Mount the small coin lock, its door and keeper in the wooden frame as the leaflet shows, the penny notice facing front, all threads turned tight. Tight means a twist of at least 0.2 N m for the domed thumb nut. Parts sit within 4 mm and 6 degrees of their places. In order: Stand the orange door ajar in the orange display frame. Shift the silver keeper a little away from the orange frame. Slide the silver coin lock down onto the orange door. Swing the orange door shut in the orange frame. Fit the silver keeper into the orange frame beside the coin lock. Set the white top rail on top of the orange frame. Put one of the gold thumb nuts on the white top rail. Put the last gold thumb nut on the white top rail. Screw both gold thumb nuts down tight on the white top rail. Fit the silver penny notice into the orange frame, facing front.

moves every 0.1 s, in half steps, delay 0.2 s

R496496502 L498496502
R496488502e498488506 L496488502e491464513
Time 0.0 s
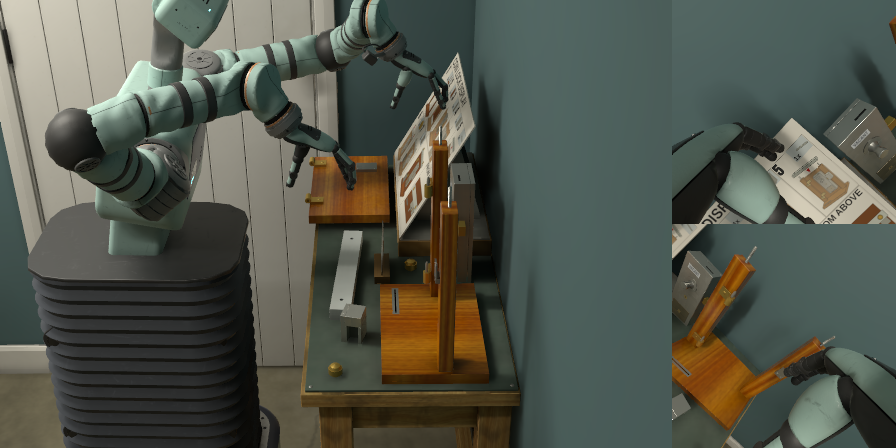C530 R485695617500600500600500496081t513490603i518589604m503590605e397656581 L533703715500600500400500504080t513510603i518411604m503410605e489695778

R494474500500500498500e491464513 L492472501500500498500e474408528
R492460503e491444513 L492456503e462384527
R492456503e497438510 L494454504e463396514
R496468500e505450508 L498468502e472424506
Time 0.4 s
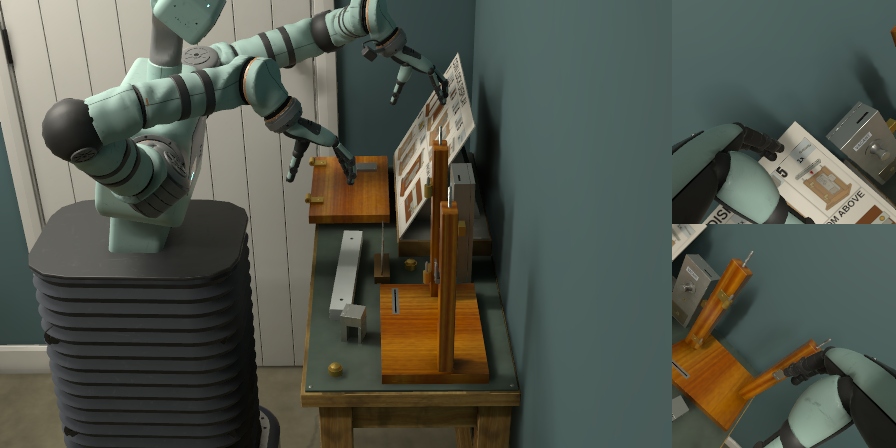C530 R485690618500600500600500496081t513490603i518589604m503590605e395649584 L533698715501600501400501504080t513510603i518411604m503410605e484678782

R504486500500500502500e508472503 L504488502e484452501
R506500500 L506502502498500502500e494480498
hold
R500496502
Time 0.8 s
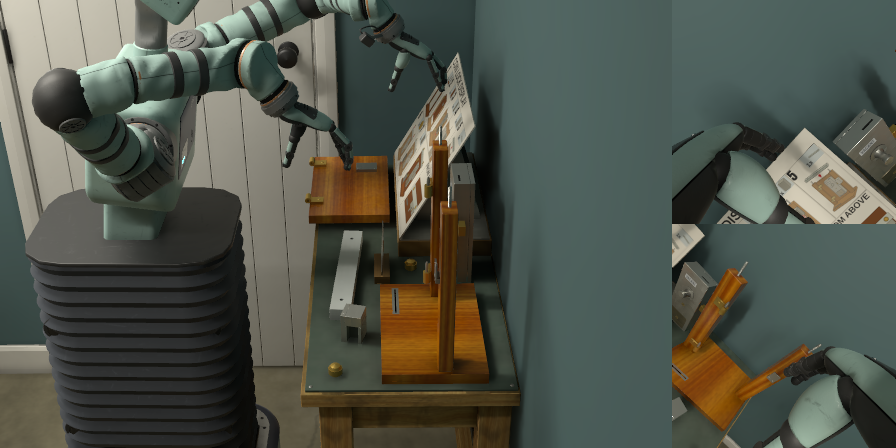C530 R485686617499600500600501496081t513490603i518589604m503590605e395642585 L533694715500600500400500504080t513510603i518411604m503410605e480666783

hold
hold
B496500506
B486499520
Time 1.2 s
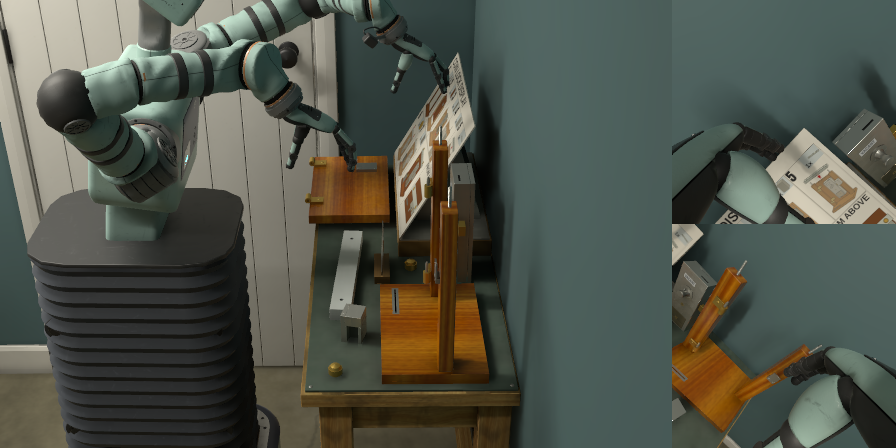C530 R485686618500600500600500496081t513490603i518589604m503590605e395642585 L533694715500600500400500504080t513510603i518411604m503410605e480666783

L496496502 B474497536
B464496550
B457495560
B454494564
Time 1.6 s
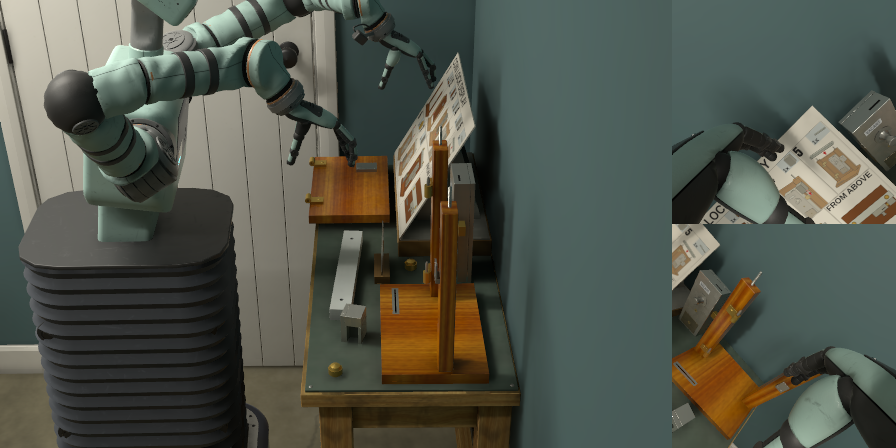C530 R484687627499600500600501506081t513490603i518589604m503590605e395642585 L521695728500600500400499494080t513510603i518411604m503410605e460666791

B456494562
B461495556
B469497545
B480498529
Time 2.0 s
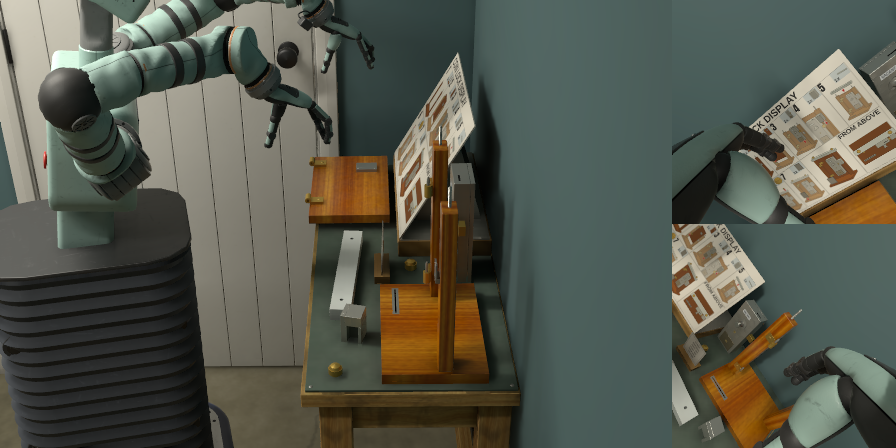C530 R474686643500600500597500525081t513490603i518589604m503590605e398642586 L492694750500600500403500475080t513510603i518411604m503410605e422666800

B491499512
hold
hold
hold
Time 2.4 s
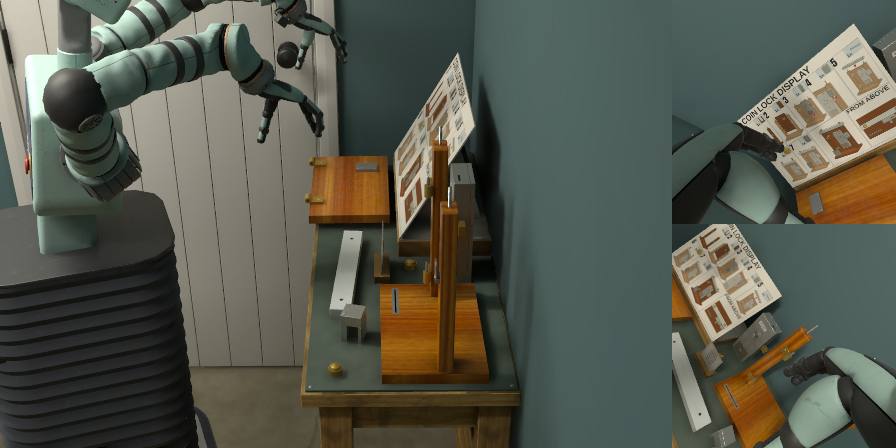C530 R472686647500600500595500530081t513490603i518589604m503590605e399642586 L484694755500600500405500470080t513510603i518411604m503410605e412667801

hold
hold
hold
hold
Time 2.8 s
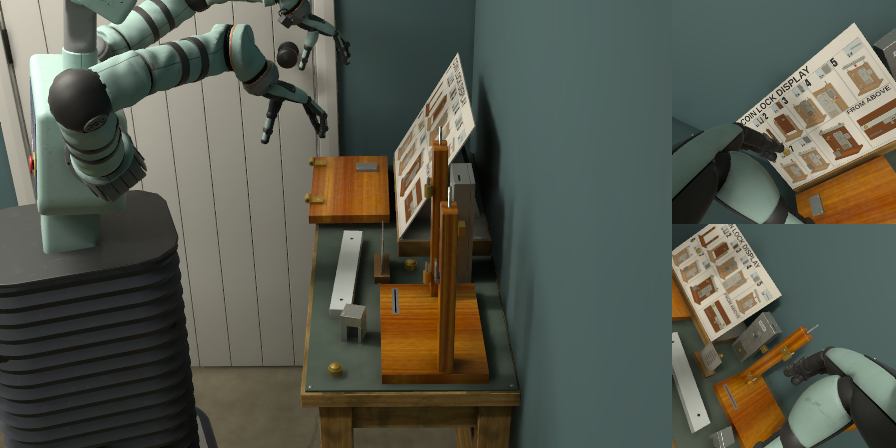C530 R473686647500600500595500530081t513490603i518589604m503590605e399642586 L485694755500600500405500470080t513510603i518411604m503410605e412666801

hold
R511490497503492497500t500502501i500498501m500497500e521524479 L500516492491508495500t500498501i500502501m500503500
R519484491507484491500t500508501i500492501m500492500e534550460 L498534479481514488500t500492501i500508501m500508500
R524482490509480490500t500511501i500489501m500488500e534554462 L498542472477518485500t500489501i500511501m500512500
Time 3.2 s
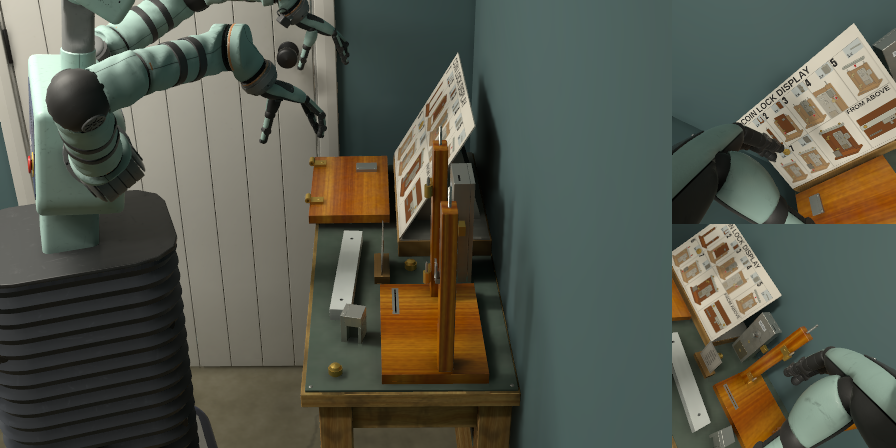C530 R474685646501600501595499532081t513490603i518589604m503589605e400644584 L485696754501600497404500473080t513510603i518411604m503411605e411668802

R526484495511478491500t500512500i500488500m500488500e533548472 L498546472475520485500t500488500i500512500m500512500
R527492508515474492500t500506501i500498500m500499500 L499548475474518482500t500488500i500511500m500512500
R526500524517470492500t501520500i500488501m500494500 L500548477474518480500t500488500i500511500m500512500
R523508544516468496500t500502500i500499500m500499500 L501550482476518476500t500487500i500512500m500512500
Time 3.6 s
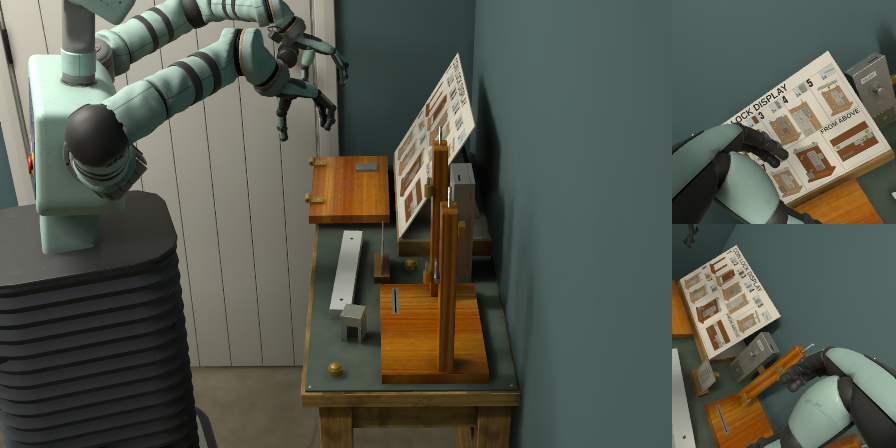C530 R480683646506599511587489548062t513502605i518576605m503577605e408655577 L486706747512597478401509485058t513496604i518426605m504425605e409682808

R516516561513468499500t501515499i500490500m500494500e610598494 L500552485477516473500t500494500i500502500m500501500
R511520570510470501500t499493499i500503499m500499500e618608511 L500554492478512469500t501481497i500510499m500505499
R508518573506472500500 L498554499481510463500t500498500i500504500m500504500
R505516576502474501500 L495554511484506460500t500493499i500507499m500505499
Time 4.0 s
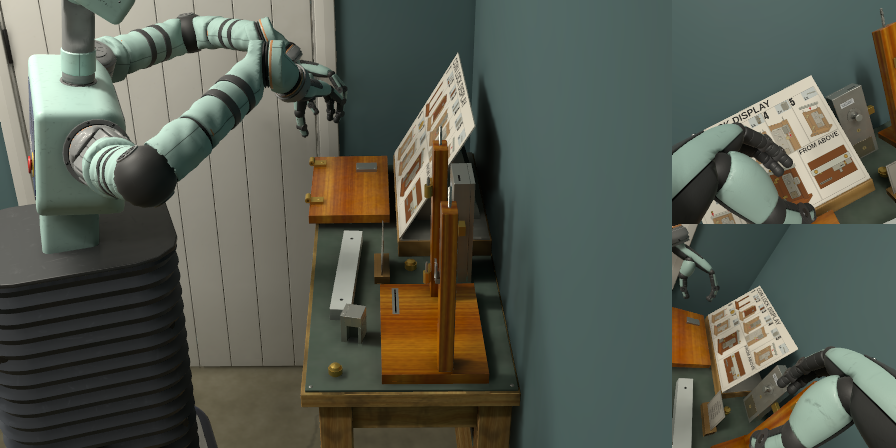C530 R485687659503597522573483566046t513513605i518569606m503574605e428674576 L487718743527588460404527494037t513484604i518435605m504433605e403700814

R503512578500476500500t500496500 L492552521489502459500t501482495i500515496m500510498
R500510579500478500500 L487558532493498459500t500503500i500499500m500501500
R503510578500478500500 L484560543498496458500
R503512576498478499500 L480564555501492459500
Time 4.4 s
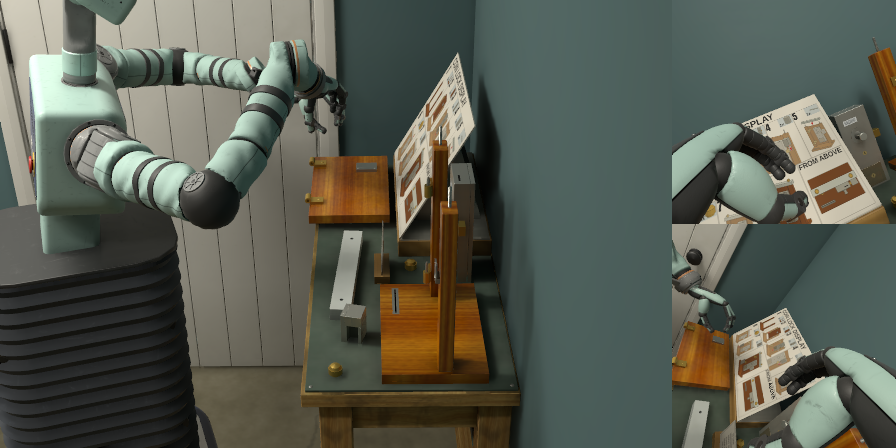C530 R486690673498597523561483577056t512505604i518574605m503574605e443683584 L487728745548574453414551494014t513471602i518447603m504441604e394717815

R504512574496478499500 L477568564503486459500
R506510574496478499500 L473568571507484462500
R507510577496480499500 L470568577509484467500
R507510577494480498500 L469566579513482470500
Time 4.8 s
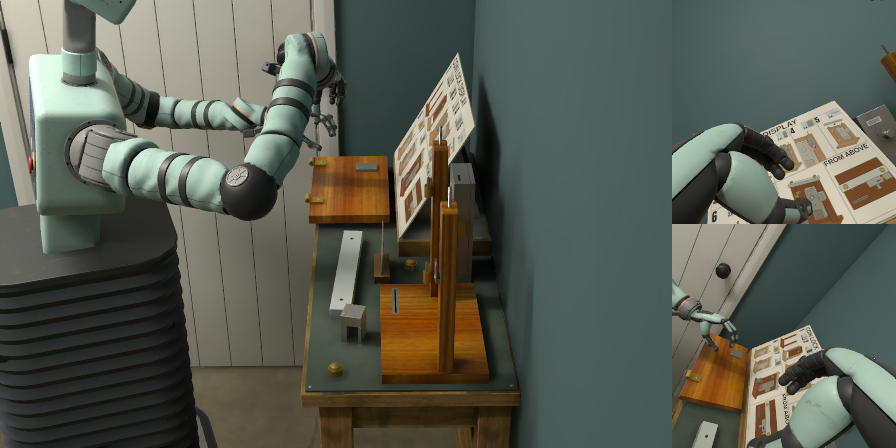C530 R488694693494598519545485588057t513505605i518574605m503574605e459689603 L482744760573555459437577490031t513482604i518439605m504438605e369747806

R508510575495478496500 L469564579512482474500
R510510574493478496500 L469562580512482479500
R513510572493478496500 L469558580514484479500
R515512573493478496500 L469556580514484481500
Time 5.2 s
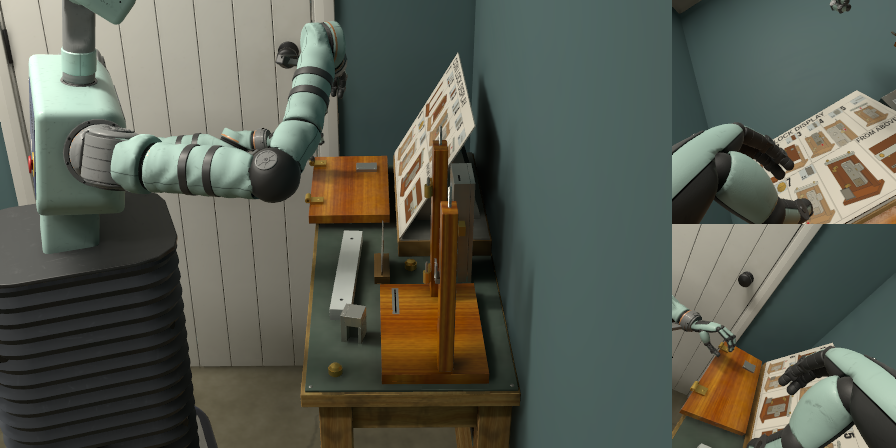C530 R490697710493599513529490595057t513505605i518574605m503574605e467690621 L476758778587542474455589491031t513483604i518439605m504438605e355762789

R516512573491478495500 L469554580513484483500
R519512572491478493500 L471552581513484485500
R519512566491480493500 L471548579512484487500
R514510552493484494500 L474538568512488489500
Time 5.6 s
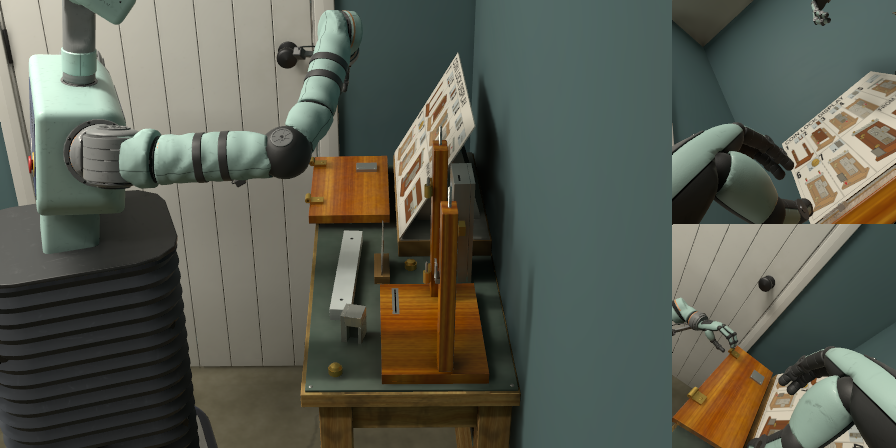C530 R493699724493600505514496599057t513505605i518574605m503574605e469689636 L470769795593533487466594496031t513483604i518439605m504438605e353766781

R510506536495488496500 L482528549509492490500
R504500516499494498500 L490514526504494495500
hold
hold
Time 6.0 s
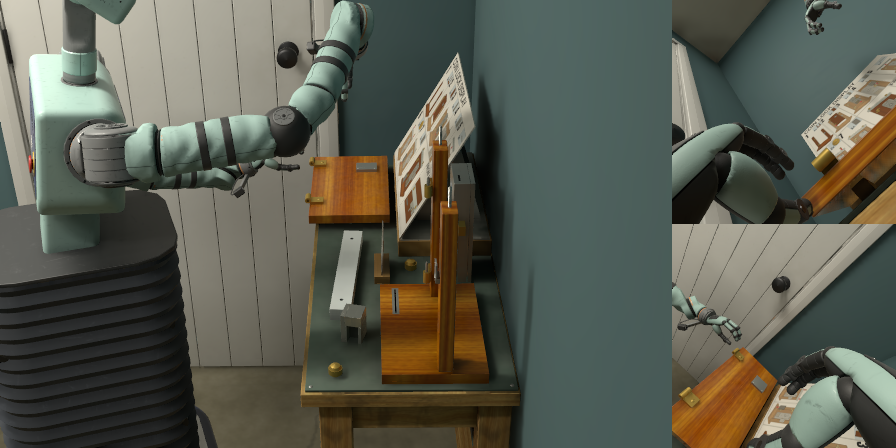C530 R496702735496600499502501600057t513505605i518574605m503574605e468687653 L465778809597526497474597500031t513483604i518439605m504438605e356766780

R499496496
L499496498
hold
hold
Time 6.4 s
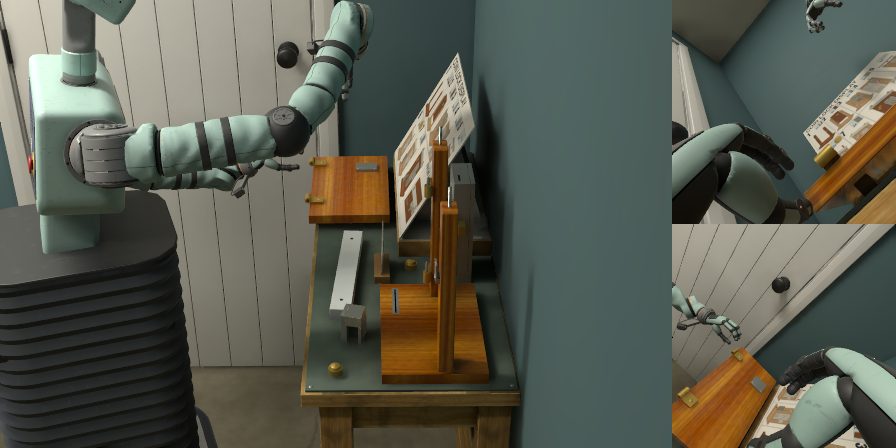C530 R496702735497600500502500600057t513505605i518574605m503574605e468687653 L465778809597526498474597500031t513483604i518439605m504438605e356766780

L499494498
R497494495 L497492495
hold
hold
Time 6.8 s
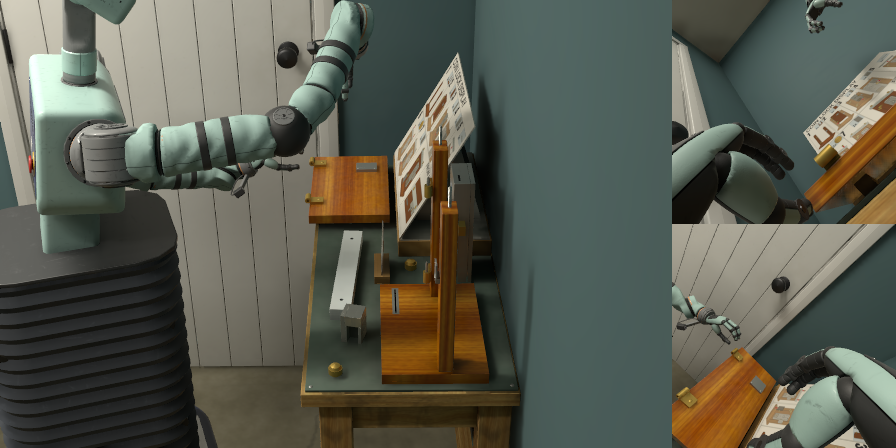C530 R496702735497600500502500600057t513505605i518574605m503574605e468687653 L465777809597526497474597500031t513483604i518439605m504438605e356766780

hold
L518502497
L537508494502500501500
L539508495502500501500
L533502495
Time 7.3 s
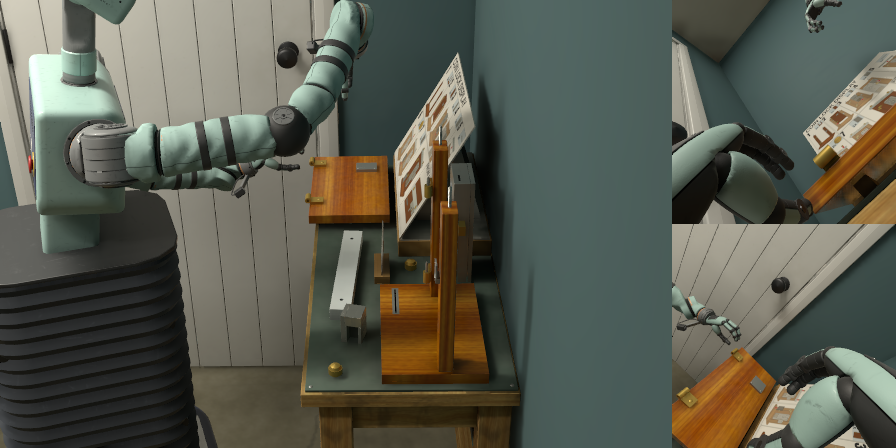C530 R496702735497600500502500600057t513505605i518574605m503574605e468687653 L468778809597526497474597500031t513483604i518439605m504438605e360766780

L528498496
L528496498
R497496497 L528496498
L526496497
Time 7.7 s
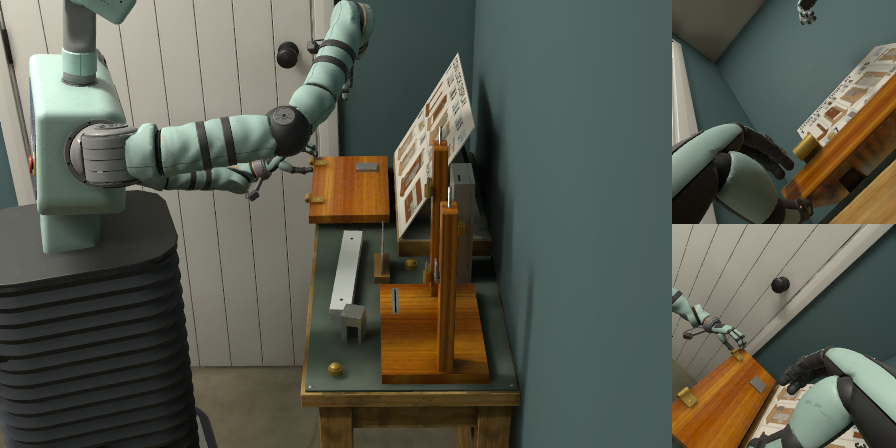C530 R496702735497600500502500600057t513505605i518574605m503574605e468687652 L475779808597526498474597501031t513483604i518439605m504438605e368765781

L518496497
hold
hold
hold
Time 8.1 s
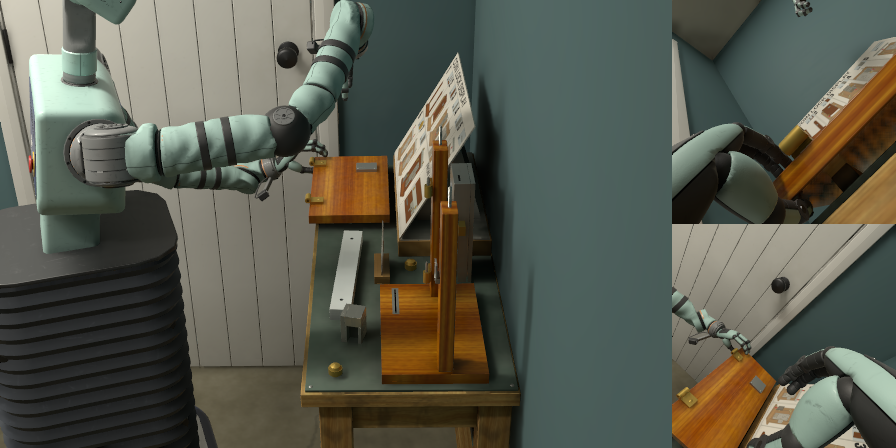C530 R496702735496600500502500600057t513505605i518574605m503574605e468687652 L480780808597526498474597501032t513483604i518439605m504438605e372764781

hold
L496498499499500496500t500498500i500502500m500502500
L496500499499500489500t500496500i500504500m500504500
L496500499499500489500i500505500m500504500
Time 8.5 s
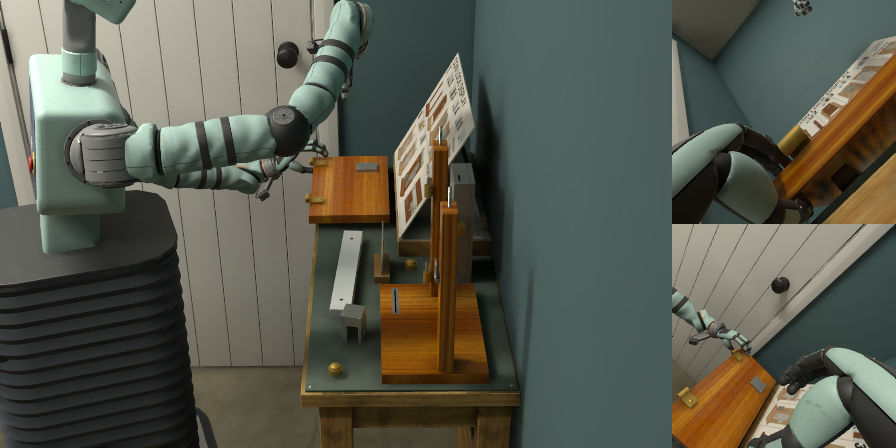C530 R496702735497600500502500600057t513505605i518574605m503574605e468687652 L480780808597526498474597501032t513483604i518439605m504438605e373764781

L496498499501500490500t500497500i500504500m500504500
L498498499501500490500t500502500i500504500m500504500
L499498498499500489500i500504500m500504500
Li500504500m500504500
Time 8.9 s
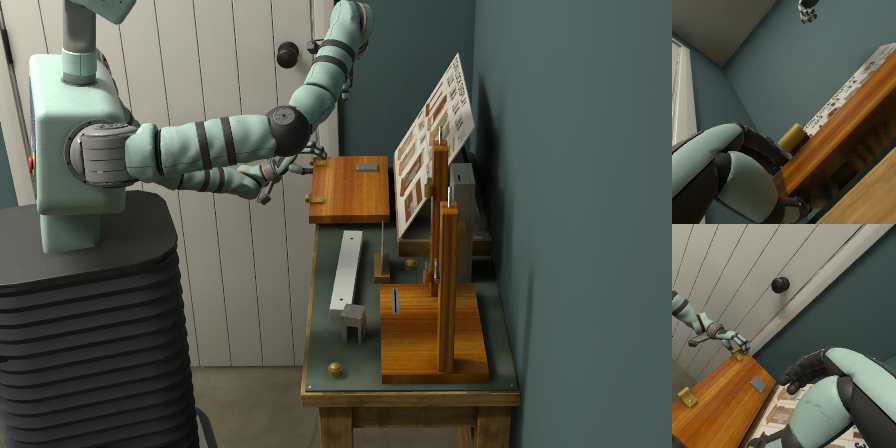C530 R496702735497600500502500600057t513505605i518574605m503574605e468687652 L480780808598518498482598501024t513480604i518444605m504443605e377763781

Li500505500m500504500
Li500499500m500502500
L498496499502500501500t500490499i500506498m500502499
L499486498506500500500t502476493i499515494m500507497
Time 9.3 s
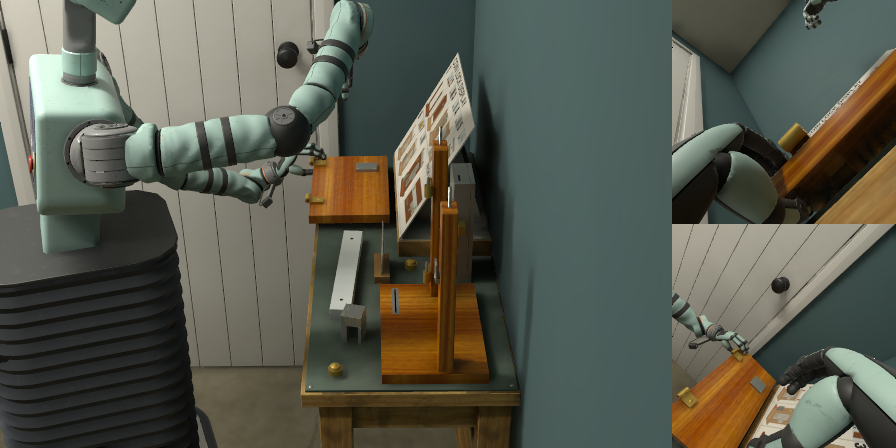C530 R496701735497600500502500600057t513505605i518574605m503574605e468687652 L480780808599514497486599500022t513482604i518447606m504447605e378762781

L498470493515500500500t504465485i499523489m500511494
L496450491521500498500t505462481i499523488m500511494
L496436486528500498500t505461480i499524488m501512495
L496428478532500499500t505461480
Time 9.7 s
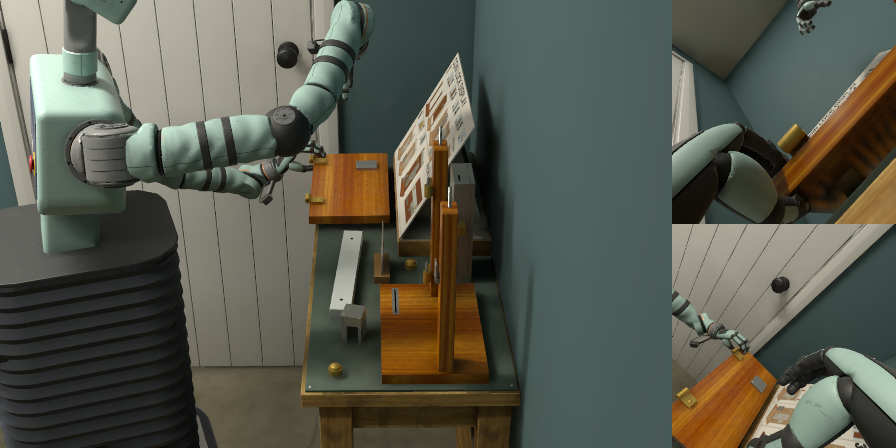C530 R497702735496600500502500600057t513505605i518574605m503574605e468687652 L480775807599514499486599510016t513479604i517450604m503450604e374763781

L498424472534500497500
L499422468536500498500e478498510
L498422464535502500500e480496513
L496420457536502498500e482492520
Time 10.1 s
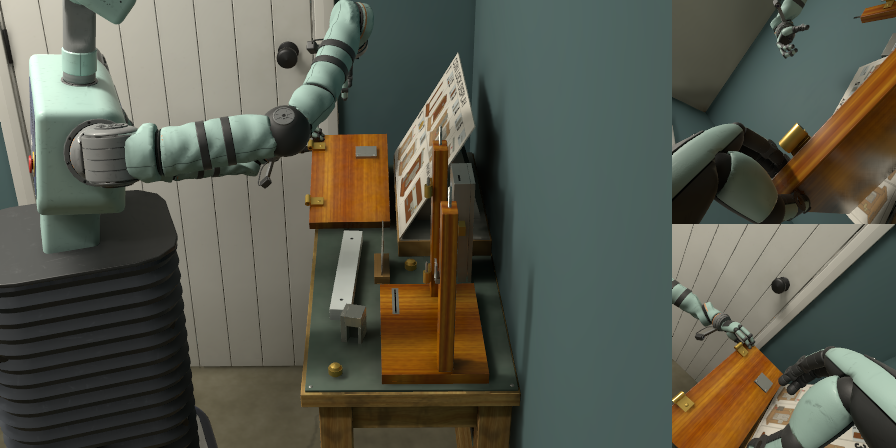C530 R496702735497600500502500600057t513505605i518574605m503574605e468687652 L480760802599513503487593535016t513479604i518450605m504450604e367764783

L495420451536500498500
L496422447536500498500
L496428443536502498500
L497432439536502498500
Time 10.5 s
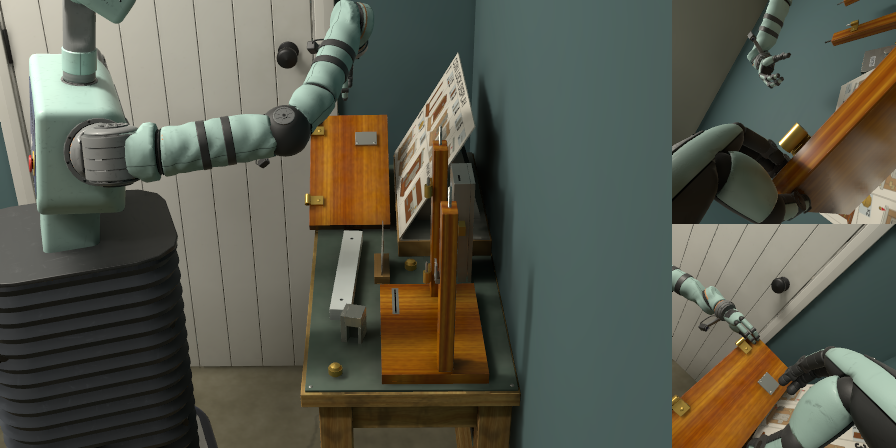C530 R496702735496600500502500600057t513505605i518574605m503574605e468687652 L479743792599512506487580559016t514479604i518450605m504450604e363761789

L496436434536500498500
L497440430536500498500
L497444424535502500500
L496450420535502500500
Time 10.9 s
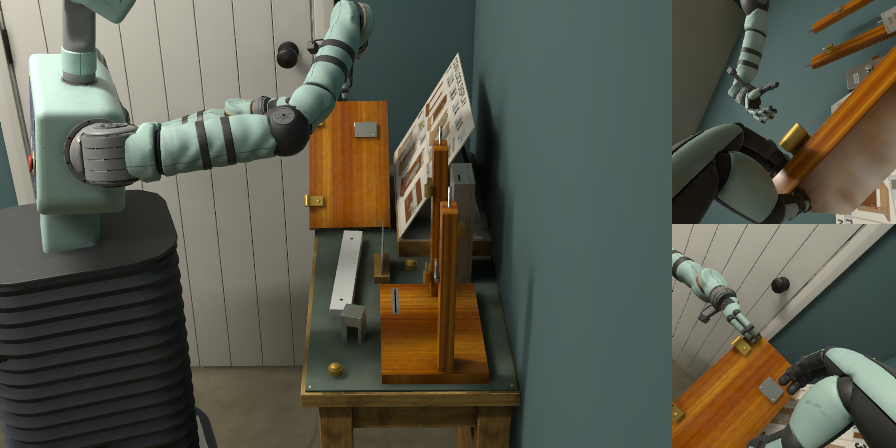C530 R496702735496600500502500600057t513505605i518574605m503574605e468687652 L479730778599508509488561579016t514479604i518450605m505450604e362754800

L496456418536500498500
L496462418536500498500
L496468418535502500500
L496474418535500500500
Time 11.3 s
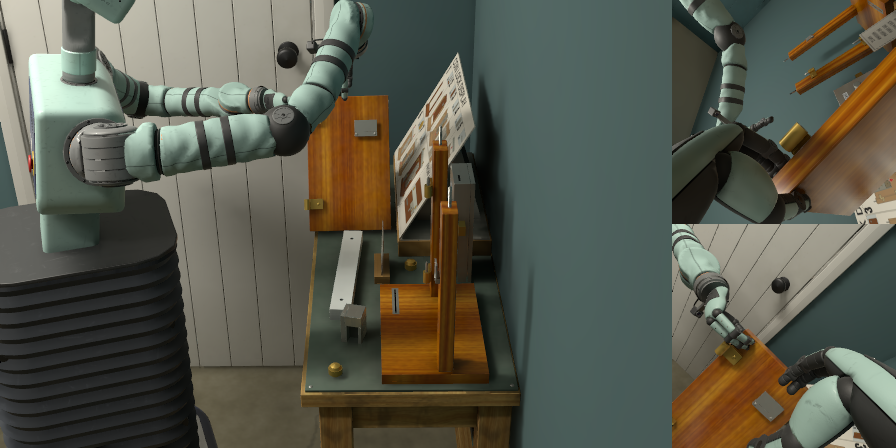C530 R496702735497600500502500600057t513505605i518574605m503574605e468687652 L479721760599505510489538592016t514478604i518450605m505450605e372729819

L495478415535500500500
L495484424533500501500
L496490434529502500500
L495494445523502500500
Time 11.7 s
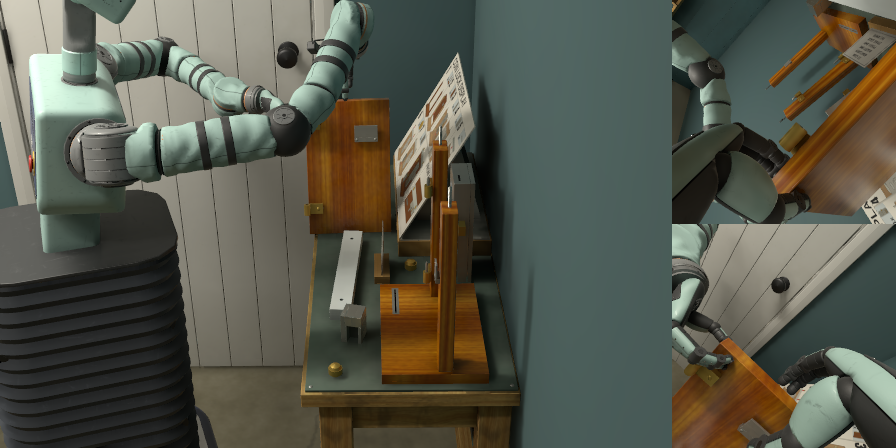C530 R497702735496600500502500600057t513505605i518574605m503574605e468687652 L478717743599502512488513598016t514478604i518450605m505450605e389709820

L496496457516500501500
L496496476
L496496493502502501500
hold
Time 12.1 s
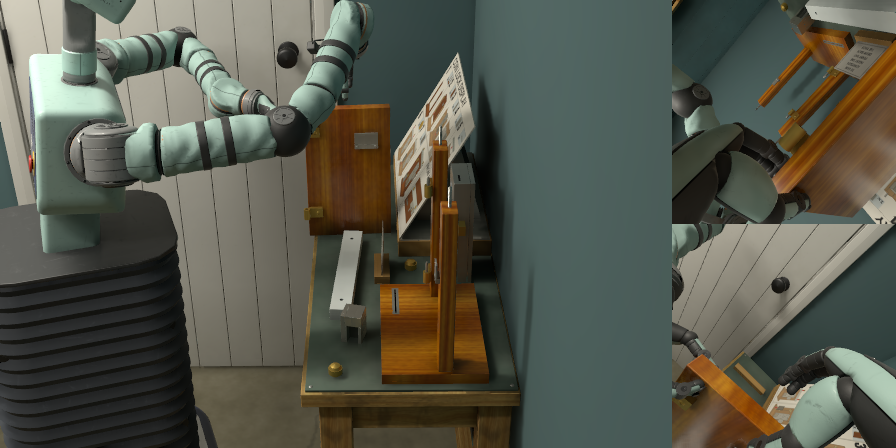C530 R497702734496600500502500600057t513505605i518574605m503574605e468687652 L478716734599500512488500599016t514478604i518450605m505450605e398704816

hold
R497518503496496499500t500502500i500497500m500497500
R498540506494494500500t500505500i500495500m500495500
R498544506496494501500i500495500m500495500
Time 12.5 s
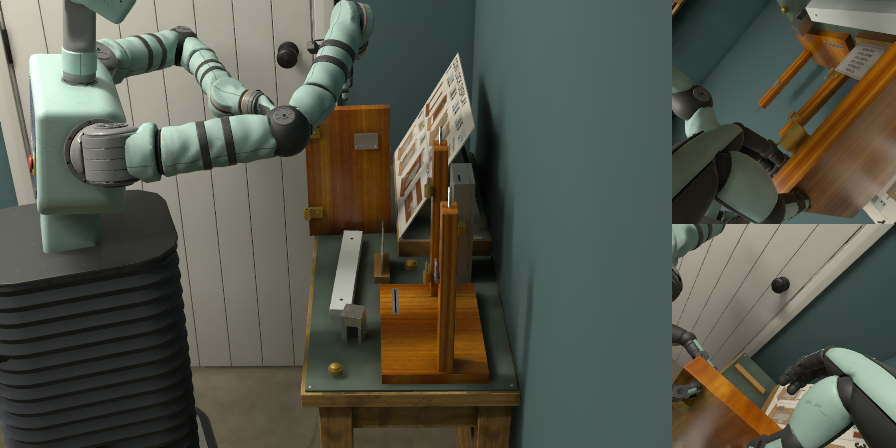C530 R496703735497600499501501600056t513505605i518574605m503574605e468688653 L478716734599500511489500599016t514478604i518450605m505449605e398704816

R498542501t500504500i500495500m500495500
R496538499t500504500i500495500m500495500
R496534499t500504500i500495500m500495500
R496518499t500504500i500495500m500495500
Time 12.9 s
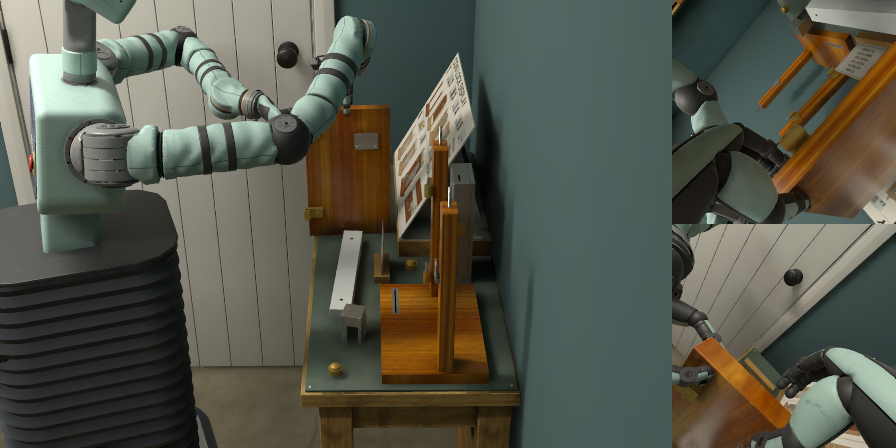C530 R497714736496600497498503600045t513510605i518567605m504567605e468693654 L478716734599500511489500599016t514478604i518450605m505449605e398704816

Rt500504500i500495500m500495500
Rt500504500i500495500m500495500
Rt500504500i500495500m500495500
Rt500504500i500495500m500495500
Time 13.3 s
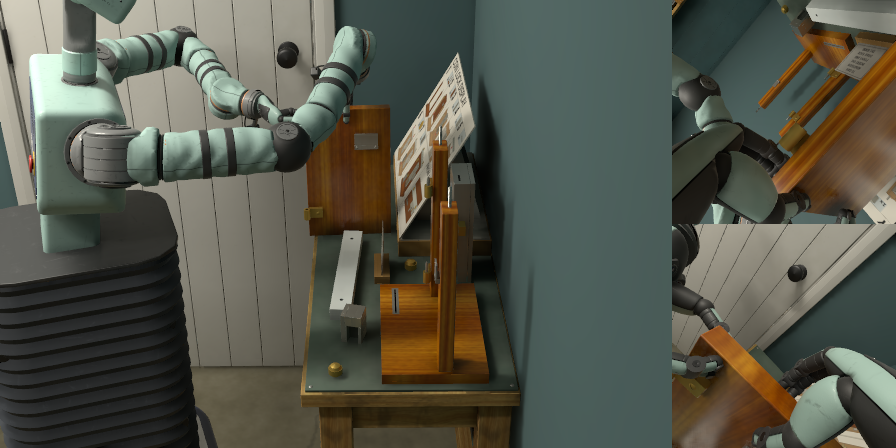C530 R496716736496600497498503600034t513515605i518561605m504561605e468695653 L478716734599500511489500599016t514478604i518450605m505449605e398704816

Rt500505500i500495500m500495500
Rt500505500i500495500m500495500
Rt500505500i500495500m500495500
Rt500505500i500495500m500495500
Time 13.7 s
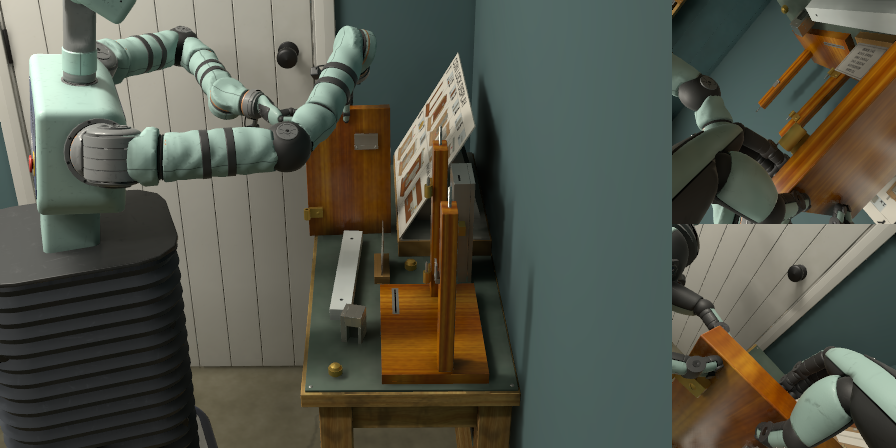C530 R496716736496600497498503600023t513520605i518555605m504555605e468695653 L478716734599500511489500599016t514478604i518450605m505449605e398704816

Rt500503500i500499500m500499500
Rt501515495i500490496m500495497
Rt503530488i499481492m500490495
Rt505540479i499474487m500486493
R497496497t505538479
Rt505539479i499474487m501485493
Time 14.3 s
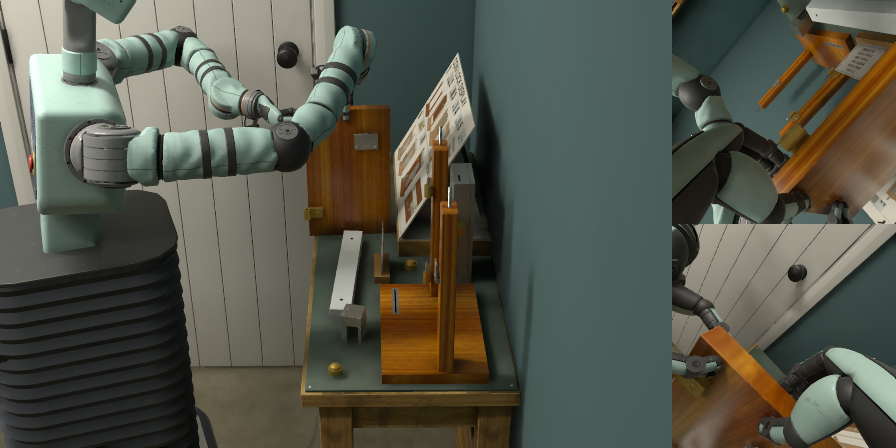C530 R496716736496600497498503600016t513524604i517552605m503552605e468695653 L478716734599500511489500599016t514478604i518450605m505449605e398704816

R499496498
L497498497t501470488i498519491m500509496
Lt500489497i499507498m500503499
Lt500501500i499499500m500499500
hold
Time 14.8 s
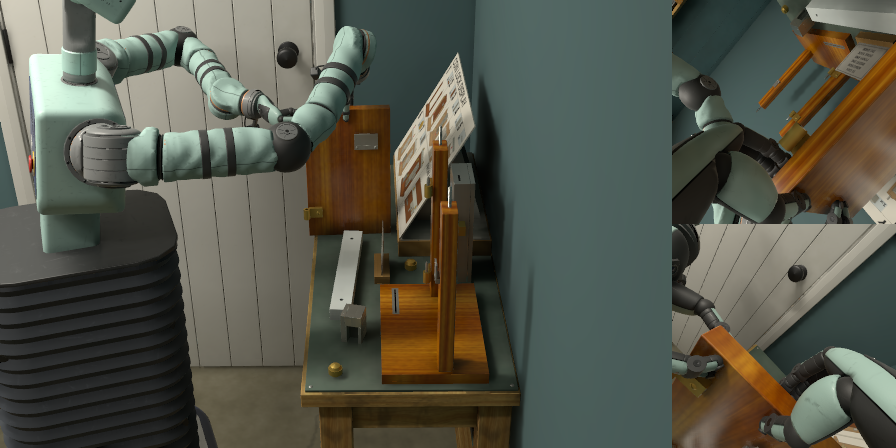C530 R496716736496600497498503600015t513524604i517552605m503552605e468695653 L478716734599500511489500599017t514479604i523450605m505449605e398704816

Lt500501500i499498500m500498500
Lt500501500i499498500m500498500
Lt500504500i499493500m500493500
Lt500509500i499488500m500488500
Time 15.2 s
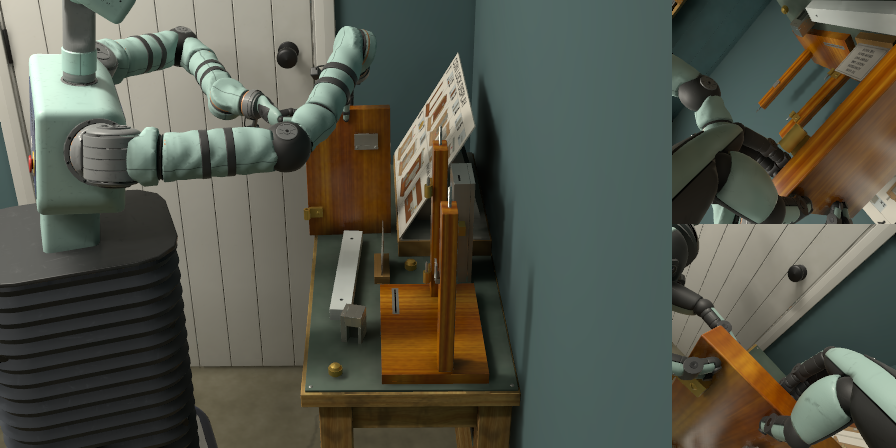C530 R496716736496600497498503600015t513524604i517552605m503552605e468695653 L478717734599500511489500599021t514481604i519447605m505447605e398704816

Lt499513500i499484500m499484500
Lt499515500i500482500m499482500
Lt499515500i500483500m499483500
Lt500510500
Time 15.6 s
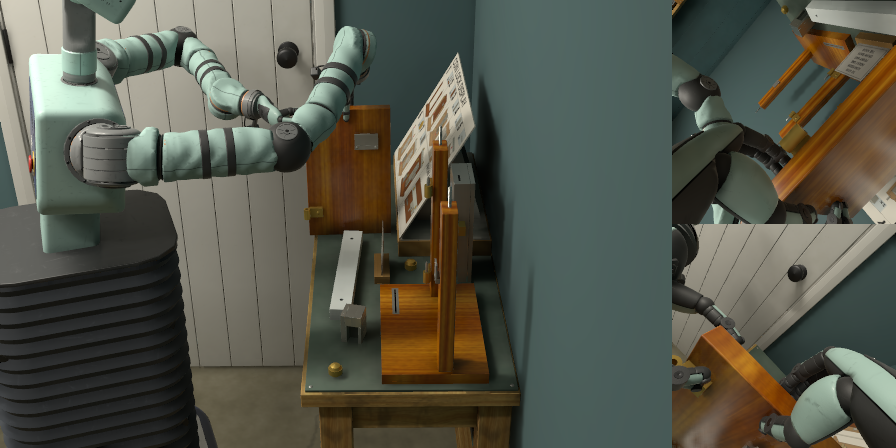C530 R496716736496600497498503600015t513524604i517552605m503552605e468695653 L478717734599500511489500599050t513493604i518430606m504431605e398704816

Lt500505500
hold
hold
hold
hold
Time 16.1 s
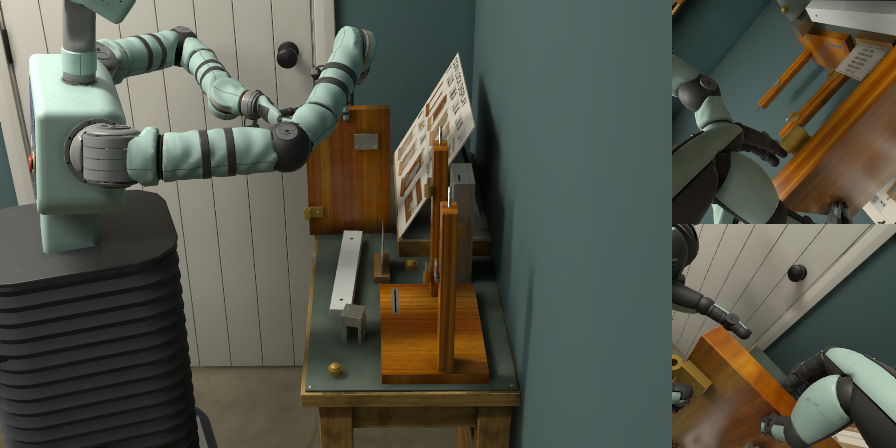C530 R496716736496600497498503600015t513524604i517552605m503552605e468695653 L478717734599500511489500599071t513503604i518419606m504419605e398704816

hold
L494496498
L480496496
L466496494
L460496495
R496494499 L460498495500498500500
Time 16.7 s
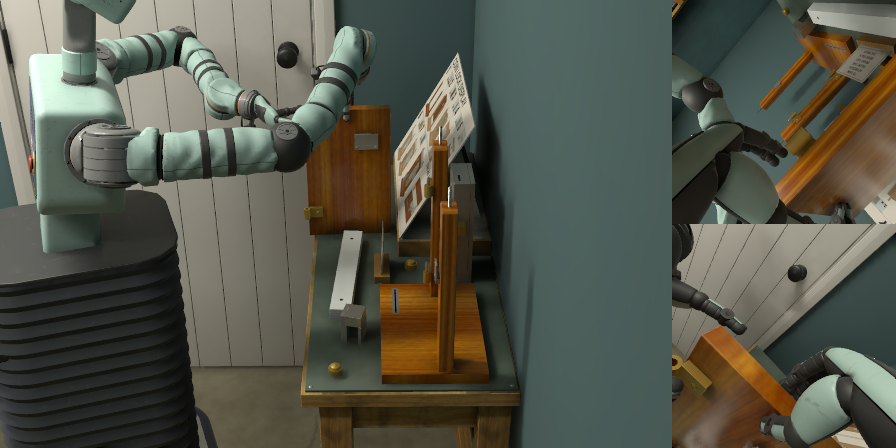C530 R496716736496600497498503600015t513524604i517552605m503552605e468695653 L474716734599500511489500599071t513503604i518419606m504419605e396705817

R497490497 L461502497498496501500e491506504
R499486498 L465506498493494504500
R497478497 L477514502490490505500
R495468495500502500500 L488518505485488508500
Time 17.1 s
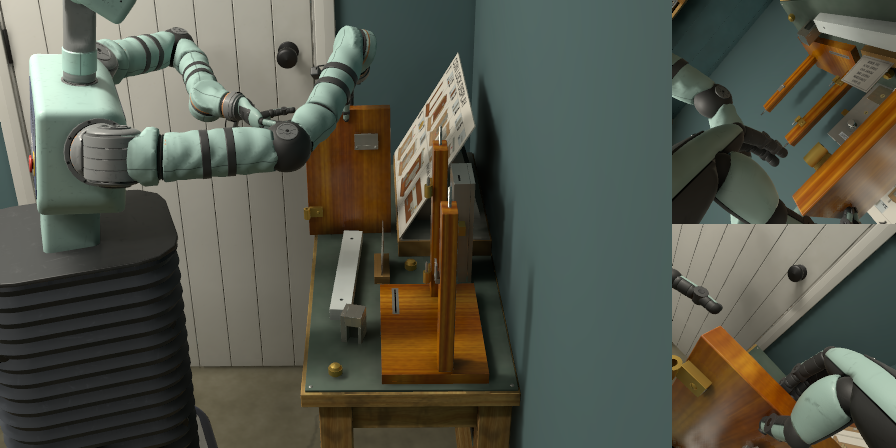C530 R497716736496600497498503600016t513524604i517552605m503552605e468695653 L466718734599502514486503599071t513503604i518419606m504419605e394707818

R497458489500504500500 L492520506483486510500
R498444485498508499500 L493520509485486510500
R500436479499510498500 L493520509485486510500
R501432475501514498500 L495518509483484510500
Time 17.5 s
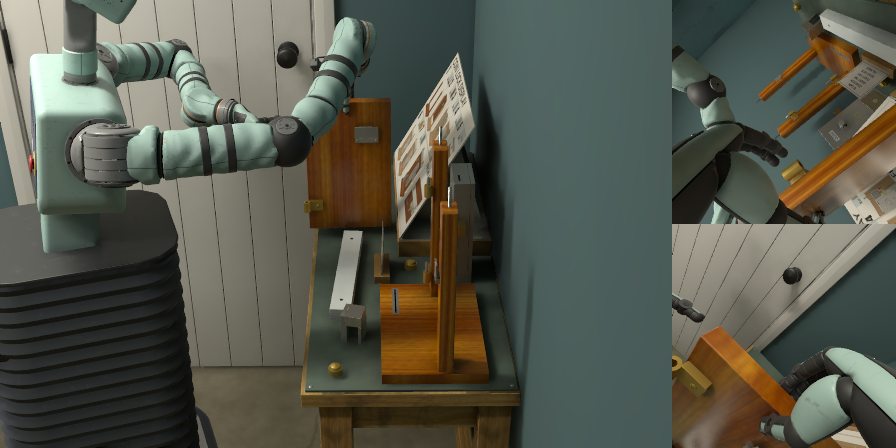C530 R497709734496600496502504600016t513524604i517552605m503552605e468690652 L465723736597511523476513596071t513503604i518419606m504419605e392714817

R503428468500518500500 L495516509483484510500
R503424461500522500500 L495516511485486510500
R504424455500526500500 L495514511485486510500
R504426449500528500500 L495512511485486508500e498520493
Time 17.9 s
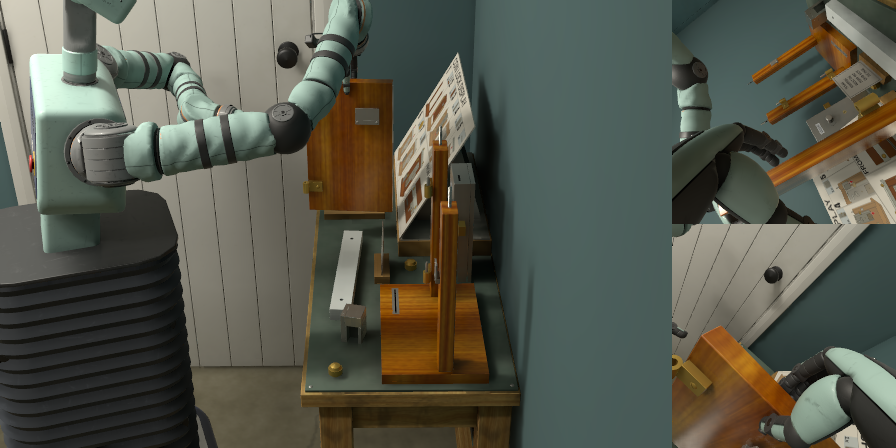C530 R498695728496600497515504599016t513524604i517552605m503552605e468682647 L464728739592523531464523590071t513503604i518419606m504419605e391721815

R503428445500530500500 L497508512485486508500e498516493
R506432441501532498500 L496506513483484510500e496518493
R507436440501534498500 L496506513483484510500
R507442438498536499500 L496506515485486510500
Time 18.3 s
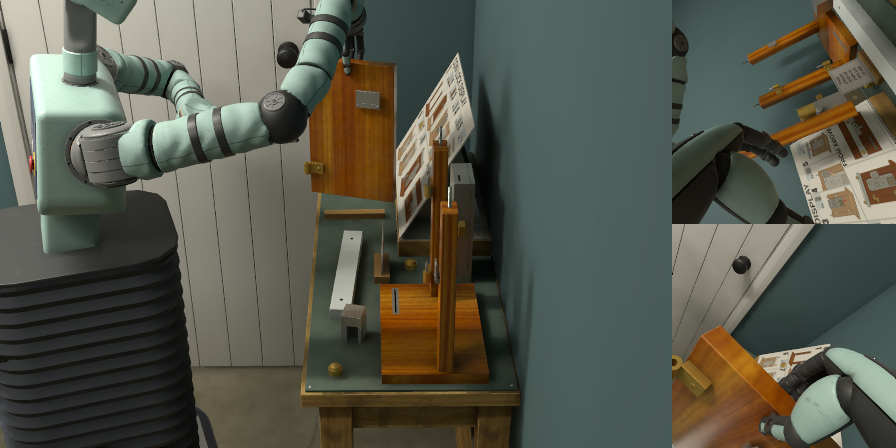C530 R500680716496600499538503593016t513524604i517552605m503552605e467672638 L463731742586534538452531582071t513503604i518419606m504419605e389725814

R507446438498536499500 L498502516485486510500
R507452440500536500500 L498500516483484510500
R507458440500536500500 L498498516483484510500
R507464438501534498500 L497498518485486510500
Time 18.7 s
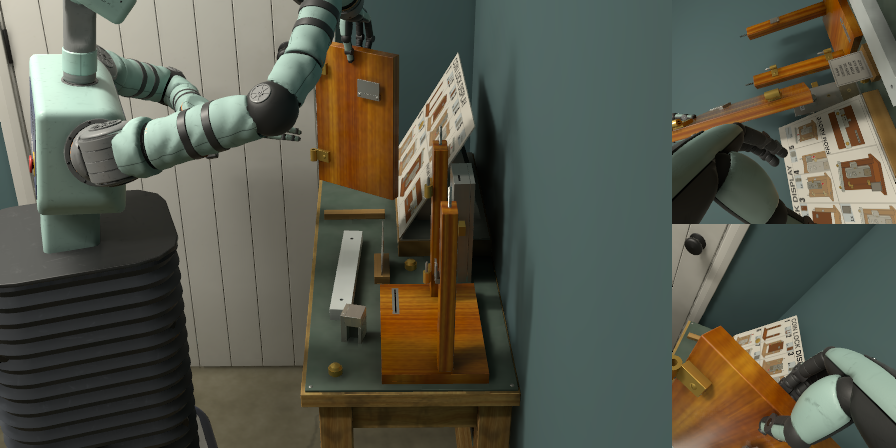C530 R503670703496600499562503579016t513524604i517552605m503552605e464665628 L463733746579545542441536572071t513503604i518419606m504419605e388729813

R507468440501534498500 L497496518485486510500
R505472439498536499500 L498494516485486508500
R505478439498536499500 L498492516483484508500
R507484440501536498500 L497492518483484510500
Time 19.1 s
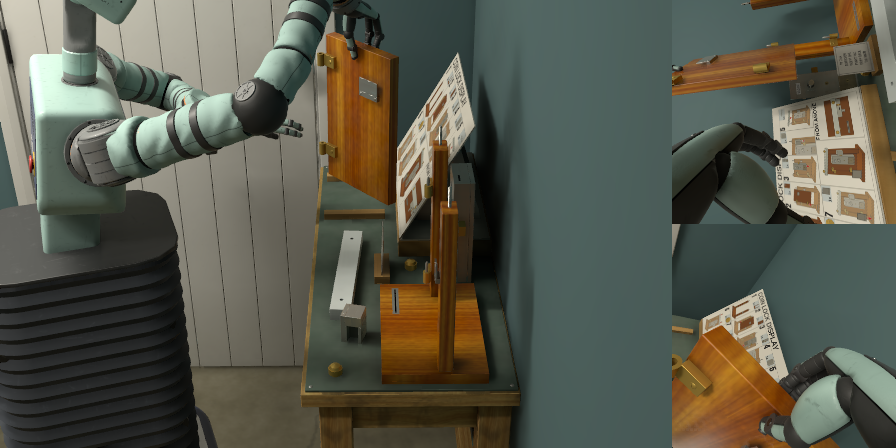C530 R505665689497600501581502559016t513524604i517552605m503552605e459660619 L463733750570556544431540560071t513503604i518419606m504419605e387732811

R507490440501536498500 L497492518485486510500
R506496441500534500500 L497490518485486510500
R506500441498534499500 L497488518483484510500e508502494
R506504441498536499500 L497488518483484510500
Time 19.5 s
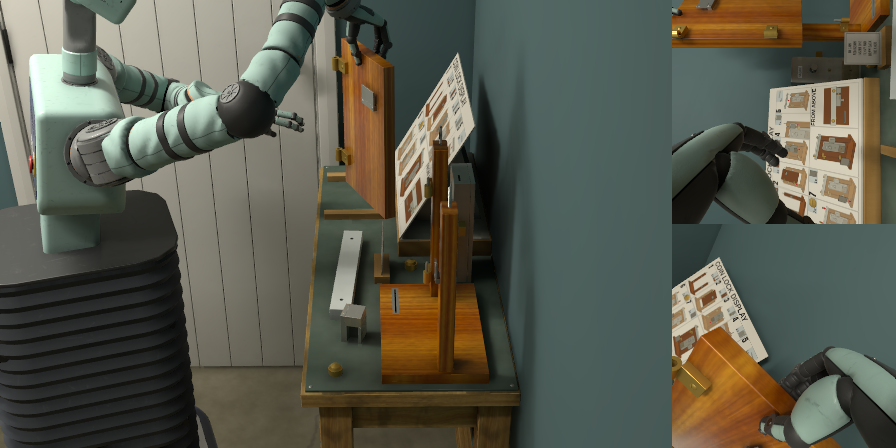C530 R508665675498600502594501535016t513524604i517552605m503552605e455659611 L463732754560567543421541546071t513503604i518419606m504419605e388734810

R504508441500536500500 L498488516485486510500
R505514439500536500500 L498486516485486508500
R507520440501536498500 L495486517485486508500
R506524441499536498500 L496486515483486510500
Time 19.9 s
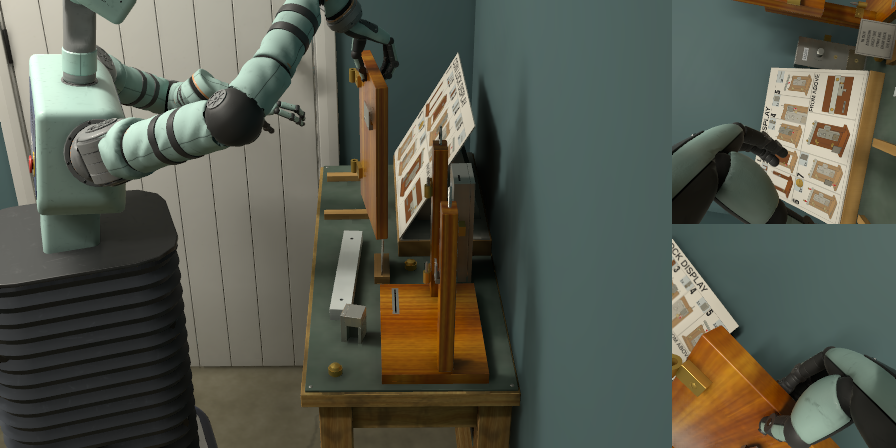C530 R510668664498600503599501511016t513524604i517552605m503552605e452659605 L463731757551576540415540534071t513503604i518419606m504419605e389735809

R506530441498536499500 L496486515483484510500
R506536443500534500500 L496486515485484510500
R507538446500534500500 L496486515485486510500
R510540449500534500500 L494486515483486508500
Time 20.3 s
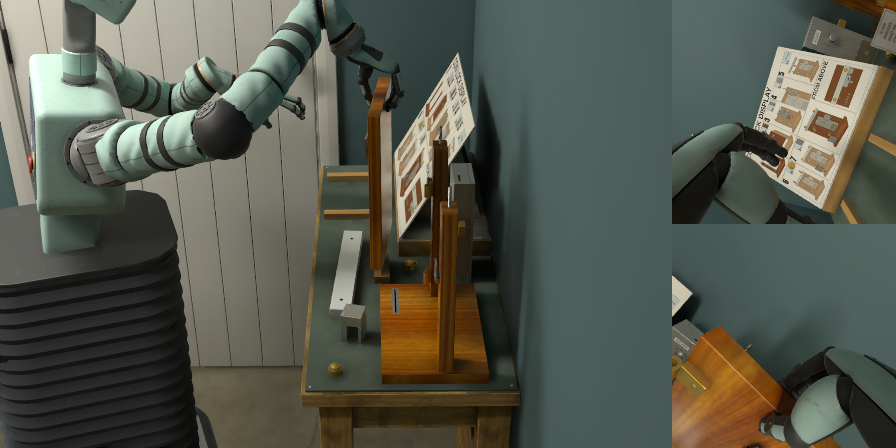C530 R513677648500600503598500480016t513524604i517552605m503552605e447661596 L462729761539585535408536517071t513503604i518419606m504419605e392736805

R511540455498530499500 L494486515483484508500
R512540460498528499500 L494486513485484510500
R513538468501526498500 L492488512485486510500
R513534475500522500500 L490488512485486510500
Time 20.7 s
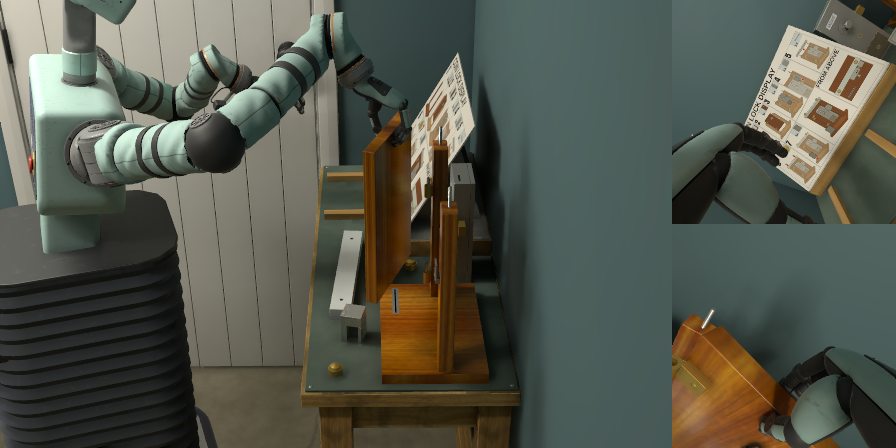C530 R516689638501600503590500457016t513524604i517552605m503552605e445664593 L461726763529592527405530502071t513503604i518419606m504419605e395737803

R513526483500518500500 L491488510483484510500
R513518491501514498500 L491490508483486510500
R511512497498510499500 L490492507485486510500e507466521
R508506500498508499500 L488492507485486510500e502448536
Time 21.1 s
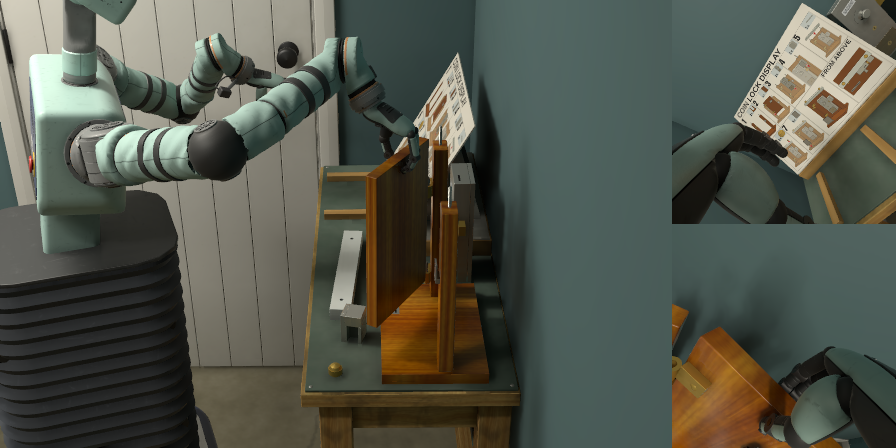C530 R520697633502600503583500444016t513524604i517552605m503552605e447667593 L460725765519597517403522488071t513503604i518419606m504419605e397735803

R504500501 L486494506483486510500e498446537
R501496502500502500500 L486494504483486510500e497450532
R499494504 L489494503486488506500e498464520
R499492504 L491496504490492505500e500482508
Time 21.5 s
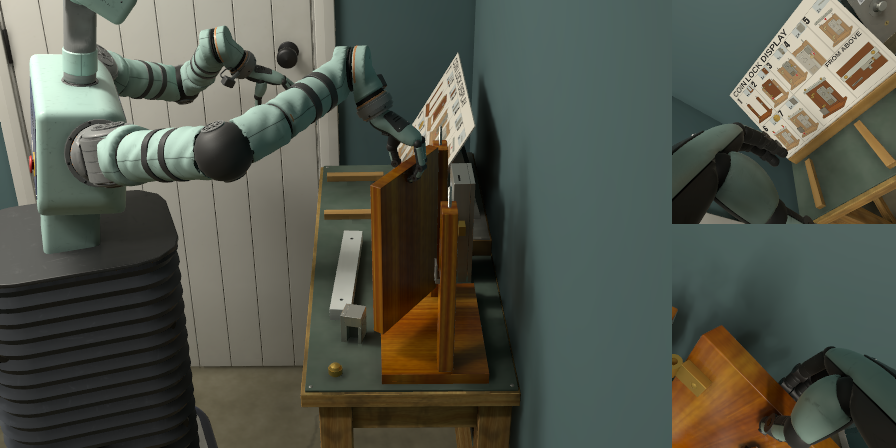C530 R523700633502600502581500441016t513524604i517552605m503552605e448668594 L458725765511599507404512475071t513503604i518419606m504419605e397723811

R497490503 L493496502
L496496501498498501500
Rt504539479
hold
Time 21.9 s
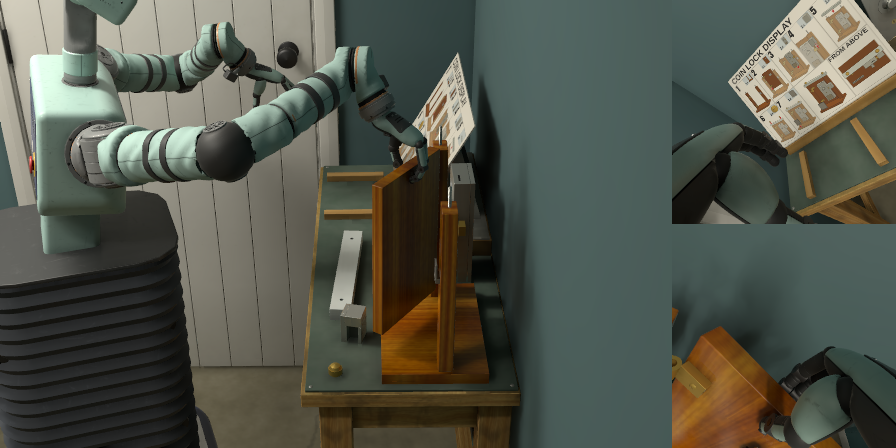C530 R523700633502600502581500441016t513524604i517552605m503552605e449668595 L457724765508600502405508470071t513503604i518419606m504419605e397720813

hold
hold
R495490503 L495496503
R493488504 L493496504
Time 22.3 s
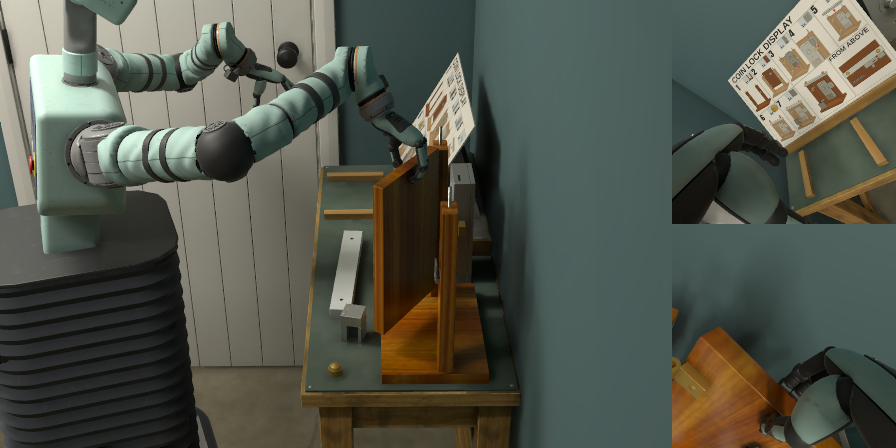C530 R523700633502600502581500441016t512524604i517552605m503552605e449668594 L457724765507600502405508470071t513503604i518419606m504419605e397720813

hold
hold
R495490503
hold
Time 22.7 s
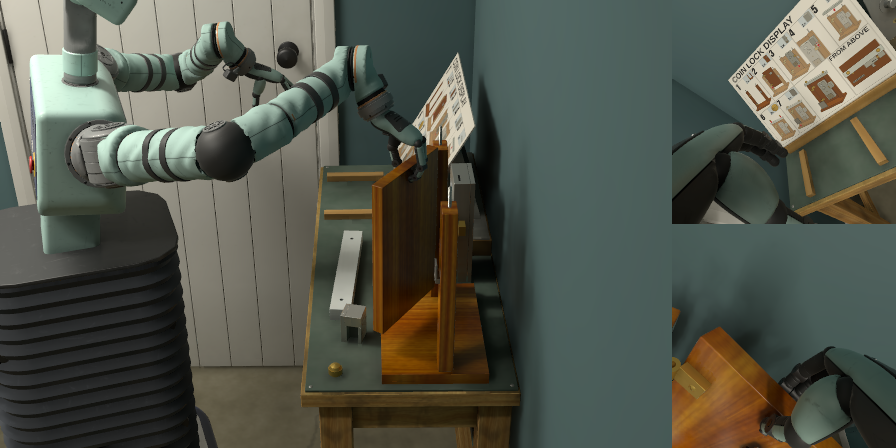C530 R523700634502600502581500441016t512524604i517552605m503552605e449668594 L456724766507600502405508470071t513503604i518419606m504419605e396719813

hold
R497490503
R497490503501502498500
R499492504
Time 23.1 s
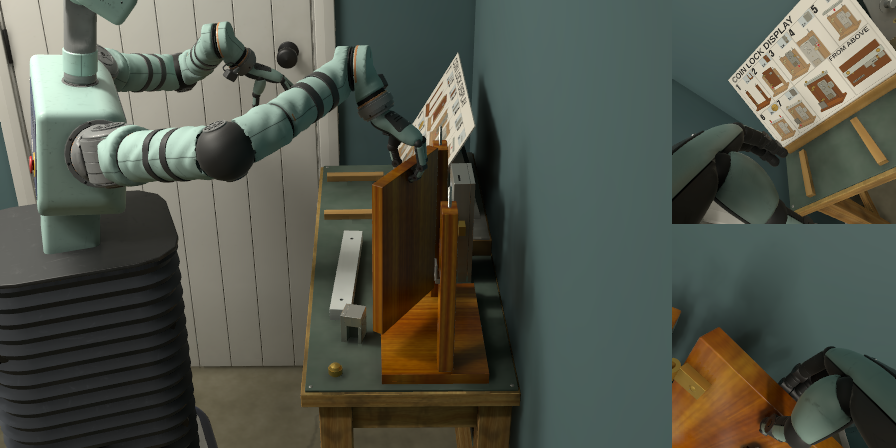C530 R523700634502600502581500441016t512524604i517552605m503552605e449668595 L456724766507600502405508470071t513503604i518419606m504419605e396719813

R499492504500502500500
R499492502
R499492502
R497492503499502498500
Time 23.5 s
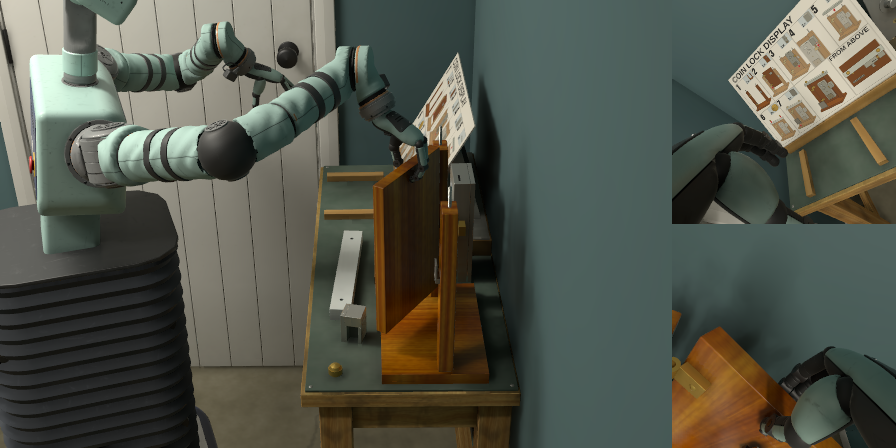C530 R524700634502600503580500440016t512524604i517552605m503552605e449668595 L456724766507600502405508470071t513503604i518419606m504419605e396719813

R497490503
hold
R495490503500500500500
R495490503
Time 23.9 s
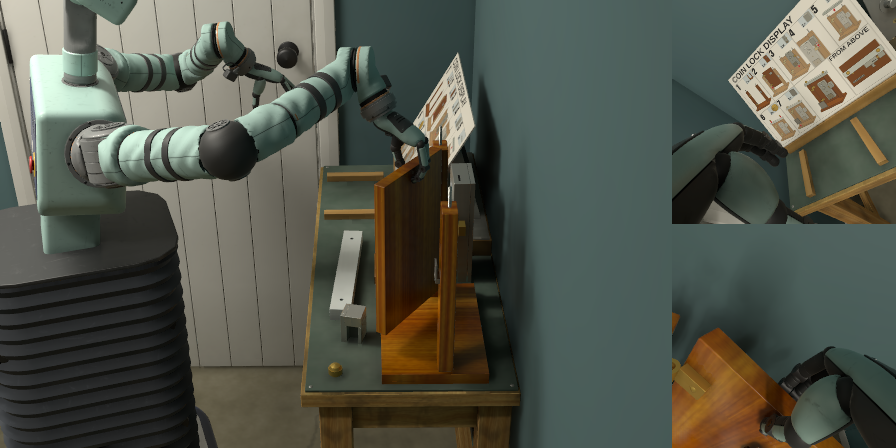C530 R524700634503600502579499439016t512524604i517552605m503552605e450668596 L456724766507600502405508470071t513503604i518419606m504419605e396719813

hold
hold
hold
R497488503
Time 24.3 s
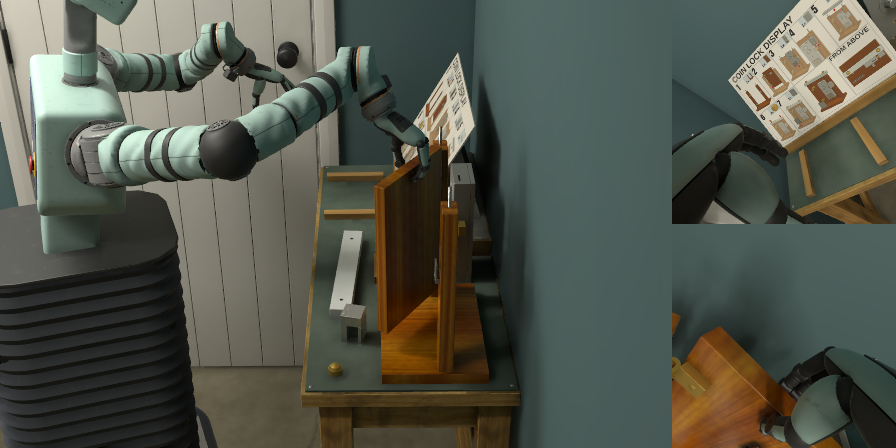C530 R524700634503600502579499439016t512524604i517552605m503552605e450668596 L456724766507600502405508470071t513503604i518419606m504419605e396719813

hold
hold
hold
R497488503
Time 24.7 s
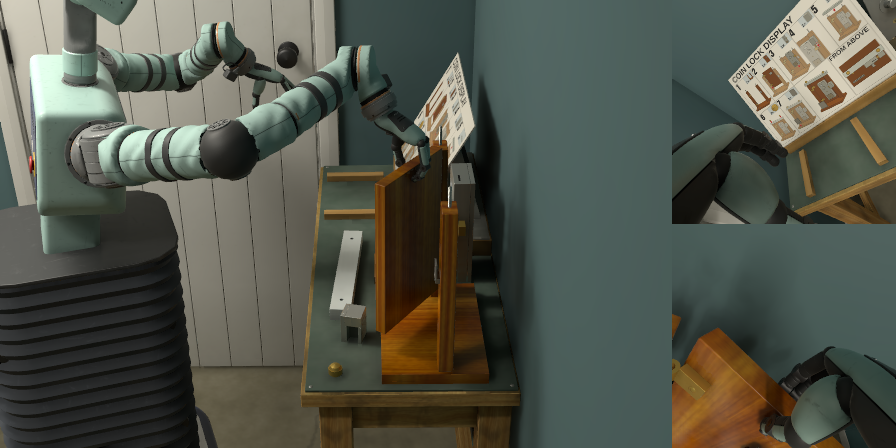C530 R524700635503600502579499439016t512524604i517552605m503552605e450668596 L456724766507600502405508470071t513503604i518419606m504419605e396719813

hold
hold
R495490503
Rt506539478i499474486
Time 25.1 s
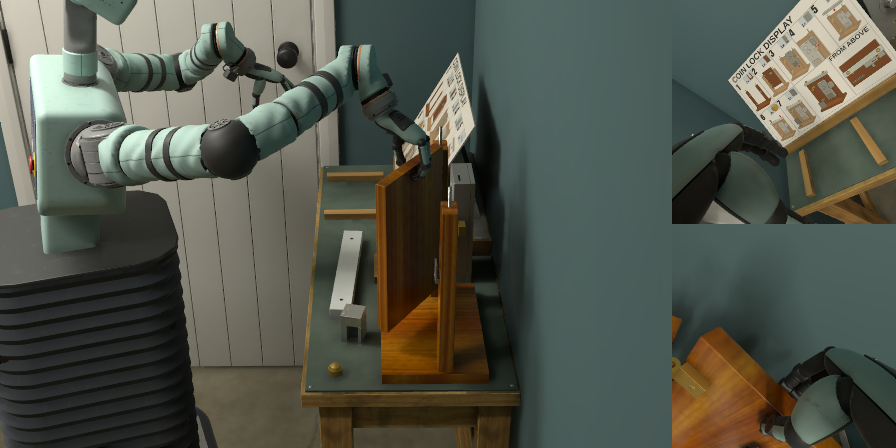C530 R525700635503600502579499439016t512524604i517552605m503552605e450668596 L456724766507600502405508470071t513503604i518419606m504419605e396719813

hold
hold
hold
R497490503
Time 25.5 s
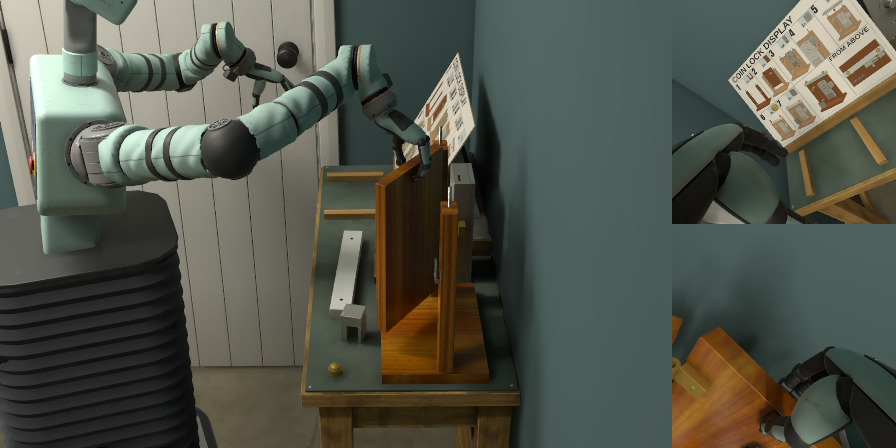C530 R524700635503600502579499439015t512524604i517552605m503552605e450668596 L456724766507600502405508470071t513503604i518419606m504419605e396719813

R497492503
hold
R497494503
R497494503
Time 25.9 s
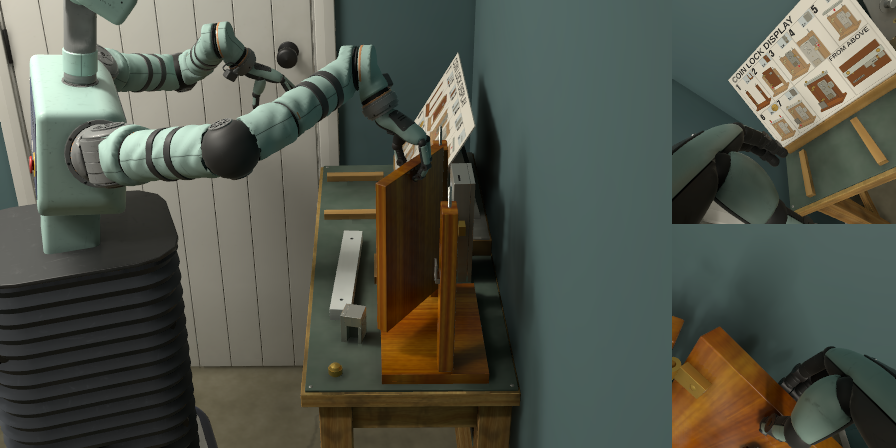C530 R525700635503600502579499439015t512524604i517552605m503552605e451668597 L456724766507600502405508470071t513503604i518419606m504419605e396719813

R497494503
R497494503502500501500
R496494501
R496494501500500500500
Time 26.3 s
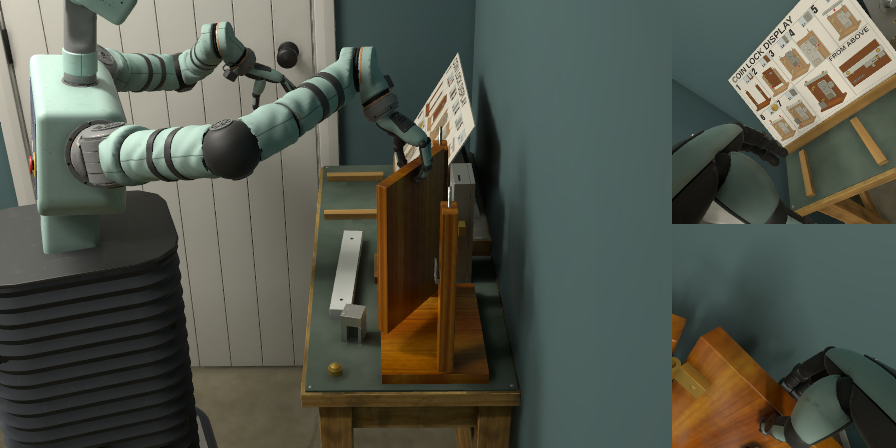C530 R525701636502600503579500439015t512524604i517552605m503552605e451669597 L456724766507600502405508470071t513503604i518419606m504419605e396719813

hold
R495492503
hold
hold
hold
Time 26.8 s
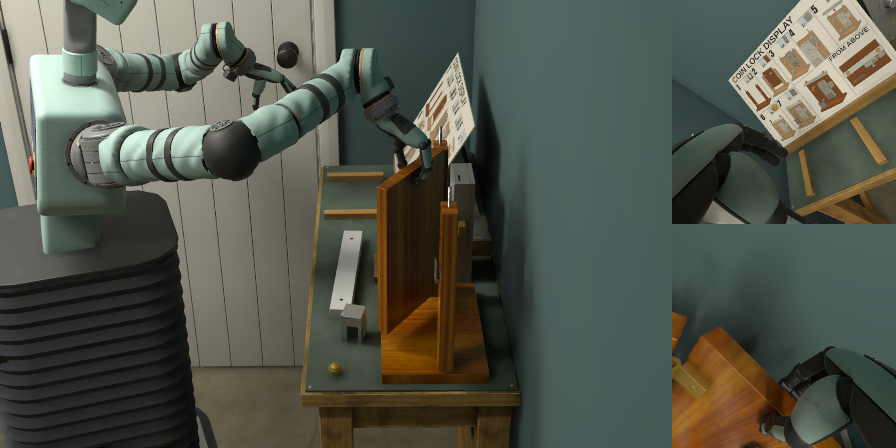C530 R525702636502600503579500439015t512524604i517552605m503552605e451669597 L456724766507600502405508470071t513503604i518419606m504419605e396719813

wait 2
R496490501
hold
R496488501
hold
R494486500
R492484498
R492484498
R492486498
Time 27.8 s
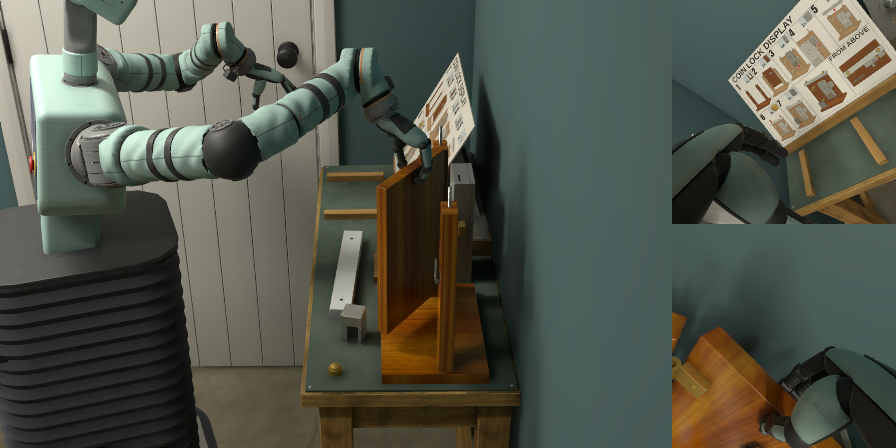C530 R525701635502600503579500439015t512524604i517552605m503552605e451668597 L456724766507600502405508470071t513503604i518419606m504419605e396719813

R492488498
R492488498
R492488498
R492488498
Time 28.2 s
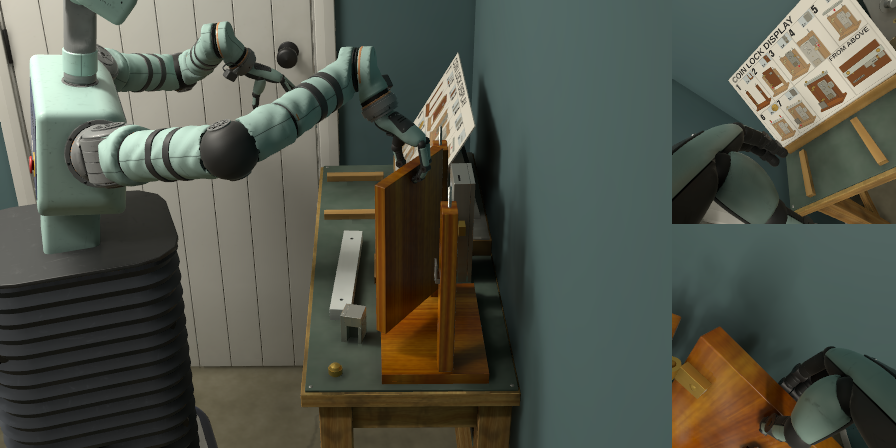C530 R524701634502600503579500439015t512524604i517552605m503552605e450668596 L456724766507600502405508470071t513503604i518419606m504419605e396719813

R492488500
R494488500498500499500
hold
hold
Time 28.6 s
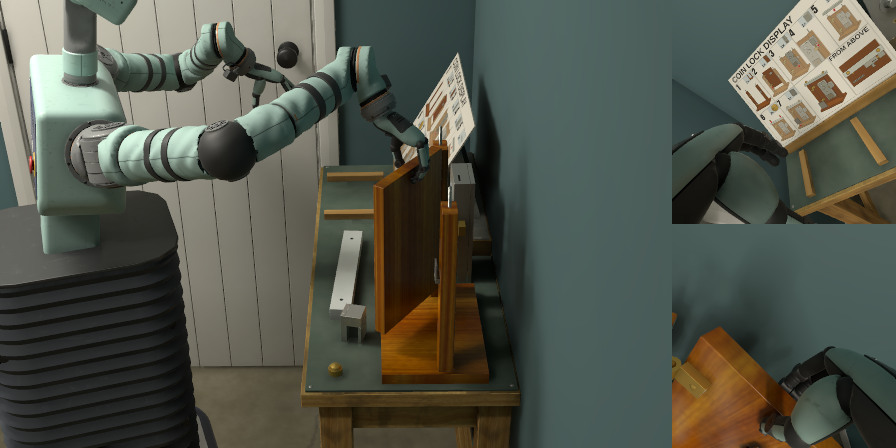C530 R524700634502600503579500439015t512524604i517552605m503552605e449668595 L456724766507600502405508470071t513503604i518419606m504419605e396719813

hold
hold
R495490503
R496490505
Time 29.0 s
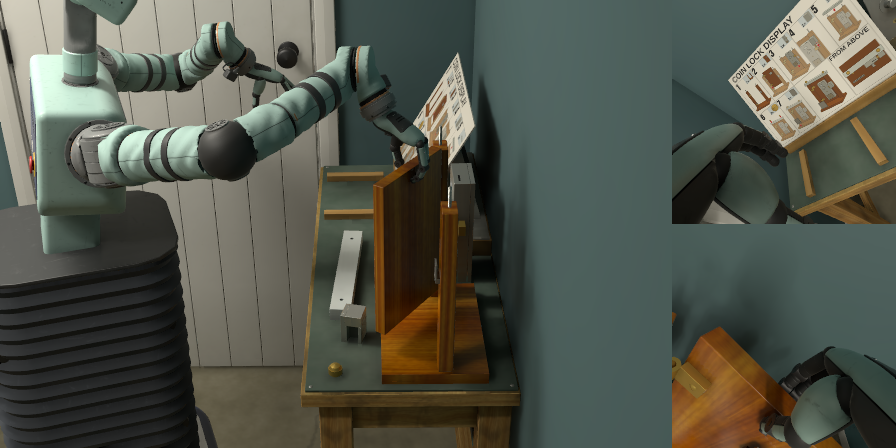C530 R524700634502600502579499439015t512524604i517552605m503552605e449668595 L456724766507600502405508470071t513503604i518419606m504419605e396719813

R498490506500498500500
R498490506
R496490505
R496490505
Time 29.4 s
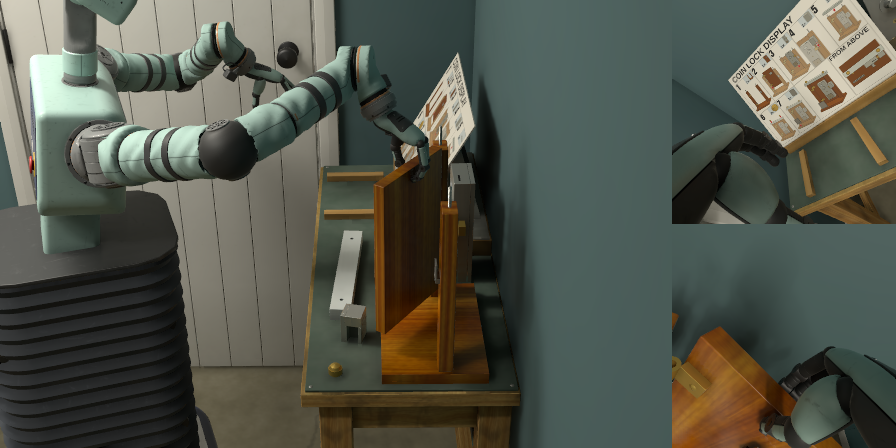C530 R524700634502600502580500440015t512524604i517552605m503552605e450668596 L456724766507600502405508470071t513503604i518419606m504419605e396719813

hold
hold
hold
hold
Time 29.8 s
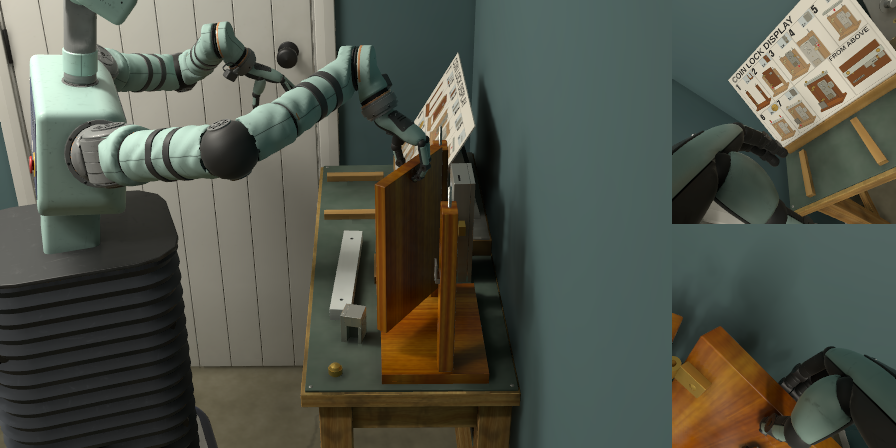C530 R524700635502600502580500440015t512524604i517552605m503552605e450668596 L456724766507600502405508470071t513503604i518419606m504419605e396719813

R495492503
Rt506539478m501484492
R497492503
R498494501
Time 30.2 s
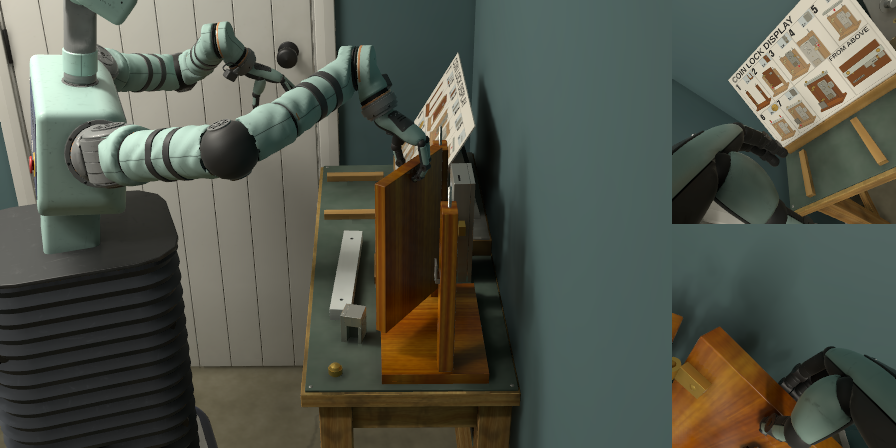C530 R524700635502600502580500440015t512524604i517552605m503552605e450668596 L456724766507600502405508470071t513503604i518419606m504419605e396719813

R496496501
R496496501
R495494503
R495494503
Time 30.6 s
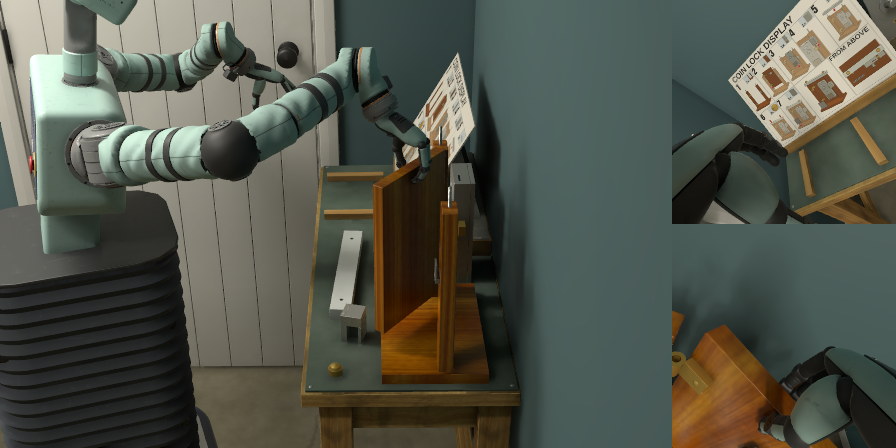C530 R524701635502600502580500440015t513524604i517552605m501551605e450669596 L456724766507600502405508470071t513503604i518419606m504419605e396719813

R495494503
Rt504539478m504484491
R497496503
Rm501485492
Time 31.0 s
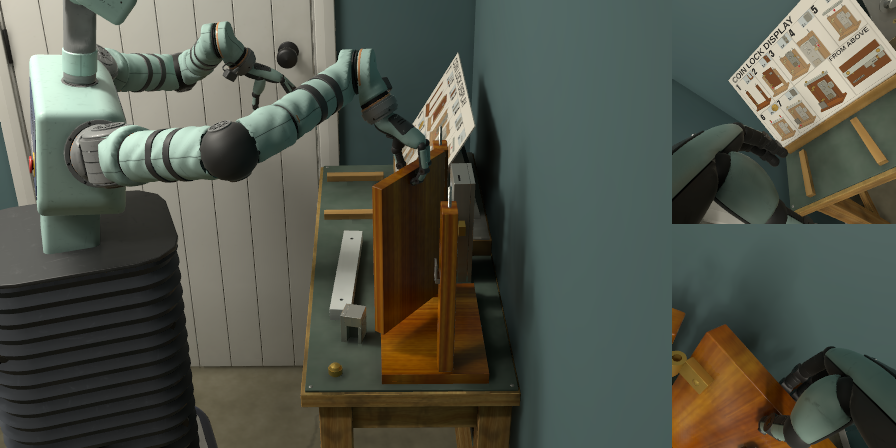C530 R524702635502600502580499440015t513524604i517552605m501551605e450669596 L456724766508600502405508470071t513503604i518419606m504419605e396720813

Ri499474487m496489496
hold
R497494503t506539478m499486494
hold
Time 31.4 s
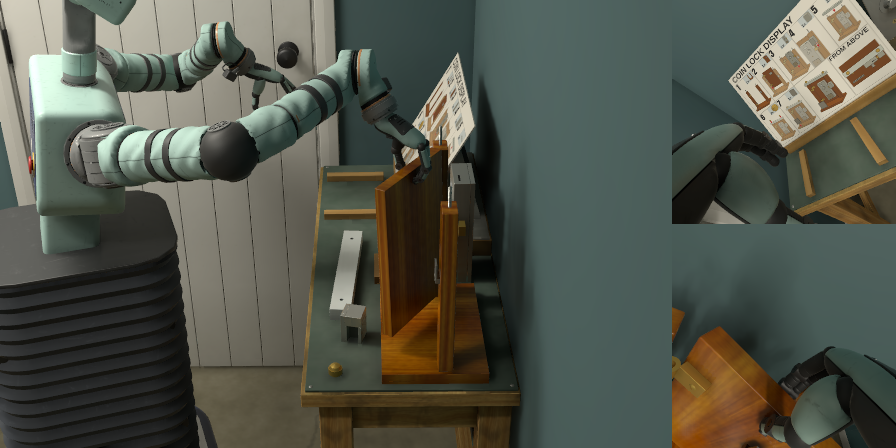C530 R524702635502600502580499440016t512524604i517552605m505552605e450669596 L456724766507600502405508470071t513503604i518419606m504419605e396720813

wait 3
R495492503
hold
R496490501
R496488501
R494488500
R492486498502498501500
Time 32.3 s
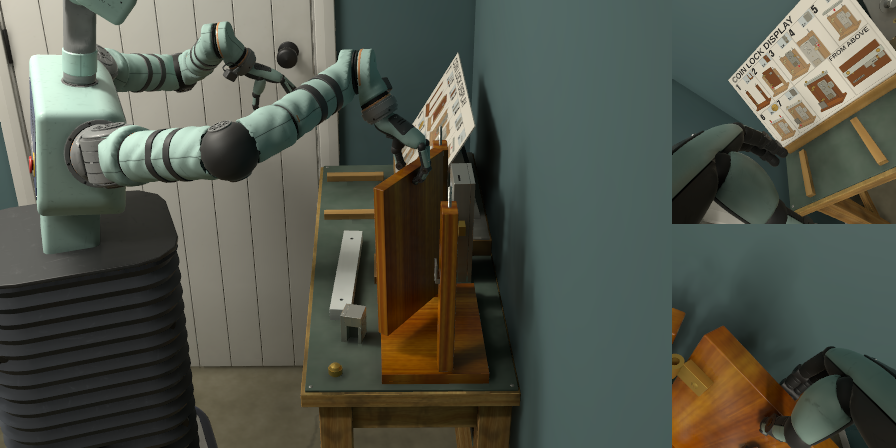C530 R524702635502600502580499440015t512524604i516552605m505552605e450669596 L456724766507600502405508470071t513503604i518419606m504419605e396720813

R492484498
R492486498
R494488498t507539478m499485492
R494488498501500502500
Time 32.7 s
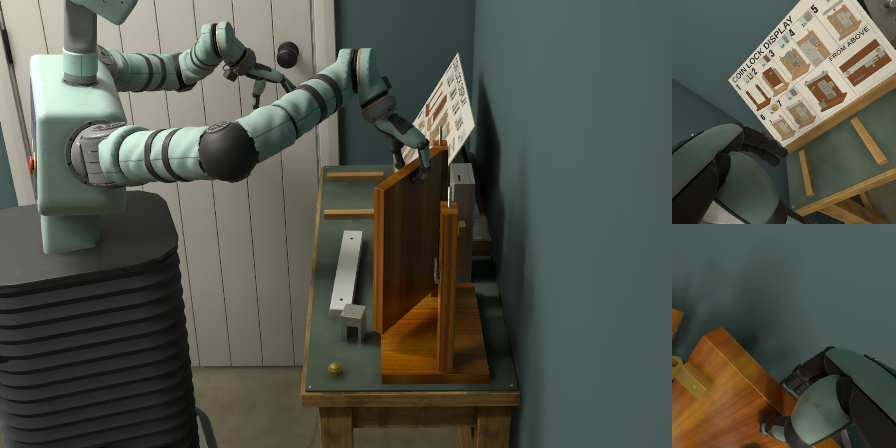C530 R524701634502600503580500440015t512524604i516552605m505552606e450669595 L456724766507600502405508470071t513503604i518419606m504419605e396719813

R494488498
hold
hold
R494490500
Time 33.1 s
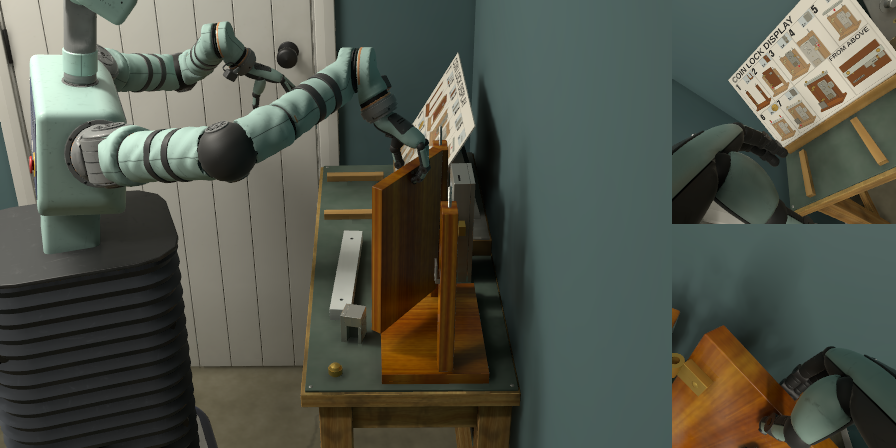C530 R524701634501600504580502441015t513524604i516552605m506552605e449668595 L456724766507600502405508470071t513503604i518419606m504419605e396719813

hold
hold
hold
R497488503500498500500
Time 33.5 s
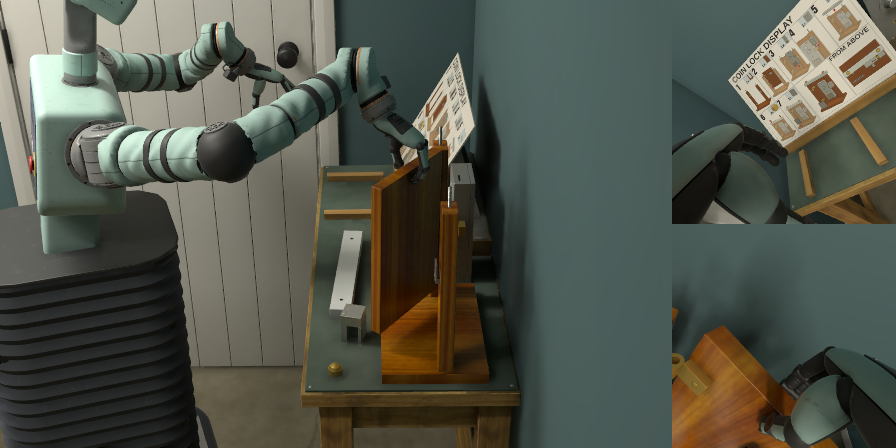C530 R523701633501600504580502441015t513524604i516552605m506552605e449668595 L456724766507600502405508470071t513503604i518419606m504419605e396719813

hold
R496488505499498498500
R498488506
R498490506499498498500
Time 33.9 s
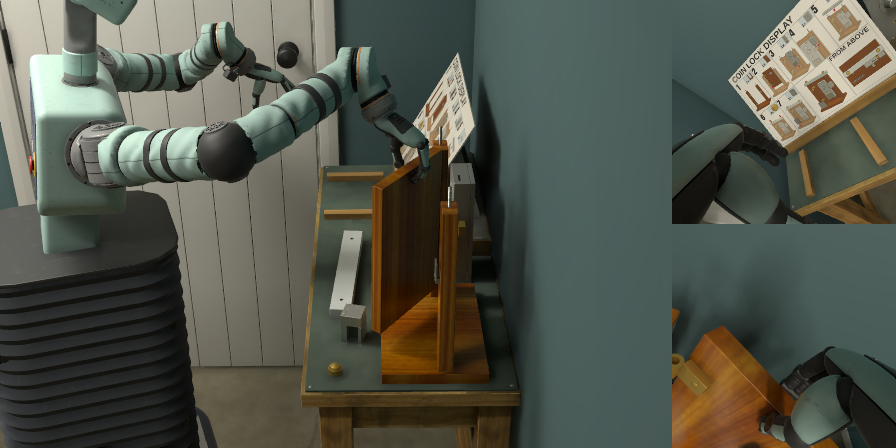C530 R524700634501600503581501441015t513524604i516552605m506552605e449668595 L456724766507600502405508470071t513503604i518419606m504419605e396719813

R498490506
R496488505498498499500
R497488503498496499500
hold
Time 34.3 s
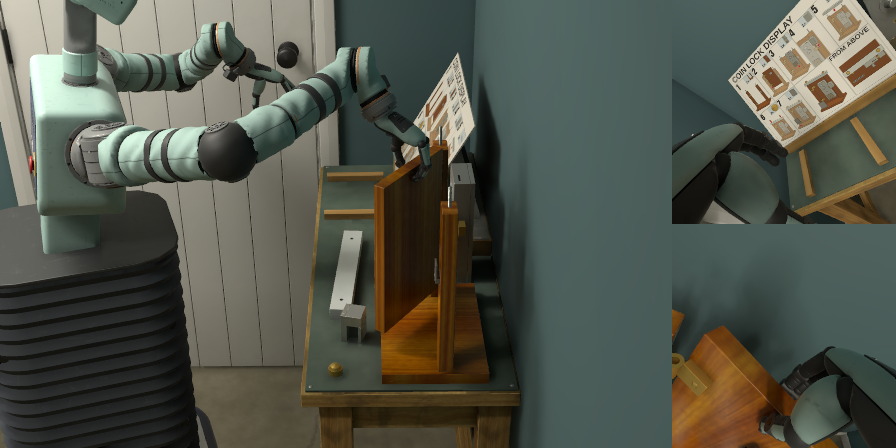C530 R524700634502600503582500442015t513524604i516552605m506552605e450668595 L456724766507600502405508470071t513503604i518419606m504419605e396719813

hold
R495490503
hold
R495492503501500498500
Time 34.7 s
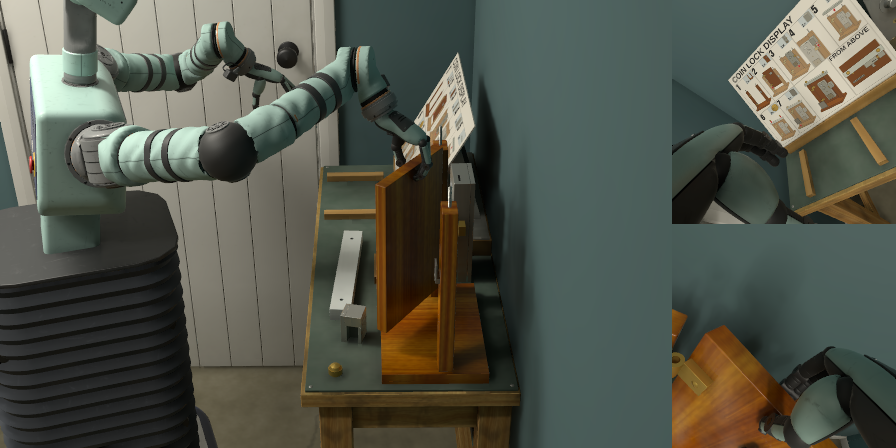C530 R524700635502600502583499444015t513524604i516552605m506552605e450669595 L456724766507600502405508470071t513503604i518419606m504419605e396719813

R495494503
R493494502
R496494501498500499500
R496496501
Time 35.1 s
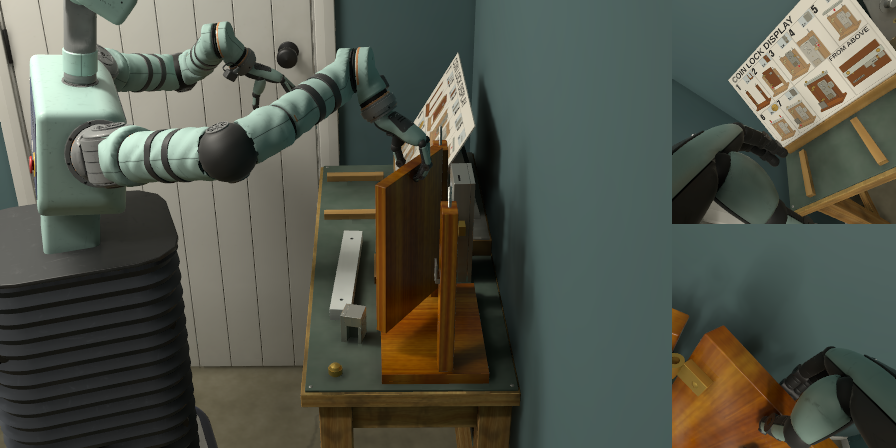C530 R524701635503600502583499444015t513524604i516552605m506552605e449669595 L456724766507600502405508470071t513503604i518419606m504419605e396719813

R495496503
R495494503
hold
R496492501
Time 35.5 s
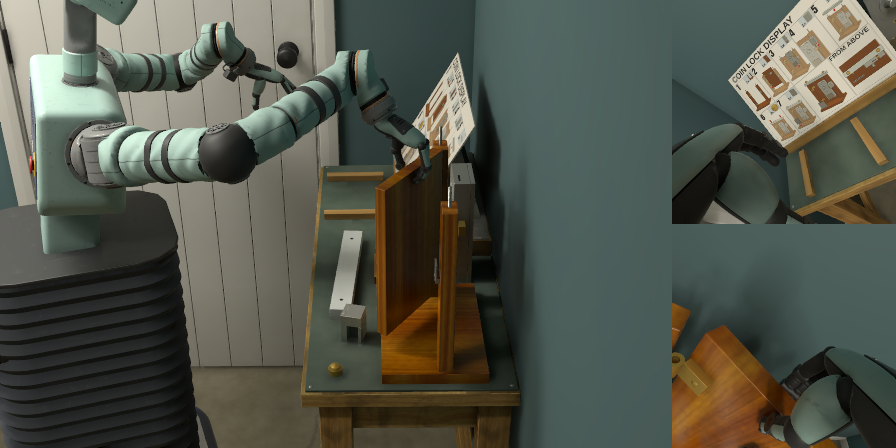C530 R524702635503600501583498444015t513524604i516552605m506552605e450669595 L456724766507600502405508470071t513503604i518419606m504419605e396719813

hold
hold
hold
R496490505498500499500
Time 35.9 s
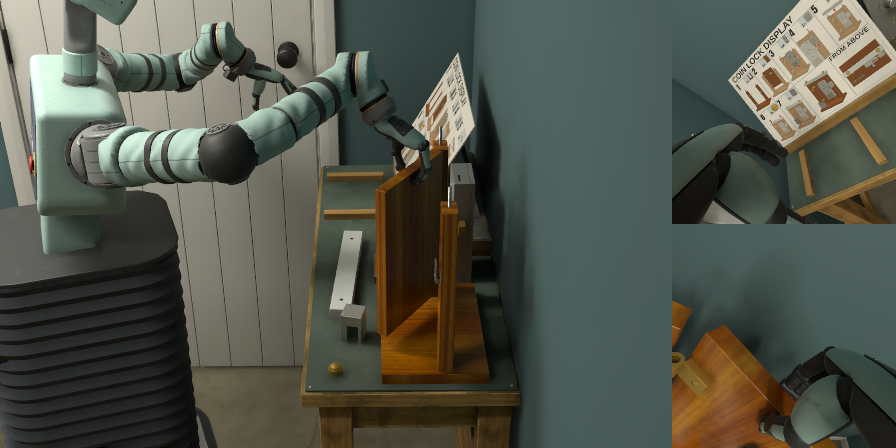C530 R524702635503600501583498444015t513524604i516552605m506552605e450669595 L456724766507600502405508470071t513503604i518419606m504419605e396719813

R496490507
R496490505
hold
R495494503
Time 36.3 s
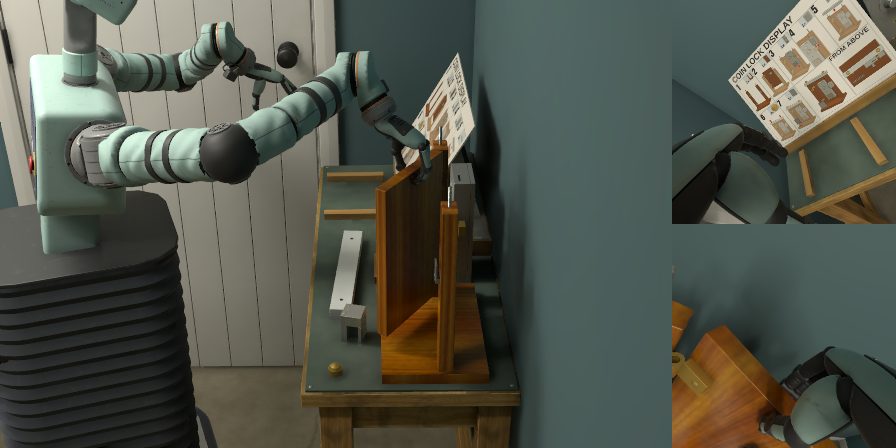C530 R525702635503600501583498444015t513524604i516552605m506552605e450669596 L456724766507600502405508470071t513503604i518419606m504419605e396719813

R495500503
R495504503498502499500
R493506502
R493508502500504500500
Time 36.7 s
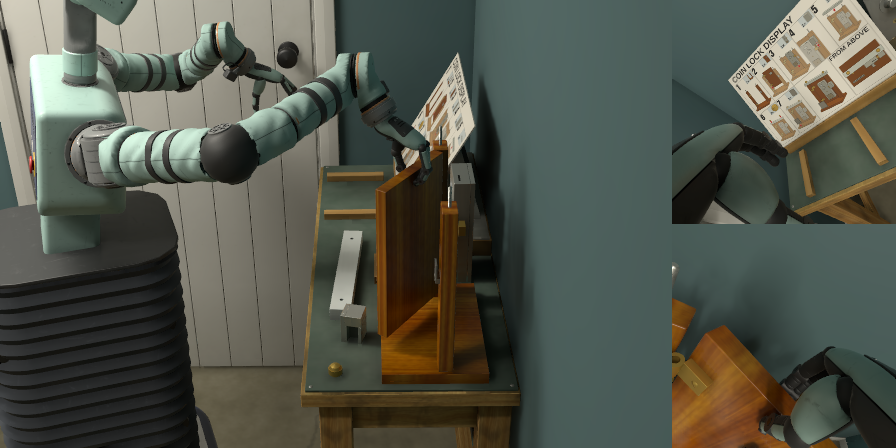C530 R525704635503600500583498444015t513524604i516552605m506552605e450670596 L456724766507600502405508470071t513503604i518419606m504419605e396719813

R493506502
R493500502
hold
hold
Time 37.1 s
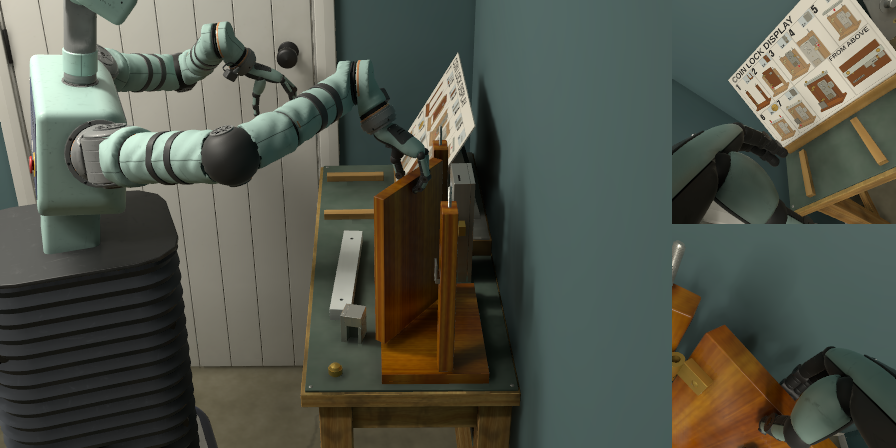C530 R524707636503600500581497442015t513524604i516552605m506552605e450671595 L456724766507600502405508470071t513503604i518419606m504419605e396719813

L498498501
R498498501t506535482i500477489m498487494
Rt505531487i500485493m498491496
Rt503505501i501513500m498507500
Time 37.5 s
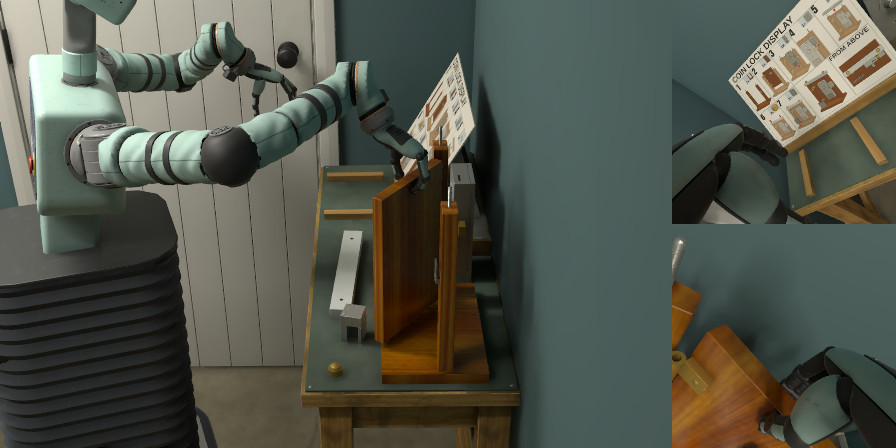C530 R524707636503600500581497442015t513524604i516552605m506552605e450671595 L456724766507600502405508470071t513503604i518419606m504419605e396720813

Rt501470500i501543494m499536497
Rt500449489i501551488m500552489
Rt498452487m501548485
Rt497470486
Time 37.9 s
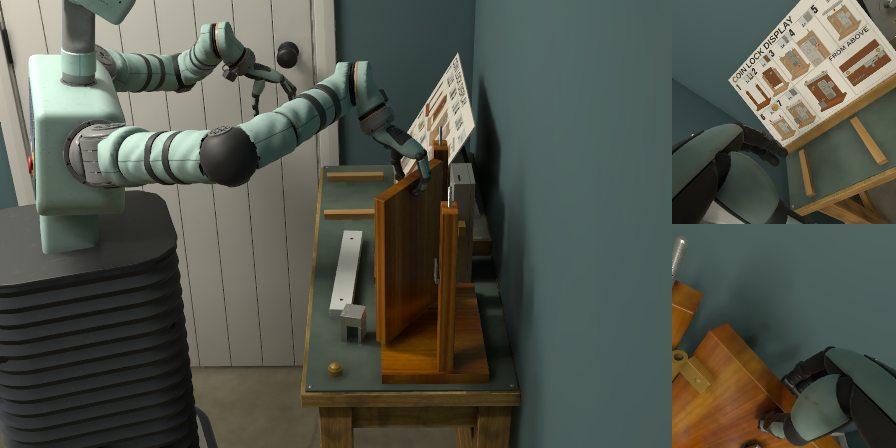C530 R524707636503600500581497442049t515513607i517577605m502572606e451671595 L456725766508600502405508470071t513503604i518419606m504419605e396720813

Rt499486489i500510493
hold
R498494501
R496484501e503498503 L496486499501500498500e489454518
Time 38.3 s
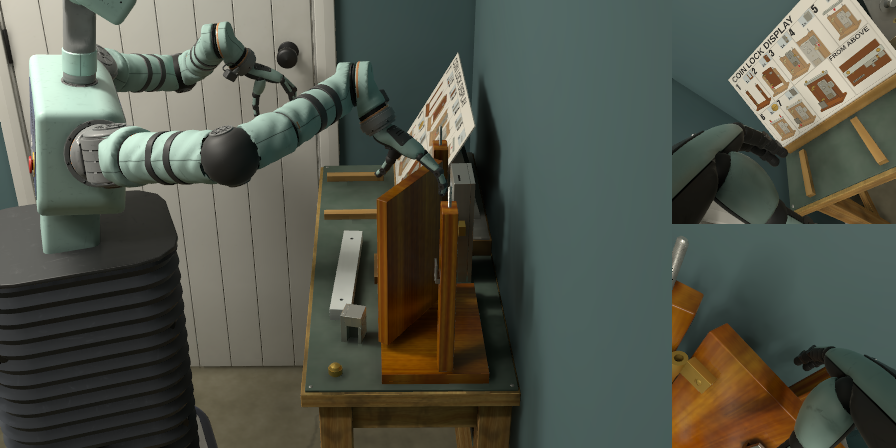C530 R524707636503600500581497442081t513471591i518607592m504610591e451671595 L456725766508600502405508470071t513503604i518419606m504419605e396720813

R496468499501500498500e501486502 L496468499e477400531
R494454498e498468506 L494452500e473384523
R492446498e498460508 L494444500e475388514
R494440500t500499500e499458510 L496440501e481396507
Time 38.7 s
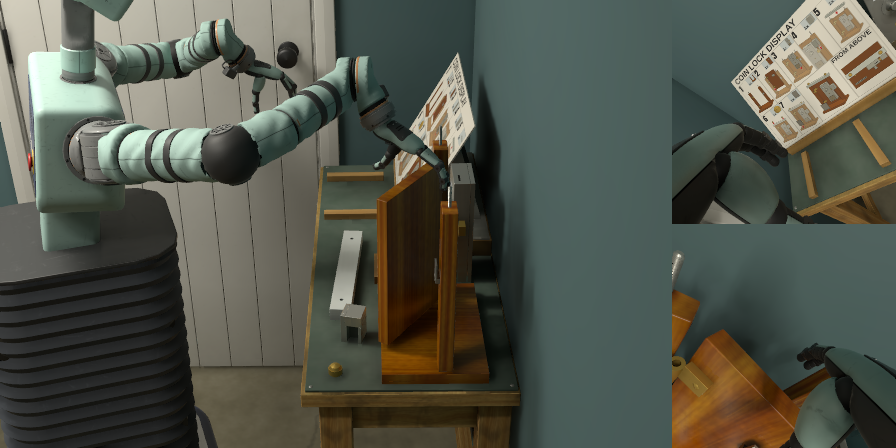C530 R524703636504600500581497442081t513469589i518610590m504611591e450667595 L456720766508600503405509470071t513503604i518419606m504419605e392702818

R499448502e501462511 L498448499e485416502
R501458502e501464511 L500458500e486434498
R502460501e500464508 L502458501e488434499
R500460500e500466508 L499460502e488438499
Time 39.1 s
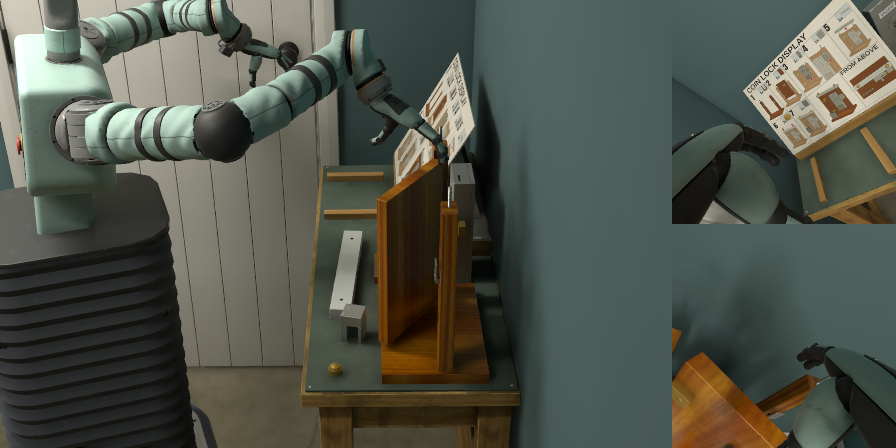C530 R523692636504600500581497442081t513469589i518610590m504611591e449660597 L456709766508600503405509470071t513503604i518419606m504419605e389685818

R498466501e502472509 L498466501e488444499
R498478501e502478507 L498478499e492456498
R498494501e503494505 Le496478499
hold
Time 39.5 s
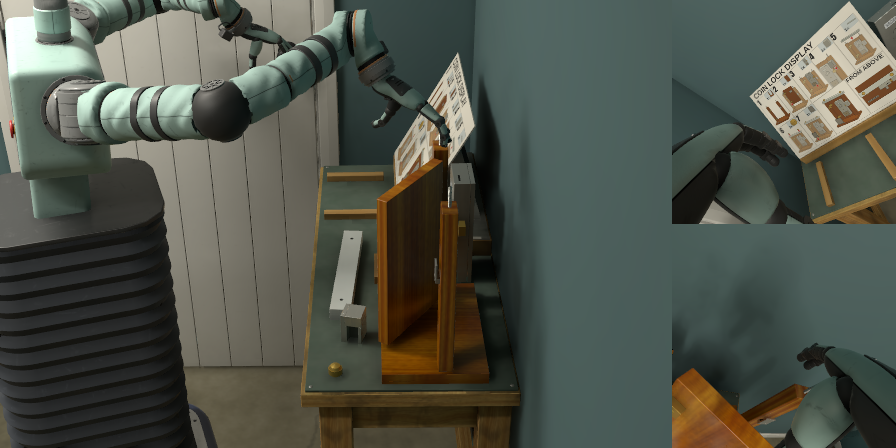C530 R524683636504600500581497442081t513469589i518610590m504611591e449651598 L456701766508600503405509470071t513503604i518419606m504419605e386668818

R500498500
hold
R496494499500500500500
B501498498
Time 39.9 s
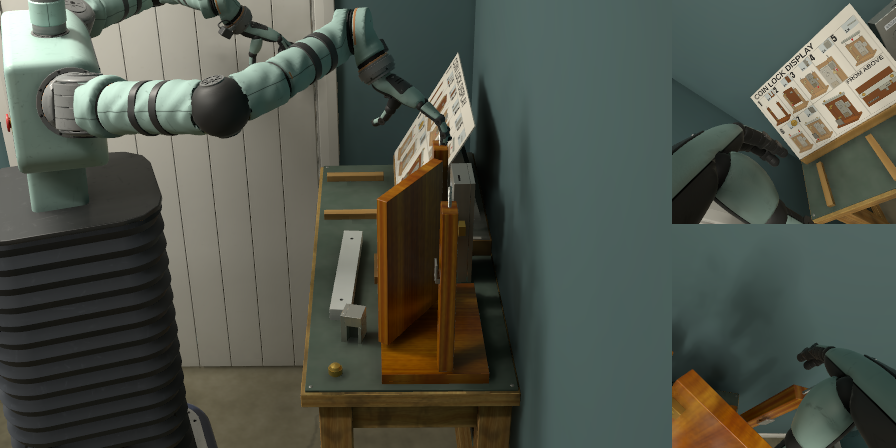C530 R524684636504600500581497442081t513469589i518610590m504611591e449651598 L456701766508600503405508470071t513503604i518419606m504419605e386668818

B504490491
B508478480
B512466469
R509506482 B516455459
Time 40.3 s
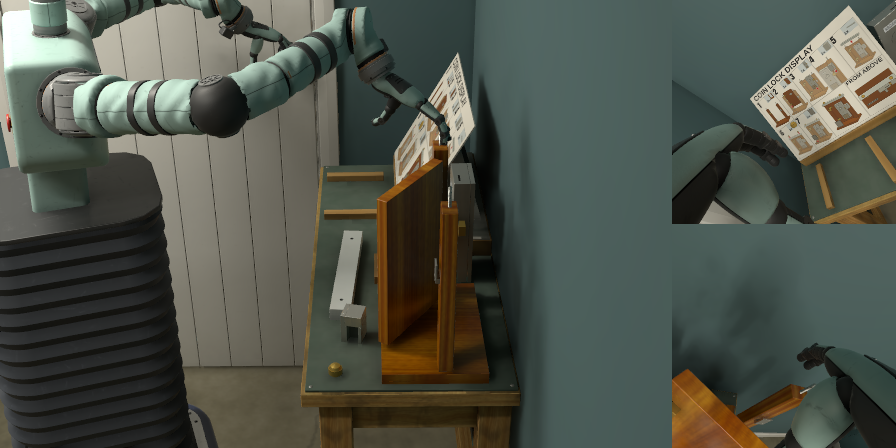C530 R524683632504600499580496440081t513469589i518610590m504611591e449651591 L459701763509600502404509472071t513503604i518419606m504419605e393668813

B519447453
B520444449
B519444449
L489496507500500500500 B518447452
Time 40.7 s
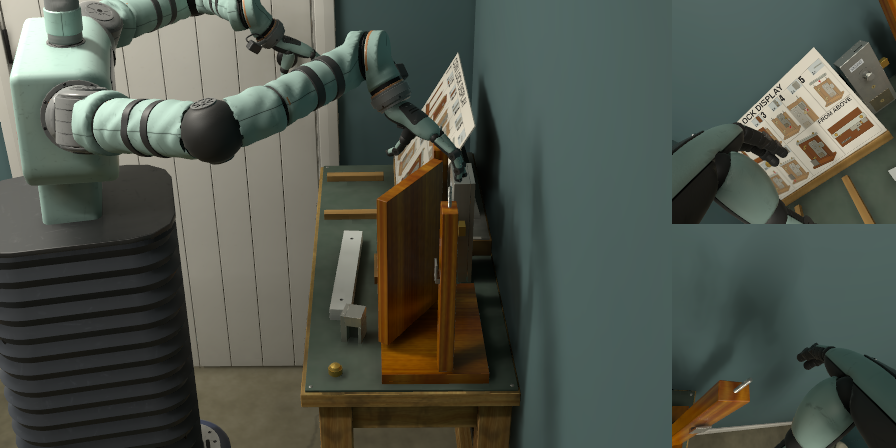C530 R529684591503600500572497430081t513469589i518610590m504611591e448651560 L482701729508600501401508485071t513503604i518419606m504419605e424668787

B516453458
B513462465
B510474475
B505487487
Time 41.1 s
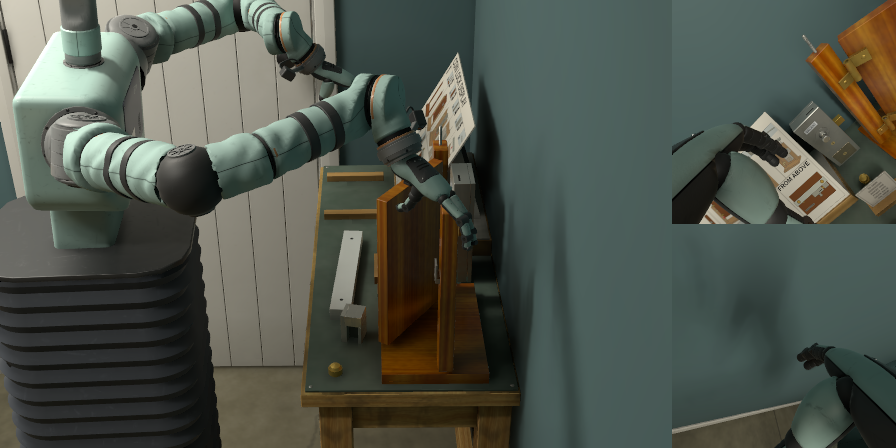C530 R526684548504600500561497421081t513469589i518610590m504611591e442651531 L499701692508600501400508499071t513503604i518419606m504419605e448668761

hold
hold
L494496508
hold
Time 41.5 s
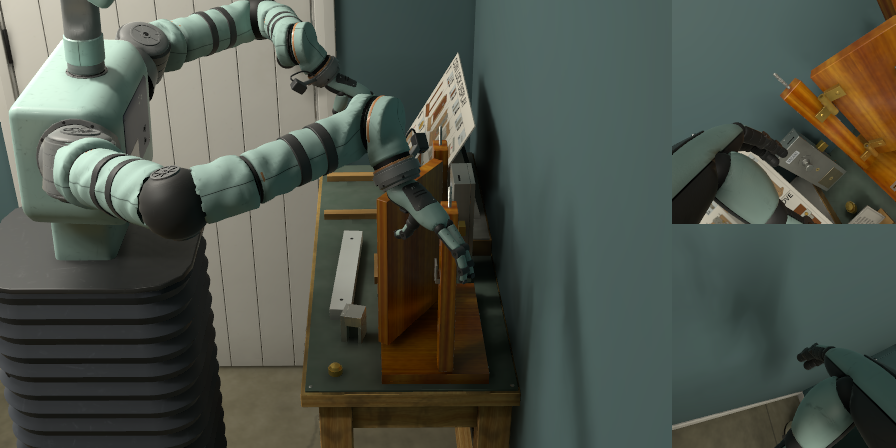C530 R524684538503600499559497419081t513469589i518610590m504611591e441651527 L502701683508600500400508503071t513503604i518419606m504419605e451668756

hold
hold
hold
hold
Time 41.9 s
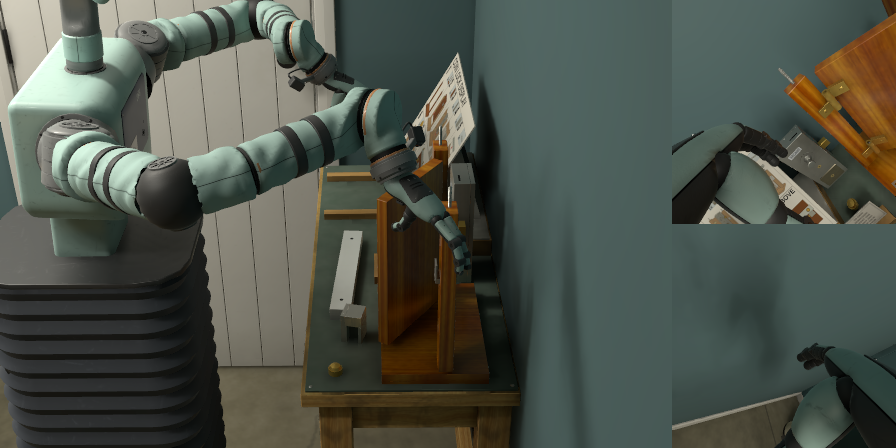C530 R524684539503600499558497419081t513469589i518610590m504611591e441651527 L502701684508600500400508502071t513503604i518419606m504419605e452668755

hold
R494498508500498500500i500499500
R483516529500490500500t500506505i500494505m500494505
R472536551500482500500t500511508i500488509m500488509
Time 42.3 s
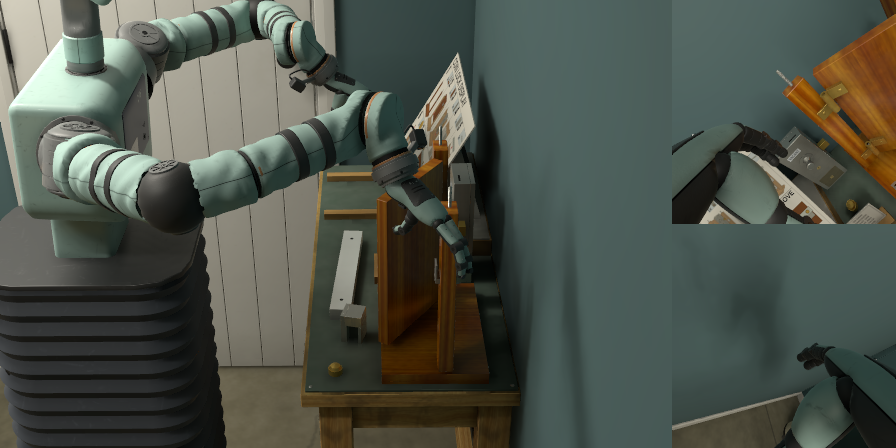C530 R524684539503600499559497419081t513469589i518610590m504611591e441651527 L502701684508600500400508502071t513503604i518419606m504419605e452668755

R463546568500478502500t500511508m500488509
R457552576500478502500i500488508m500488508
R456552580500480502500t500505503i500489507m500488507
R456552582500482502500t500503502i500489506m500488505
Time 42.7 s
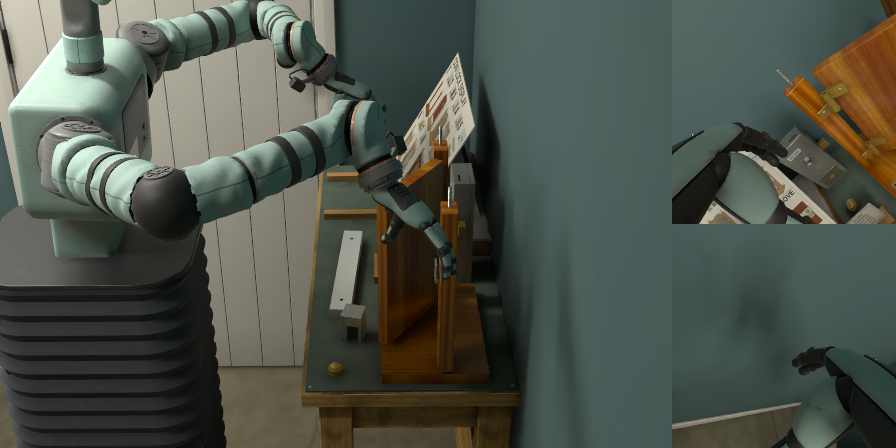C530 R518693551503600499569497428081t513478597i518599598m504600600e439654525 L502701684508600500400508502071t513503604i518419606m504419605e452668755

R456554580502484502500t500505503i500487504m500488503
R456554580502484502500t500506504i500487502m500489501
R456552580500486502500t500508504i500493501m500490500
R456554578500486502500t500508503i500496500m500496500
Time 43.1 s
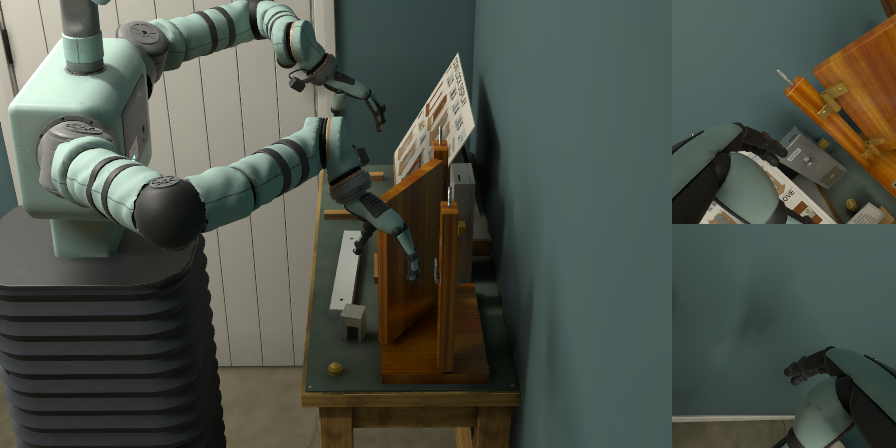C530 R508705568502600499578498438081t513484601i517584605m504585606e441658526 L502701684508600500400508502071t513503604i518419606m504419605e452668755

R458554580502486502500t500512502i500497500m500497500
R460554580502488500500t500511501
R460556580500488500500t500506501
R464556580500488502500t500504500
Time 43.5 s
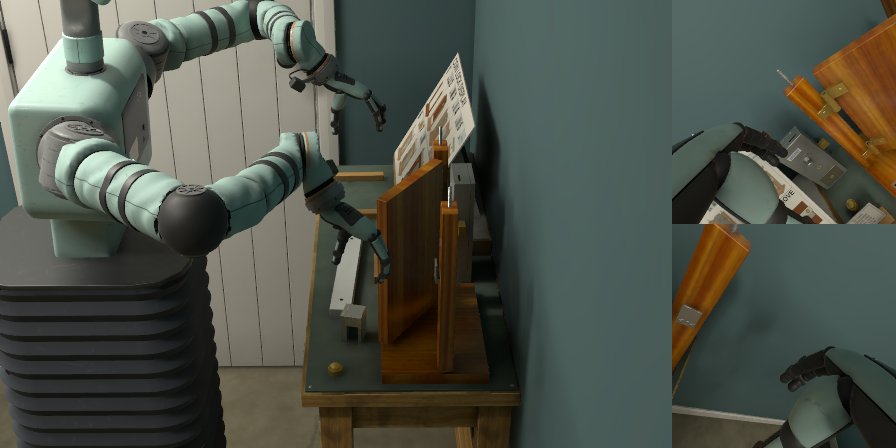C530 R499718586502600500584498446070t513495604i517577606m504578606e449664532 L502701684508600500400508502071t513503604i518419606m504419605e452668755

R468558580500488502500t500505501i500496500m500497500
R472560579500486502500t500501500i501500500m500499500
R478562579502486500500t500504500i500498500m500498500
R484564579502488500500t500511500i500493500m500496499
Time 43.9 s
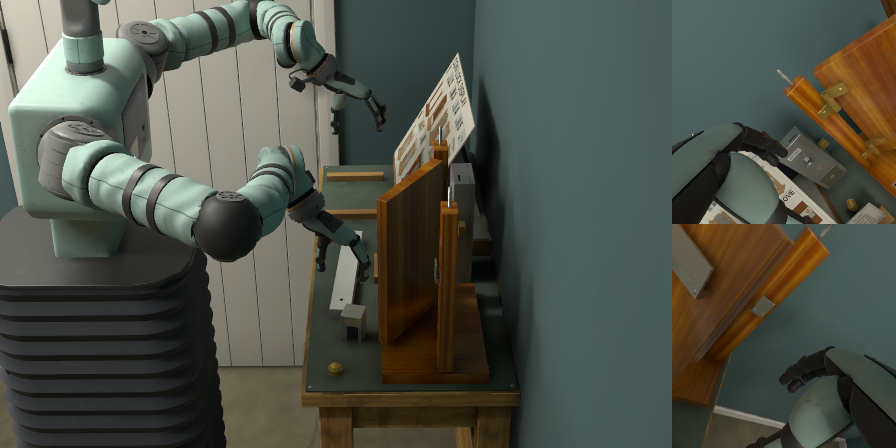C530 R492731604501600499589499455061t513502605i517575606m504576606e458674545 L502701684508600500400508502071t513503604i518419606m504419605e452668755

R494568576502488500500t500498500i500501500m500501500
R505568572502486500500t500497500
R519570567500486500500t500494499
R531568561500488500500
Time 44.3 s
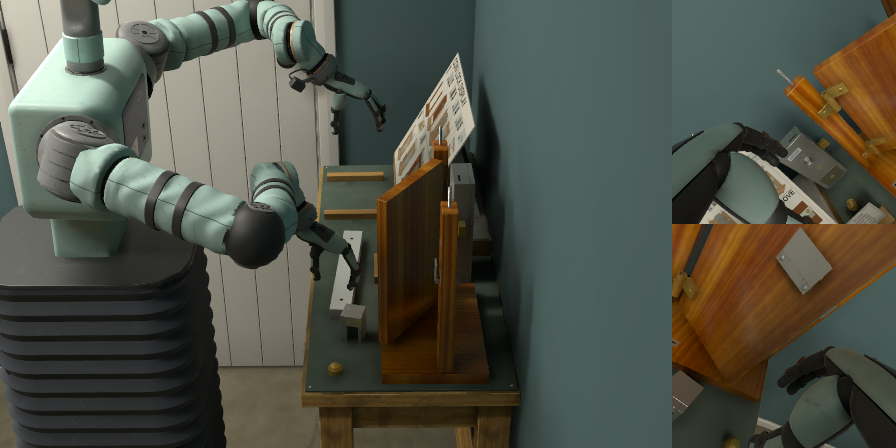C530 R490747621501600500593499464056t513506605i518573606m504575605e463687559 L502701684508600500400508502071t513503604i518419606m504419605e452668755

R532558549502490500500i500501500
R528544535502490500500
R517522515
hold
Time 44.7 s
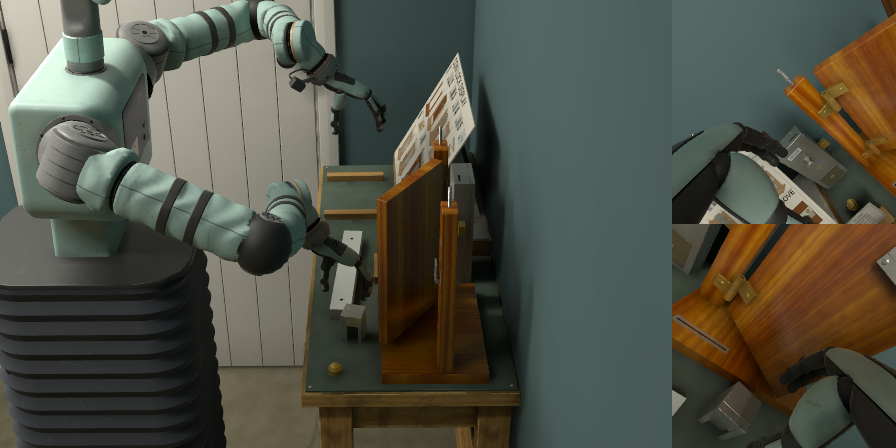C530 R496762634500600499596500472062t513502604i518576606m504577606e463696571 L502701684508600500400508502071t513503604i518419606m504419605e452668755

hold
hold
hold
hold
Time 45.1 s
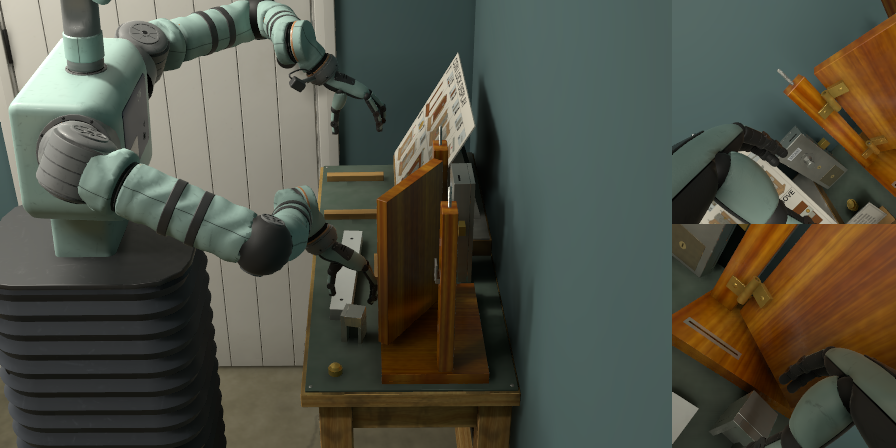C530 R497763635500600500596500473062t513502604i518576606m504577606e463697571 L502701684508600500400508502071t513503604i518419606m504419605e452668755

R500498498
R502498496
R500498494
hold
hold
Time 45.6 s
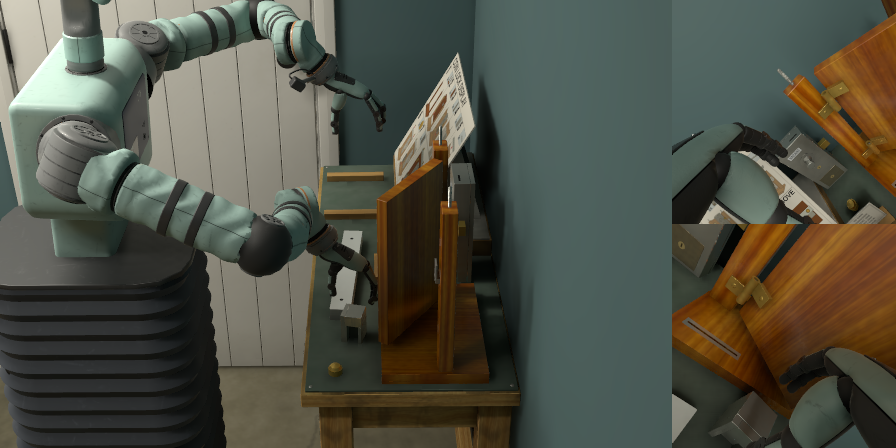C530 R498764635500600500596500473062t513502604i518576606m504577606e463697571 L502701684508600500400508502071t513503604i518419606m504419605e452668755

hold
R498520498t500506500i500497500m500495500
R498544498500502500500
R498548498t500506500i500496500m500495500
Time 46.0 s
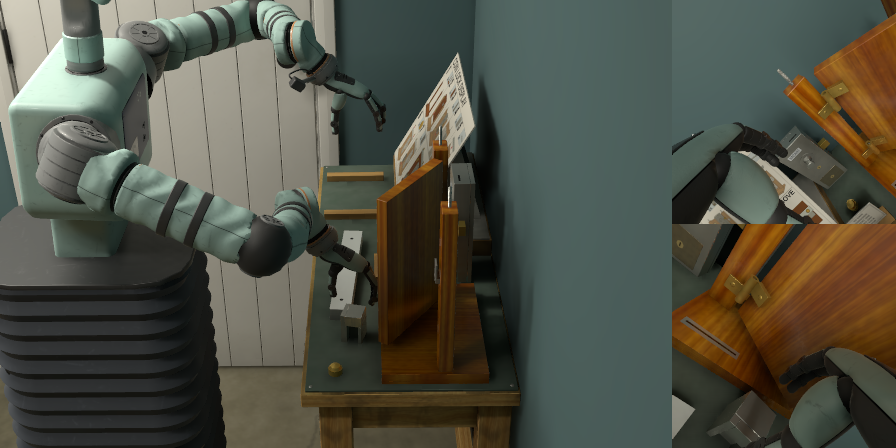C530 R498766635500600500596500473061t513503604i518576606m504576606e462698571 L502701684508600500400508502071t513503604i518419606m504419605e452668755

R498542498t500505500i500497500m500495500e493518512
R498524498t500505500i500496500m500495500
Rt500505500i500496500m500495500
Rt500504500i500496500m500495500
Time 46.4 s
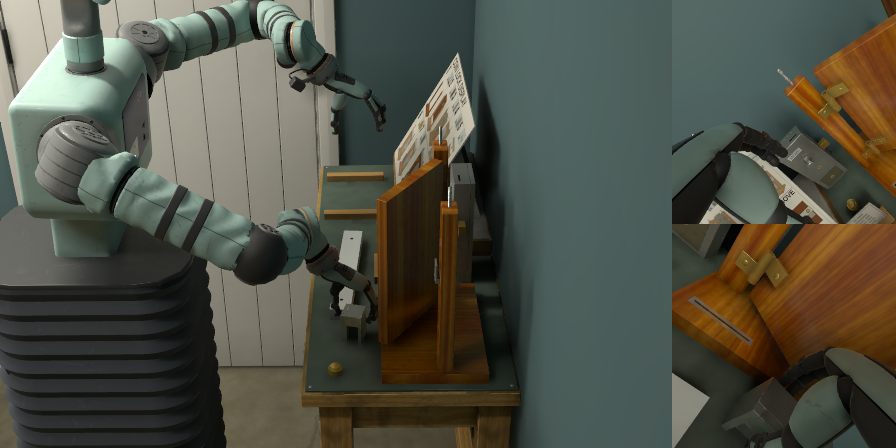C530 R498775635500600500596500473048t513510604i518572606m504569606e461702573 L502701684508600500400508502071t513503604i518419606m504419605e452668755

Rt499504500i500496500m500494500
Rt499504500i500495500m500494500
Rt500504500i500495500m500497500
Rt500499500i500495500m500500499
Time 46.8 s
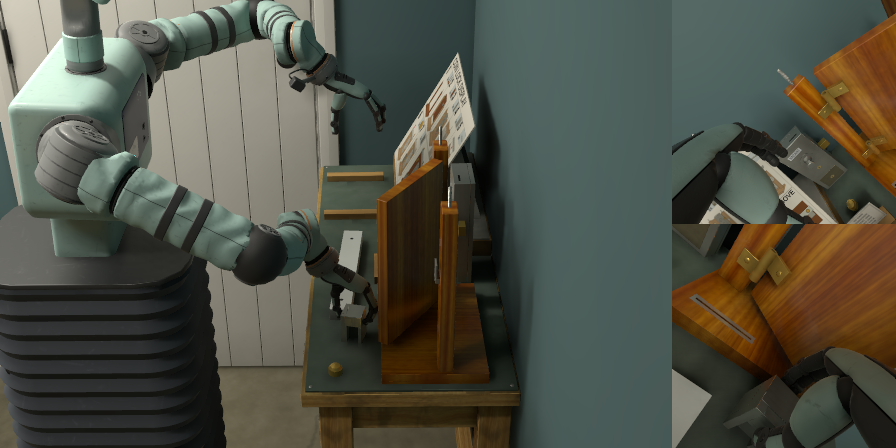C530 R498775635500600500596500473039t513514604i518567606m504564606e461702573 L502701684508600500400508502071t513503604i518419606m504419605e452668755

Ri500494500
Rt500501500i500499500m500499500
Rt501510499i500495499m500496500
Rt502519497i500491498m500493499
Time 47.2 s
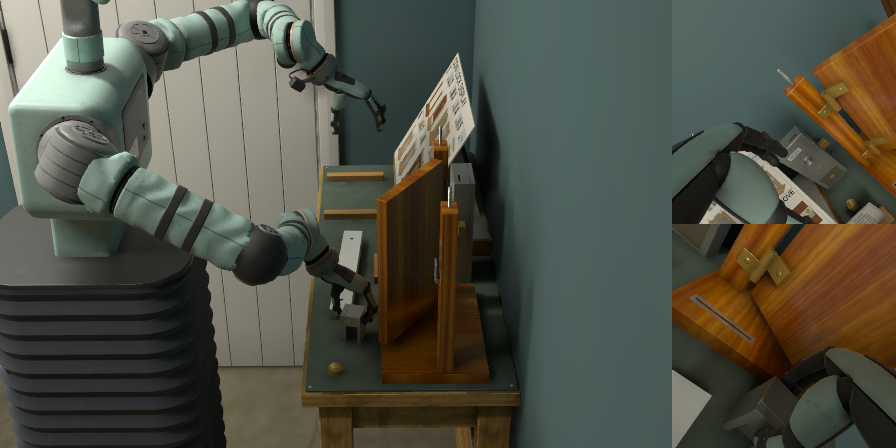C530 R498775635500600500596500473038t512512605i518562606m504563605e461702573 L502701684508600500400508502071t513503604i518419606m504419605e452668755

Rt502524494i500486496m500492497
R498494500
R492478498t502523494i499485496m500491497
R482462497
R458472494
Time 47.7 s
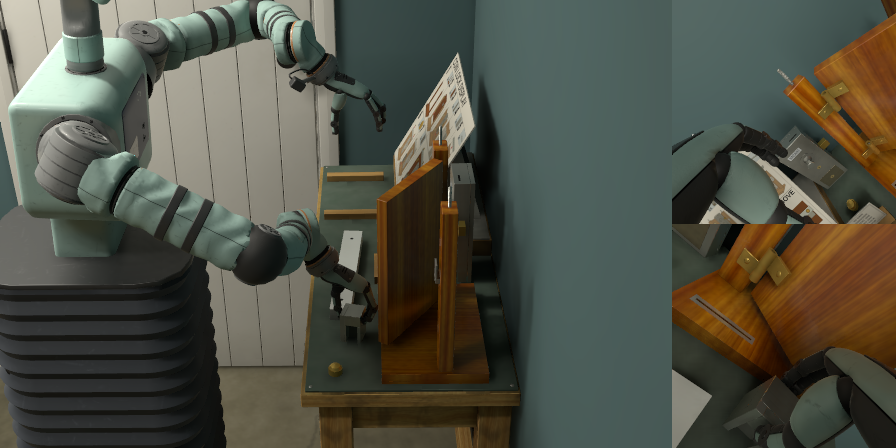C530 R497773635500600500596500473034t513516604i518562605m504562605e461702572 L502701684508600500400508502071t513503604i518419606m504419605e452668755

R440488491
R450502492e494510490
R472512495e496508500
R488520499500500500500e496510504
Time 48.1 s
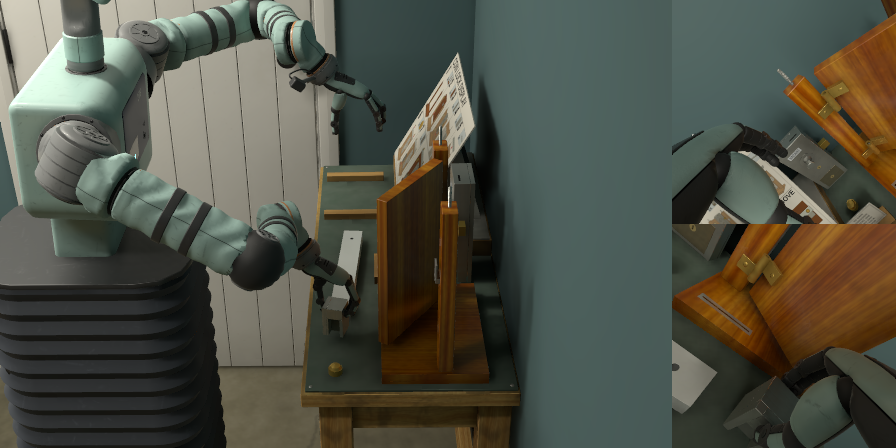C530 R487770633500600500596500473034t513515604i517561605m504562605e460702569 L502701684508600500400508502071t513503604i518419606m504419605e452668755

R496522498
R498512498
hold
hold
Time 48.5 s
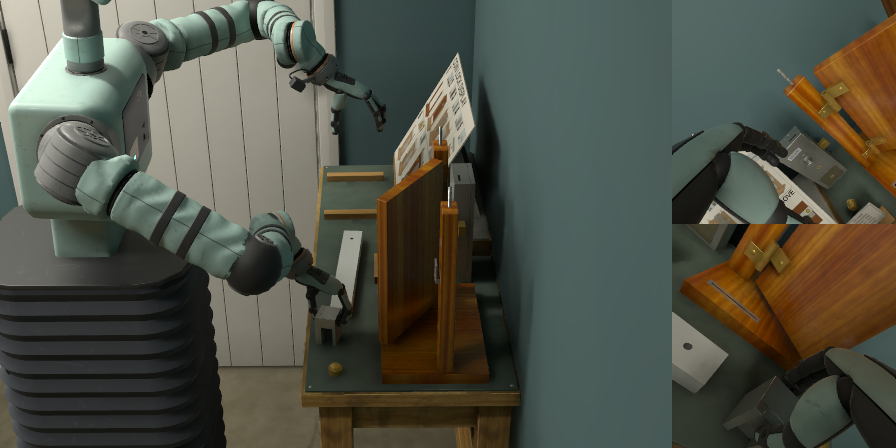C530 R486775633500600500596500473034t513515604i517561605m504562605e459704569 L502701684508600500400508502071t513503604i518419606m504419605e452668755

hold
R498498500t500517497i500489498m500493499 L526510503t500501500i500499500m500499500
Rt500506499i500496499m500498499 L556522505
Rt500499500i500501500m500501500 L574532507500500502500
Rt500499500i500501500m500501500 L584536508m500499500
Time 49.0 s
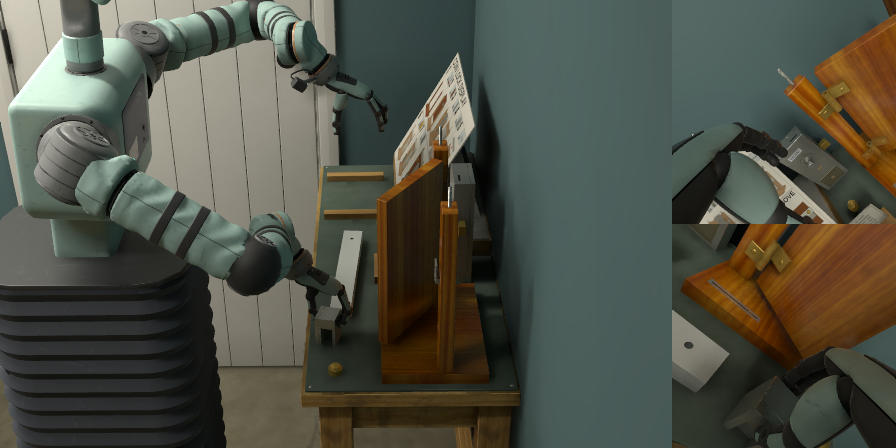C530 R486775633500600500596500473034t513515605i518562605m504562605e459705570 L506703685508600500400508502072t513503604i518419606m504419605e453671754

Rt500499500i500502500m500502500 L589536510
R498492498t500498500i500502500m500502500 L587536510500500500500
R498468498t501495500i500506500m500506500 L587536510
R500444496t500489500i500510500m500510500 L587536510
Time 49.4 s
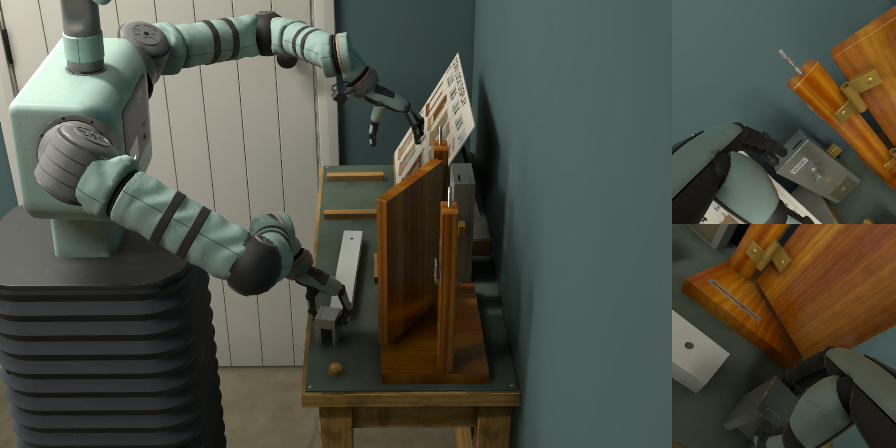C530 R486775633500600500596500473038t513513605i518564605m504564605e459704569 L525711687506600500400506502073t513504604i518418606m504418605e457678748

R505436484t500486500i500515500m500515500 L587536510500500498500
R513436467t500487500i500514500m500514500e510454463 L582534508
R521432445500498500500 L568526507500500498500
R525428429 L550518506
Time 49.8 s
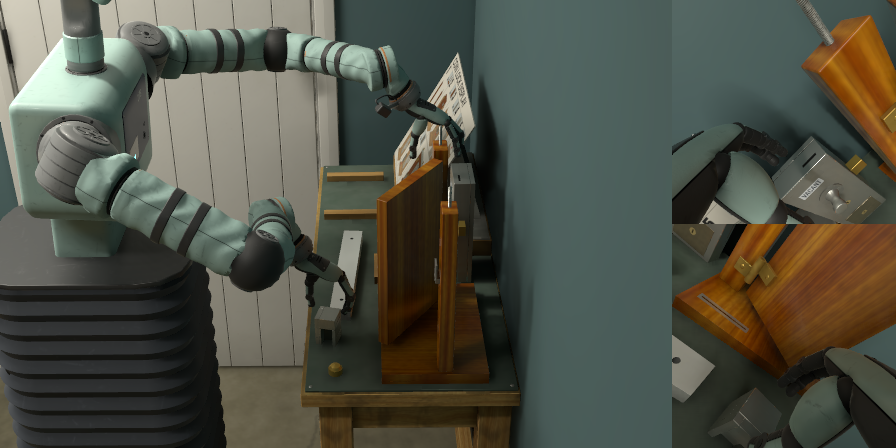C530 R487764631500600500596500473063t513501605i518577606m504576606e461697564 L544720690505600500400505503073t513504604i518418606m504418605e463682737

R520424423500498500500 L524508501
R514422423498496500500
R510420423 L498496500
R507418426500498500500
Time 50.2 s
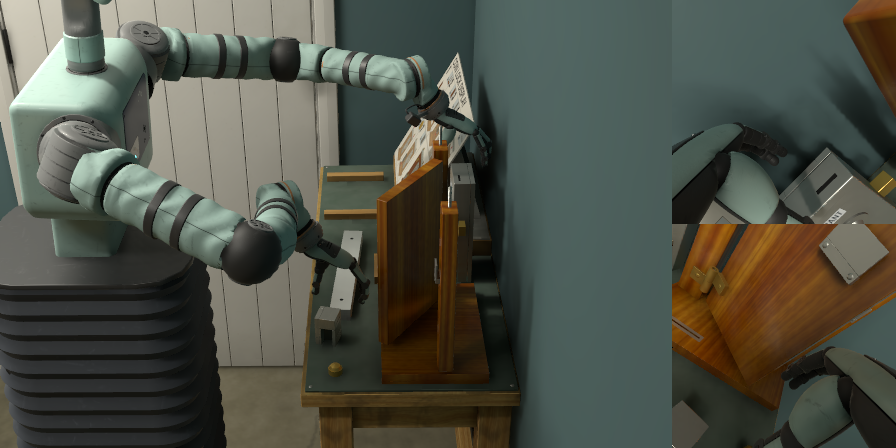C530 R492748615500600501597500475075t513495605i518583605m504583605e458684547 L554724690505600500400505503073t513504604i518418606m504418605e465683732

R503420428
R501418426498498500500
R497418426
R493418426500498502500
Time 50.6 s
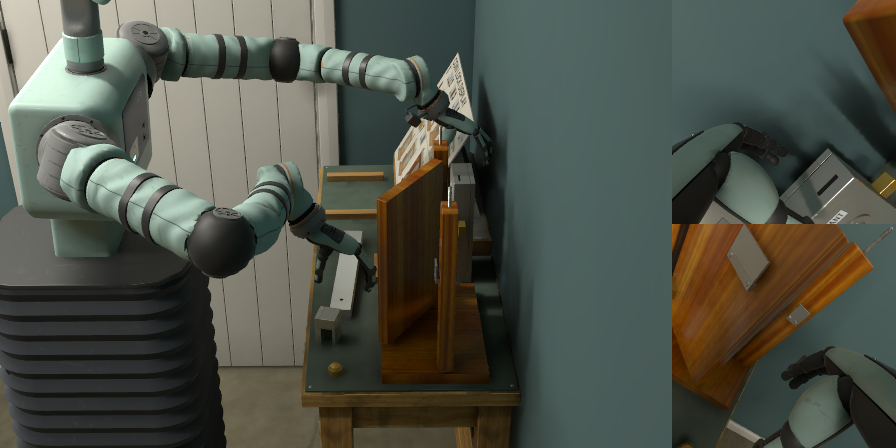C530 R494732601501600501597500476075t513495605i518583605m504583605e451673535 L554724691506600500400506503073t513504604i518418606m504418605e465683732

R488420424500496502500
R485424427
R481436437500498500500
R484450449500498500500
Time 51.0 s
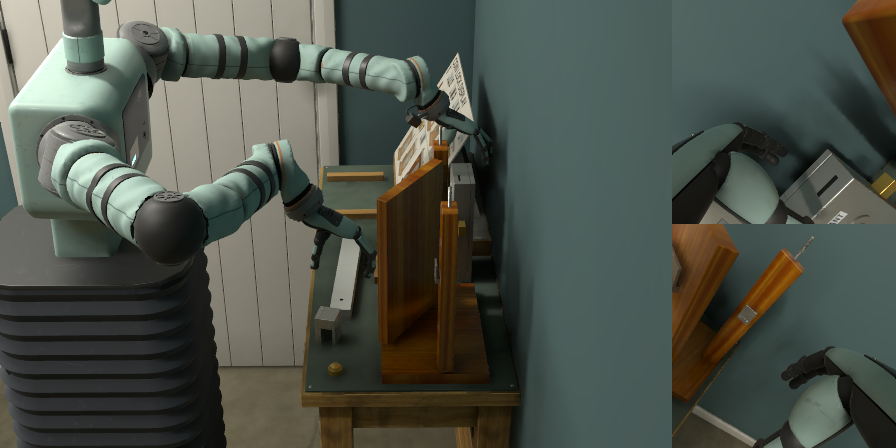C530 R493713582500600500598500479075t513495605i518583605m504583605e432656520 L554724690506600500400506503073t513504604i518418606m504418605e465683732

R491472472498498500500
R496490492
hold
hold
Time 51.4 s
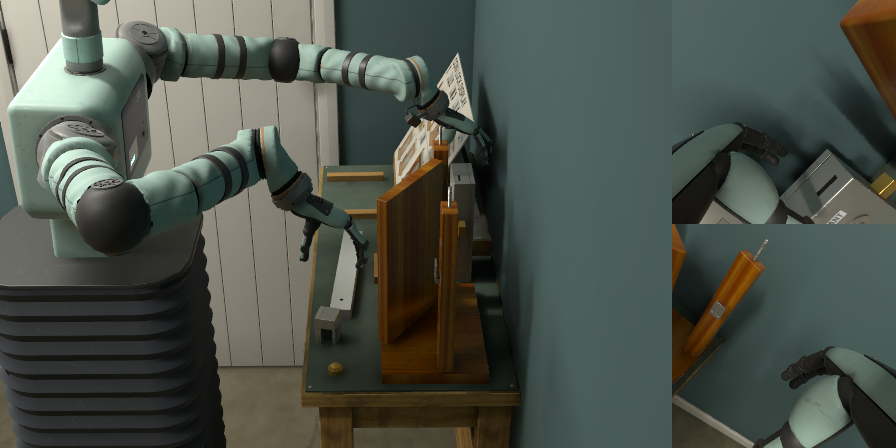C530 R490704573500600500598500480075t513495605i518583605m504583605e423652516 L554723690506600500400506503073t513504604i518418606m504418605e465683732

hold
hold
R496498502 L496496500
R496498504 L498496498
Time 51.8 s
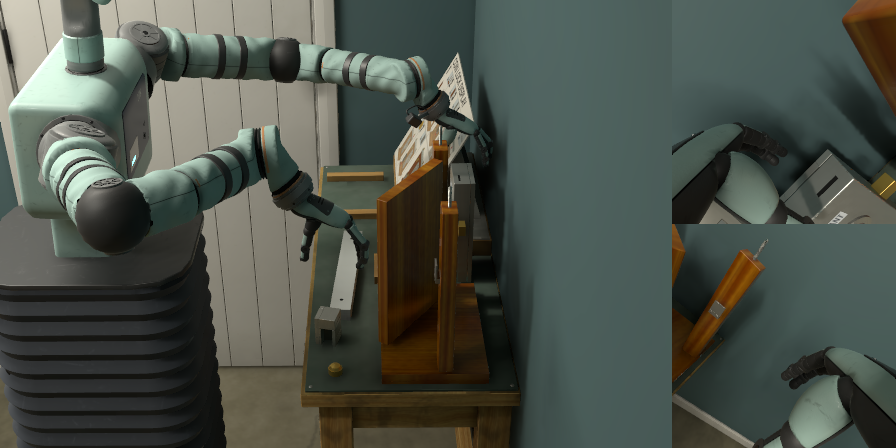C530 R490704573500600500598500480075t513495605i518583605m504583605e423652516 L554724690506600500400506503073t513504604i518418606m504418605e465683732

hold
hold
hold
L496516504500500502500t500495500i500504500m500505500
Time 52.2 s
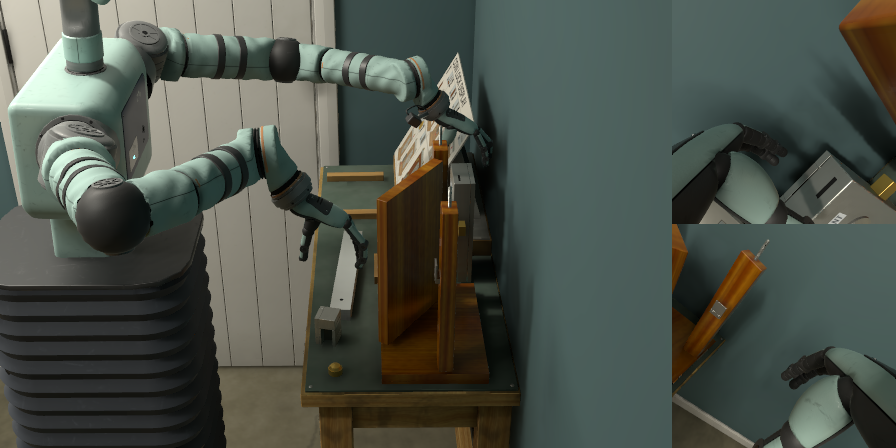C530 R490704573500600500598500480075t513495605i518583605m504583605e424652517 L554723690506600500400506503073t513504604i518418606m504418605e465683731

L496534506
L496538504t500495500i500504500m500505500
L496536504t500495500i500504500m500505500
L498534502t500495500i500504500m500505500
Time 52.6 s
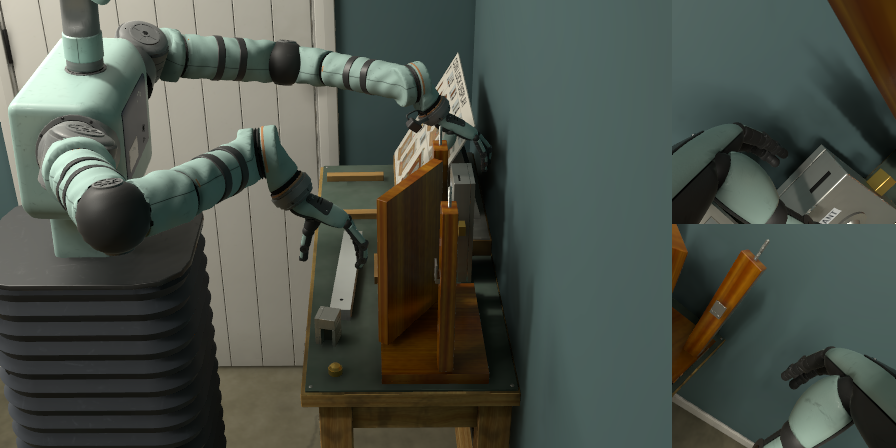C530 R490704573500600500598500480075t513495605i518583605m504583605e424652517 L554729691504600500400504503065t513499605i518422606m504422605e465686731

L498530500t500495500i500504500m500505500
L498516500t500495500i500504500m500505500
Lt500496500i500504500m500505500
Lt500496500i500504500m500505500
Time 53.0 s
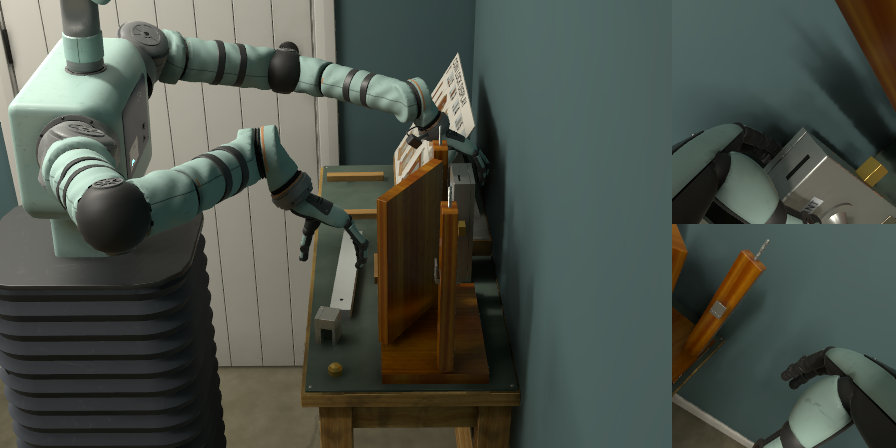C530 R490704573500600500598500480075t513495605i518583605m504583605e424652517 L554736691504600500400504503054t513494605i518426606m504428605e464689730

L496496502t500496500i500504500m500505500
Lt500496500i500504500m500505500
Lt500496500i500504500m500505500
Lt500496500i500505500m500505500
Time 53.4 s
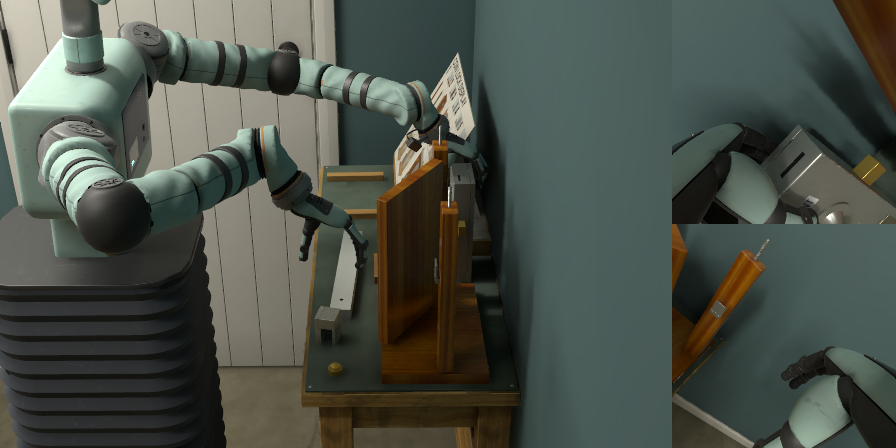C530 R490704573500600500598500480075t513495605i518583605m504583605e424652517 L554736691505600500400505503044t513489605i518431606m504434605e464689730

Lt500496500i500505500m500501500
Lt500501500i500506500
Lt500495499i500504499m500503499
Lt501483497i499511498m500508498
Lt502471492i499517495m500511497
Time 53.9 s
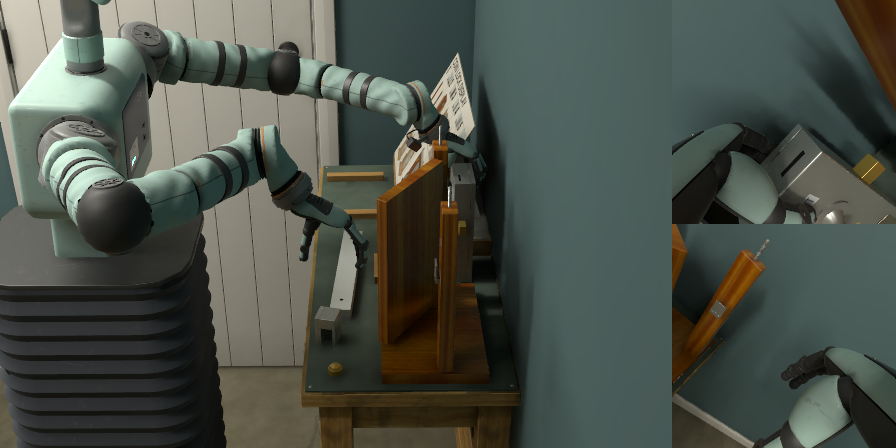C530 R490704573500600500598500480075t513495605i518583605m504583605e424652517 L554736691505600500400505503038t513487604i518437606m504436605e464689730

Lt503469490i499519494m500512496
Lt503469490i500521494m500513496
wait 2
R512510507494490492500t500502500i500498500m500497500 L498494500
R527528515485480483500t500508500i500492500m500492500 L496488500
R535540520479472475500i500494500m500497500e532534509 L494478500
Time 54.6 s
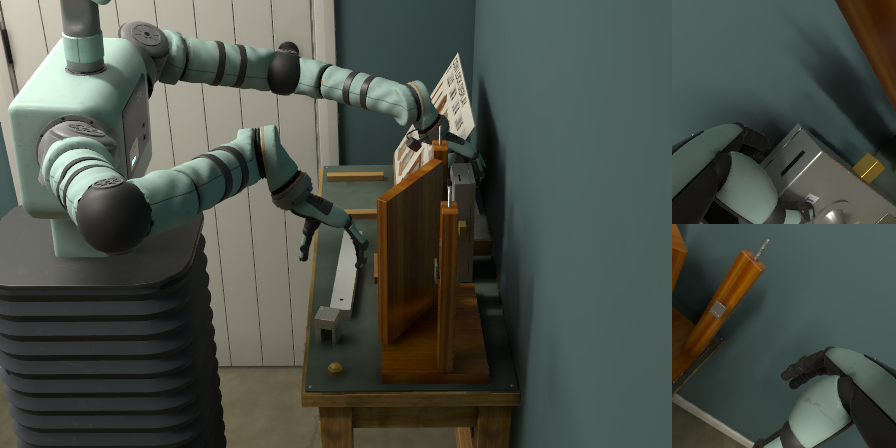C530 R490705573501600499598499481075t513495605i518583605m504583605e425653517 L554736691505600500400505503035t513485604i518437605m503437605e464689730

R539546522475466471500t500506501m500499500 L492466500
R531546523472464467500t500499500m500498500 L480452503500502500500
R523544523472462467500t500502500i500496500m500495500 L468442503500504500500
R517542523472462467500t500501499 L454428504500506500500
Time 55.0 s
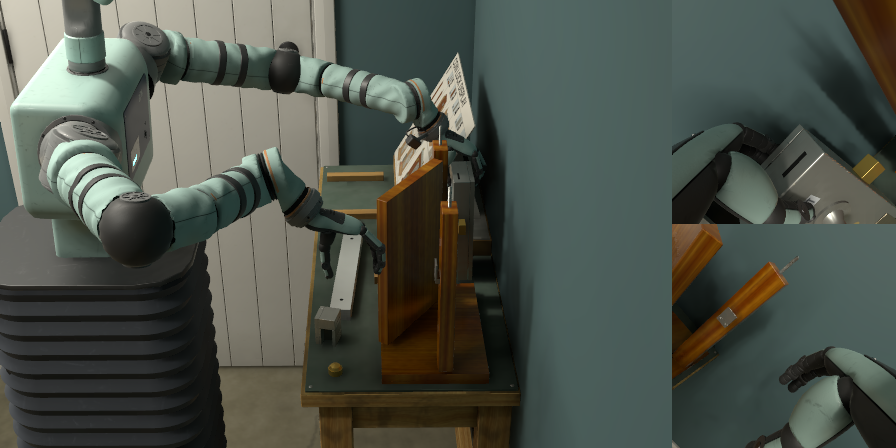C530 R500714577521596485598479505062t513503605i518576605m504578605e431662519 L553733691504600500400504503035t513485605i518438605m503437605e464687733

R511542524472462465500i500496500m500496500 L442424505500506500500e482470547
R509542524470462465500t499502500 L430428505500508500500e478468551
R507542524470462467500t500505500i500496500m500498500 L420432504500510500500e472468553
R503540524472462467500t500514499i500491499m500495499 L412434500500512500500e470466551
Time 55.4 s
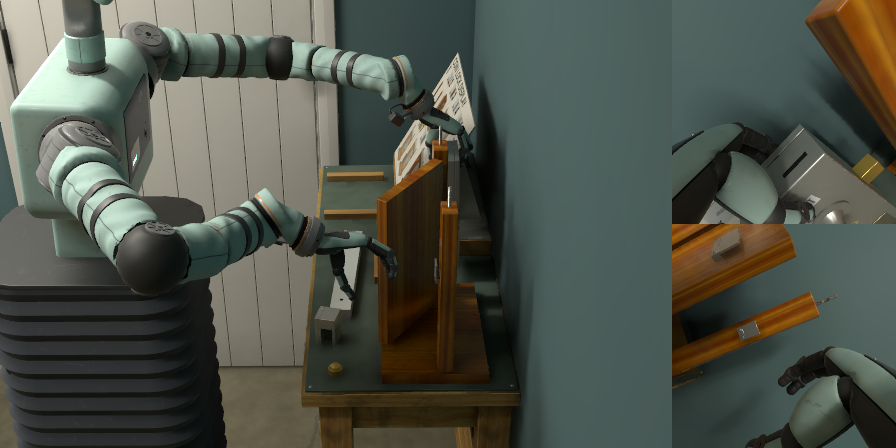C530 R506724582550583476584461539056t513504605i518572605m504573605e433674520 L543721692505600500400505507035t513486605i519438605m503438605e459682744

R501536522472462467500t500501500i500499500m500499500 L406436494500512502500e470464545
R499534522472462467500i500503500m500501500 L405436484500512502500e474462537
R497532522472462467500 L409438474500514502500e481462525
R495532520472462467500 L418442460500514502500e494466510
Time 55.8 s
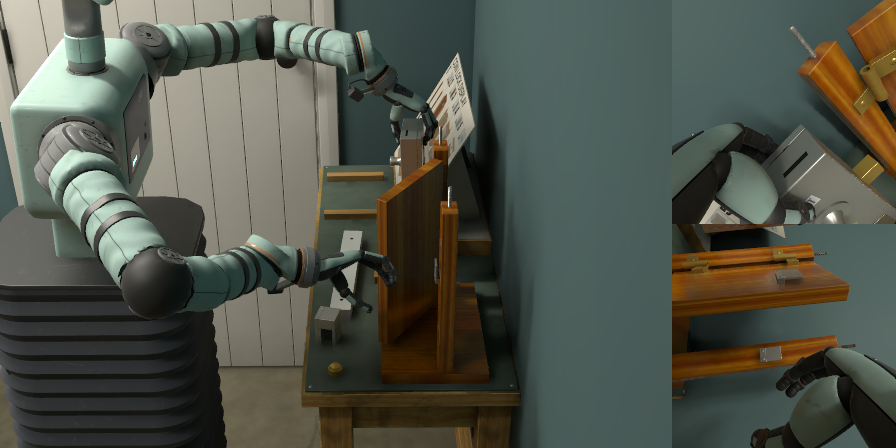C530 R508733587575562478557455569045t513511605i518568605m504570605e432682521 L524708691506600500401506516035t513486605i519438605m503438605e452674755

R495532520472462467500 L427444445500514502500e508468496
R495530520473462469500 L439452433500514502500e523472477
R495528520473462469500e517512515 L450460420500514502500e536476462
R493526520472462467500e521510517 L464472410500514502500e546486446
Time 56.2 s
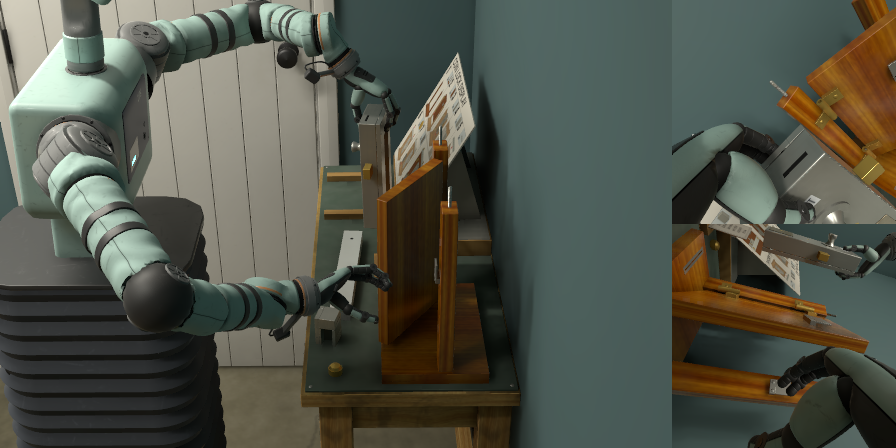C530 R508740593592538492524462590052t513507605i518571605m504572605e433688523 L507698682505600500404505526035t513486605i519438605m503438605e453668754

R493522520472462467500e523508519 L476480405500512500500e549492434
R493522518470462467500e527504521 L488490404500512500500e547500426
R493522520470462467500 L498498406498512500500e543508424
R493518522473462469500 L506504412498510500500e537512424
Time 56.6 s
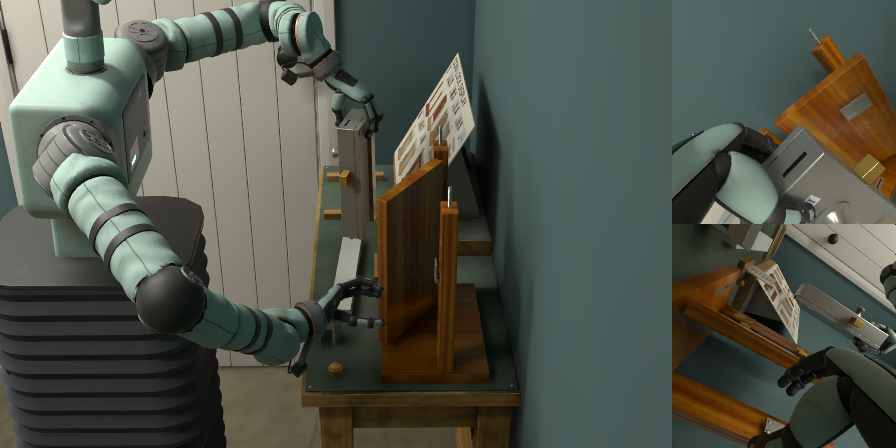C530 R507746598598514514489481598052t513507605i518571605m504572605e438690527 L501695662504600500407504535035t513486605i519438605m503438605e463666740

R493514520473464469500 L510506421498508500500e529514429
R493512520470464467500 L513506435498508498500e521514437
R493512520471462469500 L514504449500506498500e514512451
R495510520471462469500 L512500463500504498500e508510466
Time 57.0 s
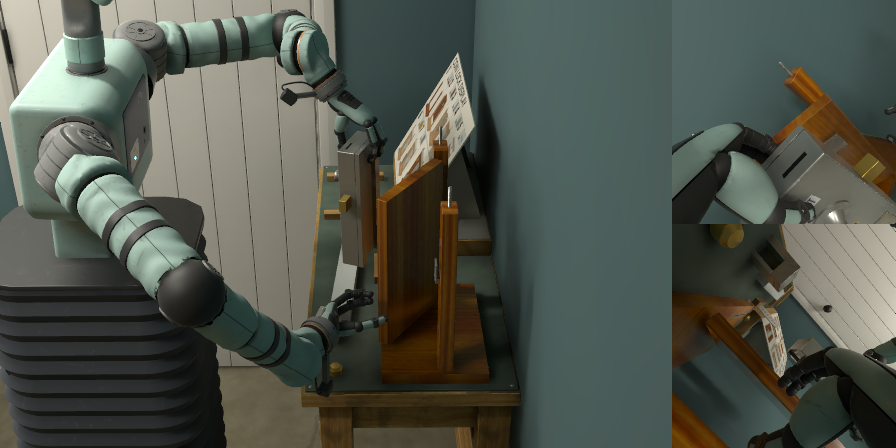C530 R506750603592496540460508591052t513507605i518571605m504572605e444689532 L503698643503600499409504542035t513486605i519438605m503438605e470669725

R497506520473464469500 L509494474498504498500e505506476
R495506520473466471500 L507492486e503504484
R497504518475468473500 L506492494e503502488
R497500516479474477500 L500490498e502500494
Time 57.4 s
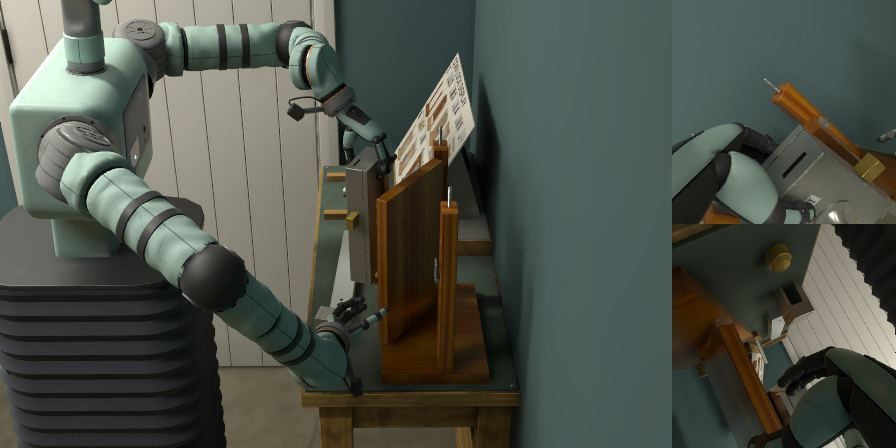C530 R505753607574488566442538572052t513507605i518571605m504572605e451686538 L506700634504600499411504545035t513486605i519438605m503438605e471671718

R497498512485482485500 Le500500498
R498496506492490492500
hold
hold
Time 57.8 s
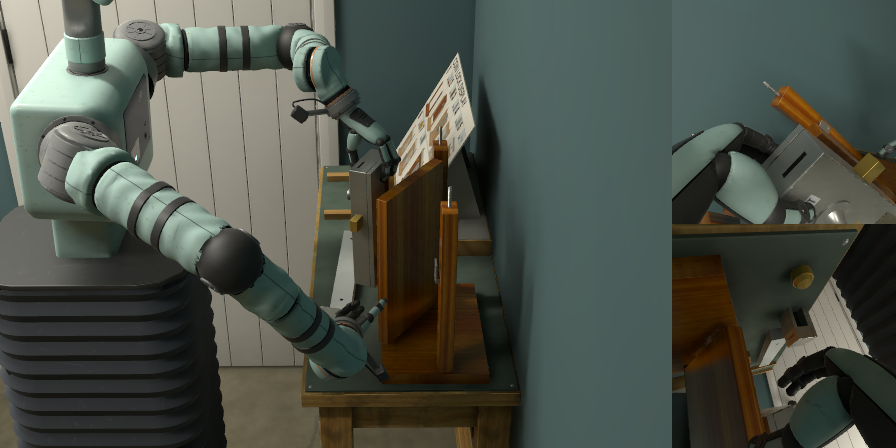C530 R505754610559488580438556555052t513507605i518571605m504572605e455684542 L507700634504600499411505545035t513486605i519438605m503438605e472671718

hold
hold
Lt501468489i498520494
hold
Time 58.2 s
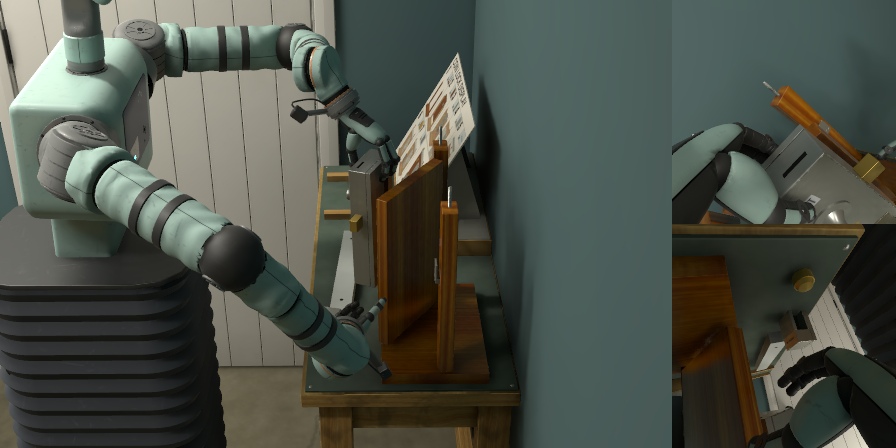C530 R504754611559488580438557554052t513507605i518571605m504572605e455684542 L507700634505600499411505545035t513486605i519438605m503438605e472671718

R496494502
hold
hold
hold
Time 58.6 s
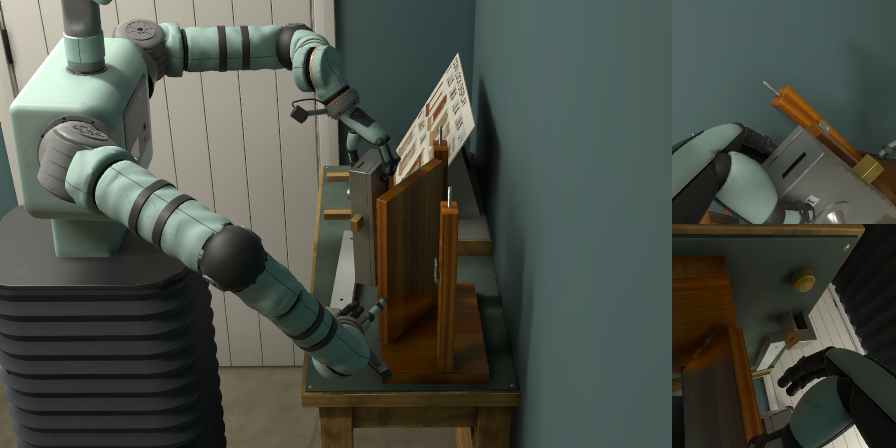C530 R504754611559488580438557554052t513507605i518571605m504572605e455684542 L507700634505600498411505545035t512485605i517438605m503438605e472671718

R509494520 L502490498500502502500
R522494537502502498500 L508490494498504504500
R524494537 L510490496
R519494531 L506490498500502502500
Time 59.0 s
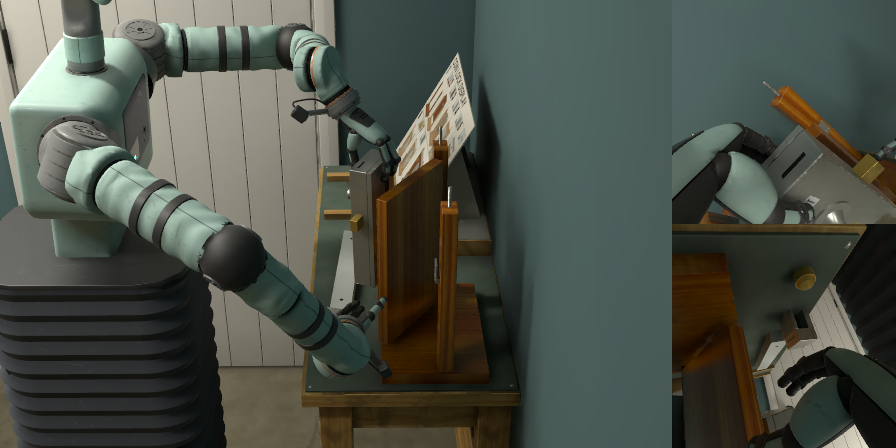C530 R506753613559487580438557554052t513507605i518571605m504572605e456685545 L508700633503600498411504546035t512485605i517438605m503438605e472671717

R515490529 L502488500500502502500
R515490527 L500488504500504500500
R513492527 L500488504500506500500
R513492525 L502490502500510500500
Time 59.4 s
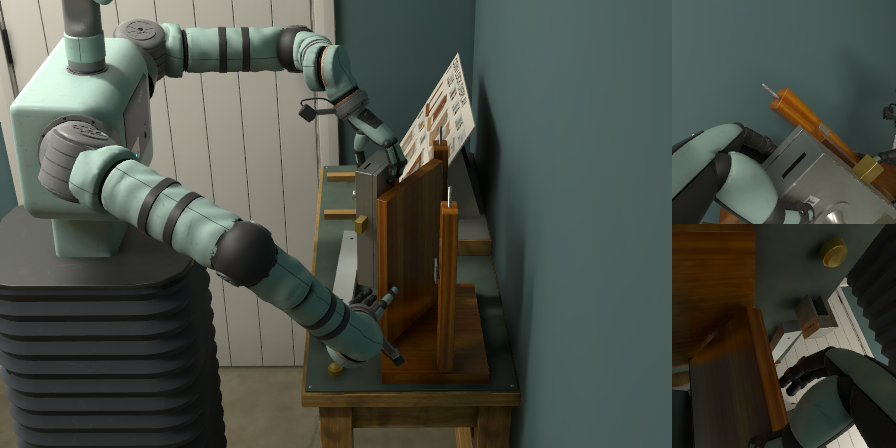C530 R511753620559487580439556555052t513507605i518571605m504572605e459686550 L510700632501600498412502548035t512485605i517438605m503438605e472671716

R509488520 L502490502498512500500
R503486512 L502490502498514500500
L502490502500512498500
L500490500500512498500
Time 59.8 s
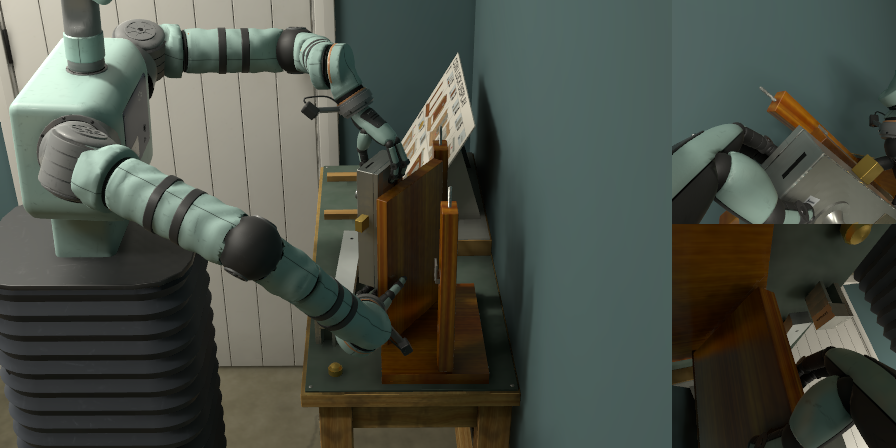C530 R514751625559487580439556555052t513507605i518571605m504572605e461685553 L511700632501600497416502555035t512485605i517438605m503438605e472673717

R496496500
L496488502500502500500
hold
hold
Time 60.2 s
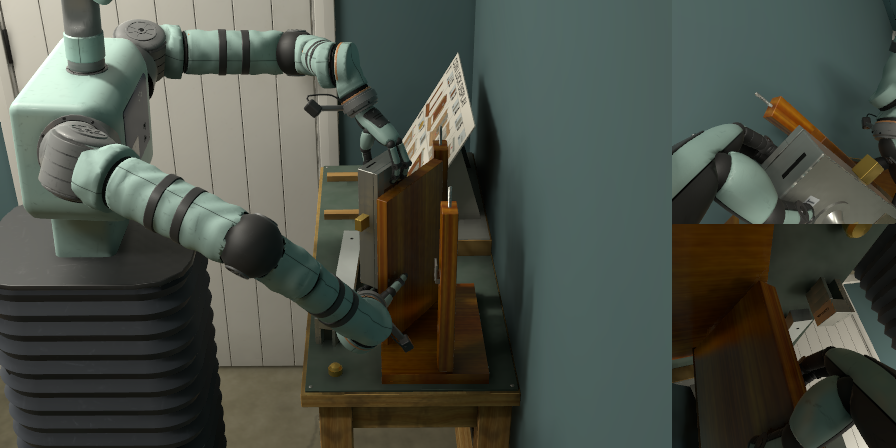C530 R514751625559487579439557555052t513507605i518571605m504572605e461685553 L512700632501600497420503560035t512485604i517438605m503438605e471674717

R494488502498498500500 L496496502t501475494i500515497m501509498
R492484502 Lt500491499i500505499m500503499
R492488502 Lt500501500i500499500m500499500
R496490502 Lt500501500i500499500
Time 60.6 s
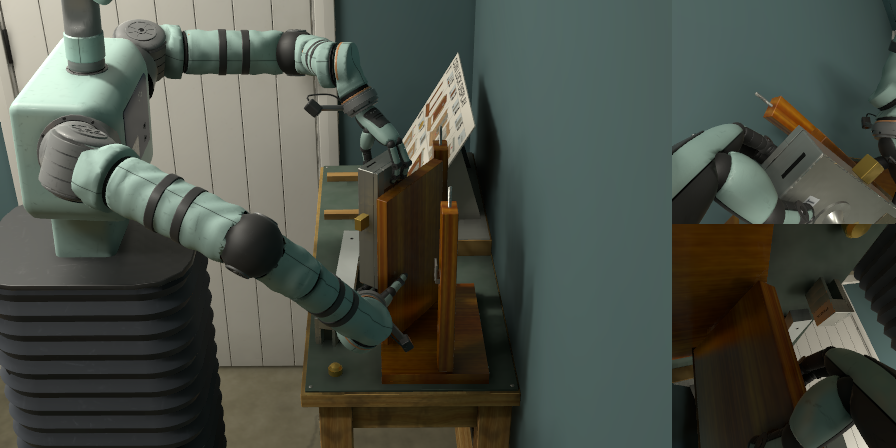C530 R514750625559488580438557554053t513507605i518571605m504573605e461684552 L512700632501600497420503560036t512486605i517438605m503437606e471674717

Rm498494500 Lt500501500i500498500m500498500
R498494504m498490500 Lt500501500i500498500m500498500
R498508504m496488500 Lt501505500i500495500m500495500
R498524502m496486499 Lt501509500i500490500m500490500
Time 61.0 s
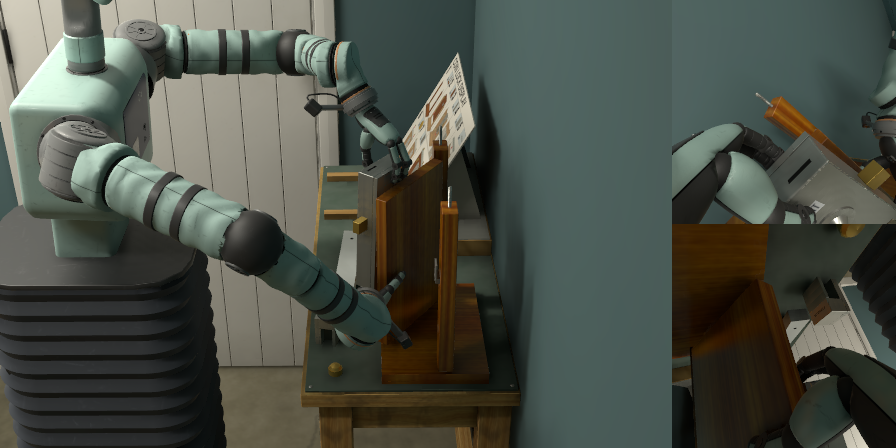C530 R514750625558488580438558554057t513507605i518571605m507580605e461684552 L512699632501600497420503560041t512488605i517435605m503435606e471674717

R498532502m495485499 Lt501509500i500489500m500490500
R498532502m496484499 Li501493500
R496528504m496484499 L496490500t500502500
R496522502m497484498 L496482500
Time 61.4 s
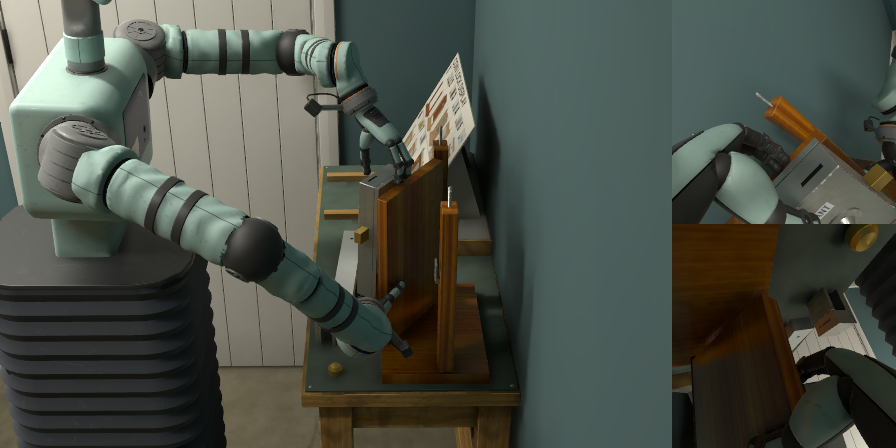C530 R514757625558488580438558554056t513506605i518571605m505577605e460691556 L512700632501600497420503560059t513497605i517425606m503425606e471674717

R496518502m497485498 L496478502
R496516502m497486497 L496480502
R496514502 L496486502
R496514502
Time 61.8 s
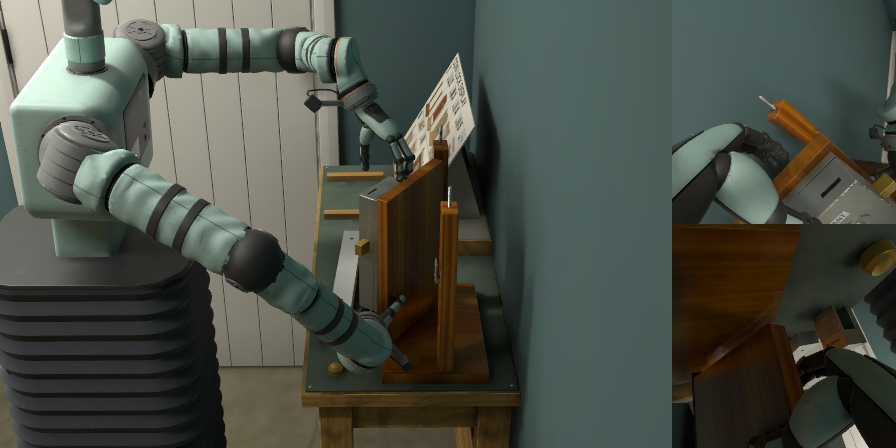C530 R514763625558488580438558554053t513506605i518571605m504572605e460695558 L512697632501600497420503560061t512498605i518424606m503424606e472672717

R496514502m497489498
R496512502
R496504502
Rm499493499
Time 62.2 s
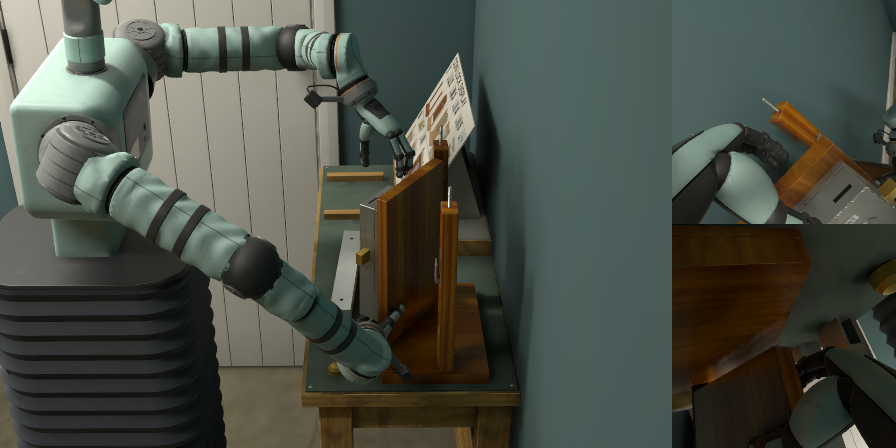C530 R514768625558487580438558554051t513506605i518571605m503569605e458701562 L512696632501600497420503560061t512498605i518424606m503424606e472671717

Rt500501500m499495499 L496496500
Rm499497500
Rm499498500
Rm500499500
Rm500499500
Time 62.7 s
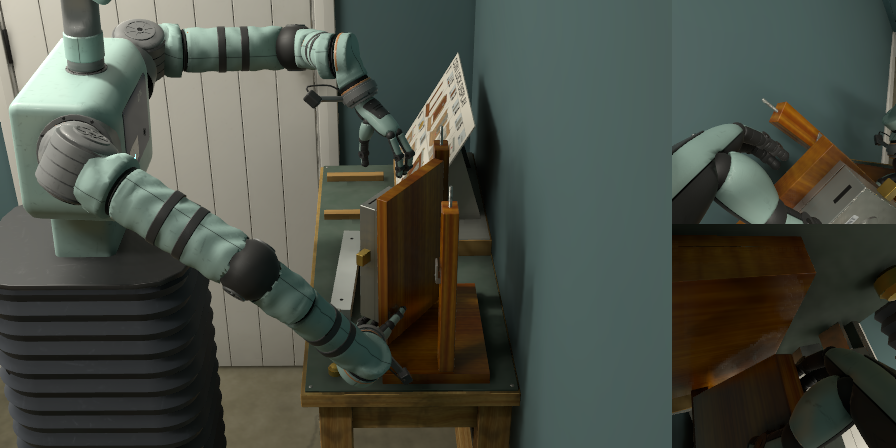C530 R514769625559488580438557554050t513506605i518571605m501566605e458701562 L512696632501600497420503560061t512498605i518424606m503424606e472671717

Rm500501500
Rm500501500
Rm501501500
Rm501501500
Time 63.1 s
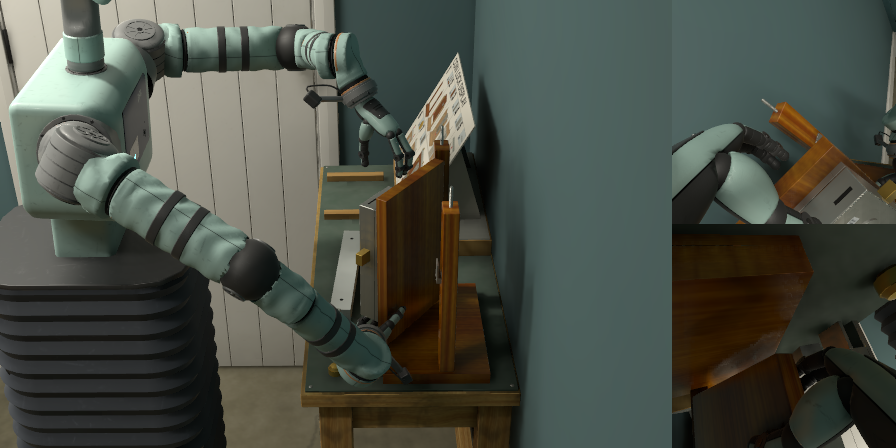C530 R514769625559487580438557554050t513507605i518571605m501568605e458701562 L512696632501600497420503560061t512498605i518424606m503424606e472671717

Rm501501500
R492496492t500501500i500499500m501501500 L498496502t500497500i500503500m501503500
R481498469m501501500 L502496506498498500500t500496500m501502499
R470496449 L504496510498496502500t500501500i500500499m500501500
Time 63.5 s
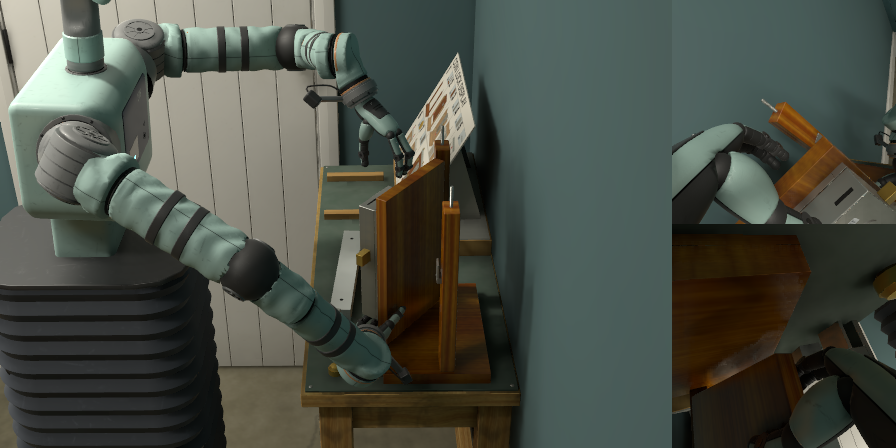C530 R513769625559487580438557554051t513507605i518571605m503570605e458701561 L512696632501600497420503560061t512498605i518424606m503424606e472671717

R463486446 L504496510498494502500t500499500i500501500m500501500
R466470452 L507496512496494500500t501488500i500508500m500505500
R470450463 L509496514496494500500t500498500i500501501m500502500
R473434475 L509498516496494502500t500493500i500505500m500503500
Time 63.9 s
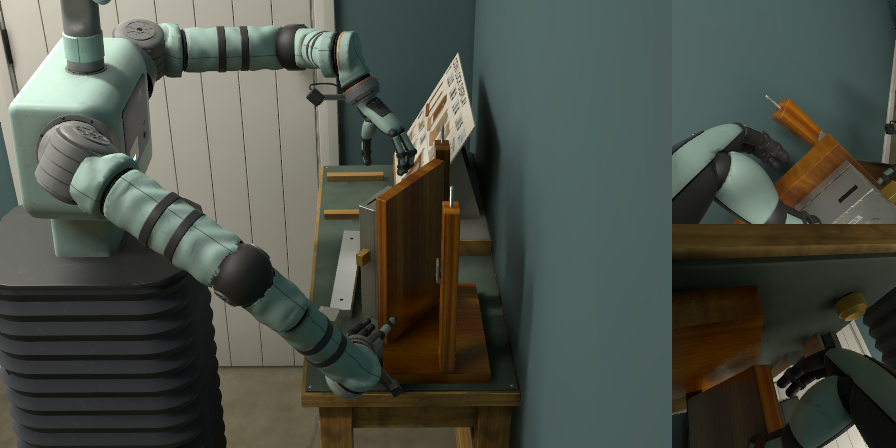C530 R507767614559488580438557554051t513507605i518571605m504570605e456695550 L513695634500600496418503558057t512496605i518426605m504426606e471672718

R473428481502500502500 L509498516496492502500t500505500i500497500m500498500
R477430483508506506500 L511496518496492502500
R483434487519516513500 L513496517496492502500
R488434491529524521500 L513496517494490502500
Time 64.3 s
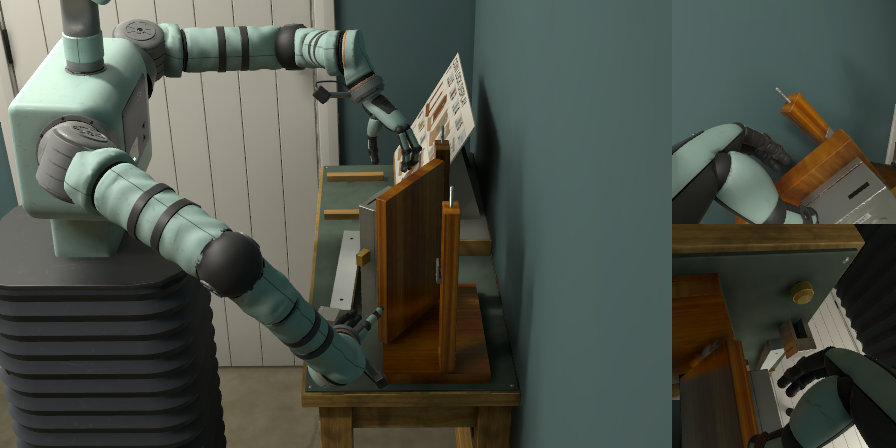C530 R502754608560488579438555556051t513507605i518571605m504570605e453682539 L516695637499600493415503553049t513491605i518429606m504428605e471672720

R492434492537530524500 L513496519494490500500
R492432494539534528500 L513496521494490500500
R492434494541536530500 L513496521494490502500
R494440498541538528500 L515496521494490502500
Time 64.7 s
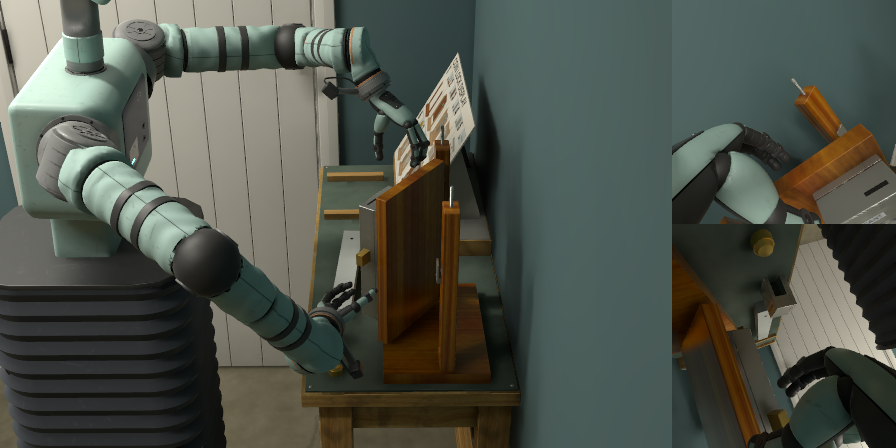C530 R500740605577483561445530578051t513507605i518570605m504570605e444679529 L519695640498599488412504547054t513494605i518428606m504427605e470673723

R494442502541538528500 L515496521494490502500
R496444502541536530500 L515496519494490502500
R496448504541536530500 L513496519494490502500
R498450506541536528500 L513496521494490502500
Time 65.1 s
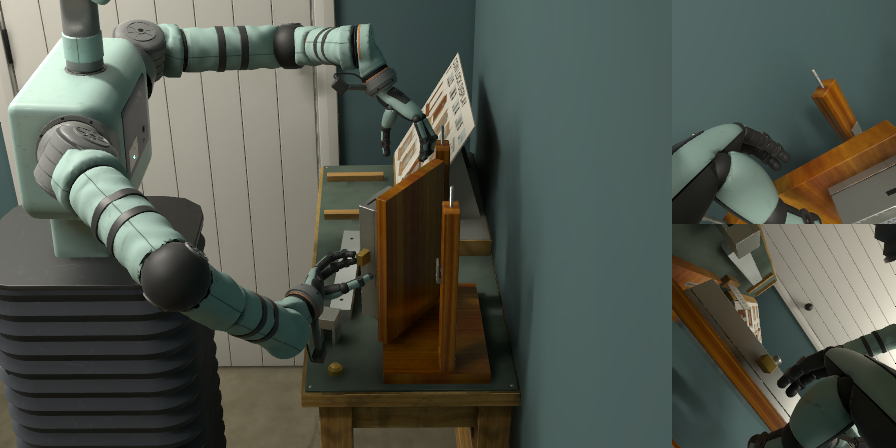C530 R500727604594489532467493594051t513507605i518570605m504570605e436680523 L523695645497599484408504540054t513494605i518428606m504427605e469673725

R498452508539536528500e494518500 L515496521494490502500
R500454510539536528500 L515496521496490502500
R503456512539538528500 L515498521496490502500
R503458512539538530500 L515496519494490502500
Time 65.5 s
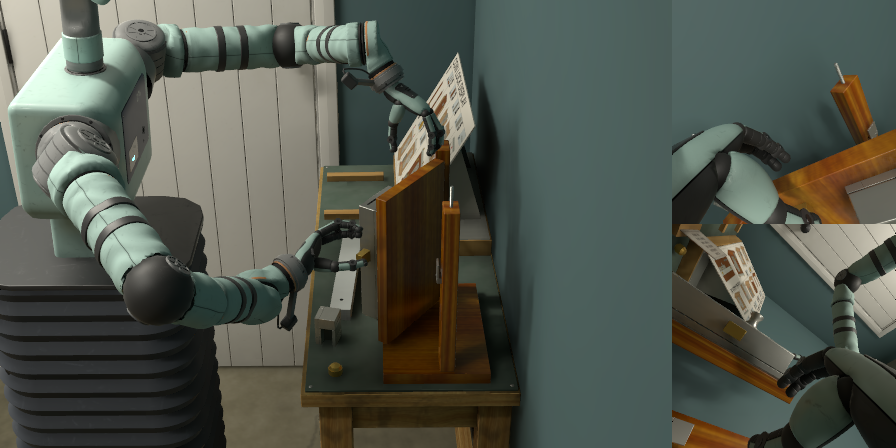C530 R500717604600506504499460592051t513507605i518570605m504570605e433684522 L527695649497598479405504532054t513494605i518428606m504427605e469674727

R503462514541536530500 L513496519494490502500
R505464514539536528500e528544537 L513496521494490502500
R507466516539536530500e532550547 L515496521494490502500
R509468518539536530500e533560559 L515496519494490502500
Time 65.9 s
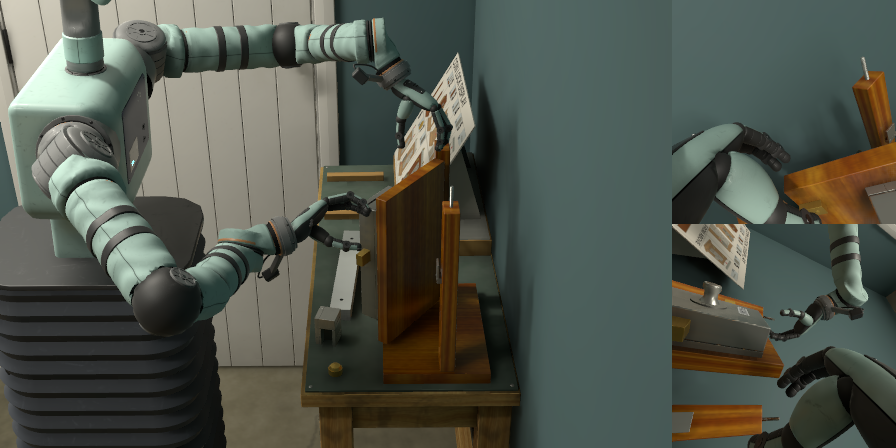C530 R501709606593532482534438571050t513507605i518570605m504570605e437693527 L530695653496597475403503525054t513494605i518428606m504427605e468674729

R511470518539538530500e531568573 L513496519494490500500
R513470517539538530500 L513496517494490500500
R515472519539538528500 L511496518496490502500
R517476519539538528500 L511498518496492502500
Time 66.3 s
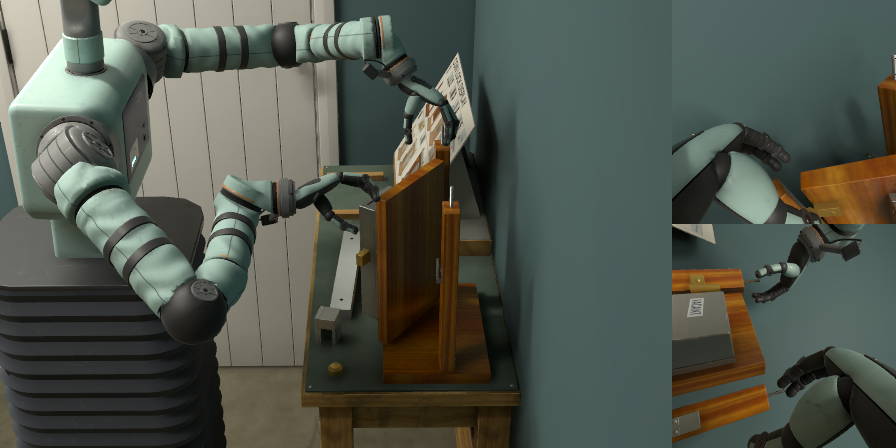C530 R503703609575559472566434537050t513507605i518570605m504570605e443707543 L534694657497595470402503517054t513494605i518428606m504427605e467674730

R517478521539538528500 L511496516496492502500
R519480523539536528500 L509496514496492502500
R521484523539536528500 L507496512496494500500
R523486523539538528500 L506498510496494500500
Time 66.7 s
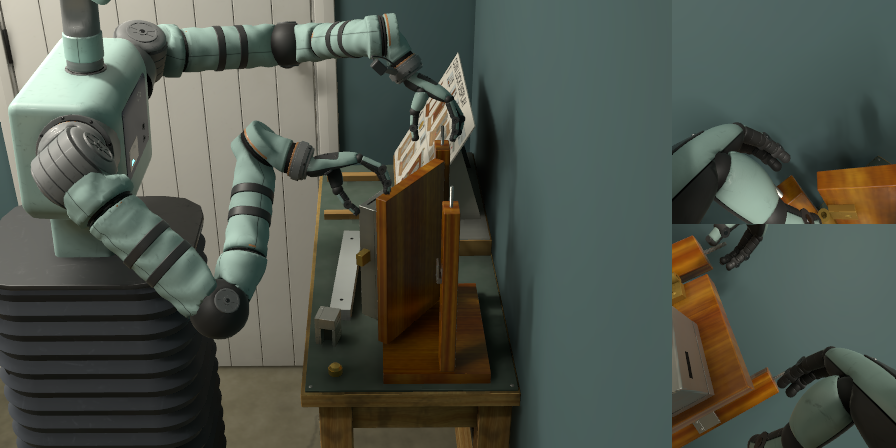C530 R507699613551582475584447497050t513507605i518570605m504570605e447721572 L537694660497594467401501510054t513494605i518428606m504427605e467674731

R523488523539538530500e512480630 L506496510496494500500
R523490523537538528500e517464603 L504496508498494500500
R525492523535536524500e516456583 L504496506498496502500
R521494521531530521500e513456565 L504496506498496502500
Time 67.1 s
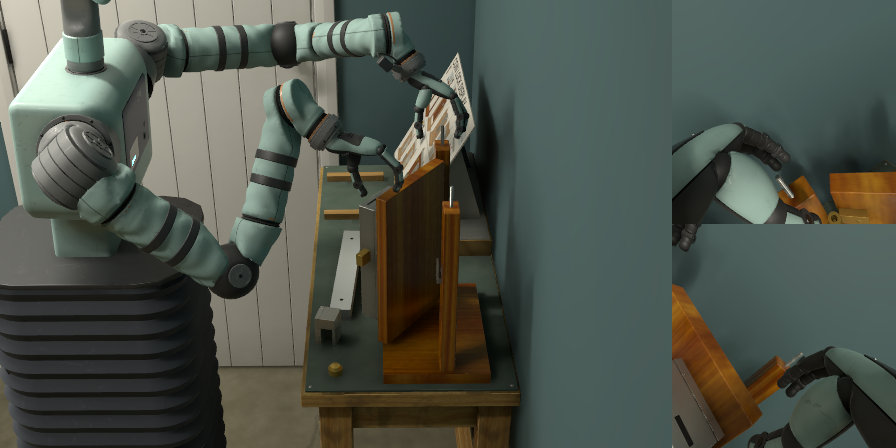C530 R511698618524597493588475460050t513507605i518570605m504570605e449718601 L539694663498593464400501506054t513494605i518428606m504427605e467675732

R515494515523522517500e510464546 L502496504
R508494510514514509500 L500498502498498500500
R502496504506506504500
hold
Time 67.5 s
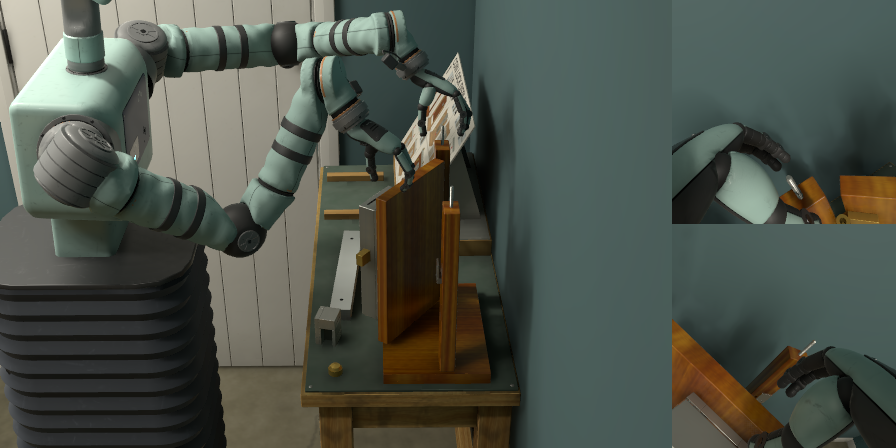C530 R515697623509599508581497441050t513507605i518570605m504570605e450712611 L540694664498593463400499503054t513494605i518428606m504427605e467675732

hold
hold
hold
L498496496
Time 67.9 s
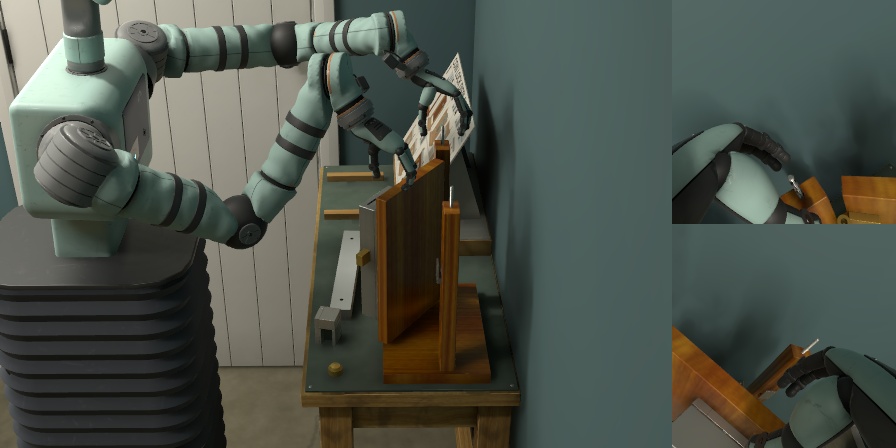C530 R515697624508599511579500439050t513507605i518570605m504570605e450710613 L540694664498593462400499503054t513494605i518428606m504427605e467675732

R498498494 L498496494
hold
hold
R496500498 L498500498t500503500i500499500m500501500
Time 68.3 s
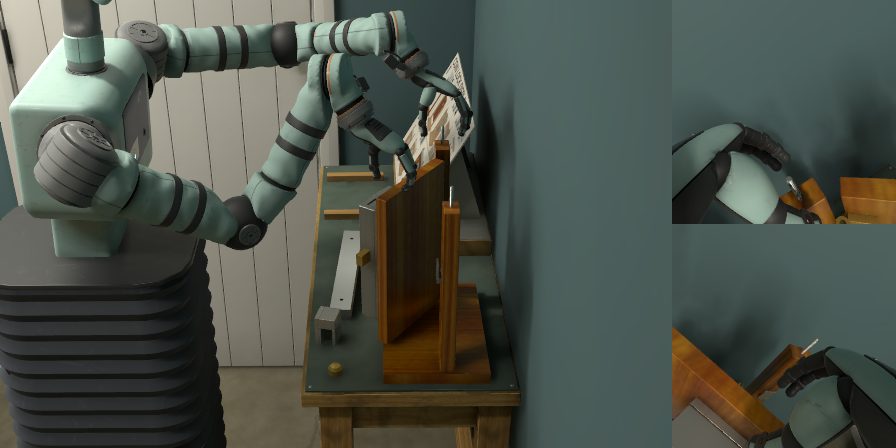C530 R516697623508599511579500439050t513507605i518570605m504570605e450711613 L541694664498593462400499503054t513494605i518428606m504427605e467675732

R496516498500502498500t500504500i500495500m500495500 L498518498502500498500t500498500i500504500m500505500
R498534498e498522462 L498536500i500504500
R498540498t500504500i500495500m500495500e500524454 L498542500t500498500m500505500
R498534496t499504500i500495500m500495500e502518458 L498536498t500499500i500504500m500505500
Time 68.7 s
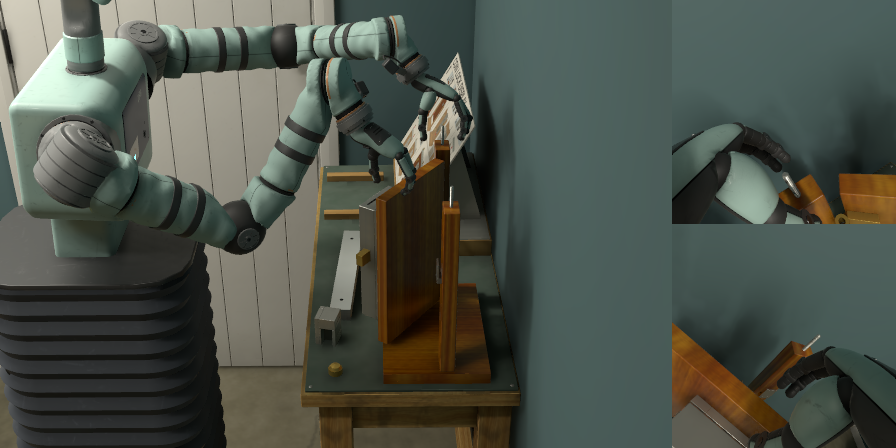C530 R515702623509599510579499438045t513510605i518567605m504567605e449714609 L541699664499593463400500503051t513494605i518430606m504430605e466677732

R498520496t499504500i500495500m500495500 L498520496t500498500i500505500m500505500
Rt500504500i500495500m500495500 L498504498i500505500m500505500
Rt500504500i500495500m500495500 Li500505500m500505500
Rt500505500i500495500m500495500 Lt500497500i500506500m500505500
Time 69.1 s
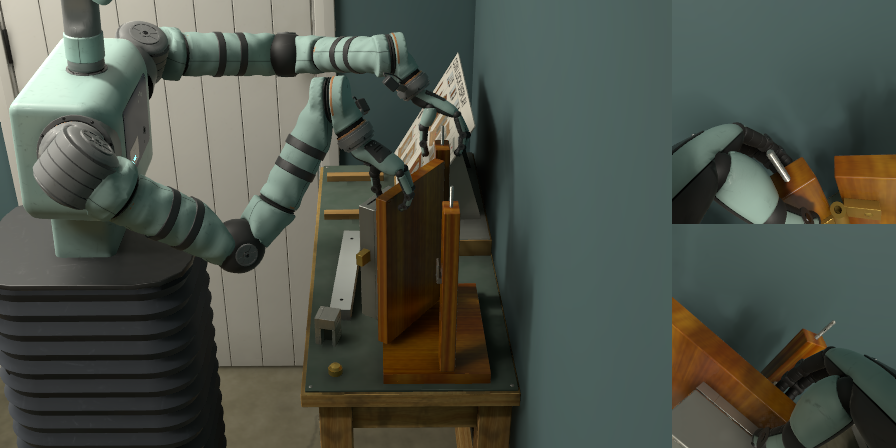C530 R516707623509599510579500438035t513514605i518561605m504561605e449716604 L541704664499593463400500503044t513492605i518435606m504436605e466680732

Rt500505500i500495500m500495500 Li500506500m500505500
Rt500505500i500495500m500495500 Li500506500m500505500
Rt500505500i500495500m500495500 Lt500497500i500506500m500505500
Rt500506500i500495500m500495500 Lt500495500i500507500m500505500
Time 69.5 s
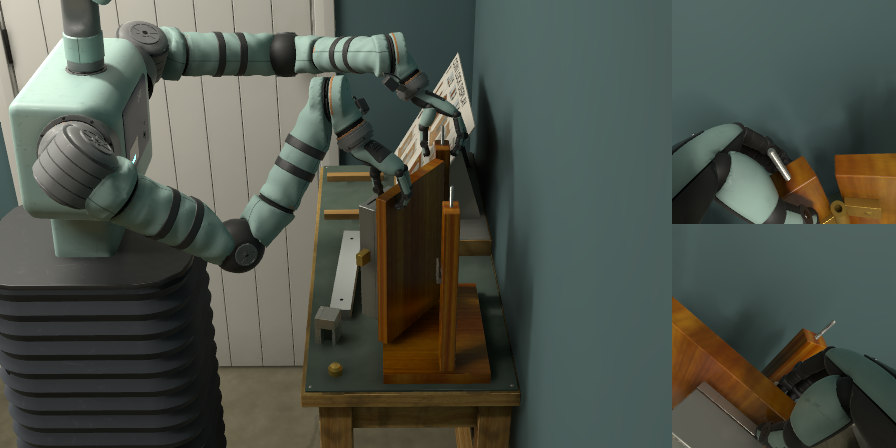C530 R515707623509599511579500439024t513519605i518555605m504555605e449716604 L541704664499593463400500503035t513490605i518442606m504442605e466680732

Rt500503500i500494500m500495500 Lt500494500i500507500m500506500
Rt500506498i500497499m500499499 Lt500493499i500501499m500500499
Rt501517495i500491497m500496498 Lt500493499
Rt503527490i499486493m500493496 Lt499493499m500499499
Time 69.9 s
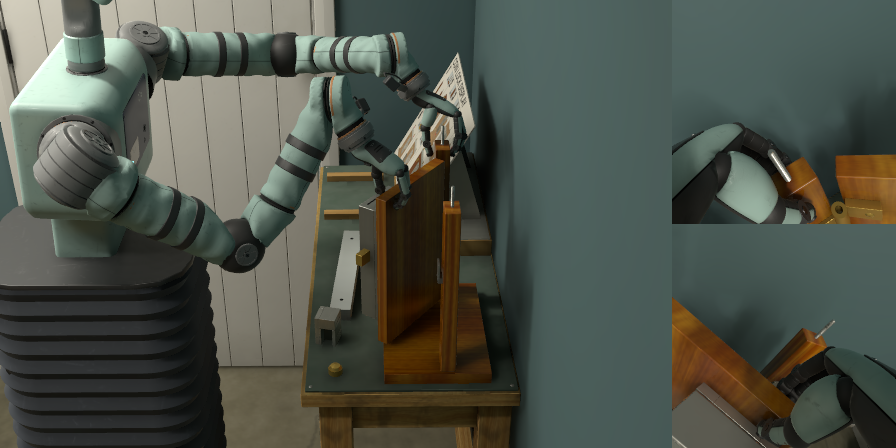C530 R516707623509599511579500439019t513520605i518552606m504552606e449716604 L541704664499593463400500503026t513484605i518446606m504445606e466680732

Rt503528489i499483493m500491496 Lt500496499i500506499m500503499
R500496498500498500500i499482493m500490496 Lt501487497i499513497m500507498
R512494493500490500500e520488463 Lt502478493i499520493m500511496
R524492491500480500500e535478430 Lt502475492i499521492m500511496
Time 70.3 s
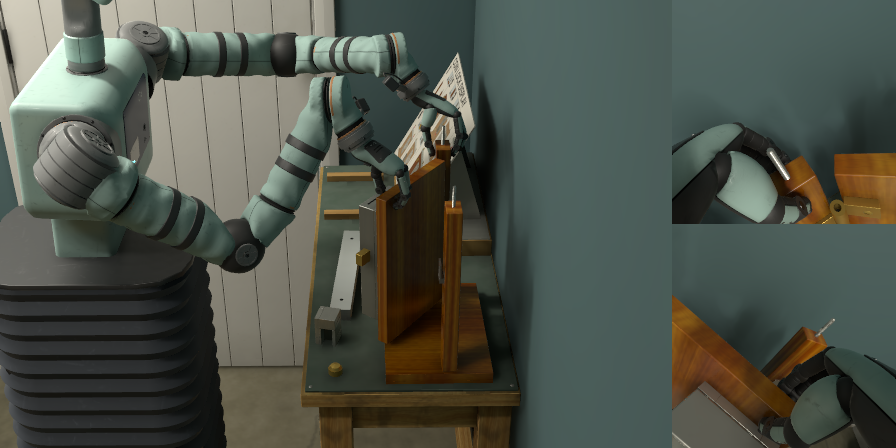C530 R516707623509599511579500439016t513523604i517552605m503552605e449716604 L541704664499593463400500503024t513480604i518444606m504444605e466680732

R532492489502474500500e538470418
R532492491502472500500e536462416
R532492495500472500500e532456420 Lt503475491
R532490497502474500500e525458437
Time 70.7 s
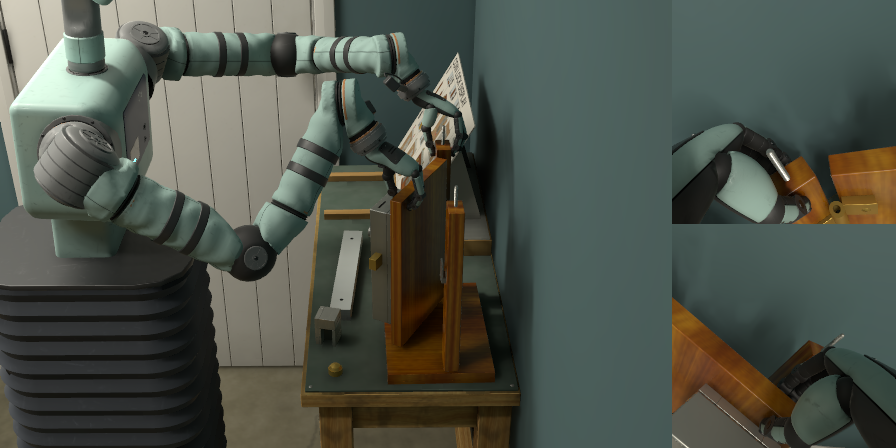C530 R522707621507599512588500452016t512523604i517552606m503552605e455713592 L541704664499593463400500503021t513479604i518446606m503445605e466680732

R532490499502474500500e518464457
R530490503502472498500
R528490505502474498500
R526488505502476498500
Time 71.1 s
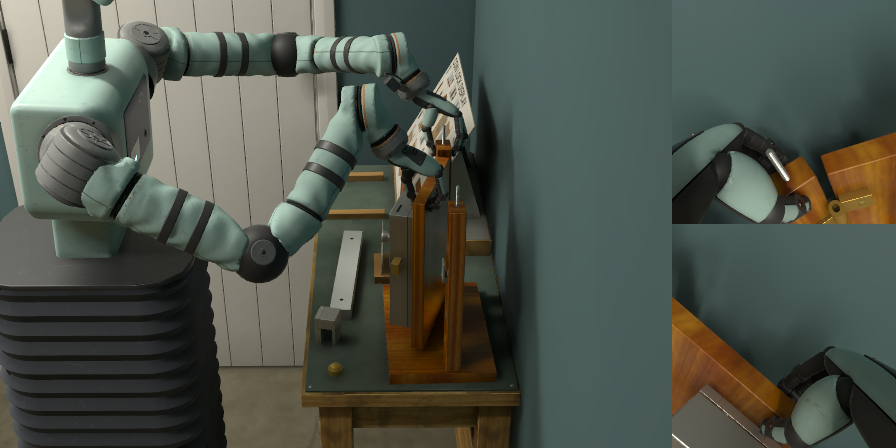C530 R530707620504599512595500470016t511523604i517552606m503552605e460705579 L541704664499593463400500502021t513479604i518446606m503445605e466680732

R522490505502478498500
R518492503502480498500
R516492499500482500500
R512494497500484500500
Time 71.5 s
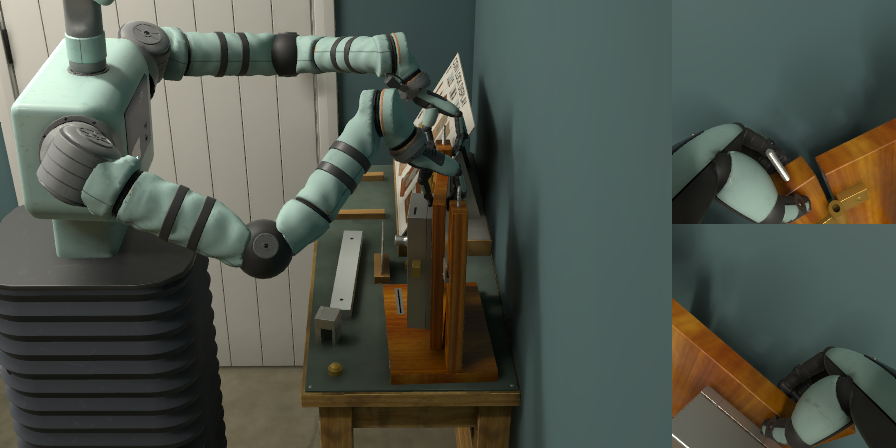C530 R537707619502599514599500489016t511523604i517552606m503552605e462699574 L541704664499593463400500502021t513479604i518446606m503445605e466680733

R504496498
R498494498t506527490i499482492
hold
hold
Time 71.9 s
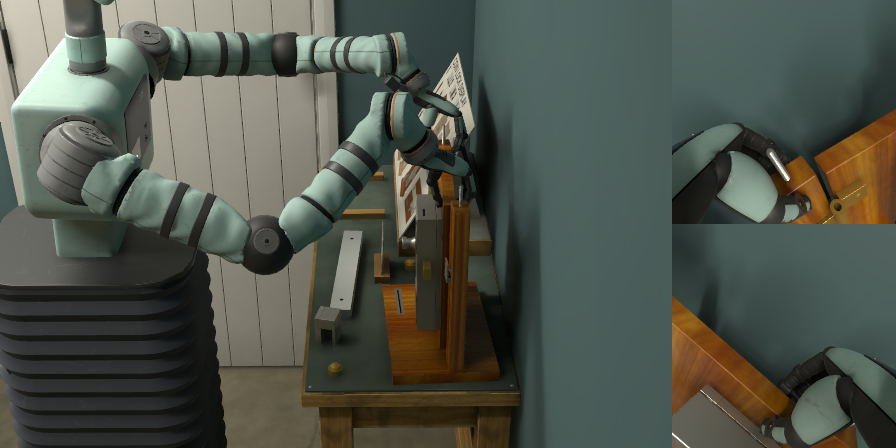C530 R540707619500599514600500496016t511523604i517552606m503552605e463698574 L541704664499593463400500502021t514479604i518446606m503446605e466680733

R500494500500496500500
R504494500500492500500
R506492500502490500500
R506492500502492498500
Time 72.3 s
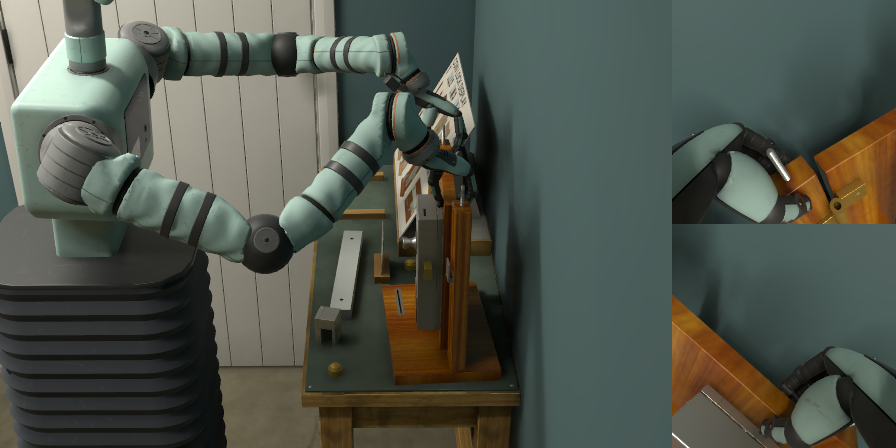C530 R541707619500599514600500499016t511523605i516551605m503552605e463697574 L541704664499593463400500502021t514479604i518446606m503446605e466680733

R502494500500496498500
hold
hold
R500494498500496500500
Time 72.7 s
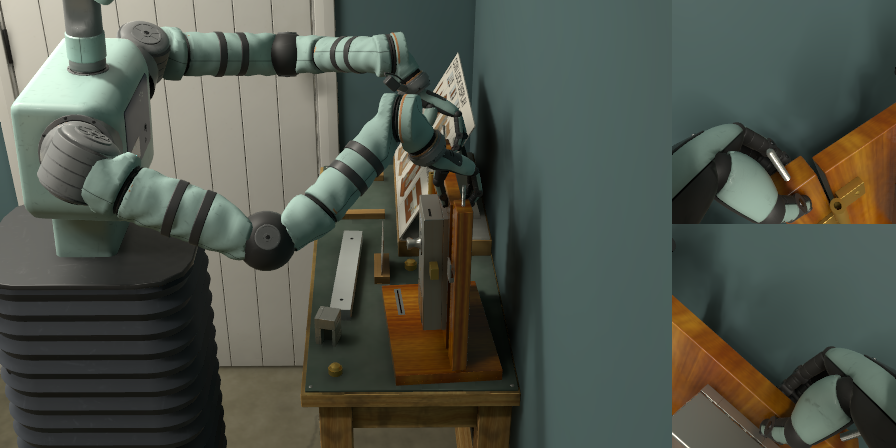C530 R542707620500599514600500503016t511523605i516551605m503552605e464696574 L541704665499593463400500502021t514479604i518446606m503446605e466680733

R504492500500494500500
R502494500500496500500
hold
hold
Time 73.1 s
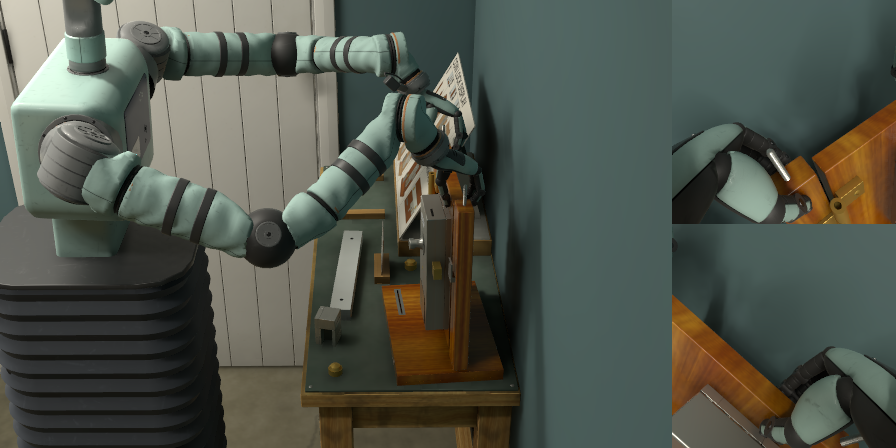C530 R543707620499599514600500506016t511523605i516551605m503552605e464695574 L541704665499593463400500502021t514479604i518446606m503446605e466680733

L496496496500500500500t501475491
hold
hold
hold
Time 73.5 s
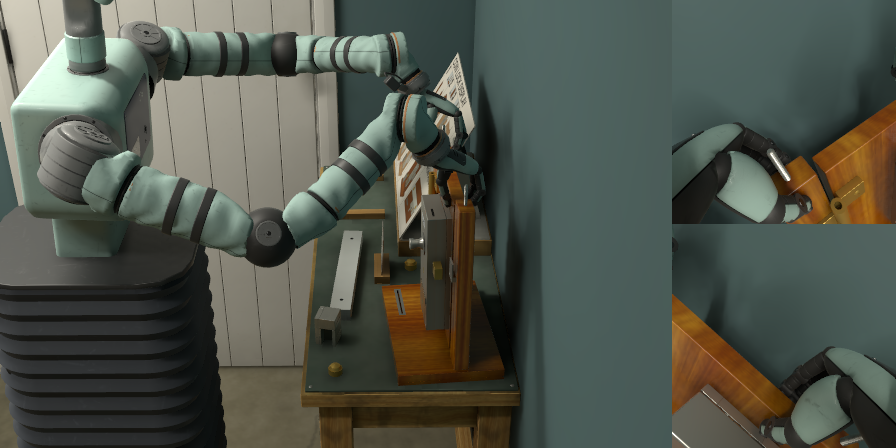C530 R543707620499599514600500506016t511523605i516551605m503552605e464695574 L541704665499593463400500502021t514480604i518446606m503446605e466680733

L496496498500500500500
hold
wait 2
L496496498500500500500
hold
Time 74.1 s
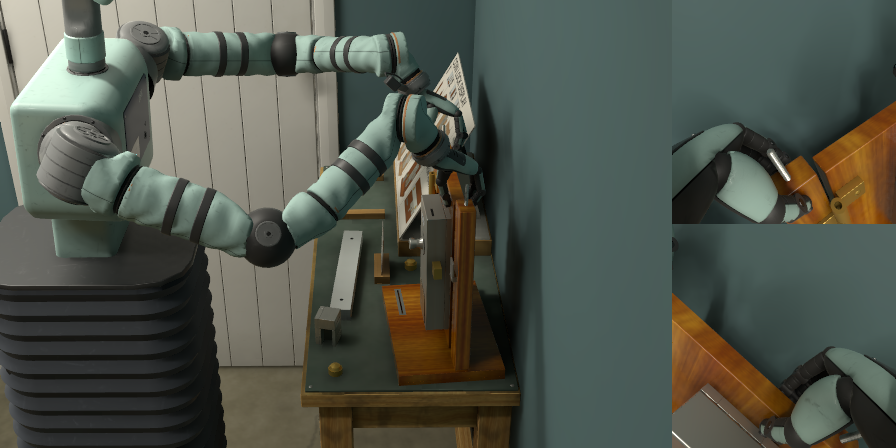C530 R543707620499599514600500506016t512523605i516551605m503552605e464695575 L542705665500593463400500501021t514480604i518446606m503446605e466680733

L496496498
hold
Lt500475491m501508497
Rt503516496i501490497m501495498 Lt499486496i499512496m501505498
Rt500502500i500499500m500499500 Lt500499500i500501500m500501500
Rt500499500i500501500m500501500 Lt500501500i500499500m499499500
R496494498t500499500i499502500m500502500 Lt500501500i500498500m499498500
Rt500499499m500502499 Lt500501500i500498500m500498500
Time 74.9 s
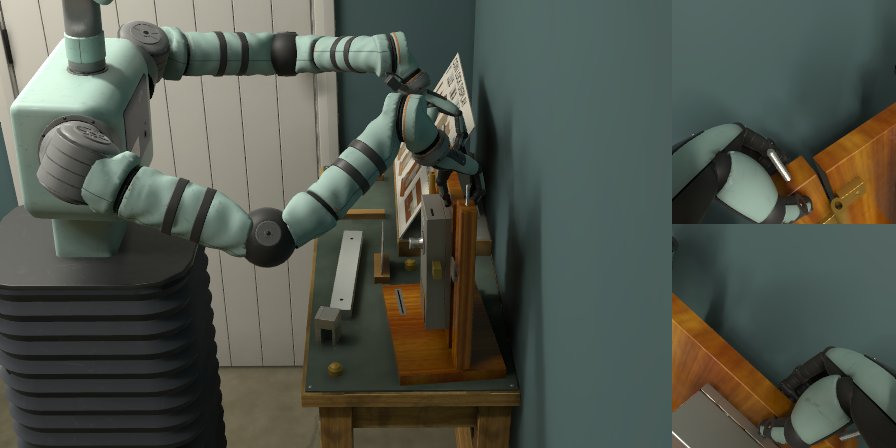C530 R543707620499599514600500506019t511521605i516552606m503552606e464695575 L542704665500593463400500501023t514481605i518445606m503446605e466680733

Rt500498500i500502500m500503500 Lt500502500i500498500m500498500
Rt501494500i500508500m500508500 Lt500507500i500491499m500492500
Rt501490500i501513500m500513500 Lt499511500i500487499m500487500
Rt501486500i502517500m500516500 Lt499515500i499484499m501483500
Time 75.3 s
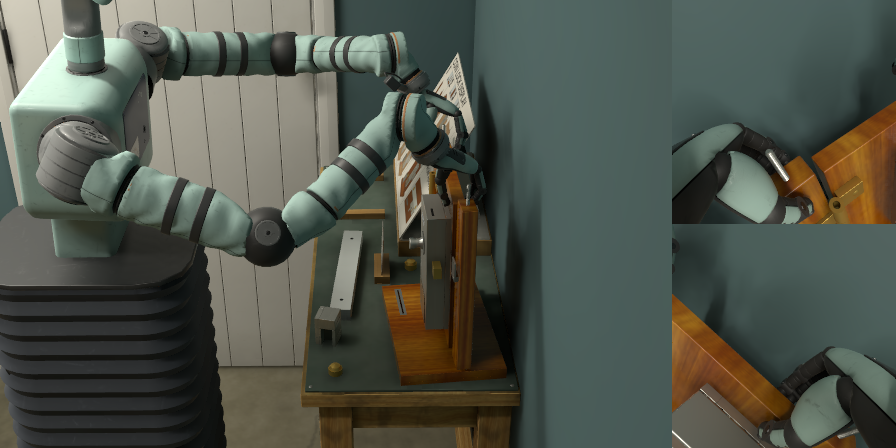C530 R543706620499599514600500506023t511519605i515555606m503555605e464695575 L541704665499593463400500501028t514483605i518442606m503443605e466680732

Rt501484500i502518500m500518500 Li499487500m501486500
Rt500486500i501515500m501515500
Li500497500
hold
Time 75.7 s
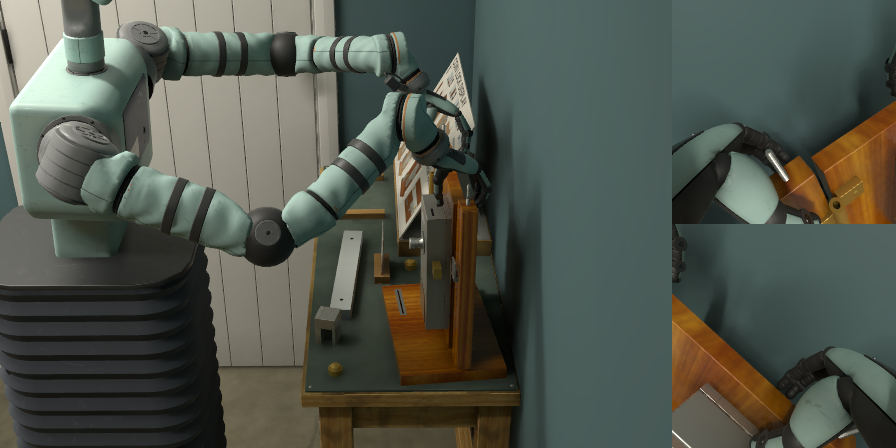C530 R543706620499599514600500506058t513504605i517575606m503574606e464695575 L541704665499593463400500501060t513497605i518424605m504425605e466680732

hold
hold
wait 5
R498484498 L498484498500502500500
R498458500502500498500 L498458498
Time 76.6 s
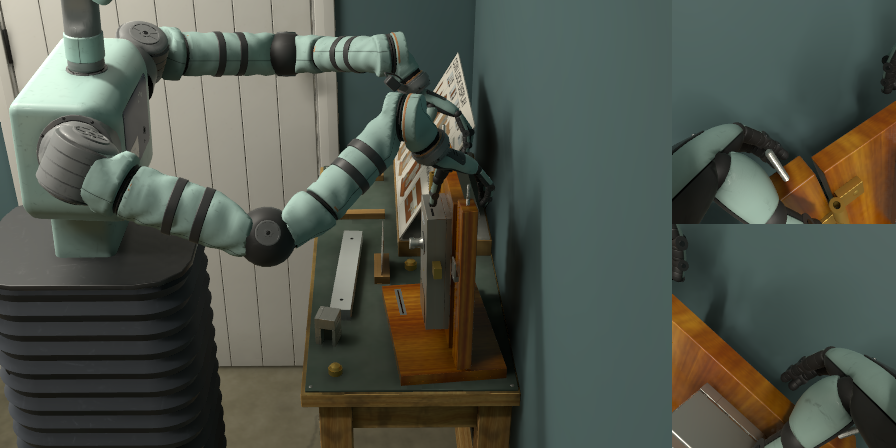C530 R543706620499599514600500506071t512497605i517581606m504581605e464695575 L541704665499593463400500501063t513499605i518423605m504423605e466680732

R502446504506498492500 L496438496500502498500
R510450510511496481500 L492432496
R521458517519496471500 L479432489506502500500
R529466523524494463500 L455436472516506497500
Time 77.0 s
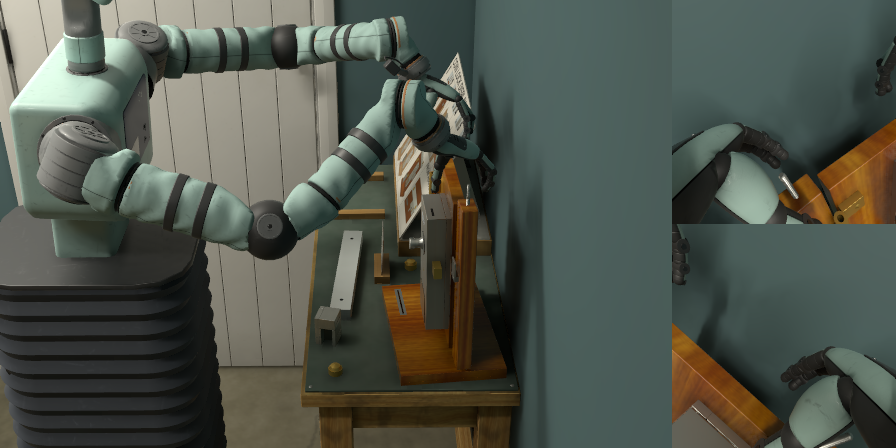C530 R545697621506598518599493508071t512497605i517581606m504581605e465692575 L541693664500593463400501503063t513499605i518423605m504423605e467674732

R531468525528492455500 L432450457524510497500
R527470523528492453500 L415476448528512497500
R519472519524492451500 L411506444530512495500
R507476514520490449500 L415536446530510495500
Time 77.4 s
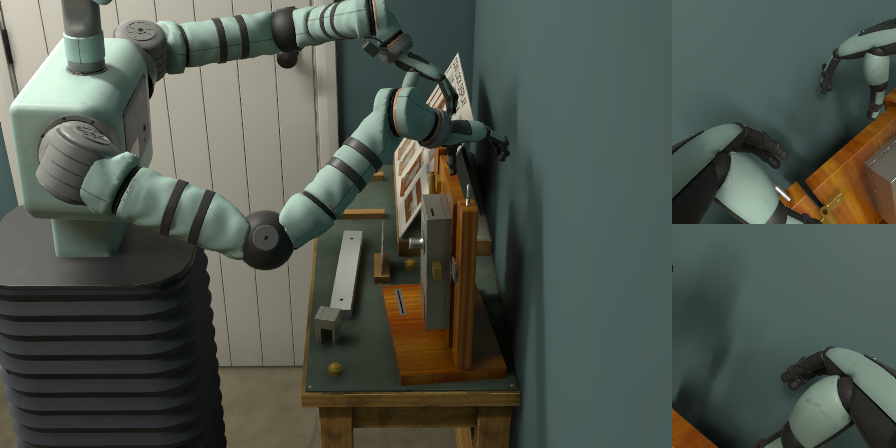C530 R553690627533586538592461508071t512497605i517581606m504581605e463698573 L528684656500598478400502509063t513499605i518423605m504423605e468665730

R492482506518486447500i501500500 L422558452528510497500
R476488503514484447500 L432574459524510499500
R458498500510484448500 L440584463520508499500
R440508499508480448500 L444588467518506497500
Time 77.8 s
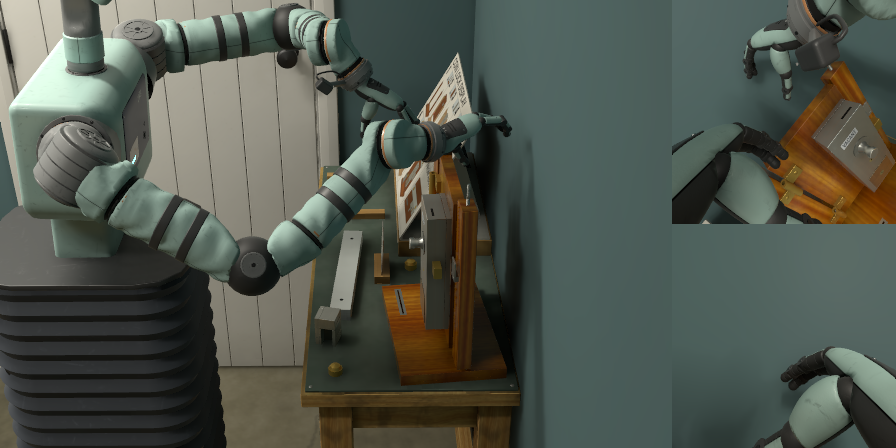C530 R553685630558563552569428509071t512497605i518581606m504581605e457708569 L511696646503600499402503517063t513499605i518423605m504423605e470665723

R424520498508476450500 L449590470516506497500
R412534494506474454500 L453592472516506499500
R406546492506474460500 L457596474514506499500
R407556488507474468500 L459596476512506497500
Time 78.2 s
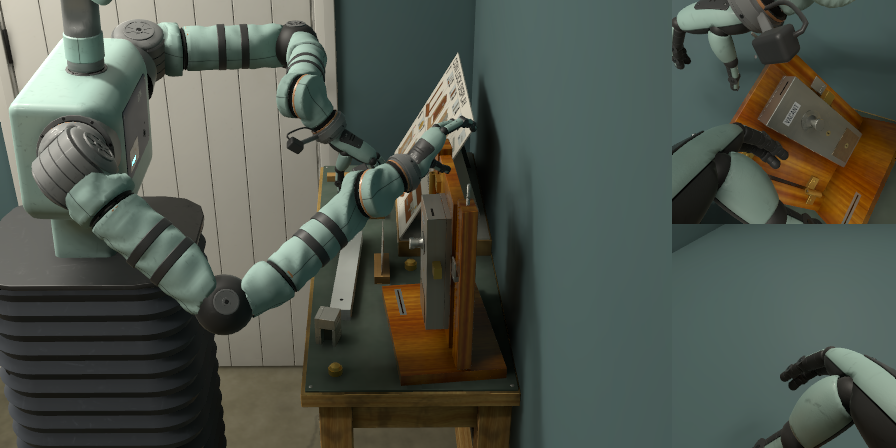C530 R538689629568536565536408514071t512497605i518581606m504581605e445717555 L500717640505599512403502522063t513499605i518423605m504423605e472673715

R411564486507474474500 L461598480512506497500
R417568484507474478500 L465598482512504499500
R423572480507474482500 L465600482512504499500
R429576473509474488500 L465600482510504498500
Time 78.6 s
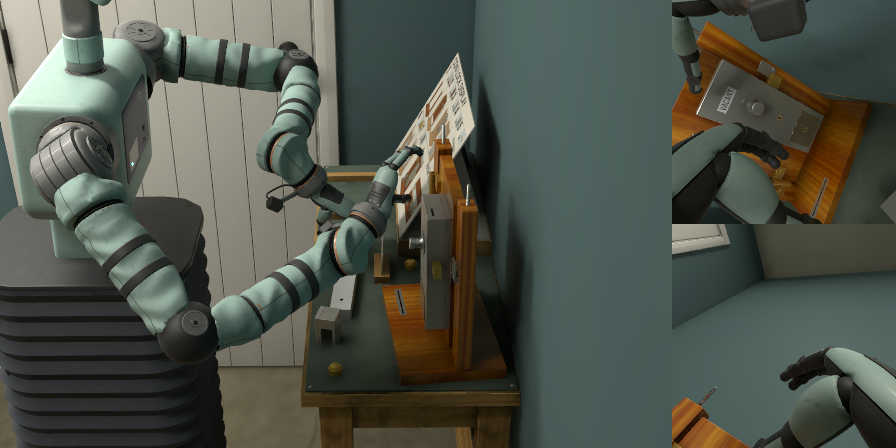C530 R519701626560518578512402513071t512497605i518581606m504581605e435717542 L492740635507597522403501526063t513499605i518423605m504423605e471685706

R436576465510476492500 L469590483508504498500
R440574455510480494500 L473574487508504498500
R445572444508482496500 L482550493
R449570438508484496500 L490522498502502500500
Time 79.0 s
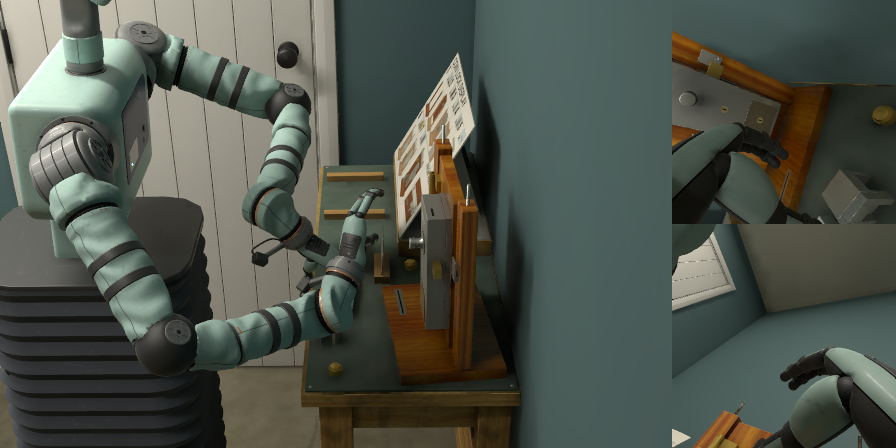C530 R504718618548507588503400506071t512497605i518581606m504581605e428718538 L486760631509595529404500529063t513499605i518423605m504423605e467697697

R455560440508486498500
R464550450506488500500
R474534465504492500500
R487514485502496500500
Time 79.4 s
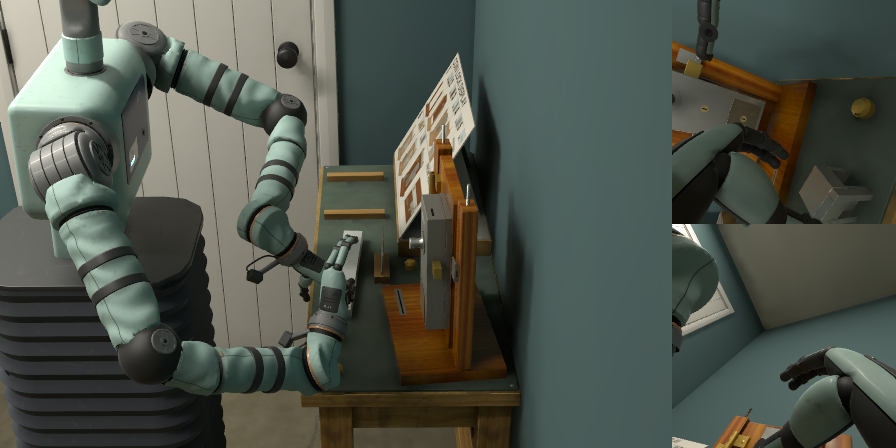C530 R495731605539501592500400501071t512497605i518581606m504581605e423719536 L485763631509595530405500530063t513499605i518423605m504423605e466699696

hold
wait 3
R498498504
R498498506 L498498504
L500498506
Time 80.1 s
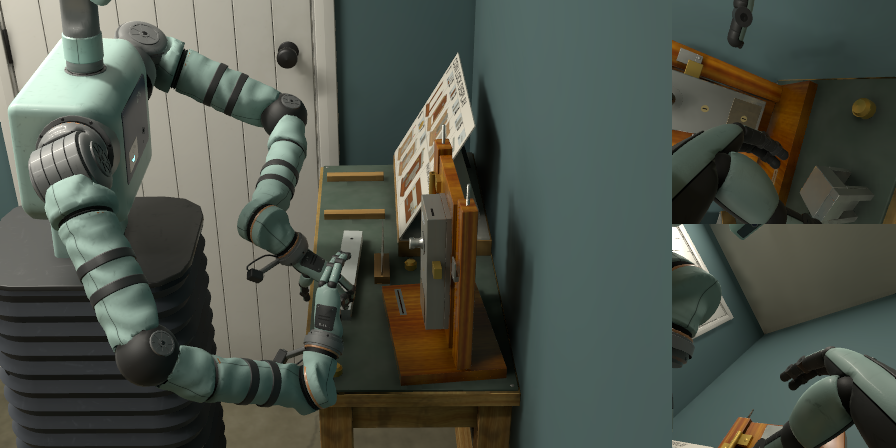C530 R493733602537500593500400500071t512497605i518581606m504581605e423720536 L485763631509595530405500530063t513499605i518423605m504423605e466699696

R498496504
L498496502
hold
L496504502500498500500t500496500i500504500m500504500
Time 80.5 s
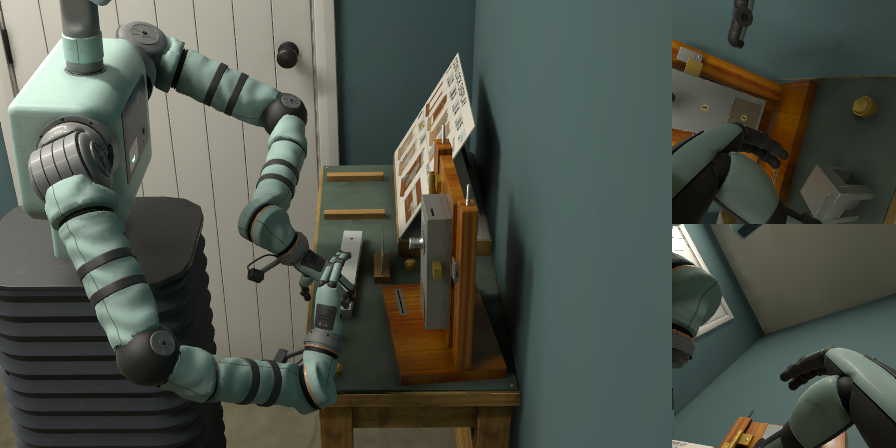C530 R493733603537500593500400500071t512497605i518581606m504581605e423720537 L485763631509595530405500530063t513499605i518423605m504423605e466699697

L496524502498494498500t500495500i500505500m500505500
L496542502498494498500t500495500i500505500m500505500
L496546502t500495500i500505500m500505500
L496538502t500495500i500505500m500505500
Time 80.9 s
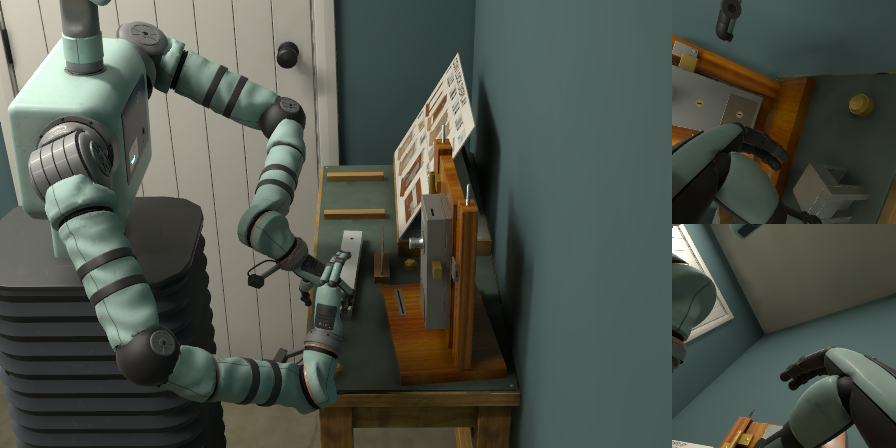C530 R493733603537500593500400500071t512497605i518581606m504581605e423720537 L485769631509595530404500527055t513495605i518427605m504427605e464702696

L498520502i500505500m500505500
Lt500496500i500505500m500505500
Lt500496500i500505500m500505500
L498496502t500496500i500505500m500505500
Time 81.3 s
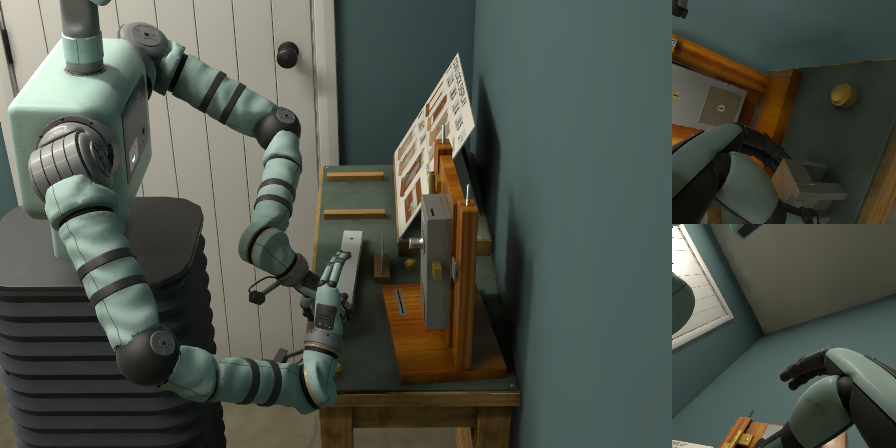C530 R493733603537500593500400500071t512497605i518581606m504581605e423720536 L485774631509595530404500527044t513490605i518433605m504433605e462705695

Lt500496500i500505500m500505500
Lt500496500i500505500m500505500
Lt500498500i500501500m500501500
Lt500489499i500505499m500503499
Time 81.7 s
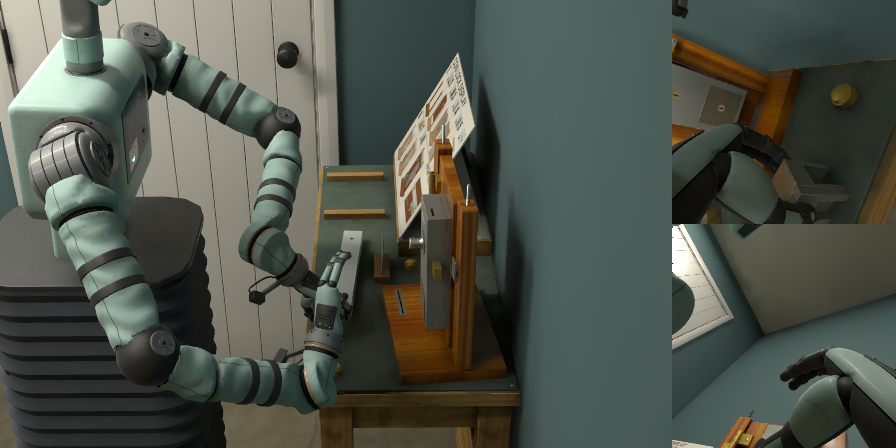C530 R493733603537500593500400500071t512497605i518581606m504581605e423720537 L485774631509595530404500527037t513487605i518438605m504437606e462705695

Lt501481496i500510498m500505498
Lt501477495i500513497m500507498
Lt501479495
Lt501478494i499515496m500510497
hold
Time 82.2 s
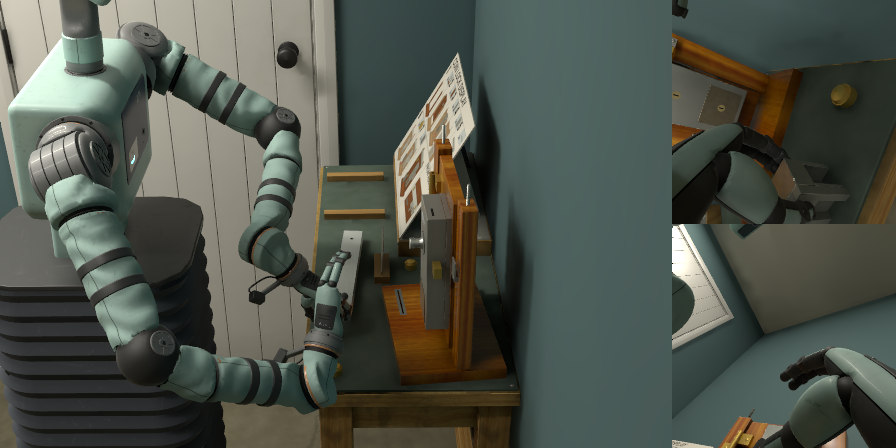C530 R493733603537500593500400500071t512497605i518581606m504581605e423720537 L485774631509595530404500527034t513485604i518439605m504438605e462705695

hold
Rt500495499i500505499m500506500 L500472502502502502500e510480500
Rt501493499i500508499m500508500 L500448504508506506500
L504456508517514513500
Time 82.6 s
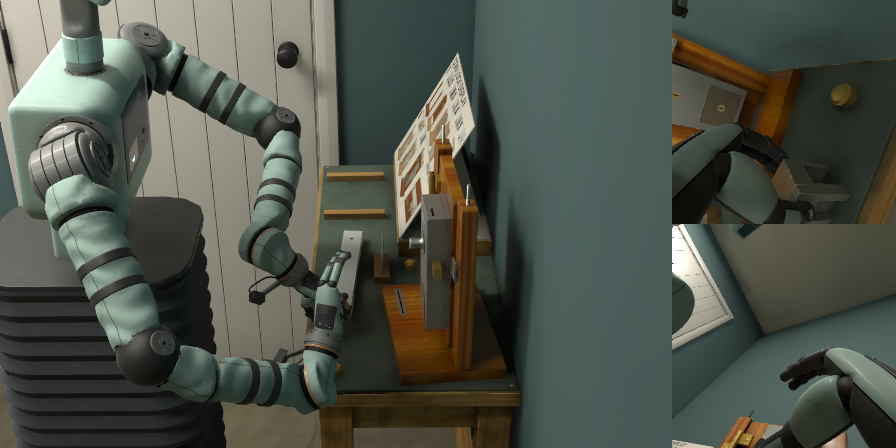C530 R493733603537500593500400500073t512496605i518582606m504582605e423720537 L485772631508595530404500527034t513485604i518439605m504438605e463704695

L508472510525522519500
L510476510527528523500
L510476510527530527500
L508476510525532529500
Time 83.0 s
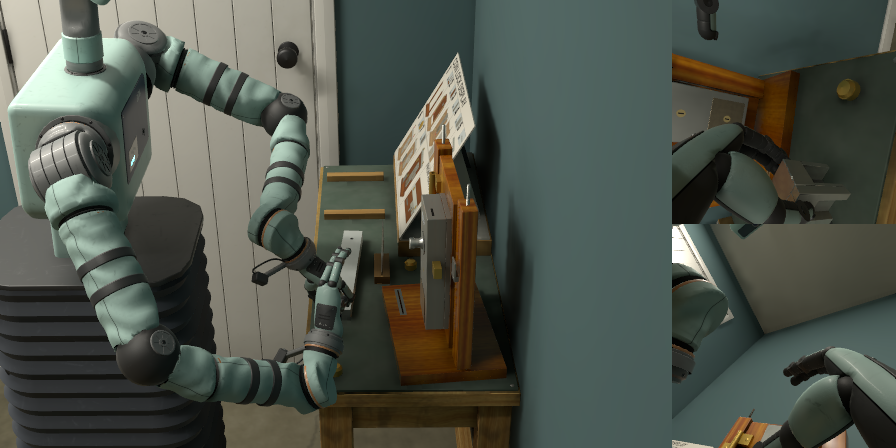C530 R493733603537500593500400500081t513491604i518589604m504589605e423720537 L486766633503590543409485538034t513485604i518439605m504438605e466698695

L508474510523536529500
L506472508519538529500
L506472508515540529500
L506472506511540530500
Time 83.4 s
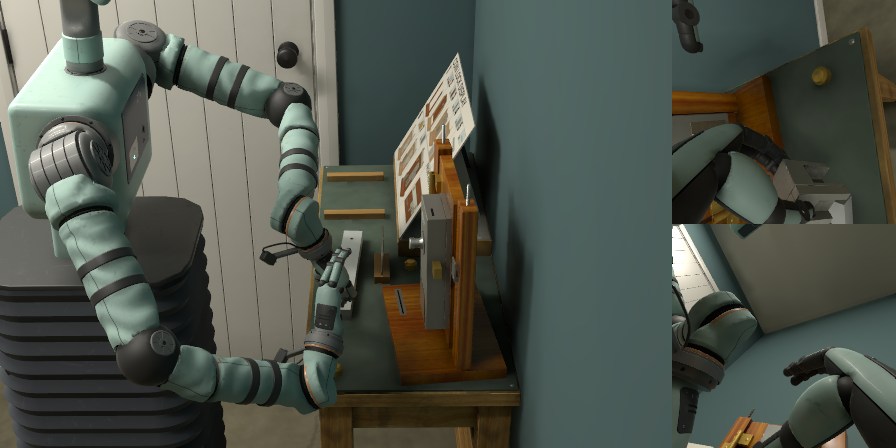C530 R493733603537500593500400500081t513490604i518589604m504589605e423720537 L489760636497580560431455557033t513485604i518439605m504438605e468691693

L506472504507542530500
L506472502503542530500
L506472502501544528500
L506472502497544526500
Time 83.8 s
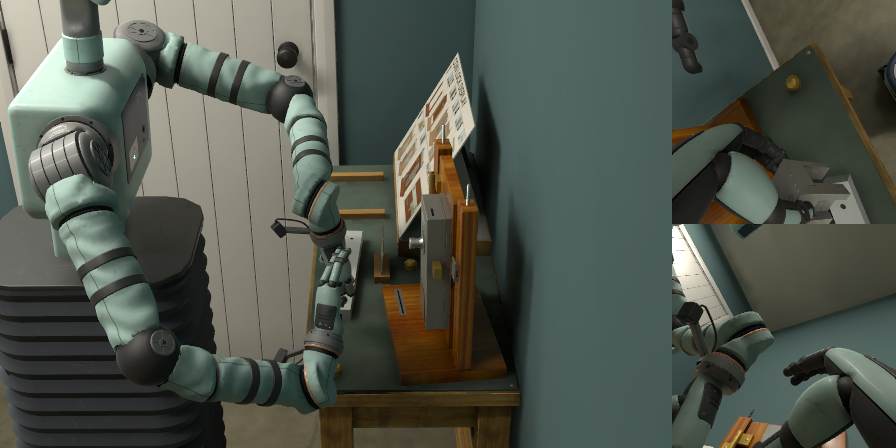C530 R493733603537500593500400500081t513490604i518589604m504589605e423720537 L491754636499576565464439570033t513485604i518439605m504438605e469689694

L506472500493544526500
L506472498491544524500
L504470498489546523500
L506470496485546519500
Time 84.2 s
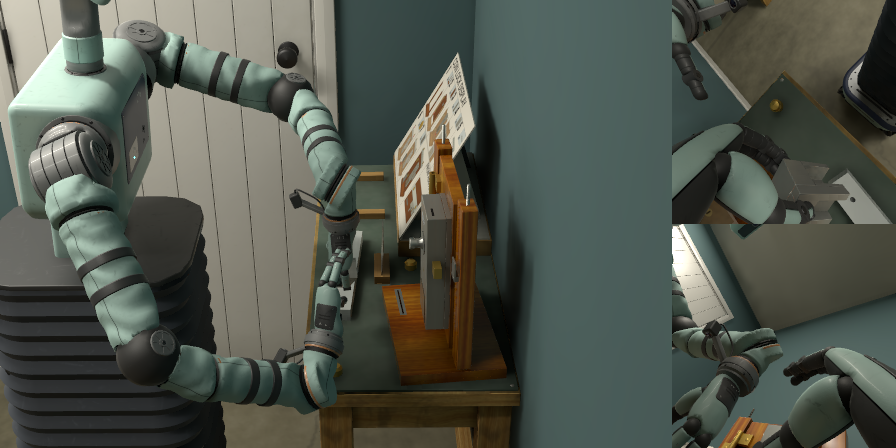C530 R493733603537500593500400500081t513490604i518589604m504589605e423720537 L493749636506579561502439579033t513485604i518439605m504438605e469689695

L506472494481544517500
L506472494479544517500
L506472494477544515500
L506472492475542513500
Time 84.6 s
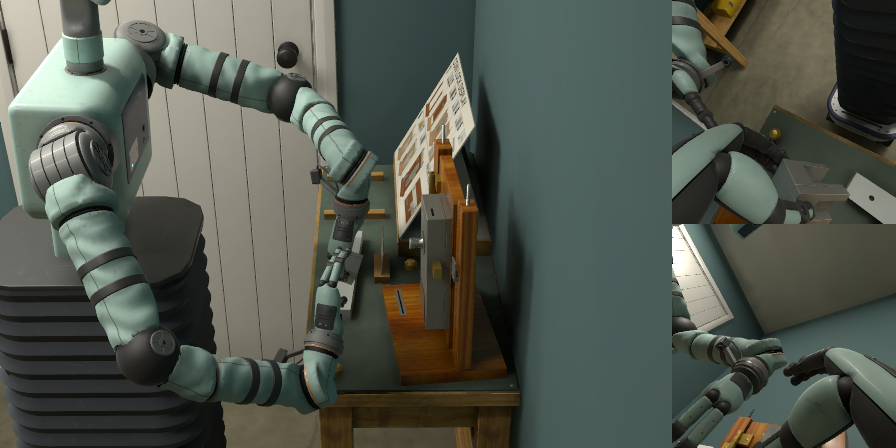C530 R493733603537500593500400500081t513490604i518589604m504589605e423720537 L495743633512588546538453580033t513485604i518439605m504438605e469689696

L506470490472542511500
L506470490470540507500
L508470492468538505500
L508468492466538504500
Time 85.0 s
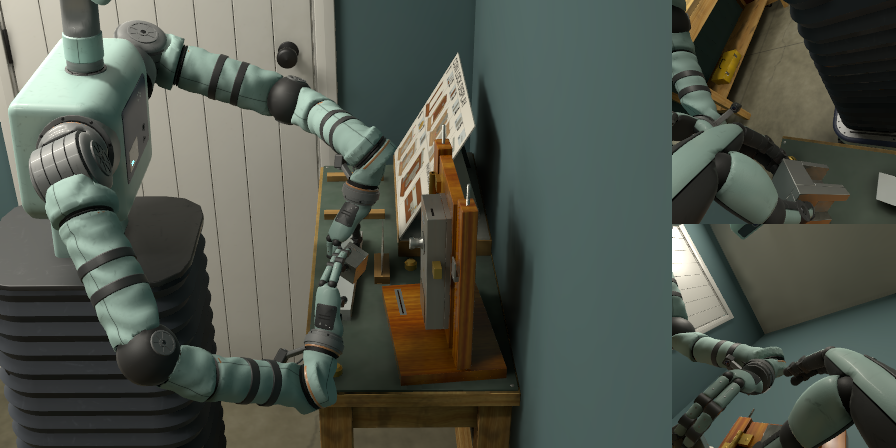C530 R493733603537500593500400500081t513490604i518589604m504589605e423720537 L496739630515596525563472572033t513485604i518439605m504438605e469690696

L508468492466538502500
L508468492466536502500
L510470492466532502500
L508474494470526499500
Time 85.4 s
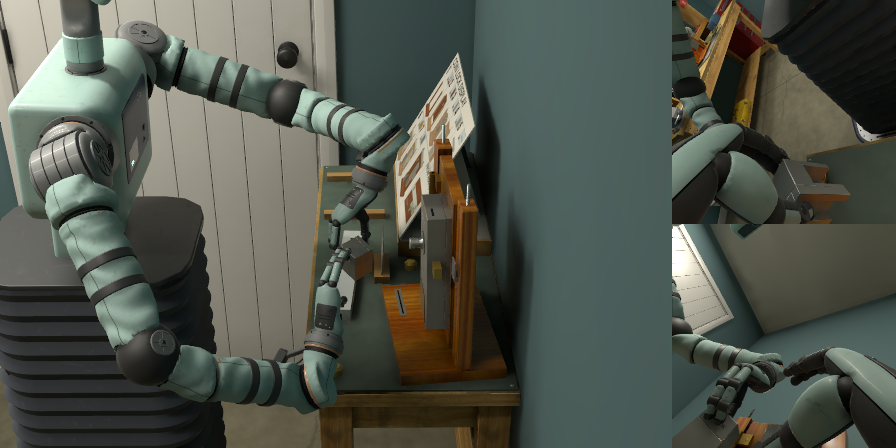C530 R493733603537500593500400500081t513490604i518589604m504589605e423720537 L498732627515599494583490555033t513485604i518439605m504438605e468692697

L504480496478520499500
L500488498488512499500
hold
hold
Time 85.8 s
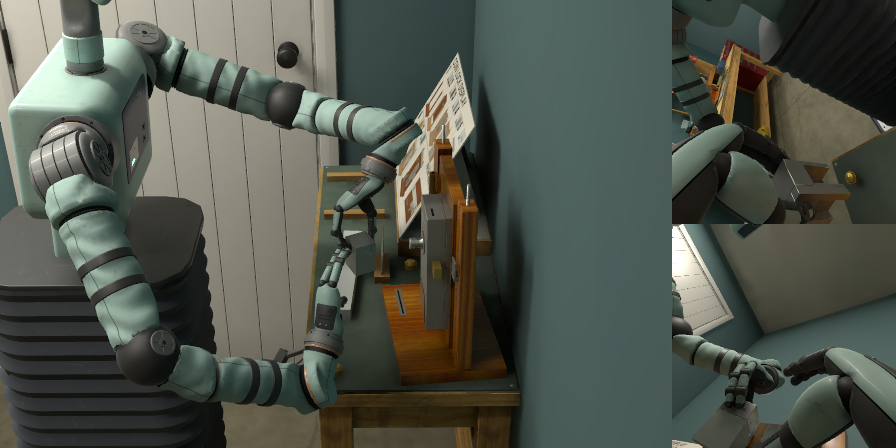C530 R493733603537500593500400500081t513490604i518589604m504589605e423720537 L500728624512595472592500540033t513485604i518439605m504438605e468693695

L498496504
hold
hold
R509500528504500498500t499508501i500497501m500495500
R520502553506500498500
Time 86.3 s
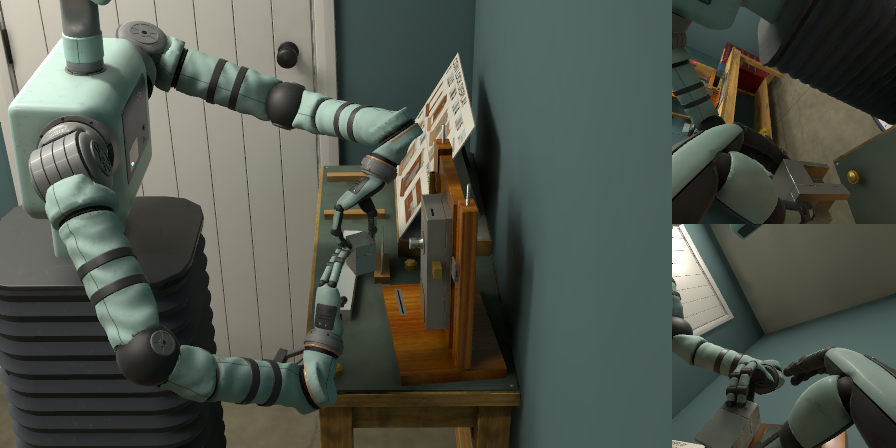C530 R493733603537500593500400500081t513490604i518589604m504589605e423720537 L500728625512595472592500539033t513485604i518439605m504438605e468693695

R523500559504500500500t499507501
R520498553502500500500t500505500i500494500m500495500
R518498547t500504500m500495500
R514496541i500495500m500495500
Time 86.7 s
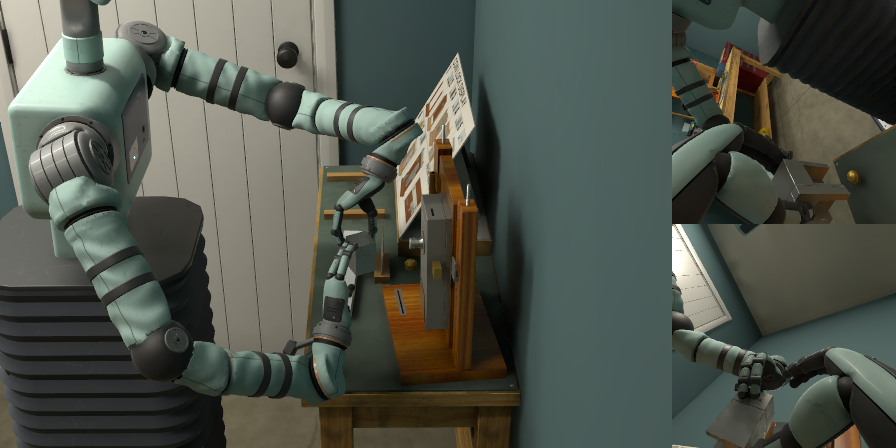C530 R498734613537496593499400496074t513498605i518586605m504584605e429724546 L500728625512595472592500540033t513485604i518439605m504438605e468693695

R505496526t500504500i500495500m500495500
Rt500504500i500494500m500495500
Rt500504500m500495500
R498496500t500504500i500495500m500495500
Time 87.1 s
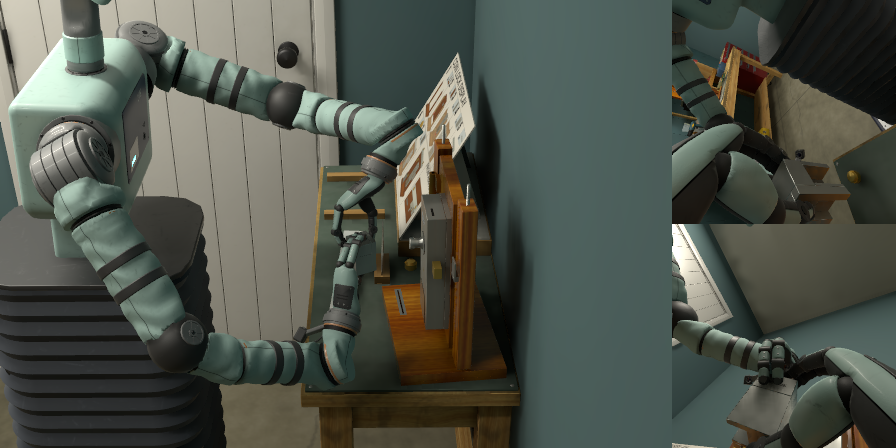C530 R500734620537496593499400496064t513502605i518579605m504578605e431725550 L500728625512595472592500540033t513485604i518439605m504438605e468693695

Rt500499500i500495500m500495500
Rt500501500i500499500m499500500
Rt500509500i499495500m500498499
Rt501519499i499490500m500496499
Rt501524497i499486499m500493499
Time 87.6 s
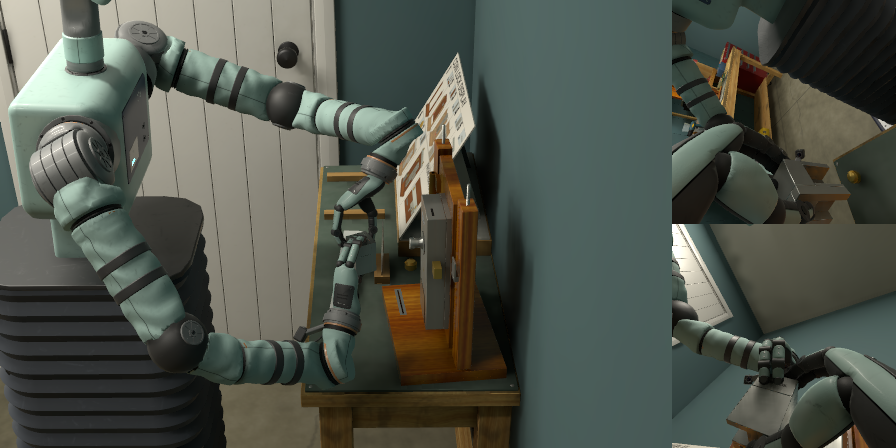C530 R501734620537496593499400496057t513505605i518573605m504574605e431725550 L500728625512595472592500540033t513485604i518439605m504438605e468693695

hold
Rt501523497i500484499m500491499
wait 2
Lt500489498i500508499m500505499
Lt499500500i500501500m500501500
Lt500501500i500499500m500499500
Lt500501500i500498500m500498500
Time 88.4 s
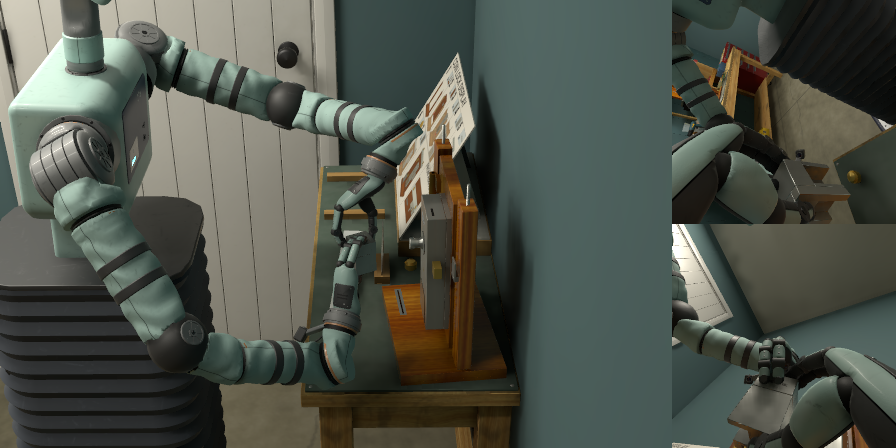C530 R501734620537496593499400496055t513506605i518573605m504573605e431725550 L500728625512595472592500540035t513486604i518438605m503438606e468693695

Lt500501500i500498500m500498500
Lt500502500i500497500m500497500
Lt500508500i500492500m500492500
Lt500511500i500487500m500487500
hold
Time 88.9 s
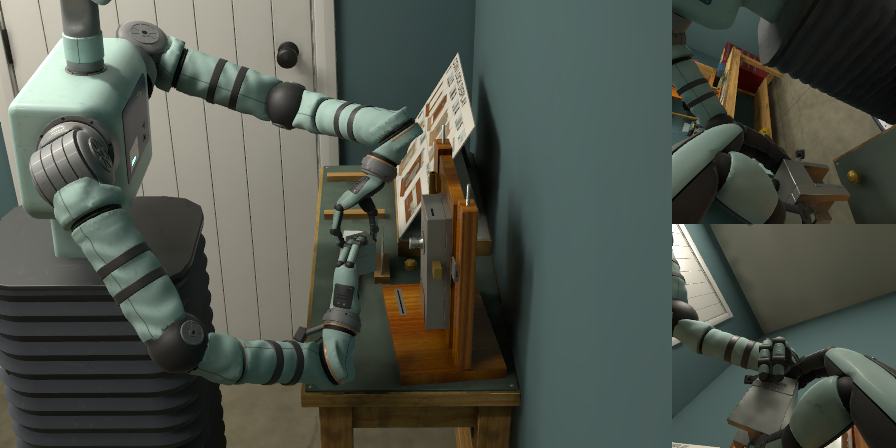C530 R500734620537496593499400496055t513506605i518572605m504573605e431725550 L500728625512595472592500540043t513490604i518434605m503433606e468693695

Lt500505500m500494499
hold
hold
hold
hold
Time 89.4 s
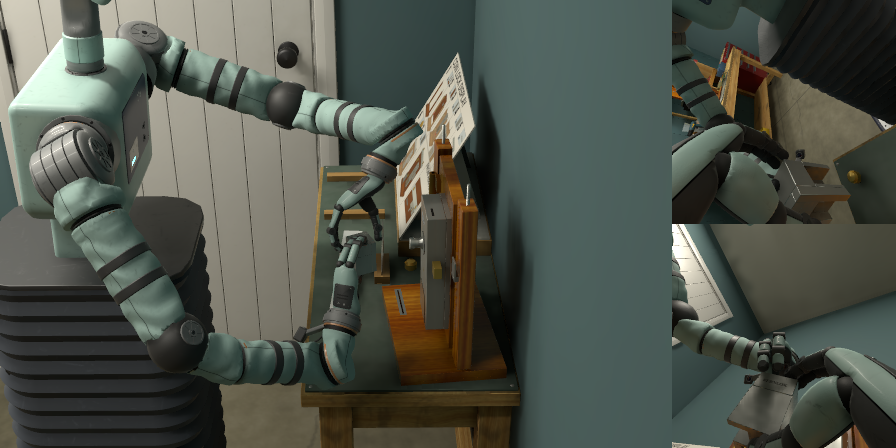C530 R501734620537496593499400496055t513506605i518572605m504573605e431725550 L500728625512595472592500540063t512499605i518423605m503423605e468693695

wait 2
L496484506
L495458514
L493458530500494502500
L490482549500484504500
L489514559498474504500
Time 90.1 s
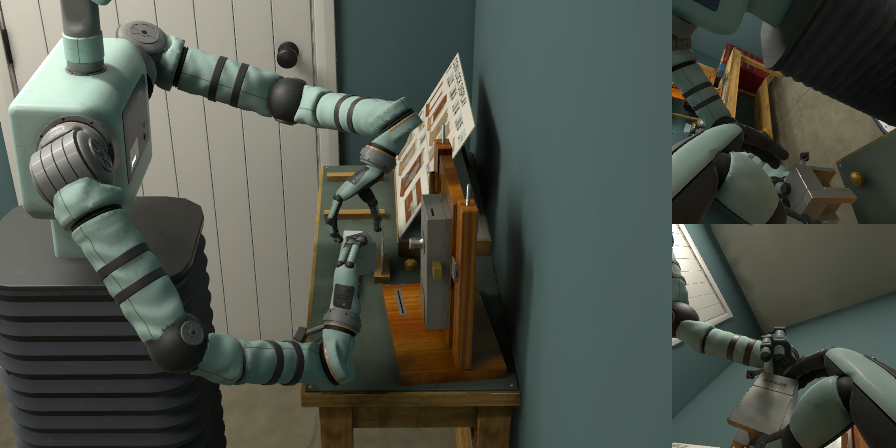C530 R501734620537496593499400496055t513506605i518572605m504573605e431725550 L500722628513595472591500541063t512499605i518423605m503423605e469691700

L491540564498462506500
R504494496500506500500 L493550562498454508500
R515490481498518500500 L493550556498452508500
R528484459498528500500 L492546548498452508500
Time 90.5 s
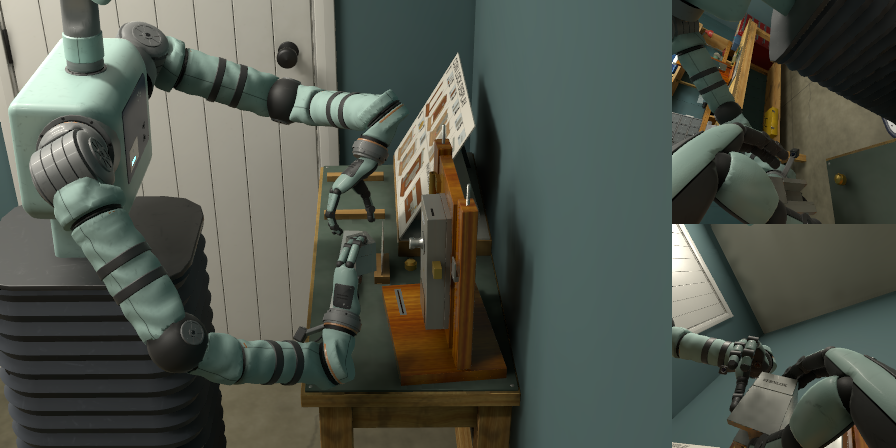C530 R501734619538496592499400496055t513506605i518572605m504573605e431725549 L498729641516596475576504565063t512499605i518423605m503423605e464701717

R539472436498530500500 L494540544498452508500
R549460430498528500500 L494536540498452508500
R557452437498524502500 L496536538498452508500
R564454459498520502500 L496534538498452508500e454536536
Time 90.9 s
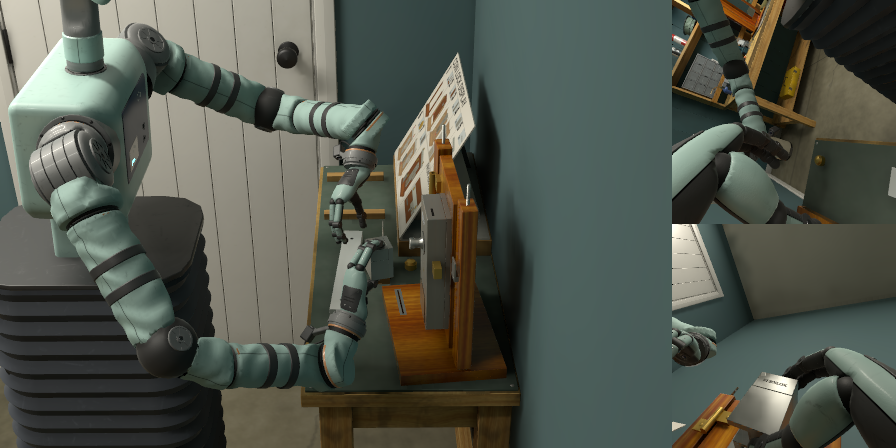C530 R511729607557498582499400498055t513506605i518572605m504573605e428723544 L497739651518596481547509588063t512499605i518423605m503423605e453710730

R565462487498516500500 L496532538498452508500
R558476503500512500500 L496532536498452508500
R550492506 L496530534498452508500
R534500506 L493528532498452508500
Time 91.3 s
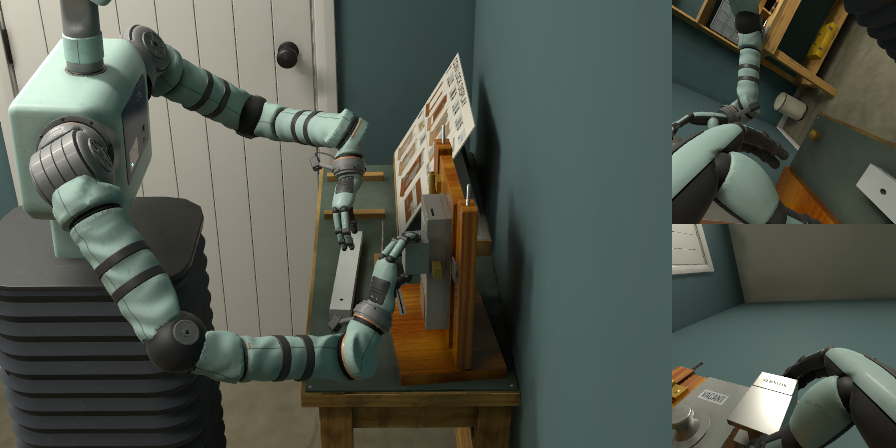C530 R525722602566500575500400500055t513506605i518572605m504573605e434720546 L497747660518597486510512599063t512499605i518423605m503423605e443717738

R514498503 L495528532500452506500
L495526530500452506500e456526510
R496496500 L495526528498452508500e456528504
L495526528498452508500e458528500
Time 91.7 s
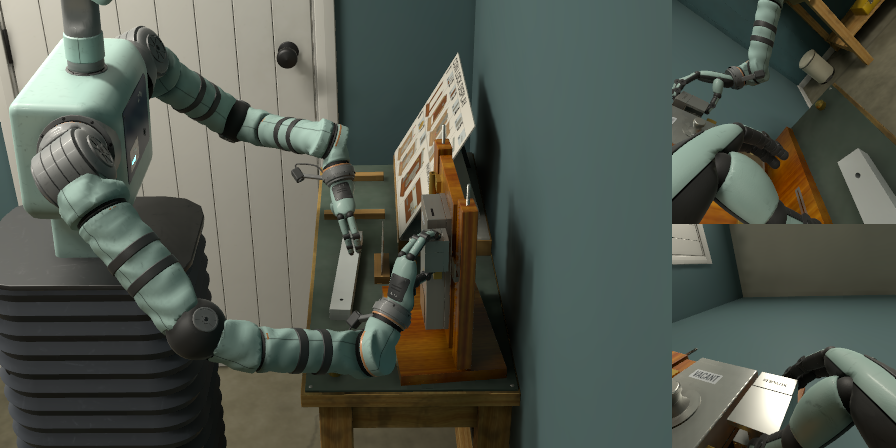C530 R530722602567499574500400499055t513506605i518572605m504573605e438719550 L496754667516598492473512595063t512499605i518423605m503423605e433723743

L497526528500452506500
L497526528500452508500
L497524528498452508500
L495524528498452506500
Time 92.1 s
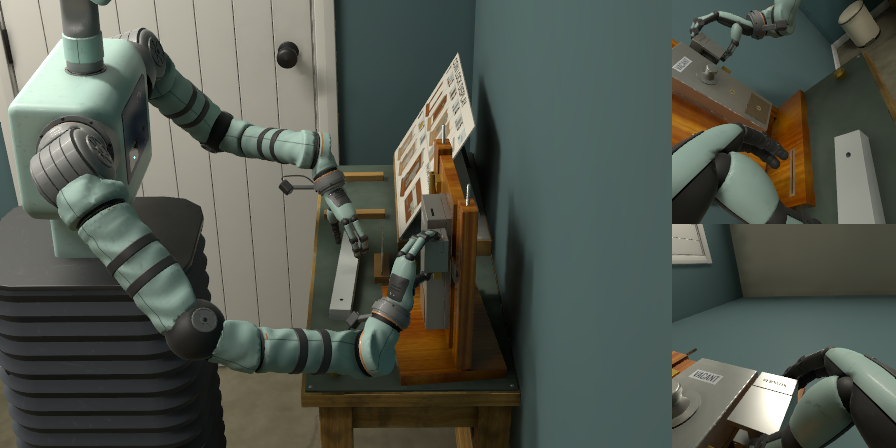C530 R530722602567500574500400499055t513506605i518572605m504573605e438719550 L496760673512599496439510579063t512499605i518423605m503423605e424728742

L495522526500450506500
L495522526500450508500
L497522526500452508500
L497524524500452508500
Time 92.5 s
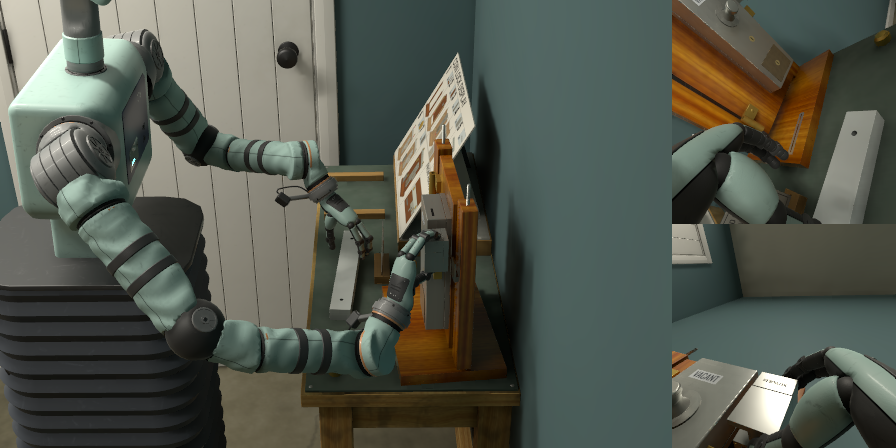C530 R530722602567500574500400499055t513506605i518572605m504573605e438719550 L495766680507600499414507550063t512499605i518423605m503423605e415735737

L497522524500454506500
L497518520500460506500
L497512516500470504500
L498506510500482502500
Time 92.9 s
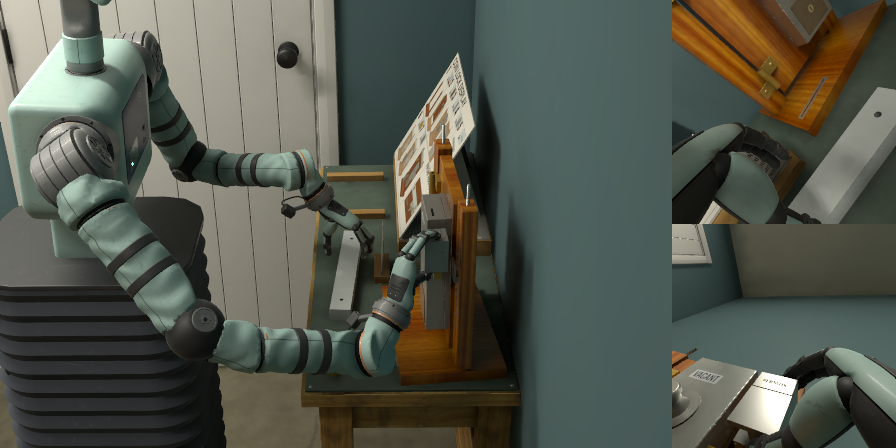C530 R530722602567500574500400499055t513506605i518572605m504573605e438719550 L495772685501600500402501518063t512499605i518423605m503423605e410740729

hold
hold
hold
hold
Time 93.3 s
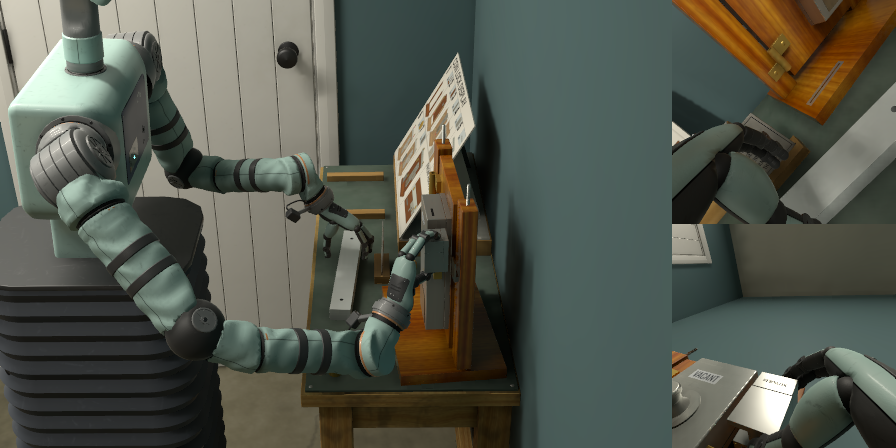C530 R530722602567500574500400499055t513506605i518572605m504573605e438719550 L495773686500600500401500510063t512499605i518423605m503423605e409741727

hold
R498496498
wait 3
R504498502500498498500
R510500504500496498500
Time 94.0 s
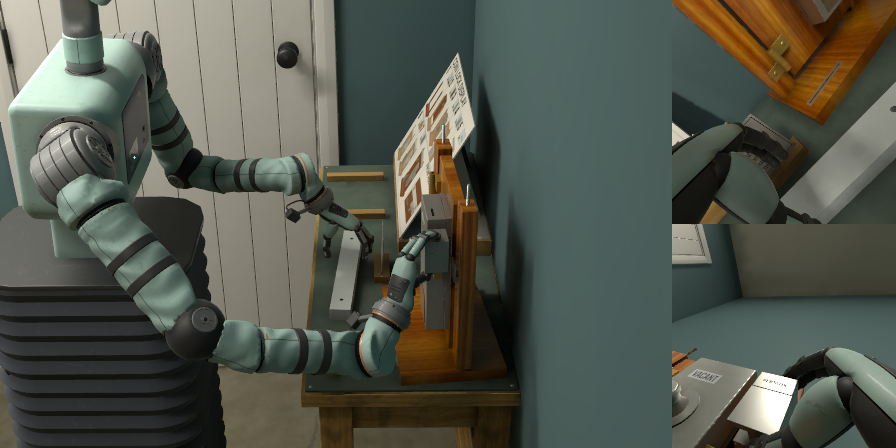C530 R530722602567499574500400499055t513506605i518572605m504573605e438719550 L495773686500600500401500510063t512499605i518423605m503423605e409741727

R512502505502496498500
R508504504502496500500
R502508504500498500500
R500510502
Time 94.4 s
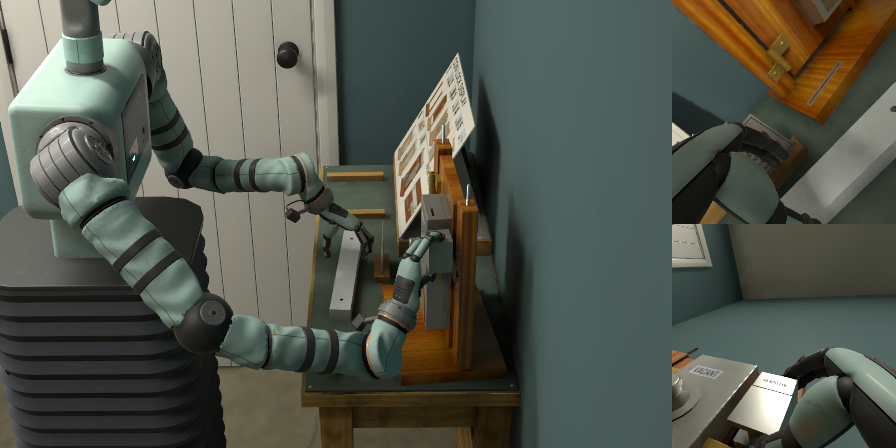C530 R533723602565498576499400498055t513506605i518572605m504573605e443718554 L495773686500600500401500510063t512499605i518423605m503423605e409741727

R500510500
R502508500
R506504502 L498498500
R506504502
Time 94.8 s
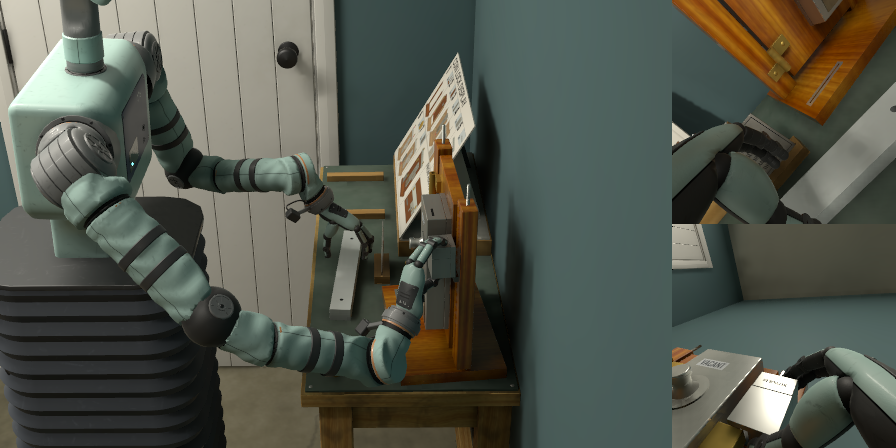C530 R533726603564498576499400499055t513505605i518572605m504573605e444718557 L495773686500600500401500510063t512499605i518423605m503423605e409741727

R502508502
R500510502
R498512500
R498514500
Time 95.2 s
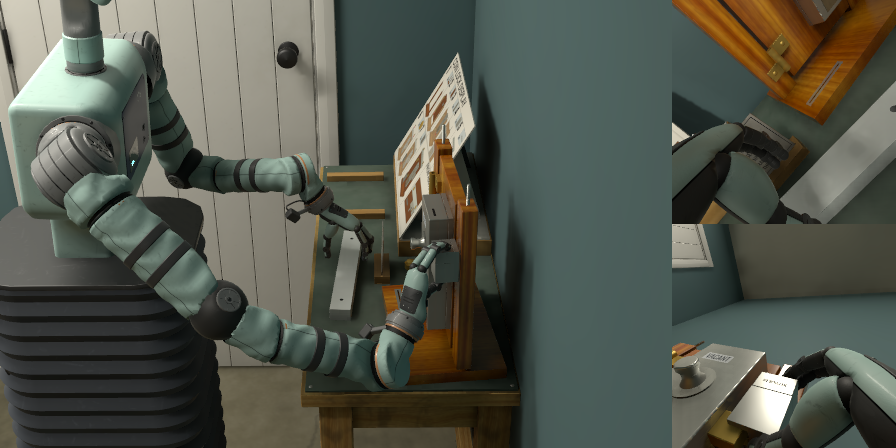C530 R535728603564498576499400499055t513506605i518572605m504573605e446718560 L495773686500600500401500510063t512499605i518423605m503423605e409741727

R498514500
R496510502
R496504502
hold
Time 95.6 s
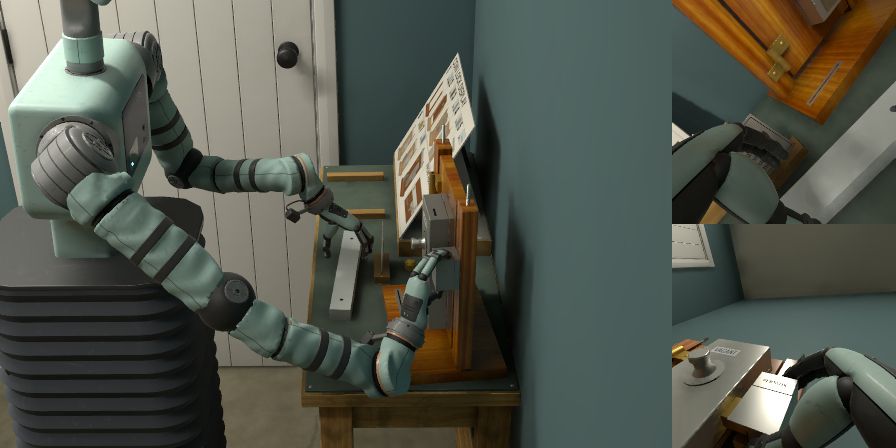C530 R535733603564498576499400499055t513505605i518572605m504573605e449717567 L495773686500600500401500510063t512499605i518423605m503423605e409741727

hold
hold
R496496500
hold
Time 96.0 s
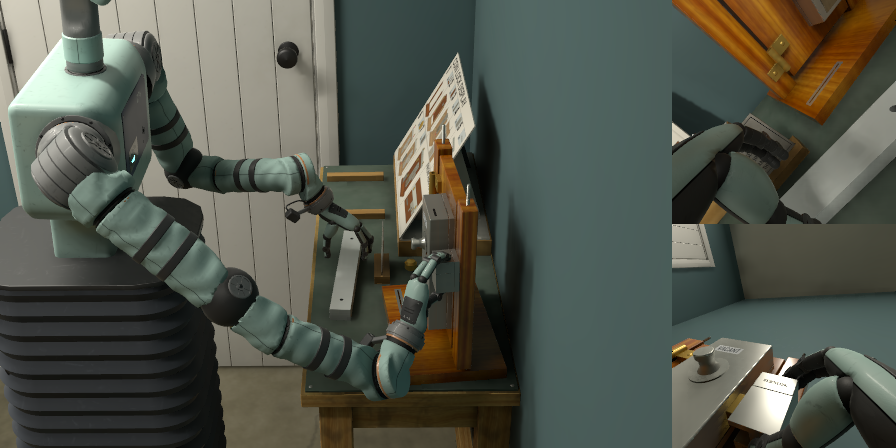C530 R535733603564498576499400498054t512506604i518573605m503573605e449717568 L495773686500600500401500510063t512499605i518423605m503423605e409741727

hold
hold
Rt502520498i499487499m501493500 L498518500t500498500i500501500m500502500
Rt501508500i500495500m500497500 L500538500t500495500i500505500m500505500
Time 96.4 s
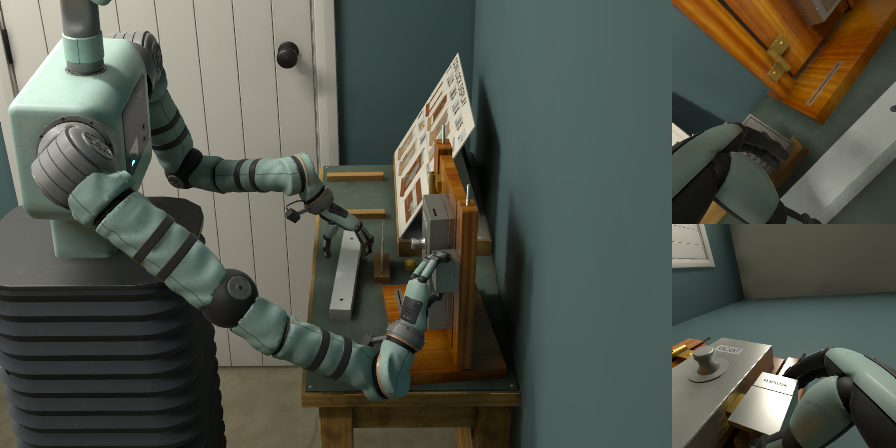C530 R535733603564498576499400499055t512506604i518573605m503573605e449718567 L495773686500600500401500510063t512499605i518423605m503423605e409741727

Rt500499500i500501500m500501500 L500542502m500505500
L498538500t500495500i500505500m500505500
Rt500498500i500501500m500502500 L498522500t500496500i500505500m500505500
R494496498t500498500i500502500m500502500 Lt500496500i500505500m500505500
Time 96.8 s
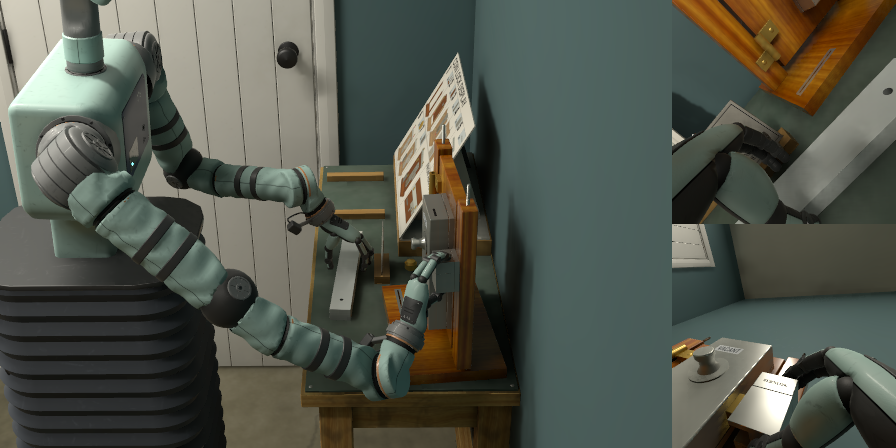C530 R535733603564498576499400499058t512504604i518574605m504575605e449718567 L495782686500600500401500510053t513494605i518428605m503428605e408741727

R481498481t500495500i500504500m500504500 Lt500496500i500505500m500505500
R466498462t501491500i500511500m500509500 Lt500496500i500505500m500505500
R460496456t501490500i500509500m500509500 Lt500496500i500505500m500505500
R462496462t501494500 Lt500496500i500505500m500505500
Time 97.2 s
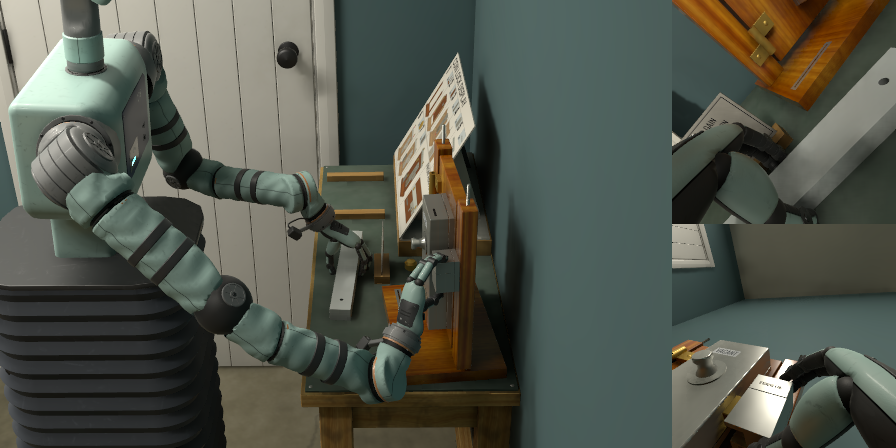C530 R532733599565498576499400499068t512499605i518580606m504580605e445719560 L495783686500600500401500510043t513490605i518434605m503434605e408741727

R477496479i500501500 Lt500496500i500505500m500500501
R492496494 Lt500498500i500501500m500501500
Lt501493499i500503499m500502499
Lt501488498i500506498m500504498
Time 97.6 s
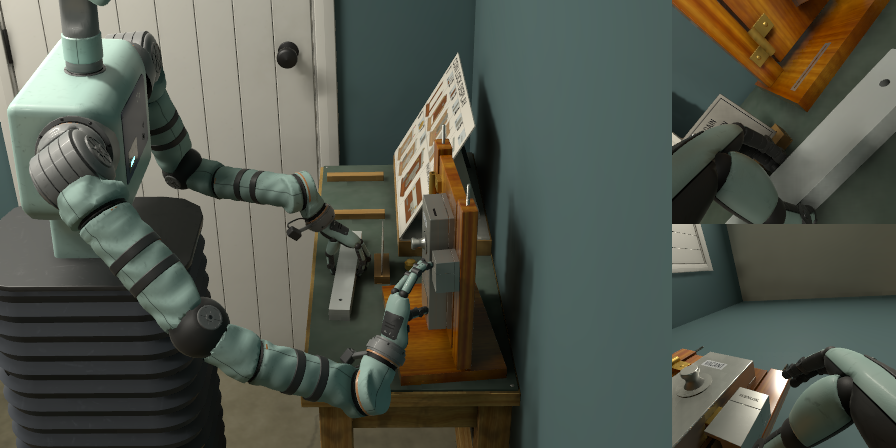C530 R527733593565498576499400499080t513493604i518586605m503586605e439720553 L495783686500600500401500510039t513488605i518437606m503436606e408741727

Lt501487498i500507499
Lt500487498i500509499m500505499
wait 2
L498470498
L500440494500498500500
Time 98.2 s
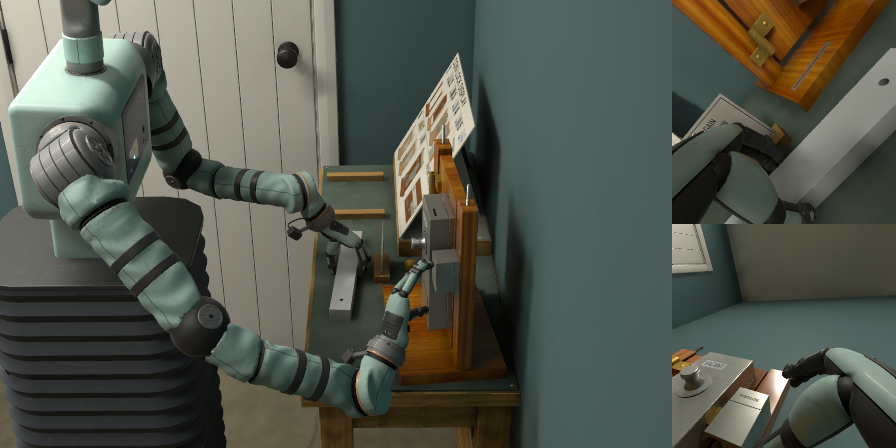C530 R527733593564498576499400499080t513493604i518586605m503586605e439720553 L495783686500600500401500510036t513486604i518438605m503437605e408741727

L507420482
L513410467
L516402459e550496458
L518400455e560492453
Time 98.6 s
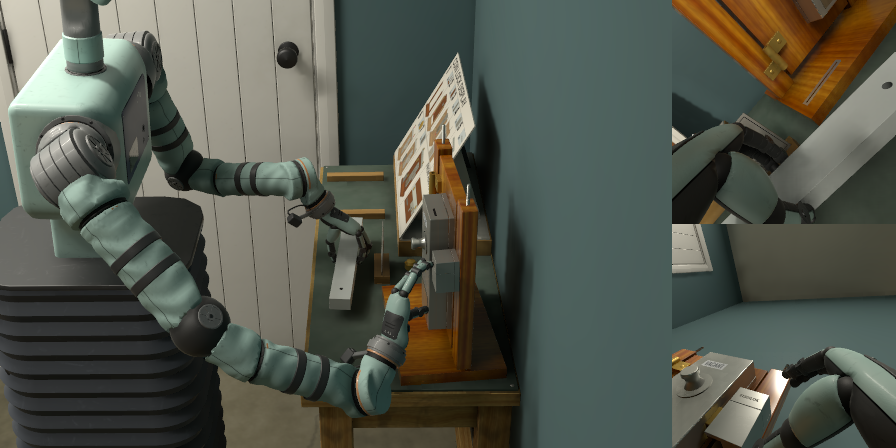C530 R527733593564498576499400499080t513493604i518586605m503586605e439720553 L496770683500600500400500509036t512486604i518438606m503437605e412741722

L522400453e572482461
L524402453500498500500e583470470
L526402453e589458478
L528402455500498500500e593448484
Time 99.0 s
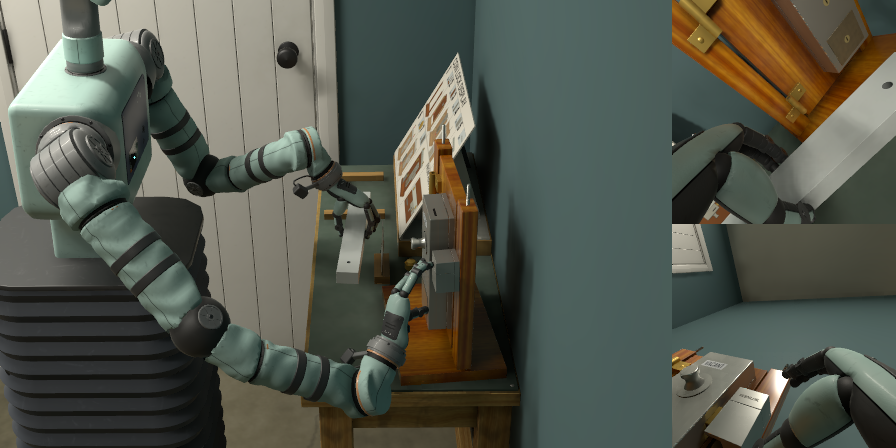C530 R527733593564498576499400499080t513493604i518586605m503586605e439721553 L500751674500600500400500509036t512486604i518438606m503437605e423739716

L530404455500496500500e591442476
L534406452500496500500e589432472
L538408452500496500500e585422476
L542408454500494500500e579412476
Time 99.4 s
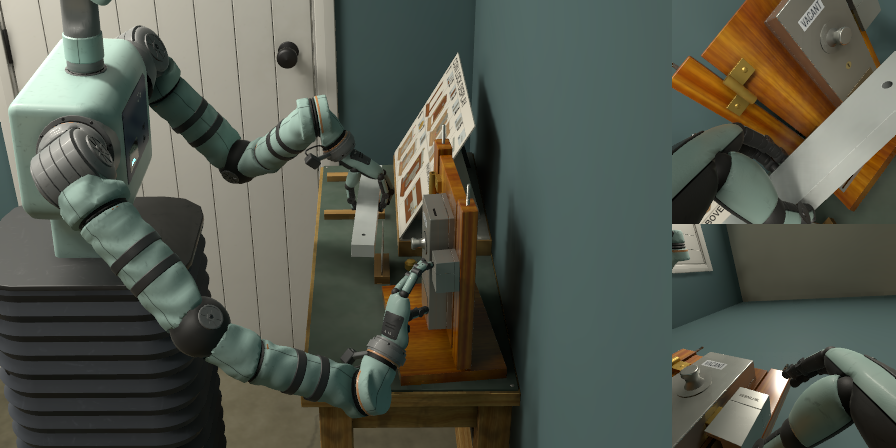C530 R527733593565498576499400499080t513493604i518586605m503586605e439721553 L508728663500600500400500506036t512486604i518438606m503437605e447725709

L544410454498494500500e571408471
L544412452498494498500e565402471
L544412452500492498500t502487498e554400465
L544412452500490500500e546390460
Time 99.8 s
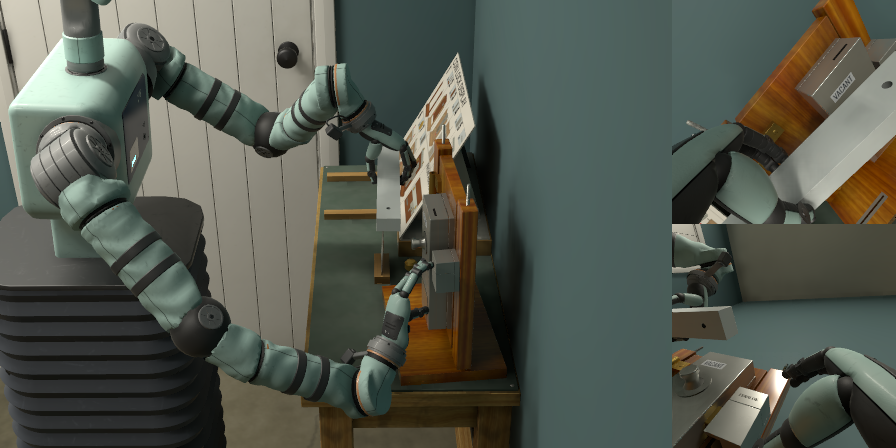C530 R527733593565498576499400499080t513493604i518586605m503586605e439720553 L518709652499600500400499502036t512486604i518438606m503437605e463704703

L542410452498490500500e534390456
L540414454498492498500e524390457
L546436464498494498500e512404459
L557464477498496498500
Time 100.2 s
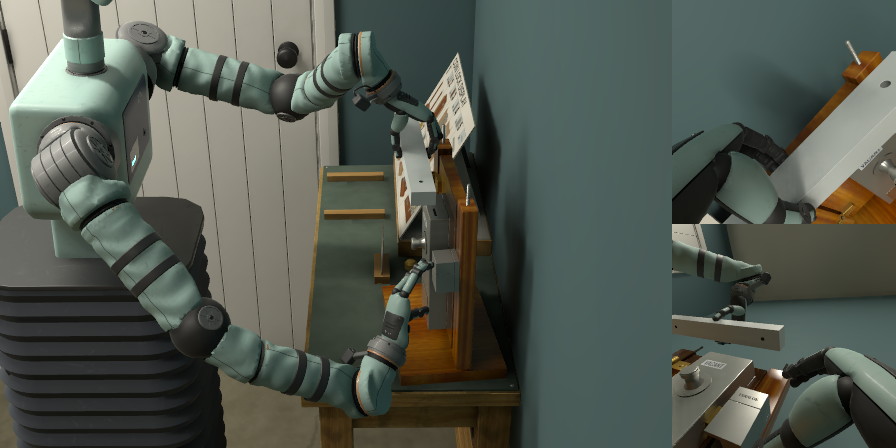C530 R527733593565498576499400499080t513493604i518586605m503586605e439721553 L529690640499600500400499495036t513486604i518438606m503437605e471680693

L558490489
L550508498500500496500
L530508503
hold
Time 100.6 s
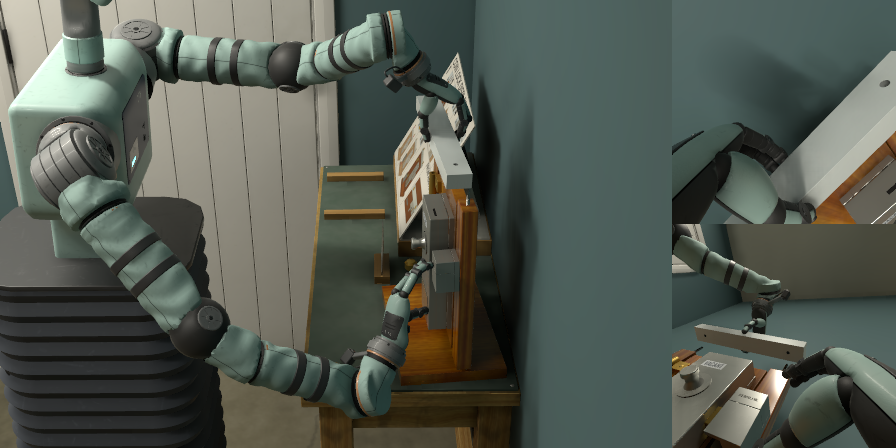C530 R527733593565498576499400499080t513493604i518586605m503586605e439721553 L541684635499600500400499492036t513486604i518438606m503437605e471667684

hold
R496496502
L496498504
hold
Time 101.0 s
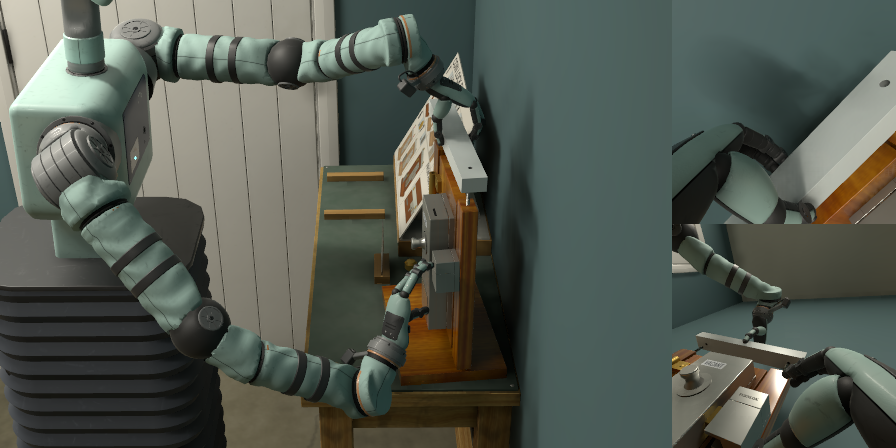C530 R527733593564498576499400499080t513493604i518586605m503586605e439721553 L543685635500600500400500492036t513486604i518438606m503437605e471667684

hold
hold
hold
hold
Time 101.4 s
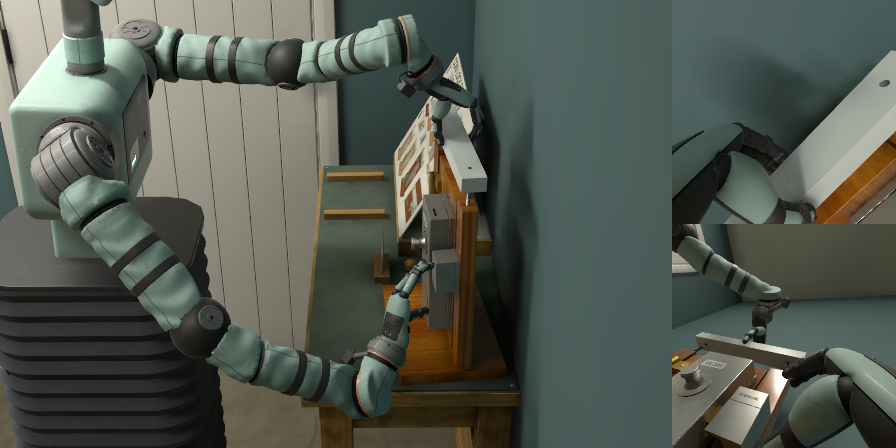C530 R527734593564498576499400499080t513493604i518586605m503586605e439721553 L544685635500600500400500492036t513486604i518438606m503437605e471667684

hold
L494500504496500498500
L494502506494502498500t500487498m500504499
L496504506
L498506504
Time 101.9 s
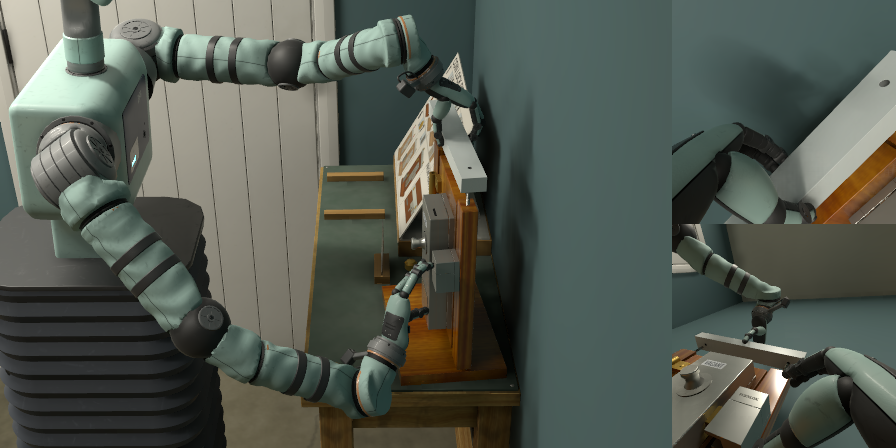C530 R527734593564498576499400499080t513493604i518586605m503586605e439721553 L543686635501600499400501492036t513486604i518438606m503437605e471668685

L496508504
L494508502
L496504502
hold
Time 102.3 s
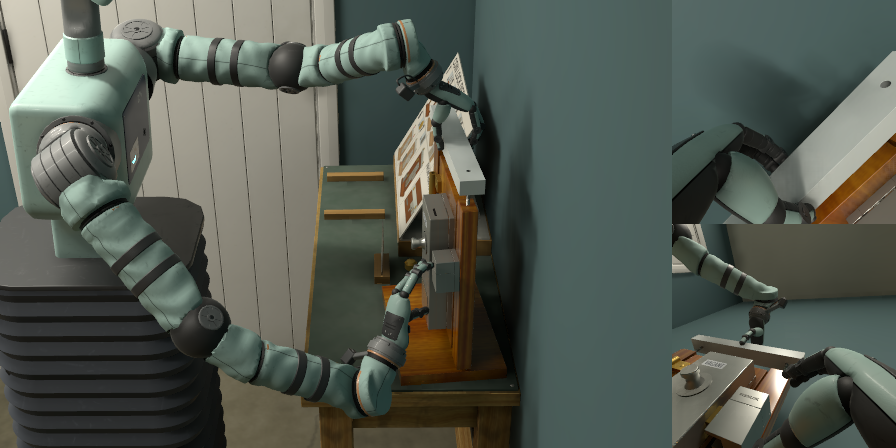C530 R527734593564498576499400499080t513493604i518586605m503586605e439721553 L543688636501600498400501493036t513486604i518438606m503437605e471671687

hold
hold
hold
L496504502500500498500
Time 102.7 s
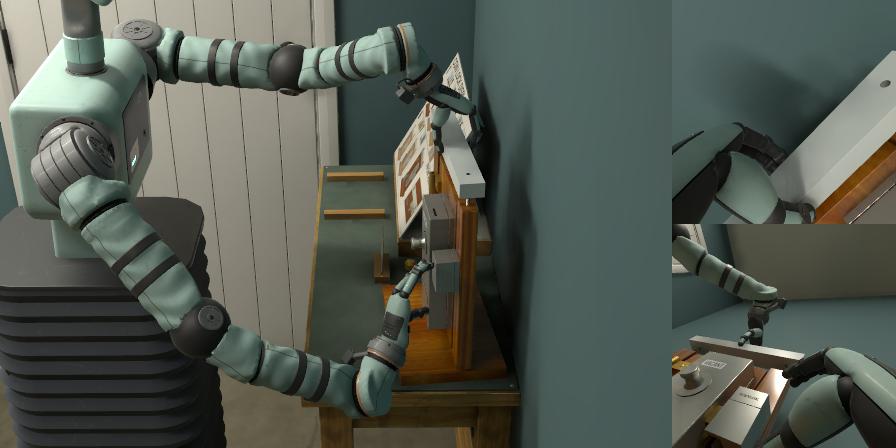C530 R527734593564498576499400499080t513493604i518586605m503586605e439721553 L544689636501600498400501493036t513486604i518438606m503437605e471671687

L496512502
L496518504
L496520504
L496522504
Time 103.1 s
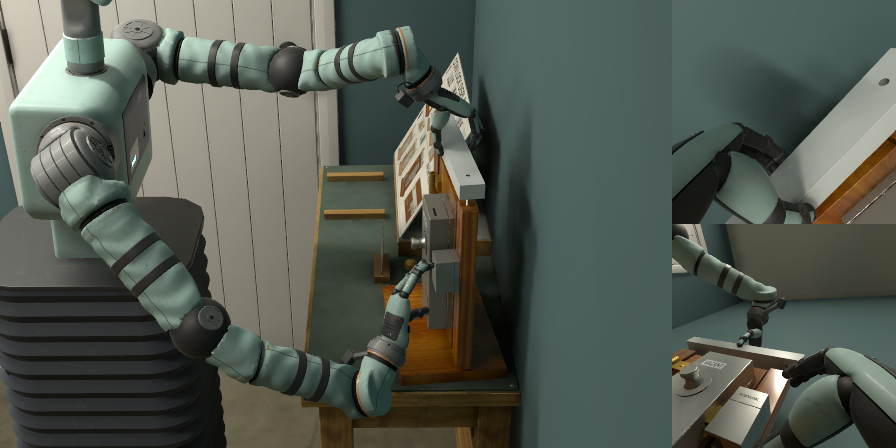C530 R527734593564498576499400499080t513493604i518586605m503586605e439721553 L543691636502600498400501493036t513486604i518438606m503437605e471673687

L496520502
L496510502
hold
hold
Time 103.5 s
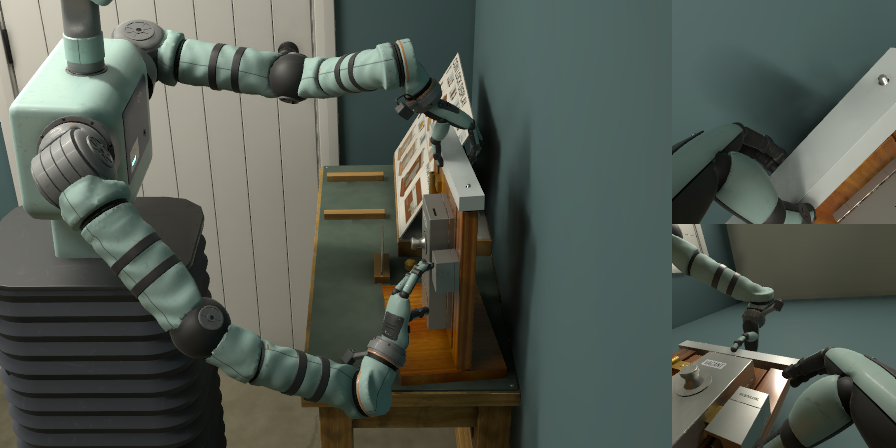C530 R527734593564498576499400499080t513493604i518586605m503586605e439721553 L543697636502600498400501493036t513486604i518438606m503437605e471676688

R492496504494500504500 L498498504t500494499i499504499m500502500
R488496509490500508500 Lt499500500i500501500m500501500
R482498509488502511500 L496498502t500501500i500499500m500499500
R480498511485502513500 Lt500501500i500498500m500498500
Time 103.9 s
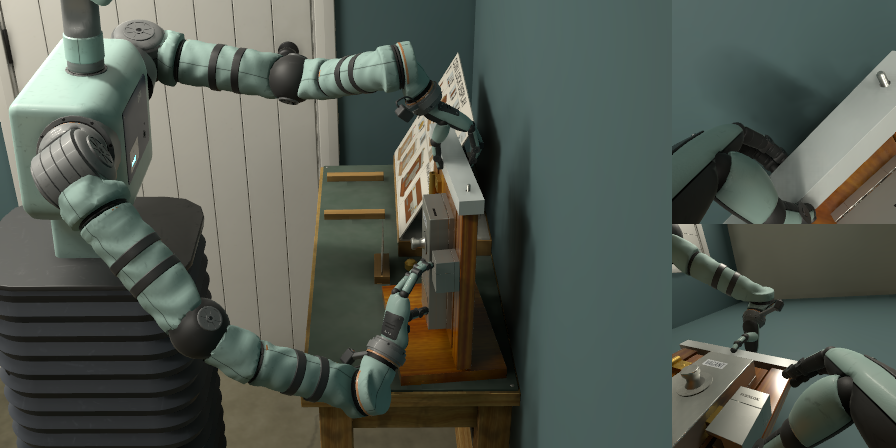C530 R526734594565502576501400501080t513493604i518586605m503586605e437720549 L544697636502600498400501493037t513487604i518437605m503437605e471676688

R479498513481500517500 Lt500502500i500498500m500497500
R475500515481500519500 L496492504t500503500i500497500m500497500
R473500515479500519500 L496470504t500508500i500491500m500492500
R475498515479500519500 L494448504t500508500i500489500m500490500
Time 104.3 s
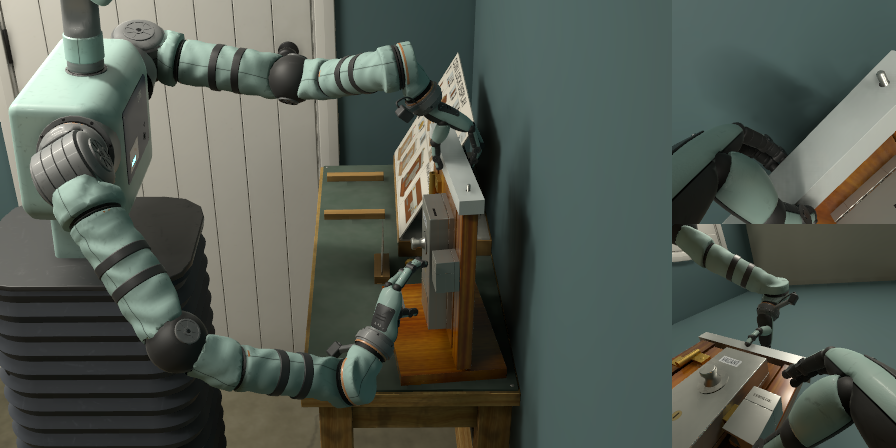C530 R523735595564516575511401512080t513493604i518586605m503586605e431719542 L544697636502600498400501493041t513489604i518435606m503435605e471676688

R475498515479502519500 L478442509
R475500515479502521500 L459448516500502500500
R475500517477500521500 L435464527500506500500e504524542
R475500519477500519500 L414480536500508500500e501544556
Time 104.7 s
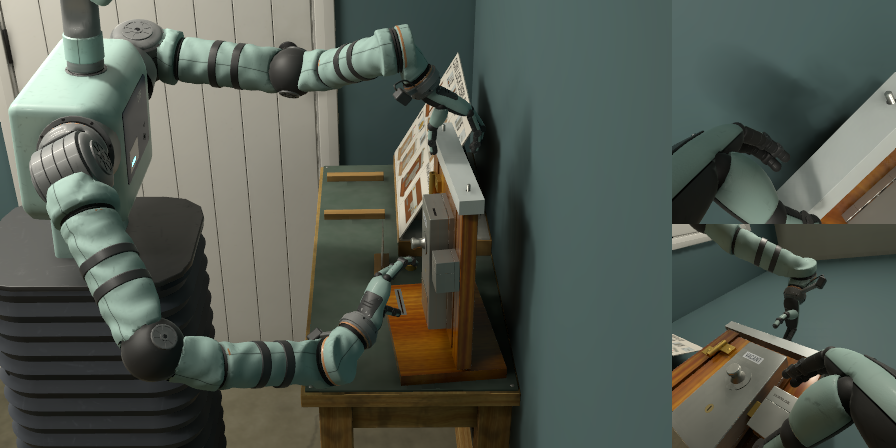C530 R517736598561540569528408528080t513493604i518586605m503586605e424714531 L541687637502600498400502493059t513497605i518425606m503425605e472673690

R475500519479500519500 L410502548500512500500
R477500517479500521500 L419522556502516502500
R477502517477500521500 L435546561502520504500
R477502517477500521500 L455564562500522504500
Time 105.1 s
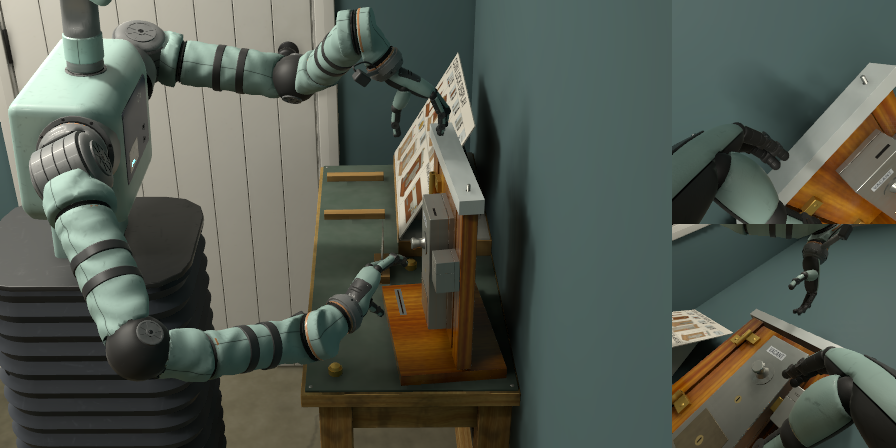C530 R511738602553560560541420543080t513493604i518586605m503586605e422707526 L523685645503600497400503501061t513497604i518424606m503424605e471685704

R477500517479502519500 L475578559500524502500
R475502517479502519500 L489584557502524502500
R477502517479500521500 L499586554502522502500
R477502515479500521500 L506588552500522502500
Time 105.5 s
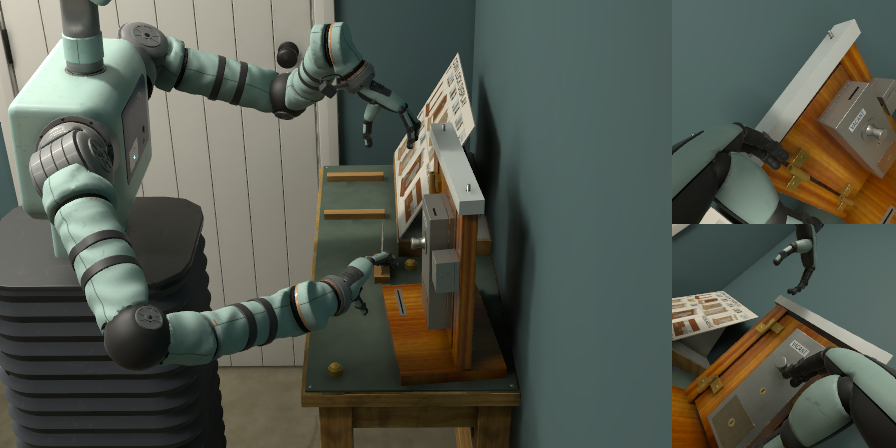C530 R506739605543576548553435555080t513493604i518586605m503586605e424700523 L515700658502600498402502518061t513497604i518424606m503424605e463702719

R477502517477502521500 L512590549500520500500
R477502517477502521500 L514588547502520500500e453548530
R477502517479500521500 L518586547502522500500
R477502517479500521500 L520586545500522500500
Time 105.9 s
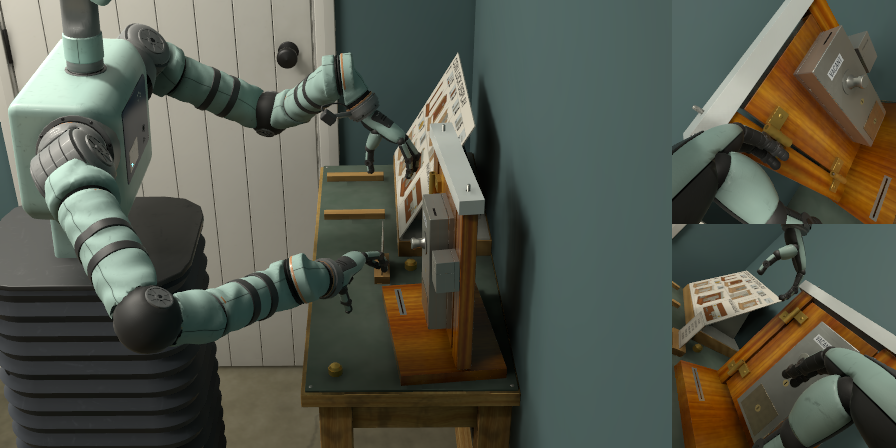C530 R501741608531589533563455563080t513493604i518586605m503586605e431692522 L517720669501600498406501534061t513497604i518424606m503424605e452714728

R477502517477500521500 L520588545500522500500
R477502517479500519500 L518588545502522500500
R477502515481500517500 L518586545502522498500
R479502515481502517500 L518586543500524498500
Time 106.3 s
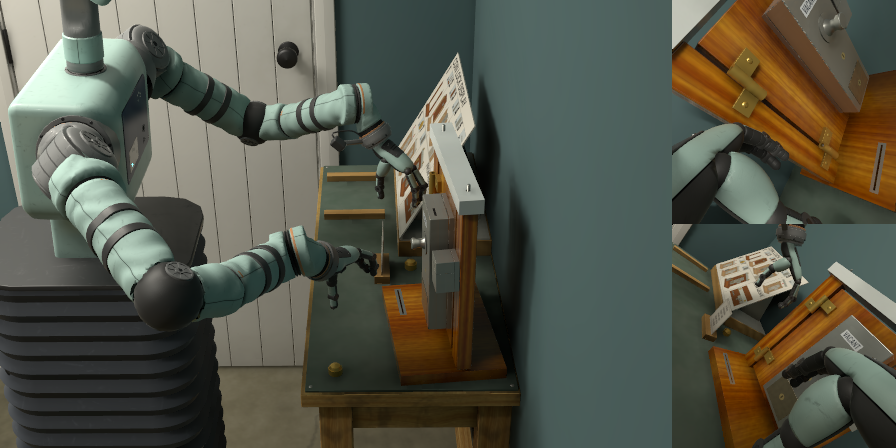C530 R496743611516597518568476569080t513493604i518586605m503586605e438685525 L522740679500600499413500549061t513497604i518424606m503424605e445719733

R483502513483502517500 L518586543500526500500
R486500511487500513500 L516582543502526500500
R488500509490500510500 L512570537502522498500
R490500506492500506500 L509552528500516498500
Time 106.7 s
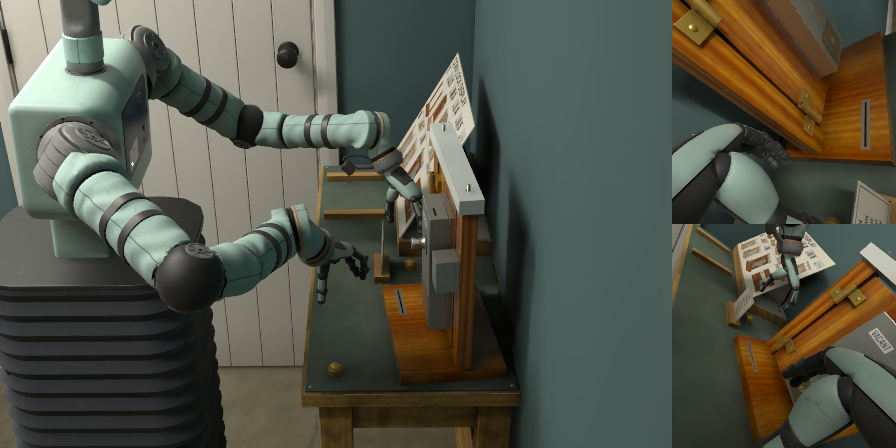C530 R491744613504600504571494570080t513493604i518586605m503586605e445682530 L527760689499600499424500565061t513497604i518424606m503424605e443720733

R494498502496500502500 L505526516500510498500
hold
L496496500502500500500
hold
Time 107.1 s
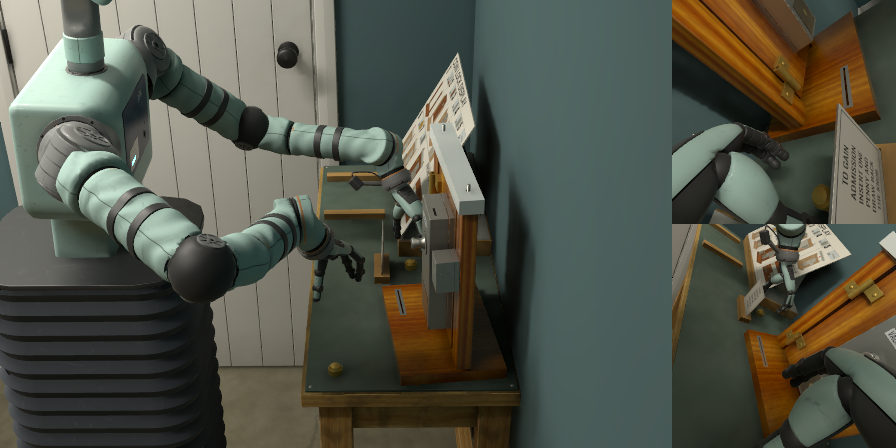C530 R490744614500600500571500570080t513493604i518586605m503586605e446681531 L529771694500600499431501573061t513497604i518424606m503424605e444721732

hold
hold
hold
L500496498
hold
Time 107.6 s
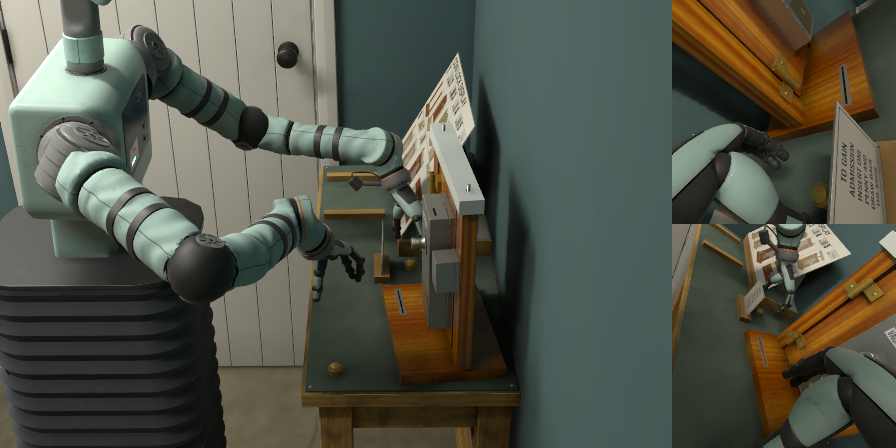C530 R490744614500600500571500570080t513493604i518586605m503586605e446681531 L528770694500600500431500572061t513497604i518424606m503424605e444721732

L500496498
hold
hold
hold
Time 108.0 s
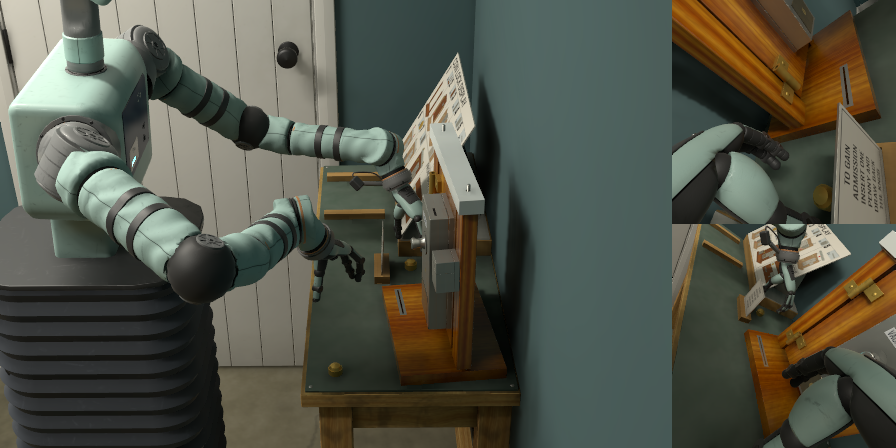C530 R490744614500600500571500570080t513493604i518586605m503586605e446681531 L529770693500600500431500572061t513497604i518424606m503424605e444720731

Lm500501500
Lt500503500i499496500m500511497
Lt500508500i497491500m501529485
Lt500511499i496489498m501534469
Lt500510499i496492498m502526462
Lm501512472
hold
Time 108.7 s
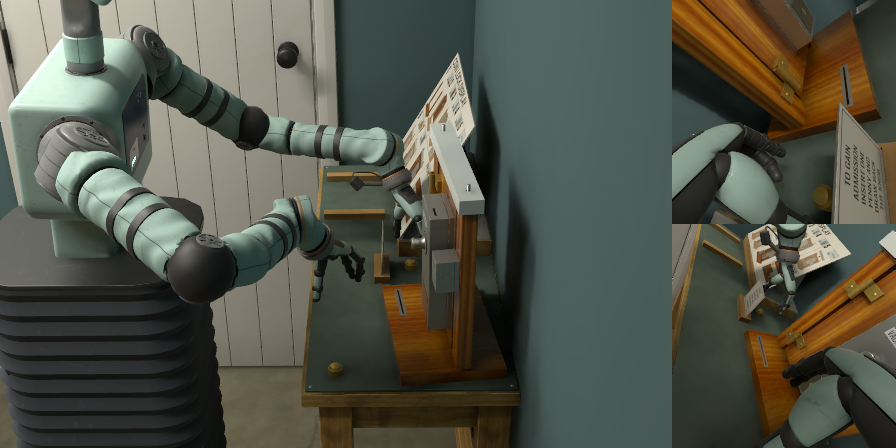C530 R490744614500600500571500570080t513493604i518586605m503586605e446681531 L529770693500600500431500572058t513506604i515414605m504457583e444720731

hold
hold
hold
hold
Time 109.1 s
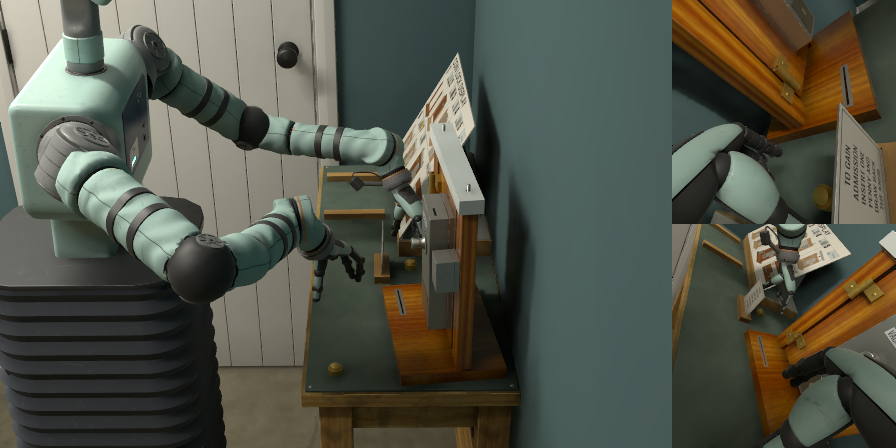C530 R490744614500600500571500570080t513493604i518586605m503586605e446681531 L529770693500600500431500572059t512510603i513413605m505463563e444720731

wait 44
L498502500t500492501i500505501
L496506500t500491501i500505501
L496506500t500492501i500505500
L498506500t500495500i500500499
L498506500t500495500i500498499
L498506500t500495500i500497498
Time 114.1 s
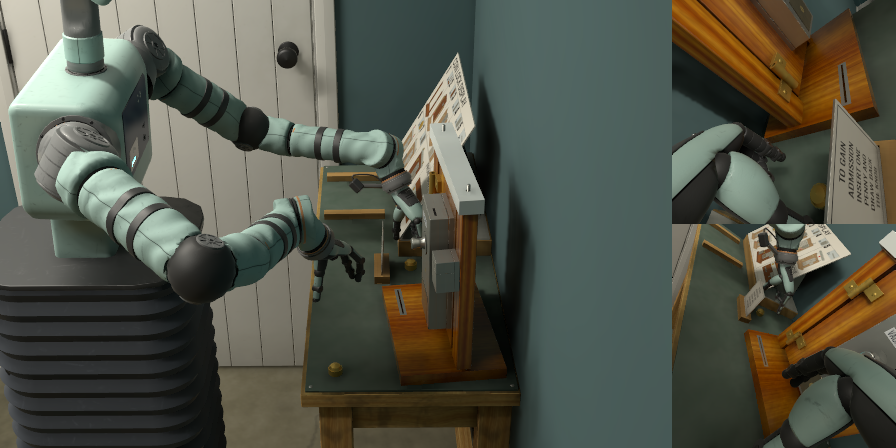C530 R490744614500600500571500570080t513493604i518586605m503586605e446681531 L529772694500600500431500572046t513502605i513422607m505463563e444721731

L498506498t500495500i500497498
L498506498t500495500i500497498
L496506500t500496500i500492498
L496508502t500496500
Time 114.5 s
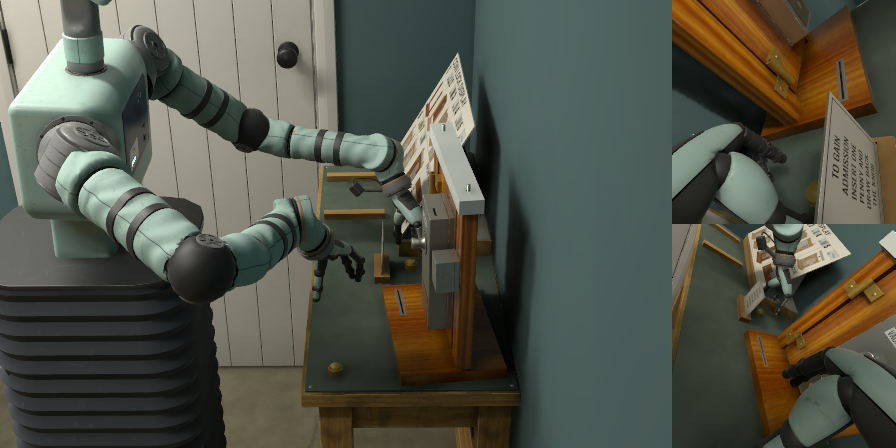C530 R490744614500600500571500570080t513493604i518586605m503586605e446681531 L529774693500600500431500572040t513496604i513423607m505463563e444721730

L498514500t500496500
L498522500
L498532500t500497500
L498536500t500497500
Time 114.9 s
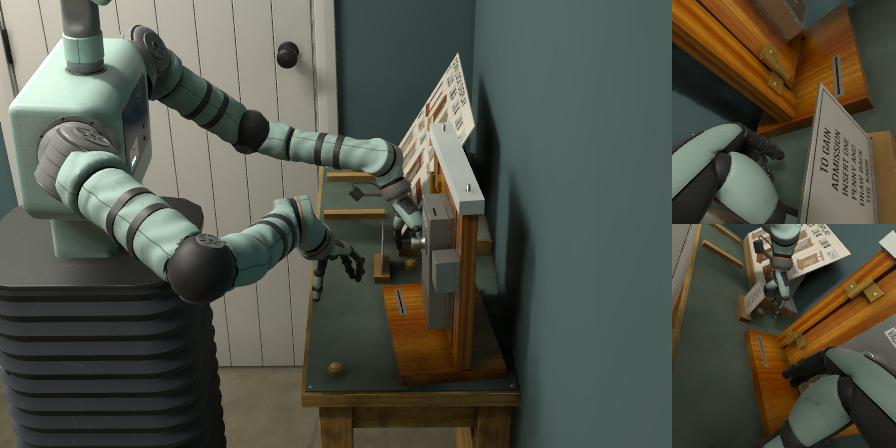C530 R490744614500600500571500570080t513493604i518586605m503586605e446681531 L529778693500600500431500572039t513491604i513417606m505463563e444722728

L498522500t500497500
hold
Lt500498500
Lt500498500
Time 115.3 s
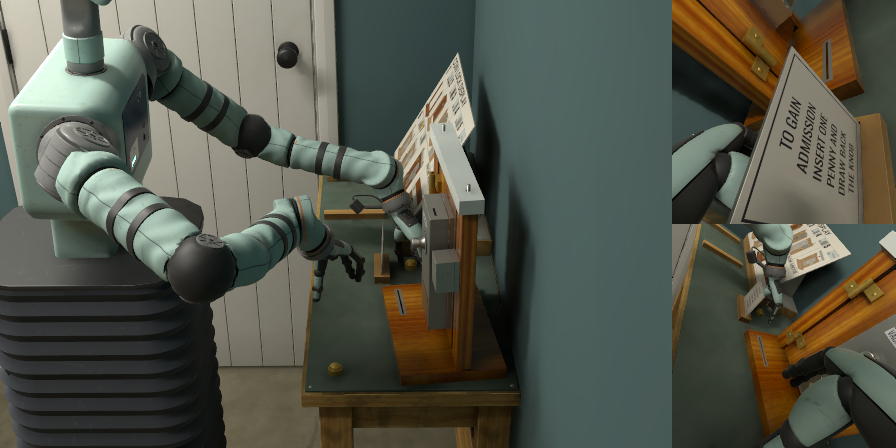C530 R490744614500600500571500570080t513493604i518586605m503586605e446681531 L529784693500600500431500572036t513488604i513416606m505463563e445723726

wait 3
Lt500499500
Lt500504500
Lt500499500i500503501m500500499
Lt500501500i500501500
Lt500498500i500503500
Li500501499
Li500499499
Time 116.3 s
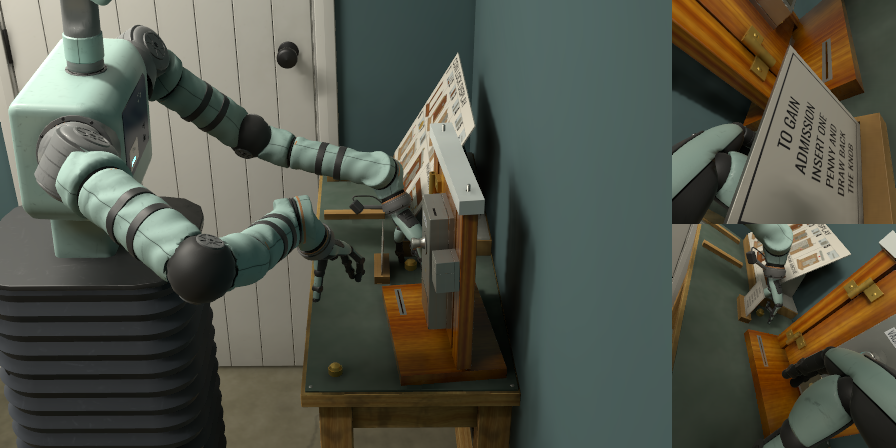C530 R490744614500600500571500570080t513493604i518586605m503586605e446681531 L529784693500600500431500572033t513487604i513419606m505463562e445723726

Lt500499500i500497498
Lt500498500i500497498
Lt500498500i500492498
Lt500497500
Lt500497500
Lt500497500
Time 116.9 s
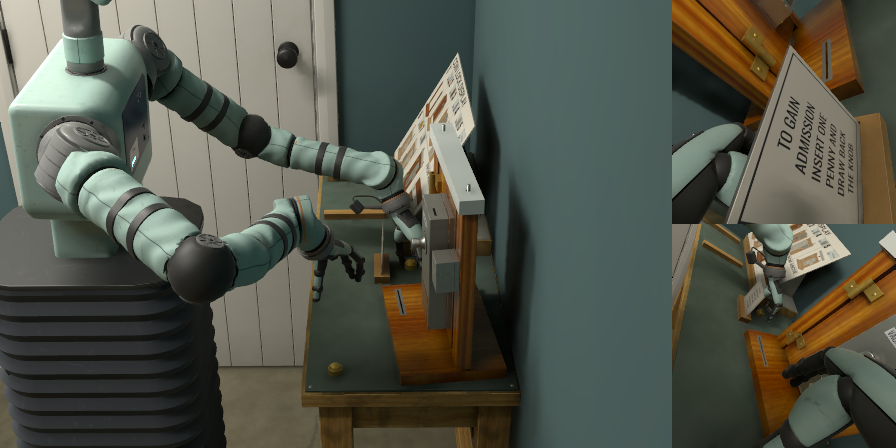C530 R490744614500600500571500570080t513493604i518586605m503586605e446681531 L529784693500600500431500572030t513484604i513420607m505463562e445723726

Lt500497500
Lt500497500
hold
Lt500498500
Lt500498500
Lt500498500
Lt500498500
Lt500498500
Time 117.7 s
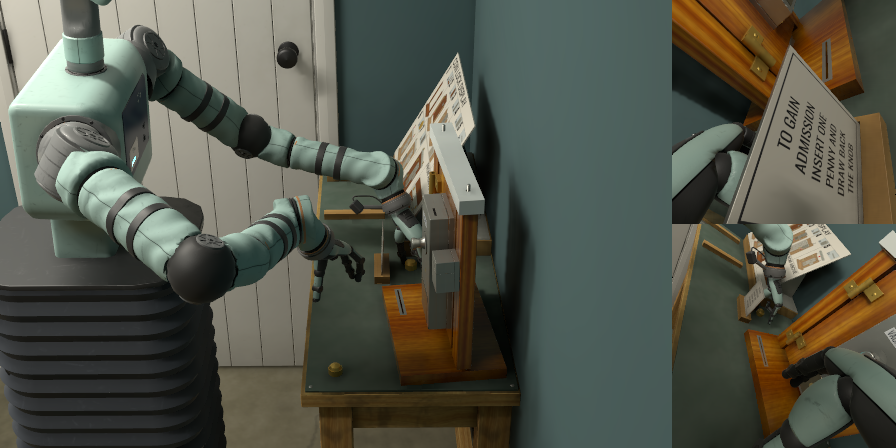C530 R490744614500600500571500570080t513493604i518586605m503586605e446681531 L529784693500600500431500572026t513479605i513416606m505463562e445723726

Lt500497500
hold
Lt500497500
hold
hold
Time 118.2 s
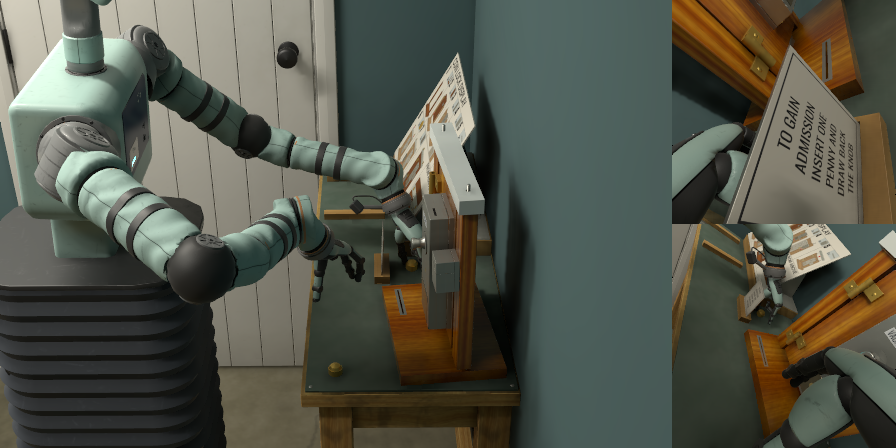C530 R490744614500600500571500570080t513493604i518586605m503586605e446681531 L529784693500600500431500572024t513476605i513416606m505463562e445723726

Lt500498500
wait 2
Lt500497500
hold
Lt500497500
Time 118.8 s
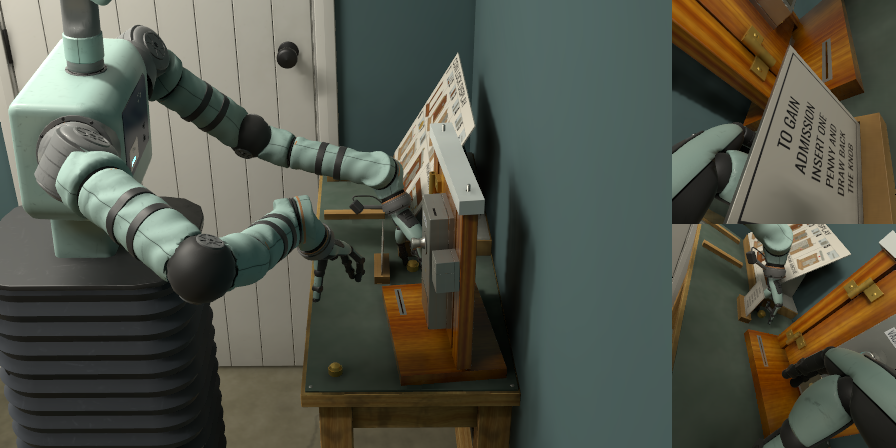C530 R490744614500600500571500570080t513493604i518586605m503586605e446681531 L529784693500600500431500572021t513473605i513416606m505463562e445723726

Lt500496500
Lt499496500
Lt499496500
Lt500496500
Lt500495500
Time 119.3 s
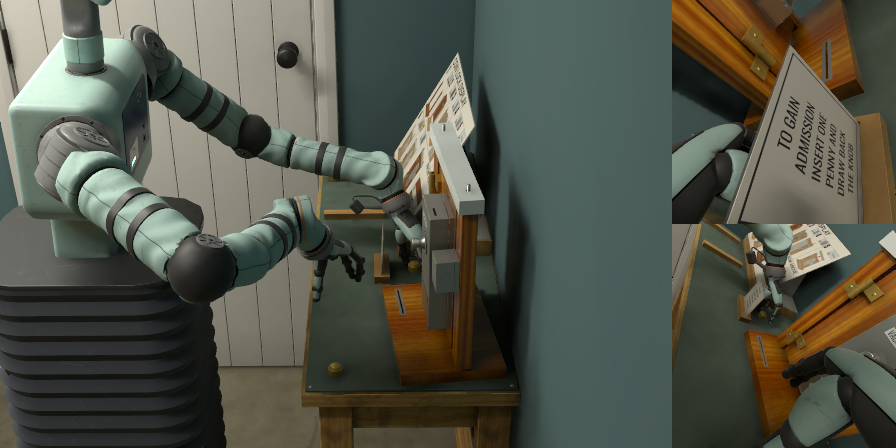C530 R490744614500600500571500570080t513493604i518586605m503586605e446681531 L529784693500600500431500572016t513469605i513416606m505463562e445723726

Lt500499499i499500500
Lt501495498i500505501
Lt501491496i500510502m500500497
Lt501490496i501511501
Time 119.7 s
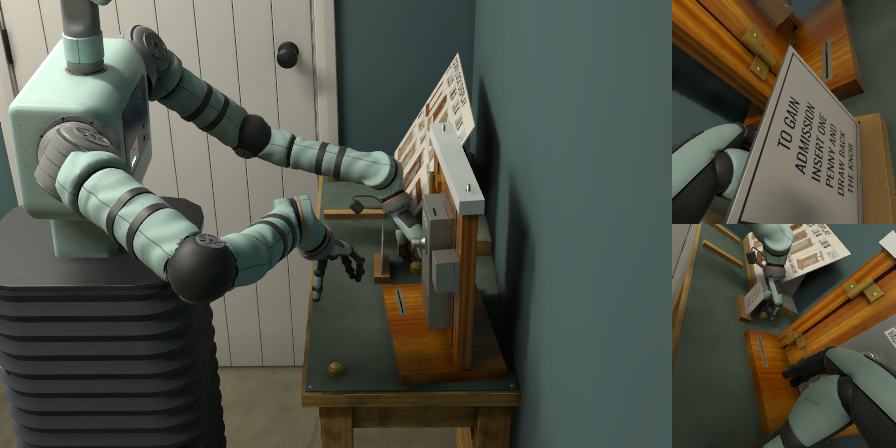C530 R490744614500600500571500570080t513493604i518586605m503586605e446681531 L529784693500600500431500572013t513465605i513417606m505463562e445723726

Li500508501
Lm500500497
hold
Lm500500497
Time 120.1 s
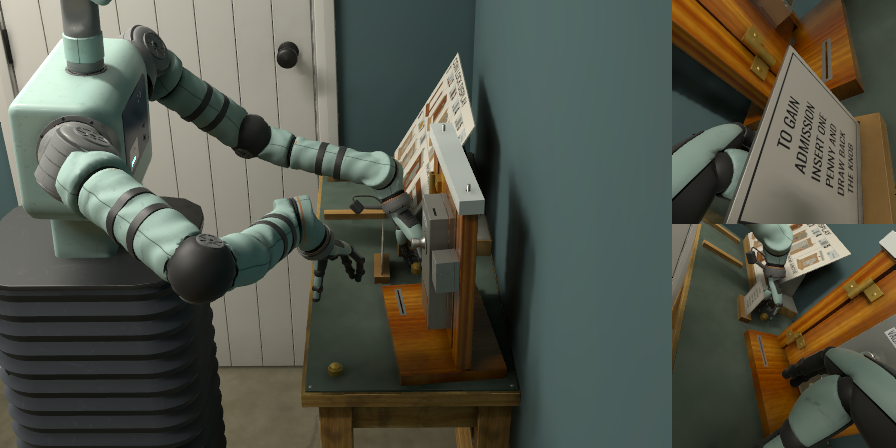C530 R490744614500600500571500570080t513493604i518586605m503586605e446681531 L529784693500600500431500572003t514459602i513424607m505463559e445723726

Lm500500497
hold
Lm500500498
Lm500499498
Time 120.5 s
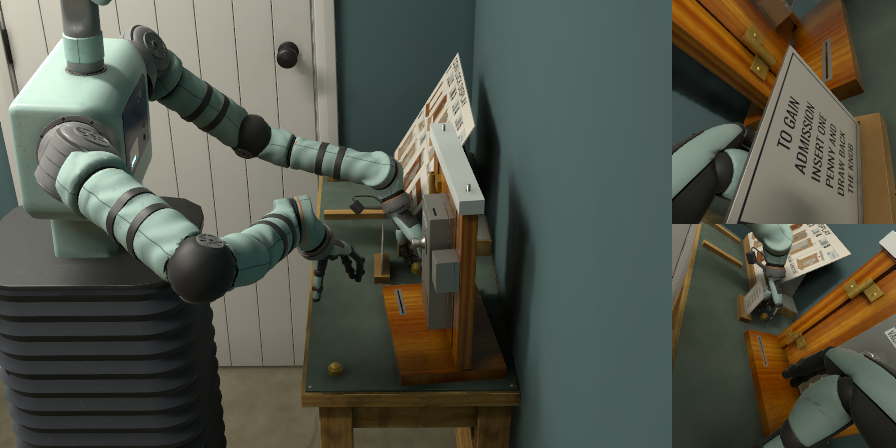C530 R490744614500600500571500570080t513493604i518586605m503586605e446681531 L529784693500600500431500572003t514459602i513424607m505463555e445723726

Lt500497499i500503500
Lt500499500i500501500m500500501
Lt500501500i500499500
Lt500501500i500499500
Lt500502500i500498500
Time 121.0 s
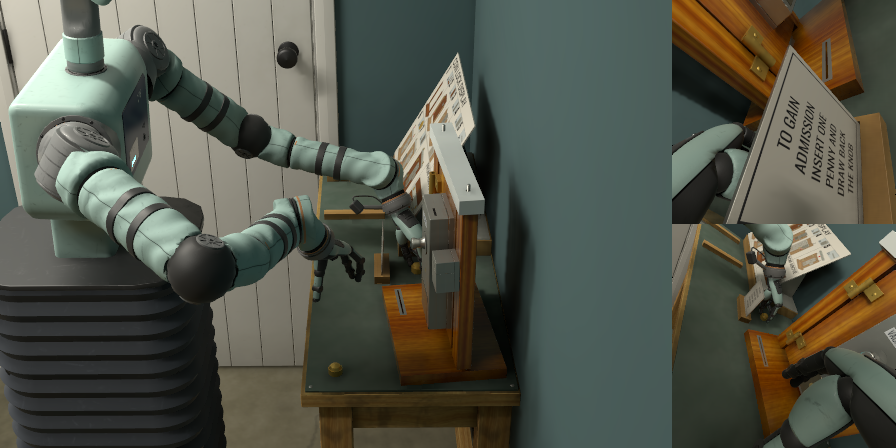C530 R490744614500600500571500570080t513493604i518586605m503586605e446681531 L529784693500600500431500572004t514460603i513424607m505463554e445723726

Lt500503500i500498500
Lt500509501i500495499m500500501
Lt499520501i500493498m500501504
Lt499526502i500493498m500500505
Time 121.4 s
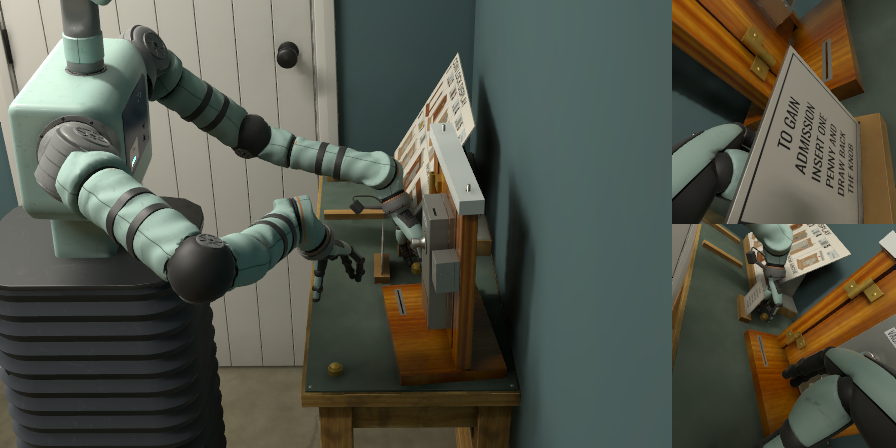C530 R490744614500600500571500570080t513493604i518586605m503586605e446681531 L529784693500600500431500572008t514462603i512421607m505463555e445723726

L496498500t499527501i500494498m500500505
Li501494498m500500504
L498496500t500511500i500496499
Li500498500
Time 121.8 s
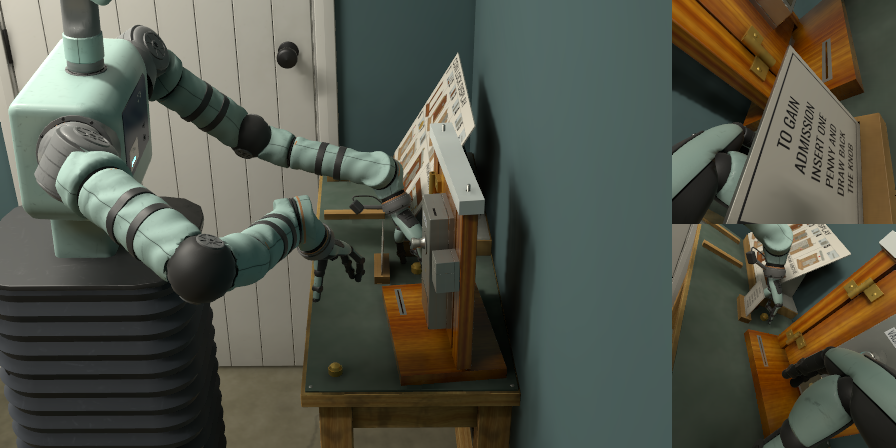C530 R490744614500600500571500570080t513493604i518586605m503586605e446681531 L528784693500600500431500572037t512490605i512416605m505463560e445723726

Li499500500
Li500502501
Li500503501
L498492500i500504500
L498470500i500504500
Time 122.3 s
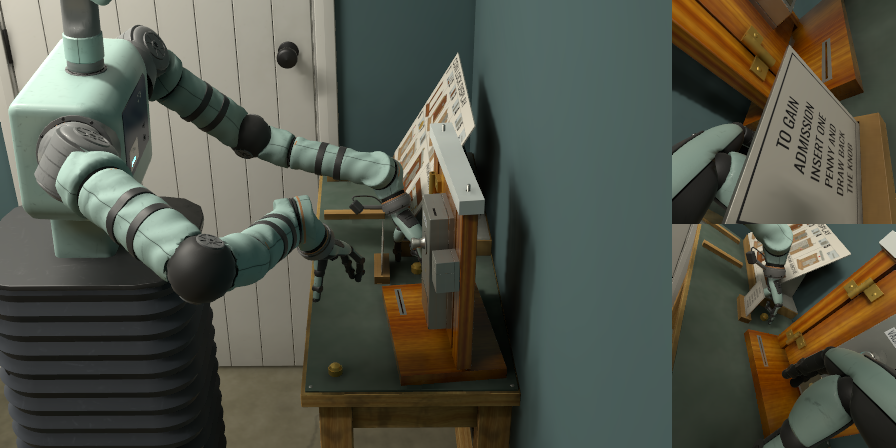C530 R490744614500600500571500570080t513493604i518586605m503586605e446681531 L528784693500600500431500572045t513497605i513416605m505464562e445723726

L498448500i500504500
L498442500i500503500
L498448500i500504500
L498468500
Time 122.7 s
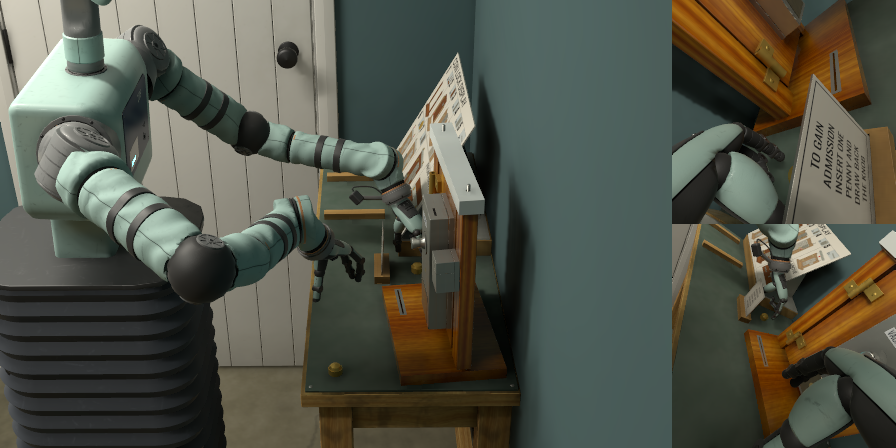C530 R490744614500600500571500570080t513493604i518586605m503586605e446681531 L529777693500600500431500572042t513497605i513421606m505464562e444722728

L498488500
hold
L498496500
L498496500500498500500
L498496498500488500500
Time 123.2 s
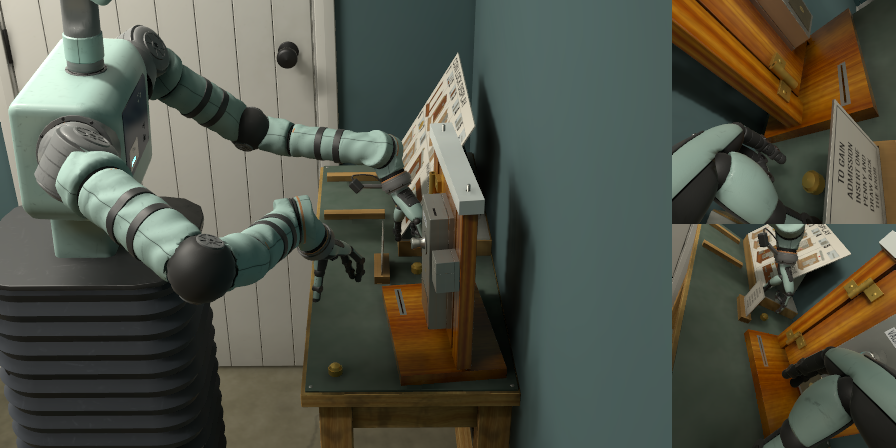C530 R490744614500600500571500570080t513493604i518586605m503586605e446681531 L529772693500600500431500572040t513497605i513424606m505464562e444721731

L500496498500474500500
L502496498500460500500
L500496496500452500500e483520487
L500494494500450498500
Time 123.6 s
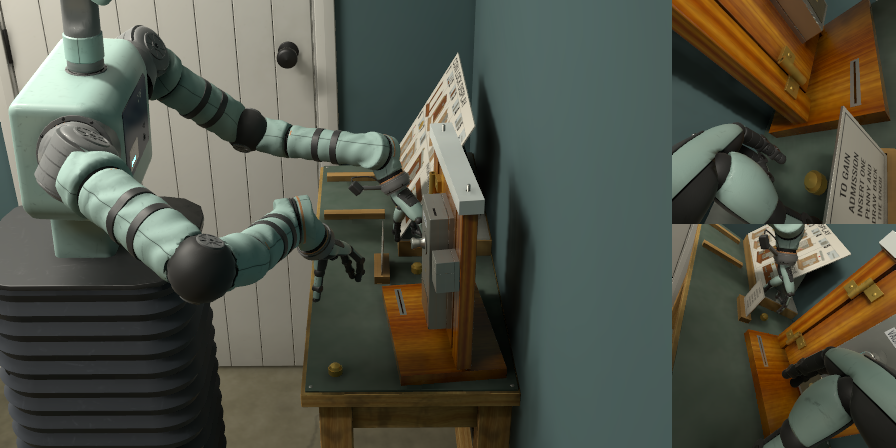C530 R490744614500600500571500570080t513493604i518586605m503586605e446681531 L529771693500600500419500558040t513497605i513424606m505464562e442722731

L502494496500450498500
L502496496500450500500
L502496496500450500500
L502496496500448500500
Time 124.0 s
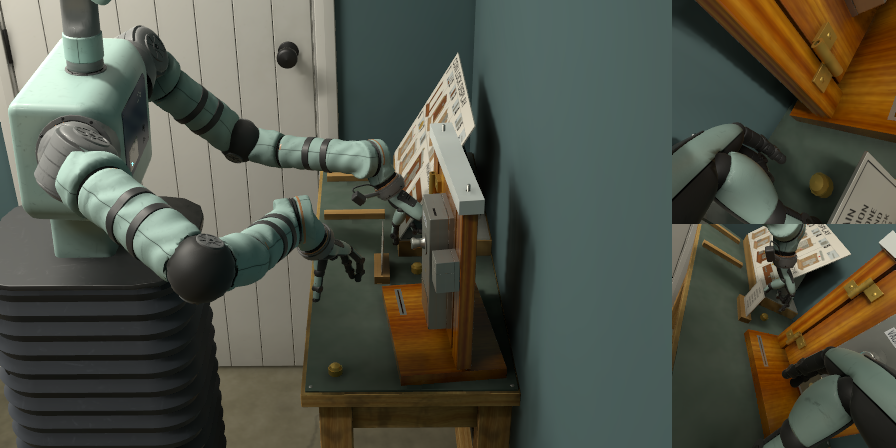C530 R490744614500600500571500570080t513493604i518586605m503586605e446681531 L530771692500600500403500524040t513497605i513424606m505464562e439727726

L502496496502450500500
L502496496502450500500
L502496494500450500500
L500496494500450500500e514496461
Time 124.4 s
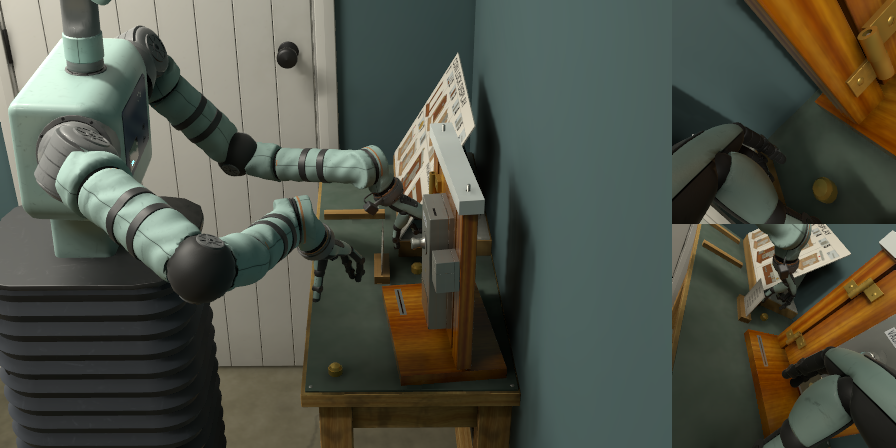C530 R490744614500600500571500570080t513493604i518586605m503586605e446681531 L530771691500600500401500490040t513497605i513424606m505464562e438730719

L500496496502450500500e525486475
L502494496500450500500e529480477
L502496496500454500500e529480477
L502496498500462500500
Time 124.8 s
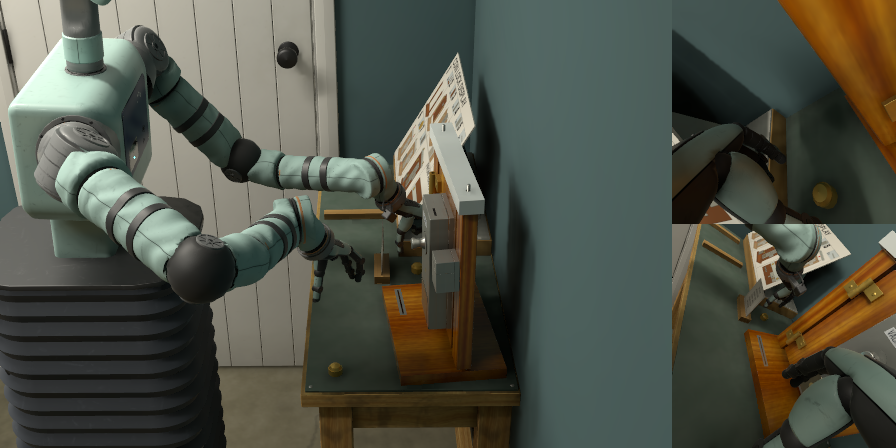C530 R490744614500600500571500570080t513493604i518586605m503586605e446681531 L531770690500600500414500449040t513497605i513424606m505464562e443728710

L500496498500472500500
hold
R496496502
L498496502500500500500
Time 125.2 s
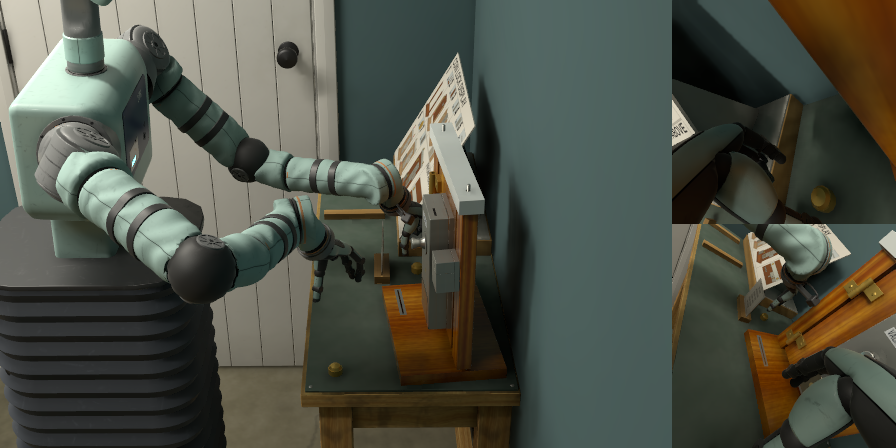C530 R490744614500600500571500570080t513493604i518586605m503586605e446681531 L532770689500600500427500432040t513497605i513424606m505464562e446726705

hold
L498500502t500499500i500502500
L498518502500498500500t500497500i500504500
L498536504
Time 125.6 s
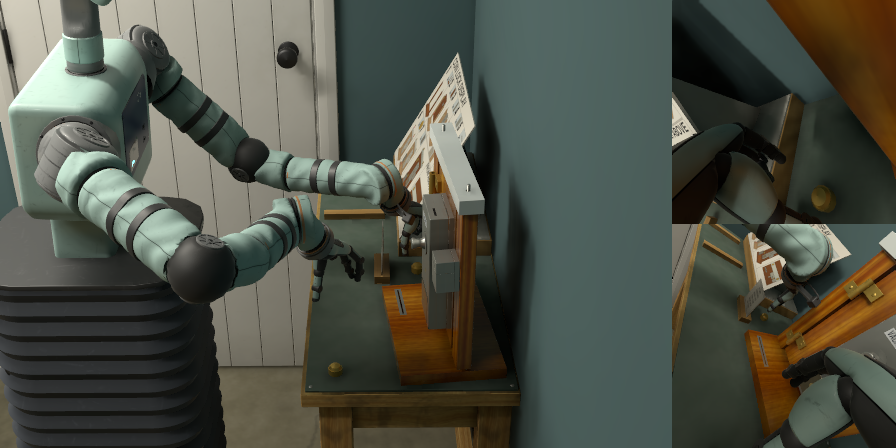C530 R490744614500600500571500570080t513493604i518586605m503586605e446681531 L532770690500600500427500432040t513497605i513424606m505464562e446726705

L498540504t500497500i500504500
L498536502t500497500i500504500
L498534502t500497500i500504500
L498530502t500497500i500504500
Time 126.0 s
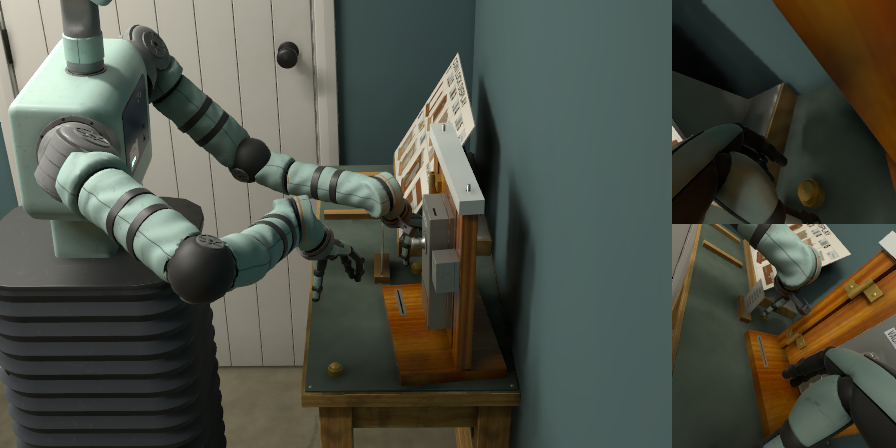C530 R490744614500600500571500570080t513493604i518586605m503586605e446681531 L532779690500600500428500431034t512494605i513429606m505464562e446726704

L496516500t500497500i500504500
Lt500497500i500505500
L498498502t500496500i500505500
Lt500496500i500506500
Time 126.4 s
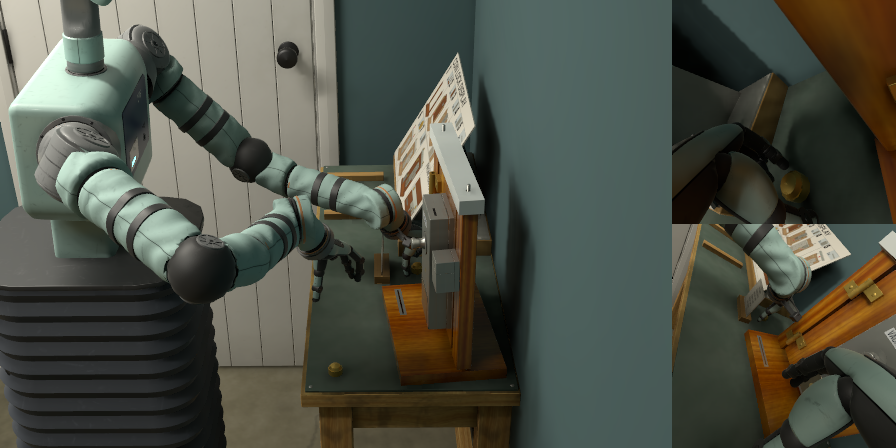C530 R490744614500600500571500570080t513493604i518586605m503586605e446681531 L532784690500600500428500431029t512491605i513434606m505464562e447726703

Lt500496500i500506500
L498496500t500496500i500506500
Lt500496500i500506500
Lt500495500i500506500
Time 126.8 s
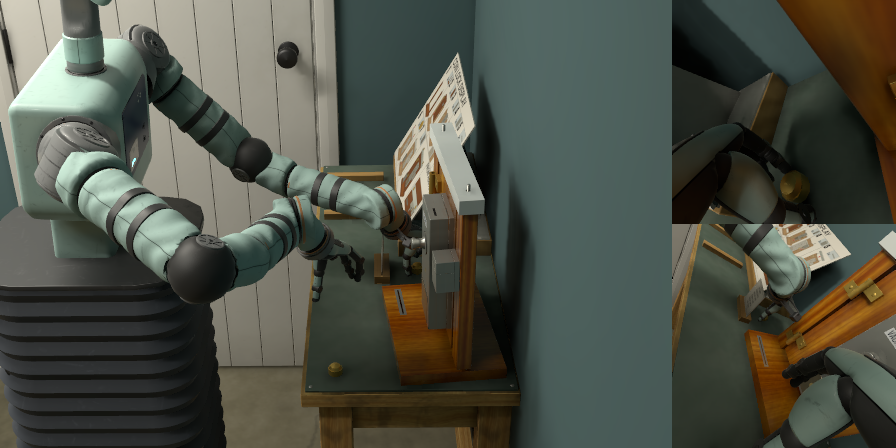C530 R490744614500600500571500570080t513493604i518586605m503586605e446681531 L532784690500600500428500431021t513486605i513441606m505464562e447726703

Lt500495500i500506500
Lt500495500i500507500
Lt500499500i500503500
Lt500495499i501506498
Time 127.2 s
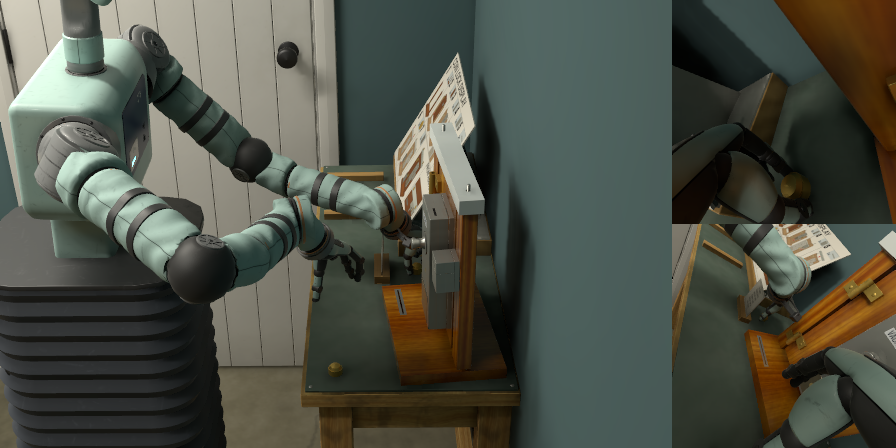C530 R490744614500600500571500570080t513493604i518586605m503586605e446681531 L532784690500600500427500431014t513482605i513447606m505464562e447726703

Lt501490498i502509497m500500498
Lt501487497i502511496m500500497
hold
Lt501487497i502512496m500500497
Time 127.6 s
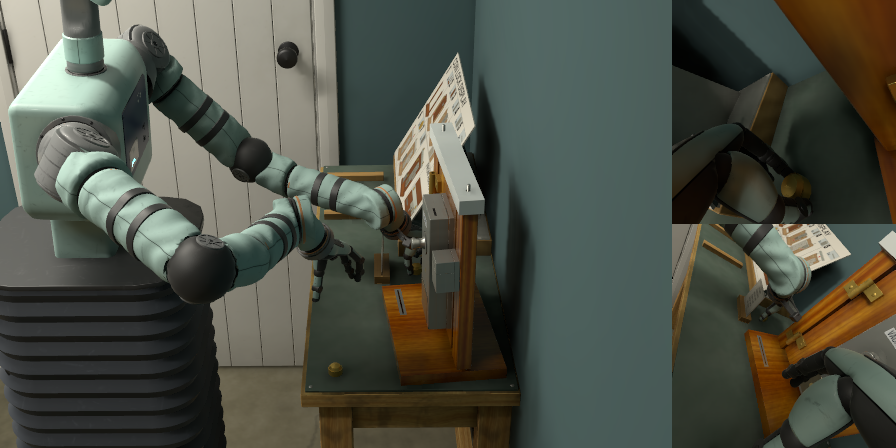C530 R490744614500600500571500570080t513493604i518586605m503586605e446681531 L532784690500600500427500431012t513481605i513448606m505464560e447726703

Lm500500497
hold
hold
Ri499500500m500495500 Lm500500497
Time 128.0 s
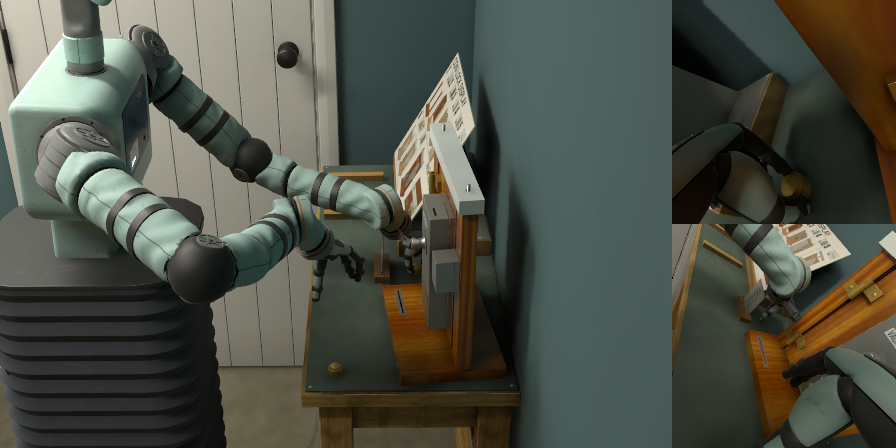C530 R490744614500600500571500570080t513493604i518586605m503586605e446681531 L532784690500600500427500431012t513480604i514448606m505464557e447726703

Rt500498499i498502499m500476495
Rt500497499i496503499m501457477
Rt500497499i496503499m501459463
Ri498503499m500476467 Lm500499499
Ri498502499m500492482
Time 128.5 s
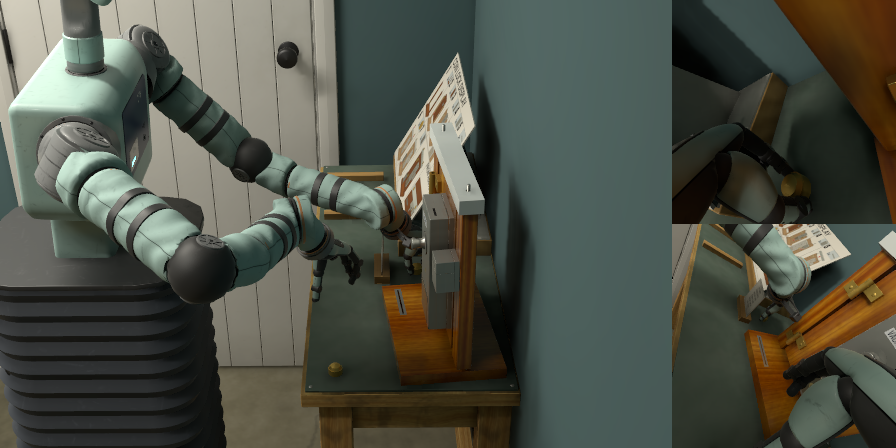C530 R490744614500600500571500570069t513492604i516586605m505561599e446681531 L532784690500600500427500431012t513480604i514448606m505463554e447726703

Rt500499500m500498491
Rm501499495
Rm501499496
hold
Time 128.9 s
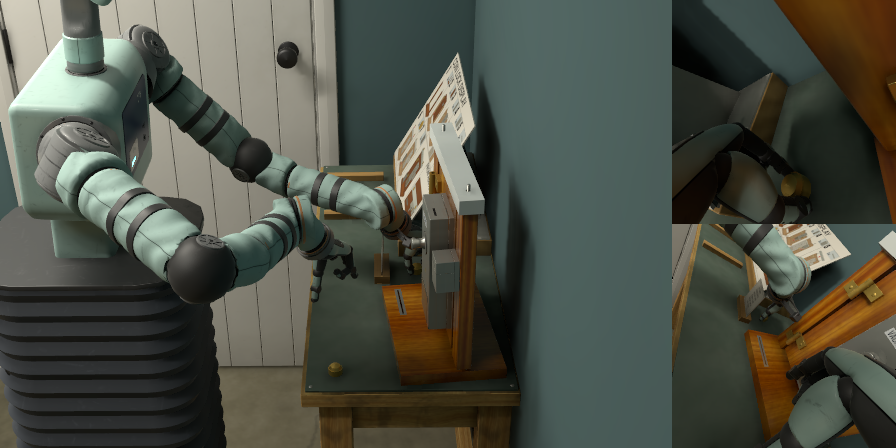C530 R490744614500600500571500570061t513489603i513588604m504537565e446681531 L532784690500600500427500431012t513480604i514448606m505463553e447726703

R498498500t500503501i499497501m500500499 L498492502
R498504500t500508501i500491501 L498468502e500498508
R498510498t500511501i500488501 L496442500e499500512
R496514496t500511500i500495500 L496428500
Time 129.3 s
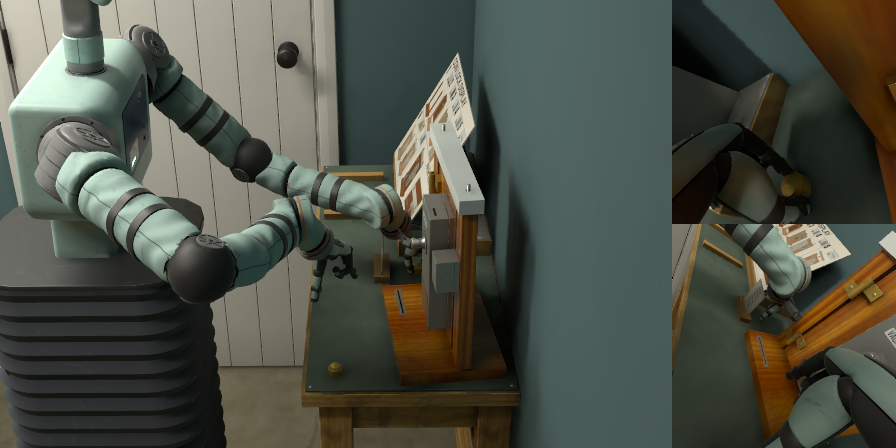C530 R490744614500600500571500570058t513491604i513586605m505536563e446682531 L532783690500600500427500431012t513480604i514448606m505463553e446726704

R496516496500500500500t500504500i500496500 L494420498
R498518496i500499500 L490406496
R498520494t500504500i500493500m500500499 L488394497500502500500e508492508
R496522492500502500500t500503500i500499500m500500501 L488390495e523480521
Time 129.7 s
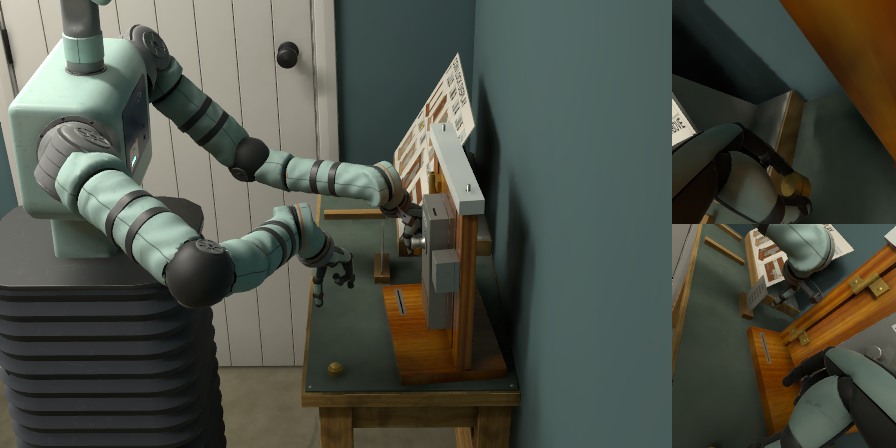C530 R490748613500600500571500570043t513501604i513577606m505537562e445684531 L531767690500600500427500431012t513480604i514448606m505463553e445727705

R496524494t500504500i500498500m500500499 L490388494e531470521
R496524494t500501500i500502500m500500501 L494386496502502500500e537464510
R498524494t500499500 L496386494e534464490
R498524492t500499500 L500388492500502502500e533466468
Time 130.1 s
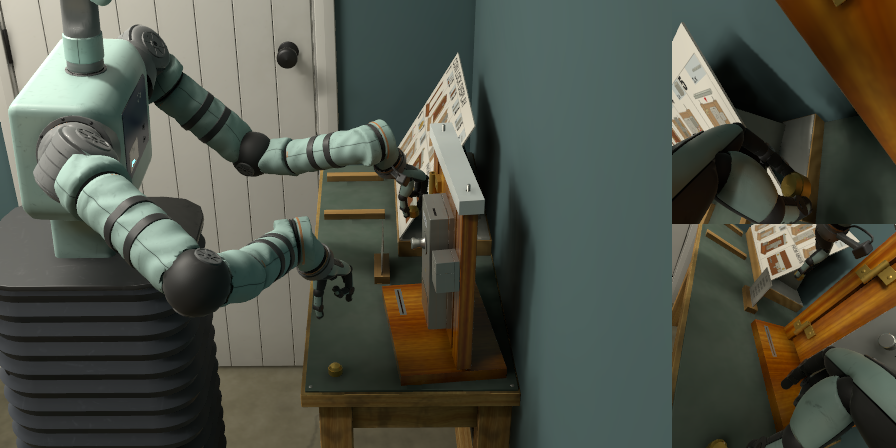C530 R490754611500600500572500570038t513504604i513574606m505537562e444687531 L529743689501600500426500432012t513480604i514448606m505463553e450722709

R496524492 L502388492500504502500e534462456
R496524492500502500500 L506388490e536454454
R498522494 L511388487500504500500
R498520496m500500499 L517392483500504500500
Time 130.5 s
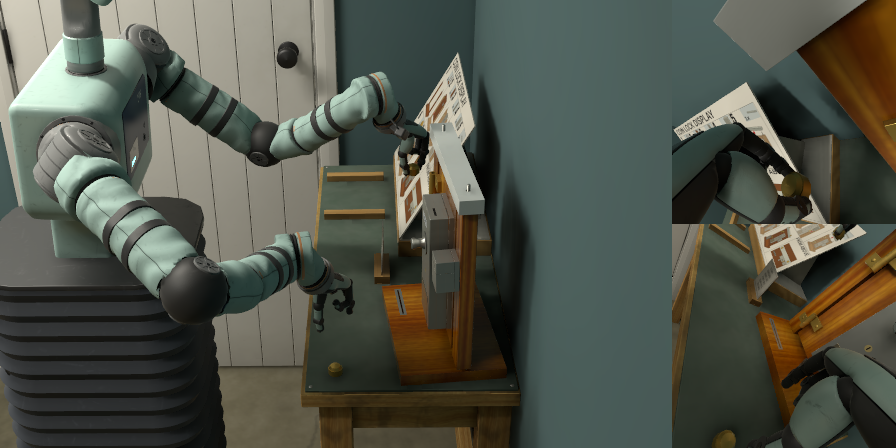C530 R489760609500600500572500570039t513504605i513575606m505537563e442691531 L530718687500600500425500434012t513480604i514448606m505463553e458713700

R496520494 L521394479500504500500
R496518494 L525398469502506500500
R498516496 L526408457502506498500t502488497i501512496m500500499e533408478
R498514496 L521432445500506498500
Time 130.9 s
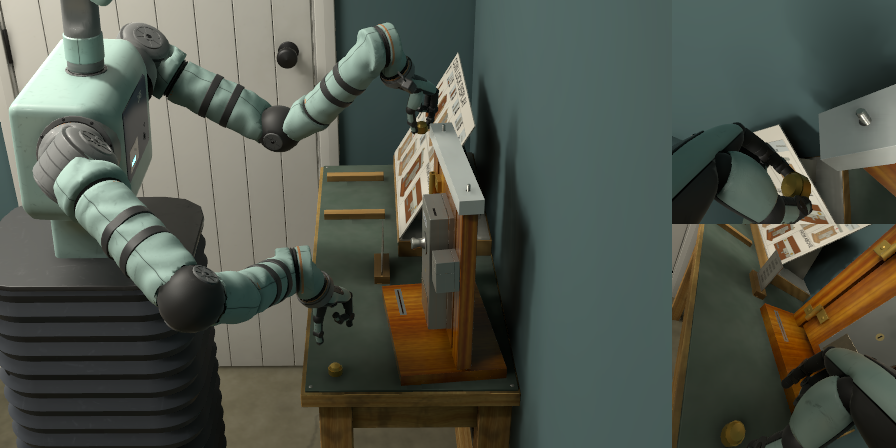C530 R489766608500600500572500569040t513504604i513575606m505537562e441694531 L534695683499600500423499437012t513480604i514448606m505463553e466697690

R496512498 L517462437500506498500
R496510498 L513496441
R498506498 L510518457
R498502500 L505518480
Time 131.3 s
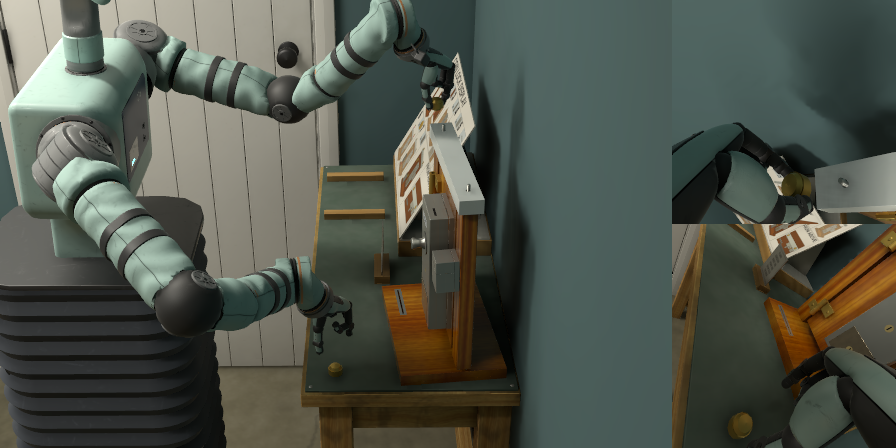C530 R489769607500600500572500569040t513504604i513575606m505537562e440695531 L539683671500600501420500440012t514480604i513448606m505463553e469685686

hold
hold
L496496502498500500500
hold
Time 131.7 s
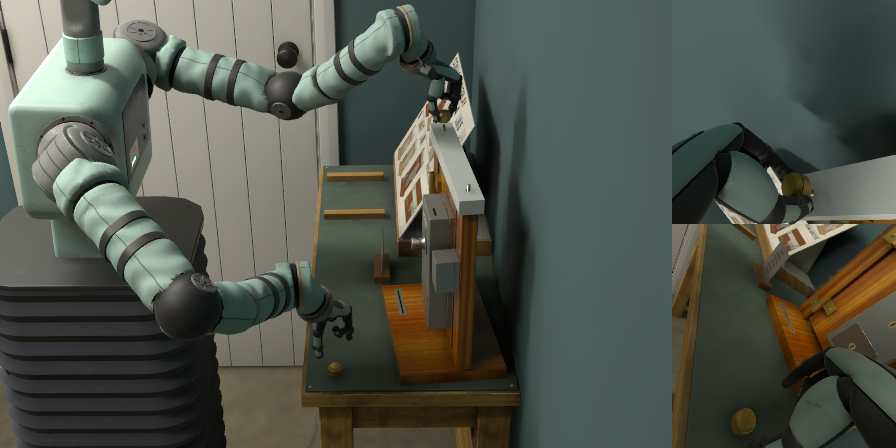C530 R489770606500600500572500569040t513504604i513575606m505537562e440696531 L541686665500600501420501440012t515480604i513448606m505463553e469683685

hold
Lt499488497
hold
R498498504 L496498506
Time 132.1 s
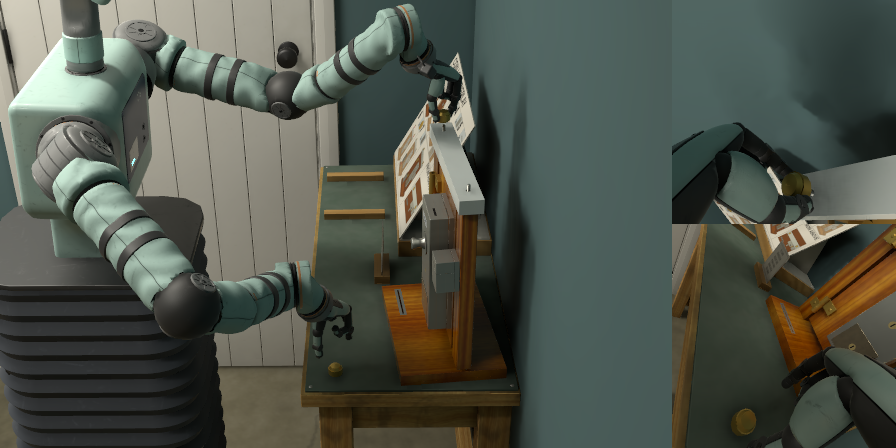C530 R489770606500600500572500569040t513504604i513575606m505537562e440696531 L541686665500600500420500440012t515480604i513448606m505463553e469683684

hold
hold
R498496502
L496496502
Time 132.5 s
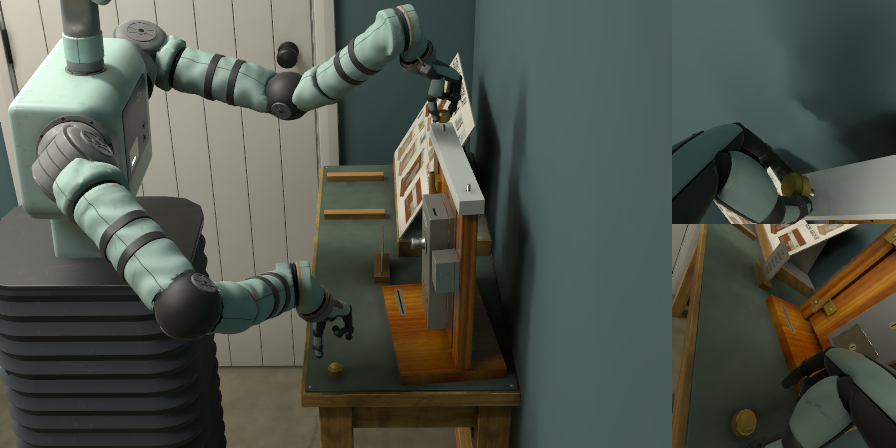C530 R489770607500600500572500569040t513504604i513575606m505537562e440696531 L541686665500600500420500440012t514480604i513448606m505463553e469683685

hold
L496498502
L498502502500502496500
L498504502
L496506504
L496506502
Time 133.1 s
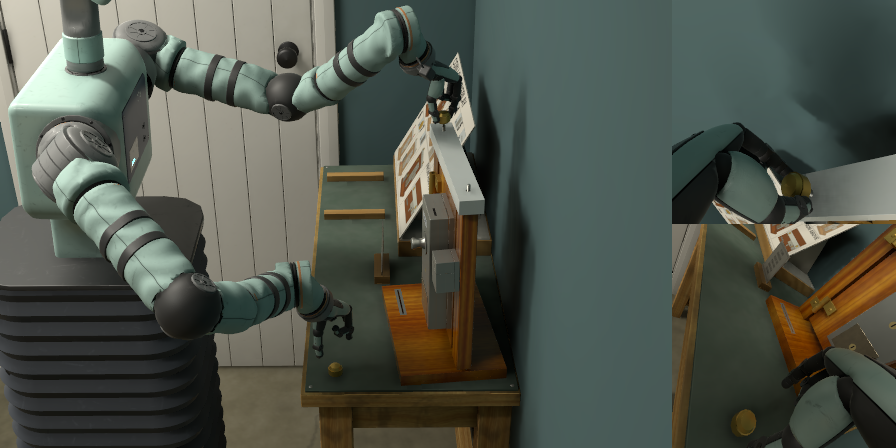C530 R489770607500600500572500569040t513504604i513575606m505537562e440696531 L541687665502600500419501441012t514480604i513448606m505463553e469684685

L496504502
L496502502
L498502502
hold
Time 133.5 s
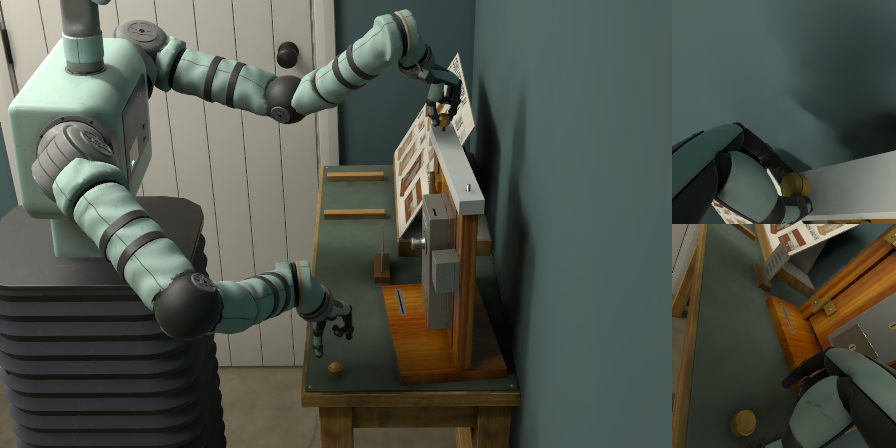C530 R489770607500600500572500569040t513504604i513575606m505537562e440696531 L541689665502600500419502441012t514480604i513448606m505463553e469686686

hold
L498504504498500500500
L498508504
L498510502498500500500
L498512504496498500500
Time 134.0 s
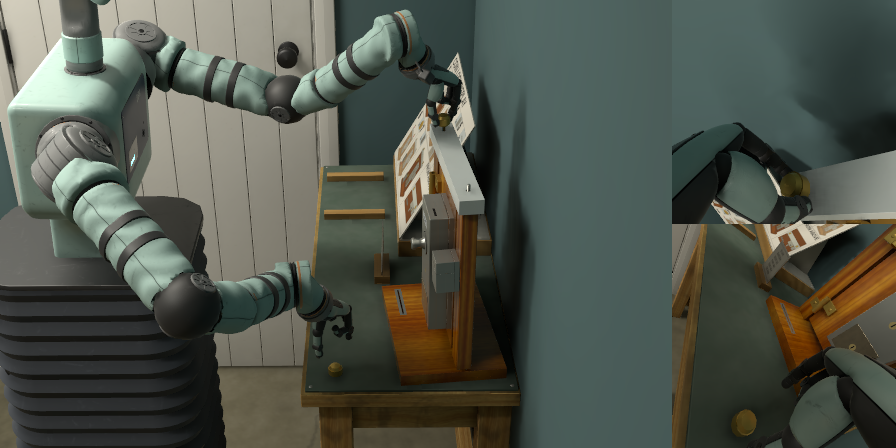C530 R489770607500600500572500569040t513504604i513575606m505537562e440696531 L541689665502600500419501441012t513480604i513448605m505463553e469686686

hold
hold
hold
R498496502
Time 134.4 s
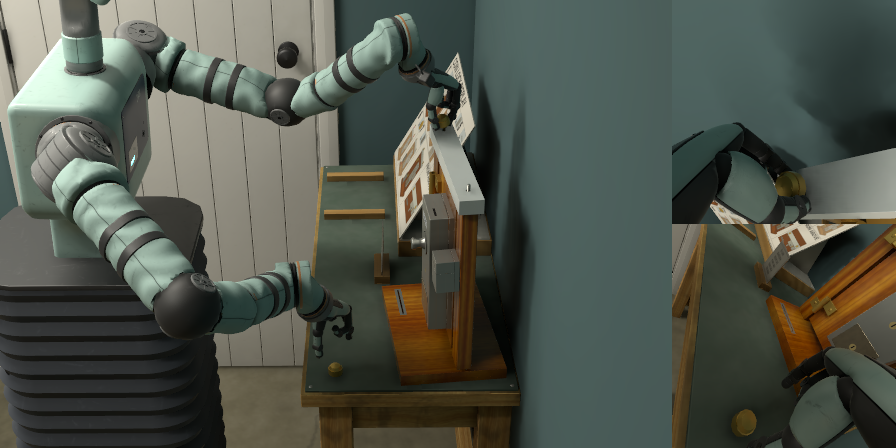C530 R489770607500600500572500569040t513504604i513575606m505537562e440696531 L541691665502600498420500440010t513480604i513450605m505463552e468687686

R498500502500502500500t500502500i500498500
R498518502t500504500i500496500
R498534500t500504500
R498538500t500504500i500496500
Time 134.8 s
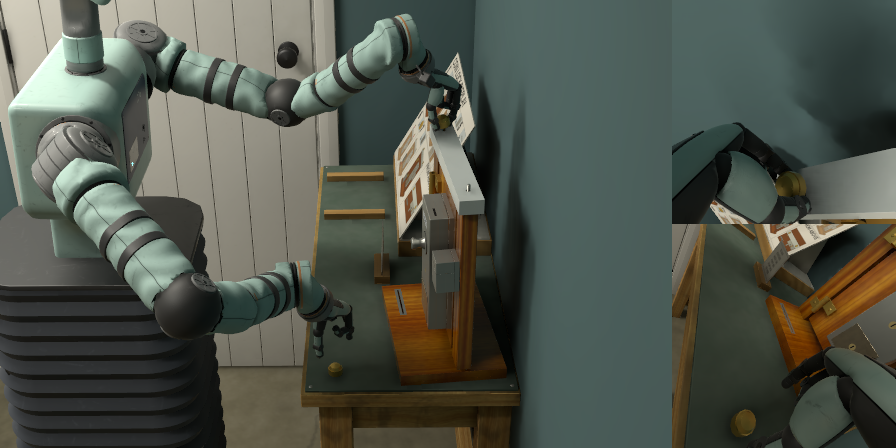C530 R489771607500600500573500568038t513504604i513574606m505537562e440697532 L541691665502600498420500440010t513480604i513450605m505463552e468687686

R496538502t500504500i500496500
R498534502i500496500
R498530502t500504500i500496500
R498518502t500504500i500495500
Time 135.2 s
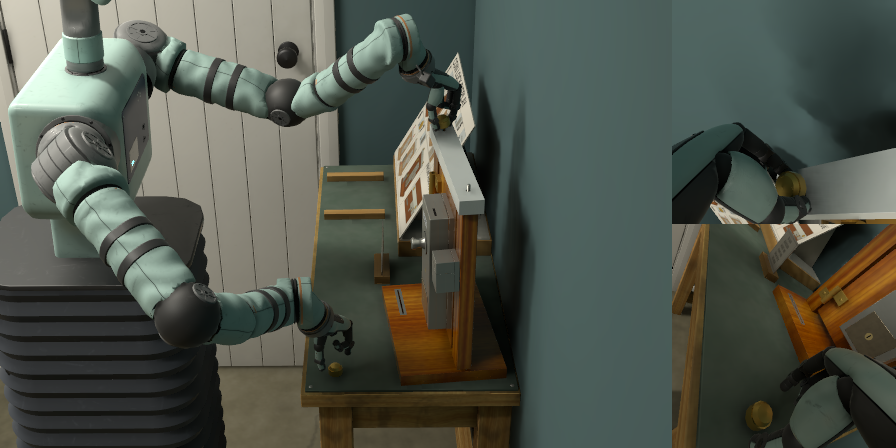C530 R489780607499600500573500568031t513509604i513569606m505537562e439703534 L541691665502600498420500440010t513480604i513450605m505463552e468687686

Rt500504500i500495500
Rt500504500i500495500
Rt500504500i500494500
Rt500504500i500494500
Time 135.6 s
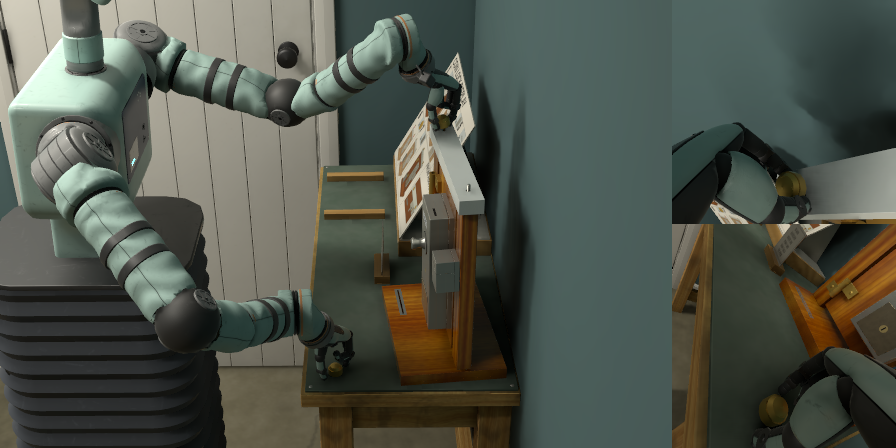C530 R489784606500600500573500569024t513513604i513564606m505537562e438705535 L541691665502600498420500440010t513480604i513450605m505463552e468687686

Rt500504500i500494500
Rt500504500i500494500
Rt500504500i500494500
Rt500504500i500494500
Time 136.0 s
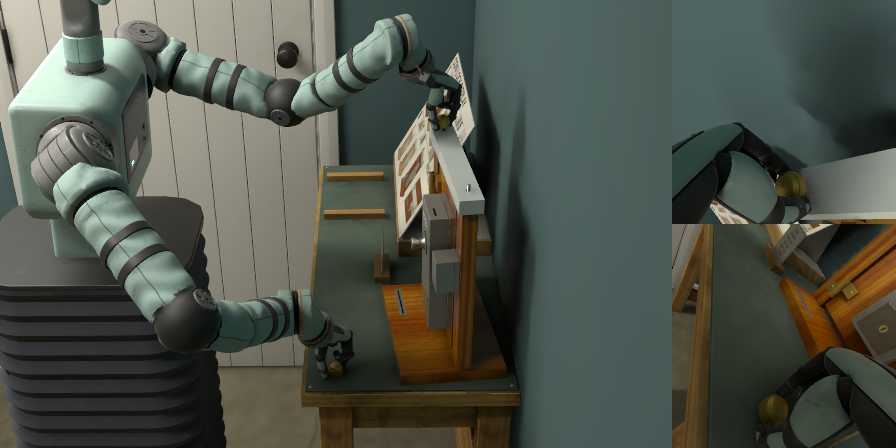C530 R489784606500600500573500568017t513517605i513558606m505536562e438705535 L541691665502600498420500440010t513480604i513450605m505463552e468687686

Rt500502500i500496499
Rt500507499i501493498m500500499
Rt501511497i502490496m500500497
Rt501512497i502490496
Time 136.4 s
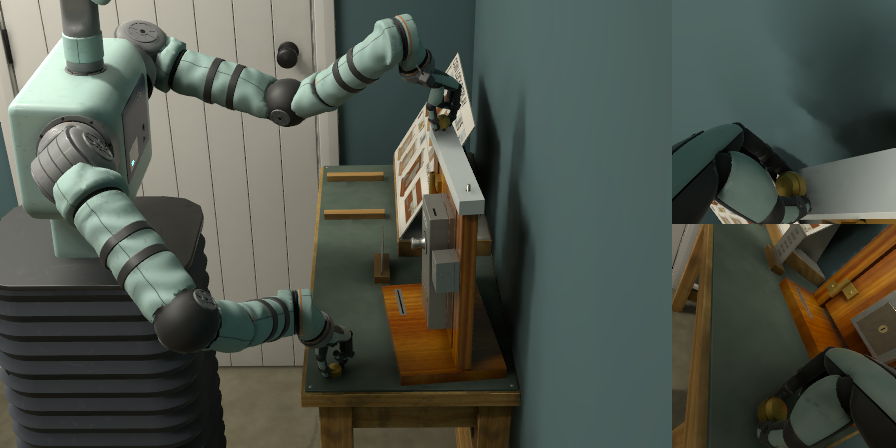C530 R489784606500600500573500568014t513519605i513554606m505536562e438705535 L541691665502600498420500440010t513480604i513450605m505463552e468687686

Rt501513497i502488497m500500497
Ri501488497m500500497
hold
R498492502t500512497m500500497
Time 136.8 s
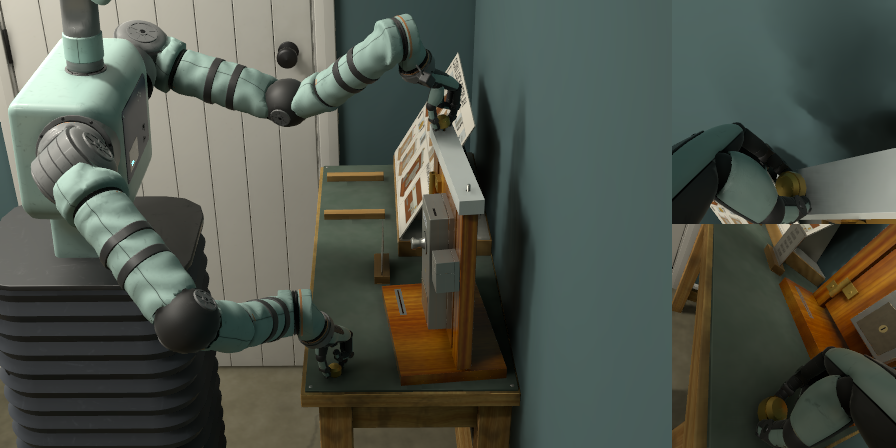C530 R489784606500600500573500568012t513520604i514553606m505537559e438705535 L541691665502600498420500440010t513480604i513450605m505463552e468687686

R498470502
R500446502
R506432502m500500498
R514426501500498500500
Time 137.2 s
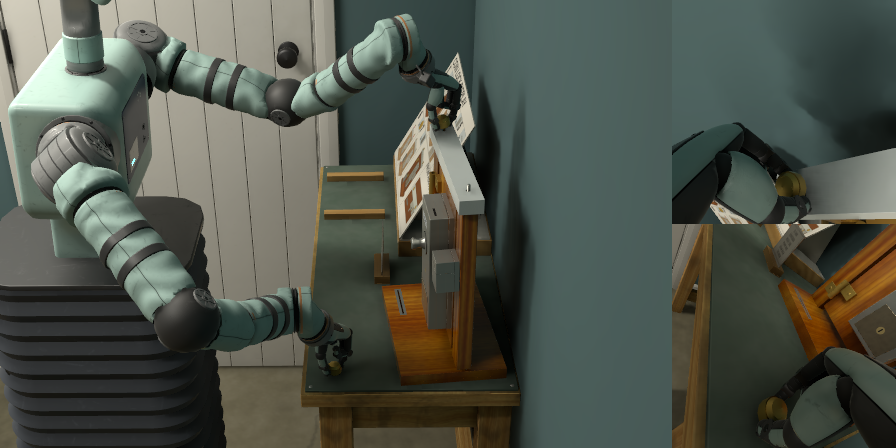C530 R489781606500600500573500568012t513520604i513553606m505537556e439703534 L541691665502600498420500440010t513480604i513450605m505463552e468687686

R528418503500496500500
R540410502498494500500m500501499
R546408502498494500500
R546406502500494500500
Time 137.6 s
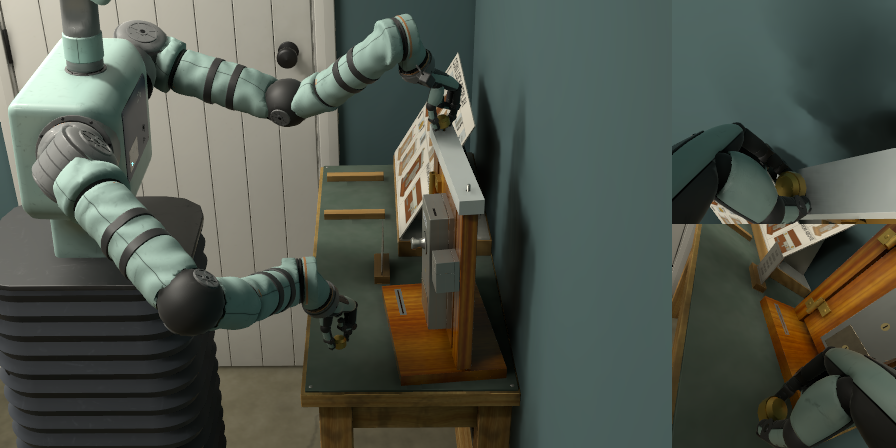C530 R494763606500600500572500570012t513520604i513553606m505537554e444688531 L541691665502600498420500440010t513480604i513450605m505463552e468687686

R546406502500492500500
R548406502500492500500
R548406502500494500500
R546406502500494500500
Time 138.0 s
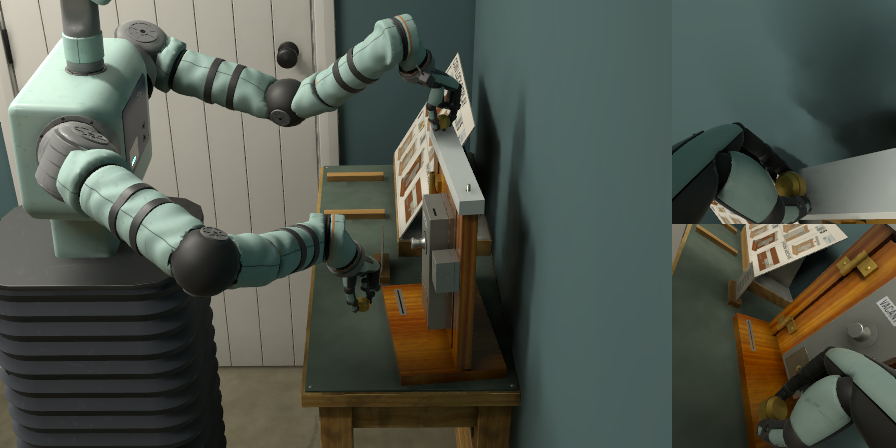C530 R505743606500600499568500574012t513520604i513553606m505538553e449674533 L541691665502600498420500440010t513480604i513450605m505463552e468687686

R546406502500494500500
R546406502500494500500
R546406502500494500500
R546406504500494500500
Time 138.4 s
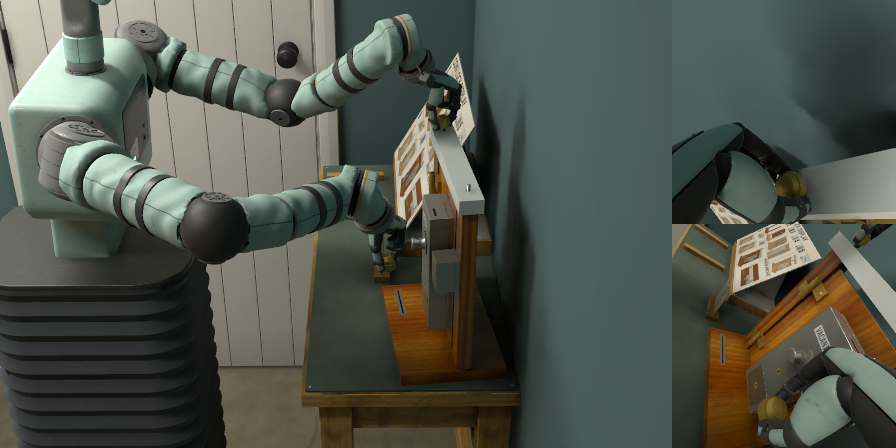C530 R516723606500600500564500577012t513520604i513553606m505538553e453664536 L541691665502600498420500440010t513480604i513450605m505463552e468687686

R546406502500494500500
R546406502500494500500 Lt502488498
R546408502500494498500
R548410502500494498500
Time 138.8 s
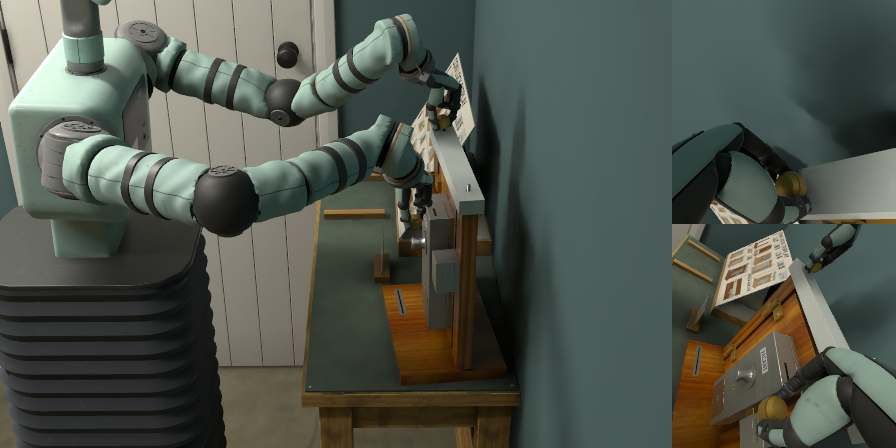C530 R527702606499600500560500580012t513521604i513553606m505538553e457658543 L541691665502600498420500440010t513480604i513450605m505463552e468687686

R552424502498494500500
R552448502498496500500
R548482504500498498500
R540512502
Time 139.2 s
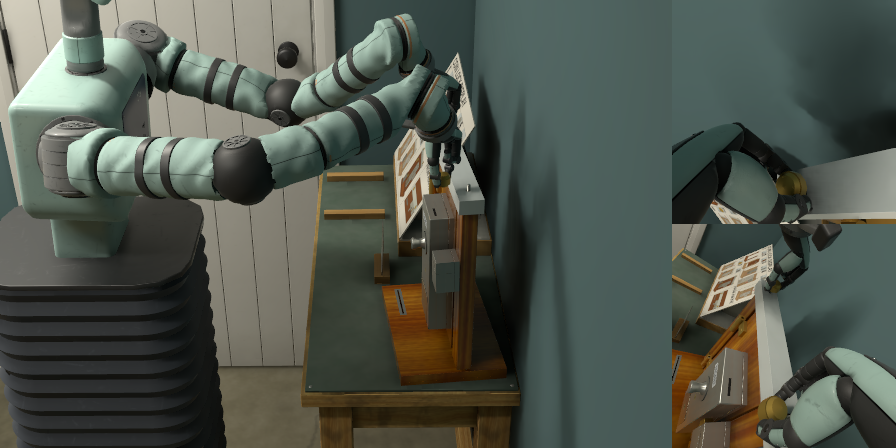C530 R538685606499600500556501583012t513521604i513553606m505538553e464653556 L541691665502600498420500440010t514480605i513450605m505463552e468687686

R522514501
hold
hold
hold
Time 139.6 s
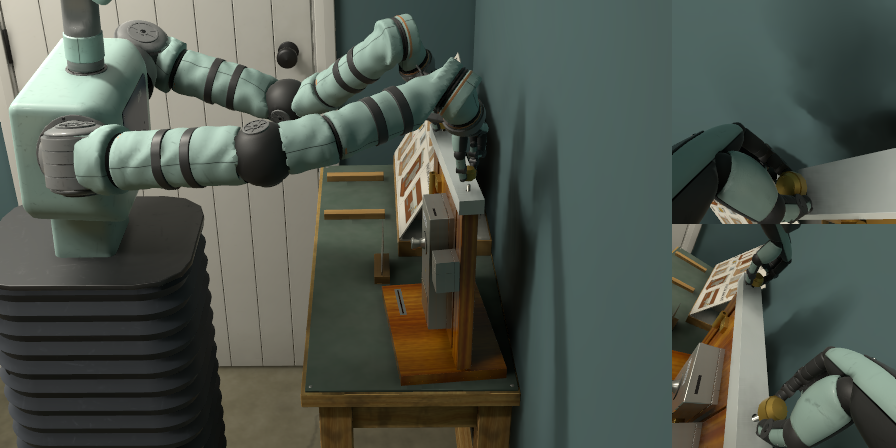C530 R546686606499600500555500583012t513521604i513553606m505538553e467654563 L541691665502600498420500440010t514480605i513451605m505463552e468687686

R496498502
Rt499511498i502487496m500500499
R496500502
hold
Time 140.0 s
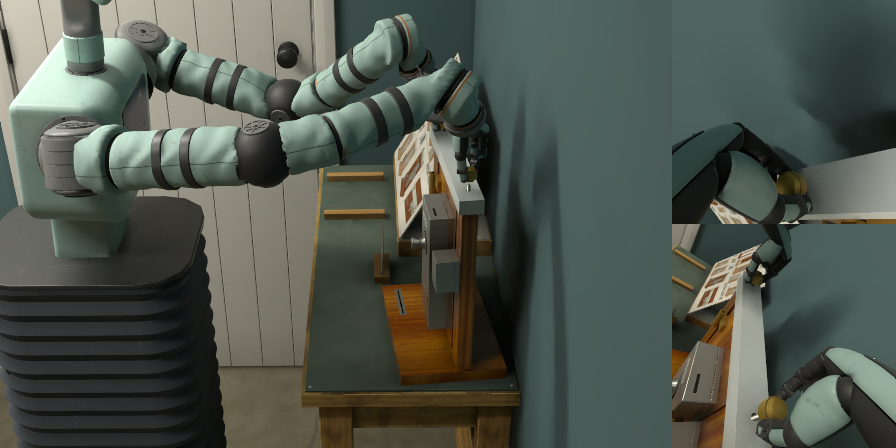C530 R546686606500600500556500583012t513521604i513553606m505538553e467654563 L541691665502600498420500440010t514480605i513451605m505463552e468687686

hold
hold
R494500504502500502500
R496504504504500504500
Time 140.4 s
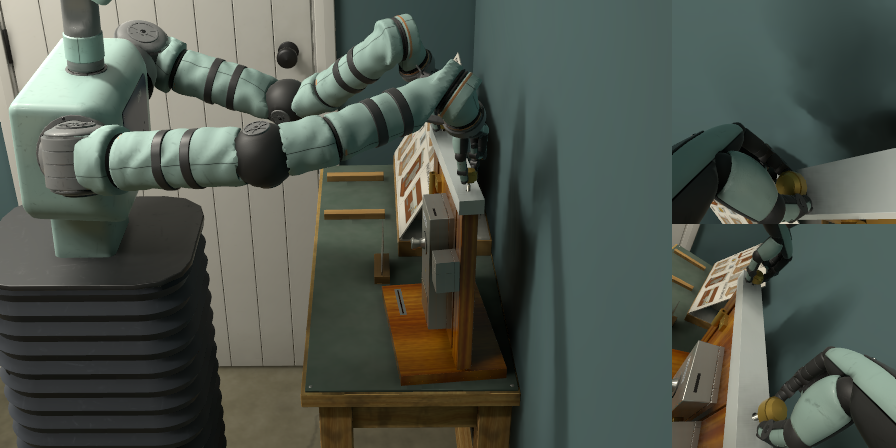C530 R546687606500600500556500583013t512520605i513553606m505538552e467655563 L541691665502600498420500440010t514480605i513451605m505463552e468687686

R496506504
R496506502
R496506502 Lt500488497i501509497
R496504502
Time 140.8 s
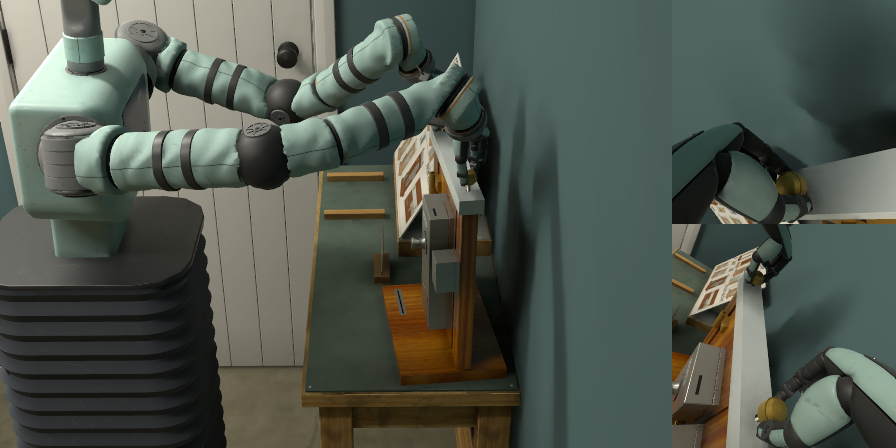C530 R546688607498600502556499583013t512520605i513553606m505538552e467656563 L541691665502600498420500440010t514480605i513451605m505463552e468687686

Rt501513497i502488496
R496498502
hold
hold
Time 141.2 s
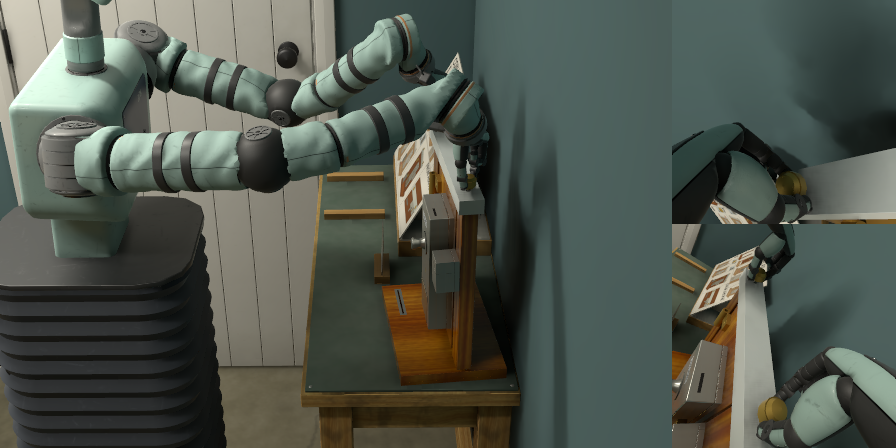C530 R546690606498600502556499583013t512520605i513552606m505538552e467657563 L541691665502600498420500440010t514479605i513450605m505463552e468687686

hold
hold
hold
R496494502
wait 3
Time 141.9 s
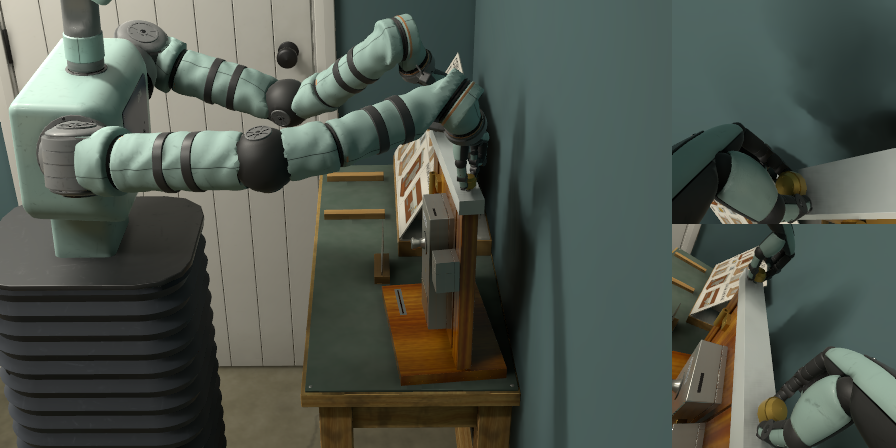C530 R546689606498600502556499583013t512520605i513552606m505538552e467656563 L541691665502600498420500440010t514479605i513450605m505463552e468687686

R496502504500498502500
R496506504
hold
hold
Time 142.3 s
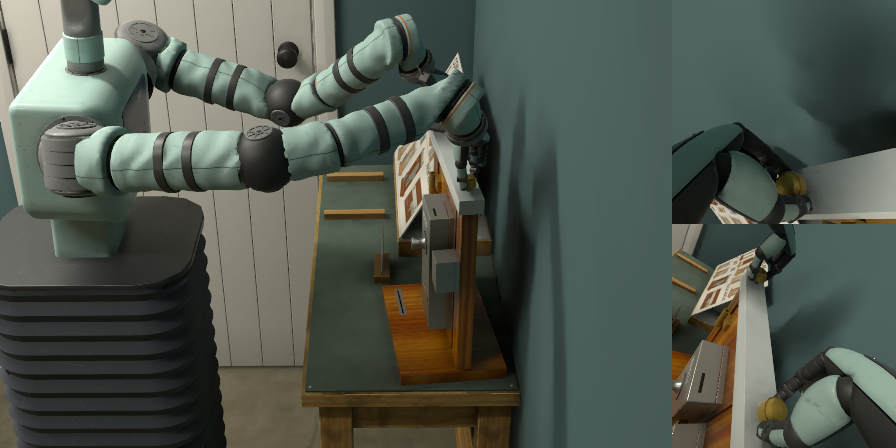C530 R546690607497600502555500584012t512520605i513552606m505538552e467657564 L541691665502600498420500440010t514479605i513450605m505463552e468687686

Rt501509498i502492498 Lt499491498i501507498
Rt500503499i500497499 Lt500497499i500502499
Rt500499500i500501500 Lt500501500i500499500
Rt500499500 Lt501501500i500499500
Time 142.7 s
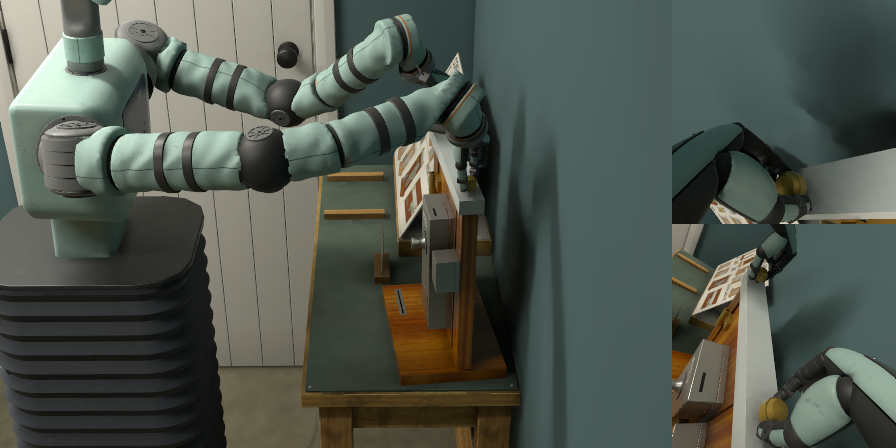C530 R546690607497600502555500584013t512520605i513552606m505538552e467657564 L541691665502600498420500440010t513480605i513450605m505463552e468687686

Rt500498500i500502500 Lt501502500i500498500
R496498502t500498500i500502500 Lt500502500i500498500
Rt501495500i500507500m500500501 Lt500505500i500493500m500500502
Ri500507500m500499505 Lt499505500i499491500
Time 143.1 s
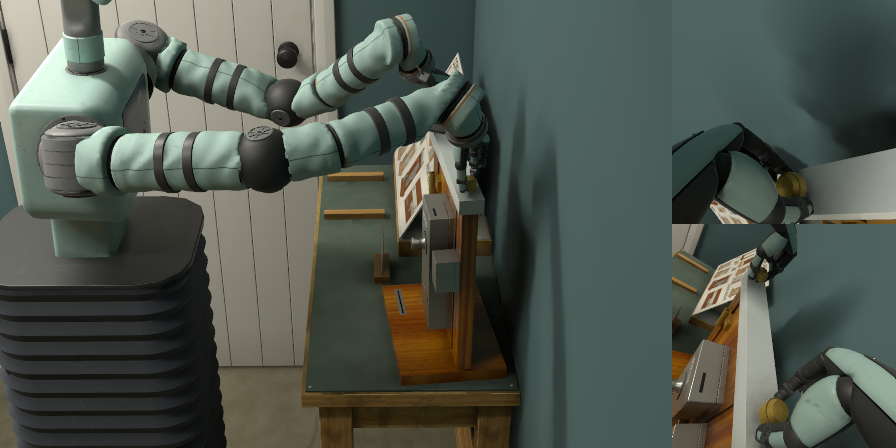C530 R546691607497600502555500584017t512517605i513555606m505538552e467657564 L541691665502600498420500440015t514482605i513448605m505463552e468687686

Rt501499500m500498506 Lt499502500m500501505
Rt500502500m500499506 Lt500499500i500496500m500500505
R496496502500502500500t500503500m500500505 Lt499497500m500500505
R496498500500512498500m500501504e498492490 L496496500502502502500t500498500m500500505
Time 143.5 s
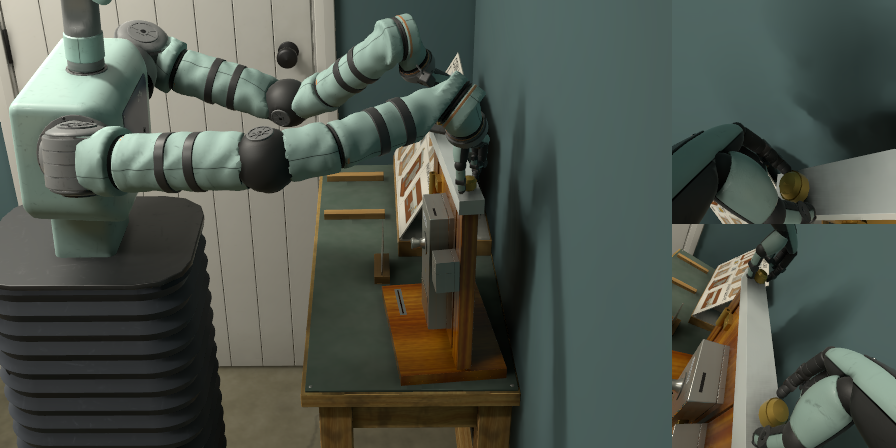C530 R546691607497600502555500584022t513514605i513561606m505536558e467657564 L541691665502600498420500440022t513486605i512439605m505463557e468687686

R494498500498522496500 L496494498504502504500
R494496498498524496500 Lt500499500
R498496498498520496500 L492496500502500500500m500500501
R514496499 L478496505
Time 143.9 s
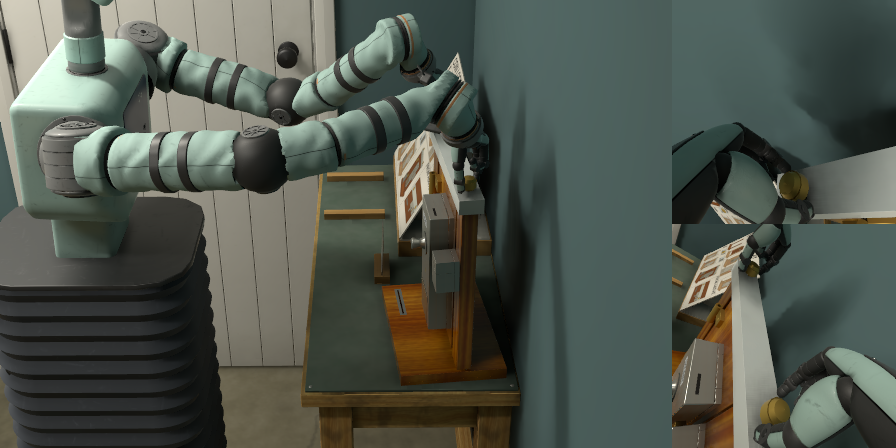C530 R546691607499600501565500576020t513516605i513562606m505537562e465655559 L541691665500600500419500441020t513484605i513439605m505463562e468686685

R526496505 L468498505
R501498522500502500500 L489498486e500496496
R468498534 L518498467
R454496510t503506500 L535498484
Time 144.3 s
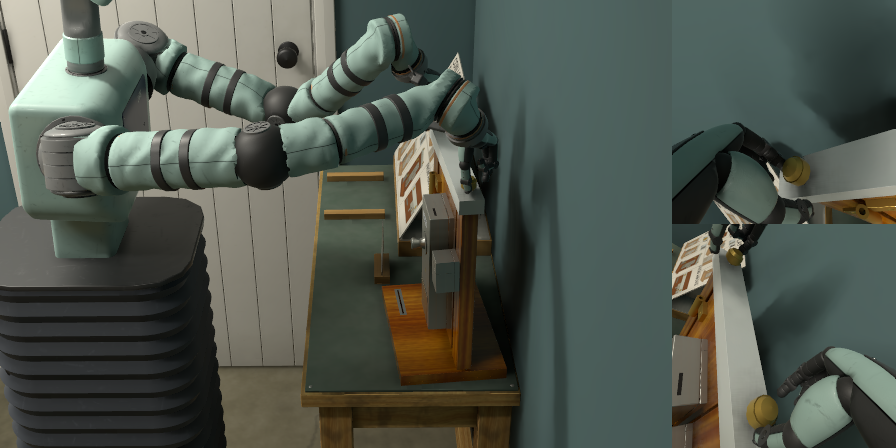C530 R548691608500600500569500572025t510512605i513562606m505537562e466655562 L538690664500600500419500441021t513483605i512435606m505463562e467689684

R459496478t505509500 L535496518i501505500
R490496462t502503500 L508496542i500501500
R524496465t500501500 L476496545
R540498494 L459498524
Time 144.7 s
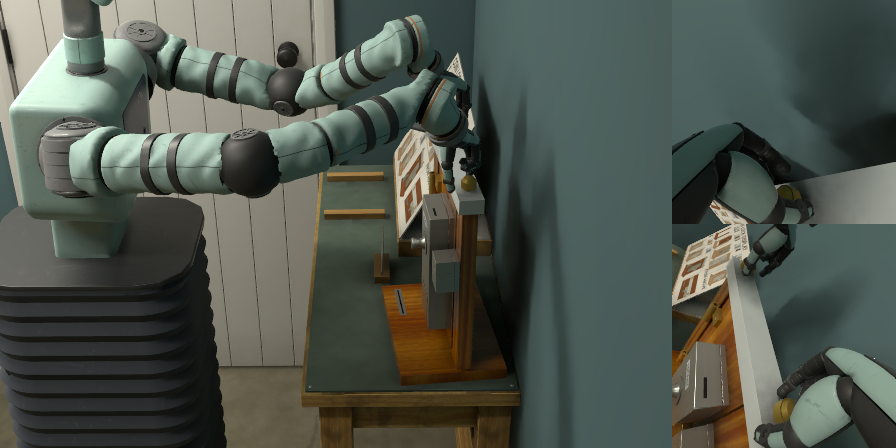C530 R543691605501600501569499572020t513518605i513564606m505537562e463654554 L544690665500600500419500441021t516485605i513439605m505463562e470683687

R533498526t499499500i499494499 L459498490t496495499
R502498542i500498500 L486498463
R468498540 L516498455t500499500
R453496512t505504500e486486463 L533496482
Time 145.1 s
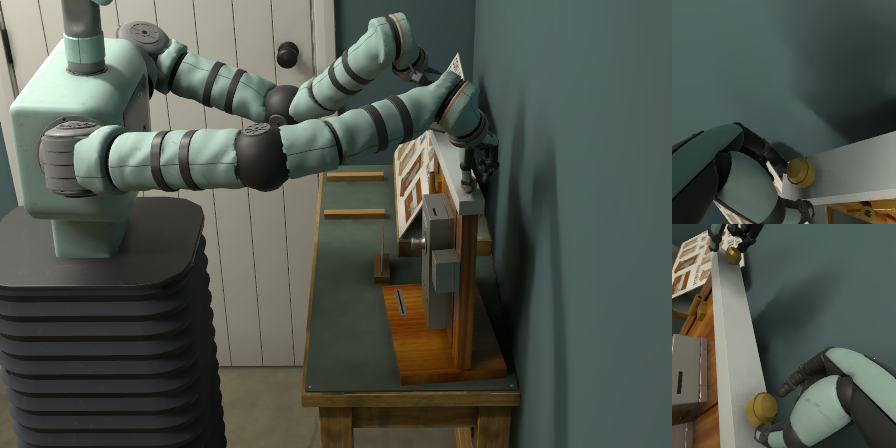C530 R549691607500600500569500572024t508513605i513561605m505537562e466655562 L539691664500600500419500441020t513483604i512436606m505463562e467689684

R457496478t507508500 L535496520t500501500
R490496464t503504500 L508496544e508498536
R526496467t500501500 L476496547
R540498494 L459498524t497498500
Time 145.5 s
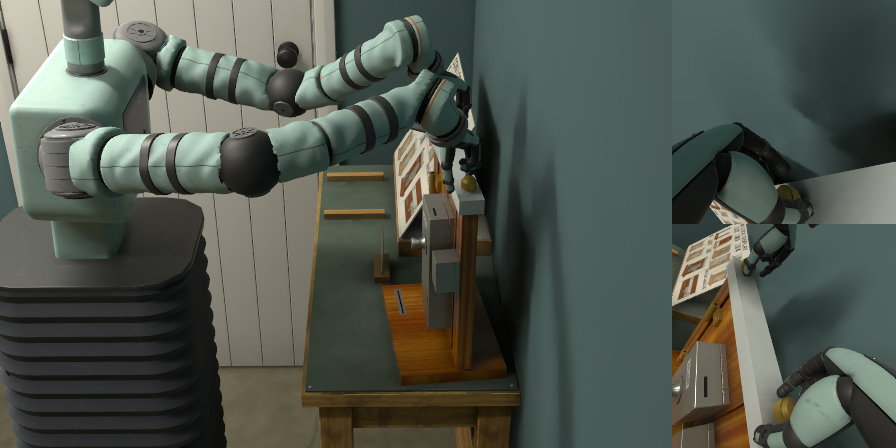C530 R542691605500600501569499572021t514517605i514564606m505537562e463653554 L544690665500600500419500441022t515485605i513438605m505463562e470683687

R533500525i499495499 L457498488t496494500
R502498540i500499499 L484498461t499497500
R468496540 L516498455t500499500
R453496512 L533496484
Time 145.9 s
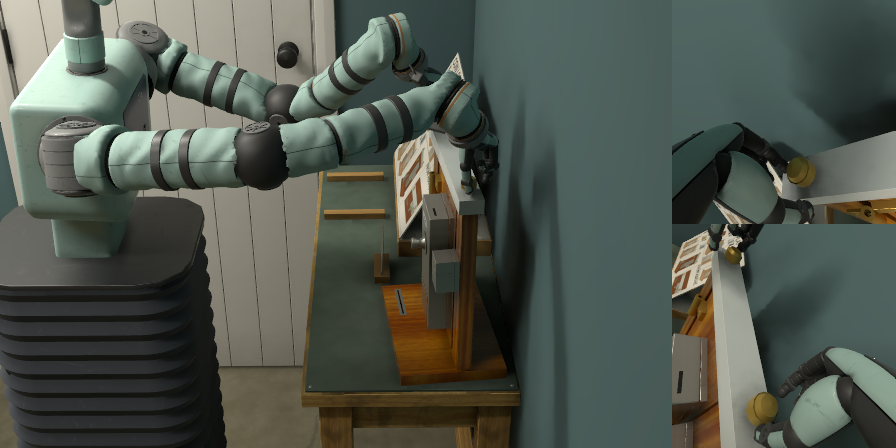C530 R549691607500600500569500572023t509513605i513561605m505537562e466655562 L538691664500600500419500441021t512483605i512436606m505463562e468689684

R457496480t506508499 L535496522i501505500
R490496464t503503499 L508496544i500501500
R526496467t501501500 L476496547
R540498494 L459498522
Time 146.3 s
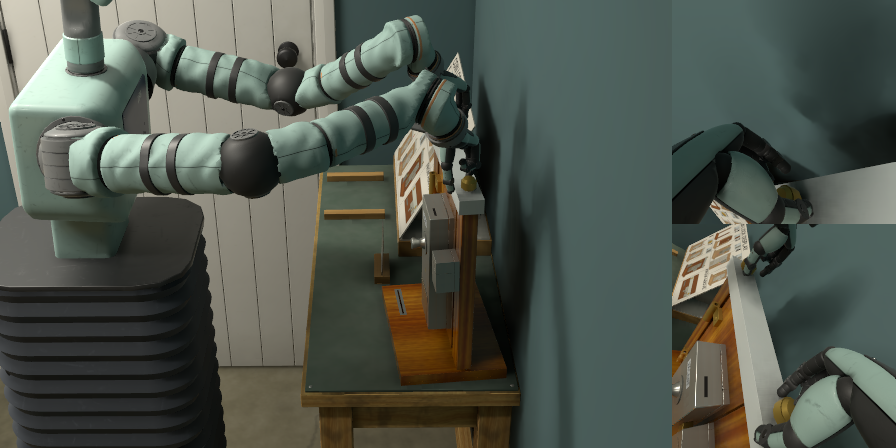C530 R542691605501600501569499572020t513518604i514564605m505537562e463654554 L544690665500600500419500441021t516485605i513438606m505463562e470683687

R533498526t499499500i499495500 L459500488t496495499
R502498542 L484498463e499492482
R468498538 L516496457
R453496512t504505500e484488461 L533496484
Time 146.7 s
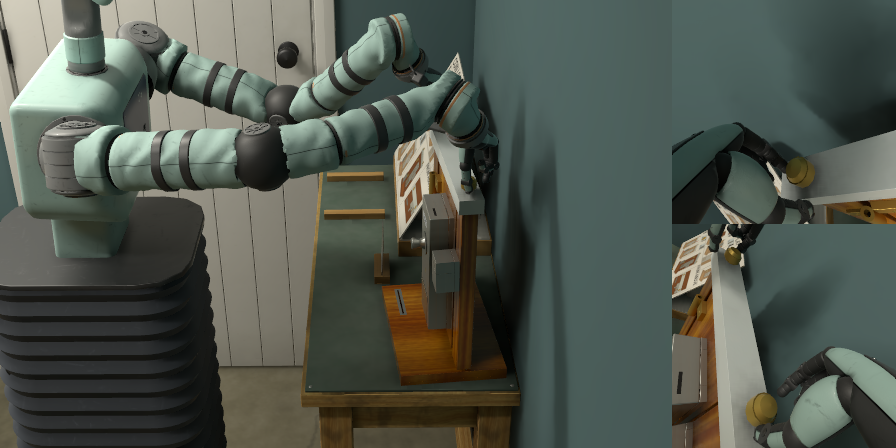C530 R549691607500600501569500572023t511514605i513562605m505537562e466655562 L538691665500600500419500441020t513483604i512438606m505463562e467690685

R457496480t505508500e480490453 L535494520i501505499
R490496462t502504500e491504478 L508494544i500502500
R526496467t500501500e509512520 L474498547
R540498494 L459500522t497498500
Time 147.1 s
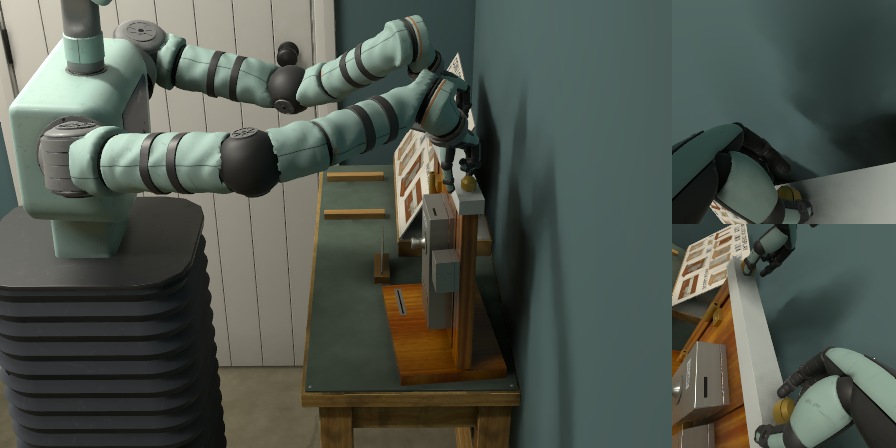C530 R542691605501600501569499572021t513517604i513565606m505537562e463653554 L544690665500600500419500441021t516485605i513439605m505463562e470682688

R533498527t500499500 L459498488t496495500
R502498542498500500500 L486496463t499498500
R468496538 L516496457
R453496512t504505500 L533496482i501502500
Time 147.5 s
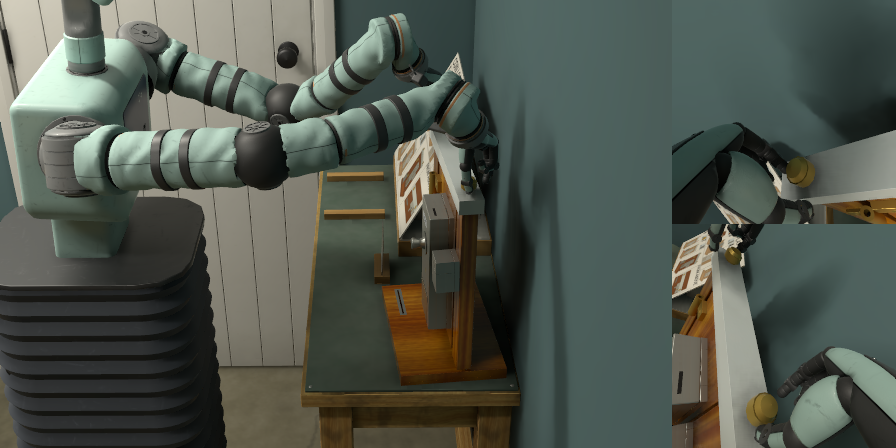C530 R549691607500600500569500572024t509513604i512562605m505537562e466654562 L539691664500600500419500441020t512483605i512436606m505463562e468689685

R457496480t506508500 L533496520i501504499
R490496462t502504500 L506496544
R526496467t500501500 L476498547
R540498494 L459498522i500499500
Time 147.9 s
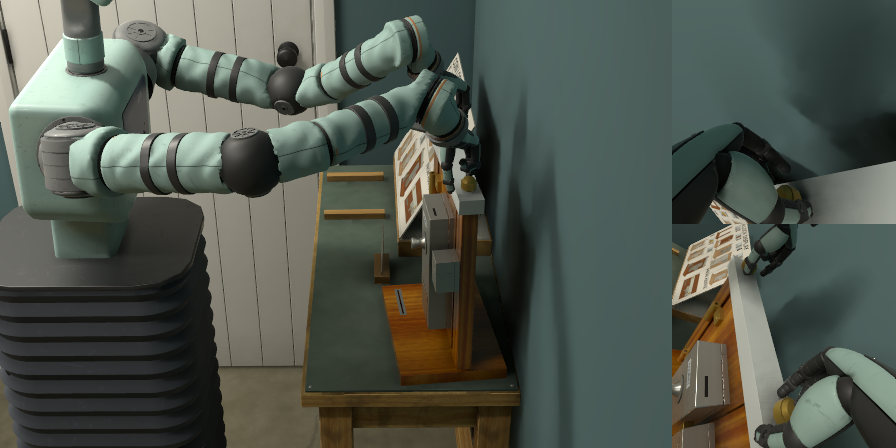C530 R542691605500600501569499572021t513517604i513565606m505537562e463653554 L544690665500600500419500441021t515485605i513439605m505463562e470683688

R533498526 L459498488
R502498542 L486498463
R466496538e493486486 L516496457
R452496510t505504500 L533496484
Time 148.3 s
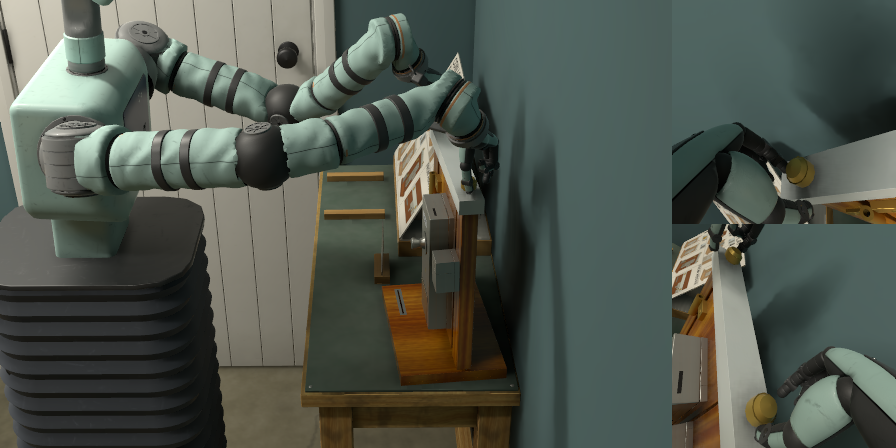C530 R549691608500600500569500572024t508513604i512562605m505537562e466655563 L539691664500600500419500441021t512483605i512436605m505463562e468689685

R459496480t507508500 L533496522i501504500
R490498464t502503500 L508496544e508498536
R524498467 L476496547
R540498492 L459498522
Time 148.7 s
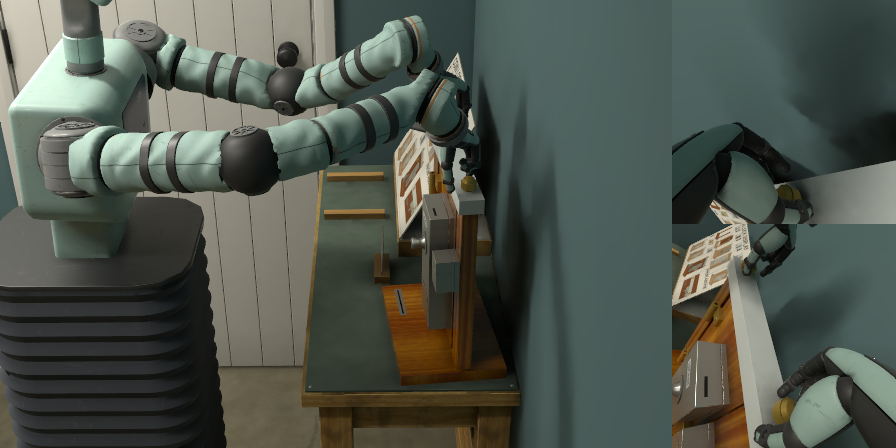C530 R542691605500600500569499572021t513517605i513565606m505537562e463653554 L544691665500600500419500441022t515485605i513438605m505463562e470683688

R535498524 L459500488t497495499
R502498542 L486498463t499498500
R466496540 L516496457
R453496512 L531494483i500502500
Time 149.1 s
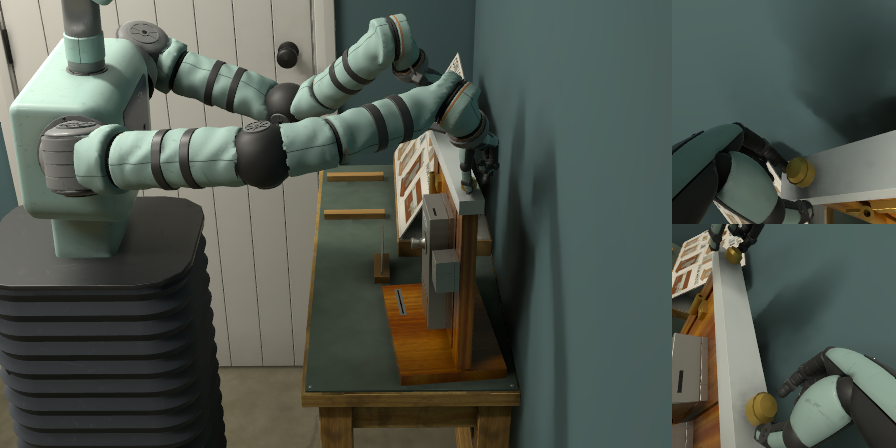C530 R549691607499600500569500572024t509513605i512562605m505537562e466654563 L539691664500600500419500441020t512483604i512436605m505463562e468688686

R459496480t506507500 L533494520i500504500
R490496464t502503500 L508496544i500501500
R524496467t500501500 L476498547
R542498492 L459500524
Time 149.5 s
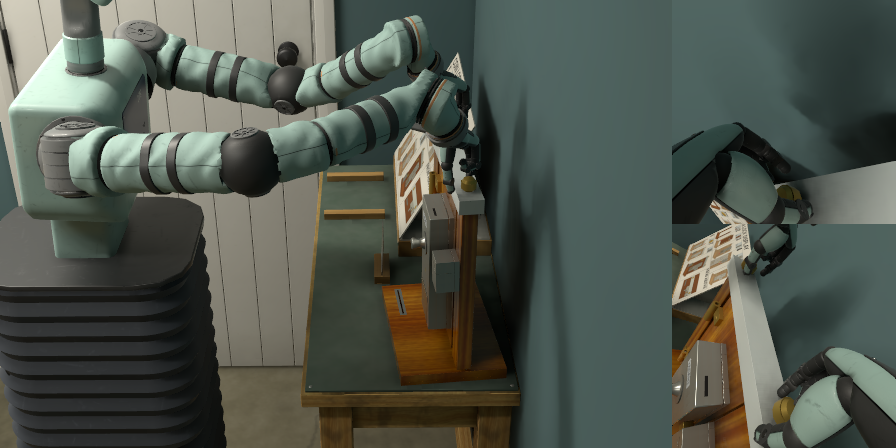C530 R542691605500600500569499572021t513517605i513564606m505537562e463653554 L544690665500600500419500441021t515485605i513438605m505463562e470682688

R535500524 L459500488t497495499e487530485
R500498542 L486496461
R466496540 L516496457
R453496512t505504500e480486459 L531496485
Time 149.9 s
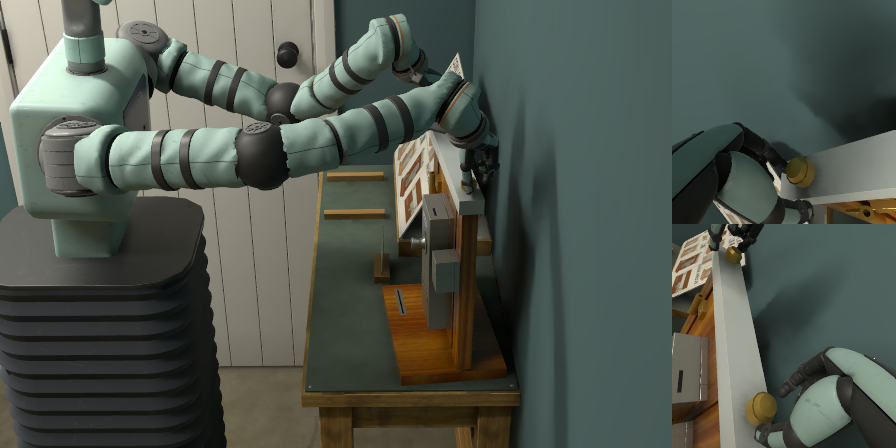C530 R549691607499600500569500572023t508513605i512562605m505537562e466655562 L539691664500600500419500441020t512483604i512436606m505463562e468688686

R459496480t506507500 L533494520t500501500
R492496464 L508494544
R526496467t500501500 L476498547
R540498492 L459500522t497498500
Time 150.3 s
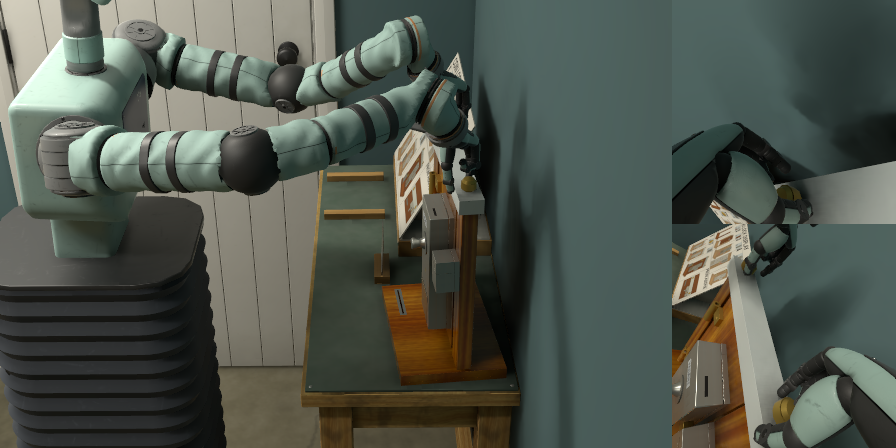C530 R543691605500600500569499572021t513517605i513564606m505537562e463653554 L544690665500600500419500441022t515485605i513438605m505463562e470682689

R533500525 L459498488t497495500
R502498542 L486496463
R468496540 L516496457t500499500
R451496512 L533496484
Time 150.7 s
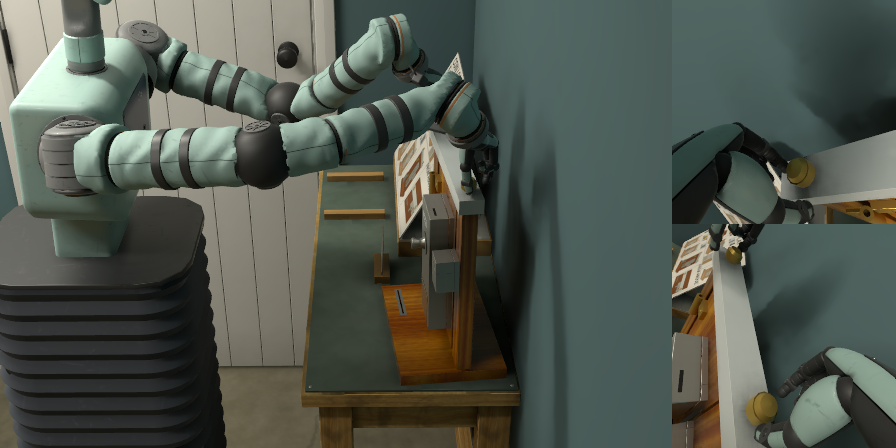C530 R549691606499600500569500572022t511515605i512562605m505537562e466655562 L538691666500600500419500441020t513483605i513438605m505463562e468689687

R457494480t506508500 L533496520i501504500
R492496464t502503500 L506496544i500501500
R526498467 L476498547e499536532
R540498492 L461498522
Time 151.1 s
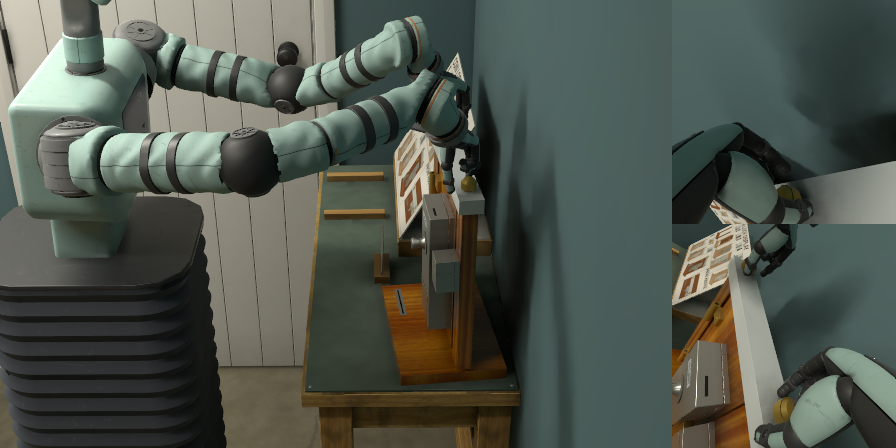C530 R543691605500600500569499572021t513517605i513564606m505537562e463653554 L544691665500600500419500441021t516485605i513438606m505463562e470682688

R537498522t500499500 L458498492t496495499
R519498523 L469496485
R502496510 Lt500499500
hold
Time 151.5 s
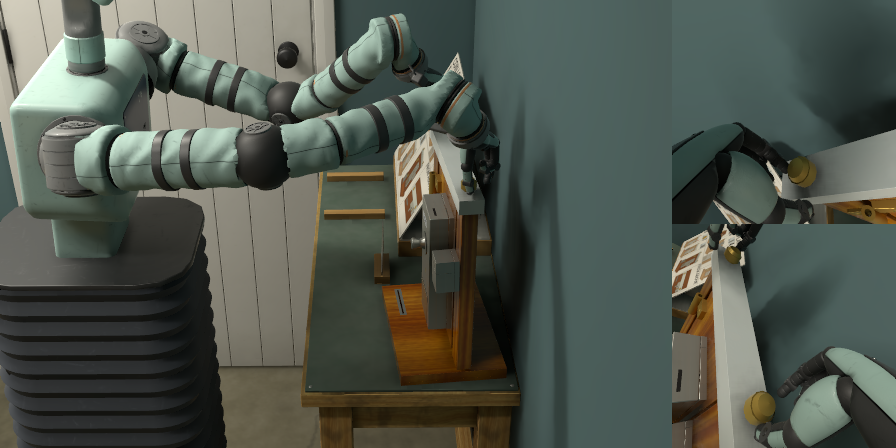C530 R550691606499600500569500572021t512515605i512562605m505537562e467655564 L537691666500600500419500441019t512483604i513438605m505463562e468691687

Rt500502499 Lt500501500
R496498504t501503499
hold
R487496513 L504498490
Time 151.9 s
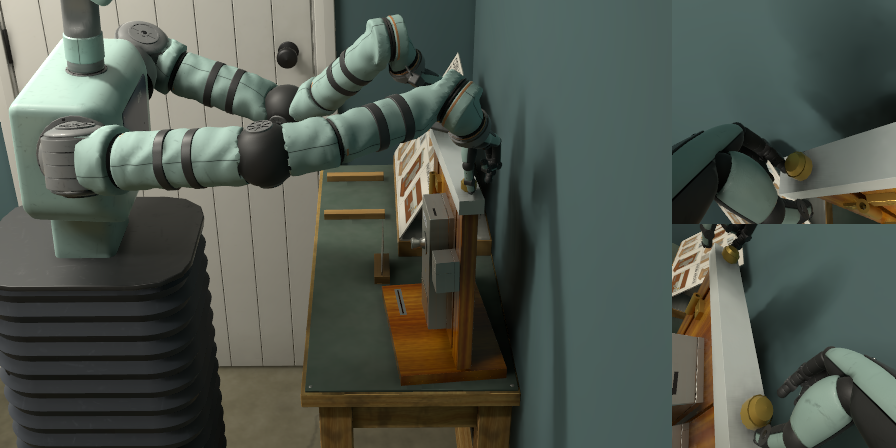C530 R550691606500600500569500572021t512515605i512562605m505537562e467655565 L537691666500600500419500441020t512483604i513438606m505463562e468690687

R467496530e491488480 L518498467
R453496524t504504500e486486465 L533496472
R450496496t508508500e478488451 L538496504i501506499
R475496469t505507500 L522496535
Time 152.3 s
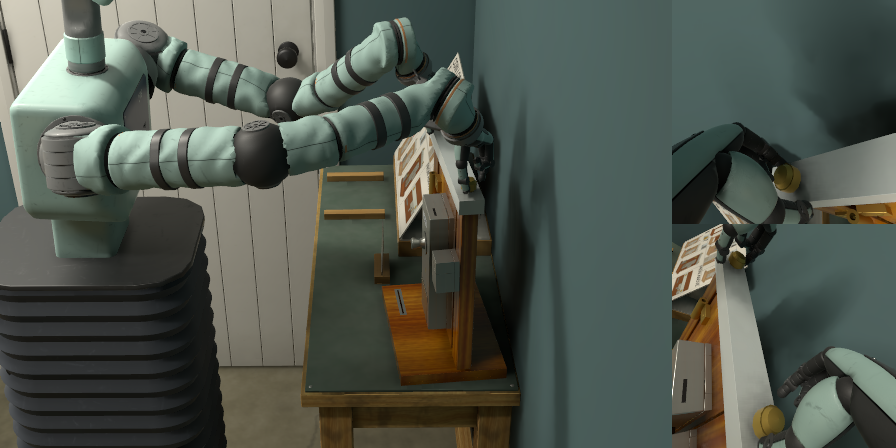C530 R545691609500600500569500572024t510513604i512562605m505537562e465653559 L542691661500600501420500441021t512483604i512436606m505463562e469683686

R512496459t501501500 L488496549i500501500
R535498478 L466498536t500499500
R541500510t499498500 L456500504t496495500
R520498535 L471500471
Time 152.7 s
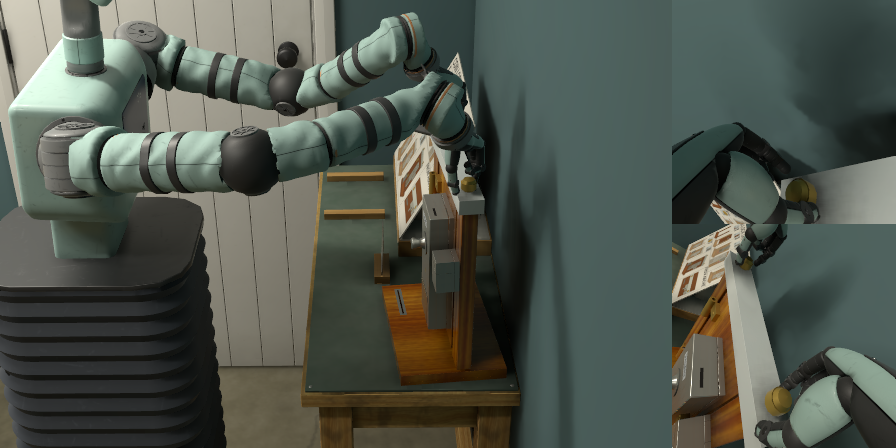C530 R546691603500600500569500572019t514518604i512564606m505537562e464654557 L541691668500600500419500441023t514486605i513439605m505463562e469687690

R482496543 L502498456
R457496526t501502500 L525496469
R452496494t505507500 L536496502t501500500
R473496469t503506500 L524496535
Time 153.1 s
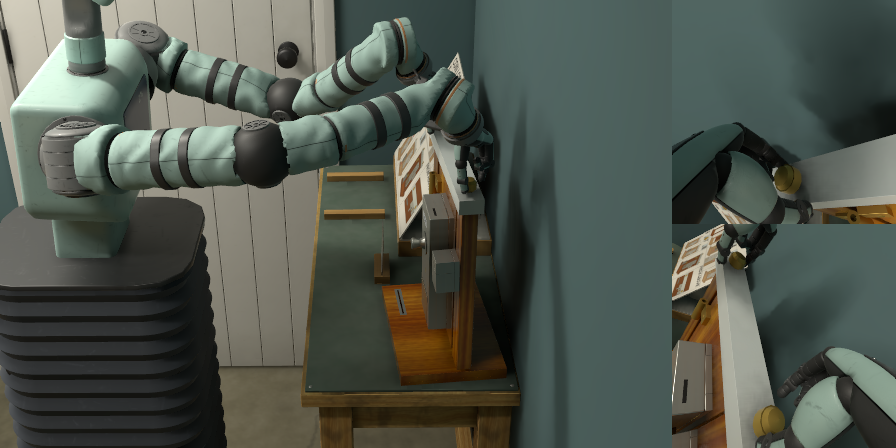C530 R545691609500600500569500572024t510513604i512562605m505537562e465653559 L541691661500600501420500441020t512483605i512437606m505463562e469684686

R510496461t501502500 L490496551e502520538
R535498478i500499500 L466498536
R543500510t500499500 L456500504t495495499
R520498537 L471498471t497496499
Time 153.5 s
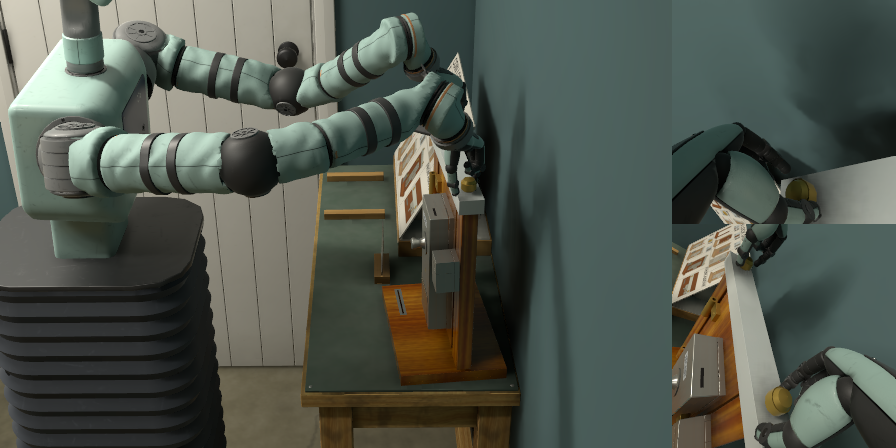C530 R546691603500600500569500572020t513518604i512564606m505537562e464654557 L541691668500600500419500441023t515486605i513438605m505463562e470686691

R482496545 L502496456t499499500
R457496526e487488471 L525496469
R452496494t506508500e476484451 L536496502
R473496469 L522496535
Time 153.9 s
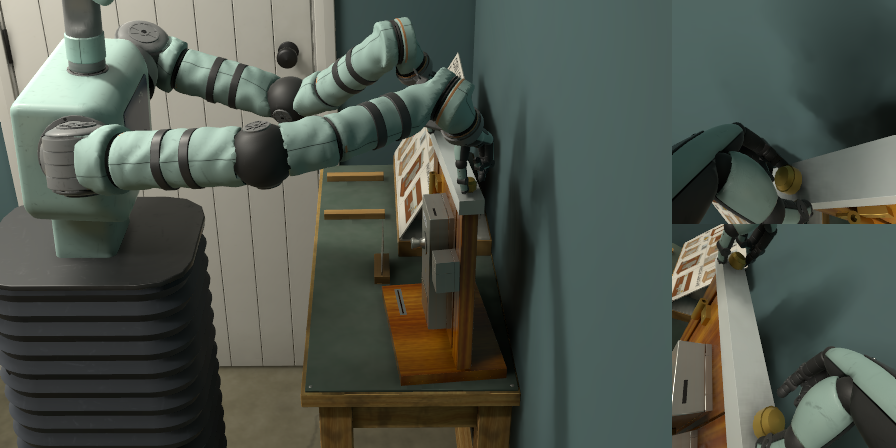C530 R545691609500600500569500572024t510512604i513562606m505537562e465653559 L541691661500600501419500441020t512483604i512437605m505463562e469684686

R510496461t501502500 L490498551
R535498478 L466498536
R543500510 L456498504t496495499
R520498537 L471498471
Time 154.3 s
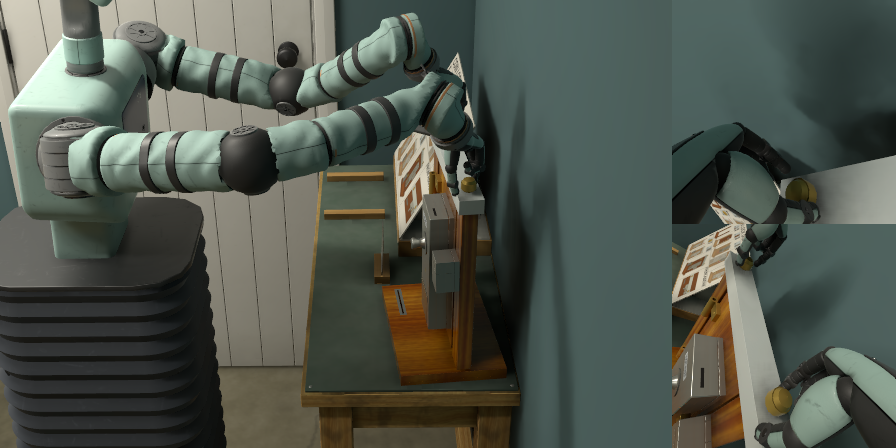C530 R546691603500600500569500572021t513517604i513564606m505537562e464653557 L541691669500600500419500441023t514486605i513438605m505463562e470687691

R482496543 L502498456e505468484
R457496526 L525496469
R452496496t506507500 L536496502
R473496469 L524496535
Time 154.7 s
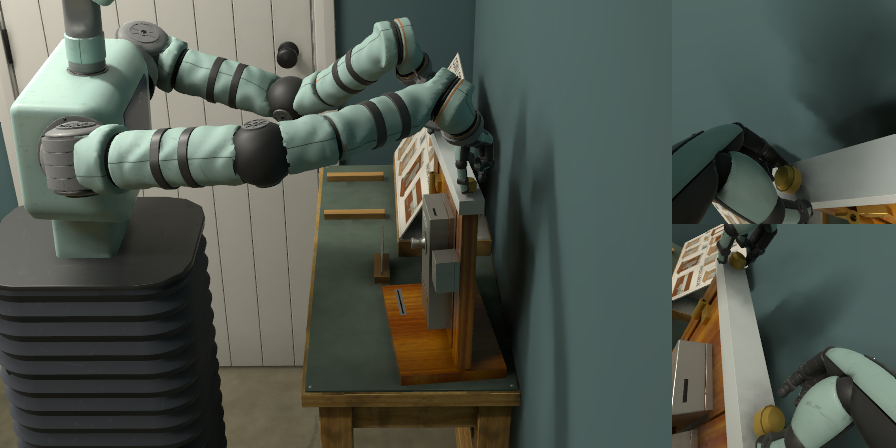C530 R545691609500600500569500572024t511513605i513562606m505537562e465653559 L541691661500600501419500441020t512483604i512437606m505463562e470683687

R510496461t501501500 L490498551t500501500
R535498480 L466498536
R543500510 L456498506t496496500
R520498535t499500500 L471498471t498496500
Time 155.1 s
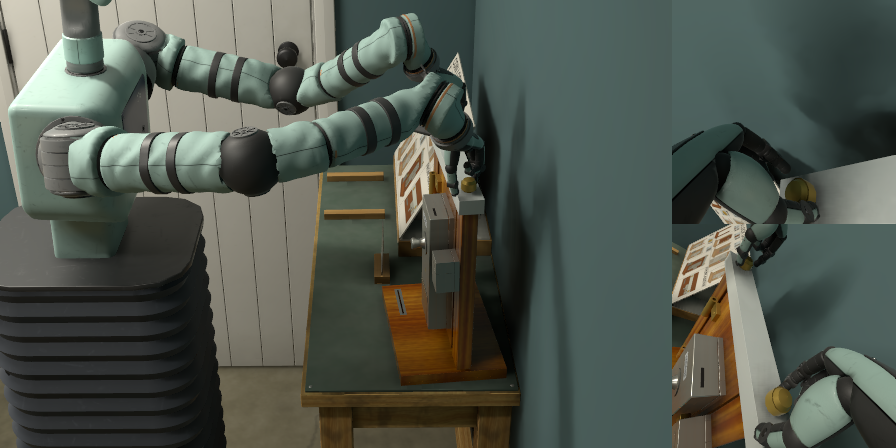C530 R546691603500600500569500572021t513517604i513564606m505537562e464654557 L541691668500600500419500441023t514486604i513438605m505463562e470686691

R482494545 L502498454t500498500
R457494526t501502500 L525496469
R450496494t506507500e478486451 L536496502
R473498469t504506500 L524496535
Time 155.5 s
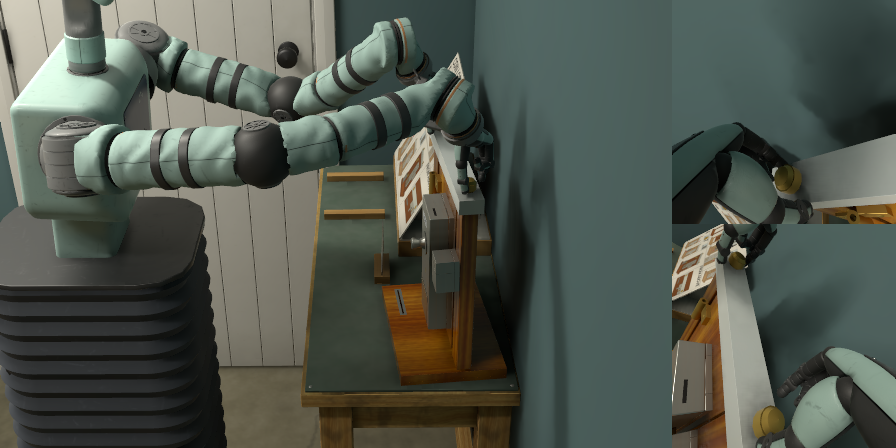C530 R545691609500600500569500572024t510512605i513562606m505537562e465653559 L541691661500600501419500441020t512483604i512436606m505463562e470684687

R512496461t501502500 L490496551t500501500
R535498480 L466500536e495546524
R543500510 L456500506t495496500
R520498535 L471498473t498497500
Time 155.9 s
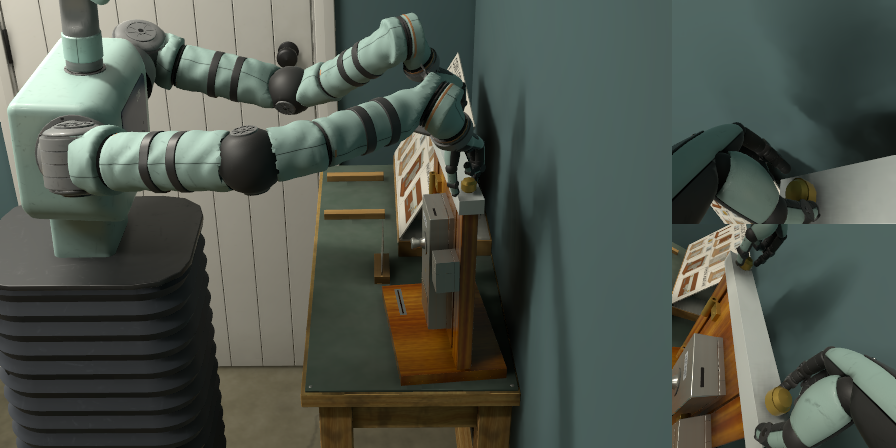C530 R546691603500600500569500572021t513517605i513564606m505537562e464653557 L541691668501600500419500441022t514486605i513438605m505463562e470686692

R482494545 L502496454
R457494526 L524494467
R450494494t507507500 L536494502
R473496469e484494465 L522496535
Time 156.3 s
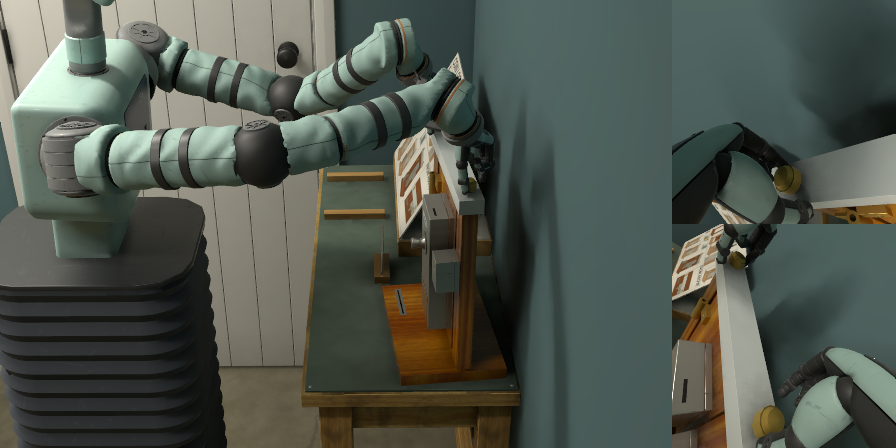C530 R545691609500600500569500572024t510512605i513562606m505537562e465653559 L541691661500600501419500441021t512483605i512437605m505463562e470683687

R510498461t501502500 L490498551
R535498480 L468498538
R543500510t499500500 L456498504
R520498535 L471498471t499496499
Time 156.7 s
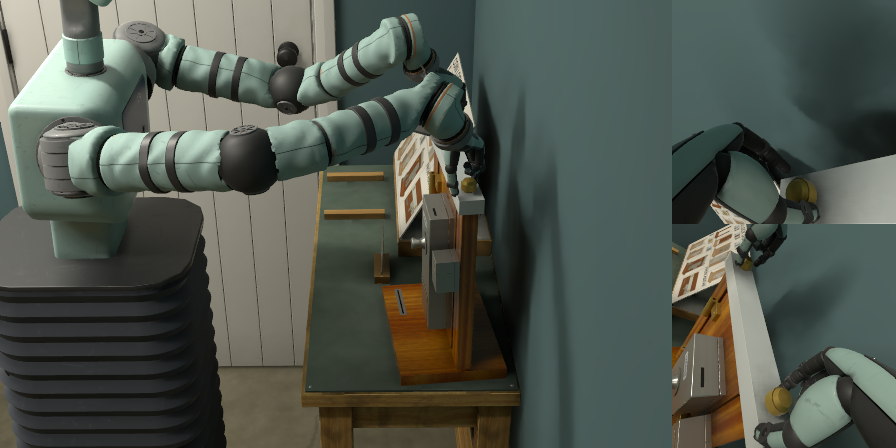C530 R546691603500600500569500572021t513517605i513564606m505537562e464653557 L541691669500600500419500441023t513486605i513438605m505463562e470686692

R482496543 L502498454t500499500e505468484
R457496526t502502500 L525496469
R450496496t507506500 L536494504
R473496469t504506500 L524494535
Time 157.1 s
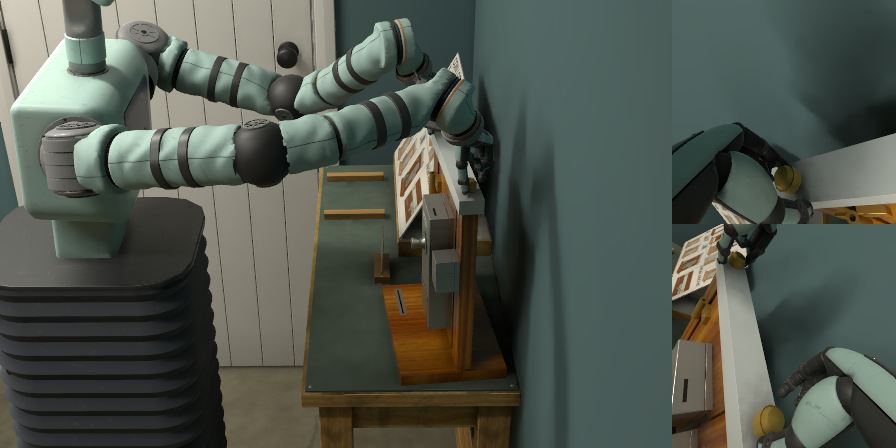C530 R545691609500600500569500572024t510513605i513562606m505537562e465653559 L541691661500600501419500441020t512483605i512437606m505463562e470683688

R512496461t501502500 L490496549
R535498480 L466500536
R541498510 L456500504t496495499
R520498535t500499500 L471498471t498496499
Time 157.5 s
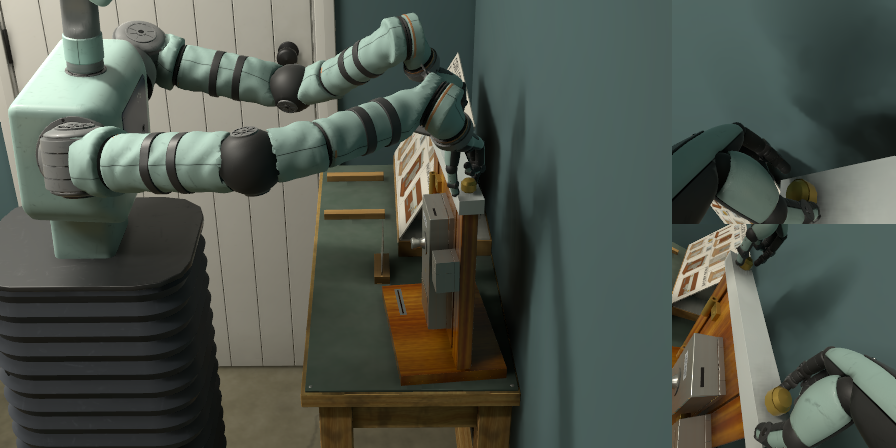C530 R546691603500600500569500572020t513518605i513564606m505537562e464654557 L541691668500600500419500441023t514486605i513438605m505463562e470686693

R482496545 L502496456
R457496528e487486473 L525496469
R452496494t506507500e478486453 L536496502t500501500
R473494469e484494465 L522494535
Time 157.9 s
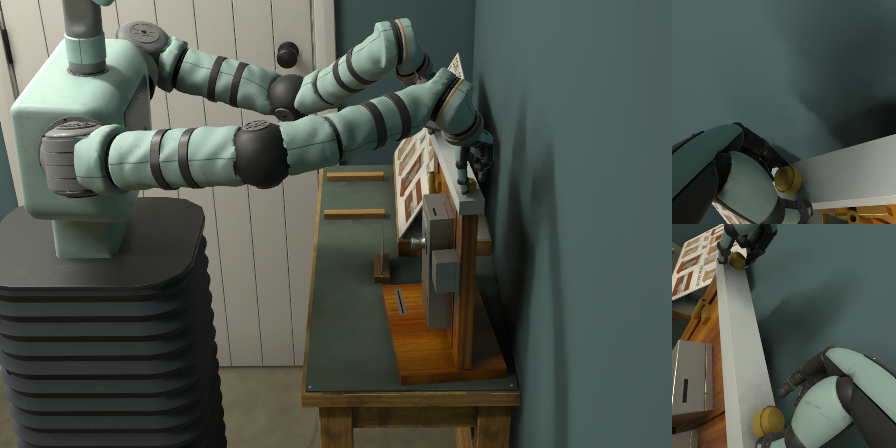C530 R545692609500600500569500572024t510512605i513562606m505537562e465653559 L542691661500600501419500441020t512483604i512437605m505463562e470683688

R510496461 L488496551
R535498478 L466498536
R543500510 L456500506t495495500
R520498537 L471498471e493512480
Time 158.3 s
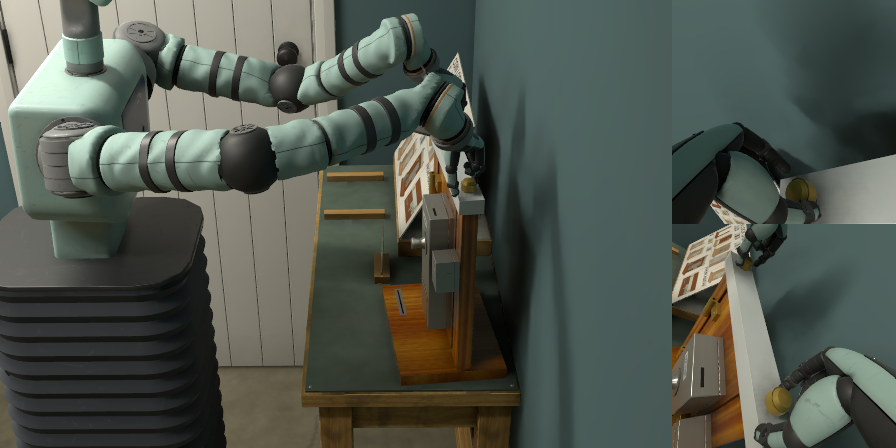C530 R546691603500600500569500572021t513517605i513564606m505537562e464653557 L541691668500600500419500441023t514487605i513438605m505463562e470686692

R480496545 L502496454e505466482
R457496526t502503500 L525496469
R452494494t505508500 L536496504
R473496469 L524496535t500501500
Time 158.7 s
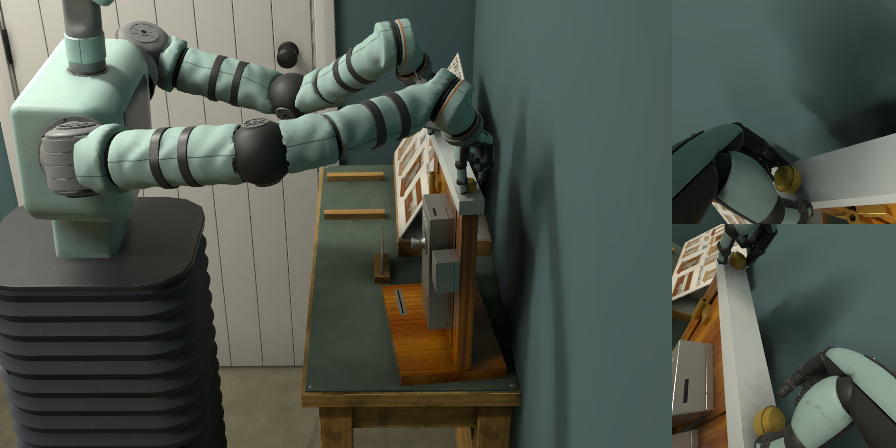C530 R546692609500600500569500572026t509511605i513562606m505537562e466653562 L540691662500600501419500441021t512483605i512435606m505463562e470686689

R510496461t501501500 L490496549
R535498480 L466498536
R543500510t500499500 L456498506t496495499
R520498535 L471498471
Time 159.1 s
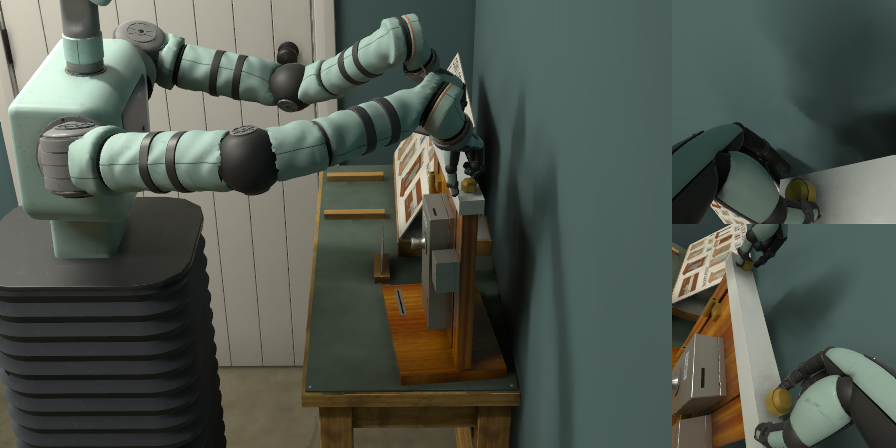C530 R546691603500600500569500572021t513517605i513564606m505537562e464653557 L541691668500600500419500441023t514486605i513438605m505463562e470685693

R482496543 L502498454t500499500
R457494526 L525496469
R452494494t506508500e478486453 L536494504
R473496469 L522494535
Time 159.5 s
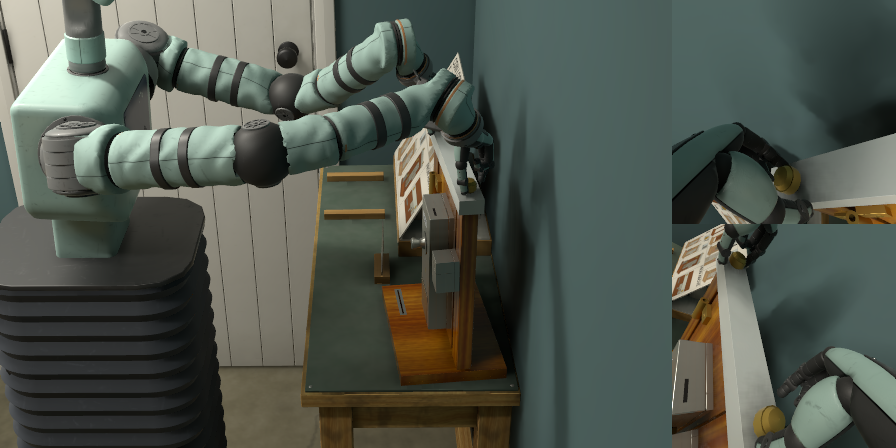C530 R545692609500600500569500572024t510513605i513562606m505537562e465653559 L541692661500600501419500441020t513483605i512437605m505463562e470683688

R510496463t501502500 L490496549
R535498480 L466500536e495542526
R543500510 L456500504t497495499
R531498525 L463498486
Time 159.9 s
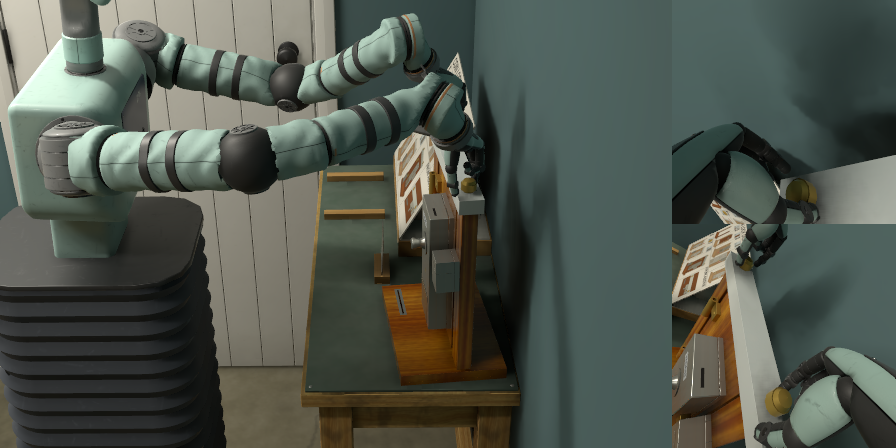C530 R546691603500600500569500572020t513517605i513564606m505537562e464653557 L541691668500600500419500441023t514486605i513438605m505463562e470685694

R511496516 L479496489
R496496506
hold
Rt501502499 L494496502
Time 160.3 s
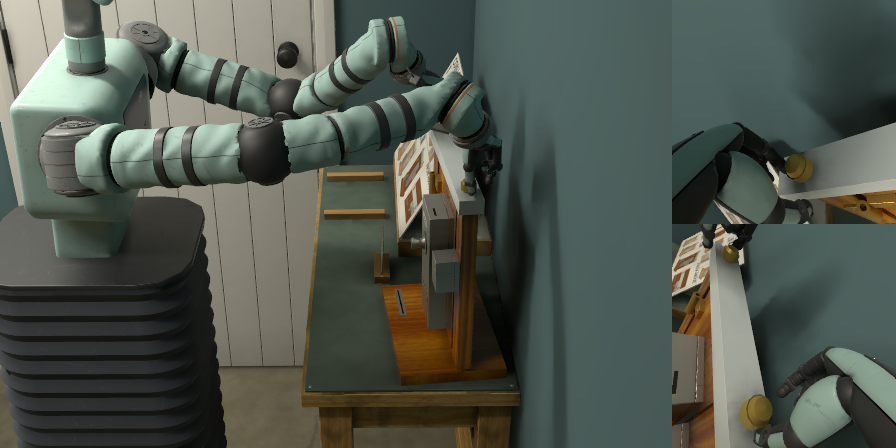C530 R550692606500600500569500572021t512515605i513562606m505537562e467654564 L537691666500600500419500441019t513483604i513438605m505463562e469689691

hold
Rt502502499
R487496513 L504496490
R467496532t503503500 L519496469
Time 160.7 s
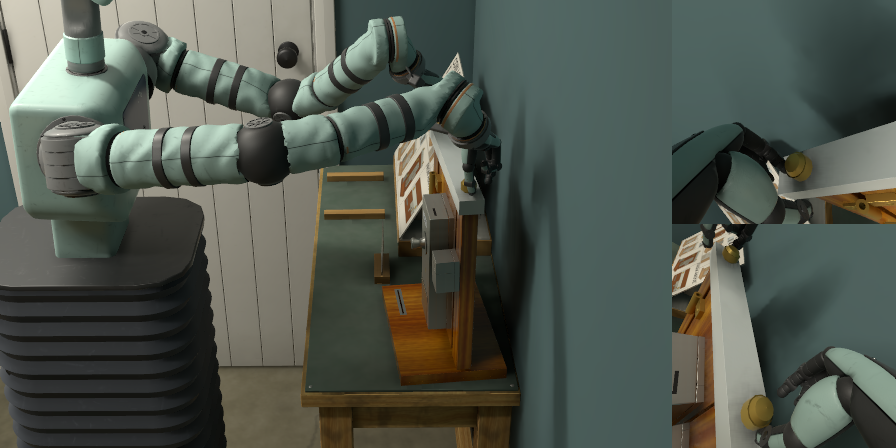C530 R550692606500600500569500572021t511516604i513562606m505537562e467654564 L537691666500600500419500441019t513483604i512438605m505463562e469689690

R453494526 L531496473
R452494494t509508500 L538496504
R472496467 L522496535
R510498461t500501500 L490496549
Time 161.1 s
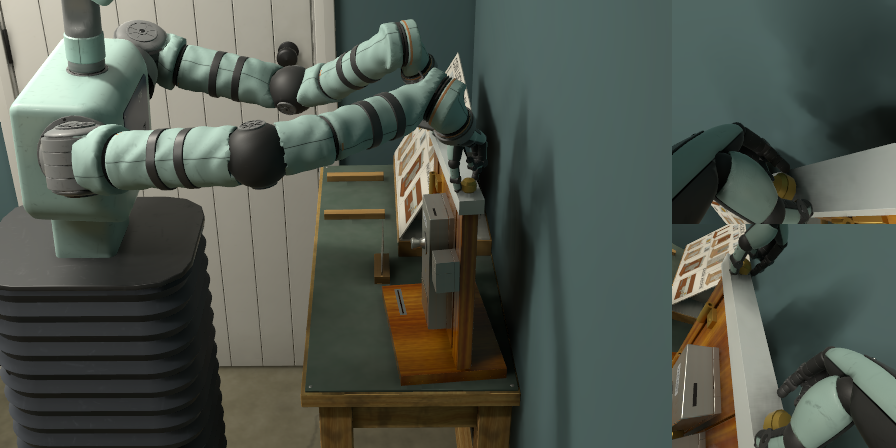C530 R543691608500600500569500572020t513517604i513562606m505537562e463652556 L544691662500600501420500441019t513483604i512438605m505463562e471680690

R525500479500496500500t498499501 L476498533498496498500t499500500
R514500509500488500500 L482502501500488500500t493496500
R499498526500488500500t499499500i500495499 L489500480500488500500t496494500
R495498516i500499500 L493498486
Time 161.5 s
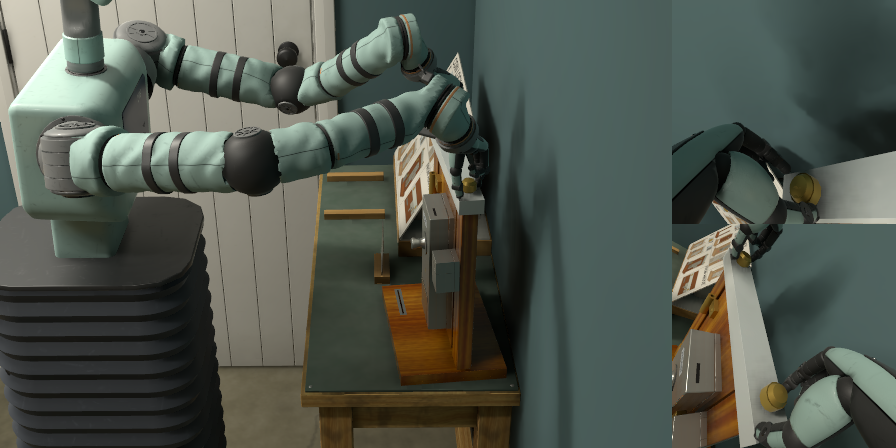C530 R546692604500600501566499575020t513517605i513563606m505537562e465654558 L542692667500600500422500437022t513486605i513438605m505463562e470684692

L494496496t500499500
R496496502
Lt501501500
hold
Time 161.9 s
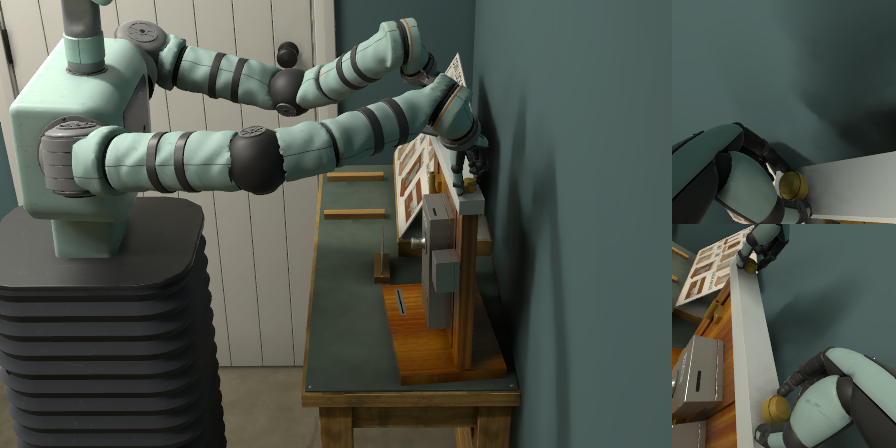C530 R546692606500600501564499577020t513517604i513562606m505537562e465654559 L541691665501600500424500436019t512482605i513438605m505463562e470684690

R496496502500504500500 L498484504
R496496500498514500500e496488498 L498458508
R496496500498522500500 L497454530500504500500
R496494500500526500500 L499474568500510500500e508498554
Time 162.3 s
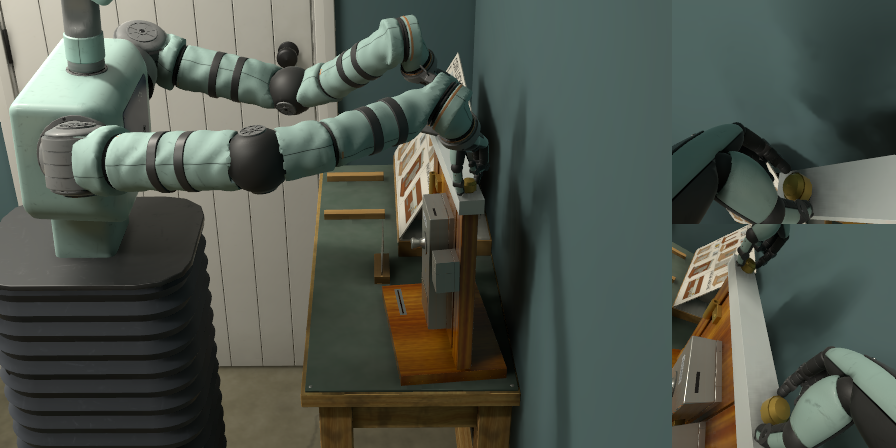C530 R546692606500600500568500574020t513517604i513562606m505537562e464653558 L542688666501600500423500436020t512483605i513438605m505463562e471681689

R498494502500526500500 L502492596500516500500e506514582
R498496506498526500500 L503504610500518500500e500522590
R498498504498526500500 L497514610500520500500e492530592
R498496502500520500500 L485524603500522500500e482538593
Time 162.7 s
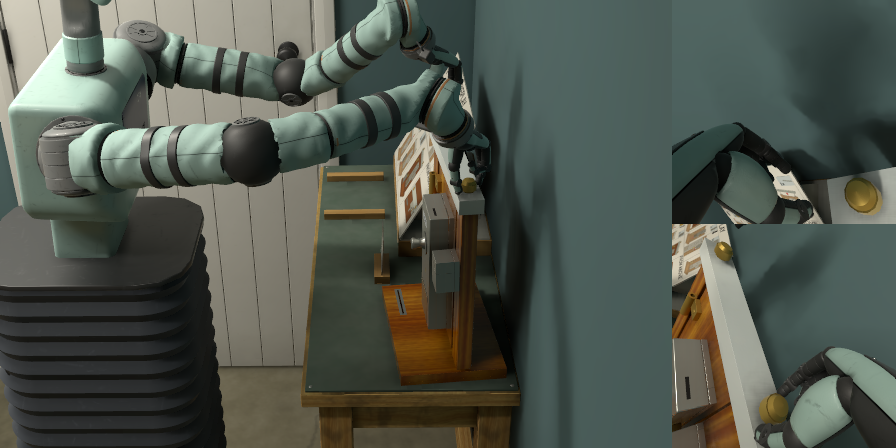C530 R546692606500600500581500558020t513517604i513562606m505537562e463649557 L543685684501600500417500444020t512483605i513438605m505463562e471684704

R496496500500512500500 L468536588500524500500
L449550566500526502500
L432556539500526502500
L416554508500526502500
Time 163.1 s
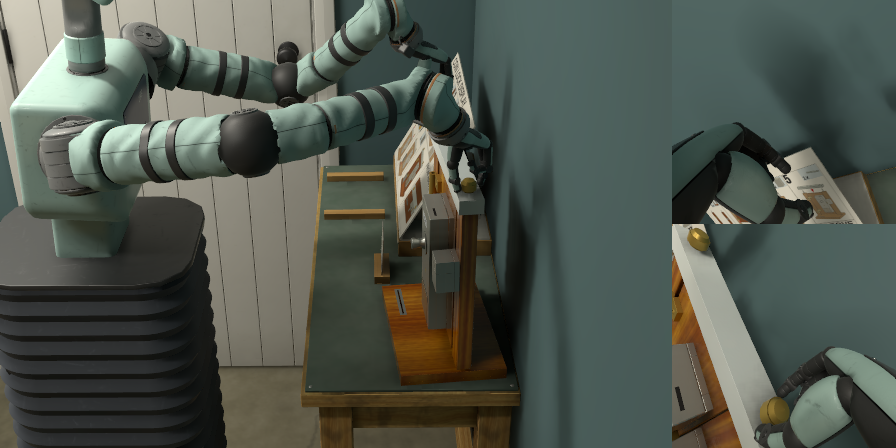C530 R546691606500600500587501550020t513517604i513562606m505537562e463647557 L536694703500600500408500461020t512483605i513438605m505463562e464696724

L409546482500524502500e449564532
L406532462500522500500e458532544
L406518450500520502500e469494564
L407506446500518504500e485456571
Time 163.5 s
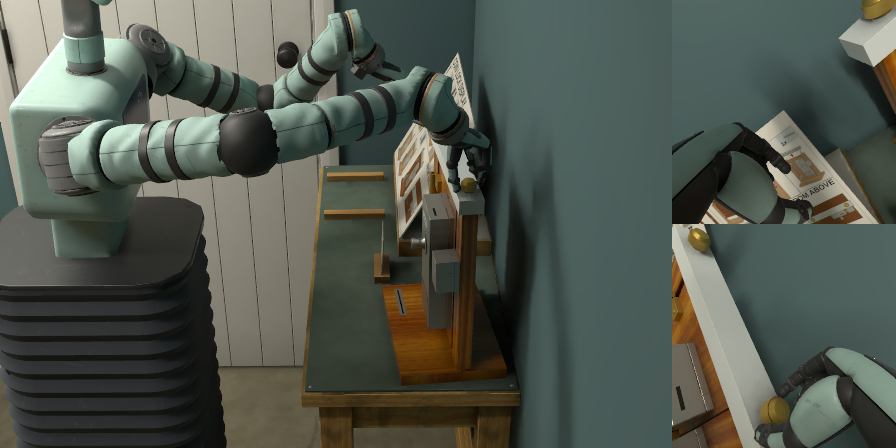C530 R546691606499600500587501550020t513517604i513562606m505537562e463647557 L517704701502600500402502479020t512483605i513438605m505463562e453709734

L415496448498514504500e497436562
L430490455498512502500e504432548
L455490470498508502500e507448528
L479494487
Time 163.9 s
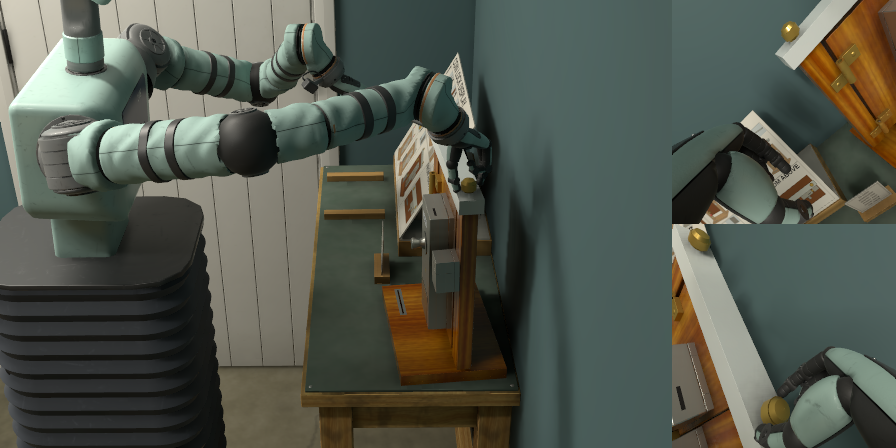C530 R546691607500600500587501550020t513517604i513562606m505537562e463647557 L499705690501600501400501491020t512483605i513438605m505463562e450698748

hold
hold
hold
L498496498
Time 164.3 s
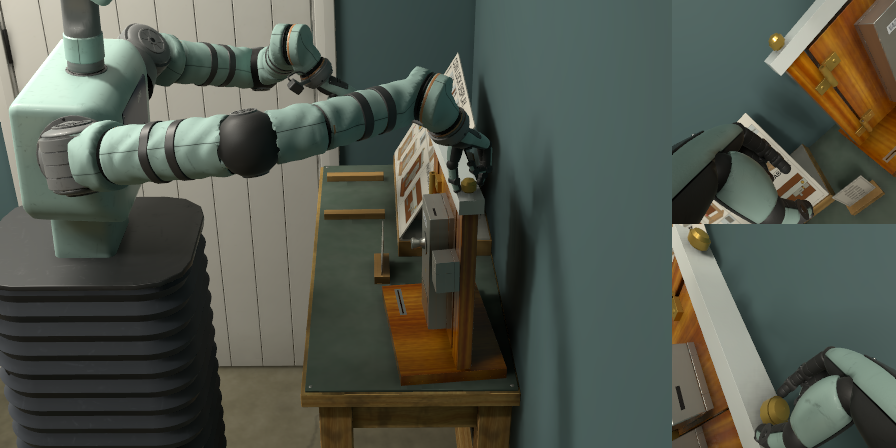C530 R546692606499600500587501550020t513517604i513562606m505537562e463647557 L497705689500600500400500492020t512483605i513438605m505463562e451695750

R496496498
L498496494
R498498496
L500496496
hold
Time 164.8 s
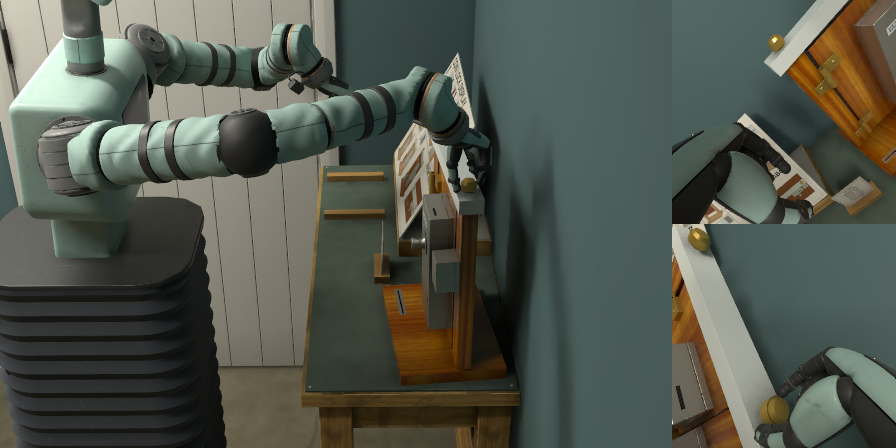C530 R546691606500600499587501550020t513517604i513562606m505537562e463647557 L497705688500600500400500492020t512483605i513438605m505463562e451694749

R496496500
Rt500501500i500498500 L496496500
Rt500505500i500494500
Ri500494500
Ri500494500
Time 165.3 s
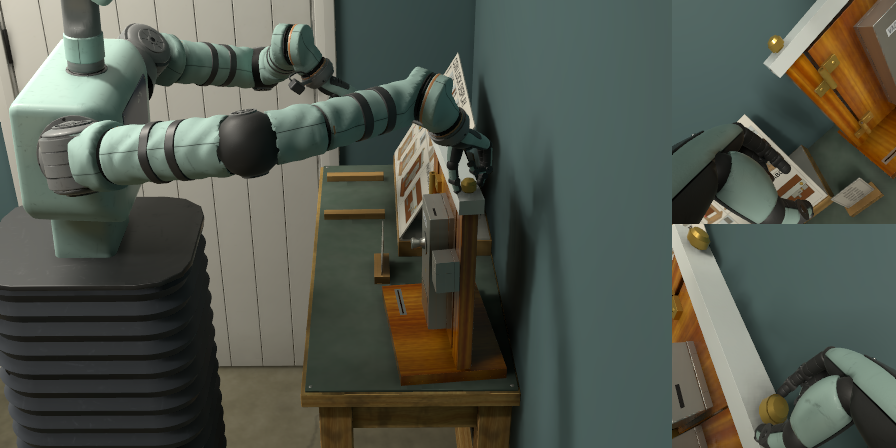C530 R546691606500600499587501550019t513517604i513561606m505537562e463647557 L497704688500600500400500492020t512483605i513438605m505463562e451694749

Rt500504500i500493500
Rt500504500i500497500
Rt500503499i501495498
Rt501509497i502489496m500500498
Rt501515495i503483494m500500497
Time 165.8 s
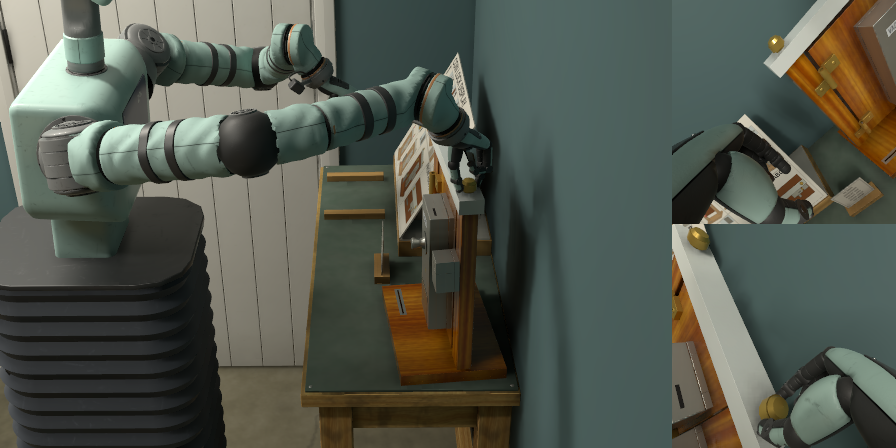C530 R546692606500600499587501550011t513522604i513554605m505537561e463647557 L497705688500600500400500492020t512483605i513438605m505463562e451694749

hold
Rt501515496m500500497
R496496500
Rm500500497
hold
hold
Rm500500498
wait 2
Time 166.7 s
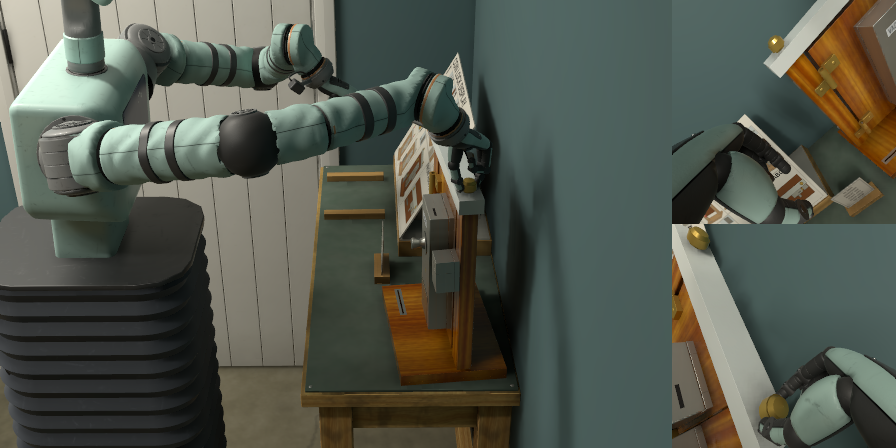C530 R546692606500600500587501550010t513523604i513554605m506537555e463647557 L497705688500600500400500492020t512483605i513438605m505463562e451694749

Rm500500498
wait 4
Rt501513496i502487496m500500501
Rt500499500i500501500m500500502
Rt499495500i500505500
Rt495496500i504504500m500500502
Rt490500500i510500500m500500502
Rt487504500i513495500m500500502
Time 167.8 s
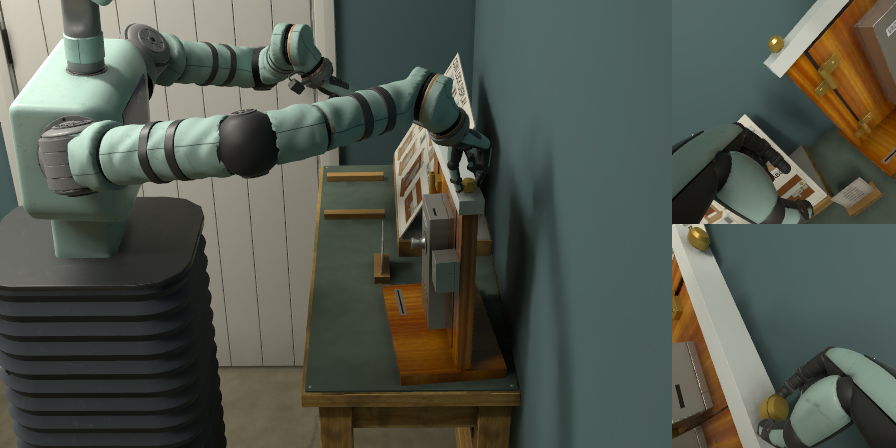C530 R546691606500600500587501550015t512519604i514558605m506537555e463647557 L497704688500600500400500492020t512483605i513438605m505463562e451694749

Rt489507500i511494500m500500502
Rt497509500i504491499
Rt506513499i495487497
Rt512516497i491483494m500500501
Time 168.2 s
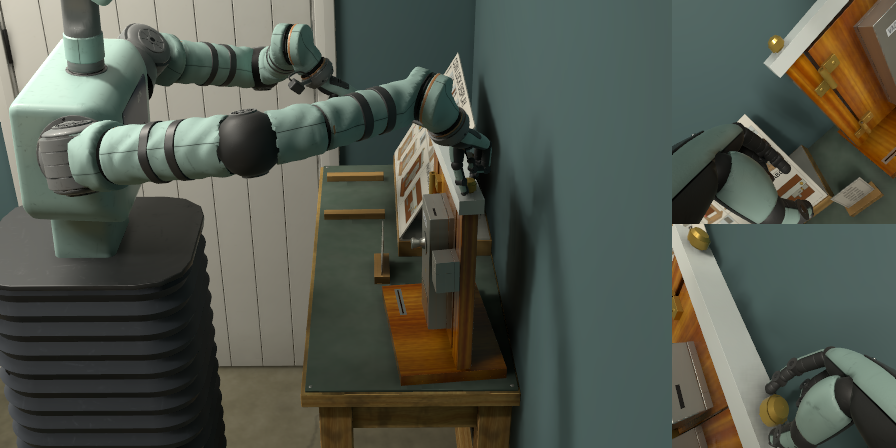C530 R546691606500600499587501550007t499525604i527552605m506537557e463647557 L497705688500600500400500492020t512483605i513438605m505463562e451694749

Rt514511498i492487495
Rt514510498
Rt514511498
R496496500500502500500t514512497i494487494
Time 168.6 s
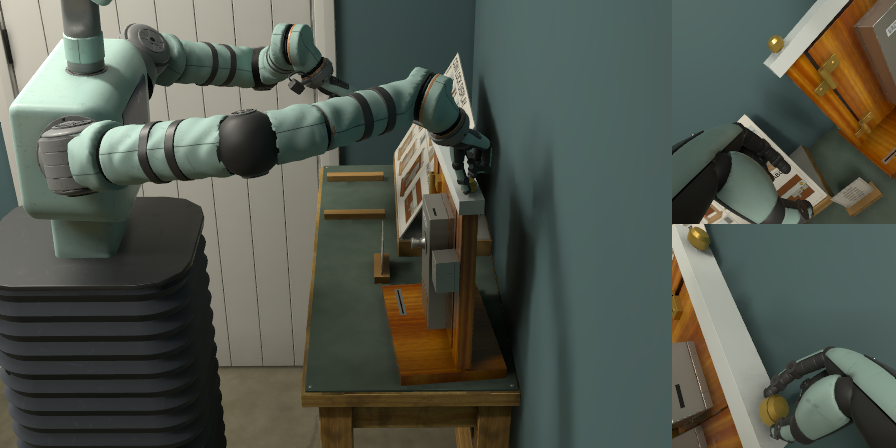C530 R546691606500600500587501550003t502527604i524549605m506537558e463647557 L497704688500600500400500492020t512483605i513438605m505463562e451694749

Rt514513496i493487494
Rt514514495i493486493
Rt515515494m500500501
Ri497484493
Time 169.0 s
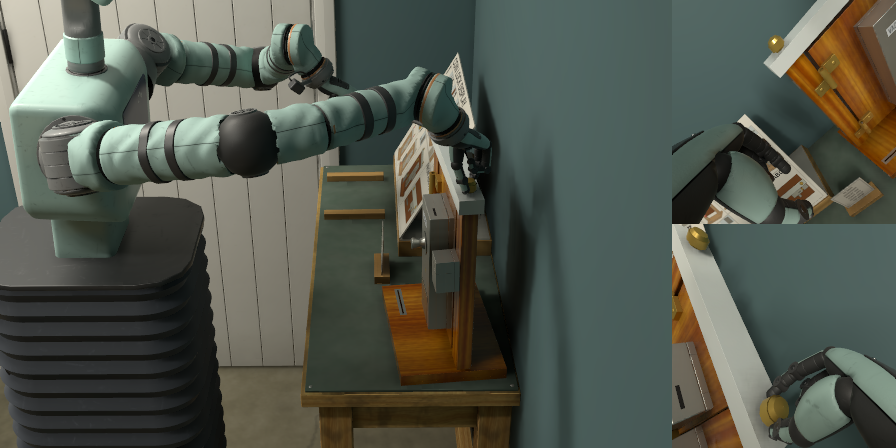C530 R546691606499600500587501550006t503525604i519552606m506537558e463647557 L497705688500600500400500492020t512483605i513438605m505463562e451694749

Ri499484494
Rt510499500i497502500
R496496496t510497500i498505500
Rt508496500i498506500
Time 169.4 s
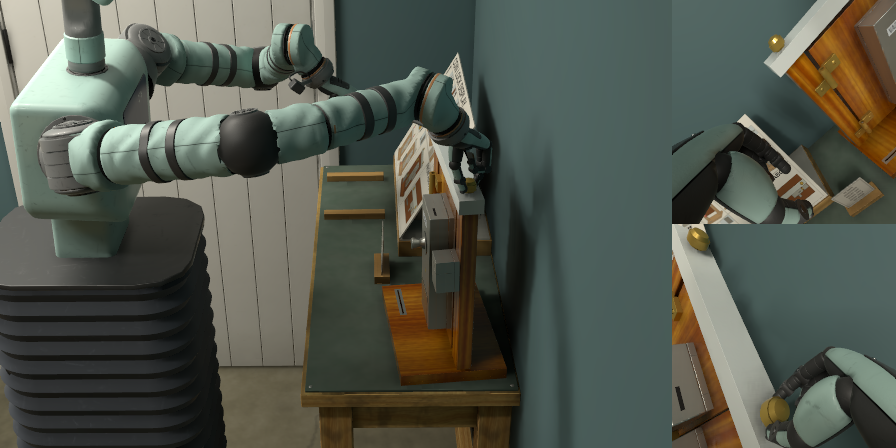C530 R546692606499600500587501550010t506522604i514553605m506537559e463647557 L497705688500600500400500492020t512483605i513438605m505463562e451694749

Rt501497500i501503500
Rt492499500i507500500
Rt487503500i513496500
Rt486507500i513493500
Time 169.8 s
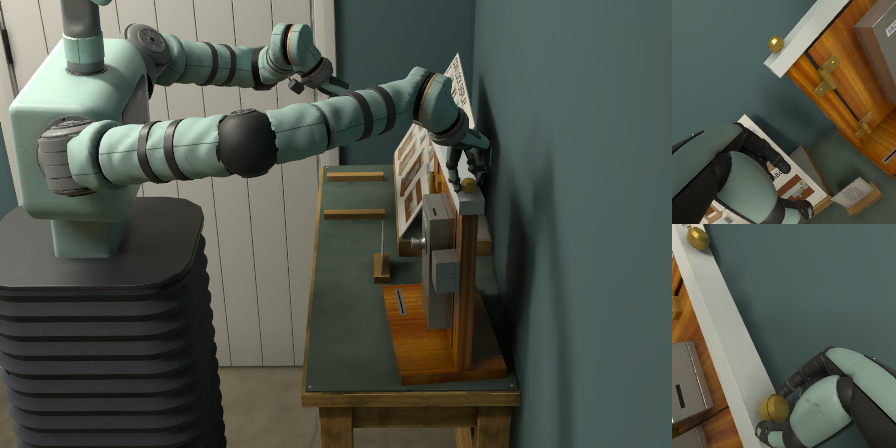C530 R546691606499600500587501549017t511518604i515559606m506537559e463647557 L497704688500600500400500492020t512483605i513438605m505463562e451694749

Rt492508500i507492499
Rt502512500i499489498
Rt511516498i493485495
Rt513516497i491484494
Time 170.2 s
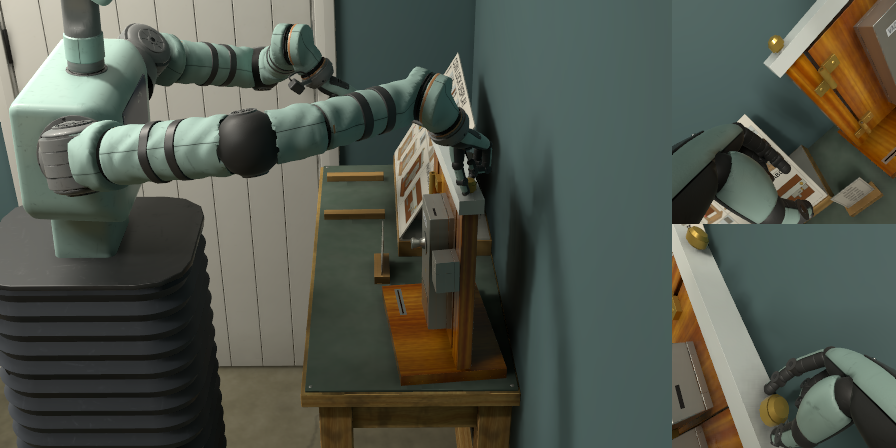C530 R546691606499600500587501549005t499526604i526550605m506537559e463647557 L497705688500600500400500492020t512483605i513438605m505463562e451694749

Rt514511498i492487495
Rt514511498
Rt514512496i494487494
Rt513514496
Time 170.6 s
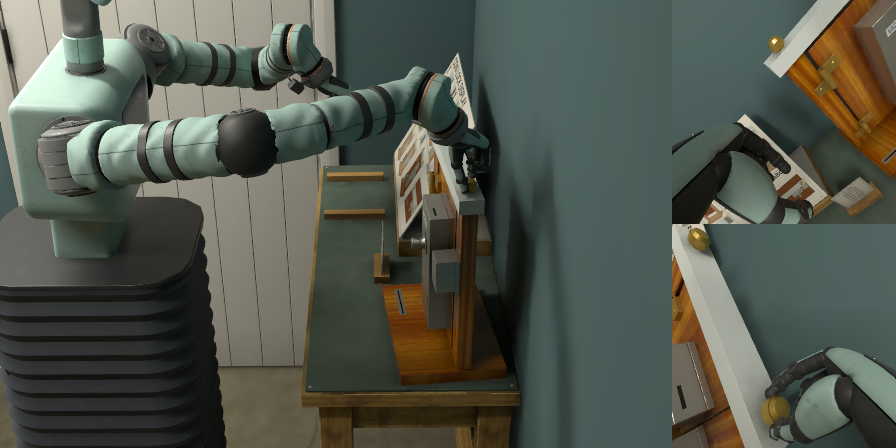C530 R545691606499600500587501549004t503526605i523549605m506537559e463647557 L497704688500600500400500492020t512483605i513438605m505463562e451694749

Rt513515495i494487494
Rt513517494
Rt513517494
Ri498484494
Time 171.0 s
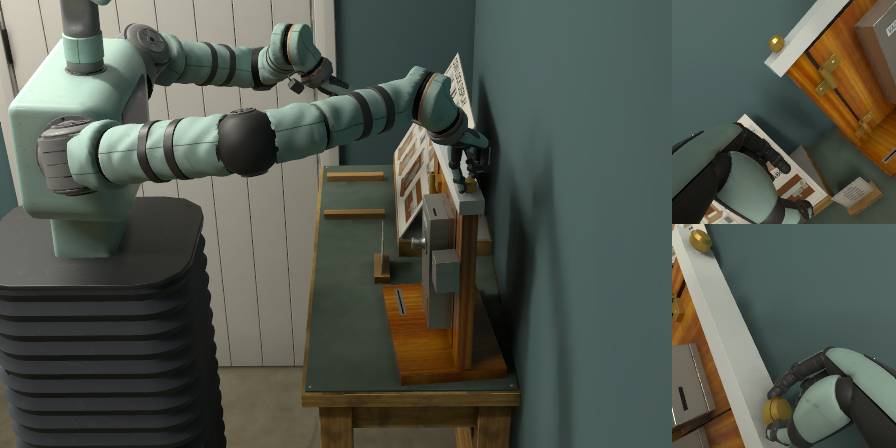C530 R545691606499600500587501550008t506524604i518552605m506537559e463647557 L497705688500600500400500492020t512483605i513438605m505463562e451694749

Rt512519494
Rt508513496i499489496
Rt508503499i499499499
Rt508496500i498506500
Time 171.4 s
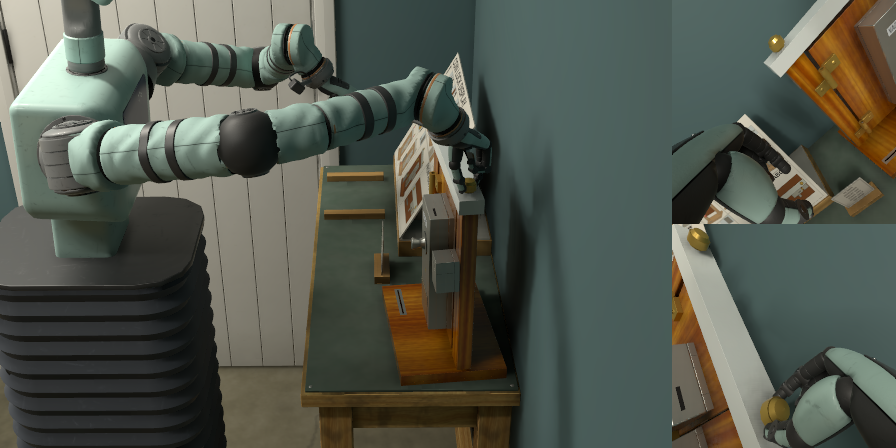C530 R546692606499600500587501550010t507523604i514553605m506537559e463647557 L497705688500600500400500492020t512483605i513438605m505463562e451694749

hold
Rt504497500
Ri500501500
Rt499499500i501500500
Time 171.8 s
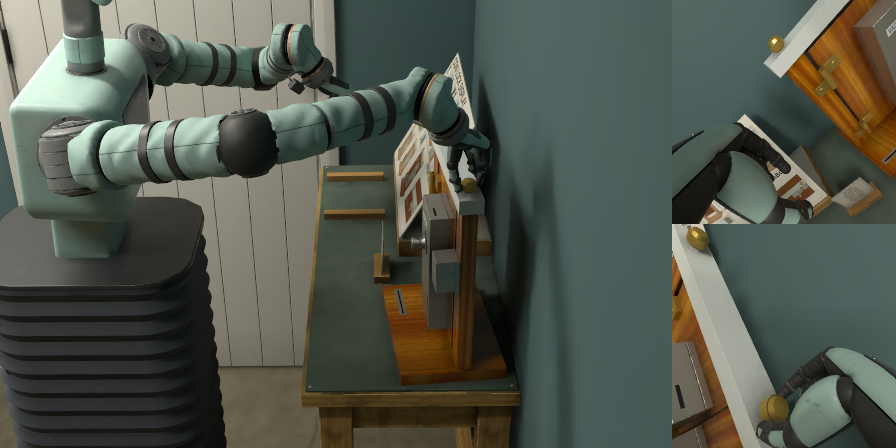C530 R546691606499600500587501549017t514519604i512559606m506537559e463647556 L497704688500600500400500492020t512483605i513438605m505463562e451694749

Rt500501500i499500500
Rt499501500i500501500m500500502
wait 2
Rt500504501i501494500m500500502
hold
Rt500504500i500494500
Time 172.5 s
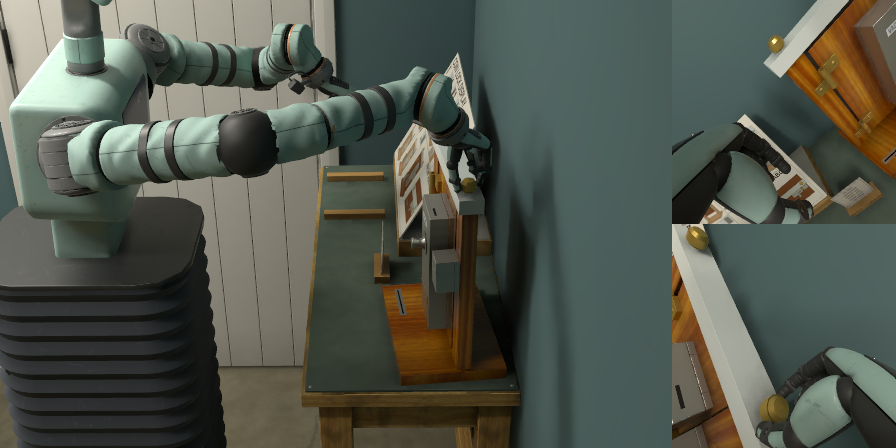C530 R546691606499600500587501549016t513519604i512559606m506537561e463647557 L497704688500600500400500492020t512483605i513438605m505463562e451694749

Rt500506498i501493498
Rt502522492i504478491m500500498
Rt504535484i507466481m500500497
Rt504537481i506464478
Rt503530487i503471485m500500497
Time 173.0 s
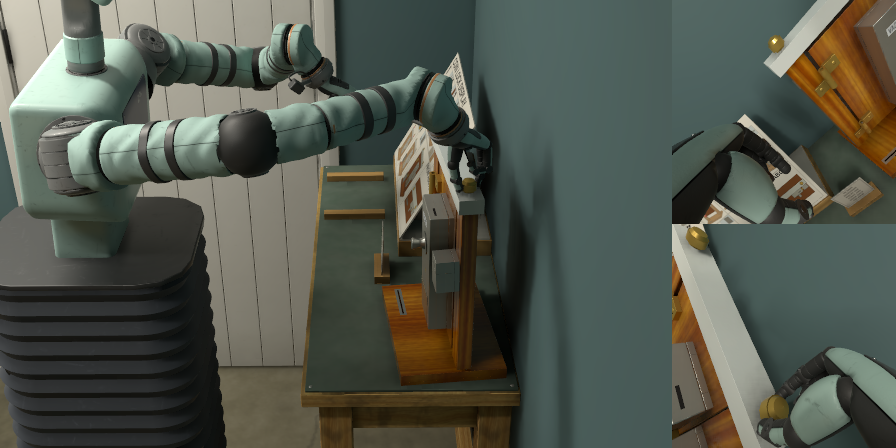C530 R546692606499600500587501549010t514523604i516554605m506537561e463647557 L497705688500600500400500492020t512483605i513438605m505463562e451694749

Rt503532485i505469483m500500497
R500496494t503535482i506467481
Rt504536480i507466479m500500497
R498496494
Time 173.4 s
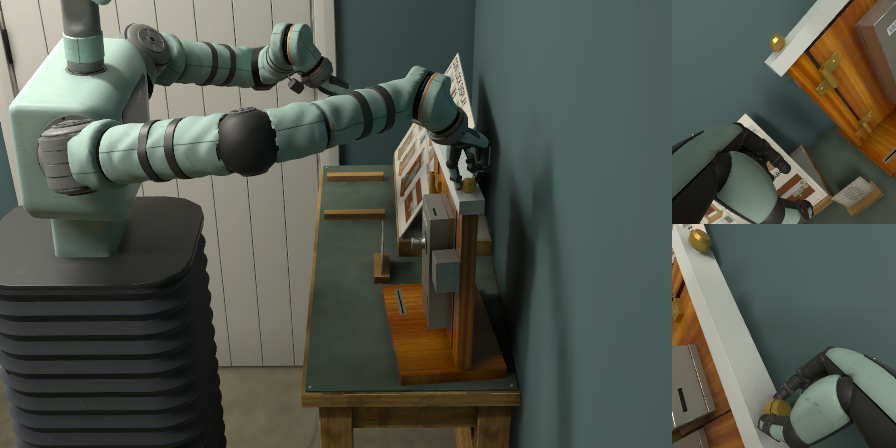C530 R545692607499600499587501549007t515524604i514552604m506537558e463647557 L497704689500600500400500492020t512483605i513438605m505463562e451694749

R498496494t503536480m500500498
Rm500500498
R498496494
hold
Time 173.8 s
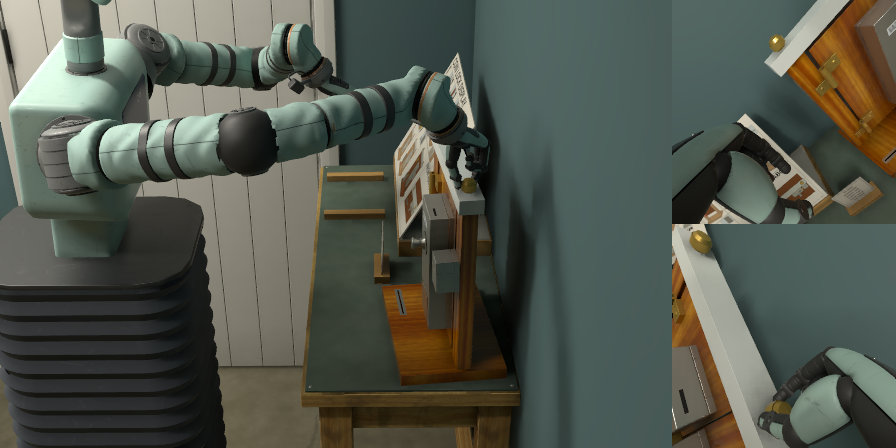C530 R545692607499600500587501550005t516526603i514550604m506537555e463647557 L497705688500600500400500492020t512483605i513438605m505463562e451694749

R498496494m500501499
R498496490t500523487i506472481
R496496492t499520488
Rt493487507i498508504m499499507
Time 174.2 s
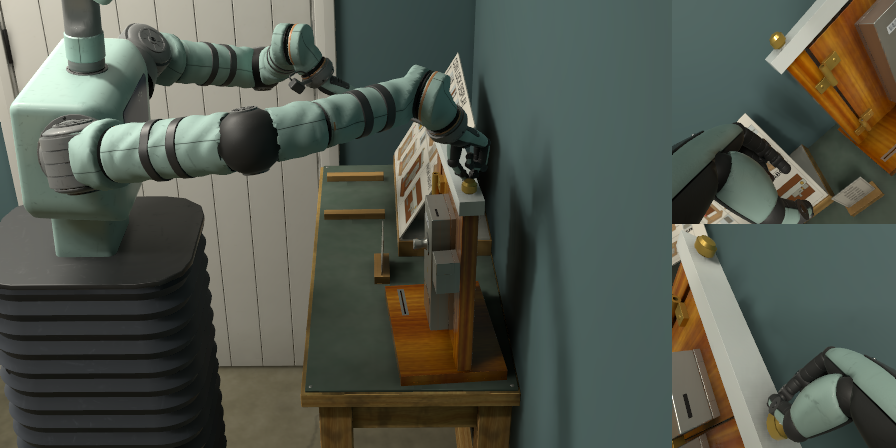C530 R545692608499600500587501549000t519541598i514543602m506538553e463647557 L497705689500600500400500492020t512483605i513438605m505463562e451694749

R496498494t493492506i499504503m499499509
Rt493494505i499502503
Rt494498503i500497501m500500504
Rt496501501i501494499
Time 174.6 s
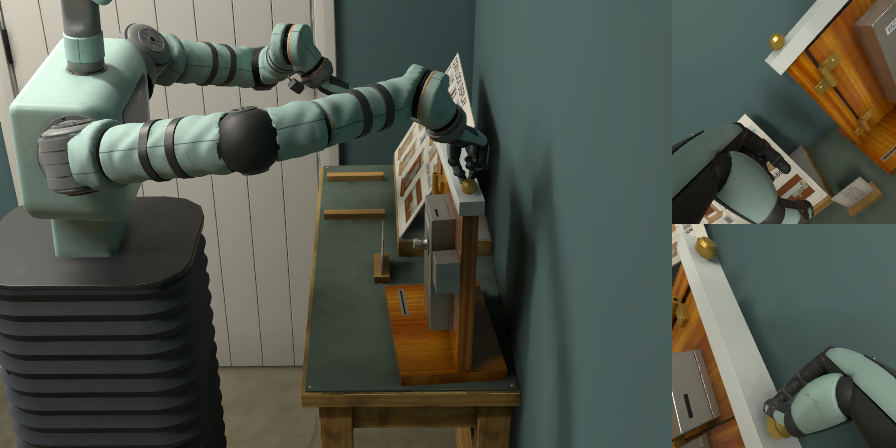C530 R545691608500600500587501549000t517536604i513548606m505537561e463647557 L497704688500600500400500492020t512483605i513438605m505463562e451694749

Rt497513495i503483493m500500499
Rt497510495i502487494m500500499
Rt496496499i500502499
R498498494t496481500i499517500m500500501
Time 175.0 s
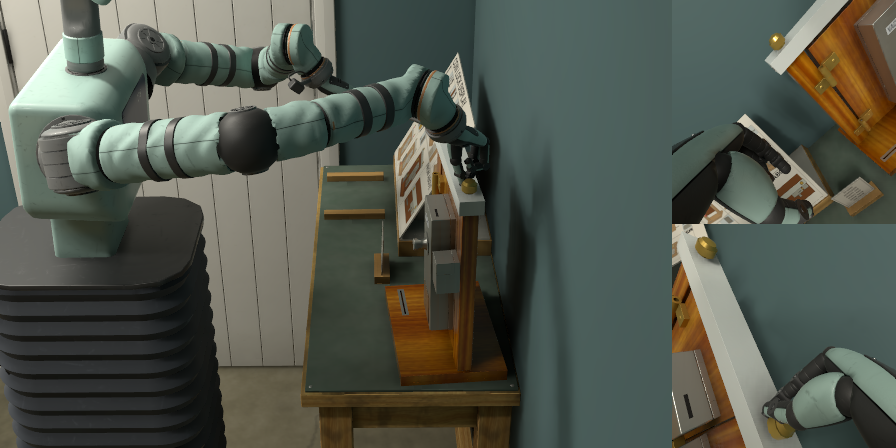C530 R545691608500600500587501549000t517537604i515544605m505537562e463647557 L497705688500600500400500492020t512483605i513438605m505463562e451694749

Rt496477501i499521501
Rt496477500i499520500
Rt497484499i499510500
Rt499495500
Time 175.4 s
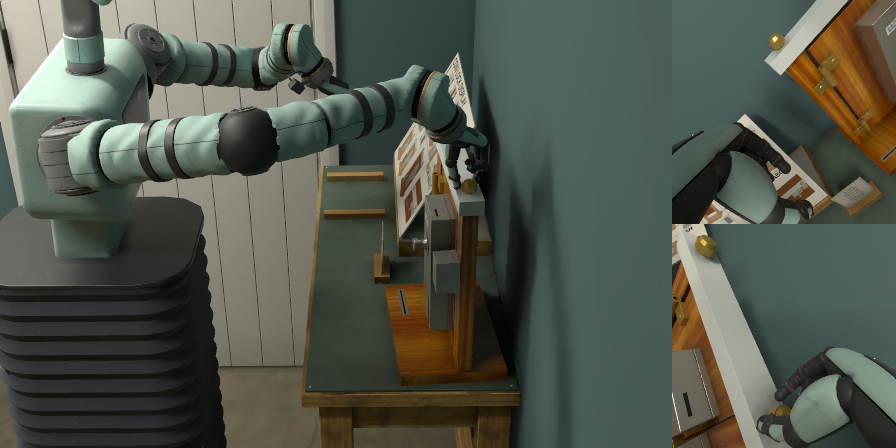C530 R545692608499600499587501549020t514517605i513563606m505537562e463647557 L497705688500600500400500492020t512483605i513438605m505463562e451694749

Rt499500500
Rt500503501
Rt500502500
hold
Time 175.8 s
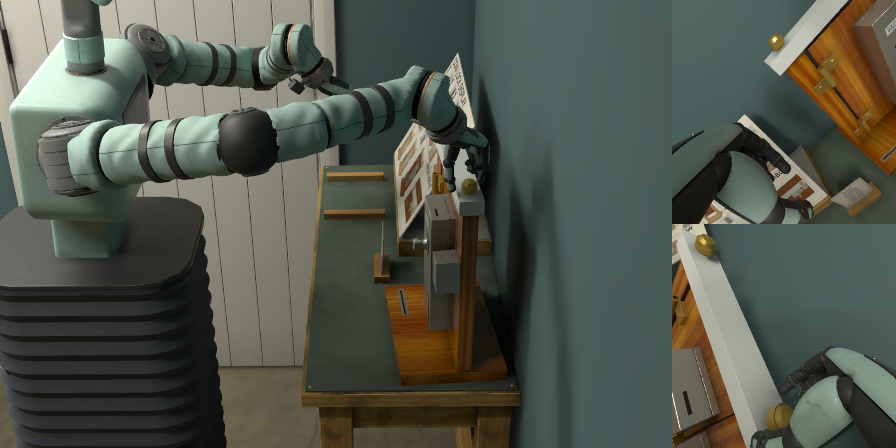C530 R545691608499600500587501549027t512512605i512566605m505537562e463647557 L497704688500600500400500492020t512483605i513438605m505463562e451694749

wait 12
R498496500500494500500
R498496500500486500500
R496498498500484500500
R496498498502486500500
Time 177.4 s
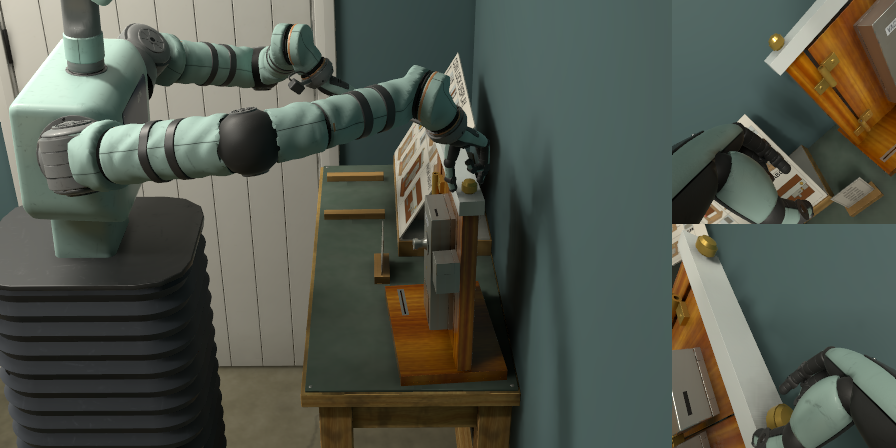C530 R545691608499600499585501552026t512513604i512566605m505537562e463648557 L497704688500600500400500492020t512483605i513438605m505463562e451694749

R498498498502486500500
R498496500500484500500
R496496500500484500500
R496498500500486498500
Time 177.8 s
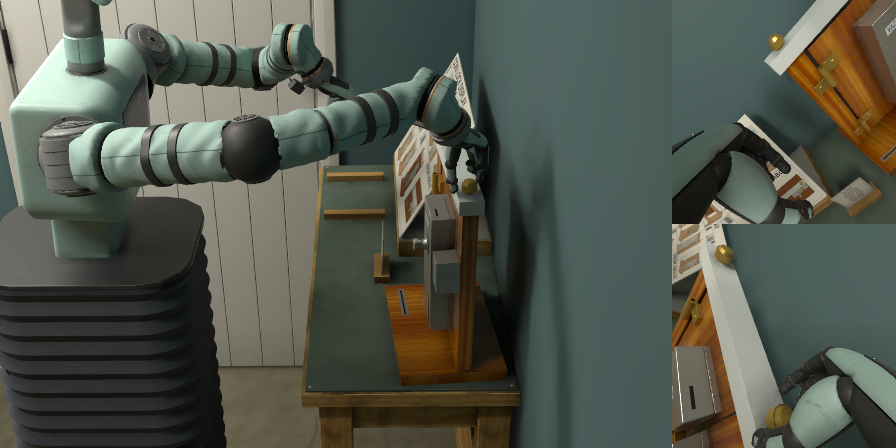C530 R545692607499600500579501562026t512513604i512566605m505537562e464650557 L497704688500600500400500492020t512483605i513438605m505463562e451694749

R496498500500486498500
R496496500500484500500
R498496500500484500500
R498498500500486500500
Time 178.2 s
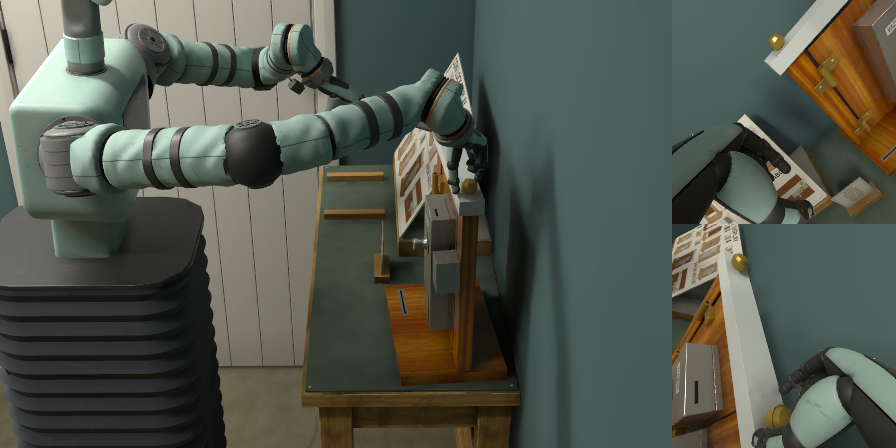C530 R545692608500600500571500571026t512513604i512566605m505537562e464653558 L497704688500600500400500492020t512483605i513438605m505463562e451694749

hold
R496498500500498500500
hold
hold
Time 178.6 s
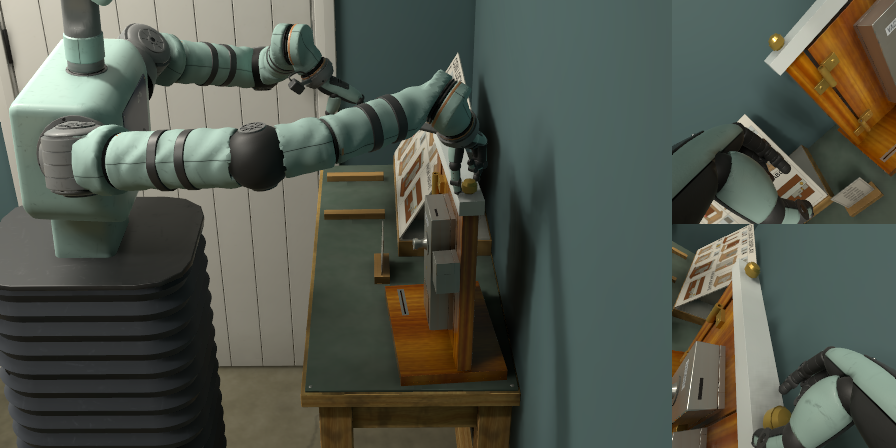C530 R545692608500600500565500576026t512513604i512566605m505537562e465654559 L497705688500600500400500492020t512483605i513438605m505463562e451694749

Rt500502500i500497500
Rt500505500i500495500
Ri500494500
Rt500504500i500494500
Rt500504500i500494500
Rt500504500i500494500
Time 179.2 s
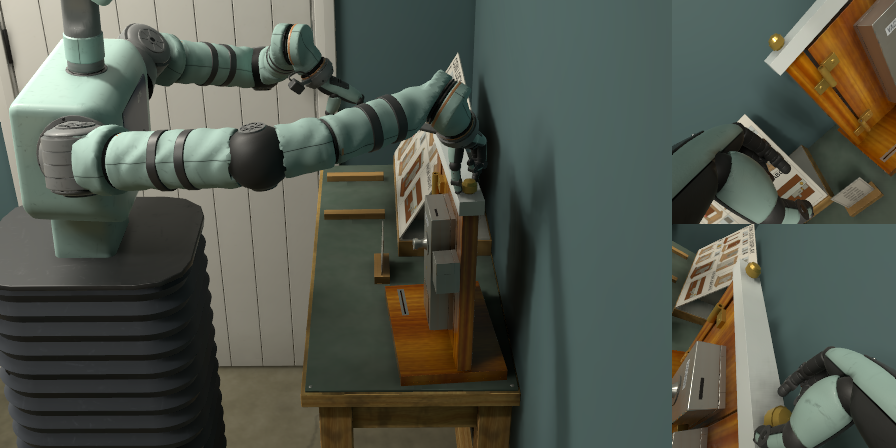C530 R545692608500600500565500576021t513516604i513562606m505537562e465654559 L497704688500600500400500492020t512483605i513438605m505463562e451694749

Rt500499500i500494500
Ri500494500
Ri501494500
Ri501494500
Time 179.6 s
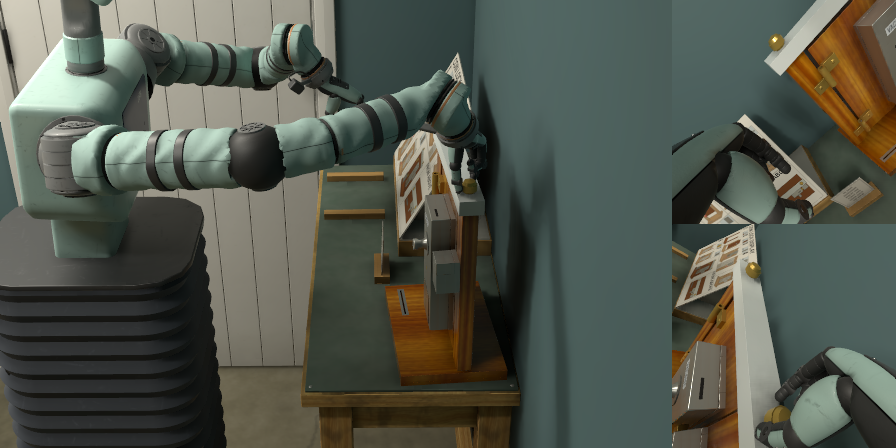C530 R545692608500600500565500576015t513518605i513555606m505537562e465654559 L497704688500600500400500492020t512483605i513438605m505463562e451694749

Ri501494500
Ri500494500
Ri501494499
Rt500509499i501491497
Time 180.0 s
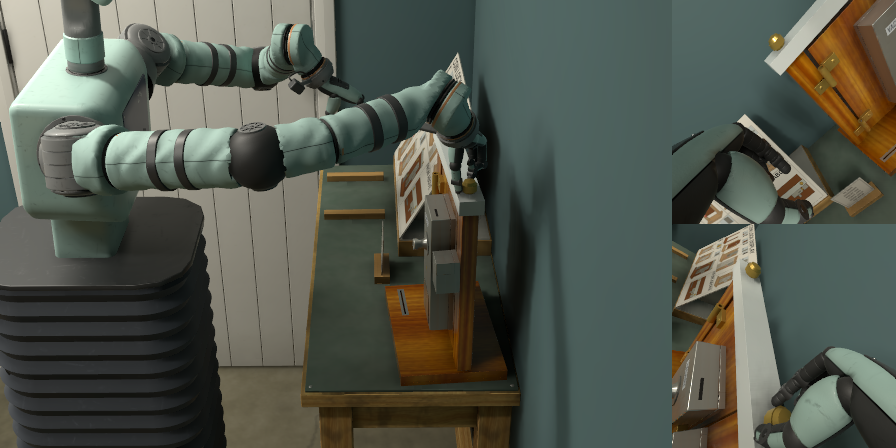C530 R545692608500600500565500576013t513516605i514548606m505537562e465654559 L497705688500600500400500492020t512483605i513438605m505463562e451694749

Rt501520495i503482491m500500497
Rt501522494i503482490
R498496496t502523492i504481489
Rt501524491i503482488m500500497
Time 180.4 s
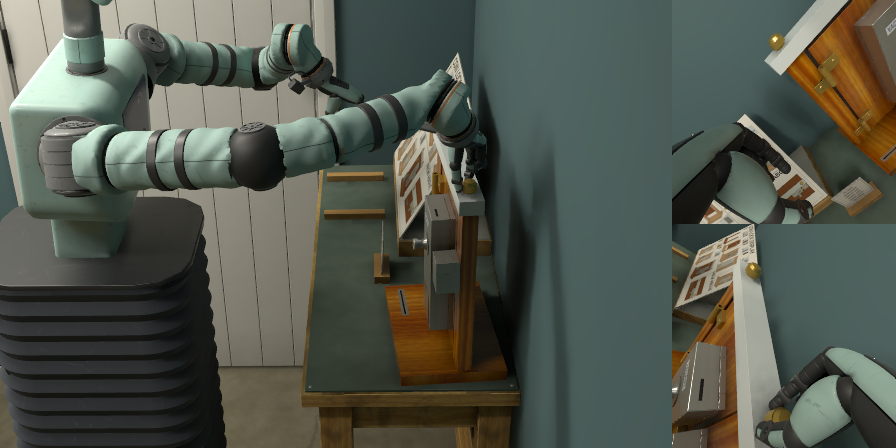C530 R545692608499600500565500576004t514522604i515540604m505537561e465654559 L497704688500600500400500492020t512483605i513438605m505463562e451694749

R500496498t501525490i503485490
Rt502528487i504483487m500500497
Rt498497501i498510505m500500505
Rt499513497i500501501m500500504
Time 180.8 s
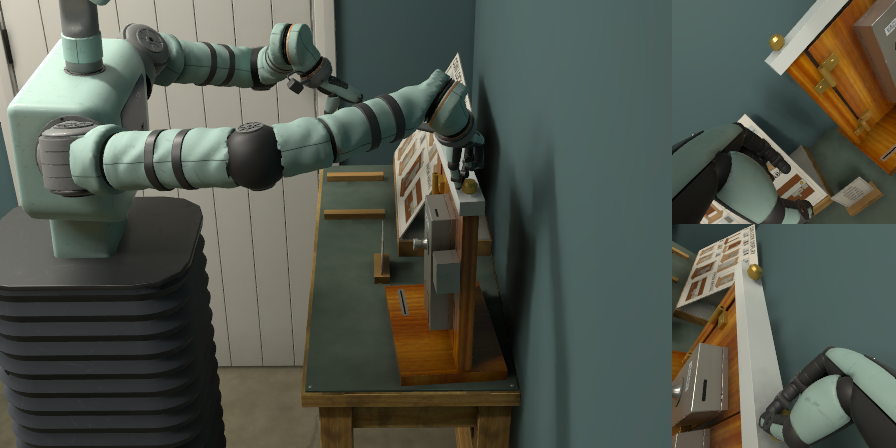C530 R544692608500600500565500576000t515526603i516532600m505537558e465654559 L497704688500600500400500492020t512483605i513438605m505463562e451694749

R498498498t498500501i498511505m500500505
R498498498t499511498i499503501m500500501
Rt501525490i502488492m500500498
Rt504538479i506476481
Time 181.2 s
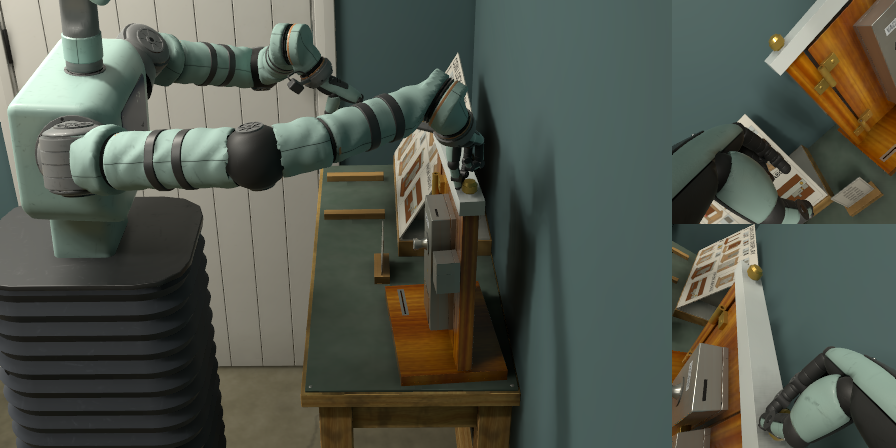C530 R544691608500600500565500576000t514526604i516535602m505537562e465654559 L497704688500600500400500492020t512483605i513438605m505463562e451694749

R500498500t504538477i506475479m500500497
R498498500t504538477i506476480m500500497
Rt499502500i499508504m500500503
Rt501518494i501496498m500500502
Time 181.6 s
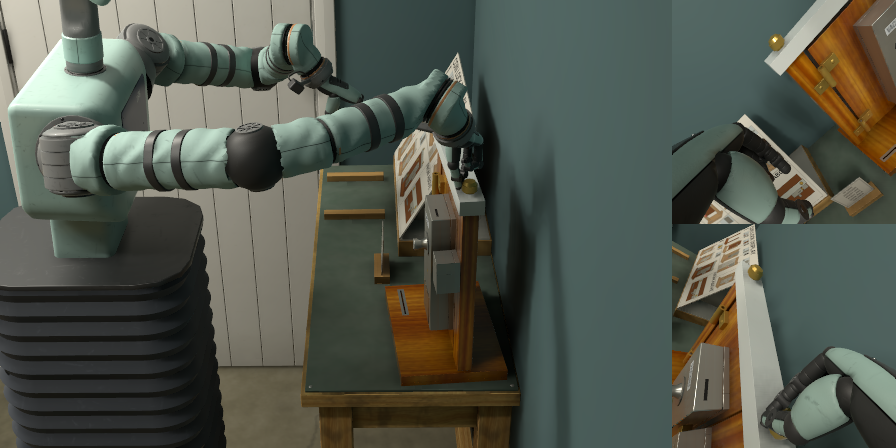C530 R544691608500600500565500576000t514529604i516534601m505537559e465654558 L497704688500600500400500492020t512483605i513438605m505463562e451694749

Rt499502500i498509504m500500504
R498498500t500512497i500499500m500500501
Rt502527488i503486491m500500499
Rt505539477i507472478m500500497
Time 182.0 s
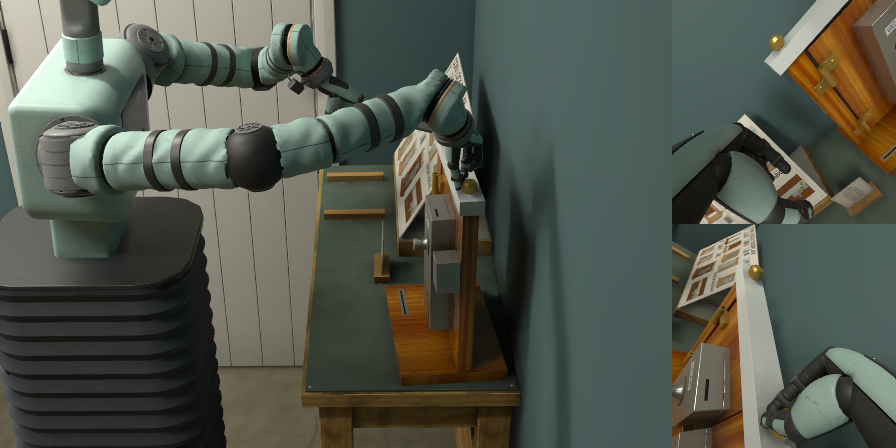C530 R543691608500600500565500576000t514529605i515539604m505536562e465653558 L497704688500600500400500492020t512483605i513438605m505463562e451694749

Rt505539475i507470475
R498496498i507472477m500500497
R498496498m500500497
hold
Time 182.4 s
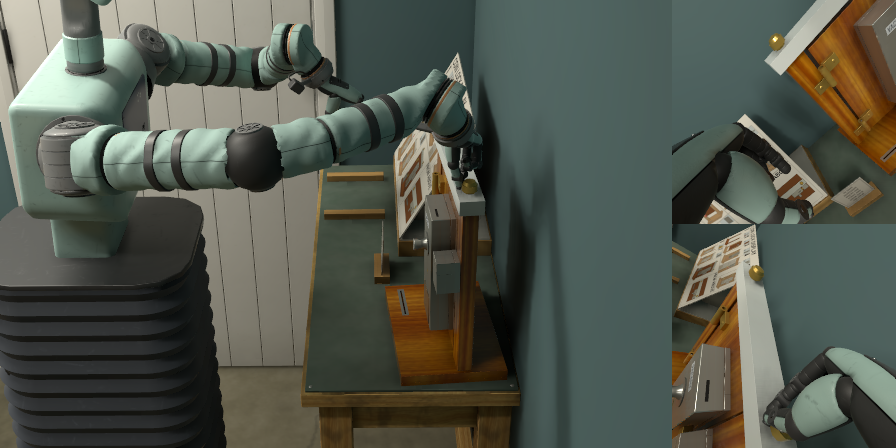C530 R543691608499600500565501576000t512532604i516535602m505537559e464653558 L497704688500600500400500492020t512483605i513438605m505463562e451694749

R500498498m500500497
hold
Rm500500498
Rm500501498
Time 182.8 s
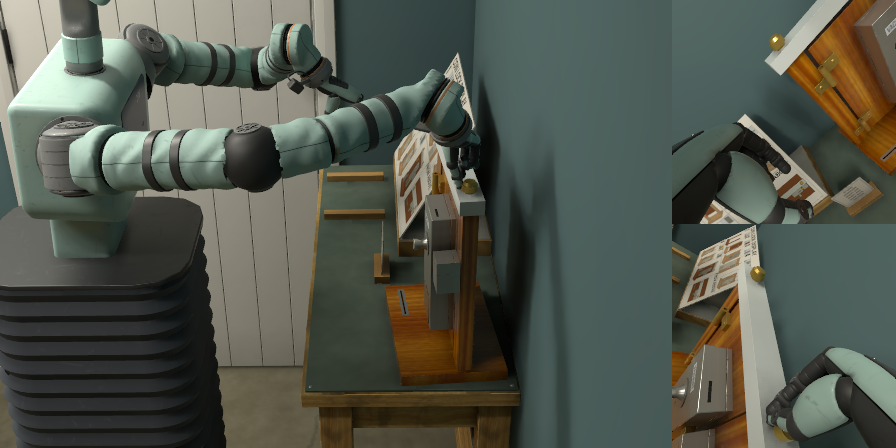C530 R543692608499600500565500576000t510533603i516535602m505537555e464653558 L497704688500600500400500492020t512483605i513438605m505463562e451694749

hold
Rt508536477i506475479
Rt506523488i503487491m500499502
Rt504499499i499512502m500500505
Rt503481501i497528503m500500505
Rt502481501i498527503m500500505
Rt499481501m500501503
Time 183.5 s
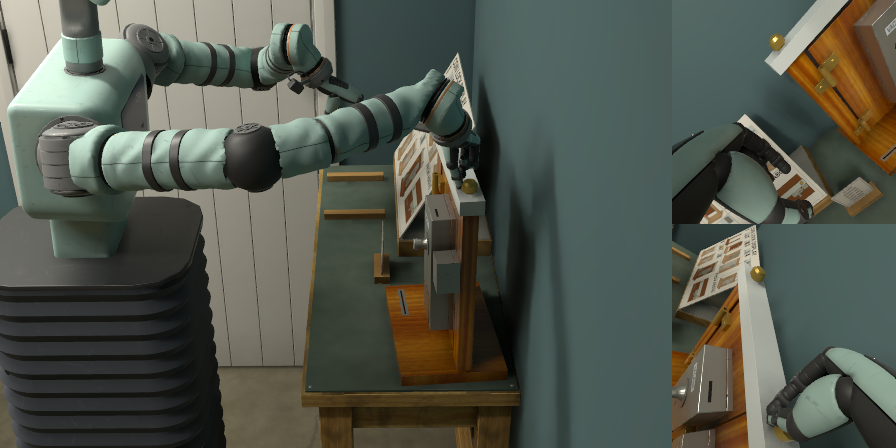C530 R543692608499600500565501576000t512532603i515541603m505537557e464654558 L497704688500600500400500492020t512483605i513438605m505463562e451694749

Rt499491500m500500502
Rt500497500m500499503
Rm500499502
hold
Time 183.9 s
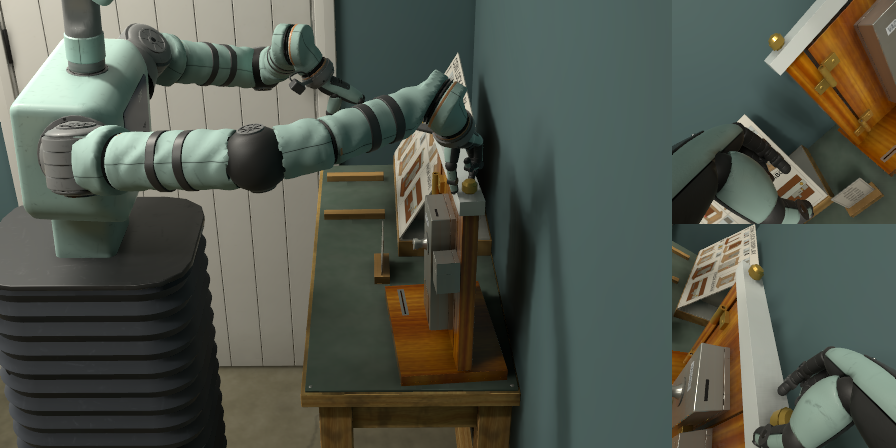C530 R543692608500600500565500576026t512513604i513565605m505537560e464653557 L497704688500600500400500492020t512483605i513438605m505463562e451694749

hold
hold
hold
hold
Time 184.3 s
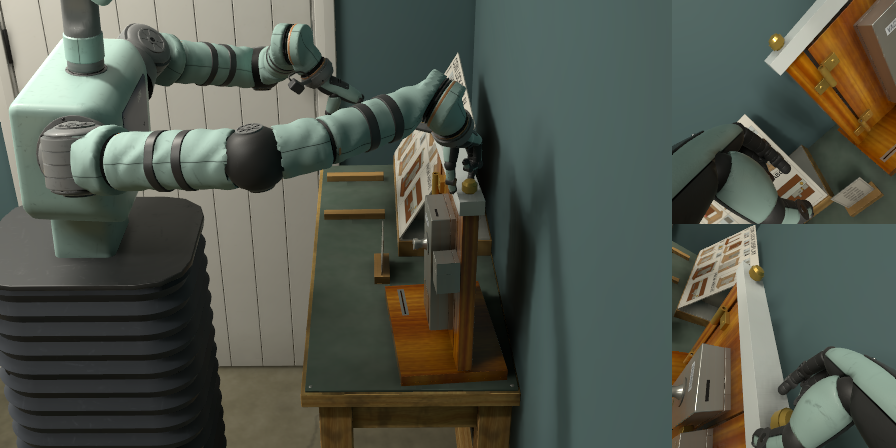C530 R543692608500600500565500576025t513513604i513565605m505536562e464653558 L497704688500600500400500492020t512483605i513438605m505463562e451694749

hold
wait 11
R496496500500494500500
R496496500500486500500
R496498500500484500500
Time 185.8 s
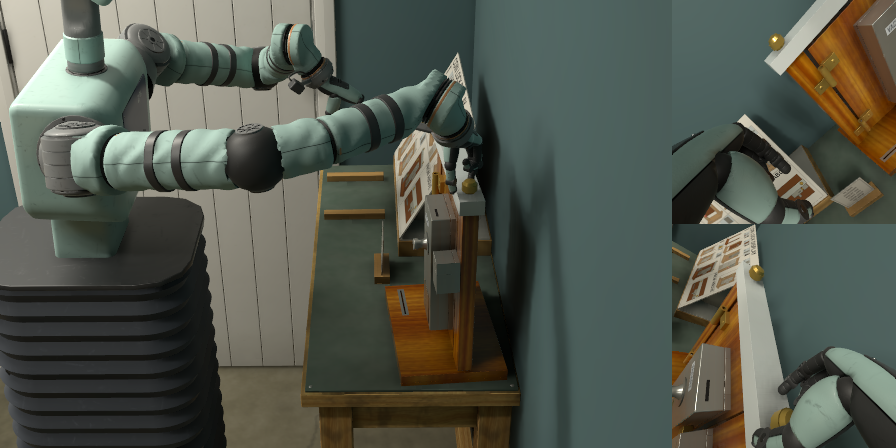C530 R543692608500600500564500577025t513513604i513565605m505537562e464654558 L497704688500600500400500492020t512483605i513438605m505463562e451694749

R496498500500486500500
R498498498500486500500
R498498498500484500500
R496498500500484500500
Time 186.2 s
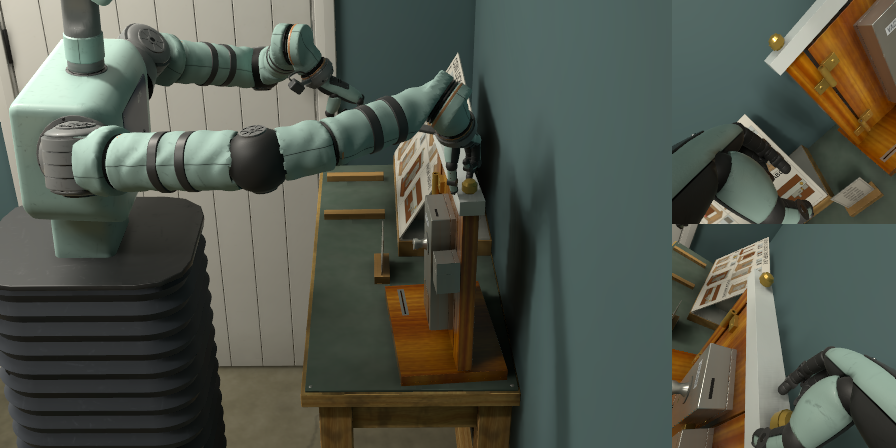C530 R543692608499600500555501583025t513513604i513565605m505537562e466655560 L497705688500600500400500492020t512483605i513438605m505463562e451694749

R496496500500486500500
R496496500500486500500
R496496500500484500500
R496496500500484500500
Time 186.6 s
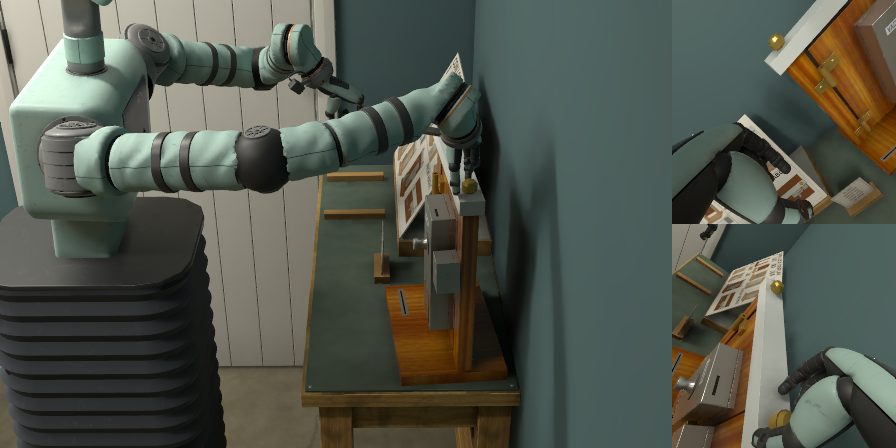C530 R543692608499600500545500589025t513513604i513565605m505537562e467657564 L497704688500600500400500492020t512483605i513438605m505463562e451694749

R496498500500486498500
hold
R496498500500498500500
hold
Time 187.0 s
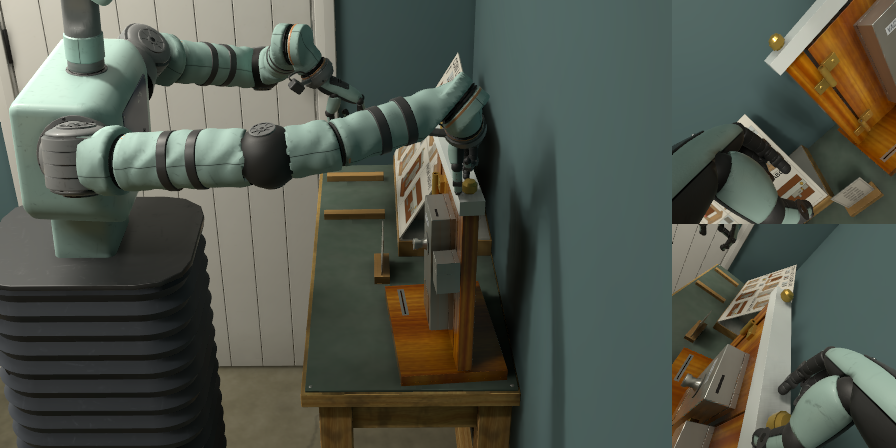C530 R543692608500600500535500594025t513513604i513565605m505537562e468657567 L497705688500600500400500492020t512483605i513438605m505463562e451694749

hold
Rt500503500i500497500
Rt500505500i500495500
Rt500505500i500495500
Rt500505500i500495500
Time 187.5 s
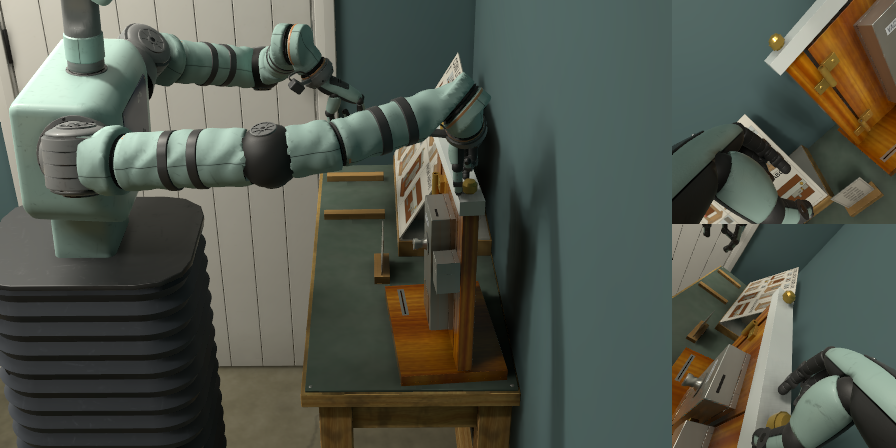C530 R543692608499600500535500594024t513514604i513564606m505537562e468657568 L497704688500600500400500492020t512483605i513438605m505463562e451694749

Rt500504500i500495500
Rt500504500i500495500
Rt500504500i500494500
Rt500504500i500494500
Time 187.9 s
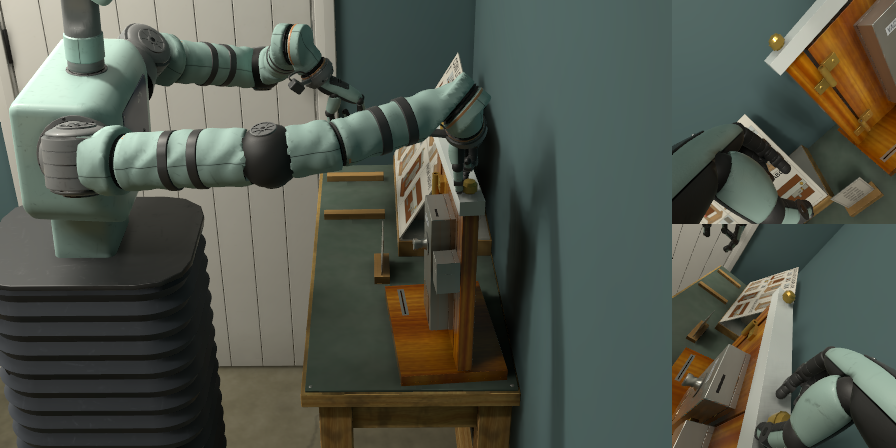C530 R543692608499600500535500594016t513519605i513558606m505536562e468657567 L497704688500600500400500492020t512483605i513438605m505463562e451694749

Rt500505500i500494500
Rt499505500i500494500
Rt499505500i500494500
Rt499506500i501494500
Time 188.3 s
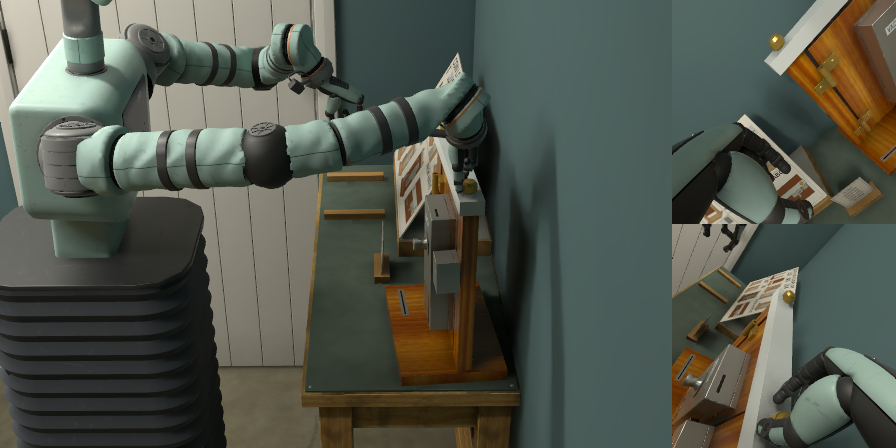C530 R543692608499600500535500594009t514522605i513551606m505537562e468657567 L497704688500600500400500492020t512483605i513438605m505463562e451694749

Rt499507499i501493499
Rt499508499i501495499
Rt499508499
Rt499508499
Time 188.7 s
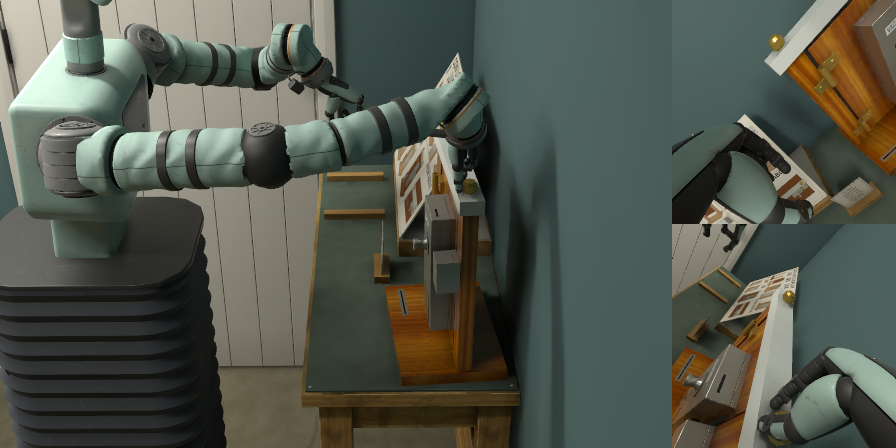C530 R543692608499600500535500594002t514525605i514544606m505537562e468657567 L497704688500600500400500492020t512483605i513438605m505463562e451694749

Rt498508499
R496498502t498509499
Rt498506499
Rt499515495i502489496m500500499
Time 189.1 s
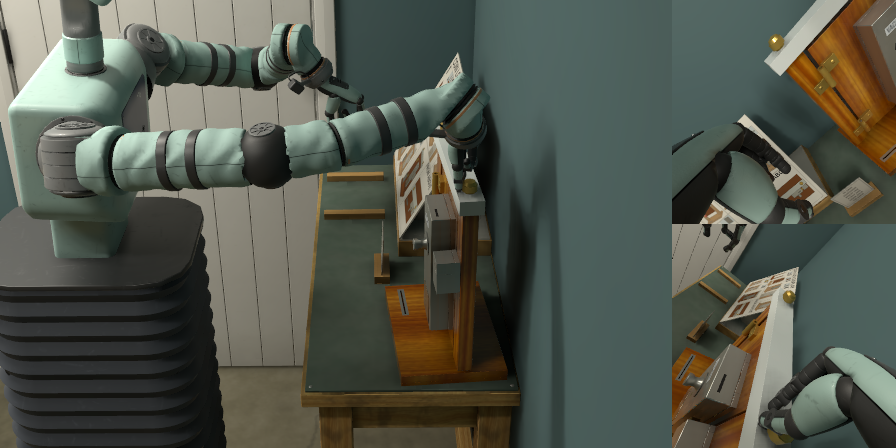C530 R543692608499600500535500594000t515528606i514542605m505537562e468657567 L497704688500600500400500492020t512483605i513438605m505463562e451694749

R498496500t501527487i505476487m500500497
Rt503538476i507465474
Rt503535479i506468477m500500497
R496498498t503536477i508467475m500500497
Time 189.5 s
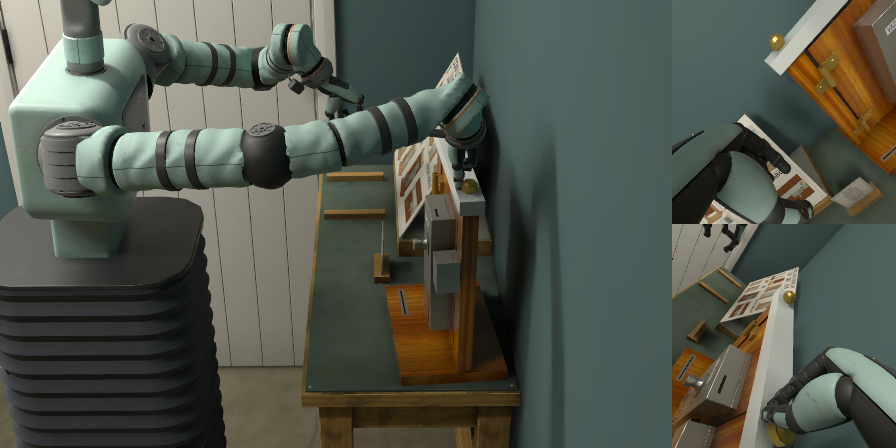C530 R543692608499600500535500594000t516534605i515541605m505537560e468657567 L497704688500600500400500492020t512483605i513438605m505463562e451694749

Rt502533480i507468478
Rt501531482i507471481m500500497
Rt499529484i506473483
Rt495519491i504480490
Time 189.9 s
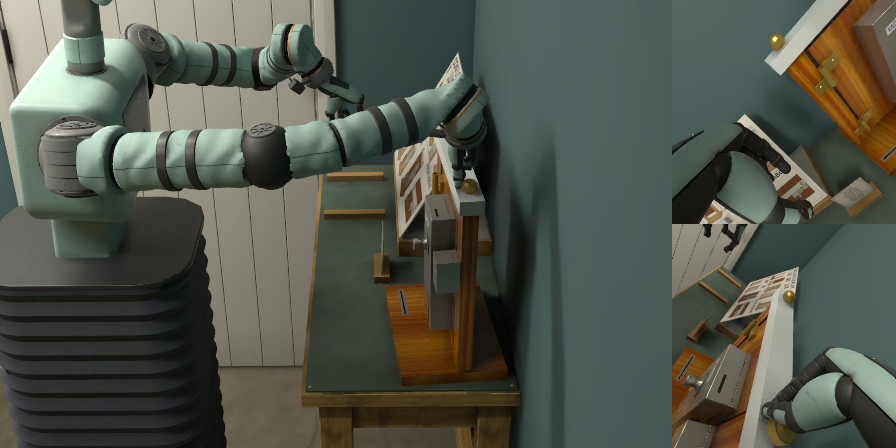C530 R543692608499600500535500594000t519537604i514540605m505537557e468657567 L497705688500600500400500492020t512483605i513438605m505463562e451694749

Rt492506498i501494497
Rt492505499i501495498m500500501
Rt493510497i502490496m500500503
Rt499537474i509464471m500500501
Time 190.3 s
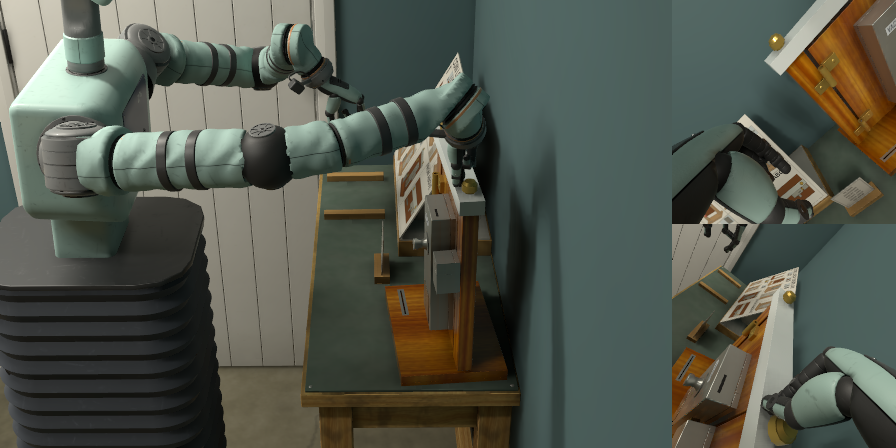C530 R543692608499600500535500594000t521538604i514540605m505537555e468657567 L497704688500600500400500492020t512483605i513438605m505463562e451694749

Rt497527485i506472483m500501499
Rt491496501i500503501m500500499
Rt496529478i507471476
Rm500500499
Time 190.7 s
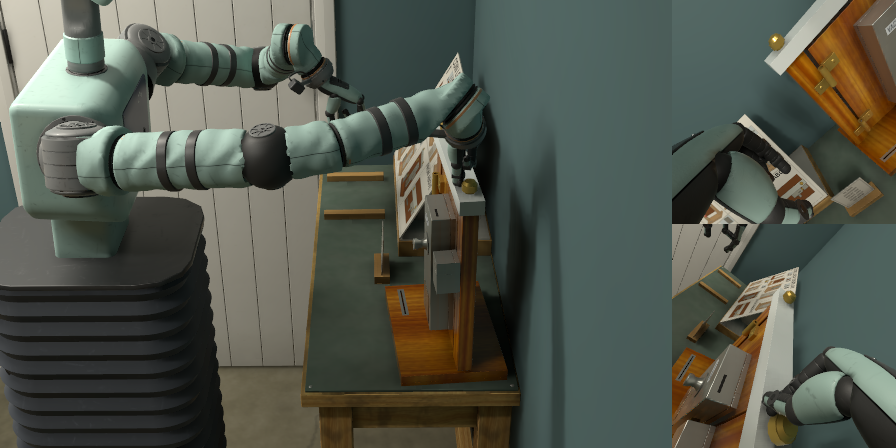C530 R543692608499600500535500594000t523545601i515535602m505537557e468657567 L497705688500600500400500492020t512483605i513438605m505463562e451694749

Rm500500498
Rt495525481i507473477
Rt494523483i506474478m500500498
Rm500501498
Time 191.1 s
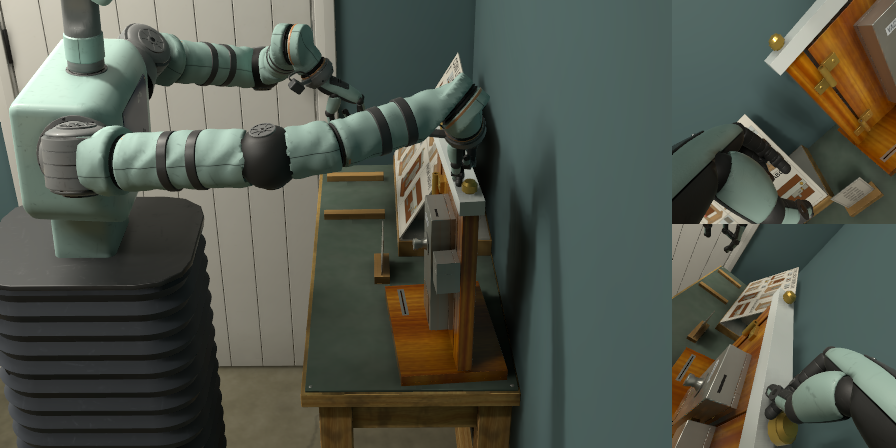C530 R543692608499600500535500594000t525549598i516532601m505537554e468657567 L497704688500600500400500492020t512483605i513438605m505463562e451694749

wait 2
R496496500500502500500t494522484
R496496500500506500500
R496496498500508500500
R496498498500508500500
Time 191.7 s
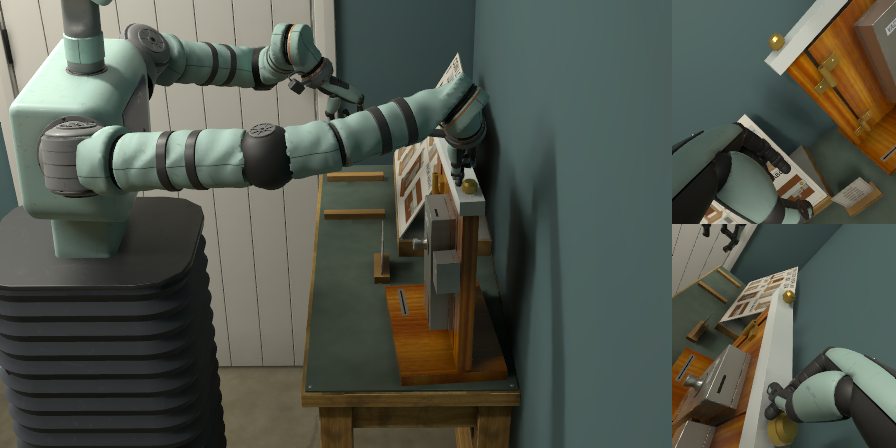C530 R543692608499600500536500593000t525550598i516532601m505538553e468657567 L497705688500600500400500492020t512483605i513438605m505463562e451694749

R496498498500506500500
R496496498500506500500i506475479
R496496500500508500500
R496498500500508500500
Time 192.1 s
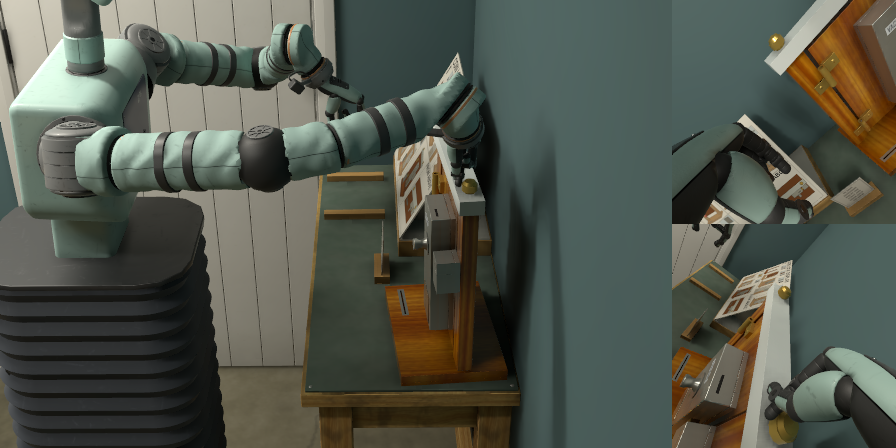C530 R543692608499600500541501591000t525551597i516532601m505538553e467657564 L497704688500600500400500492020t512483605i513438605m505463562e451694749

R496498500500508498500t493521485
R496496498500508498500
R496496498500506500500
R496496500500508500500
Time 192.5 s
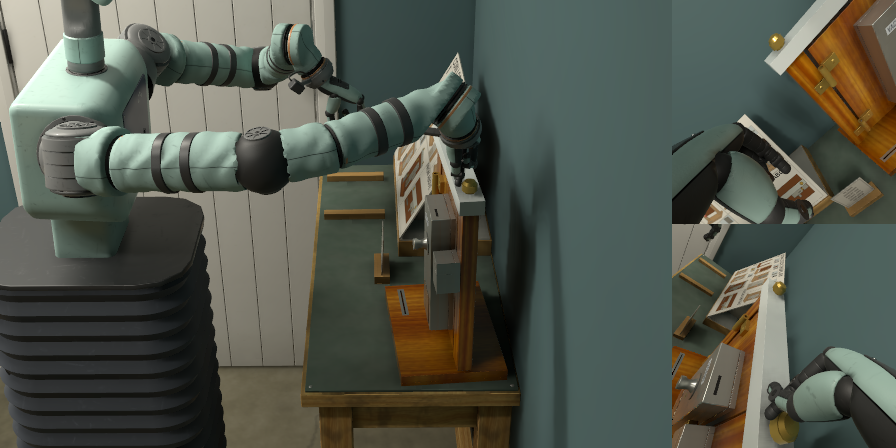C530 R543692608500600500547500588000t525551597i516532601m505538553e466657561 L497704688500600500400500492020t512483605i513438605m505463562e451694749

R496496500500508500500
R496496500500508500500
R496498500500508500500
R498498500500506500500
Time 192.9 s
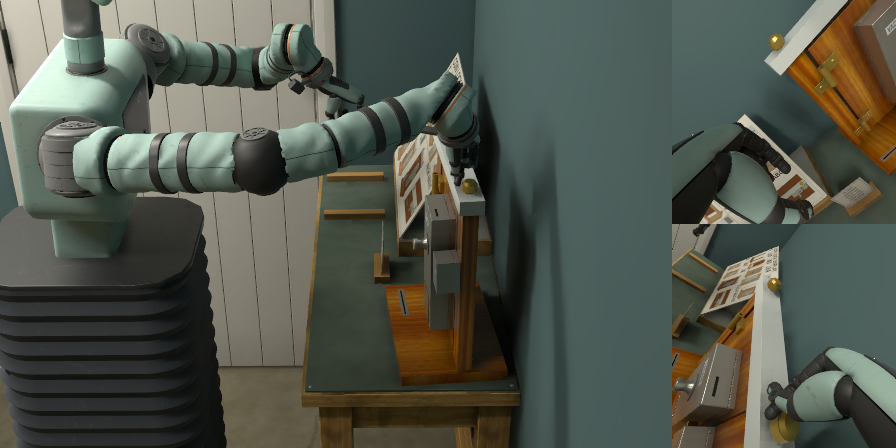C530 R543692608499600500552501585000t525550598i516532601m505538553e466656560 L497704688500600500400500492020t512483605i513438605m505463562e451694749

R498498500500506500500
R496496498500508500500
R496496498500508500500
R496496500500508500500
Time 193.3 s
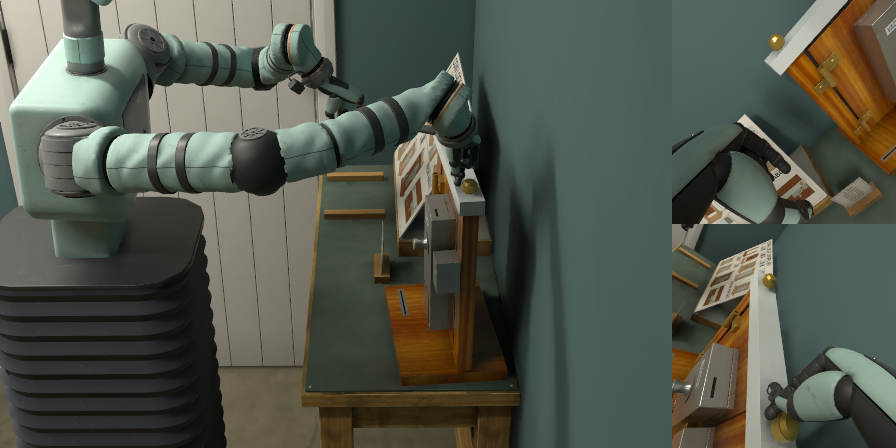C530 R543692608499600499557501582000t525550598i516532601m505538553e465655559 L497705688500600500400500492020t512483605i513438605m505463562e451694749

R496498500500508500500i506475479
R498498498500506500500
R498498500500506500500
R496496500500508500500
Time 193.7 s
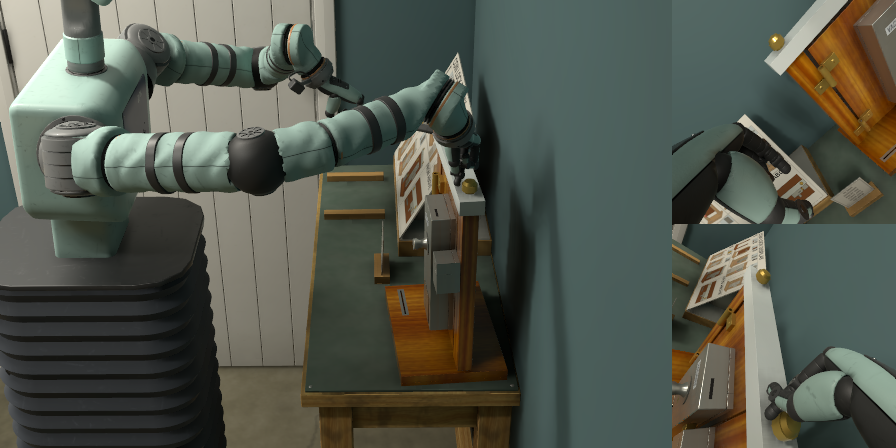C530 R543692608499600500561501579000t525550598i516532601m505538553e465655558 L497704688500600500400500492020t512483605i513438605m505463562e451694749

R496496500500508498500
R496496500500508498500
R496498498500508500500
hold
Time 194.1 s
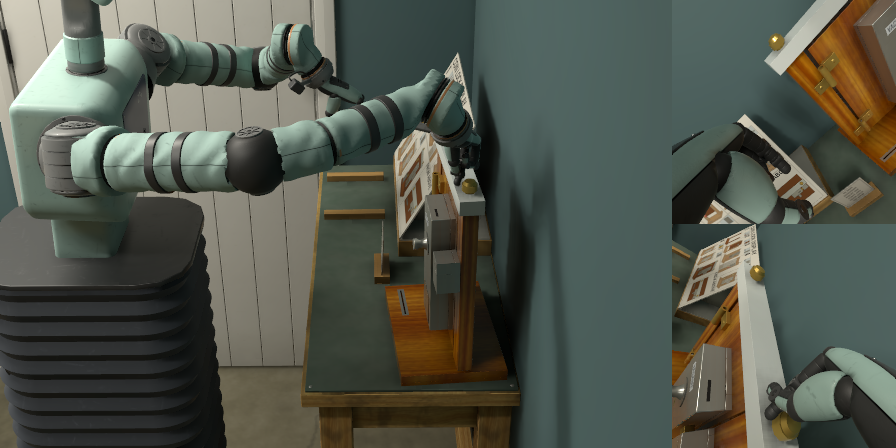C530 R543692608500600499566501575000t525550598i516532601m505538553e464654557 L497704688500600500400500492020t512483605i513438605m505463562e451694749

R498496500500502500500
R498496500
hold
Ri506475479
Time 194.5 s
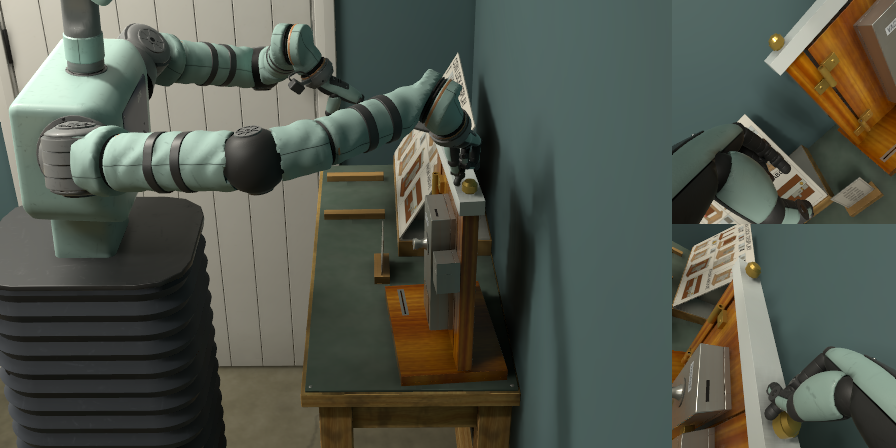C530 R543692608499600499568501573000t525550598i516532601m505538553e464654557 L497704688500600500400500492020t512483605i513438605m505463562e451694749

Rt496518487i505479483m500500501
Rt493499499i501498497m500499504
Rt489475506i498523504m500498507
Rt489463507i497528505m500500505
Ri497530504m500500505
Rt492478503m500500504
Rt496491500
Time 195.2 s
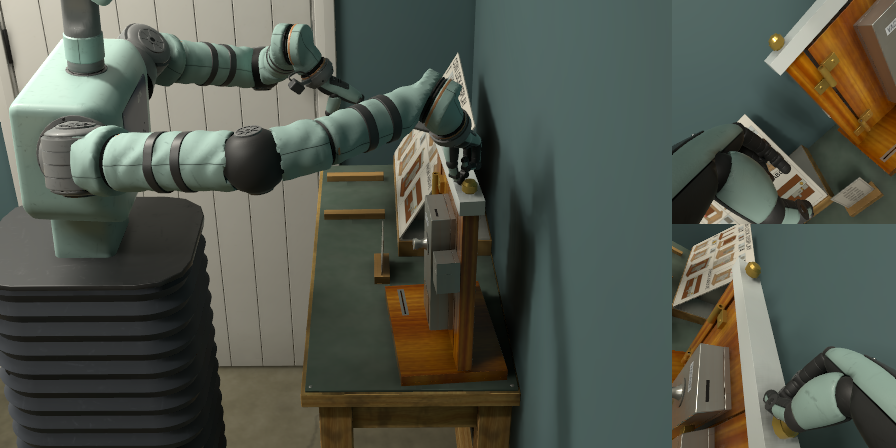C530 R543692608499600499568501573004t518527604i514552605m505537559e464654556 L497704688500600500400500492020t512483605i513438605m505463562e451694749

Ri500503500
hold
hold
hold
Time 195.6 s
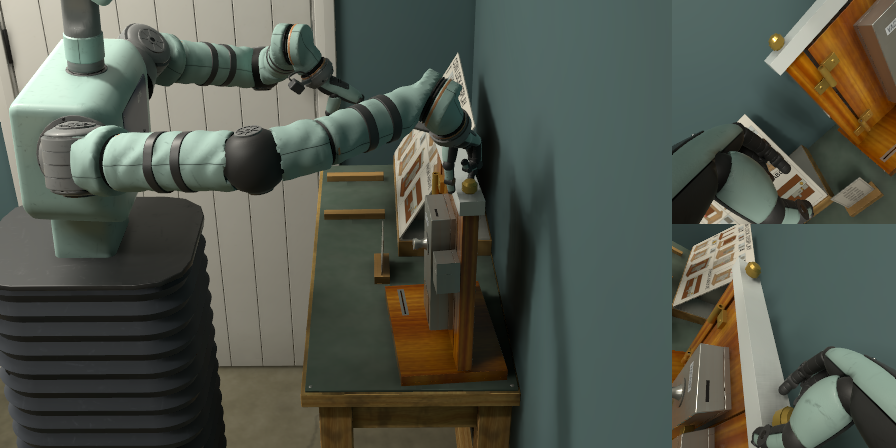C530 R543692608499600499568501573025t513513605i513566605m505536562e464654557 L497704688500600500400500492020t512483605i513438605m505463562e451694749

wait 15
R496496500502506500500
R496496500502512500500
R498498498500514500500
R498498498500512500500
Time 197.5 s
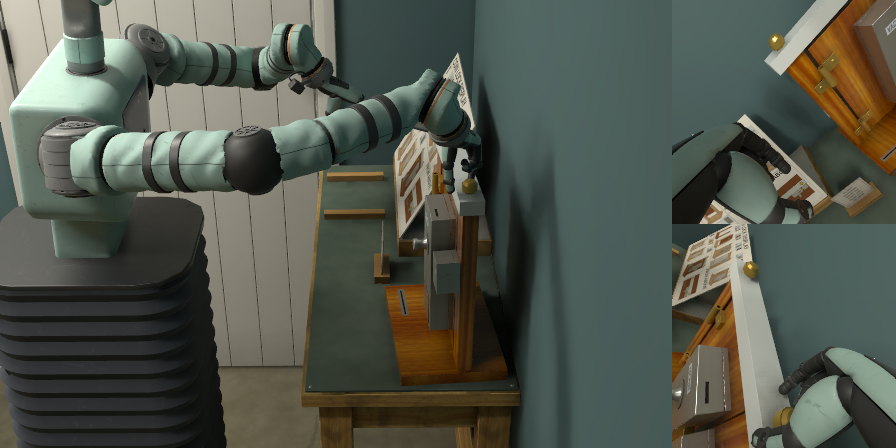C530 R543692608499600500571500570026t513513605i513566605m505536562e464653556 L497705688500600500400500492020t512483605i513438605m505463562e451694749

R496496498500512500500
R496496500500514500500
R498498500500514500500
R498498500500512500500
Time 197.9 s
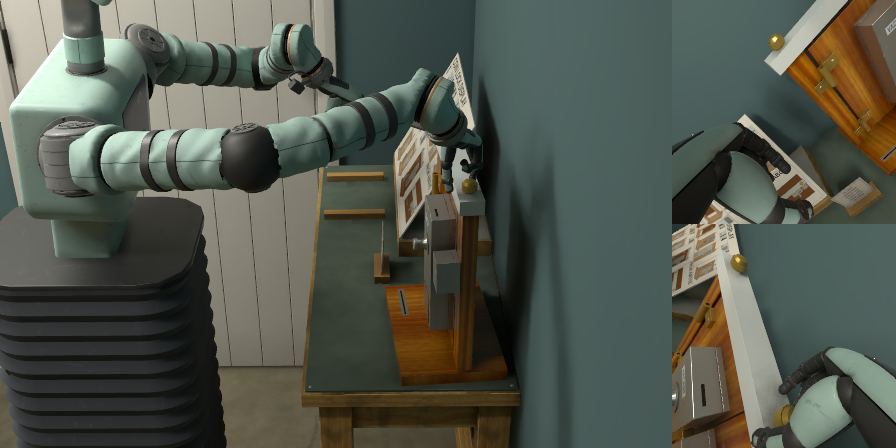C530 R543692608499600500577500564026t513513605i513566605m505536562e463652555 L497704688500600500400500492020t512483605i513438605m505463562e451694749

R496496500500512500500
R496496500498514498500
R496496500500514500500
R498496498500512500500
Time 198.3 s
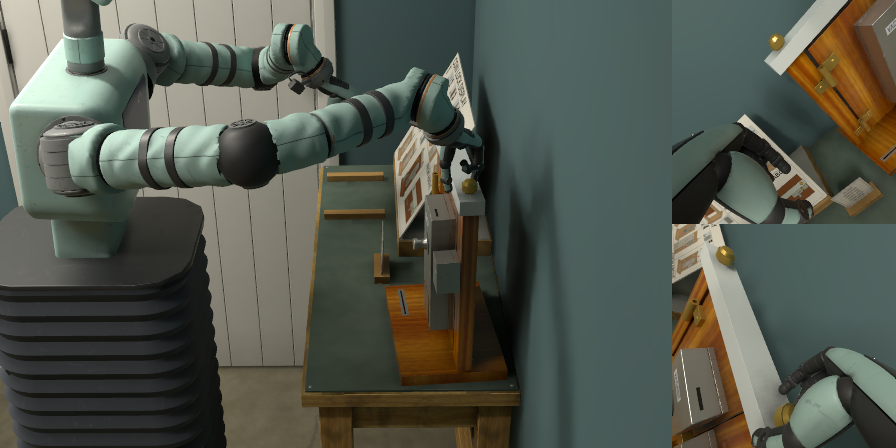C530 R543692608500600500584500554026t513513605i513566605m505536562e462650555 L497705688500600500400500492020t512483605i513438605m505463562e451694749

hold
R496498500500502500500
R496498500
hold
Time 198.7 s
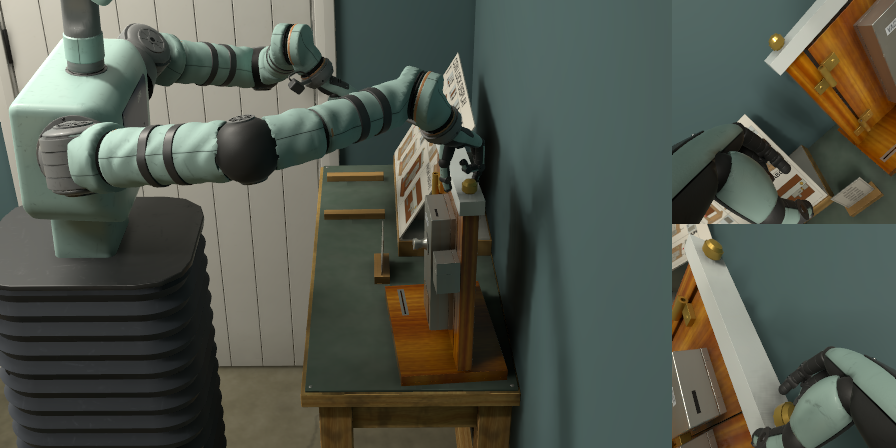C530 R543692608499600500587501550026t513513605i513566605m505536562e462649555 L497704688500600500400500492020t512483605i513438605m505463562e451694749

Rt500504500i500497500
Rt500506500i500495500
Rt500506500
Rt500505500i500495500
Rt500504500i500496500
Rt500504500i500496500
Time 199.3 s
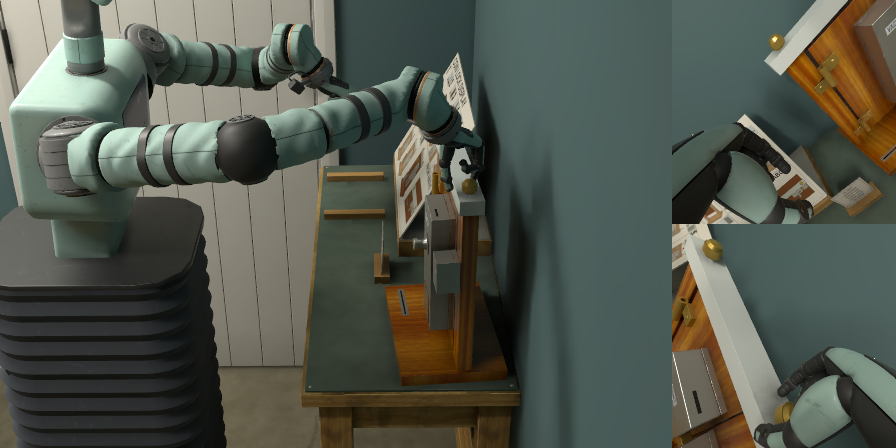C530 R543692608499600500587501550018t513518605i513561605m505536562e462649555 L497704688500600500400500492020t512483605i513438605m505463562e451694749

Rt500504500i500496500
Rt500505500i500496500
Ri500496500
Rt500504500i500495500
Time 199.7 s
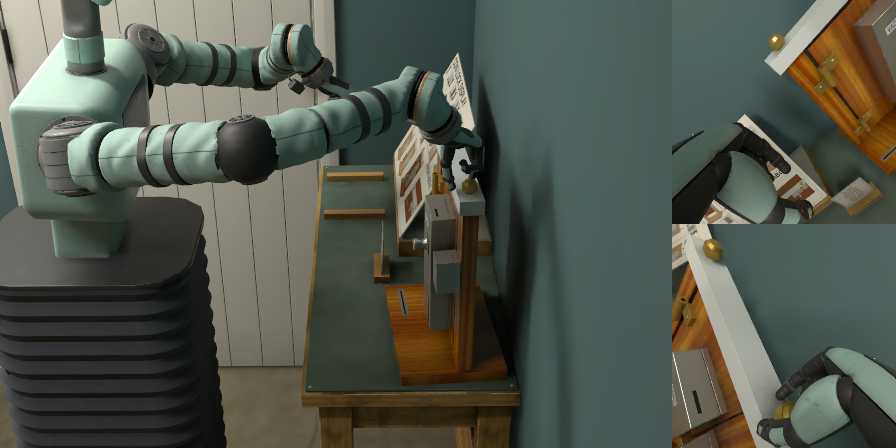C530 R543692608499600500587501550011t513523605i513557605m505536562e462649555 L497704688500600500400500492020t512483605i513438605m505463562e451694749

Rt500505500i500495500
Rt499505500i500495500
Rt499505500i500495500
Rt500505500i501495500
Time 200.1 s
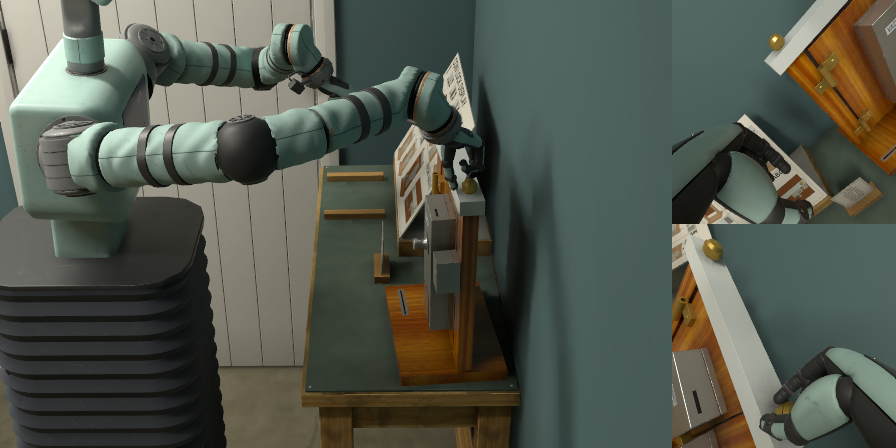C530 R543692608499600500587501550003t513528605i513551605m505536562e462649555 L497704688500600500400500492020t512483605i513438605m505463562e451694749

Rt500505500i501495500
Rt500505500i501495500
Rt500505498i500495498
Rt502517493i503482492m500500498
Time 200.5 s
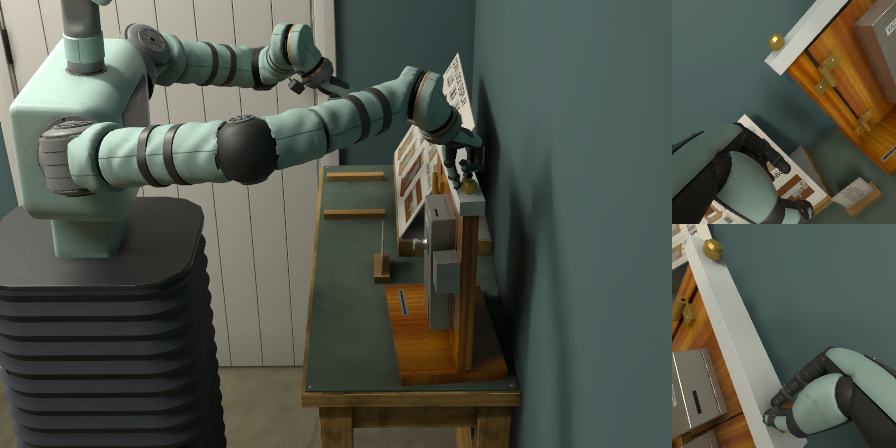C530 R543692608499600500587501550000t513533605i514546606m505536562e462649555 L497704688500600500400500492020t512483605i513438605m505463562e451694749

Rt504531483i506470482m500500497
Rt506538474i509463472
Rt506532480i507469479m500500497
Rt506525487i504477487m500500497
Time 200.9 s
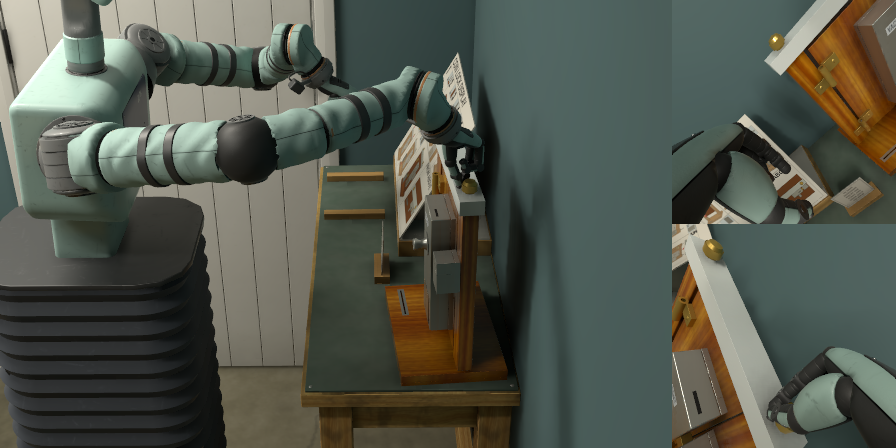C530 R543692608499600500587501550000t509537603i515540604m505536560e462649555 L497704688500600500400500492020t512483605i513438605m505463562e451694749

Rt507521488
R502498496t507523486i503486490m500500497
R500498496t508527482i504481484
R500498496t509529479i505479481m500500497
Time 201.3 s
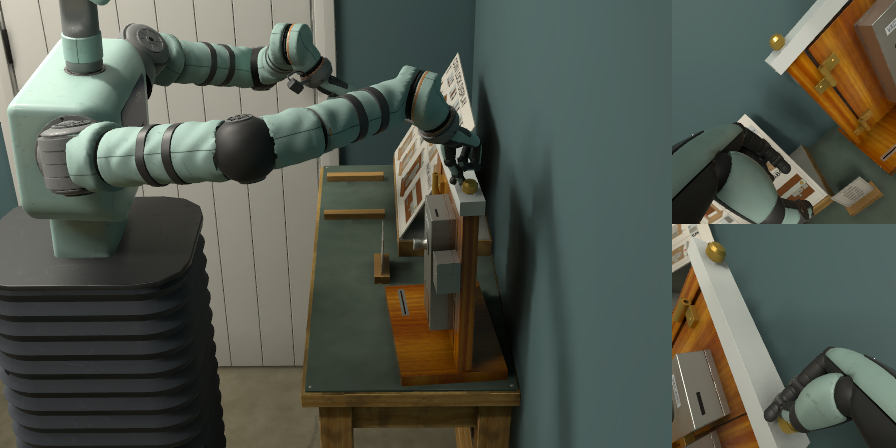C530 R542692609499600500587501550000t509543601i516529600m505537557e462649555 L497704688500600500400500492020t512483605i513438605m505463562e451694749

hold
R500496498t509528480i505482484m500500498
R500496498t509527481i504484486m500500498
Rm500500498
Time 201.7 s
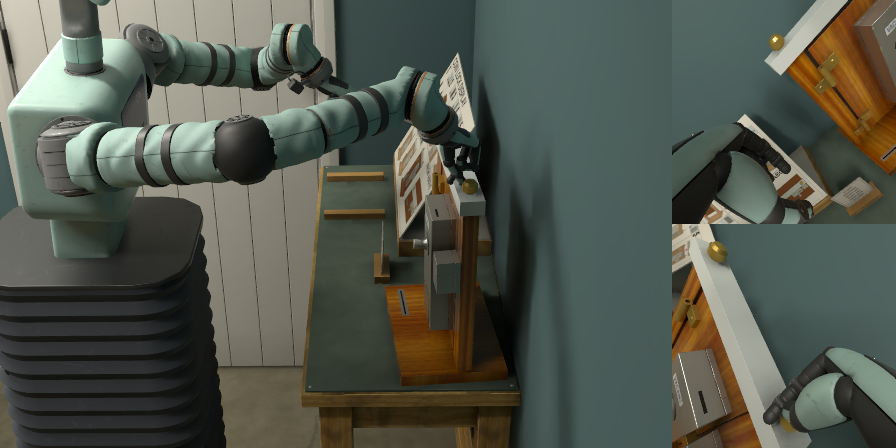C530 R542692609499600500587501550000t509546600i517526597m505537555e462649554 L497704688500600500400500492020t512483605i513438605m505463562e451694749

R500496496t509525483m500500498
R498498496t508521485i503488489
R496498498t507517488i501494494m500499499
Rt506516489m500498500
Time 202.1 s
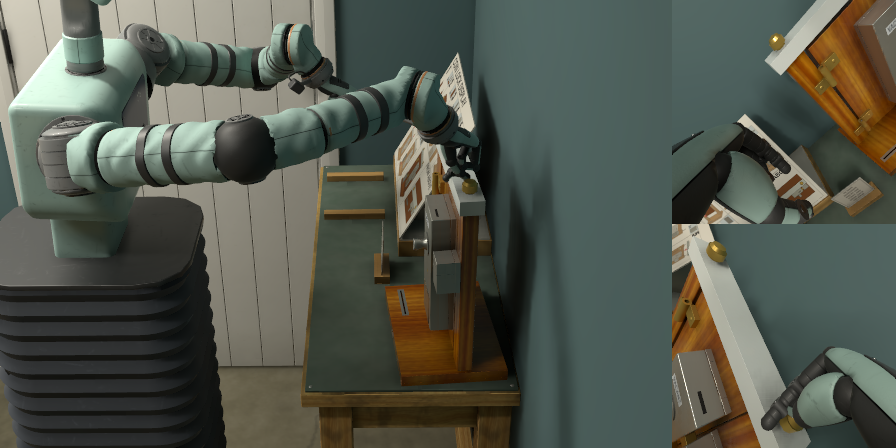C530 R542692608499600500587501550000t510554595i519519592m505540554e462649554 L497705688500600500400500492020t512483605i513438605m505463562e451694749

hold
Rm501498500
hold
Ri502494495
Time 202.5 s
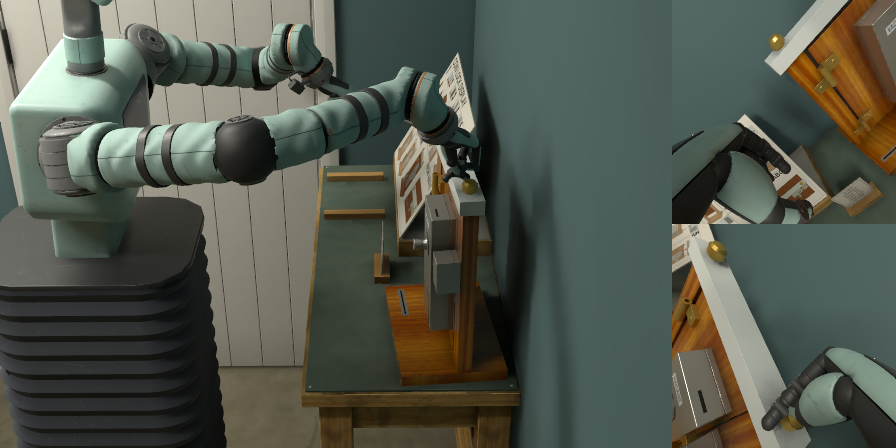C530 R542692608499600500587501550000t511554595i519519591m505541555e462648554 L497704688500600500400500492020t512483605i513438605m505463562e451694749

Rm500498500
hold
Ri502493493
hold
hold
Ri501494495
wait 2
Ri502492493
Rt506515490i502493493
hold
Rt505515491i501493494
Rt506517488i502493494
R496496500500504500500
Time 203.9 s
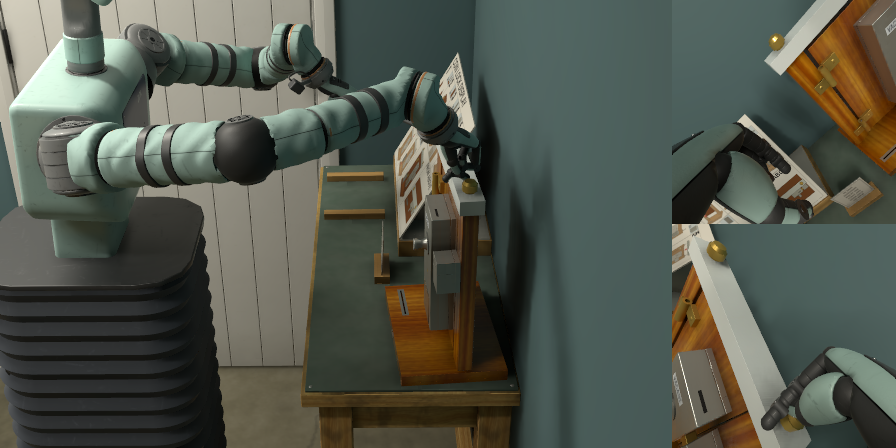C530 R542692608499600500587501550000t511553596i519519592m505541555e462648554 L497704688500600500400500492020t512483605i513438605m505463562e451694749

R496496500500506500500t504506498i500502502m500498500
R498498500500508500500t504507497i500500501m500497501
R498498500500508500500t504505498i500502502
R498498498500508500500t503494504i498511507m501496501
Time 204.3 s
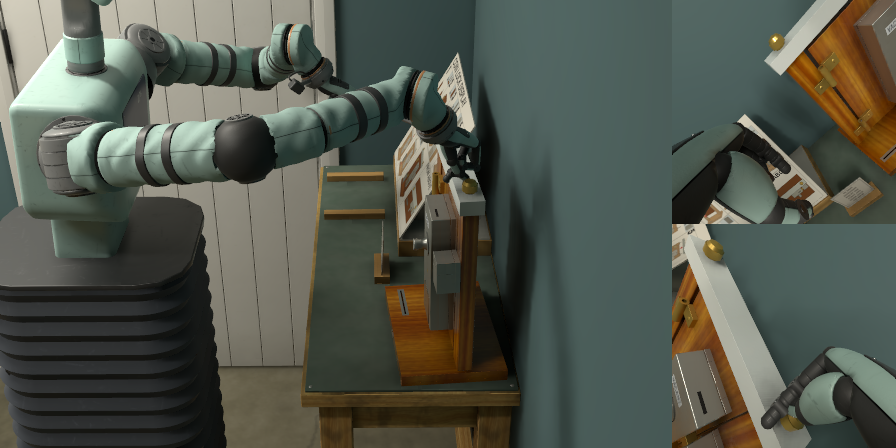C530 R542692609499600500589501546000t510552598i518522595m505541555e462648554 L497704688500600500400500492020t512483605i513438605m505463562e451694749

R498498496500508500500t503493504i498511506m501496502
R496498496500508500500t503491505i497513507
R496498494500508500500t503487506i497515507m500497504
R496498494500508498500m500497504
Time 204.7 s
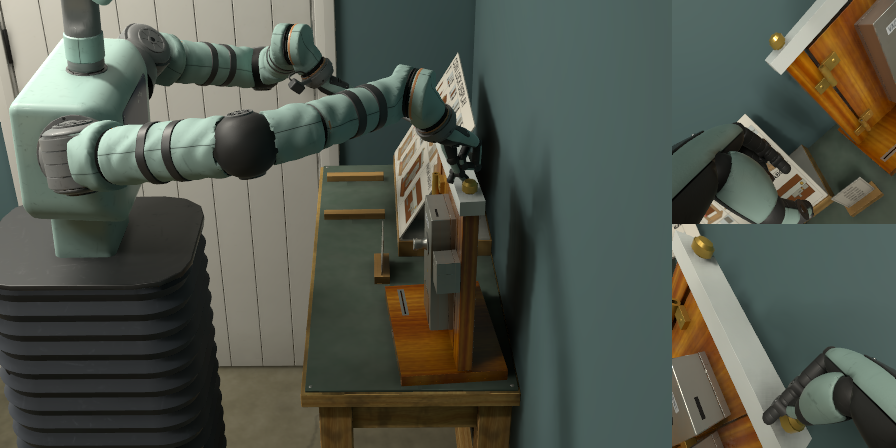C530 R542692609499600500591501541000t509549599i517527599m505539556e462647555 L497705688500600500400500492020t512483605i513438605m505463562e451694749

R496498494500508498500m500498505
R498498494500508500500t510531477i506476477m500499503
R500498496500508500500t512536476i507475476m500500499
R500496498500508500500i505480480m500500498
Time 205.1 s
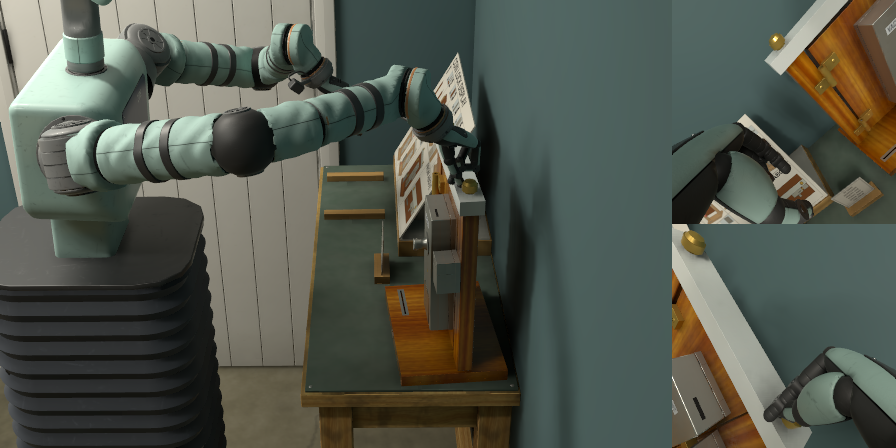C530 R541692609500600500594500535000t508545602i517525598m505537559e461646554 L497704688500600500400500492020t512483605i513438605m505463562e451694749

R502496498500506500500t510530479i503488488m500500498
R502496498500506500500i502489490m500500499
R502496498500508500500
R502496496500508500500t510529479i503488489m500499499
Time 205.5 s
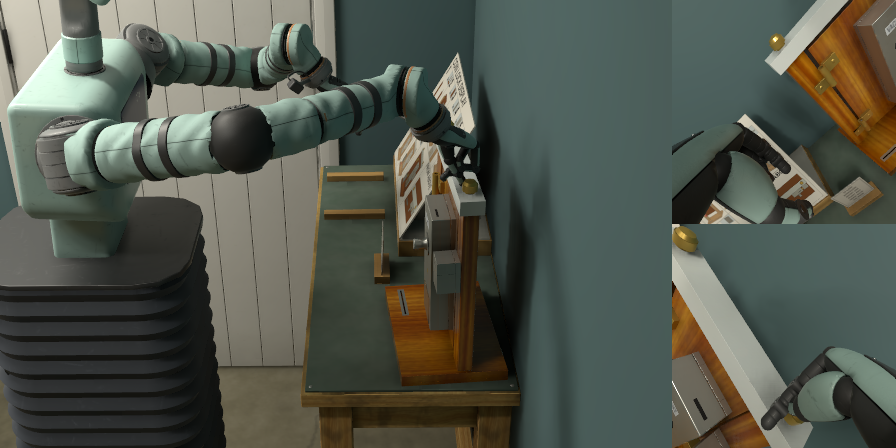C530 R541692609499600500595501530000t508550600i519520593m505541557e461645555 L497704688500600500400500492020t512483605i513438605m505463562e451694749

R502498496500508500500t509528480i503487487m500499500
R502498496500508500500
R502496496500508500500t509527480
R502496496500508498500i503488489
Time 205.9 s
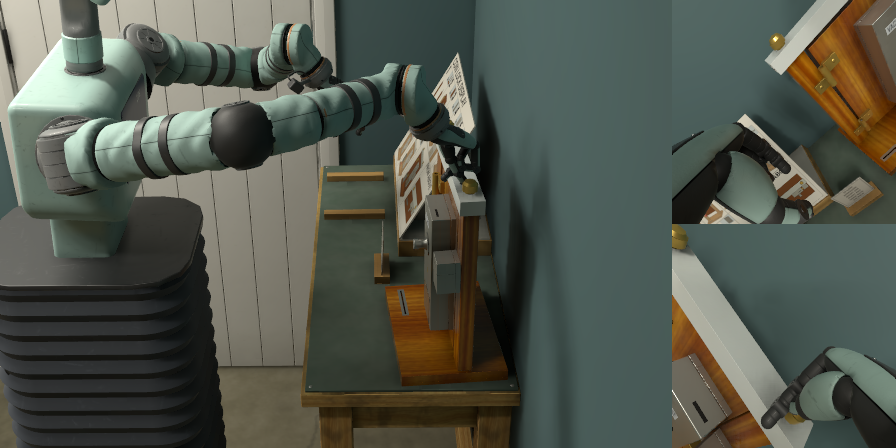C530 R541692609499600500597501525000t509551600i518520594m505543557e461644556 L497704688500600500400500492020t512483605i513438605m505463562e451694749

R500498496500508498500
R500496494500508500500
R502496494500508500500i503486487
R502496496500508500500
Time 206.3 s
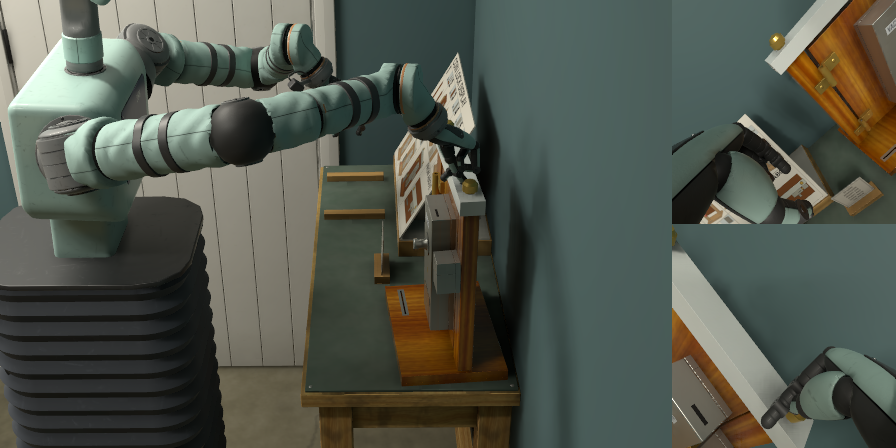C530 R541692609499600500598501519000t509552599i518521594m505543557e461643556 L497704688500600500400500492020t512483605i513438605m505463562e451694749

R500496496500508500500
R500496494500508500500i504485485
hold
Ri503486486
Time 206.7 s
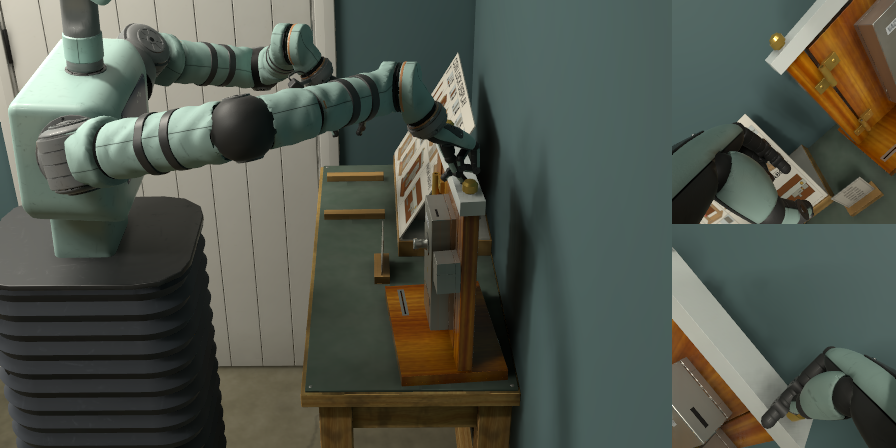C530 R541692609499600500599501513000t509553599i518521594m505543557e461642557 L497704688500600500400500492020t512483605i513438605m505463562e451694749

Ri503488488
hold
Rt508524482i502489489m500499500
Rt506511493i500501500m500497502
Rt503487503i496524511m500496504
Rt503463506i494544514m500494506
Rt501467505i494541512m500495504
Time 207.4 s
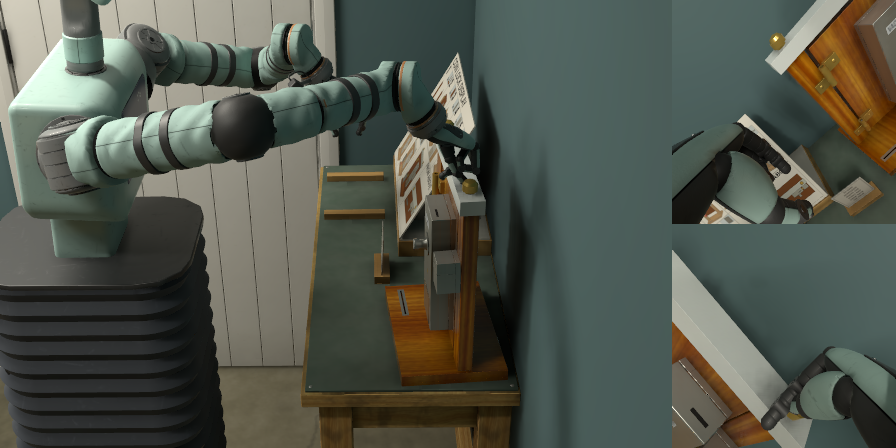C530 R541692609499600500599501513000t510552599i519520593m505543558e461642557 L497704688500600500400500492020t512483605i513438605m505463562e451694749

Rt500473504i496532508
Rt503481502i498519502
Rt503490500i499510500
Rt503494500i500509500
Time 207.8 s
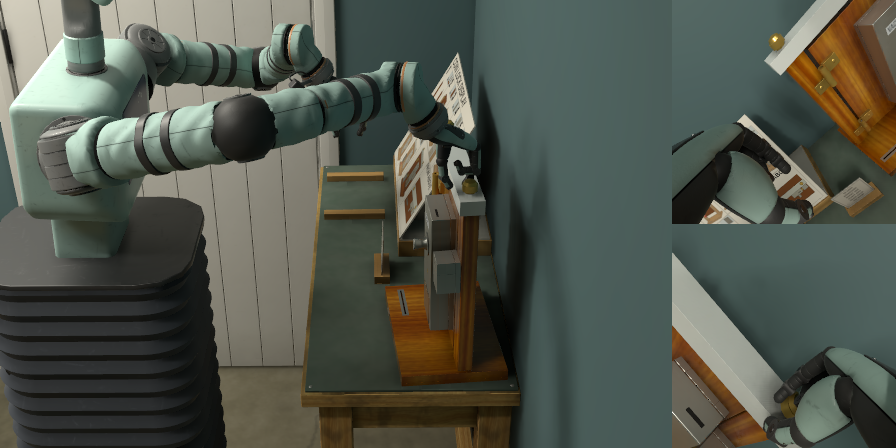C530 R541692608499600500599501513014t510521604i513558605m505537562e461642557 L497705688500600500400500492020t512483605i513438605m505463562e451694749

Ri500506500
Ri500502500
Ri500498500
hold
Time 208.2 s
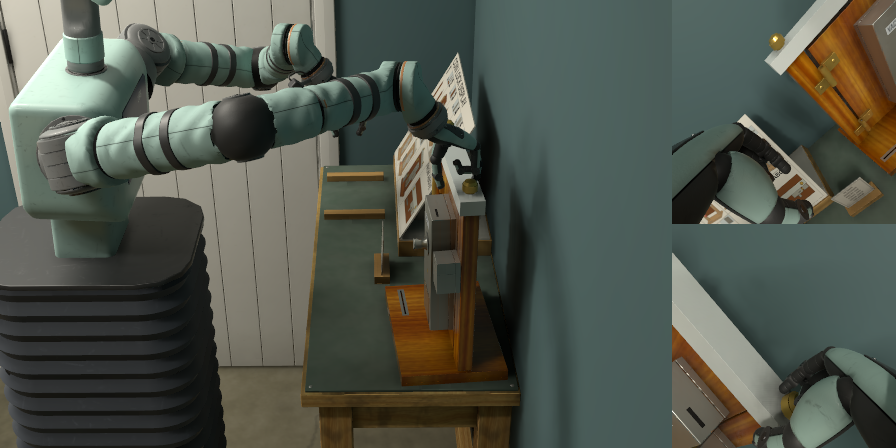C530 R541692608499600500599501513027t513513604i513569605m505537562e461642557 L497705688500600500400500492020t512483605i513438605m505463562e451694749

hold
hold
Ri500499500
hold
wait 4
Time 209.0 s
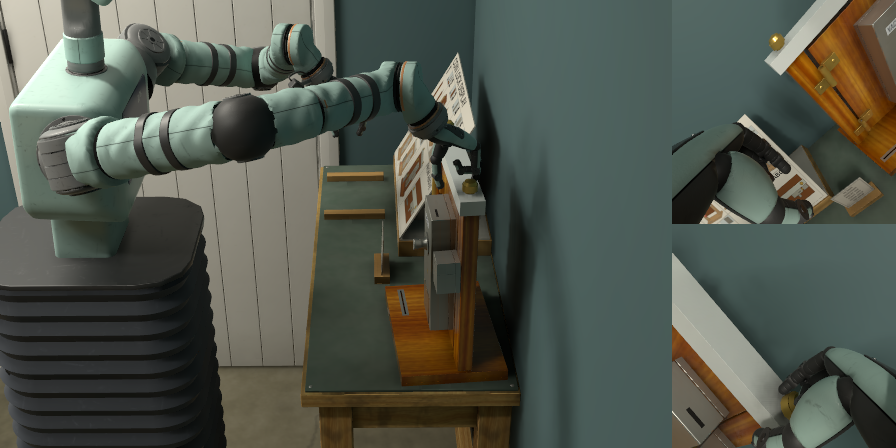C530 R541692608499600500599501513026t513513604i513566605m505537562e461642557 L497704688500600500400500492020t512483605i513438605m505463562e451694749

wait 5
R498498500500486498500
R498498500500472498500
R498498498500468500500
R496496498502468500500
R496496500502468500500
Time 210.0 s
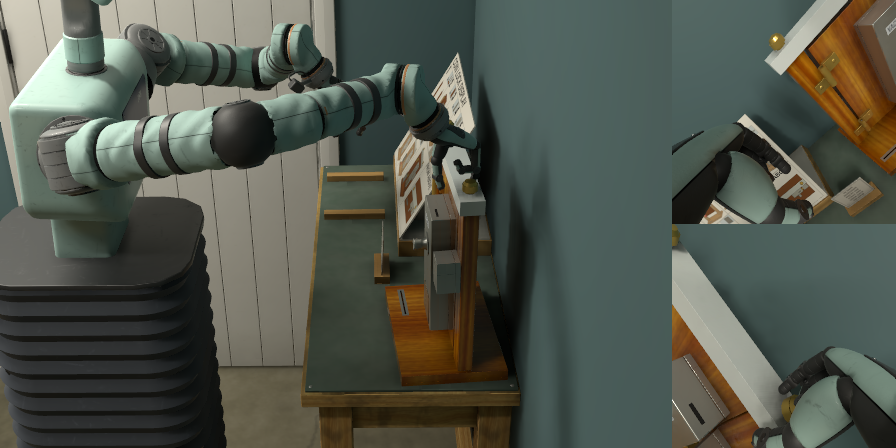C530 R541692609500600499596501529026t513513604i513566605m505537562e461645555 L497704688500600500400500492020t512483605i513438605m505463562e451694749

R498498500500468500500
R498498500500468500500
R496498500500468500500
R496496500500468500500
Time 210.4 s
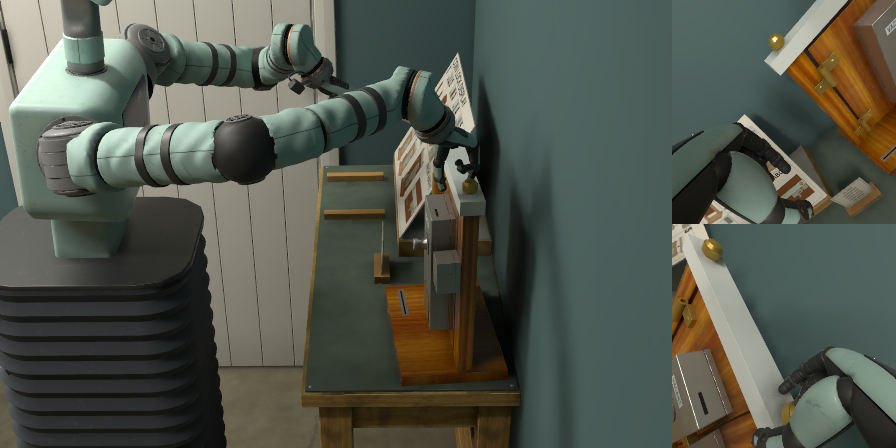C530 R541692609499600500586501551026t513513604i513566605m505537562e462649553 L497704688500600500400500492020t512483605i513438605m505463562e451694749

R496496500500468500500
R498498500500470500500
R498498500500472500500
R496498500502482500500
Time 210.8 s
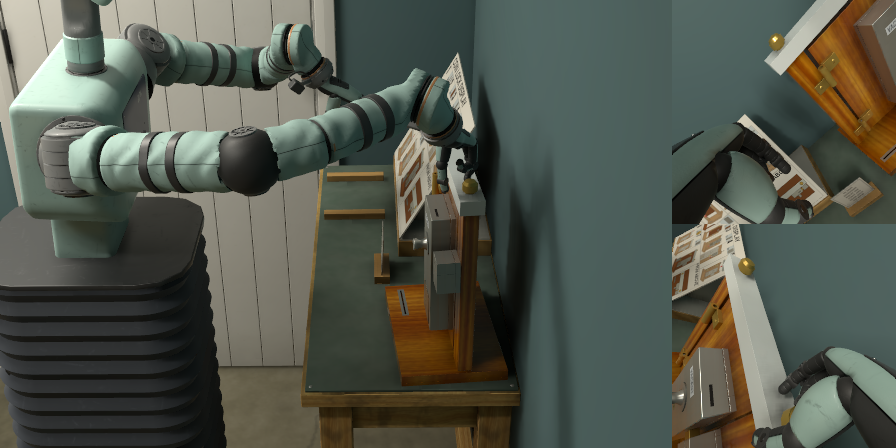C530 R541692609499600500571501571026t513513604i513566605m505537562e463654554 L497704688500600500400500492020t512483605i513438605m505463562e451694749

hold
hold
R478482511498500500500t500502500i500498500
R463470520t500505500i500495500
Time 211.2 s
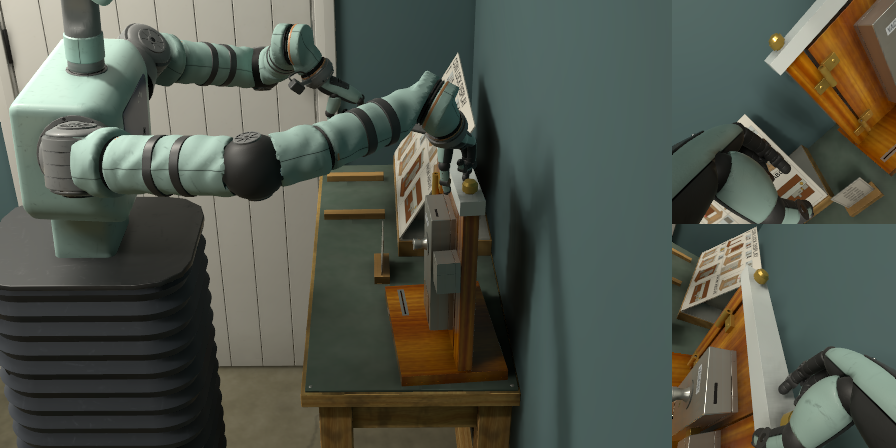C530 R541692609499600501565500576026t513513604i513566605m505537562e464655555 L497704688500600500400500492020t512483605i513438605m505463562e451694749

R471466515t500502500i500498500
R488470507t500506499i500494499
R496482500t500499500i500501500
hold
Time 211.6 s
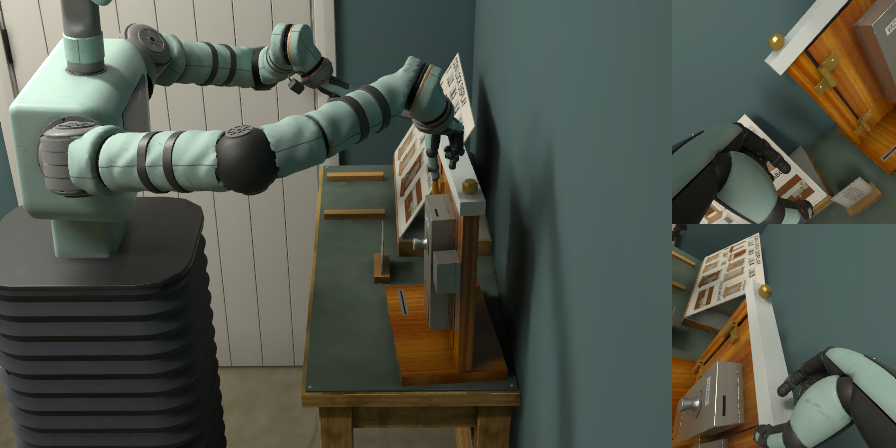C530 R536686612499600500565501576021t513516604i513562605m505537562e462651553 L497704688500600500400500492020t512483605i513438605m505463562e451694749

hold
hold
hold
R496496500
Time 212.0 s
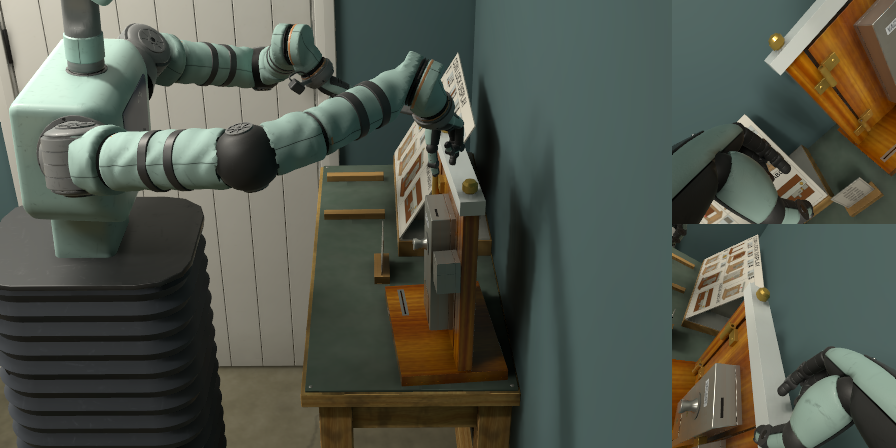C530 R536685612499600500565501576022t513515604i513564605m505537562e462651553 L497704688500600500400500492020t512483605i513438605m505463562e451694749

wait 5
R498498500
R500498500
hold
hold
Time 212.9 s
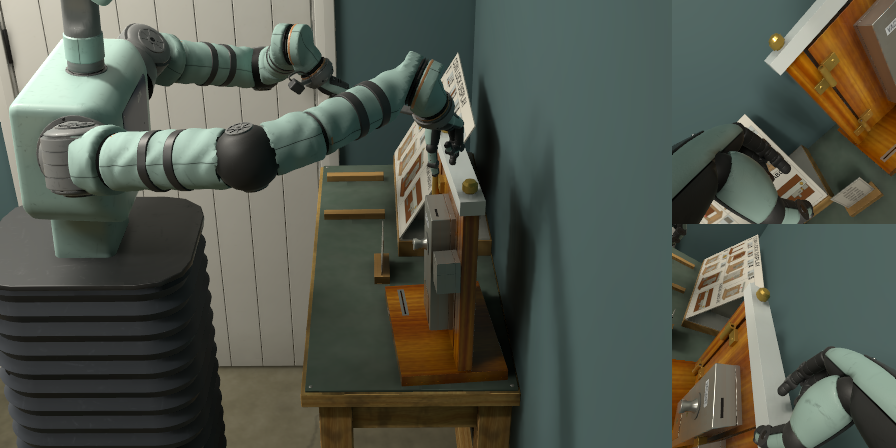C530 R536686612499600500565501576022t513515604i513564605m505537562e462651554 L497704688500600500400500492020t512483605i513438605m505463562e451694749

hold
R506496494500510500500e500492504
R513496487500520498500e500488504
R519496483500524498500
R521496483500528500500
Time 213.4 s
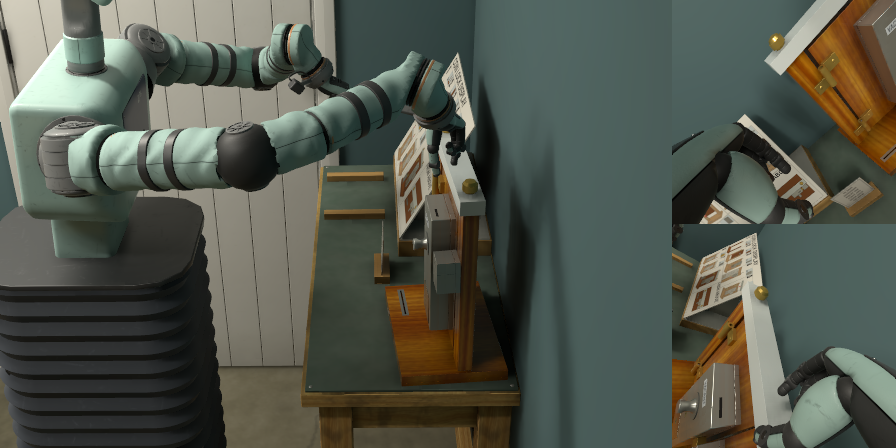C530 R538686611499600500569501573022t513515604i513564605m505537562e462650554 L497705688500600500400500492020t512483605i513438605m505463562e451694749

R523498483500528500500
R523496483500528498500
R517496485500524498500
R512496489500516498500
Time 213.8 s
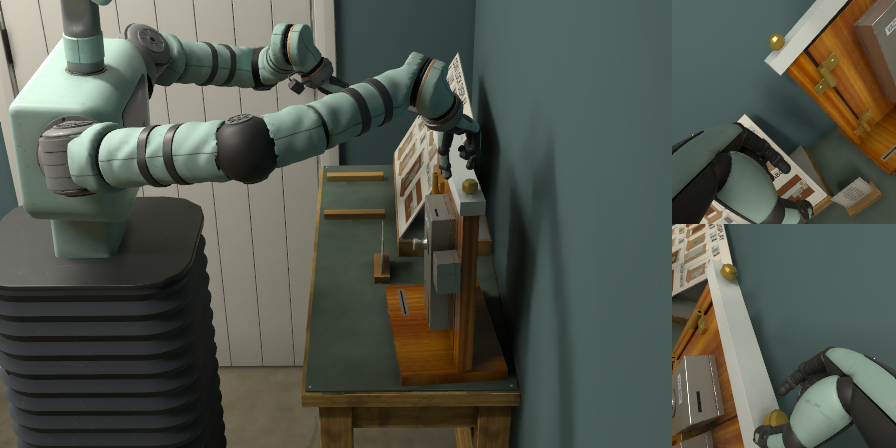C530 R543686607499600500581501559022t513515604i513564605m505537562e462648555 L497704688500600500400500492020t512483605i513438605m505463562e451694749

R506496494500508498500
hold
hold
R496498500500500500500
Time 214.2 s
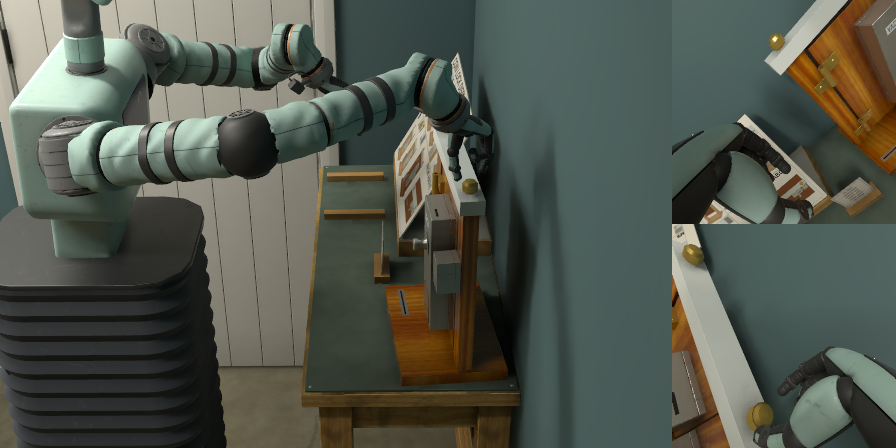C530 R546685605500600500588500548022t513515604i513564605m505537562e462647556 L497704688500600500400500492020t512483605i513438605m505463562e451694749

R496500500t500502500i500498500
R496510500t500505499i500495499
R496520500t500501500i500498500
R496524500500502502500t500506499i500494499
R496522500t500499500i500501500
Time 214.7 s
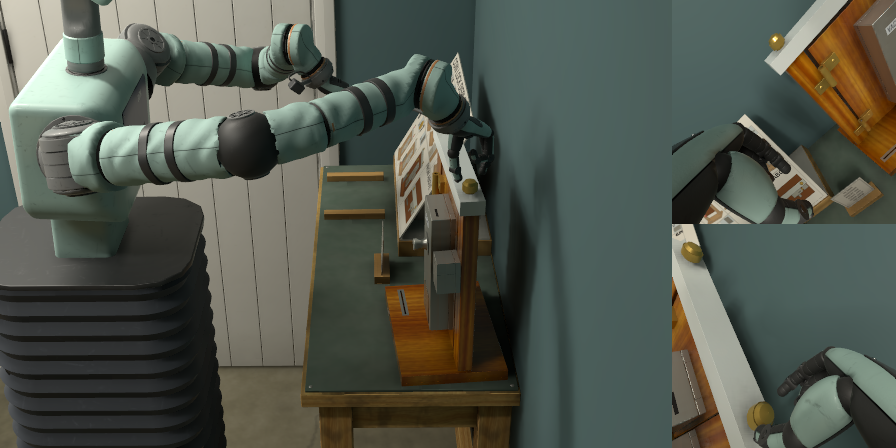C530 R546687605500600500588500548019t513518604i513561605m505537562e463649556 L497704688500600500400500492020t512483605i513438605m505463562e451694749

R498512500
Rt500497501
R496498500
hold
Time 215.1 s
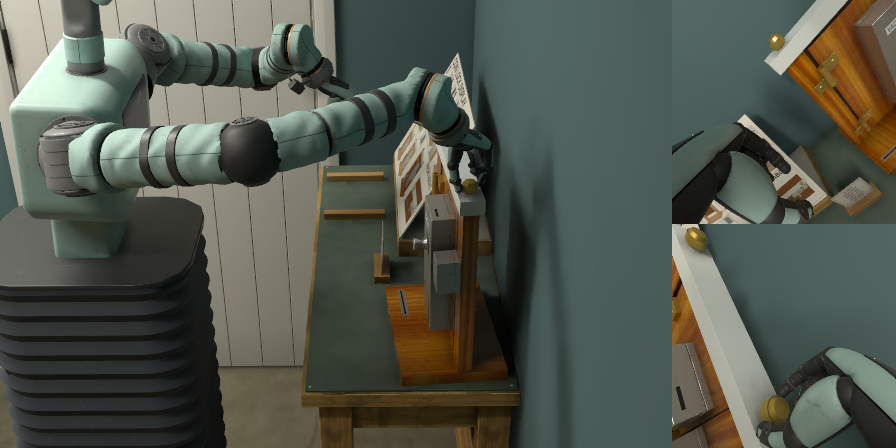C530 R546692605499600500588501547018t513518604i513561605m505537562e463650556 L497705688500600500400500492020t512483605i513438605m505463562e451694749

Rt500503500i499499500
Rt500506500i499497501
Rt500506500
Rt500505500i500495500
Rt500500499i500493500
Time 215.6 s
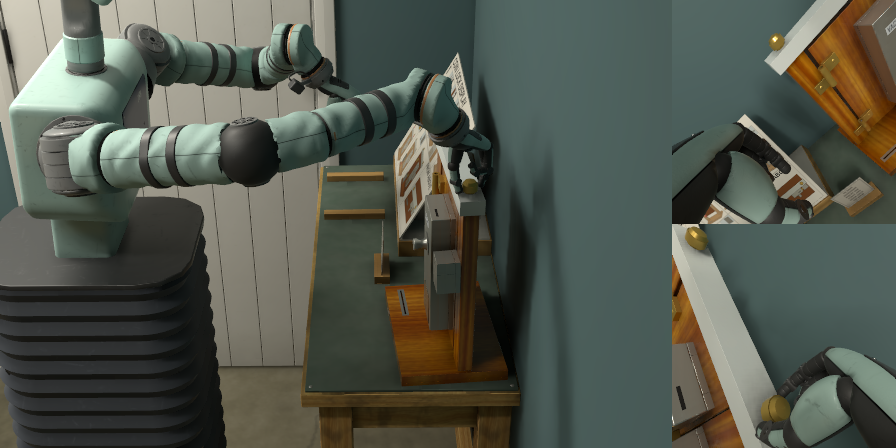C530 R546692605499600500588501547015t513521605i512560606m505537562e463650556 L497704688500600500400500492020t512483605i513438605m505463562e451694749

Rt500499500i501493500
Rt500503499i500497499
Rt500509498i501493497m500500499
Rt501515496i501489496m500500497
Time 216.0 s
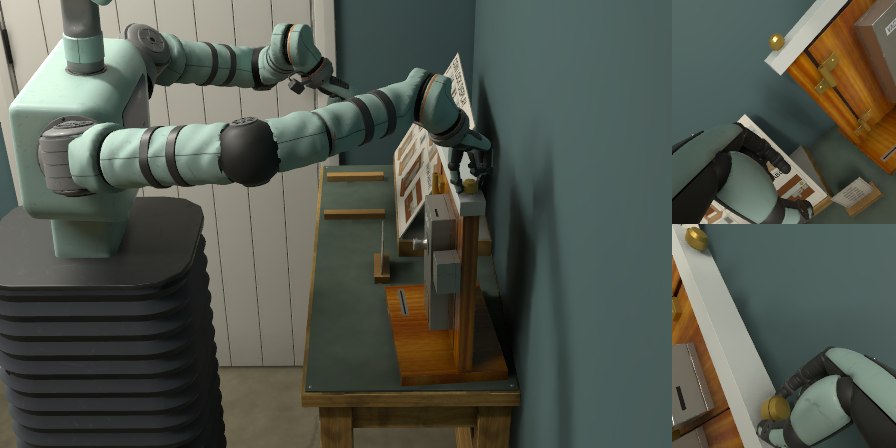C530 R546692605499600500588501547013t513520605i513556606m505537562e463650556 L497705688500600500400500492020t512483605i513438605m505463562e451694749

Rt501517496i502487496
Rt501513497i502490497m500500497
Rt500507499i501494499m500500497
hold
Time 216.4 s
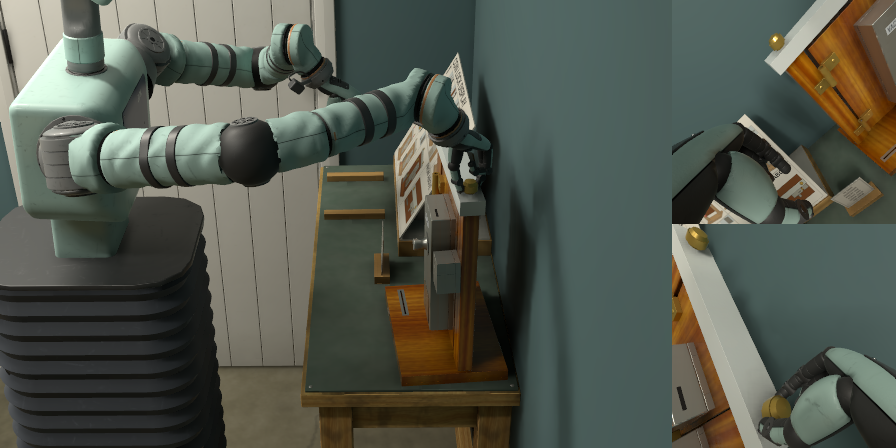C530 R546692605499600500588501547010t513523604i513555605m505537559e463650556 L497704688500600500400500492020t512483605i513438605m505463562e451694749

Rm500500497
hold
hold
Rm500500498
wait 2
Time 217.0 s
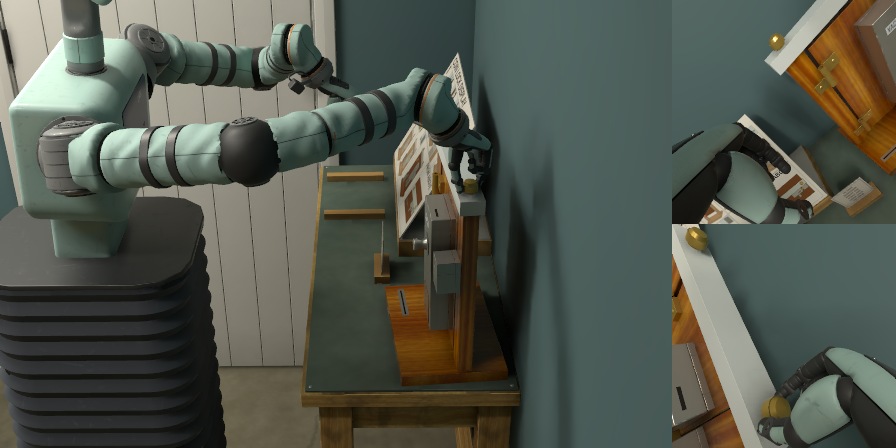C530 R546692605499600500588501547011t513522605i513556605m505537554e463650556 L497704688500600500400500492020t512483605i513438605m505463562e451694749

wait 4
Rt501509498i501491498m500500501
Rt500496500i500504500m500500502
Rt498495500i501505500m500500503
Rt493497500i506503500
Rt488501500i512499500m500500502
Rt486506500i513494500
Rt490508500i509493500m500500502
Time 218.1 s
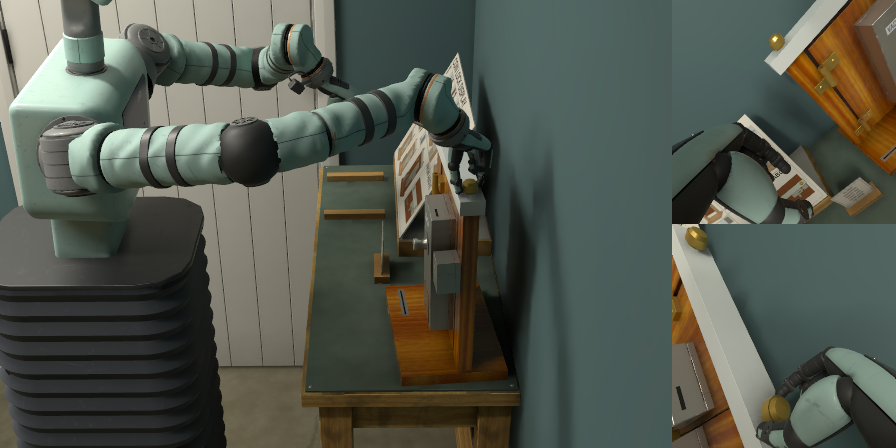C530 R546692605499600500588501547017t509519605i517559606m505537557e463650556 L497705688500600500400500492020t512483605i513438605m505463562e451694749

Rt499511500i501490499
Rt509515499i494486497
Rt514517497i491483494
Rt515511499i493489496
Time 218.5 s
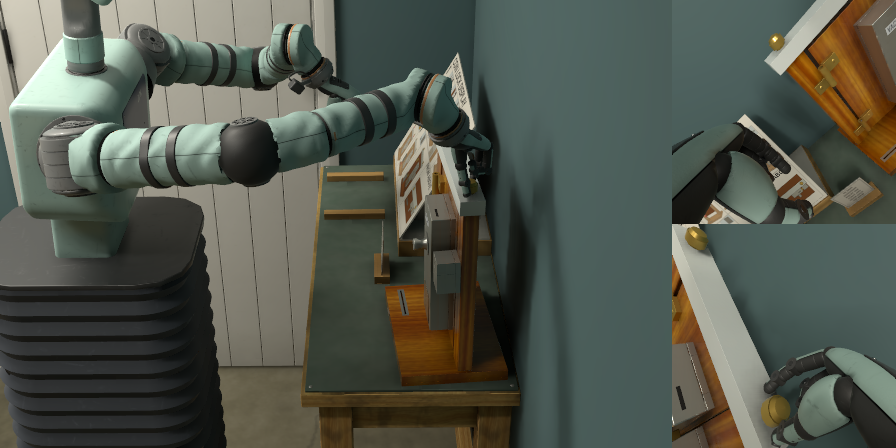C530 R546692605499600500588501547005t498526605i527550605m505537559e463650556 L497704688500600500400500492020t512483605i513438605m505463562e451694749

Rt514511498
Rt514512497i493489495m500500501
Rt513513496
Rt513515495i494488494
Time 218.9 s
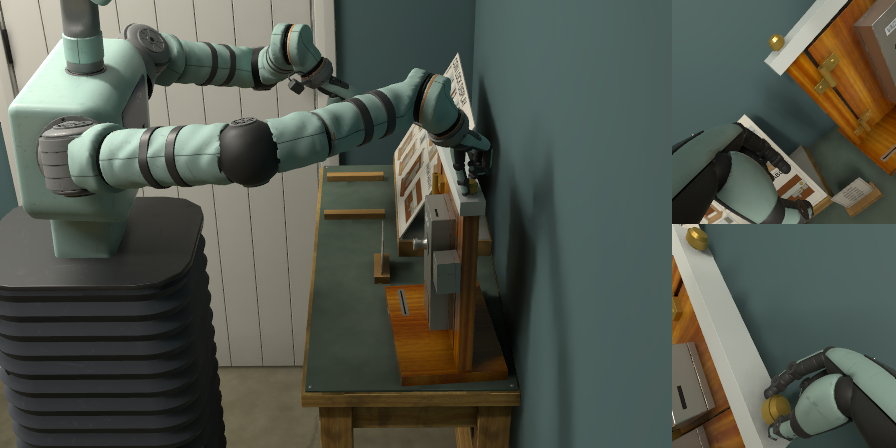C530 R546692605499600500588501547005t503526606i523549605m505537559e463650556 L497704688500600500400500492020t512483605i513438605m505463562e451694749

Rt514516494
Ri495488494
Rt513518494i496488495
hold
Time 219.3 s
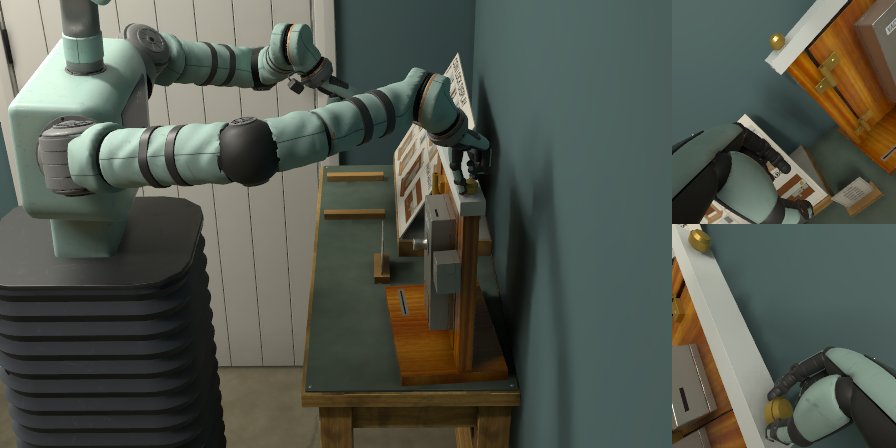C530 R545692606499600500588501548007t505524605i519549605m505537560e463650556 L497704688500600500400500492020t512483605i513438605m505463562e451694749

Rt509499500i496506501
Rt509496500i496509501
Rt504495500i497510501
Rt496496500i503505500
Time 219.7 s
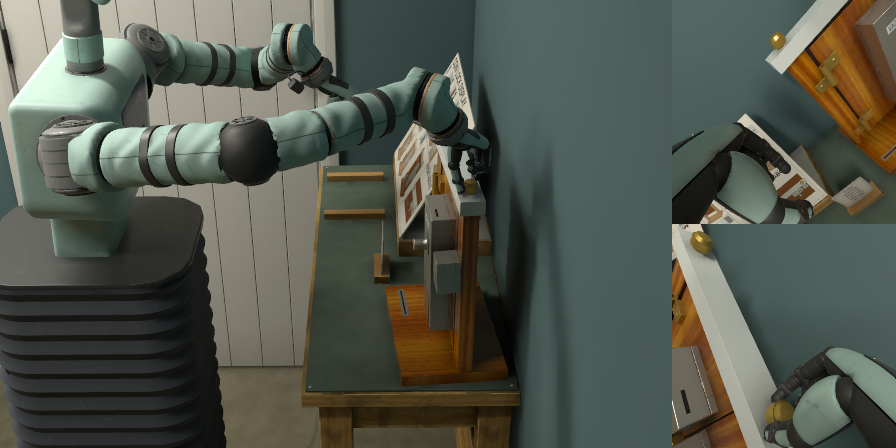C530 R545692607499600500588501548009t510523605i515550605m505537560e463650556 L497704689500600500400500492020t512483605i513438605m505463562e451694749

Rt489500500i510501500
Rt485505500i514496500
Rt486507500i512493500
Rt495509500i505491499
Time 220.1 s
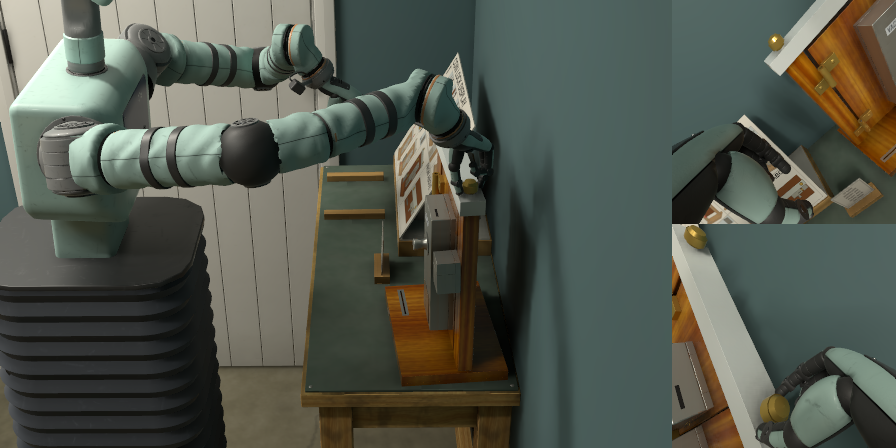C530 R546692605499600500588501547017t507519605i519559606m505537560e463650556 L497705688500600500400500492020t512483605i513438605m505463562e451694749

Rt506513499i497487497
Rt513517498i492484495
Rt516512499i493488496
hold
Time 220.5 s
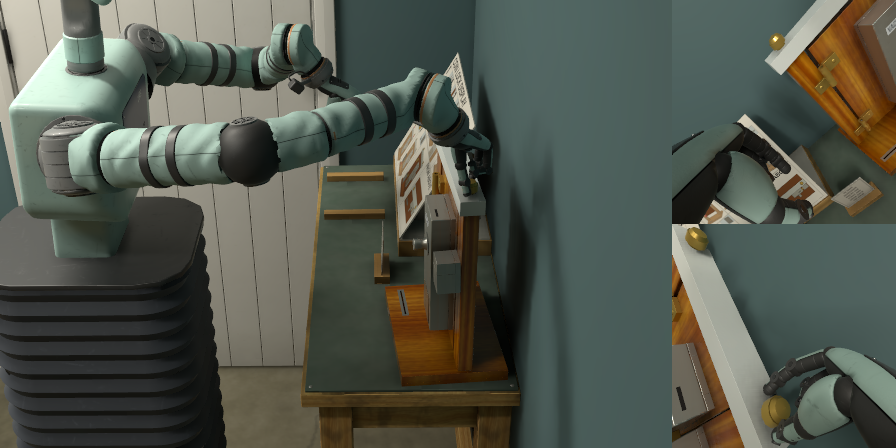C530 R546692605499600500588501547003t500527605i525548605m505537560e463650556 L497704688500600500400500492020t512483605i513438605m505463562e451694749

Rt514511498i493489495
Rt512513496
Rt511514495i493489494
Rt512516494
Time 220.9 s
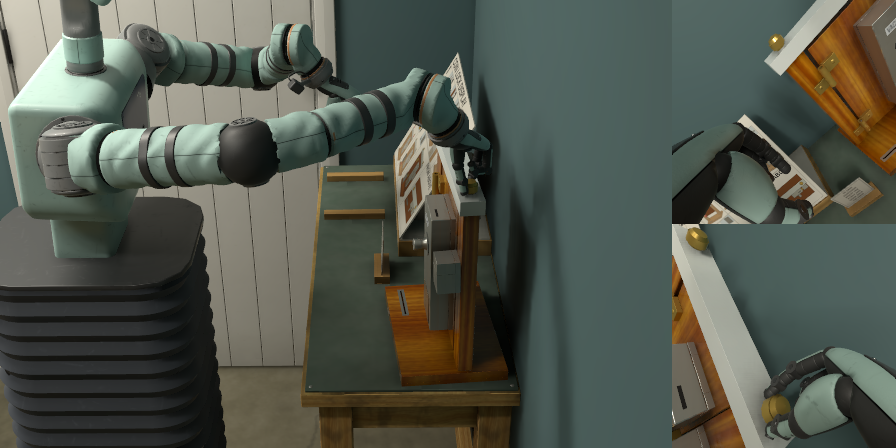C530 R546692605499600500588501547005t505525606i523548605m505537560e463650556 L497704688500600500400500492020t512483605i513438605m505463562e451694749

Ri495489495
Rt511518494
Rt512518494i497488496
Rt502497500i495507502
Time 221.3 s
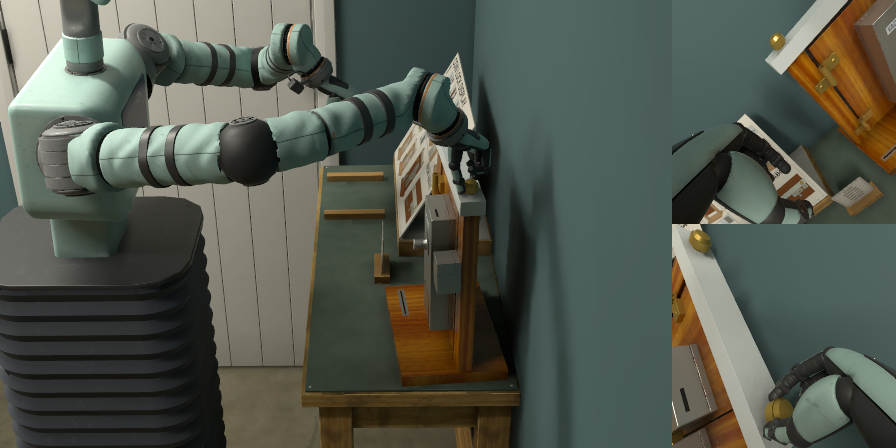C530 R545692606499600500588501548007t507523605i518549604m505537560e463650556 L497704688500600500400500492020t512483605i513438605m505463562e451694749

Rt498492500i496510501
Rt496486502i497513501
Rt494491501i501508500
Rt489497500i507503500
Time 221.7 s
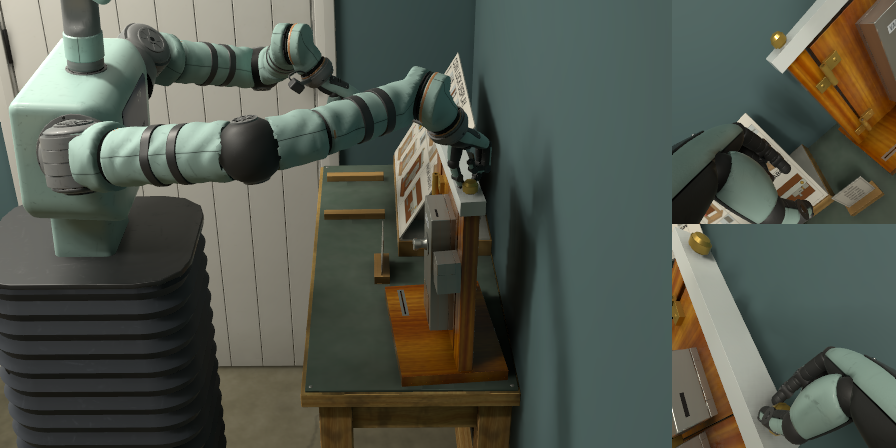C530 R546692607499600500588501547009t518524604i513554605m505537560e463650556 L497705689500600500400500492020t512483605i513438605m505463562e452694749

Rt485503500i513497500
Rt485506500i514493500
Rt491508500i509492500
Rt501511500i500489499
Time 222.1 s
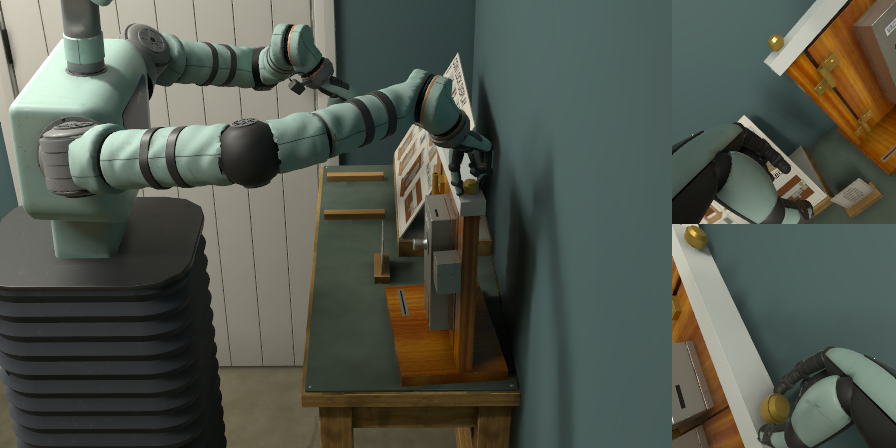C530 R546692605499600500588501547017t507519605i519559605m505537560e463650556 L497704688500600500400500492020t512483605i513438605m505463562e451694749

Rt510516499i492485496
Rt513518497i490484494
Rt515512499i494490496
Rt514512498
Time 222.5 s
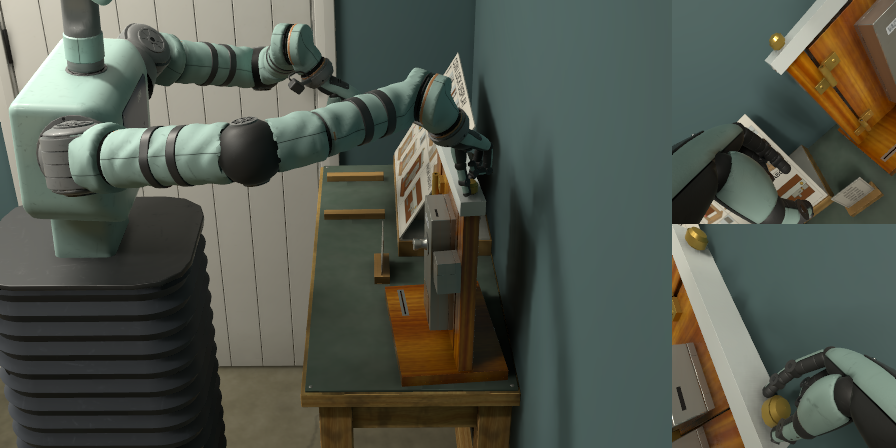C530 R546692605499600500588501547003t501527605i525548605m505537560e463650556 L497704688500600500400500492020t512483605i513438605m505463562e451694749

Rt513512497i494490495
Rt512514495i494489494
Ri494489494
Rt512516494i495489495
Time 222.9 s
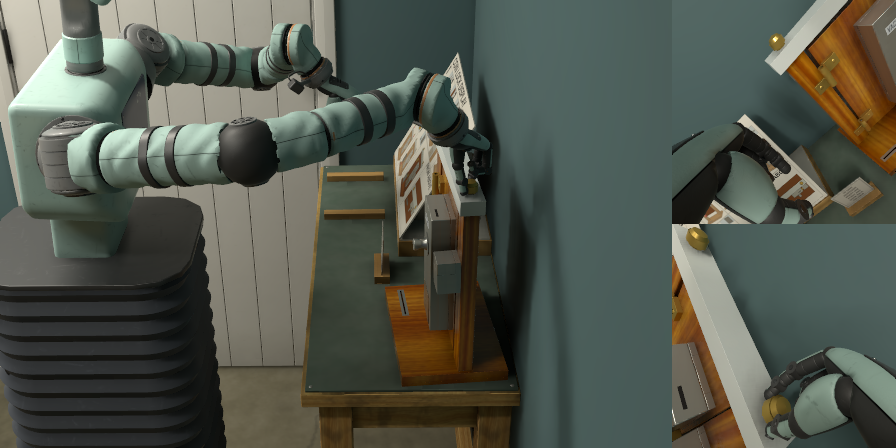C530 R546692605499600500588501547005t506525606i522548605m505537560e463650556 L497704688500600500400500492020t512483605i513438605m505463562e451694749

Rt512517494i495489495
hold
Rt506516494i498490496
Rt497491501i497510502
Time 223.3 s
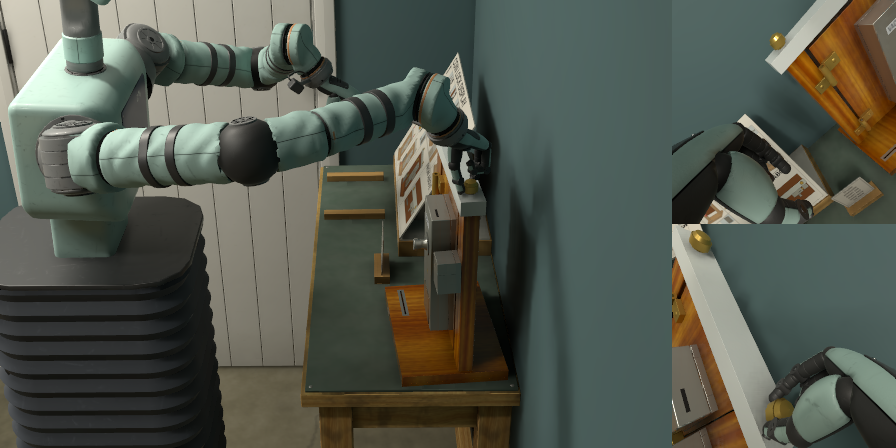C530 R545692607499600500588501548003t515527604i516548604m505537560e463650556 L497704689500600500400500492020t512483605i513438605m505463562e451694749

Rt495483503i497514502
Rt494483503i498514502
Rt489490501i504507500
Rt486499500i511500500
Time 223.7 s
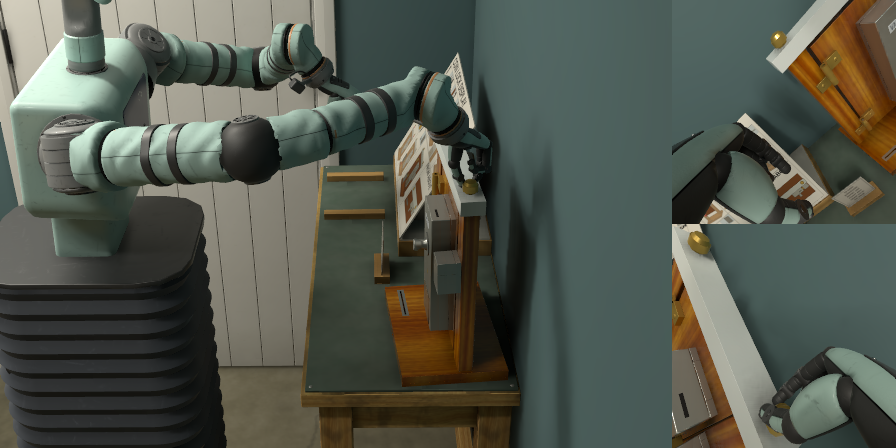C530 R546692607499600500588501547005t519528603i513553605m505537560e463650556 L497705689500600500400500492020t512483605i513438605m505463562e452694749

Rt484505500i514495500
Rt488508500i511493500
Rt497510500i504491499
Rt507514499i495487497
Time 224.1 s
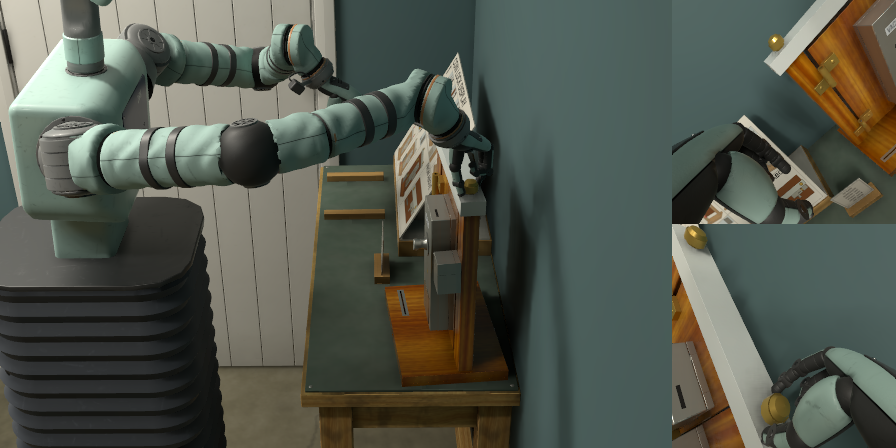C530 R546692605499600500588501547013t501521605i525557605m505537560e463650556 L497705688500600500400500492020t512483605i513438605m505463562e451694749

Rt513517498i491483495
Rt515512499i493488496
Ri494490496
Rt513512497
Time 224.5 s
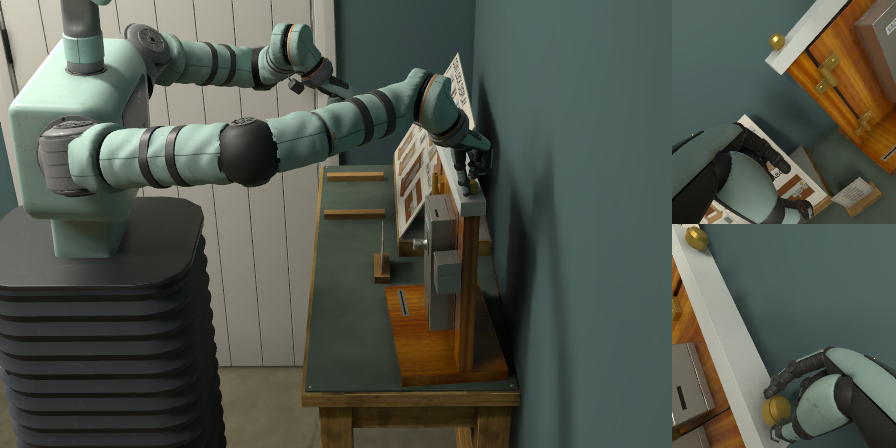C530 R546692605499600500588501547003t501527605i524548604m505537560e463650556 L497704688500600500400500492020t512483605i513438605m505463562e451694749

Rt512514496i494490495
Rt512515495
Rt512516494i495490495
Rt512517494
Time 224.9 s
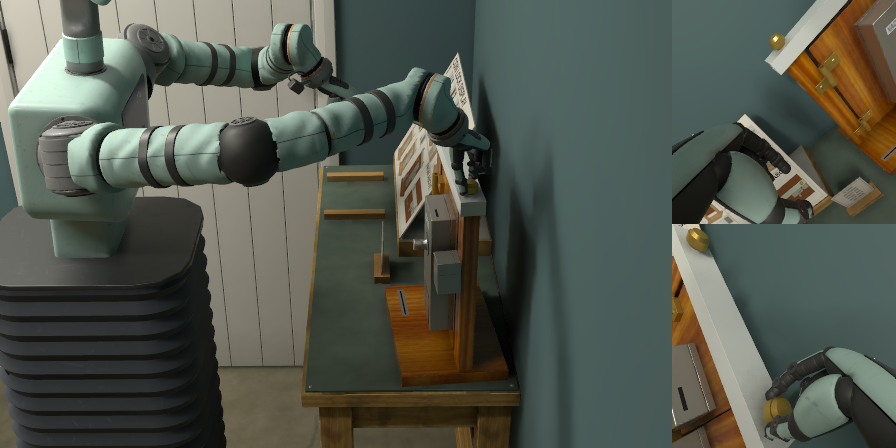C530 R546692606499600500588501547006t506524606i521548605m505537560e463650556 L497704688500600500400500492020t512483605i513438605m505463562e451694749

Rt511518494i496489495
hold
Rt498495500i495508501
Rt496486502i496512502
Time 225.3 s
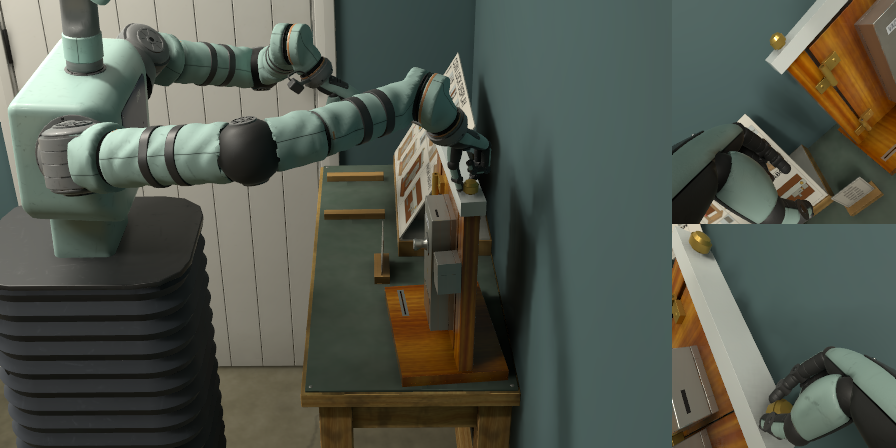C530 R545692606499600500588501548003t516527604i517548604m505537560e463650556 L497704688500600500400500492020t512483605i513438605m505463562e451694749

Rt496484502i497514502
Rt492490501i501508501
Rt488497500i509502500
Rt484503500i513496500
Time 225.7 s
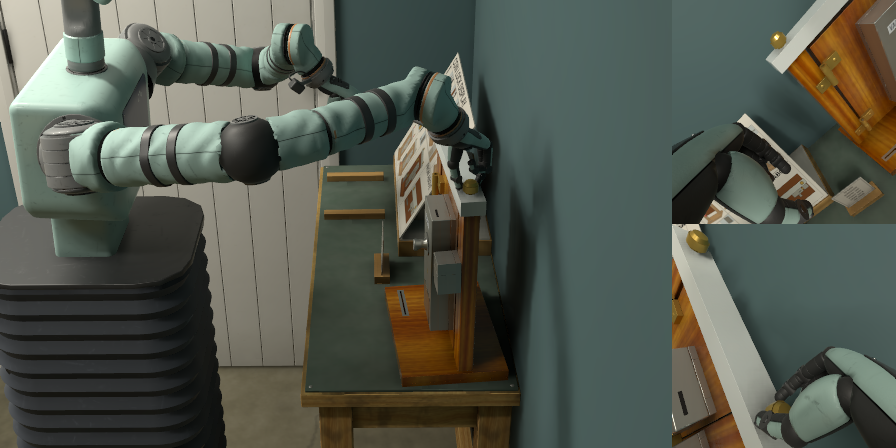C530 R546692605499600500588501547015t516520604i512558605m505537560e463650556 L497704688500600500400500492020t512483605i513438605m505463562e452694749

Rt485507500i513493500
Rt493509500i507492500
Rt503512500i498489498
Rt511516498i492484495
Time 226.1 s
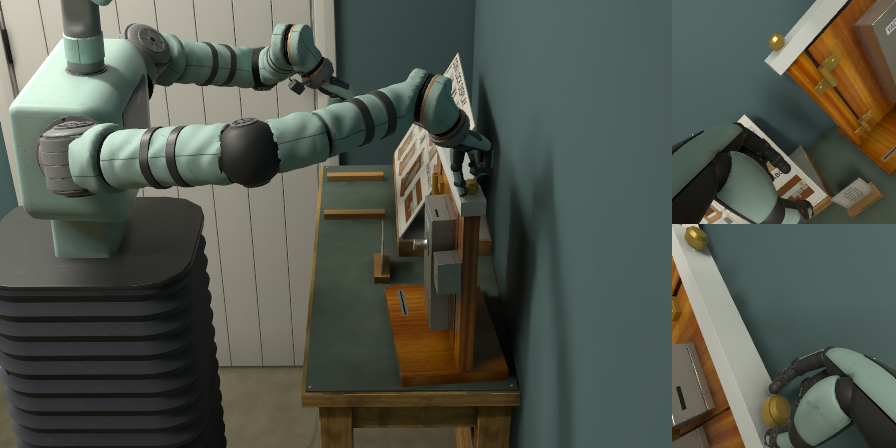C530 R546692605499600500588501547011t499522605i527555606m505537560e463650556 L497705688500600500400500492020t512483605i513438605m505463562e451694749

Rt513518497i491484494
Rt514512498i494490496
Rt514512498
Rt514512497
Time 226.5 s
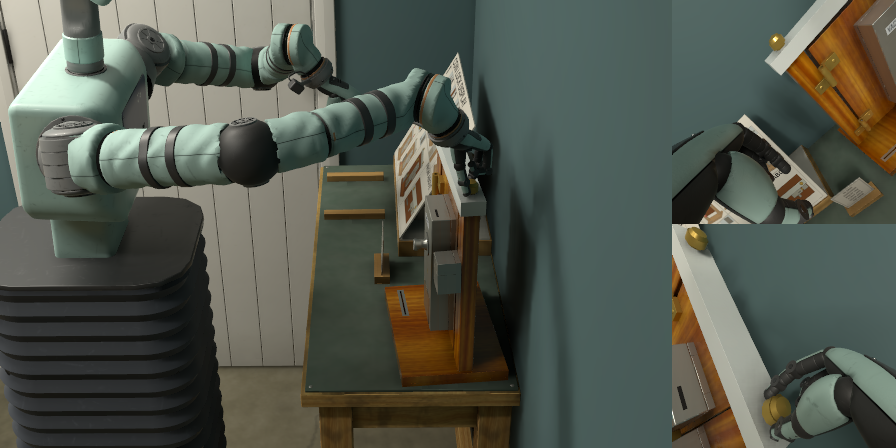C530 R546692605499600500588501547003t501527605i524548605m505537560e463650556 L497704688500600500400500492020t512483605i513438605m505463562e451694749

Rt513514496i495489495
Rt512515495i494489495
Rt511516494
Rt511517494i495489495
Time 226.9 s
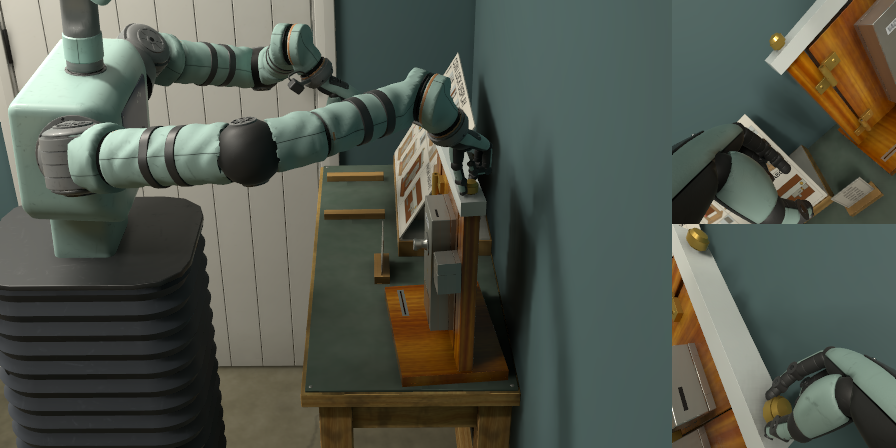C530 R546692605499600500588501547005t506525606i522548605m505537560e463650556 L497704688500600500400500492020t512483605i513438605m505463562e451694749

hold
Rt503514495
Rt496486502i497511502
Rt495482503i497515502
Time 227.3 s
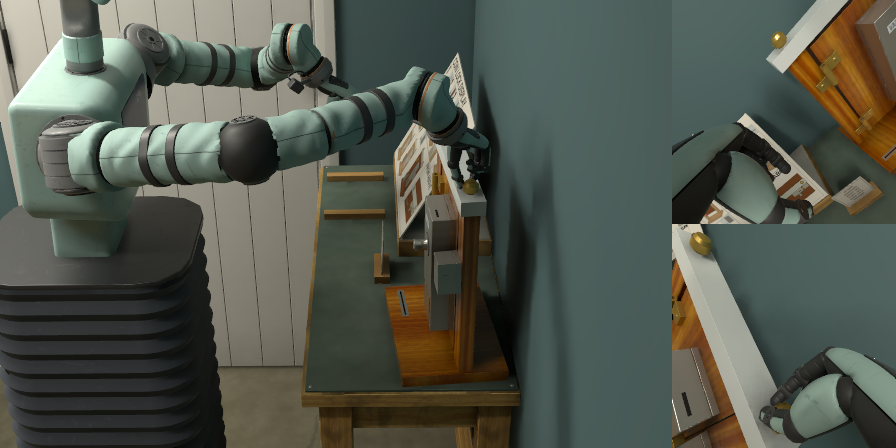C530 R546692607499600500588501548000t519536602i515545603m505537560e463650556 L497705689500600500400500492020t512483605i513438605m505463562e451694749

Rt494483503i499515502
Rt489491501i506507500
Rt485500500i512499500
Rt484505500i514494500
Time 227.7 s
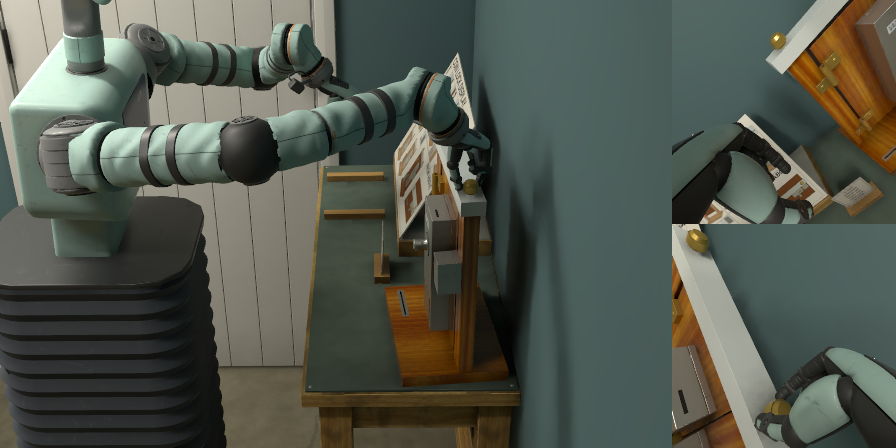C530 R546692605499600500588501547015t515520605i513559605m505537560e463650556 L497704688500600500400500492020t512483605i513438605m505463562e452694749

Rt489508500i510492500
Rt499511500i502490499
Rt509515499i494486497
Rt514518498i491484495
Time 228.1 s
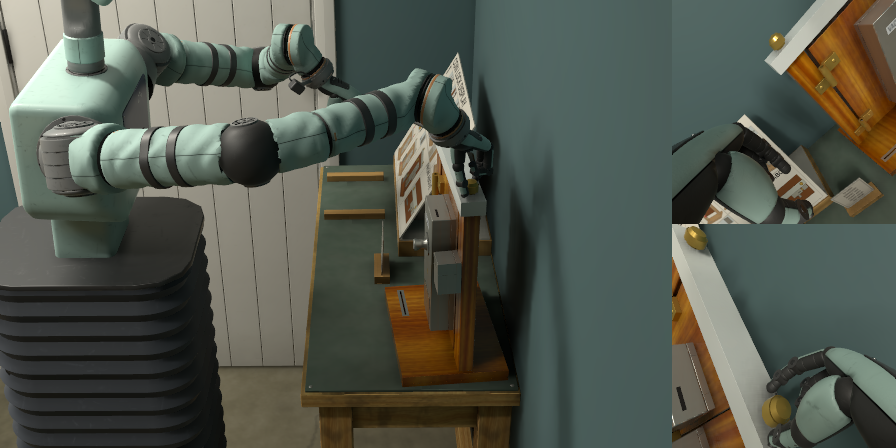C530 R546692605499600500588501547009t498524605i528553605m505537560e463650556 L497705688500600500400500492020t512483605i513438605m505463562e451694749

Rt515512498i493489496
Ri494490496
Rt513512497
Rt512514496i495490495
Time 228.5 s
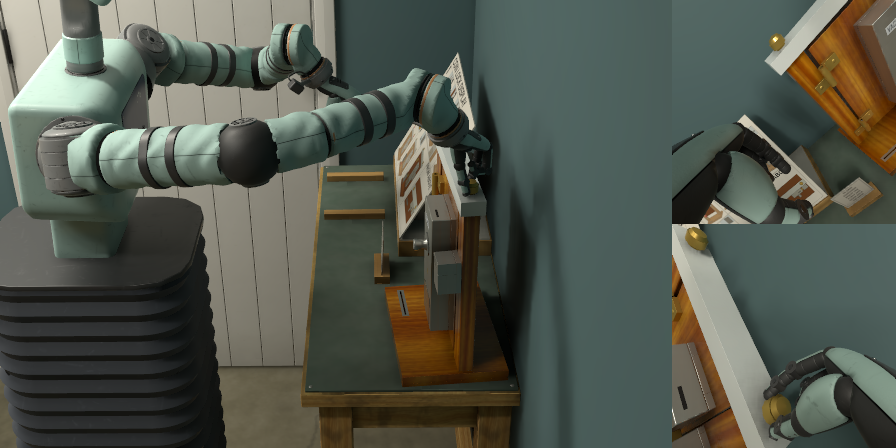C530 R546692605499600500588501547004t504526606i524547605m505537560e463650556 L497704688500600500400500492020t512483605i513438605m505463562e451694749

Rt512515495i494490495
Rt512516494
Ri495490495
Rt510518494i496489495
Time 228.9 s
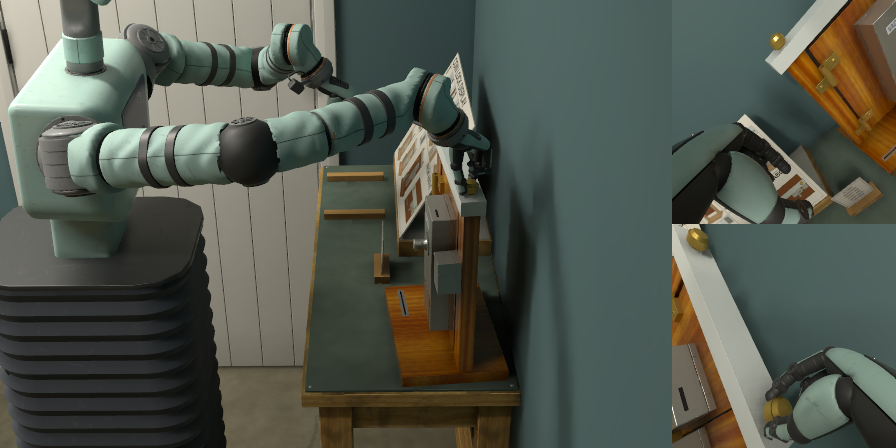C530 R545692606499600500588501547006t507524605i520548605m505537560e463650556 L497704688500600500400500492020t512483605i513438605m505463562e451694749

Rt504514495
Rt496490502i496510502
Rt496483503i498515503
Rt496483503
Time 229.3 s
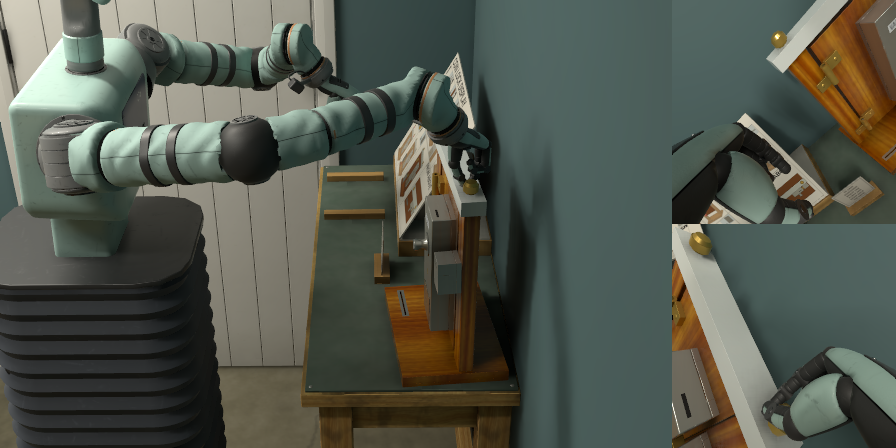C530 R546692607499600500588501548000t519536602i515545603m505537560e463650556 L497705689500600500400500492020t512483605i513438605m505463562e451694749

Rt492490501i503508501
Rt487498500i510501500
Rt484504500i514496500
Rt486507500i513494500
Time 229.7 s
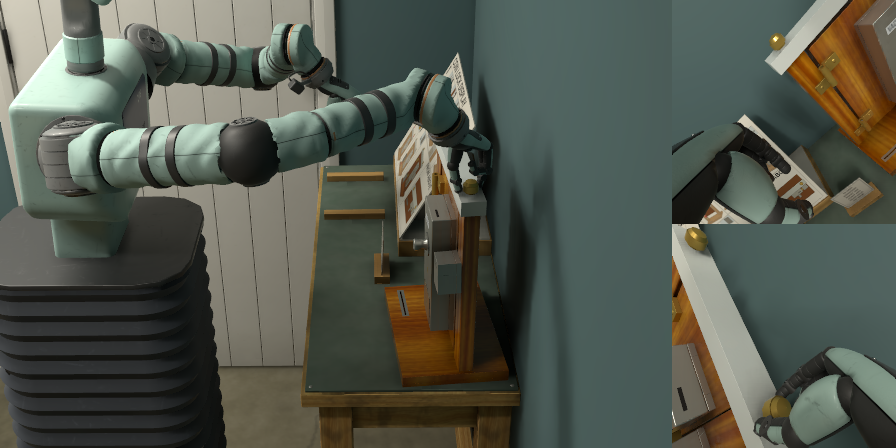C530 R546692605499600500588501547017t513519605i515559606m505537560e463650556 L497704688500600500400500492020t512483605i513438605m505463562e451694749

Rt494509500i505492499
Rt505513499i496487497
Rt513517498i491483495
Rt516513499
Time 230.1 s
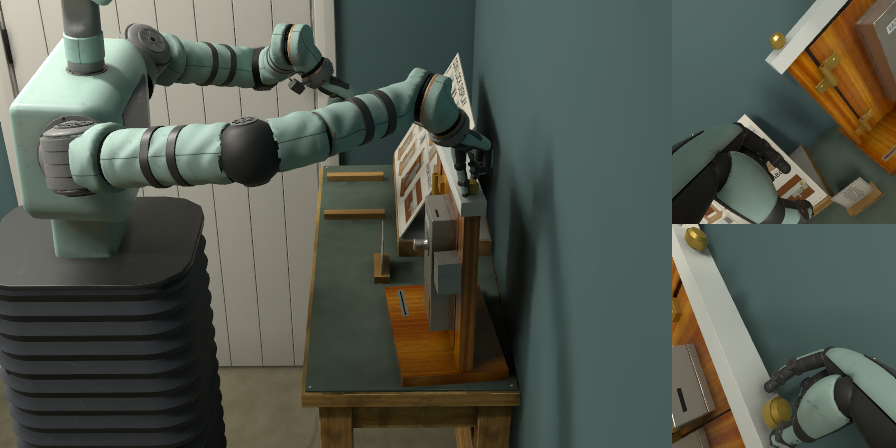C530 R546692605499600500588501547008t498524605i528552605m505537560e463650556 L497705688500600500400500492020t512483605i513438605m505463562e451694749

Ri495491496
Rt512511498i494490496
hold
Rt511513497
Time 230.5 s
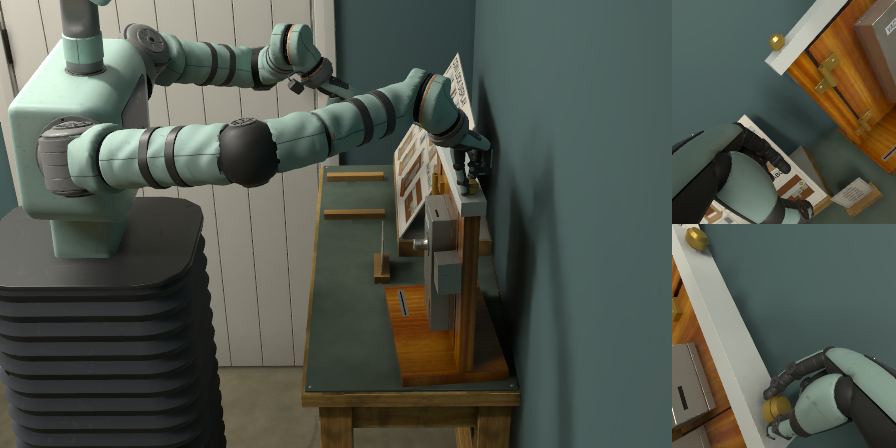C530 R546692605499600500588501547004t505526606i524547605m505537560e463650556 L497704688500600500400500492020t512483605i513438605m505463562e451694749

Rt511514496i495491495
hold
hold
Rt510515496
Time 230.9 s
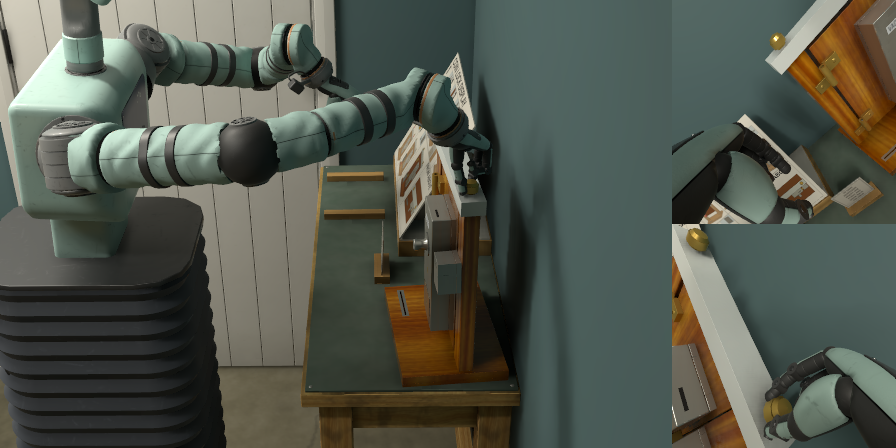C530 R546692606499600500588501547005t506524606i521547605m505537560e463650556 L497704688500600500400500492020t512483605i513438605m505463562e451694749

Rt499500499i500506501
Rt498498499i501509501
Rt497496499i502510501
Rt497498500i503506501
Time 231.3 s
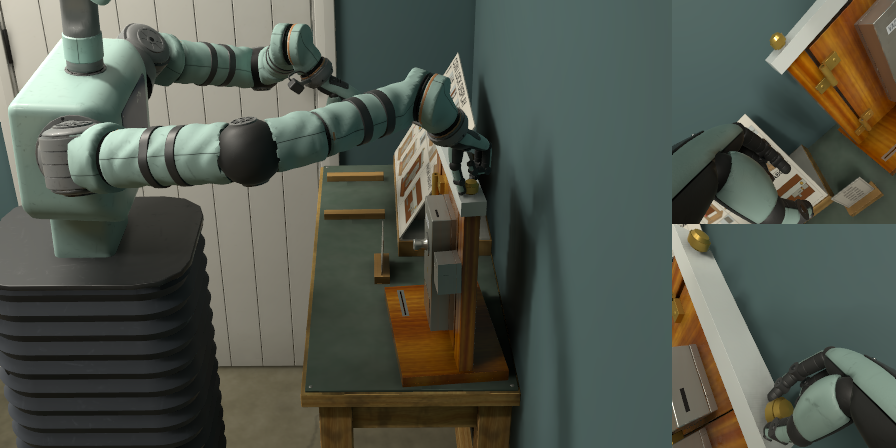C530 R546692606499600500588501547010t506522605i520552605m505537560e463650556 L497704688500600500400500492020t512483605i513438605m505463562e451694749

Rt495500500i504501500
Rt494503500i506497500
Rt494505500i506495500
Rt498506500i503495500
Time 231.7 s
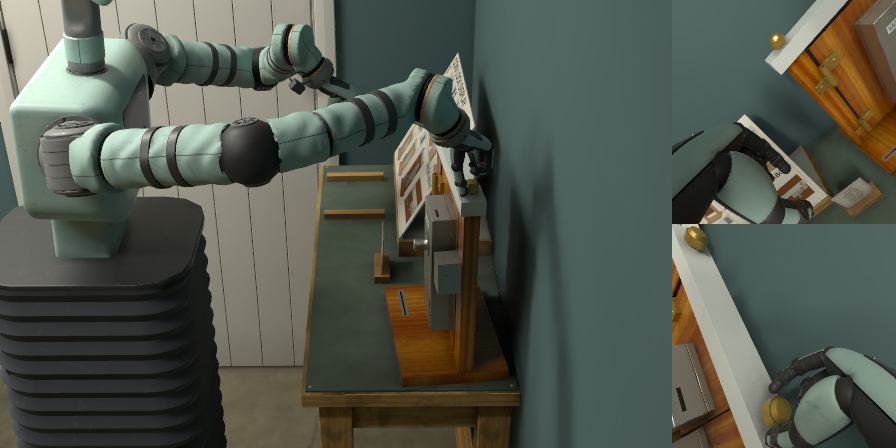C530 R546692605499600500588501547013t500521605i525557605m505537560e463650556 L497705688500600500400500492020t512483605i513438605m505463562e451694749

Rt505510500i497491499
Rt511515499i491485496
Rt514517497i491484494
Rt515512499i494490496
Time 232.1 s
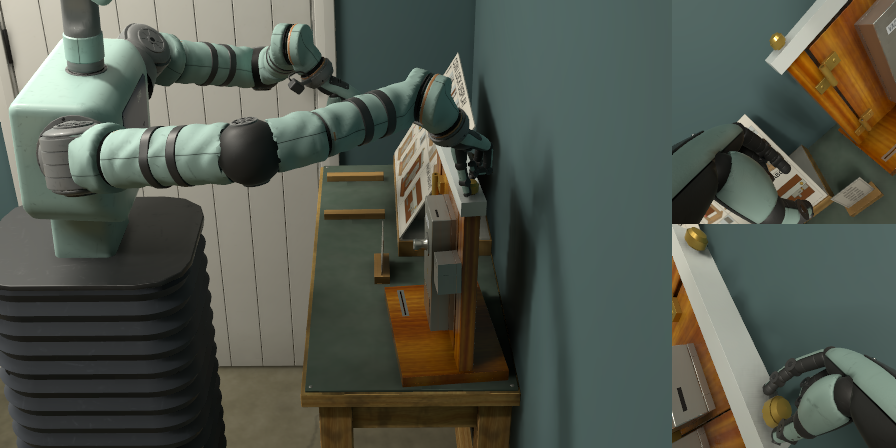C530 R546692605499600500588501547003t500526605i525547605m505537560e463650556 L497704688500600500400500492020t512483605i513438605m505463562e451694749

hold
Rt512511498
Ri495491496
hold
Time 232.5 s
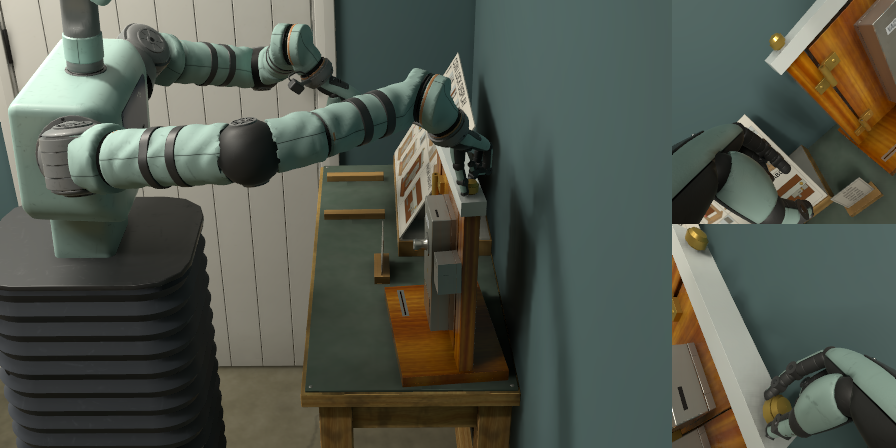C530 R546692605499600500588501547004t505525606i523547605m505537560e463650556 L497704688500600500400500492020t512483605i513438605m505463562e451694749

hold
Rt510513497
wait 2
Rt504514497i497492496
Rt498506499i502500500
Rt493499499i505507501
Rt495498499i504508501
Rt500496499i499509500
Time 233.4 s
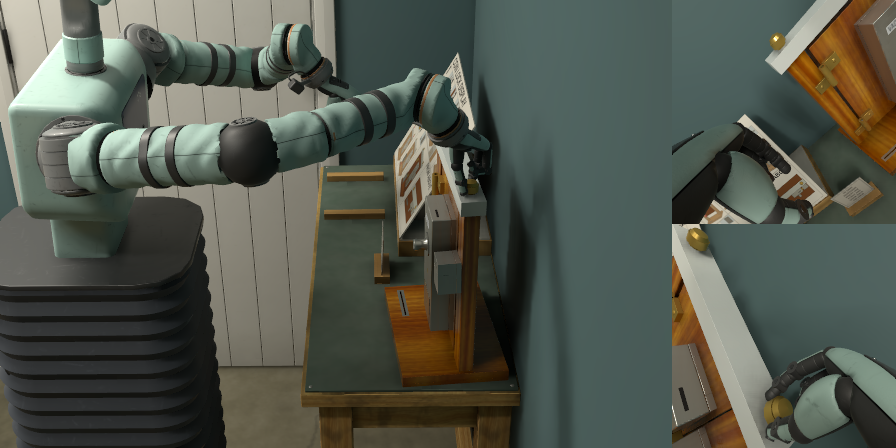C530 R546692605499600500588501547006t503524605i524549605m505537560e463650556 L497704688500600500400500492020t512483605i513438605m505463562e451694749

Rt507495500i492507500
Rt512495500i489506500
Rt499500500i501500500
Rt499501500i501500500m500500501
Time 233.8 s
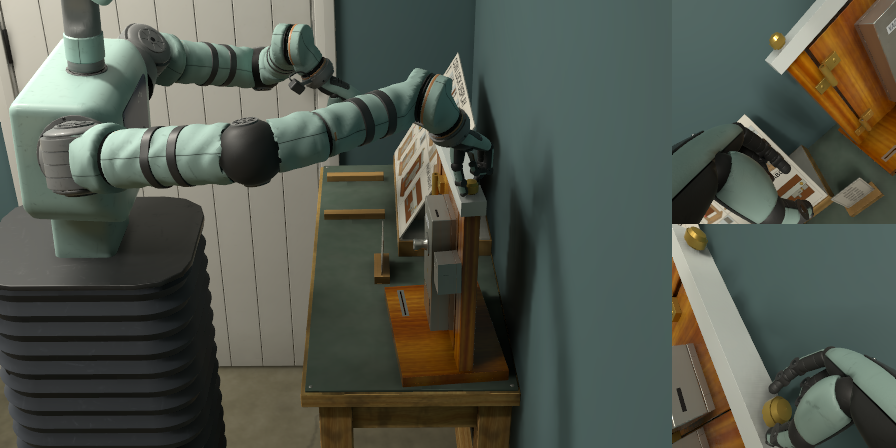C530 R546692605499600500588501547016t507520605i519559605m505537560e463650556 L497705688500600500400500492020t512483605i513438605m505463562e451694749

Rt503499500i496501500m500499502
Rt508498500m500499502
Rt506509500i493500500
Rt503508500i497497500m500500501
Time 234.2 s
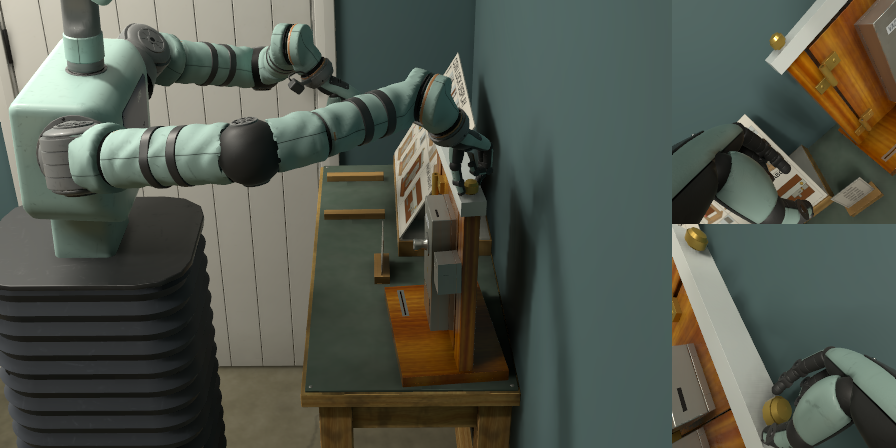C530 R546692605499600500588501547017t510519605i516560605m505536561e463650556 L497704688500600500400500492020t512483605i513438605m505463562e451694749

Ri499496500
Rt501501499i500495500
Ri500495500
Rt500507498i500497499
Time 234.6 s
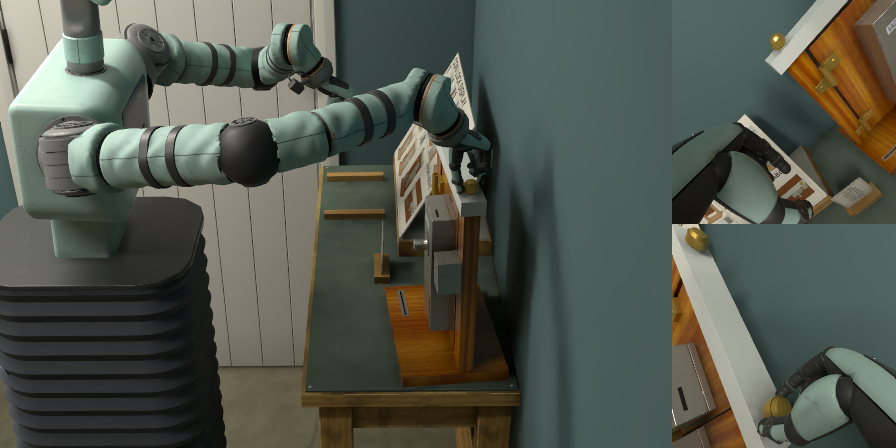C530 R546692605499600500588501547011t512523605i513557606m505536562e463650556 L497704688500600500400500492020t512483605i513438605m505463562e451694749

Rt501514497i501493498m500500499
Rt501520495i501488496m500500497
Rt501521493i502486495
Rm500500497
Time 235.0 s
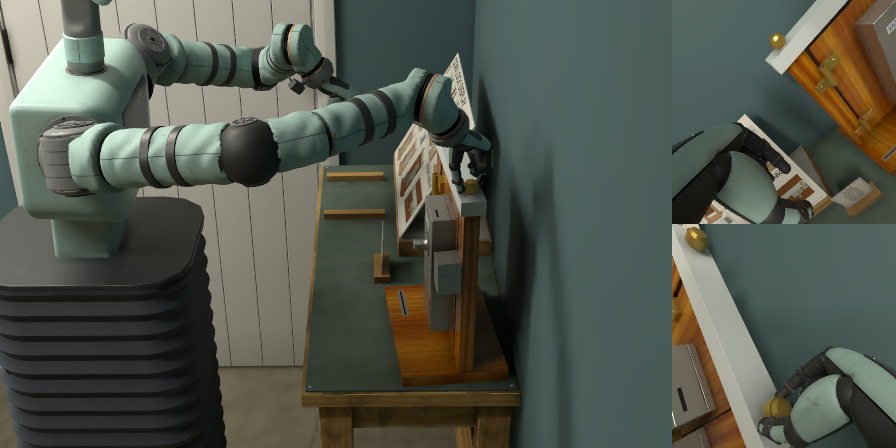C530 R546692605499600500588501547009t513524605i513555605m505536561e463650556 L497704688500600500400500492020t512483605i513438605m505463562e451694749

Rt501519494m500500497
hold
Rm500500497
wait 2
Rm500500498
hold
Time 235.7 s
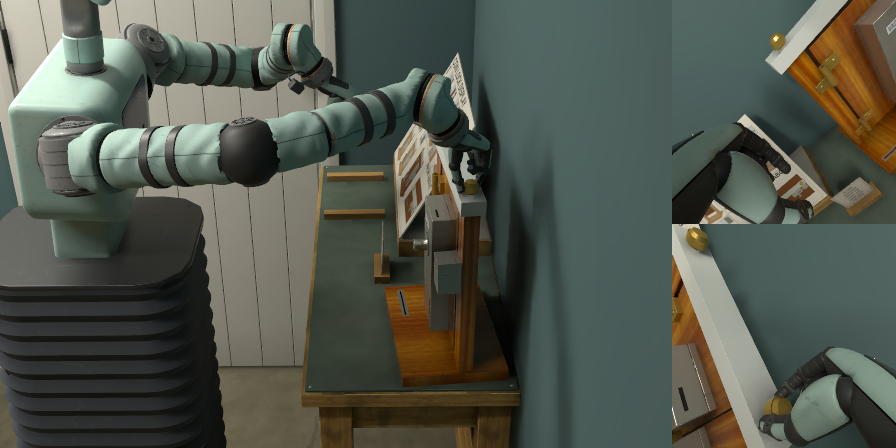C530 R546692605499600500588501547008t513525605i513555605m505536555e463650556 L497704688500600500400500492020t512483605i513438605m505463562e451694749

hold
Rt500519494m500501498
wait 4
Rt501512497i501489497m500500501
Rt500498500i500502500m500500502
Rt499495500i501505500
Rt495497500i505504500m500500502
Rt490501500i510500500m500500502
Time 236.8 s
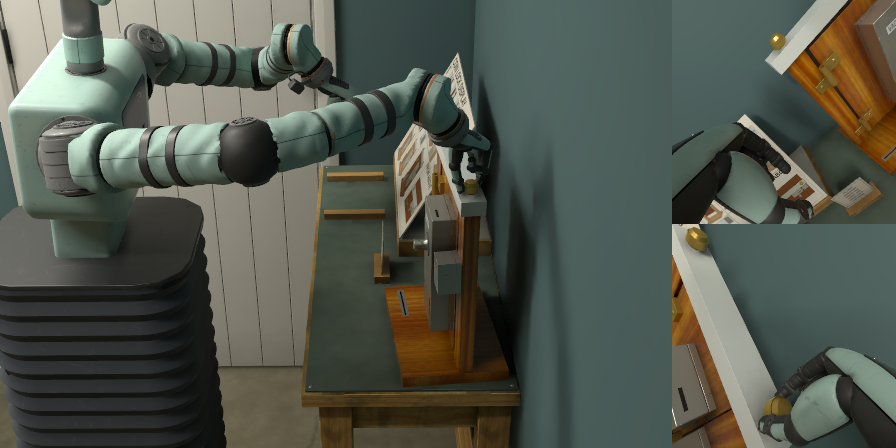C530 R546692605499600500588501547011t513523605i513556605m505537554e463650556 L497704688500600500400500492020t512483605i513438605m505463562e451694749

Rt486505500i512495500
Rt490508500i510493500m500500502
Rt498510499i503491499
Rt508515499i495487497
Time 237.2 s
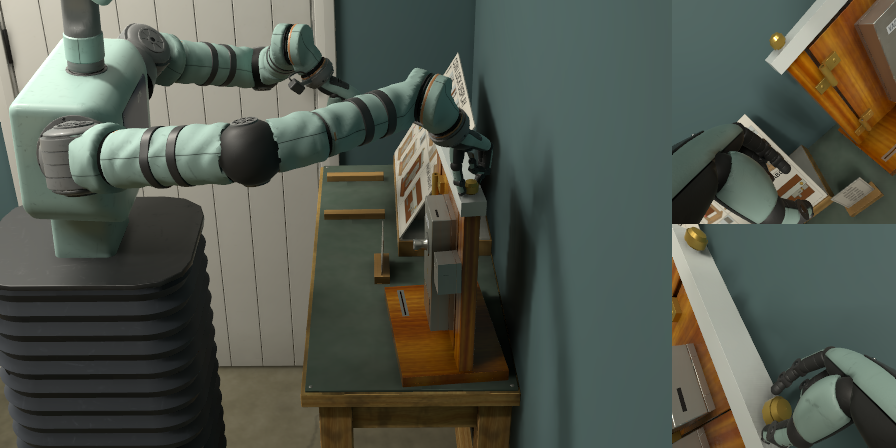C530 R546692605499600500588501547012t502522606i525556605m505537556e463650556 L497704688500600500400500492020t512483605i513438605m505463562e451694749

Rt513519497i491484494
Rt515514498i493489496m500500501
hold
Rt514514497
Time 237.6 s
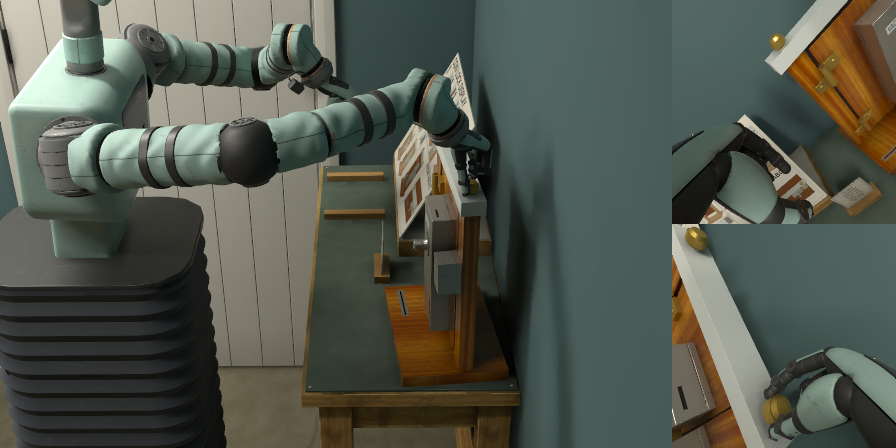C530 R546692605499600500588501547003t503527606i524548604m505537557e463650556 L497704688500600500400500492020t512483605i513438605m505463562e451694749

Rt512516496i495490495
Rt512517494i495489494
Rt512518493i495489494
Rt512519493
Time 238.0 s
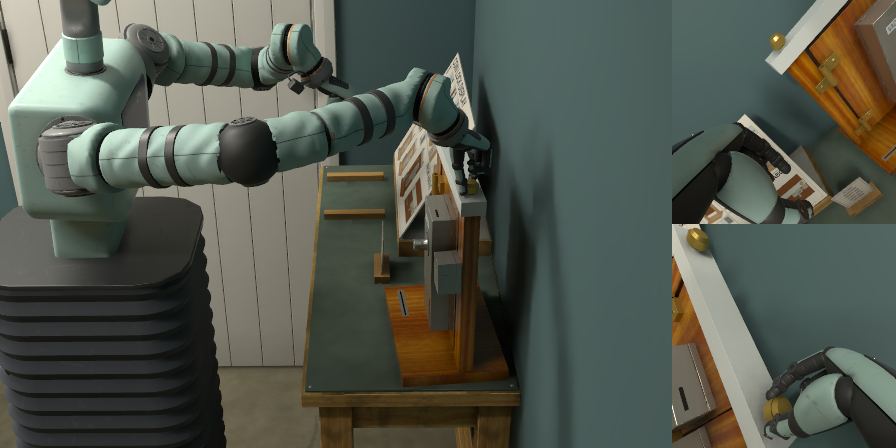C530 R545692605499600500588501547005t506525606i521548604m505537558e463650556 L497704688500600500400500492020t512483605i513438605m505463562e451694749

Rt512520493i496489495
hold
Rt496493501i496508502
Rt495484503i497513502
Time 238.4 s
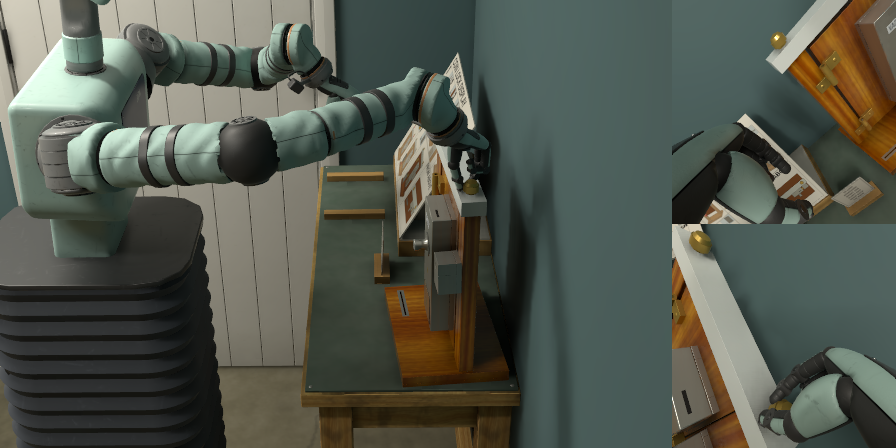C530 R545692607499600500588501548000t518532604i517547603m505537558e463650556 L497704689500600500400500492020t512483605i513438605m505463562e451694749

Rt496484503i498514502
Rt493490502i502508501
Rt488497500i508502500
Rt485503500i512497500
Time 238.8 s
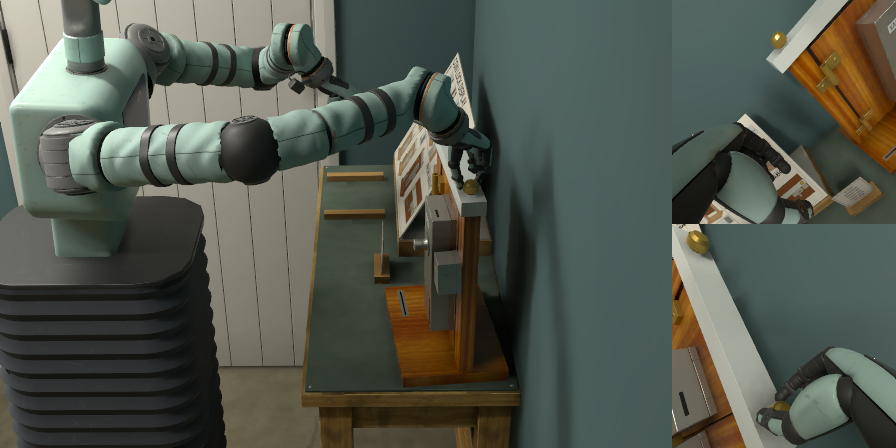C530 R546692605499600500588501547012t516523605i513558605m505537558e463650556 L497704688500600500400500492020t512483605i513438605m505463562e452694749

Rt486506500i512494500
Rt493508500i506492500
Rt504513499i499489498
Rt512518498i493484496
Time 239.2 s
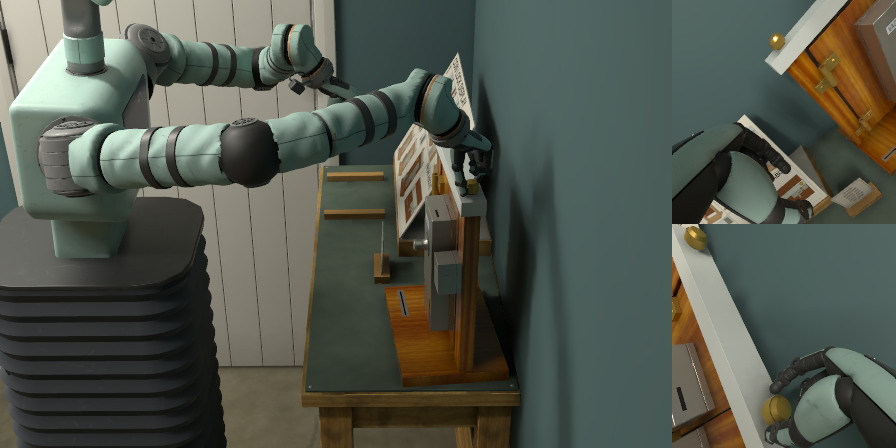C530 R546692605499600500588501547010t500524605i526555605m505537558e463650556 L497705688500600500400500492020t512483605i513438605m505463562e451694749

Rt514519497i492485494
Rt514513498i494490496
Rt514513497
Rt514515496i495490495
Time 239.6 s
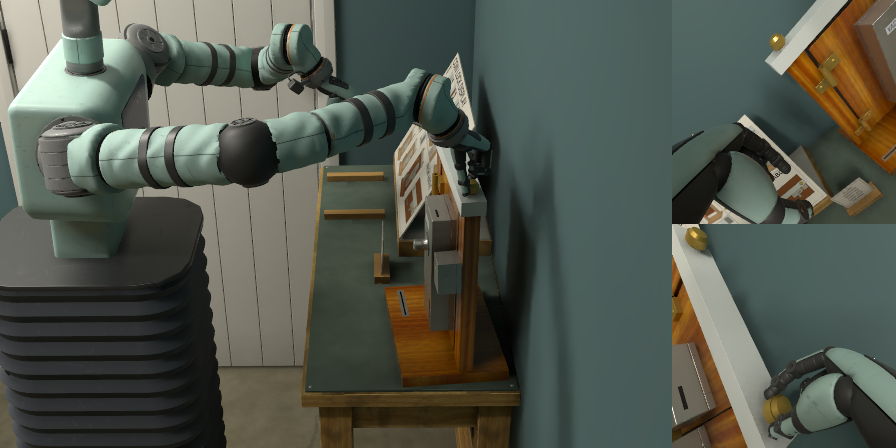C530 R546692605499600500588501547003t503527606i523548604m505537558e463650556 L497704688500600500400500492020t512483605i513438605m505463562e451694749

Rt513516495i495490495
Rt512518494
Ri495489495
Rt512519493
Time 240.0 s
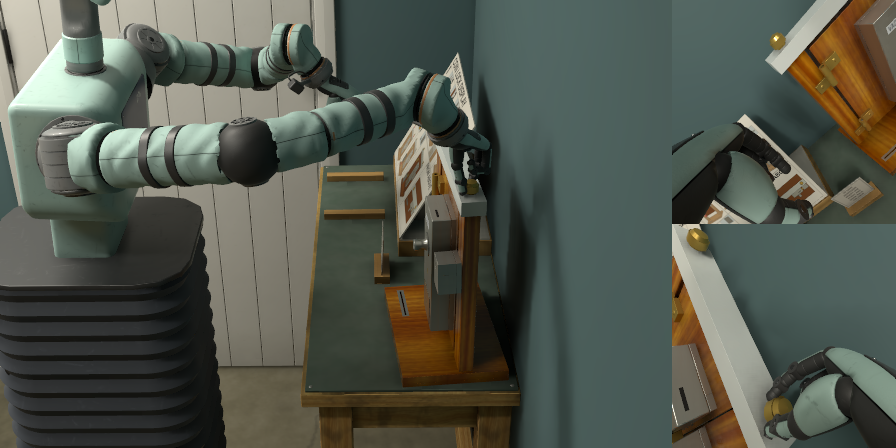C530 R545692605499600500588501547005t507525606i520548604m505537558e463650556 L497704688500600500400500492020t512483605i513438605m505463562e451694749

Rt509519493
Ri499490496
Rt496486503i497511502
Rt495483503i497515502
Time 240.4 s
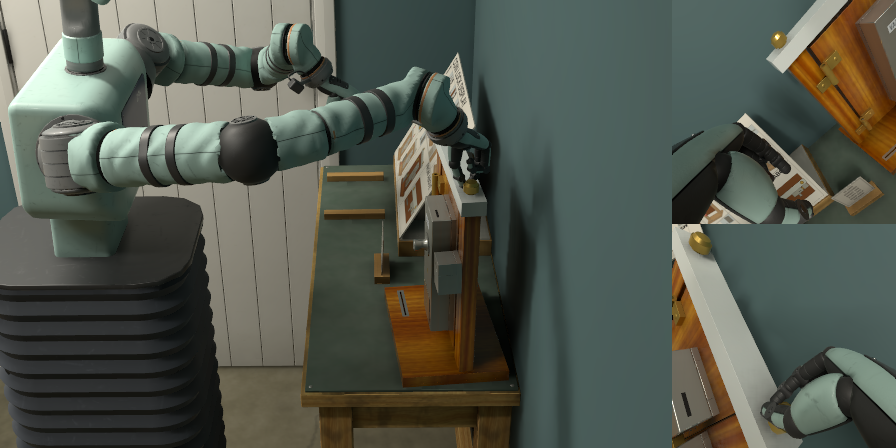C530 R546692607499600500588501548000t520537602i515545603m505537558e463650556 L497705689500600500400500492020t512483605i513438605m505463562e451694749

Rt494484503i499514502
Rt490492501i505506500
Rt486500500i511499500
Rt485505500i513495500
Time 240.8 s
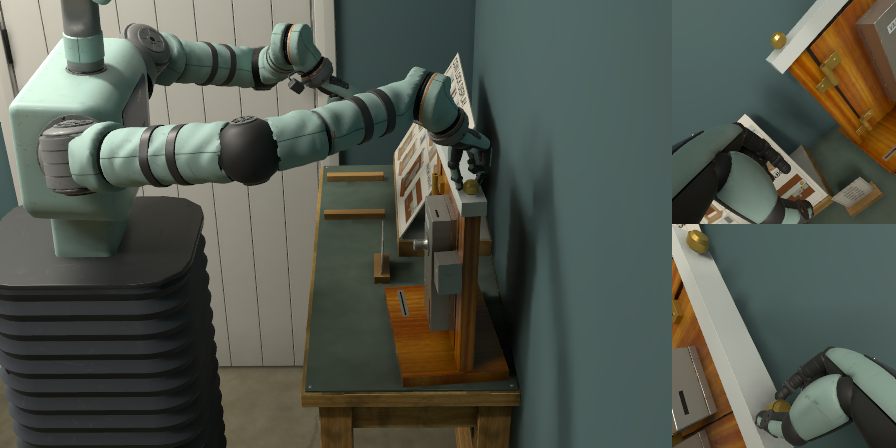C530 R546691606499600500588501547011t516523605i513557605m505537558e463650556 L497704688500600500400500492020t512483605i513438605m505463562e452694749

Rt490507500i509493500
Rt499511500i501491499
Rt509516499i494486497
Rt514519497i492484495
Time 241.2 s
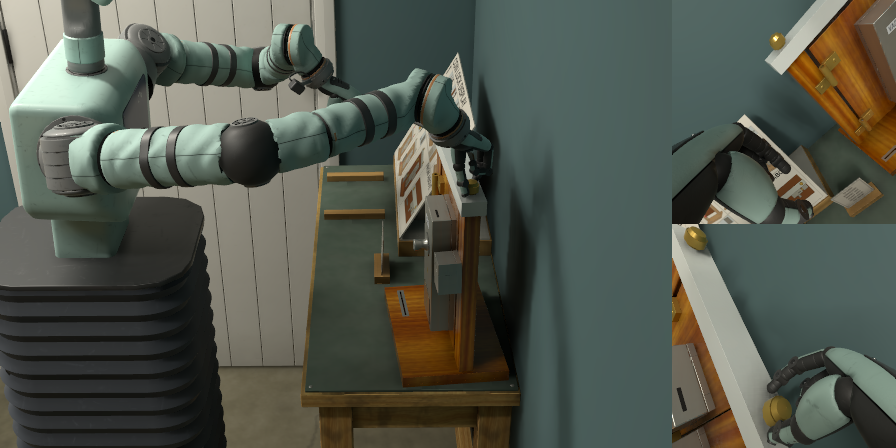C530 R546692605499600500588501547009t500524605i527553605m505537558e463650556 L497705688500600500400500492020t512483605i513438605m505463562e451694749

Rt515514498i494490496
hold
Rt513514497i494490495
Rt512516495
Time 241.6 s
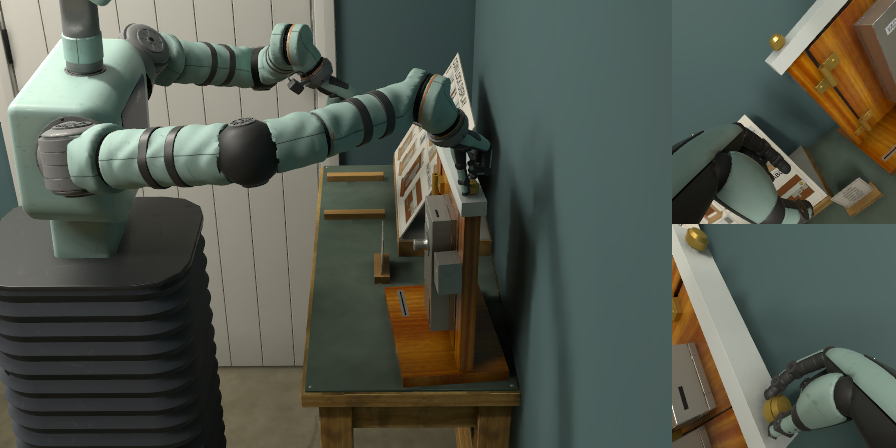C530 R546692605499600500588500547003t504527606i524548604m505537558e463650556 L497704688500600500400500492020t512483605i513438605m505463562e451694749

Rt512517494i495490495
Rt513519494
Rt512519493i496489495
Rt507518493
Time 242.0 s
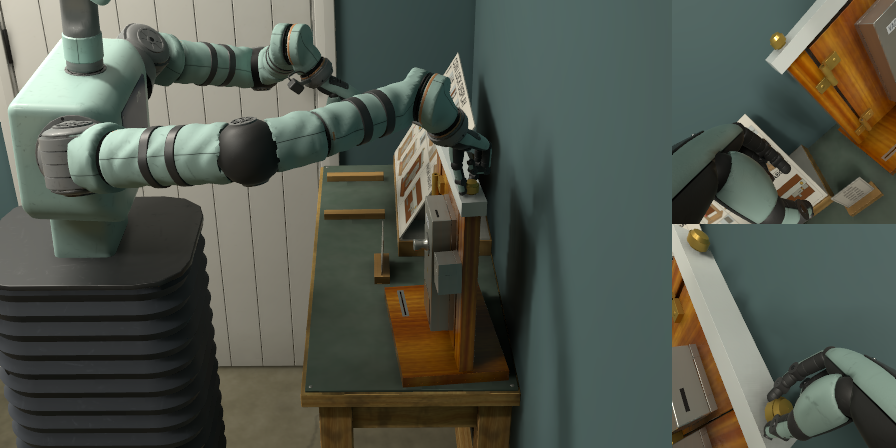C530 R545692606499600500588501547006t507524606i519548604m505537558e463650556 L497704688500600500400500492020t512483605i513438605m505463562e451694749

Ri499491496
Rt495488503i497510502
Rt495484503i497514502
Rt495484503i497514502
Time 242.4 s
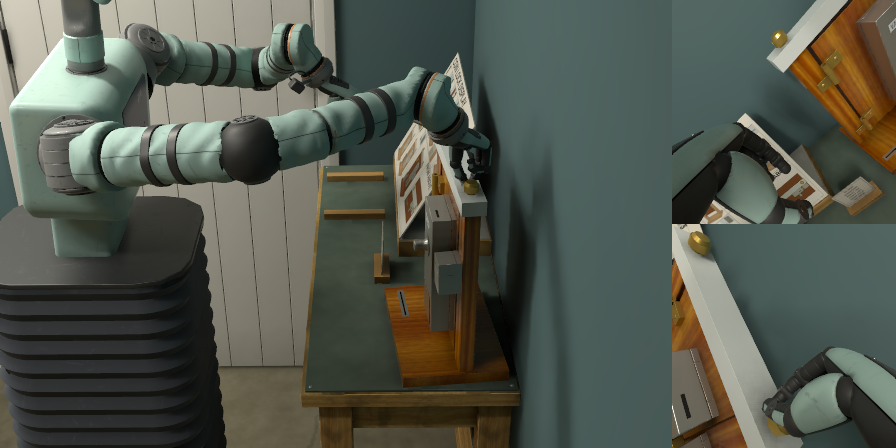C530 R546692607499600500588501548000t520537602i515545603m505537558e463650556 L497705689500600500400500492020t512483605i513438605m505463562e451694749

Rt492490501i502508501
Rt488498500i509501500
Rt485504500i513496500
Rt487507500i512493500
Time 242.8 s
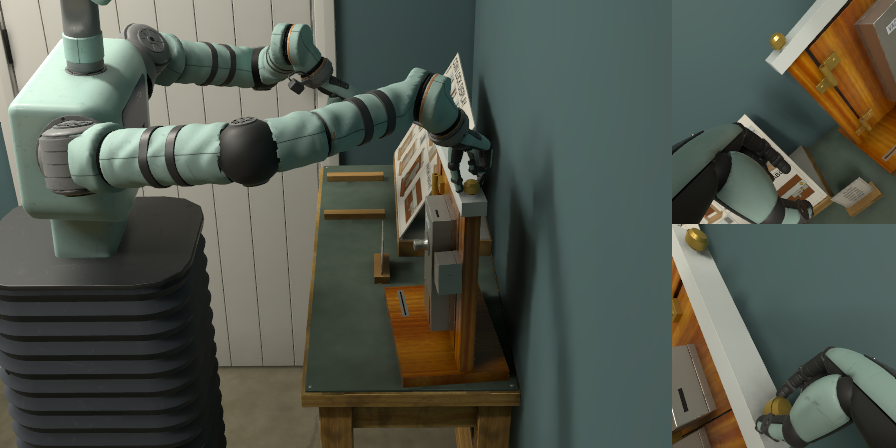C530 R546692605499600500588501547014t513521605i514559605m505537558e463650556 L497704688500600500400500492020t512483605i513438605m505463562e451694749

Rt495509500i505492500
Rt506513499i497488498
Rt513518498i492484495
Rt516514498
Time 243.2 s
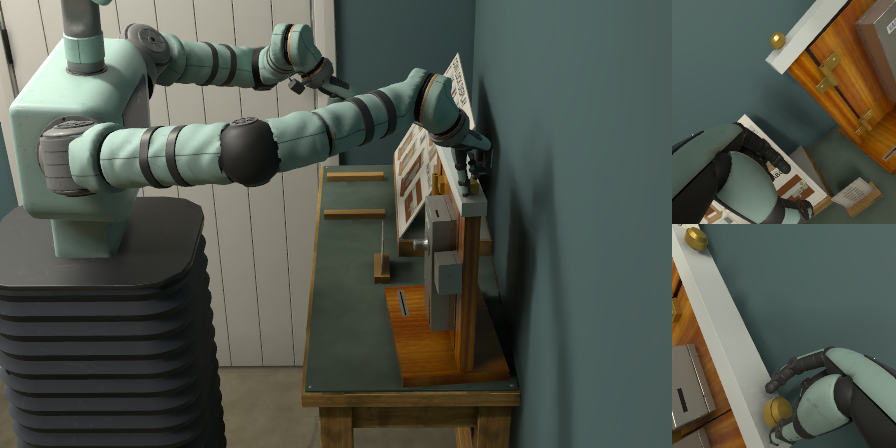C530 R546692605499600500588501547007t499525605i527552605m505537558e463650556 L497704688500600500400500492020t512483605i513438605m505463562e451694749

hold
Rt513513497i494490495
Rt512515496
Rt512517495i494490495
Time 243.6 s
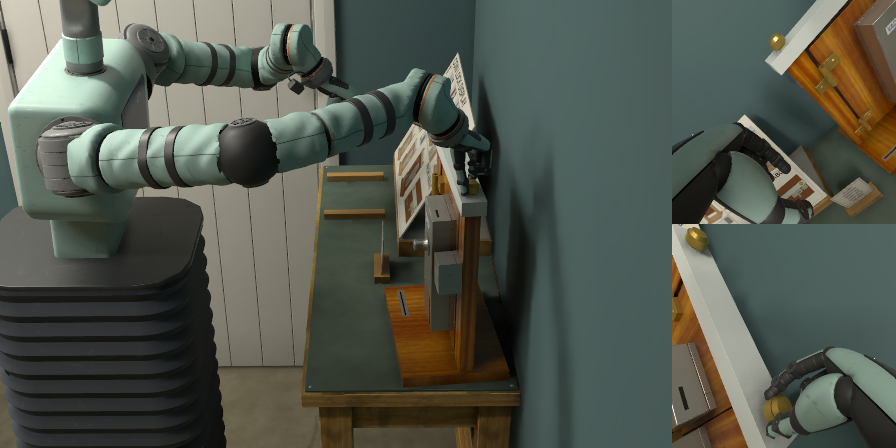C530 R546692605499600500588501547004t506526606i523547604m505537558e463650556 L497704688500600500400500492020t512483605i513438605m505463562e451694749

Rt512518494
Rt512519493i496490495
Ri497490495
Rt502514494
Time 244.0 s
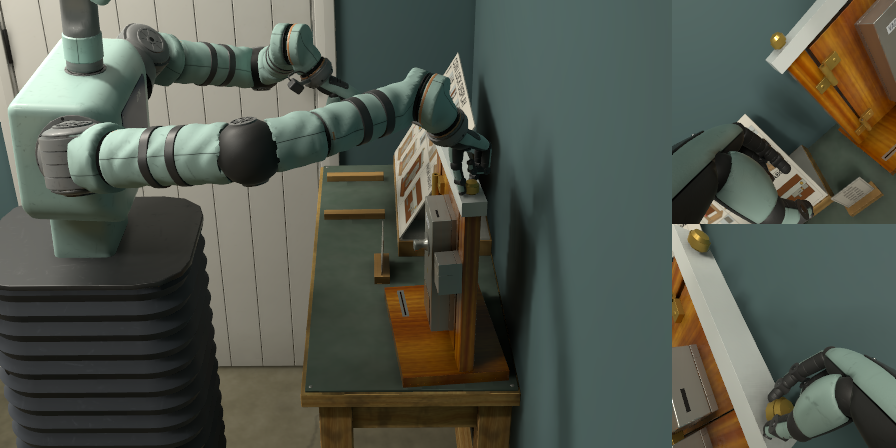C530 R545692606499600500588501547002t515528606i518547604m505537558e463650556 L497704688500600500400500492020t512483605i513438605m505463562e451694749

Rt495488503i496510502
Rt495483504i497513503
Rt495483503i497514502
Rt494489501i501508501
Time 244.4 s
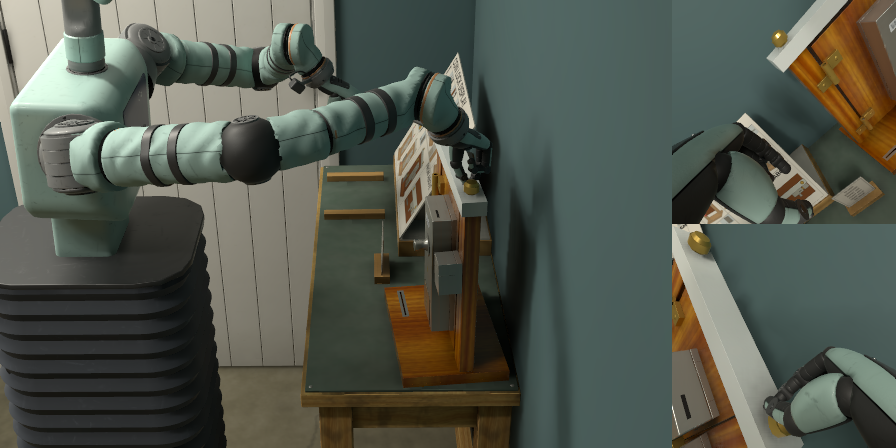C530 R546692607499600500588501547000t519534603i514548603m505537558e463650556 L497705689500600500400500492020t512483605i513438605m505463562e451694749

Rt490496500i507503500
Rt486502500i512498500
Rt486506500i513494500
Rt492508500i508493500
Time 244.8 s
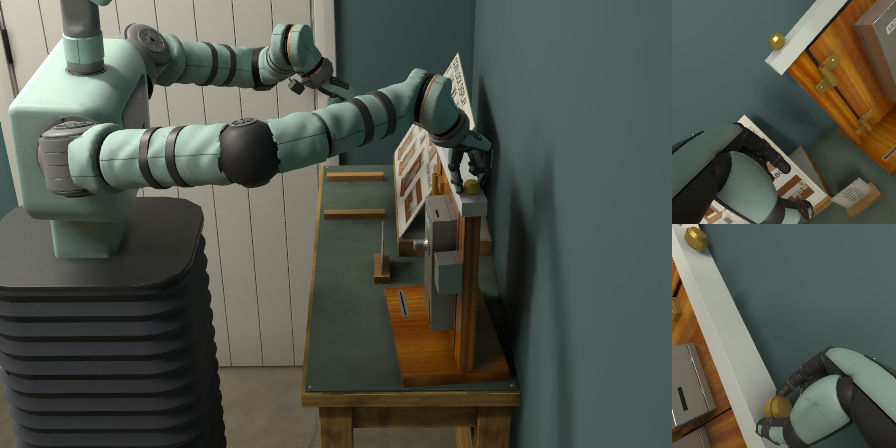C530 R546692605499600500588501547015t510521605i517559605m505537558e463650556 L497704688500600500400500492020t512483605i513438605m505463562e451694749

Rt502512500i500490499
Rt510517498i493485496
Rt513519497i491484494
Rt514513498i494490496
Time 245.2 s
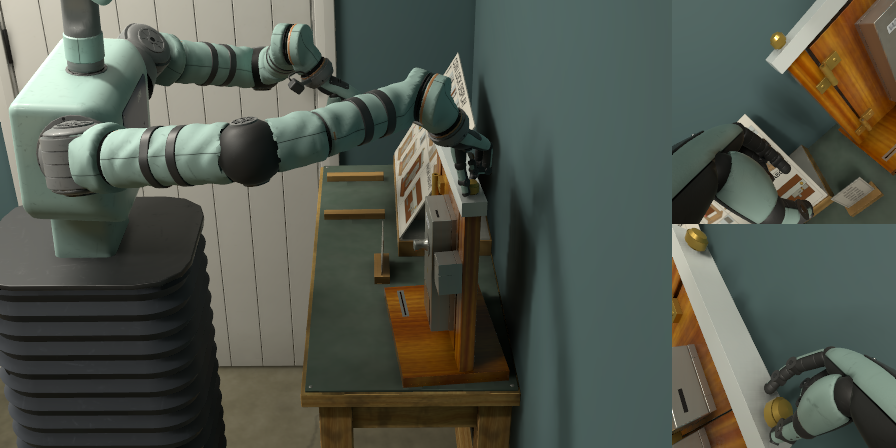C530 R546692605499600500588501547005t501526606i526550604m505537558e463650556 L497704688500600500400500492020t512483605i513438605m505463562e451694749

Rt514513498i495491496
Rt514514497
Rt512515496
Rt512516495i496491495
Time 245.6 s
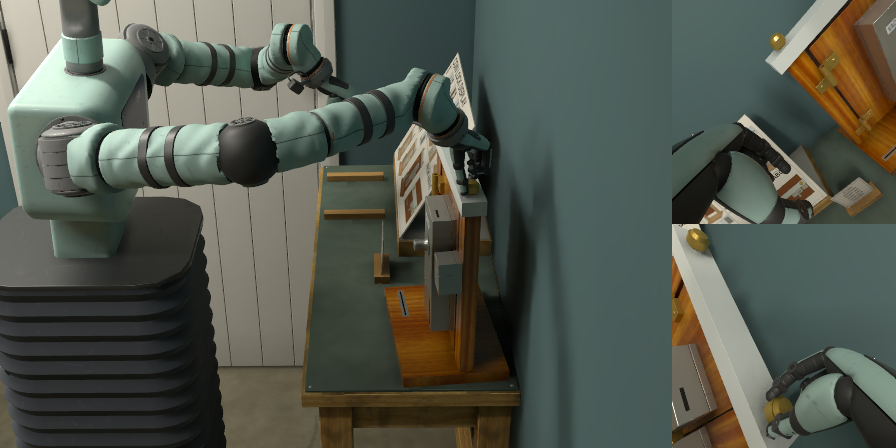C530 R545692605499600500588501547004t505526606i522547604m505537558e463650556 L497704688500600500400500492020t512483605i513438605m505463562e451694749

Rt512517494i496490495
Rt512518494i496490495
Ri496490495
Ri497491496
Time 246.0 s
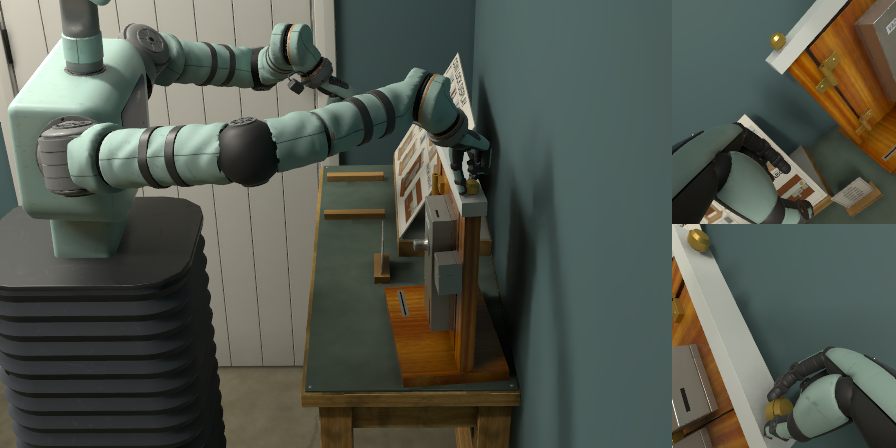C530 R545692606499600500588501547004t509525606i520547604m505537558e463650556 L497704688500600500400500492020t512483605i513438605m505463562e451694749

Rt493492501i499510502
Rt491484503i501514503
Rt490483503
Rt488491501i505506501
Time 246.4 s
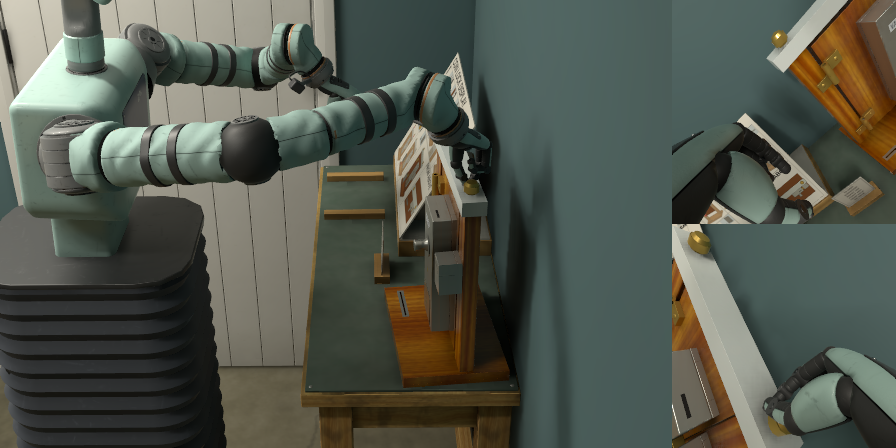C530 R546692607499600500588501547000t519534603i516548603m505537558e463650556 L497705689500600500400500492020t512483605i513438605m505463562e451694749

Rt487500500i508500500
Rt488505500i509496500
Rt492507500i507494500
Rt499509499i501492499
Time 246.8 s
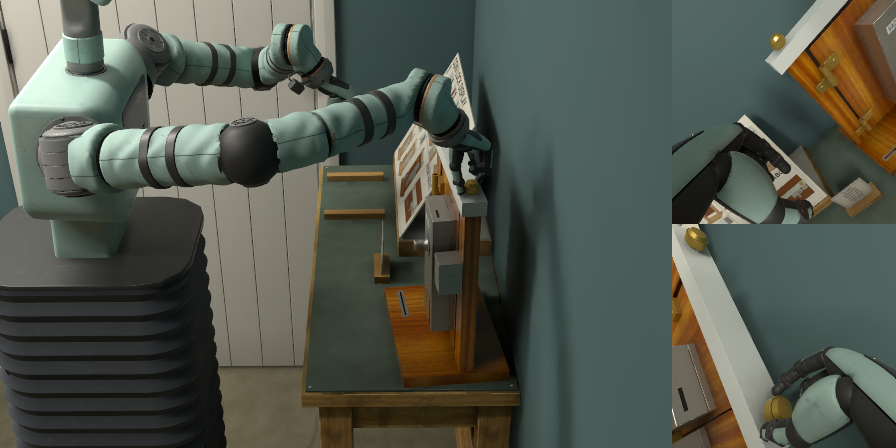C530 R546692605499600500588501547013t505522605i522557605m505537558e463650556 L497704688500600500400500492020t512483605i513438605m505463562e451694749

Rt508514499i495487497
Rt513519497i491484494
Rt516514498i494489496
hold
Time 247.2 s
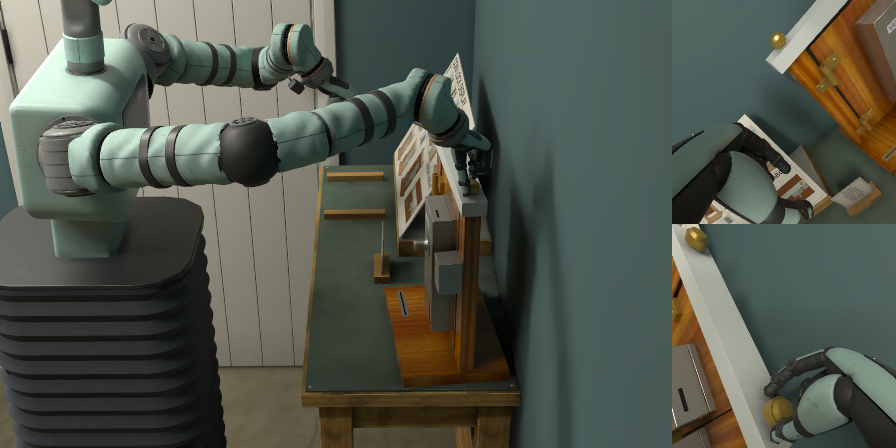C530 R546692605499600500588501547003t501527606i524547604m505537558e463650556 L497704688500600500400500492020t512483605i513438605m505463562e451694749

Ri496491496
Rt511513498
hold
hold
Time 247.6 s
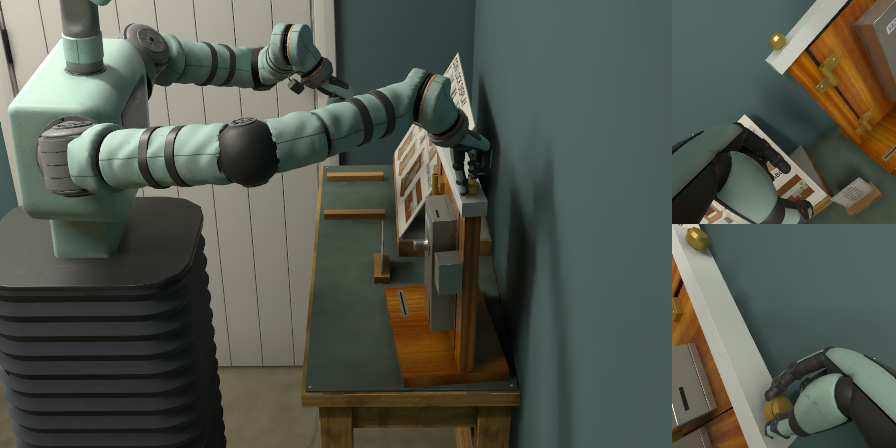C530 R546692605499600500588501547004t506525606i522547604m505537558e463650556 L497704688500600500400500492020t512483605i513438605m505463562e451694749

hold
Rt510515497
hold
Rt507518496i497490496
Rt501511498i499497499
Rt494503499i503505501
Rt494500499i504507501
Rt497499499i501508501
Rt505497499i496508500
Rt510496499i490506500
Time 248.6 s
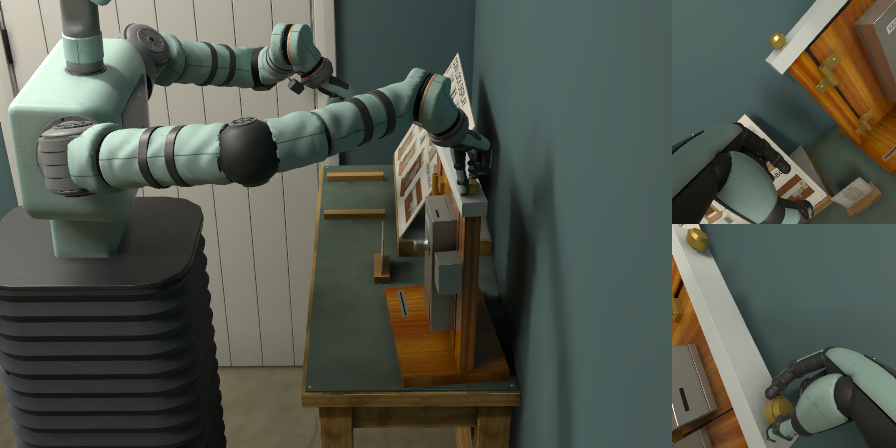C530 R546692605499600500588501547008t501524606i525552605m505537558e463650556 L497704688500600500400500492020t512483605i513438605m505463562e451694749

Rt511497500i489504500
Rt499501500i501499500m500500501
Rt501500500i499500501m500499503
Rt503499499i497500500m500499504
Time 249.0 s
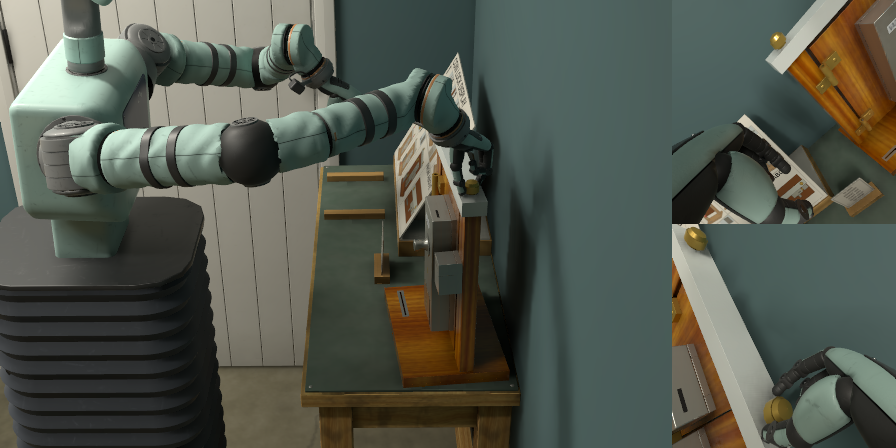C530 R546692605499600500588501547015t510520605i515559605m505537558e463650556 L497704688500600500400500492020t512483605i513438605m505463562e451694749

Rt505508499i494502500
Rt503509499i496496499m500500502
Rt501504500i499496500
Rt501500499i500495500
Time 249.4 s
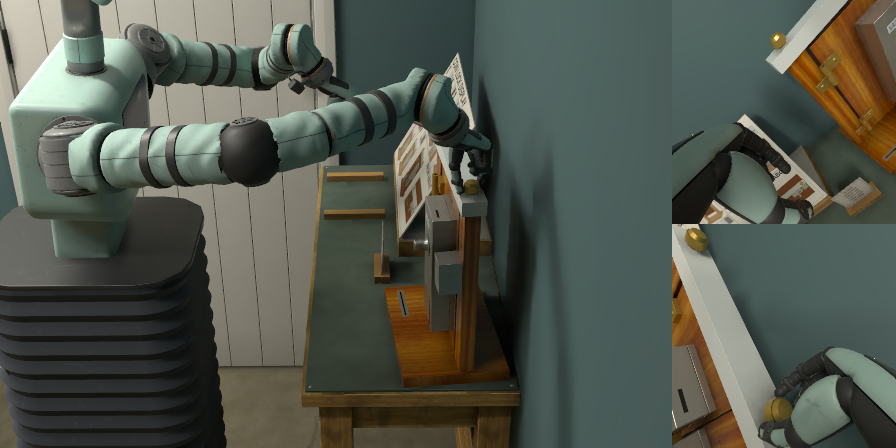C530 R546692605499600500588501547013t512523605i513559605m505536562e463650556 L497704688500600500400500492020t512483605i513438605m505463562e451694749

Rt501504499i500499500
Rt501511497i501493498m500500499
Rt501518495i502488496m500500497
Rt501520494i502486496
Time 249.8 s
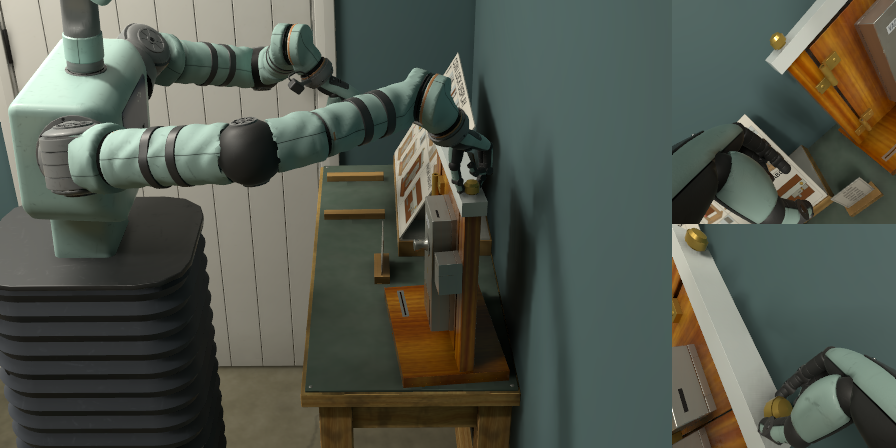C530 R546692605499600500588501547010t513523605i513556605m505536562e463650556 L497704688500600500400500492020t512483605i513438605m505463562e451694749

Ri502487496m500500497
Rm500500497
Rt501517494
Rm500500497
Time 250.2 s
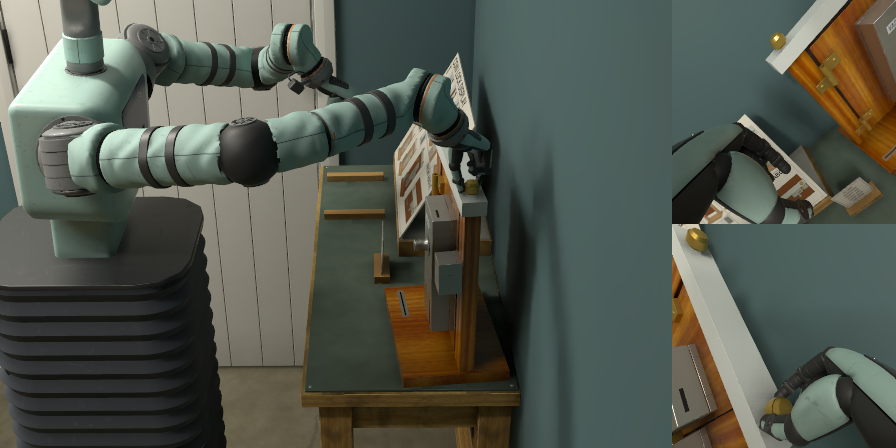C530 R546692605499600500588501547007t513526605i514555605m505537557e463650556 L497704688500600500400500492020t512483605i513438605m505463562e451694749

hold
hold
Ri501486495m500500498
hold
hold
Ri502487496m500501498
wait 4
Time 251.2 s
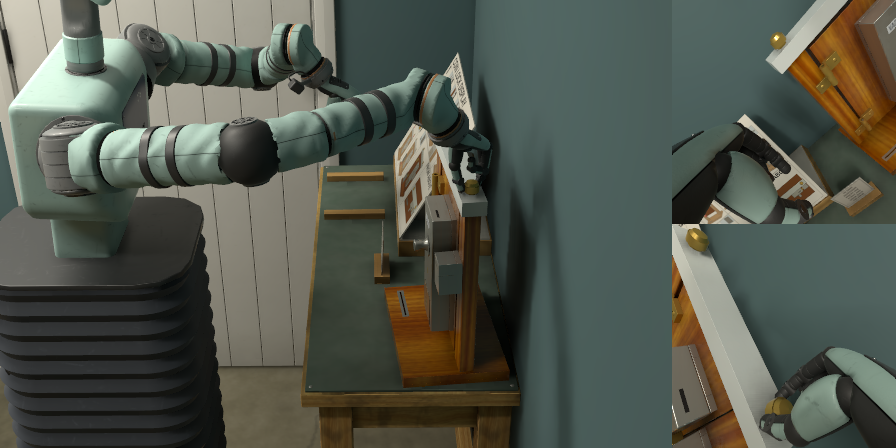C530 R546692605499600500588501547008t513526605i513555605m505538553e463650556 L497704688500600500400500492020t512483605i513438605m505463562e451694749

hold
Rt501510497i502490497m500500501
Rt500497500i500503500m500500502
Rt499495500i501505500
Rt494497500i504504500m500500502
Rt489501500i509500500m500500502
Rt487505500i512495500
Rt490508500i509493500m500500502
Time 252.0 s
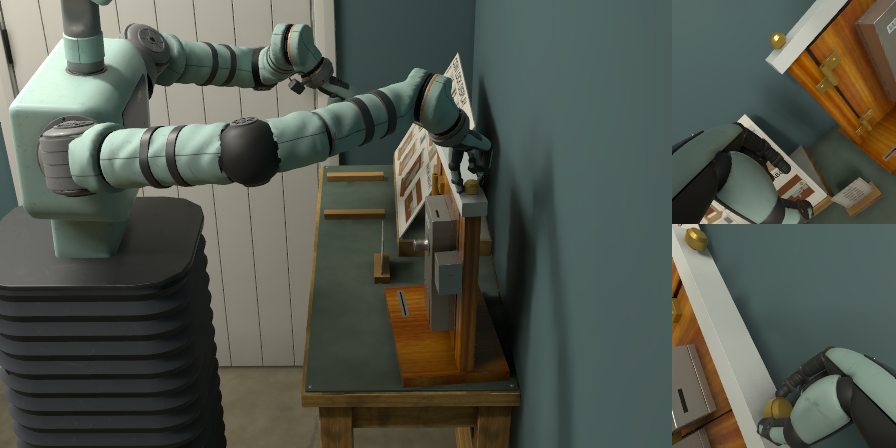C530 R546692605499600500588501547014t511521605i516559605m505537555e463650556 L497705688500600500400500492020t512483605i513438605m505463562e451694749

Rt499511499i502491499
Rt508516498i495487497
Rt513519496i492484494
Rt515514498i494489496m500500501
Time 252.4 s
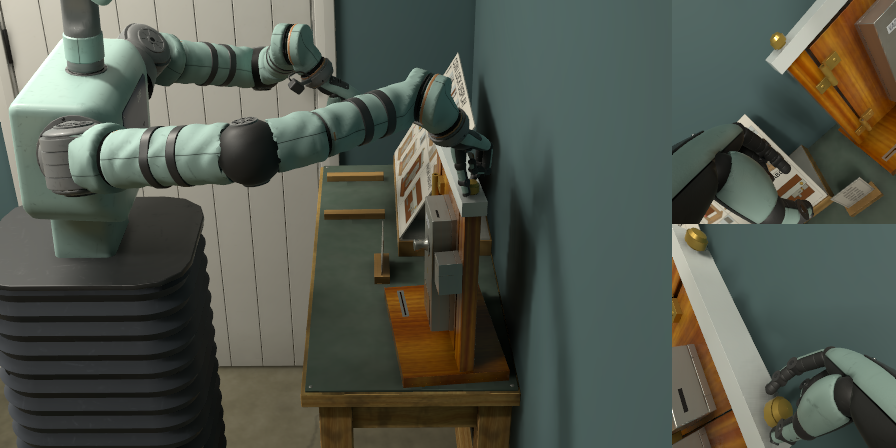C530 R546692605499600500588501547005t500526605i525550604m505537557e463650556 L497704688500600500400500492020t512483605i513438605m505463562e451694749

Rt514514497i495490496
Rt514515496
Rt513516495i496490495
Rt512518494
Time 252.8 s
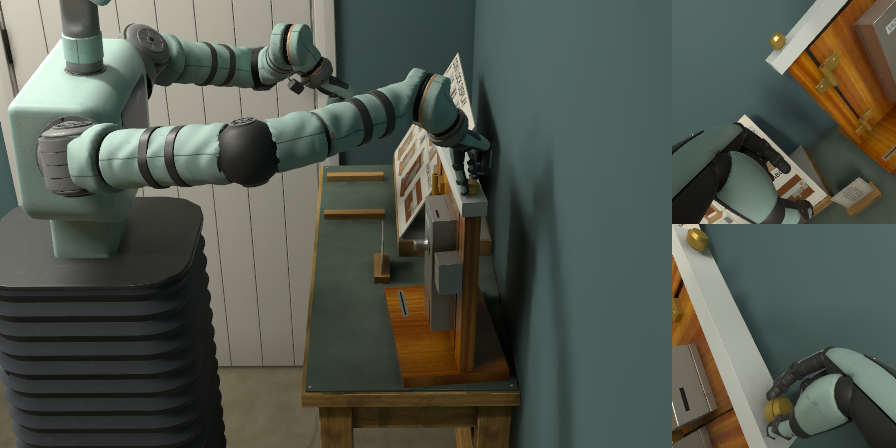C530 R546692605499600500588501547005t505526606i521548604m505537558e463650556 L497704688500600500400500492020t512483605i513438605m505463562e451694749

Rt512519493i496489494
hold
Rt511520493i497488495
Ri499490496
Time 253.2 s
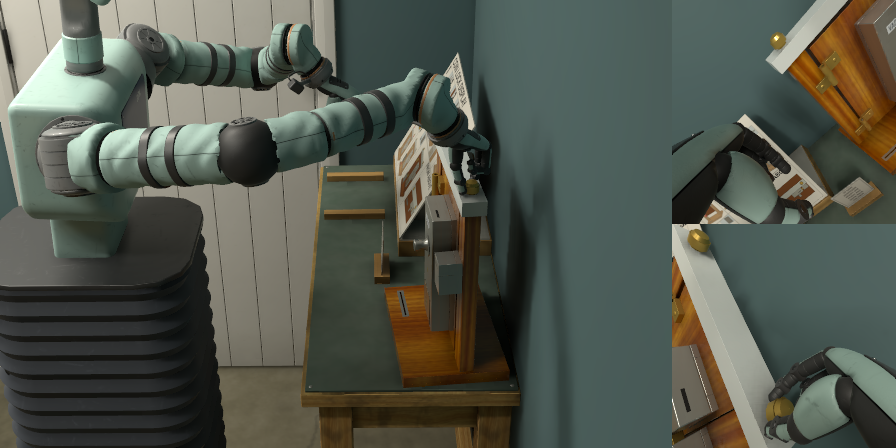C530 R545692606499600500588501548003t512527605i517548603m505537558e463650556 L497704688500600500400500492020t512483605i513438605m505463562e451694749

Rt496490502i497509502
Rt496485503i497513503
Rt496485502i497514502
Rt493490501i501508501
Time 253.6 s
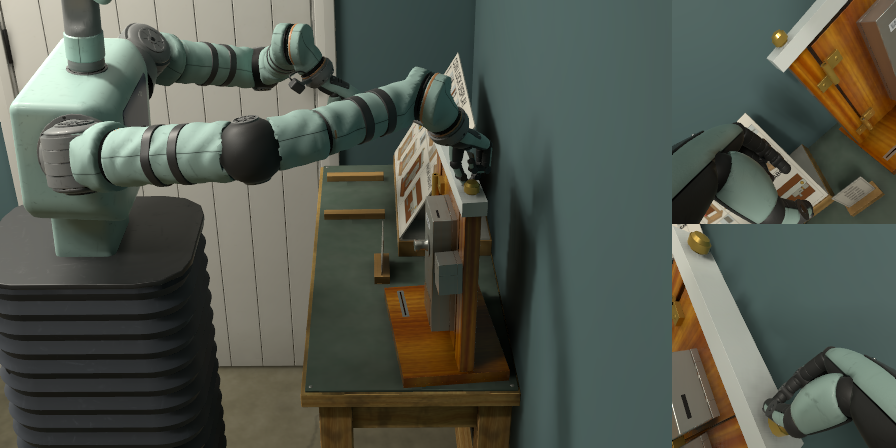C530 R546692607499600500588501547000t518534603i514548603m505537558e463650556 L497705689500600500400500492020t512483605i513438605m505463562e451694749

Rt488497500i508502500
Rt485503500i512496500
Rt487506500i512494500
Rt495509500i506492499
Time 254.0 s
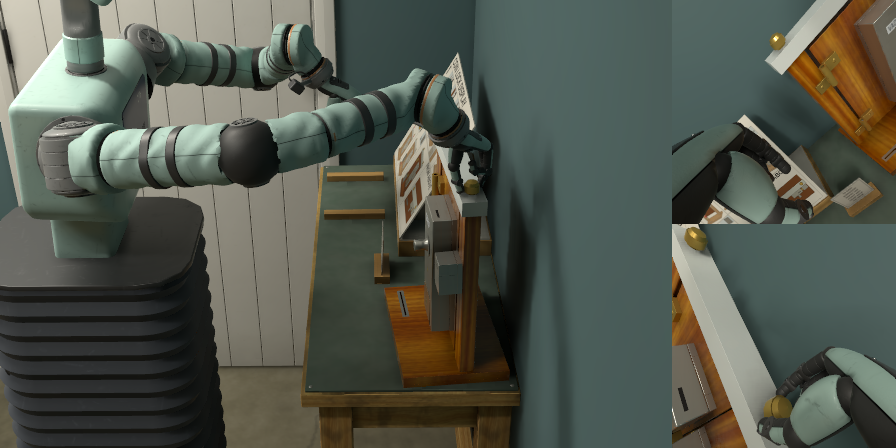C530 R546692605499600500588501547014t509521604i517559605m505537558e463650556 L497704688500600500400500492020t512483605i513438605m505463562e451694749

Rt505513499i498488497
Rt512518497i493484495
Rt515515498i493488496
hold
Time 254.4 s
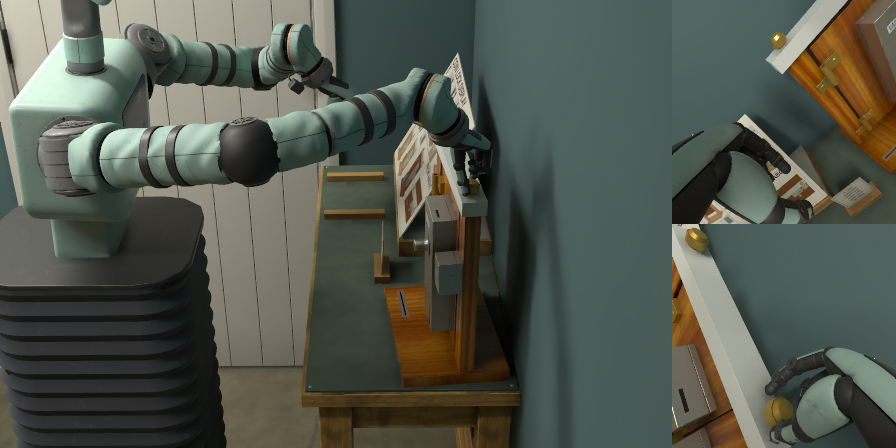C530 R546692605499600500588501547004t502526605i524548603m505537558e463650556 L497704688500600500400500492020t512483605i513438605m505463562e451694749

Rt513514497
Rt512516495i496490495
Rt512517494i495490495
Rt512518493
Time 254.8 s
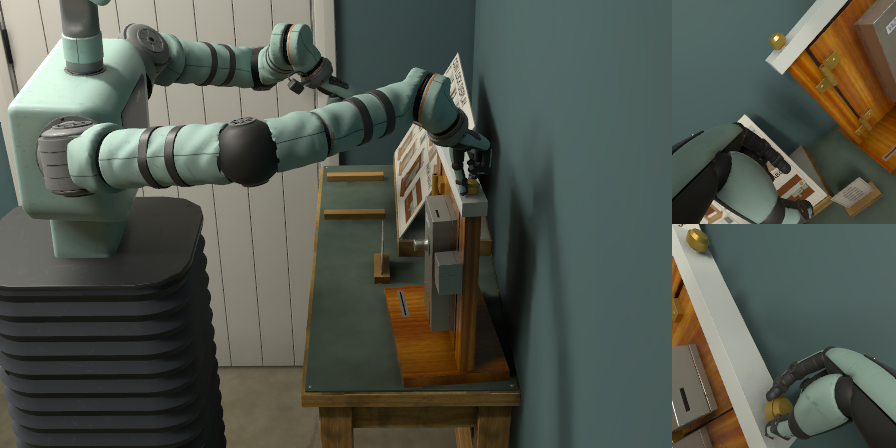C530 R545691605499600500588501547004t506526606i521547604m505537558e463650556 L497704688500600500400500492020t512483605i513438605m505463562e451694749

Rt512519493
Rt506517493i498490496
hold
Rt495488504i496510503
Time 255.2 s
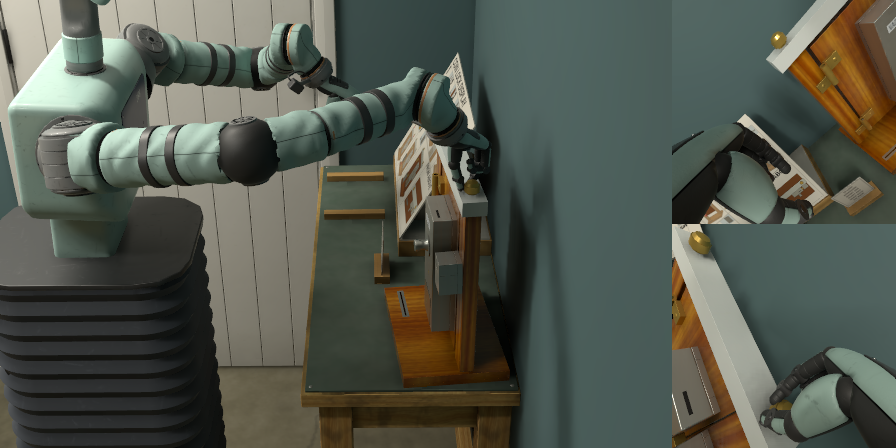C530 R546692607499600500588501547000t518536602i516545602m505537558e463650556 L497705689500600500400500492020t512483605i513438605m505463562e451694749

Rt495484505i497513503
Rt495482504i497515502
Rt495489501i499509501
Rt491495500i506503500
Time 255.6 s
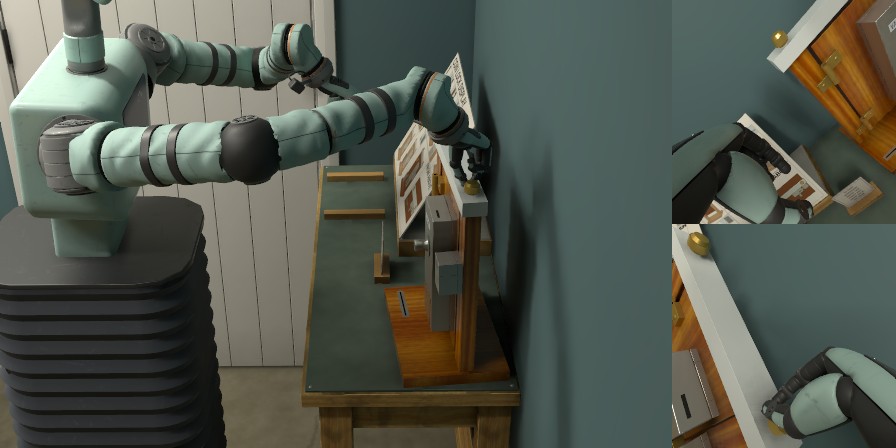C530 R546691606499600500588501547004t518529604i513553605m505538558e463650556 L497704688500600500400500492020t512483605i513438605m505463562e451694749

Rt487501500i511498500
Rt486505500i513495500
Rt490508500i508493500
Rt500512499i501490498
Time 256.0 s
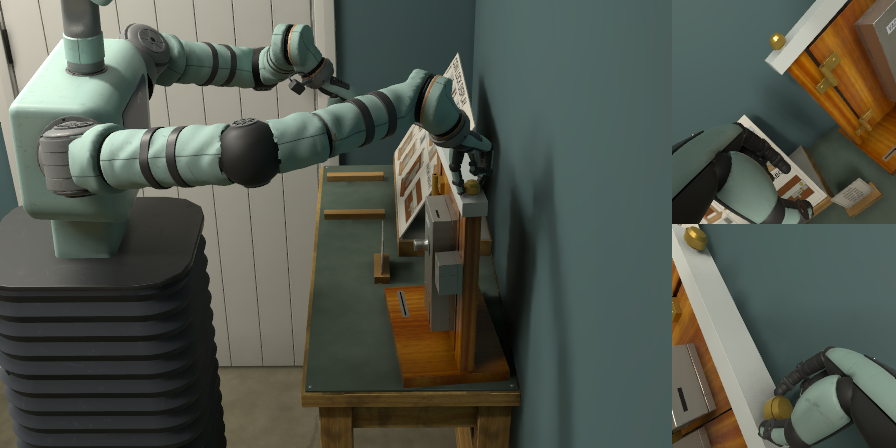C530 R546692605499600500588501547013t506522605i521558605m505537558e463650556 L497705688500600500400500492020t512483605i513438605m505463562e451694749

Rt509517498i494486496
Rt514520496i492484494
Rt515514497i495490496
Ri496491496
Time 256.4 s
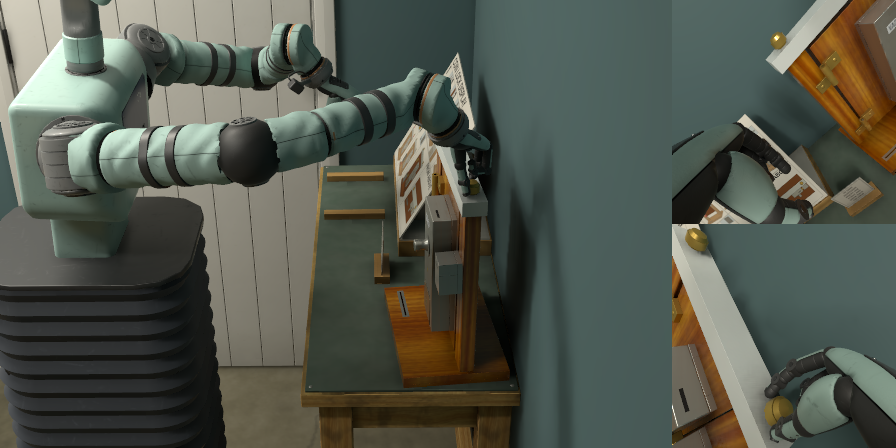C530 R546692605499600500588501547003t502527605i523547604m505537558e463650556 L497704688500600500400500492020t512483605i513438605m505463562e451694749

Rt513515496i495491496
Rt512516495i495490495
Rt512518494i495490495
Rt512519493
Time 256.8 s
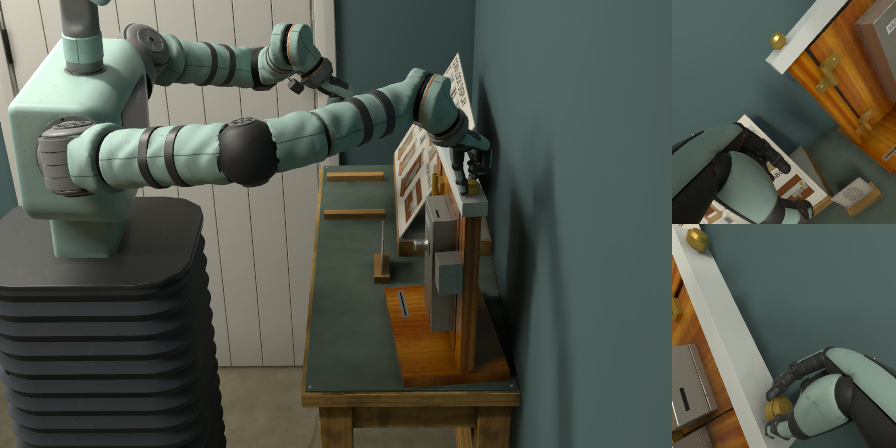C530 R545692605499600500588501547004t506526606i520548604m505537558e463650556 L497704688500600500400500492020t512483605i513438605m505463562e451694749

Rt509519493
Rt503515493i498491496
Rt500507496i499493497
Rt495485504i497512503
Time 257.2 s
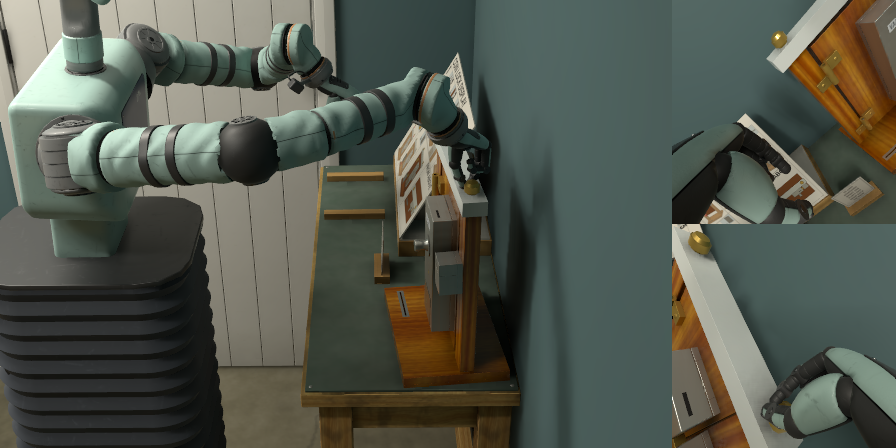C530 R546692607499600500588501547000t519539601i516544602m505537558e463650556 L497705689500600500400500492020t512483605i513438605m505463562e451694749

Rt495481504i497515503
Rt495483504
Rt492491501i502508500
Rt488498500i509501500
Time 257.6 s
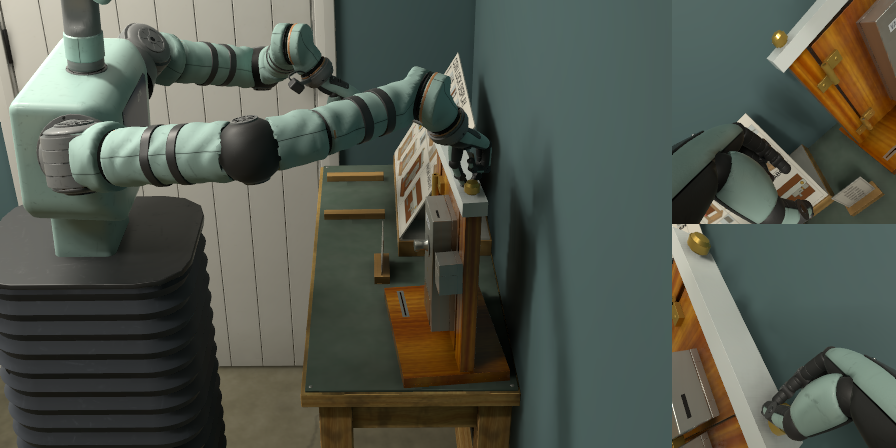C530 R546691607499600500588501547001t518531603i514552604m505538558e463650556 L497704689500600500400500492020t512483605i513438605m505463562e451694749

Rt486503500i513496500
Rt487506500i511494500
Rt496509500i504492499
Rt506514499i496488498
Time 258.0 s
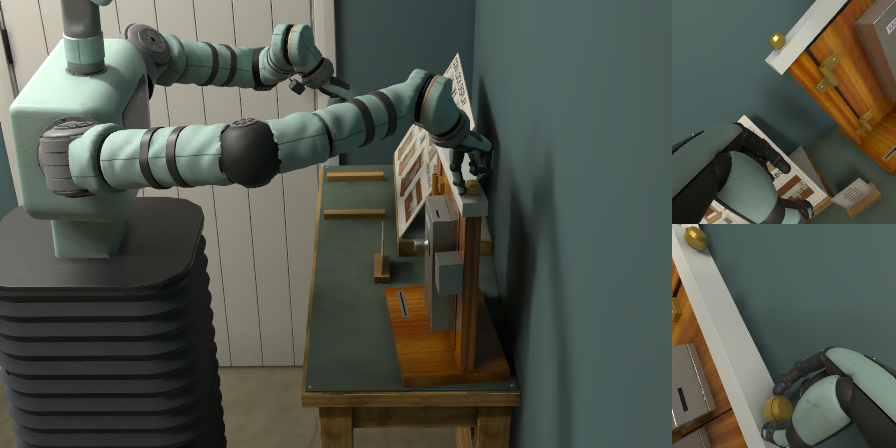C530 R546692605499600500588501547012t503523605i523557605m505538558e463650556 L497705688500600500400500492020t512483605i513438605m505463562e451694749

Rt513519497i493484495
Rt516515498i494488496
hold
Rt513514497
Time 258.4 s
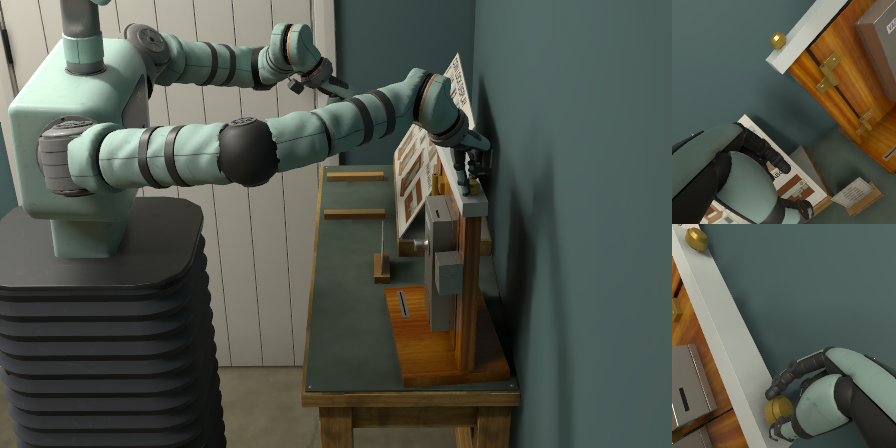C530 R546692605499600500588501547003t502527605i523547604m505538558e463650556 L497704688500600500400500492020t512483605i513438605m505463562e451694749

Rt512516495i495490495
Rt512517494i495490495
Rt512518493
Rt512519493i496489495
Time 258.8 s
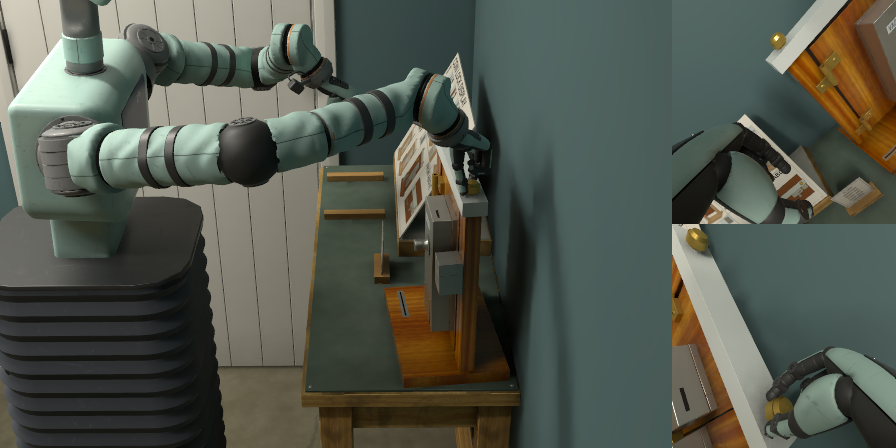C530 R546692605499600500588501547005t506525606i520548604m505537558e463650556 L497704688500600500400500492020t512483605i513438605m505463562e451694749

hold
Rt501510495
Rt496503499i500495498
Rt495494502i499503501
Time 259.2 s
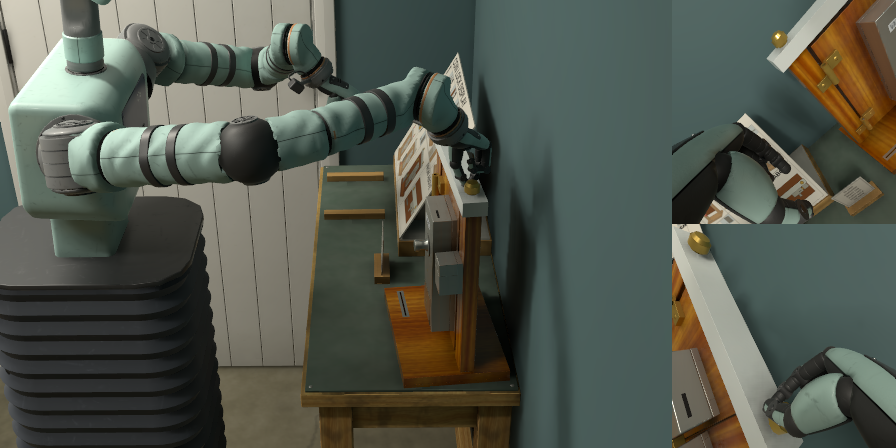C530 R546692607499600500588501547000t519540601i515544602m505537558e463650556 L497705689500600500400500492020t512483605i513438605m505463562e451694749

Rt495484504i498512503
Rt496482503i497514502
Rt497486502
Rt497493501
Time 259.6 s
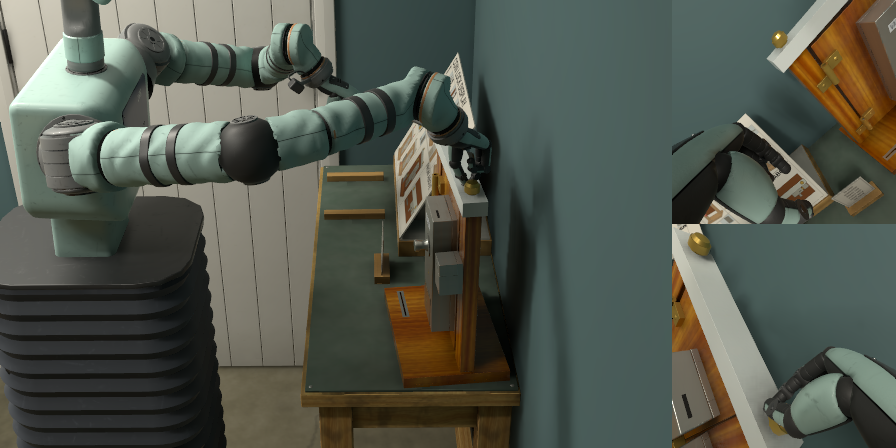C530 R545691606499600500588501547000t517532603i514550604m505538558e463650556 L497704688500600500400500492020t512483605i513438605m505463562e451694749

Ri500502500
Rt498499500
Rt501500500
Rt499499500i500499500m500499503
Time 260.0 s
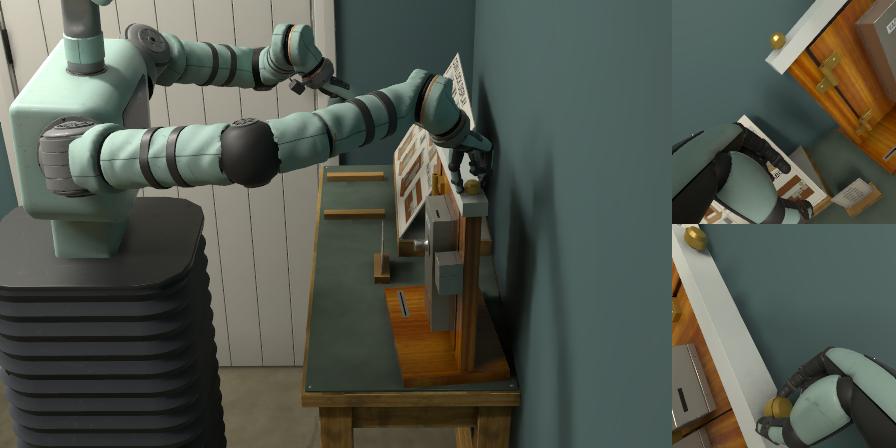C530 R546692605499600500588501547014t514521604i512559605m505538558e463650556 L497705688500600500400500492020t512483605i513438605m505463562e451694749

hold
Rm500499503
R498486498500498500500t499499500m500500502
R498470498500494500500m500500502
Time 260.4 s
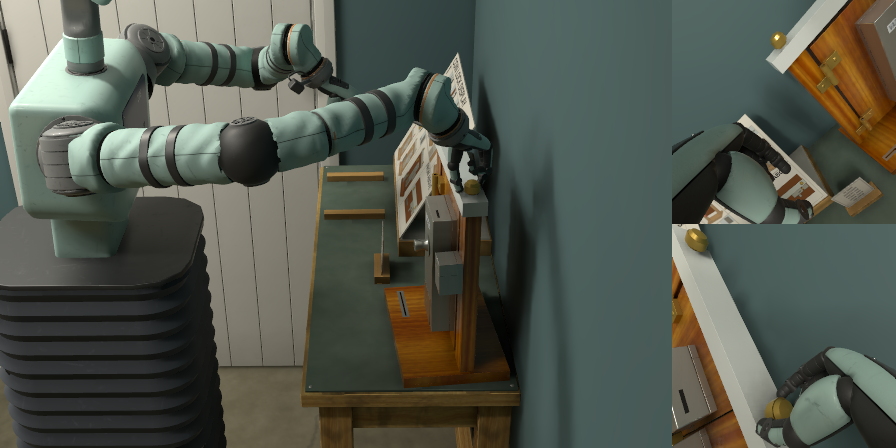C530 R546692605499600500588501547014t514521604i513559605m505536560e463650556 L497704688500600500400500492020t512483605i513438605m505463562e451694749

R498472498500484498500
R498482500500476498500
R500488498500472500500
R500490496500472500500
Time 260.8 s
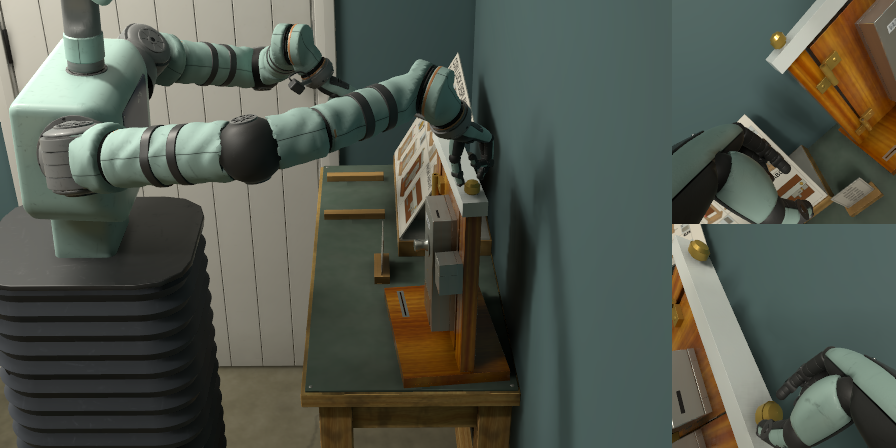C530 R546687605500600500584500555015t513520604i513559605m505536562e463650557 L497704688500600500400500492020t512483605i513438605m505463562e451694749

R498492498502476500500
R498494498502480500500
R496494498500488498500
hold
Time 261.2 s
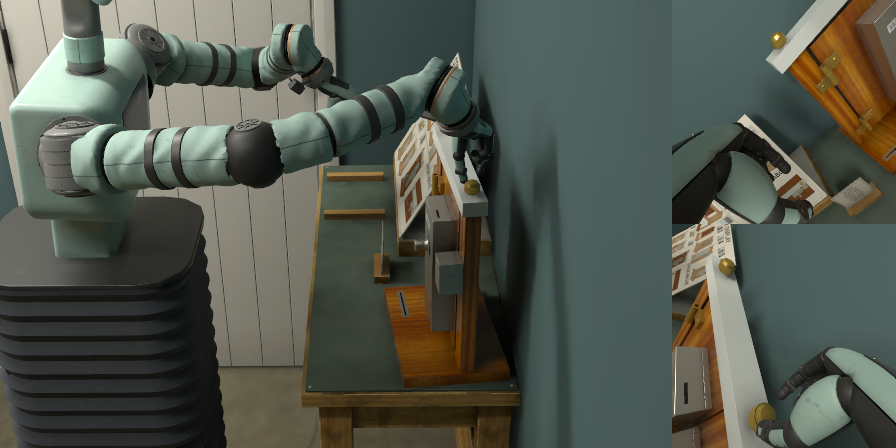C530 R547686605500600500573500569015t513520604i513559605m505536562e465652559 L497705688500600500400500492020t512483605i513438605m505463562e451694749

hold
hold
R498498500
Rt500498500i500503501m500500502
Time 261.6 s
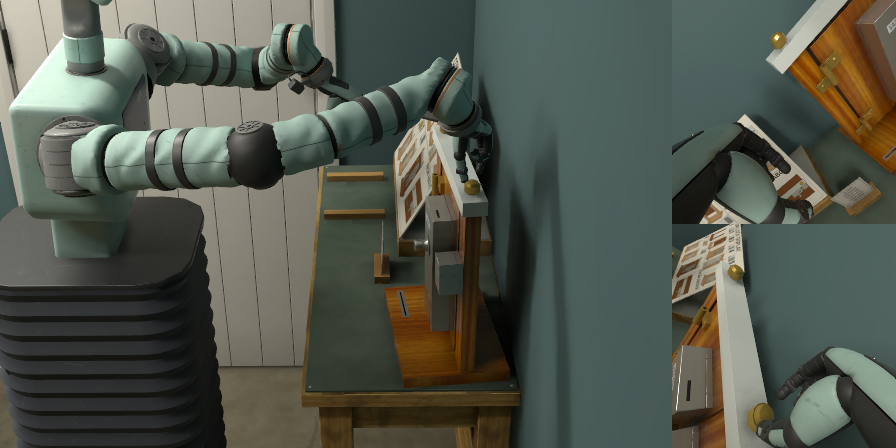C530 R546686605501600500569499572015t513520604i513559605m505536562e465653559 L497704688500600500400500492020t512483605i513438605m505463562e451694749

Rt500490502i500509502m499502514
Rt500479501i502521501m498518533
Rt500475499i503525499m497538539
Ri504520498m499546529
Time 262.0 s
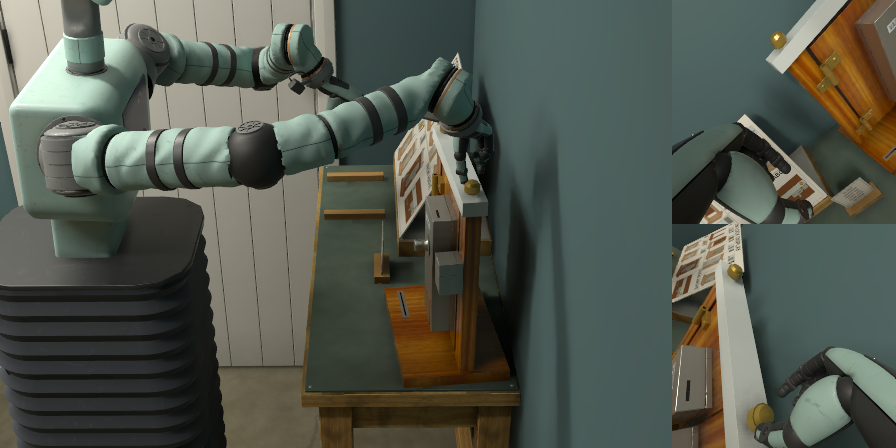C530 R547686605500600500569499572030t513511606i513568607m505538578e465653559 L497705688500600500400500492020t512483605i513438605m505463562e451694749

Rt500487498i504511498m500535511
hold
Rm500510499
Rt500502500i500499500m500500499
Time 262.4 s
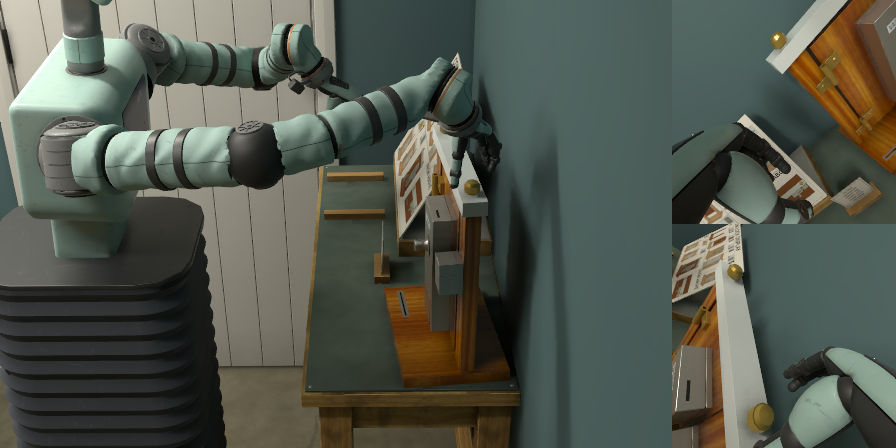C530 R547686605501600500569499572081t513491604i517588605m503583606e465653559 L497704688500600500400500492020t512483605i513438605m505463562e451694749

R496498500t500508501i500493501m500492500
R496502498t500513501i500487501m500489500
R498504498t500514501i500487501m500488500
R498504500500500502500t500512500i500489500m500488500
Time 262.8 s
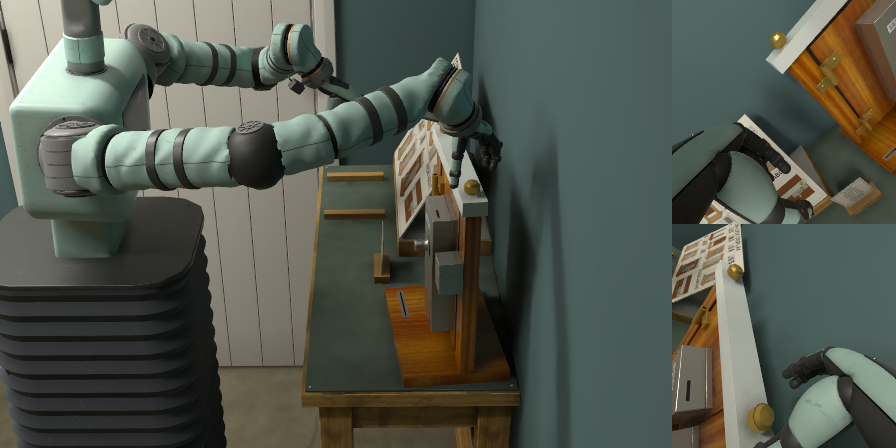C530 R547686605500600500569499572070t513497604i518581606m503579606e465653559 L497704688500600500400500492020t512483605i513438605m505463562e451694749

R496504500t500512500i500490500m500488500
R496504500t500511500i500490500m500493500
R496504498t500505500i500496500m500495500
R496504498t500503500i500495500m500496500
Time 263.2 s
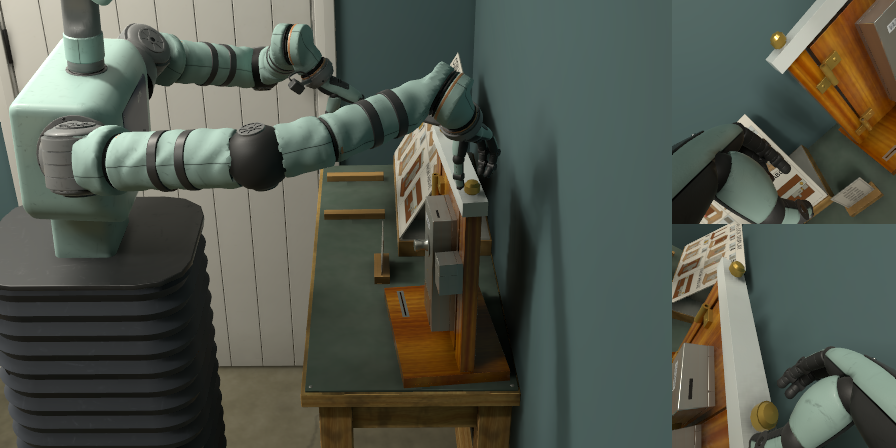C530 R547688605500600500569500572042t513512605i518568606m503566606e465654559 L497705688500600500400500492020t512483605i513438605m505463562e451694749

R496504498i500497499m500498499
R496504500t501511498i500491498m500496499
R496504500498500500500t500501500i500499500m500499500
R498504500
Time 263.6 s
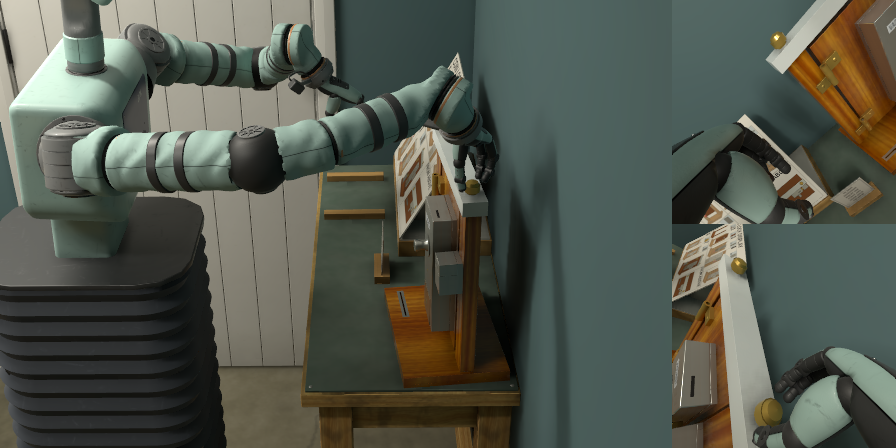C530 R547689604500600500569500572033t513517605i518562605m503562605e465655559 L497704688500600500400500492020t512483605i513438605m505463562e451694749

R498504500t499496501
R496504500i500501500
hold
hold
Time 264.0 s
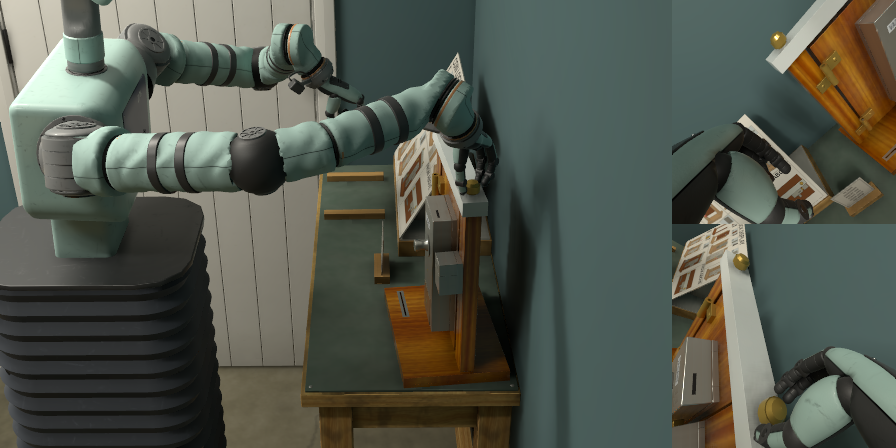C530 R547691605499600499569501572033t513516605i518562605m503562605e465656559 L497705688500600500400500492020t512483605i513438605m505463562e451694749

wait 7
Rt500506500i500496500m500495500
Rt500507500i500495500
Ri500495500m500495500
Rt500506500i500495500m500495500
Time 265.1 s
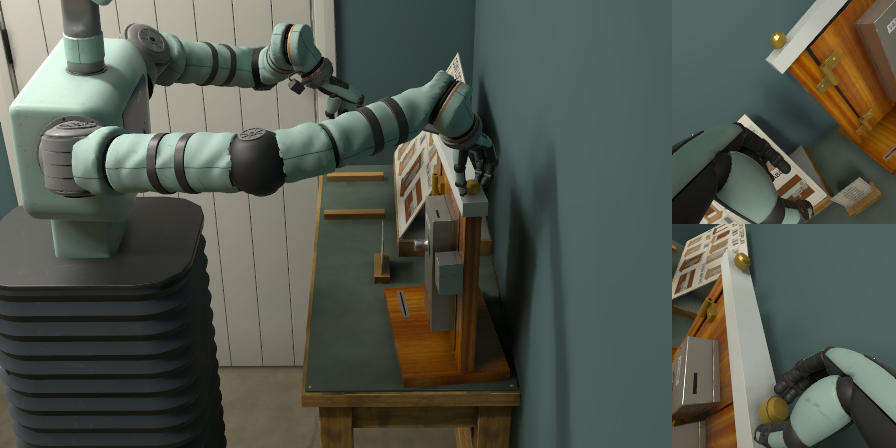C530 R547691604499600499569501572027t512520605i518559605m503559605e465656559 L497704688500600500400500492020t512483605i513438605m505463562e451694749

Rt500501499i500495500m500495500
Ri500495500m500495500
Rt501508498i500497499m500498499
Rt502524492i499488496m500494497
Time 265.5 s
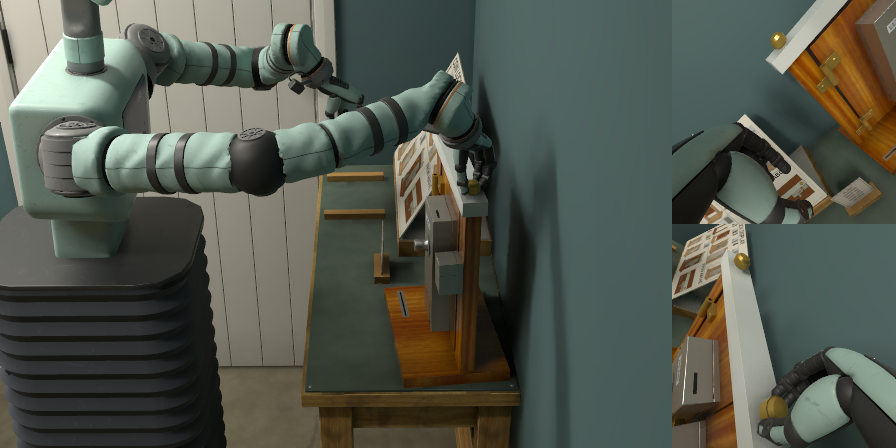C530 R547691605499600499569501572021t512521605i518555606m503554606e465656559 L497704688500600500400500492020t512483605i513438605m505463562e451694749

Rt505538483i499479491m500489495
Rt506542477i499475488m501487493
Rt505539479i499476488m501487494
hold
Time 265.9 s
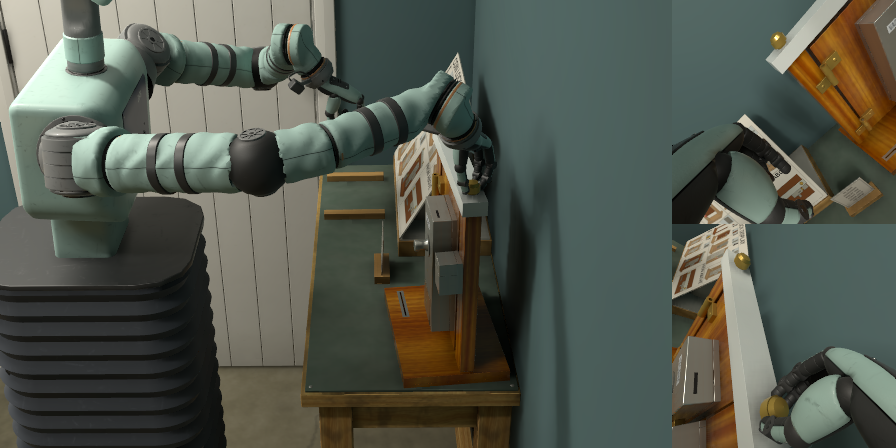C530 R546691604499600499569501572017t512525604i518554605m503554605e465656559 L497704688500600500400500492020t512483605i513438605m505463562e451694749

Rt506539478i498475488m501485493
Ri498476489
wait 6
R500496500500504500500e502492506
R500496500500512500500
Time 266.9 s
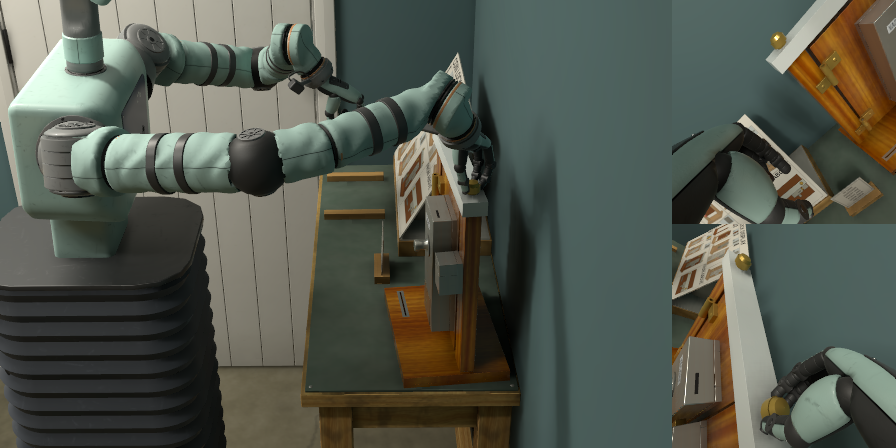C530 R546691604499600499569501573016t512525604i518553605m503554605e465656559 L497704688500600500400500492020t512483605i513438605m505463562e451694749

R500498500500518500500
R500498498500522500500
R500496498500522500500
R502496498500522500500
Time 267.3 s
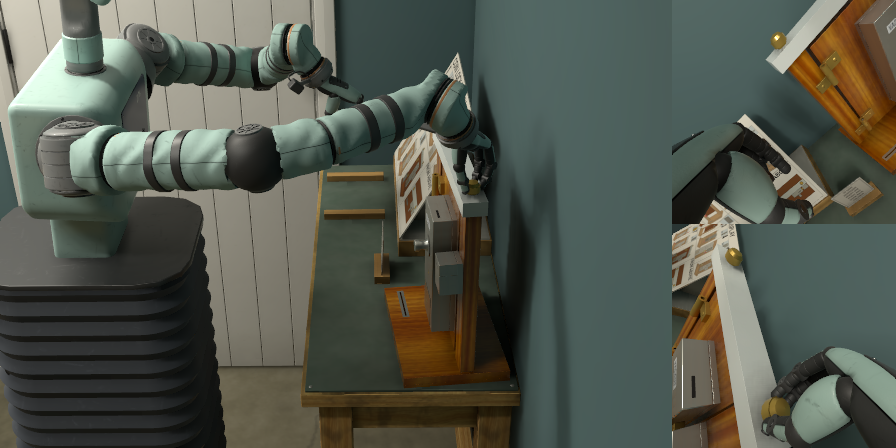C530 R546691605499600500577501564016t509525604i518553605m503554605e464653557 L497704688500600500400500492020t512483605i513438605m505463562e451694749

R502496498500520500500t511539478
hold
Rt513540477i499478489
hold
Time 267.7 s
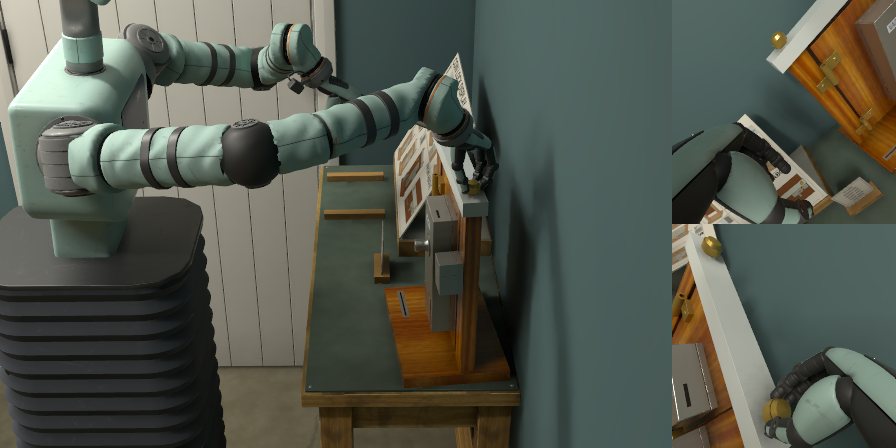C530 R546691605499600500584501555016t507525604i518552605m503555605e464651557 L497704688500600500400500492020t512483605i513438605m505463562e451694749

hold
R500496496500508498500t514540477
R498496498500512498500
R498496498500514500500
R498496500500514500500
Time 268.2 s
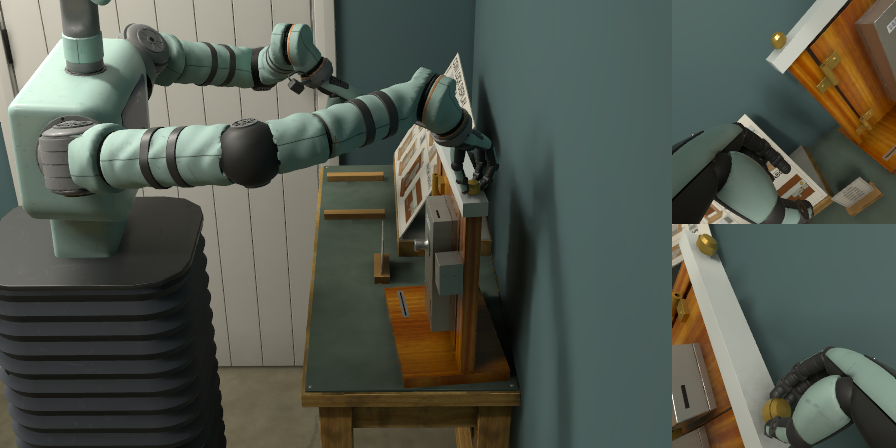C530 R546691605500600500586501551016t507525604i519551604m503555605e463651556 L497704688500600500400500492020t512483605i513438605m505463562e451694749

R498496500500514500500t516540477m501483492
R496496500500514500500
hold
Rt518540476
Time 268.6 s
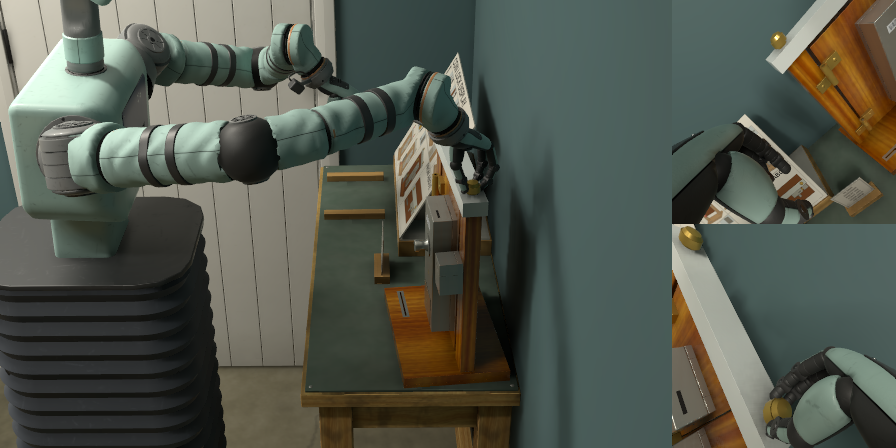C530 R546691605499600500590501543015t506525604i519551604m504556605e463649556 L497704688500600500400500492020t512483605i513438605m505463562e451694749

hold
hold
Rt519540476i498478489
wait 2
Rt520540475m500482491
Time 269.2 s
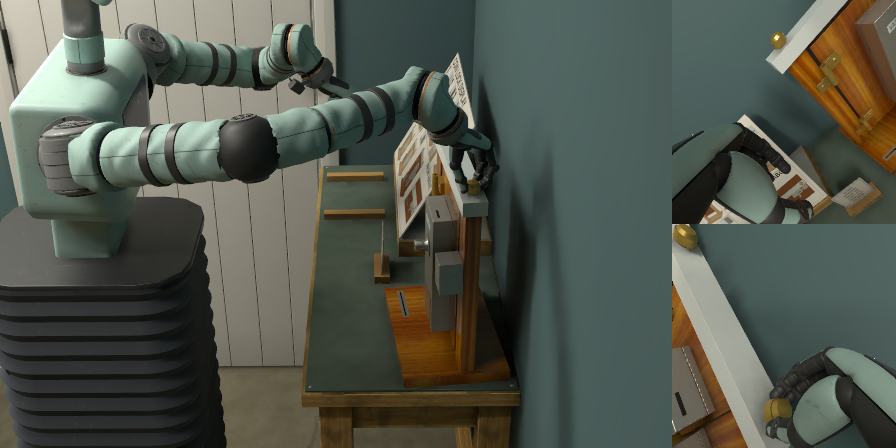C530 R546691605500600500591501542015t506526604i519551604m504556605e463649556 L497704688500600500400500492020t512483605i513438605m505463562e451694749

R496496502
hold
hold
Rt511523492i498488496m500491497
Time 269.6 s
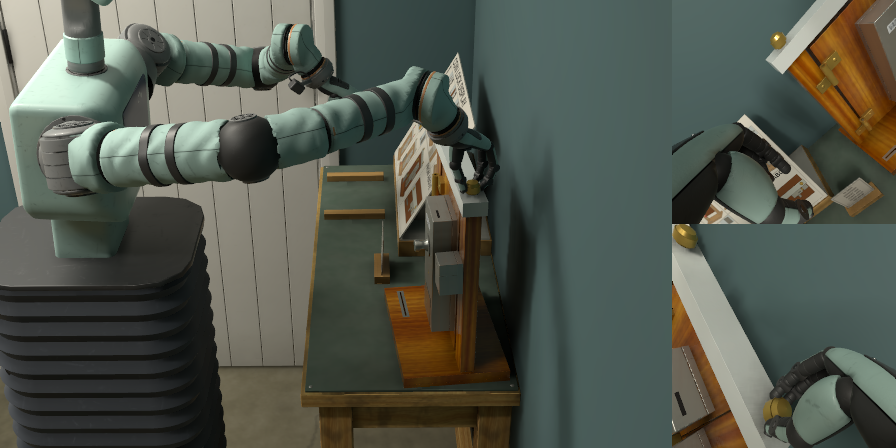C530 R546691605499600500591501542016t508525604i519552604m503556605e463649556 L497704688500600500400500492020t512483605i513438605m505463562e451694749

Rt499500500i500499500m500499500
Rt500499500i500501500m500501500
Rt501499500i500501500m501501500
R496496500t502499500i500502500m501502500
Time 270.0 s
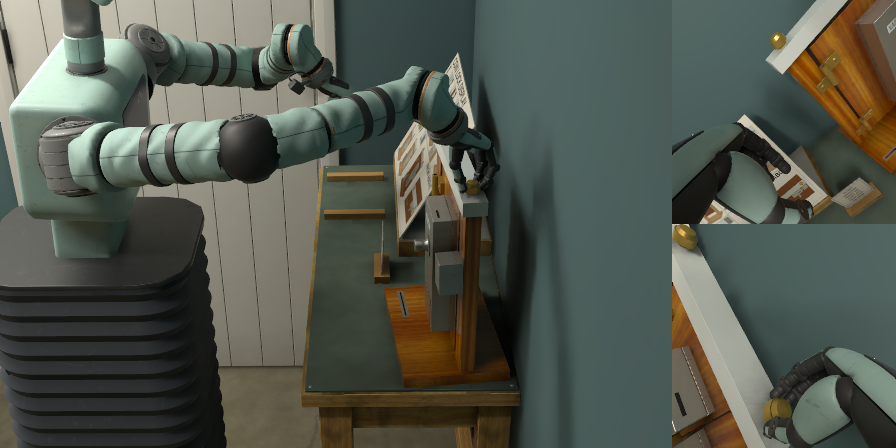C530 R546691605499600500591501542019t507524604i519553605m503557606e463649556 L497704688500600500400500492020t512483605i513438605m505463562e451694749

Rt501498500i500502500m500502500
Rt503491499i500510500m500508499
Rt504492500i499510500m500508499
Rt504496500i499506500m500504499
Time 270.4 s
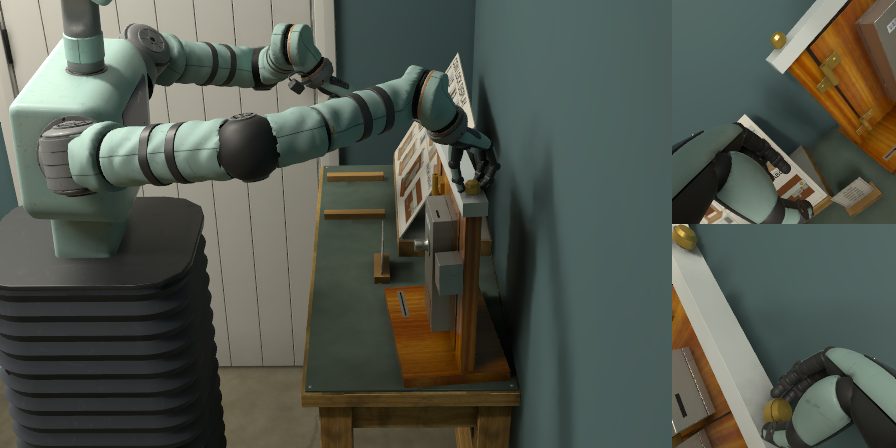C530 R546691605499600500591501542026t508520604i519557605m503561606e463648556 L497704688500600500400500492020t512483605i513438605m505463562e451694749

Ri499501500m500499500
Rm500497500
hold
hold
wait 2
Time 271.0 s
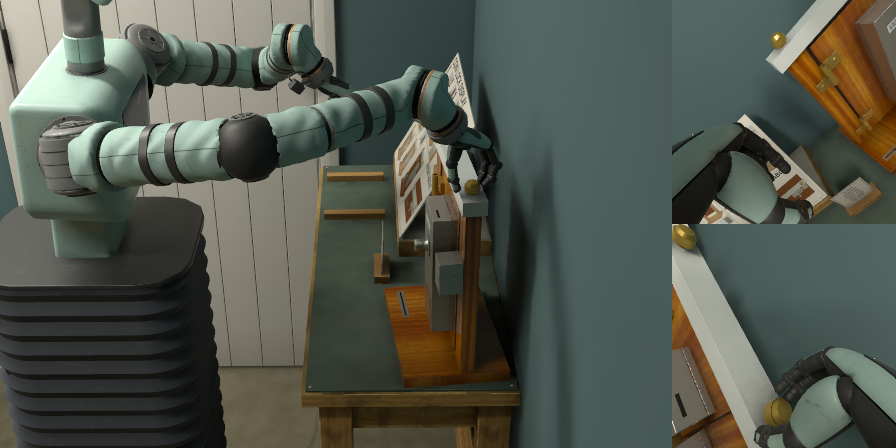C530 R546691605499600500591501542034t512516604i518562605m503563605e463648556 L497704688500600500400500492020t512483605i513438605m505463562e451694749

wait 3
R496478500
R494458500
R484450499
R474452501
R470460499e485474489
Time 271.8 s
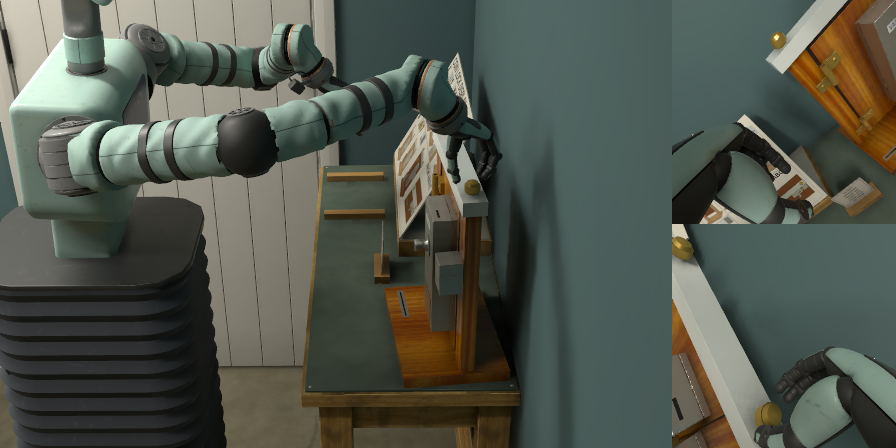C530 R545686605499600500591501542034t512516604i518562605m503563605e462647556 L497705688500600500400500492020t512483605i513438605m505463562e451694749

R472468499e488478491
R482482499e494488496
hold
hold
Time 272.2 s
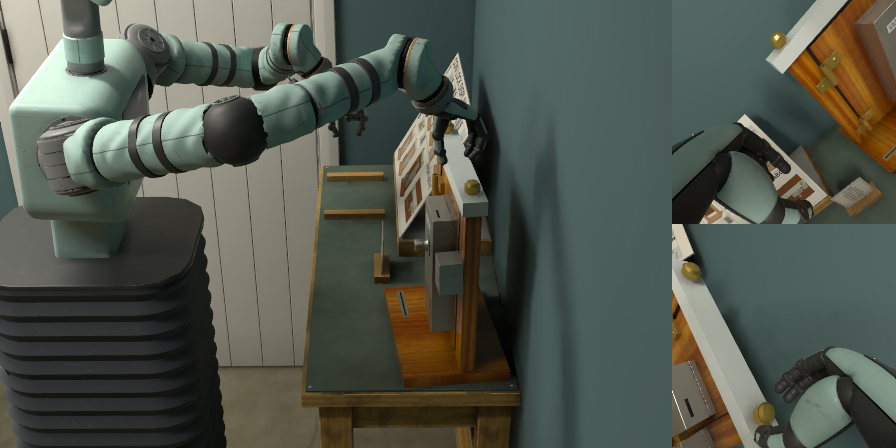C530 R540678605500600500591500542034t512516604i518562605m503563605e459640553 L497704688500600500400500492020t512483605i513438605m505463562e451694749

hold
R496496500
hold
B500500505
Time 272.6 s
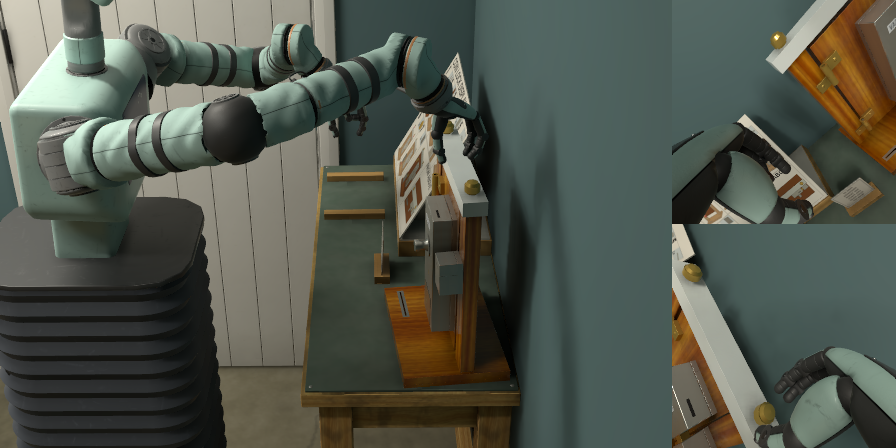C530 R540678606499600500591501542034t512516604i518562605m503563605e459640553 L497705688500600500400500492020t512483605i513438605m505463562e451694749

B500500519
B500500534
B500500540
B500500534
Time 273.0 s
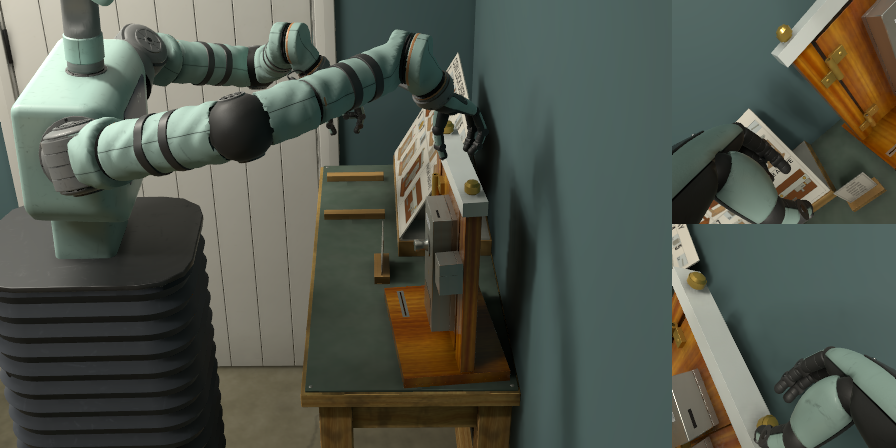C530 R541678614499600500588501547034t512516604i518562605m503563605e464640557 L494704694500600500401500487020t512483605i513438605m505463562e446694753

B500500518
hold
hold
hold
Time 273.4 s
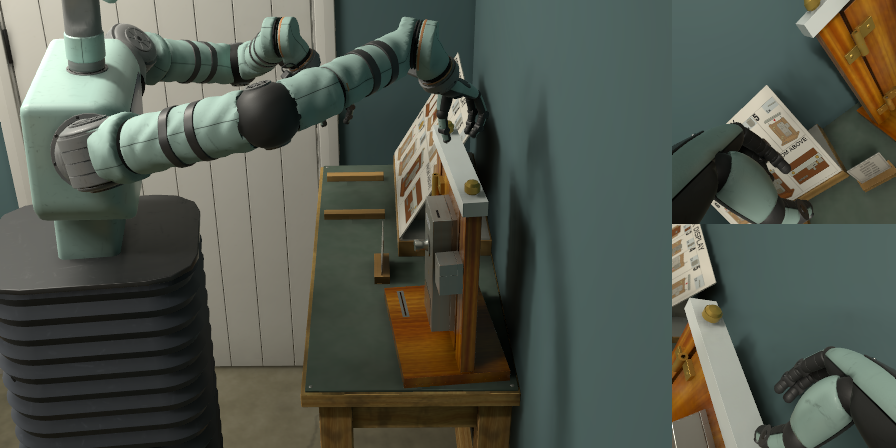C530 R543678625499600499585501552034t512516604i518562605m503563605e469640563 L491705702500600500402500480020t512483605i513438605m505463562e438694756

R498498498
hold
hold
hold
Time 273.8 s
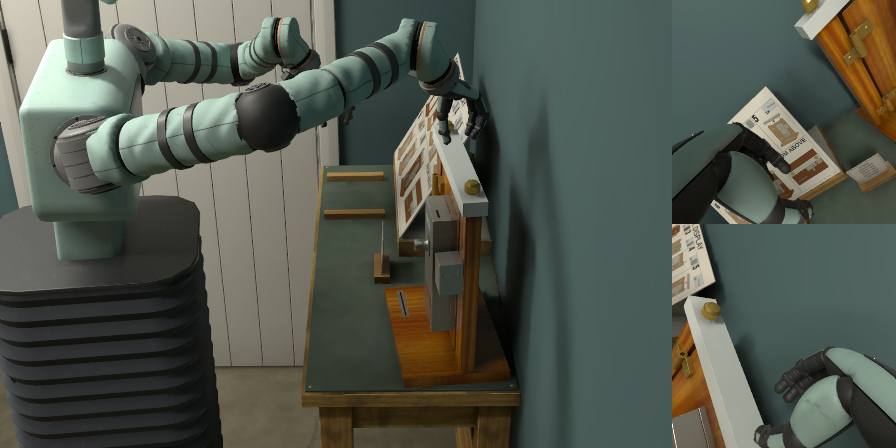C530 R543678624499600500585501552034t512516604i518562605m503563605e469640562 L491704701500600500402500480020t512483605i513438605m505463562e439694756

hold
hold
R496488526500494500500
R496480556500488500500
R494484576500482500500
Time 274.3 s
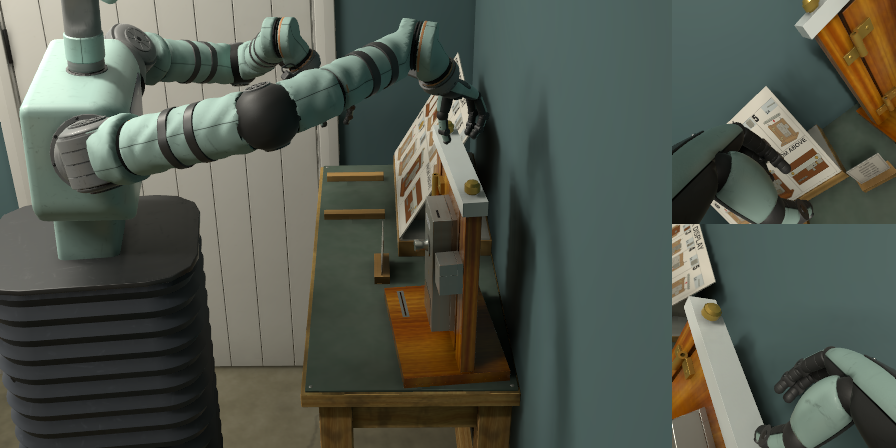C530 R543678625499600500585501553034t512516604i518562605m503563605e470640564 L491704701500600500402500480020t512483605i513438605m505463562e439694756

R496492586500480498500
R496504588500480498500
R494516586500480500500
R494528580502480500500
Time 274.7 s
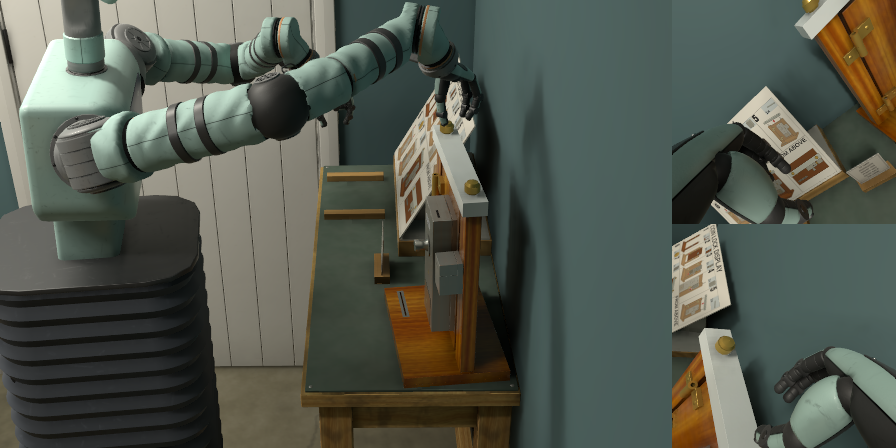C530 R543676642500600499577501564034t512516604i518562605m503563605e473642578 L491705701500600500402500480020t512483605i513438605m505463562e439694756

R495534572502482498500
R496532556502488498500
R495526538500492498500
R497514520500494498500
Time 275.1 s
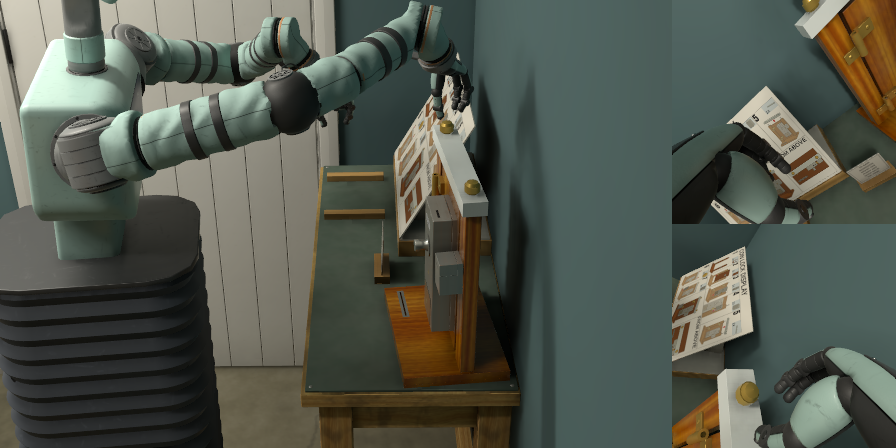C530 R542681658499600500568501573034t512516604i518562605m503563605e475647589 L491705701500600500402500480020t512483605i513438605m505463562e439694756

hold
hold
hold
hold
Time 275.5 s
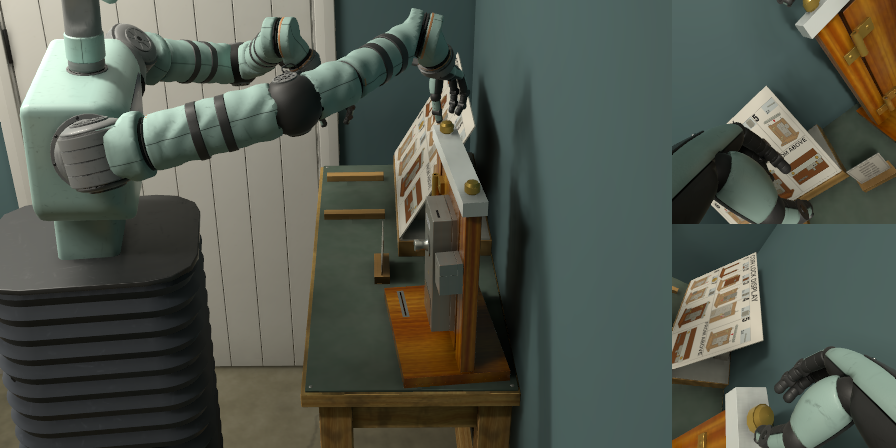C530 R542686664500600500565500576034t512516604i518562605m503563605e476650594 L491705701500600500402500480020t512483605i513438605m505463562e439694756

hold
R496498496
hold
R496496496
hold
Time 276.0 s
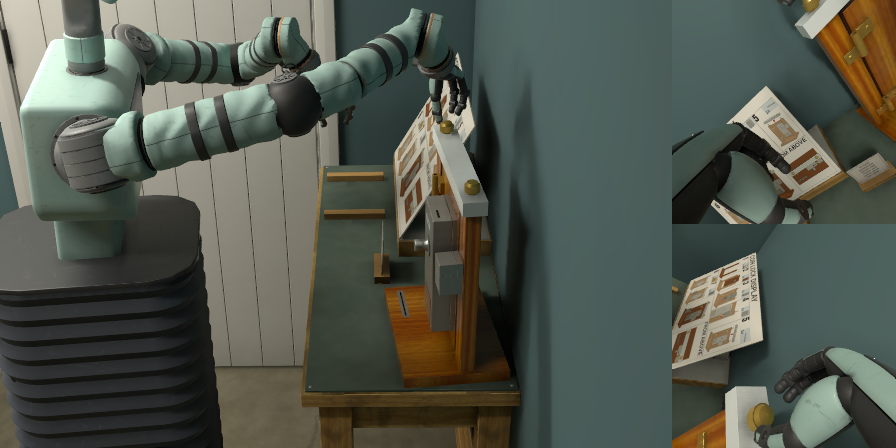C530 R542686663500600500565500576034t512516604i518562605m503563605e476650594 L491705701500600500402500480020t512483605i513438605m505463562e439694756

hold
R496508498
R496518498e502504502
R498522498
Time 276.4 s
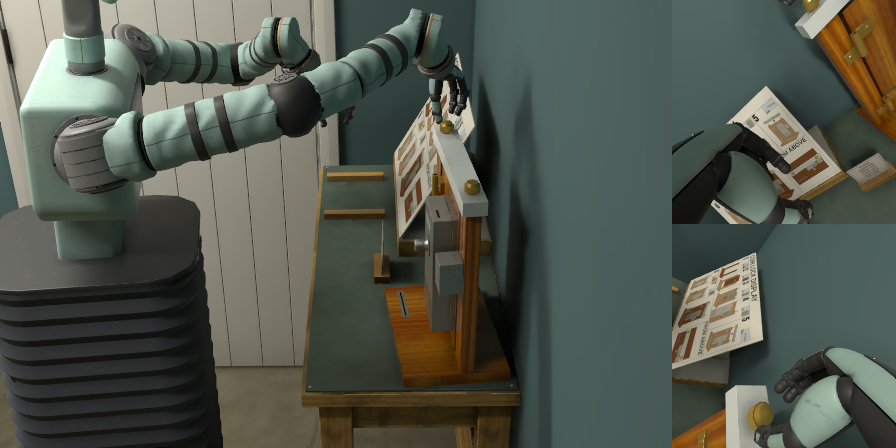C530 R542687663500600500565500576034t512516604i518562605m503563605e476650593 L491704701500600500402500480020t512483605i513438605m505463562e439694756

R498520498
R496514498
hold
hold
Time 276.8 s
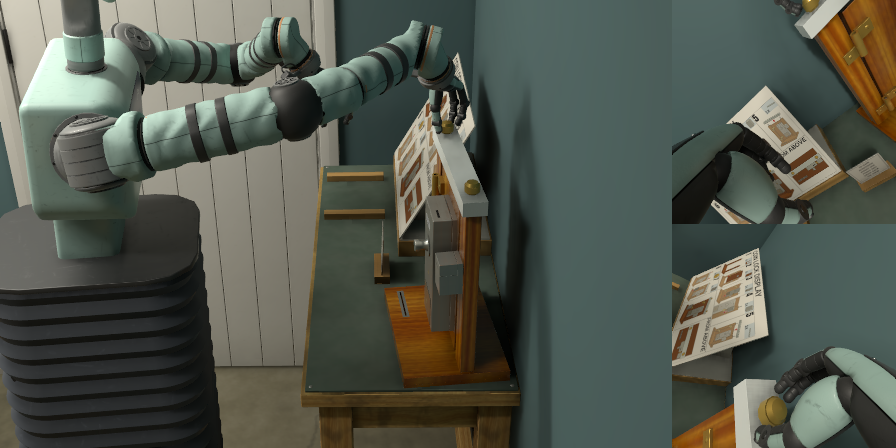C530 R542691663500600500565500576034t512516604i518562605m503563605e476651593 L491705701500600500402500480020t512483605i513438605m505463562e438694756

hold
Rt500504500i500496500m500496500
hold
Rt500504500i500496500m500495500
Rt500504500i500496500m500495500
Rt500504500i500496500m500496500
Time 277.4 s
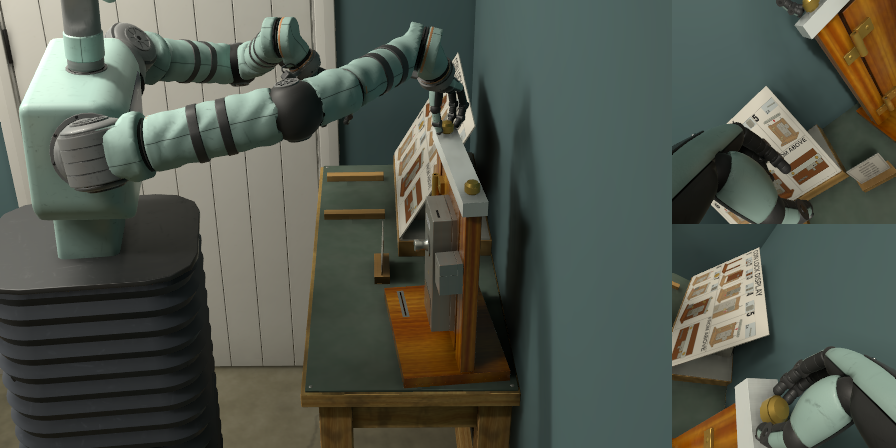C530 R542691663500600500565500576027t512519604i518559605m503559605e476651593 L491705701500600500402500480020t512483605i513438605m505463562e438694756

Rt500504500i500496500m500495500
Rt500499500i500496500m500495500
Rm500500501
Rt501515496i499491497m500496498
Rt503531488i499482492m500491495
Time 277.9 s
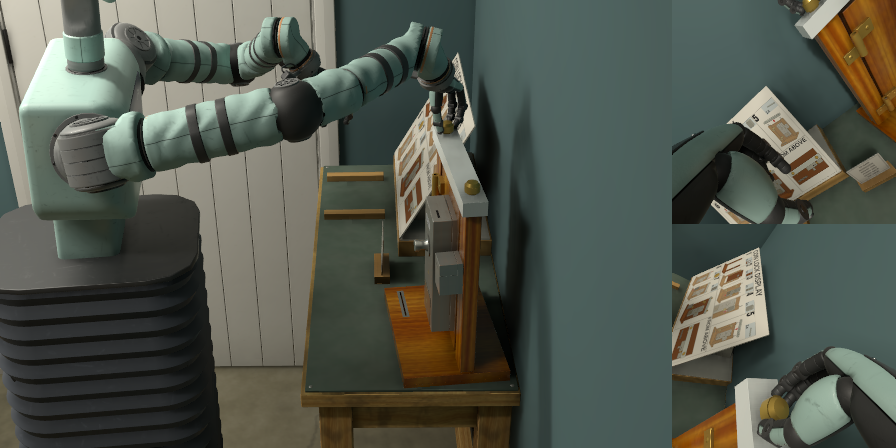C530 R542691663500600500565500576021t512521605i518555605m503554606e476651593 L491705701500600500402500480020t512483605i513438605m505463562e438694756

Rt505540479i499476488m501487493
Rt504533485i499481491m501490495
Rt503528488i499483493m501491496
Rt504532485i500480491m500489495
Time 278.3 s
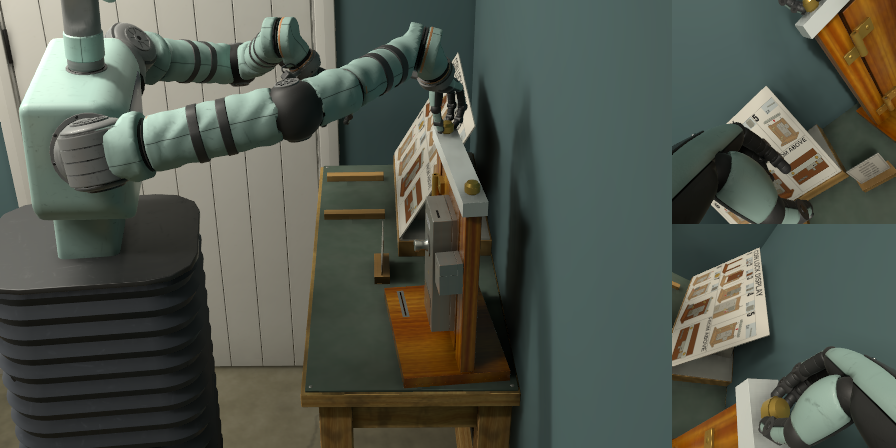C530 R542691663500600500565500576016t513524604i517552604m504553605e476651593 L491704701500600500402500480020t512483605i513438605m505463562e438694756

Rt504535482i502477490m500488495
Rt505537480i501476488m500487494
hold
hold
Rt504536480
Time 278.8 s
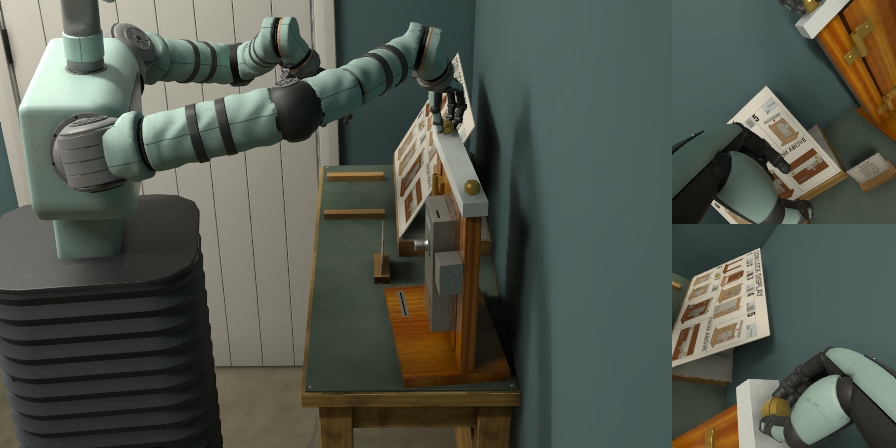C530 R542691664500600500565500576016t513525604i516552604m502553605e476651593 L491704701500600500402500480020t512483605i513438605m505463562e438694756

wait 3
R500496496500506500500
R500496496500516500500
R500496496500522500500
R498496496500524500500
R498496498500524500500
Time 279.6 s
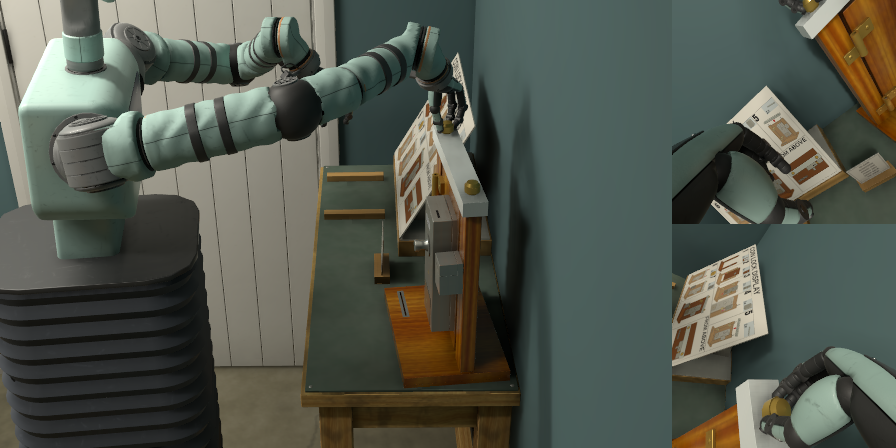C530 R542691664500600500570500571016t512525604i516552604m502553605e476650593 L491704701500600500402500480020t512483605i513438605m505463562e438694756

R498496498500524500500
R498496496500518500500
hold
hold
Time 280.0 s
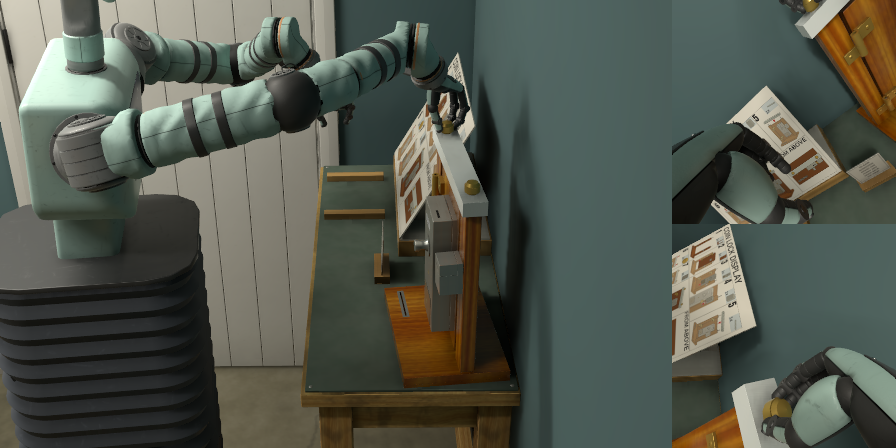C530 R542691664500600500580500560016t510525604i516552604m502554605e475647593 L491705701500600500402500480020t512483605i513438605m505463562e438694756

hold
R498494496500510500500
R498494496500518500500
R498496496500520498500
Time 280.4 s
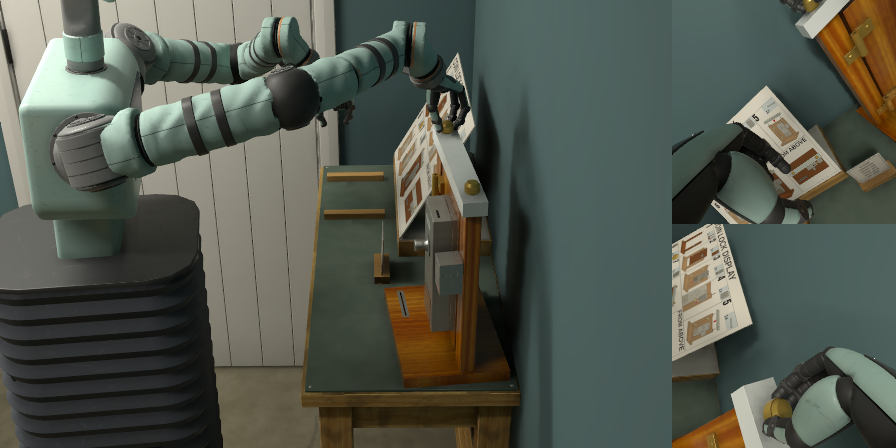C530 R542691664500600500582500557016t510525604i516552604m502554605e475647593 L491705701500600500402500480020t512483605i513438605m505463562e438694756

R498496496500518498500t508536481i500478490
R498494496500518500500
R500494496500520500500
R498496496500520500500
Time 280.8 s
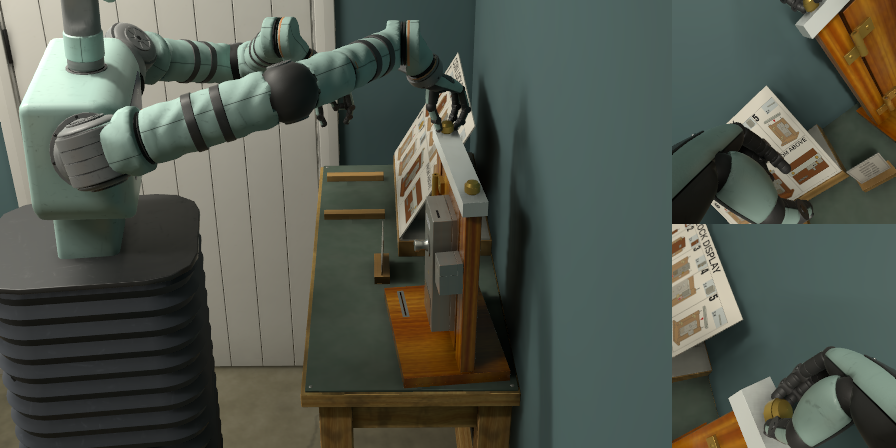C530 R542691664500600500590500545015t508525603i518550604m502555605e474644595 L491705701500600500402500480020t512483605i513438605m505463562e438694756

R498496498500518500500t511536480i498482491m502484493
hold
R498494496500504500500
Rt513536480i501480490m500484493
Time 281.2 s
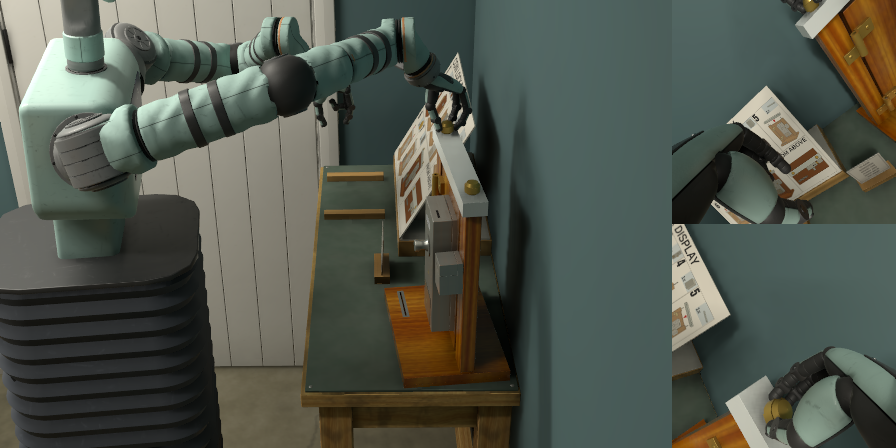C530 R542691665500600500595500532015t506525603i517550604m504555605e474643598 L491705701500600500402500480020t512483605i513438605m505463562e438694756

hold
hold
Rt512537480
hold
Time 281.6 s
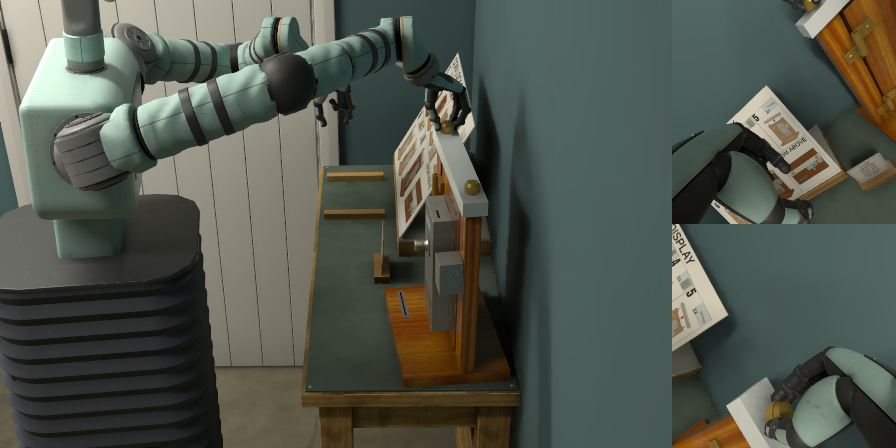C530 R542691664500600500595500532015t508525603i518550604m505555605e473643598 L491705701500600500402500480020t512483605i513438605m505463562e439694756

hold
hold
Rt512537480i499481491
hold
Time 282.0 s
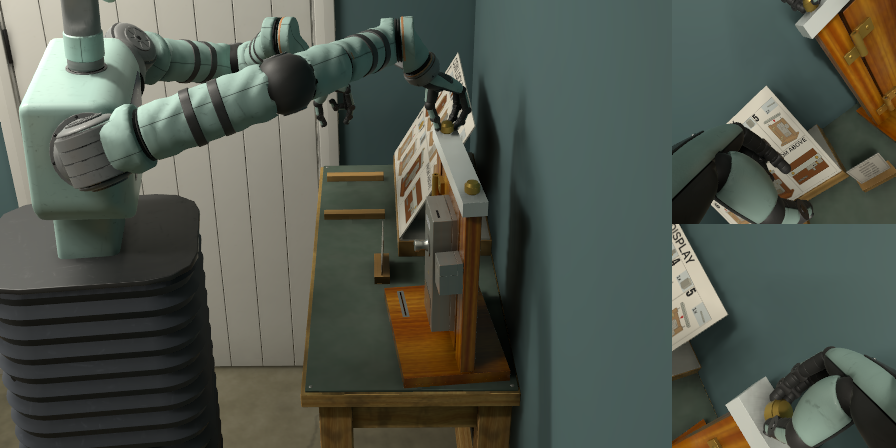C530 R542691664500600500595500532015t509525603i518549604m505555605e473643598 L491705701500600500402500480020t512483605i513438605m505463562e438694756

hold
hold
hold
hold
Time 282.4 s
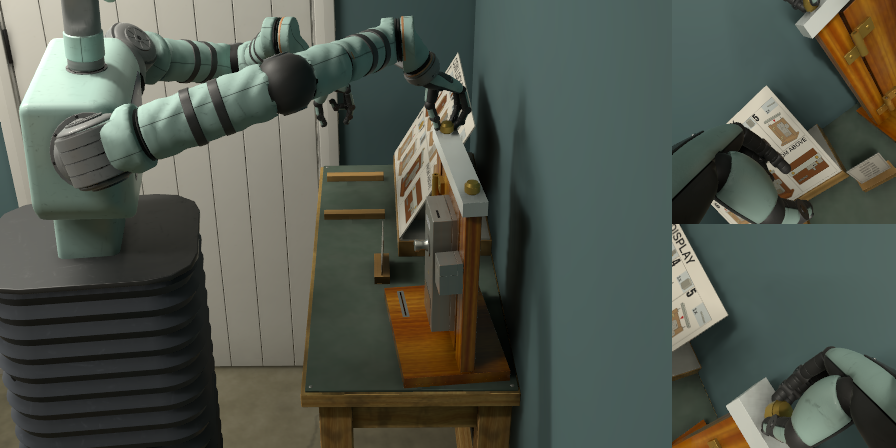C530 R542691665500600500595500532015t511525604i515550604m504555605e473643598 L491705701500600500402500480020t512483605i513438605m505463562e438694756

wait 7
Rt511537480i501480490
hold
hold
hold
Rt507529487i497486494m499487494
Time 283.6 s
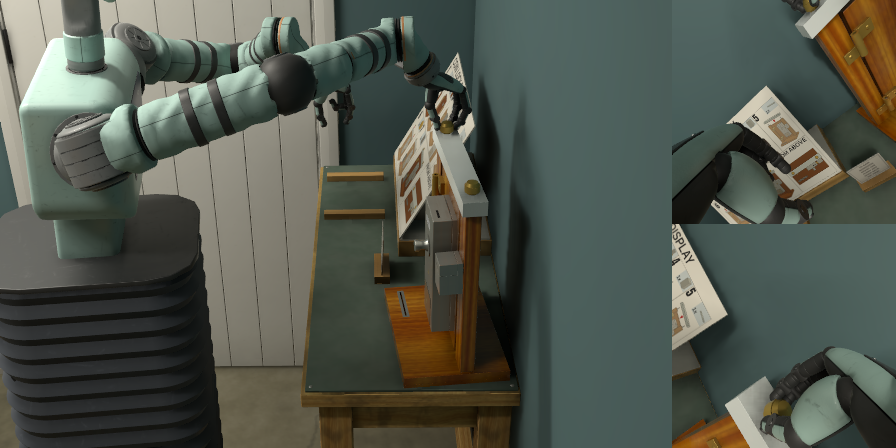C530 R542691664500600500595500532015t513525604i520549604m504555605e473643597 L491705701500600500402500480020t512483605i513438605m505463562e438694756

Rt502511497i498496498m499495498
Rt500499500i500501500m500501500
Rt501499500i501501500m501501500
Rt501499500i501502500m501502500
Rt501499500i500502500m501502500
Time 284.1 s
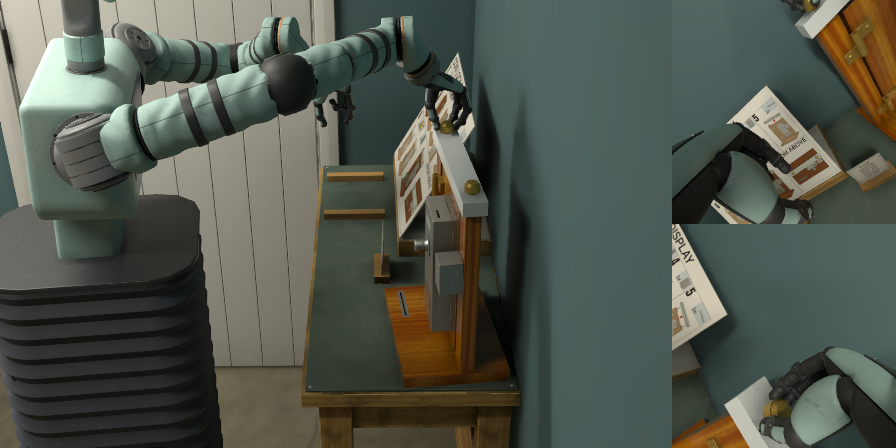C530 R542691664500600500595500532018t512523604i520551604m504556606e473643598 L491705701500600500402500480020t512483605i513438605m505463562e438694756

Rt500495500i500506501m500505500
Rt500492500i499509501m500506500
Rt500494500i498508501m499504500
Rt500498500
hold
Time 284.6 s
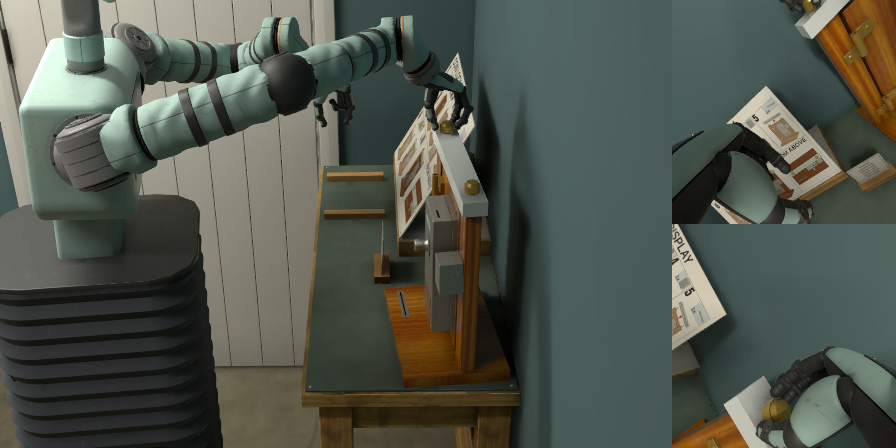C530 R542691664500600500595500531031t513517604i520558605m505562606e473643598 L491705701500600500402500480020t512483605i513438605m505463562e438694756

Ri499501500
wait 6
R498498494t500504500i500495500m500494500
R498500494
R498500494t500504500i500495500m500494499
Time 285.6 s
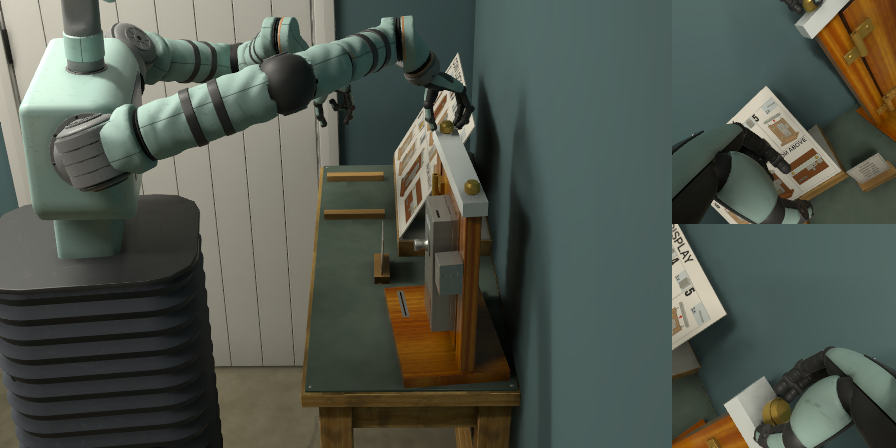C530 R542691664500600500595500531033t513516604i518562605m504563606e473643598 L491705701500600500402500480020t512483605i513438605m505463562e438694756

R498498496t500504500i500495500m500494499
Ri500495500m500495500
Rt500503500i500495500m499500500
Rt500506499i500495499m500498499
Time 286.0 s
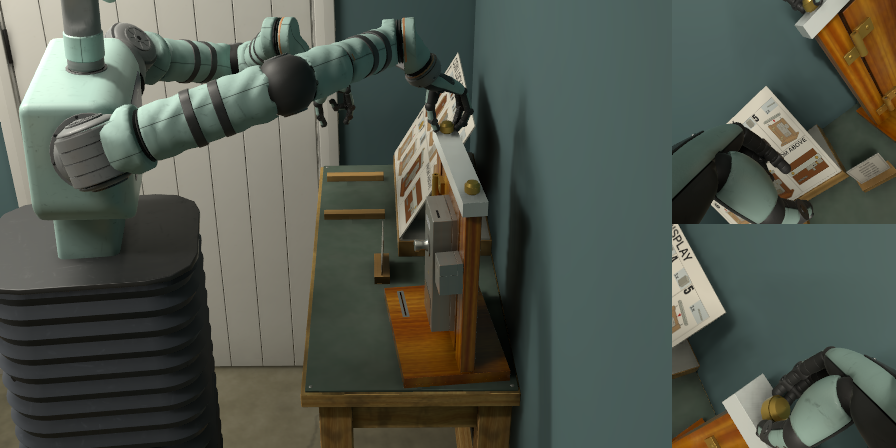C530 R542692663500600500595500531022t513521604i518556606m504555605e474643597 L491705701500600500402500480020t512483605i513438605m505463562e438694756

Rt502522493i499486495m500493497
Rt503529489i499481492m501490496
Rt503527489i499482492
R498496496500510500500t504530487i499480491m500487495
R498496498500520500500t504528488i499481492e492490522
R498496498500522500500t504531486i499479491
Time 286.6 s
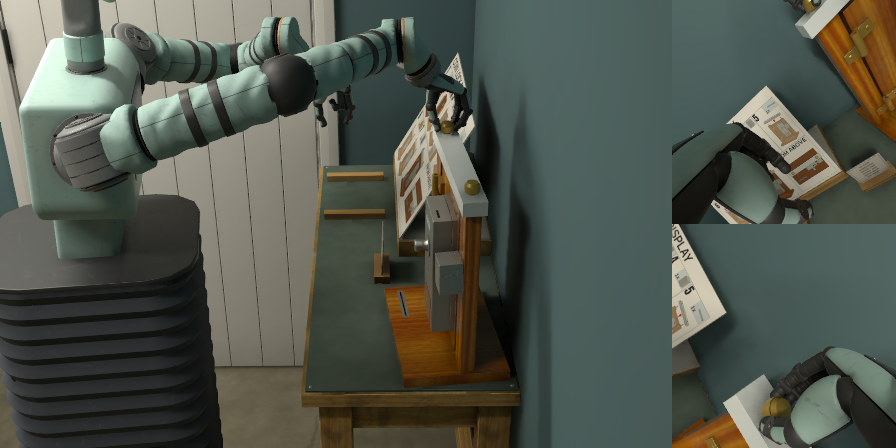C530 R542692664500600500595500530017t513524604i518552605m504555605e473643598 L491705701500600500402500480020t512483605i513438605m505463562e438694756

R496494498500522500500t506535483i498478490m501486494
R498496498500524500500t508538479i498476488m502484493
R498496496500524498500
R496496498500522498500
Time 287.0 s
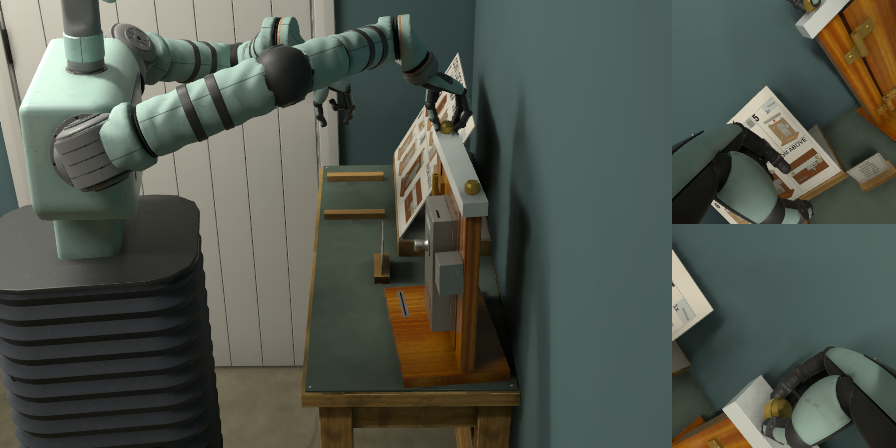C530 R542692664499600500599501514016t509524604i518551605m502554605e472641603 L491705701500600500402500480020t512483605i513438605m505463562e439694756

R496496498500522500500m501483492
R496496498500514500500
Rt513537479
hold
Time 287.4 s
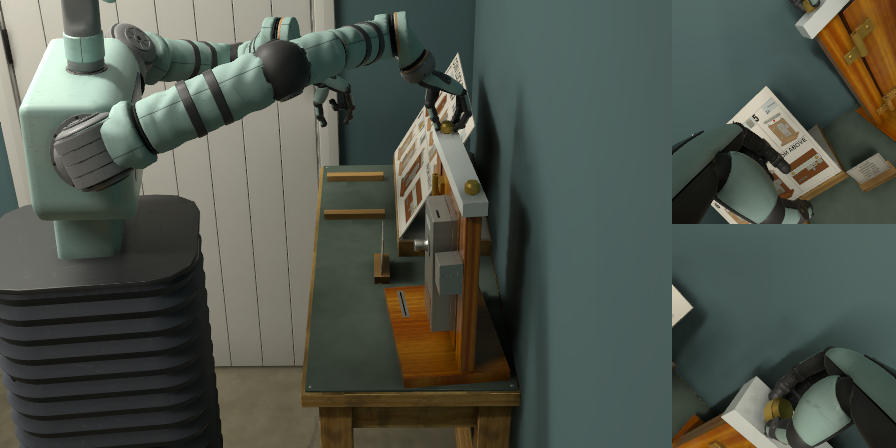C530 R542692664500600500600500498015t507525603i519549605m503555606e471640606 L491705701500600500402500480020t512483605i513438605m505463562e439694756

Rt515537479
hold
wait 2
R498496496500508500500t516537478m502482491
R498496498500514500500
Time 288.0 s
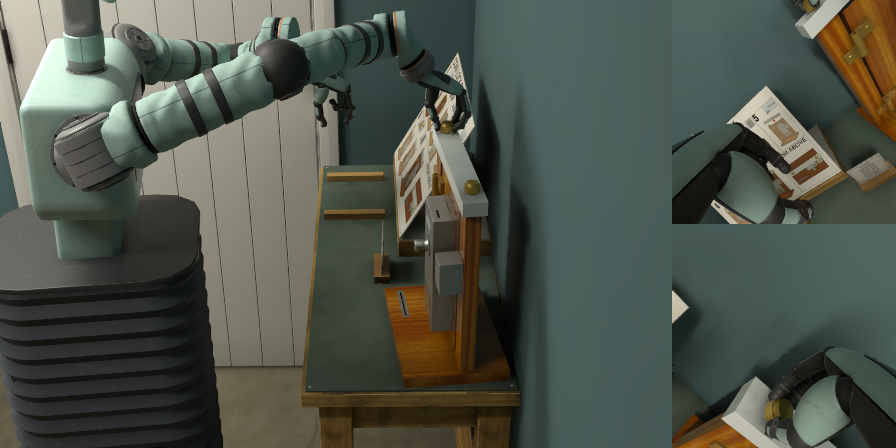C530 R542692664500600500600500498014t507525603i519549605m502555606e471640606 L491705701500600500402500480020t512483605i513438605m505463562e439694756

R496496498500514500500
R496496498500514500500
Rt516538478
hold
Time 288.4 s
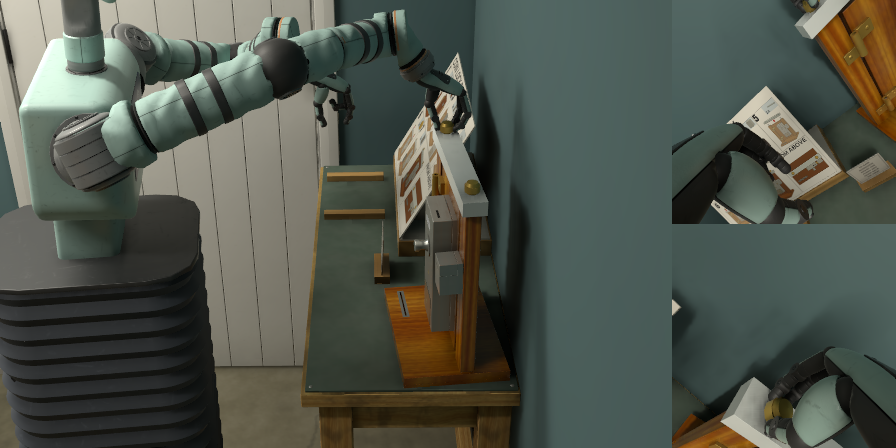C530 R542692664500600500600500491015t508525603i519549605m503555606e470640608 L491705701500600500402500480020t512483605i513438605m505463562e438694756

hold
Rt510521492i498488495m500490496
Rt499500500i500499500m500499500
Rt500499500i500501500m500501500
Rt501499500i500502500m500501500
Rt501499500i500502500m500502500
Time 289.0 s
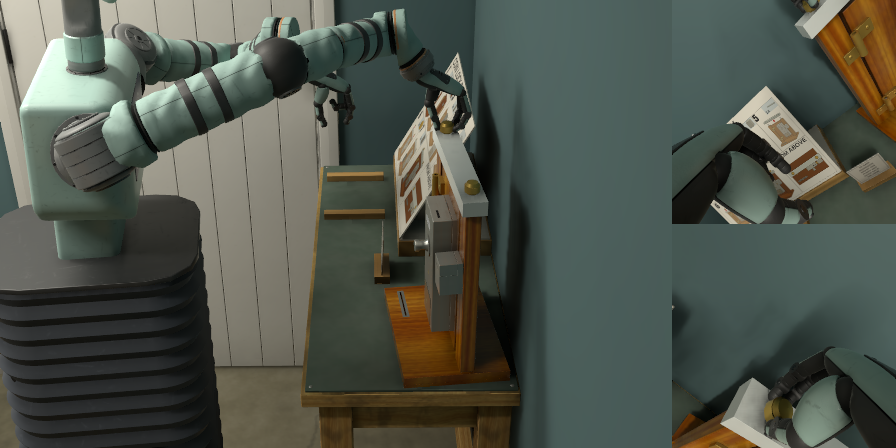C530 R542692664500600500599500488016t507524603i520550605m503556606e470641609 L491705701500600500402500480020t512483605i513438605m505463562e438694756

Rt501498500i500502500m500502500
Rt503492500i500510500m501508499
Rt504493501i499512500m501509499
Rt504495501i498510500m500505499
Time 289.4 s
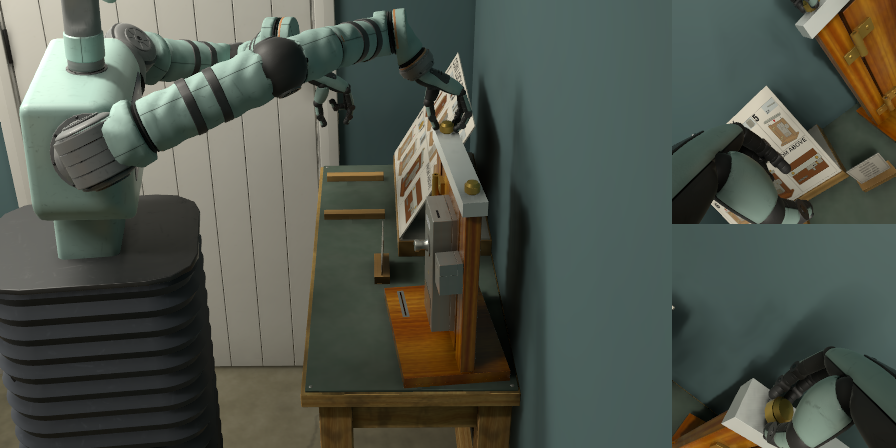C530 R542691664500600500599500487022t507521604i520553605m503559606e470641610 L491705701500600500402500480020t512483605i513438605m505463562e438694756

Ri498504500m500499500
Rt502500500i499500500
Ri499499500m500497500
hold
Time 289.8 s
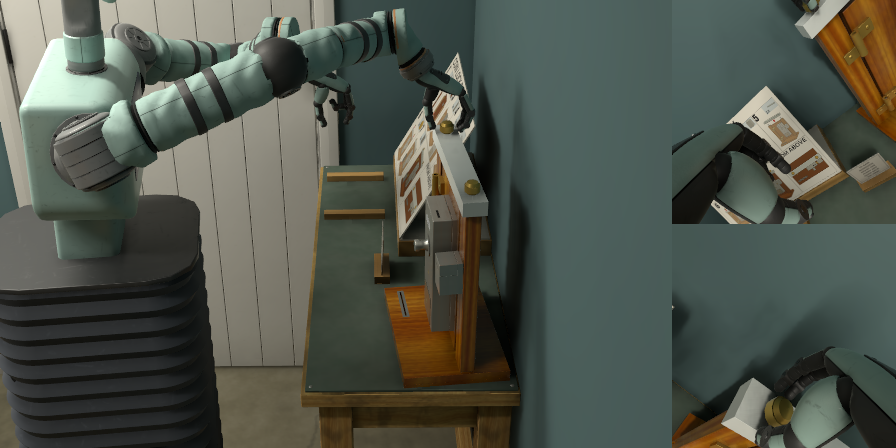C530 R542691664500600500599500487037t511515604i518564605m504565605e470641610 L491705701500600500402500480020t512483605i513438605m505463562e438694756

hold
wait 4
R498494494502488500500
R499494490502474500500
R499496490500462500500
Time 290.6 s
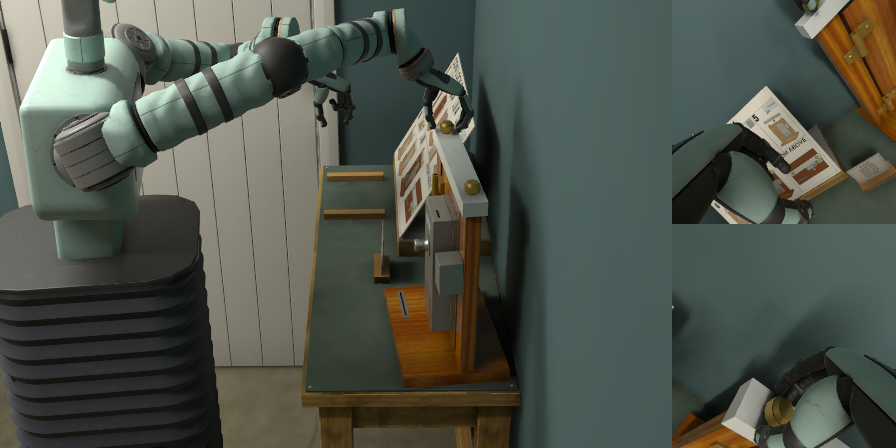C530 R542691664500600500599500488035t512516604i518563605m504563605e470640608 L491705701500600500402500480020t512483605i513438605m505463562e438694756

R498496494500454500500
R496496496502448502500
R496496498502444502500
R498498498500442500500e508526469
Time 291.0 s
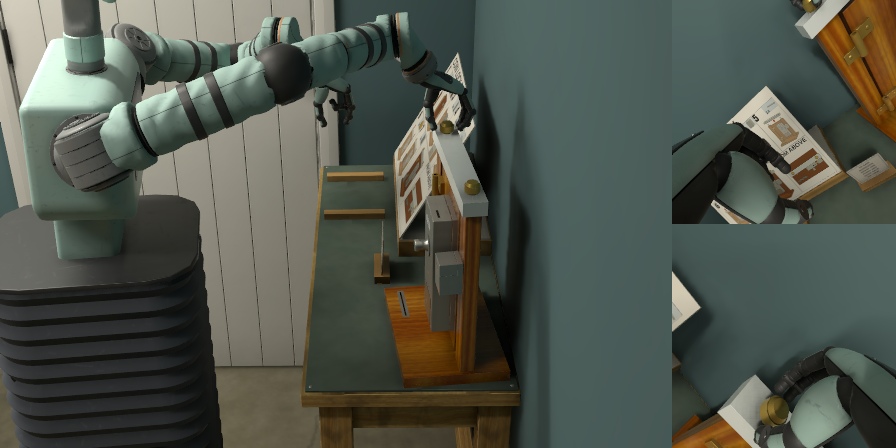C530 R542691663500600500598500519035t512516604i518563605m504563605e473642599 L491704701500600500402500480020t512483605i513438605m505463562e438694756

R498498496500444498500
R496496498500450500500
R496496498500456500500
R498498498502466500500
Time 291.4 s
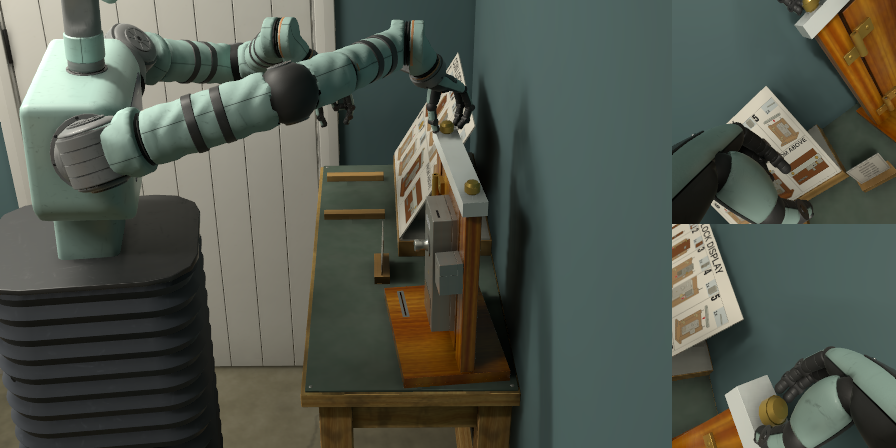C530 R542691663500600500581500558035t512516604i518563605m504563605e475648593 L491705701500600500402500480020t512483605i513438605m505463562e439694756

R498498496500476500500
R496498498500486500500
hold
hold
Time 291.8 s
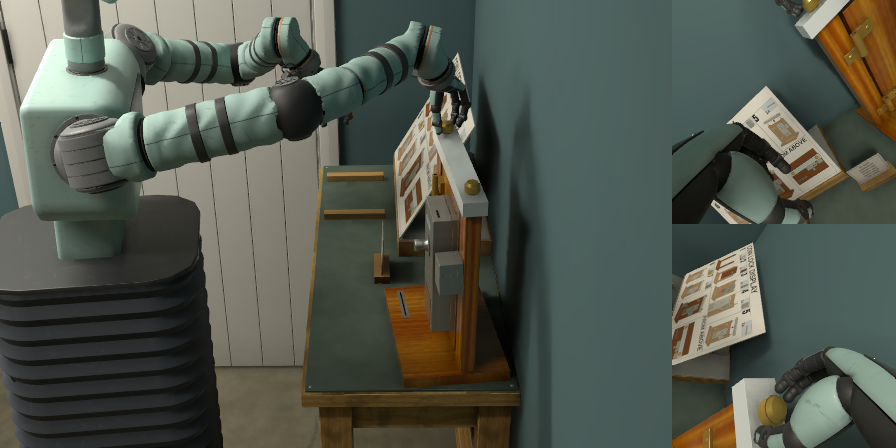C530 R542691663499600500566501575035t512516604i518563605m504563605e476652593 L491705701500600500402500480020t512483605i513438605m505463562e439694756

Rt507499500
Rt512499500
hold
hold
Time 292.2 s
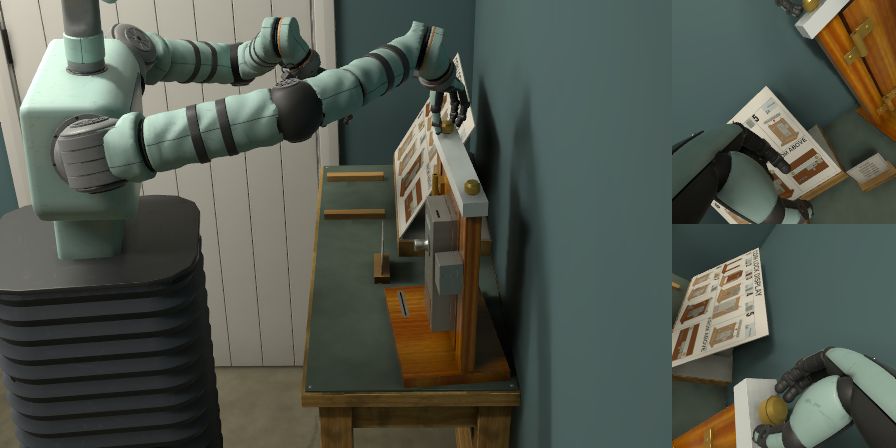C530 R542691663499600500565500576035t518515604i518563605m504563605e476652593 L491704701500600500402500480020t512483605i513438605m505463562e439694756

hold
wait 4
Rt494513501i500489501m500487500
Rt495523499i501485499m500484497
Rt496522498i500484497m500484496
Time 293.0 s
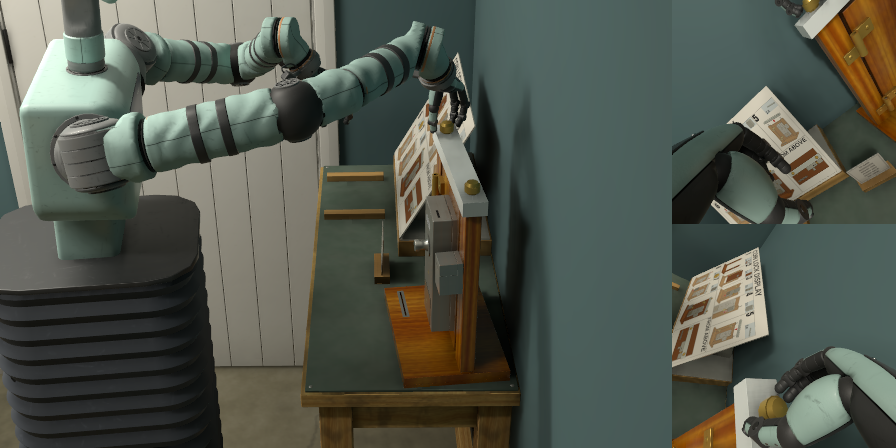C530 R542691663499600500565500576035t524515604i518563605m504562605e476652593 L491705701500600500402500480020t512483605i513438605m505463562e439694756

Rt499520496i499482494m500483493
Rt498530490i498480492m501483491
Rt496534486i499480492m502482489
Rt493535485
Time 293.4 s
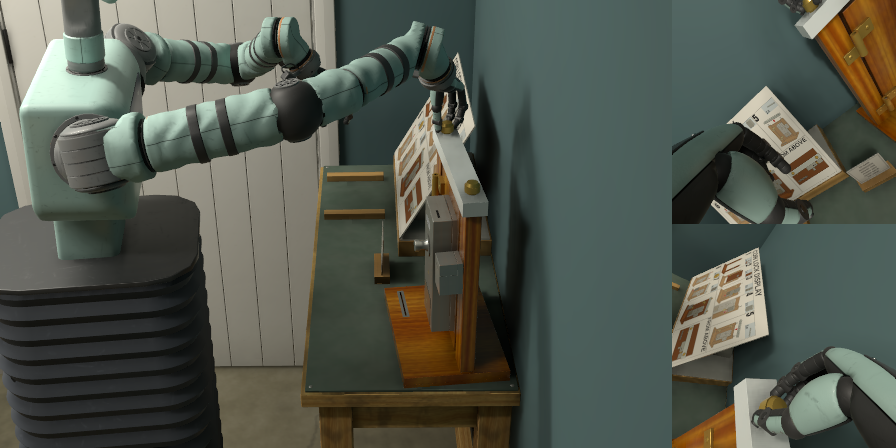C530 R542691663499600500565500576014t521525606i518552605m502550604e476652594 L491705701500600500402500480020t512483605i513438605m505463562e438694756

Rt490536484
Ri496487493
Rt492533485i495489494m504482488
hold
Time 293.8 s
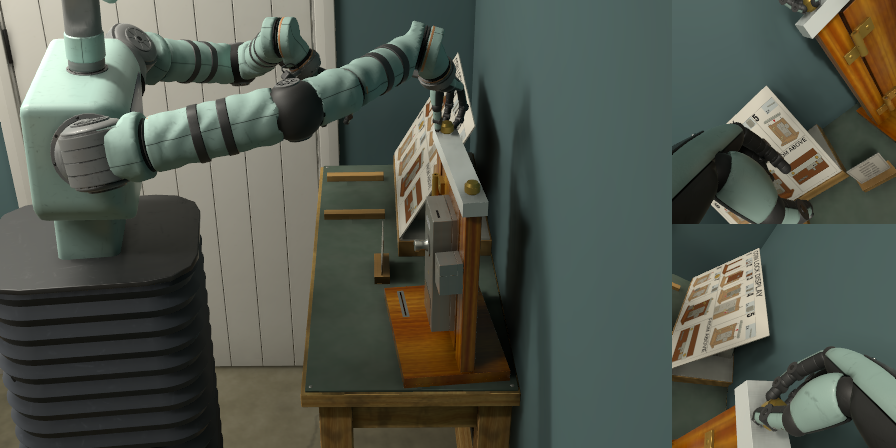C530 R542691664499600500565501576009t520528606i522546604m501551604e476652593 L491704701500600500402500480020t512483605i513438605m505463562e439694756

hold
R498496494t502524491i498490496m504486492
R496496496t500508498i499497499m502495498
R496496498t500499500i501500500m500500501
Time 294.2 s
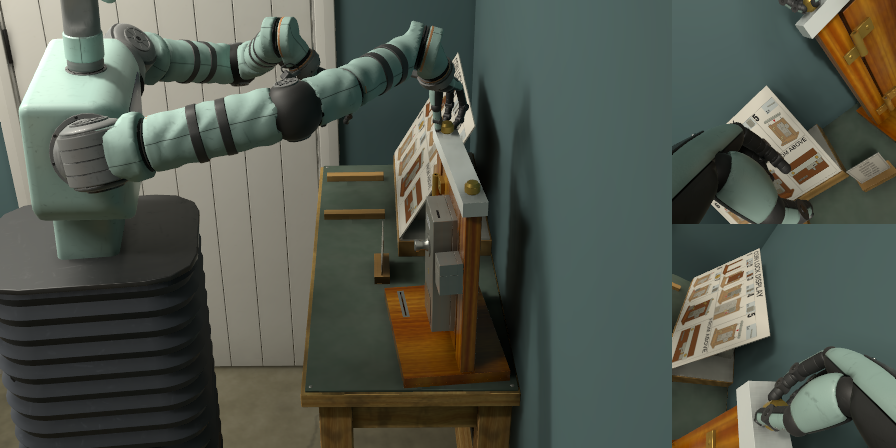C530 R542691664499600500565501576009t519528606i519548604m500551604e476652593 L491704701500600500402500480020t512483605i513438605m505463562e439694756

Rt498498500i500501500m499501500
Rt498498500i500502500m499502500
Rt499498500i500502500m500502499
Rt498493499i500506500m500505499
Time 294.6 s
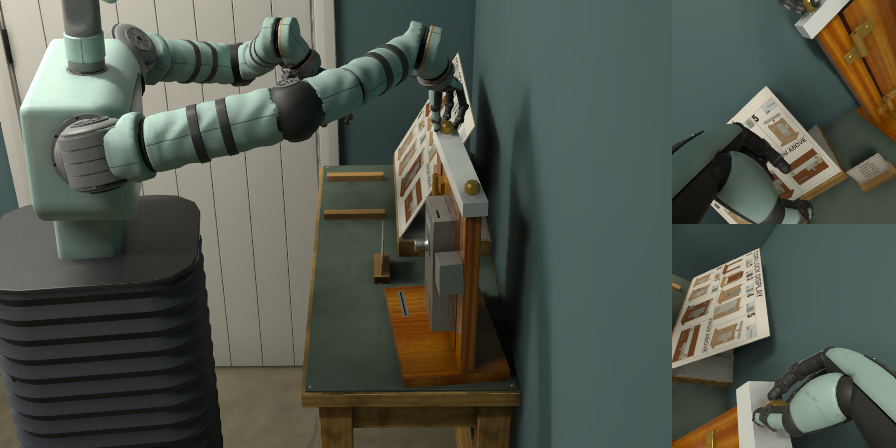C530 R542691664499600500565500576013t521526606i520550604m499553605e476651593 L491705701500600500402500480020t512483605i513438605m505463562e439694756

Rt495488498i500514500m501512500
Rt495491499i498513501m502511501
Rt495495499i498508501m502505501
Ri498501501m503499501
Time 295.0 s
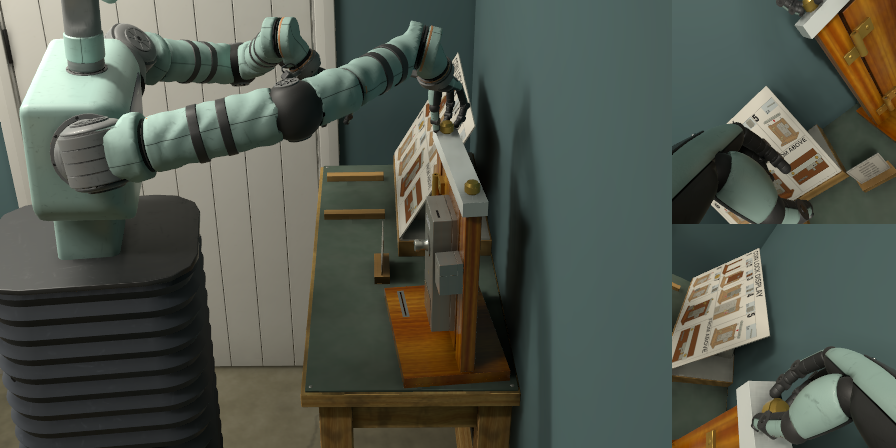C530 R542691664499600500565500576030t517518605i520559605m500561604e476651593 L491705701500600500402500480020t512483605i513438605m505463562e439694756

Rt498500500i499498500
Rt499507500m502495500
Rt501521499m501489501
Rm500486499
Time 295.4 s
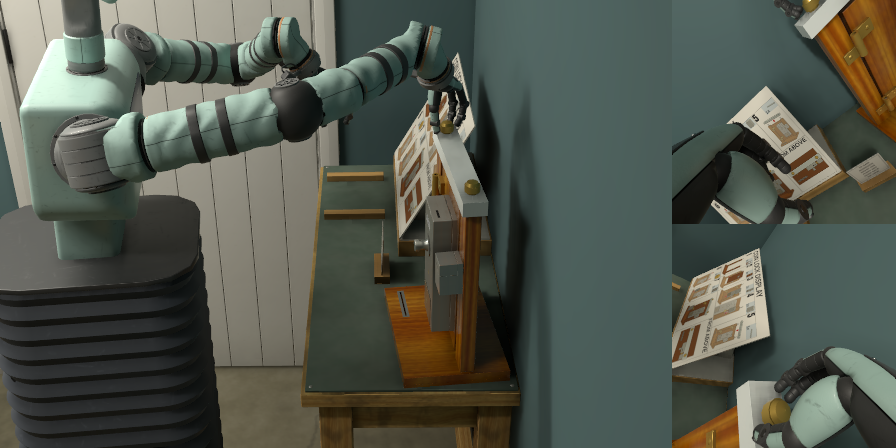C530 R542691664499600500565500576035t513516605i518563605m503563605e476651593 L491705701500600500402500480020t512483605i513438605m505463562e439694756

Rt502518498m500486498
Rt502527493m501483494
Rt501531489
Rt499533487
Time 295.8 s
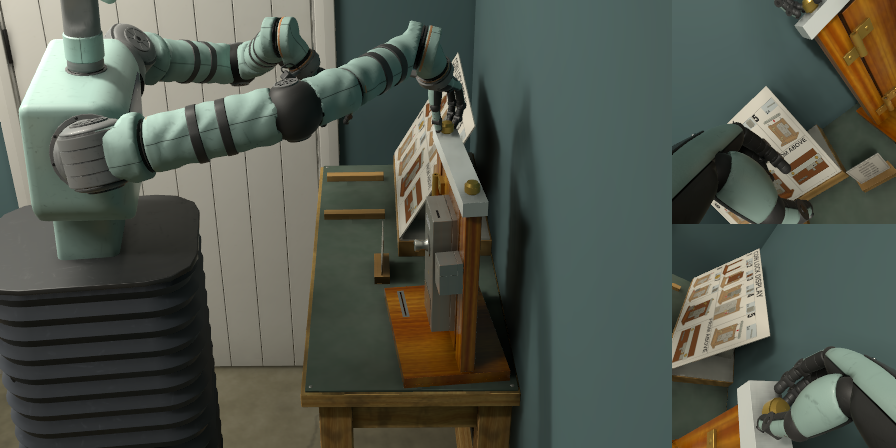C530 R541691664499600500565500576021t516526606i518562605m502556607e476651593 L491704701500600500402500480020t512483605i513438605m505463562e439694756

Rt495532486
Rt493530486
Rt490528487
hold
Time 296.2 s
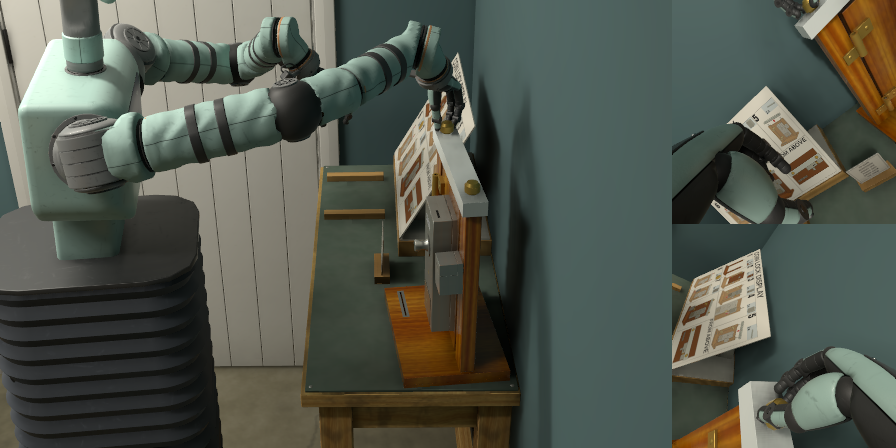C530 R541691664499600500565500576016t518531606i518562605m503556608e476652593 L491704701500600500402500480020t512483605i513438605m505463562e439694756

hold
hold
Rt494505498m501487495
Rt498502499m500495499
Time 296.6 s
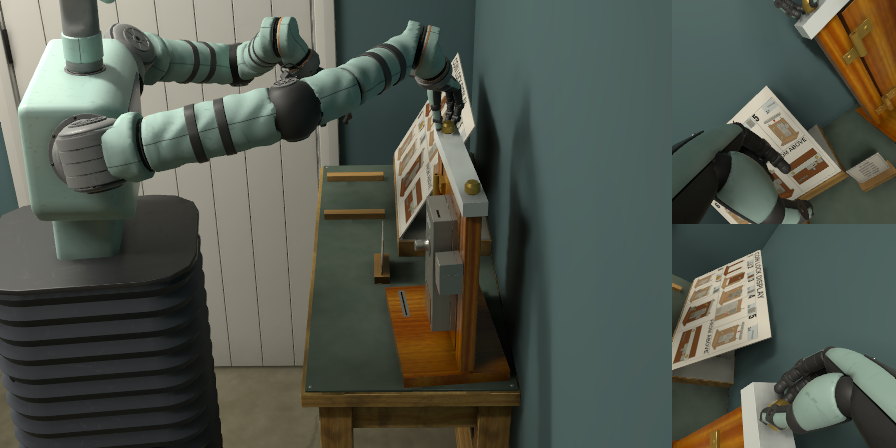C530 R541691664499600500565500576015t515531606i518562605m503557608e476652593 L491704701500600500402500480020t512483605i513438605m505463562e439694756

Rt501500500i500501500m500501500
Rt500501500i500502500
Rt499500499i500503500m500503500
R498498494t498500499i500503500m500503500
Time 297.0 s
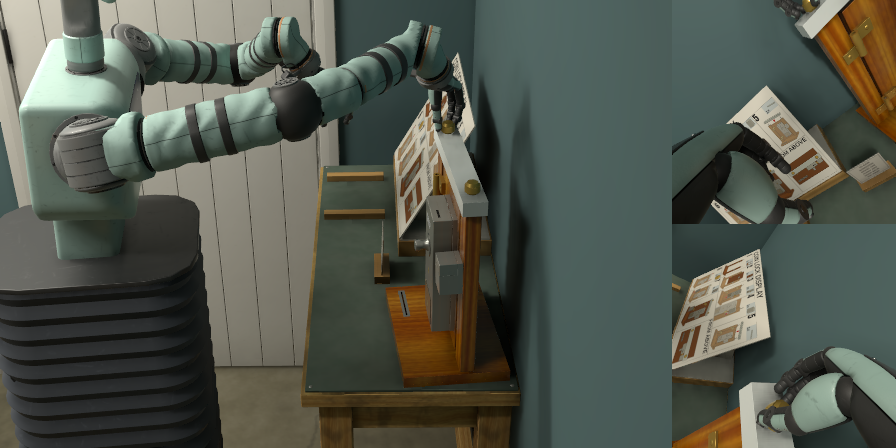C530 R541691664499600500565500576020t518528606i518563605m504558608e476652593 L491705701500600500402500480020t512483605i513438605m505463562e439694756

R502498494t497495499i500506500m500505499
R507498492498500498500t495485498i500510500m500506498
Rt494485497i500507500m500503498
Rt494488497i500502500
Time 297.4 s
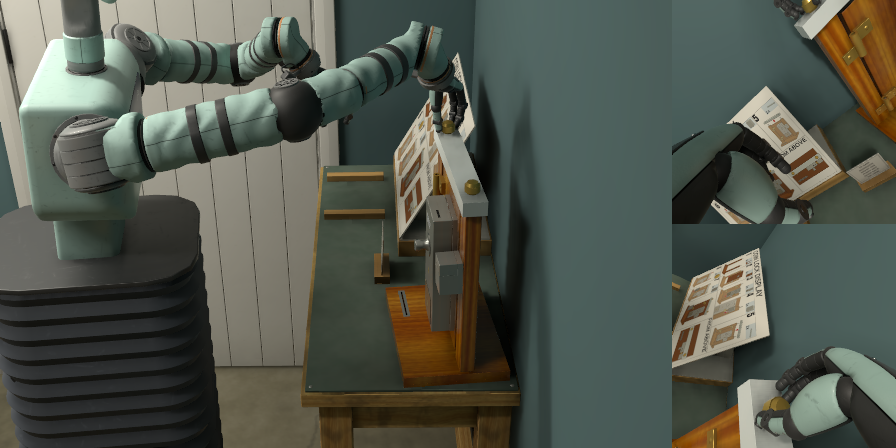C530 R542691663500600499565501576031t516522606i518570605m504562607e476652594 L491704701500600500402500480020t512483605i513438605m505463562e439694756

Rt498498499i500498500m500499499
R496496498t500502501i500496500
Rt501504502i500496500
Rt501503501i500495500
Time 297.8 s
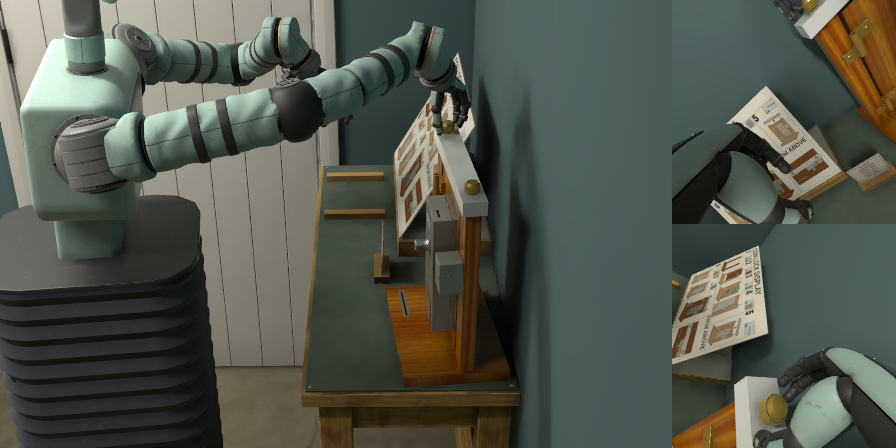C530 R543691663500600499565501576041t512513603i518571605m504563605e476652594 L491705701500600500402500480020t512483605i513438605m505463562e439694756

Ri500495500
Rt500502500i500498500m500497500
R498496498502500500500t500504500i500495500m500495500
R498496500t500504500i500495500
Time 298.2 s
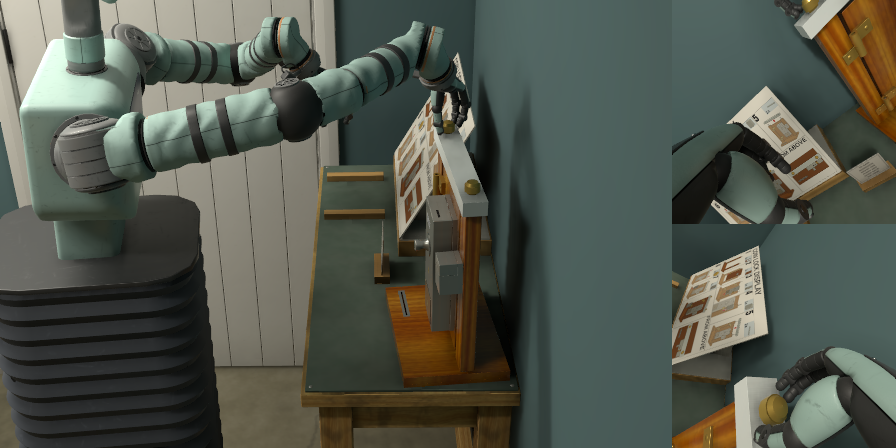C530 R543691663500600499565501576035t512516605i518566605m504562605e476652594 L491705701500600500402500480020t512483605i513438605m505463562e439694756

Rt500504500i500495500m500495500
Rt500504500i500495500m500495500
Rt500505500i500495500m500495500
Rt500499500i500495500m500495500
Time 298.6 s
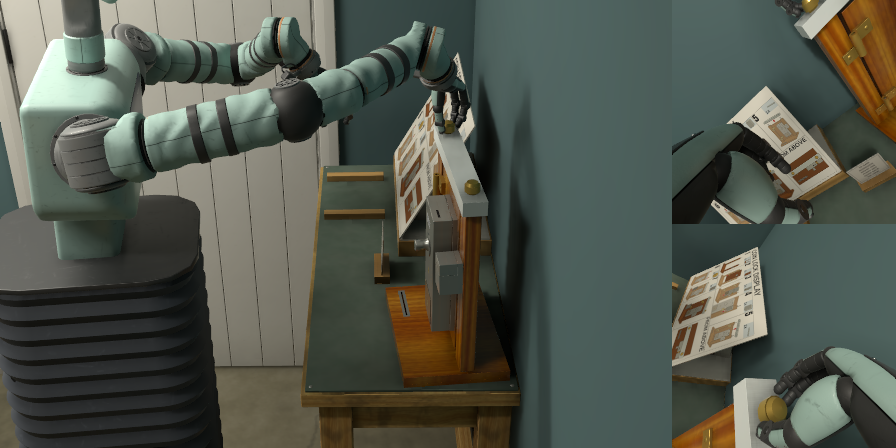C530 R543691663500600500565500576025t512520605i518560605m504556605e476652594 L491705701500600500402500480020t512483605i513438605m505463562e439694756

R496498498t500499500i500495500m500495500
Ri500495500m500499500
Ri500495500
Rt501509498i500495498m500497498
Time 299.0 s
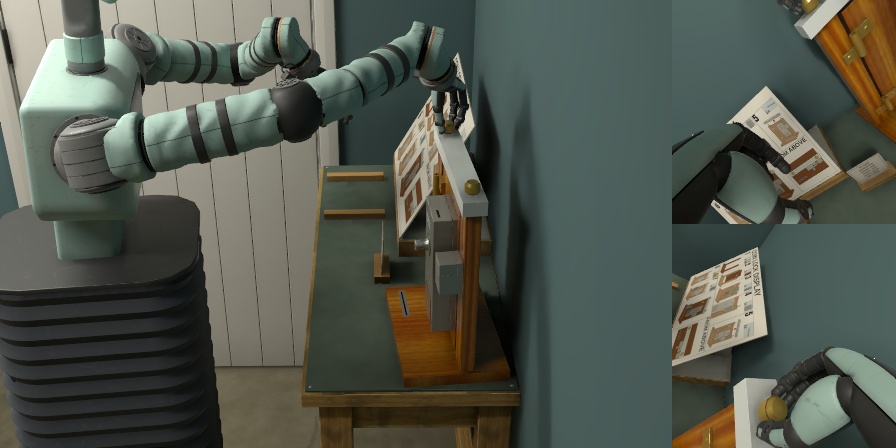C530 R543691663500600500565500576021t512520605i518555606m504552606e476652594 L491705701500600500402500480020t512483605i513438605m505463562e439694756

Rt502524493i499487495m500491497
Rt504532487i499481492m500488495
Rt503530488
R496496498500502500500i499481492m501489495
R496496498500512500500i498480492
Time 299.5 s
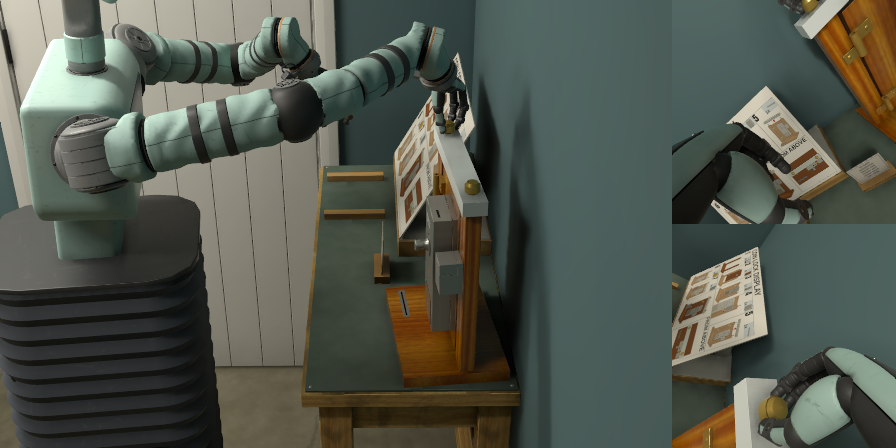C530 R543691663500600500565500576016t512523604i519553605m503551605e476652594 L491705701500600500402500480020t512483605i513438605m505463562e439694756

R496496500502522500500t504532485i497478490m501488495
R494496500502526500500t505536482i496476488m501487494
R494496500500528500500t507539479i496475487m501486493
R496496500500528500500i497474487m501485492
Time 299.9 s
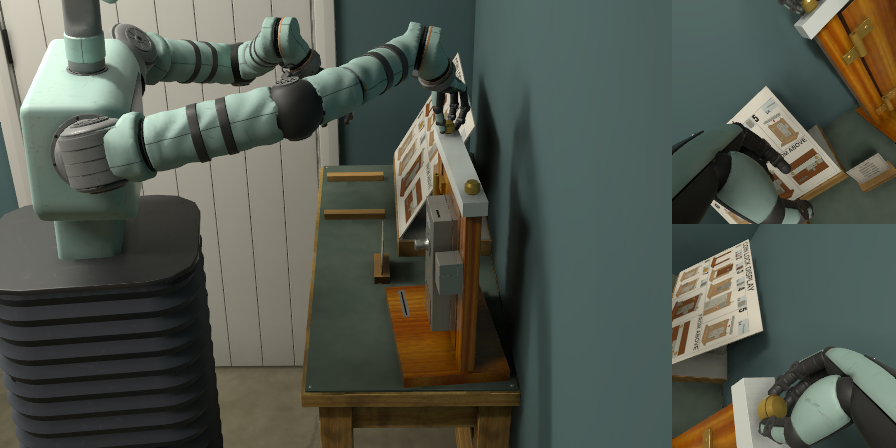C530 R543691663500600501573500568015t511523604i520552605m503550605e476650593 L491705701500600500402500480020t512483605i513438605m505463562e439694756

R494496500500528500500
R494496498500528500500t511539479i498475487m499484492e495480516
R494496498500524500500
R494496498500516500500t513539479m498482491
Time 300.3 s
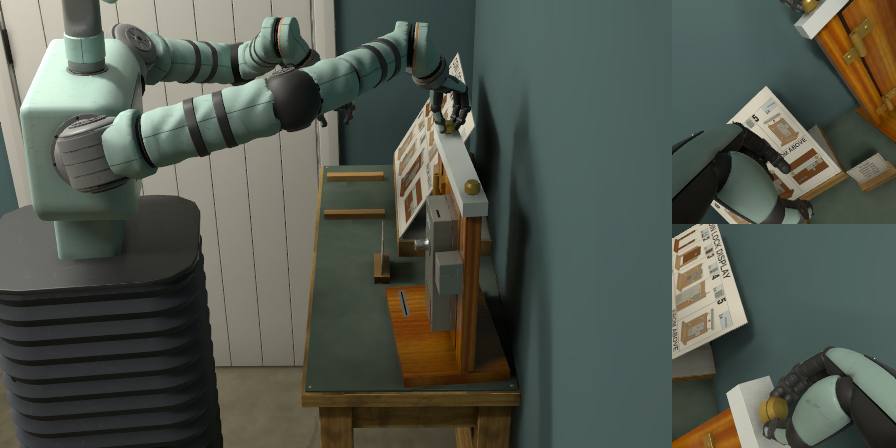C530 R543691663500600501586500551015t507524604i518551605m506552606e475645594 L491705701500600500402500480020t512483605i513438605m505463562e439694756

hold
Rt515538479
hold
Rt517538479
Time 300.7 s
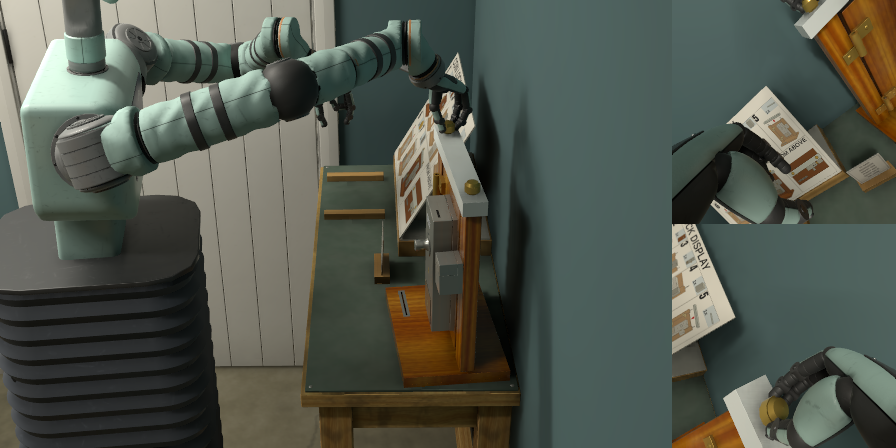C530 R543691664500600501590500543014t505524603i519551605m504552606e474644595 L491705701500600500402500480020t512483605i513438605m505463562e439694756

hold
hold
Rt521538478
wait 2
Ri497475487m501483491
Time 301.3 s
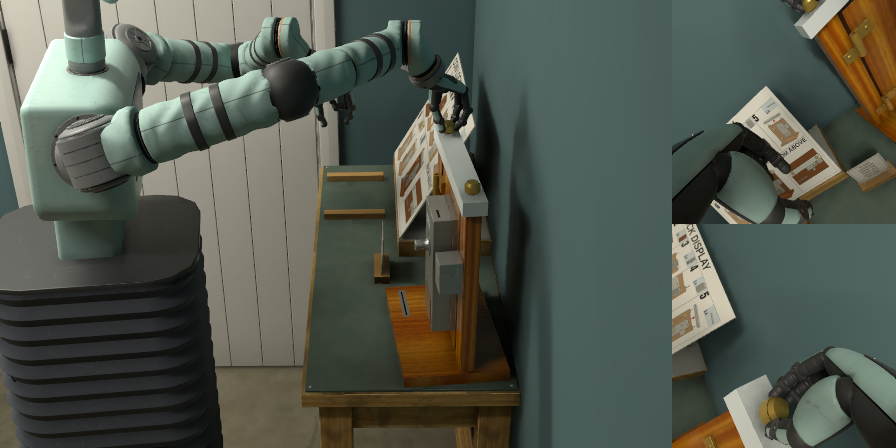C530 R543691663500600501590500543015t508524604i520551605m504552606e474644595 L491705701500600500402500480020t512483605i513438605m505463562e439694756

Rt516539477
Ri497474486m500484492
hold
hold
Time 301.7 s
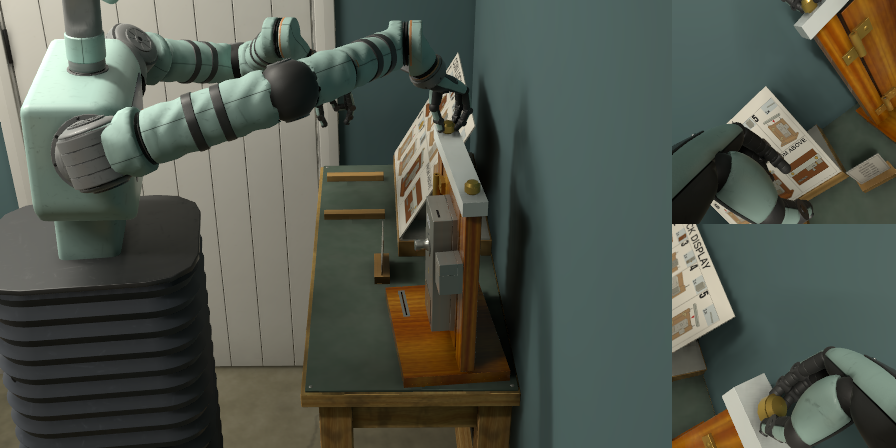C530 R543691663500600501590500543016t512523604i519552605m505551605e474644595 L491705701500600500402500480020t512483605i513438605m505463562e439694756

hold
hold
hold
Rt512530485i498478490m502491495
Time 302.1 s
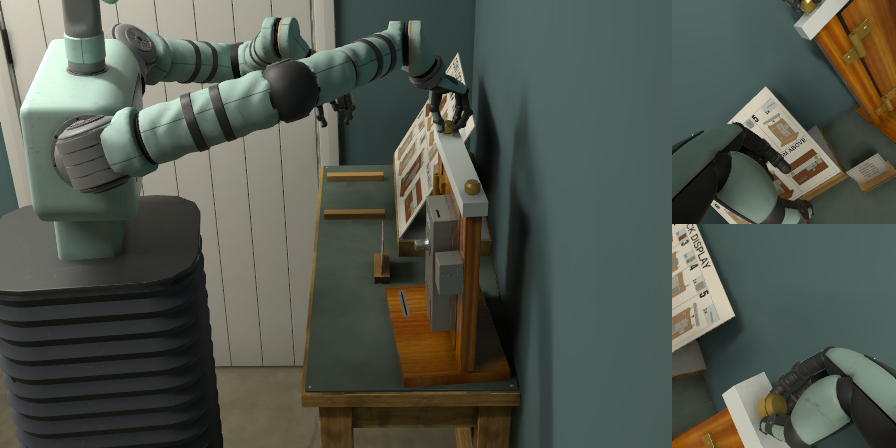C530 R543691662500600501590500543013t513524604i519554605m501547604e474644595 L491704701500600500402500480020t512483605i513438605m505463562e439694756

Rt505511497i499492498m501497499
Rt500499500i501500500m500501500
Rt500499500i502500500m500502500
Rt501499500i501501500m500502500
Rt501499500i501502500m500502500
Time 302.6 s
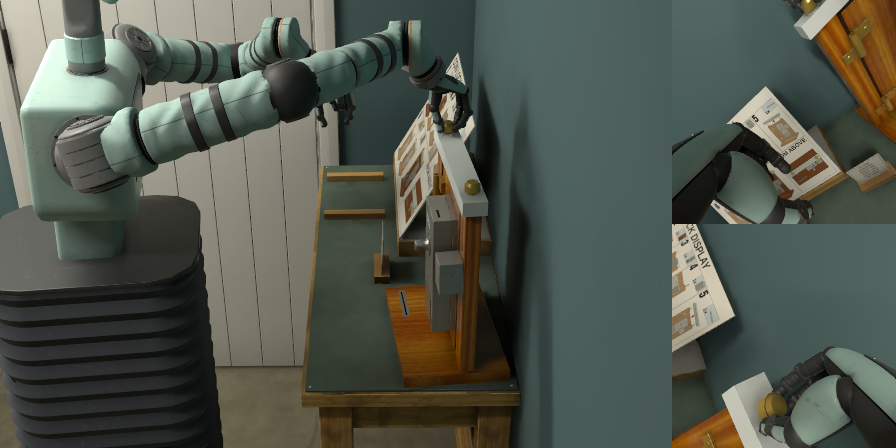C530 R543691663500600501590500543017t512522604i518556606m501548605e474644595 L491704701500600500402500480020t512483605i513438605m505463562e439694756

Rt501496500i501505500m500507500
Rt501491500i500510500m500514500
Rt501493500i499507499m502515499
Rt500497500i499502500m503509500
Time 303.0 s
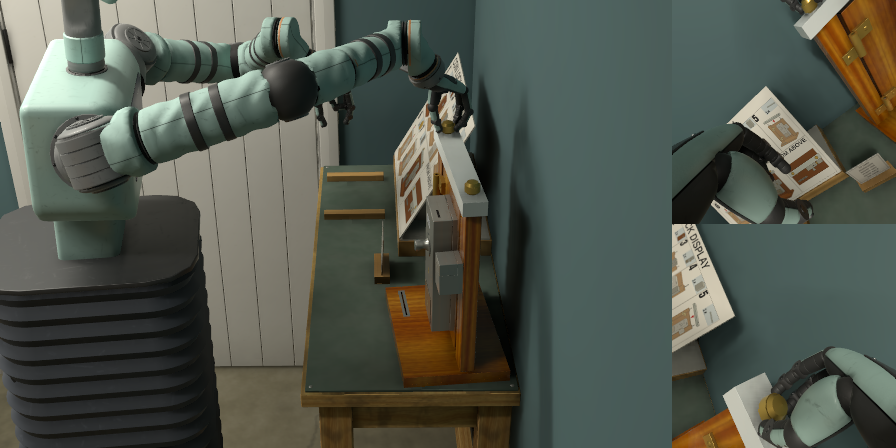C530 R543691663500600501591500542024t512520604i519559606m500554605e474644595 L491704701500600500402500480020t512483605i513438605m505463562e438694756

Rm502502500
Ri499498500m501498501
hold
Rt500501500
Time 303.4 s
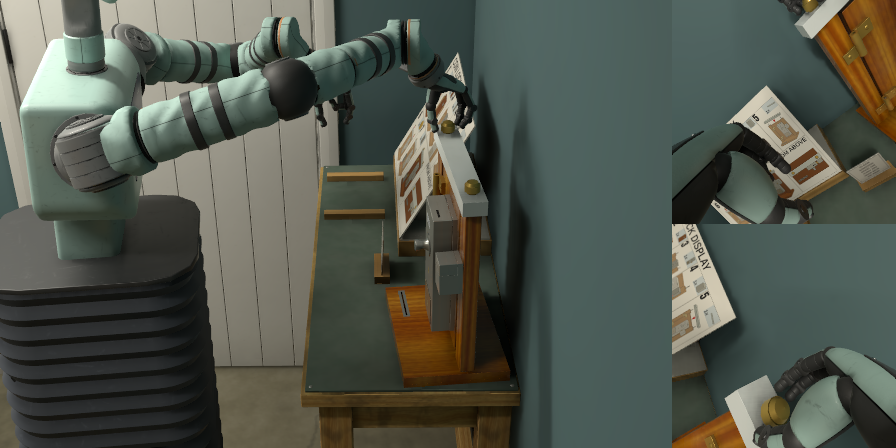C530 R543691664500600501591500543036t513515604i518563606m503564605e474644595 L491705701500600500402500480020t512483605i513438605m505463562e438694756

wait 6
Lt500501500i500498500m500500501
Lt500506501i501492501m499500508
Lt500516501i500482501m498488529
Lt500523500i504478500m498469540
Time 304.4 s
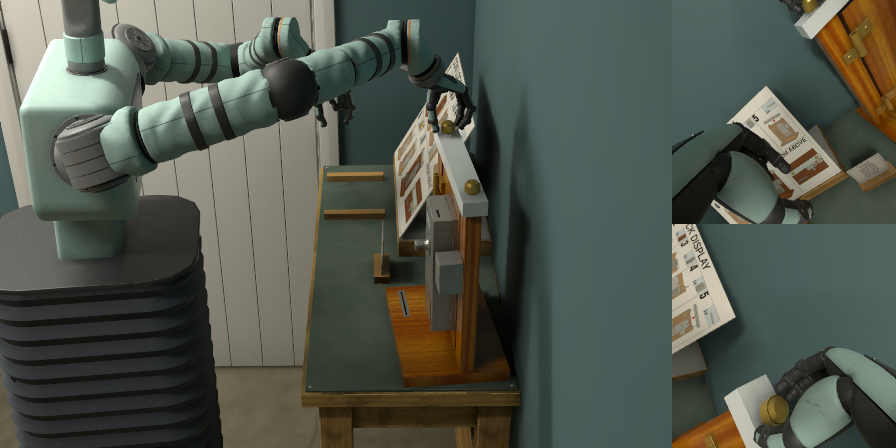C530 R543691663500600501591500543034t513516604i518562605m503563605e474644595 L491705701500600500402500480020t512484605i513437605m505464563e439694756

Lt501521498i502482498m499451533
Li504489497m500462515
Lm500474502
Lt500503499m500488499
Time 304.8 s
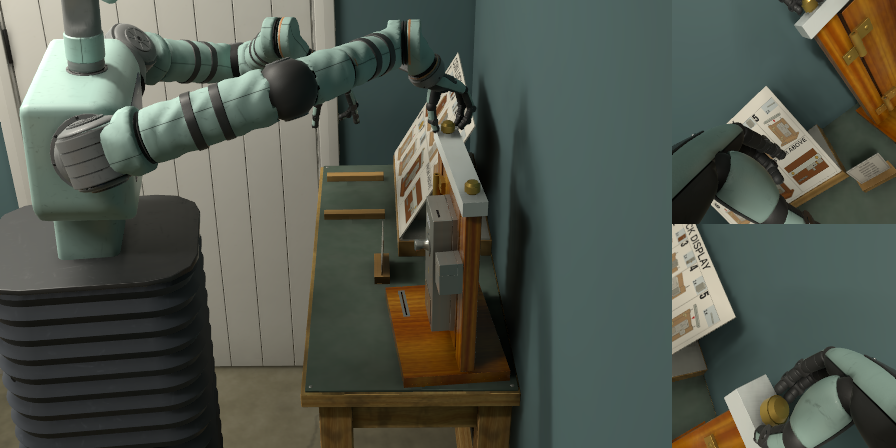C530 R543691663500600501591500543034t513516604i518562605m503563605e474644595 L491705701500600500402500480073t513506604i515414605m503428605e439694756

hold
R496482496 L504512494500502500500t499495501i501504500m500509500
R494458494 L517538489500506500500t500489501i501510500m500513500
R490454471500502500500 L525560484500508500500t500485501m500512500
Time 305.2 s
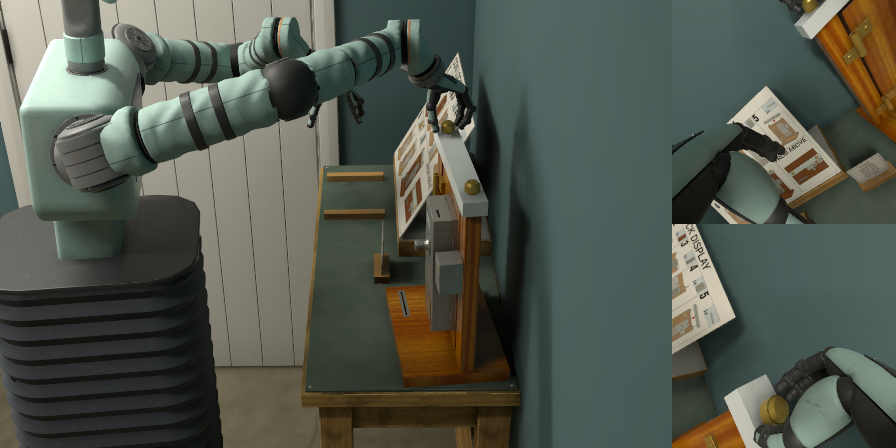C530 R543691663500600500591500543034t513516604i518562605m503563605e474643595 L491705701500600500402500481080t513510603i517414605m503411605e438696755

R479470436500506500500 L531576482500510500500t500488500i500506499m500511500
R470486410500510500500 L536584479500510502500t500489500i500507499m500512500
R467490395500512500500e479466406 L536584477502510500500t500488500i500511500m500512500
R468492393500512500500 L538584479500512500500t500488500i500511500m500510500
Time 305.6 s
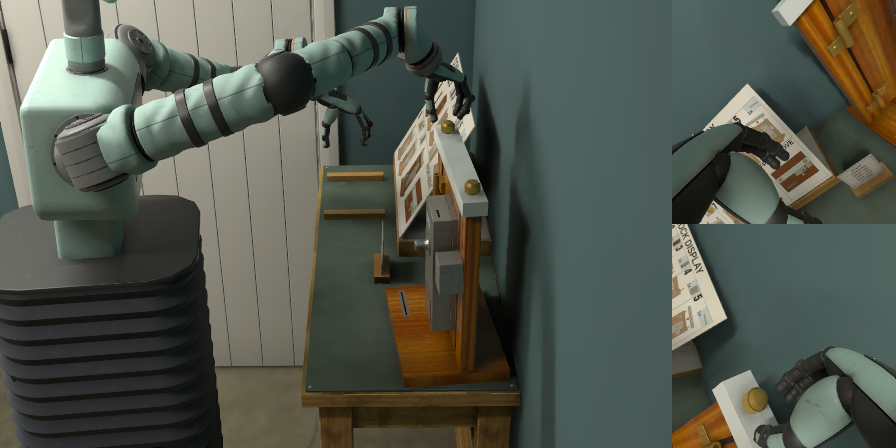C530 R540684655500600501592499540034t513516604i518562605m503563605e472637582 L498720698499600499401499487057t513495605i518425606m503427605e435711748

R467492395498512502500 L537586481500512500500t500496500m500505500
R467492397498510502500 L537586483500512500500t500497500i500505500m500503500
R467494397498510502500 L535584483500510500500
R467494397500512502500 L531572484500510498500t501488498i500509498m500505499
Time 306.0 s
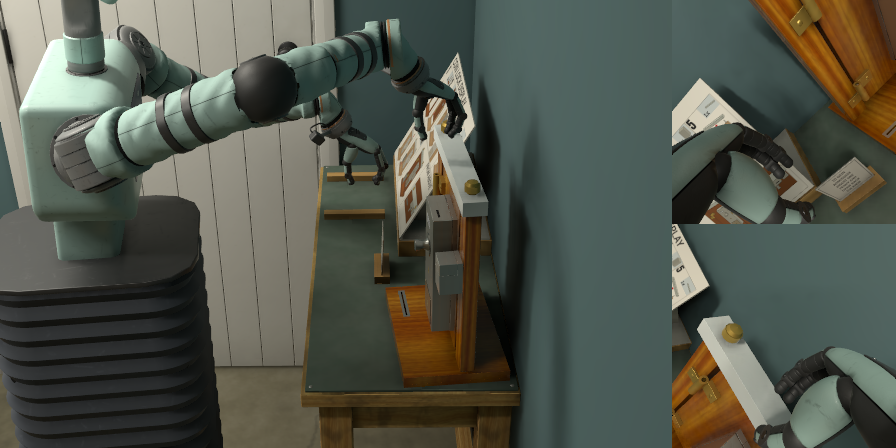C530 R534682634501600501595499532034t513516604i518562605m503563605e467632567 L506737694497600500400497494035t513485605i518436606m503438605e434716744

R467492397500512502500 L525556488500508498500t500499500i500502500m500501500
R467492397498512502500 L515536491t499500500i500499500
R467492397498512502500 L504514496498502498500
R467492397498510502500e442504438 Lt500501500m500499500
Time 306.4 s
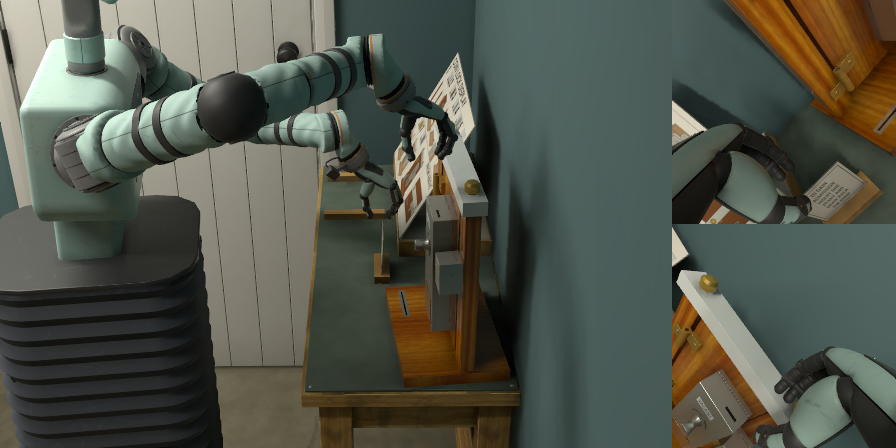C530 R527681609501600501597499523034t513516604i518562605m503563605e454632544 L513754691497600501400497502026t513480604i518442605m504441605e434720738

R467492399498510502500e440506443 L498496502500500500500
R467492399500512500500e440512447
R467494399500512500500e439516451
R471494408498510502500
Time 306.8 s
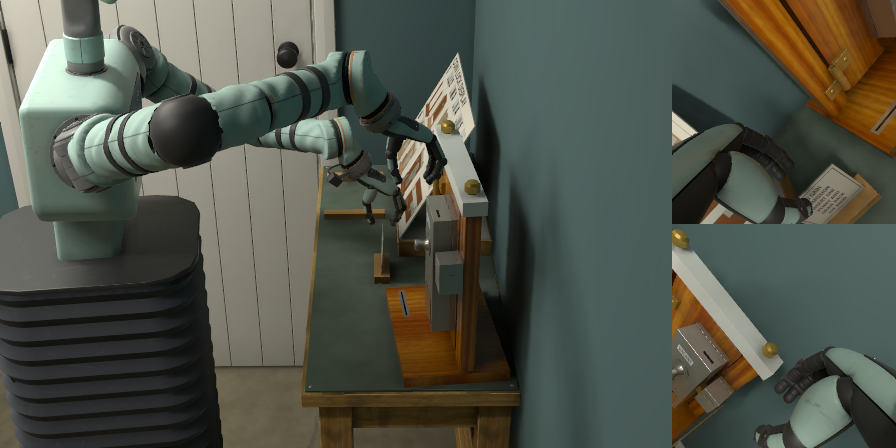C530 R520680586501600500599499515034t513516604i518562605m503563605e440633530 L514756690497600500400497503030t513482604i518439605m503440605e434720738

R475494426498508502500
R483494453500506500500
R493496481
hold
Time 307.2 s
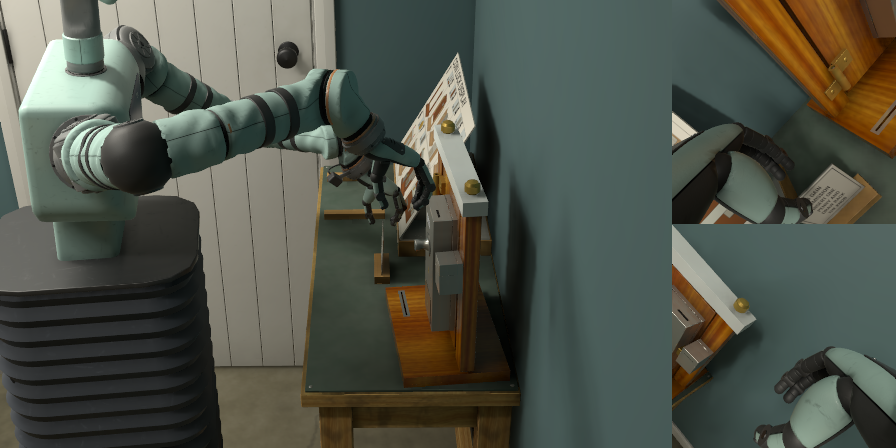C530 R515679567500600500600499508034t513516604i518562605m503563605e430637523 L514755690497600500400497503030t513482604i518439605m503440605e434720738

hold
hold
hold
R496496502
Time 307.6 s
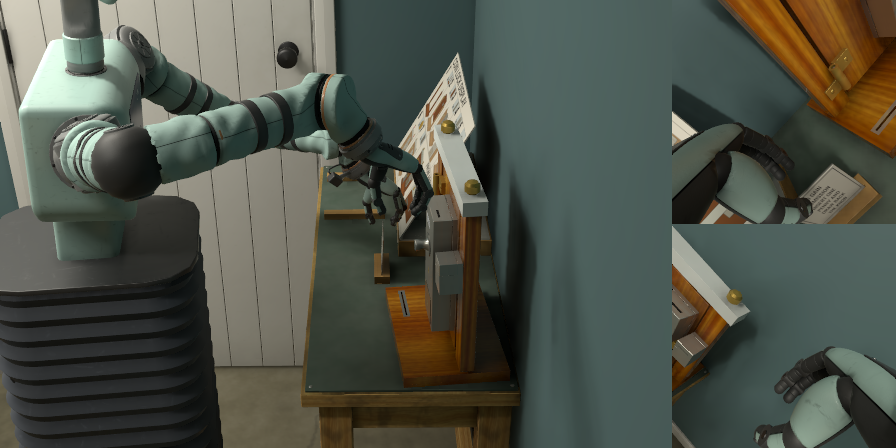C530 R515679566500600500600500507034t513516604i518562605m503563605e429637523 L514756691497600500400497503030t513482604i518439605m503440605e434720738

R496496504 L498498504
R496496506
hold
hold
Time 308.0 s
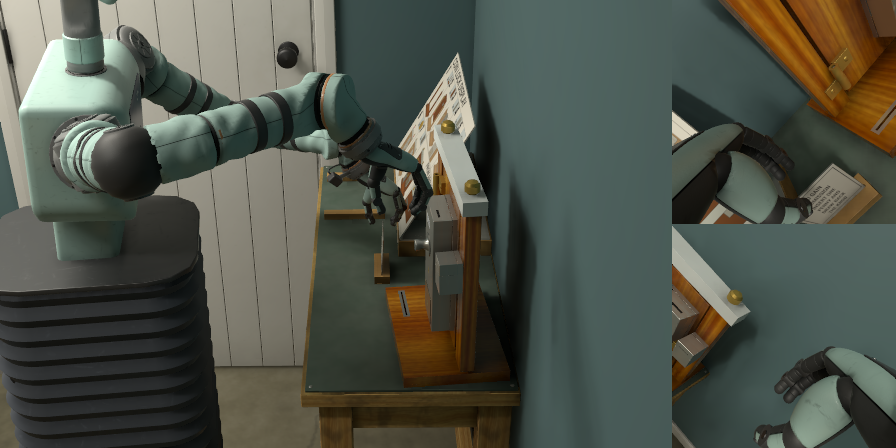C530 R515679566500600500600500507034t513516604i518562605m503563605e429637523 L514756691497600500400497503030t513482604i518439605m503440605e434720738

R498496502
L498500502t500498500i500503500m500502500
L498514502t500495500i500505500m500505500
L498530502500500498500i500505500
L498536502t500496500i500505500m500505500
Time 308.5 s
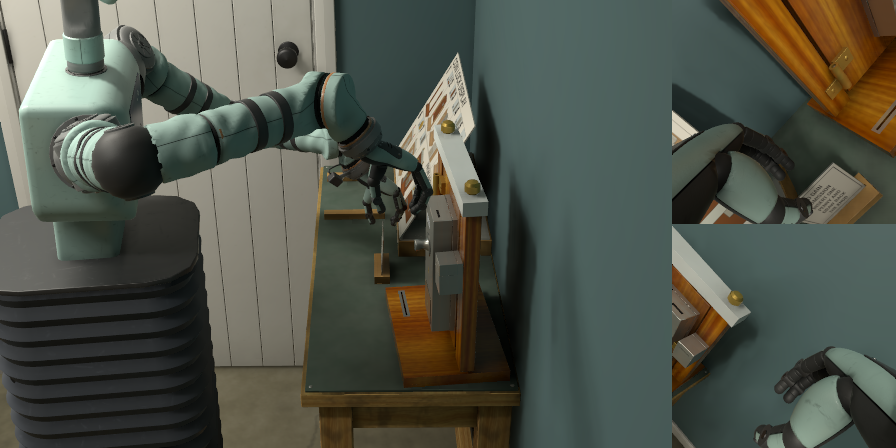C530 R515679567500600500600500507034t513516604i518562605m503563605e430637523 L514756691497600500400497503028t513481604i518440605m503440605e434720738

L498532502t500496500i500505500m500505500
L498518500i500505500m500505500
Lt500497500i500505500m500505500
Lt500496500i500505500m500505500
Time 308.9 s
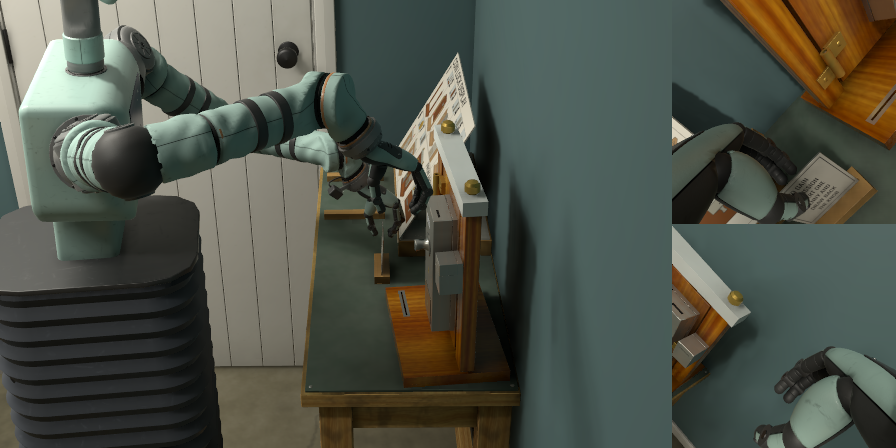C530 R515679567500600500600500507034t513516604i518562605m503563605e430637523 L514764691498600500400498503016t513476604i518447605m503447605e432722737

Li500505500m500505500
Lt499496500i500506500m500505500
Lt499496500i500506500m500505500
Lt500496500i500505500m500505500
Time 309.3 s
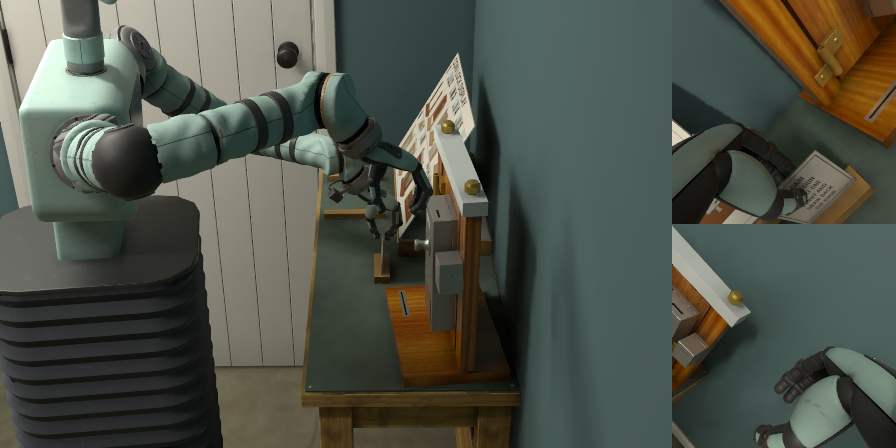C530 R515679567500600500600500507034t513516604i518562605m503563605e430637523 L514764691498600500400498503006t513472604i518452606m504453605e432722737

Lt500495500
Lt500499499m500501499
Lt502484494i499512495m500505497
Lt504470484i497521489m501510494
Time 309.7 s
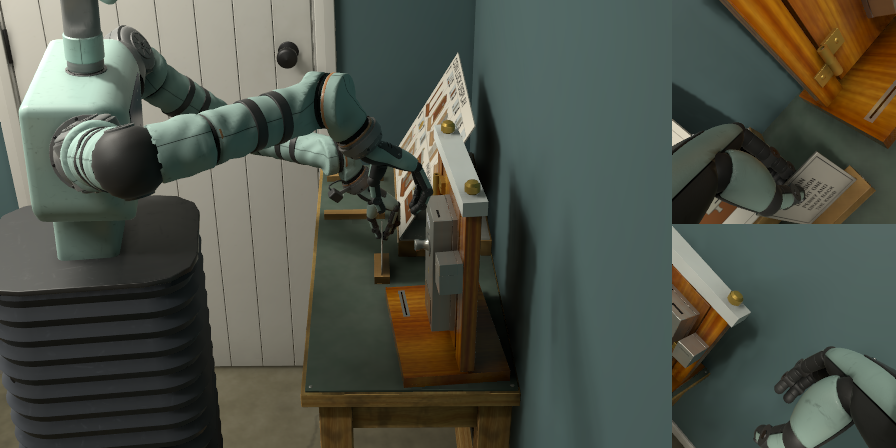C530 R515679567500600500600500507034t513516604i518562605m503563605e430637523 L514764691498600500400498503000t513469605i518457606m503457606e432722737

Lt506462476i496526484m501513492
hold
Lt506462475i496526483m499514492
hold
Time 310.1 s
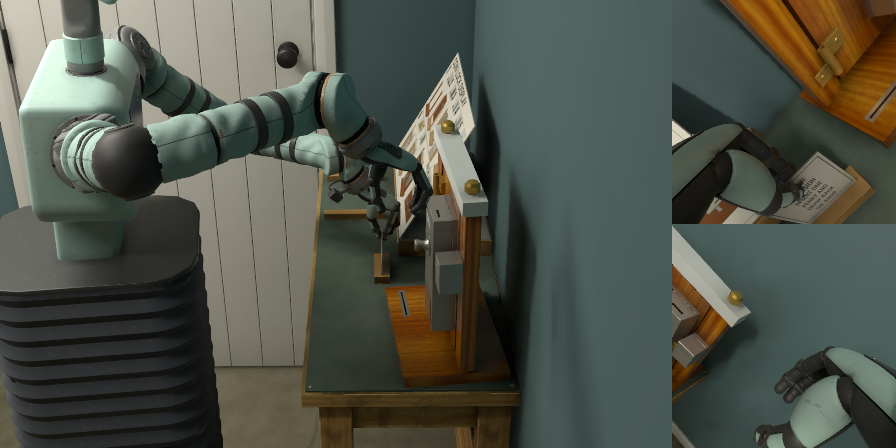C530 R515679567500600500600500507034t513516604i518562605m503563605e430637523 L514764691498600500400498503000t513467604i518459605m505458605e432722737

hold
L496476502
L498458500
L501458484498498500500
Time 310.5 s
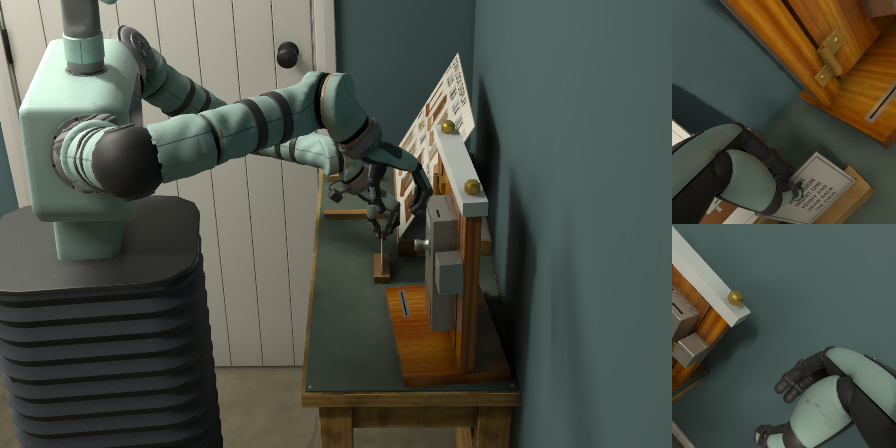C530 R515679567500600500600500507034t513516604i518562605m503563605e430637523 L514764691498600500400498503000t512467604i518459605m504459605e432722737

L507466464496496500500
L512476439494496500500
L518484419490494499500
L521488409490492497500
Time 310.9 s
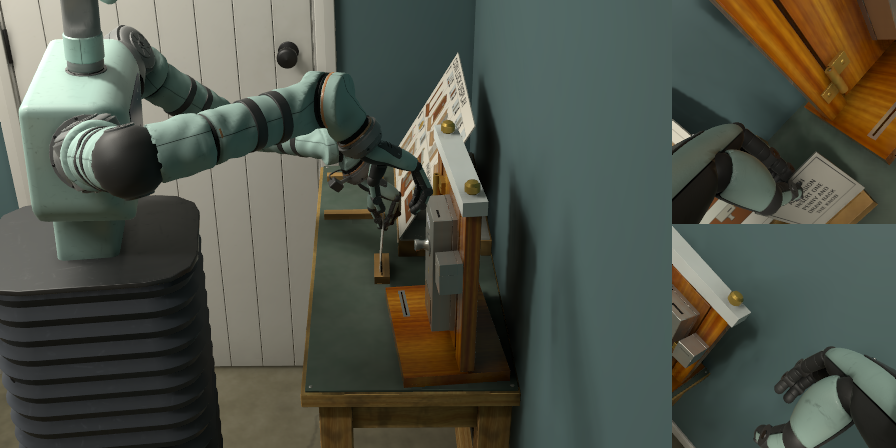C530 R515679567500600500600500507034t513516604i518562605m503563605e430637523 L515756687498600499400498501000t512467604i518459605m504458605e435721735

L519488409490494497500
L516488415490494497500
L513492427492494497500
L509508453494496498500
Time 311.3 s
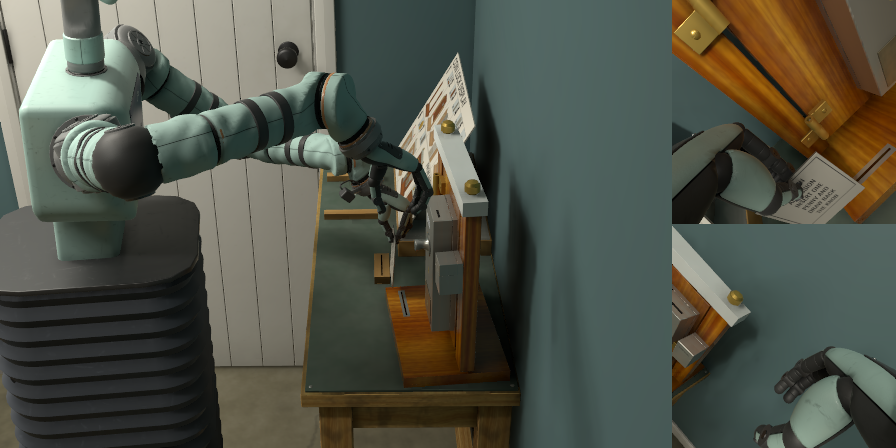C530 R515679567500600500600500507034t513516604i518562605m503563605e430637523 L520754665499600491400499496000t512467604i518459605m504458605e443721717

L504520478
L498514494
hold
hold
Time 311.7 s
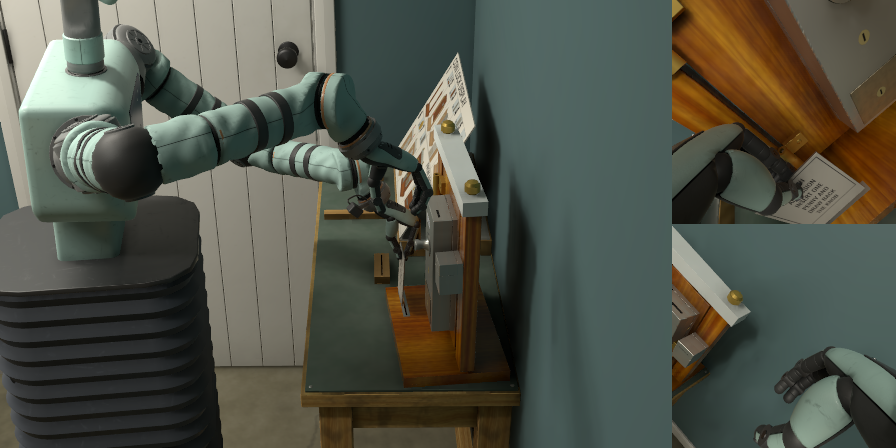C530 R515679567500600500600500507034t513516604i518562605m503563605e430637523 L522756656500599488400499493000t512467604i518459605m504458605e445720711

hold
L500500502500496494500
L500502502499494490500e498502504
L500502502499496492500
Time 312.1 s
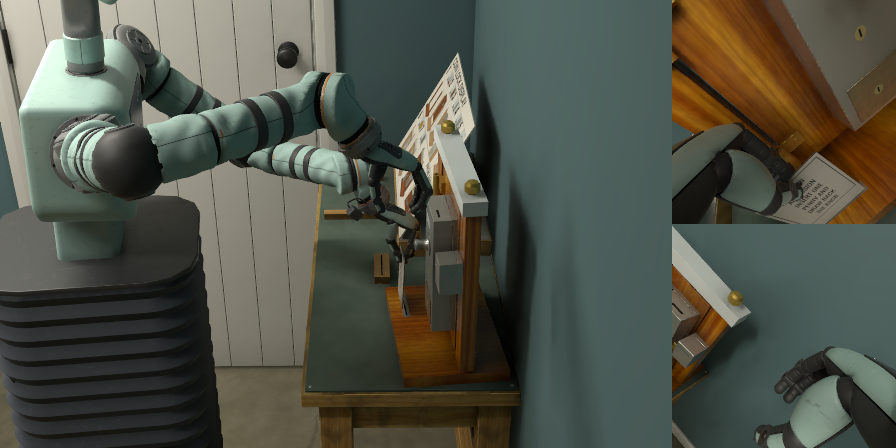C530 R515679567500600500600500507034t513516604i518562605m503563605e430637523 L522757656501599488400500493000t512467604i518459605m504458605e444721711

L500504502500496496500
L498506502
L498504502
L498502502
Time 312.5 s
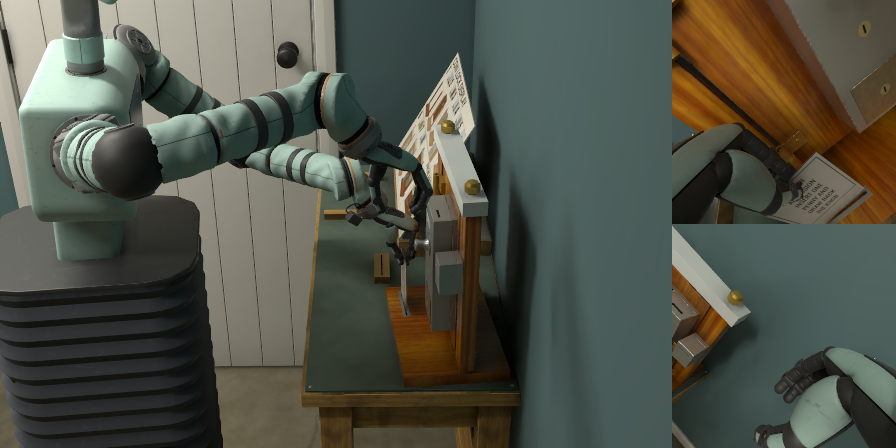C530 R515679567500600500600500507034t513516604i518562605m503563605e430636523 L523759656506599488401505489000t512467604i518459605m504458605e443722711

hold
Lt508462475i497525484
hold
hold
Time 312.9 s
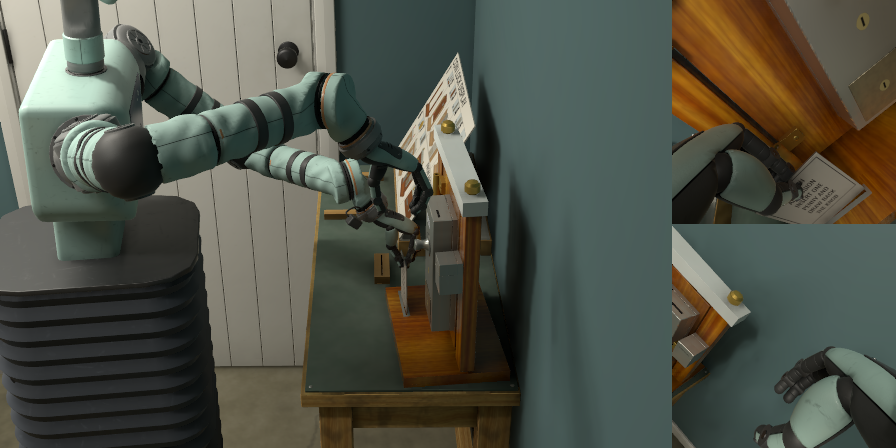C530 R515679567500600500600500507034t513516604i518562605m503563605e430636523 L523760656506599488401505489000t512467604i518459605m504458605e443722711

hold
L498500504
L496502506502502498500
L496506502506502498500
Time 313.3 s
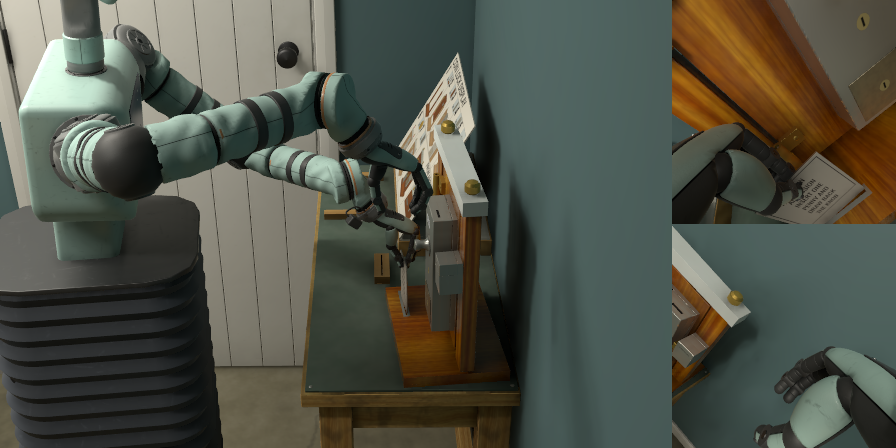C530 R515679567500600500600500507034t513516604i518562605m503563605e430636523 L523760656506599488401505489000t512467604i518459605m504458605e443722711

L498508496508500501500
L499506492510500501500
L499504492510500501500
L499504492510500501500
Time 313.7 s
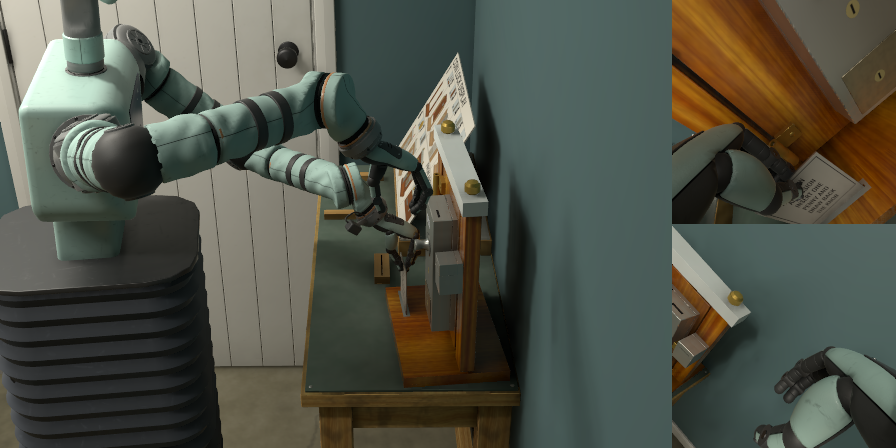C530 R515679567500600500600500507034t513516604i518562605m503563605e430636523 L523762655506600494401506490000t512467604i518459605m504458605e444721709

L498504494508500501500
L498500498506500500500
hold
hold
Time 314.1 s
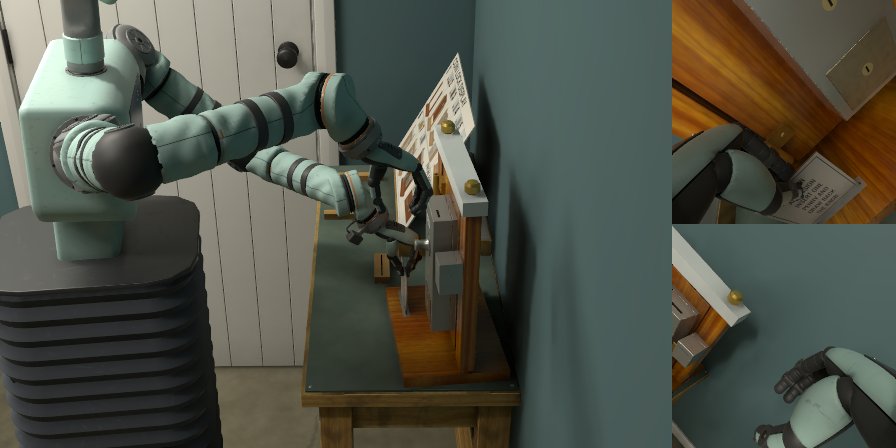C530 R515679567500600500600500507034t513516604i518562605m503563605e430636523 L523763654506600500401506491000t512467604i518459605m504458605e445721706

Lt505470484i498519490m501511494
Lt502489496i499507497m500504498
Lt500501500i500499500m501500500
Lt500501500i500499500m501499500
Lt500501500i500499500m500498500
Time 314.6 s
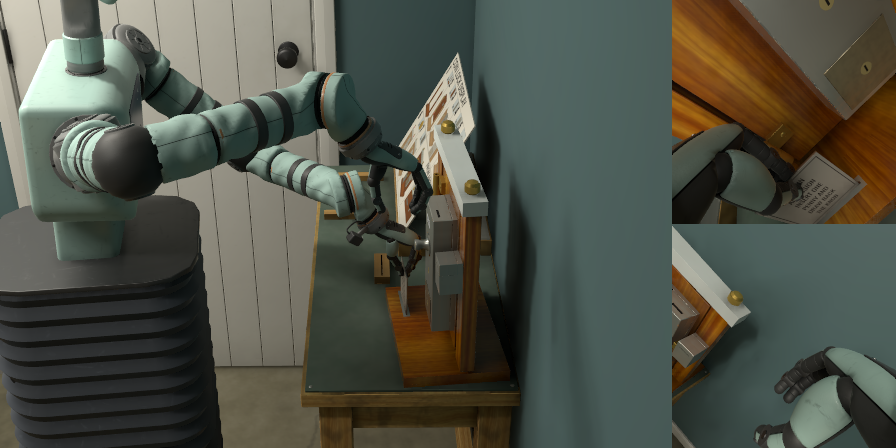C530 R515679567500600500600500507034t513516604i518562605m503563605e430636523 L523763654506600500401506491000t512468604i517458605m503458605e445720706

Lt500501499i500498499m500498499
Lt501505499i500493499m500493499
Lt501512500i500485499m500488500
Lt501514500i500483500m500485500
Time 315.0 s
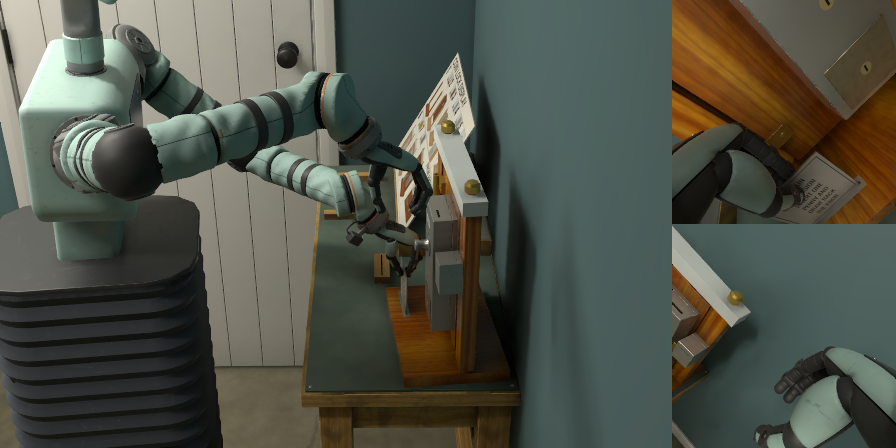C530 R515679567500600500600500507034t513516604i518562605m503563605e430636523 L523763654505600500401505491001t512470604i518456605m504456605e445721706

Lt500509501i500488501
Lt500503500m500494500
hold
hold
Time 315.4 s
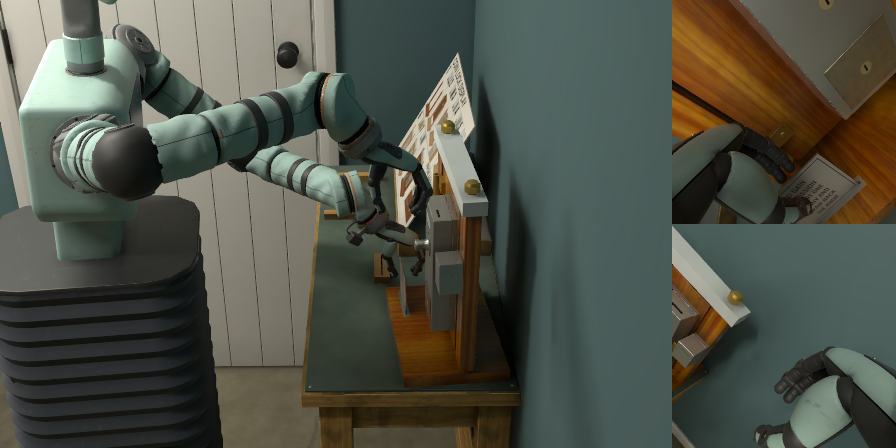C530 R515679567500600500600500507034t513516604i518562605m503563605e430636523 L523763654505600500401506491030t513483604i518440605m504441605e445721706

hold
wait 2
L498494500
L498476500
L496458504
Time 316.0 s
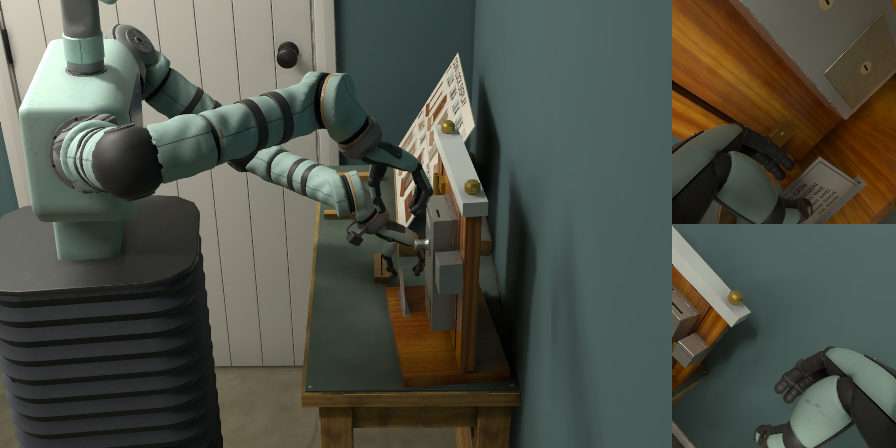C530 R515679567500600500600500507034t513516604i518562605m503563605e430636523 L523763654505600500401506491030t513482604i518439605m504440605e445720705

L487452511
L477452518e496502526
L457454533e489508545
L439454544e472522552
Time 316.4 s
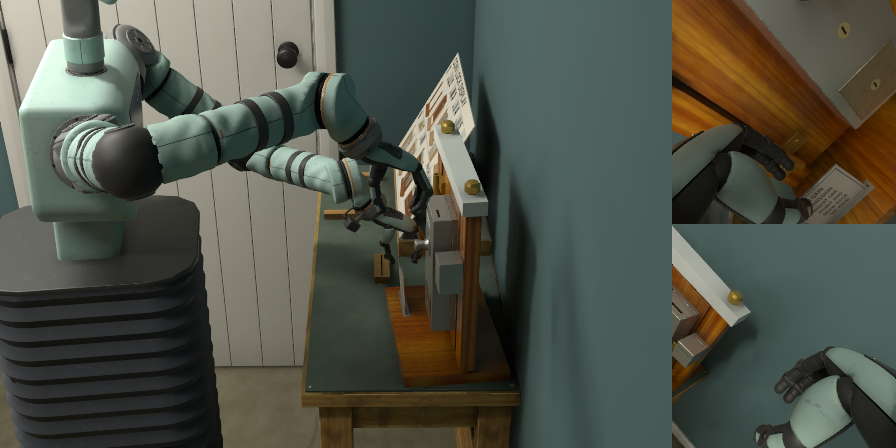C530 R515679567500600500600500507034t513516604i518562605m503563605e430636523 L521755655506600500401506491030t513482604i518439605m504440605e445721707

L430454549500500500500e462528547
L430456549
L441464542
L457474533
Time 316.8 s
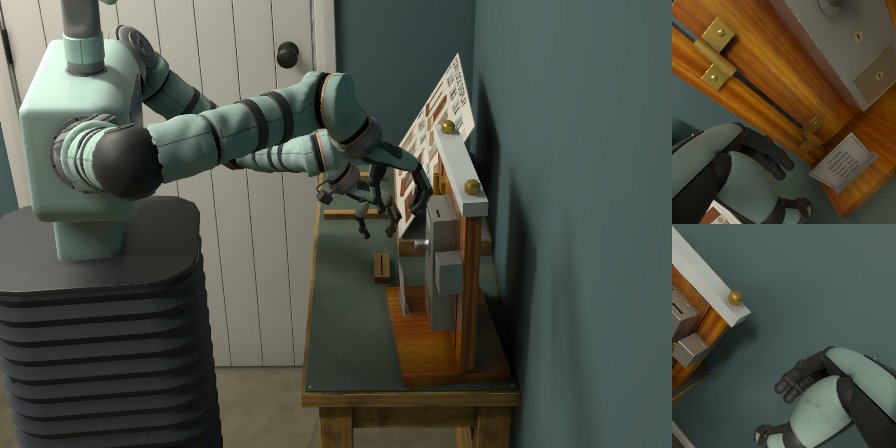C530 R515679567500600500600500507034t513516604i518562605m503563605e430637523 L507744665507600500401506491030t513482604i518439605m504440605e437726719

L477484518
hold
hold
hold
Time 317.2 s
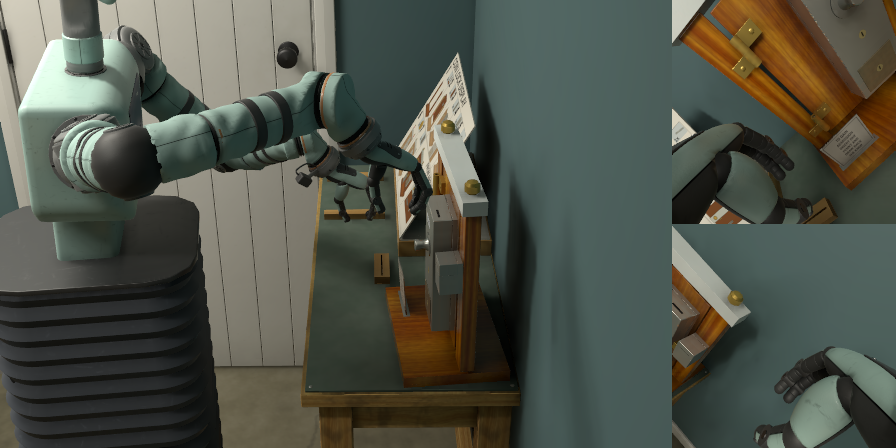C530 R515679567500600500600500507034t513516604i518562605m503563605e430637523 L501741669506600500401506491030t513482604i518439605m504440605e433729721

hold
hold
hold
hold
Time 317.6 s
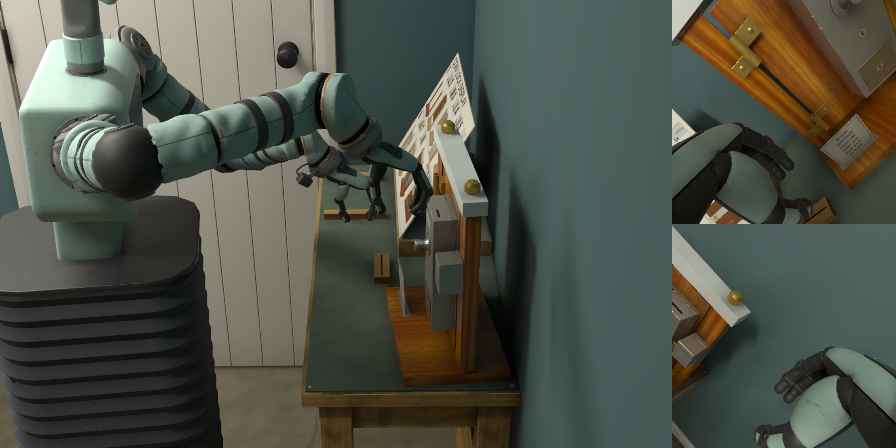C530 R515679567500600500600500507034t513516604i518562605m503563605e430637523 L501741669506600500401506491030t513482604i518439605m504440605e433729721

hold
hold
hold
hold
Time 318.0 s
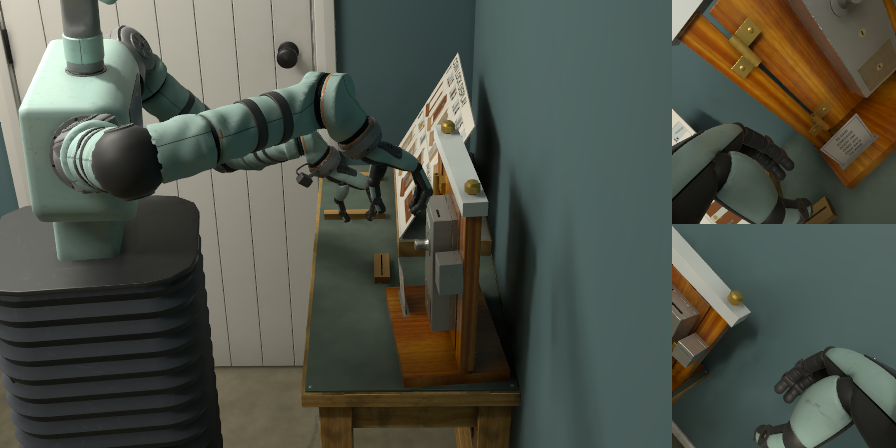C530 R515679567500600500600500507034t513516604i518562605m503563605e430637523 L501741669506600500401506491030t513482604i518439605m504440605e433729721

done
